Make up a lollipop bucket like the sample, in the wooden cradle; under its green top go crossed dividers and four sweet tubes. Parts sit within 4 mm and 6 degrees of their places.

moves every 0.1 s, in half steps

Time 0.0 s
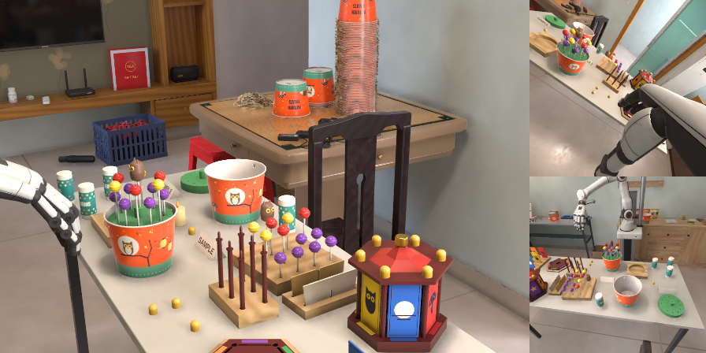C520 R399622507500600501587500549136t521485675i530648677m506649678r482650673l460647646e298522547

R499498502
B502498500
B509493500
B518487500
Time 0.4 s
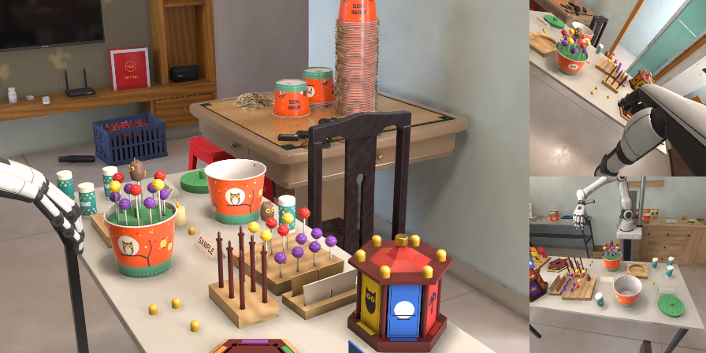C520 R401622507500600501587500549136t521484675i530648677m506649678r482650673l460647646e299522547

R504502500 B526480500
B533474500
B540468500
B545464500
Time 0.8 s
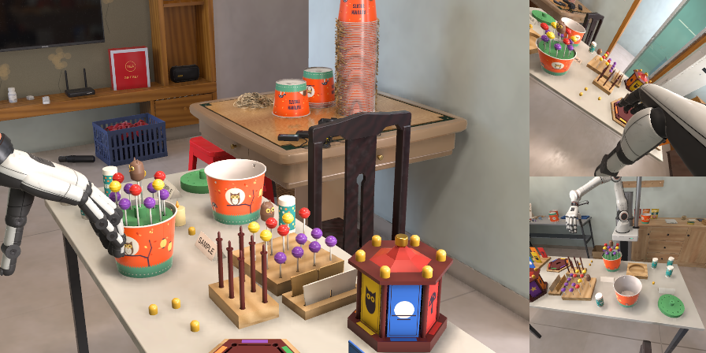C520 R421622504500600501587500549136t521484675i530648677m506649678r482650673l460647646e317522544

B550461500
B551460499
B553459499
B552460500
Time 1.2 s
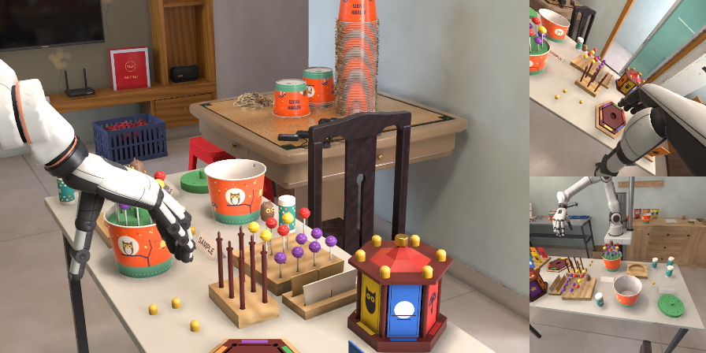C520 R449622499499600501587500549136t521484675i530648677m506649678r482650673l460647646e344522540

B551461500
B547463500
B542467500
B536472500
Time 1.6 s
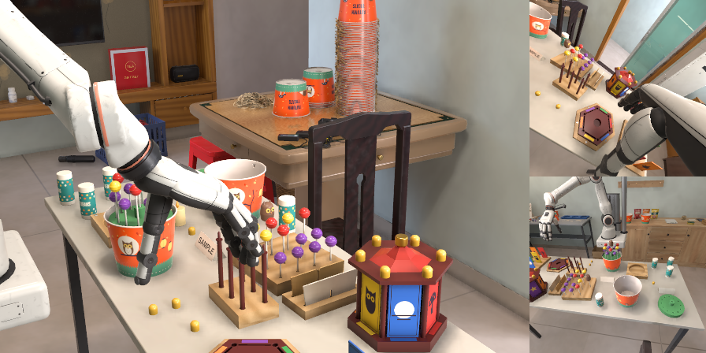C520 R474622495499600501587500549136t521484675i530648677m506649678r482650673l460647646e370522536

B529478500
B521483500
B512490500
hold
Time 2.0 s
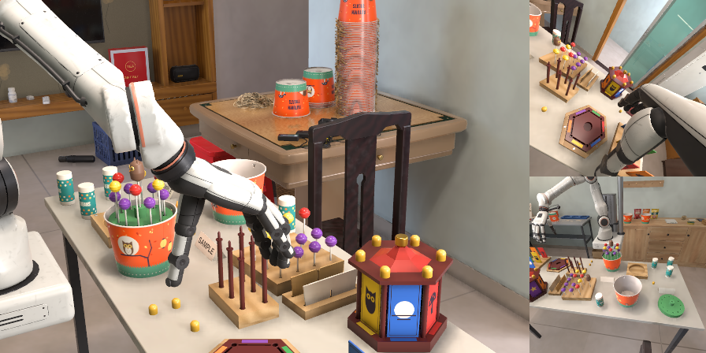C520 R484622494499600501587500549136t521484675i530648677m506649678r482650673l460647646e382522534

hold
B500500500
hold
Ri501500500m501500500r500482502l500495503
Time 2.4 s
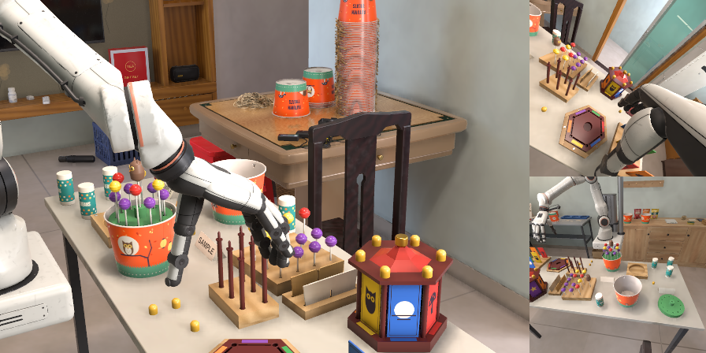C520 R483622494499600501587500549136t521484675i530648677m506649678r482649673l460647646e383522534

Ri503500500m502500500r500445491l503462510
Rm503500500r502414454l509421491
Ri503501500r504429429l510416450
Rr503466438l506450434
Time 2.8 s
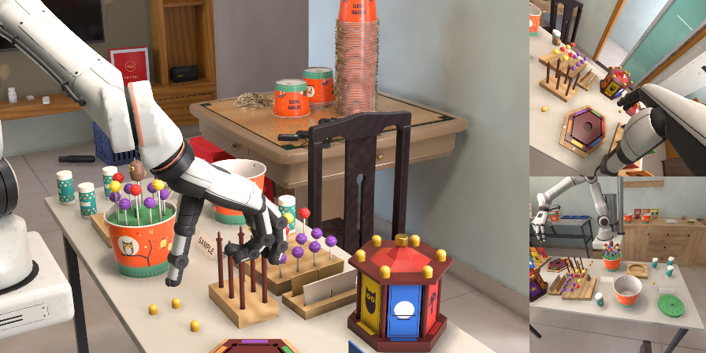C520 R483622494499600501587500549136t521484675i533649677m508649678r484562630l468567636e383522534

Rr501494466l501489453
Rr500500488l501501483
Rt500501500i500499500m500499500r500501494l501501493
R499488513t500506502i500493501m500493500
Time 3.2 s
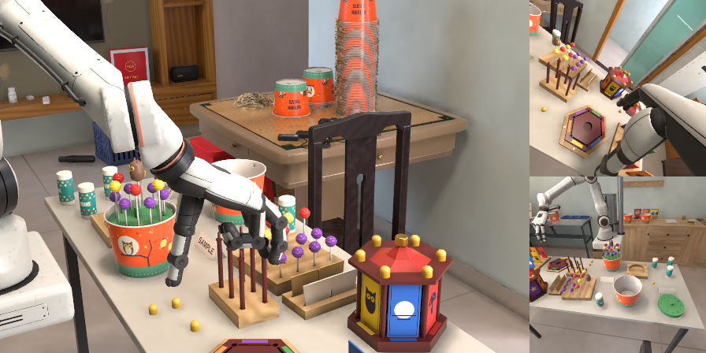C520 R483622494499600501587500549136t521485675i534645678m509649678r486557594l470555587e383522534

R498474530t500512501i500489500m500488500
R496466557t500515501i500493499m500488500
R495468583t500512500m500488500
R495472603t500510500i500494499m500488500
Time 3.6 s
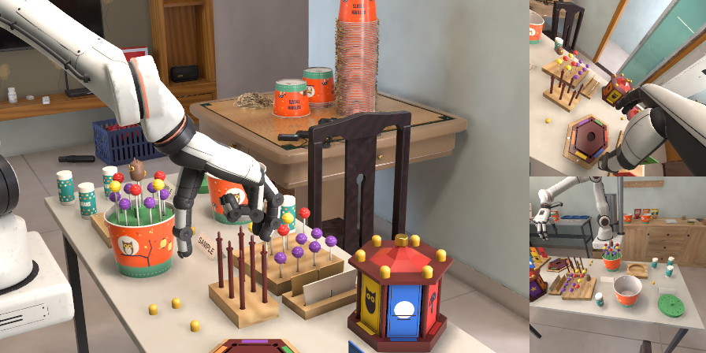C520 R483615508499600500587500549111t521501677i533635678m509633678r486557594l470555585e376520540

R493476609t500512500i500489500m500488500
R493480609t500512500i500488500m500488500
R493482609503498497500t500510500i500488500m500488500
R494484609t500510500i500489500m500488500
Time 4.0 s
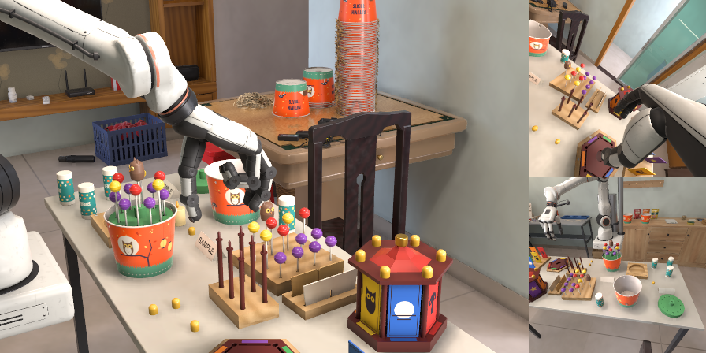C520 R482612528500600500587500549085t521513677i533622678m509619678r486557594l470555585e364520547

R494486611504498495500t500509500i500488500m500488500
R492488610t500509500i500488500m500488500
R491488608504500495500t500509500i500488500m500488500
R493490609504498495500t500509500i500488500m500488500
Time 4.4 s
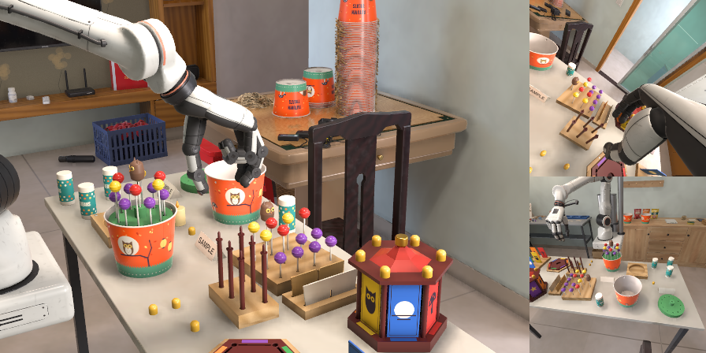C520 R480609555502600501587497550056t521526677i533604678m509602678r486557594l470555585e354521547

R490492610507498494500t500510500i500488500m500488500
R489494611t500510500i500488500m500489500
R487494611504498495500t500511500i500494500m500495500
R488496609505498494500t500510500i500494500m500497500
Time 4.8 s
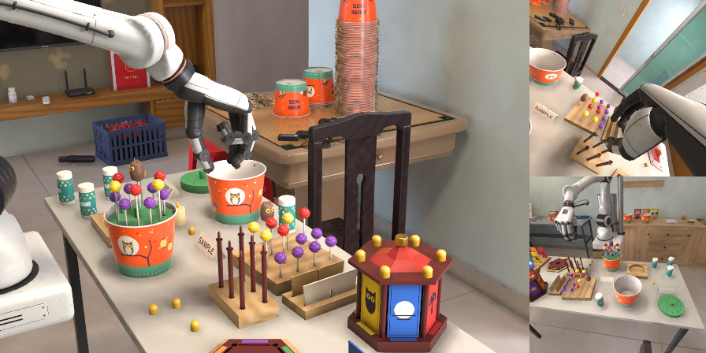C520 R478608579505600503586494551031t521538677i533592678m508591678r486557594l470555585e349522543

R486498608505498494500t500504499i500496499m500496499l500500499
R485500612506498496500i500499500m500499500
R485502612506498496500t500502499i500498499m500499499
R484504609504498495500t501512498i499495499m500496499r500500497l500501497
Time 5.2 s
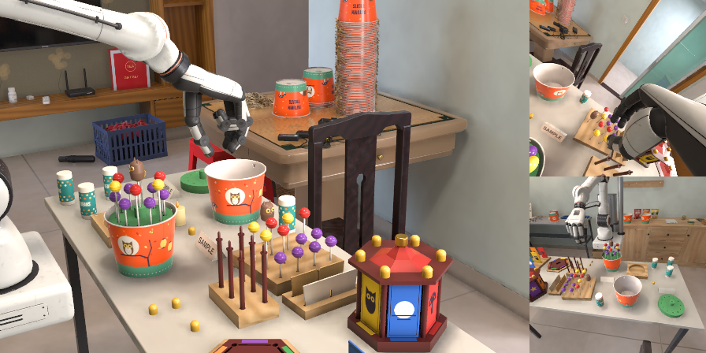C520 R475608603508600505585490551025t522542676i533589678m508588677r486557594l470555585e351522537

R482506608504498495500t501520495i499490497m500492496r500500496l501501496
R482506608507498494500t499497501i500502501m500502501r500500499l501500500
R480508607t499492503r500500503l500500502
R480510607504498495500t499489503r500500503
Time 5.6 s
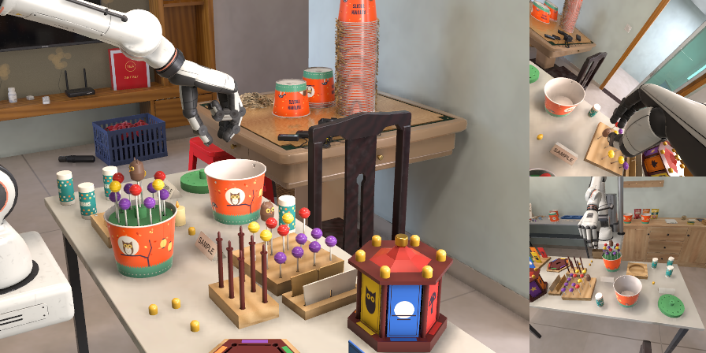C520 R471610626512599507585487552022t521545677i533589678m509589678r486557593l470556584e359521537

R479514609504498495500r500500502l500500501
R478516606504498495500
R478520606504498495500
R480526603506498496500
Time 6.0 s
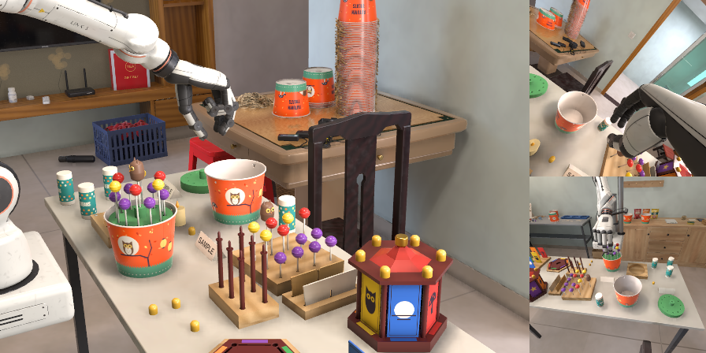C520 R466613649515599508583483552024t521544676i533589678m509589678r486557594l469556584e370520545

R480532603
R482544597503498497500
R483556591504498495500
R486568575
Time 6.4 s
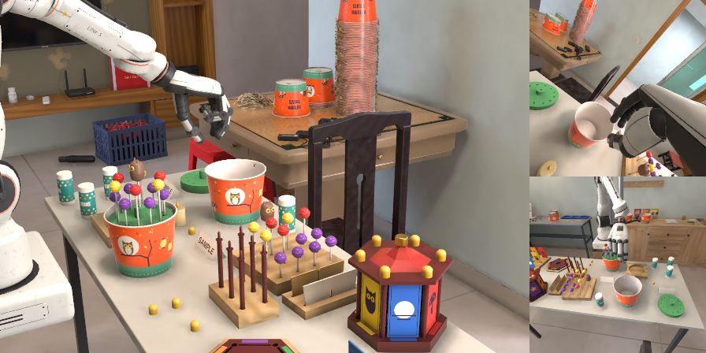C520 R462624670517598510583480553024t521544676i533589678m509590678r486557594l469556584e378522559

R490578557
R496572533
R501556513
R503530499
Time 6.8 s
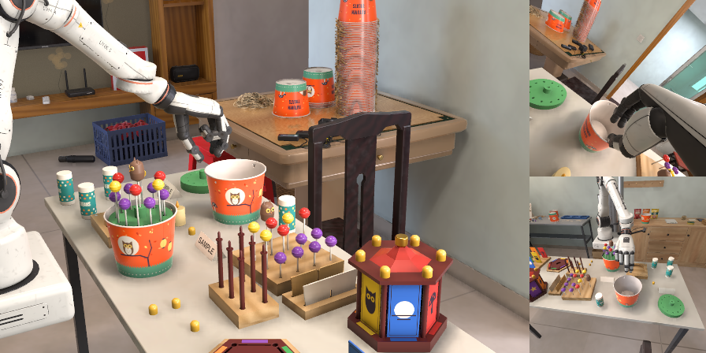C520 R461638677517598510582480553024t521544676i533589678m509590678r486557594l469556584e384525571

hold
hold
R499498497
R499500497
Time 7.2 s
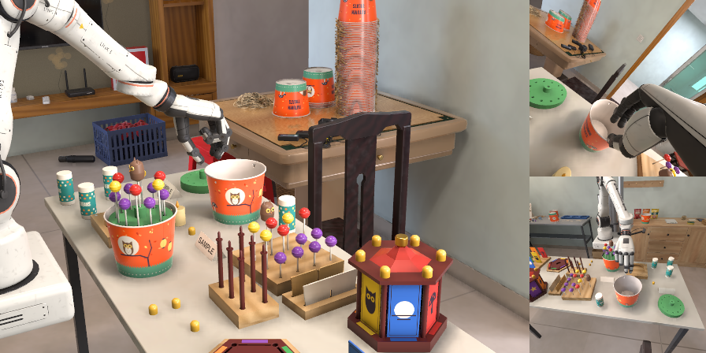C520 R461638677517598511582479553024t521544676i533589678m509590678r486557594l469556584e384525571

R502512496
R502528495
R502546495
R502558495t500501500i500498500m500499500
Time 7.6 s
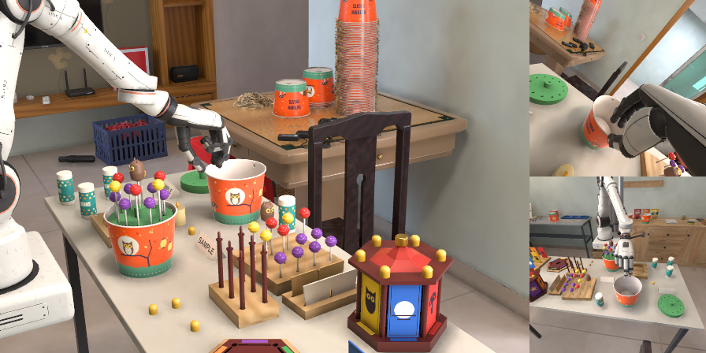C520 R461646677517598511582480553024t521544676i533589678m509590678r486557594l469556584e386527574

R501554494t500504500i500494500m500495500
R500538496
R499518497t500504501i500494500m500495500
Rt500503501i500494500m500495500
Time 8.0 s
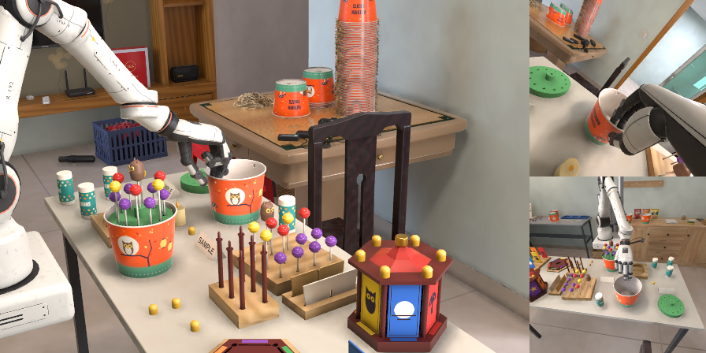C520 R461653676517598511582479553013t521548677i533583678m508584678r486557594l469556584e388529579

Rt500504500i500494500m500495500
Rt500506500i500494500m500495500
Rt500506500i500494500m500495500
Rt500505500m500495500
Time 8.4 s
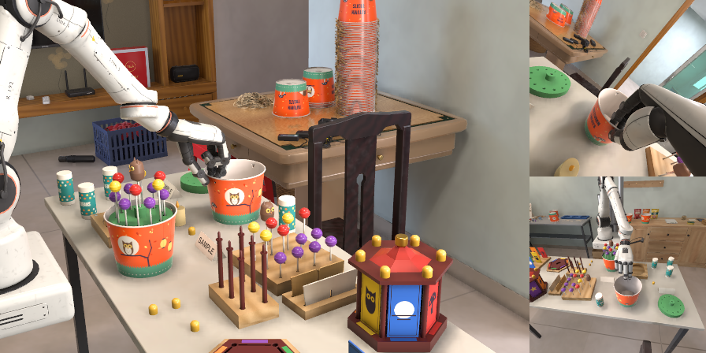C520 R461653676517598511582479553001t522554677i534576679m508578678r486557594l469556584e388529579

Rt500506499m500495499
R501498498t501509497i499495498m500497498r500500499
Rt502519493i498490496m500493496r500500496l501501497
Rt503529488i496485493m499489493l501501496
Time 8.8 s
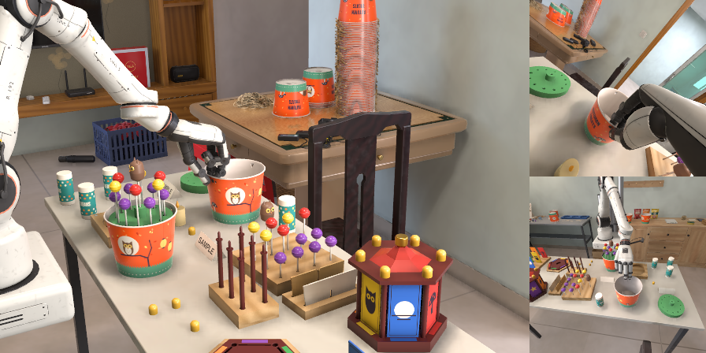C520 R461653676517598511582479553000t522557676i534574678m509576678r486557591l470556583e388529579

Rt503528488m499488493r500500496
Rt503529488i496484493m499487493r500500496l501501496
R499496497r500500496
R500494496r500501496l501501497
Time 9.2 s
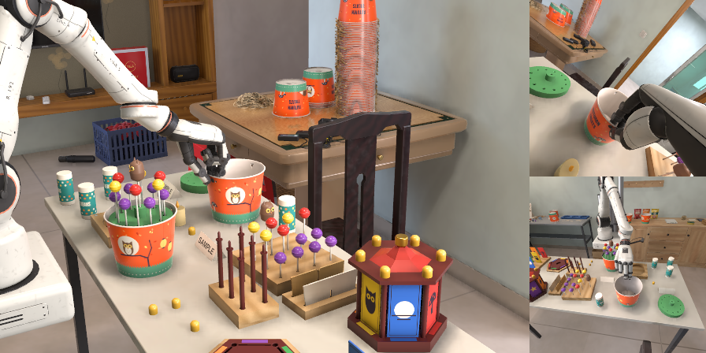C520 R461653676517598511582479553000t521558676i534574678m509575677r486557587l470557578e388529579

Ri496484494r500501496l500501497
hold
Rr499501496l500501497
hold
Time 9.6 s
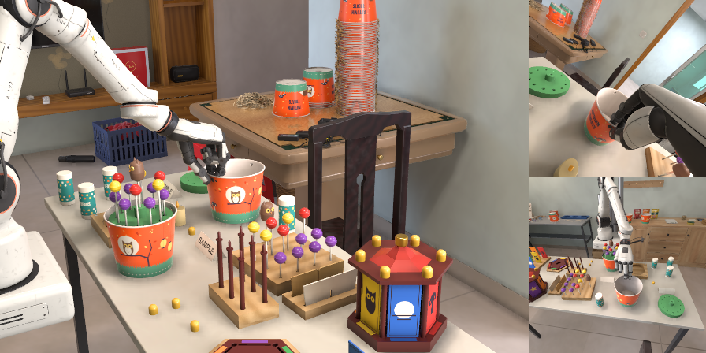C520 R461653676517598511582479553000t522558676i534573678m509575677r486558583l470558575e388529579

R499492497r499501497l500501497
R499476497
R497456497t504528488r500502498
R495440496
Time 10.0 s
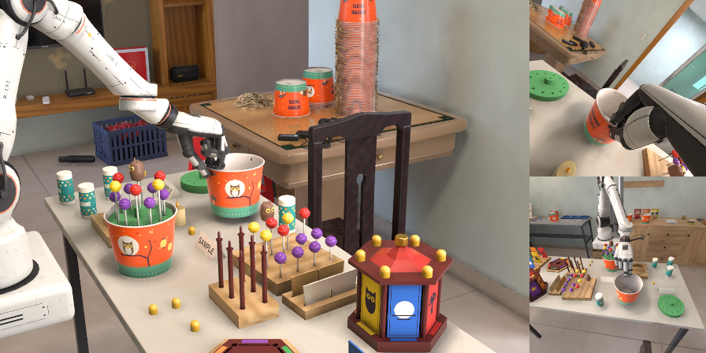C520 R461647676518598511582479553000t522557676i534573678m509575677r486559580l469560572e387527576

R485430495500502500500
R464430492500508500500
R440436488500512500500
R417452484498514499500
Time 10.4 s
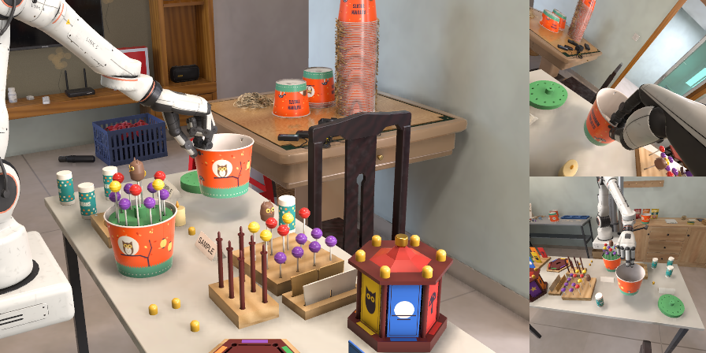C520 R452633674519598511586478547000t522557676i535573678m510575677r486560579l469560572e380524567

R403468482499516497500
R398482482499518497500
R395490481500518500500
R395496481499518502500
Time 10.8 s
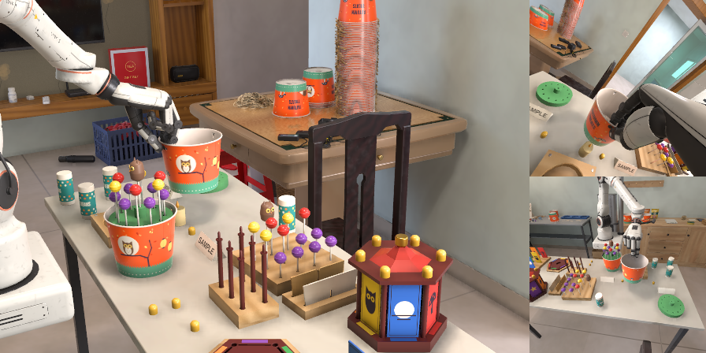C520 R430629671522597509590476535000t522557676i535573678m510575677r486560579l469559572e373522561

R397498480497518501500
R397500480498518499500
R397504480498516499500
R398512478497516501500
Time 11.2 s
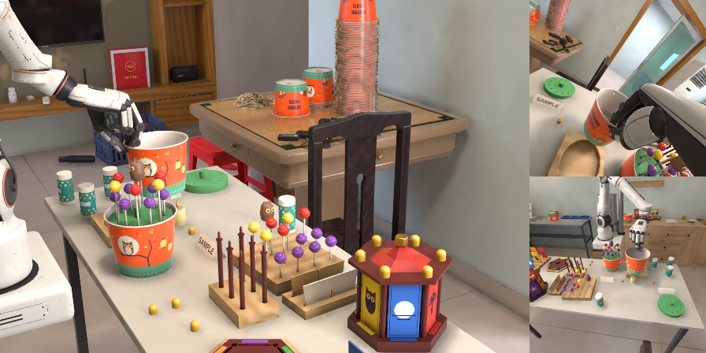C520 R408629666525597506594475523000t522557676i535573678m510575677r486560579l469559572e369521561

R402520480499516502500
R414534481499514502500
R432544485497512501500
R462546492
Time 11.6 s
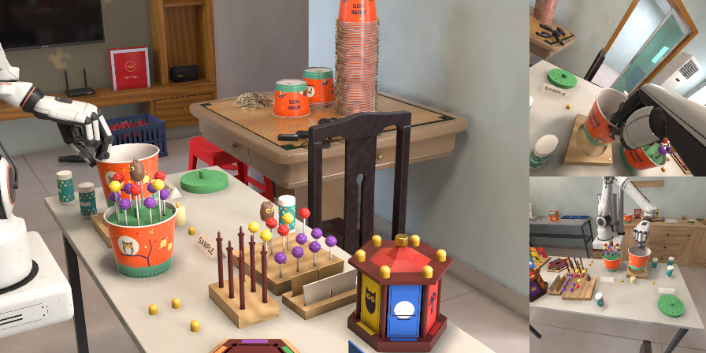C520 R392635663526597504595474515000t522557676i535573678m510575677r486560579l469559572e364523567

R485536495499502502500
R497518497
R501504498
hold
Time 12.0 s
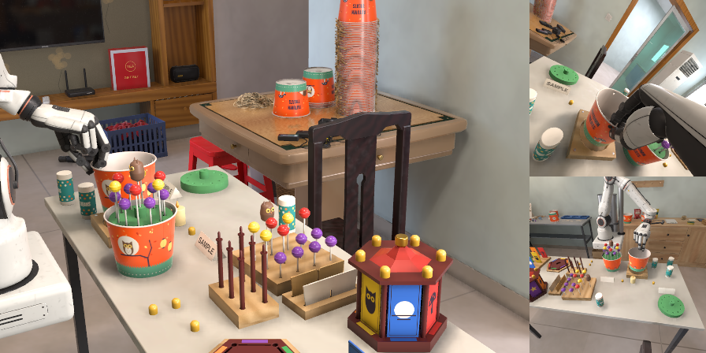C520 R390640663525597503596475514000t522557676i535573678m510575677r486560579l469559572e363524571

hold
hold
Rt505529488i495484493m498488494r500501500
hold
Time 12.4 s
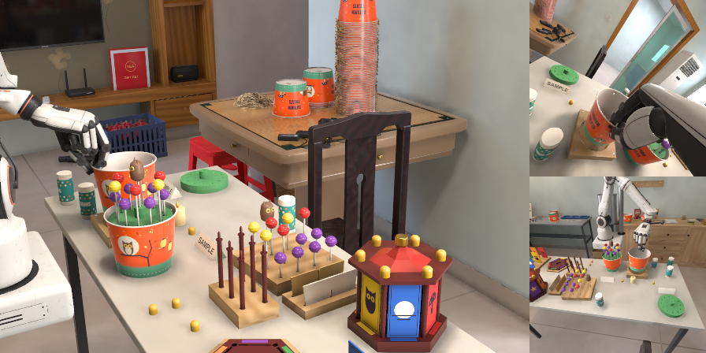C520 R390640663525597503596475514000t522558676i534573678m509575677r486560579l469560572e363524571

R503500499
hold
hold
hold
R502512496501500503500
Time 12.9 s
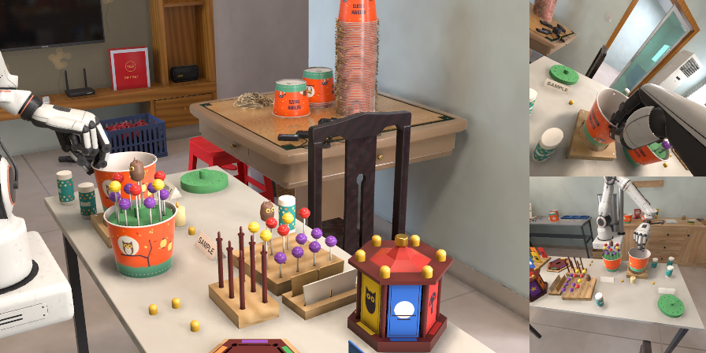C520 R390640663525597503596475514000t522558676i534573678m508575677r486561580l469560572e363524571

R503524493
R503532493501500503500
R502532496
R502530496
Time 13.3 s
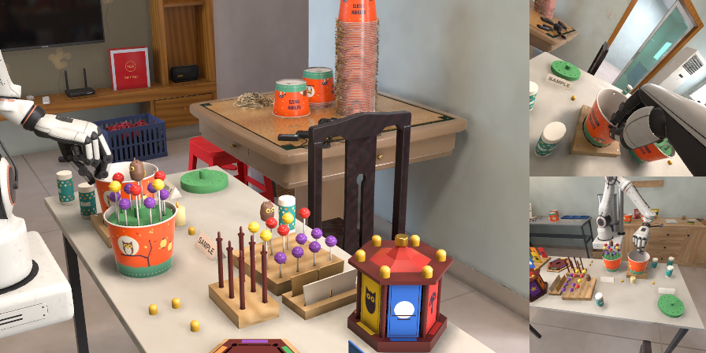C520 R391648662523597503596477514000t522558676i534573678m508575677r486561580l469560572e363525573

R501526498
R501520498
R501514498
R501508498
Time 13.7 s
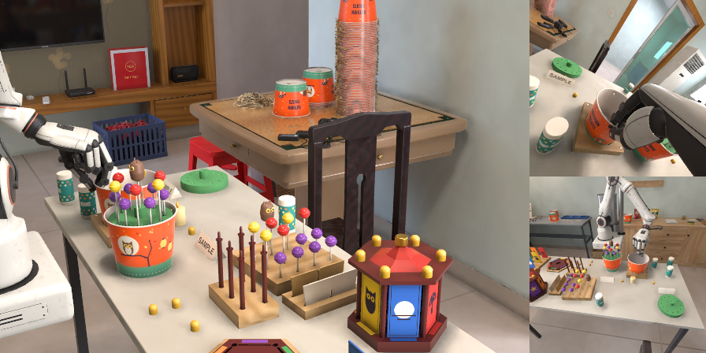C520 R391652662523597503596476514000t522558676i534573678m508575677r486561580l469560572e362526576

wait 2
R501498498t504522492i496487495m500491496
Rt501507498i499496499m500497499
Rt500499500i500501500m500501500
Rt500499500m499501500
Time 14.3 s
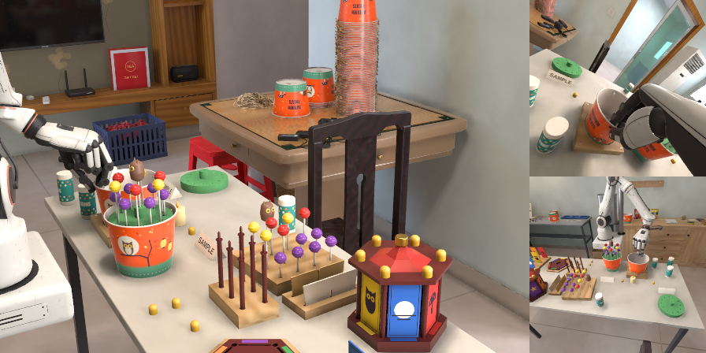C520 R391652662523597504596476514000t521555677i534575679m509577678r486561580l469560572e362526576

Rt500499500i500503500m500502500
Rt500498500m500502500
Rt500495500i500507500m500506500r500499502l500499502
Rt500491500i500513501m500509500r500496504
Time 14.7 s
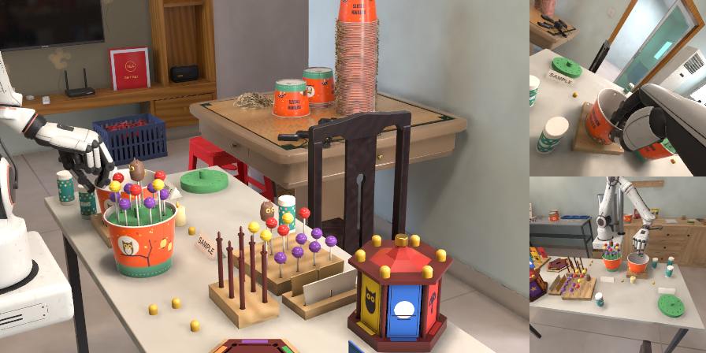C520 R391652662523597504596476514007t521552677i534580679m508581678r486560581l469559573e362526576

Rt500494500i500509500m500507500r500497508l501497507
Ri500504499r500499506l501499504
Rr500500504l501498507
R501484498r500500503l501499506
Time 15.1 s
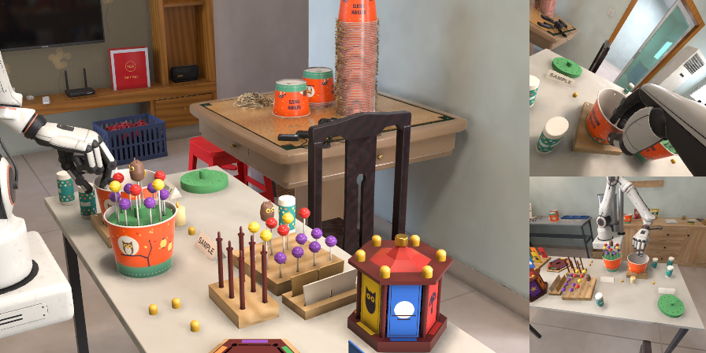C520 R391652662523597503596476514017t521547677i534586678m509586678r486557588l469556580e362526576

R501464498t500501500r500500506
R508452497t500503499i500499500m500499500
R521452492t501507498i499498499m500498499r500500501l500500499
R546460481t500502500i500499500m500499500r500500501l500500501
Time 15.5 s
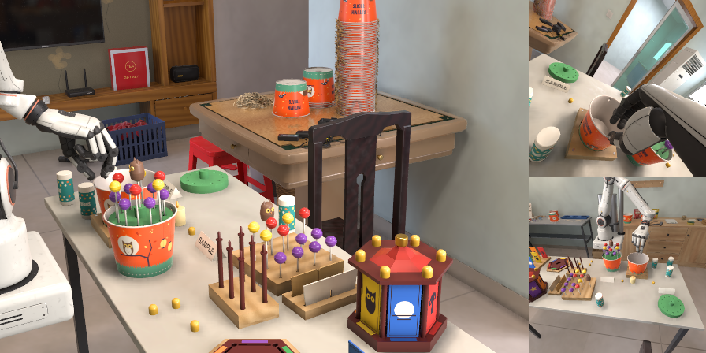C520 R393643661523597504596477514014t521550676i534585678m508585678r486557593l470556584e364524570

R572468471t500504499i500498499m500498499r500500499l500500499
R592472462501506503500t501507498i500497499m500497499r500500496l501501496
R599476461501514503500t500497501i500500501m500500501r500500501l500500501
R601480462499518502500i500501501
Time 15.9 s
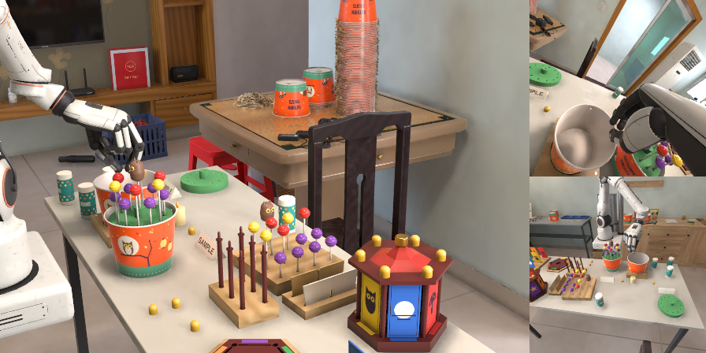C520 R413637654521598502598479508009t522553676i533584678m509584677r486557591l470556583e369521560

R602484463499522502500l500500503
R603486461499524502500l501500501
R604488459499524502500t500499500
R602490458501526503500
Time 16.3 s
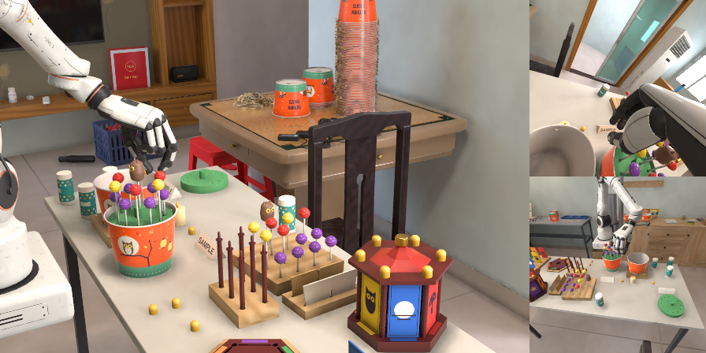C520 R435634645517599499598483492014t521549677i533584678m509584678r486557594l470556585e372521558

R601492456501526503500
R600496453499526502500
R600496453499528502500
R597500450501528503500
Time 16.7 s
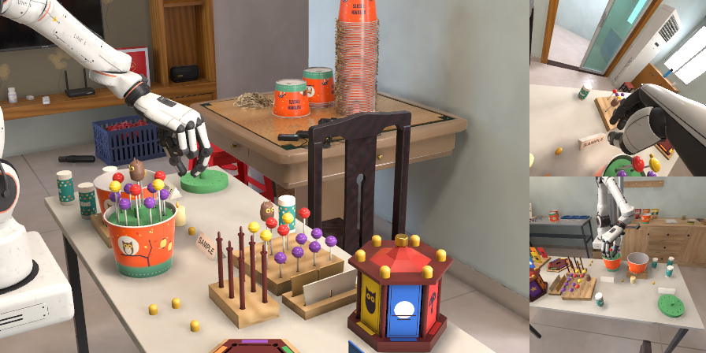C520 R453633637513599496596487475015t521548677i533584678m509585678r486557594l470556585e376522561

R599502446501528503500
R595504444502528501500
R596508443502530501500
R593510441501528503500
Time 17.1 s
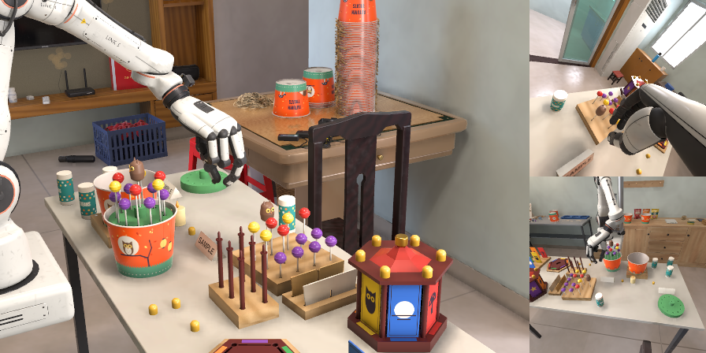C520 R474634626509600496589490455015t521548677i533584678m509585678r486557594l470556585e384524565

R590512437501528503500
R589514435502528501500
R587518434502526501500
R586520431501526503500
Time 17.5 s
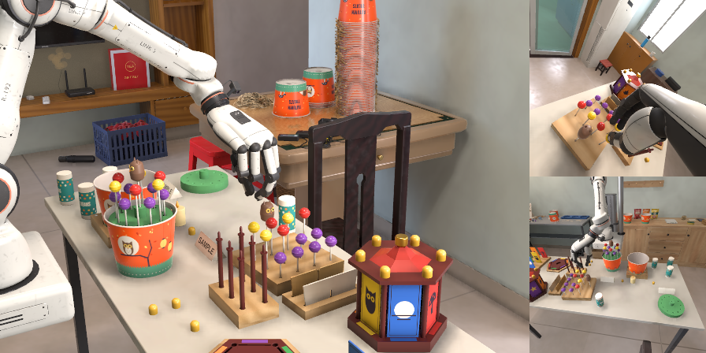C520 R495638610503600496577495437015t521548677i533584678m509585678r486557594l470556585e395527568

R584520431502526501500
R582522432502526501500
R582526430502524501500
R582532432504524502500
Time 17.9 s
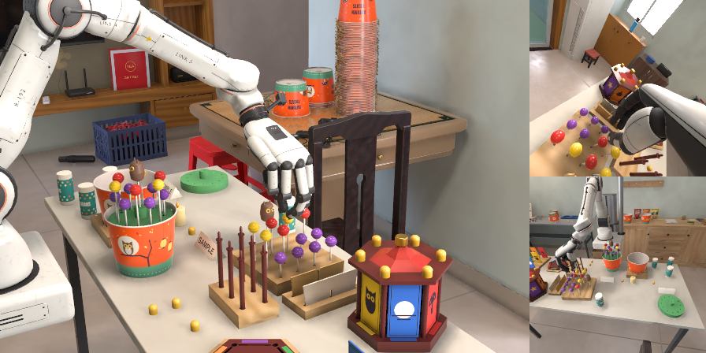C520 R513643596500600498564498423015t521548677i533584678m509585678r486557594l470556585e408533570

R579534433504522502500
R575540435503518499500
R568548441501512498500
R550548457499506497500
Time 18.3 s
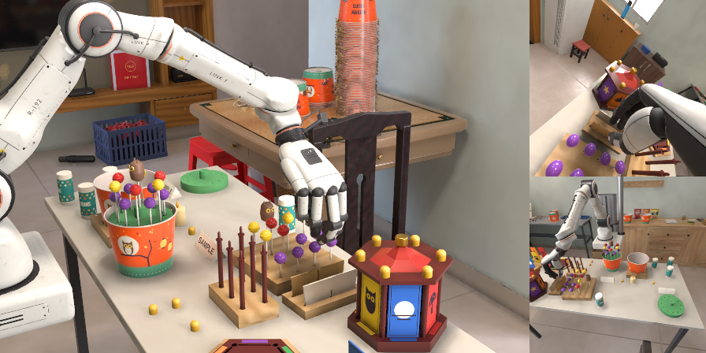C520 R529653583498600500555501417015t521548677i533584678m509585678r486557594l470556585e422541569

R529542476
R511528490
hold
hold
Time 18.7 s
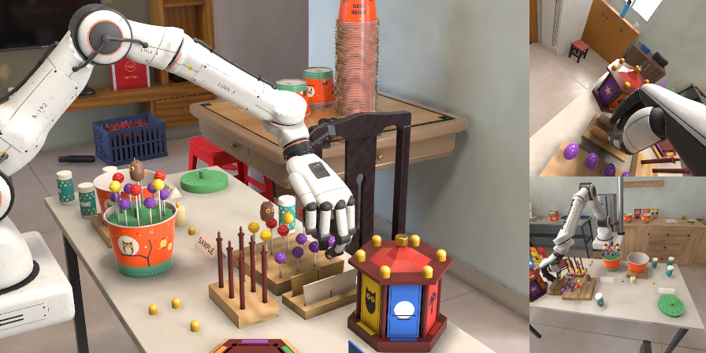C520 R531658581499600499555500416015t521548677i533584678m509585678r486557594l470556585e426544569

hold
hold
hold
R497500501
hold
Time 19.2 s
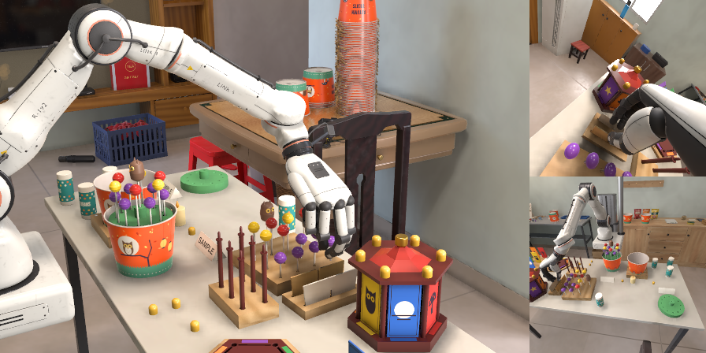C520 R531658581500600499555500416015t521548677i533584678m509585678r486557594l470556585e426544569

hold
R498500499
R496512498502502501500
R496528498
R498542499500502500500
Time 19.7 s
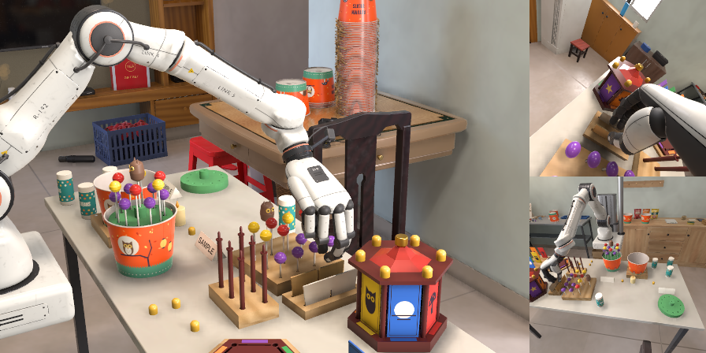C520 R531661581499600500554500416015t521548677i533584678m509585678r486557594l470556585e427546570

R498546499t500503500i500498500m500497500
R498540499t500505500i500496500m500494500
R499524497t500505500i500496500
R499512497t500505500i500495500m500494500
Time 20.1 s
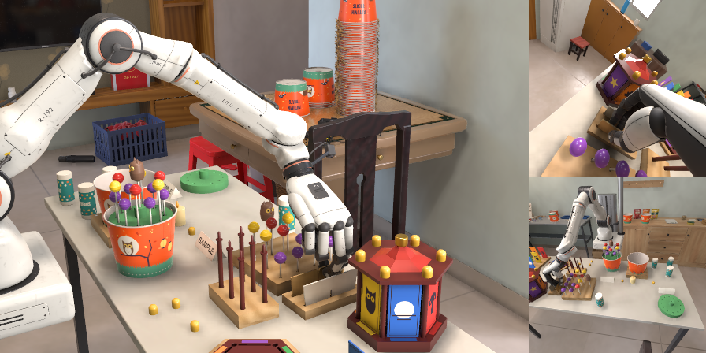C520 R531669581499600500554500416006t521552677i534581678m509580678r486557594l470556585e430549571

Rt500505500i500495500m500494500
Rt500505500i500495500
Rt500500499i500495500m500499499
Rt501511496i499496498m500494496r499500499l500500498
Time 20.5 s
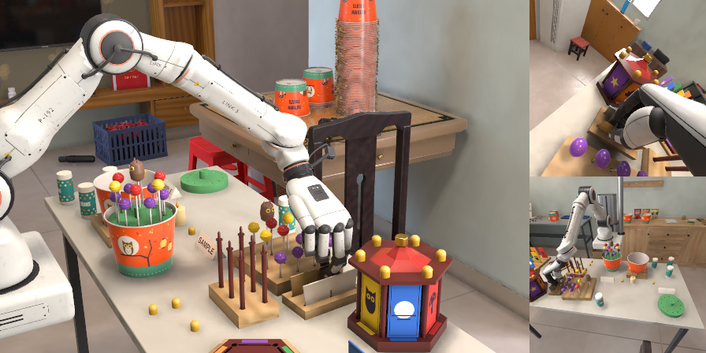C520 R531670581499600500554500416000t521555677i534576678m509576679r486557594l470556585e430549571

R498498499t502522492i498492496m499489494r500500496l500500496
Rt503531487i497489494m499486492l501500496
R498488499t503529488i497488495m499486493r500500496l501501496
R499472497r500500496l501501496
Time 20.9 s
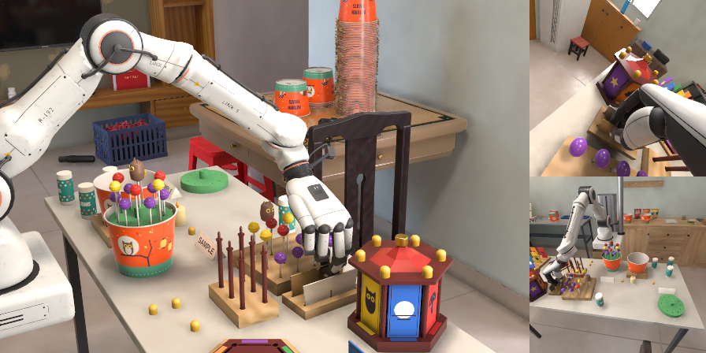C520 R531669581499600500554500416000t521557676i533576677m509576678r486557589l470556580e430549571

R498452499m499485493r500500496
R496438500r500501496l500501497
R489424506500498500500r499501496l500501497
R477410516500492500500
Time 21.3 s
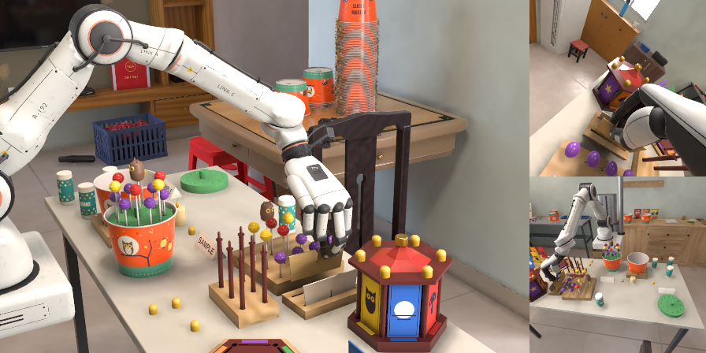C520 R531659581500600500554500416000t522557676i533576678m510575678r486557585l470557577e425544569

R463404527500484500500r499501496l500501497
R452408538500480500500
R439420547499478502500
R432434553499478502500r500502498l500501498
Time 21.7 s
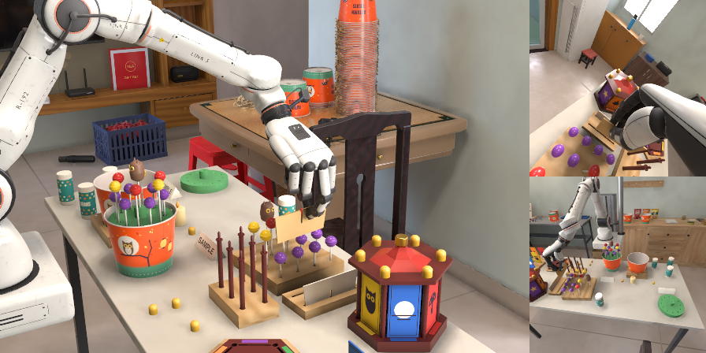C520 R521638589500600499565499424000t522557676i533576678m510575678r486558581l469559573e411533567

R427442559499476502500
R422450561499474502500
R418456564499474502500
R416462565499474502500
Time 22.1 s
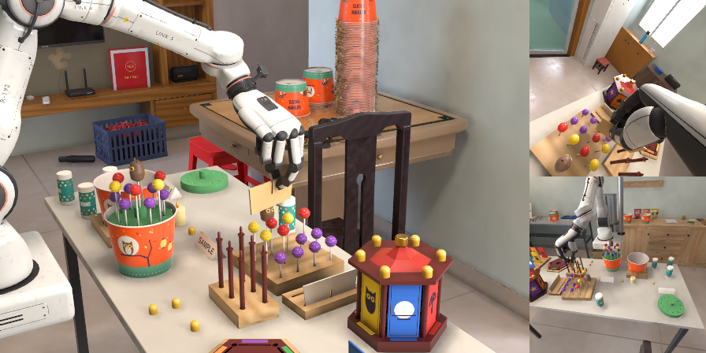C520 R504626603501600498578498438000t522557676i533576678m510575678r486560579l469560572e396526564

R415466567499474502500
R415470567502472501500
R416472565502472501500
R414472564501472503500
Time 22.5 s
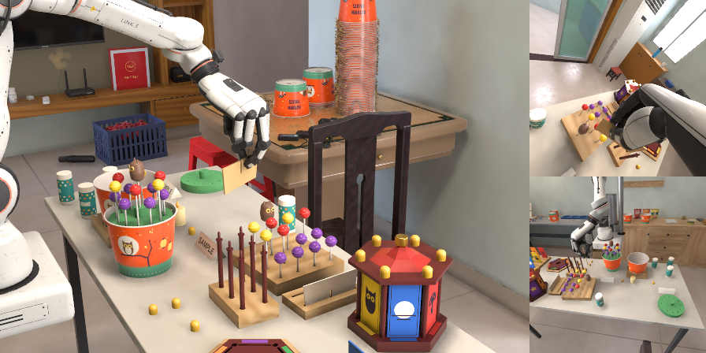C520 R486620617502600498589497454000t522557676i533576678m510575678r486560579l469560572e384522559

R411474565499470502500
R412476563499470502500
R410478563501470503500
R410480563501472503500
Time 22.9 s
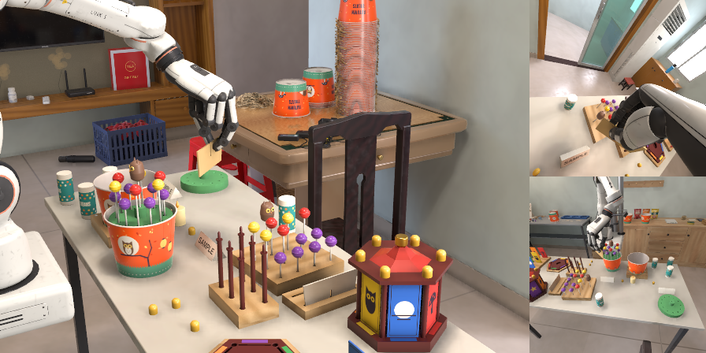C520 R467614631503600497597497475000t522557676i533576678m510575678r486560579l469560572e376521554

R410482563501472503500
R410484563501470503500
R408484562501470503500
R407486559501472503500
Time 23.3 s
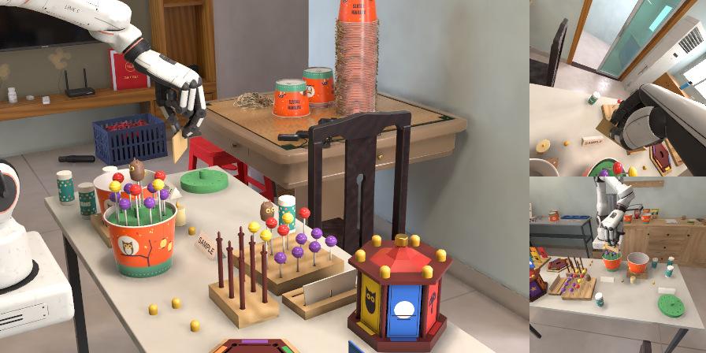C520 R448611644504600497600496497000t522557676i533576678m510575678r486560579l469560572e372520551

R407490559502472501500
R407496561502472501500
R408506562501472503500
R410518558501474503500
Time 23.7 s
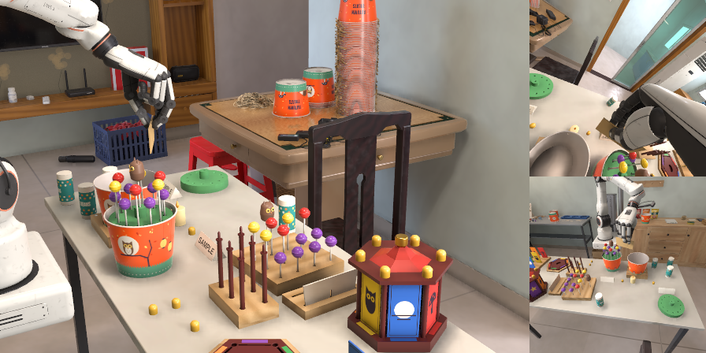C520 R428610657505600498598495517000t522557676i533576678m510575678r486560579l469560572e371520550

R416536554501474503500
R422554550501474503500
R433574542502474501500
R448590532502476501500
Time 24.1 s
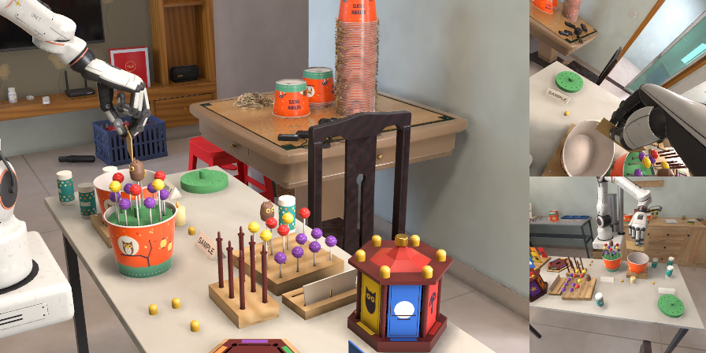C520 R411621668506600498593495535000t522557676i533576678m510575678r486560579l469560572e370521556

R464598521503478503500
R478600514503480503500
R489586506502486501500
R495564502502492501500
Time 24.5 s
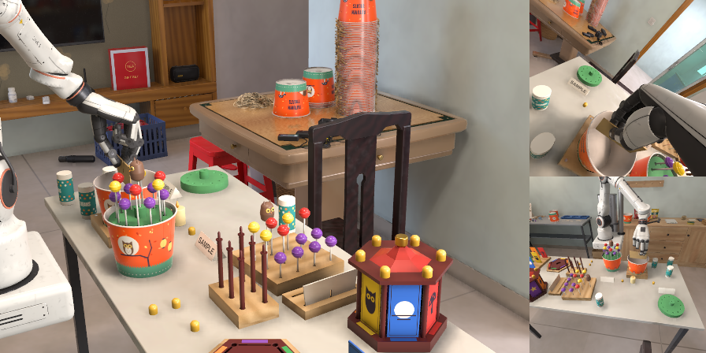C520 R406641672506600499588495548000t522557676i533576678m510575678r486560579l469560572e371522565

R498540499
hold
hold
Rt503527489m497485492r500501500
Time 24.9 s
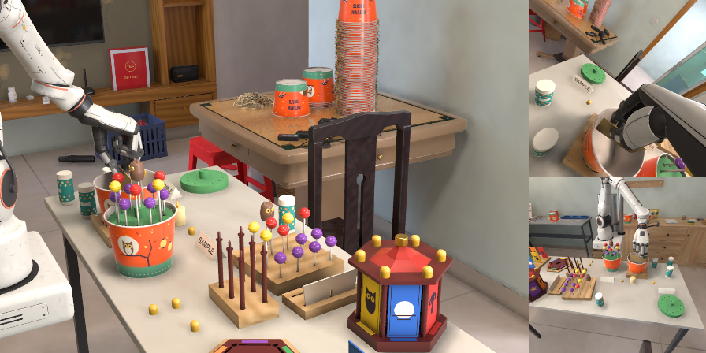C520 R405646672505600500587496549000t522557676i533576678m510575678r486560579l469560572e371523567

hold
hold
hold
R502500496
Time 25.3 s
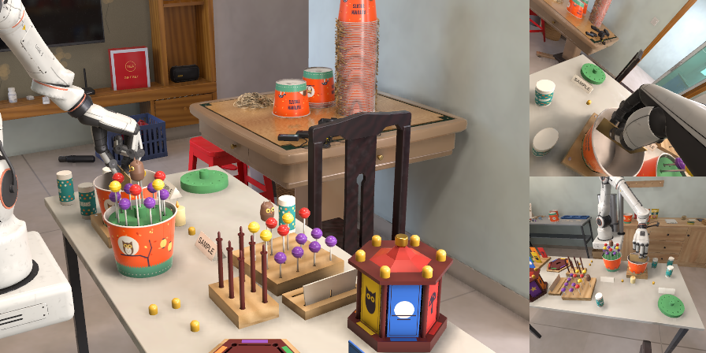C520 R405646672505600500587496549000t522557676i533576678m508575678r486561579l469560572e371523567

hold
hold
hold
R501516498503498499500
R501534498505494498500
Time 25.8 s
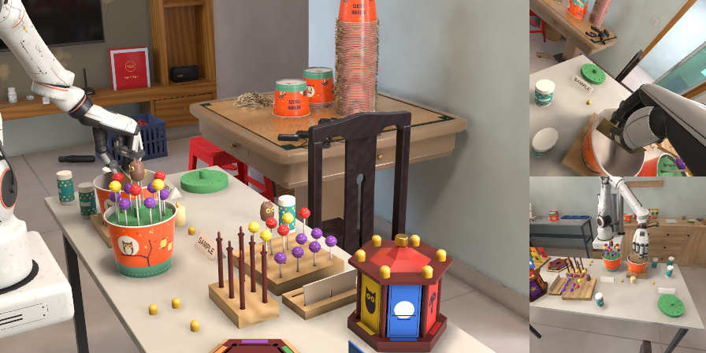C520 R406647672506600500587495550000t522557676i533576678m508575678r486561579l469560572e371523568

R501548498505494498500
R501550498504494500500
R502554496
R502552496
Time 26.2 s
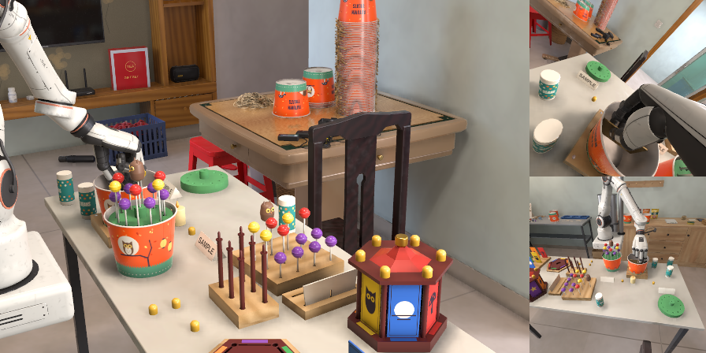C520 R406659672506600503584493553000t522557676i533576678m508575678r486561579l469560572e372525574

R499544497
R499536497t503527489m500486493
R501524498
R501518498
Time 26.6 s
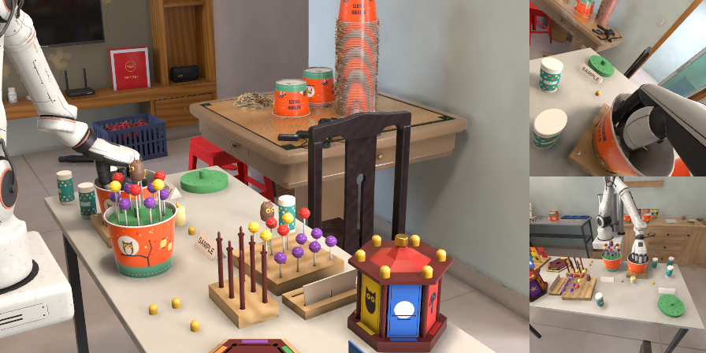C520 R406667672506600503585493553000t522557676i533576678m509575678r486561579l469560572e372527580

hold
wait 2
R501500498
R501502498
R501498498
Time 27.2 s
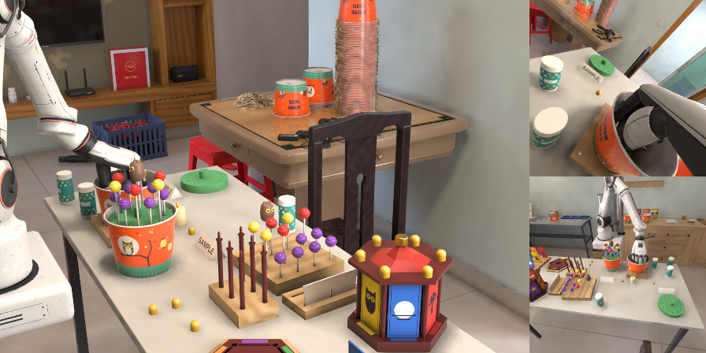C520 R406668672506600503585493553000t522557676i533576678m509575678r486561579l469560572e372528581

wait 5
Rt502524490i498489495m498487493
R502496501t501511496i499495498m499494497
Rt500499500i500501500m501500500
Rm501501500
Rt500499500i500502500m500502500
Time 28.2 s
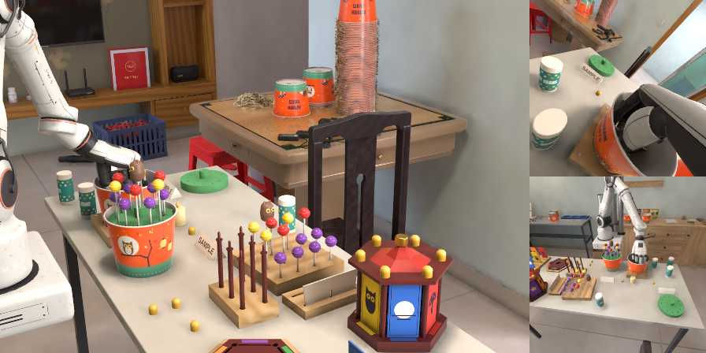C520 R406668672506600503585493553001t522555676i534578678m509576678r486561579l469560572e372528581

Rt500499500i500502500m500502500
Rt500497500i500504500m500504500
Rt500494500i500505500m500507500r500500504l501498505
Rt500496500r500498505
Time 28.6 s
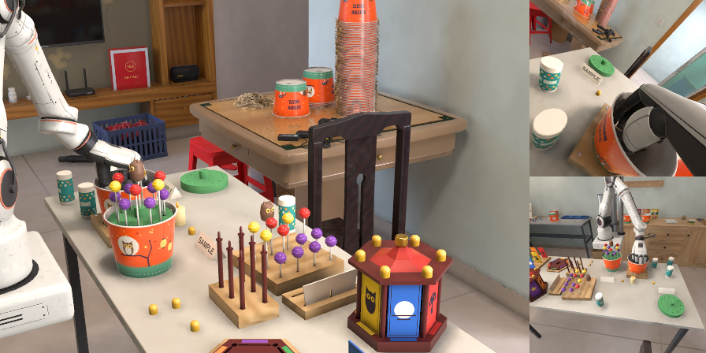C520 R406668672506600503585493553010t522551676i534583678m509582678r486560582l469558574e372528581

R501488498t500496500i500503500r500497510l501497508
R501468498r500499506l500499505
R503442497r499500505l500500504
R507418494r500500503l500500502
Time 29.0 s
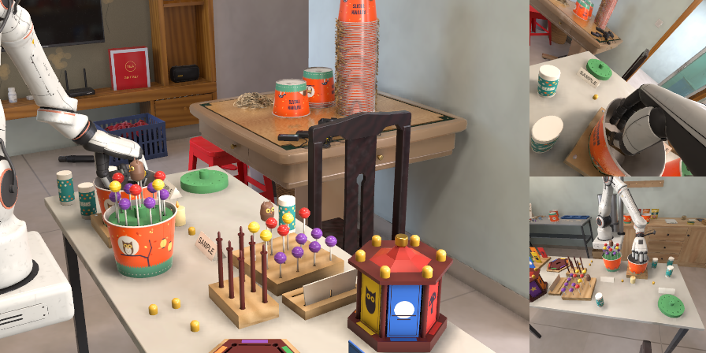C520 R406661672506600504585493553014t522549676i534584678m509584678r486558589l469557581e372526576

R514404489r500500503l501500502
R524398480500500500500r500500503l501500502
R539406472500496500500r500499502l501500502
R554412463500490500500l500499502
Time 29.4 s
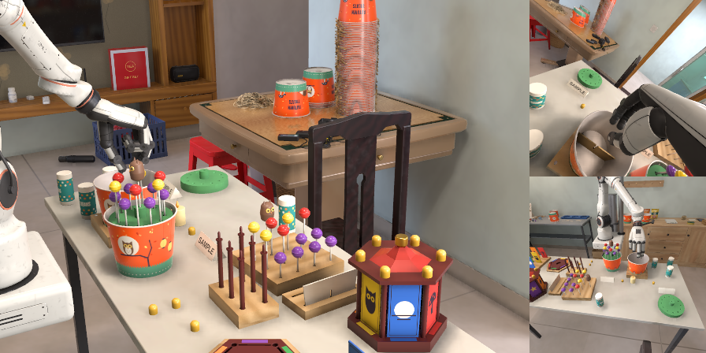C520 R413639668506600504583493555015t522548676i534585678m509584678r486558593l470556583e371521559

R566426455499482502500r500499501
R573440450499478502500
R573456450498478499500
R563470454498480499500l501500500
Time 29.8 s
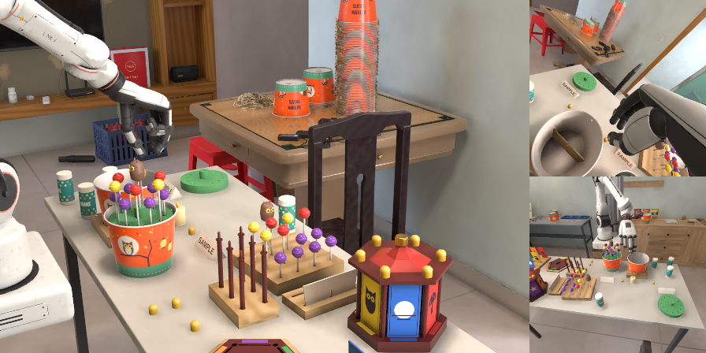C520 R428627658504600505574494567015t522548676i534585678m509584678r486557594l469556584e369520544

R556480459498482499500
R554484463498484499500
R551486464498484499500
R549490465500484500500
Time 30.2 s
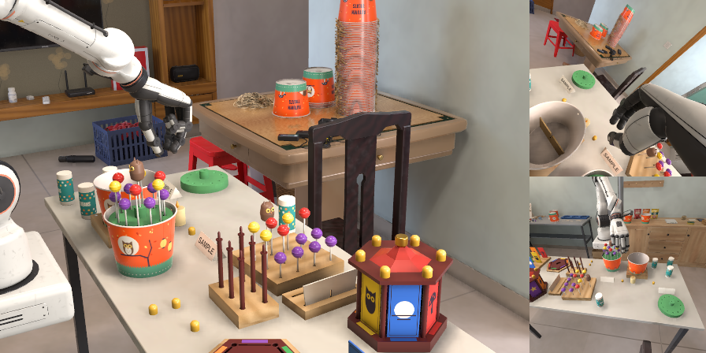C520 R439624650503600504565495576015t522548676i534585678m509584678r486557594l470556584e367520541

R549492465500484500500
R549494465500484500500
R550496463498482499500
R548498462498482499500
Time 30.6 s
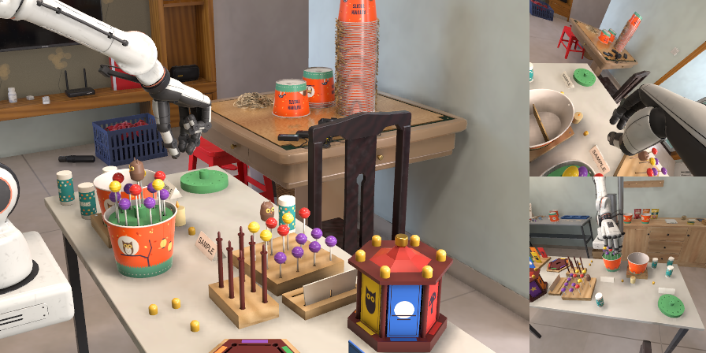C520 R450623643502600504554495584015t522548676i534585678m509584678r486557594l470556584e367520542

R550496463500482500500
R555500457500480500500
R563502449498476499500
R568506443498474499500
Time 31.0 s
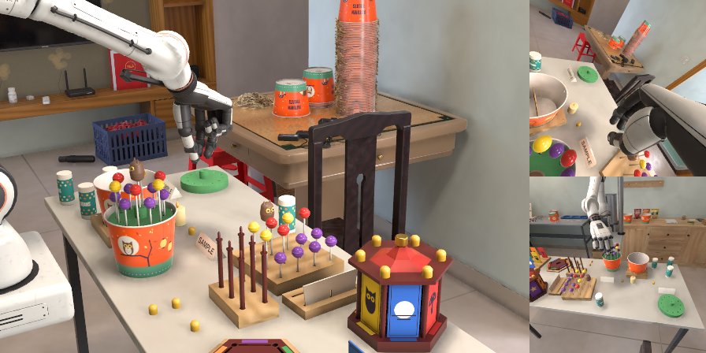C520 R462623634501600505540495592015t522548676i534585678m509584678r486557594l470556584e372520546

R576508434498470499500
R579514428497468501500
R580520424497466501500
R579524424497466501500
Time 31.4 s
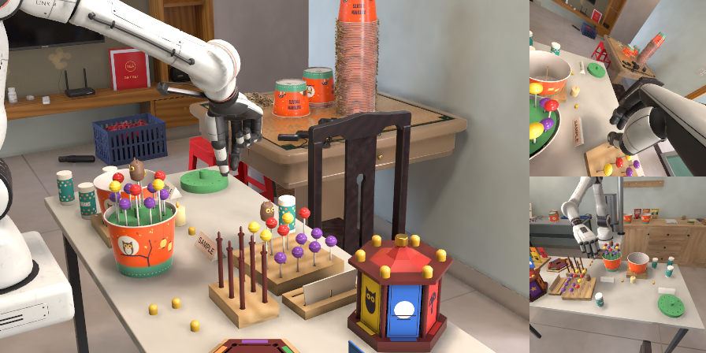C520 R479626619499600505517496598015t522548676i534585678m509584678r486557594l470556584e387522551

R575528422496468500500
R572530423496468498500
R569534421496468498500
R567538420496466500500
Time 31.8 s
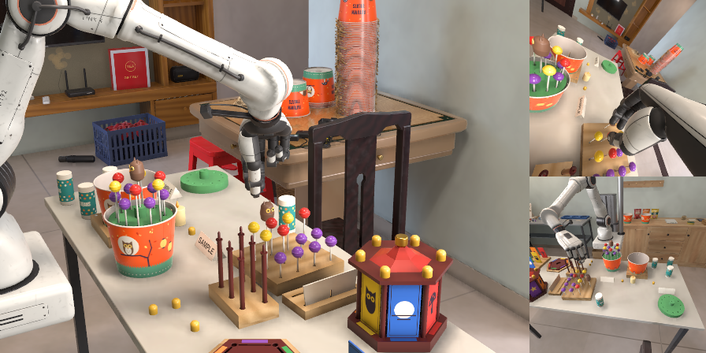C520 R493632604499600504495496600015t522548676i534585678m509584678r486557594l470556584e407528551

R563542423497468501500
R562544421496470500500
R560544422496470498500
R561544422496470498500
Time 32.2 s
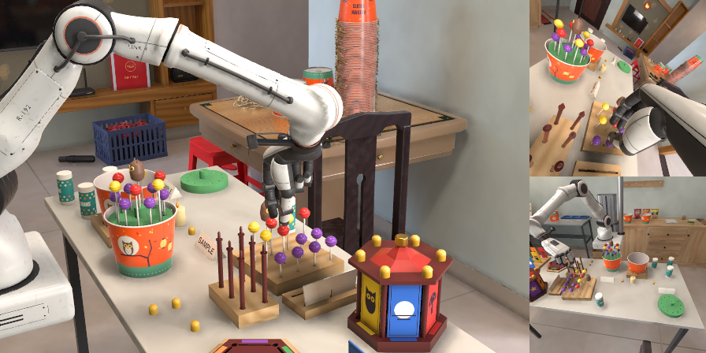C520 R508642585499600503469497595015t522548676i534585678m509584678r486557594l470556584e426540548

R561546424496472500500
R559548423496474500500
R556548429496476498500
R550544437496478498500
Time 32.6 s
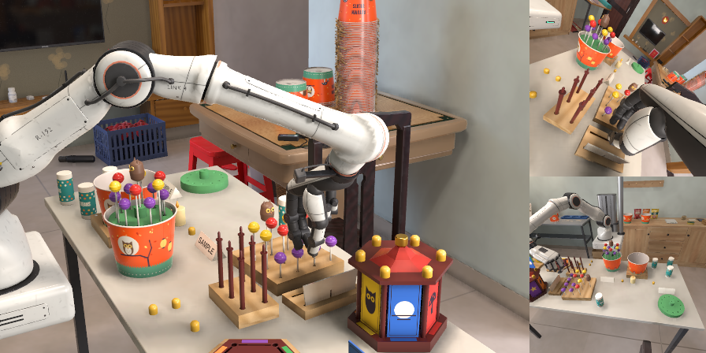C520 R521652569498600502452498588015t522548676i534585678m509584678r486557594l470556584e442558544

R535538457496484498500
R520528476496490498500
R506512492
hold
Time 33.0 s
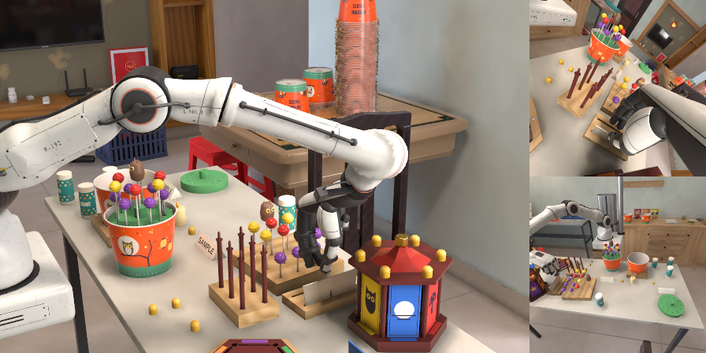C520 R525658564498600501446499584015t522548676i534585678m509584678r486557594l470556584e449568542

hold
hold
hold
hold
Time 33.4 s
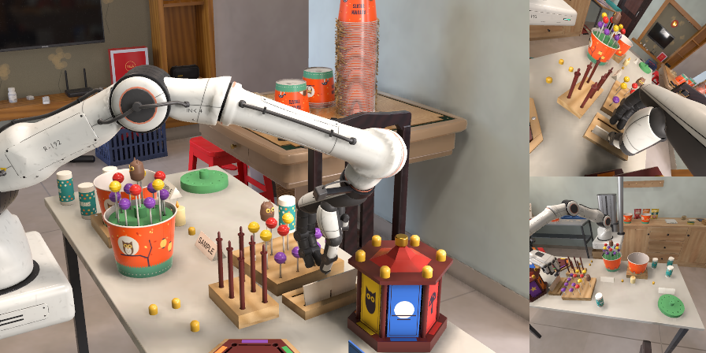C520 R525658564499600500446499584015t522548676i534585678m509584678r486557594l470556584e448568542

R497498503
hold
R497496501
hold
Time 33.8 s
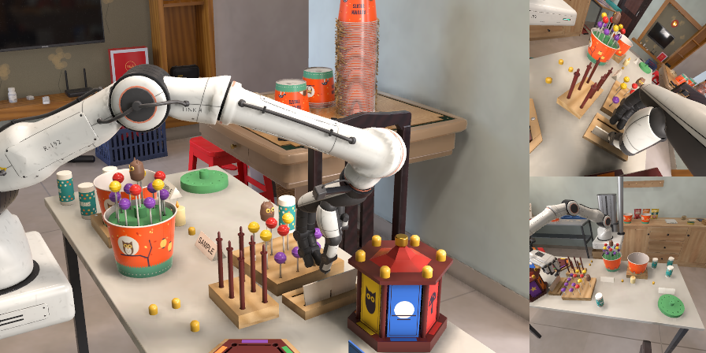C520 R525657565499600500446499584015t522548676i534585678m509584678r486557594l470556584e448568542

hold
hold
R497512501
R497528501501498498500
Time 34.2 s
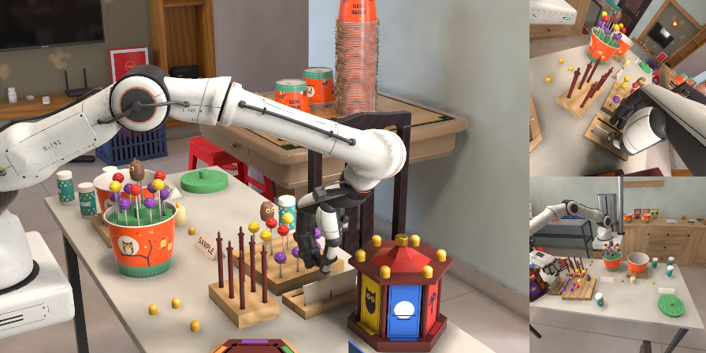C520 R525659565499600500446499584015t522548676i534585678m509584678r486557594l470556584e448568542

R497544501
R499546502t500502500i500498500m500496499
R497538501t500504500i500496500m500494499
R498524499
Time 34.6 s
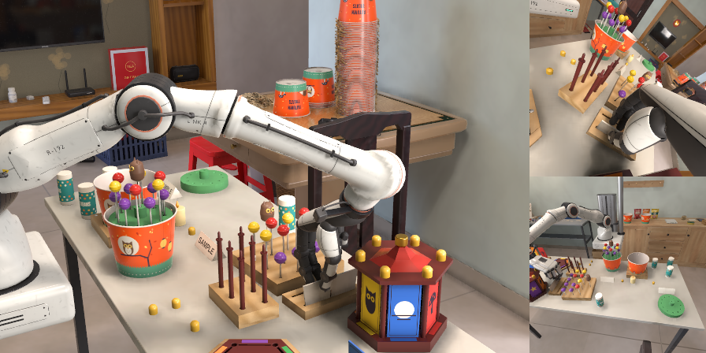C520 R525668565499600500446499584009t522551676i534582678m509580678r486557594l470556584e450571542

R497512501t500504500i500496500m500495500
Rt499504500i500496500m500496500
Ri500496500m500496500
R498496499t500504500i500495500m500496500
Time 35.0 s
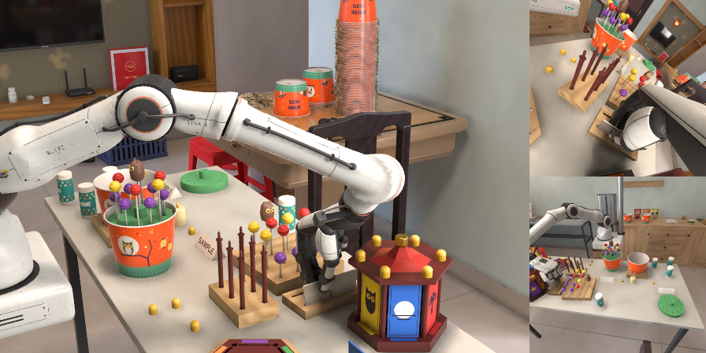C520 R525670565499600500446499584001t521554677i534577678m509576678r486557594l470556584e450572542

Rt500499500i500495500m500501500
Rt501506498i499498499m499497498r500500499
R498496499t502518494i498495497m499492496r500501496l500500497
R498480499t503528489i497491495m499487494r500500496l501500496
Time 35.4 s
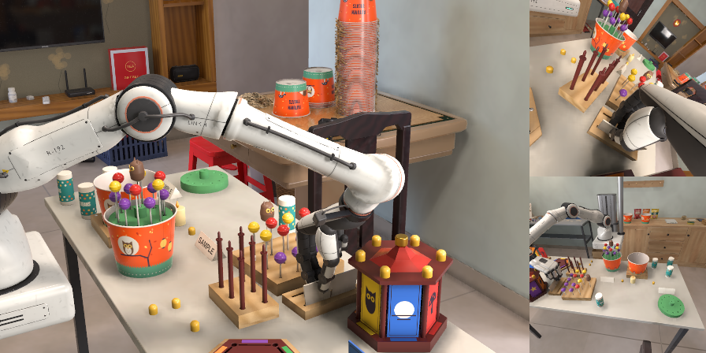C520 R525669565499600500446499584000t521556676i533576677m509575678r486558591l470556583e450572542

R497460501t503529488i497488495m499487493r500500496l501501496
R497442503m499486493r500500496l501501496
R494432504t503527489r500500496
R486414511i498487495r500501496l500501497
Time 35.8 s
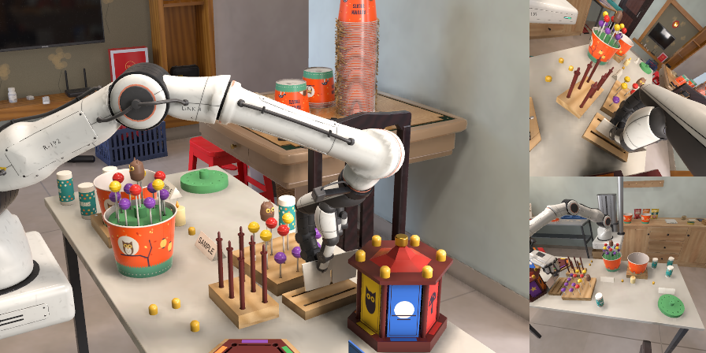C520 R525656565500600500446500584000t522557676i533576677m510575678r486557587l470557578e448567542

R474402523m498486493r500501496l500501497
R461402537
R453410547501502503500r499501496l500501497
R444422556
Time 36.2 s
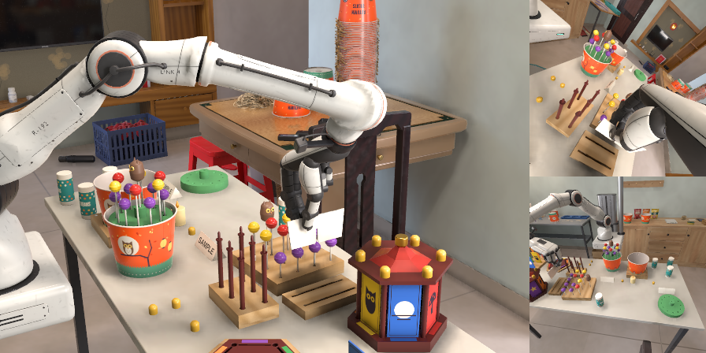C520 R517636574500600501446499584000t522557676i534576677m509575678r486558582l469558574e439553545

R435432565
R429442569r500502498l500501498
R426450572502500501500
R422460575504502502500
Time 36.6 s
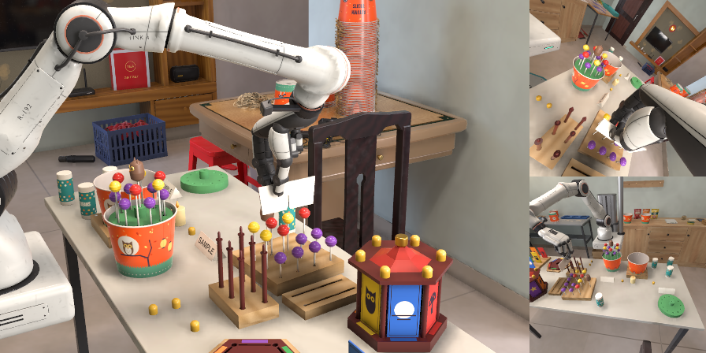C520 R502625589500600501447499585000t522557676i534576677m509575678r486560580l469559572e425540550

R421466576
R420468576
R418470575
R419472573
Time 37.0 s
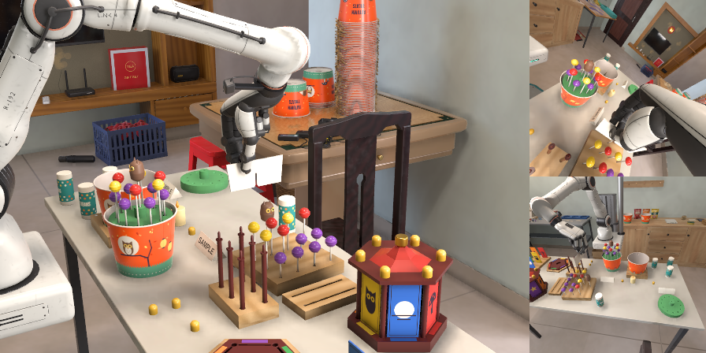C520 R485618605500600501447499585000t522557676i534576677m509575678r486560580l469559572e411531554

R417474572504502502500
R415476571
R411478570
R412478568504500502500
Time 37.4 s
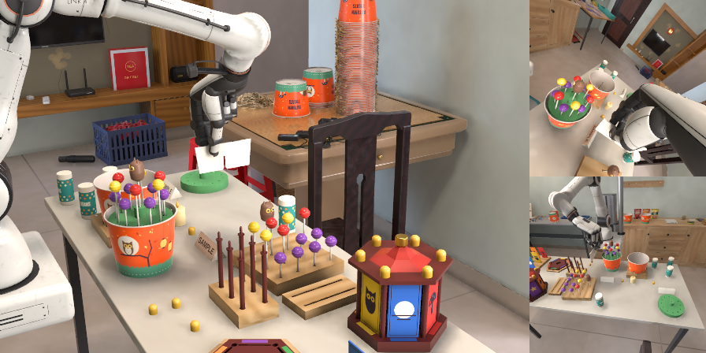C520 R467614620499600502448498585000t522557676i534576677m509575678r486560580l469559572e398525555

R410480567
R409482564
R408484564504502502500
R407486561
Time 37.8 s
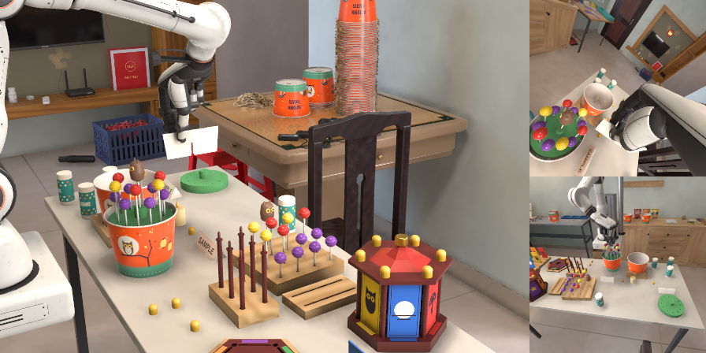C520 R447610634499600503449497586000t522557676i534576677m509575678r486560580l469559572e386522554

R407490559
R406494558504500502500t502526489r499501499
R406498558
R408510557504502502500
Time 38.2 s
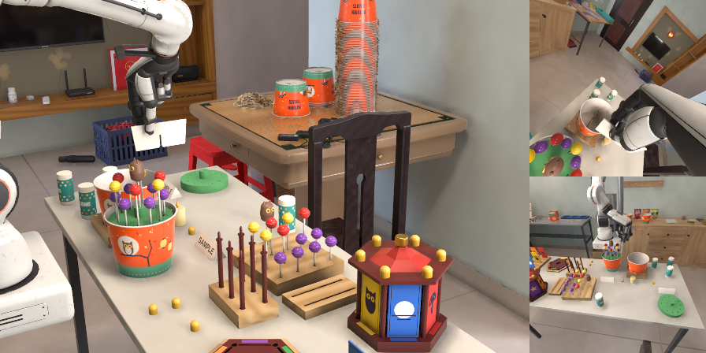C520 R427610647499600503449497586000t522557676i534576677m509575678r485561579l469559572e377521551

R408524557
R415542552
R422560546504500500500
R440580536
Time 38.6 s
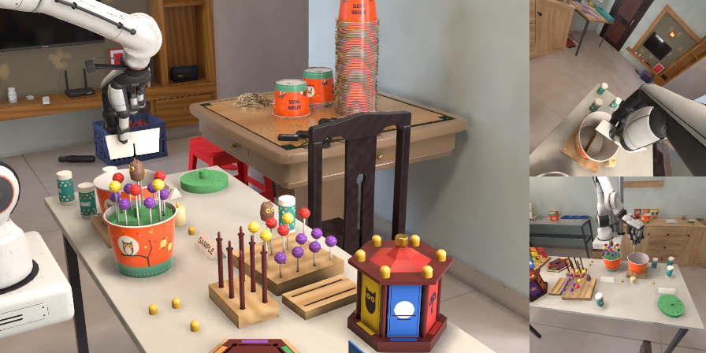C520 R409620658500600503449497586000t522557676i534576677m509575678r485561579l469559572e374520551

R455592528505502502500
R470600517
R481598509
R492578503
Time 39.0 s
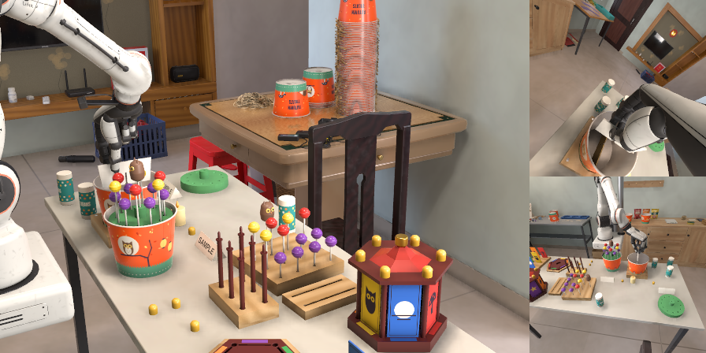C520 R403641662498600504450496586000t522557676i534576677m509575678r485561579l469559572e378522559

R498552499
R501526498
R501508498503500499500
hold
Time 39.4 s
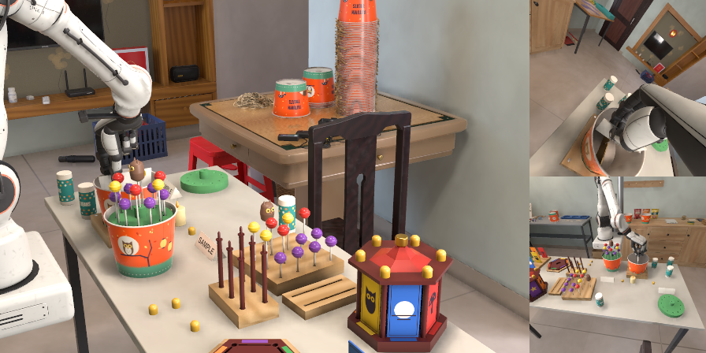C520 R403646662499600505450495586000t522557676i534576677m509575678r485561579l469559572e381522562

hold
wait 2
R502498496
R502498495
hold
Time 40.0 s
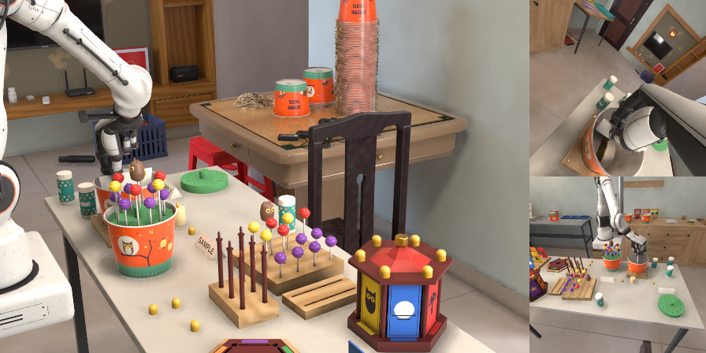C520 R403646662499600506450495586000t522557676i534576677m509575678r485561579l469559572e381522562

hold
hold
R499502497t501526490m498485492
R499506497
R499508497
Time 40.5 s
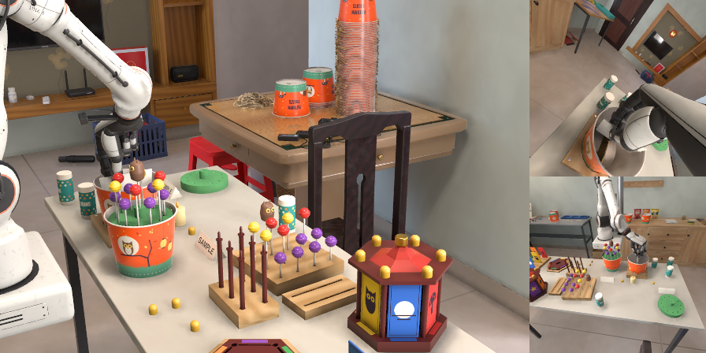C520 R403647662499600506450495586000t521557676i534575677m508575678r485561579l469559572e381522562

R498510499502498501500
R498510499
R499510497
R499508497502500501500
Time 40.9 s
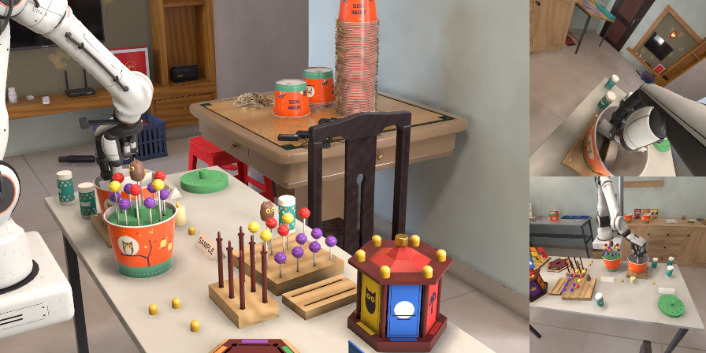C520 R403649662498600506449494586000t521557676i534575677m508575678r485561579l469559572e382523564

R499508497
R501510498
R501510498
R499510497
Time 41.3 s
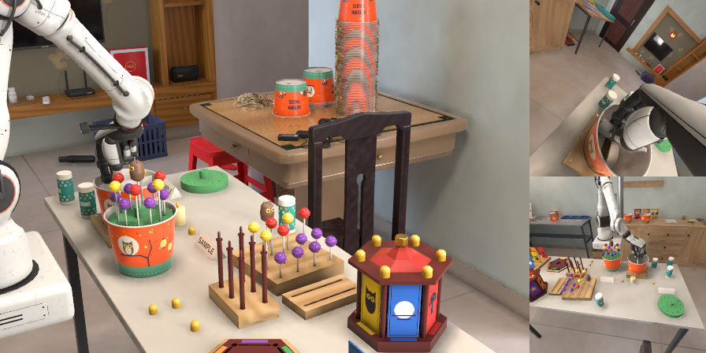C520 R403652662498600507449493586000t521557676i534575677m508575678r485561579l469559572e383523565

R499508497
R499510497
R501510498
R501510498
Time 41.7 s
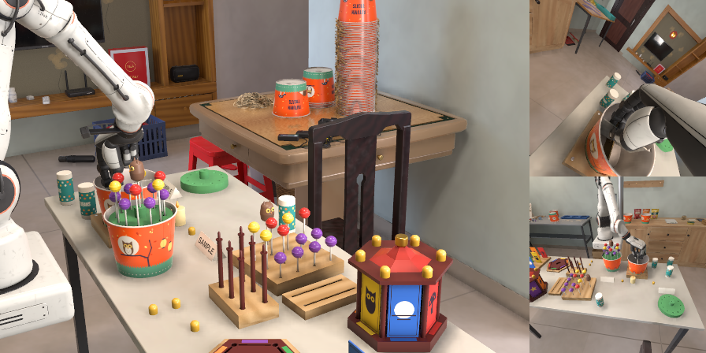C520 R403654662498600507449493586000t521557676i534575677m508575678r485561579l469559572e384524567

R501508498
R499510497
R499510497
R499510497
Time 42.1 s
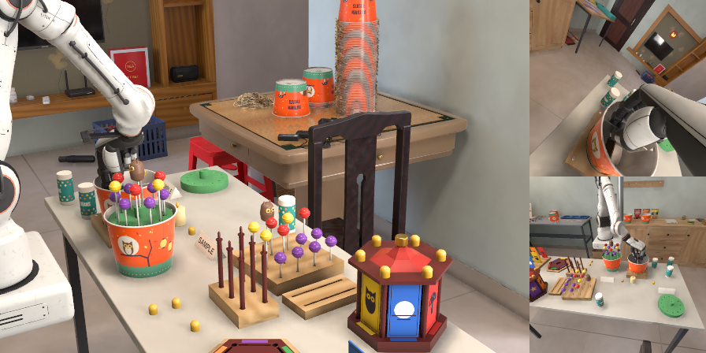C520 R403657662498600507449493586000t521557676i534575677m508575678r485561579l469559572e385524568

R501508498
R501508498
R501510498
R499510497
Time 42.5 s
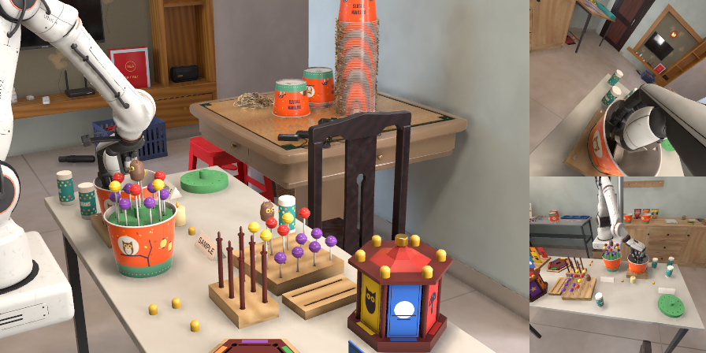C520 R403659662498600507449493586000t521557676i534575677m508575678r485561579l469559572e386525570

R499510497
R500510496
R500510496
R501508498
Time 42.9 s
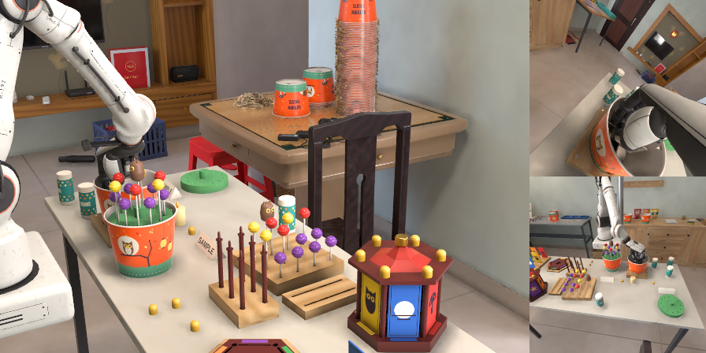C520 R403662662498600507449493586000t521557676i534575677m508575678r485561579l469559572e386526571

R501508498t500526489
R501508498
R499510497
R501510498
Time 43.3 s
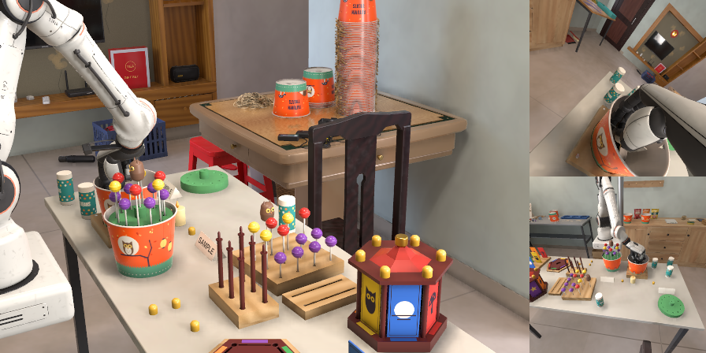C520 R403664662498600507449493586000t521557676i534575677m508575678r485561579l469559572e387526572

R501510498
R501508498
R499508497
R499510497
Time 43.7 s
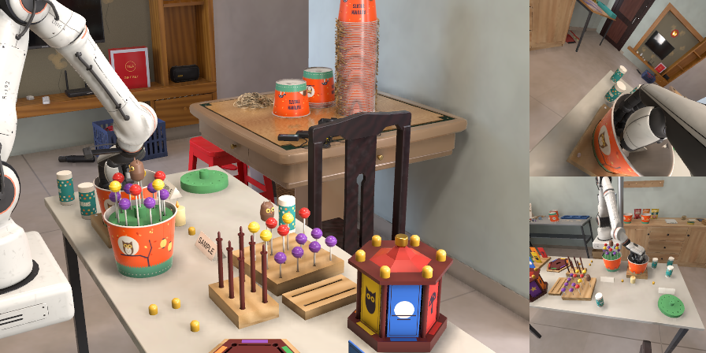C520 R403666662498600507449493586000t521557676i534575677m508575678r485561579l469559572e388527574

R501510498
R501510498
R501508498
R499498497
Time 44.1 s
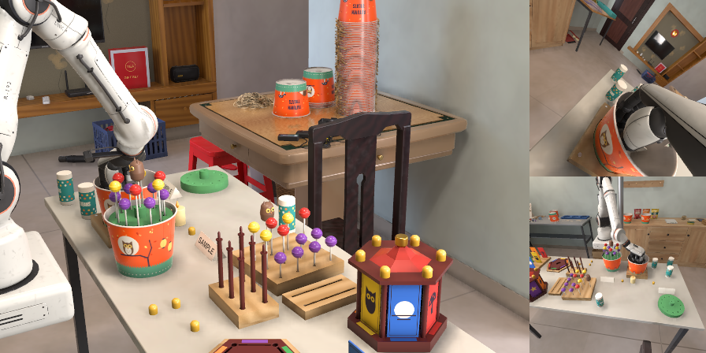C520 R403668662498600507449493586000t521557676i534575677m508575678r485561579l469559572e389528575

hold
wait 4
Rt500522491i497489495m500487493
R500496500t500509497i499495498m500495497
Rt500499500i500501500m499500500
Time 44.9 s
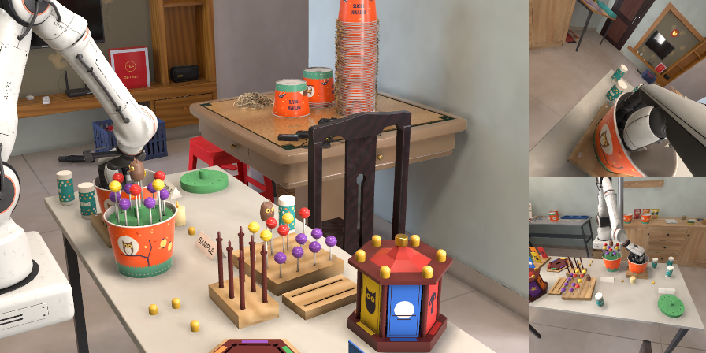C520 R403668662498600507449493586000t521556676i533575677m509575678r485561579l469559572e389528575

Rm499501500
R499498497t500499500i500502500m500502500
Rt500499500i500502500m500502500
Rt500496500i500505500m500505500r500500501l500500501
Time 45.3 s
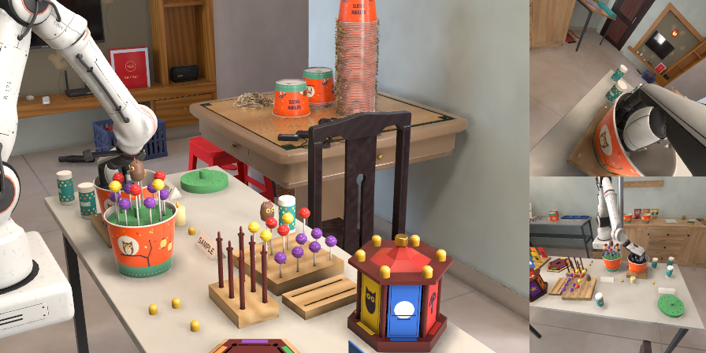C520 R403668663498600507449493586002t521554676i534577677m508577678r485561579l469559572e389528575

Rt500495500i500505500m500506500r500499502l500499502
Rm501505500r500497509l501497507
Rr500498506l502496507
Rr501496506l501498507
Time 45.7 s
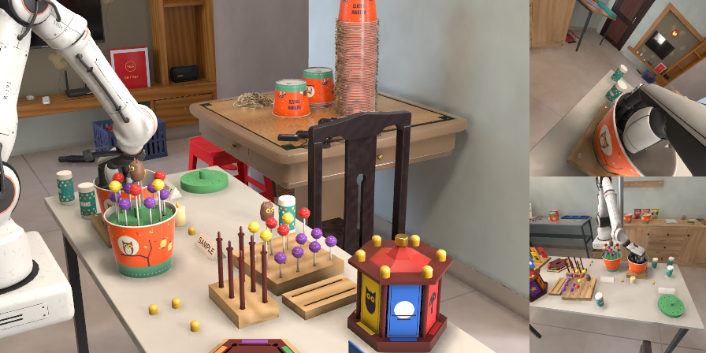C520 R403668663498600507449493586012t521549676i534583677m508583678r485558586l469556578e389528575

Ri500501500r501498505l500500504
R501486498l500501504
R499466497r500500503
R499440497r499501502l501500502
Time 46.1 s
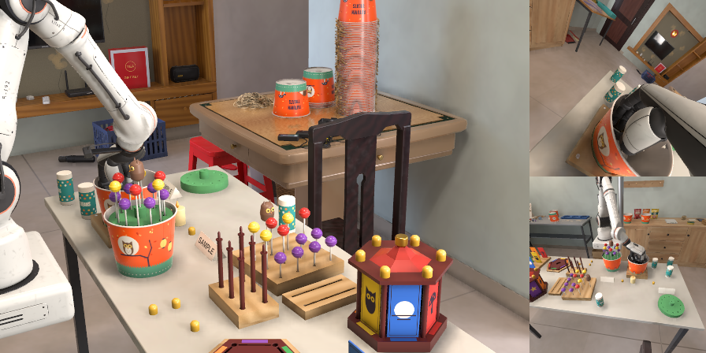C520 R403664663498600507449493586013t521549676i534583677m509583678r486556591l469556583e388527573

R499420497r499501502l501499501
R500410500r500501502l501499501
R501412498
R501428498
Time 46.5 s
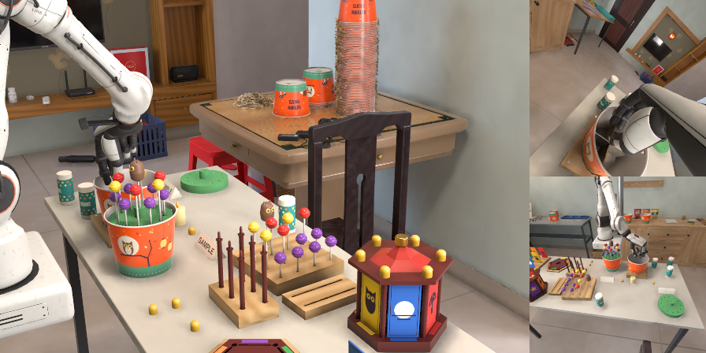C520 R403647663498600507449493586013t521549676i534584677m509583678r486557593l470555585e381522562

R501450498499500502500
R498474499
R501490498
R501496498
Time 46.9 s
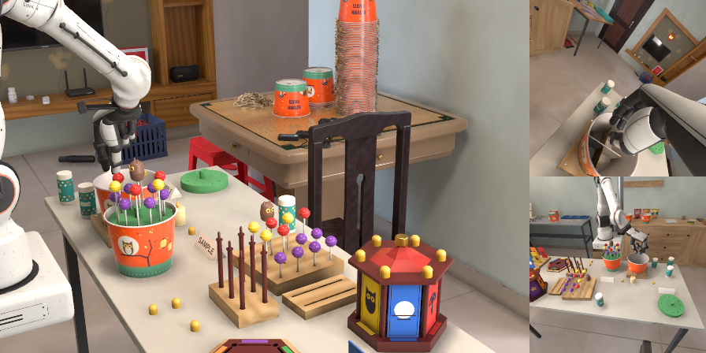C520 R402640663498600507449493586013t521549676i534584677m509583678r486557594l470555585e379522559

hold
hold
Rt500497501i500505502m500499499
Rt500481504i499524505m499486486
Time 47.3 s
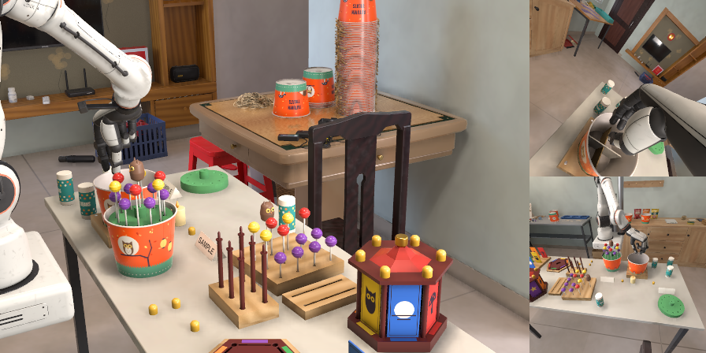C520 R403640663498600507449493586014t521549676i534585678m509583678r486557594l470555585e379522559

Rt500460504i495541504m499475460
Rt501451500i493550498m500478445
Rt501455496i494540495m501495448
Rt501471494i492524494m501501470
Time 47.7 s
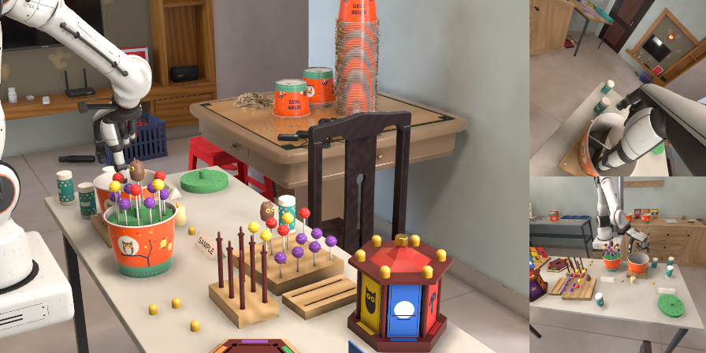C520 R403640663498600507449493586087t522493678i527643678m508560614r486557594l470555585e379522559

hold
Rt500495499m500501495
hold
R497492501500502500500t499510502i499489502
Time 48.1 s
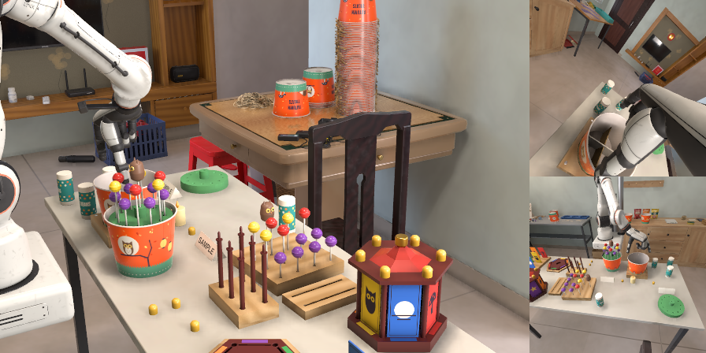C520 R403640663498600507450493586099t522484675i522648676m508562606r486557594l470555585e379522559

R496476509501506498500t500515502i500483502
R490458526502510495500t500517501i500483501
R481452553502516490500t500512500i500488500
R473454574503520488500t500510500i500488500
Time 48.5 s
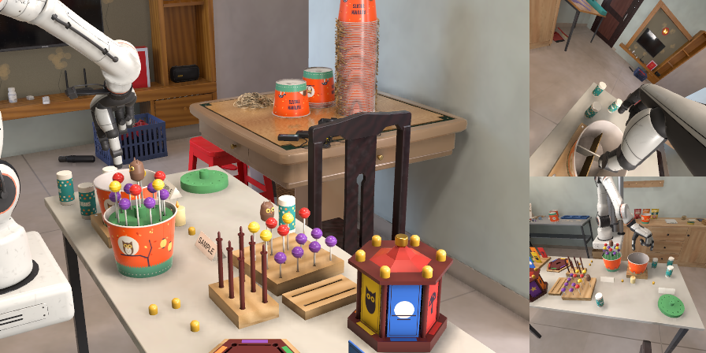C520 R400632671503600507458495590070t522503677i521627678m508562606r486557594l470555585e376521557

R469462587504524486500t500512500i500487500
R470472590504526486500t500512500i500487500
R471484583503524488500t500511500i500488500
R474494572503520488500t500510500i500488500
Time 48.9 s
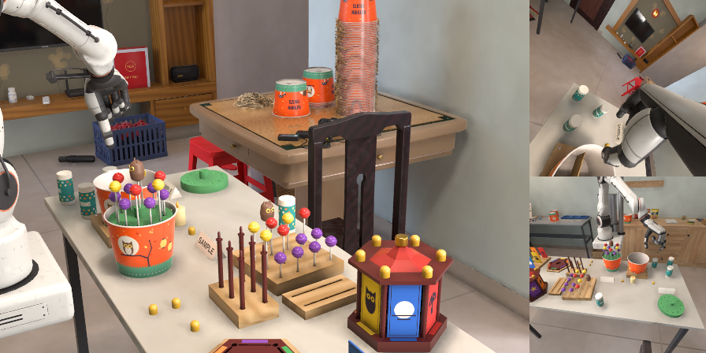C520 R395627690513599506474498597047t522517677i522611678m508562606r486557594l470555585e375522563

R477502566503518488500t500510500i500495500
R477510566505518489500t500510500i500495500
R477518564503518488500t500503499i500494499m500500499r500500499l500500499
R479524561502518490500t499500500i500497500m501500500r499500500l501500500
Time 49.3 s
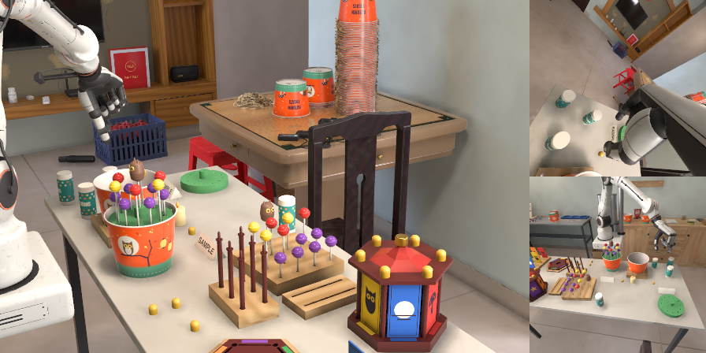C520 R390630704522597503488499599034t522527676i522603678m508562605r486557593l470555584e374525573

R478530563502518490500t500501500l501500500
R479538565501518487500t501512499i501491499m500500498r500501498l500500498
R481550562501520487500t500502500i500499500m499500500r500500501l499500500
R483564556501520487500t500509499i500492499m500500498r500500498l500500498
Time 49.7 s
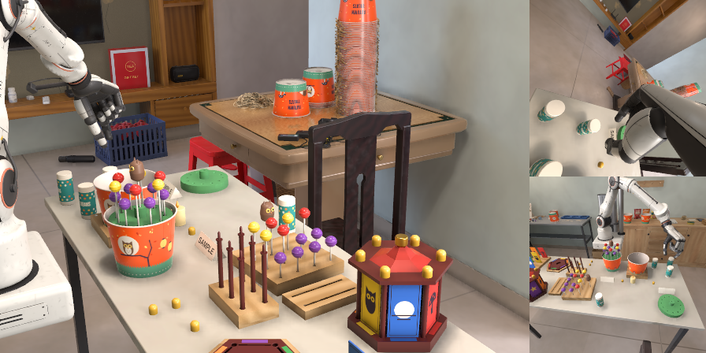C520 R386639717529596499502500600027t522532676i522600677m509561604r486557593l469555584e371531588

R488564541500516489500t499496501i499506501m500500502r500500502l501500501
R493552521501510492500r500500501l501500501
R498530504502506495500
hold
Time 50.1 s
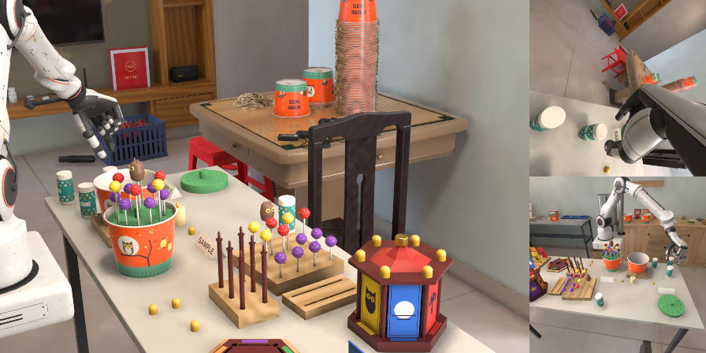C520 R385649722534594497510500600032t521530677i522604678m509561606r486557594l470555585e368538598

hold
R501500498
hold
R501510498
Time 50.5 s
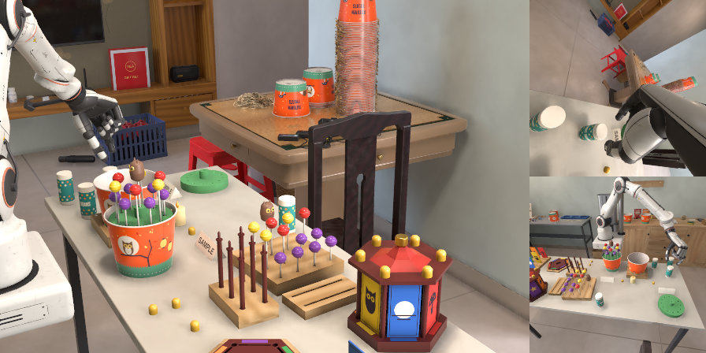C520 R385649722534594497510500600032t521529677i522604678m509561606r486557594l470555585e368538599

R501524498
R503542499
R503554499t500502500i499499500
R501550498500500500500t500507500i499494500
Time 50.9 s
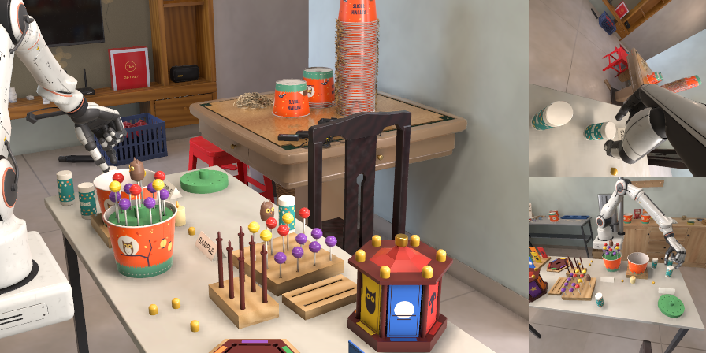C520 R385659722534594496510500600031t521530677i521604678m509561606r486557594l470555585e368541602

R499536497i500494500
R501518498t500506500i500494500
R501506498t500501500i500498500
Rt500505499i500494499m500500499r500500499l500500499
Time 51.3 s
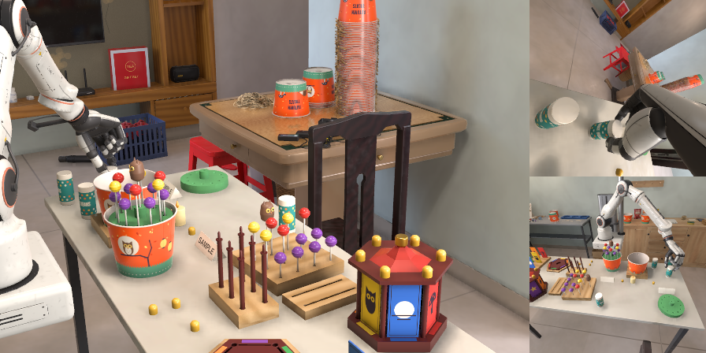C520 R386663722534594496510500600022t521536677i521599678m509561606r486557594l470555585e368543604

Rt501511497i501488497m500500496r500500496l501500496
Rt501516496i502483496m500499495
Rm500500495r500500496l501501496
Rm500500495r500500496l501501496
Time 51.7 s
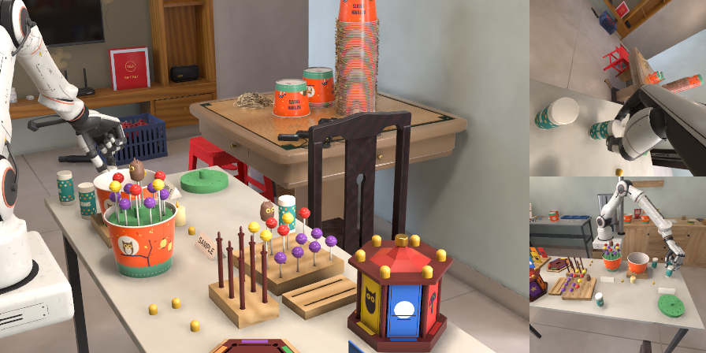C520 R386663722534594497510500600018t522539676i522596678m509561600r486557589l470556580e368543604

Ri502486497m500500495r500500496
Rm500500496r500501496l501501497
R499496497m500500496r500501496l500501497
Rm500500496r500501496l500501497
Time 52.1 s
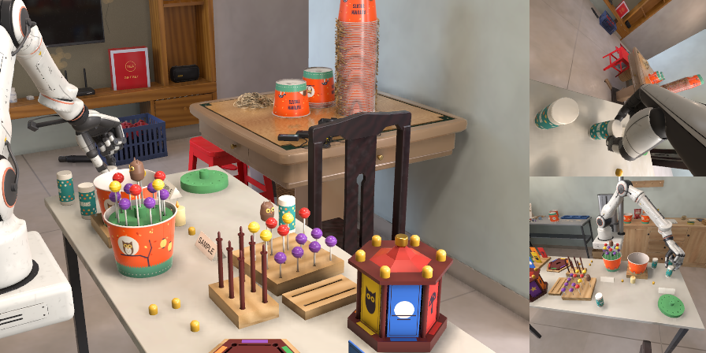C520 R385663722534594497510500600018t522539676i522596678m509561595r486557585l470557576e368543604

Rm500500496r500501496l500501497
hold
Rm500502498r499502498l500501498
R501492498
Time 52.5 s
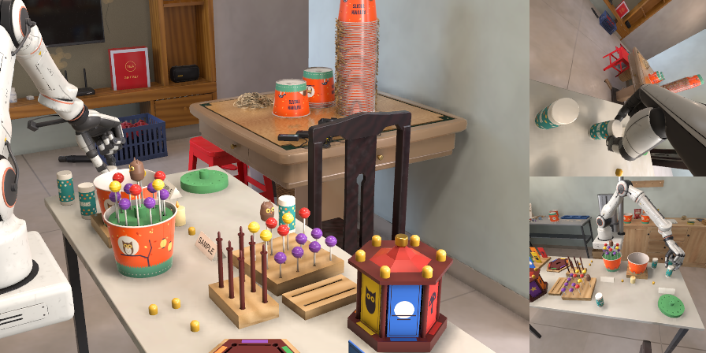C520 R385663722534594497510500600019t522539676i522596678m509562591r486559581l469559573e368543604

R501476498
R501456498t501513497m500501499r500502499l500501499
R501438492
R507424484500502500500
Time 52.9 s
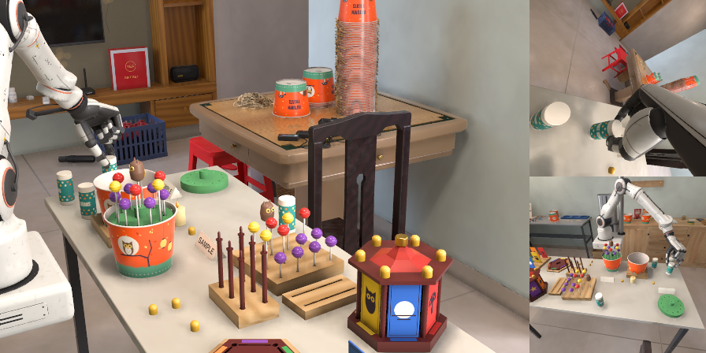C520 R386653721534594497510500600020t522539676i522596678m509564589r486561580l469560572e368540601

R517414468497506501500
R525412454497508501500
R533414442500510500500
R537418433500512500500
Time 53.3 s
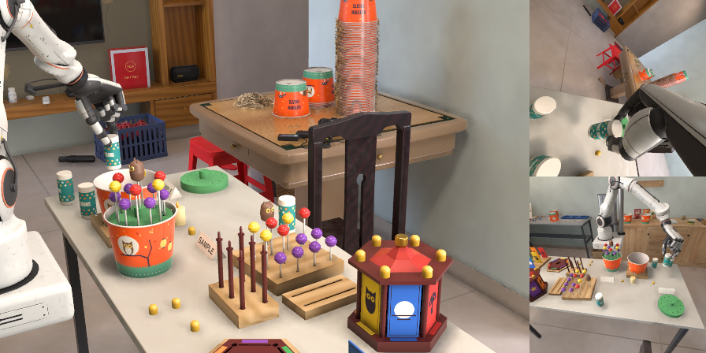C520 R392634711533594495516499599020t522539676i522596678m509564589r486561580l469560572e370531588

R538428430497512501500
R543434425496514498500
R547446416496514498500
R549462412497514501500i501487497
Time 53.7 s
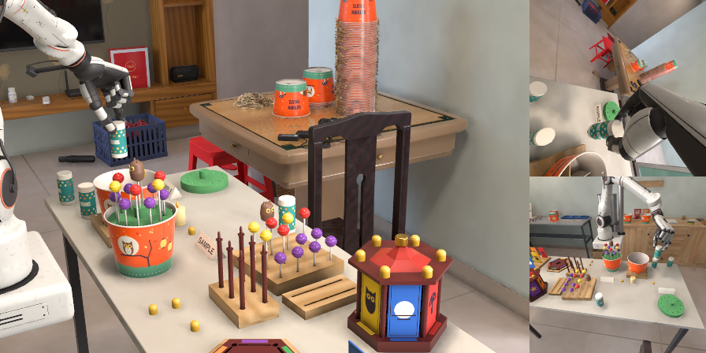C520 R401622695533594492525499597020t522539676i522596678m509564589r486561580l469560572e371524572

R553482408497514501500
R551502407496512498500
R550522409496512498500
R549538412498512499500t501512497i502488497
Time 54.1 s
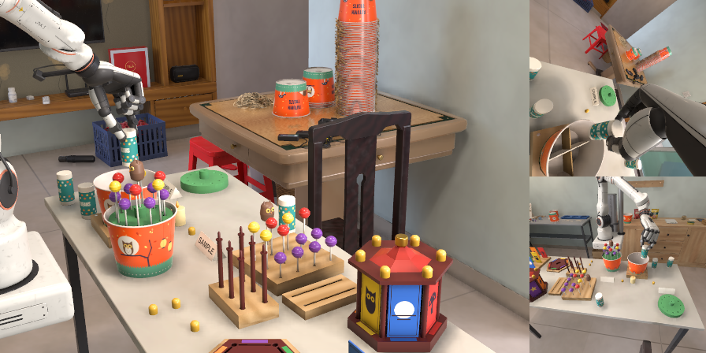C520 R410622678532594489532500595020t522539676i521596678m509564589r486561580l469560572e371521556

R544552421498510499500
R537558433498510499500
R523550460i502487497
R509538480t501514497
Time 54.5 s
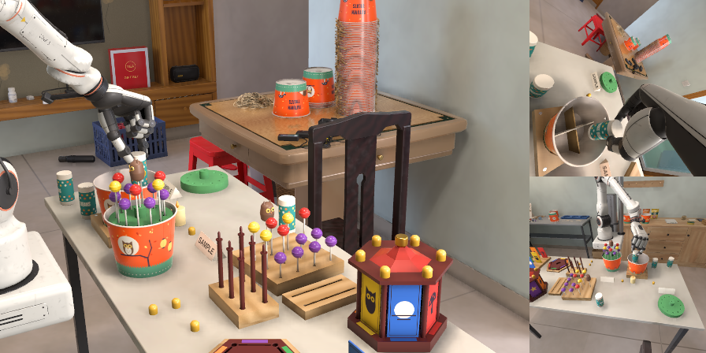C520 R418635664531594487538500592020t522538676i522596678m509564589r486561580l469560572e371520552

R501518492i502486497
hold
hold
R501514498t501513497i502487497
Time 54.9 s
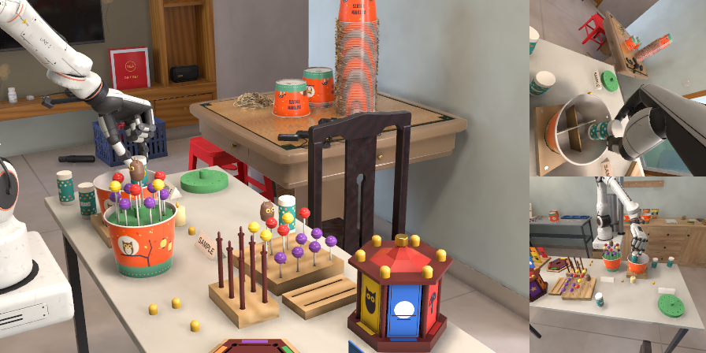C520 R418636664531594487538500592020t522539676i522596678m509564589r486561580l469560572e371520553

R502534496
R502548495t500512497i501488497
R500552496502500501500
R499560497
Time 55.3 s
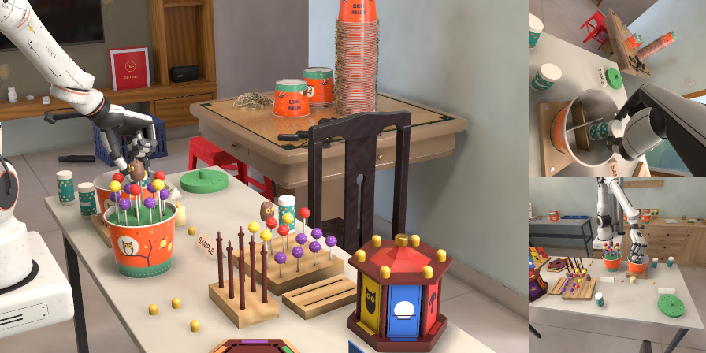C520 R418647663531594487539500592020t521539676i521596678m509564589r486561580l469560572e372521558

R501560498
R499550497
R500540496
R499526497
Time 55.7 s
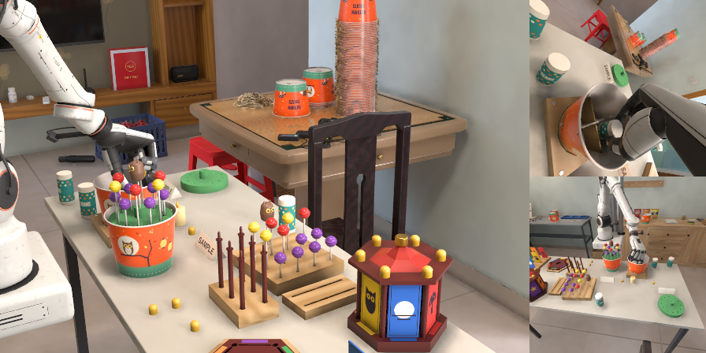C520 R418658663531594487539500592020t521539676i521596678m509564589r486561580l469560572e374523566

R501518498t501511497
hold
hold
R499498497t501513497i502487497
Rt501514497
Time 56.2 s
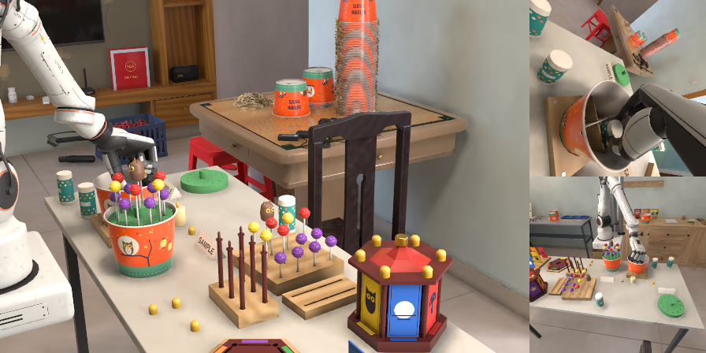C520 R418660663531594487538500592020t521538676i521595678m509564589r486561580l469560572e375523568

hold
Ri502486497
R501500498
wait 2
Rt501511498i502490498
Rt500504499i500497499
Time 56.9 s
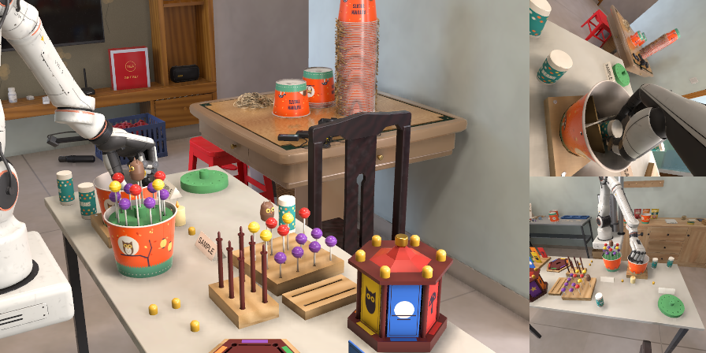C520 R418660663531594487539500592020t521538676i522595678m509564589r486561580l469560572e375523568

R501498498t500499500i500501500
Rt500499500i500501500
Rt500498500i500501500
Rt500498500i500502500
R499496497t500498500i500502500
R499478497t500498500i500503500
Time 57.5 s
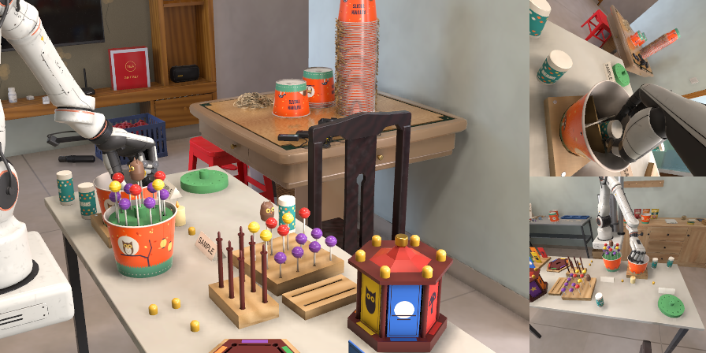C520 R418659663531594487539500592025t521535676i521599678m509564589r486561580l469560572e375523568

R496458498t500498500m500499505r500499502l501498503
R490446502501498503500t500495500i500504500m500498510r500495505l500498505
R485446504502496505500i500504500m500498511r500497508l501497508
R479446512502492510500i500503500m500500509r500499505l500499505
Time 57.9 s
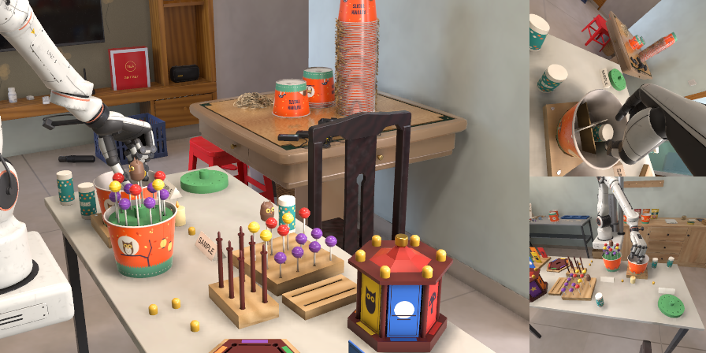C520 R416648664529595489537500593031t521530676i521604678m509561600r486557586l469557578e373521560

R473444521504488515500m500500506r500500504l500500504
R468446527505486518500r500500503l500500502
R464452530505486518500m500500502l501500502
R461460533504486520500r500500503l501500502
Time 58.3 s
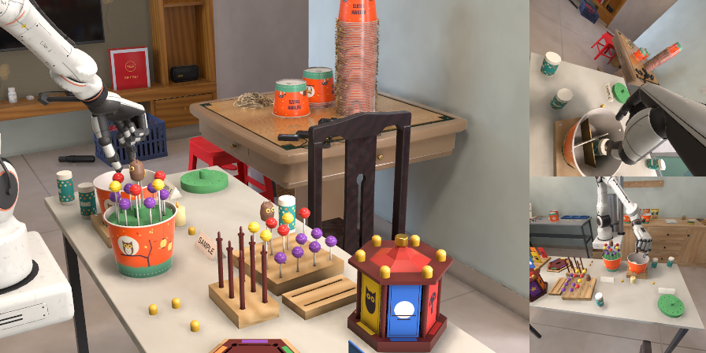C520 R409639670520598494528501596032t521530676i521604678m509561604r486557590l469557581e372521555

R458466534505484522500t500499500m500500501r500500503l501500502
R451476535505484522500r500500503
R447486535505484522500r500500502l500499501
R441502537504482524500l500499501
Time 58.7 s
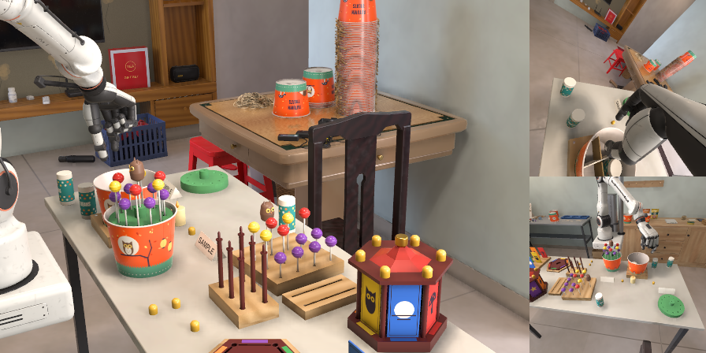C520 R396634679504600499515501599032t521529676i521604678m509561605r486557593l469556583e372521556

R439520538503482528500
R438536535503482528500l501499501
R439550534503482528500
R446558528502484525500
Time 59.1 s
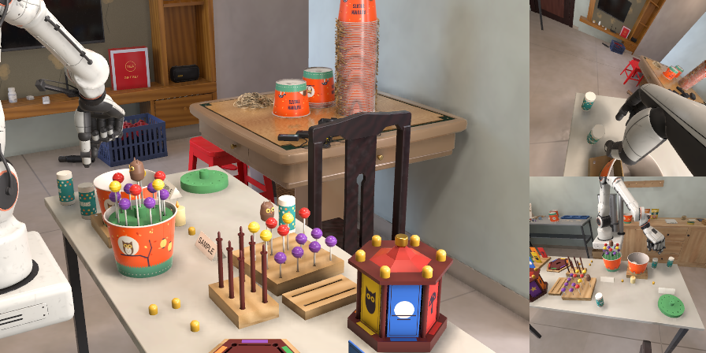C520 R383641686488599499502502600033t521529676i521604678m509561605r486557593l470555585e375523567

R465550519503490519500
R481536507501494512500
R494518499502498505500
hold
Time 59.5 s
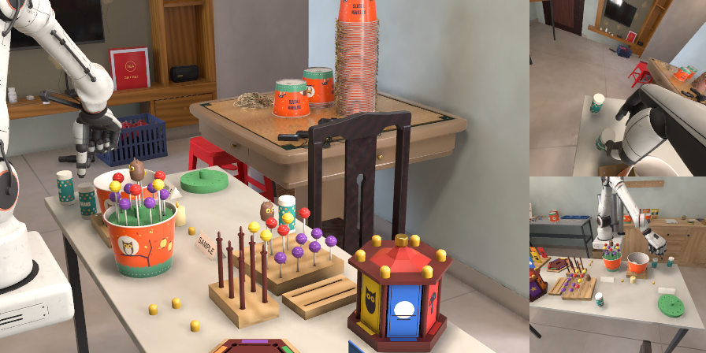C520 R377649689479598498496501600033t521529676i521604678m509561605r486557593l470555585e377526575

hold
hold
R501516498
R501534498
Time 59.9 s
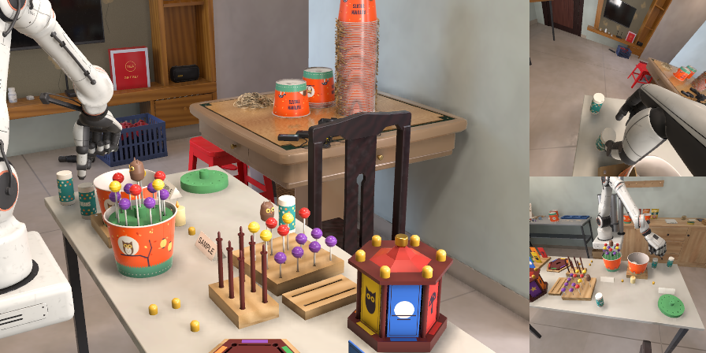C520 R378651689479598498496501600033t521529676i521604678m509561605r486557593l470555585e377526576

R499550497
R499554497t500502500i500497500
R499544497t500508500i500492500
R501530498502502501500t500501500i500498500
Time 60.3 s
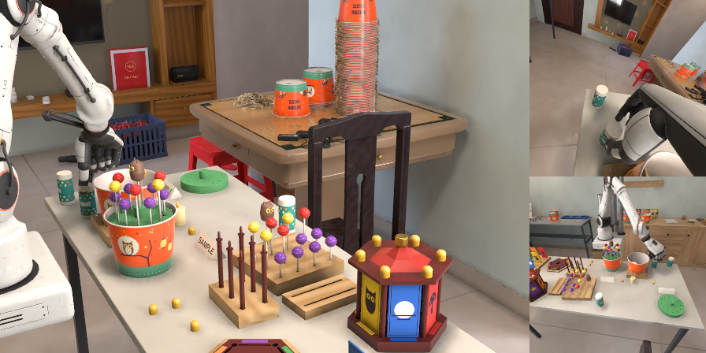C520 R377661689479598498496501600029t521531676i521602678m509561605r486557593l470555585e379529583

R501514498t501506500i501494499m500500498r500500498l500501498
Rt500501501i500496500m500501500r499500500l500501500
Rt500503500
Rt500504500i499497500l500500501
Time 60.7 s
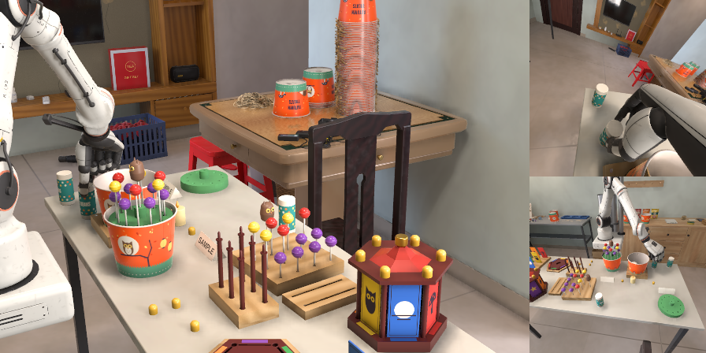C520 R377663689479598499497500600023t521535677i522596678m509562605r485557593l470556584e379530584

Rt500505499i500496499
Rt501510498i501491498m500500496r500501496l501500497
R501494498t501514497i502486497r500500496
R501476498m500500495r500500496l501501496
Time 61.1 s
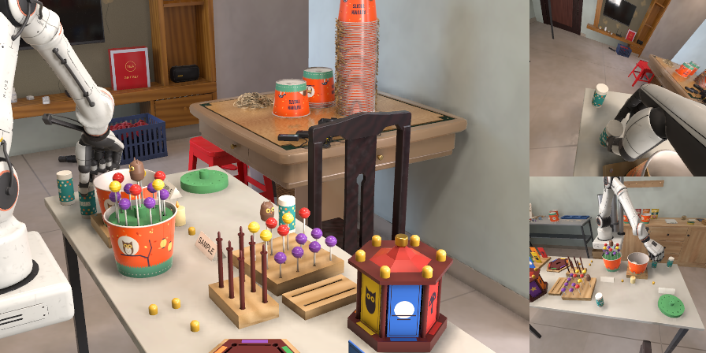C520 R377662689479598499497501600020t521537676i522595678m509562601r486557590l470556582e379529583

R499456497t501515497i502486497m500500495r500500496l501501496
R499434497500502500500r500501496
R502418496500504500500m500500496r500501496l500501497
R506400492500508500500t501513497i501487497m500500496r500501496l500501497
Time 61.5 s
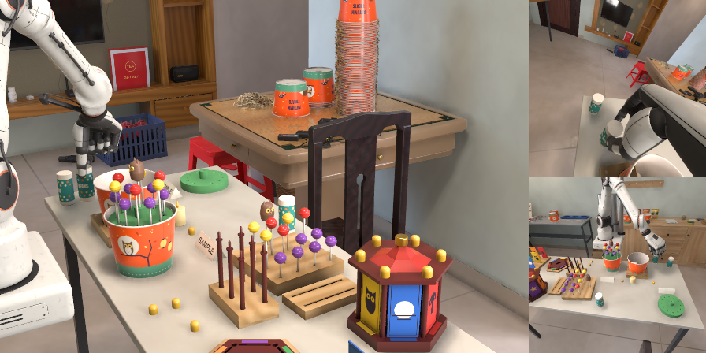C520 R378647689478598500500500600019t521538676i522595678m510562596r486558586l470558577e377526575

R509392484500510500500t501511497i501489497m500500496r500501496l500501497
R516390474500512500500t501510498i501490498m500500496r500501496l500501497
R526398461498514499500t501509498i501491498m500501496r500501497l500501497
R542416446498514499500t501510498r500501497l500501497
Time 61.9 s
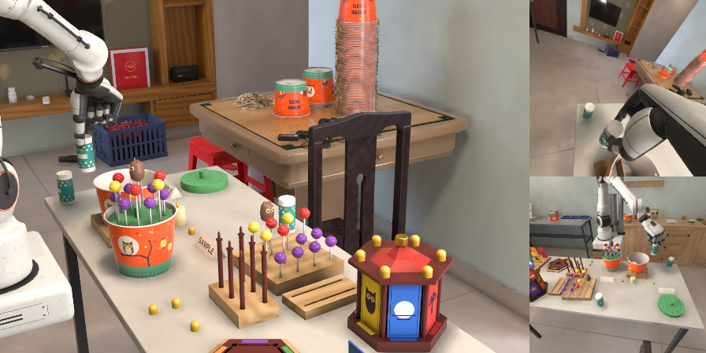C520 R382625683479598503510499600020t521538676i522595678m510563591r486559581l469559573e373521559

R558440436497514501500m500501498r500502498
R572478438497514501500
R577514447498512499500
R561552462498510499500
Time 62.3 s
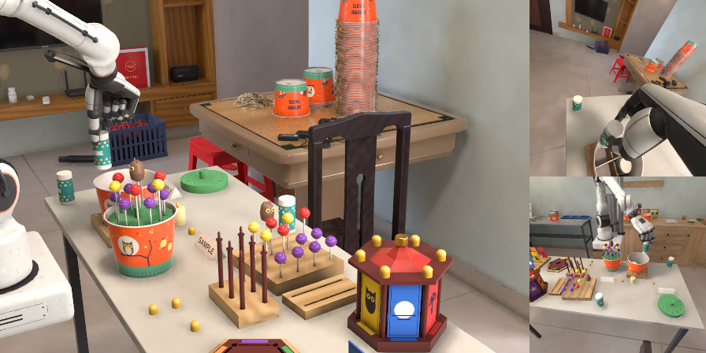C520 R395622672479598505518499598020t521538676i521595678m510564589r486560579l469560572e371520548

R544572476498510499500t500509498i501491498r499501500
R524570485498508499500
R510550492498506499500
R504526495
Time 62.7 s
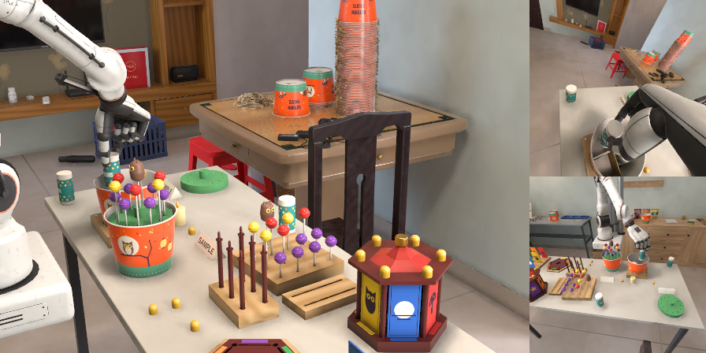C520 R401636669479598505524500597020t521537676i521595678m510564589r485561580l469560572e373520552

hold
hold
hold
R499514497
R500532496
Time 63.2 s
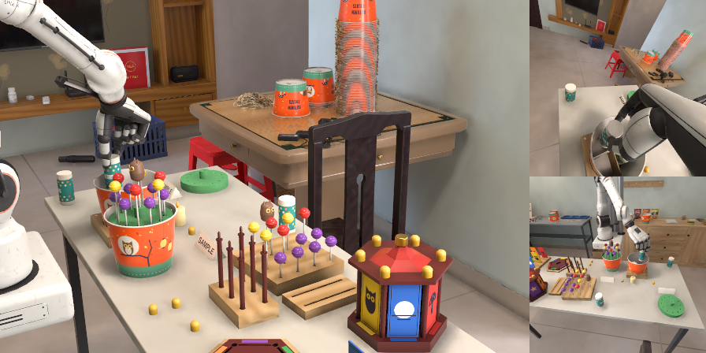C520 R401637669479598505525500597020t521537676i521595678m510564589r485561580l469560572e374520553

R500548496
R500554496
R499558497
R501558498
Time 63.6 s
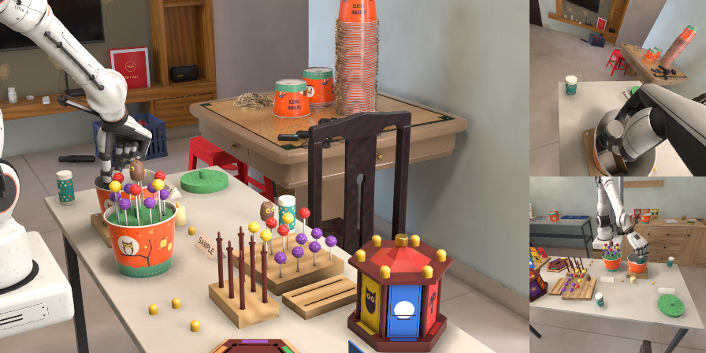C520 R401649669479598505524501597020t521537676i521595678m510564589r485561580l469560572e377522560

R502550496
R502538496
R501526498
R499516497
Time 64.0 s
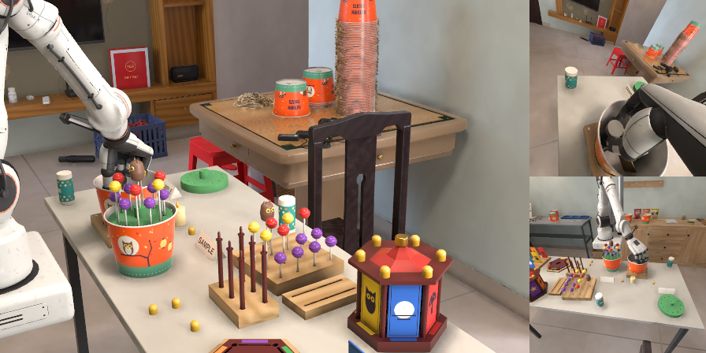C520 R401659669479598505525501597020t521537676i521595678m510564589r485561580l469560572e380523566

R499506497501500498500
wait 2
Rt501507499i501493499
R499498497t500502500i500498500
Rt500499500i500501500
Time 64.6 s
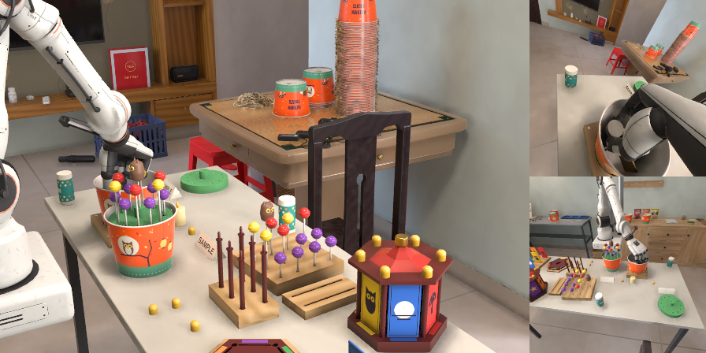C520 R401659669480598505525500597021t521537676i521595678m510564589r485561580l469560572e380523567

Rt500499500i500501500
R501498498t500498500i500502500
Rt500498500i500502500
Rt500501500i500499500
R501484498t500497500i500503500
R503462497t500501500i500500499m500499505r500498503l501498503
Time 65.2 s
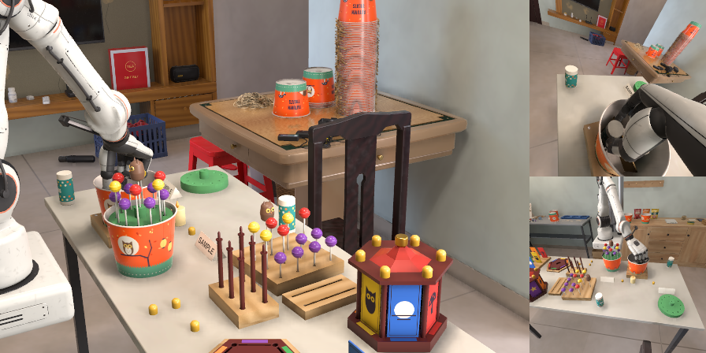C520 R401658669480598505524500597024t521535677i521597678m510564589r485561580l469560572e380523566

R509446495500502500500t500495500i500506500m500499507r500498506l501497504
R516444494t500495500i500505500m499499508r501498505l501496505
R539446491500506500500m499500508r501498509l500498507
R568448487499512502500t501498500m499500508
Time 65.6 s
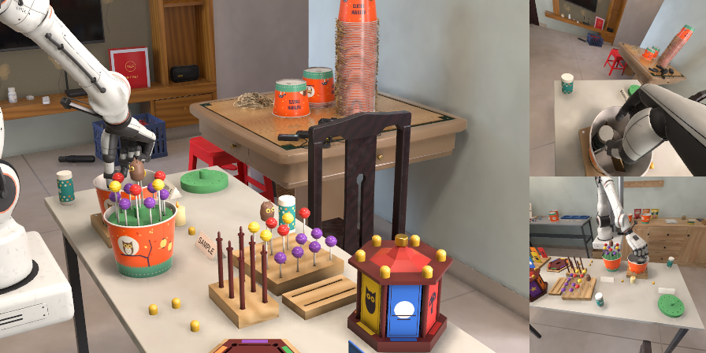C520 R405647668480598506527500596032t520530677i521604678m509562598r486558586l469555578e377521558

R590456481499516502500m500500503r499499506l501499504
R601468480500518500500m500500503r499500503l501500502
R608478479500520500500m500500503l501500503
R610484480498520499500m500500503r500500502
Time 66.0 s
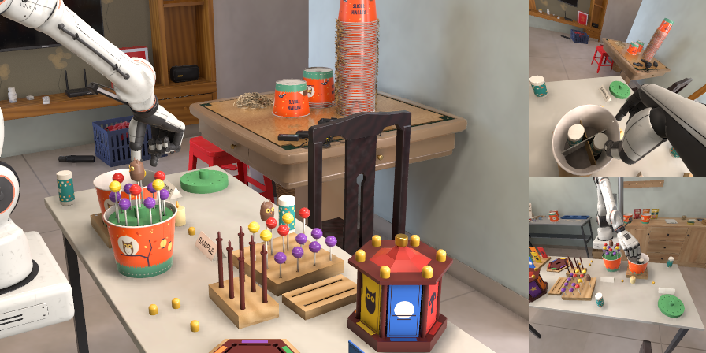C520 R426640664480598509540500592033t521529677i521604678m509562604r486557593l470555583e379521557

R612486480499522497500m500500502r500500501
R609490483499522497500
R612494485499524497500
R611500487499522497500
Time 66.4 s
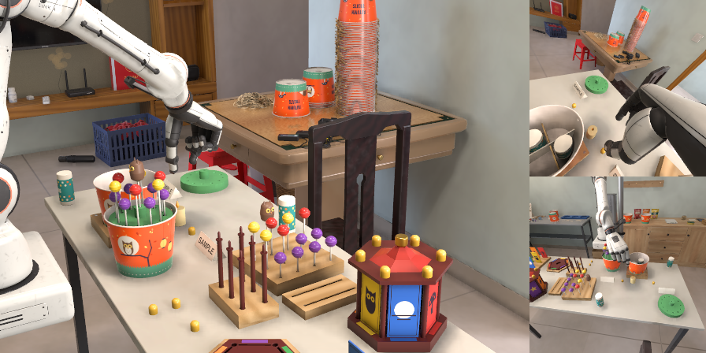C520 R447637661481598511552501585033t521529677i521604678m509562605r486557594l470555584e386523560

R611502489501522498500
R612506491501522498500
R611510493499522497500
R609514497500522496500
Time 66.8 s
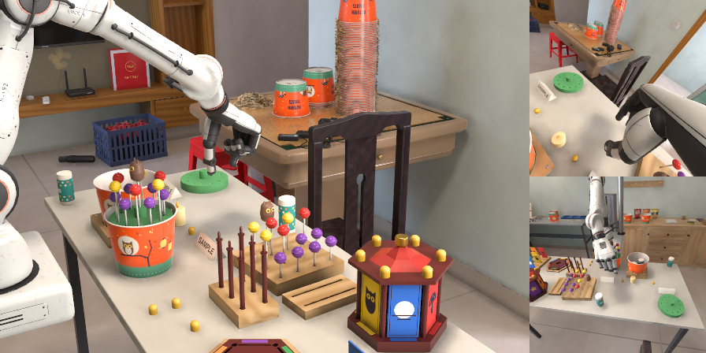C520 R475639659482598513567502574033t521529677i521604678m509562605r486557594l470555584e397527566

R608516499502520496500
R610520499502518496500
R606522500500516496500
R601526500500510496500
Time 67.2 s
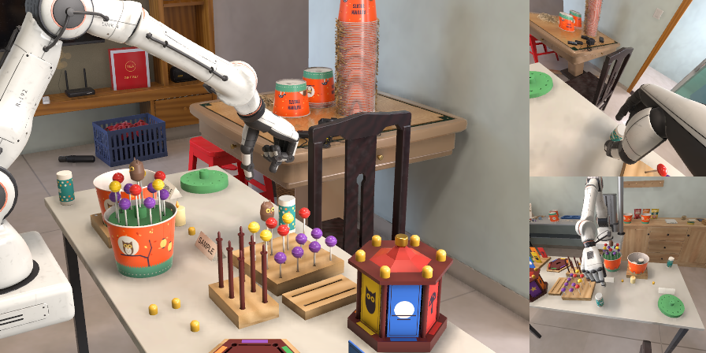C520 R499643659485598515576502565033t521529677i521604678m509562605r486557594l470555584e410534572

R581526501502506496500
R553526500
R526518501
hold
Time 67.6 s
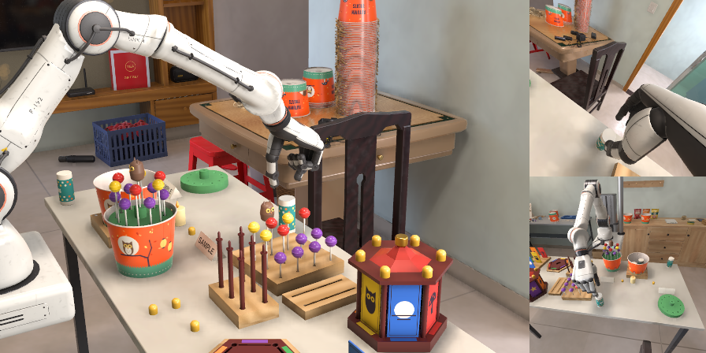C520 R512649659486598516578501563033t521529677i521604678m509562605r486557594l470555584e419541575

R500500500501500498500
hold
hold
R498508499
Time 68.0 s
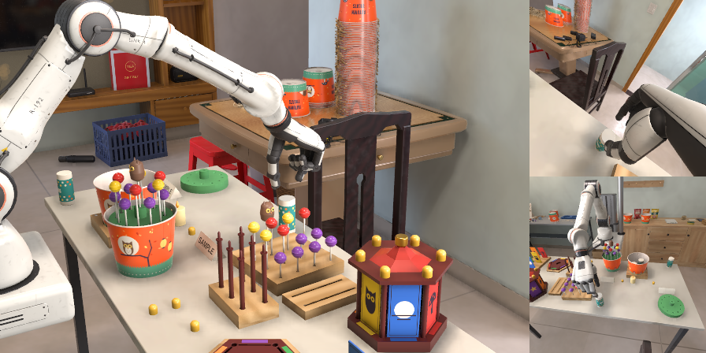C520 R512649660486598516578500563033t521529677i521604678m509562605r486557594l470555584e419541575

R496524498
R496544498
R498554499t500501500i500499500
R498548499t500505500i500494500
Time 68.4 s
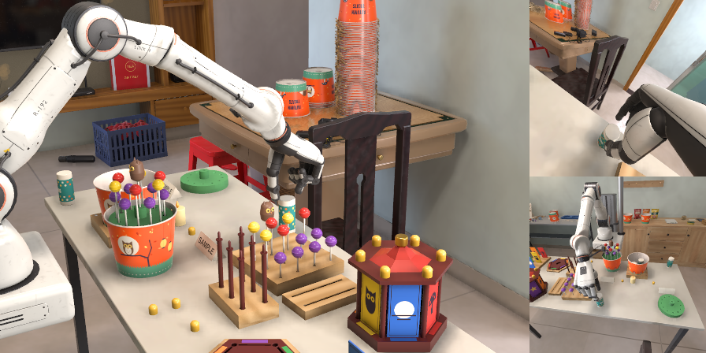C520 R511657660486598516578501563032t521529677i521604678m509562605r486557594l470555584e421544577

R499536497
R499518497t500505500i500494500
R499506497t500504500i500494500
Rt500504500
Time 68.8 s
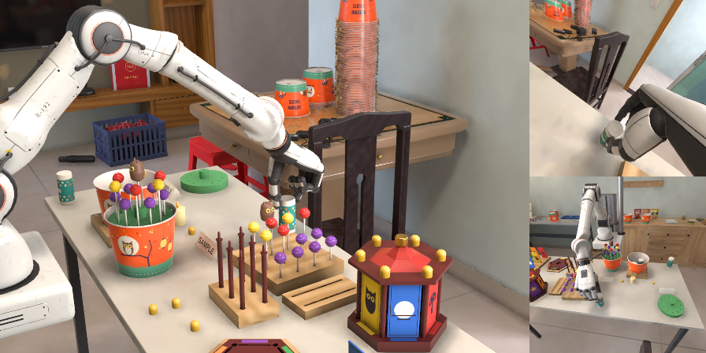C520 R511663660486598516578500563023t522535677i522597678m509562605r486557594l470555584e423546578

Rt500501500i500498500
Rt500505499i500494499m500500499r500500499l500500499
Rt500510498i501488497m500500495r500500496l501501497
Rt501514497i502485496l501501496
R498486499m500500495r500500496l501501496
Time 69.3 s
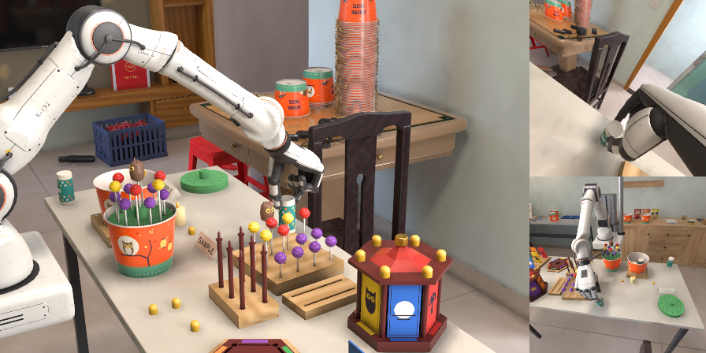C520 R511663660486598516578500563020t522537677i522594678m509562601r486557590l470556581e423546578

R498466499t501515497i502486497m500500496r500500496l501501496
R496442498m500500496r500500496
R495426498500502500500m500500496r500501496l500501497
R480414500500508500500t501513497i501487497m500500496r500501496l500501497
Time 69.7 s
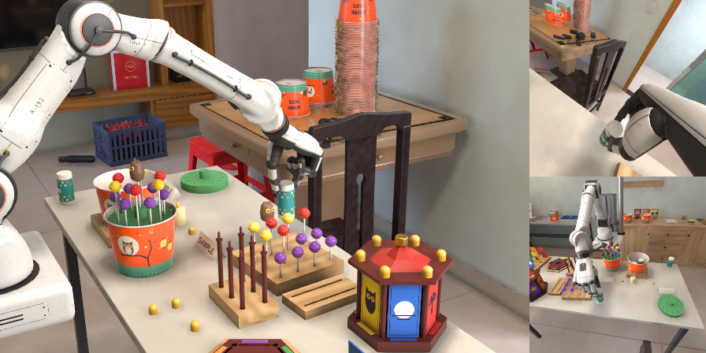C520 R511650660487598517579500562019t522537677i522594678m509562596r486558586l470557577e419542576

R463406503500516500500t501510498i501490498m500500496r500501496l500501497
R444406508500520500500t501508498i501492498m500500496r500501496l500501497
R430412510498522499500t500507498i501493498m500501496l500501497
R418426511497524501500t500505499i501494499m500502498r499502498l500501499
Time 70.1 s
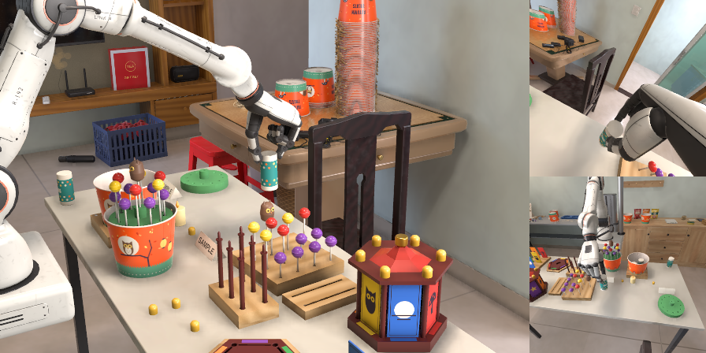C520 R498631662490598519587499548021t522537676i522595678m509563590r486559581l469559573e405531571

R411438512497524501500m500501500r499502500
R406448513499524502500t500510498i501491498l501500501
R402456513499524502500t500512497i501489497r500501500
R398462513497526501500t501511498m500501499r500501499l500500499
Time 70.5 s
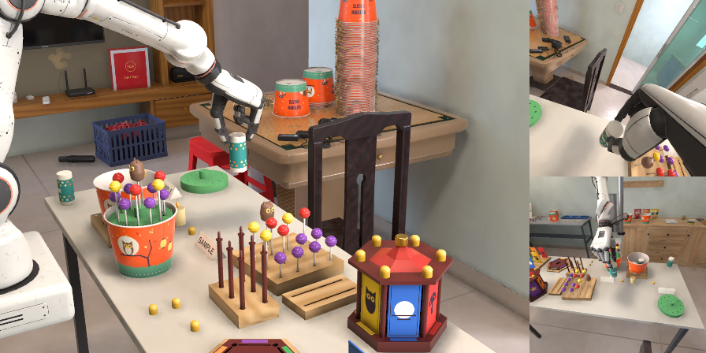C520 R479621664494598520595500531020t521537676i521595678m509563591r486560581l469559574e389524565

R395468514497528501500t501510498i501490498r500501498
R392474515499528502500t501511498i501489498
R390480516499528502500m500500499
R390488516497526503500
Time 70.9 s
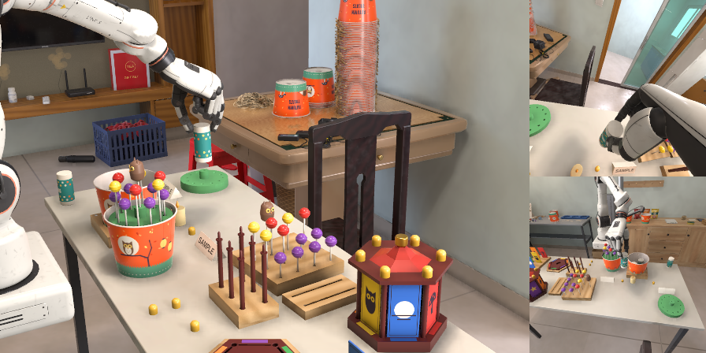C520 R459616667499598521599499512021t522537676i521595678m509564590r486561580l469559572e378522560

R387498517498526504500t501509499i502491498
R390506516498526504500t500507499i501493498
R388514515498526504500t500505499i501494499m500500501r500500501l501500501
R390524516498524504500t500504499i500496499m500499503r500499502l501499502
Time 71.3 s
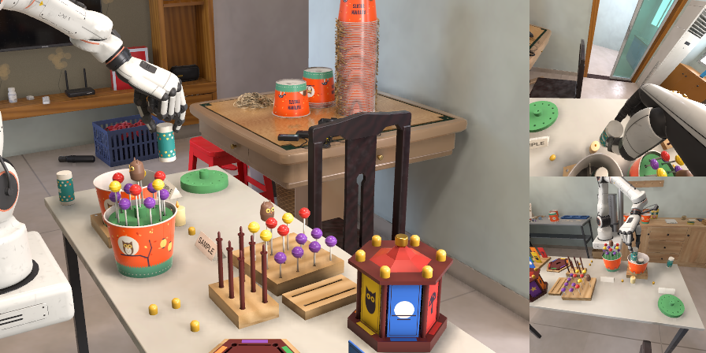C520 R433617671503598521599499489022t521536677i521595678m509564589r486561580l469559573e374522561

R396538517498524504500m500499505r500499504l501499504
R406552514498522504500t500504499m500499506r500498504l501498504
R423566511498520504500t500505499i501495499m500499505r500499504
R445568506498518504500t500507499i501493499m500500502r500499501
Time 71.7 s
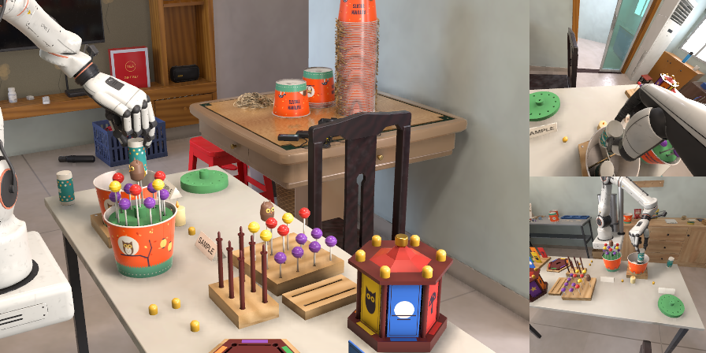C520 R415629674507598520596499473021t521536677i521595678m509562596r486559585l469557577e371524570

R472558503499512502500t500508498i501491498m500501499r500501499l501501499
R489538500499506502500t500509498m500501496r500501497l501501497
R497518497t500508498i501492498r500501496
Rm500501497r499501497l500501498
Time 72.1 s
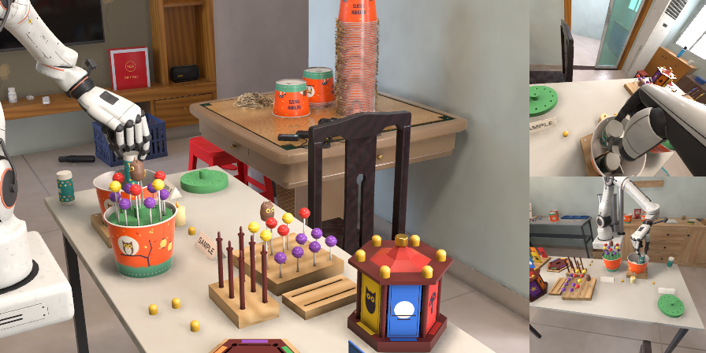C520 R412636674507598519595499468021t521537677i521595678m509563593r486560583l470558575e371526576

hold
Rt501510498i501490498m500501498r499501498l500501498
R501504498t501511498i501489498m500500498r500501498
R501520498
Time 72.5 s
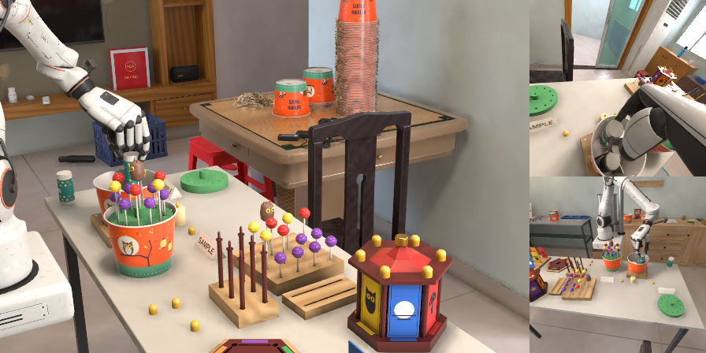C520 R412637674507598519595500468021t521537676i521595678m510564590r486561580l469559572e371526577

R499538497t501510498
R499552497t501508499i502491498
R501556498t500506499i501493498
R501558498t500505499i501494499m500500502r500500501l501500501
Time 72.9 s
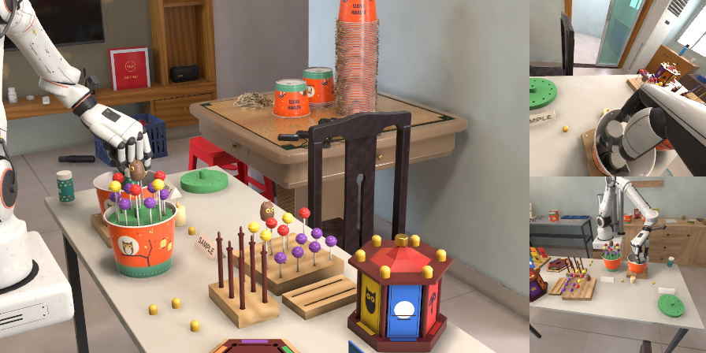C520 R412649674507598519595499468021t521536677i521595678m510564589r486561580l469559572e371528582

R499556497t500505499i500496499m500499503r500499503l501499503
R499546497m500499505r500499504l501499504
R499534497i501495499r500499503l501499503
R502522496m499500503r500499502
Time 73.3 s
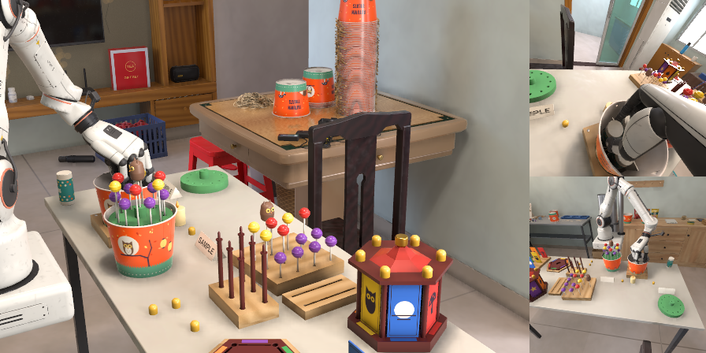C520 R412658674507598519595499468021t521536677i521595678m510563594r486560584l470558576e371531587

R502512496t500506499i501493499
R499504497t501507499m499500500r500500499
R499500497t501508498i501492498m500500498r500501498l500500499
Rm500501497r499501497l500501498
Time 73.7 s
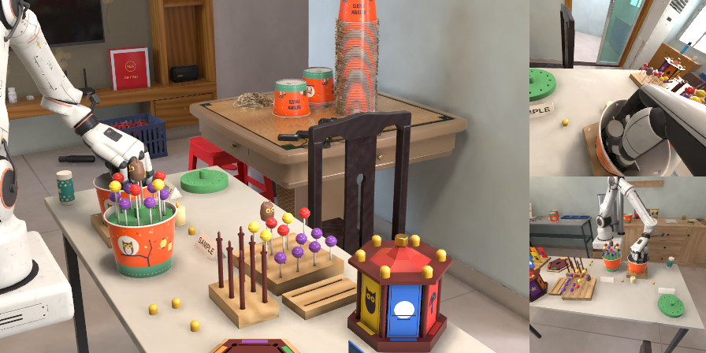C520 R412659674507598519595499468020t521537677i521595678m509563594r486560583l469558576e371531588

Rt501506499i501493499
Rt500503500i500496500m501500500r500500499l501500500
Rt500501500i500499500m500499502r501500501l500499501
R501498498t500499500i500501500
Rt500499500i500502500r500500501l500500501
Rt500498500i500502500
Rt500497500i500503500
hold
R499494497t500499500m500500503r500499503l500500502
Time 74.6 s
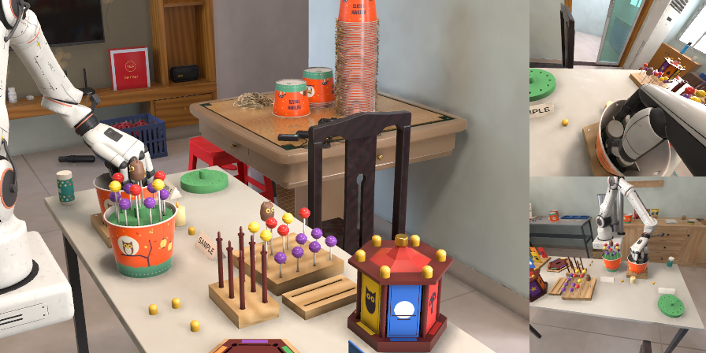C520 R412659674507598519595500468026t521534677i522599679m509562594r486560583l469558576e372531588

R499478497t500499500i500502500l501498504
R498460495i500501499m500500503l501498504
R497452492499498502500t500496500i500504499m500500503r500500503l501499505
R495448491497494501500m500500503l501499505
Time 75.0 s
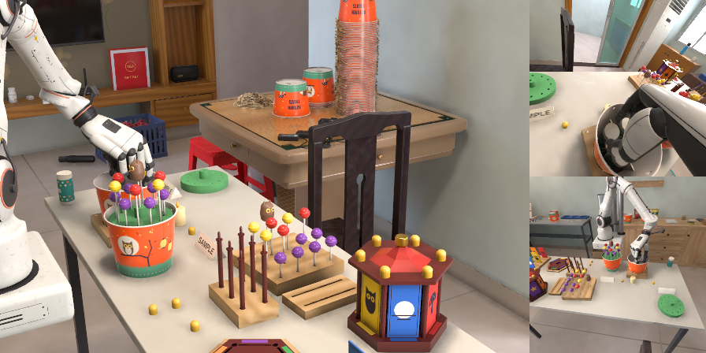C520 R412652674506598519595500469028t521532677i522601678m509562598r486559587l469556580e371529584

R485442504495488502500m500500503r500500503l500500503
R471440520490482502500m500500507r499500503l500500502
R451450541488476503500r499500503
R431466555486470502500m500500503
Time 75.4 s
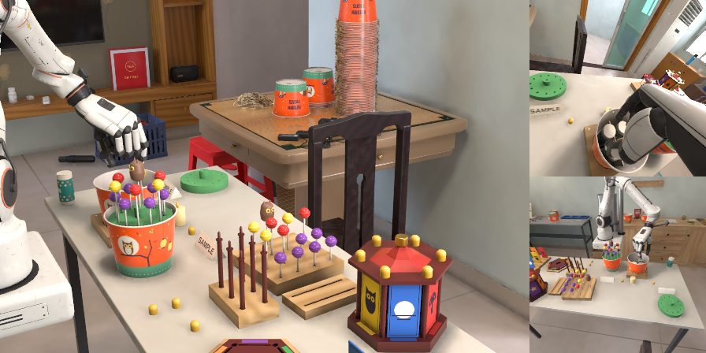C520 R406641678503599513598500481033t521529677i522605678m509562604r486559591l469556584e370527580

R422482561484468502500m500500501r500499502
R421492563484468502500
R424502562484466502500
R425504558487466501500r500499501
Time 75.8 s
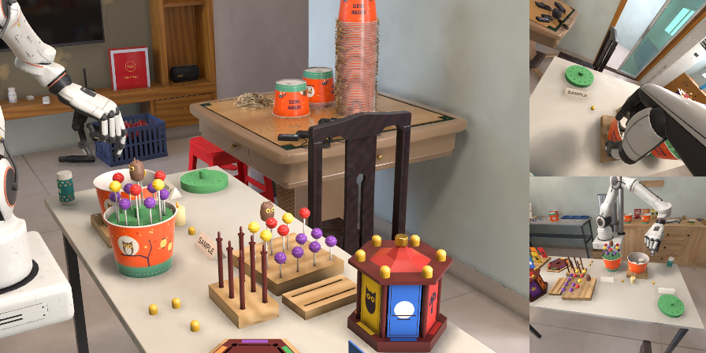C520 R391639689501600502600499502033t521529677i522605678m509562605r486558593l469556584e365532589

R423508558487468501500
R422510557486468498500
R419514558486466498500
R418518560488466497500
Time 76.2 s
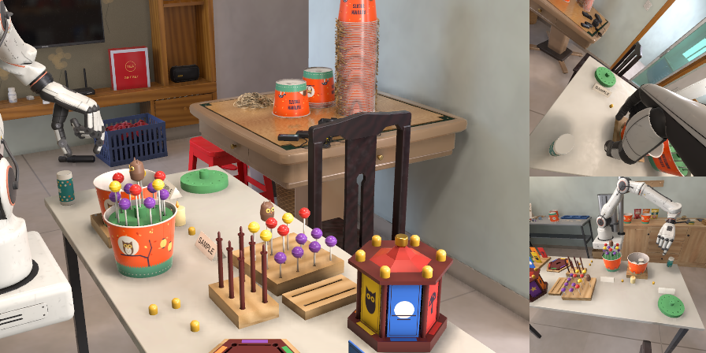C520 R371641703504599488595500530033t521529677i522605678m509562605r486557594l469556584e358540600

R420522556488470497500
R426526552491474496500
R448528538495482498500
R471526520498488499500
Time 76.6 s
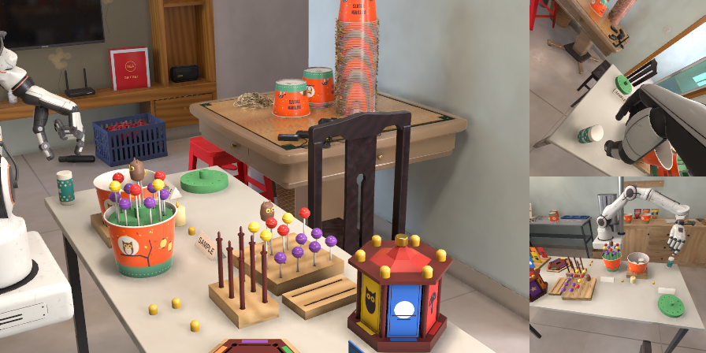C520 R357647713510598481588500547033t521529677i522605678m509562605r486557594l469556584e351551610

R490514508
R497504501
hold
hold
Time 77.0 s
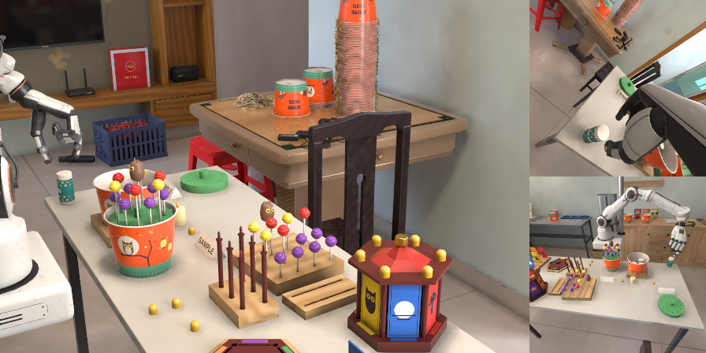C520 R355649714510598481587500549033t521529677i522605678m509562605r486557594l469556584e350553611

R501514498
R501532498
R502550496
R503552499t501503500i500498500
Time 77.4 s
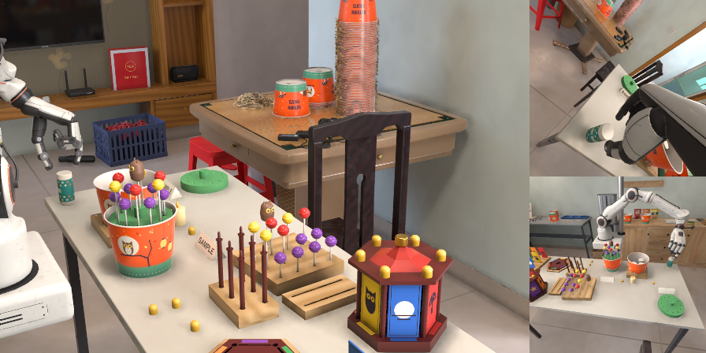C520 R355655714510598481587500549033t521529677i522605678m509562605r486557594l469556584e350555612

R503544499t501505500i500493500
R501528498t500505500i499490500
R499514497t500505500i500496500
Rt500504500i500496500
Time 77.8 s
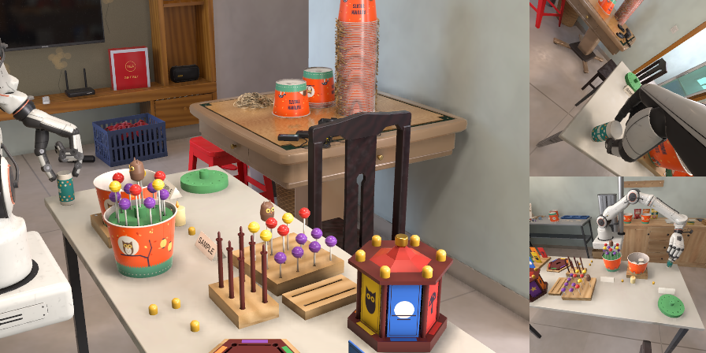C520 R355662714510598481587500549024t521534677i521597678m509562605r486557594l469556584e349557614

R501498498t500504500i500497500
Rt500502499l501500500
Rt500508498i501491498m500500496r500501497l501500497
Rt501513497i502486497m500499495r500500496l501501496
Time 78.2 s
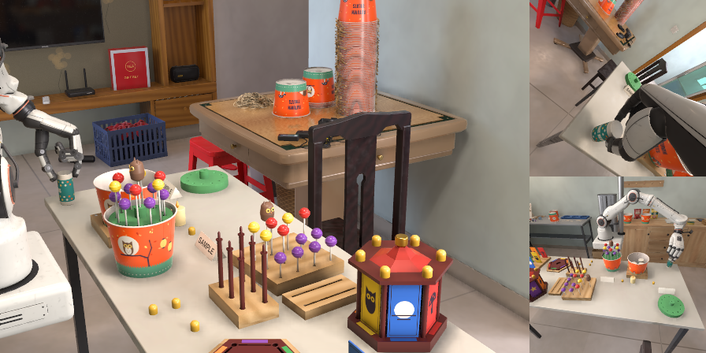C520 R355663715510598481587500549021t522536677i521596678m509562605r486557594l470556584e349557614

R501494498t501513497i502486496r500500496
R501478498t501515497i502486497m500500495r500500496l501501496
R501458498m500500495r500500496
R502438495r500501496l501501497
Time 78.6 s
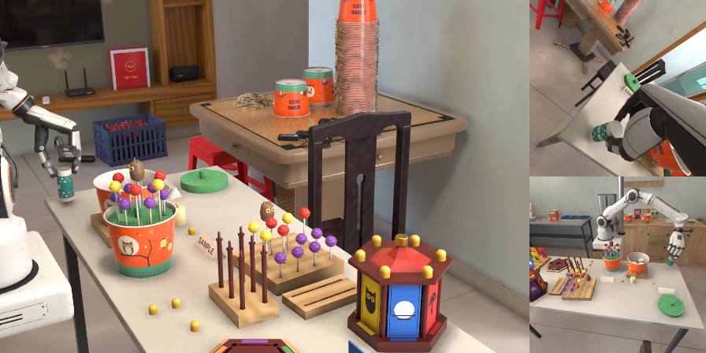C520 R355660715510598482587500549019t522537676i522594678m509561599r486557588l470557579e350555613

R507424490m500500496r500501496l500501497
R518412480500510500500t500513497m500500496r500501496l500501497
R531408470500520500500t501512498i501487497m500500496r500501496l500501497
R544410456499526502500t501511498i501488497m500501496r500501496l500501497
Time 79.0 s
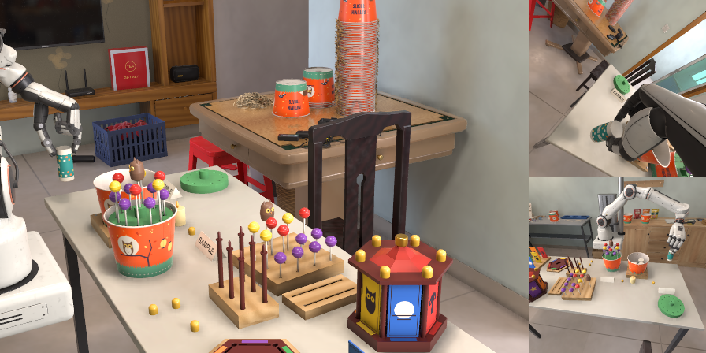C520 R359641711509598482590500543019t522538676i522595678m509561593r486558583l469558575e352548607

R553422445497530501500t501510498i501489497r500501497
R564434437498532499500t500509498i501490498m500502498r499502498
R568444432496534498500t500508498i501492498
R571454427496536498500r499502499
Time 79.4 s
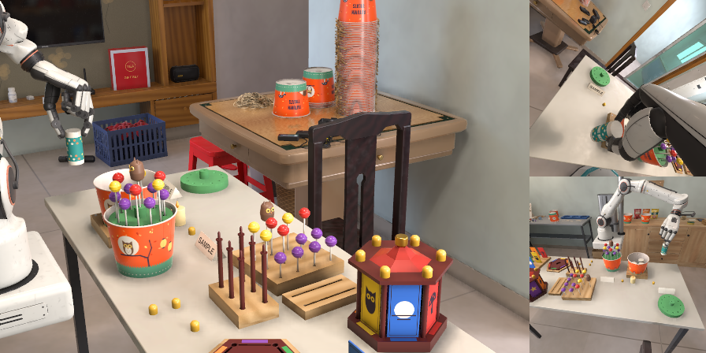C520 R371626698504598481598501521021t522537677i521595678m509563589r486560580l469559573e358540599

R572464423496536498500t500508498
R573474421498536499500t500509498
R575482417498536499500t500512497i501489497
R574492415496534498500t501513497i502487497
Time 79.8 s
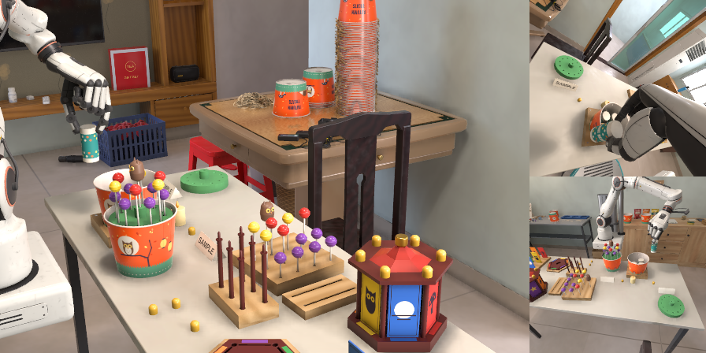C520 R384620684499598481600501498021t522537676i522595678m509563589r485561580l469559573e365533590

R573504417496532498500t501514497
R572518418496530498500i502486497
R569530421496528498500t501514497
R557548432496520498500
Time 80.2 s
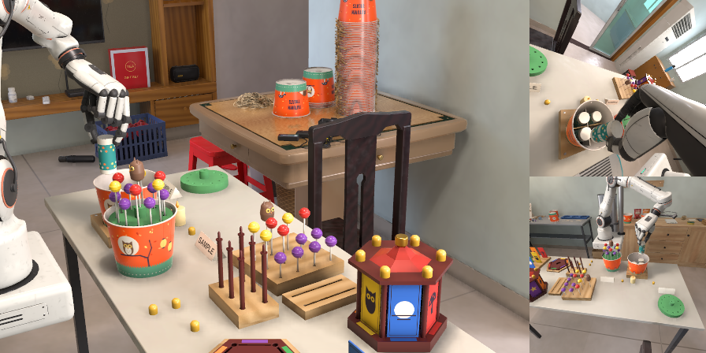C520 R399622667494598481597501475020t522537676i522595678m509563589r485561580l469559573e370528582

R544560447498512499500t501513497
R526556468t501512498i502487497
R511542485t501511498i502488497
R502522495i502489497
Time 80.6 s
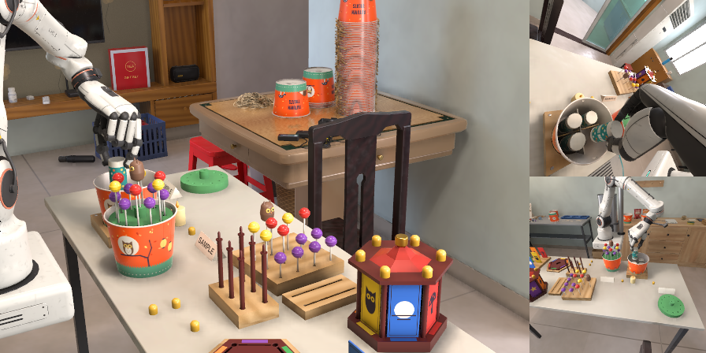C520 R407635657493598480595501468020t522537677i522595678m509563589r485561580l469559573e372528581

Rt500510498i501490498
Ri501491498
Ri501490498
R501502498t500509498i501491498
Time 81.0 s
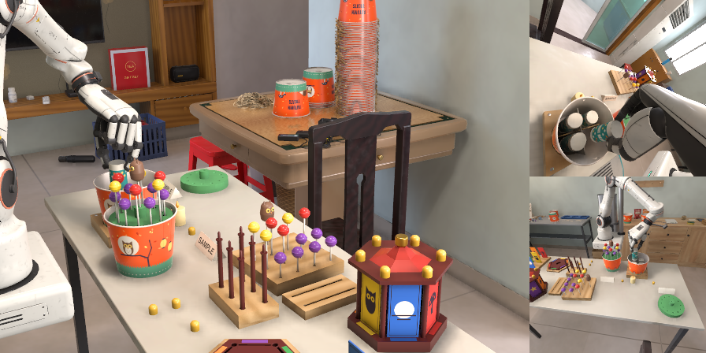C520 R407636657493598480595500468020t521537677i522595678m509563589r485561580l469559573e372528582

R501516498
R501532498497500501500t500508498
R499546497
R500552500
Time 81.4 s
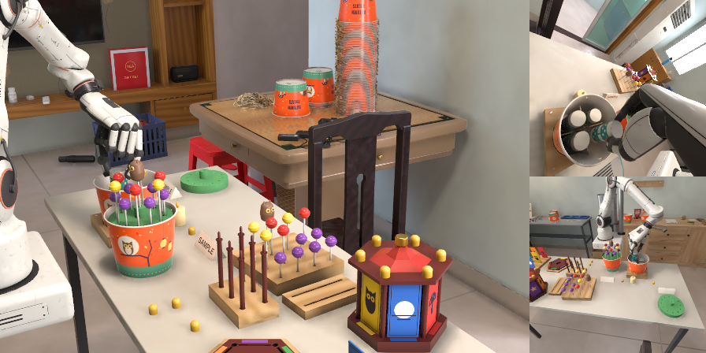C520 R407642657493597479595500468021t521537676i521595678m509563589r485561580l469559573e372530585

R499558497t501510498i502490498
R499558497t501511498i502489498
R500550496i502488497
R501538498t501512498i501488497
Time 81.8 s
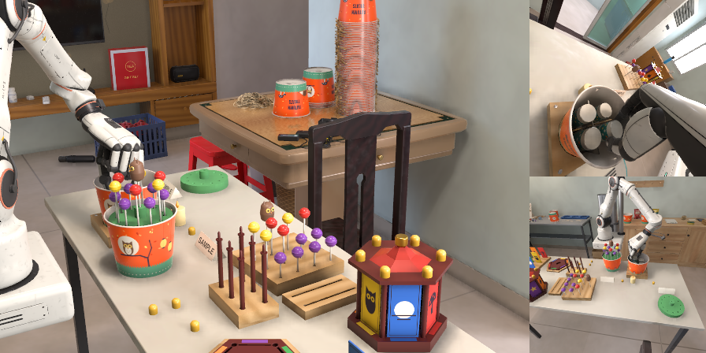C520 R407655657493597478595500468020t521537676i522595678m509563589r485561580l469559573e373533591

R501526498t501511498
R501518498
Rt501510498i501490498
Ri501491498
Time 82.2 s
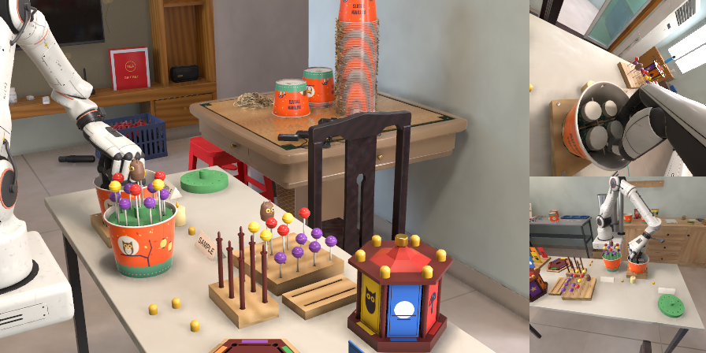C520 R407659657493597479595500468021t521537677i521594678m509563589r485561580l469559573e373534593

Rt501509498i501492498
R499500497t500508498
Rt501506499i501494499
Rt500502500i500498500
R501498498t500499500i500501500
Rt500499500i500501500
Rt500498500i500502500
Rt500498500i500502500
Rt500497500i500503500
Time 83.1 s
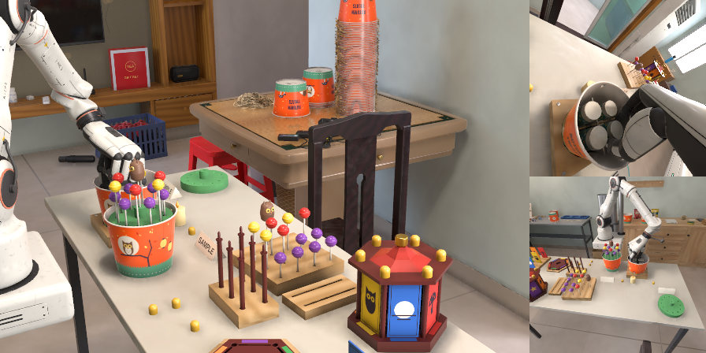C520 R407659657493598479595500468025t521534677i521597678m509563589r485561580l469559573e373534593

R501494498t500498500m500500502r500499501l500499501
R500478500t500498500i500503500m500499508r500500505l501497504
R502456501m500498510r500498505l501496505
R502438505m500498510r500498510l501498507
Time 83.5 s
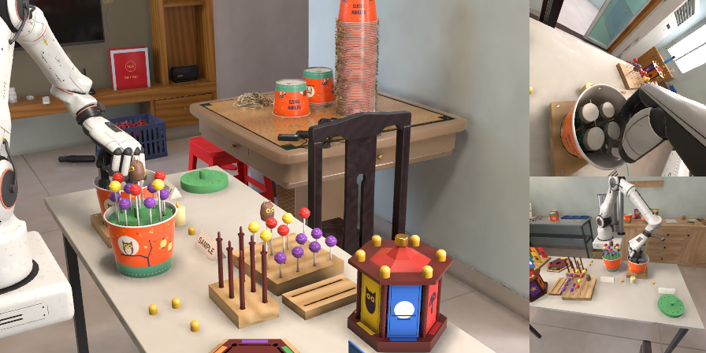C520 R407655657493598479595500468028t521532677i521601678m509562596r486560584l469556576e373533591

R503428508m500498506l501499505
R502436505m500500503r500499507l501499504
R500454500m499501503l501500502
R501476498r500500502l501500502
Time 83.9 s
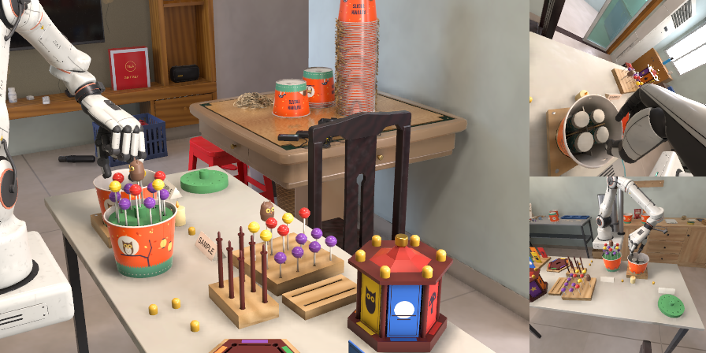C520 R408643659493598479595500468028t521532677i521601678m509561602r486557592l470555582e373530586

Rm500501503r500500501l501500502
Rm500501502l500500502
hold
R499498497l500501501
Rt500495501i501506501m500500506
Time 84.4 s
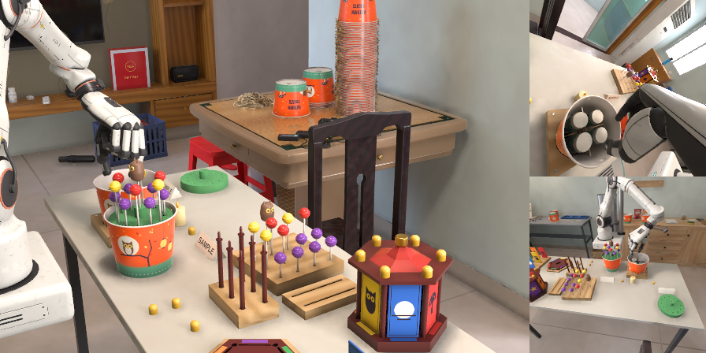C520 R408641659493598479595500468029t521531677i521602678m509562605r486557593l469555584e373530586

Rt500481502i501519502m499502527
Rt501470502i506531502m497531559
Rt501461498i508534499m496575564
Rt501471497i508523498m500579542
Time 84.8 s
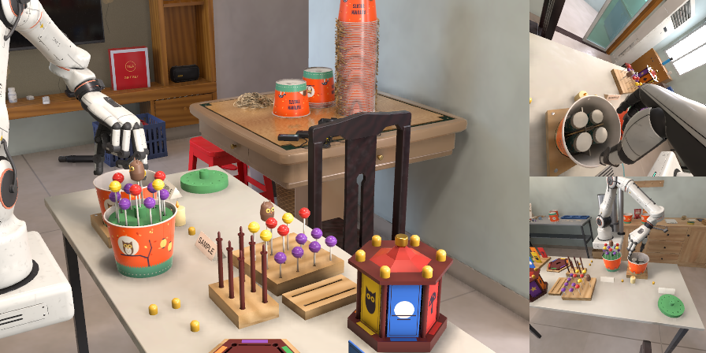C520 R408641659493598479595500468072t521508679i525628681m507575652r486557593l469556585e373530586

Rt500483496i507515496m503555512
Rm504523500
hold
Rt500502501i501503499m501500500
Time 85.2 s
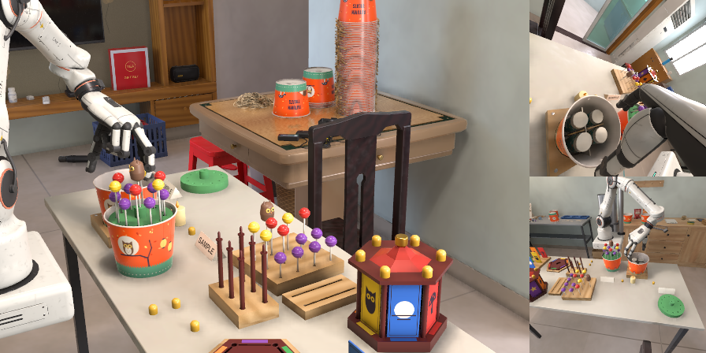C520 R408641659493598479595500468136t522485675i533643679m509647678r486557593l469556585e373530586

R504490506502496501500t500512502i501498499m500492500
R510476518502492501500t500517502i501493499m500489500
R519470540503484499500m500489500
R529476566505476498500t500509499i500491499m500489499
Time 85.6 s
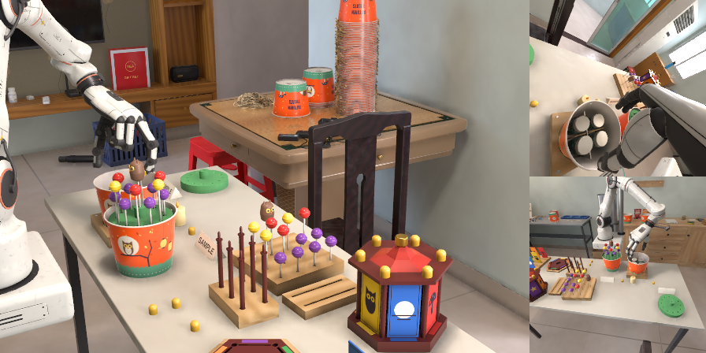C520 R410637664494598480597501474115t522500677i534636678m509638678r486557593l469556585e373530586

R539486584505470498500t500509500i500489500m500488500
R543492590507466499500t500511500i500488500m500488500
R541500589509464500500t500512500i500488500m500488500
R542502587509464500500t500510500i500488500m500488500
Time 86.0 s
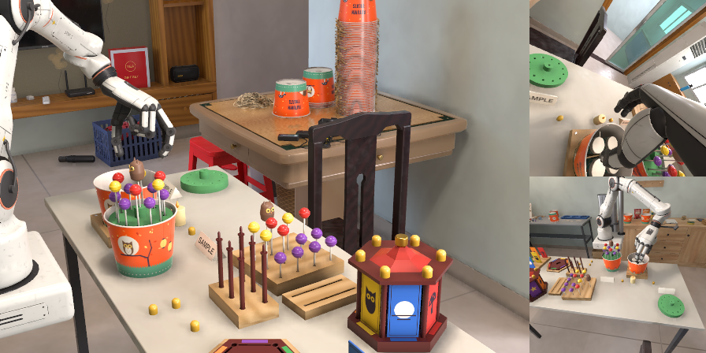C520 R419636683499598482600501499089t522512677i534622678m509623678r486557593l469556585e375535593

R541508584509464500500t500509500i500488500m500488500
R539512584511464500500t500509500i500488500m500488500
R539516579511464500500t500509500i500488500m500488500
R539518579511464500500t500509500i500488500m500488500
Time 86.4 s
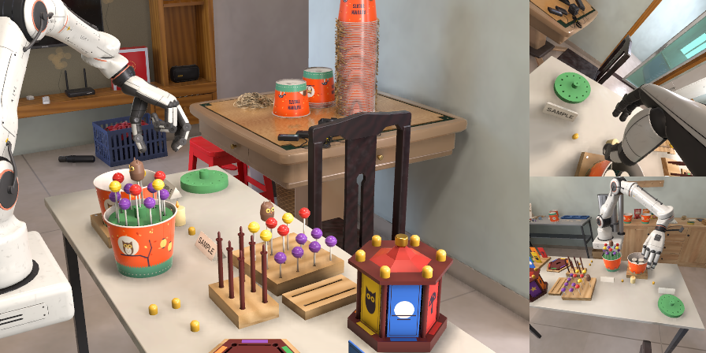C520 R428639701502599486597502525062t522523677i534607678m509607678r486557593l469556585e379540600

R540522577511464500500t500509500i500495500m500490500
R540526577511464500500t500510500i500495500m500495500
R540530577510464502500t500501500i500498500m500499500
R541534578512464503500t500505499i499493499m500496499r500500498l501500498
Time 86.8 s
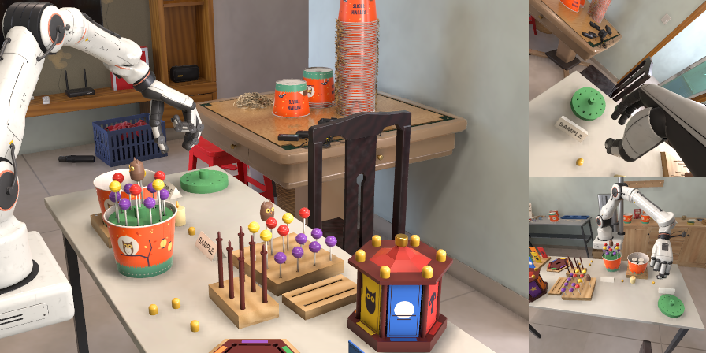C520 R435644717503600490588502547044t522533677i534599678m509598678r486557593l469556585e385548607

R543538579512464503500t500500499i500499500m500499500r500500501l501500500
R543542579509464504500t500507499i500498500m500498500r500500499l501500499
R541544578509466504500t500501500i500502500m500501500r500500501l500500501
R541546574509470504500t500503500i500498500m500499500
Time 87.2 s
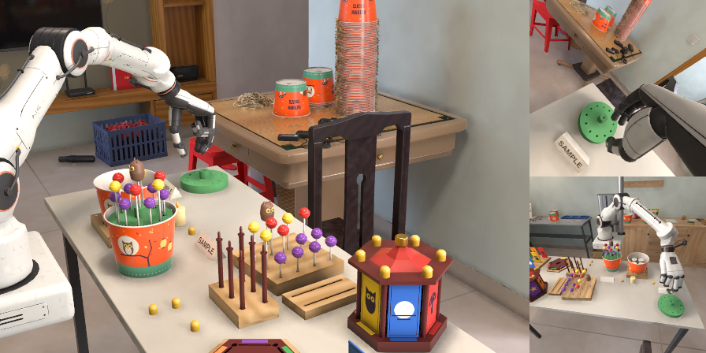C520 R445654737501600495570503571038t522537676i534596678m509596678r486557593l470556584e394563617

R531542558510478502500t500499500i500501500m500501500
R521534536508484501500
R510520518
R504508506504498500500
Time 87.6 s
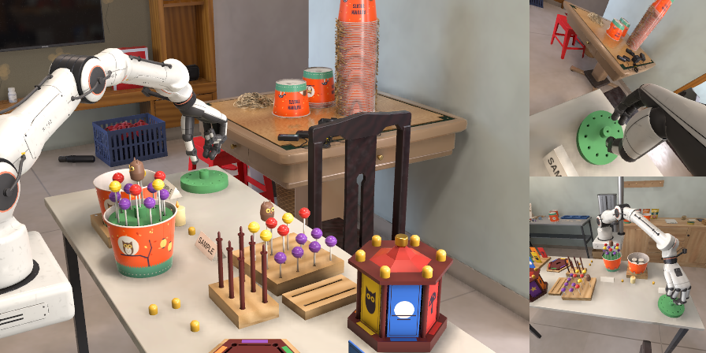C520 R450662746499600498560502580039t522536676i534597678m509597678r486557593l469556585e399576622

R500500500
hold
hold
R499506497
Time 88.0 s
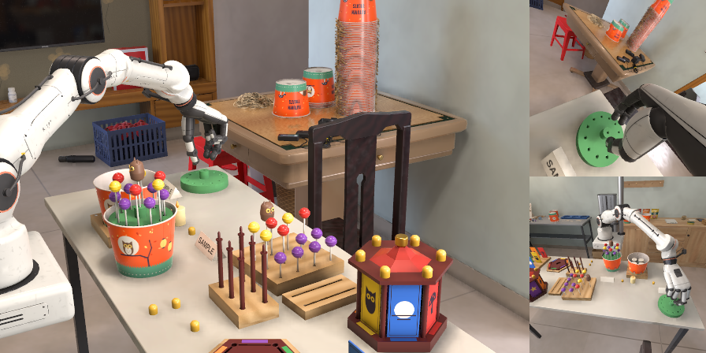C520 R450662746500600499560501580039t522536676i534597678m509597678r486557593l469556585e399576622

R501520498
R501536498
R501544498t500499500
R499538497t500504500i500494500m500494500
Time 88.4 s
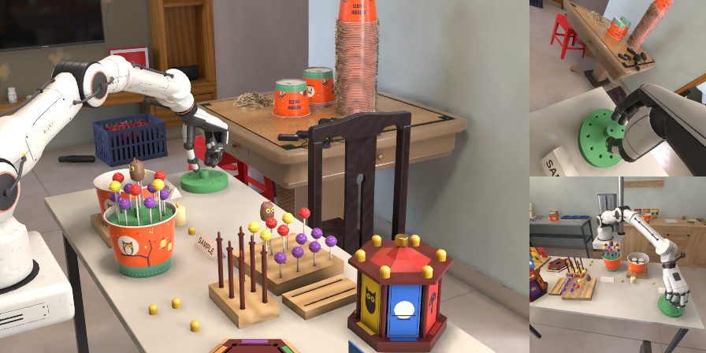C520 R450669746499600499560501580040t522536676i534597678m509597678r486557593l469556585e400579623

R499530497t500510500i500489500m500489500
R499516497i500489500m500489500
Rt500508501i500495500m500495500
Rt500497500m499500500
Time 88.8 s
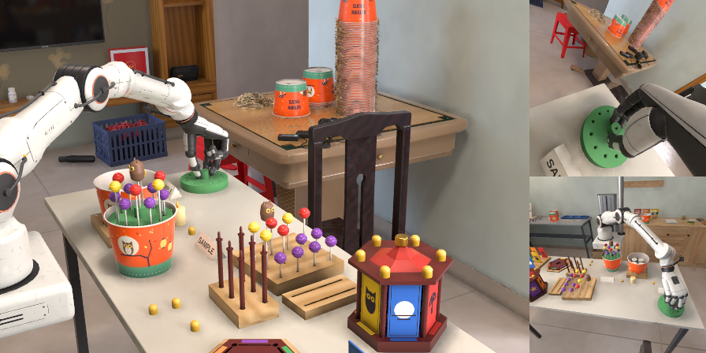C520 R450674746500600499560501580021t522544677i534587678m509587678r486557593l469556585e400581624

Rt500504499i499497499m500498499r500500499l501500499
Rt501511496i499493498m500494497r500500496l501501496
Rt501517495i499491497m500492497
Rr500500496l501501496
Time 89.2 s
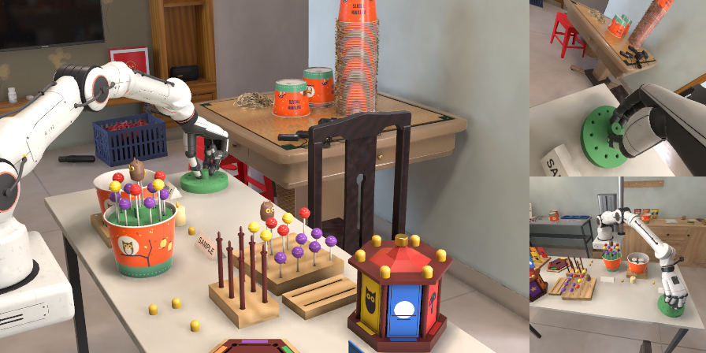C520 R450674746500600499560501580019t521545676i534586678m509586677r486557590l470556581e400581624

Rt502516495i498491497m499492497r500500496l501501497
Rr500501496l501501497
Rr500501496l500501497
Rt502515496r500501496l500501497
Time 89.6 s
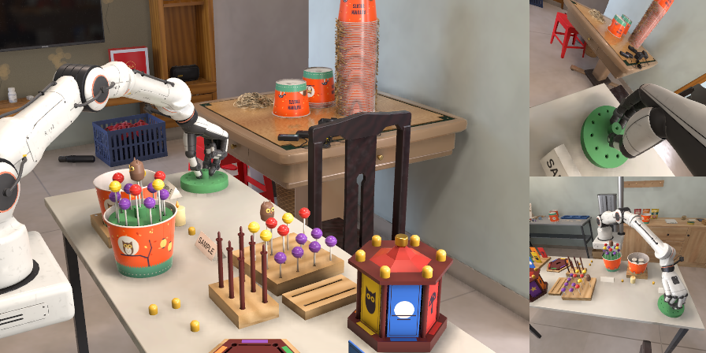C520 R450674746500600499560501580018t521546676i533586678m508585677r486558586l470558577e400581623

R497496497
Rr500501496l500501497
R499494497
hold
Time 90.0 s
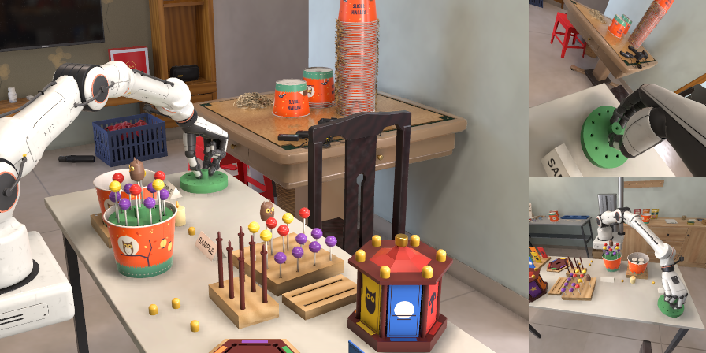C520 R450674746500600499560501580018t521546676i533586678m508585677r486559582l469559574e400581623

Rr499502498l500501498
R499492497
R499476497
R499454497
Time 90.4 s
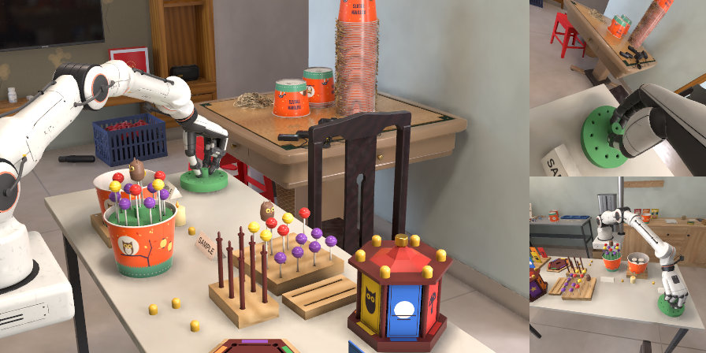C520 R450672746500600499560501580018t521546676i533586678m508585677r486561579l469560572e400580623

R496432494
R493418486
R485406469
R476406452
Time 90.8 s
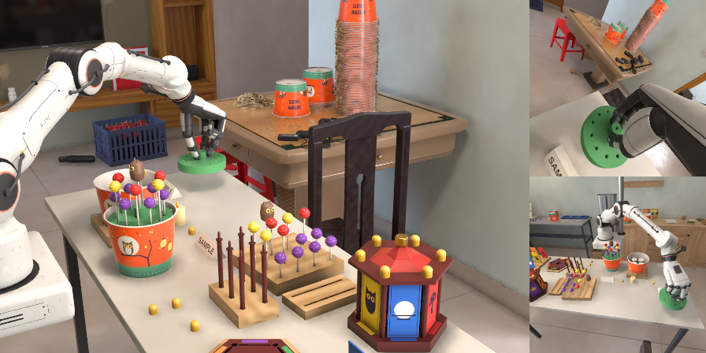C520 R449656744500600500560500580018t521546676i533586678m508585677r486561579l469560572e398569619

R466414434
R459428422
R455442411
R453452406
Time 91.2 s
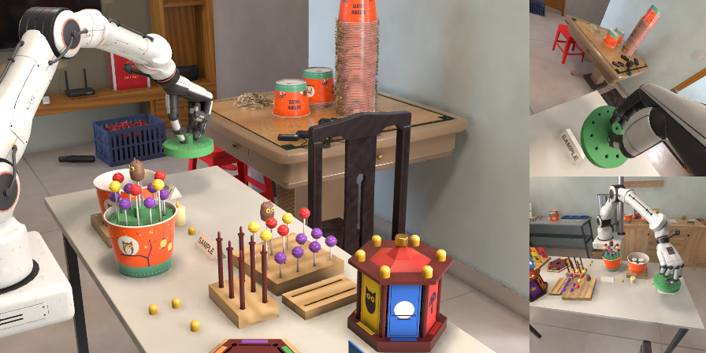C520 R441640728500600501560499580018t521546676i533586678m508585677r486561579l469560572e391546604

R450462403
R450468403
R449474400
R450478398
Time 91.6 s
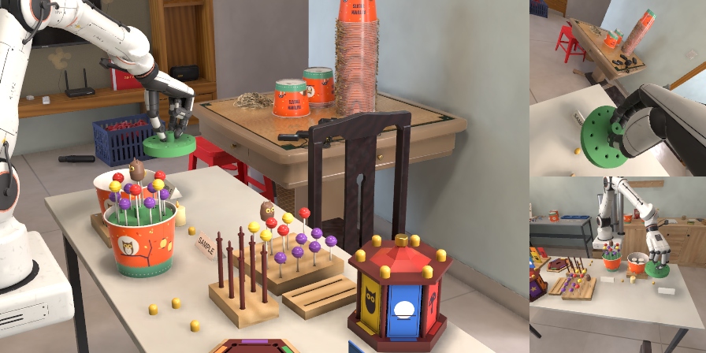C520 R430633708500600501560499580018t521546676i533586678m508585677r486561579l469560572e383531585

R450484398
R448490397
R448496397497498503500
R450502398
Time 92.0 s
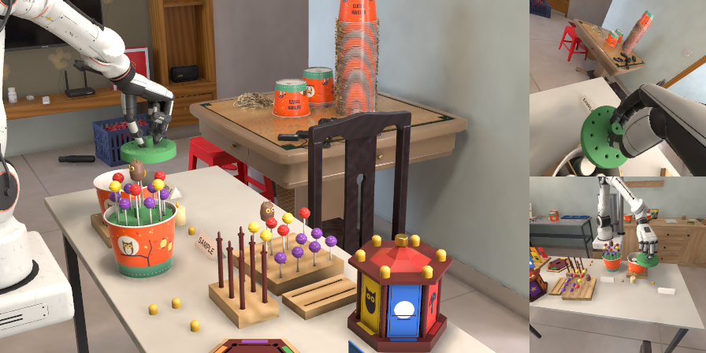C520 R419630686500600501560499580018t521546676i533586678m508585677r486561579l469560572e376523566

R452508402
R455512410
R467518432
R481520460
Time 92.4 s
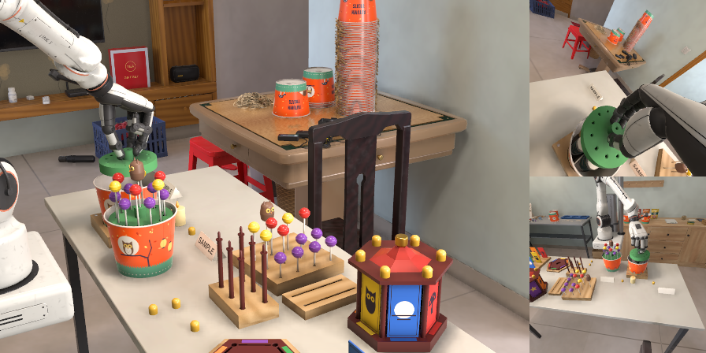C520 R411632668500600501560499580018t521546676i533586678m508585677r486561579l469560572e371520549

R492514483
R498504495
hold
hold
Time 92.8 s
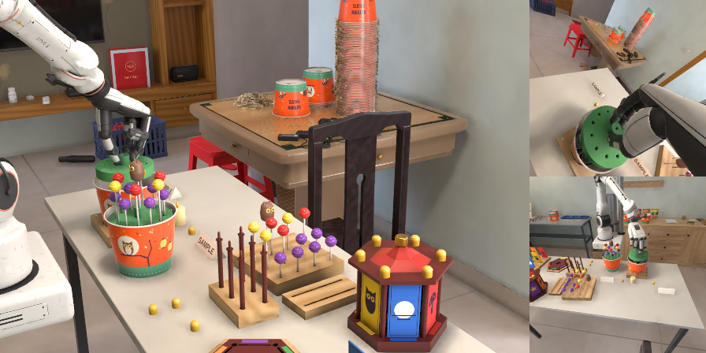C520 R409634666499600500560501580018t521546676i533586678m508585677r486561579l469560572e370520548

hold
hold
hold
R501500498
hold
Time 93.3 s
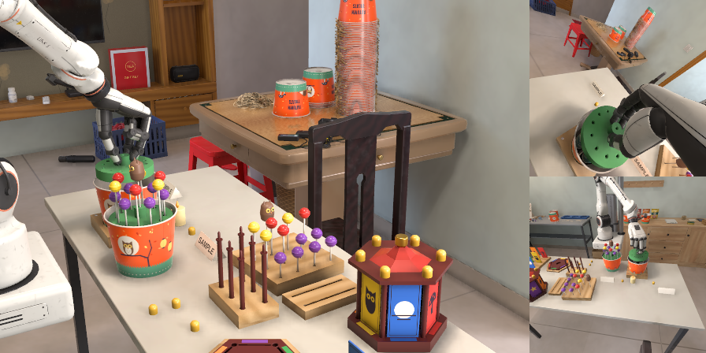C520 R409634666499600500560501580018t521546676i533586678m508585677r486561579l469560572e371520549

hold
R502500496
R500510496501506498500
R499522497501510498500
R497532497
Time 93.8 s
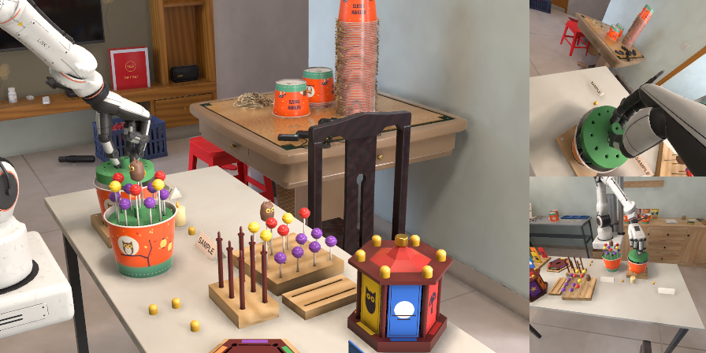C520 R409637665500600500563500578018t521546676i533586678m508585677r486561579l469560572e371520550

R499536497502504501500
R499536497
R501534498500500500500
R501526498
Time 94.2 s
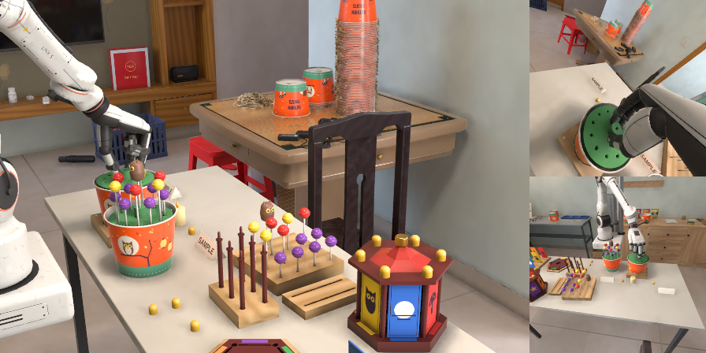C520 R409644665500600500564500577018t521546676i533586678m508585677r486561579l469560572e372521555

R501516498
R499508497
hold
hold
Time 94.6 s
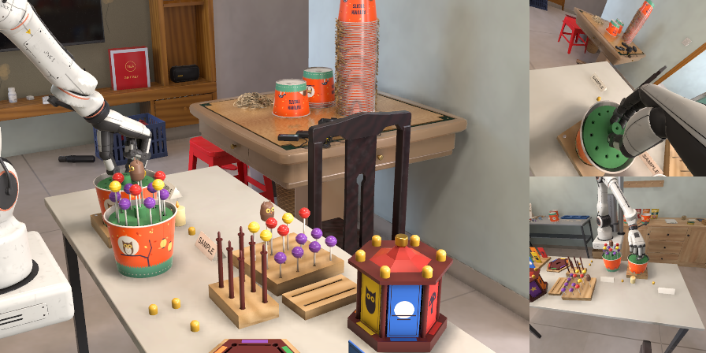C520 R409647665500600500564500577018t521546676i533586678m508585677r486561579l469560572e372521556

R502500496t502512497i499493498m500494498
R502498496t501504499i500498499m500498499
Rt500499500i500501500m500501500
Rt500499500i500501500m500501500
Rt500498500i500502500m500502500
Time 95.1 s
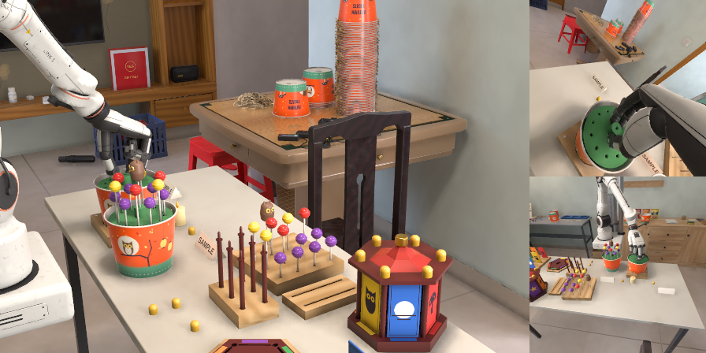C520 R409647665500600500564500577021t521544676i534587678m508586677r486561579l469560572e372521556

Rt500498500i500502500m500502500
Rt500497500i500503500m500503500
Rt500498500m500503500r500500501l500500501
R501494498i500503500m500504500r500496504l500499502
R501476498t500497500i500505500m500505500r500497509l501498504
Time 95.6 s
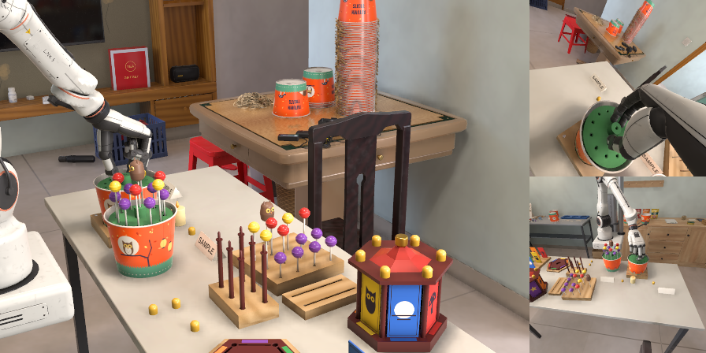C520 R409647665500600500564500577029t521541676i534591678m508591677r486558582l468559574e372521556

R502458496t500499500i500502500m500503500r500498507l501497508
R513452491500502500500t500499501m501501501r500500504l501498505
R532458484500506500500r500500503l501497505
R562470471500512500500r500500503l501498504
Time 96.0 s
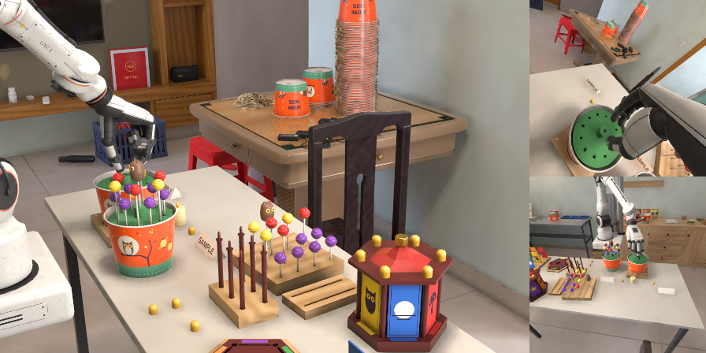C520 R414637663500600500566500575032t521539677i534593678m509593678r486557589l469555581e371520550

R585482457500518500500r500500503
R598490448500522500500r500500503l501500502
R601496447500524500500r500500503l500501502
R600500449499524497500
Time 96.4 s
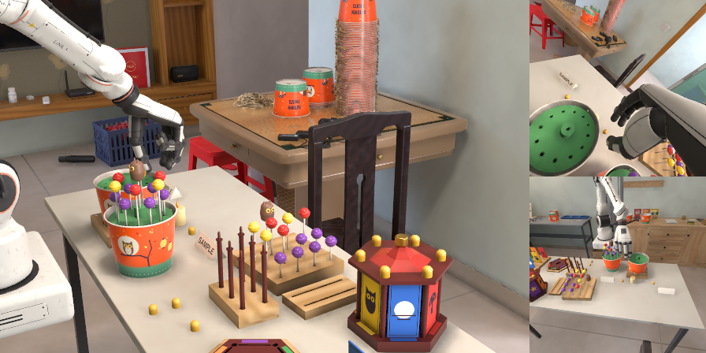C520 R435636653499600501578501563032t521540677i534593678m509593678r486557593l470555584e371520548

R603502448499526497500
R603502448499526497500
R603504448499528497500
R601506447499528497500
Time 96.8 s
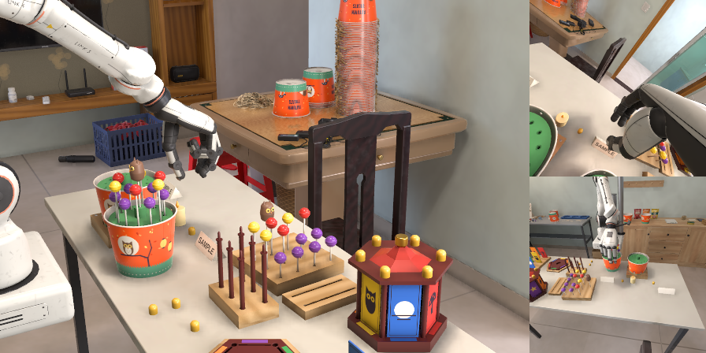C520 R456637642499600501588501547032t521540677i534593678m509593678r486557594l469556585e374520551

R600506449499528497500
R601506447497528497500
R600506449497528497500
R603506448499528497500
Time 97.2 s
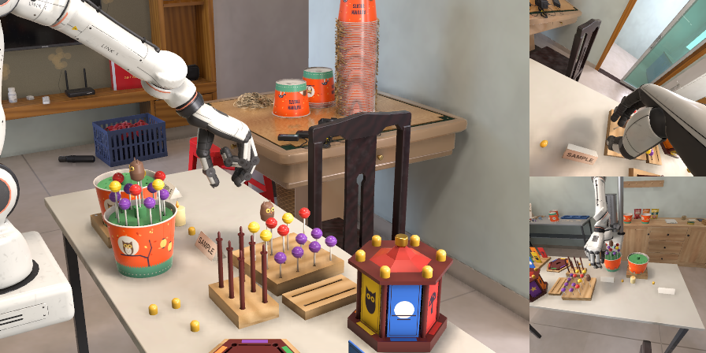C520 R478639632499600500596501528032t521540677i534593678m509593678r486557594l469556585e381522556

R603508448499528497500
R603508448499528497500
R599508451499526497500
R598508448498524495500
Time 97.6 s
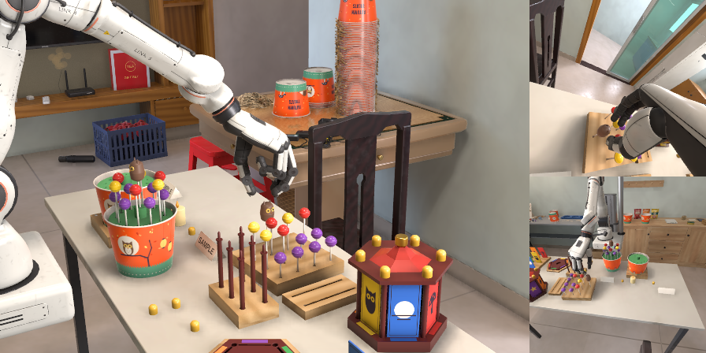C520 R500641621498600501600502509032t521540677i534593678m509593678r486557594l469556585e393525561

R598508448498524495500
R600510449499524497500
R599514451499520497500
R597518450499514497500
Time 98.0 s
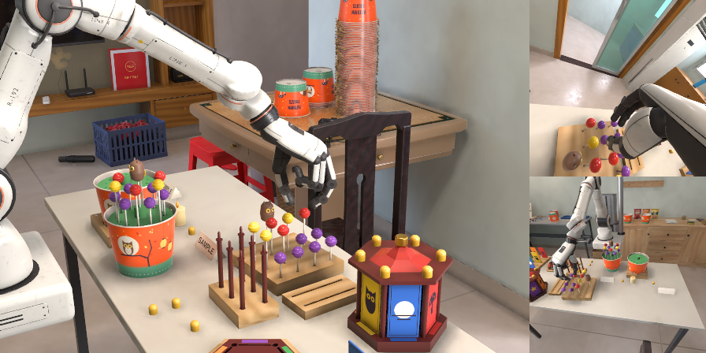C520 R521644610498600500600502493032t521540677i534593678m509593678r486557594l469556585e406530564

R589518455500508496500
R566518466500504496500
R540518479
R519512491
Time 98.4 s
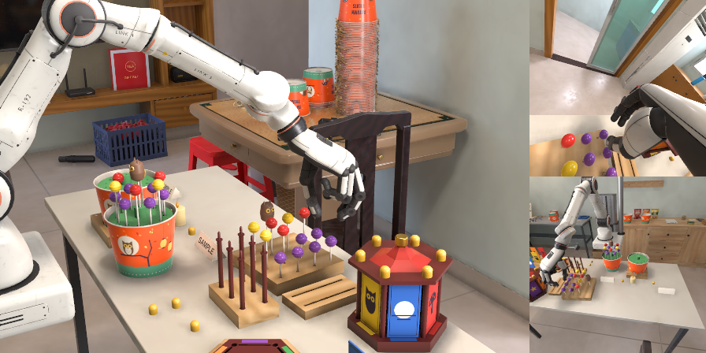C520 R534648604499600500600501491032t521540677i534593678m509593678r486557594l469556585e416536565

R505504498
hold
hold
hold
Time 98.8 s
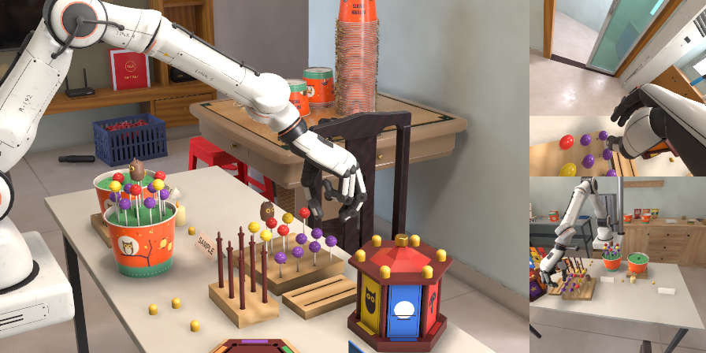C520 R534648604500600500600500491032t521540677i534593678m509593678r486557594l469556585e416536565

hold
hold
R496498500
hold
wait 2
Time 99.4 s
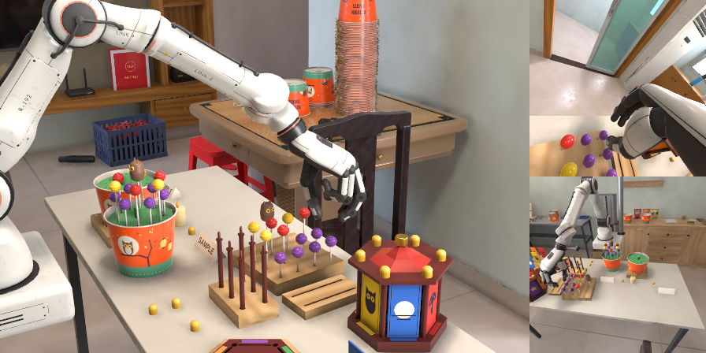C520 R534648604500600500600500491032t521540677i534593678m509593678r486557594l469556585e416536565

R498518499
R498538499
R498558499
R500562500500500500500t500504500i500498501m500497500
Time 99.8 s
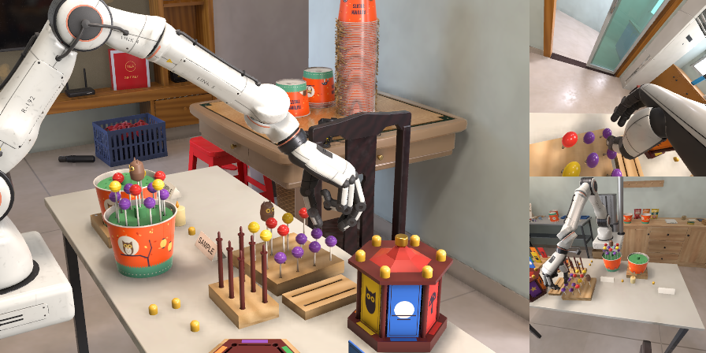C520 R534655604500600500600500491032t521540677i534593678m509593678r486557594l469556585e419538566

R498554499t500506500i500496501m500495500
R498536499i500495500m500494500
R499516497t500505500i500493500m500494500
Rt501503499i500497499m500498499l501500499
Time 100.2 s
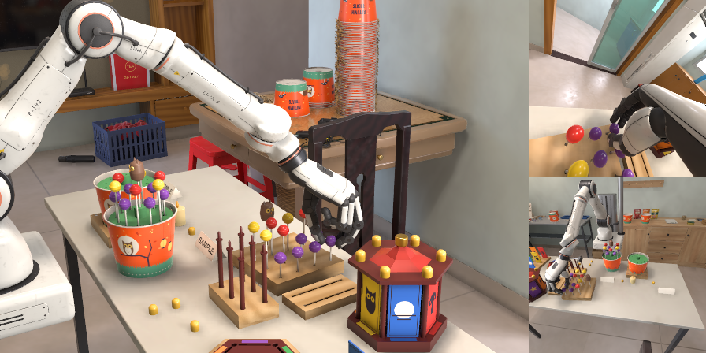C520 R534664604499600500600501491021t521545677i534588678m509587678r486557594l469556585e422541568

Rt501509497i499495498m499497498r500500497l501500497
Rt502515495i499494497m499495497r500500496l501501496
Rt501515496i499493498m499494498r500500496
Ri499492498m500494498r500500496l501501496
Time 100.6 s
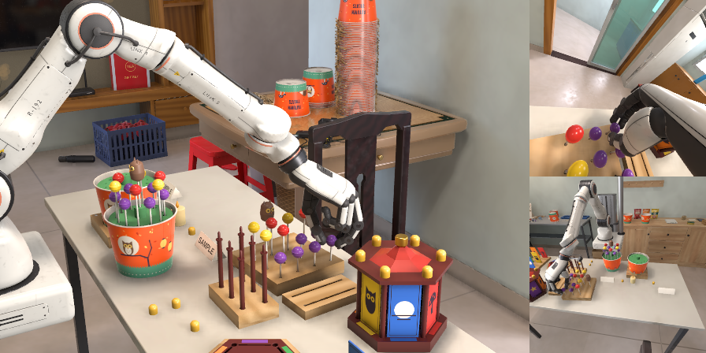C520 R534664604500600500600500491017t521548676i534587678m509586677r486557590l470556581e422541568

R498494499r500500496
R498478499i498491497r500501496l501501497
R498458499r500501496l500501497
R498442499
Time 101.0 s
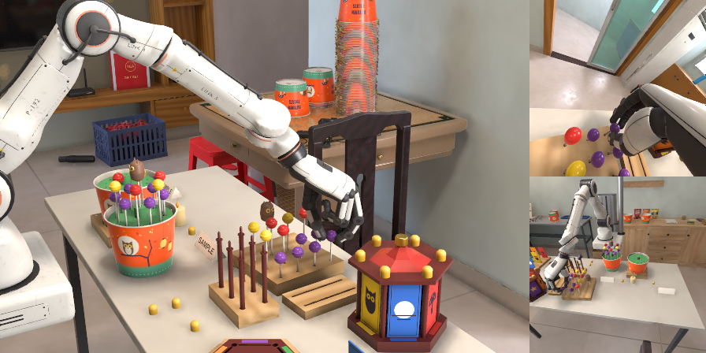C520 R534660604500600500600500491017t521548676i534587678m509586677r486558585l470558577e421540567

R493434501500498500500t502514496r500501496l500501497
R481422513500490500500
R465412524500484500500r499501497l500501497
R449416536499480502500
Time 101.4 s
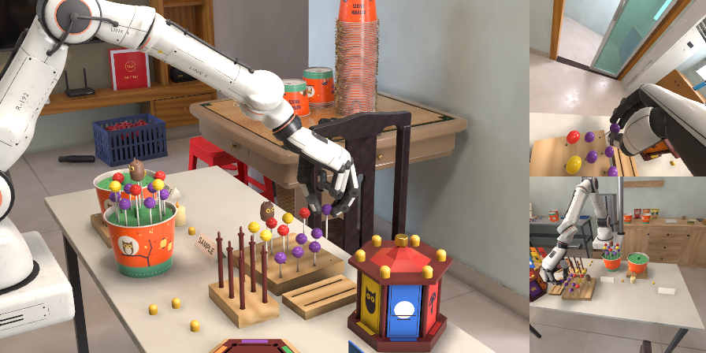C520 R530644607501600500600499497017t521548676i534587678m509586677r486559581l470559574e412533564

R436428544499478502500r499502498
R427440550499476502500
R421448552501476503500
R417454557501474503500
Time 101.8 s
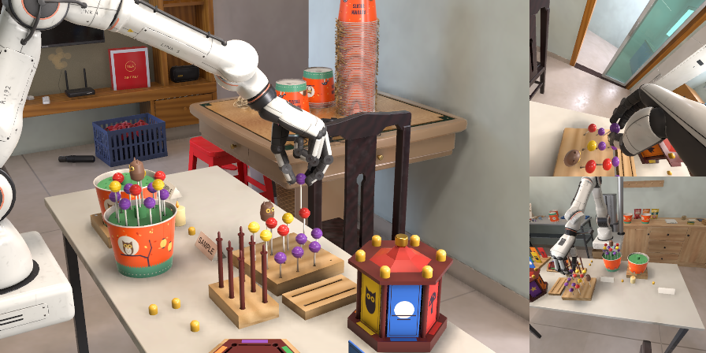C520 R518632616501600499599500512017t521548676i534587678m509586677r485560580l469559573e399527561

R416460559501474503500
R417466557501474503500
R415470556501472503500
R413472557501472503500
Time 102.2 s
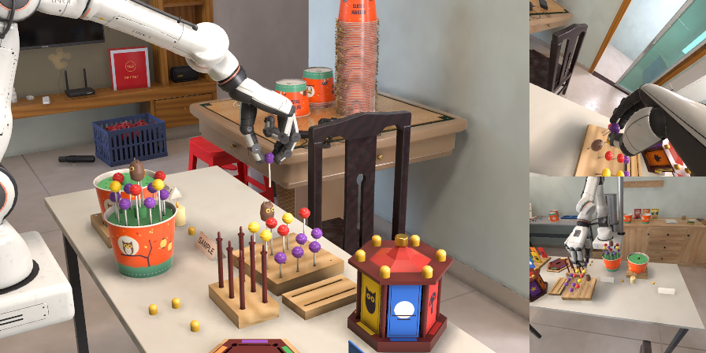C520 R498623630501600499594500533017t521548676i534587678m509586677r485560580l469559573e388523558

R408474557501472503500
R407478555503472503500
R408482553503472503500
R406484552501474503500
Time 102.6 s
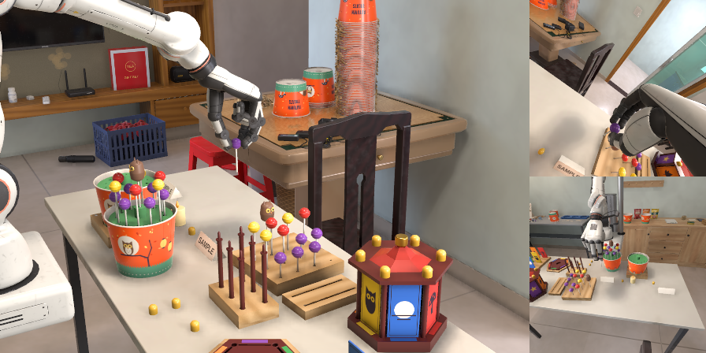C520 R478618642501600500585500552017t521548676i534587678m509586677r485560580l469559573e380521554

R405488549501474503500
R403492548501474503500
R404496547501476503500
R402498546503478503500
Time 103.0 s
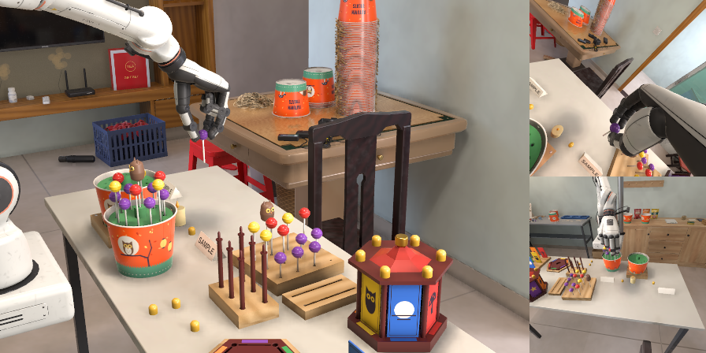C520 R458616653501600500574500567017t521548676i534587678m509586677r485560580l469559573e374520550

R401502543503478503500
R398504542501480503500
R399508538501486503500
R399512538
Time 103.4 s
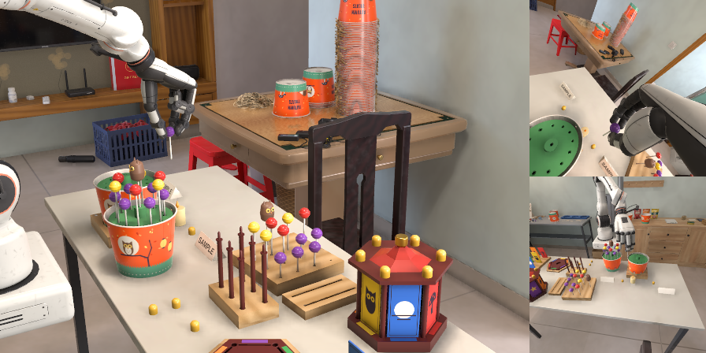C520 R437617662501600500564499577017t521548676i534587678m509586677r485560580l469559573e371520547

R399516538501498503500
R401520539
R403526535
R411534532
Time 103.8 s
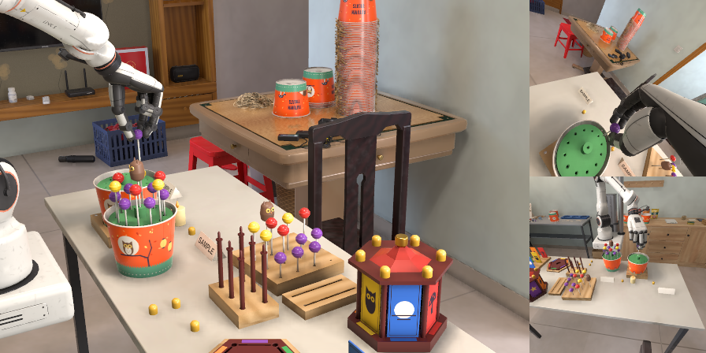C520 R416621670501600500564500577017t521548676i534587678m509586677r485560580l469559573e371520549

R421540528
R450542519
R474536508
R491520500
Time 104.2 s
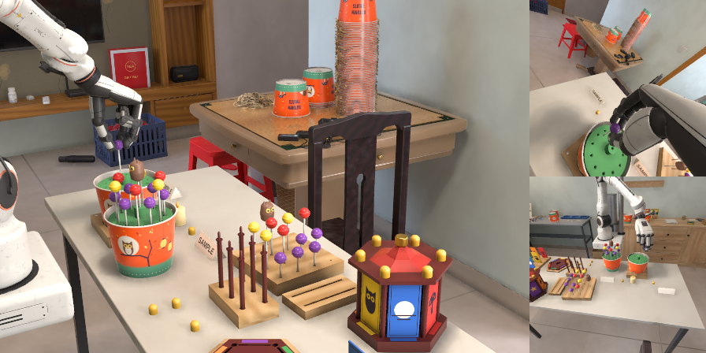C520 R404630675501600500564500577017t521548676i534587678m509586677r485560580l469559573e371520554

hold
hold
hold
hold
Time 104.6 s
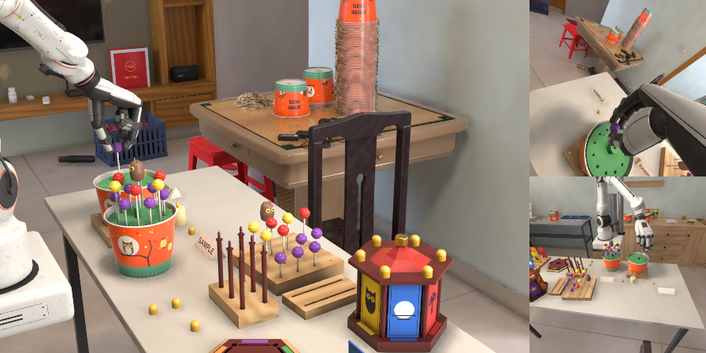C520 R403630675500600500564500577017t521548676i534586678m509586677r485560580l469559573e371520554

hold
R503498497
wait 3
R500500500
R498504504
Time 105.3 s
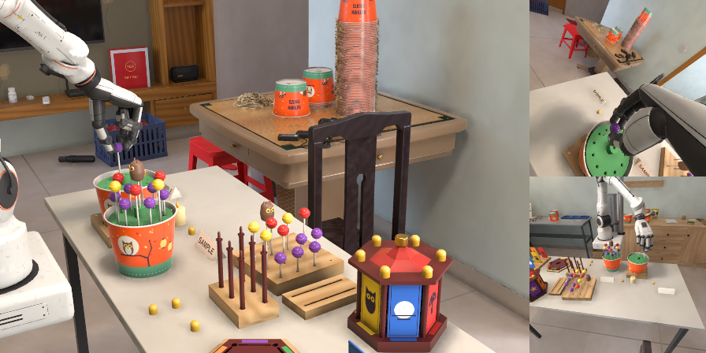C520 R404630675500600500564500577017t521548676i534586678m509586677r485560580l469559573e371520554

R498506505502500501500
R496506505
R497506503
R499508502
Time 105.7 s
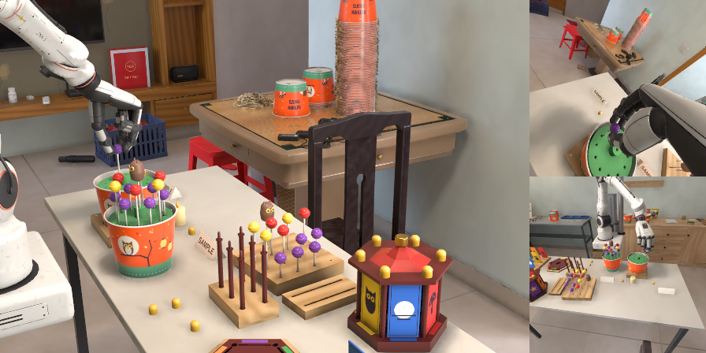C520 R403632676500600501564500577017t521548676i534587678m509586677r485560580l469559573e371521556

R500510500
R501510498
R501508498
R501508498
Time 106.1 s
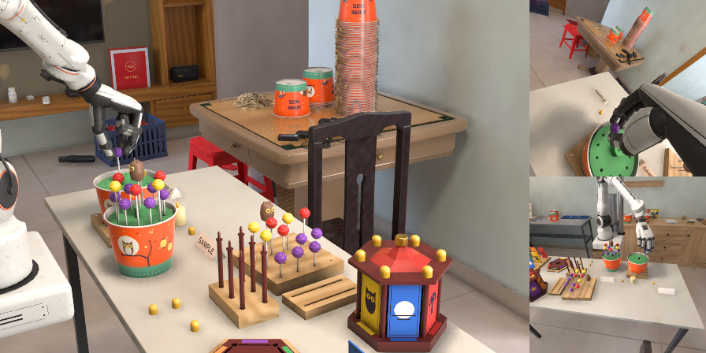C520 R403634677499600501564500577017t521548676i534587678m509586677r485560580l469559573e372521557

R500510500499500502500
R500510500498500504500
R502508501497500503500
R502508501497500503500
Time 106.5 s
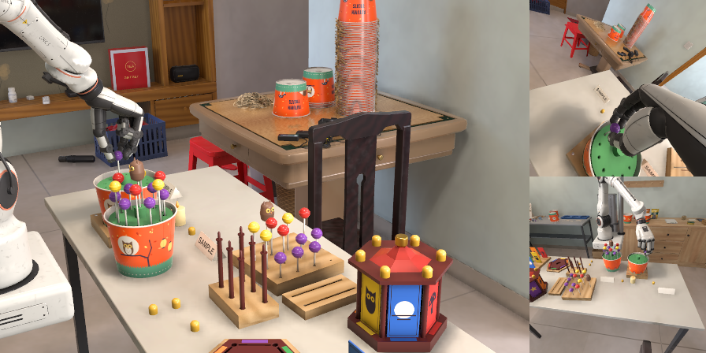C520 R403637677498600500564501577017t521548676i534586678m509586677r485560580l469559573e372521560

R502510501
R503510499497500501500
R503506499497500501500
hold
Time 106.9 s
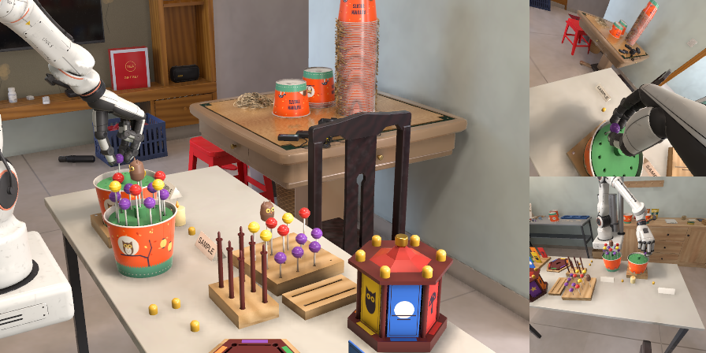C520 R403639678497600497564504577017t521548676i534586678m509586677r485560580l469559573e373522562

R499498497
R499498497
hold
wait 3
Rt501510497i499493498m500497499r500501499
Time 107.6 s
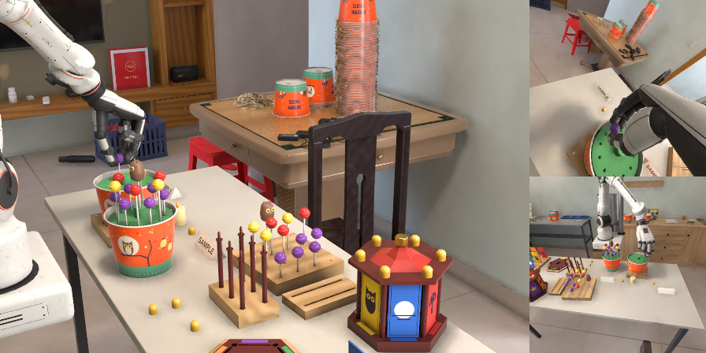C520 R403639678497600497564504577017t521548676i534586678m509586677r485560580l469559573e373522562

R501498498t500504499i500498499m500499499
Rt500499500i500501500m500501500r500499500
Rt500499500i500502500m500501500r500499500
Rt500498500i500502500m500502500
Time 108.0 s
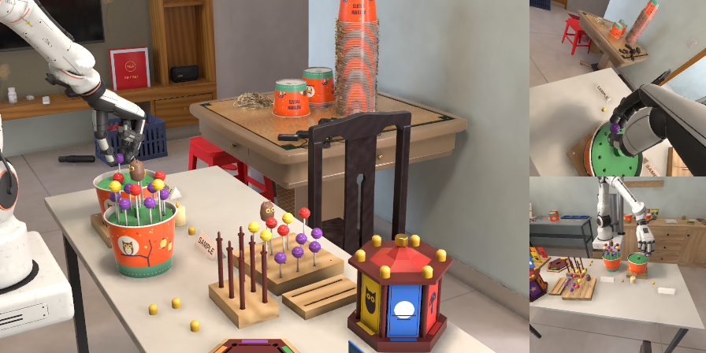C520 R403639678497600497564504577020t521546676i534588678m509587677r486560580l469559572e373522562

Rt500498500i500502500m500503500
Rt500494500i500505500m500506500r500500502l500499502
Rt501495500r500497504
Ri500503500r500498508l501497507
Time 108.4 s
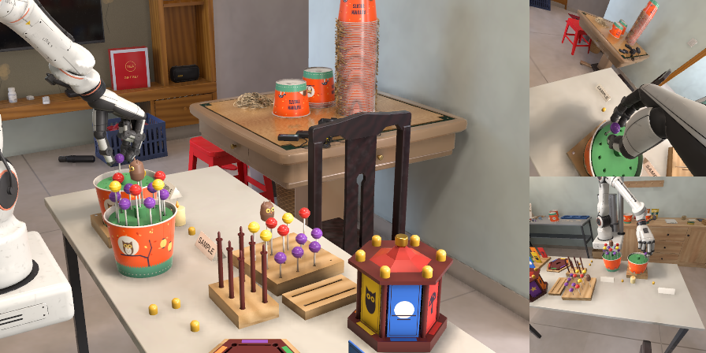C520 R403639678496600497564504577030t521541676i534593678m509592677r486559582l469558574e373522562

Rl501498505
R499494497t500499500r500500504
R499476497r500500503l501498504
R502458496r500500503
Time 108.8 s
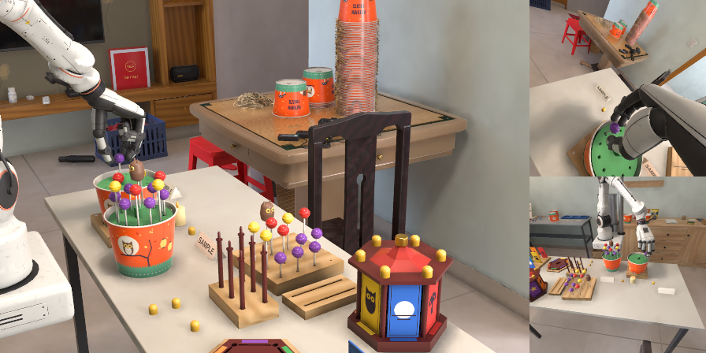C520 R403637678496600497564504577032t521540676i534593678m509593677r486557588l469556580e372521561

R511450494500498500500r500500503l501499503
R525454489r500500503l500500502
R553464480500496500500r500500503l500501502
R579474470
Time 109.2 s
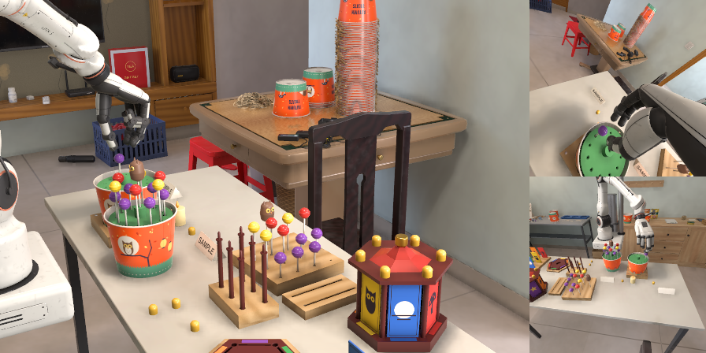C520 R409627676497600497562504578032t521540676i534593678m509593677r486557593l470555584e372521556

R595482464500494500500
R601488462501494498500
R602492463501494498500
R601496460501494498500
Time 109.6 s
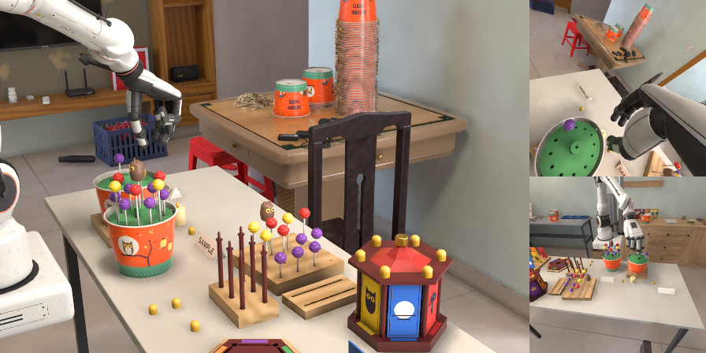C520 R430625668496600498559504581032t521540676i534593678m509593677r486557594l470555584e374521554

R602498458501492498500
R600500458501492498500
R599504457499494497500
R598506454500494496500
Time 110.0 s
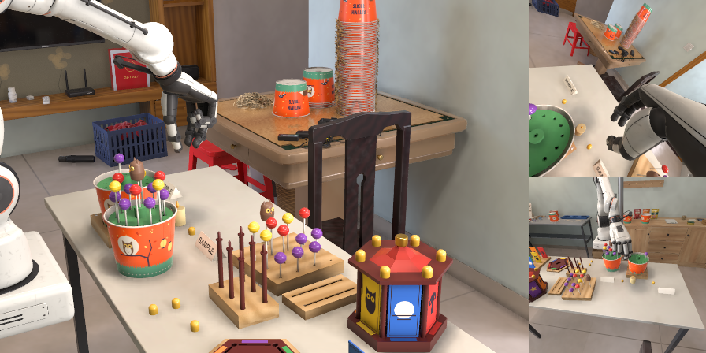C520 R452625660496600498554504584032t521540676i534593678m509593677r486557594l470555584e379521556

R597508452502492496500
R595510451501492498500
R594514448501494498500
R590516446499494497500
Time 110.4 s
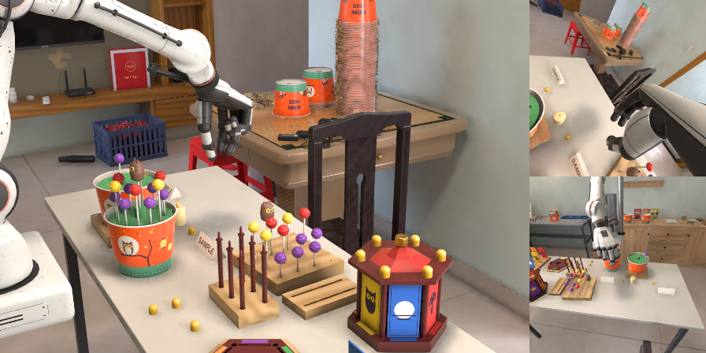C520 R472628650497600499549503587032t521540676i534593678m509593677r486557594l470555584e388523559

R589518444499492497500
R587520445501492498500
R588524441501494498500
R585526439501494498500
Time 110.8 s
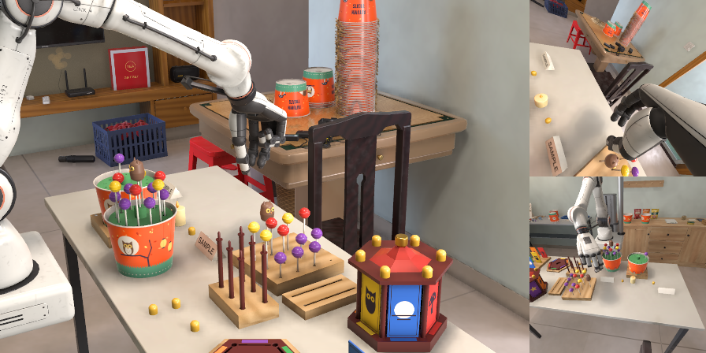C520 R492632638497600499544502590032t521540676i534593678m509593677r486557594l470555584e400527561

R583528439502494496500
R582528440502494496500
R582528440501494498500
R580530440499494497500
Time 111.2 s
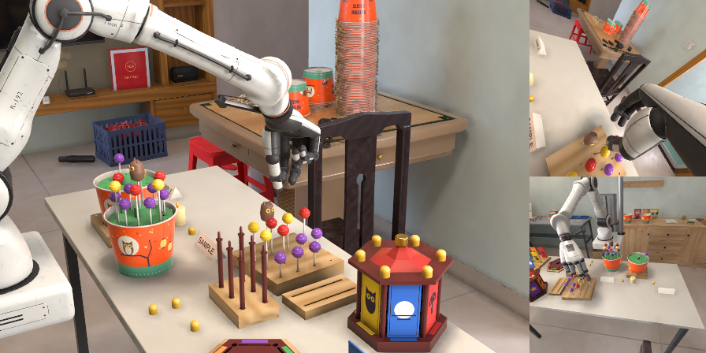C520 R508638627498600500540501592032t521540676i534593678m509593677r486557594l470555584e414534560

R577534442499496497500
R570534448501496498500
R550530463
R530524476501498498500
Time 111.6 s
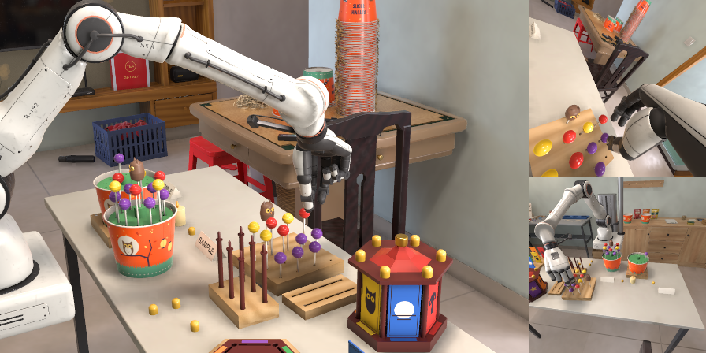C520 R524645616498600500536500593032t521540676i534593678m509593677r486557594l470555584e426542559

R511512490
hold
hold
hold
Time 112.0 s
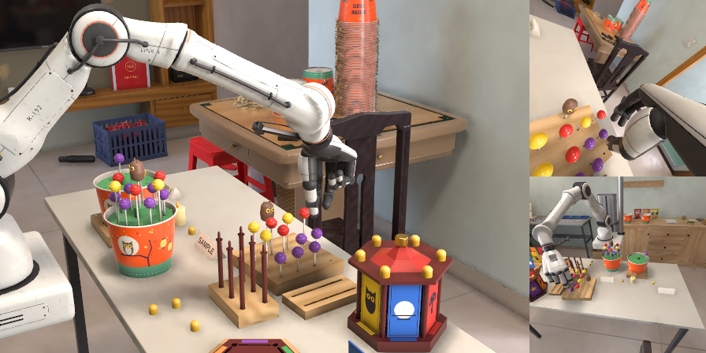C520 R527648614499600501536500593032t521540676i534593678m509593677r486557594l470555584e428543558

hold
hold
R497498501
R496498500
hold
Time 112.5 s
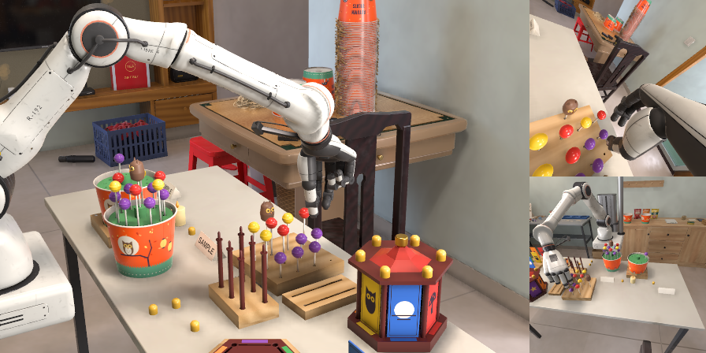C520 R527648614499600500536500593032t521540676i534593678m509593677r486557594l470555584e428543558

hold
hold
R499516502
R499538502
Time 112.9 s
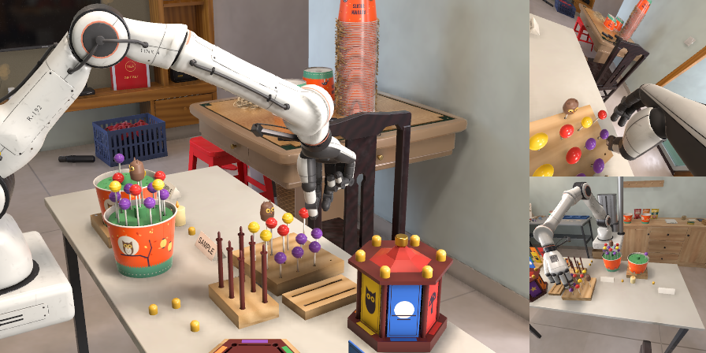C520 R527649614499600500536500593032t521540676i534593678m509593677r486557594l470555584e428544559

R497558501
R497564501t500502500i500498500m500498500
R497552501t500504500i500496500m500496500
R498534499i500496500
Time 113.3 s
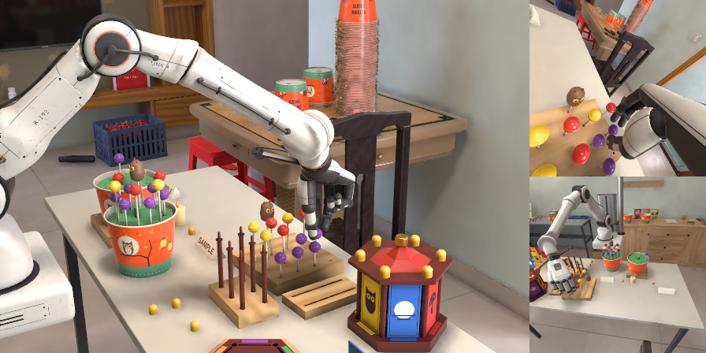C520 R527663615499600500536500593027t521542676i534591678m509591677r486557594l470555584e432548560

R499514497t500504500i500496500m500496500
R498504499t500503500i500496500m500496500
Rt500503500i500495500m500496500
R498498499498500499500t500503500m500497500
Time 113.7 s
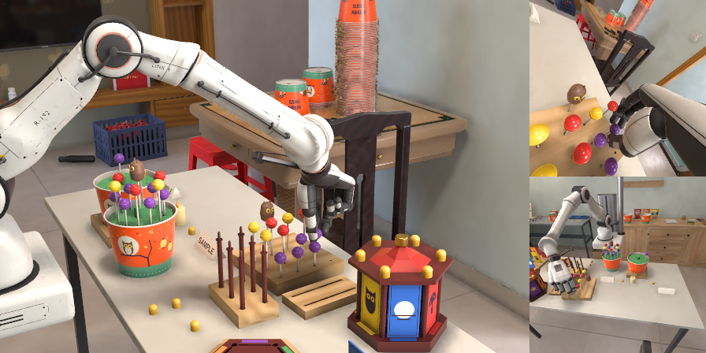C520 R527664615499600500536500593020t521545677i534586678m509586678r486557594l470555584e433549560

Rt500503499i499499499m500500499
Rt501509498i499498499m500498499r500501497l501501497
R498494499t502515496i498495498m500495498r500500496l501501496
R498476499i499493498m500494498r500500496
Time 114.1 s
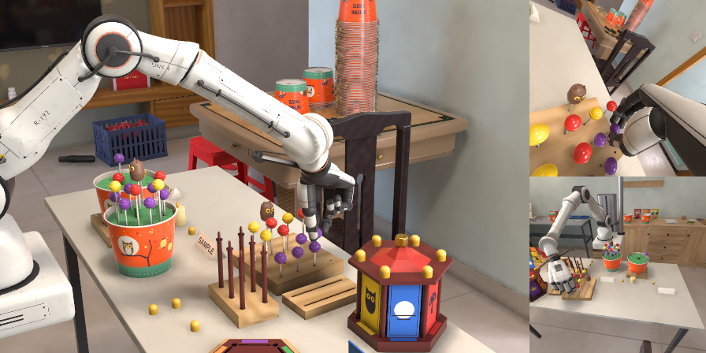C520 R527663615499600500536501593018t522548676i534587678m509587677r486557590l470556581e433548560

R498456499t501514496i499491498m500492497r500500496l501501496
R498440499r500500496
R497428501500498500500r500500496l501501497
R489412506500492500500r500501496l500501497
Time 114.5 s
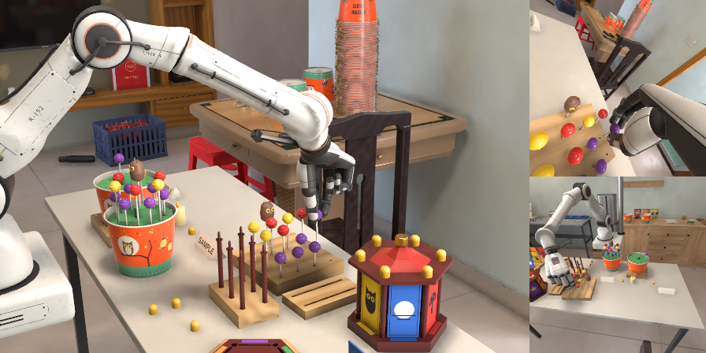C520 R526650615500600500535500594017t521547676i534586678m509586677r486557586l470557577e429544559

R477400512502488501500
R459402523501486503500r499501496l500501497
R443414534499486502500
R426434543499486502500r499501497l500501497
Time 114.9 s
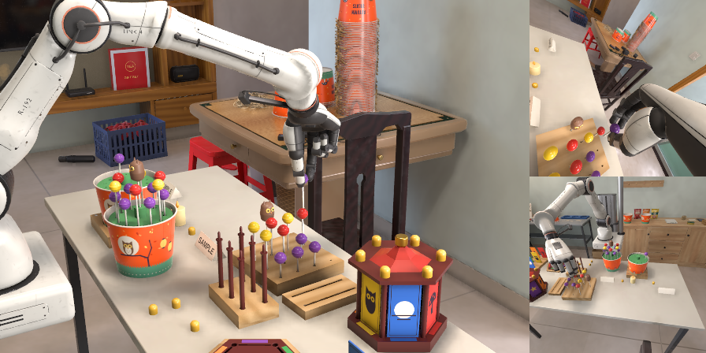C520 R517631621500600500525500597017t521547676i534586678m509586677r486558582l470558574e420537559

R414452549499484502500
R405470554501484503500r500502498l500501499
R402482557501484503500
R403494555501484503500
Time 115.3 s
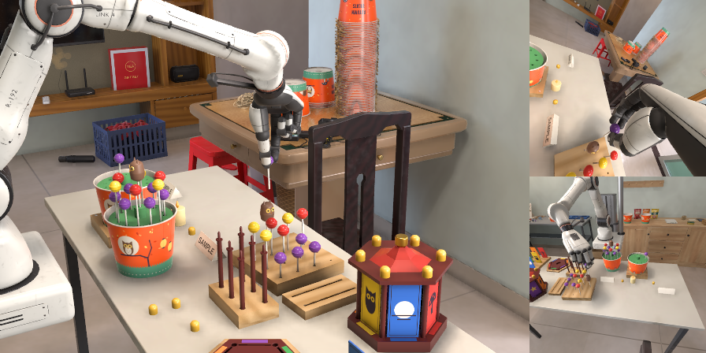C520 R500625631500600500516500599017t521547676i534586678m509586677r486560580l469560572e408530560

R404498553501482503500
R400500551501482503500
R398498550501482503500
R398496546501484503500
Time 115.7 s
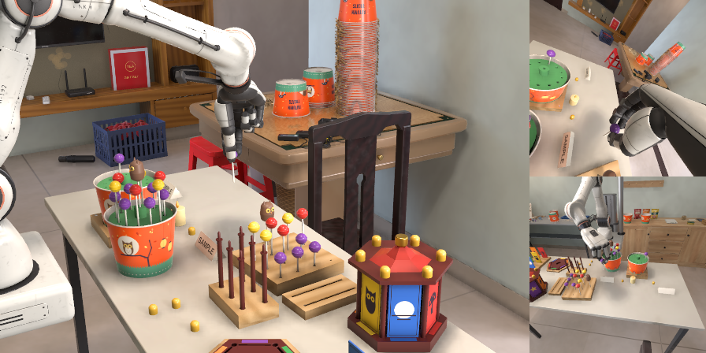C520 R476625643499600500501500600017t521547676i534586678m509586677r486560580l469560572e398526561

R397494543501484503500
R396492541502482501500
R395492538502482501500
R393490533501484503500
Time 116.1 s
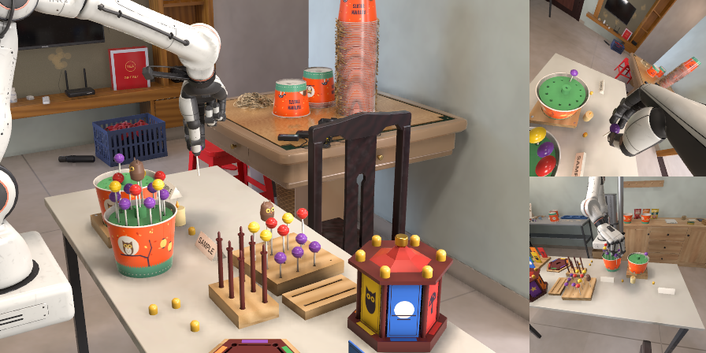C520 R454623652500600500489500599017t521547676i534586678m509586677r486560580l469560572e389523559

R392488530500484504500
R393486528501484503500
R394488526503484503500
R391488523503484503500
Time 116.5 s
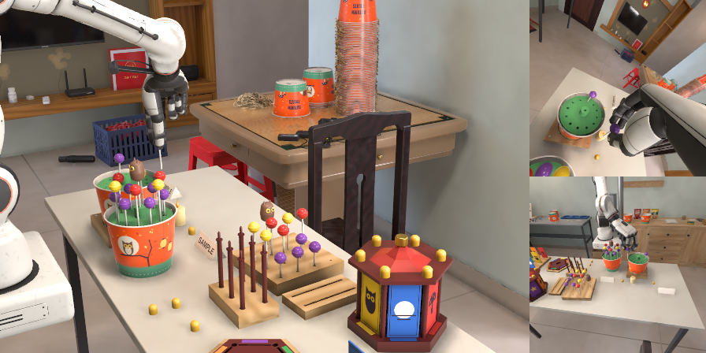C520 R430621658499600501477499597017t521547676i534586678m509586677r486560580l469560572e380521555

R393490522501484503500
R393496522501484503500
R393506524501486503500
R403522520501488503500
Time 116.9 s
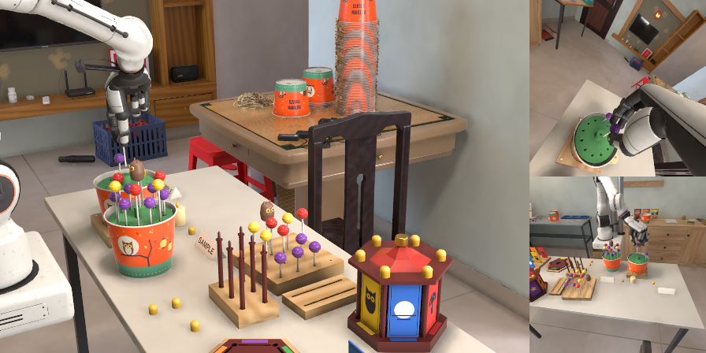C520 R407621663499600500466499594017t521547676i534586678m509586677r486560580l469560572e374520552

R420536516501488503500t503514496r500501499
R449542510
R477538503503496503500
R494524499
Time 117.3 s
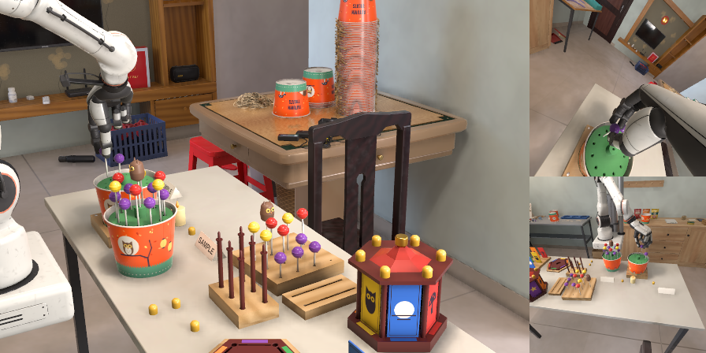C520 R398629665498600500462499592017t522547676i534586678m509586677r486561579l469560572e374521554

hold
hold
R502498496500500500500
hold
hold
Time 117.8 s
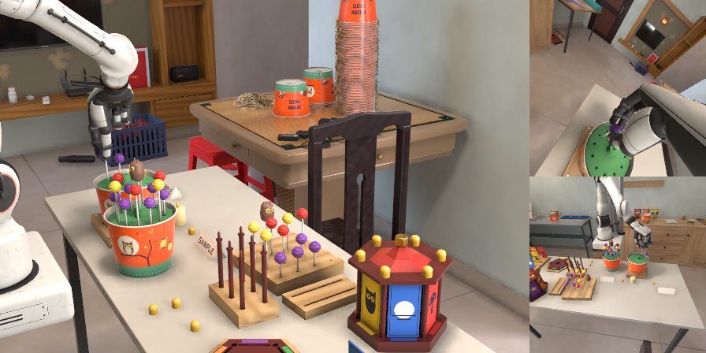C520 R398630665497600501462498592017t522547676i534586678m509586677r486561579l469560572e374521554

hold
hold
R502500496
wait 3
R499500497
R496502498499500502500
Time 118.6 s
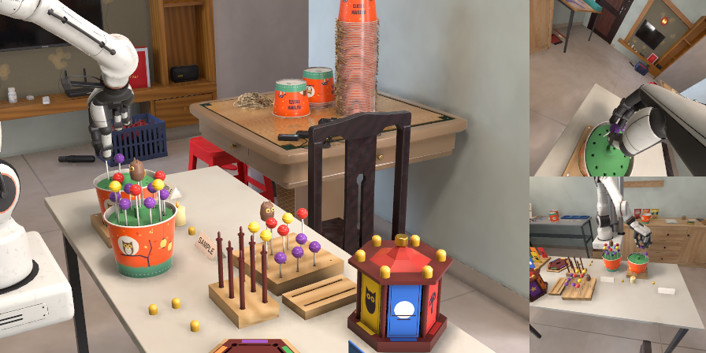C520 R398630665497600501462498592017t522547676i534586678m509586677r486561579l469560572e374521554

R494504499
R491506500
R492506499499500502500
R496508500
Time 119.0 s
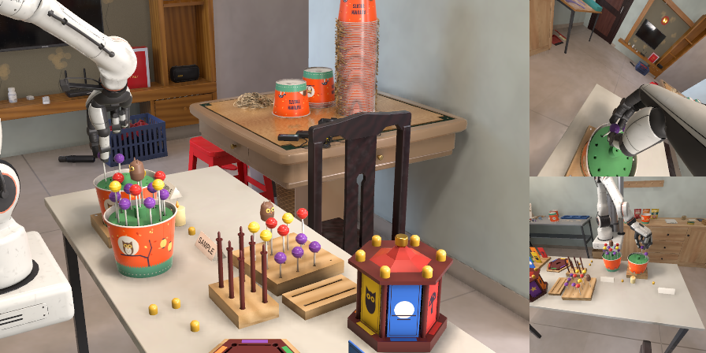C520 R396632666496600500462499592017t522547676i534586678m509586677r486561579l469560572e375521555

R498508499
R499508497
R499508497
R501510498
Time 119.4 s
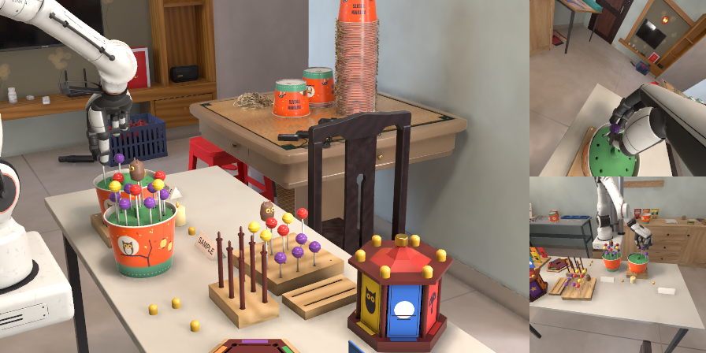C520 R396634666496600500462499592017t522547676i534586678m509586677r486561579l469560572e375521556

R503510499499500502500
R502510501
R502508501497500501500
R502508501497500503500t501514496i498492497m499494498
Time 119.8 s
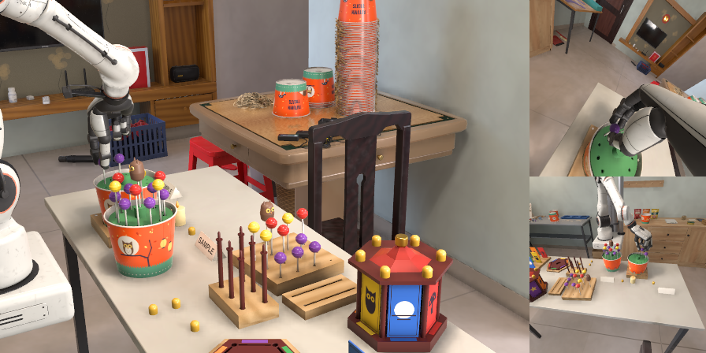C520 R396637666495600498462500592017t522547676i534586678m509586677r486561579l469560572e377521559

R502508501497500503500
R503510499
R501506498497500501500
R499498497500500500500
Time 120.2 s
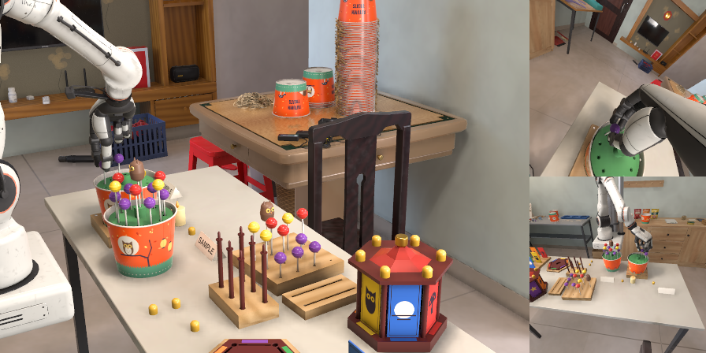C520 R397638666493600496462501592017t521547676i534586678m508585677r486561579l469560572e378522561

hold
hold
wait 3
R502498496t501512496i499493498m500495498
R502496496t501505498i500497499m500498499
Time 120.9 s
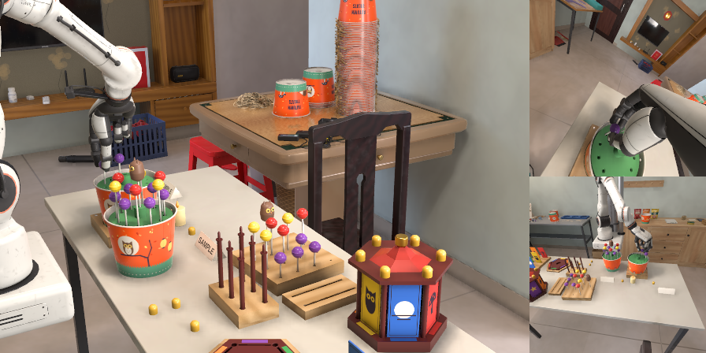C520 R396638666493600496462501592017t521547676i534586678m508585677r486561579l469560572e378522561

Rt500499500i500501500m500501500
Rt500499500
Rt500499500i499502500m500502500
Rt500498500i500502500m500502500
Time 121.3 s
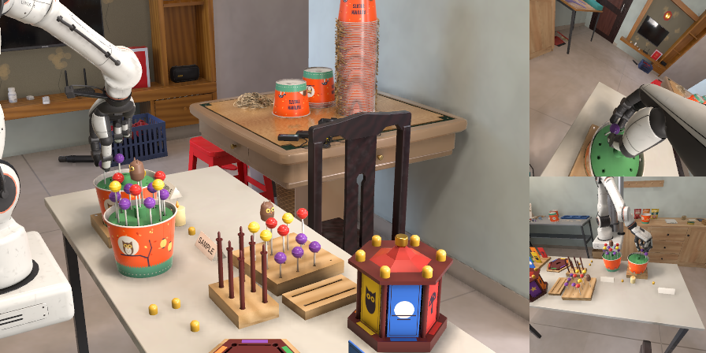C520 R396638666493600496462501592021t521545676i534588678m508587678r486561579l469560572e378522560

Rt500496500i500505500m500505500r500500501l500500501
Rt500495500i500505500m500505500r500496504l500500504
Rr500497509l501497507
Rr500498506l502495506
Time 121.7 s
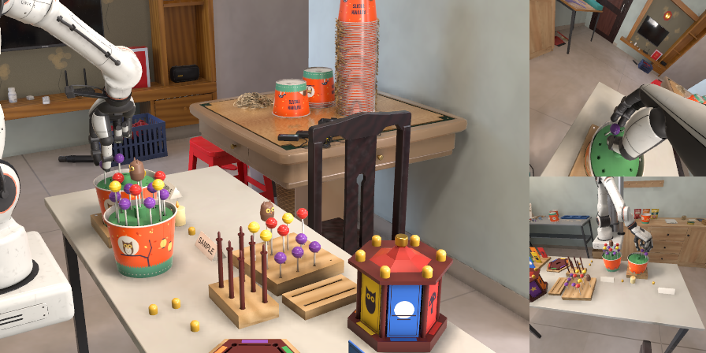C520 R396638666493600496462501592031t521540676i534593678m508593678r486557586l469558578e378522560

R501496498r500499504l501497506
R501478498m500501500r500500503l501498504
R502458496
R510448492r500500503l500500502
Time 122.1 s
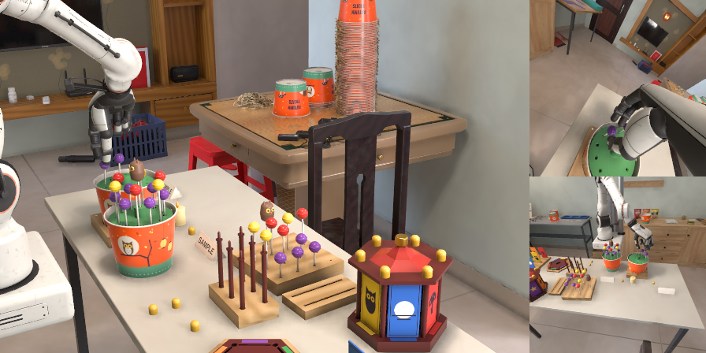C520 R397632666493600497462501592032t521540676i534593678m508593678r486557590l470555583e377521558

R523452484r500500503l500501502
R549460469500504500500r500500503
R570470457500510500500r500500503
R585478448500514500500
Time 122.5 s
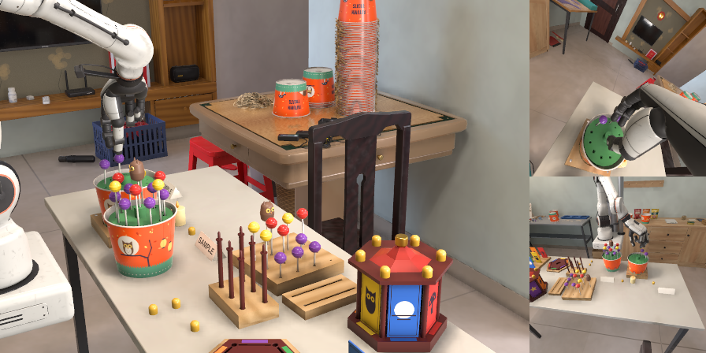C520 R409624659493600498466500594032t521540676i534593678m508594678r486557594l470556585e375521553

R591486445498514499500
R594492444499514497500
R594494444499516497500
R592496443499518497500
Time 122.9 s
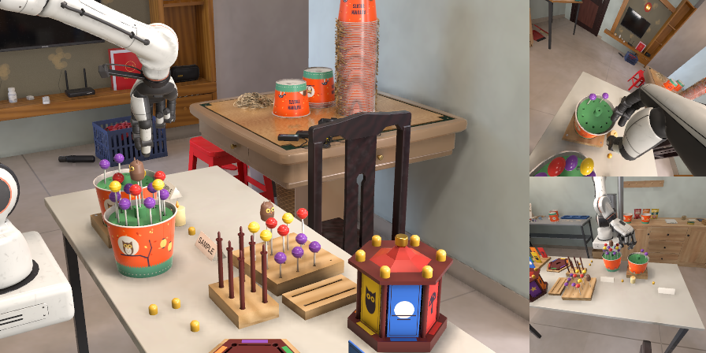C520 R428622648494600500477499597032t521540676i534593678m508594678r486557594l470556585e376520551

R592500443497518497500
R594502442497518497500
R594504444497518497500
R594506444497520497500
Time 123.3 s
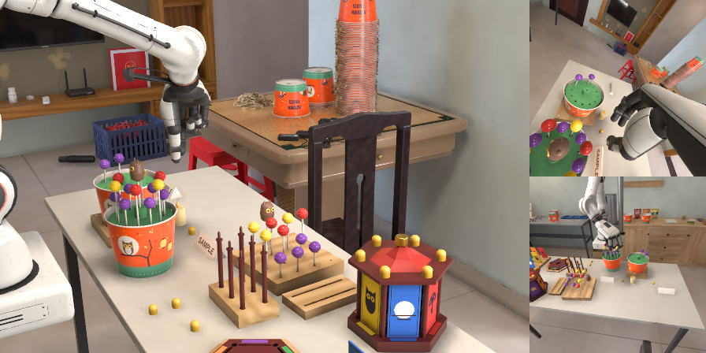C520 R449623636495600500491500600032t521540676i534593678m508594678r486557594l470556585e379521551

R591510445499520497500
R591512445500518496500
R592514443498518495500
R592518443497520497500
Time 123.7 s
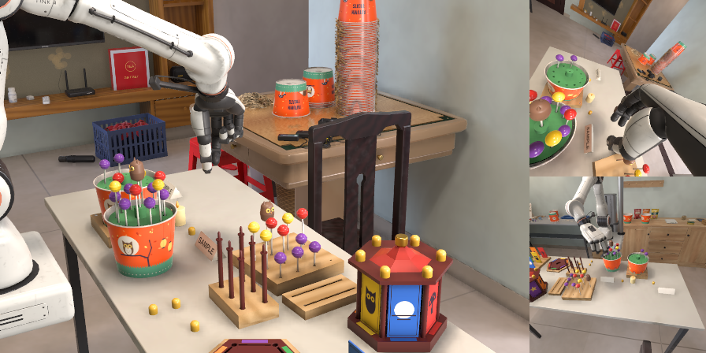C520 R468625625496600500505500600032t521540676i534593678m508594678r486557594l470556585e386522552

R589520444499518497500
R589522444500518496500
R589522444498518495500
R588524446497518497500
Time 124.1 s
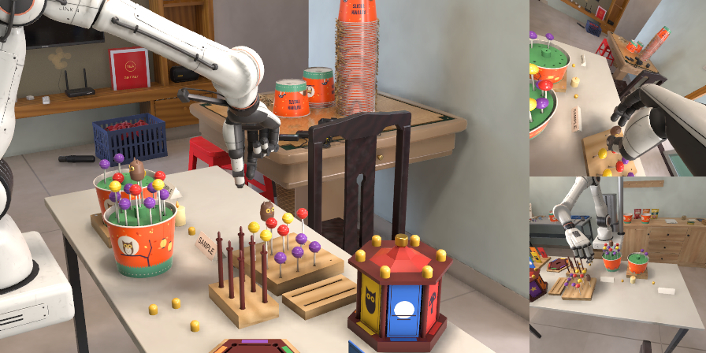C520 R488630613497600500519500598032t521540676i534593678m508594678r486557594l470556585e396524553

R587526447497516497500
R583530448500514496500
R577532451500514496500
R555530466500510496500
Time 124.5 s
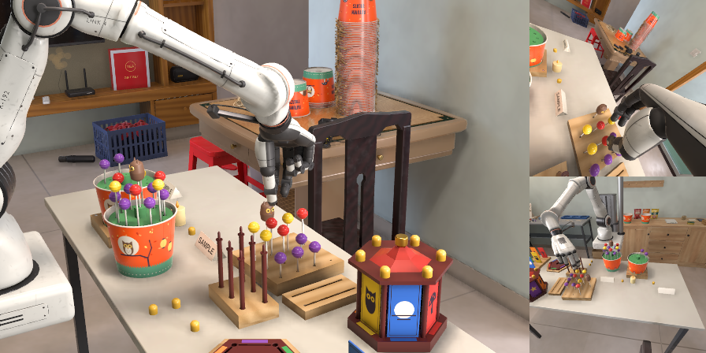C520 R505637602498600501529500596032t521540676i534593678m508594678r486557594l470556585e408529552

R532524482499506497500
R513514491
hold
R497500501499500497500
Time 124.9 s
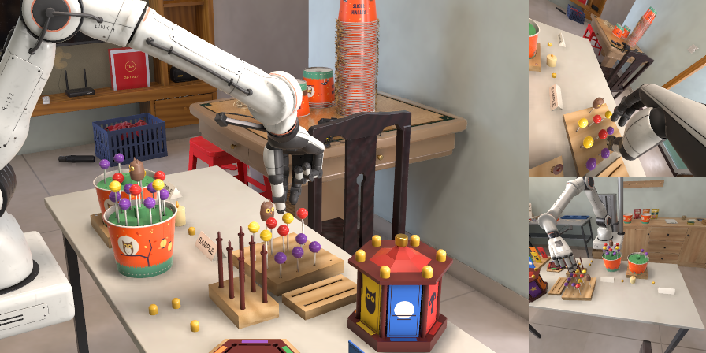C520 R508639601499600500531500595032t521540676i534593678m508594678r486557594l470556585e412531552

R497498501
R498502499
R498516499
R496536500
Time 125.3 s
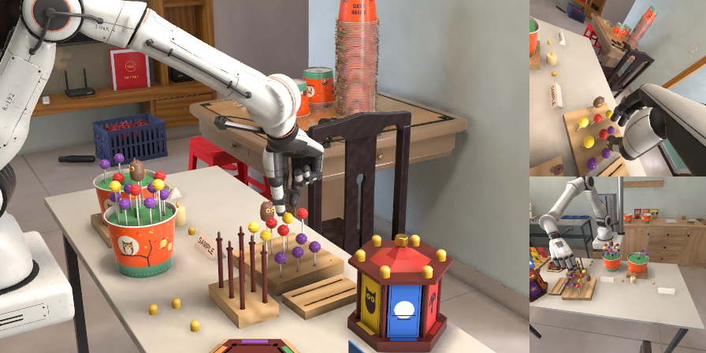C520 R508642601499600500531500595032t521540676i534593678m508594678r486557594l470556585e412531552

R496556500
R496564500t500501500i500498500m501498500
R496554498t500507500i500495500m501496500
R498534499t500504500m500496500
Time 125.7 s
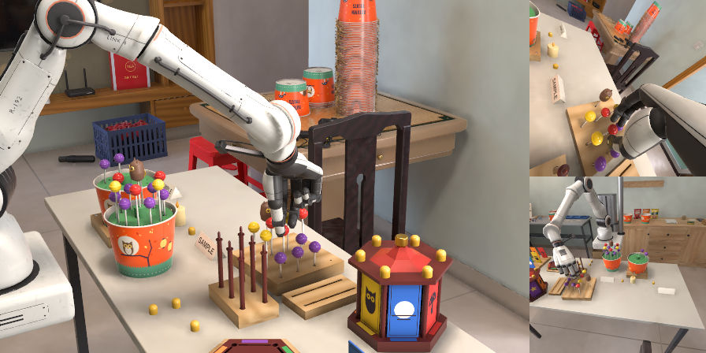C520 R508654601499600500531501595026t521543676i534590678m509591678r486557594l470556585e417534553

R498514499t500503500i500495500m500495500
Rt500503500i500495500m500495500
R498498499
Rt500499500i500499500m500501500
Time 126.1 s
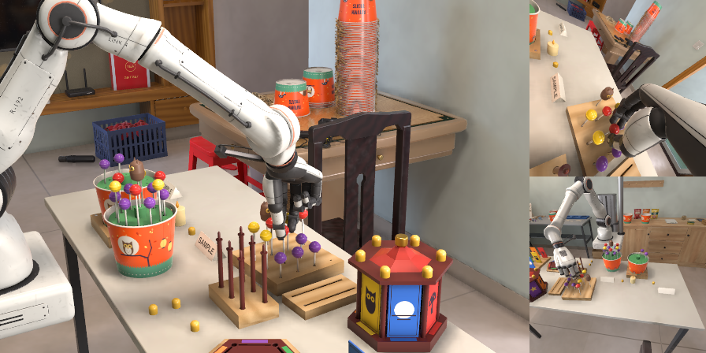C520 R508655601499600500531500595020t521545677i534586678m509586678r486557594l470556585e418535553

Rt501505499i499497499m500499499r500500498l500500499
Rt502511497i499495498m499496498r500500496l501500496
Rt502513496i499494498m499495498r500500496
Rt501509497i499495498r500500496l501501496
R496498498t501509498i499493498m500496499r500500496l501501496
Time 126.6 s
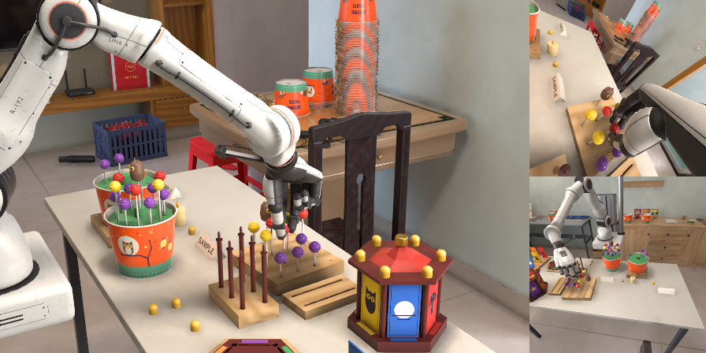C520 R508656601499600500531500595017t521547676i534586678m508585677r486557590l470556581e418535553

R496498500r500500496
Rt501510498r500501496l500501497
Rt501511497r499501496l500501497
Ri498492498m500496499r499501496l500501497
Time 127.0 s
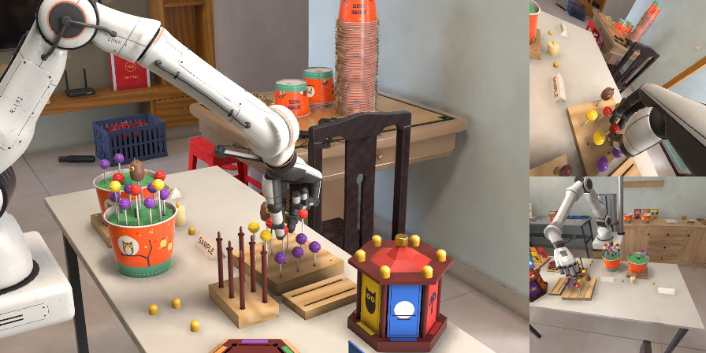C520 R507656601499600500531500595017t521546676i534586678m509585677r487557585l470557577e417535553

Rt501511497r499501496l500501497
R498488499l500501497
R498468499
R498448499r500502499l500501499
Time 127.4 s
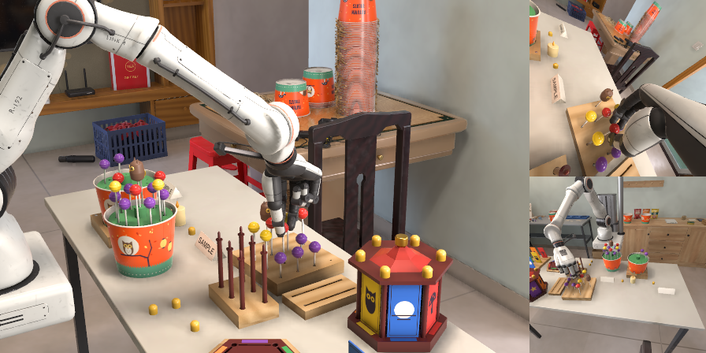C520 R508653601500600500531500595017t521547676i534586678m509585677r486558581l469559573e416534553

R498438499
R495426502500502500500
R489412504500504500500t502512497m500495498r499502499
R478400510500506500500t502513496i499491497
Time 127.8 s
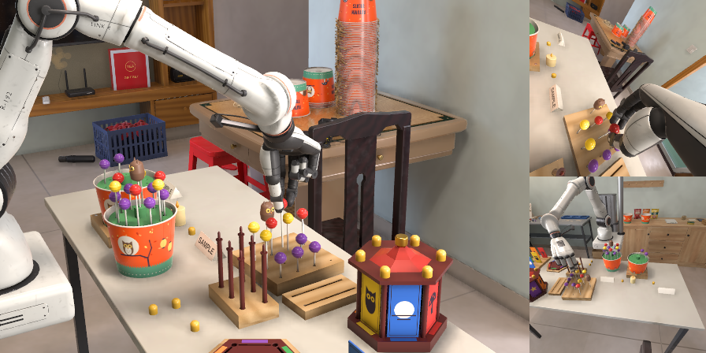C520 R507637602500600500532500595017t521547676i534586678m509585677r486560580l469560572e409529552

R464402517499508502500t502515496m500494498
R446414526499508502500
R432428533499508502500i498491497
R418444540500508500500t502514496
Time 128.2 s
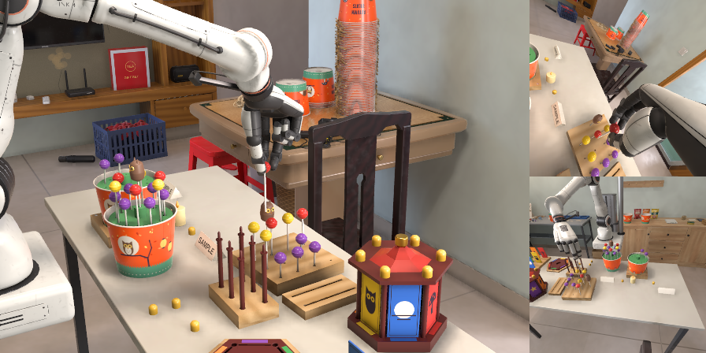C520 R496619607500600500538500592017t521547676i534585678m509584678r485561580l469560572e393523550

R412462544500508500500
R407476546499508502500
R406488547499508502500
R406494547501508503500t502513496m500495497
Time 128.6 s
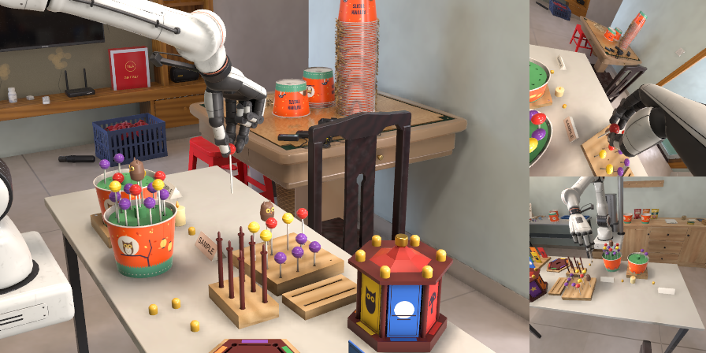C520 R477613617500600499544501590017t521547676i534585678m509584678r485561580l469560572e375520547

R407496550501508503500
R406496552502510501500
R407496555502510501500
R409496555501508503500t502515496
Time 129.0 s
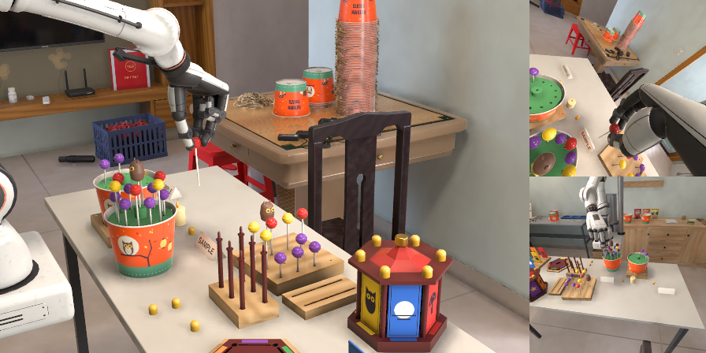C520 R457613628500600499551501586017t521546676i534585678m509584677r485561580l469560572e363520540

R412496559501508503500
R414496560501510503500
R414496560502510501500
R415498562502510501500
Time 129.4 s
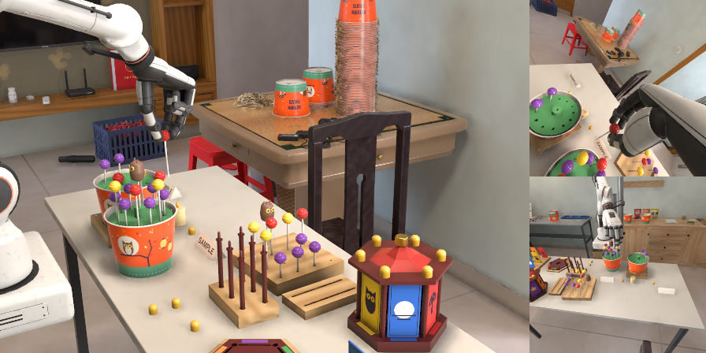C520 R438612641500600499557501582017t521547676i534585678m509584677r485561580l469560572e360521534

R417498566501508503500
R418498568501508503500
R418500568501510503500
R419504567503508503500
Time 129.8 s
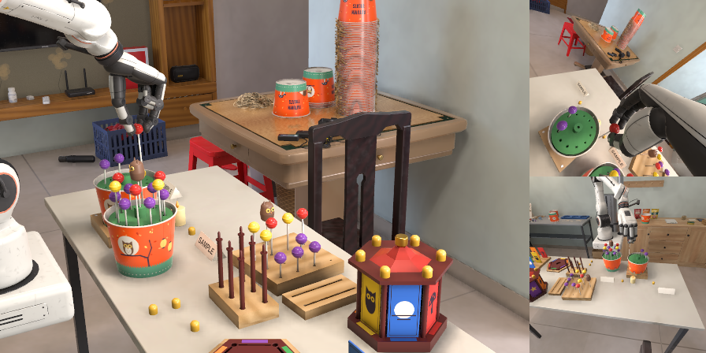C520 R422612654500600498561502579017t521547676i534585678m509584677r485561580l469560572e365521535

R421508567503508503500
R425518563502508501500
R432530557502506501500
R448538542501504503500
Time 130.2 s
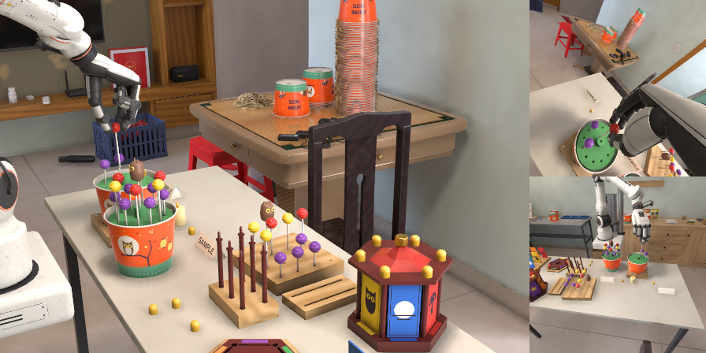C520 R405615668500600498566501575017t521547676i534585678m509584677r485561580l469560572e369520545

R472538523501504503500
R490528508
hold
hold
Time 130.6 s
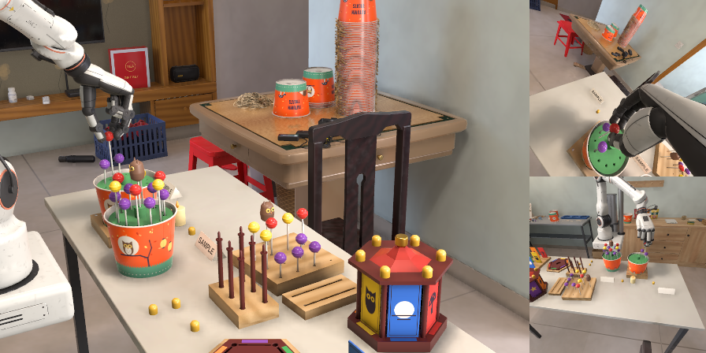C520 R399622673499600499568502573017t521547676i534585678m509584677r485561580l469560572e370520550

hold
hold
hold
R502500496
hold
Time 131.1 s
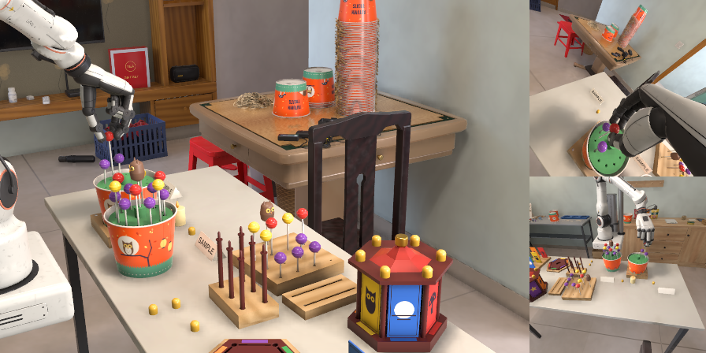C520 R399622673499600499568502573017t521547676i534585678m509584677r485561580l469560572e370520550

hold
hold
R499500497502500501500
R498502495
R494504493501500503500
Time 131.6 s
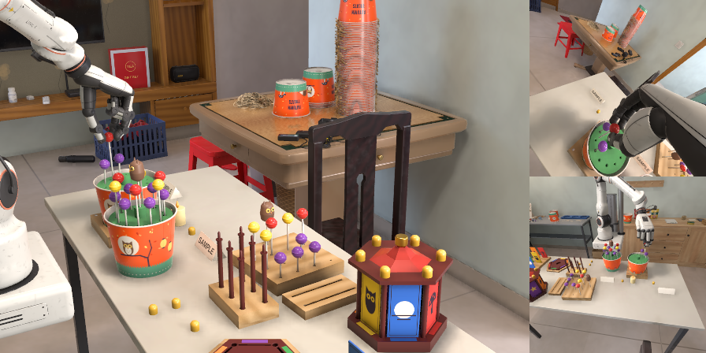C520 R399622673499600499568501573017t521547676i534585678m509584677r485561580l469560572e370520549

R494506495
R495508496501500503500
R497508497
R499508497
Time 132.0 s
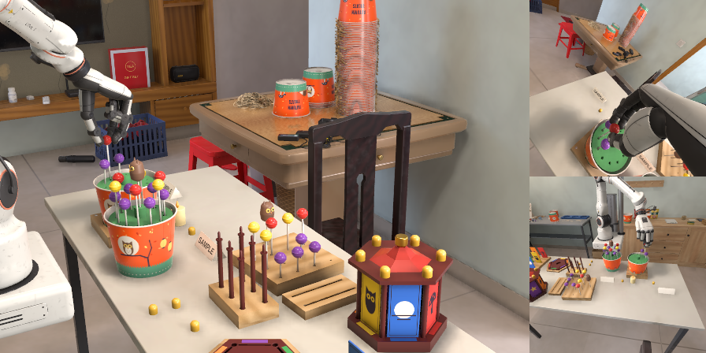C520 R398624672497600500568502573017t521547676i534585678m509584677r485561580l469560572e370520549

R501510498
R501510498
R503510499499500502500
R504508502498500504500
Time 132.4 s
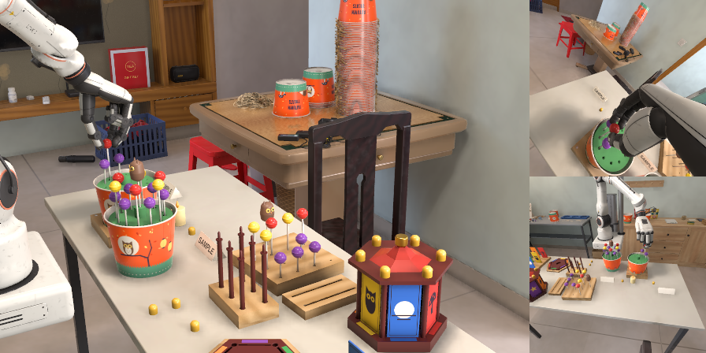C520 R398627672496600499568503573017t521547676i534585678m509584677r485561580l469560572e370520551

R504508502497500503500
R504508502497500503500i498490497m500495499
R504508502497500503500
R505508502497500503500
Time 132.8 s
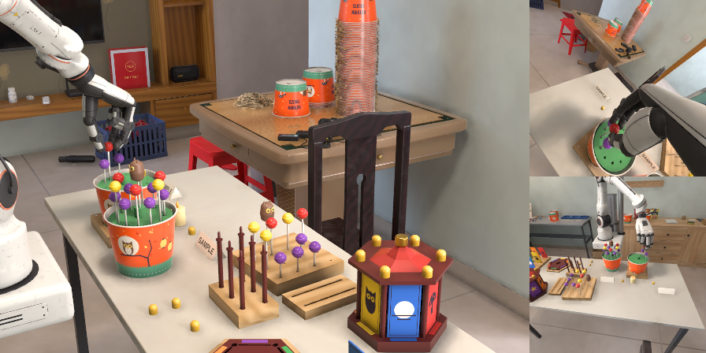C520 R399629673494600497568506573017t521547676i534585678m509584678r485561580l469560572e371520554

R505508502
R504506502497500501500
R499498497500500500500t502513496
hold
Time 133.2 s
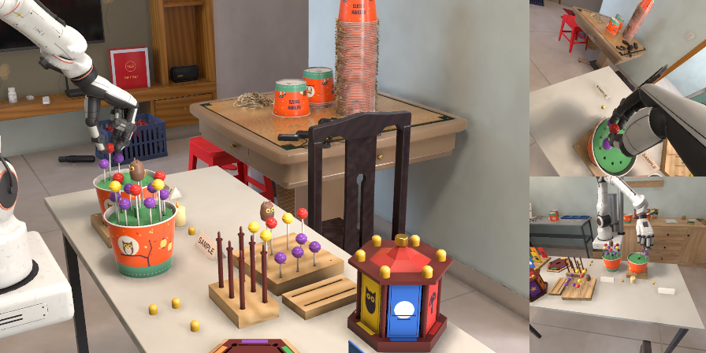C520 R399630674493600495568508573017t521547676i534585678m509584678r485561580l469560572e371521555

hold
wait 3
Rt502512497i498492497m500496498
Rt501505499i499497499m500499499
R502498496t500499500i500501500m500501500
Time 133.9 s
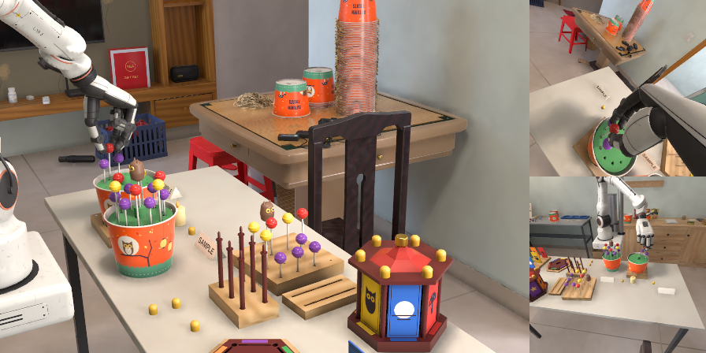C520 R399630674493600496568508573017t521546676i534586678m509584677r485561580l469560572e371521555

Rt500499500i500501500m500501500
Rt500498500i500502500m500502500
Rt500498500i500502500m500502500
Rt500496500i500505500m500505500r500500501l500500501
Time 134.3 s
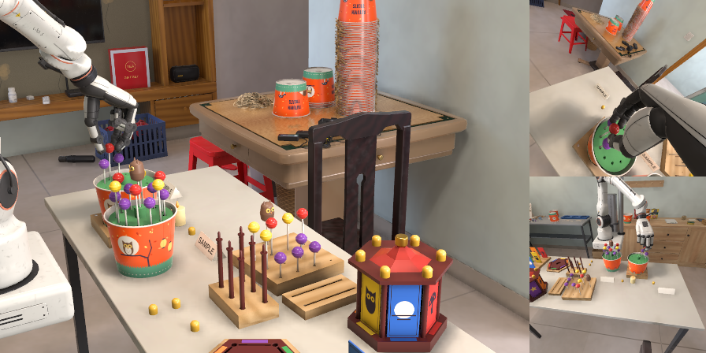C520 R399630673493600496568508573021t521544676i534588678m509586677r485561580l469560572e371521555

Rt500495500i500506500m500507500r500498506l500500504
Rt501497500r500498505l501497507
Rr500498509l502495506
R499494497l501497506
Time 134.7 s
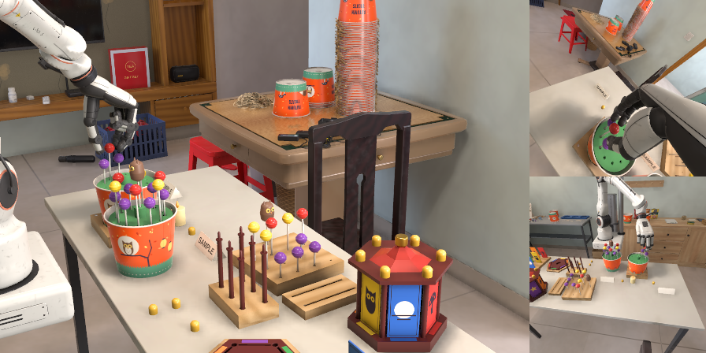C520 R399630673493600496568508573032t521540676i534594678m509593677r485558586l469557579e371521555

R499476497r500499507l501499505
R501456498r500500503l501500502
R510452492r500500503l501500502
R524462485500502500500r500500502
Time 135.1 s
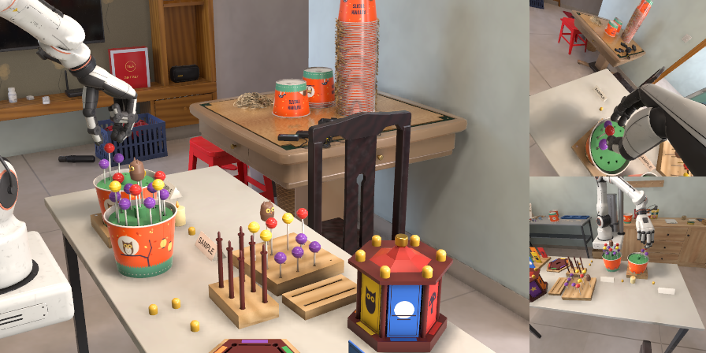C520 R400623673493600496568507573033t521540676i534594678m509594678r486558592l470555583e371520552

R550482468500508500500l500500502
R572498452500514500500l500500501
R586512440500518500500
R591518440501520498500
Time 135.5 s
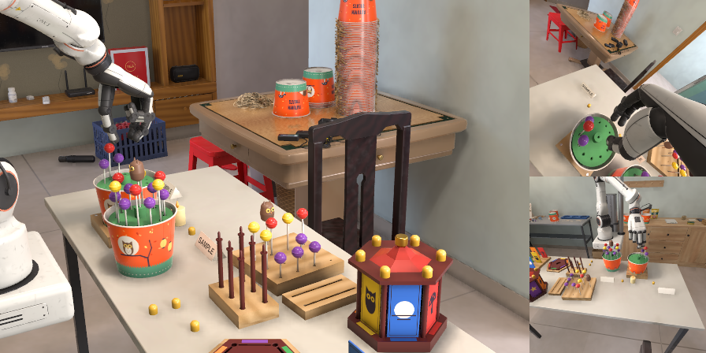C520 R413621664493600497574508567033t521540676i534594678m509594678r486558594l470555585e370520546

R593524439500520496500
R593526439500520496500
R591526440500522496500
R591526440500524496500
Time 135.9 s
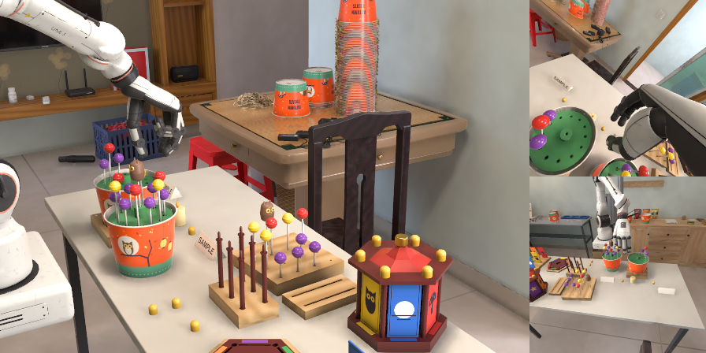C520 R433627652493600499583506555033t521540676i534594678m509594678r486558594l470555585e370520545

R592526438500524496500
R593526439498524495500
R593522439498524495500
R595522440498524495500
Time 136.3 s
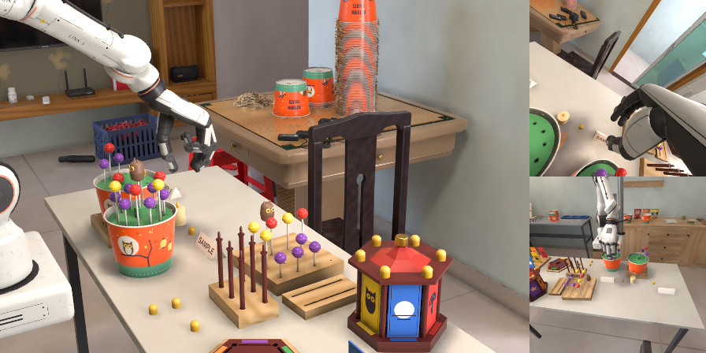C520 R453633639494600499592505539033t522540676i534594678m509594678r486558594l470555585e372520548

R595520440500524496500
R594520442500524496500
R594518442498524495500
R594516442498524495500
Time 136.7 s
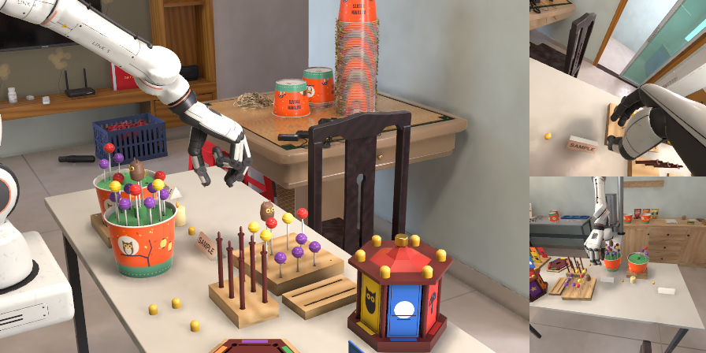C520 R473637627495600500597504523033t521540676i534594678m509594678r486558594l470555585e379521553

R597514441498524495500
R597514441498524495500
R594514442498522495500
R594512444498520495500
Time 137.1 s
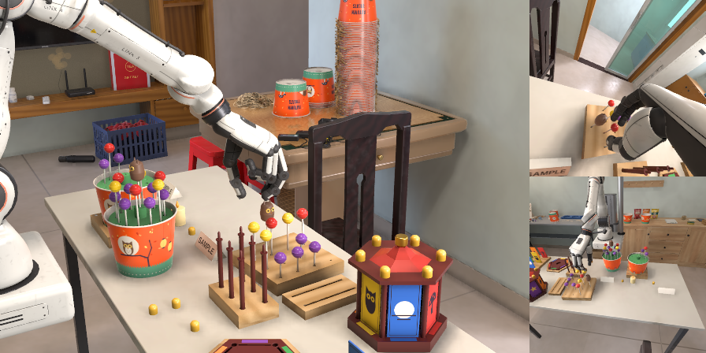C520 R494640615497600500600503506033t522540676i534594678m509594678r486558594l470555585e389523558

R596514443498520495500
R596516443499520497500
R594518444499518497500
R585518448498514495500
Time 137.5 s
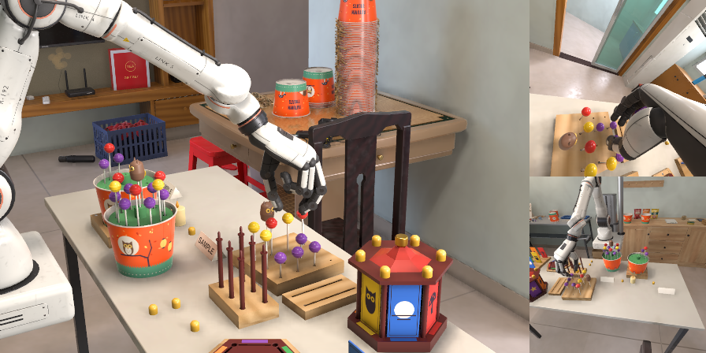C520 R515644603497600500600503492033t522540676i534594678m509594678r486558594l470555585e402528560

R563520463498508495500
R539520478
R516512490
hold
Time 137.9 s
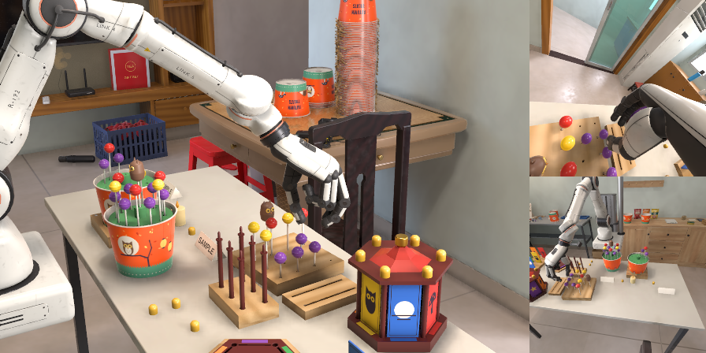C520 R524648597498600500599502489033t522540676i534594678m509594678r486558594l470555585e409531561

R500498500
hold
R500502500
R498518499
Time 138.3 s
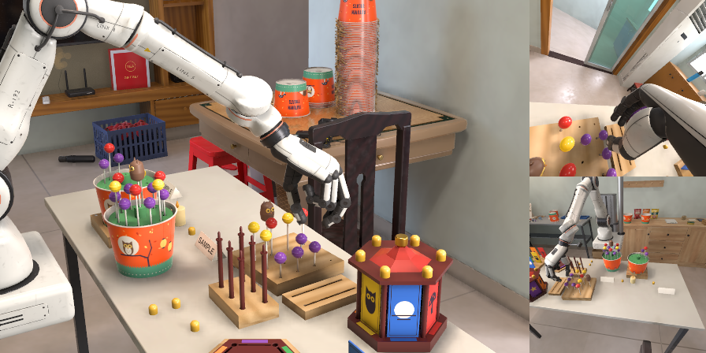C520 R525648597499600499599501489033t522540676i534594678m509594678r486558594l470555585e409531561

R498536499
R499554497
R499560497t500502500i499496499m500498500
R498552499t500507500i499494499m500496500
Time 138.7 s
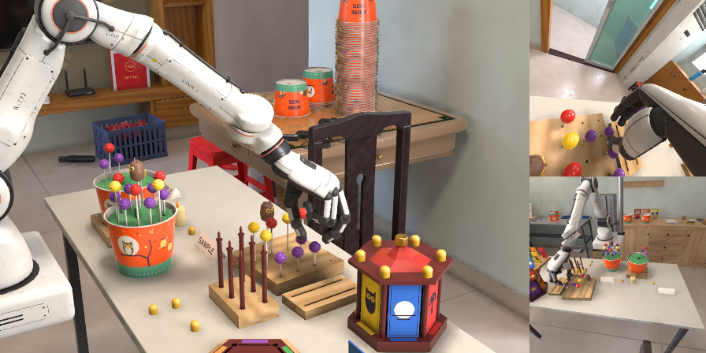C520 R525657597499600499599501489033t522540676i534594678m509594678r486558594l470555585e414534563

R498534499t500504500i500495500m500496500
R498514499t500503500i500497500m500496500
Rt500503500i500497500m500496500
Ri500496500m500496500
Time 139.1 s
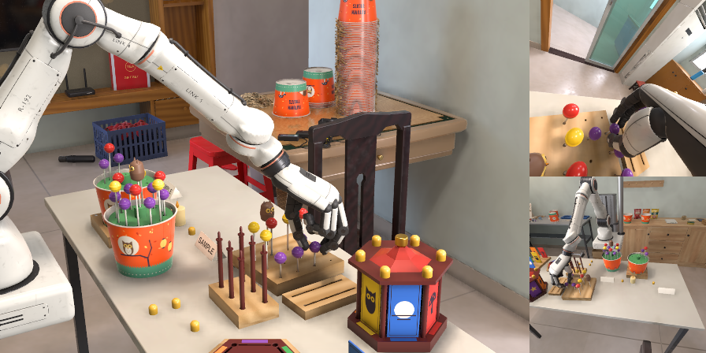C520 R525664597499600499599501489022t522545676i534588678m509588678r486558594l470555585e416536564

Rt500503500m500497500
Rt500503499i500499499m500499499r500500499l501500499
Rt501509497i499497498m499498498r500500496l501501497
Rt501514496i499495498m499495498l501501496
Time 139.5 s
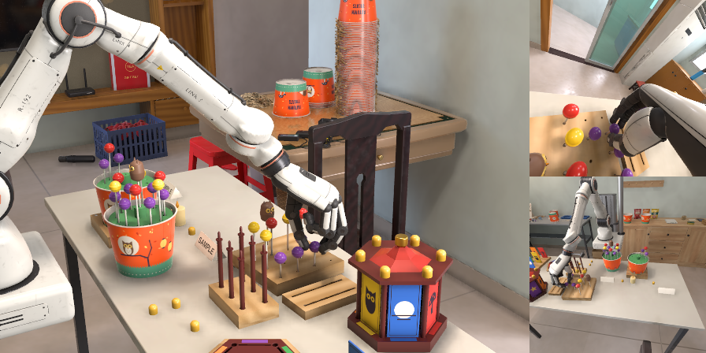C520 R525664597499600499599501489019t522546676i534587678m509587677r486558593l470556584e416536564

Rr500500496l501501496
Ri499493498m500494498r500500496l501501496
R496498498t501512497i498492498m500494498r500500496
Rr500501496l500501497
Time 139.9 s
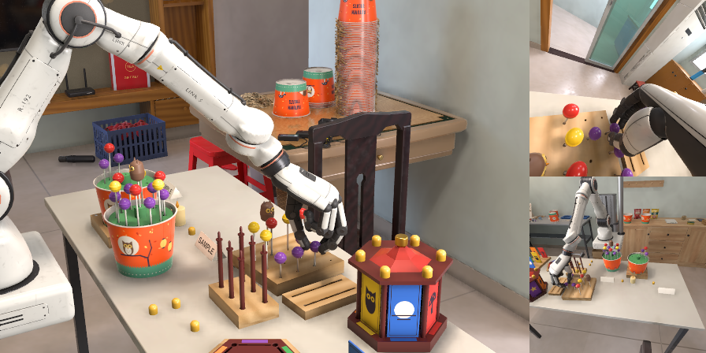C520 R524664597499600499599501489017t522548676i534587678m509586677r486558587l470557578e416536564

Rr500501496l500501497
hold
Rt501513496r500501496l500501497
R498488499
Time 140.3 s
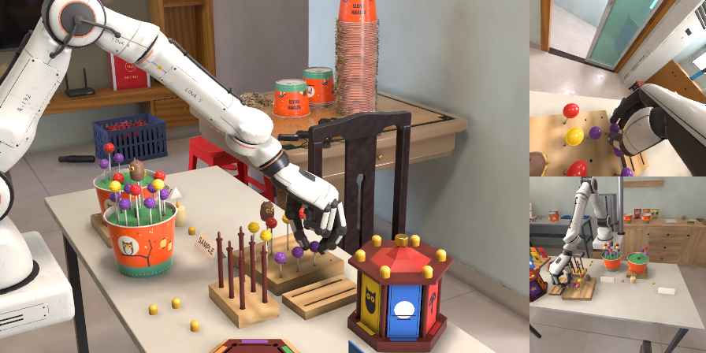C520 R524664597499600499599501489017t522548676i533587678m509585677r486559583l470558575e416536564

R498468499r500501497l500501497
R498446499r499502498
R497432501
R486424507500498500500
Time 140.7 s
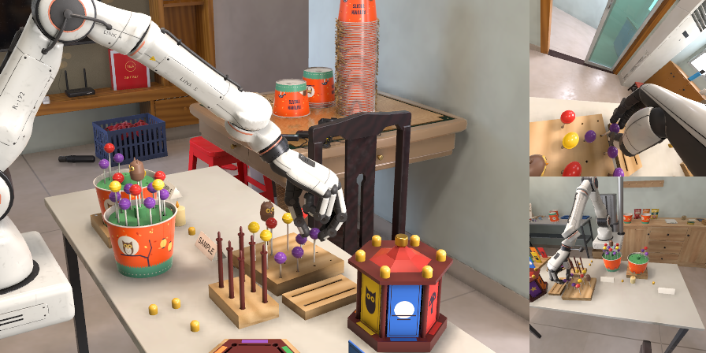C520 R524654597500600500599500489017t522548676i533587678m509585677r485560580l469559572e411532562

R468412516500494500500t501514496i499492498r500501499
R449412525500492500500
R432420535500490500500
R420434541499490502500
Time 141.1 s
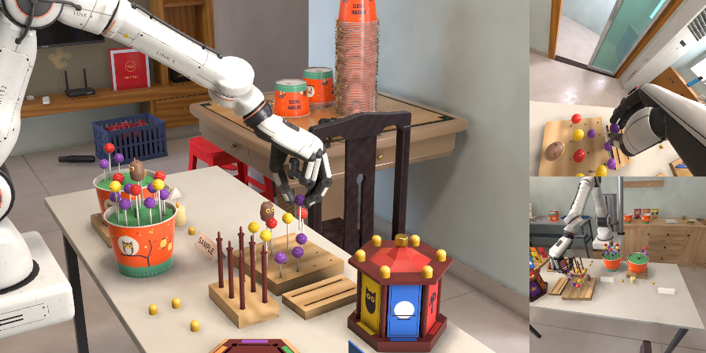C520 R514636602501600500600499494017t521548676i534587678m509586677r486561580l469559572e398526558

R414446544499488502500
R408454548499488502500
R405462549501488503500
R403466548501488503500
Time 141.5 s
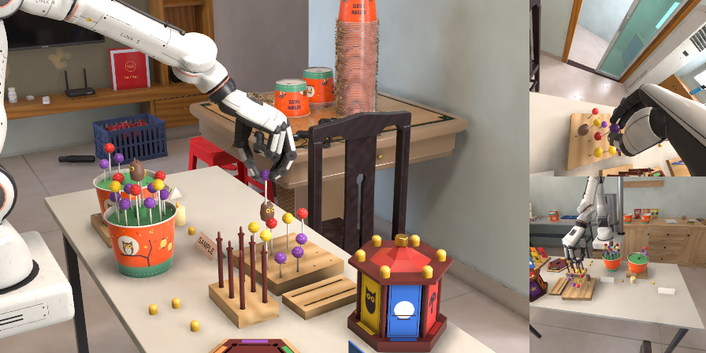C520 R496626613502600499600498502017t521548676i534587678m509586677r486561580l469559572e383521554

R403472548498486504500
R401476549498486504500
R401480549501486503500
R399484549501486503500
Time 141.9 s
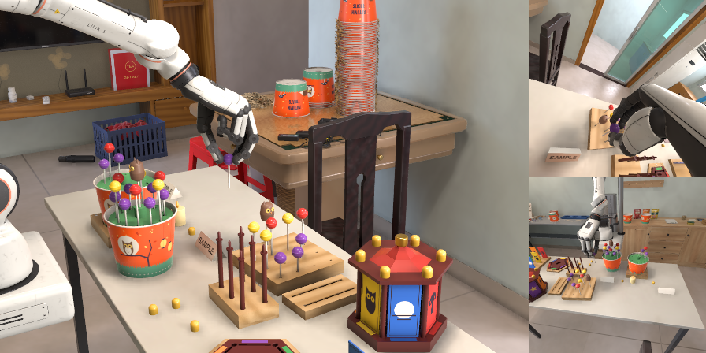C520 R477621622502600499599498511017t521548676i534587678m509586677r486561580l469559572e372520547

R399490549501486503500
R399494549501488503500
R398498546499488502500
R398504546498486504500
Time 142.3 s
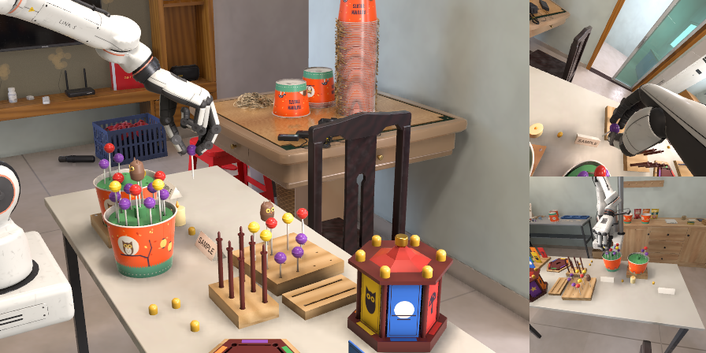C520 R456619632503600499598498520017t521548676i534587678m509586677r486561580l469559572e367520541

R398508546500486504500
R398512546501488503500
R396516545501488503500
R399520544501488503500
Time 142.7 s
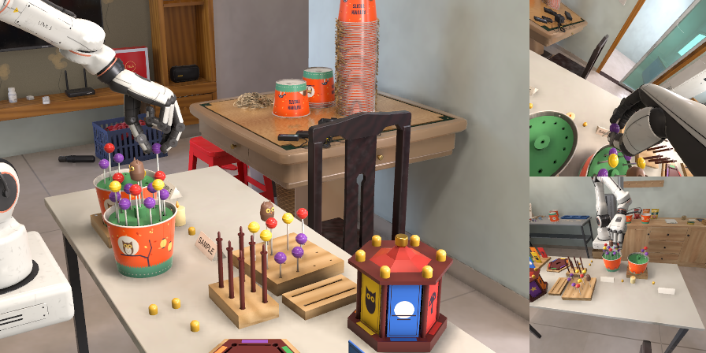C520 R431621643503600498595497530017t521548676i534587678m509586677r486561580l469559572e367520538

R401522545500488504500
R401524543500488504500t501513496i498491497
R405528540501490503500
R422528533501492503500
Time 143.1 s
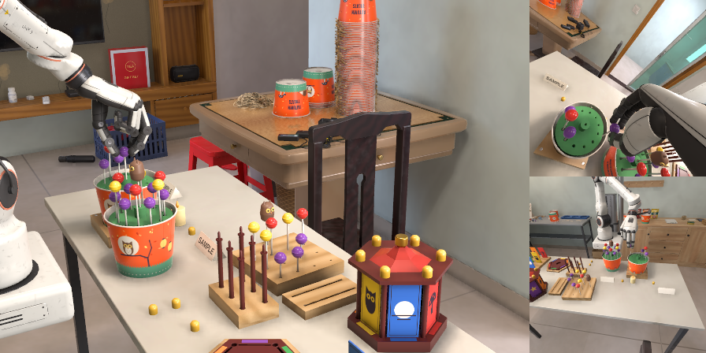C520 R410626652503600498593497537017t521548676i533586678m509585677r486561580l469559572e369520542

R448528523
R473520512
R489510504
hold
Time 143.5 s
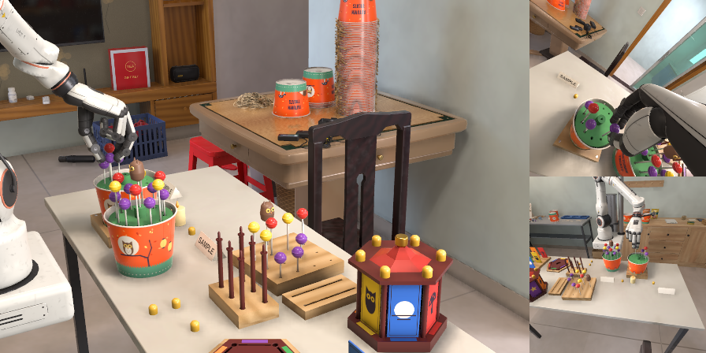C520 R403630656503600498592498539017t521548676i533586678m509585677r486561580l469559572e370520547

hold
hold
hold
hold
R503498499
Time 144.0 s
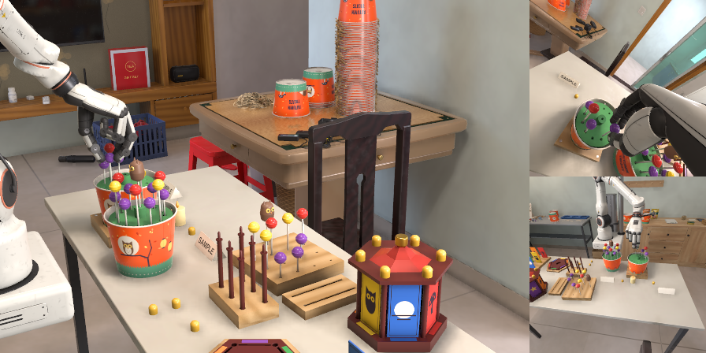C520 R403630656502600499592499539017t521548676i533586678m509585677r486561580l469559572e370520546

hold
hold
R502500496
hold
R500500496
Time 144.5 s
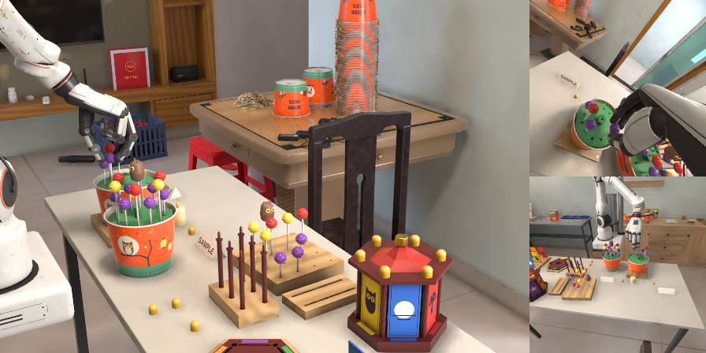C520 R403631656502600499592499539017t521548676i533586678m509585677r486561580l469559572e370520547

R499502493501500498500
R496504489
R496506489501500498500
R498506490501500498500
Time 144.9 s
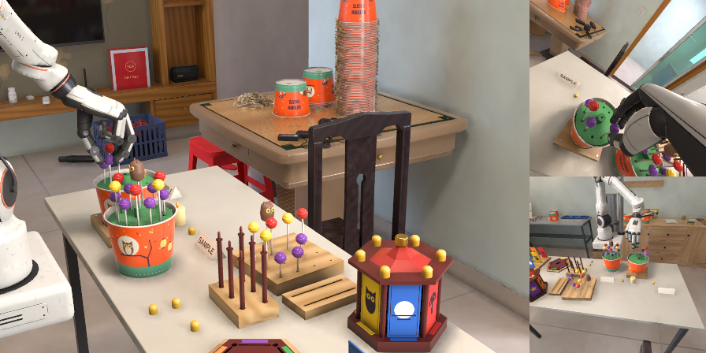C520 R402631655503600499592497539017t521548676i533586678m509585677r486561580l469559572e369520546

R499508493501500498500
R500510496
R499510497
R501510498
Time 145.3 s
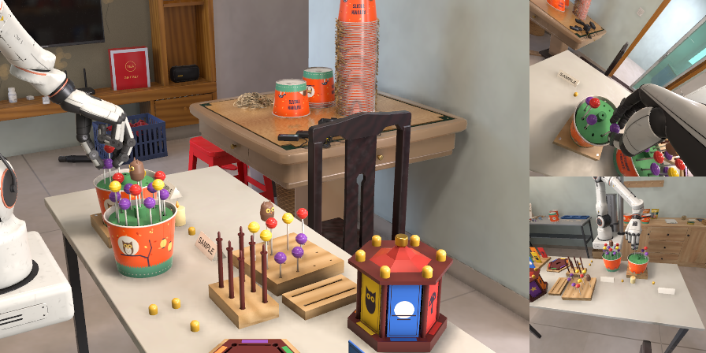C520 R402633654504600499592496539017t521548676i533586678m509585677r486561580l469559572e369520546

R501510498
R503510499499500502500
R503510499
R504510500497500501500
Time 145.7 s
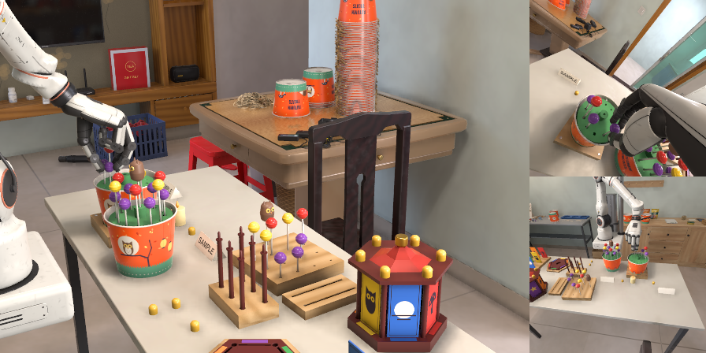C520 R402636654503600499592497539017t521548676i533586678m509585677r486561580l469559572e370520548

R503510499497500503500
R503508499497500503500
R503508499497500501500
R503506499497500501500
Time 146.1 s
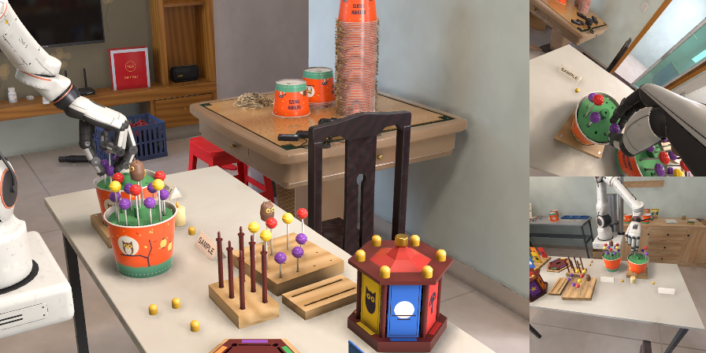C520 R402638654502600496592500539017t521548676i533586678m509585677r486561580l469559572e370520550

R502498496500500500500
hold
hold
hold
hold
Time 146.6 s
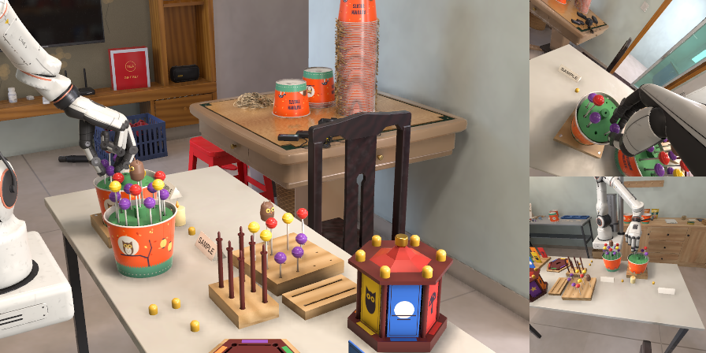C520 R403638654502600496592500539017t521548676i533586678m509585677r486561580l469559572e370520550

hold
R501498498t502510498i499493498m500496499
Rt501503499i500498499m500499499
Rt500499500i500501500m500501500
R501498498t500499500i500502500m500502500
Rt500499500i500502500m500502500
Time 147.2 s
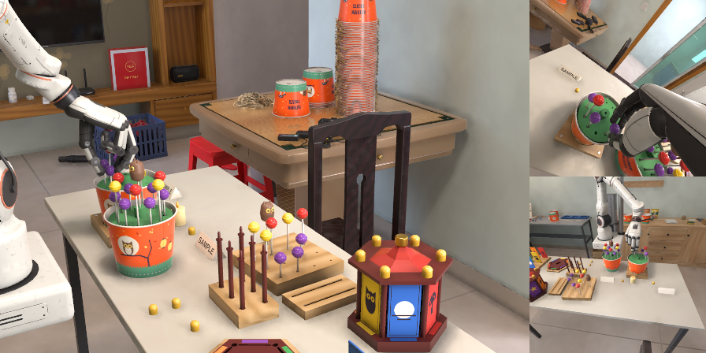C520 R403638654502600496592500539021t521546676i534588678m509587677r486561580l469559572e370520550

Rt500498500i500502500m500503500
Rt500495500i500505500m500505500r500499502l500499502
Rt500495500i500504500m500505500r500500505
Rr500498505l501497507
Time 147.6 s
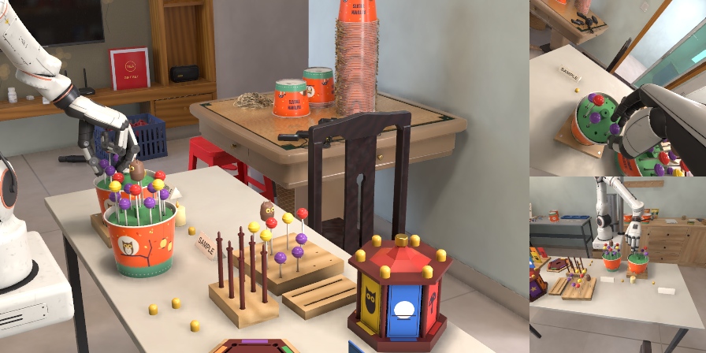C520 R403638654502600496592500539030t521541676i534593678m509592677r486560583l469558574e370520550

Rr500495506l501498505
Rr500496506l502497505
R499488497r500498505l501499506
R499468497
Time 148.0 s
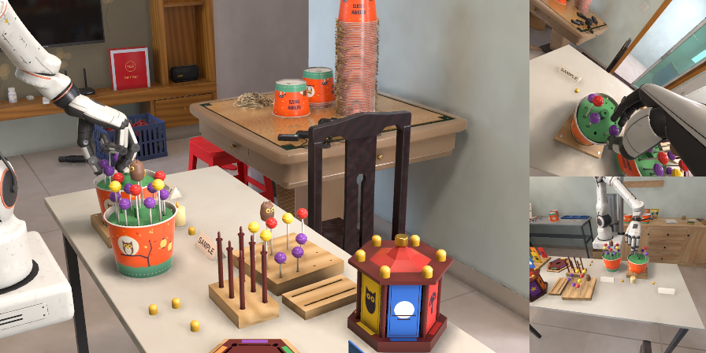C520 R402636654502600496592500539031t521540676i534593678m509593677r486556590l470555582e370520550

R506452496r500500503l500501504
R515448491
R536454483500502500500r500501502
R563458472500506500500r500501502
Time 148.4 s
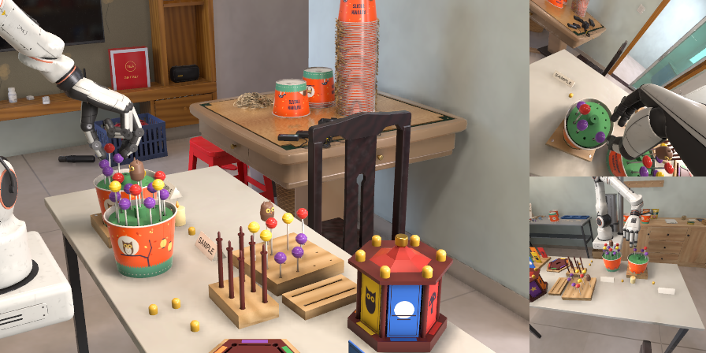C520 R408626652502600496592499538031t521540676i534593678m509593677r486556593l470556585e369520543

R583470463500510500500
R593476459500512500500
R596482458500512500500
R597486456501512498500
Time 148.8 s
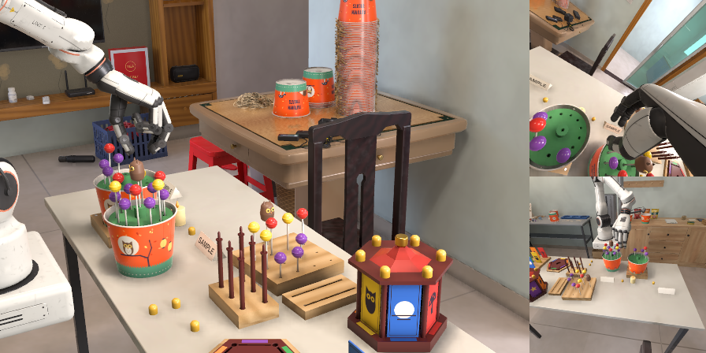C520 R428621643500600497595501530031t521540676i534593678m509593677r486557594l470556585e368520539

R596492453501514498500
R594494453501514498500
R595498451501514498500
R592504447502514496500
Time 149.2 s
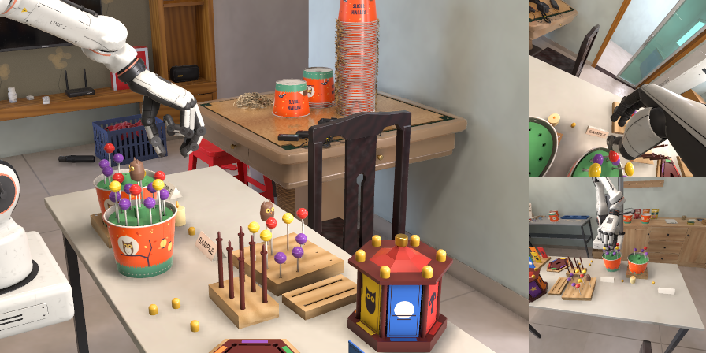C520 R445620635499600498598502522031t521540676i534593678m509593677r486557594l470556585e367520540

R592508443502514496500
R589512439499514497500
R587516438499514497500
R583522439501514498500
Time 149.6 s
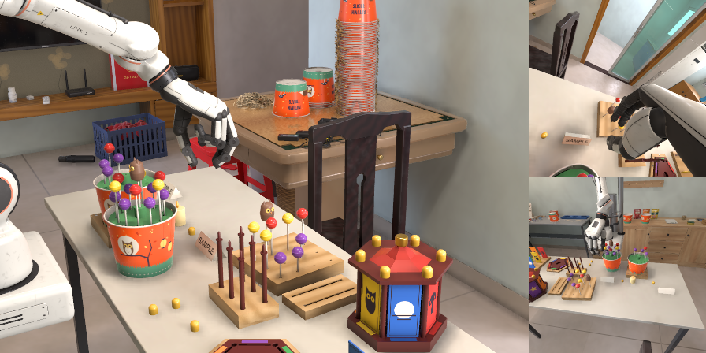C520 R467624621498600499599502511031t521540676i534593678m509593677r486557594l470556585e368520543

R580526435502514496500
R579528433500514496500
R577530432499514497500
R575532435499512497500
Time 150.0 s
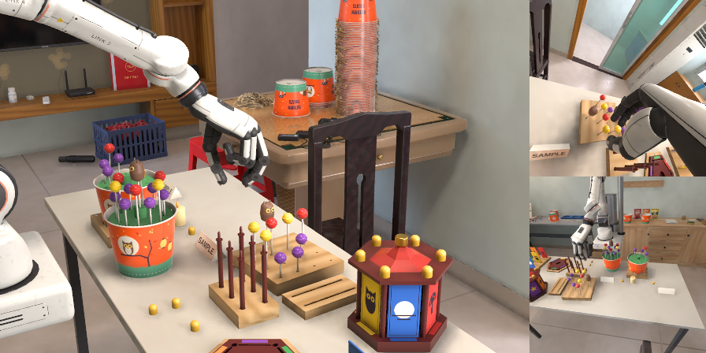C520 R484630607498600500600502501031t521540676i534593678m509593677r486557594l470556585e374520548

R573534436499512497500
R567538440501512498500
R555536450502510496500
R535532466
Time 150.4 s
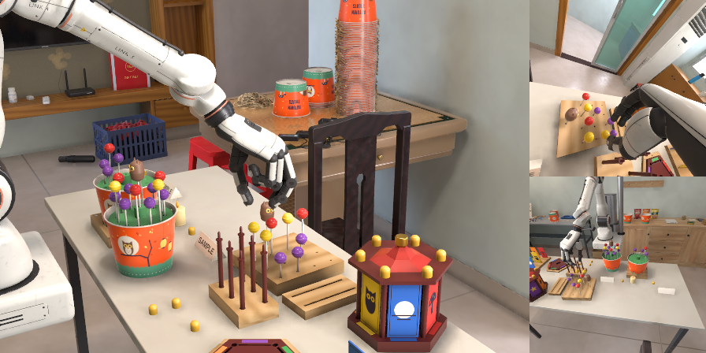C520 R497637596498600501600502494031t521540676i534593678m509593677r486557594l470556585e383521552

R517522481497502497500
hold
hold
R498498499
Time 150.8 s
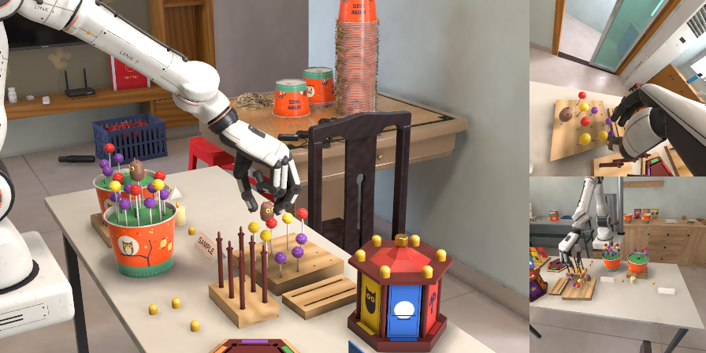C520 R498639595499600500600501493031t521540676i534593678m509593677r486557594l470556585e386522553

hold
R498510499
R496528498
R496546498502502501500
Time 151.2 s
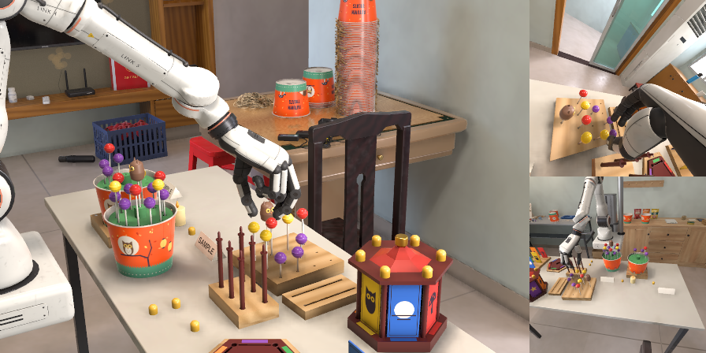C520 R498643594499600499600501493031t521540676i534593678m509593677r486557594l470556585e387522553

R496562498
R498560499t500504500i500496500m500496500
R498546499
R498524499t500504500i500496500m500496500
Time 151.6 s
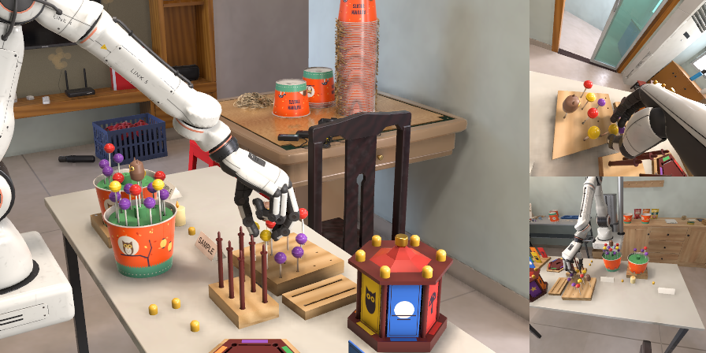C520 R498655594499600500600501493025t521543676i534589678m509590677r486557594l470556585e393524556

Rt500503500i500495500m500496500
R498500499t500503500m500496500
Rt500503500i500496500m500496500
Ri500499500m500501500
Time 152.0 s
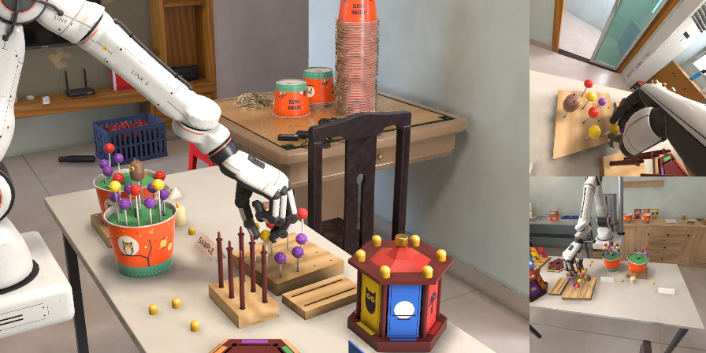C520 R498655595499600500600501493020t521545677i534586678m509586678r486557594l470556585e394524557

Rt501507498i499497499m500499499r500501497l501500497
Rt502512496i499495498m500496498r500500496
Rt502513496i499493498m500495498r500500496l501501496
R499496497t502513497i499491498m500493498r500500496l501501496
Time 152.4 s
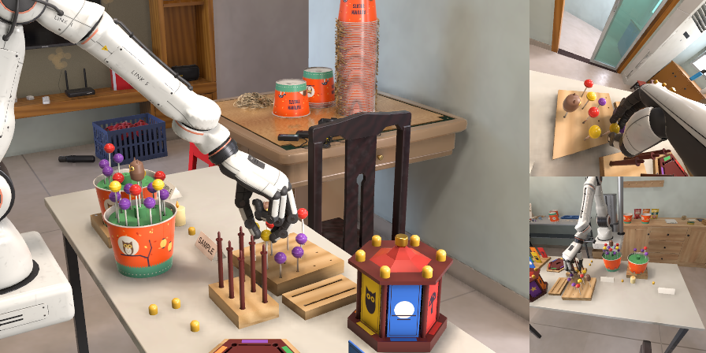C520 R498655594499600500600501493017t521547676i534586678m509586677r486557590l470557581e394524557

R499478497t501513497r500500496
R498458499i498491497r500500496l500501497
R498442499t502515496r500501496l500501497
R498432499500498500500t502514496r500501496l500501497
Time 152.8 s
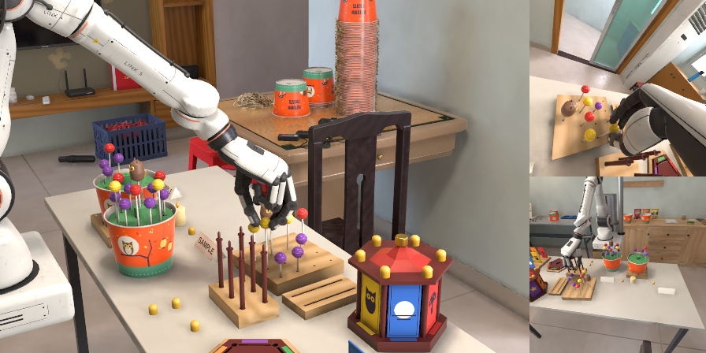C520 R498646594500600500600500493017t521547676i534586678m509585677r486558585l470558577e390523554

R497414503500494500500m500495498r500501496l500501497
R490402508500492500500
R479398517500492500500r499501497l500501497
R470400524499492502500
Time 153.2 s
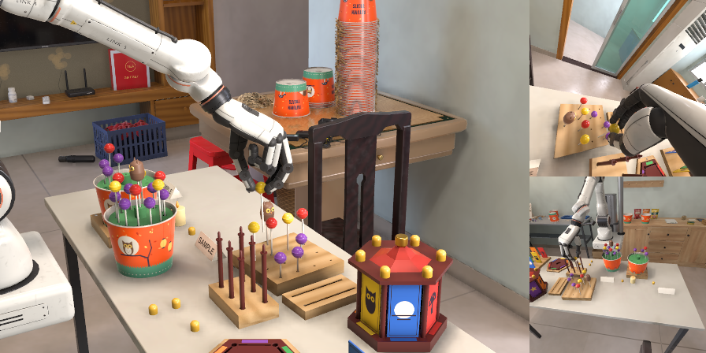C520 R495626597500600500600500498017t521547676i534586678m509585677r486558581l469559573e379521549

R459406536499490502500
R448416547499490502500r500502499
R438434555499490502500
R431448561501488503500
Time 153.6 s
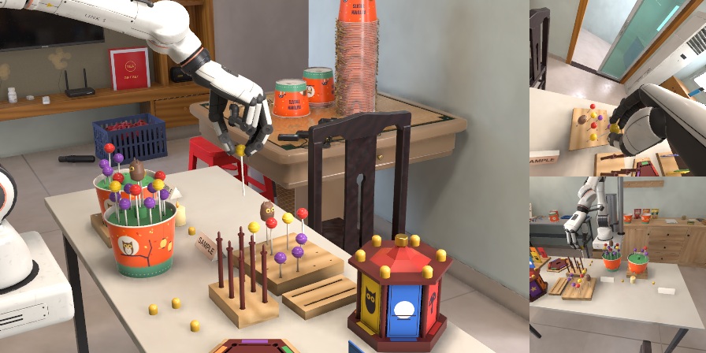C520 R483609607500600500600500505017t521547676i534586678m509585677r486560580l469559572e369520544

R426462567501488503500
R420470569501490503500
R418476570500490504500
R417478566500488504500
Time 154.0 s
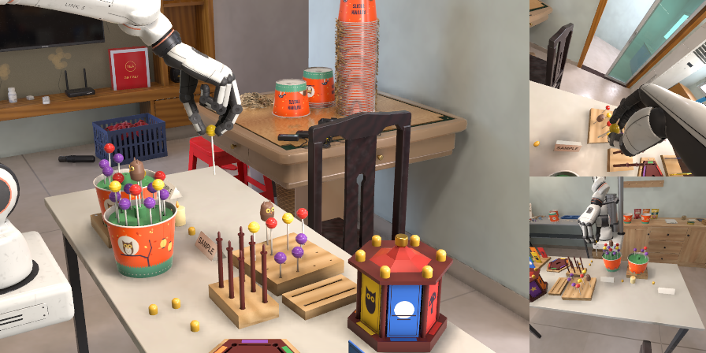C520 R467603622500600499599500513017t521547676i534586678m509585677r486560580l469559572e364520540

R416478565501488503500
R413476562501488503500
R412476559501488503500
R413474557501488503500
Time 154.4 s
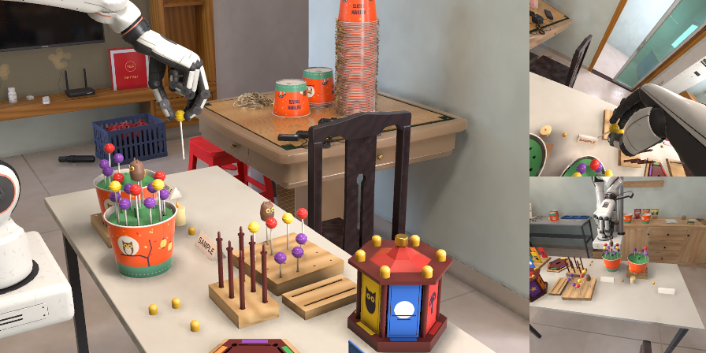C520 R448598635500600499598500522017t521547676i534586678m509585677r486560580l469559572e364521536

R412474554501488503500
R408474553500488504500
R408474548500490504500
R406474547501490503500
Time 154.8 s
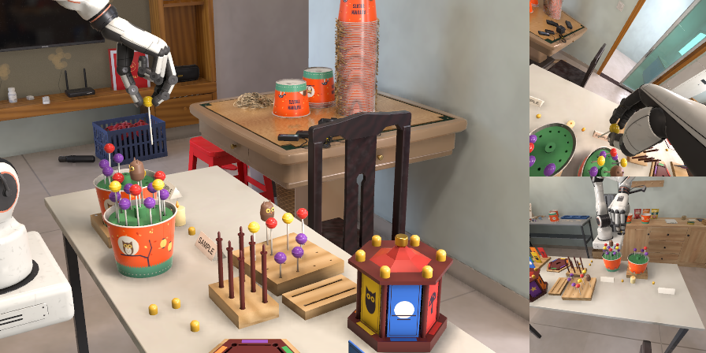C520 R428592646500600499596500529017t521547676i534586678m509585677r486560580l469559572e366521534

R404482547501490503500
R402496546501488503500
R409524542500488504500
R419546538501490503500
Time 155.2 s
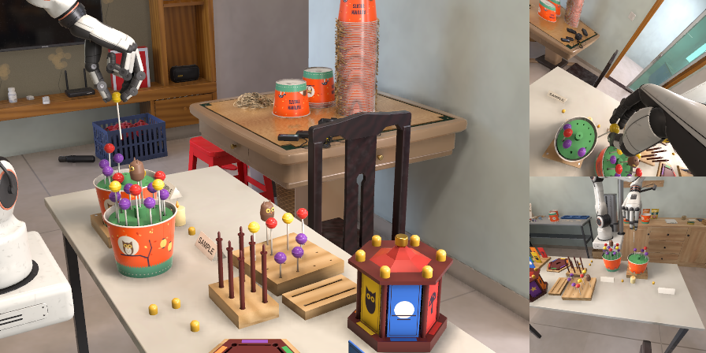C520 R411592655500600499593501536017t521547676i534586678m509585677r486560580l469559572e368520536

R436574530501490503500t503514496r499501499
R453592521501492503500
R473600512501492503500
R484596506501492503500
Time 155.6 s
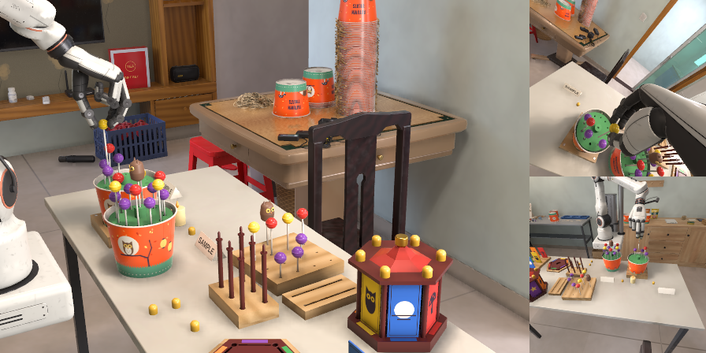C520 R399613660499600498591501542017t521547676i534586678m509585677r485561579l469559572e369520542

R493574501
R498548499
R501524498
hold
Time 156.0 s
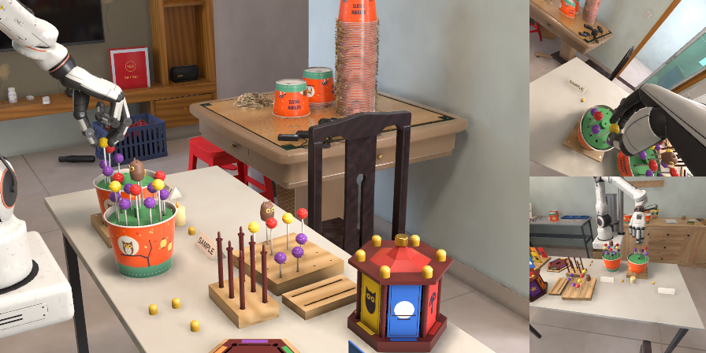C520 R399622660499600499590502544017t521547676i534586678m509585677r485561579l469559572e369520545

hold
hold
R500502496
R496504494
R495506491
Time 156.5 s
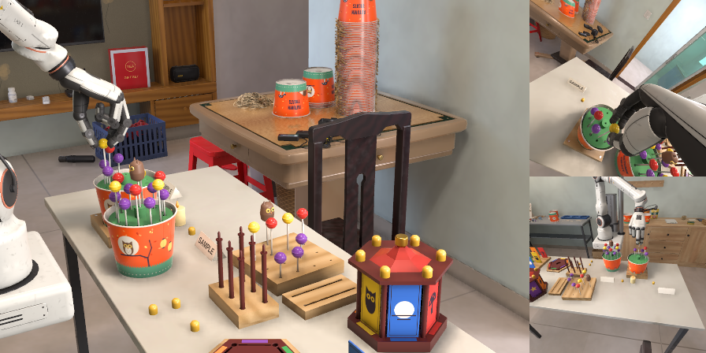C520 R398622660499600499590502543017t521547676i534586678m509585677r485561579l469559572e369520545

R497506492497500501500
R499506493
R500508496
R500510496
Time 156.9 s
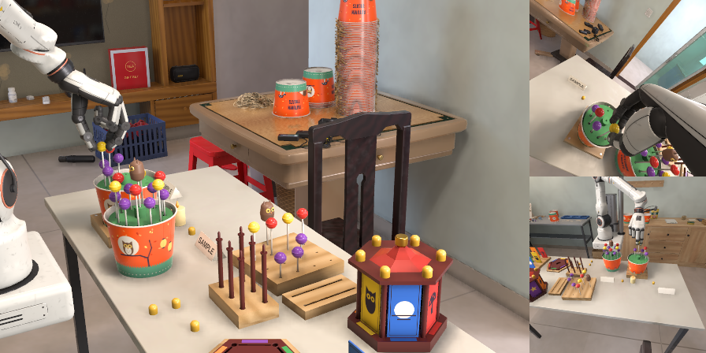C520 R398624659498600498590503543017t521547676i534586678m509585677r485561579l469559572e369520545

R501510498
R501510498
R501510498
R502508501497500501500
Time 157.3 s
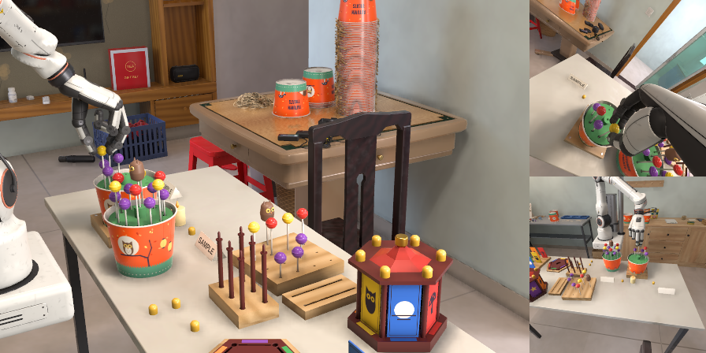C520 R398627659498600498590503543017t521547676i534586678m509585677r485561579l469559572e369520546

R503508503495500502500
R503508503495500502500
R501508503496500500500
R501508503496500500500
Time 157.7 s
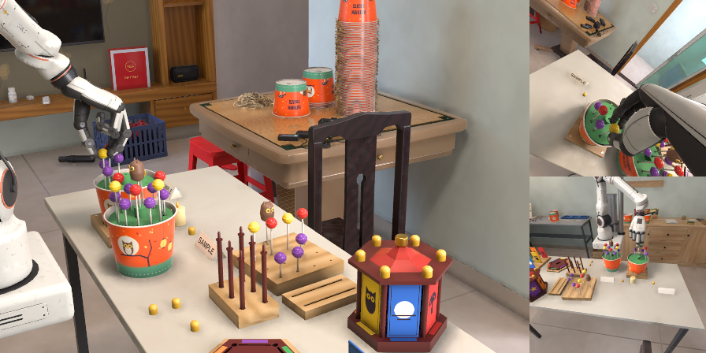C520 R398629660497600494590505543017t521547676i534586678m509585677r485561579l469559572e370520550

R503508503
R504506502497500501500
R500498496500500500500
hold
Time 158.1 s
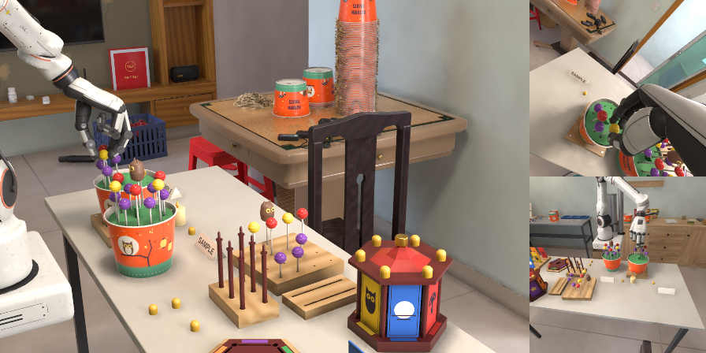C520 R398630660497600492590506543017t521547676i534586678m509585677r485561579l469559572e370520552

hold
hold
hold
hold
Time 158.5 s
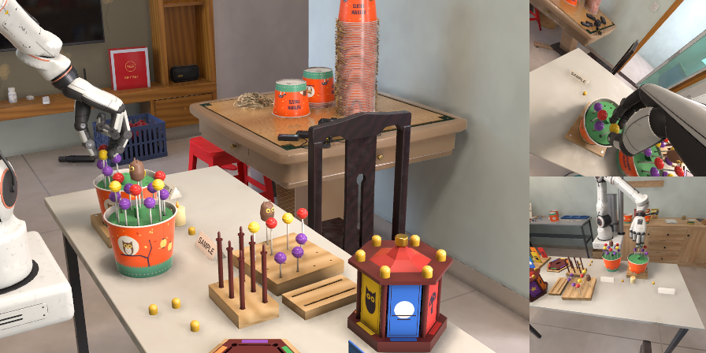C520 R398630660497600492590506543017t521547676i534586678m509585677r485561579l469559572e370520552

R501498498t502511497i499493498
Rt501504499i500497499m500498499
R501498498t500499500i500501500m500501500
Rt500499500
Rt500498500i499502500m500502500
R501498498t500498500i500502500m500503500
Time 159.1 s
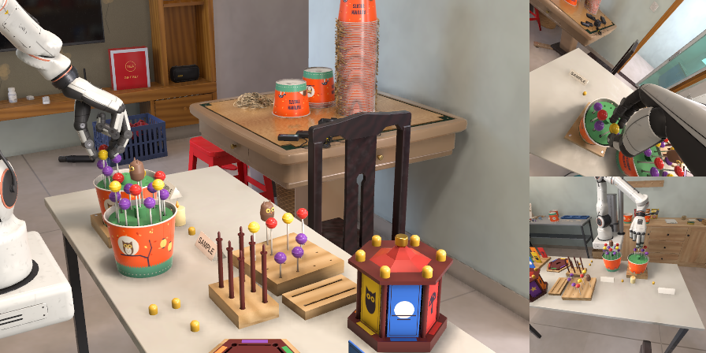C520 R398629660497600492590506543021t521545676i534588678m509587678r485561579l469559572e370520552

Rt500495500i500506500m500506500r500499501l500499501
Rt500495500m500506500r500498506l501498505
Rr500498505l500498504
Rr500498509l501498508
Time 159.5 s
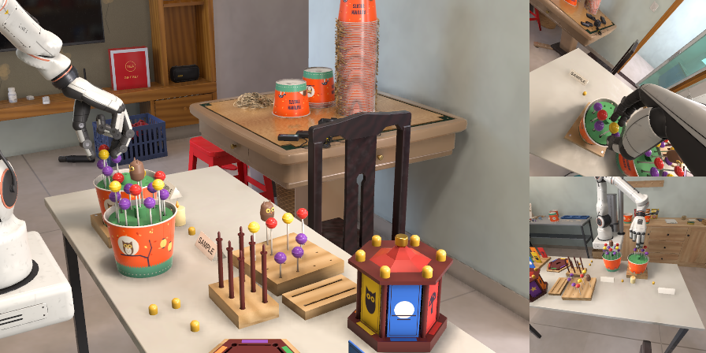C520 R398629660497600492590506543032t521540676i534593678m509593678r486558584l469557576e370520552

R501494498l500499505
R501478498r500500505l501500504
R502460496r500500503l501500502
R510454493r500500503l501500502
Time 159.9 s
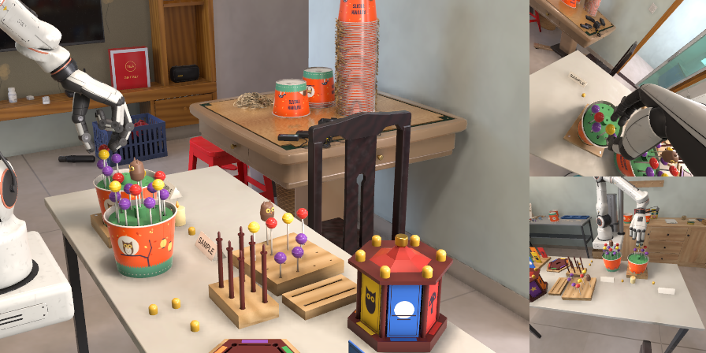C520 R398624660497600493590506543033t521539676i534593678m509594678r486558591l469556582e370520550

R522462490r500500503l500500502
R548478482502504501500r500500502l500500502
R572496471502508501500l501499501
R589510463501510498500l501499501
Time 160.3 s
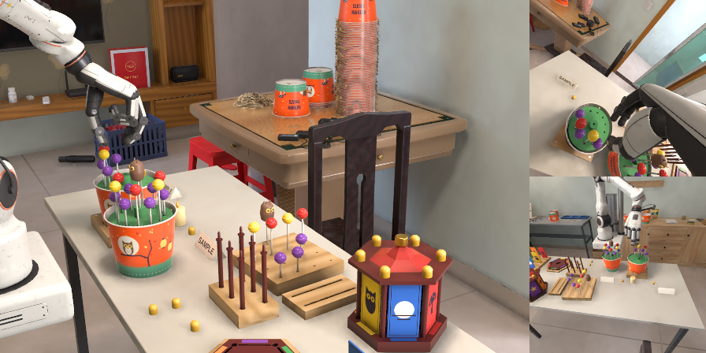C520 R410620656496600493592506540033t521539676i534593678m509594678r486557593l470556584e370520545

R594516461501512498500
R598522459501514498500
R598524459502514496500
R596526458502514496500
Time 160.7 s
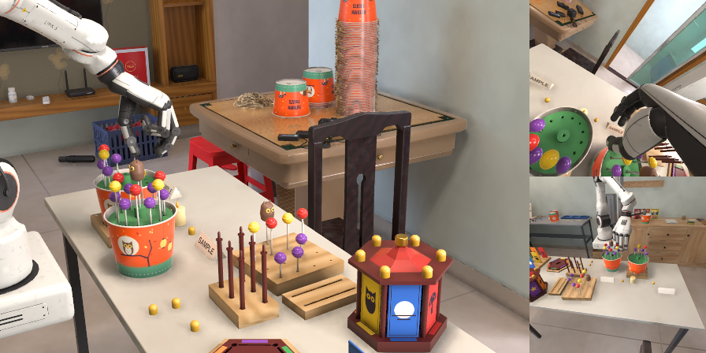C520 R431625648496600495595506531033t521539676i534593678m509594678r486557593l470555584e370520546

R596528458502514496500
R595526455502514496500
R594524453502516496500
R591522449502516495500
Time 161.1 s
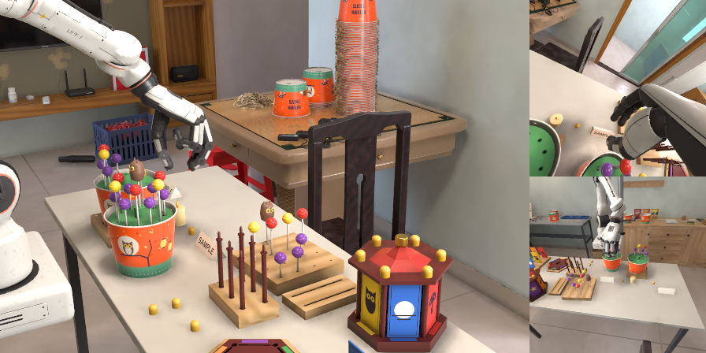C520 R451631638495600497598505521033t521539676i534593678m509594678r486557593l470555584e372520549

R589522448502514495500
R588522446500514496500
R589520444500516496500
R588520441502516496500
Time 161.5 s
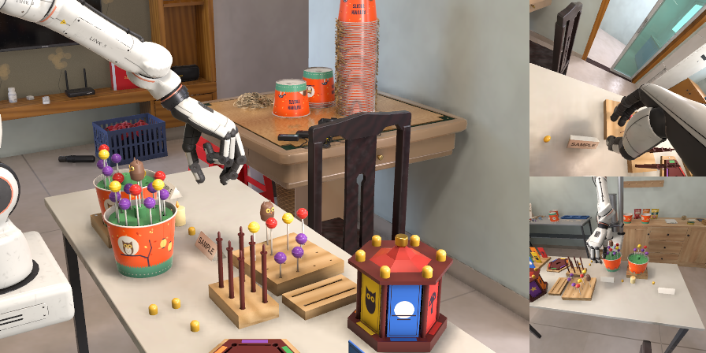C520 R470636627496600498599504510033t521539676i534593678m509594678r486557593l470555584e377521553

R585518438502516496500
R584516435501516494500
R581514433501514494500
R580516431500514496500
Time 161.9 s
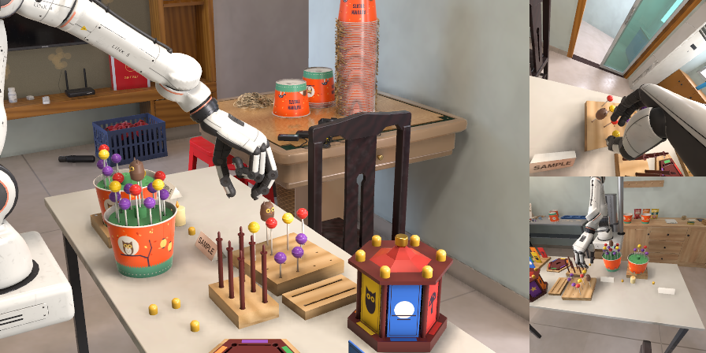C520 R488639613497600500600503499033t521539676i534593678m509594678r486557593l470555584e384522556

R580514431500514496500
R580516431500512496500
R578516430500512496500
R574520433500512496500
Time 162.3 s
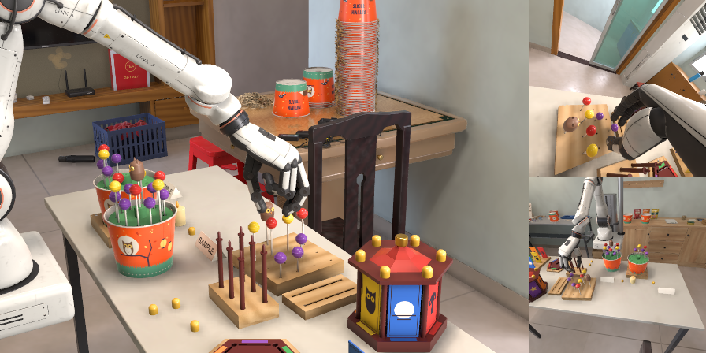C520 R505643599498600500600502490033t521539676i534593678m509594678r486557593l470555584e393524557

R568522441500510496500
R550524457
R530520472
R512510488
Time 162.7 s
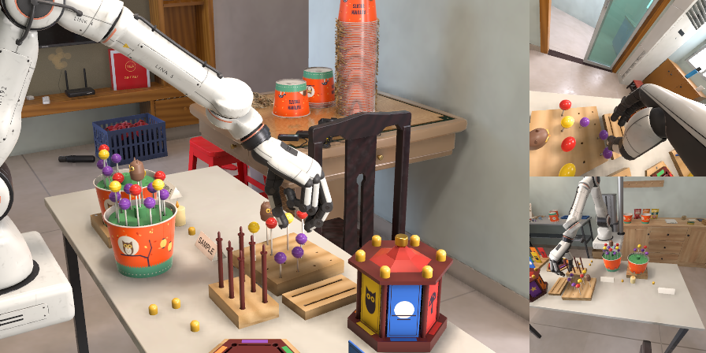C520 R515648591499600500599501487033t521539676i534594678m509594678r486557594l470555584e401527557

R502502496
R498498499
hold
hold
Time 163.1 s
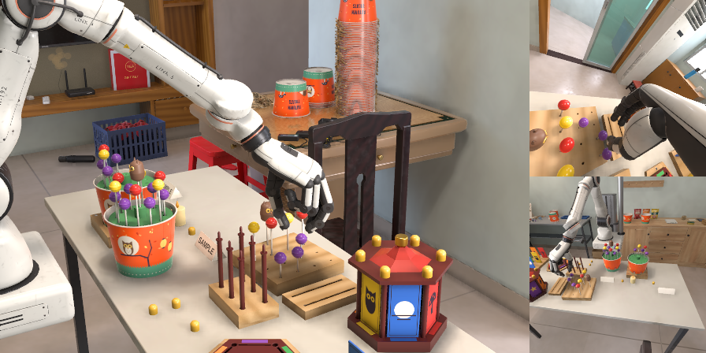C520 R515648591500600500599500487033t521539676i534594678m509594678r486557594l470555584e402527557

hold
hold
R496498500
hold
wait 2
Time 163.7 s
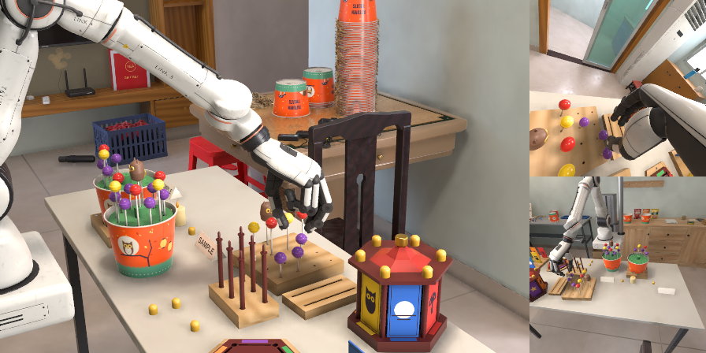C520 R515648591500600500599500487033t521539676i534594678m509594678r486557594l470555584e401527557

R498516499
R498536499
R498556499
R500562500t500502500i500496500m500498500
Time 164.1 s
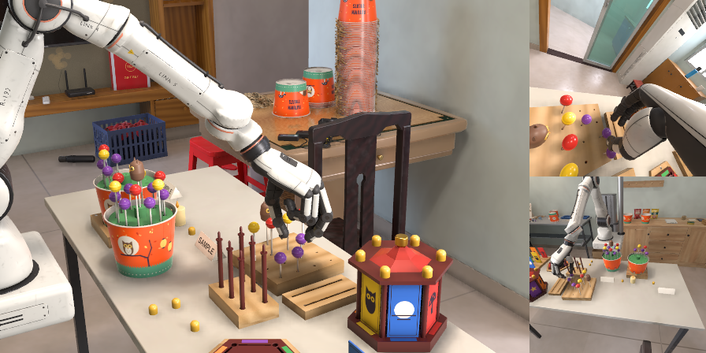C520 R515654591500600500599500487033t521539676i534594678m509594678r486557594l470555584e405529559

R498552499t500505500i500494500m500496500
R498534499500500500500i500494500m500496500
R498514499t500504500i500494500m500496500
Rt500504500m500496500
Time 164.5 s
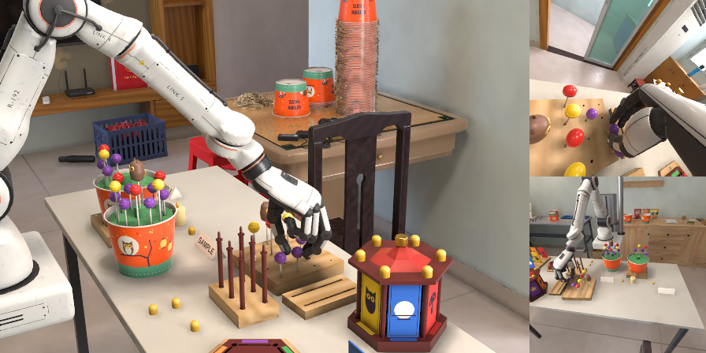C520 R515664591499600500599501487023t521544676i534587678m509589678r486557594l470555584e409531561

Rt500504500m500496500
Rt500502499i499498499m500500499
Rt501505498i499495498m500499499r500500497l500500498
Rt501509497i499494498m500498498r500500496l501501496
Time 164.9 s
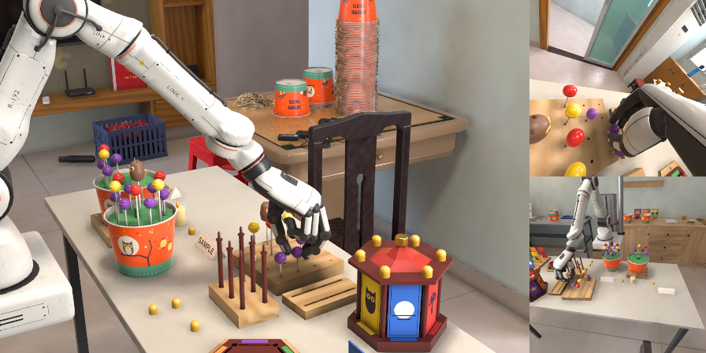C520 R515664591499600500599501487020t521545676i534585678m509587677r486557593l470555584e409531561

R498496499t501510497i499494498m500497499r500500496
R498478499m500497499r500500496l501501496
R498458499t502509498i498494498r500500496l501501497
R496442500500498500500t502510498i498493498m500496499r500501496l501501497
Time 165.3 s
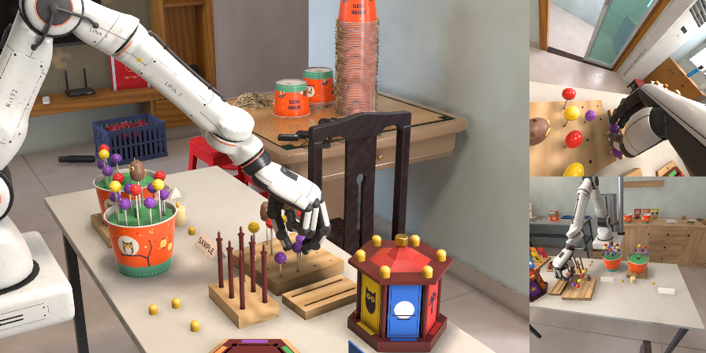C520 R515659591500600500599500487018t521547676i534585678m509587677r486557587l470557579e407530560

R492436503500492500500r500501496l500501497
R477424516500484500500t502512497i499492498r500501496l500501497
R460420530502474501500m499496498r500501496l500501497
R445422543502468501500t502513496i499491497m499495498r500501496l500501497
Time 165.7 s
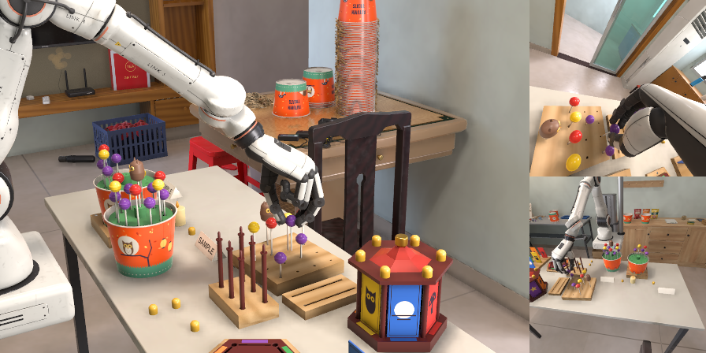C520 R510644595500600500600500499017t521547676i534585678m509586677r486558583l470558575e396525556

R439428547499466502500t502514496r499501497l500501497
R435434552499464502500i498490497m500494498r499502498
R431438555501464503500t503514496
R430444554501464503500
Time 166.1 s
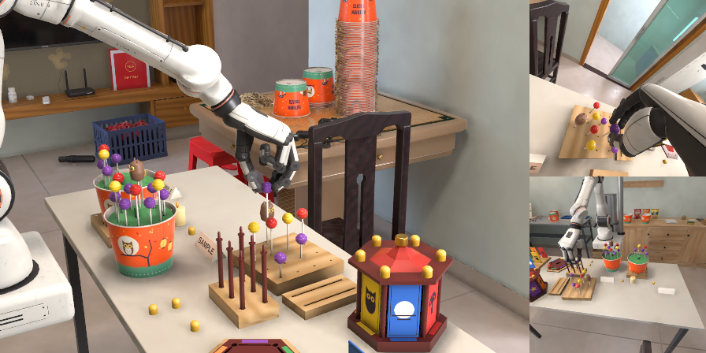C520 R499631604500600499598500521017t521547676i534584678m508586677r486560580l469559572e382521551

R431448555501462503500
R431452555503462503500
R430458554503464503500
R425464554503464503500
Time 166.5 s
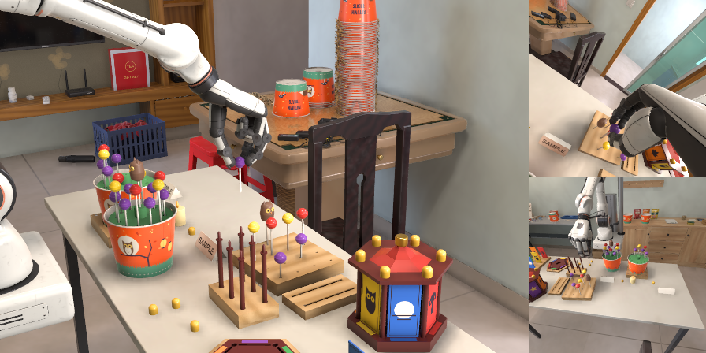C520 R482620617500600499587500550017t521547676i534584678m509585677r486560580l469559572e372520546

R424470551501462503500
R422476550501462503500
R420482550503464503500
R418490551503464503500
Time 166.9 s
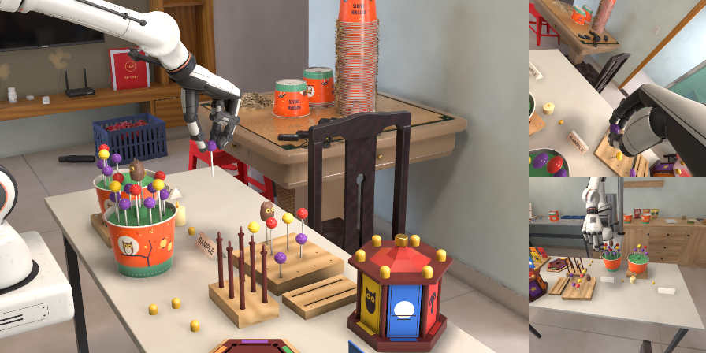C520 R465614629500600499570500572017t521547676i534584678m509585677r486560580l469559572e366520542

R416500550501462503500
R414508549501462503500
R413514546503464503500
R411522545503464503500
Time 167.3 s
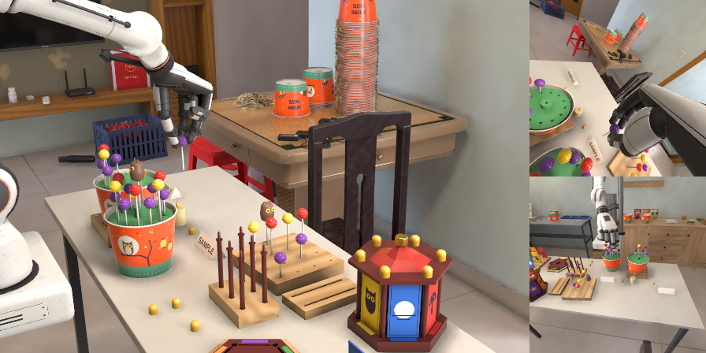C520 R447615639501600499547500588016t521547676i534584678m509585677r486560580l469559572e364520540

R410528545503464503500
R410534545501464503500
R410536543501466503500
R413538542503468503500
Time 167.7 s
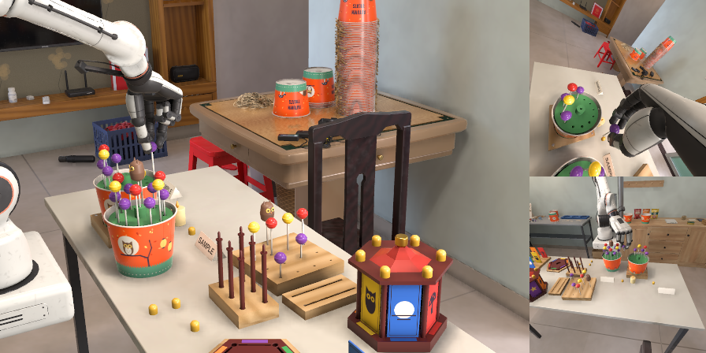C520 R428622649501600499522500597016t521547676i534584678m509585677r486560580l469559572e366520540

R422538537503472503500
R445536525501480503500
R467528514501488503500
R484516506501494503500
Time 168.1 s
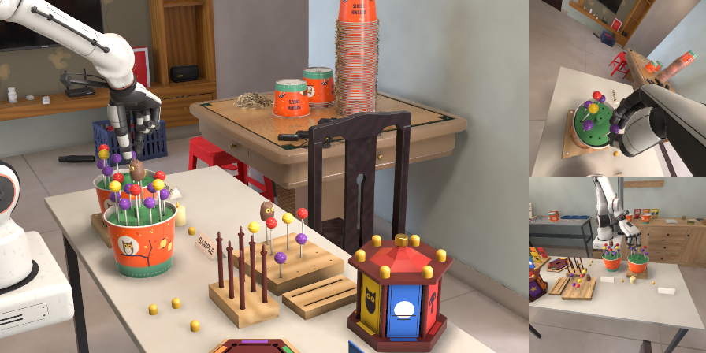C520 R415629655500600500507500600016t521547676i534584678m509585677r486560580l469559572e368520543

R496506500
hold
R501500498501500503500
hold
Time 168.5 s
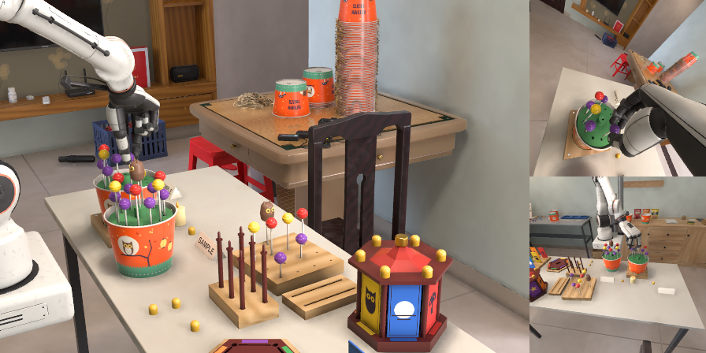C520 R414630656499600500506500600016t521547676i534584678m509585677r486560580l469559572e369520544

R501498498
hold
hold
R502500496
hold
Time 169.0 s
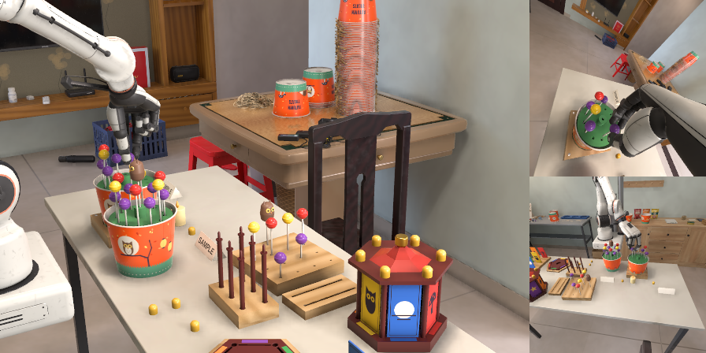C520 R415630655499600500506500600016t521547676i534584678m509585677r486560580l469559572e369520544

R502498496
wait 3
R502500496
R502504495
R504506491
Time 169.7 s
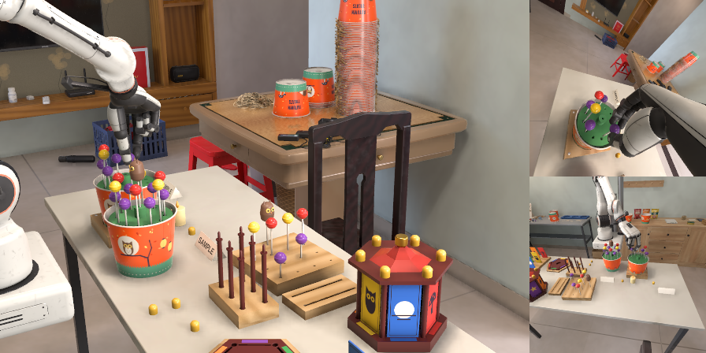C520 R415630655499600500506500600016t521547676i534584678m509585677r486560580l469559572e369520544

R506506492
R505506494
R502508496
R501510498
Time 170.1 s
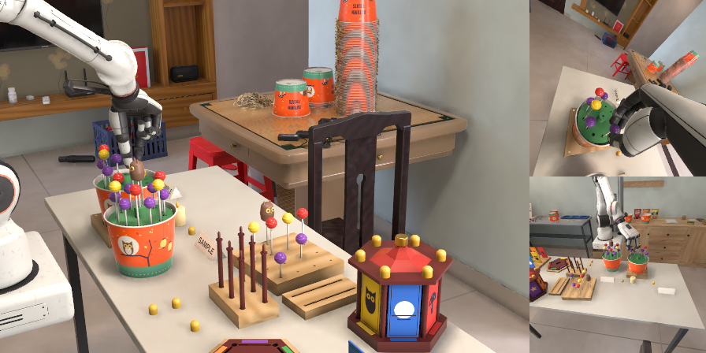C520 R416632654499600500506500600016t521547676i534584678m509585677r486560580l469559572e369520544

R501510498
R499510497
R499508497
R501508498499500502500
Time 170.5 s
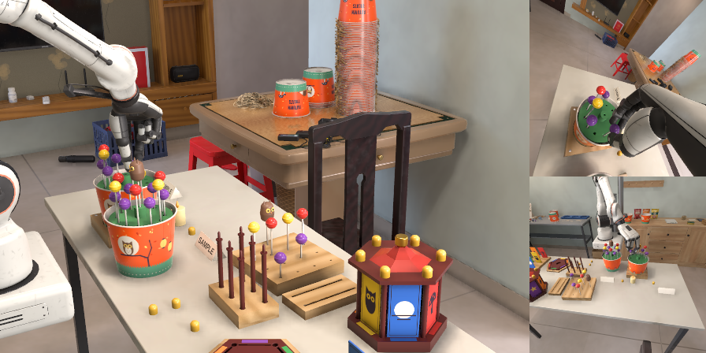C520 R416634654499600500506500600016t521547676i534584678m509585677r486560580l469559572e370520545

R500510500497500501500
R500510500497500501500
R500508500497500503500
R500508500497500503500
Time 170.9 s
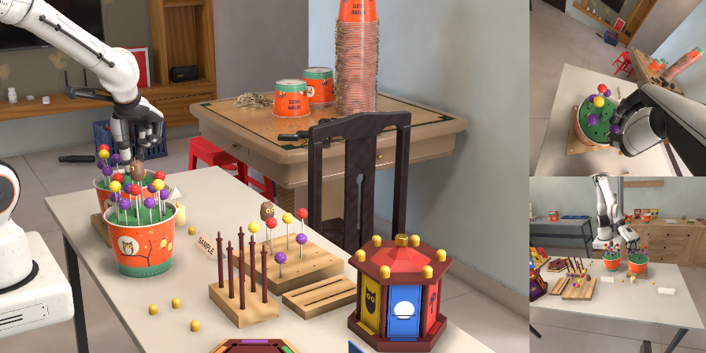C520 R416637654497600498506502600016t521547676i534584678m509585677r486560580l469559572e372520548

R500508500497500501500
R500506500498500499500
hold
R499498497
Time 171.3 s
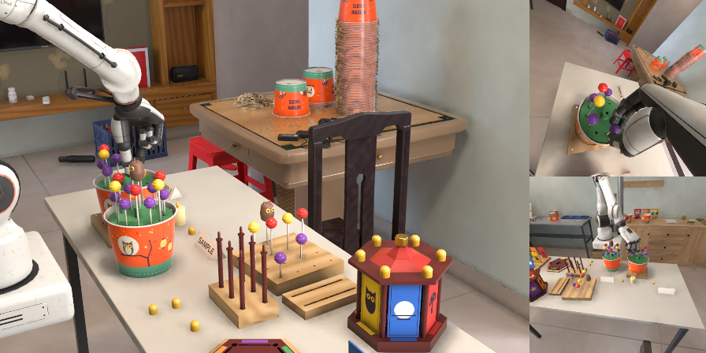C520 R416638655497600496506504600016t521547676i534584678m509585677r486560580l469559572e372520549

R500498496
hold
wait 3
R501498498t501507498i499495498m500497499
Rt499500500i500499500m500499500
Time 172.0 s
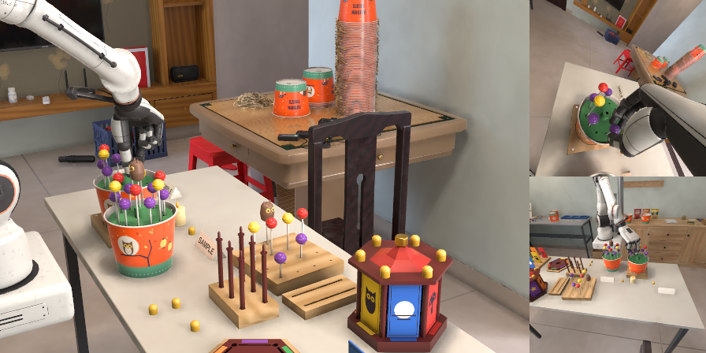C520 R416638654497600496506504600017t521547676i534584678m509585677r486560580l469559572e372520549

Rt500499500i500501500m500501500
Rt500499500i500502500m500502500
Rt500499500i500503500m500503500
Rt500498500i500503500m500503500
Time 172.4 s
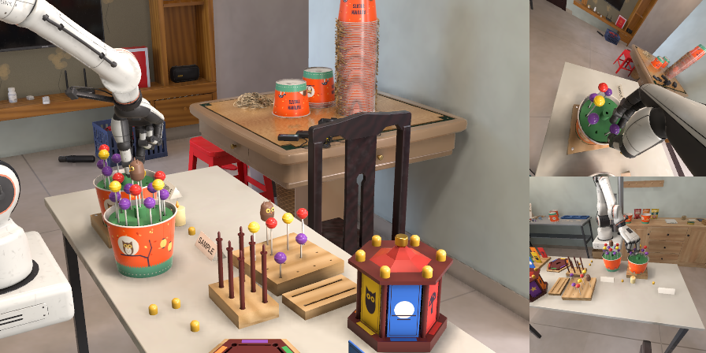C520 R416638654497600496506504600022t521544676i534587678m509588677r486560580l469559572e372520549

Rt501495500i500508500m500506500r500500504l501498504
Ri499506500m500505501r500498505l500498504
Rr500496506l501497508
Rr500498507l500499505
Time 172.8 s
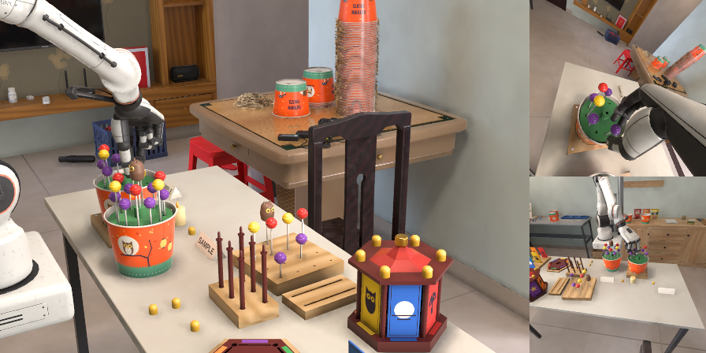C520 R416638654497600496506504600032t522540676i533594678m509593678r486557586l469556578e372520549

Rr500499506l501500505
R501486498r500500506l501500502
R501466498r500500503l501500502
R504450495502504501500r500500503l500500502
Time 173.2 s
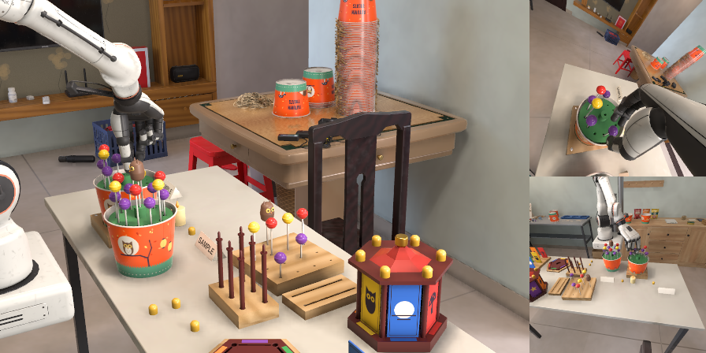C520 R416633654497600496506504600032t522540676i533594678m509593678r486557592l470556582e371520547

R512446492500512500500l500500502
R526448486500522500500
R543454478500530500500l501499501
R555462470500534500500
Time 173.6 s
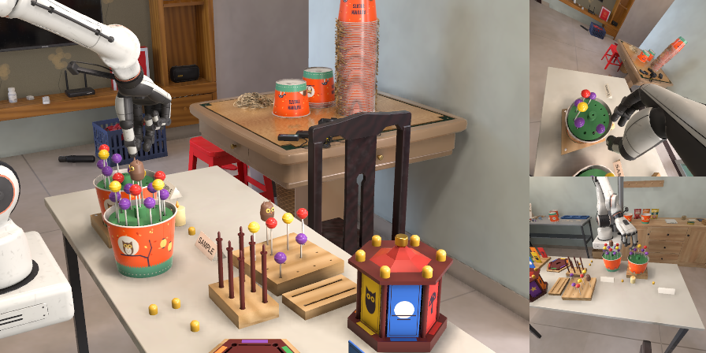C520 R423623651496600497524503597032t522540676i533594678m509593678r486557594l470556584e367520541

R561470468500538500500
R561474468499538497500
R558478469499538497500
R558478469499538497500
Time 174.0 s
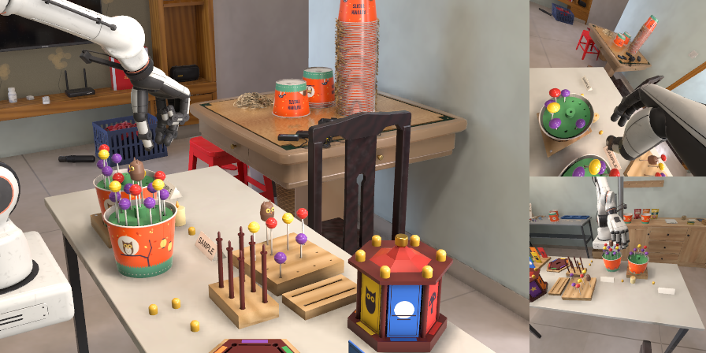C520 R435618645495600499550503586032t522540676i533594678m509593678r486557594l470555584e364520538

R556482468499538497500
R555486470499538497500
R555490470499536497500
R554494472497536497500
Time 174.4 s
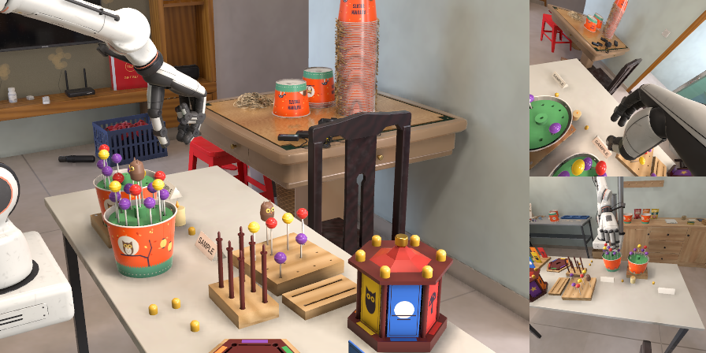C520 R447615639496600500572503569032t522540676i533594678m509593678r486557594l470555584e363520538

R554498472497538497500
R554500472499538497500
R553502471499538497500
R553506471497538497500
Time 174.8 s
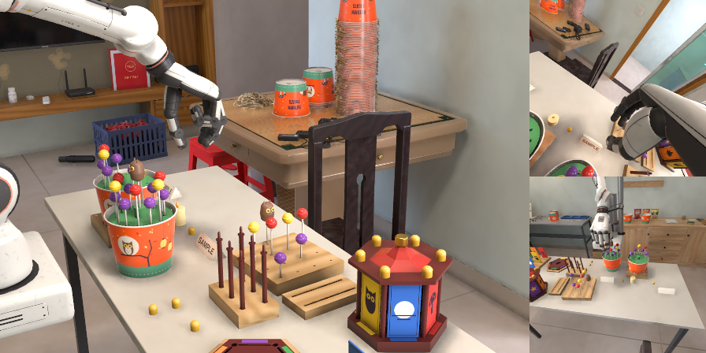C520 R457615634496600501587503549032t522540676i533594678m509593678r486557594l470555584e365520540

R553510471497538497500
R552514473499536497500
R552516473499538497500
R552520473496538498500
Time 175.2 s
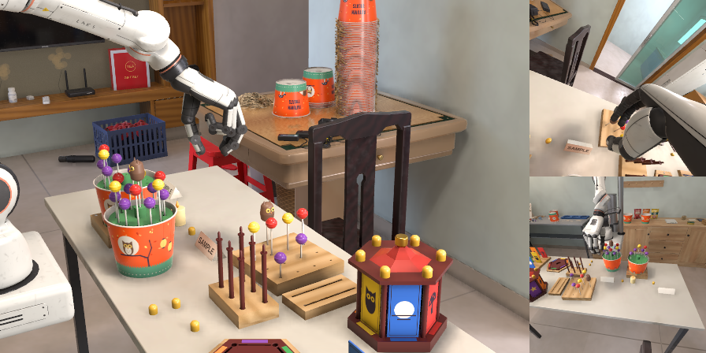C520 R470618627498600501598502519032t522540676i533594678m509593678r486557594l470555584e370520545

R552522473496538498500
R550526472499538497500
R550528472499538497500
R550530472496538498500
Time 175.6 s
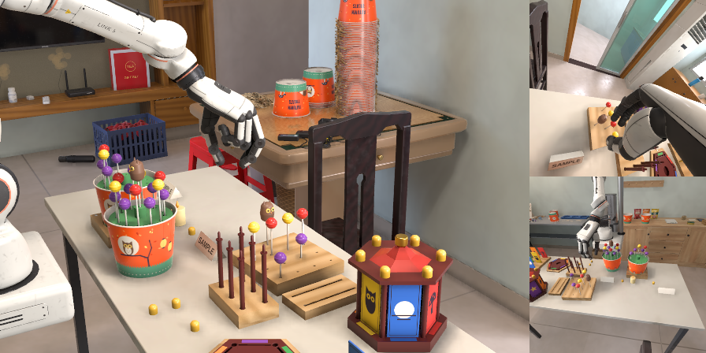C520 R481623622498600501600502491032t522540676i533594678m509593678r486557594l470555584e377521552

R551532475496536498500
R552534473499536497500
R553536471499538497500
R553540471498538499500
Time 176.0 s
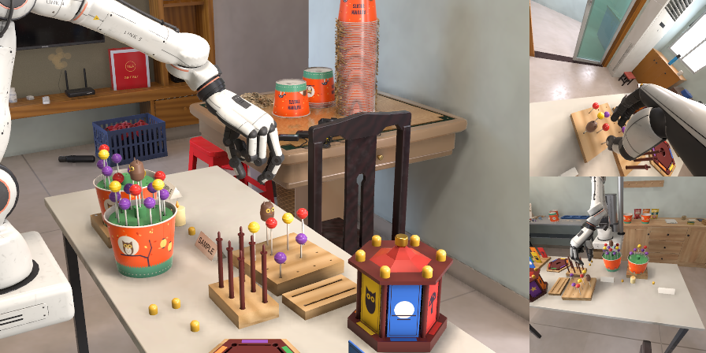C520 R493630616499600501593501464032t522540676i533594678m509593678r486557594l470555584e387523560

R550544472498536499500
R542542475498530499500
R527534484499522497500
R513520491499512497500
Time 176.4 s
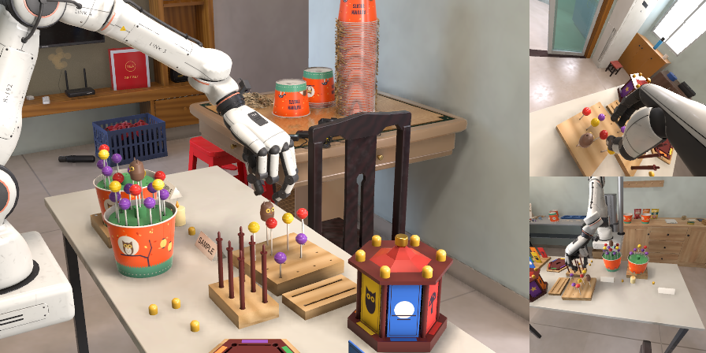C520 R500638612499600500585501447032t522540676i533594678m509593678r486557594l470555584e397527567

R502508496
hold
hold
R499500497
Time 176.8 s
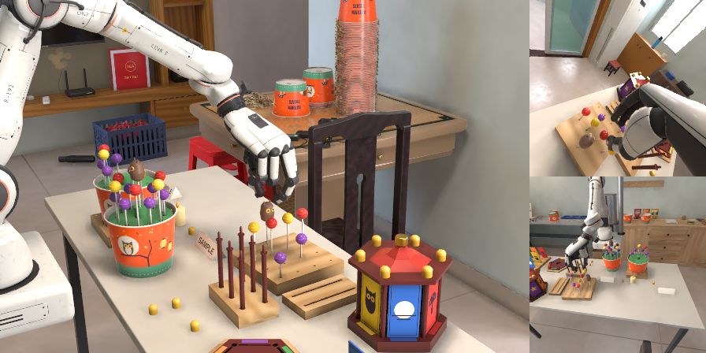C520 R501639612500600500584500445032t522540676i533594678m509593678r486557594l470555584e398528568

R499510497
R499526497
R500546496
R500562496
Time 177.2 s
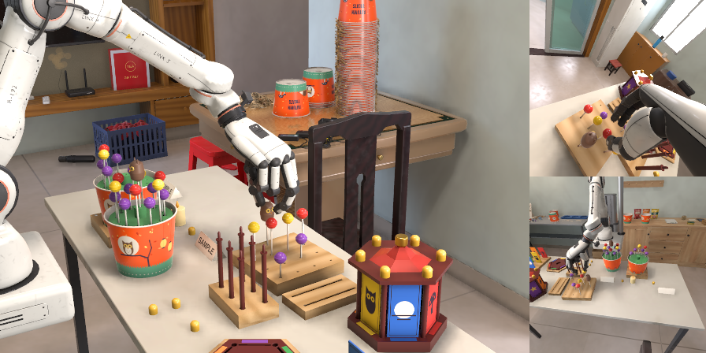C520 R501647611500600500584500445032t522540676i533594678m509593678r486557594l470555584e400529569

R497560497t500504500i500494499m500495500
R496544498500500500500t500509500
R498524499t500504500i500494500m500495500
Rt500503500i500496500m500495500
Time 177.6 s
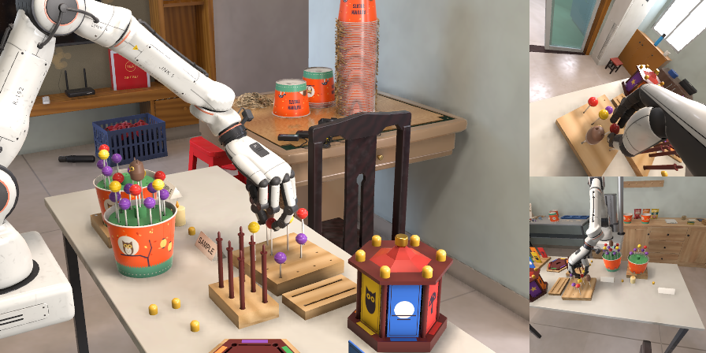C520 R501655611500600500584500445021t522546676i533588678m509589678r486557594l470555584e404532572

R499500497t500498500i500499500m500499500
Rt500505499i500499499m500498499r500500499l500500499
Rt501512497i499497499m500497498r500500496l500500497
Rt501516495i499494498m500494497l501501496
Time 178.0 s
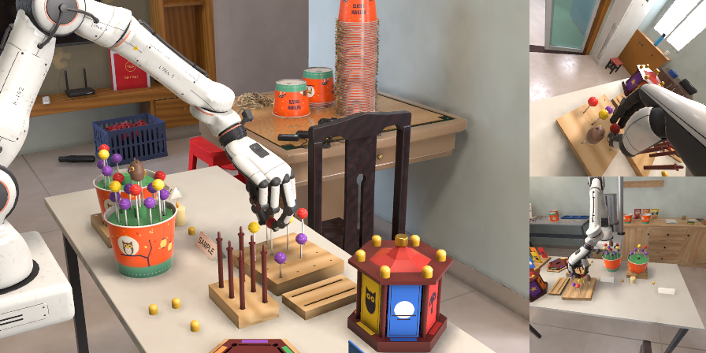C520 R501656611500600500584500445018t522547676i533587678m509587678r486557592l470556582e404532572

Rt501514496r500500496l501501496
Ri499492497m500493497r500500496l501501496
Ri499493498r500500496
R496498498r500501496l500501497
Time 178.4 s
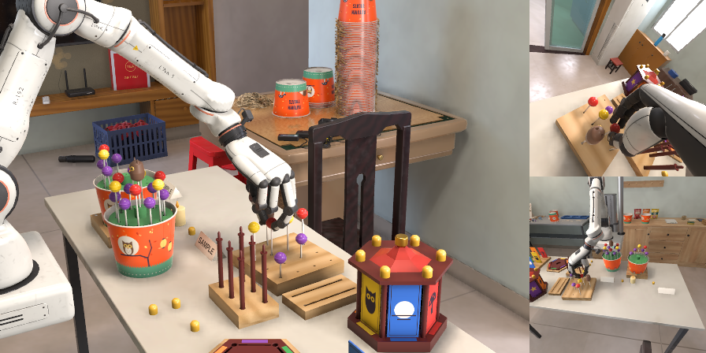C520 R501656611500600500584500445017t522548676i534586677m509587677r486557587l470557578e404532572

Rr500501496l500501497
R498496499
Rr500501496l500501497
hold
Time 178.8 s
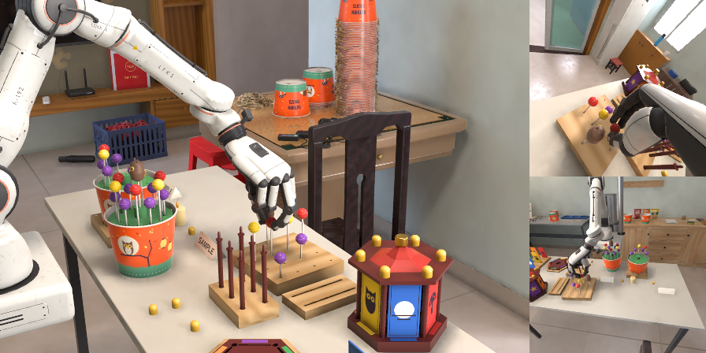C520 R501655611500600500584500445017t522548676i534586677m509587677r486558582l469558574e404532572

R499496497
R499478497r499502498l500501499
R499458497
R496442498
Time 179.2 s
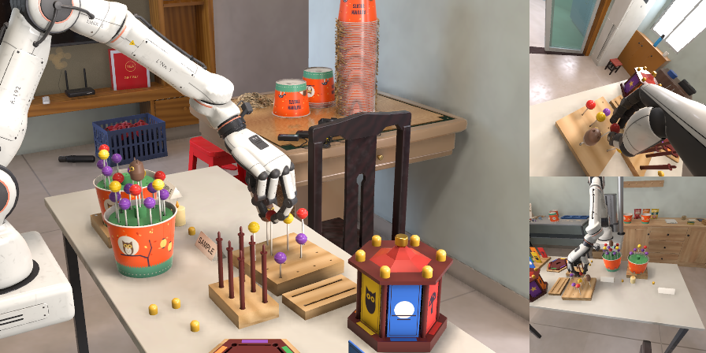C520 R501650611500600500584500445017t522548676i534586677m509587677r486560580l469559573e402530571

R496434500500498500500r500502499
R488418501500494500500
R477406503500492500500
R460402506498490499500
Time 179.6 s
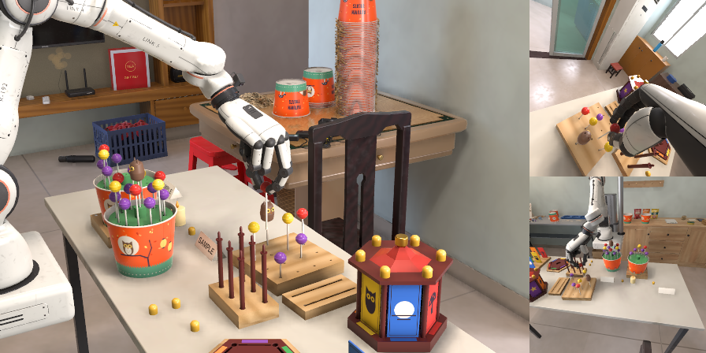C520 R497631612501600500586499449017t522548676i534586677m509587677r486561580l469559573e394526565

R447408511497488501500
R433416516499488502500
R425424516499488502500
R417434517499486502500
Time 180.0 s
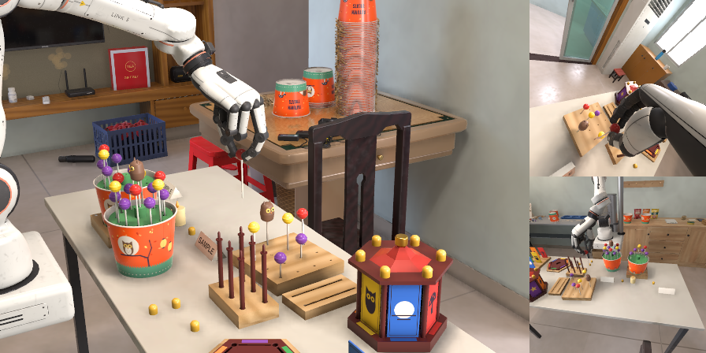C520 R483614616501600499590498457017t522548676i534586677m509587677r486561580l469559573e381522556

R412440519499486502500
R409446522499486502500
R407450526501486503500
R407454530501486503500
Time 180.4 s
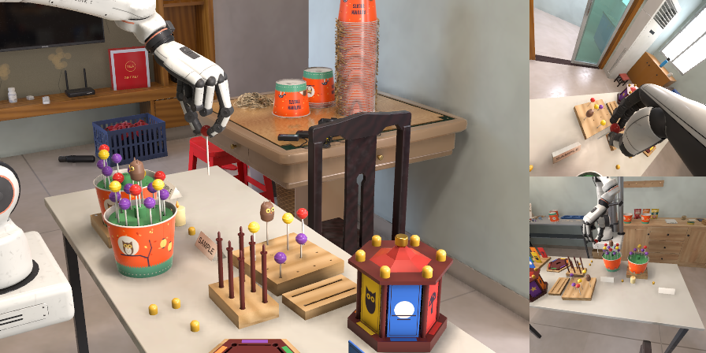C520 R463602621502600499594498467017t522548676i534586677m509587677r486561580l469559573e371520546

R407458535499486502500
R408466539498486504500
R408470544498484504500
R409476551500484504500
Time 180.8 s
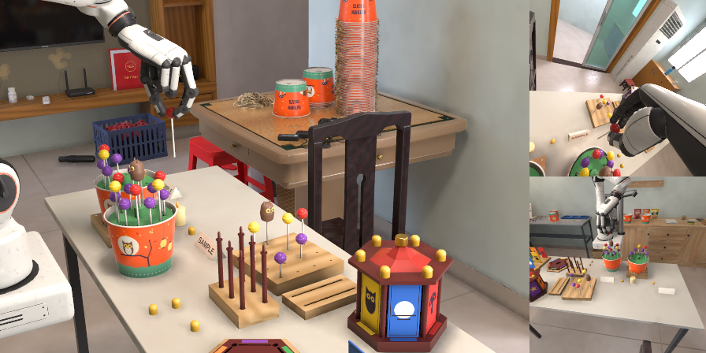C520 R444595630503600498597497478017t522548676i534586677m509587677r486561580l469559573e367520539

R409482555501486503500
R412492559501486503500
R413500562501486503500
R417518561498486504500
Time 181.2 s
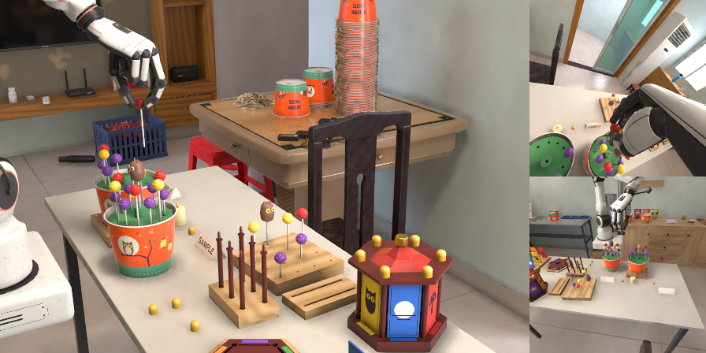C520 R425593643503600499599497487017t522548676i534586677m509587677r486561580l469559573e369520541

R423538558499488502500
R436564550501488503500
R450582539501488503500
R467592525501490503500
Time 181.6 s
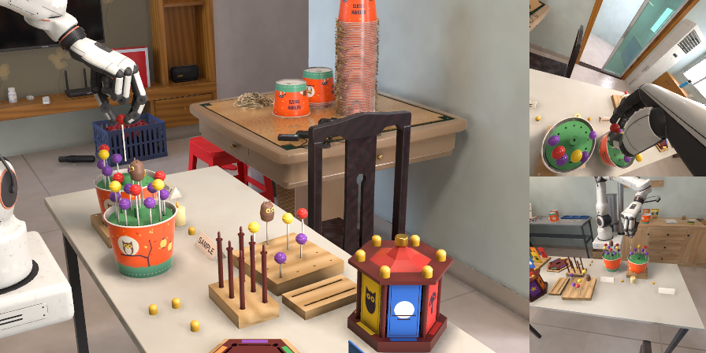C520 R412608652503600497600497496017t522548676i534586677m509587677r486561580l469559573e370520549

R481592513503492503500
R492576503
R498550499502498501500
R499524497
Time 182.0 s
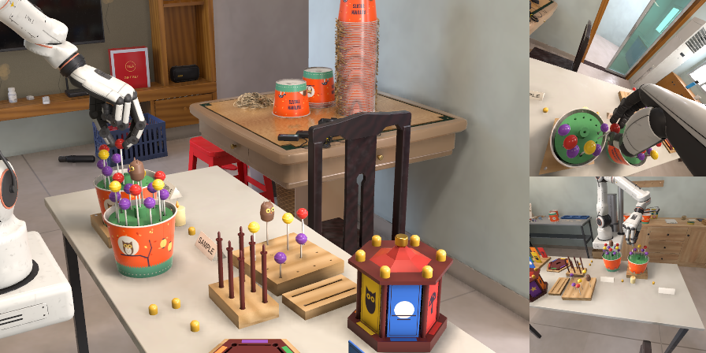C520 R410621654502600498600498499017t522548676i534586677m509587677r486561580l469559573e370520553

hold
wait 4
R501500498
R503500499
hold
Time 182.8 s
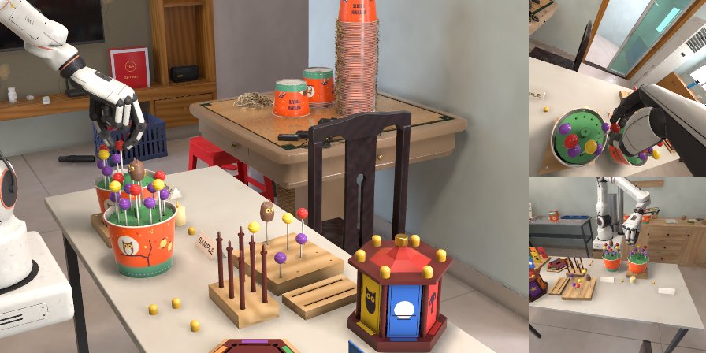C520 R410622654502600498600498499017t522548676i534586677m509587677r486561580l469559573e370520554

hold
Rt499513497i499493498
hold
R499500497
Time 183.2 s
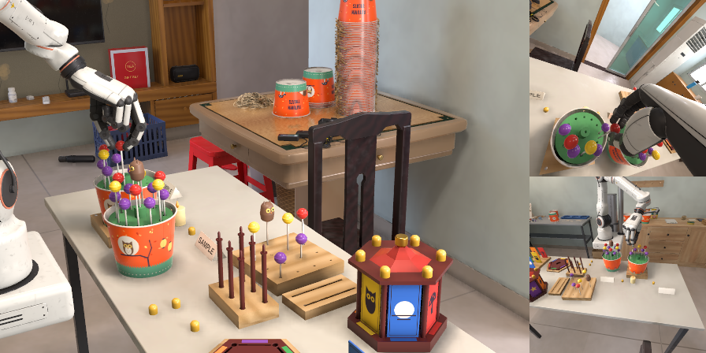C520 R410622654502600498600498499017t521548676i534586677m509587677r486561580l469559573e370520554

R496504494
R493506490
R493506490
R494506493
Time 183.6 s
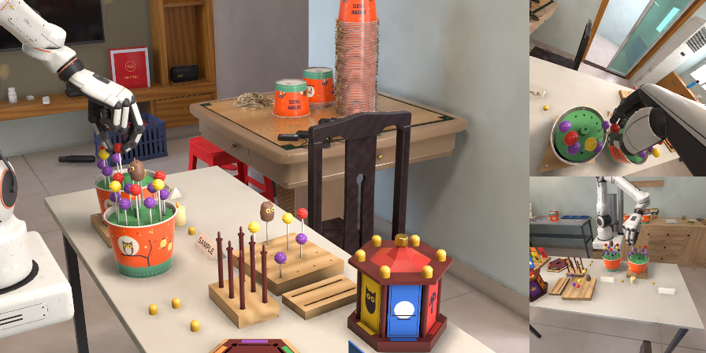C520 R409623652502600499600498499017t521548676i534586677m509587677r486561580l469559573e370520553

R498508495t501513496m500494498
R500508496
R502510496
R501510498
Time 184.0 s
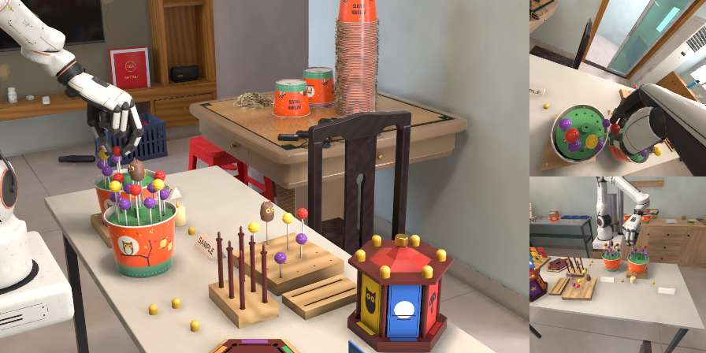C520 R409625652502600498600498499017t521548676i534586677m509587678r486561580l469559573e370520553

R500510500
R502510501497500501500
R504510502
R503508503497500501500
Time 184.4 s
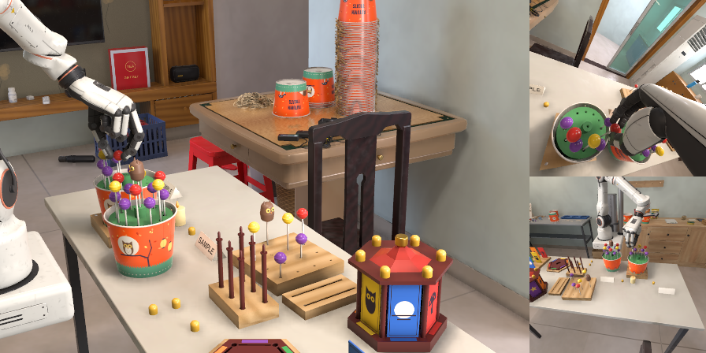C520 R409628652502600497600498499017t521548676i534586677m509587678r486561580l469559573e370521556

R501508503496500500500
R501508503495500502500
R503508503495500502500t502513496m499493498
R504506502
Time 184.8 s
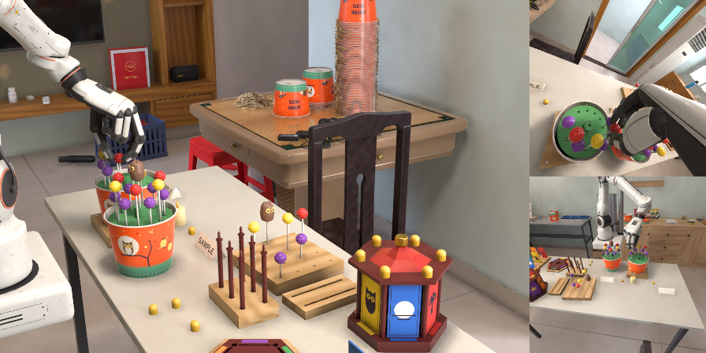C520 R409630653501600493600499499017t521548676i534586677m509587678r486561580l469559573e370521559

R499498497502500501500
R498498495503500499500
hold
hold
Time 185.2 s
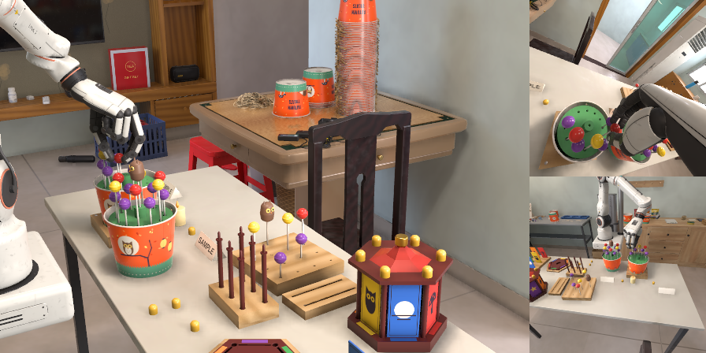C520 R409630653501600494600499499017t522548676i534586677m508587678r486561580l469559573e370521559

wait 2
R501498498t501510497i499495498m500495498
Rt500503499i500498499m500498499
Rt500499500i500501500m500501500
Rt500499500
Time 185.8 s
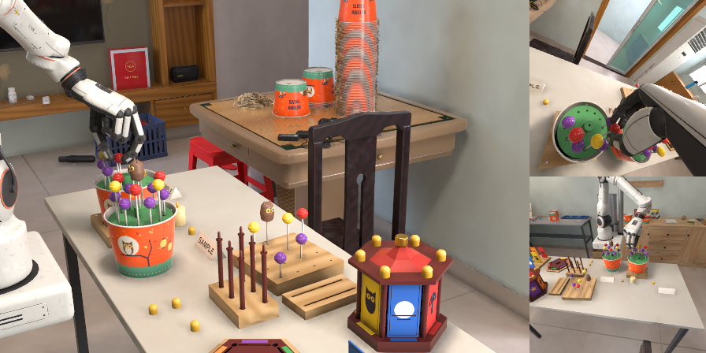C520 R409630653501600494600499499019t522547676i534587677m508587678r486561580l469559573e370521559

Rt500499500i500502500m500502500
R502498496t500498500i500503500m500503500
Rt500495500i500506500m500506500r500499502l500499502
R501498498t500494500r500500505l500500504
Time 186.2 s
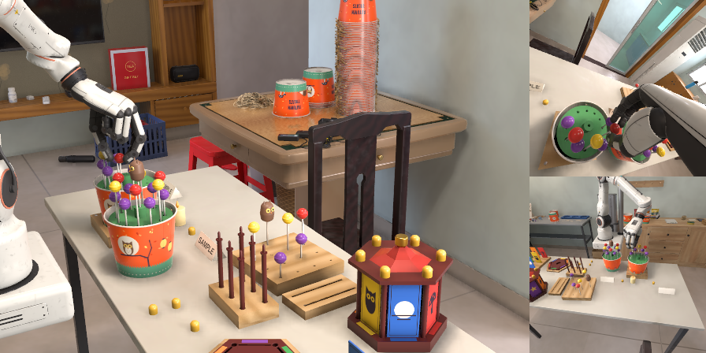C520 R409629653501600494600499499025t521544676i534590677m508591678r486561580l469559573e370521559

Ri500503500m500503500r500498505l501497507
Rr500497509l502496506
Rl501498506
R499486497r499501505l501499505
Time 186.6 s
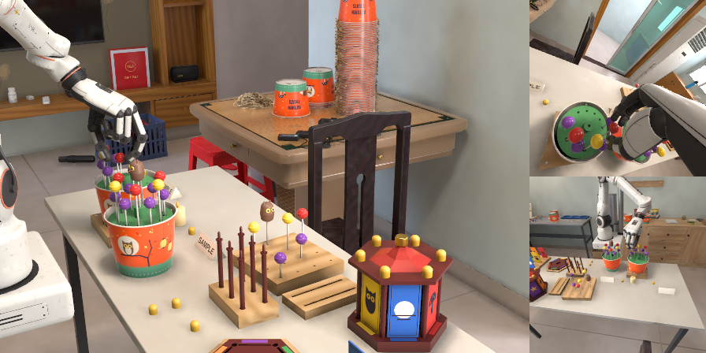C520 R409629653501600494600499499032t521540676i534593677m508594678r486558588l470556580e370521559

R499466497r500500503l500500503
R507450494500498500500r500500503l500500502
R518446489500496500500r500499502
R538446480502492501500
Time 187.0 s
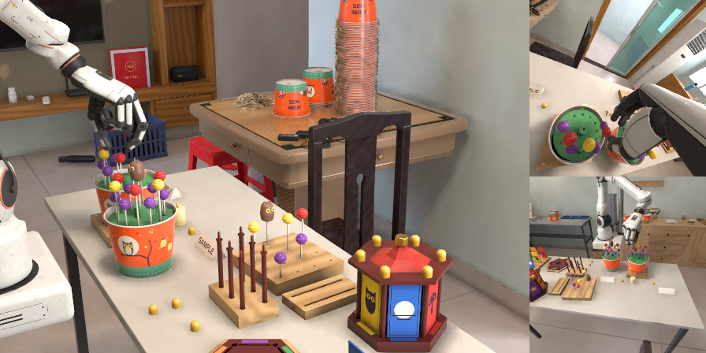C520 R411620653501600494600499500032t521540676i534593677m508594678r486558593l469556584e370520554

R561450466502488501500
R580456455500486500500
R588462450500486500500
R591466449501484498500
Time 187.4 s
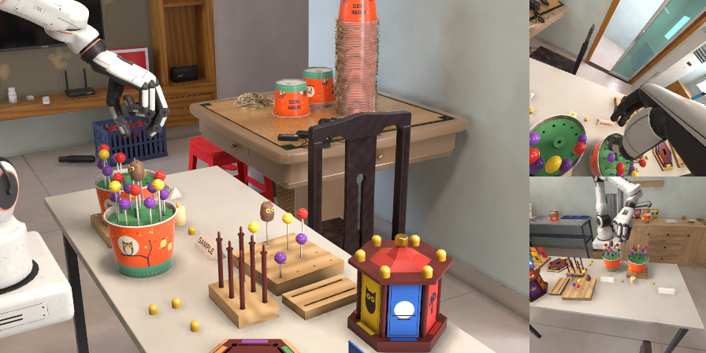C520 R426611644500600495599500511032t521540676i534593677m508594678r486557593l469556584e369520542

R593470450503484499500
R593476450503484499500
R596486449501482498500
R597496450502482496500
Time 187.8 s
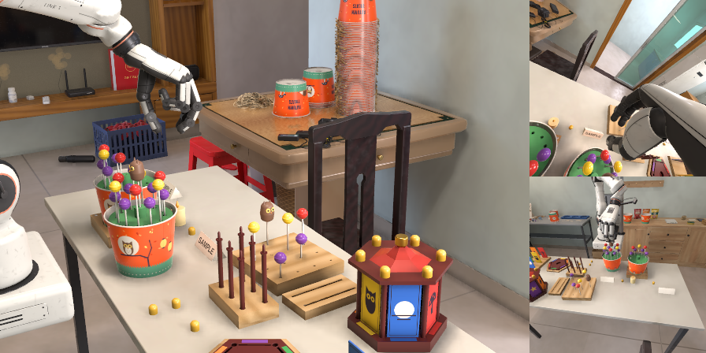C520 R446606634499600496597502524032t521540676i534593677m508594678r486557593l469556584e365520536

R598504452502482496500
R598514454502482496500
R599526457503482499500
R596536458503482499500
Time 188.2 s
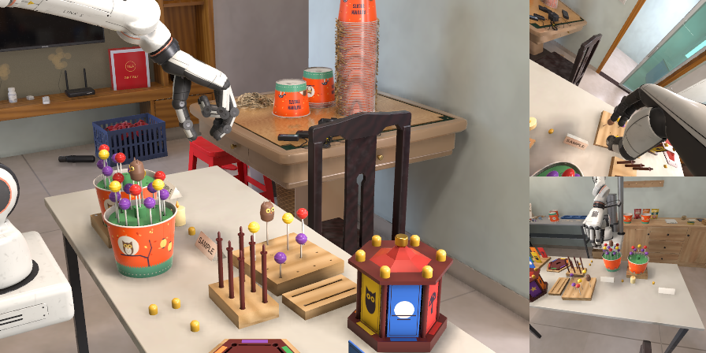C520 R465608626500600497593501536032t521540676i534593677m508594678r486557593l469556584e365520541

R594544461502482496500
R591550464502482496500
R588556465503482499500
R587562467503482499500
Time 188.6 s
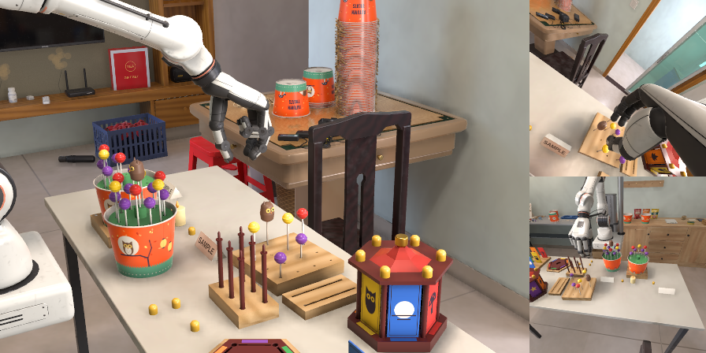C520 R487619618499600498586502551032t521540676i534593677m508594678r486557593l469556584e377520549

R584564470503484499500
R581566471503484499500
R581568471502484496500
R576570473501486498500
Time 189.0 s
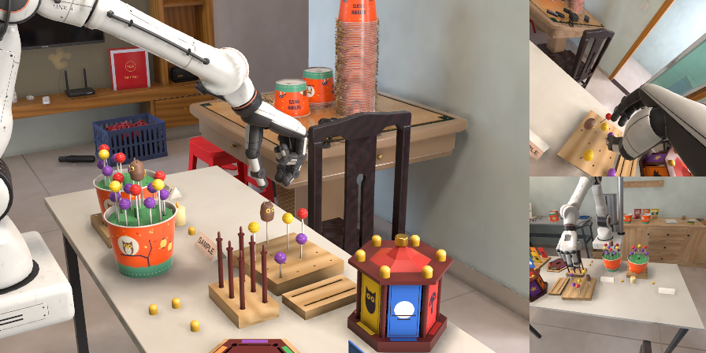C520 R505633612499600499579502562032t521540676i534593677m508594678r486557593l469556584e395524554

R568570476503488499500
R555562481503490499500
R534550487503492499500
R515530496
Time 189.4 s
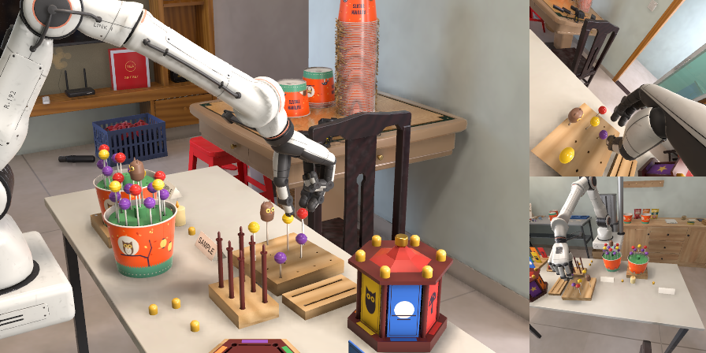C520 R517646607498600500573502568032t521540676i534593677m508594678r486557593l469556584e410531556

R503514499
hold
hold
hold
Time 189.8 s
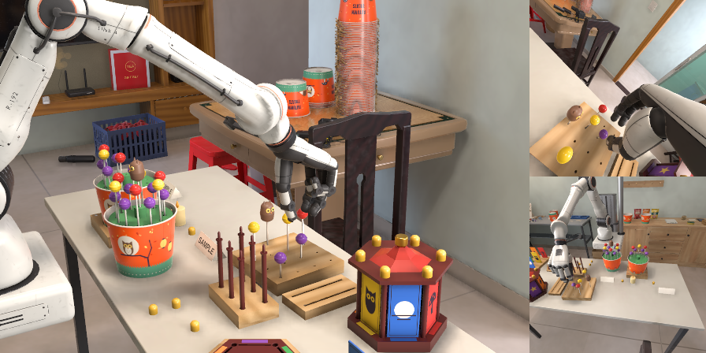C520 R518648607499600500573501568032t521540676i534593677m508594678r486557593l469556584e412531556

hold
R497498501
hold
R496498500
hold
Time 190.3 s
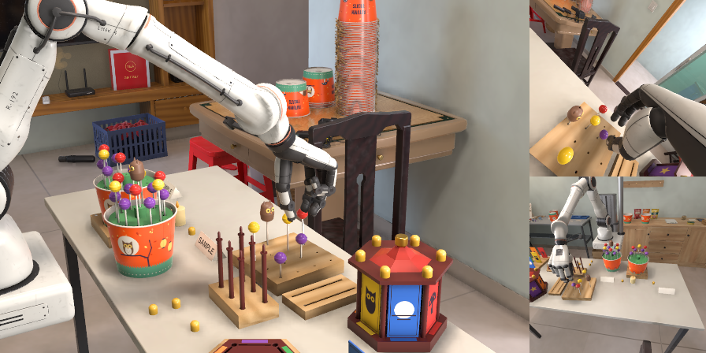C520 R517648608499600500573501568032t521540676i534593677m508594678r486557593l469556584e411531556

hold
hold
R500518500
R500538500
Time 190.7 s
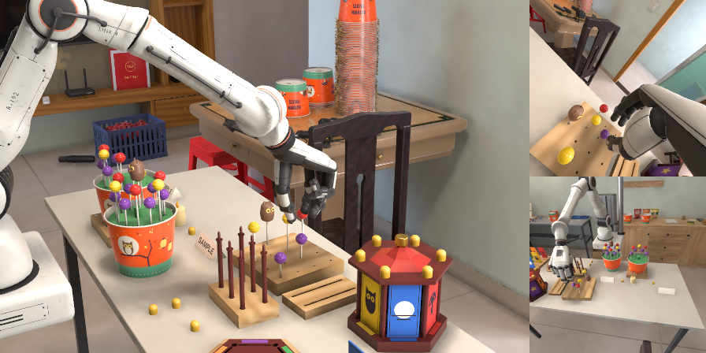C520 R517651608499600500573501568032t521540676i534593677m508594678r486557593l469556584e412532557

R500556500
R500560500t500501501i500499501m500497500
R498552499499500497500t500507501i500493501m500495500
R498534499t500504500i500494500
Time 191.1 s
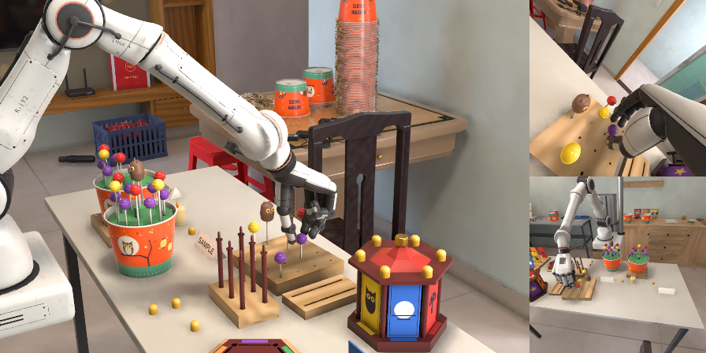C520 R517663608499600500573501568025t521543677i534590679m508590678r486557593l469556584e418535558

R498514499t500506500i500493500m500495500
Rt500501500i499498500m500499500
Rt500505499i499497499m500499499
Rt501510497i499495498m500497498r500500496l501501496
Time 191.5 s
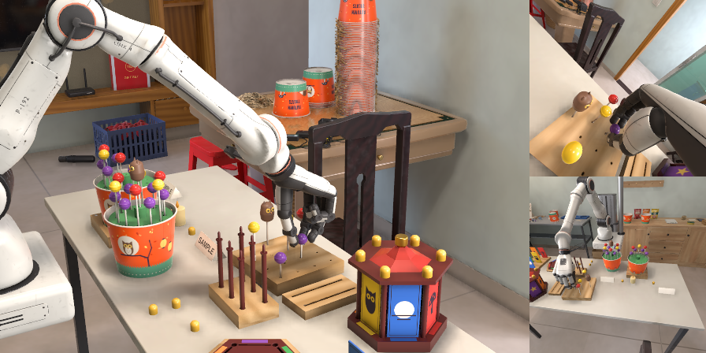C520 R518664608500600500573501568020t521546677i533586678m508588678r486557593l469556584e418536559

Rt500507498i500497499m500498499
Rt501507498i499496499m500497499r500500496
Rt501507498i499495499r500500496l501501497
Rt501509497i499494498m500496498r500501496l501501497
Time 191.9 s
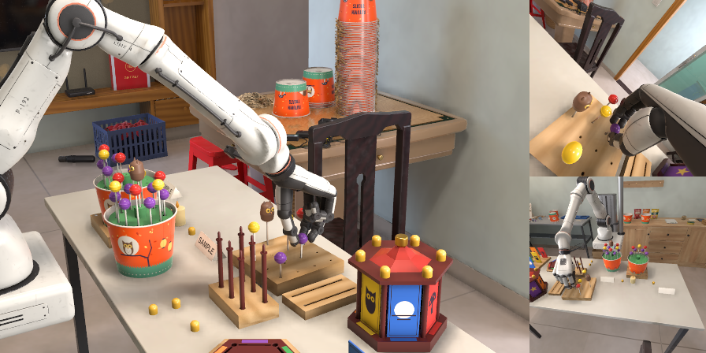C520 R518664608500600500573501568018t521547676i534586678m508588677r486558588l470557579e418536559

R498488499r500501496l501501497
R498468499t501510497i499494498m500495498r500501496l500501497
R498448499m500496499r500501496l500501497
R498434499
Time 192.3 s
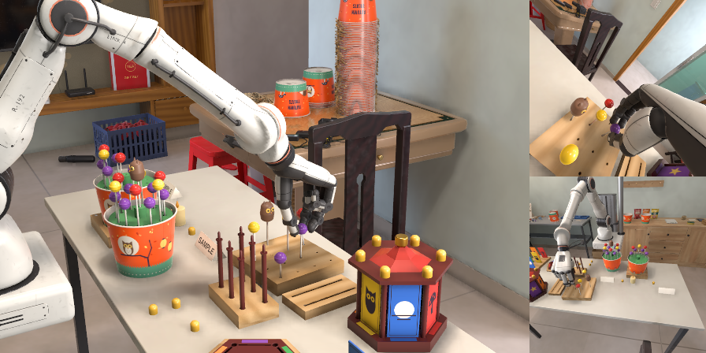C520 R517656608500600500573500568017t521547676i534586678m509587677r486559583l469559575e416534558

R495422502500494500500t501510498r500501497l500501497
R486406507500486500500r499501497
R474398514500478500500t501511497r499502498
R459400523499474502500t501512496i499493498m500495498r499502498
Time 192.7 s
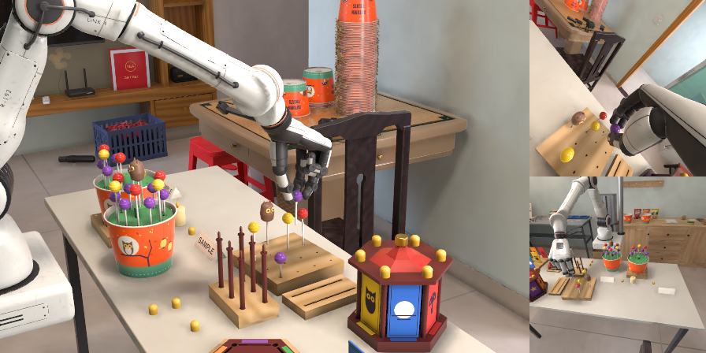C520 R514636610501600500565500576017t521548676i534586678m509587677r486560580l469560573e407529555

R445414530501472503500t501514496i499492498m500494498
R432424539501470503500t501514496
R422440546501468503500
R415452552502468501500
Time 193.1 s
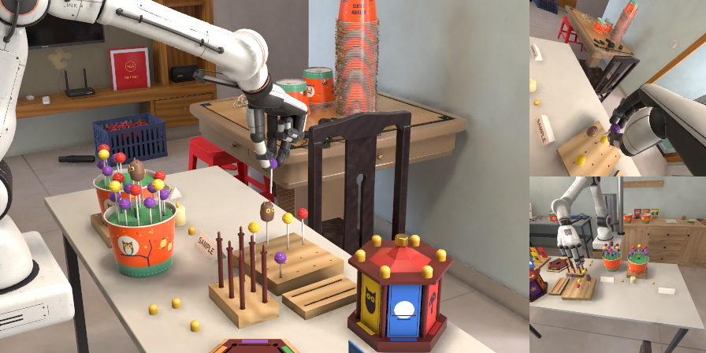C520 R499621619501600500546499589017t521548676i534585678m509587677r485561579l469560572e397525554

R408464553502466501500
R405470554501466503500
R405478556501466503500
R406484556501466503500
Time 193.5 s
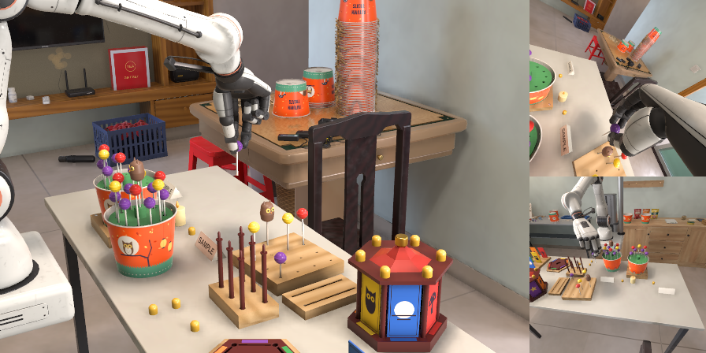C520 R479615631502600501523499597017t521548676i534585678m509587677r485561579l469560572e388522553

R404492557501464503500
R405498556501466503500
R404504557503466503500
R406510558503468503500
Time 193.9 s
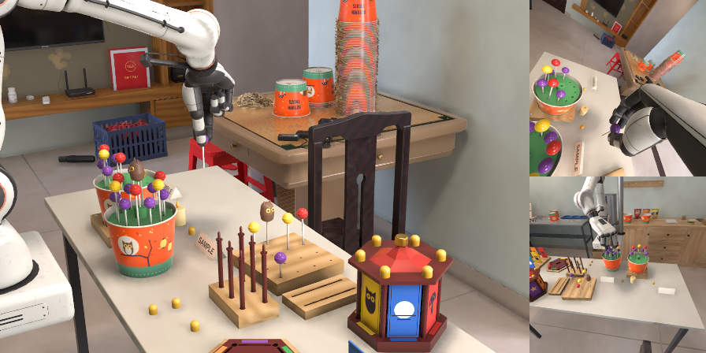C520 R462615642501600501501499600017t521548676i534585678m509587677r485561579l469560572e383521553

R406518558503468503500
R405524556501470503500
R406528556502474501500
R408530557504476502500
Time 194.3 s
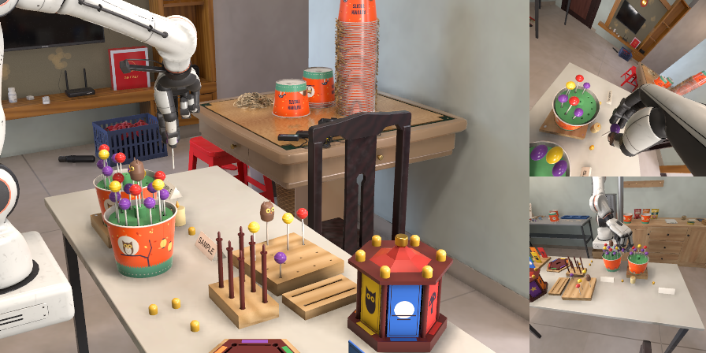C520 R442620654501600501480499598017t521548676i534585678m509587677r485561579l469560572e381521556

R413534553503482503500
R416536550t503514496m499493497
R429534540
R451532526
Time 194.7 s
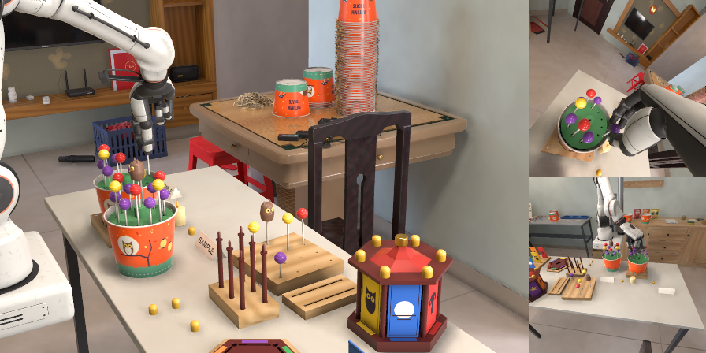C520 R424627665500600501472499596017t522548676i534585678m508586677r485561579l469560572e381522559

R475522513
R489510504
hold
Rt501509498i498494498m501497499
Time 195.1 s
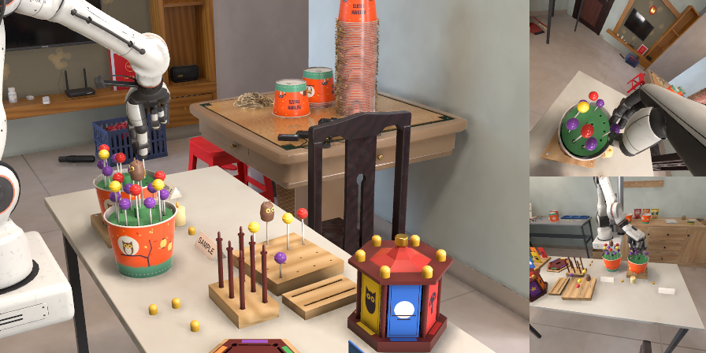C520 R421630667500600502472498596016t522548676i534585678m508586677r485561579l469560572e381522560

hold
hold
Ri499494498m500497499
R502498496
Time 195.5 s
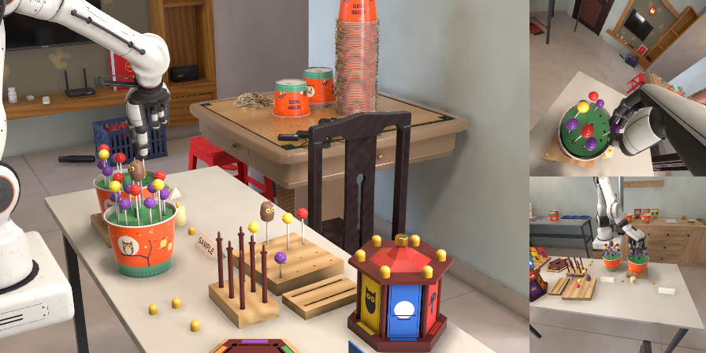C520 R421630667499600502472498596017t522547676i534585678m509586677r485561579l469560572e381522560

hold
R502498496
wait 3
R502500495501500498500
R503504493
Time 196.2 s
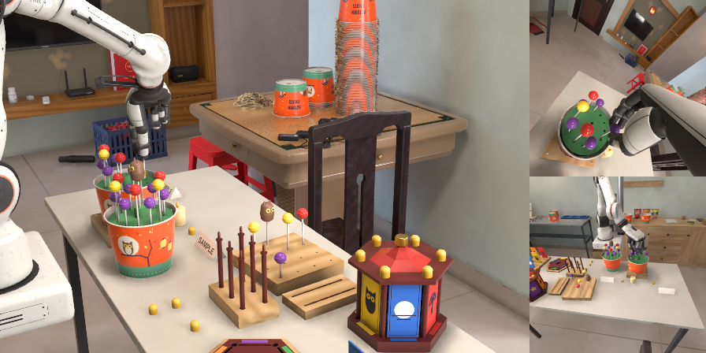C520 R422630666500600502472498596017t522547676i534585678m509586677r485561579l469560572e381522560

R504506491499500497500
R504506491499500497500
R502506495501500498500
R502508496501500498500
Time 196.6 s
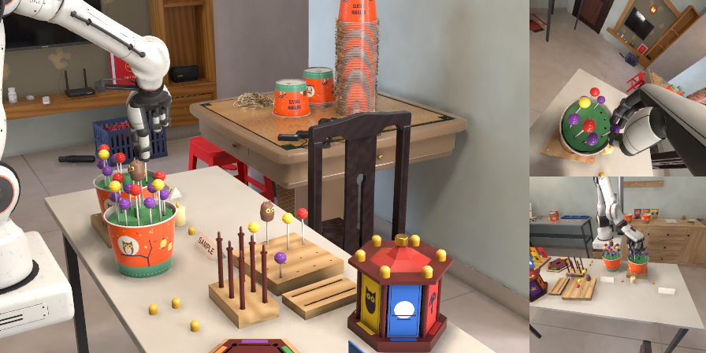C520 R422632665501600502472498596017t522547676i534585678m509586677r485561579l469560572e381522559

R502510496
R499510497
R499508497
R500508500
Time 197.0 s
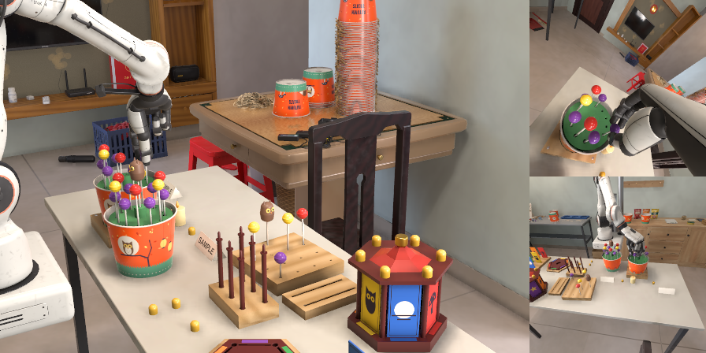C520 R423634665502600502472498596017t522547676i534585678m509586677r485561579l469560572e381522560

R500508500497500501500
R500510500
R502508501497500501500
R503508499496500500500
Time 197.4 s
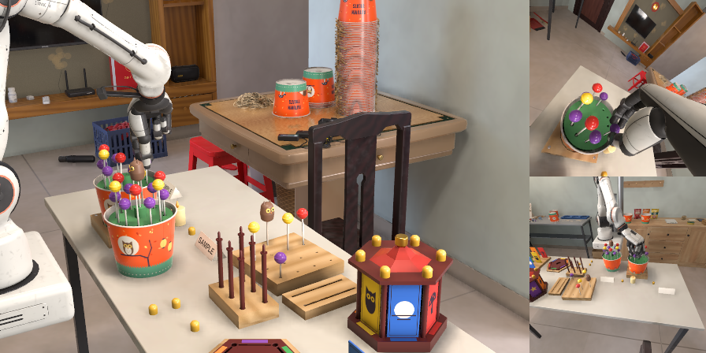C520 R423637666501600500472500596017t522547676i534585678m509586677r485561579l469560572e383523562

R501508498496500500500
R500508500497500501500
hold
R500498496t500511497m500496499
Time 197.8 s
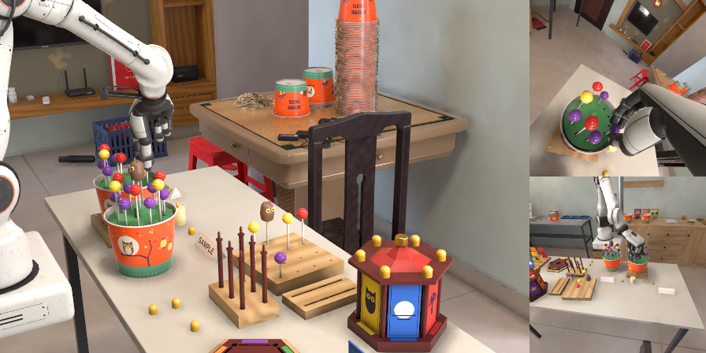C520 R423638666501600498472502596017t522547676i534585678m509586677r485561579l469560572e384523564

hold
hold
hold
R499498497
hold
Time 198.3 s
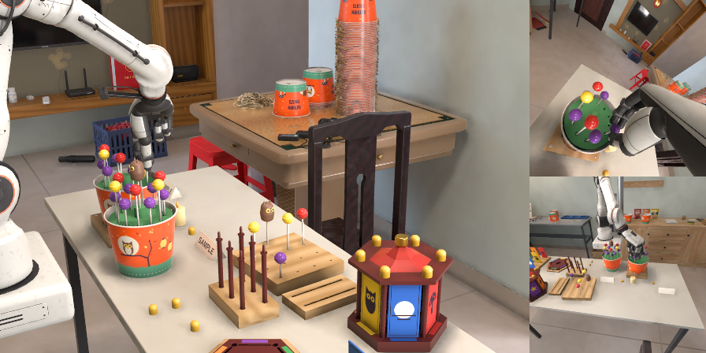C520 R423638666501600498472502596017t521547676i534585678m509587678r485561579l469560572e383523563

Rt501507498i499496499m500497499
Rt500502500i500499500m500499500
R501496498t500499500i500501500m500501500
Rt500499500i500501500m500502500
Rt500498500i500502500m500502500
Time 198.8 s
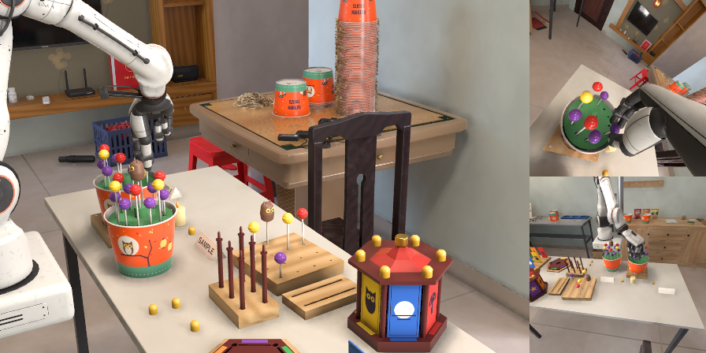C520 R423638666501600498472502596020t521546677i534587678m509588678r485561579l469560572e383523563

R499498497t500498500i500503500m500503500
Rt500494500i500506500m500506500r500499502l500499502
Rm500504500r501495505l501497507
Rr500497508l500498505
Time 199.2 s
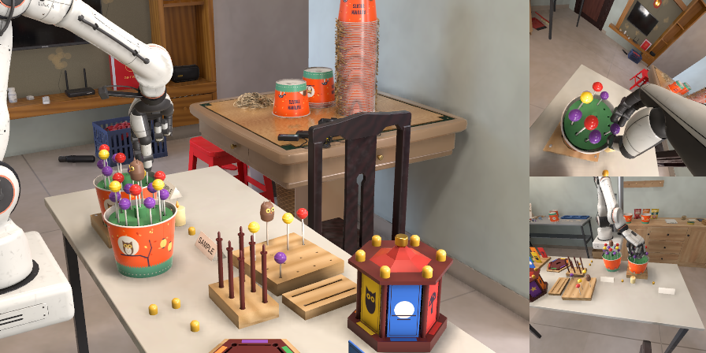C520 R423638666501600498472502596031t521541677i534592678m509593678r486559582l469558575e383523563

Rr500499505l501498507
Rr500500503l501499506
R499492497r500500503l501498504
R499474497r500500503l501500503
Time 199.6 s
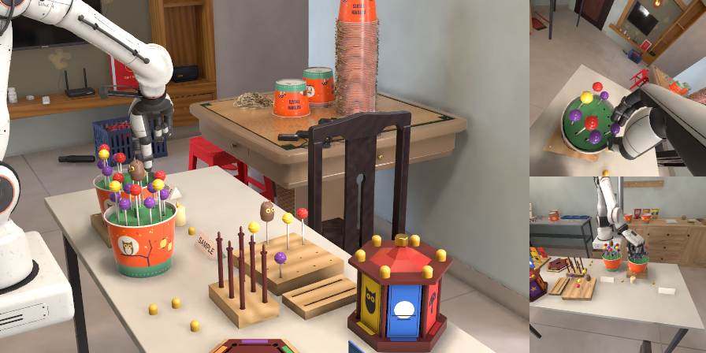C520 R423637666501600498472502596032t521539677i534593678m509593678r486557588l469556583e383523563

R502456496r500500503l501500502
R509450491500504500500r500500503
R520456480500510500500r500500503
R544470461502518501500r500500503
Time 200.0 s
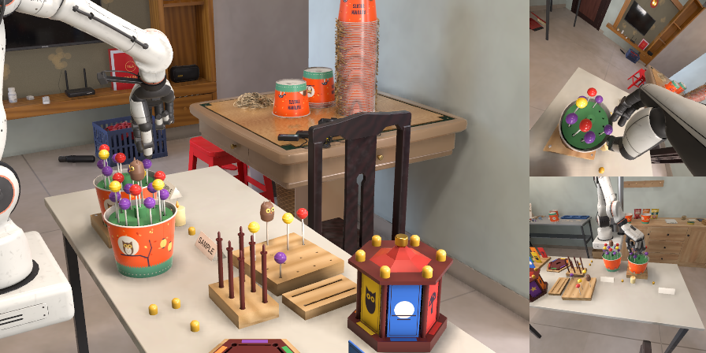C520 R425628664501600498475502597032t521539677i534593678m509593678r486557592l470556585e380522559

R562484445502524501500
R574498435500528500500
R577504432498532499500
R579510428498534499500
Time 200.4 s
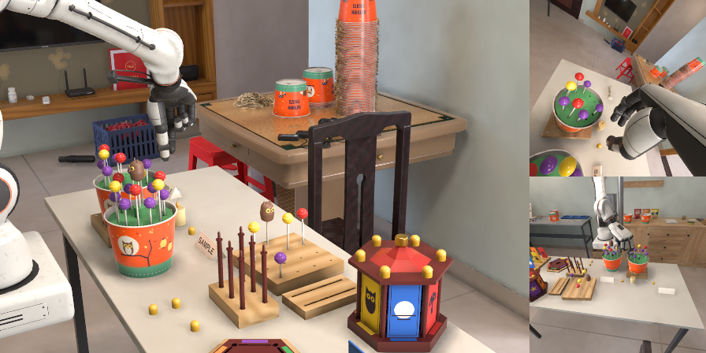C520 R440627651500600499496501600032t521539677i534593678m509593678r486557594l470556585e379521553

R578510430500534500500
R578512430498536499500
R576512429499536497500
R573512430499536497500
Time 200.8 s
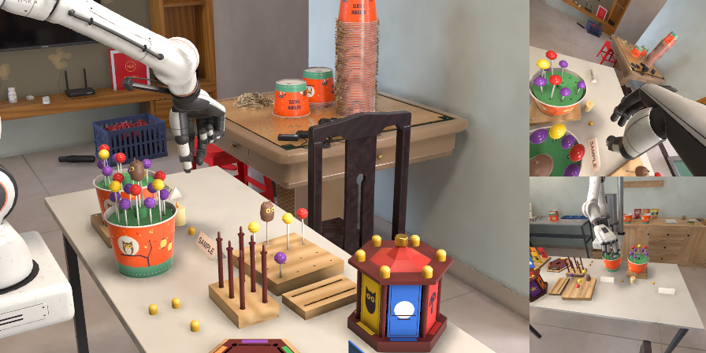C520 R457629637499600500522500597032t521539677i534593678m509593678r486557594l470556585e378521550

R575512431499536497500
R576514429499536497500
R575514426499534497500
R576516425498534499500
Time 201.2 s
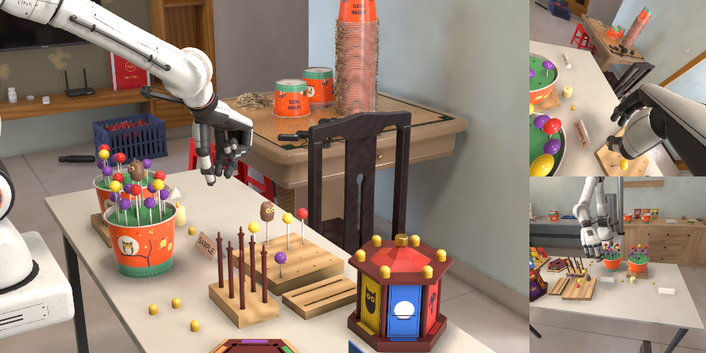C520 R473632622499600501547500588032t521539677i534593678m509593678r486557594l470556585e380521550

R574516428498532499500
R570520433497530497500
R562522440497526497500
R542524460499518497500
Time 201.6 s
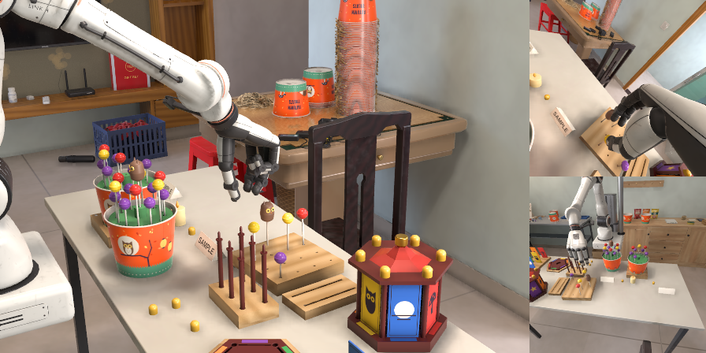C520 R488636608498600501566500575032t521539677i534593678m509593678r486557594l470556585e385522550

R523520478499510497500
R509512491
hold
hold
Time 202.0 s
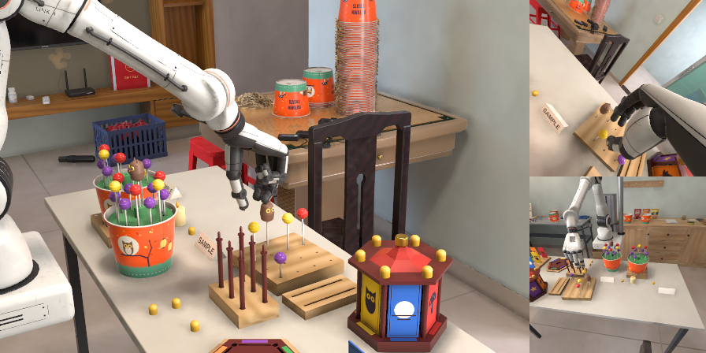C520 R491639605499600501569500572032t521539677i534593678m509593678r486557594l470556585e388522550

R498498499
hold
R498504499
R499522502
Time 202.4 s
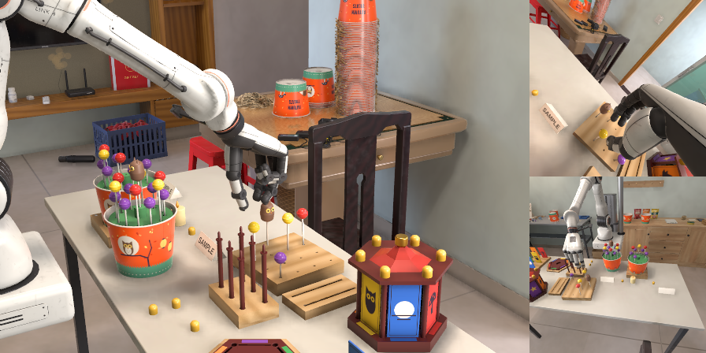C520 R491640605500600500569500572032t521539677i534593678m509593678r486557594l470556585e388522550

R499540502
R499556502
R497562501500502500500t500504500i500495500m500496500
R498552499t500505500i500494500m500495500
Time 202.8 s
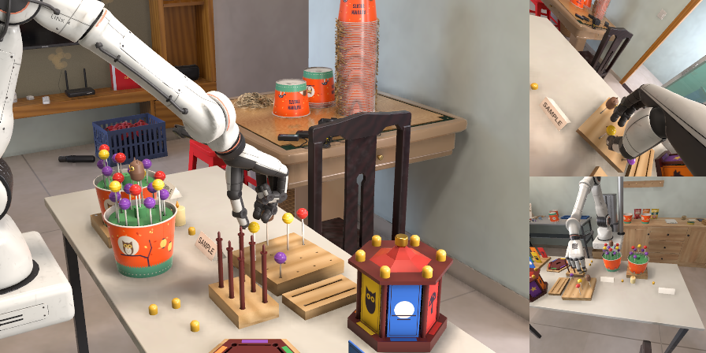C520 R491653605499600500569501572028t521541677i534591678m509591678r486557594l470556585e394524552

R498532499t500505500i500494500m500495500
Rt500505500i500495500m500495500
R498502499t500504500m500496500
Rt501504499i499497499m500498499r500500499l500500499
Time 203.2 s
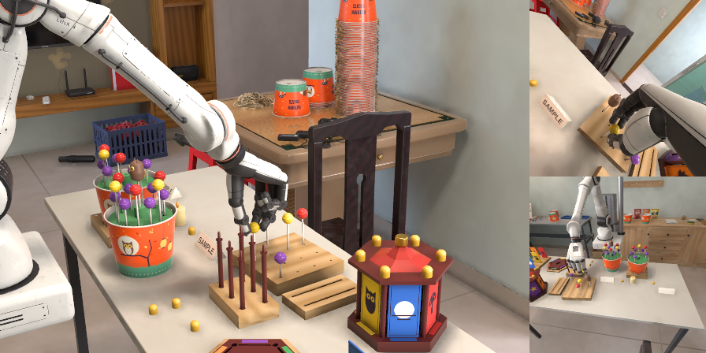C520 R491655605499600500570500572019t521545677i534586679m509587678r486557594l470556585e397525553

Rt501510497i499495498m500496498r500500496l500500496
Rt501514495i498493497m500495497l501500496
Rt501515495m500494497r500500496l501501496
R499492497i498493498r500500496l501501496
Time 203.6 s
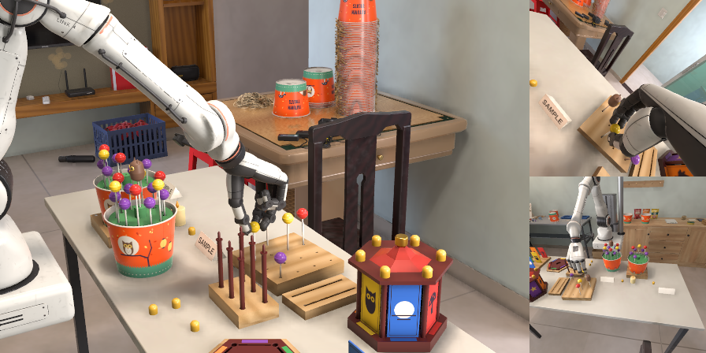C520 R491655605499600500570500572017t521547676i533585678m509586677r486557589l470556580e397525553

R499474497t502514496i499492498m499493498r500500496
R498452499r500501496l500501497
R498438499r500501496l500501497
R497426501500502500500
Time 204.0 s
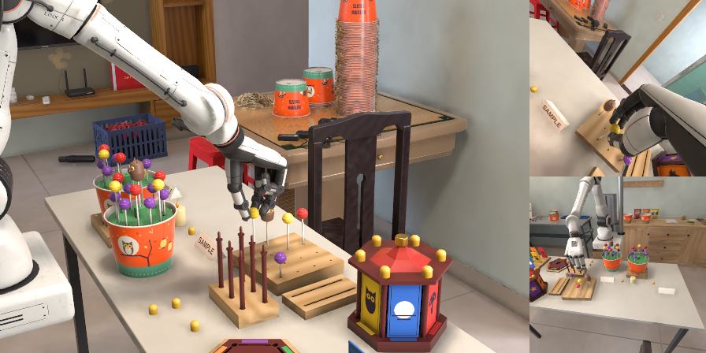C520 R491647605500600500570500572017t521547676i534585678m508586678r486558585l470558576e392523552

R491410505500510500500r499501496l500501497
R483402512500518500500
R474404519499522502500
R469410525499526502500t501514496r500502498l500501498
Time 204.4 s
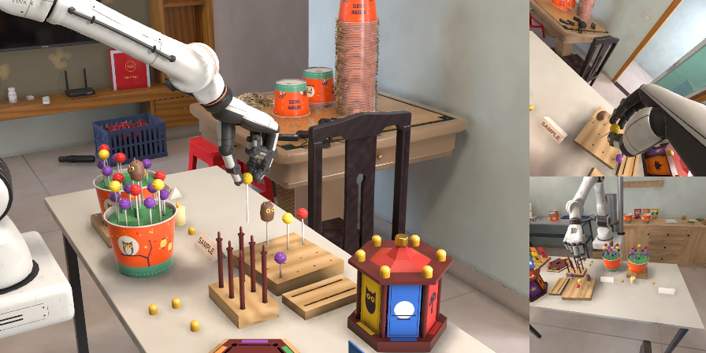C520 R487625608499600501579500561017t521547676i534585678m508586678r486558581l469559574e378520548

R462420531500528500500
R456428535500528500500
R450436539499528502500r499502499
R444440545499530502500
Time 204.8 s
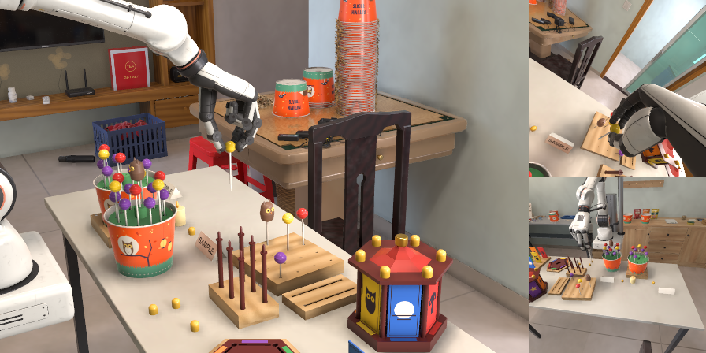C520 R479612615500600501589500545017t521547676i534585678m508586678r486560579l469559572e366520543

R441448548499532502500
R434454554500534500500
R427460559500536500500
R419470562500536500500
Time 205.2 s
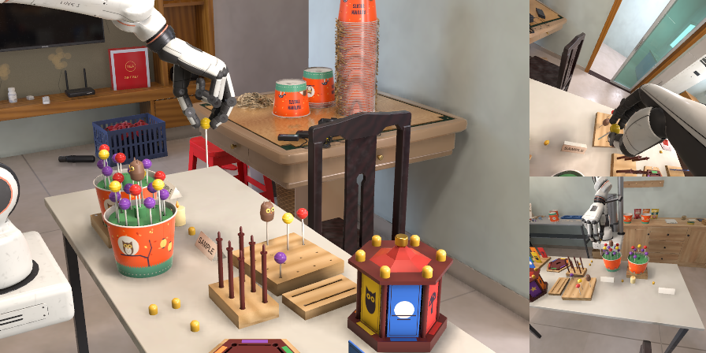C520 R463600628502600501599498517017t521547676i534585678m508586678r485561579l469560572e364520539

R417484561499536502500
R415502562498536504500
R413516562498536504500
R411532561500538504500
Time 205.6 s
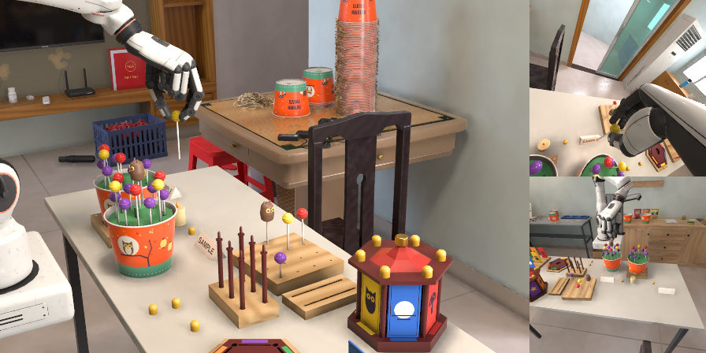C520 R445601641503600501599497489017t521547676i534585678m508586678r485561579l469560572e369520543

R413544557501536503500
R414554553499534502500
R417560552498534504500
R423562549500532504500
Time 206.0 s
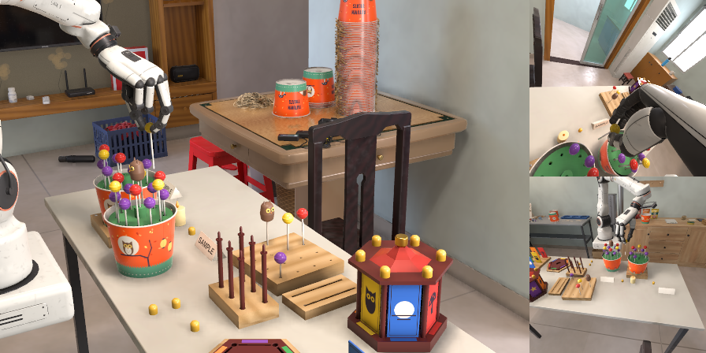C520 R428612652504600500593496463017t521547676i534585678m508586678r485561579l469560572e373521559

R430560543500528504500
R447550529500520504500
R468540516498512504500
R487522505
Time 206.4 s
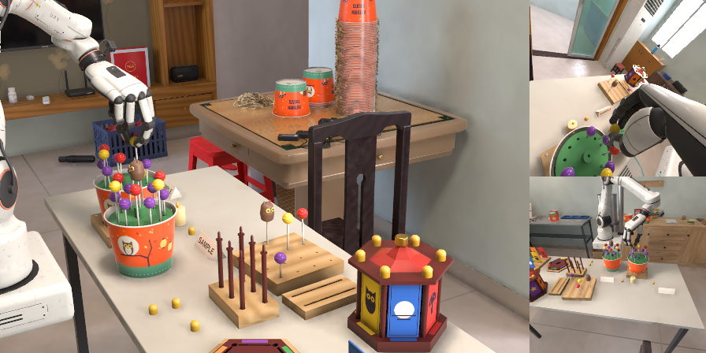C520 R419621658504600499587496451017t521547676i534585678m508586678r485561579l469560572e373524572

R496508500
R497500497501500503500
R499500497
hold
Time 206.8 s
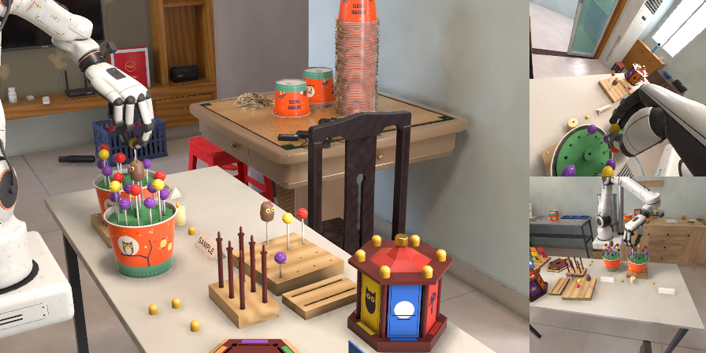C520 R418622658503600499587497451017t521547676i534585678m508586678r485561579l469560572e373525573

R503502499
R506504501
R508504501
R508504501
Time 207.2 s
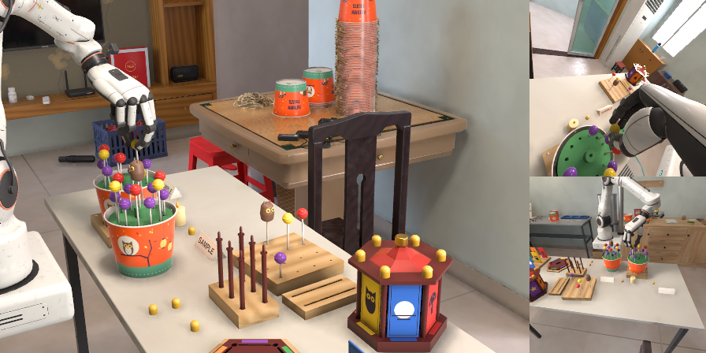C520 R419623659502600499587498451017t521547676i534585678m508586678r485561579l469560572e373525574

R507506499
R507508499
R503508497
R501508498
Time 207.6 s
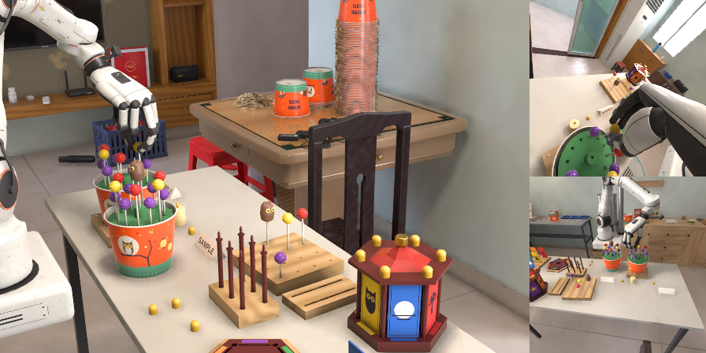C520 R420625659502600499587498451017t521547676i534585678m508586678r485561579l469560572e374525575

R499508497
R501508498
R500508500497500501500
R501508503
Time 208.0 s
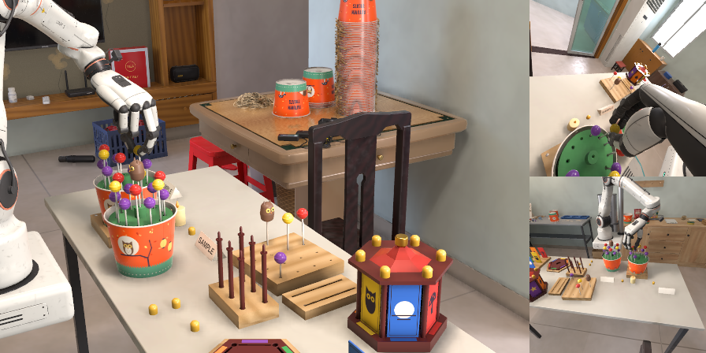C520 R420627659502600498587497451017t521547676i534585678m508586678r485561579l469560572e374526576

R501508503497500501500
R502508501495500502500
R502508501495500502500
R501508503
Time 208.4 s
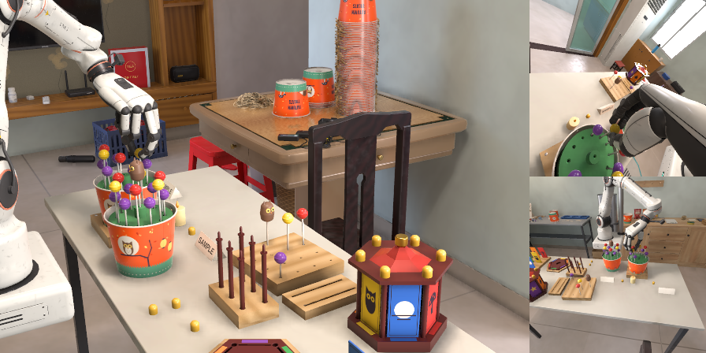C520 R421629660501600495587497451017t521547676i534585678m508586678r485561579l469560572e375527579

R501508503497500501500
R501508503495500502500
hold
R500498496503500499500i498491497m500493496
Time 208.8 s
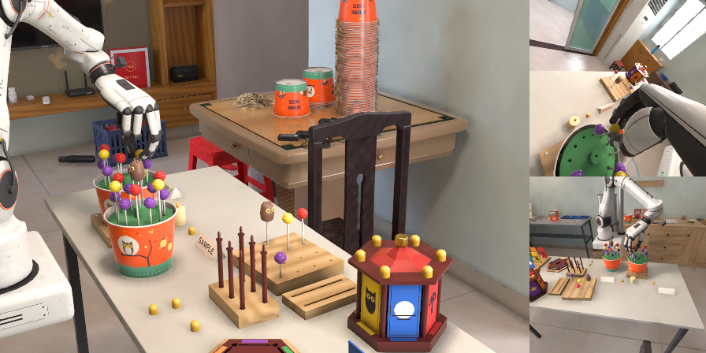C520 R421630661500600492587496451016t521547676i534585678m508586678r485561579l469560572e375528582

hold
hold
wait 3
R499498497t501508498i499495499m500496499
R499496497t500501500i500499500m500499500
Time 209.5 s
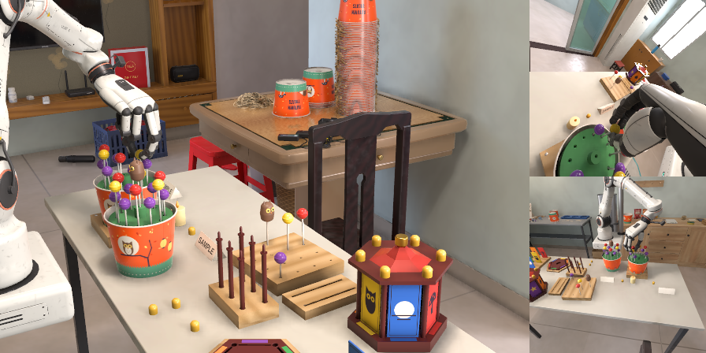C520 R421630660501600494587496451017t521547676i534585678m508586677r485561579l469560572e375528581

Rt500499500i500501500m500501500
Rt500499500i500502500m500502500
Rt500498500i500502500
Rt500498500i500503500m500503500
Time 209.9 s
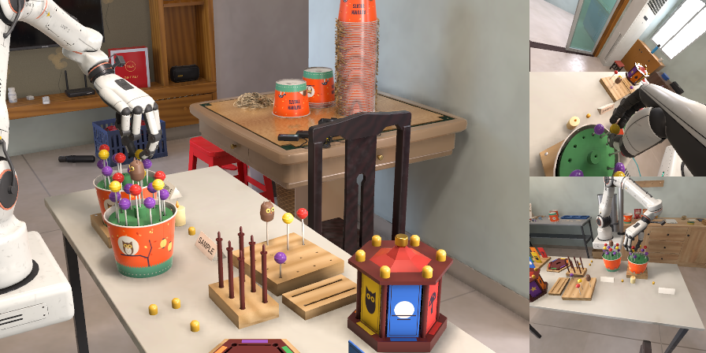C520 R421629660501600494587496451021t520545676i534587678m508588677r485561579l469560572e375528581

Rt500495500i500507500m500505500r500499502l500499502
Rt501496500i500506500r500497509l501497508
Rr500499507l501498505
Rr500499504l501498508
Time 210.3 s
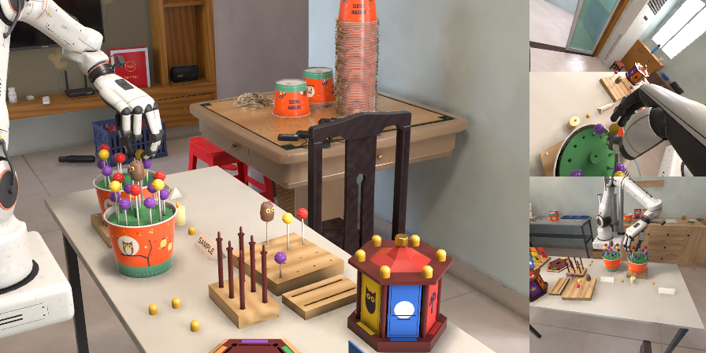C520 R421629660501600494587496451031t521540676i534593678m509593677r485559586l469557578e375528581

R501496498r501497505l501499506
R501478498r501497505
R502458496r500499506
R507448490r500500503l501500501
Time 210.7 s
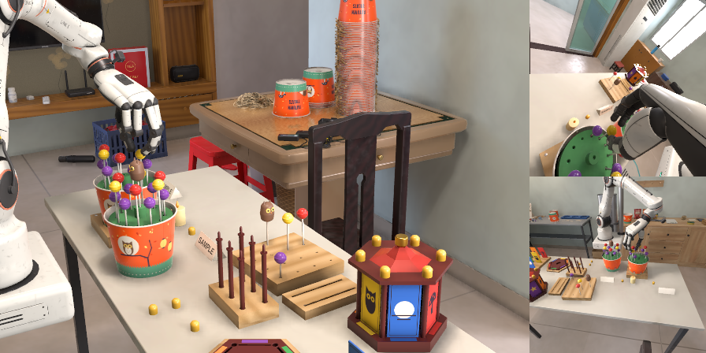C520 R421626660501600494587496451032t521540676i534593678m509593677r486556591l470556584e375527579

R517454481499498502500r500501502
R541468464500496500500r500501501
R563482443500494500500
R575494431502492501500
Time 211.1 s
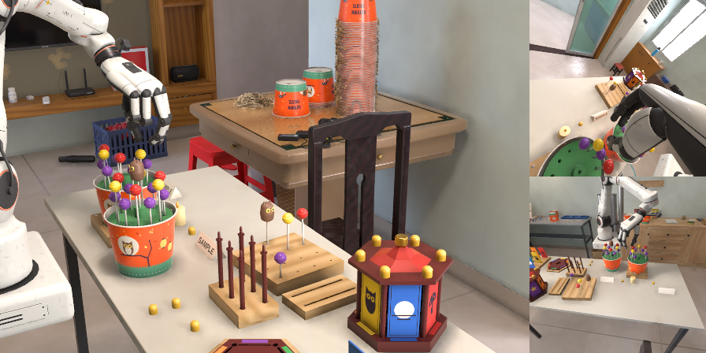C520 R429618653500600494588497453032t521540676i534593678m509593677r486557594l470556584e375524571

R579500428502490501500
R579506428501490498500
R577510427501490498500
R577514427501490498500
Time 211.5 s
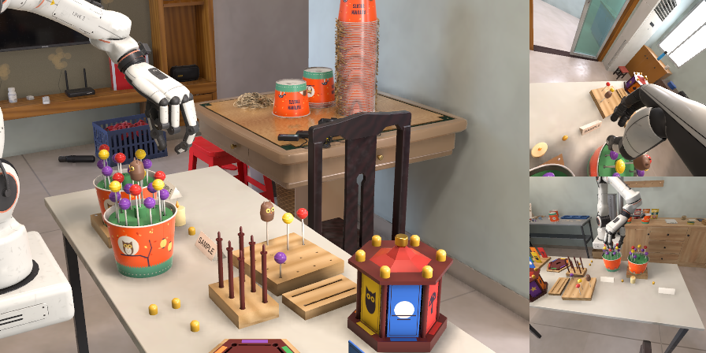C520 R446619638499600495592499460032t521540676i534593678m509593677r486557594l470556584e376521559

R579516428501490498500
R579520428502490496500
R578522425502490496500
R575524426501490498500
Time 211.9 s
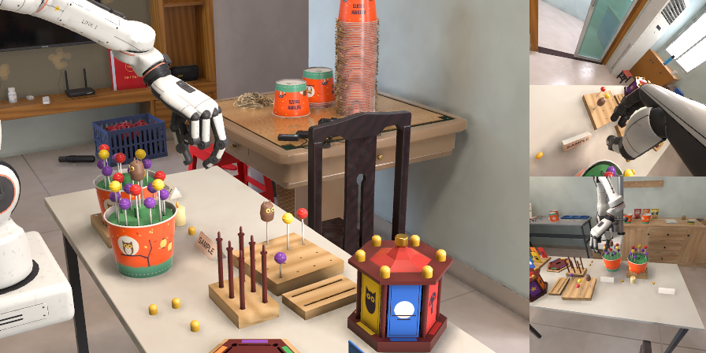C520 R463624623499600497595500468032t521540676i534593678m509593677r486557594l470556584e375521553

R576526429501490498500
R575530431502490496500
R574534428502490496500
R573534430501490498500
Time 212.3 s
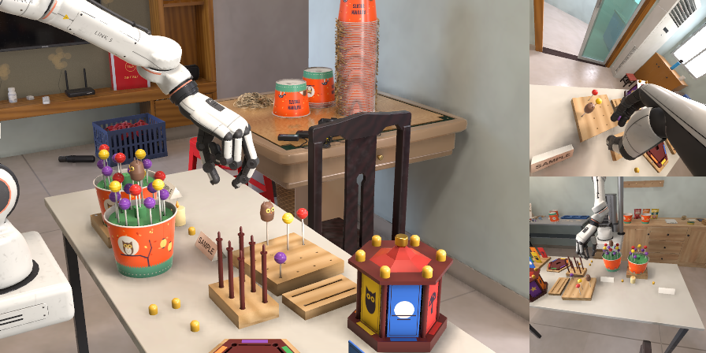C520 R479631608499600498597501476032t521540676i534593678m509593677r486557594l470556584e377521551

R573536430501492498500
R573540430502492496500
R571542431502492496500
R567542434501494498500
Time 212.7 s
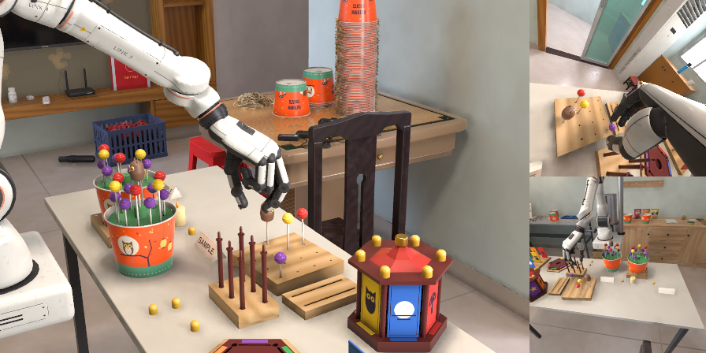C520 R495639594498600499598502482032t521540676i534593678m509593677r486557594l470556584e384522553

R561540442501496498500
R545536459
R527530475500500496500
R511516490
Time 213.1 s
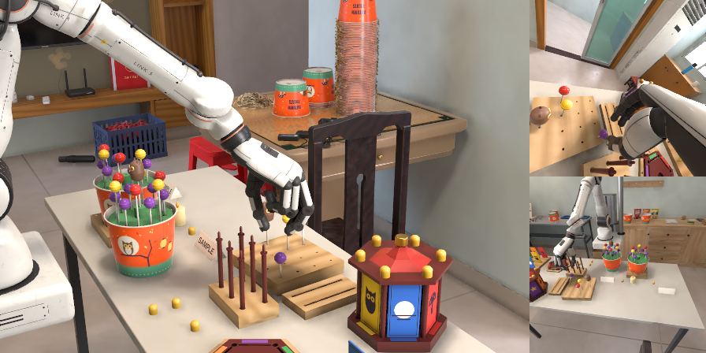C520 R505647585498600500599502485032t521540676i534593678m509593677r486557594l470556584e393524554

hold
hold
hold
hold
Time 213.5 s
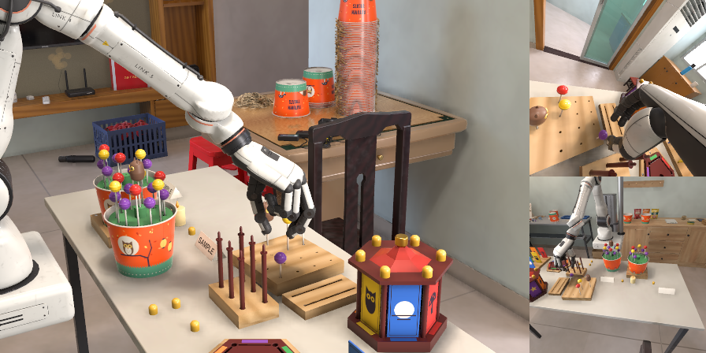C520 R505648584499600499599501484032t521540676i534593678m509593677r486557594l470556584e394524554

R498498499
hold
hold
R497498501
hold
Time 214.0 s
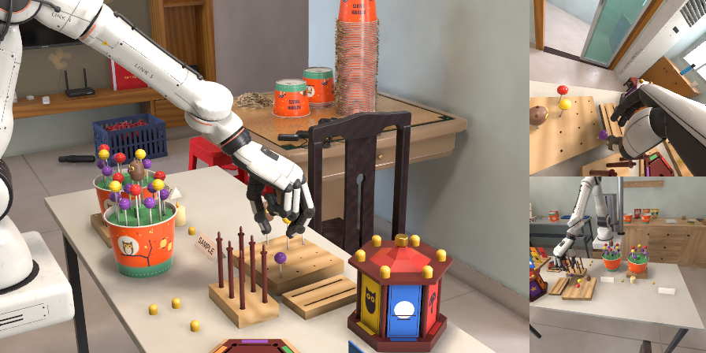C520 R505648584499600499599501484032t521540676i534593678m509593677r486557594l470556584e393524554

R498498499
hold
R499508497
R498526499
R500548500
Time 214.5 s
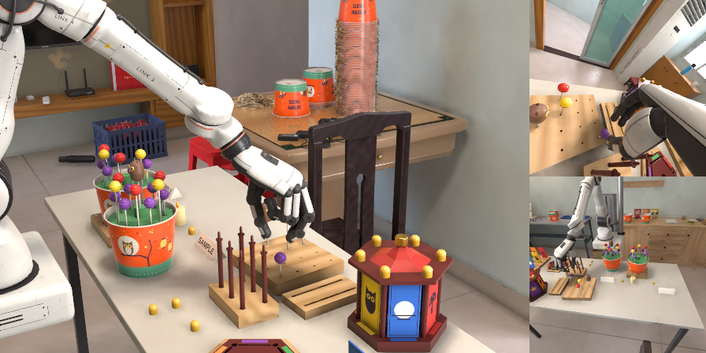C520 R505652584499600499599501484032t521540676i534593678m509593677r486557594l470556584e395524554

R500562500
R499560497t500504501i500494500m500496501
R497544497
R498524499t500505500i500494500m500495500
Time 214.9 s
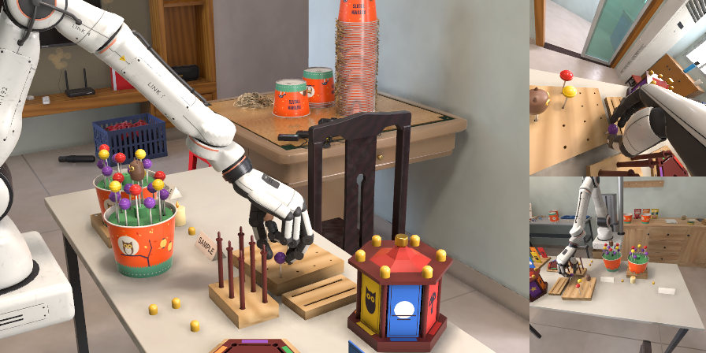C520 R505663584499600499599501484024t521543677i534588678m508589678r486557594l470556584e402527557

Rt500506500i500495500m500494500
Rt500505499i499497499m500497499r500500499
Rt501510497i499495498m500496498r500500496l500500497
Rt501515495i498493497m500494497l501500496
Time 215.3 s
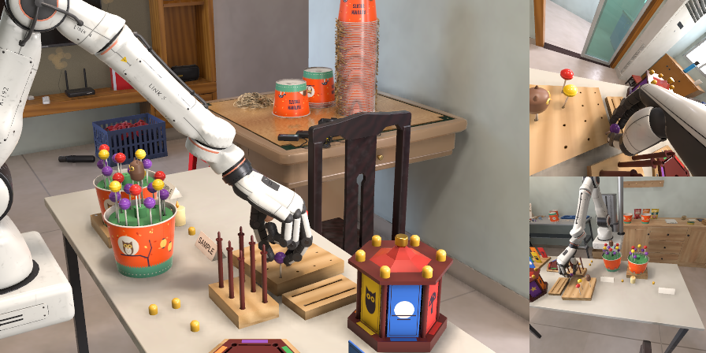C520 R505664584499600499599501484018t521547676i534586678m509586678r486557591l470556583e403528558

Rt501513496r500500496
Rt501514496r500500496l501501496
R498486499i499492498m500494497r500500496
R498466499r499501496l500501497
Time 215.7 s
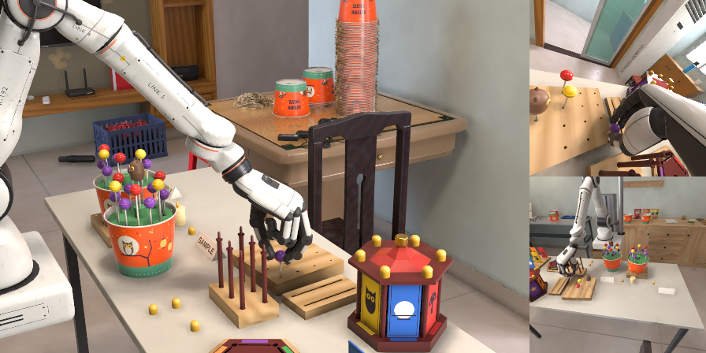C520 R505662584499600499599500484017t521547676i534586678m509586677r486557587l470557578e402527557

R498448499r499501496l500501497
R497434503
R489424515502496501500r500501496l500501497
R478414534502492501500
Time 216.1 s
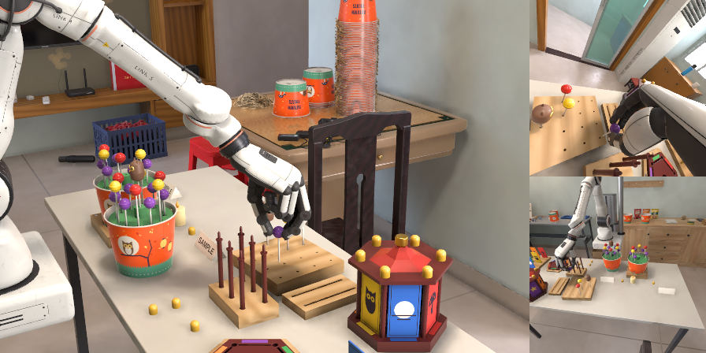C520 R504647587500600500599500486017t521547676i534585678m509586677r486558582l469558575e394524554

R470412552500490500500r500501497l500501497
R464416565499488502500r500502498l500501498
R461422572499486502500
R457428575499486502500
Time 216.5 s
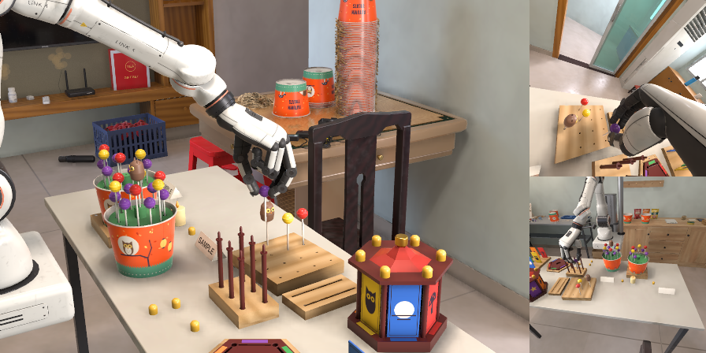C520 R496630601500600499600500495017t521547676i534585678m509586677r486560580l469559572e383521552

R454432578501486503500t502514496r499502499
R455434580502486501500
R452436581502484501500
R449440582501484503500
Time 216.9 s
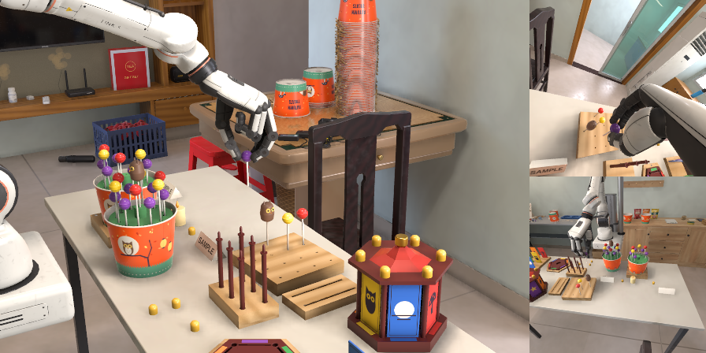C520 R486616618501600499600499506017t521547676i534585678m509586677r486561579l469559572e377520550

R446446581501484503500
R441452581501484503500
R435456580502484501500
R429460580502484501500
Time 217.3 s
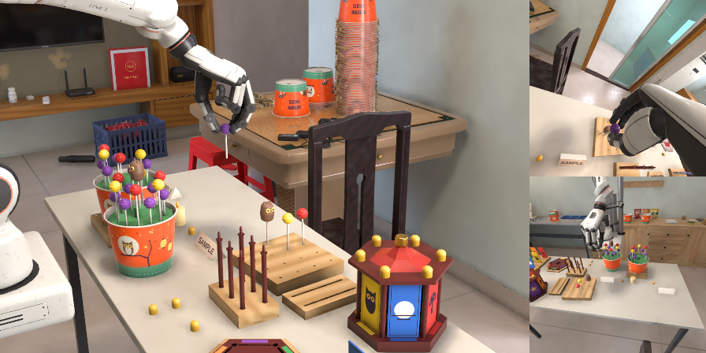C520 R474606636501600499599499517017t521547676i534585678m509586677r486561579l469559572e374520550

R423470577502484501500
R419478573501484503500
R413488570501484503500
R410494567502484501500
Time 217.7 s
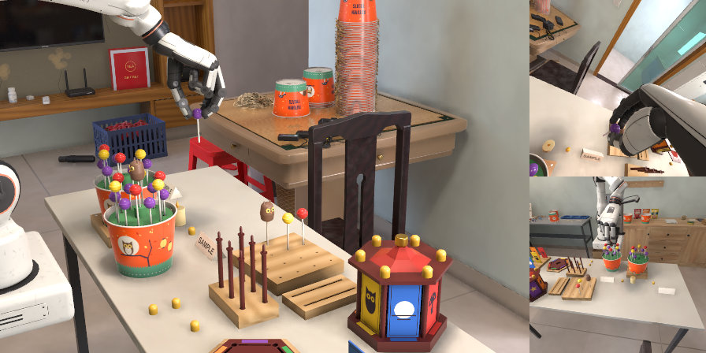C520 R458602650501600499596499527017t521547676i534585678m509586677r486561579l469559572e373520550

R407504561502484501500
R405512556501486503500
R405522554501486503500
R405532554501484503500
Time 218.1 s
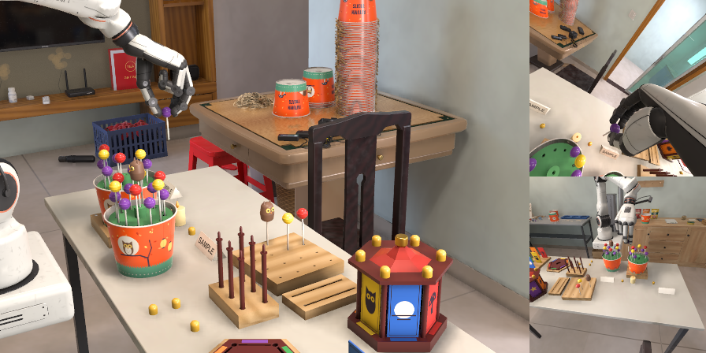C520 R436605664502600499592499539017t521547676i534585678m509586677r486561579l469559572e372520551

R410546549501486503500
R417558543503486503500
R431574537502488501500
R449586525502488501500
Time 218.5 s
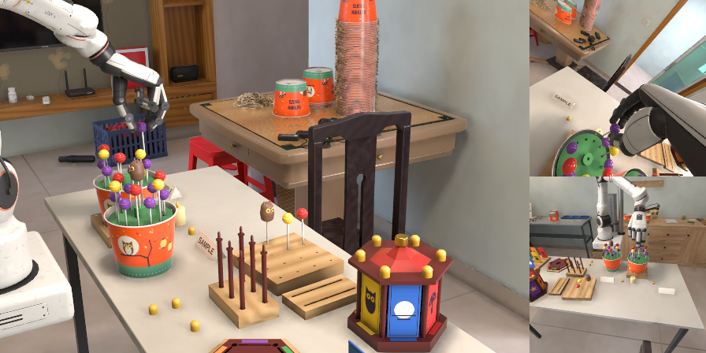C520 R419618673502600499588499547017t521547676i534585678m509586677r486561579l469559572e372521556

R468582516501490503500
R487562505
R496538500
R499516497502498501500
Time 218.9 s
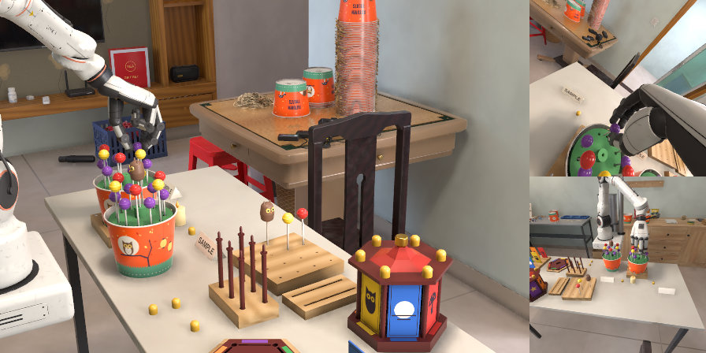C520 R416630675501600499586500550017t521547676i534585678m509586677r486561579l469559572e373522561

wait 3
R501498498
hold
R503498497
hold
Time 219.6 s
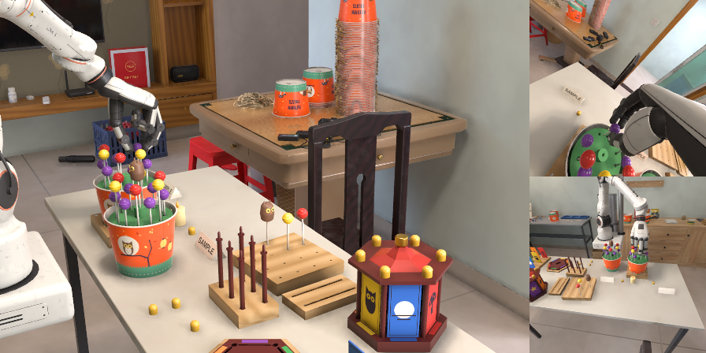C520 R416630674501600500586500551017t521547676i534585678m509586677r486561579l469559572e373522561

hold
hold
R500500500
R498502504
R498504505502500501500
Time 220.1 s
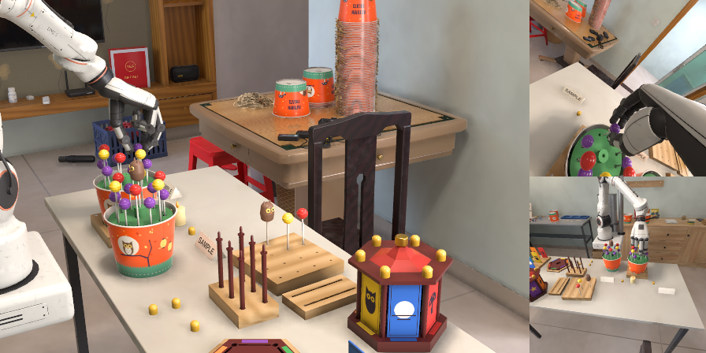C520 R416631675501600500586500551017t521547676i534585678m509586677r486561579l469559572e373522562

R499504506
R499506506
R498508504
R497510501
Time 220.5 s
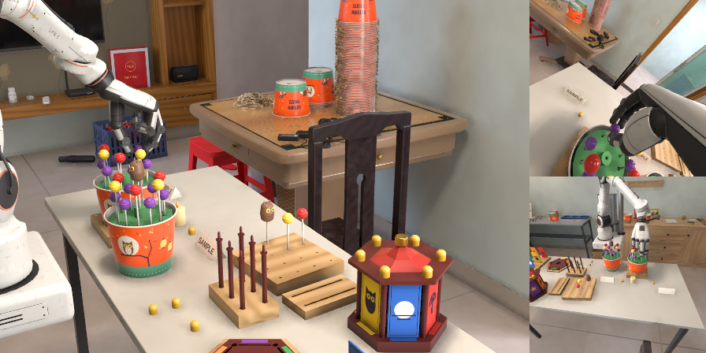C520 R416633677500600500586500551017t521547676i534585678m509586677r486561579l469559572e373522564

R499510497
R501510498
R501508498
R501508498499500502500
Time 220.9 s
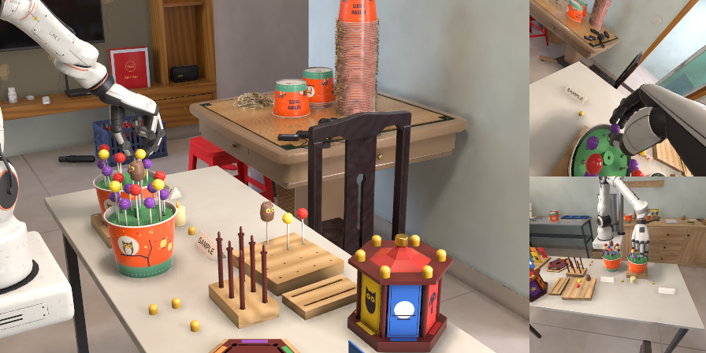C520 R416635677500600500586500551017t521547676i534585678m509586677r486561579l469559572e373522565

R500508500497500501500
R502510501497500501500
R502510501496500500500
R502510501
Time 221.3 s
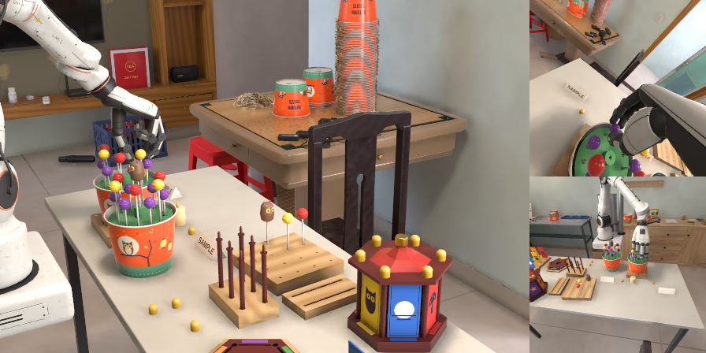C520 R416638677499600497586502551017t521547676i534585678m509586677r486561579l469559572e374523568

R501508503497500501500
R500504500497500501500
R501498498500500500500
hold
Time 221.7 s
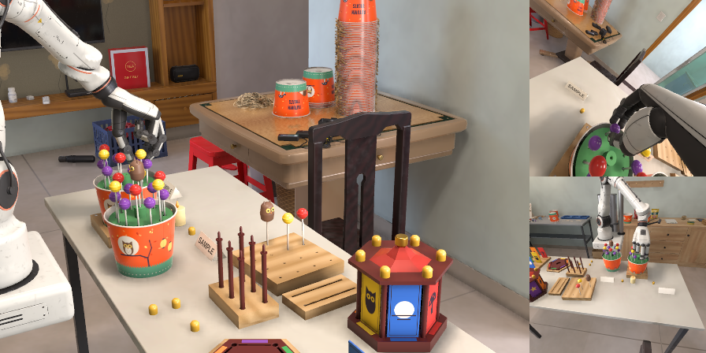C520 R416638678499600496586503551017t521547676i534585678m509586677r486561579l469559572e374524569

hold
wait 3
Rt502513496i499493498m500495499
R499496497t501506498i499497499m500498499
Rt500499500i500501500m500500499
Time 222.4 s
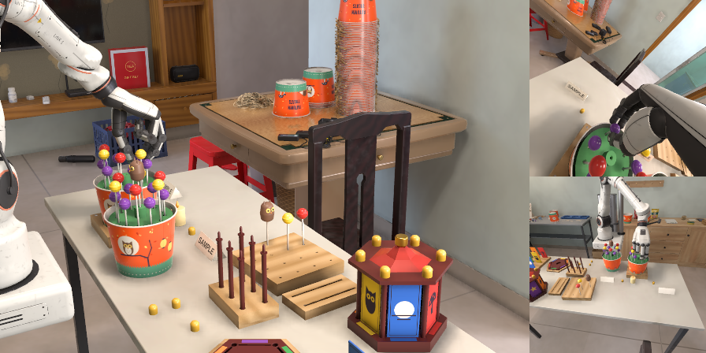C520 R416638678499600497586502551018t521547676i534586678m509587678r486561579l469559572e374523569

Rm500501499
Rt500498500i500502500m500502500
Rt500498500i500502500m500502500
Rt500496500i500504500m500504500
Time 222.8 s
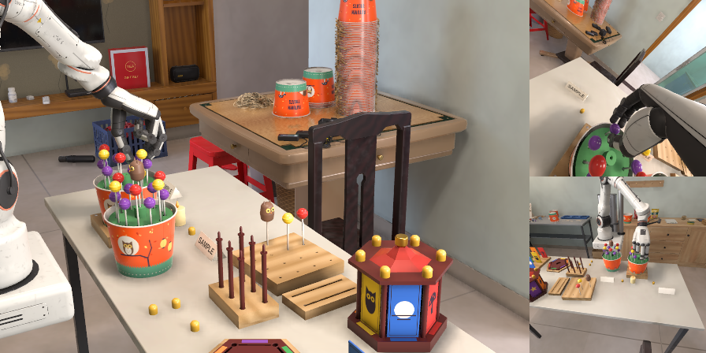C520 R416638678499600497586502551023t521544676i534588678m509589677r486561579l469559572e374523569

Rt500495500i500506500m500505500r500498506l501498505
Ri500504500r500498505l500498504
Rm500502501r500497509l501497508
R502496496r500499506l500499505
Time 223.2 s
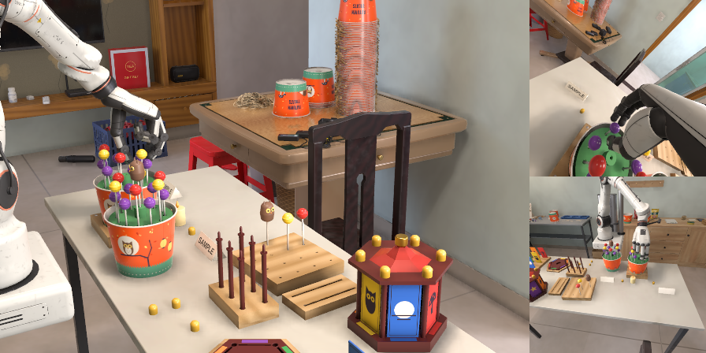C520 R416638678499600497586502551032t521540676i534593678m509594678r486558587l469556579e374523569

R502478496r500500505l500500504
R502458496r500500503l501500502
R509448495500502500500r500500503l501500502
R524454491499506502500l501500502
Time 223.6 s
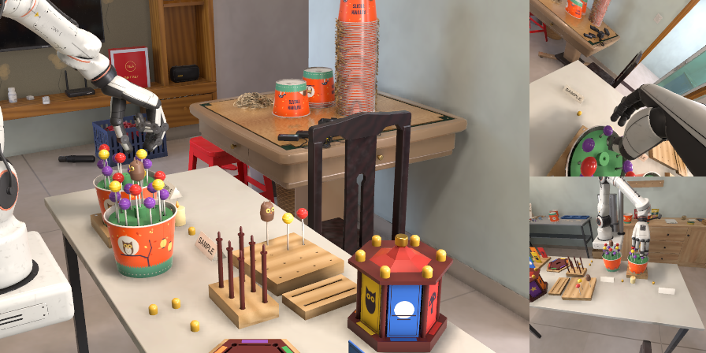C520 R418630677499600497587502550032t521540676i534593678m509594678r486558592l469556582e374523566

R553464485499508502500r500499502l501500502
R581476477500512500500r500499502
R596486471501516498500l501499501
R603494467501518498500
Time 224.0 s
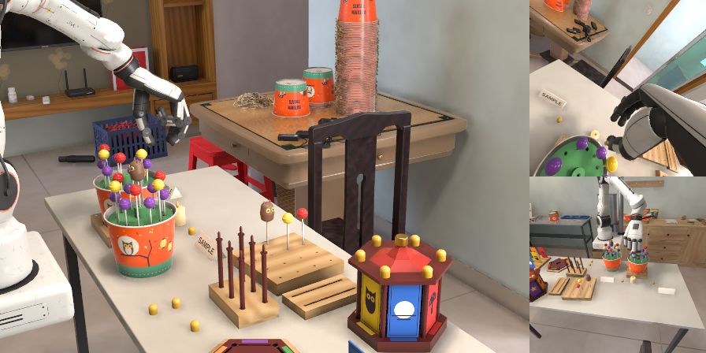C520 R435626672498600497591503541032t521540676i534593678m509594678r486557594l470556584e376522565

R603498467501518498500
R603500467501518498500
R602504465501518498500
R601504462501518498500
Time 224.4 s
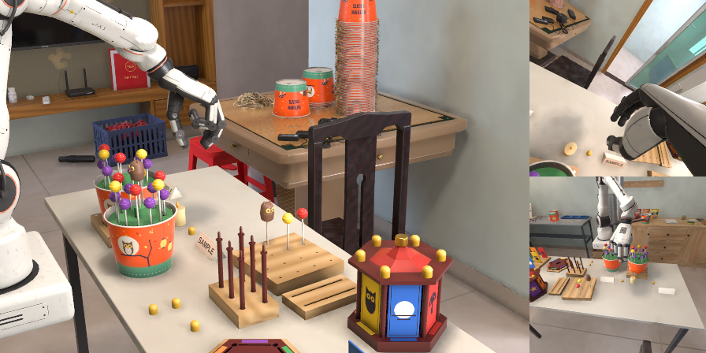C520 R457626666497600498596504529032t521540676i534593678m509594678r486557594l470555584e381524567

R599506457502520496500
R596506453502520496500
R594510448500520496500
R591510445500520496500
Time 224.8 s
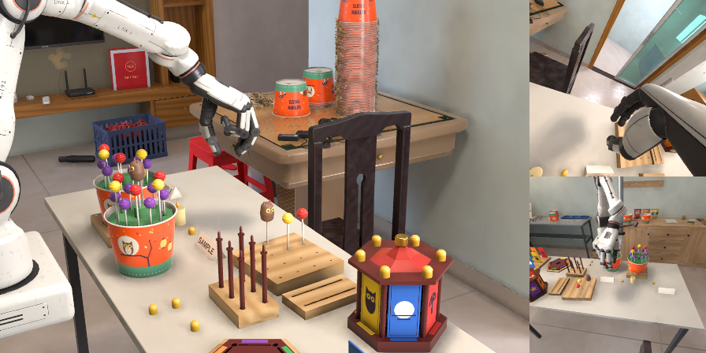C520 R478628656498600499599503514032t521540676i534593678m509594678r486557594l470555584e388525569

R588512441501520498500
R587512438501520498500
R584516435499518497500
R583514434500518496500
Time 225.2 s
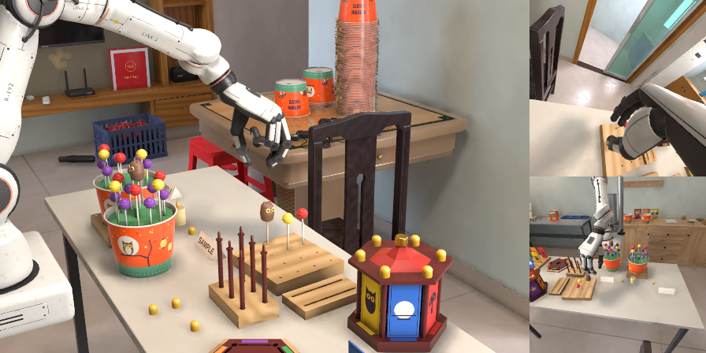C520 R497631643497600499600503500032t521540676i534593678m509594678r486557594l470555584e395528570

R579516433500518496500
R579518433500516496500
R576524434499514497500
R568524441501510498500
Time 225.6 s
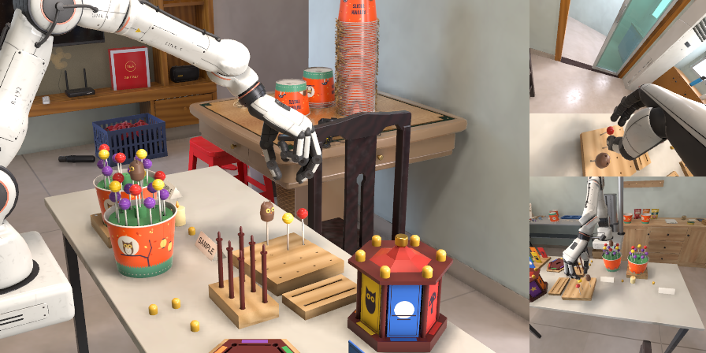C520 R514636629498600500599502489032t521540676i534593678m509594678r486557594l470555584e403531570

R550524457501506498500
R529520474
R512514488
hold
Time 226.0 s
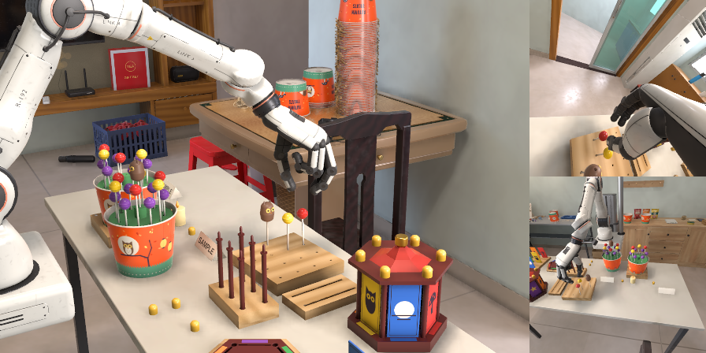C520 R520640624498600500599502488032t521540676i534593678m509594678r486557594l470555584e408533570

R498498499499500497500
hold
hold
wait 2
R496498498
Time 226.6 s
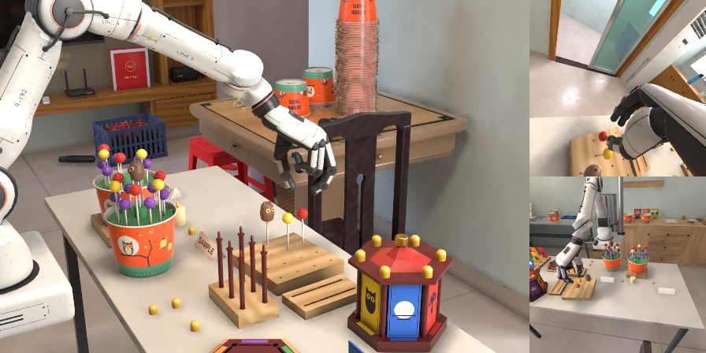C520 R520640624499600500599501487032t521540676i534593678m509594678r486557594l470555584e408533570

hold
R496498498
hold
hold
hold
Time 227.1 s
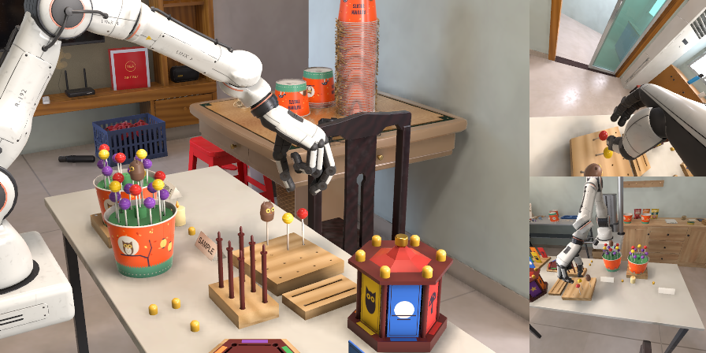C520 R519640624499600500599501488032t521540676i534593678m509594678r486557594l470555584e408533570

R499516497
R496536498
R495556498
R496560498t500502500i500497500m500497500
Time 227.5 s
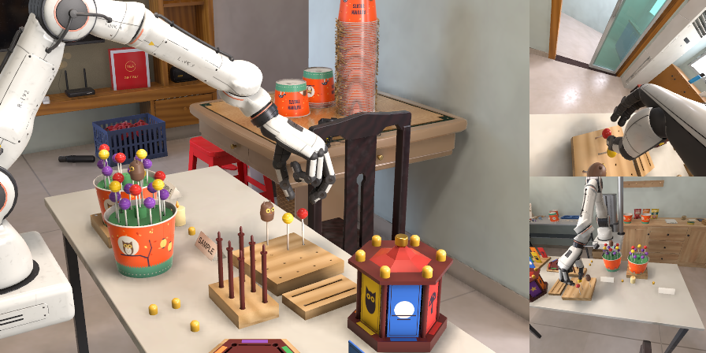C520 R519645624499600500599501488032t521540676i534593678m509594678r486557594l470555584e410534572

R497552497t500504500i500495500m500495500
R498534499i500494500m500495500
R498514499t500504500i500494500m500495500
R498504499t500503500m500495500
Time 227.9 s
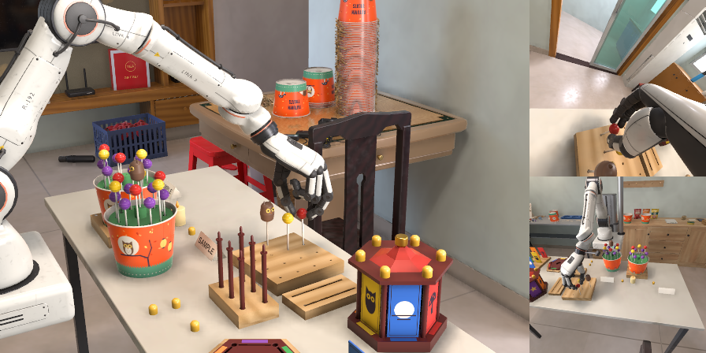C520 R519655624499600500599501487022t521544676i534587678m509588678r486557594l470555584e413537574

Rt500503501i500499500
Rt500501499i499498499m500499499
Rt501506498i499495498m500498498r500500497l500500498
Rt501509497i499493498m500496498r500500496l501500496
R499494497t501510497r500500496
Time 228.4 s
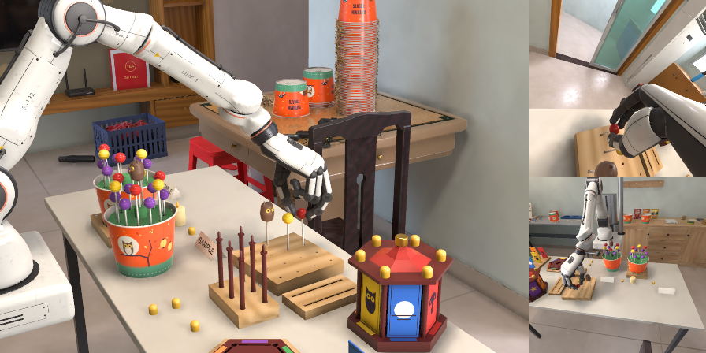C520 R519656624499600500599501487018t521545676i534585678m509586677r486557591l470555582e413537574

R499478497t501510497m500495498r500500496l501501496
R498458499t501511497i498493498r500500496l501501496
R497440501r500501496
R495434506r500501496l500501497
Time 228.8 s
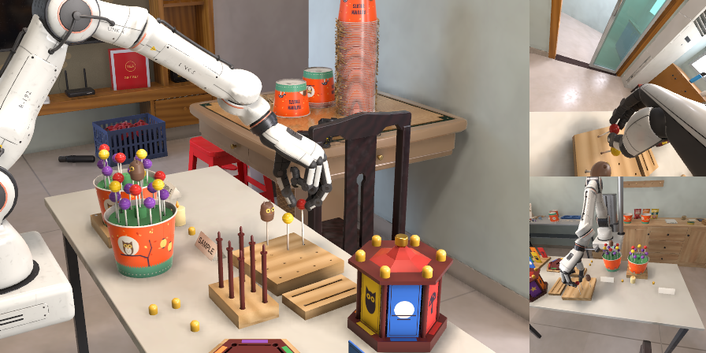C520 R519648624499600500599501487017t521546676i534585678m509585677r486557586l470557578e410535572

R489430530500496500500t501512497m499495498r500501496l500501497
R477434555500492500500i499492498r500501496l500501497
R467444577499490502500t502513497r499501497l500501497
R464456589499488502500t502514496i499491497m500494498r499501497
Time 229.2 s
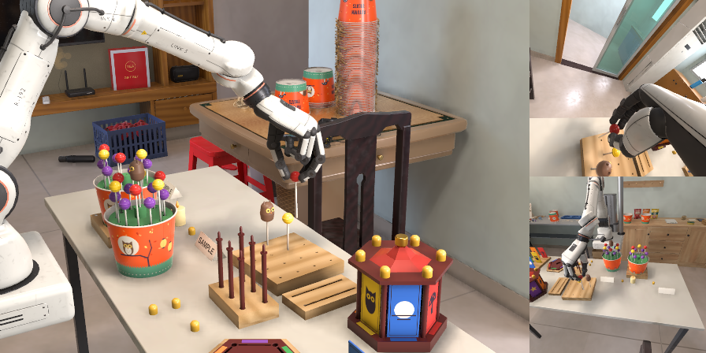C520 R514634635499600500600501492017t521546676i534585678m508585677r486558582l470558574e405533573

R462468595500486500500t502515496m500493498r499502498l500501498
R462474595500486500500l500501499
R462478595502486501500
R459484596501486503500r500502499
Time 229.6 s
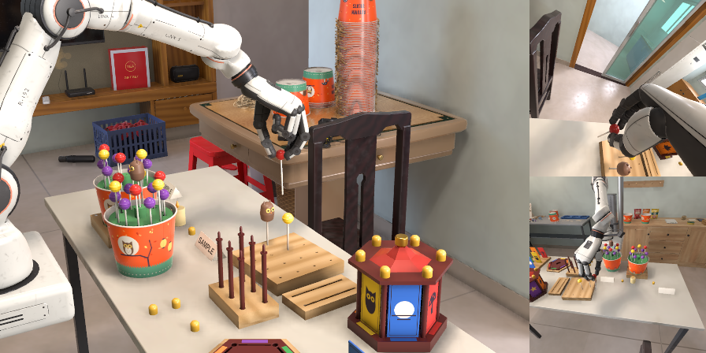C520 R506629656499600499600501502016t521546676i534584678m509584678r486560580l469559572e404535580

R453484595501486503500
R447482588502486501500
R436480579502486501500
R423482568502484501500
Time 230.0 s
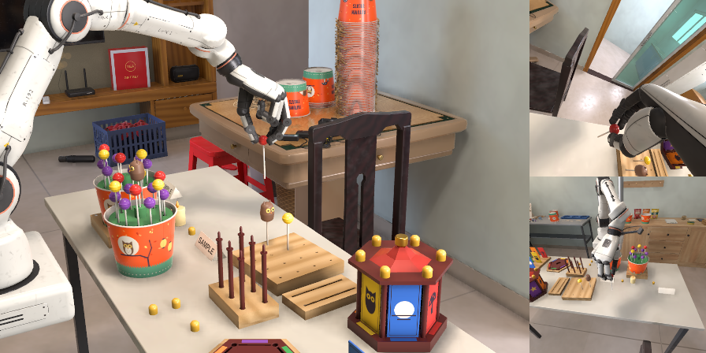C520 R495625676498600498599502513016t521546676i534584678m509584678r486561579l469559572e402538587

R413482553502484501500
R404482538502484501500
R400484518500486500500
R396486501499486502500
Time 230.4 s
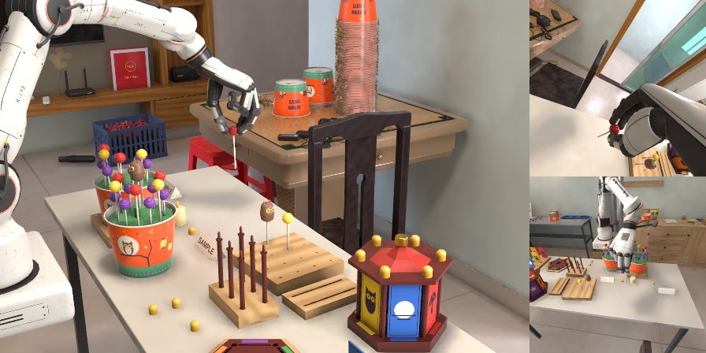C520 R477623685499600498597501523016t521546676i534584678m509584678r486561579l469559572e393534586

R395488485501486503500
R395490474501486503500
R397490465499486502500
R397490462498486504500
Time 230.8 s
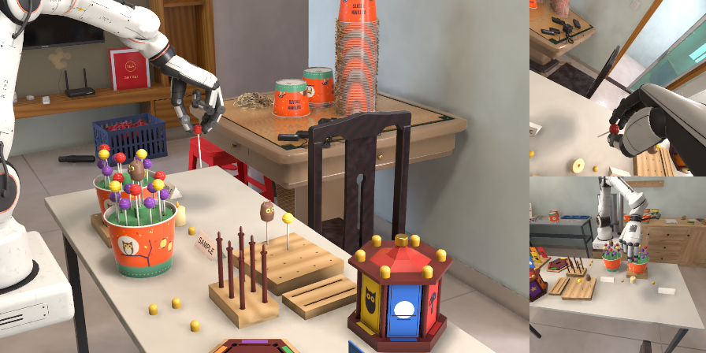C520 R452620681500600498594501534016t521546676i534584678m509584678r486561579l469559572e383526575

R397492460498486504500
R399496461498488504500
R403500463498490504500
R411502464498490504500
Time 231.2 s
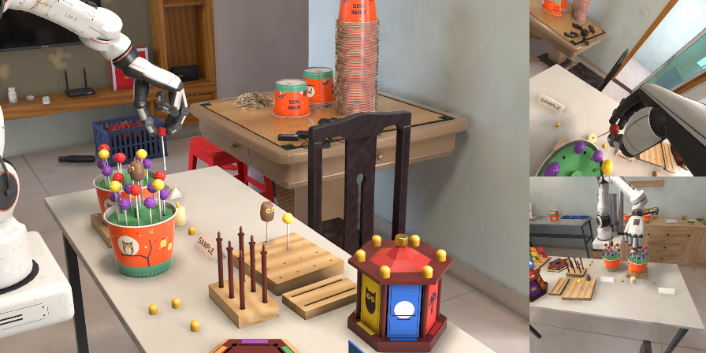C520 R433619674499600498591501542016t521546676i534584678m509584678r486561579l469559572e375522562

R434508472498492504500
R460512482498494504500
R482510492
R495502496499500502500t503514496m500495498
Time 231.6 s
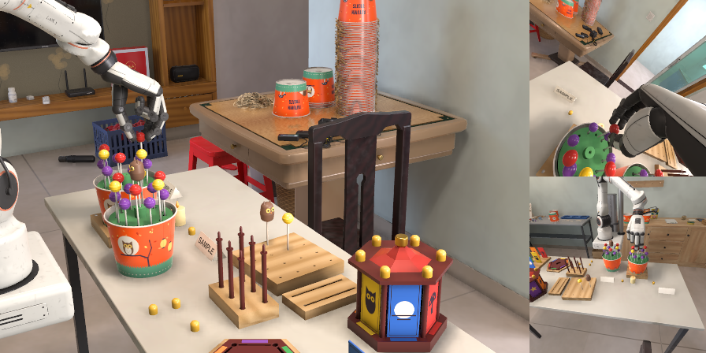C520 R420621669499600497588502547016t521546676i534584678m509584678r486561579l469559572e372521556

hold
hold
hold
hold
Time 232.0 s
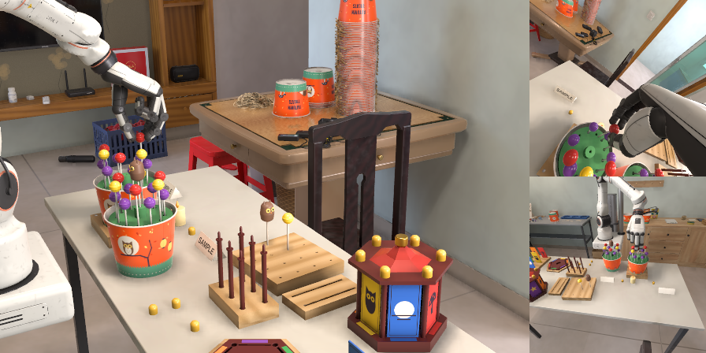C520 R420621669498600497589503546017t521546676i534584678m509584678r486561579l469559572e372521556

hold
R502498496
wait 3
R500500500
R503502503
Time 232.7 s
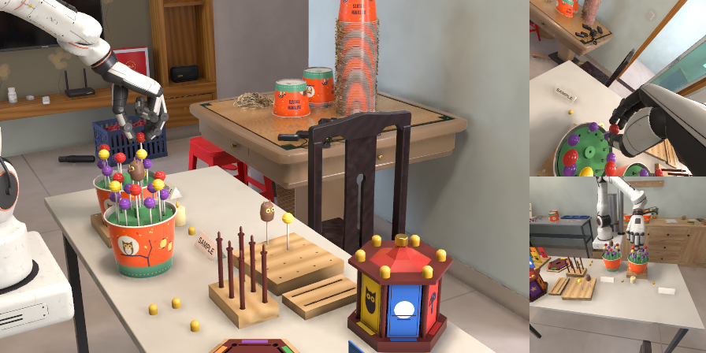C520 R420622670498600497589503546017t521546676i534584678m509584678r486561579l469559572e372521556

R504504506
R506504507497500501500
R504504506
R504504506
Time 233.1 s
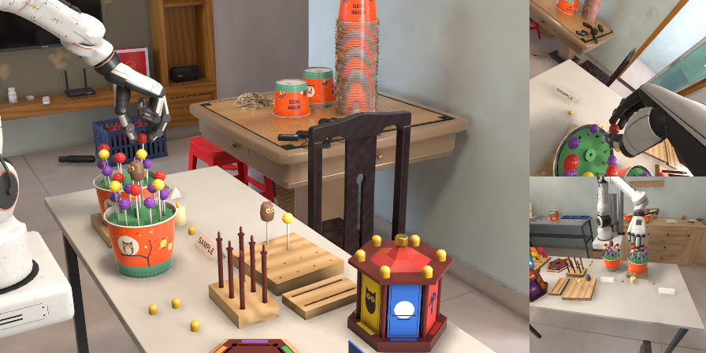C520 R421623671498600496589504546017t521546676i534584678m509584678r486561579l469559572e373521559

R502506501
R503508499
R501510498
R499510497
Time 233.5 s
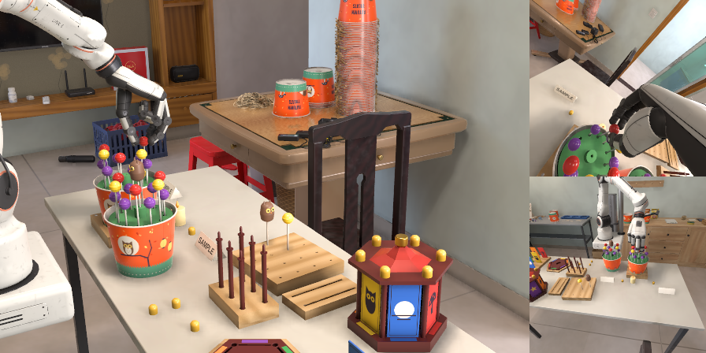C520 R421625672498600496589504546017t521546676i534584678m509584678r486561579l469559572e373522561

R499508497
R500508500497500501500
R501508503
R503508503497500503500
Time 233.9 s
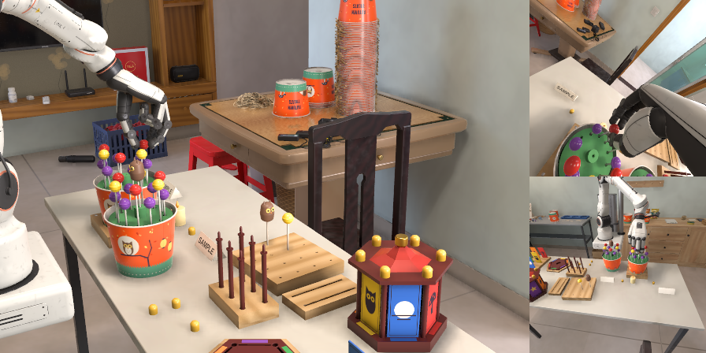C520 R421627672497600494589505546017t521546676i534584678m509584678r486561579l469559572e374522563

R504508502497500503500
R504508502496500500500
R501508503496500500500
R500506504496500500500
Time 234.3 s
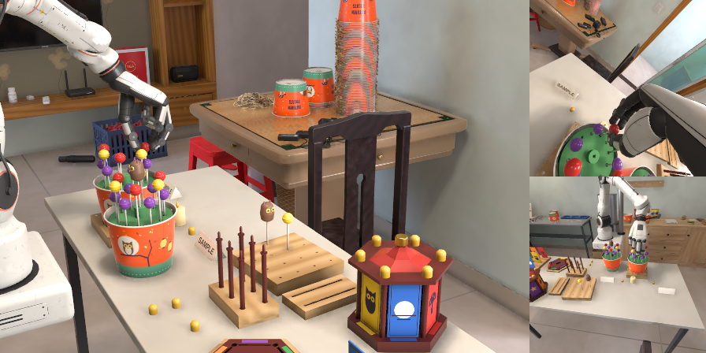C520 R422629673496600491589508546017t521546676i534584678m509584678r486561579l469559572e375523566

R502506501497500501500
R501498498500500500500
Rt502515496
hold
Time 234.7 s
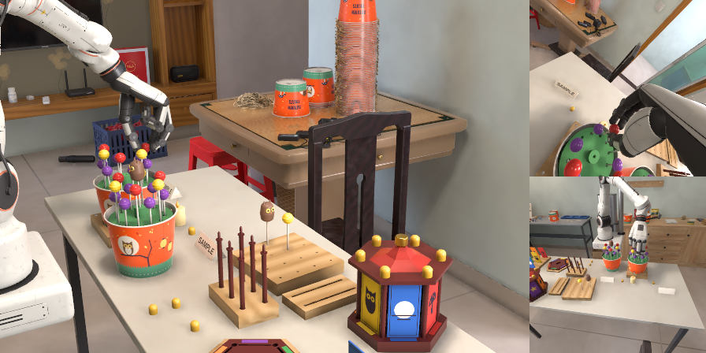C520 R422629673496599490589508546017t521546676i534584678m509584678r486561579l469559572e375523567

R499498497
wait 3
Rt501507498i499496499m500497499
Rt500499500i500501500m500501500
hold
Rt500499500i500502500m500502500
Rt500498500i500502500m500502500
Rt500497500i500503500m500504500
Rt500494500i500507500m500507500r500499502l500499502
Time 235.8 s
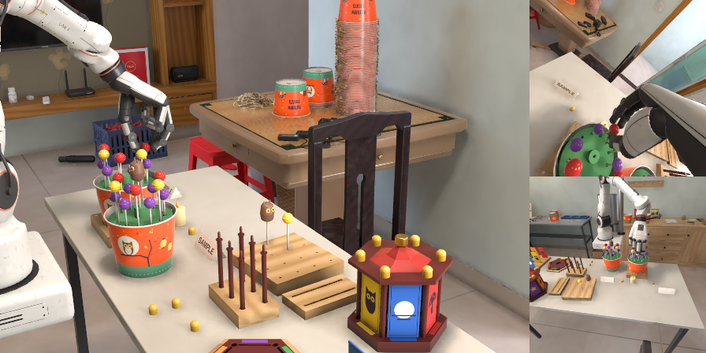C520 R422629673496599490589508546023t521543676i535588678m509588678r486561579l469559572e375523567

Rt500496500i499506500r500497509l501497507
Rt500498500r500498506l501498505
Rr500499504l501498508
R499494497r500497505l501499506
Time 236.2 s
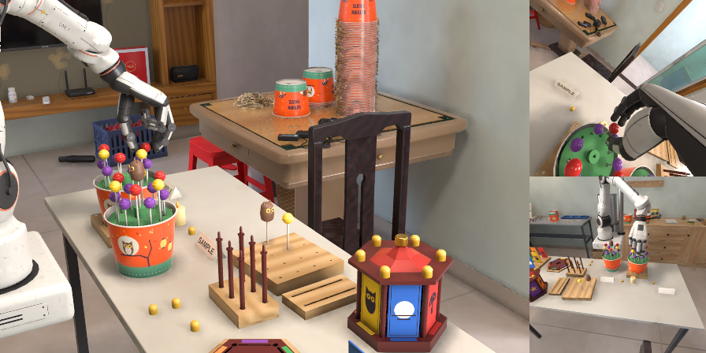C520 R422629673496599490589508546033t521539676i534593678m509593678r486558586l469557579e375523567

R499476497r500497505l501499506
R502456496r500498504
R509450491r500501502
R521456483502498501500r500501502
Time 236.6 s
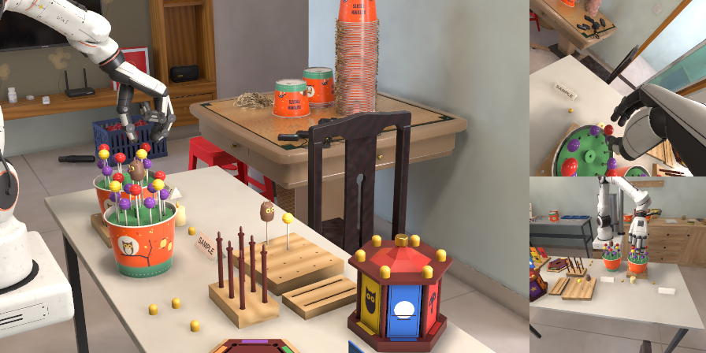C520 R422622673496599490589508546033t521539676i534593678m509593678r486556592l470556584e374522564

R544468470502496501500
R569482454502494501500r500501502
R583496443503494499500
R589502439503494499500
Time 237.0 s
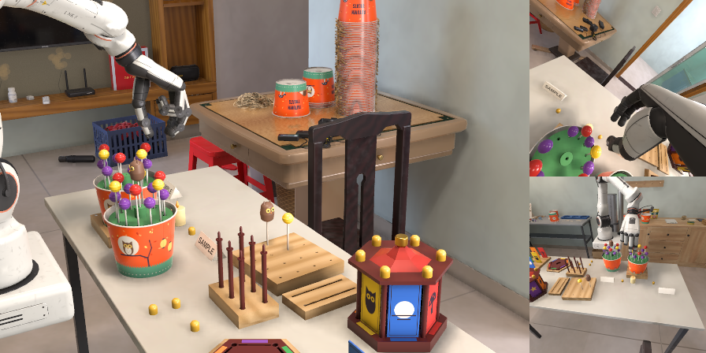C520 R433618666496600491587508549033t521539676i534593678m509593678r486557593l470556585e375521557

R589506439503494499500
R589510439503494497500
R587514438503492497500
R587516438503492497500
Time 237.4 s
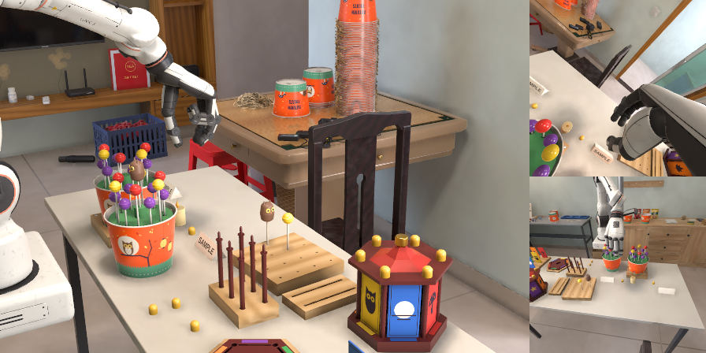C520 R455621652496600494583507555033t521539676i534593678m509594678r486557594l470556585e376521554

R588518441503494497500
R588520441503494497500
R588520441502492496500
R588520441502492496500
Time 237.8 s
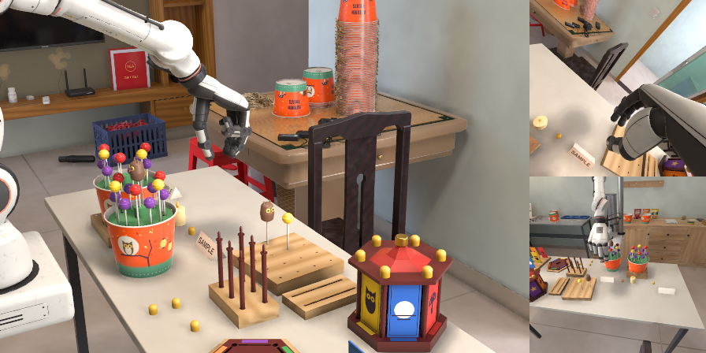C520 R474625640497600496580505560033t521539676i534593678m509594678r486557594l470556585e381521554

R586524440503494497500
R587524443503494497500
R585526444503492497500
R585530444503492497500
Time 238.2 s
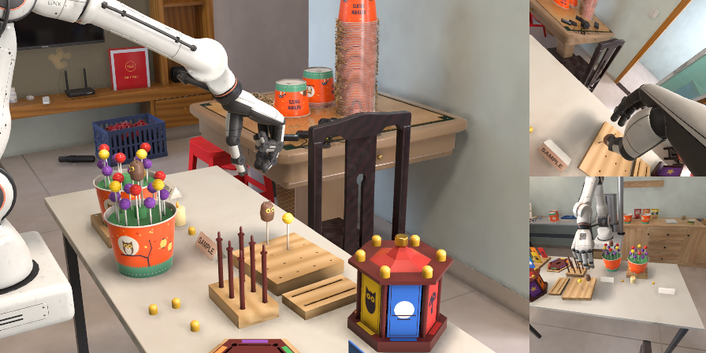C520 R493630628498600498577503564033t521539676i534593678m509594678r486557594l470556585e391523557

R579532446
R572532452501496498500
R551530466501496498500
R530526478
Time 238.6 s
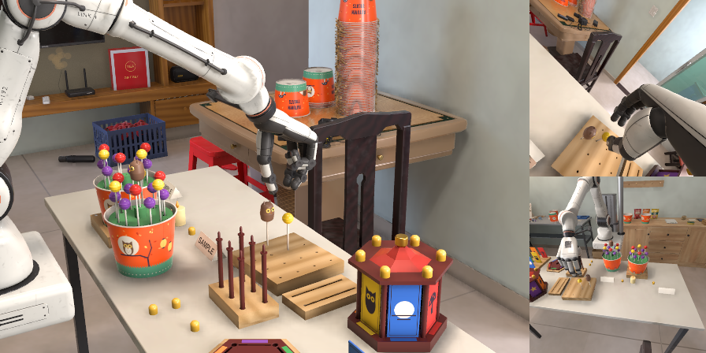C520 R508637619498600499574502567033t521539676i534593678m509594678r486557594l470556585e403527558

R511514490502498496500
hold
hold
hold
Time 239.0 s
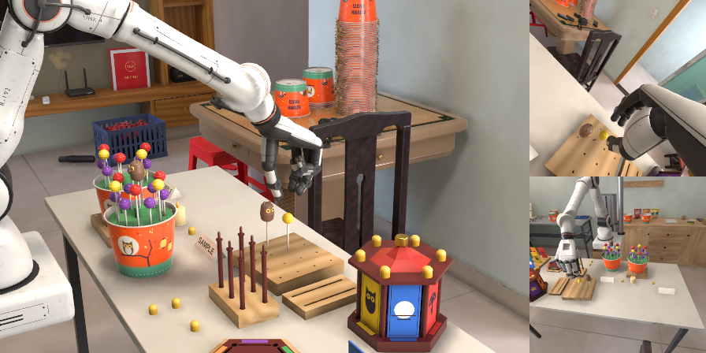C520 R510640618499600500573500568033t521539676i534593678m509594678r486557594l470556585e404528558

hold
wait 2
R496498500
hold
hold
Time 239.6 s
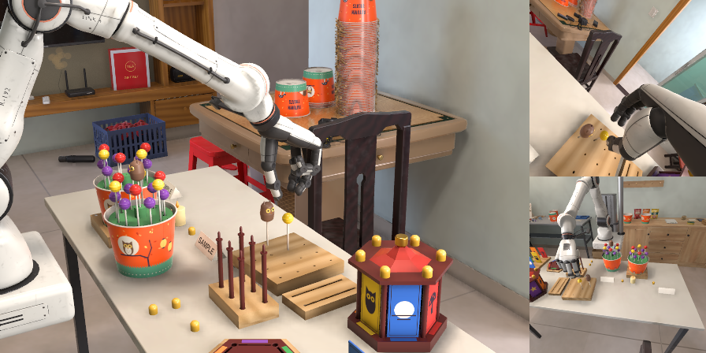C520 R510640618499600500573500568033t521539676i534593678m509594678r486557594l470556585e404528558

hold
R499516497
R500536496500502500500
R500556496
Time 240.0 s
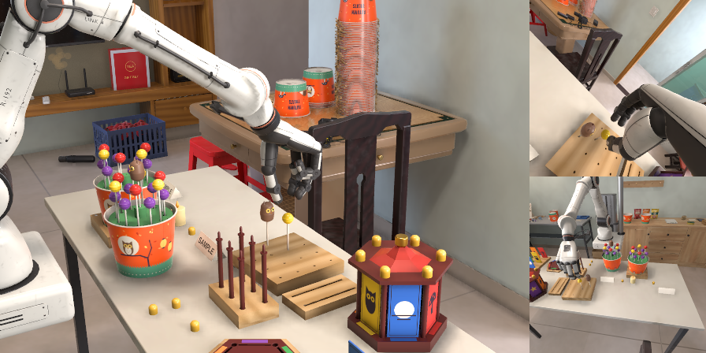C520 R510643618499600500574501568033t521539676i534593678m509594678r486557594l470556585e405529558

R499562497t501502500i500497500m500497500
R499552497t501507500i500495500m500495500
R497534497t500509500i500495500m500495500
R497516497t500503500i500494500m500495500
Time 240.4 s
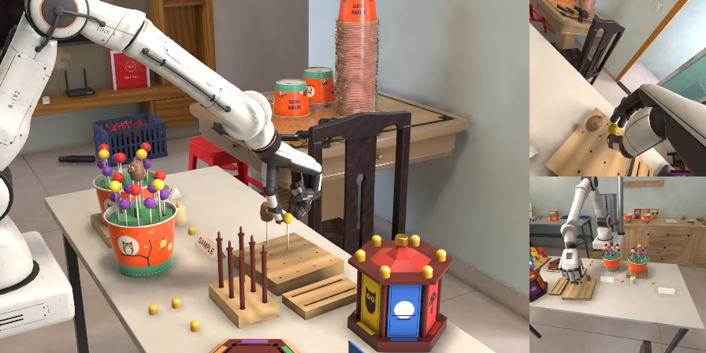C520 R510655617499600500574501567023t521545676i534589678m509589678r486557594l470556585e410531560

Rt500503500i500495500m500495500
Ri500499499m500499499
Rt501509498i499498499m500498499r500500497l500500497
Rt502515496i499495498m500496498r500500496l501500496
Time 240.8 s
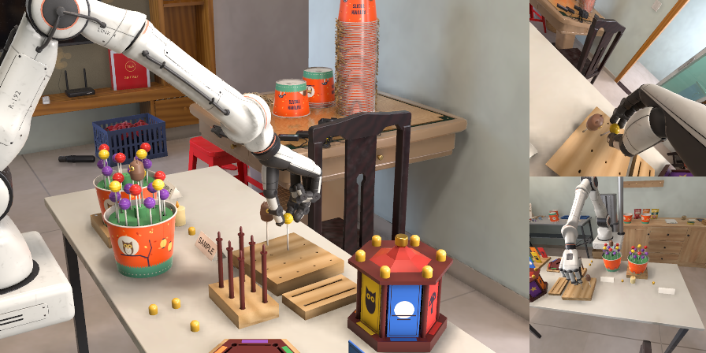C520 R510655617499600500574501567019t521546676i534587678m509587678r486557593l470556584e411532560

Rt501515495i499493498m500494497r500500496
R498494499t501514496i499491498m499492497r500500496l501501496
R498476499r500500496
R498456499r500500496l501501497
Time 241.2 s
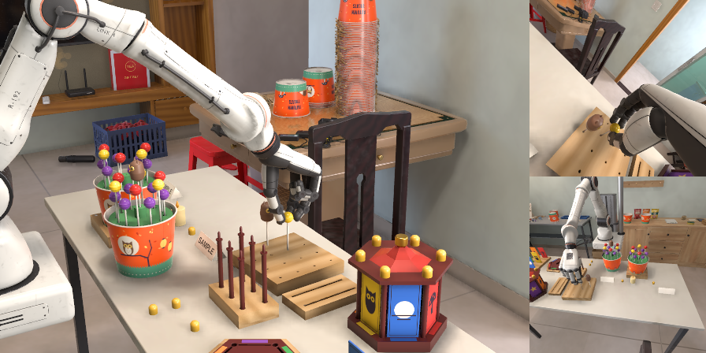C520 R510654617499600500574500567017t522548676i534587678m508586677r486557588l470557579e410531560

R498438499r500501496l500501497
R498428499
R494410504499496502500r499501496l500501497
R486398507499492502500
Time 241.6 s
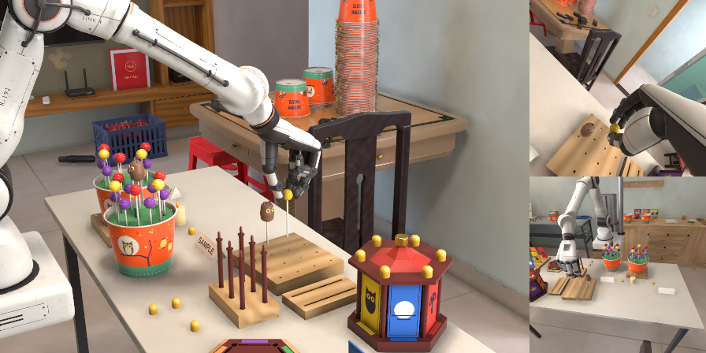C520 R510641617499600500574500567017t522548676i534586678m508586677r487558584l470558576e403528558

R475394511500492500500r499501497l500501497
R463396518500492500500
R447408529499490502500r500502498l500501498
R436418539499490502500
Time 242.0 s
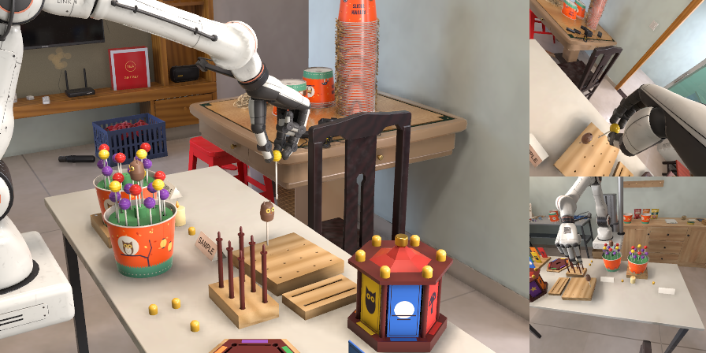C520 R502617622500600500569500572017t522548676i534586678m508586677r486559581l469559573e392523554

R423436544499490502500
R412452550499490502500i498492497m500494498r499502499
R406470552499490502500
R403478555499488502500
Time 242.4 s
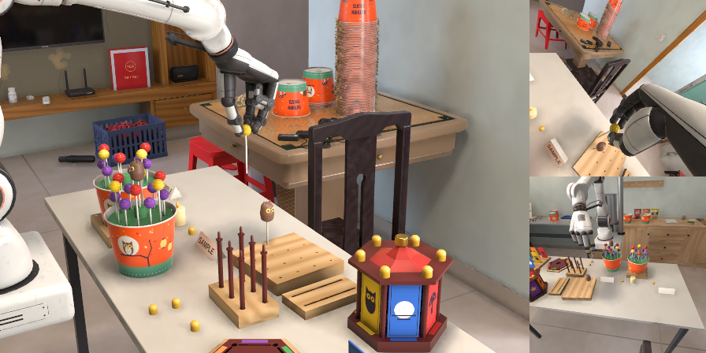C520 R487607631500600499564501576017t521548676i534586678m508586678r486560580l469559572e381521551

R403480555499488502500
R405480556501490503500
R405478554501490503500
R405476554502488501500
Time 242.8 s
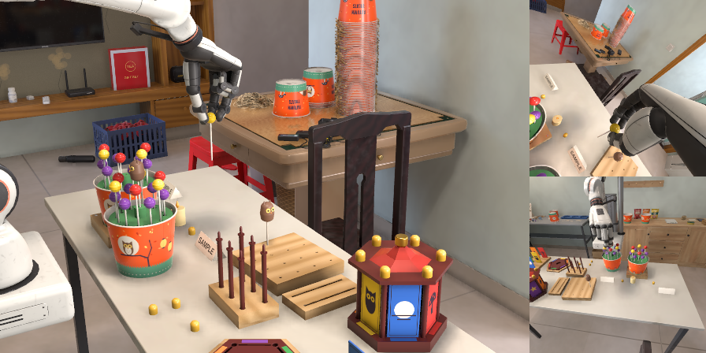C520 R466603643500600499558501581017t521548676i533586678m508586678r485561579l469559572e373520547

R407476555502488501500
R406474556501490503500
R408472557501490503500
R408470557501490503500
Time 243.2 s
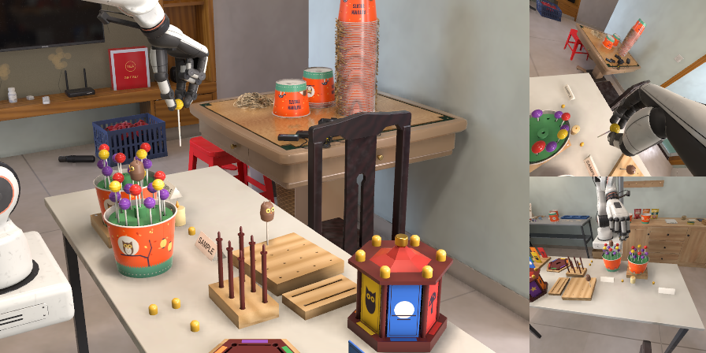C520 R444596656501600499551501586017t521548676i533586678m508586678r485561579l469559572e369520544

R406474556499490502500
R409482555499490502500
R409502555501490503500
R415528552501490503500
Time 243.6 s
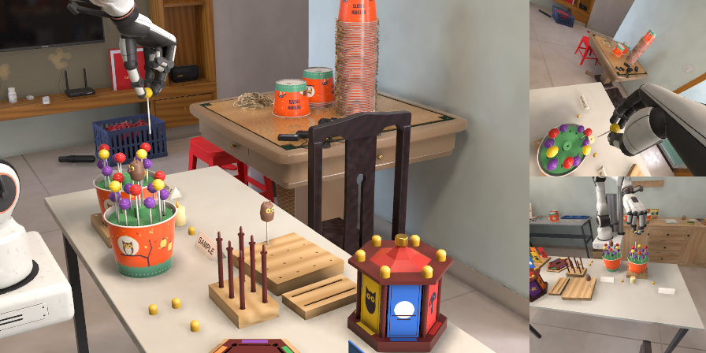C520 R424593669501600498545502589017t521548676i533586678m508586678r485561579l469559572e370520545

R433560542502490501500
R448584532502490501500
R468598518503492503500
R482596510503494503500
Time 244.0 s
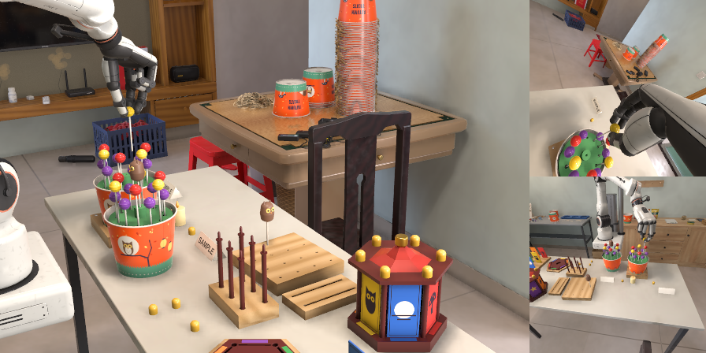C520 R413607676501600497539502592017t521548676i533586678m508586678r485561579l469559572e371520550

R493576501
R499552497
R502526496
R502508496
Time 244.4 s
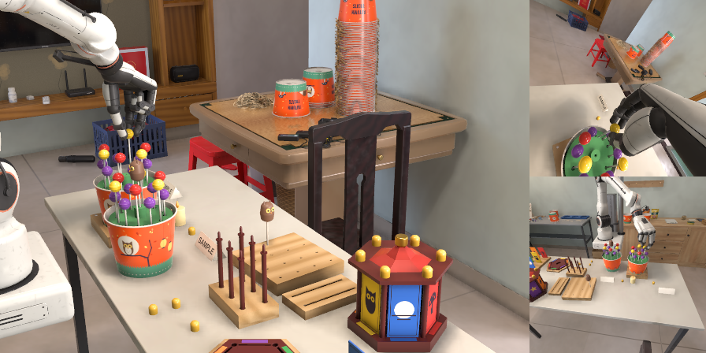C520 R411622677500600498538502593017t521548676i533586678m508586678r485561579l469559572e372520554

Rt500514496
hold
hold
hold
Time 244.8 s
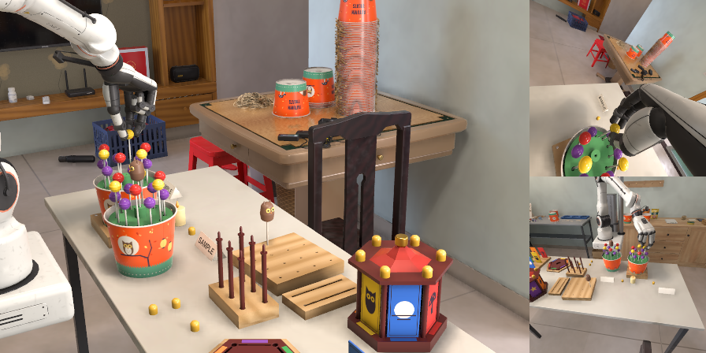C520 R411622677500600498538502593017t521548676i533586678m508586678r485561579l469559572e372520553

R503498497
hold
hold
hold
R498500499
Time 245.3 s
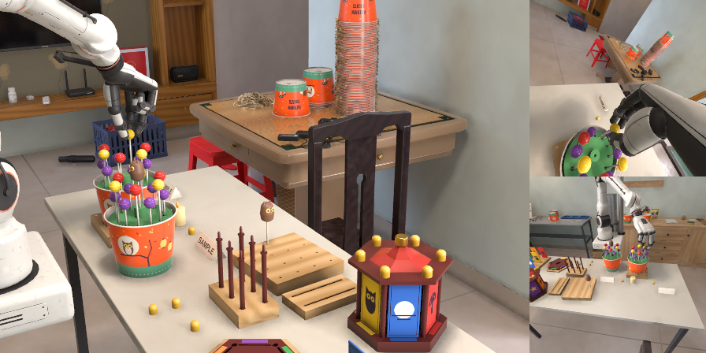C520 R411622677500600498538502593017t521548676i533586678m508586678r485561579l469559572e372520553

R497502501499500497500
R495504502
R494504504
R494504504
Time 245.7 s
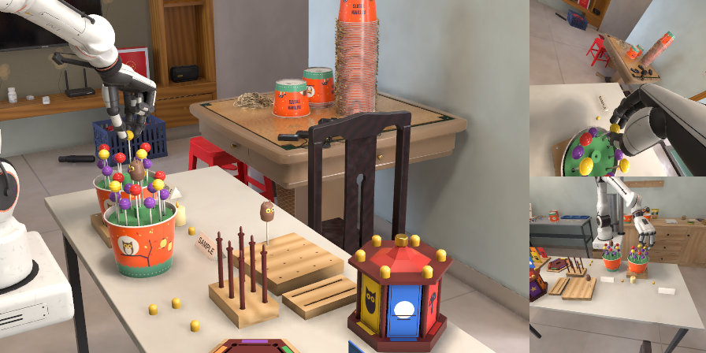C520 R410623678501600498538502593017t521548676i533586678m508586678r485561579l469559572e373521555

R495506502
R496508500
R498508499
R501508498
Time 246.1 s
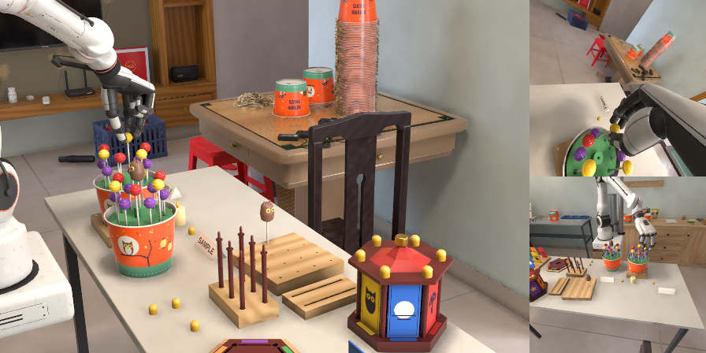C520 R409625679501600498538502593017t521548676i533586678m508586678r485561579l469559572e373521556

R501508498498500499500
R501508498
R500508500
R502508501497500501500
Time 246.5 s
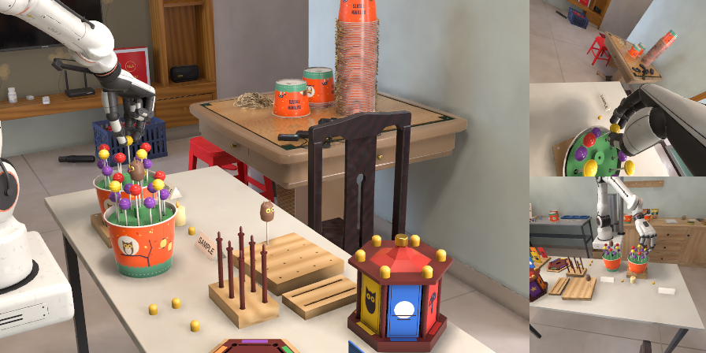C520 R410627679501600497538503593017t521548676i533586678m508586678r485561579l469559572e373521557

R504508502497500503500
R504508502497500503500
R502508501497500503500
R501506503496500500500
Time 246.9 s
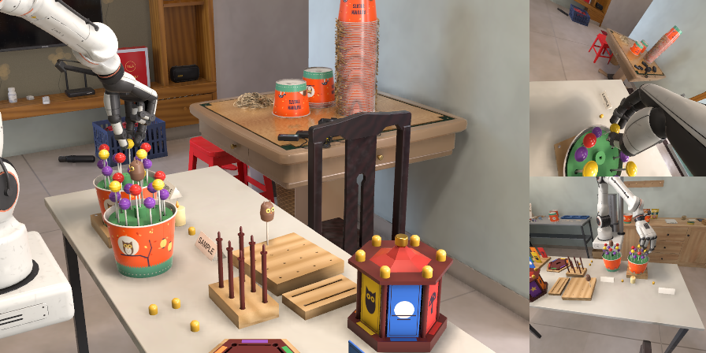C520 R410629679500600494537506593017t521548676i533586678m508586678r485561579l469559572e374521560

R503506503496500500500
R502506501497500501500
R499498497500500500500
R498498495
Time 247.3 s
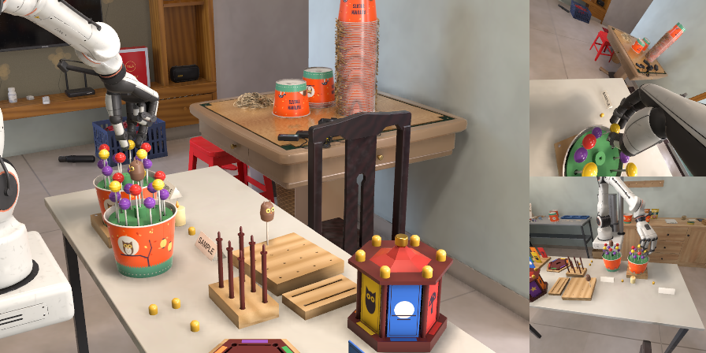C520 R410630680499600491537508592017t521548676i533586678m508586678r485561579l469559572e375522562

hold
hold
hold
hold
R501498498502500501500t501513497i499493498
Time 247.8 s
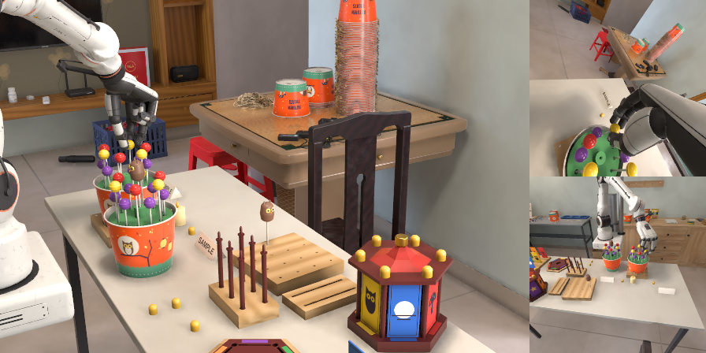C520 R410630680500600492537508592017t521548676i533586678m508586678r485561579l469559572e375522562

Rt501506498i500497499m500497499
Rt500499500i500501500m500501500
R499498497
Rt500499500i499502500m500502500
Rt500498500i500502500m500502500
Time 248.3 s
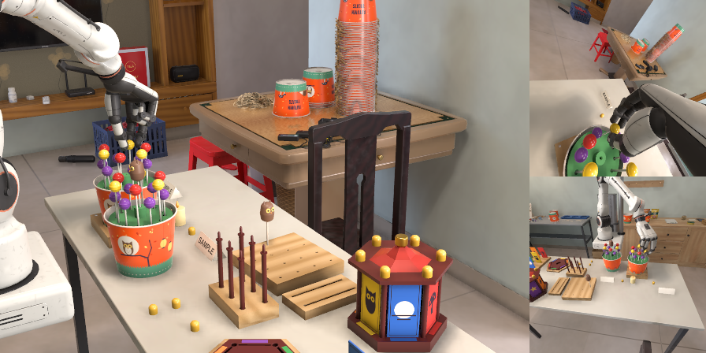C520 R410630680499600492537507592021t521546676i533589678m508588678r485561579l469559572e375522561

Rt500496500i500504500m500504500
Rt500494500i500505500m500505500r500498506l501498505
Ri500503500r500498505l500498505
Rt501497500r501497510l500497508
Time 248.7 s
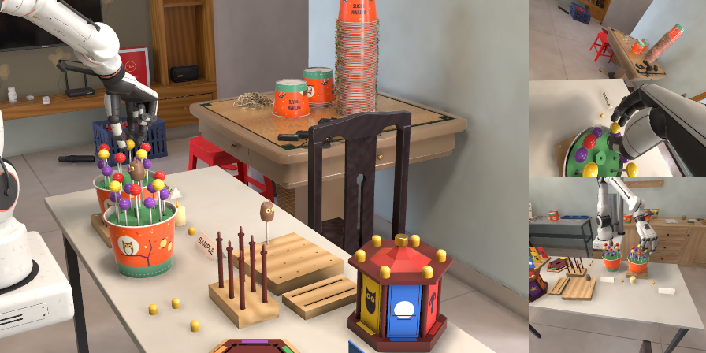C520 R410630680499600492537507592031t520540676i533593678m508593678r485559585l469557577e375522561

R501494498r501500506l500499505
R501478498r500500505l501500504
R501460498r500500503l501500502
R501458498500498500500l501500502
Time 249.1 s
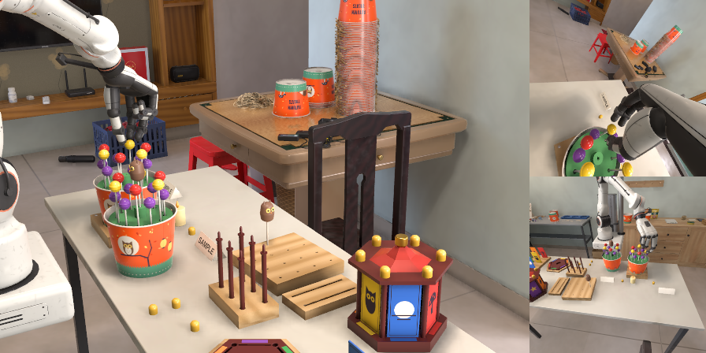C520 R410624680499600493537507593032t521540676i533593678m508594678r486558591l469556582e374521560

R500466500500494500500r500499502l501500502
R492474503500484500500r500499502l500500502
R483478508500476500500l500499502
R477482512502470501500
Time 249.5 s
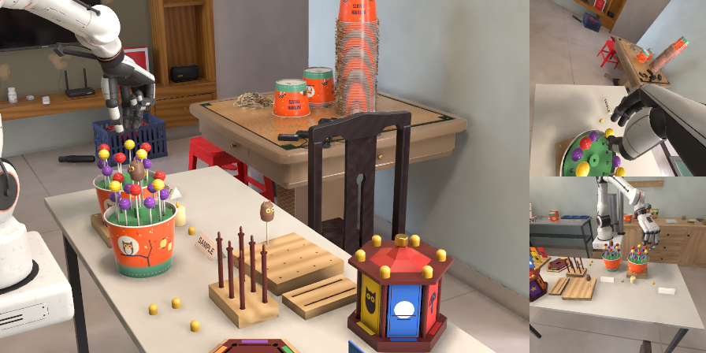C520 R408619682501600493524507597032t521540676i533593678m508594678r486557593l469556584e374521559

R475486513502464501500
R477488512504464502500l501500500
R477490512503464503500
R476490509501464503500
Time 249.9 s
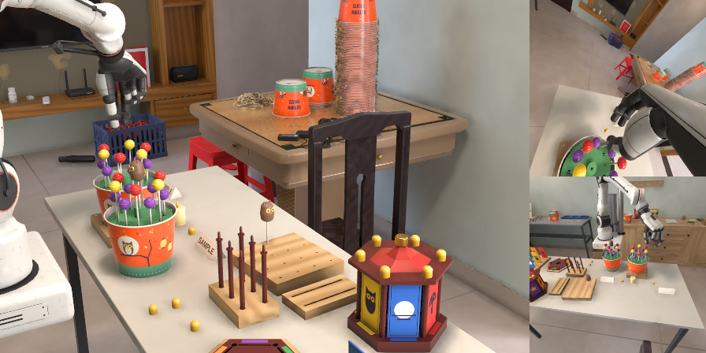C520 R403617685502600494497506600032t521540676i533593678m508594678r486557594l470555584e375522561

R475490506501464503500
R476488500503464503500
R479486493503464503500
R485486484501464503500
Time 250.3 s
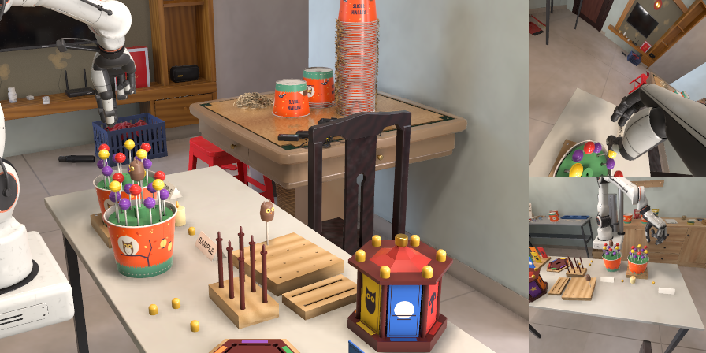C520 R397614685503600496470504595032t521540676i533593678m508594678r486557594l470555584e376522563

R490486478501464503500
R495486473503464503500
R496488470500464504500
R501492470498464504500
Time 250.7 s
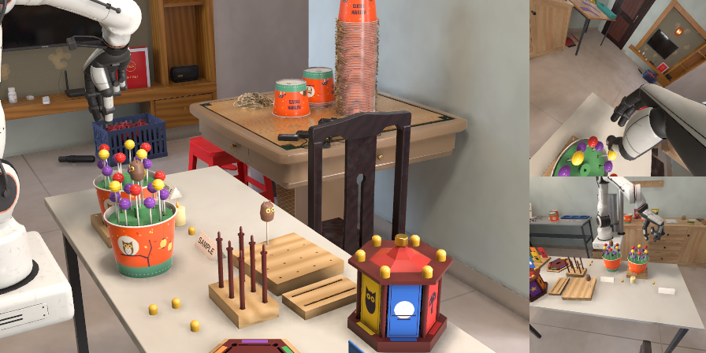C520 R396612680502600499445502584032t521540676i533593678m508594678r486557594l470555584e377522563

R501496470499464502500
R501500468499464502500
R501506468498464504500
R503518475498466504500
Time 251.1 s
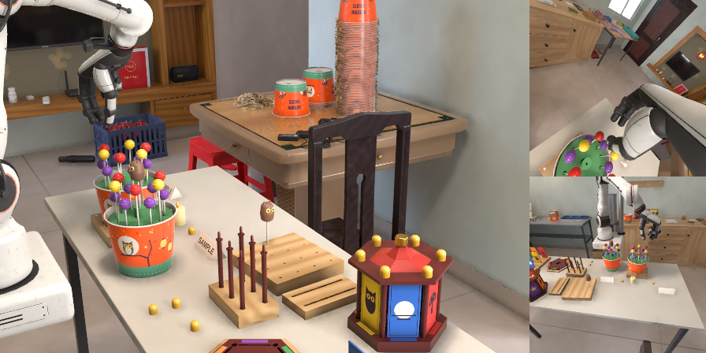C520 R396612674501600500425500566032t521540676i533593678m508594678r486557594l470555584e379523565

R502524481498468504500
R500524489497476501500
R501518494497484501500
R500508496
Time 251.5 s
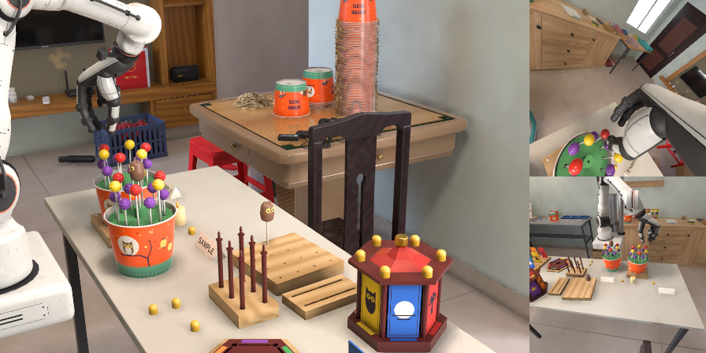C520 R396617672500600500415500553032t521540676i533593678m508594678r486557594l470555584e382525570

hold
hold
hold
R501514498
R501532498
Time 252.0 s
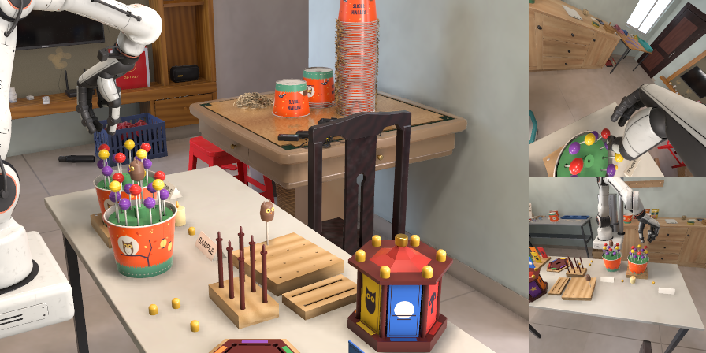C520 R396617672500600499415500553032t521540676i533593678m508594678r486557594l470555584e383525571

R501544498
R499546497t500502500i500497500m501497500
R500538496t500504500i500495500m501495500
R499526497i500495500
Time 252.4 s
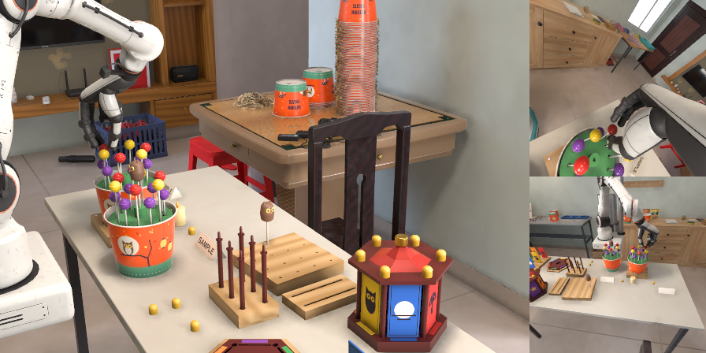C520 R396627672500600499415500553030t521541676i533591678m509592678r486557594l470555584e384526573

R499512497t500503500i500495500m500495500
Rt500503500i500496500m500495500
Rt500503500
Rt500499500i500499500m500499500
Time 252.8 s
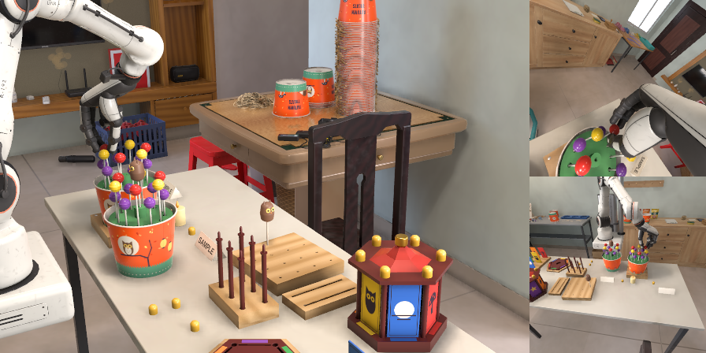C520 R396629672500600499415500553021t522544676i534586678m509586678r486557594l470555584e384526574

Rt500506499i500497499m499498499r500500499l500500499
Rt501512497i499494498m499495497r500500496l500500496
R501498498t501516496i499493498m499493497l501500496
R504498500498500504500i499493498r500500496l501501496
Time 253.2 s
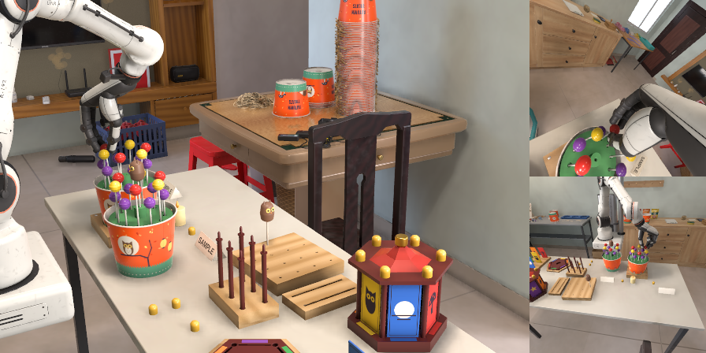C520 R396629672499600499415500553017t522546676i534585678m508585678r486557590l470556581e384526574

R510498502496500509500t501515496i499492498m500492498r500500496l501501496
R511498505493500510500m500492497r500500496
R511498505493500510500r500501496l500501497
R509500504493500510500t501514496m500493497r499501496l500501497
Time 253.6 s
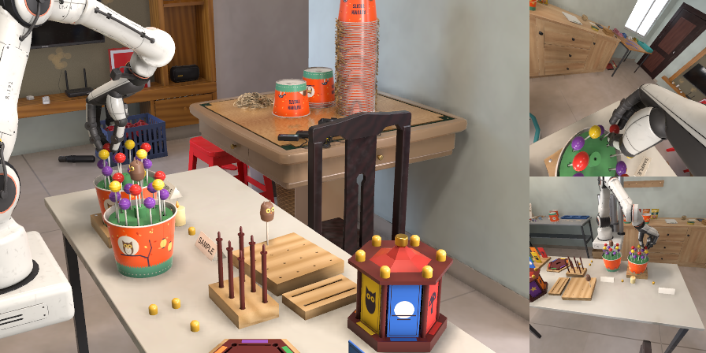C520 R398629673492600494415496553017t522546676i534584678m509584678r487557585l470557577e388529578

R509500504494500508500t501513497i498493498r499501496l500501497
R506500501t501512497i499494498m500494498r499501496l500501497
Rt501511497m500495498
Rt501510497i499495498r500502498l500501498
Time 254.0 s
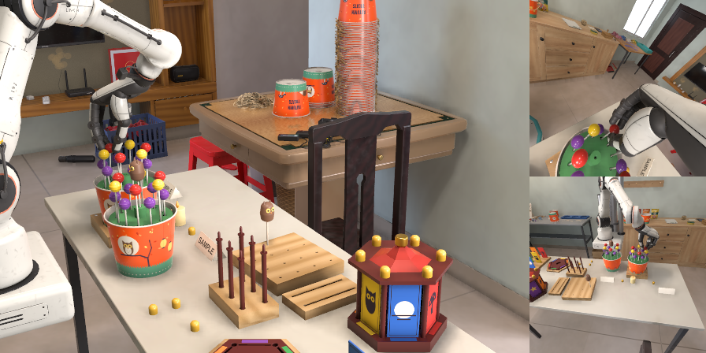C520 R399629674489599492415495553017t522546677i534584678m509585678r486558581l469558573e390531581

R499498497t500509497m500496498
Ri499496499r500502499l500501499
Rt501511497i499495499r499502499
Rt501514496i499494498m499494497
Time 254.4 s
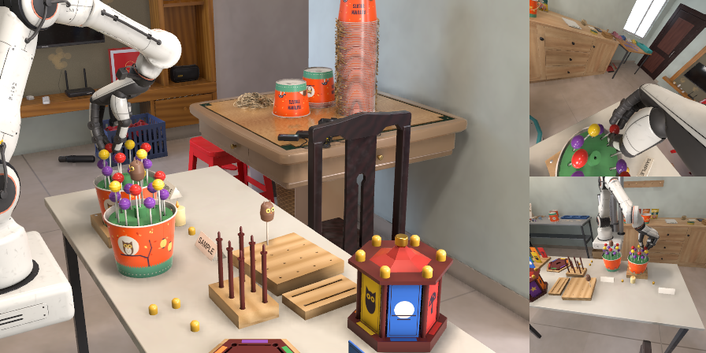C520 R399629674489599492415495553017t521546676i534584678m509585678r486560580l469560572e390531581

R496498498t501515496i498492497m499493497
hold
R499498497t501516496m500493498
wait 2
R499496497t501508498i499496499m500496498
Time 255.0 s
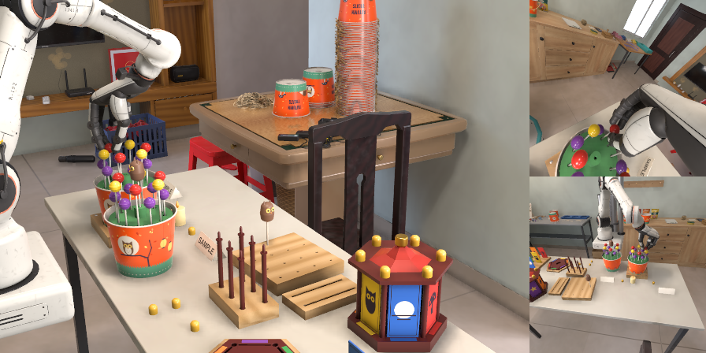C520 R399629674489599492415495553017t521546676i533584678m509585678r485561579l469560572e390530581

Rt500500499i500499500m500500499
R499496497t500499500i500501500m500501500
Rt500499500i500502500m500502500
Rt500498500i500502500m500502500
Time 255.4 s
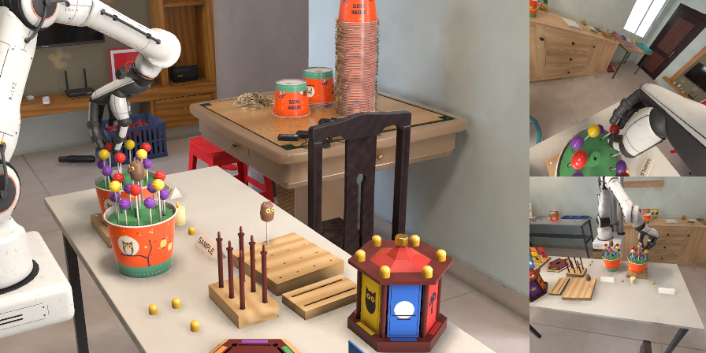C520 R399629674489599492415495553020t521544676i534586678m509586678r485561579l469560572e390530581

Rt500498500i500503500m500503500
Rt500495500i500507500m500507500r500500504l501498504
Rm500506500r500499506l500498504
Rt500498500r501495507l501497508
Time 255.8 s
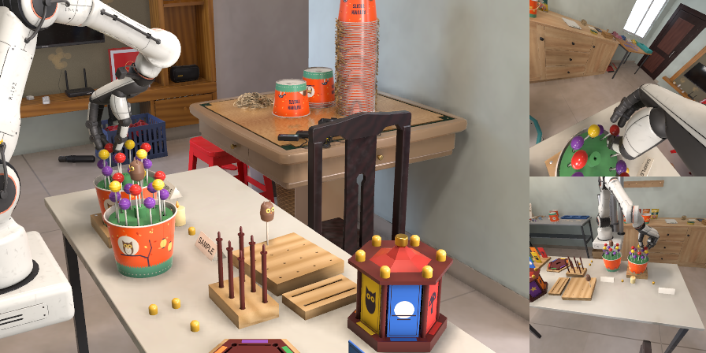C520 R399629674489599492415495553031t521540676i534592678m509592678r485560583l469558575e390530581

Rr500498508l500499505
R501494498r500501505l500500504
R501476498r500501505l501500502
R502456496t500497500i500503500m500503500l501500502
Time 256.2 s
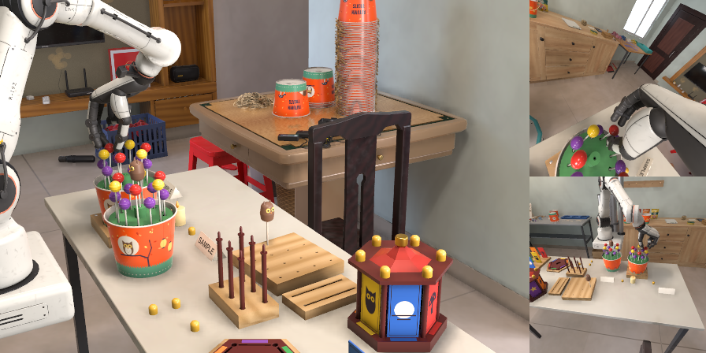C520 R399627674489599492415495553032t521539676i534593678m509593678r486559591l469557581e390530581

R510448492t500496500i500504500m500504500l501500502
R527454484500502500500r500499502l500500502
R555468470500506500500
R579482457501510498500l501499501
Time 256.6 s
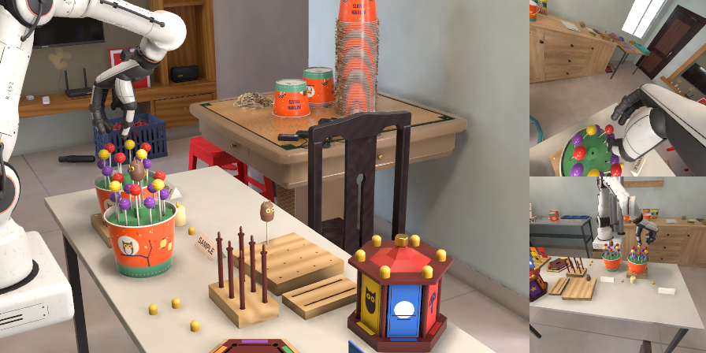C520 R405618671489599493417495555040t521536676i534597678m509597678r486557594l469557583e390529577

R594494448501516498500l501499501
R597500445501518498500
R596504447499520497500
R596508447500522496500
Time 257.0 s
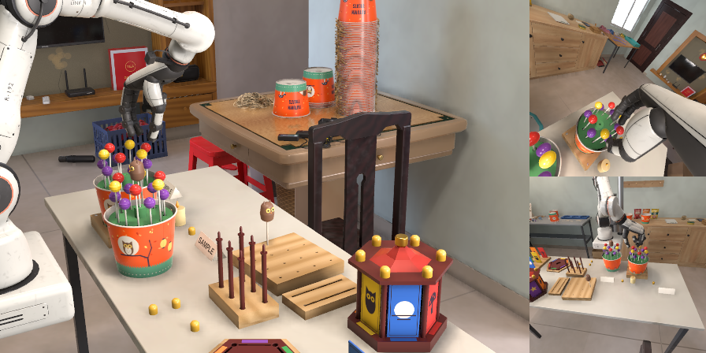C520 R426617660489599496424495565040t521536676i534597678m509597678r486557594l470556584e394528572

R597512445501522494500
R597512445501522494500
R598514448501522494500
R597518450501522494500
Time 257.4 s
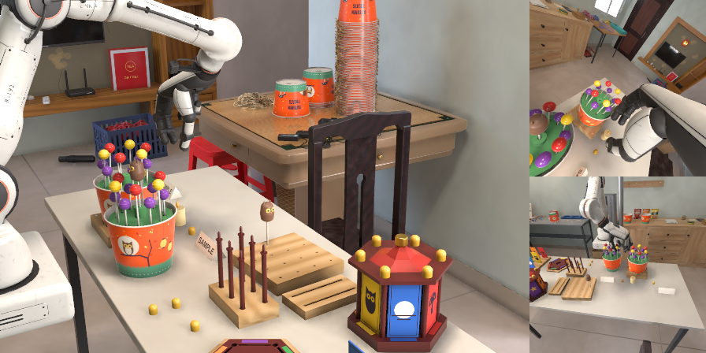C520 R448620650492600499437496577040t521536676i534597678m509597678r486557594l470556584e400528568

R595522451500522496500
R597522450498524495500
R595524451499524493500
R595526451499522493500
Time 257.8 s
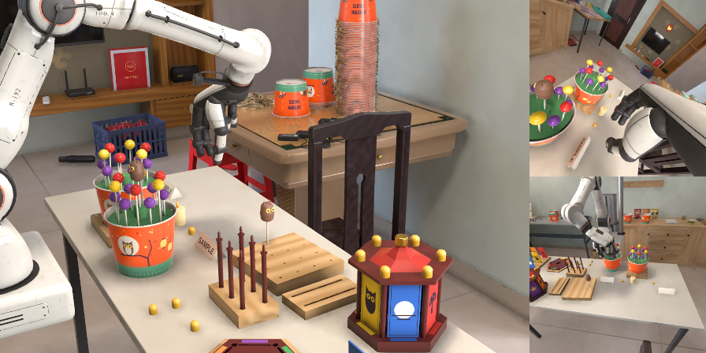C520 R469625639494600500451497587040t521536676i534597678m509597678r486557594l470556584e407531565

R595530451501520494500
R596532453501520494500
R590534455499520493500
R583536458499518493500
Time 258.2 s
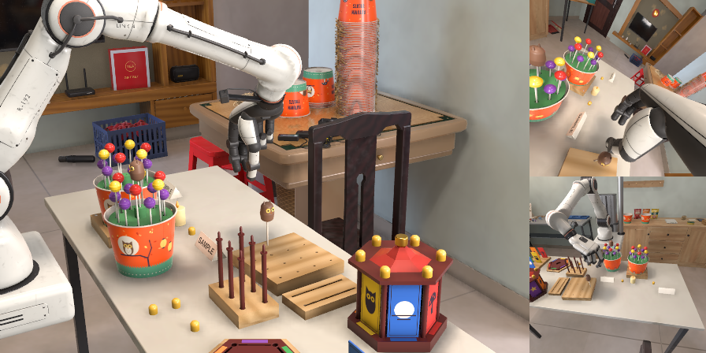C520 R490632629497600500465499594040t521536676i534597678m509597678r486557594l470556584e417536563

R560532470500512496500
R537528482500508496500
R514516493
hold
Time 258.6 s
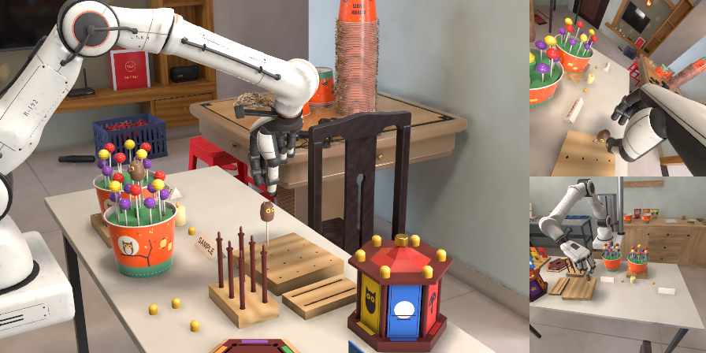C520 R499638625498600500471499596040t521536676i534597678m509597678r486557594l470556584e422540563

hold
hold
R498498499
R499508497
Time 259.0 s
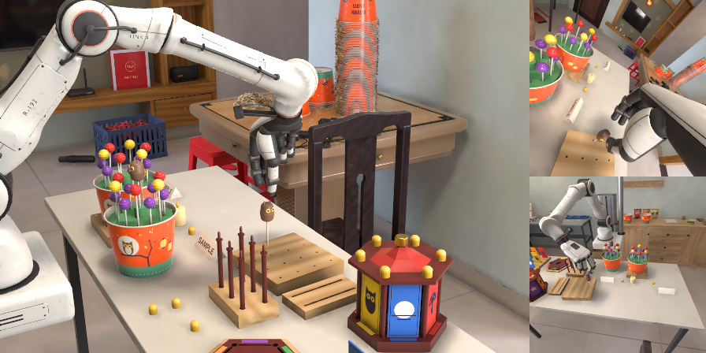C520 R499638625499600500471500596040t521536676i534597678m509597678r486557594l470556584e422539563

R499526497
R499546497
R499560497
R499560497t500504500i500494500m500495500
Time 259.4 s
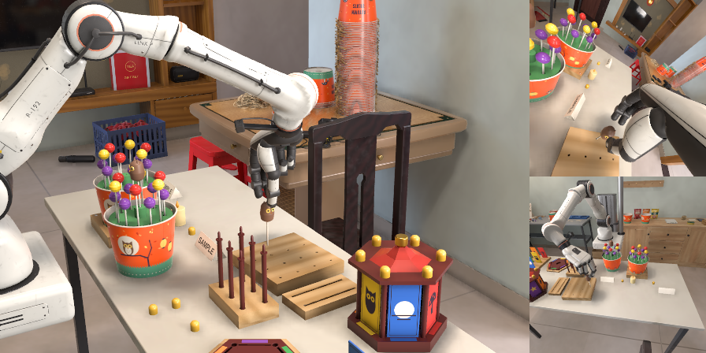C520 R499647625499600500471500596040t521536676i534597678m509597678r486557594l470556584e425542563

R499544497
R499522497t500504500i500494500m500495500
R499506497t500504500i500496500m500495500
R496500498
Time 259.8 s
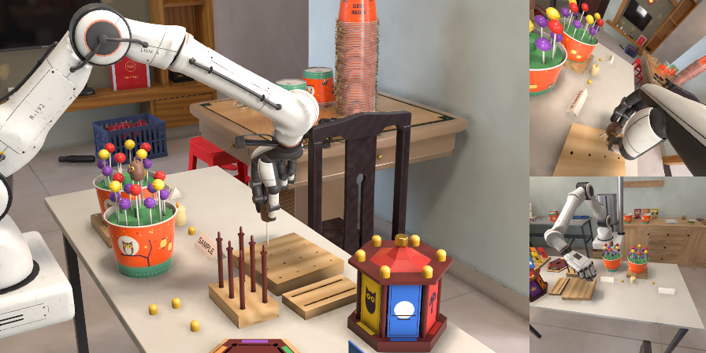C520 R499654624499600500471500596030t521540676i534591678m509592678r486557594l470556584e427544564

Rt500504500i500499500
Rt501502499i500497499m500499499r500500499
Rt501508498i499494498m500497498r500501496l500500498
Rt501513496i499491497m500494497r500500496l501500496
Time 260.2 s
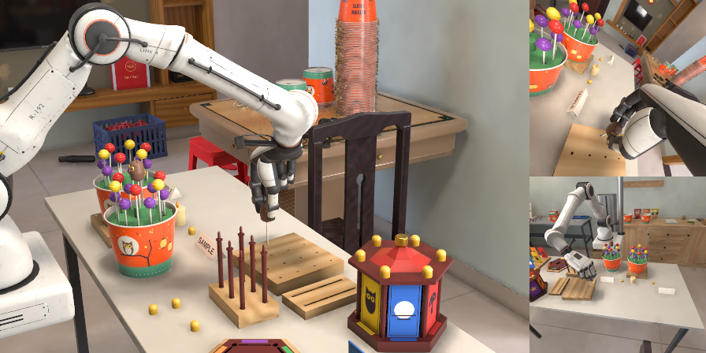C520 R499654624499600500471500596025t521542676i534589678m509588677r486557592l470556583e427544564

R500488500t501515496r500500496l501501496
R500466500m500494498r500500496l501501496
R498446499500502500500i498492498r500500496l501501496
R496434498500506500500t502514497r500501496
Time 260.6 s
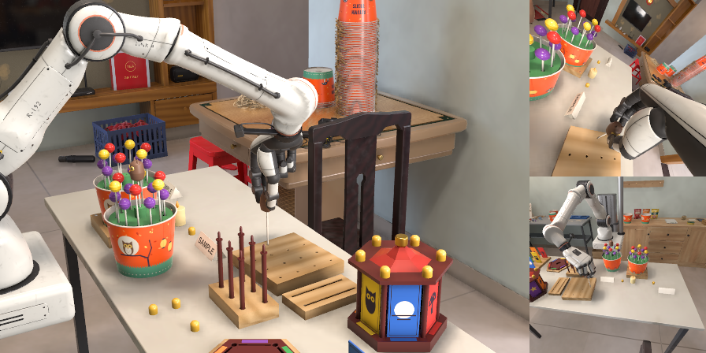C520 R499646625499600500472500596024t521543676i534589678m509588677r486557587l470557578e425542563

R496420500500512500500t502509498i499494498m500497499r500501496l500501497
R492402503500522500500r500501496l500501497
R485394509500528500500t501510497i499493498r499501496l500501497
R478392514498530499500t501512497i498492498m500496499r499501497l500501497
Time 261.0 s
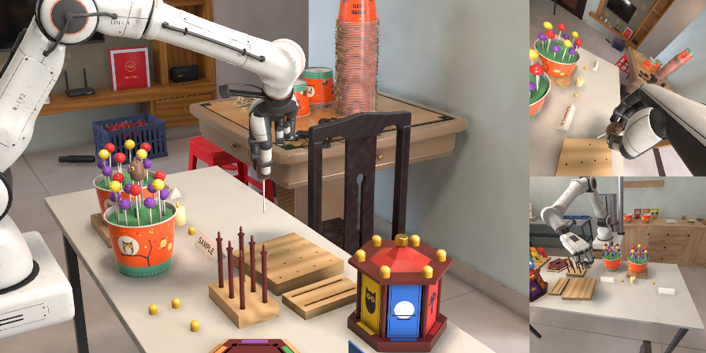C520 R497625626499600500489500599024t521543676i534589678m509588677r486558582l470558574e414534560

R469394521498532499500t501514496i498491498m500495498r499502498
R459400528500534500500r500502498l500501498
R449404534500536500500t502514496m499494498
R441412539500536500500t502514497r500502499
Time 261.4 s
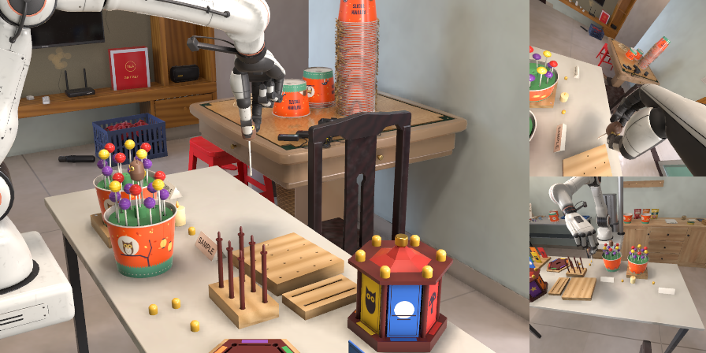C520 R488605633499600499515501599024t521543676i534589678m509588677r486560580l469559572e398525557

R434422545500536500500
R428428548500538500500
R422438550500538500500t501512497m500496499
R418444551500538500500t501511497i499492498m500497499
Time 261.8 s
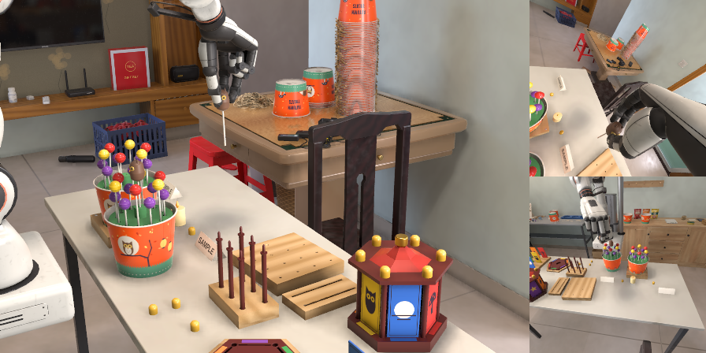C520 R472590643499600499543502590024t521543676i534589678m508588677r486561580l469559572e381521552

R414456549500536500500t501510498i499493498
R411464547502536501500t501509498
R408476544502536501500t501508498i499494498m500498499
R405486540500536500500t501507498
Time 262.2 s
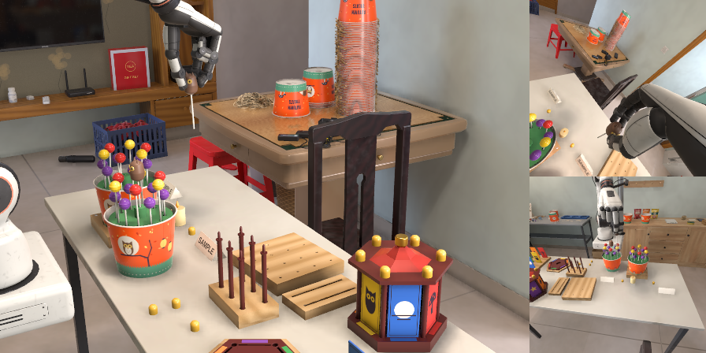C520 R453584653499600499566501576024t521542676i534589678m508588677r486561580l469559572e371520546

R404498538500536500500
R400510536499538502500t501508498
R399522533499538502500t501510497i499493498m500497499
R401536530501536503500t501511497
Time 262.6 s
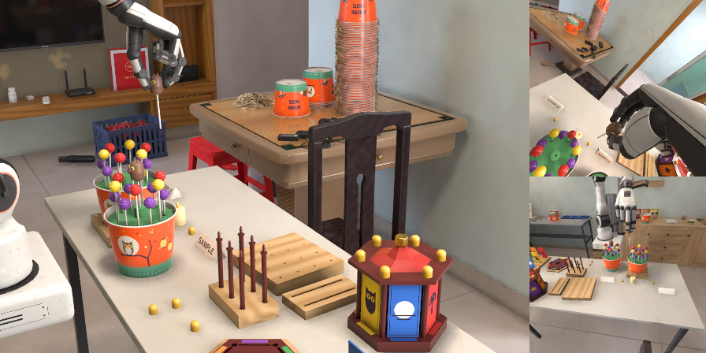C520 R431587661500600499584501554024t521542676i534589678m508588677r486561580l469559572e369520543

R407550526501534503500t501512497i499492498m500496499
R418564522499534502500t501513497
R432578520498532504500
R450590513498528504500
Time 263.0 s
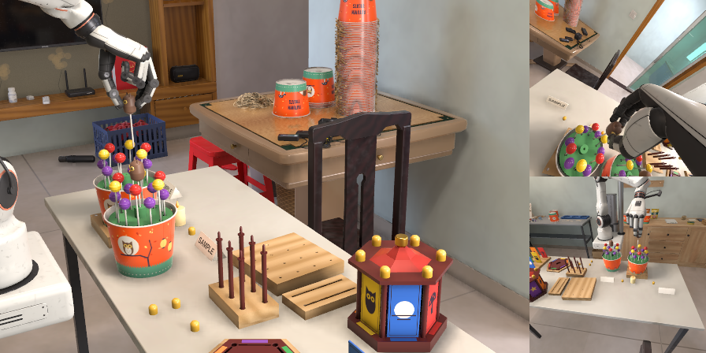C520 R414602666499600499595501532024t521543676i534589678m508588678r486561580l469559572e370520549

R468588507498524504500t501511498
R486566502499520502500t501510498
R496542498499512502500t501509498i499493498m500497499
Rt501508498i499494498m500498499
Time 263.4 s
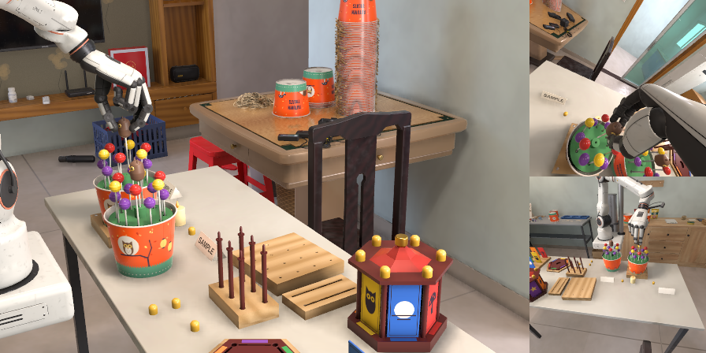C520 R411615667499600498598502520024t521542676i534588678m508588678r486561580l469559572e371521557

R502502496t501506499i499495499m500499500
Rt501504499i499496499m501500500l500500501
Rr500499501l501499502
R499500497t501504499r500499503l501499503
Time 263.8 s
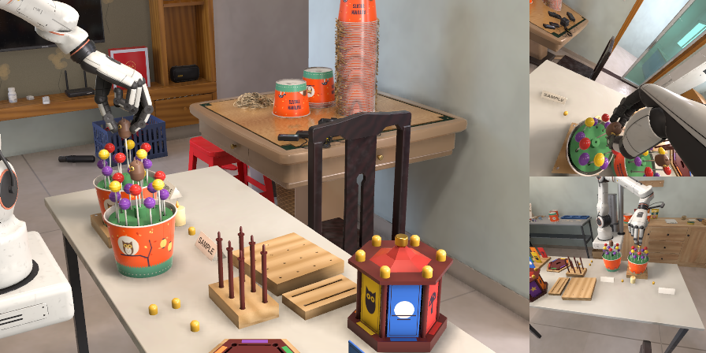C520 R411615667498600498598502520025t521542676i534589678m509588678r486561580l469559573e371521557

R496500494501500503500i499496499r500498503l501499503
R495502491t501505499
R495502491501500503500
R494506493498500504500
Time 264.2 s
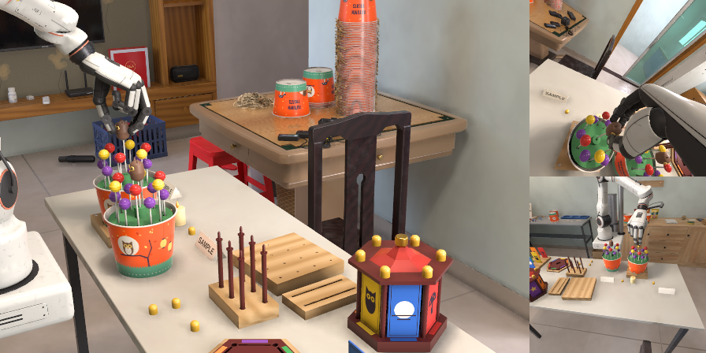C520 R410616666497600499598504520025t521542676i534589678m509588678r486559583l469558575e371521556

R496506494t501506499
R500508496i499495499r500501499
R499508497l501500499
R501510498
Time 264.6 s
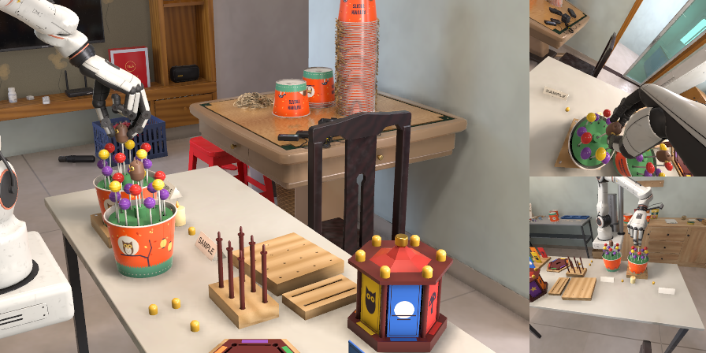C520 R410618665496600498598504520025t521542677i534589679m509588678r486560582l470558575e371521556

R501510498t502505499
R501510498t502504499i499496499r499500500l500500501
R501508498r499500501
R502508501499500502500t501504499r500499502l500500502
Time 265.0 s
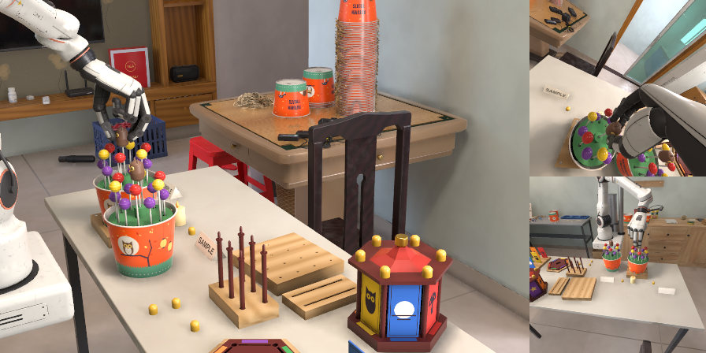C520 R410620665496600498598505520026t522541677i534589679m509588678r485560583l469558575e371521557

R502508501497500501500
R502510501497500501500t500505499
R500510500
R501508498499500502500r500500499
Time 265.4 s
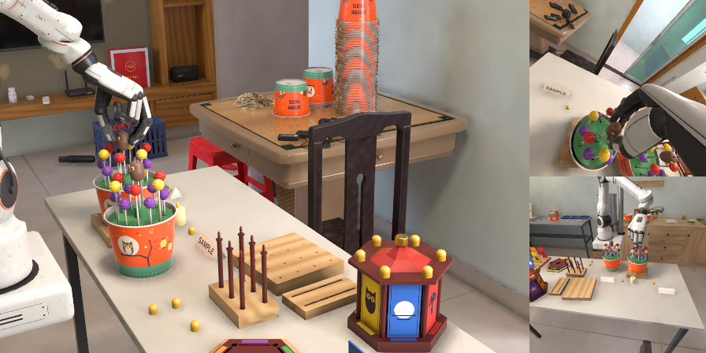C520 R410622666495600496598506520026t521541677i534589679m509588678r486559584l469558577e371521559

R501508498t501505499l501500499
R502506501497500501500
R501498498500500500500
hold
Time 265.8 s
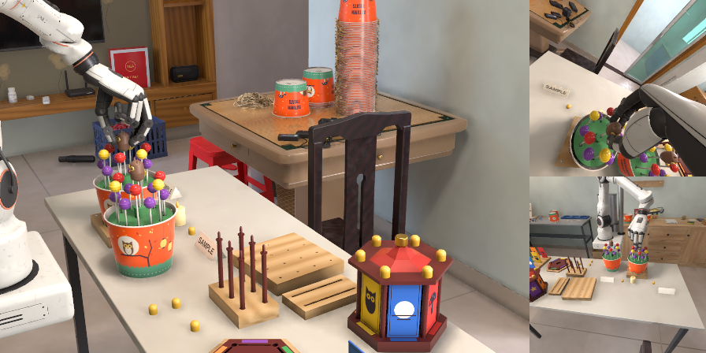C520 R410623666494600496598506520026t521541677i534589679m509588678r486559583l470558576e371521560

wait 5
R499498497t500502500i500498500
Rt500499500i500501500m500501500
R501498498t500499500
R501498498t500498500i500502500m500502500
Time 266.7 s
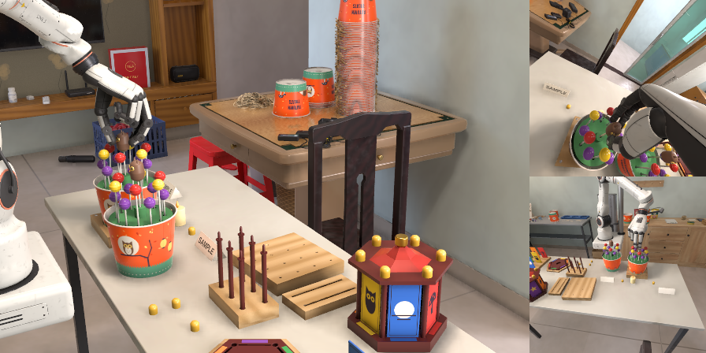C520 R410623666495600496598506520028t521540677i534590679m509589678r486559583l470558576e371521560

Rt500498500i500503500m500503500
Rt500496500i500504500m500504500
Rt500495500i500507500m500507500r500499503l500498503
Rt500497500i500505499l500498506
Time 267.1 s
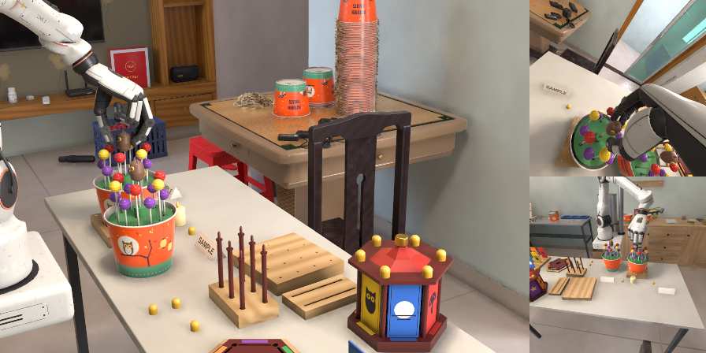C520 R410623666494600496598506520039t521535677i534596679m509595678r486558585l469557577e371521560

hold
R501494498r500500503l501500505
R501480498
R501460498t500498500i500502500m500502500r500500503
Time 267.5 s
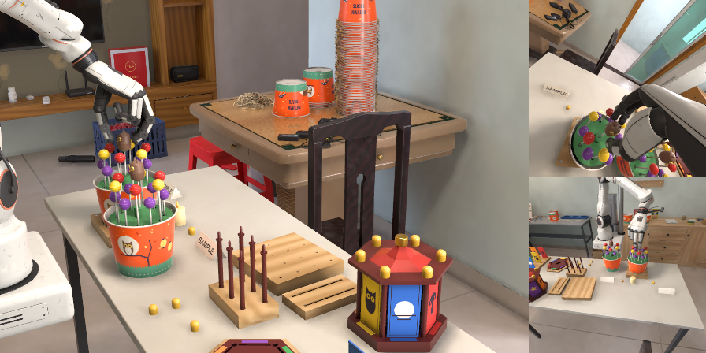C520 R410620666494600496598506520041t521535677i534597678m509597678r486558589l470556583e371521560

R501438498t500493500i500508500m500508500r499500503l500500502
R502422496t501498500i500502500m500503500
R498412490t501494500i500506500m499506500r500500503
R494408480t500491500i500509500m499509500
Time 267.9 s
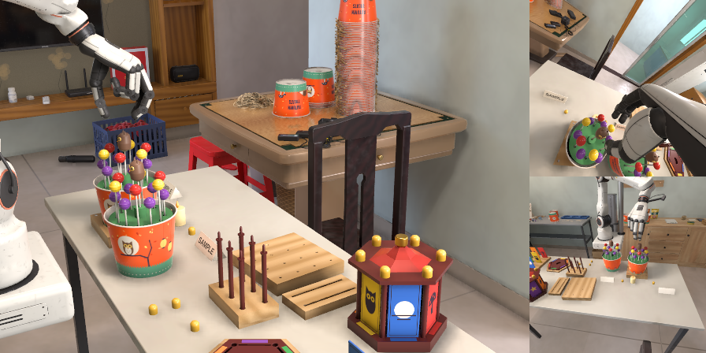C520 R410603665495600496598506520053t522530677i534604678m509604678r486558592l469556585e371521555

R488414464t500485500i500515500m500514500r500499502
R484420449t500483500i500517500m500517500
R483430442t500483500i500516500m500516500
R482438443497500501500
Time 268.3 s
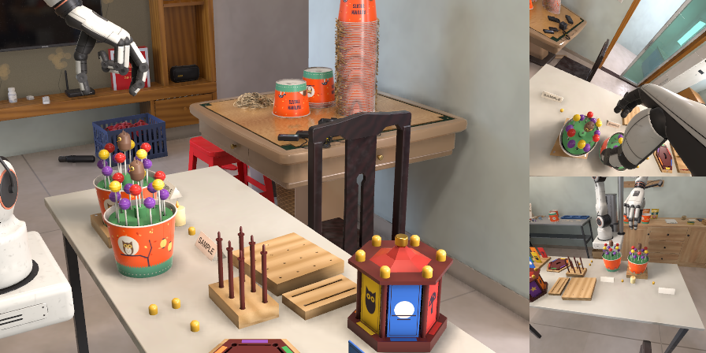C520 R406587655495600497598506520094t521509677i534624678m509624678r486557594l469556585e369520543

R487454457
R491470472
R496486485
hold
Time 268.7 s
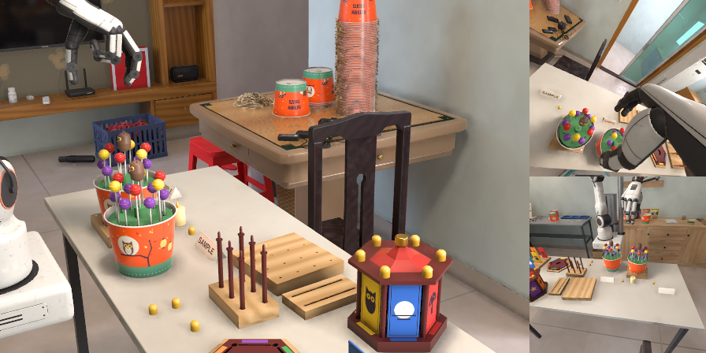C520 R404581650494600496598506520100t521506677i534627678m509627678r486557594l469556585e369520537

hold
hold
hold
R503500497
hold
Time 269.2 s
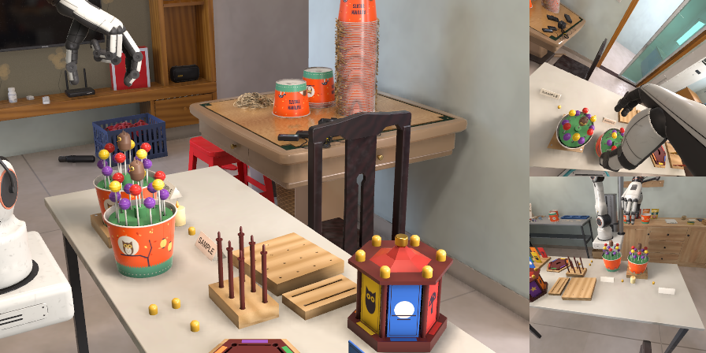C520 R405581650494600495598506520100t521506677i534627678m509627678r486557594l469556585e369520538

hold
hold
hold
hold
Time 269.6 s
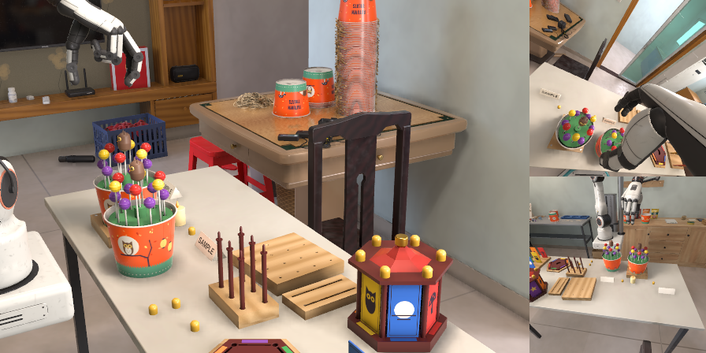C520 R405581650494600495598507520100t521506677i534627678m509627678r486557594l469556585e369520538

hold
hold
hold
hold
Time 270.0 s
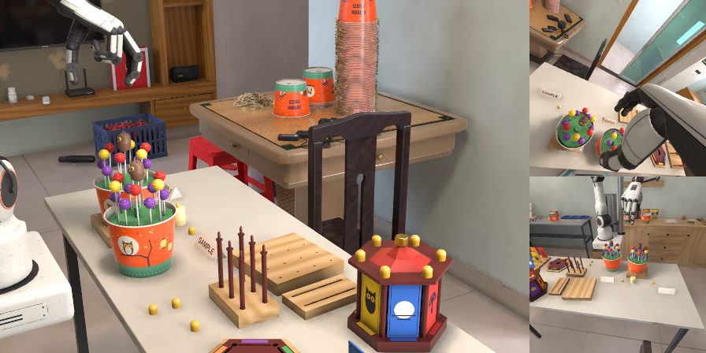C520 R405581650494600495598507520100t521506677i534627678m509627678r486557594l469556585e369520538

done
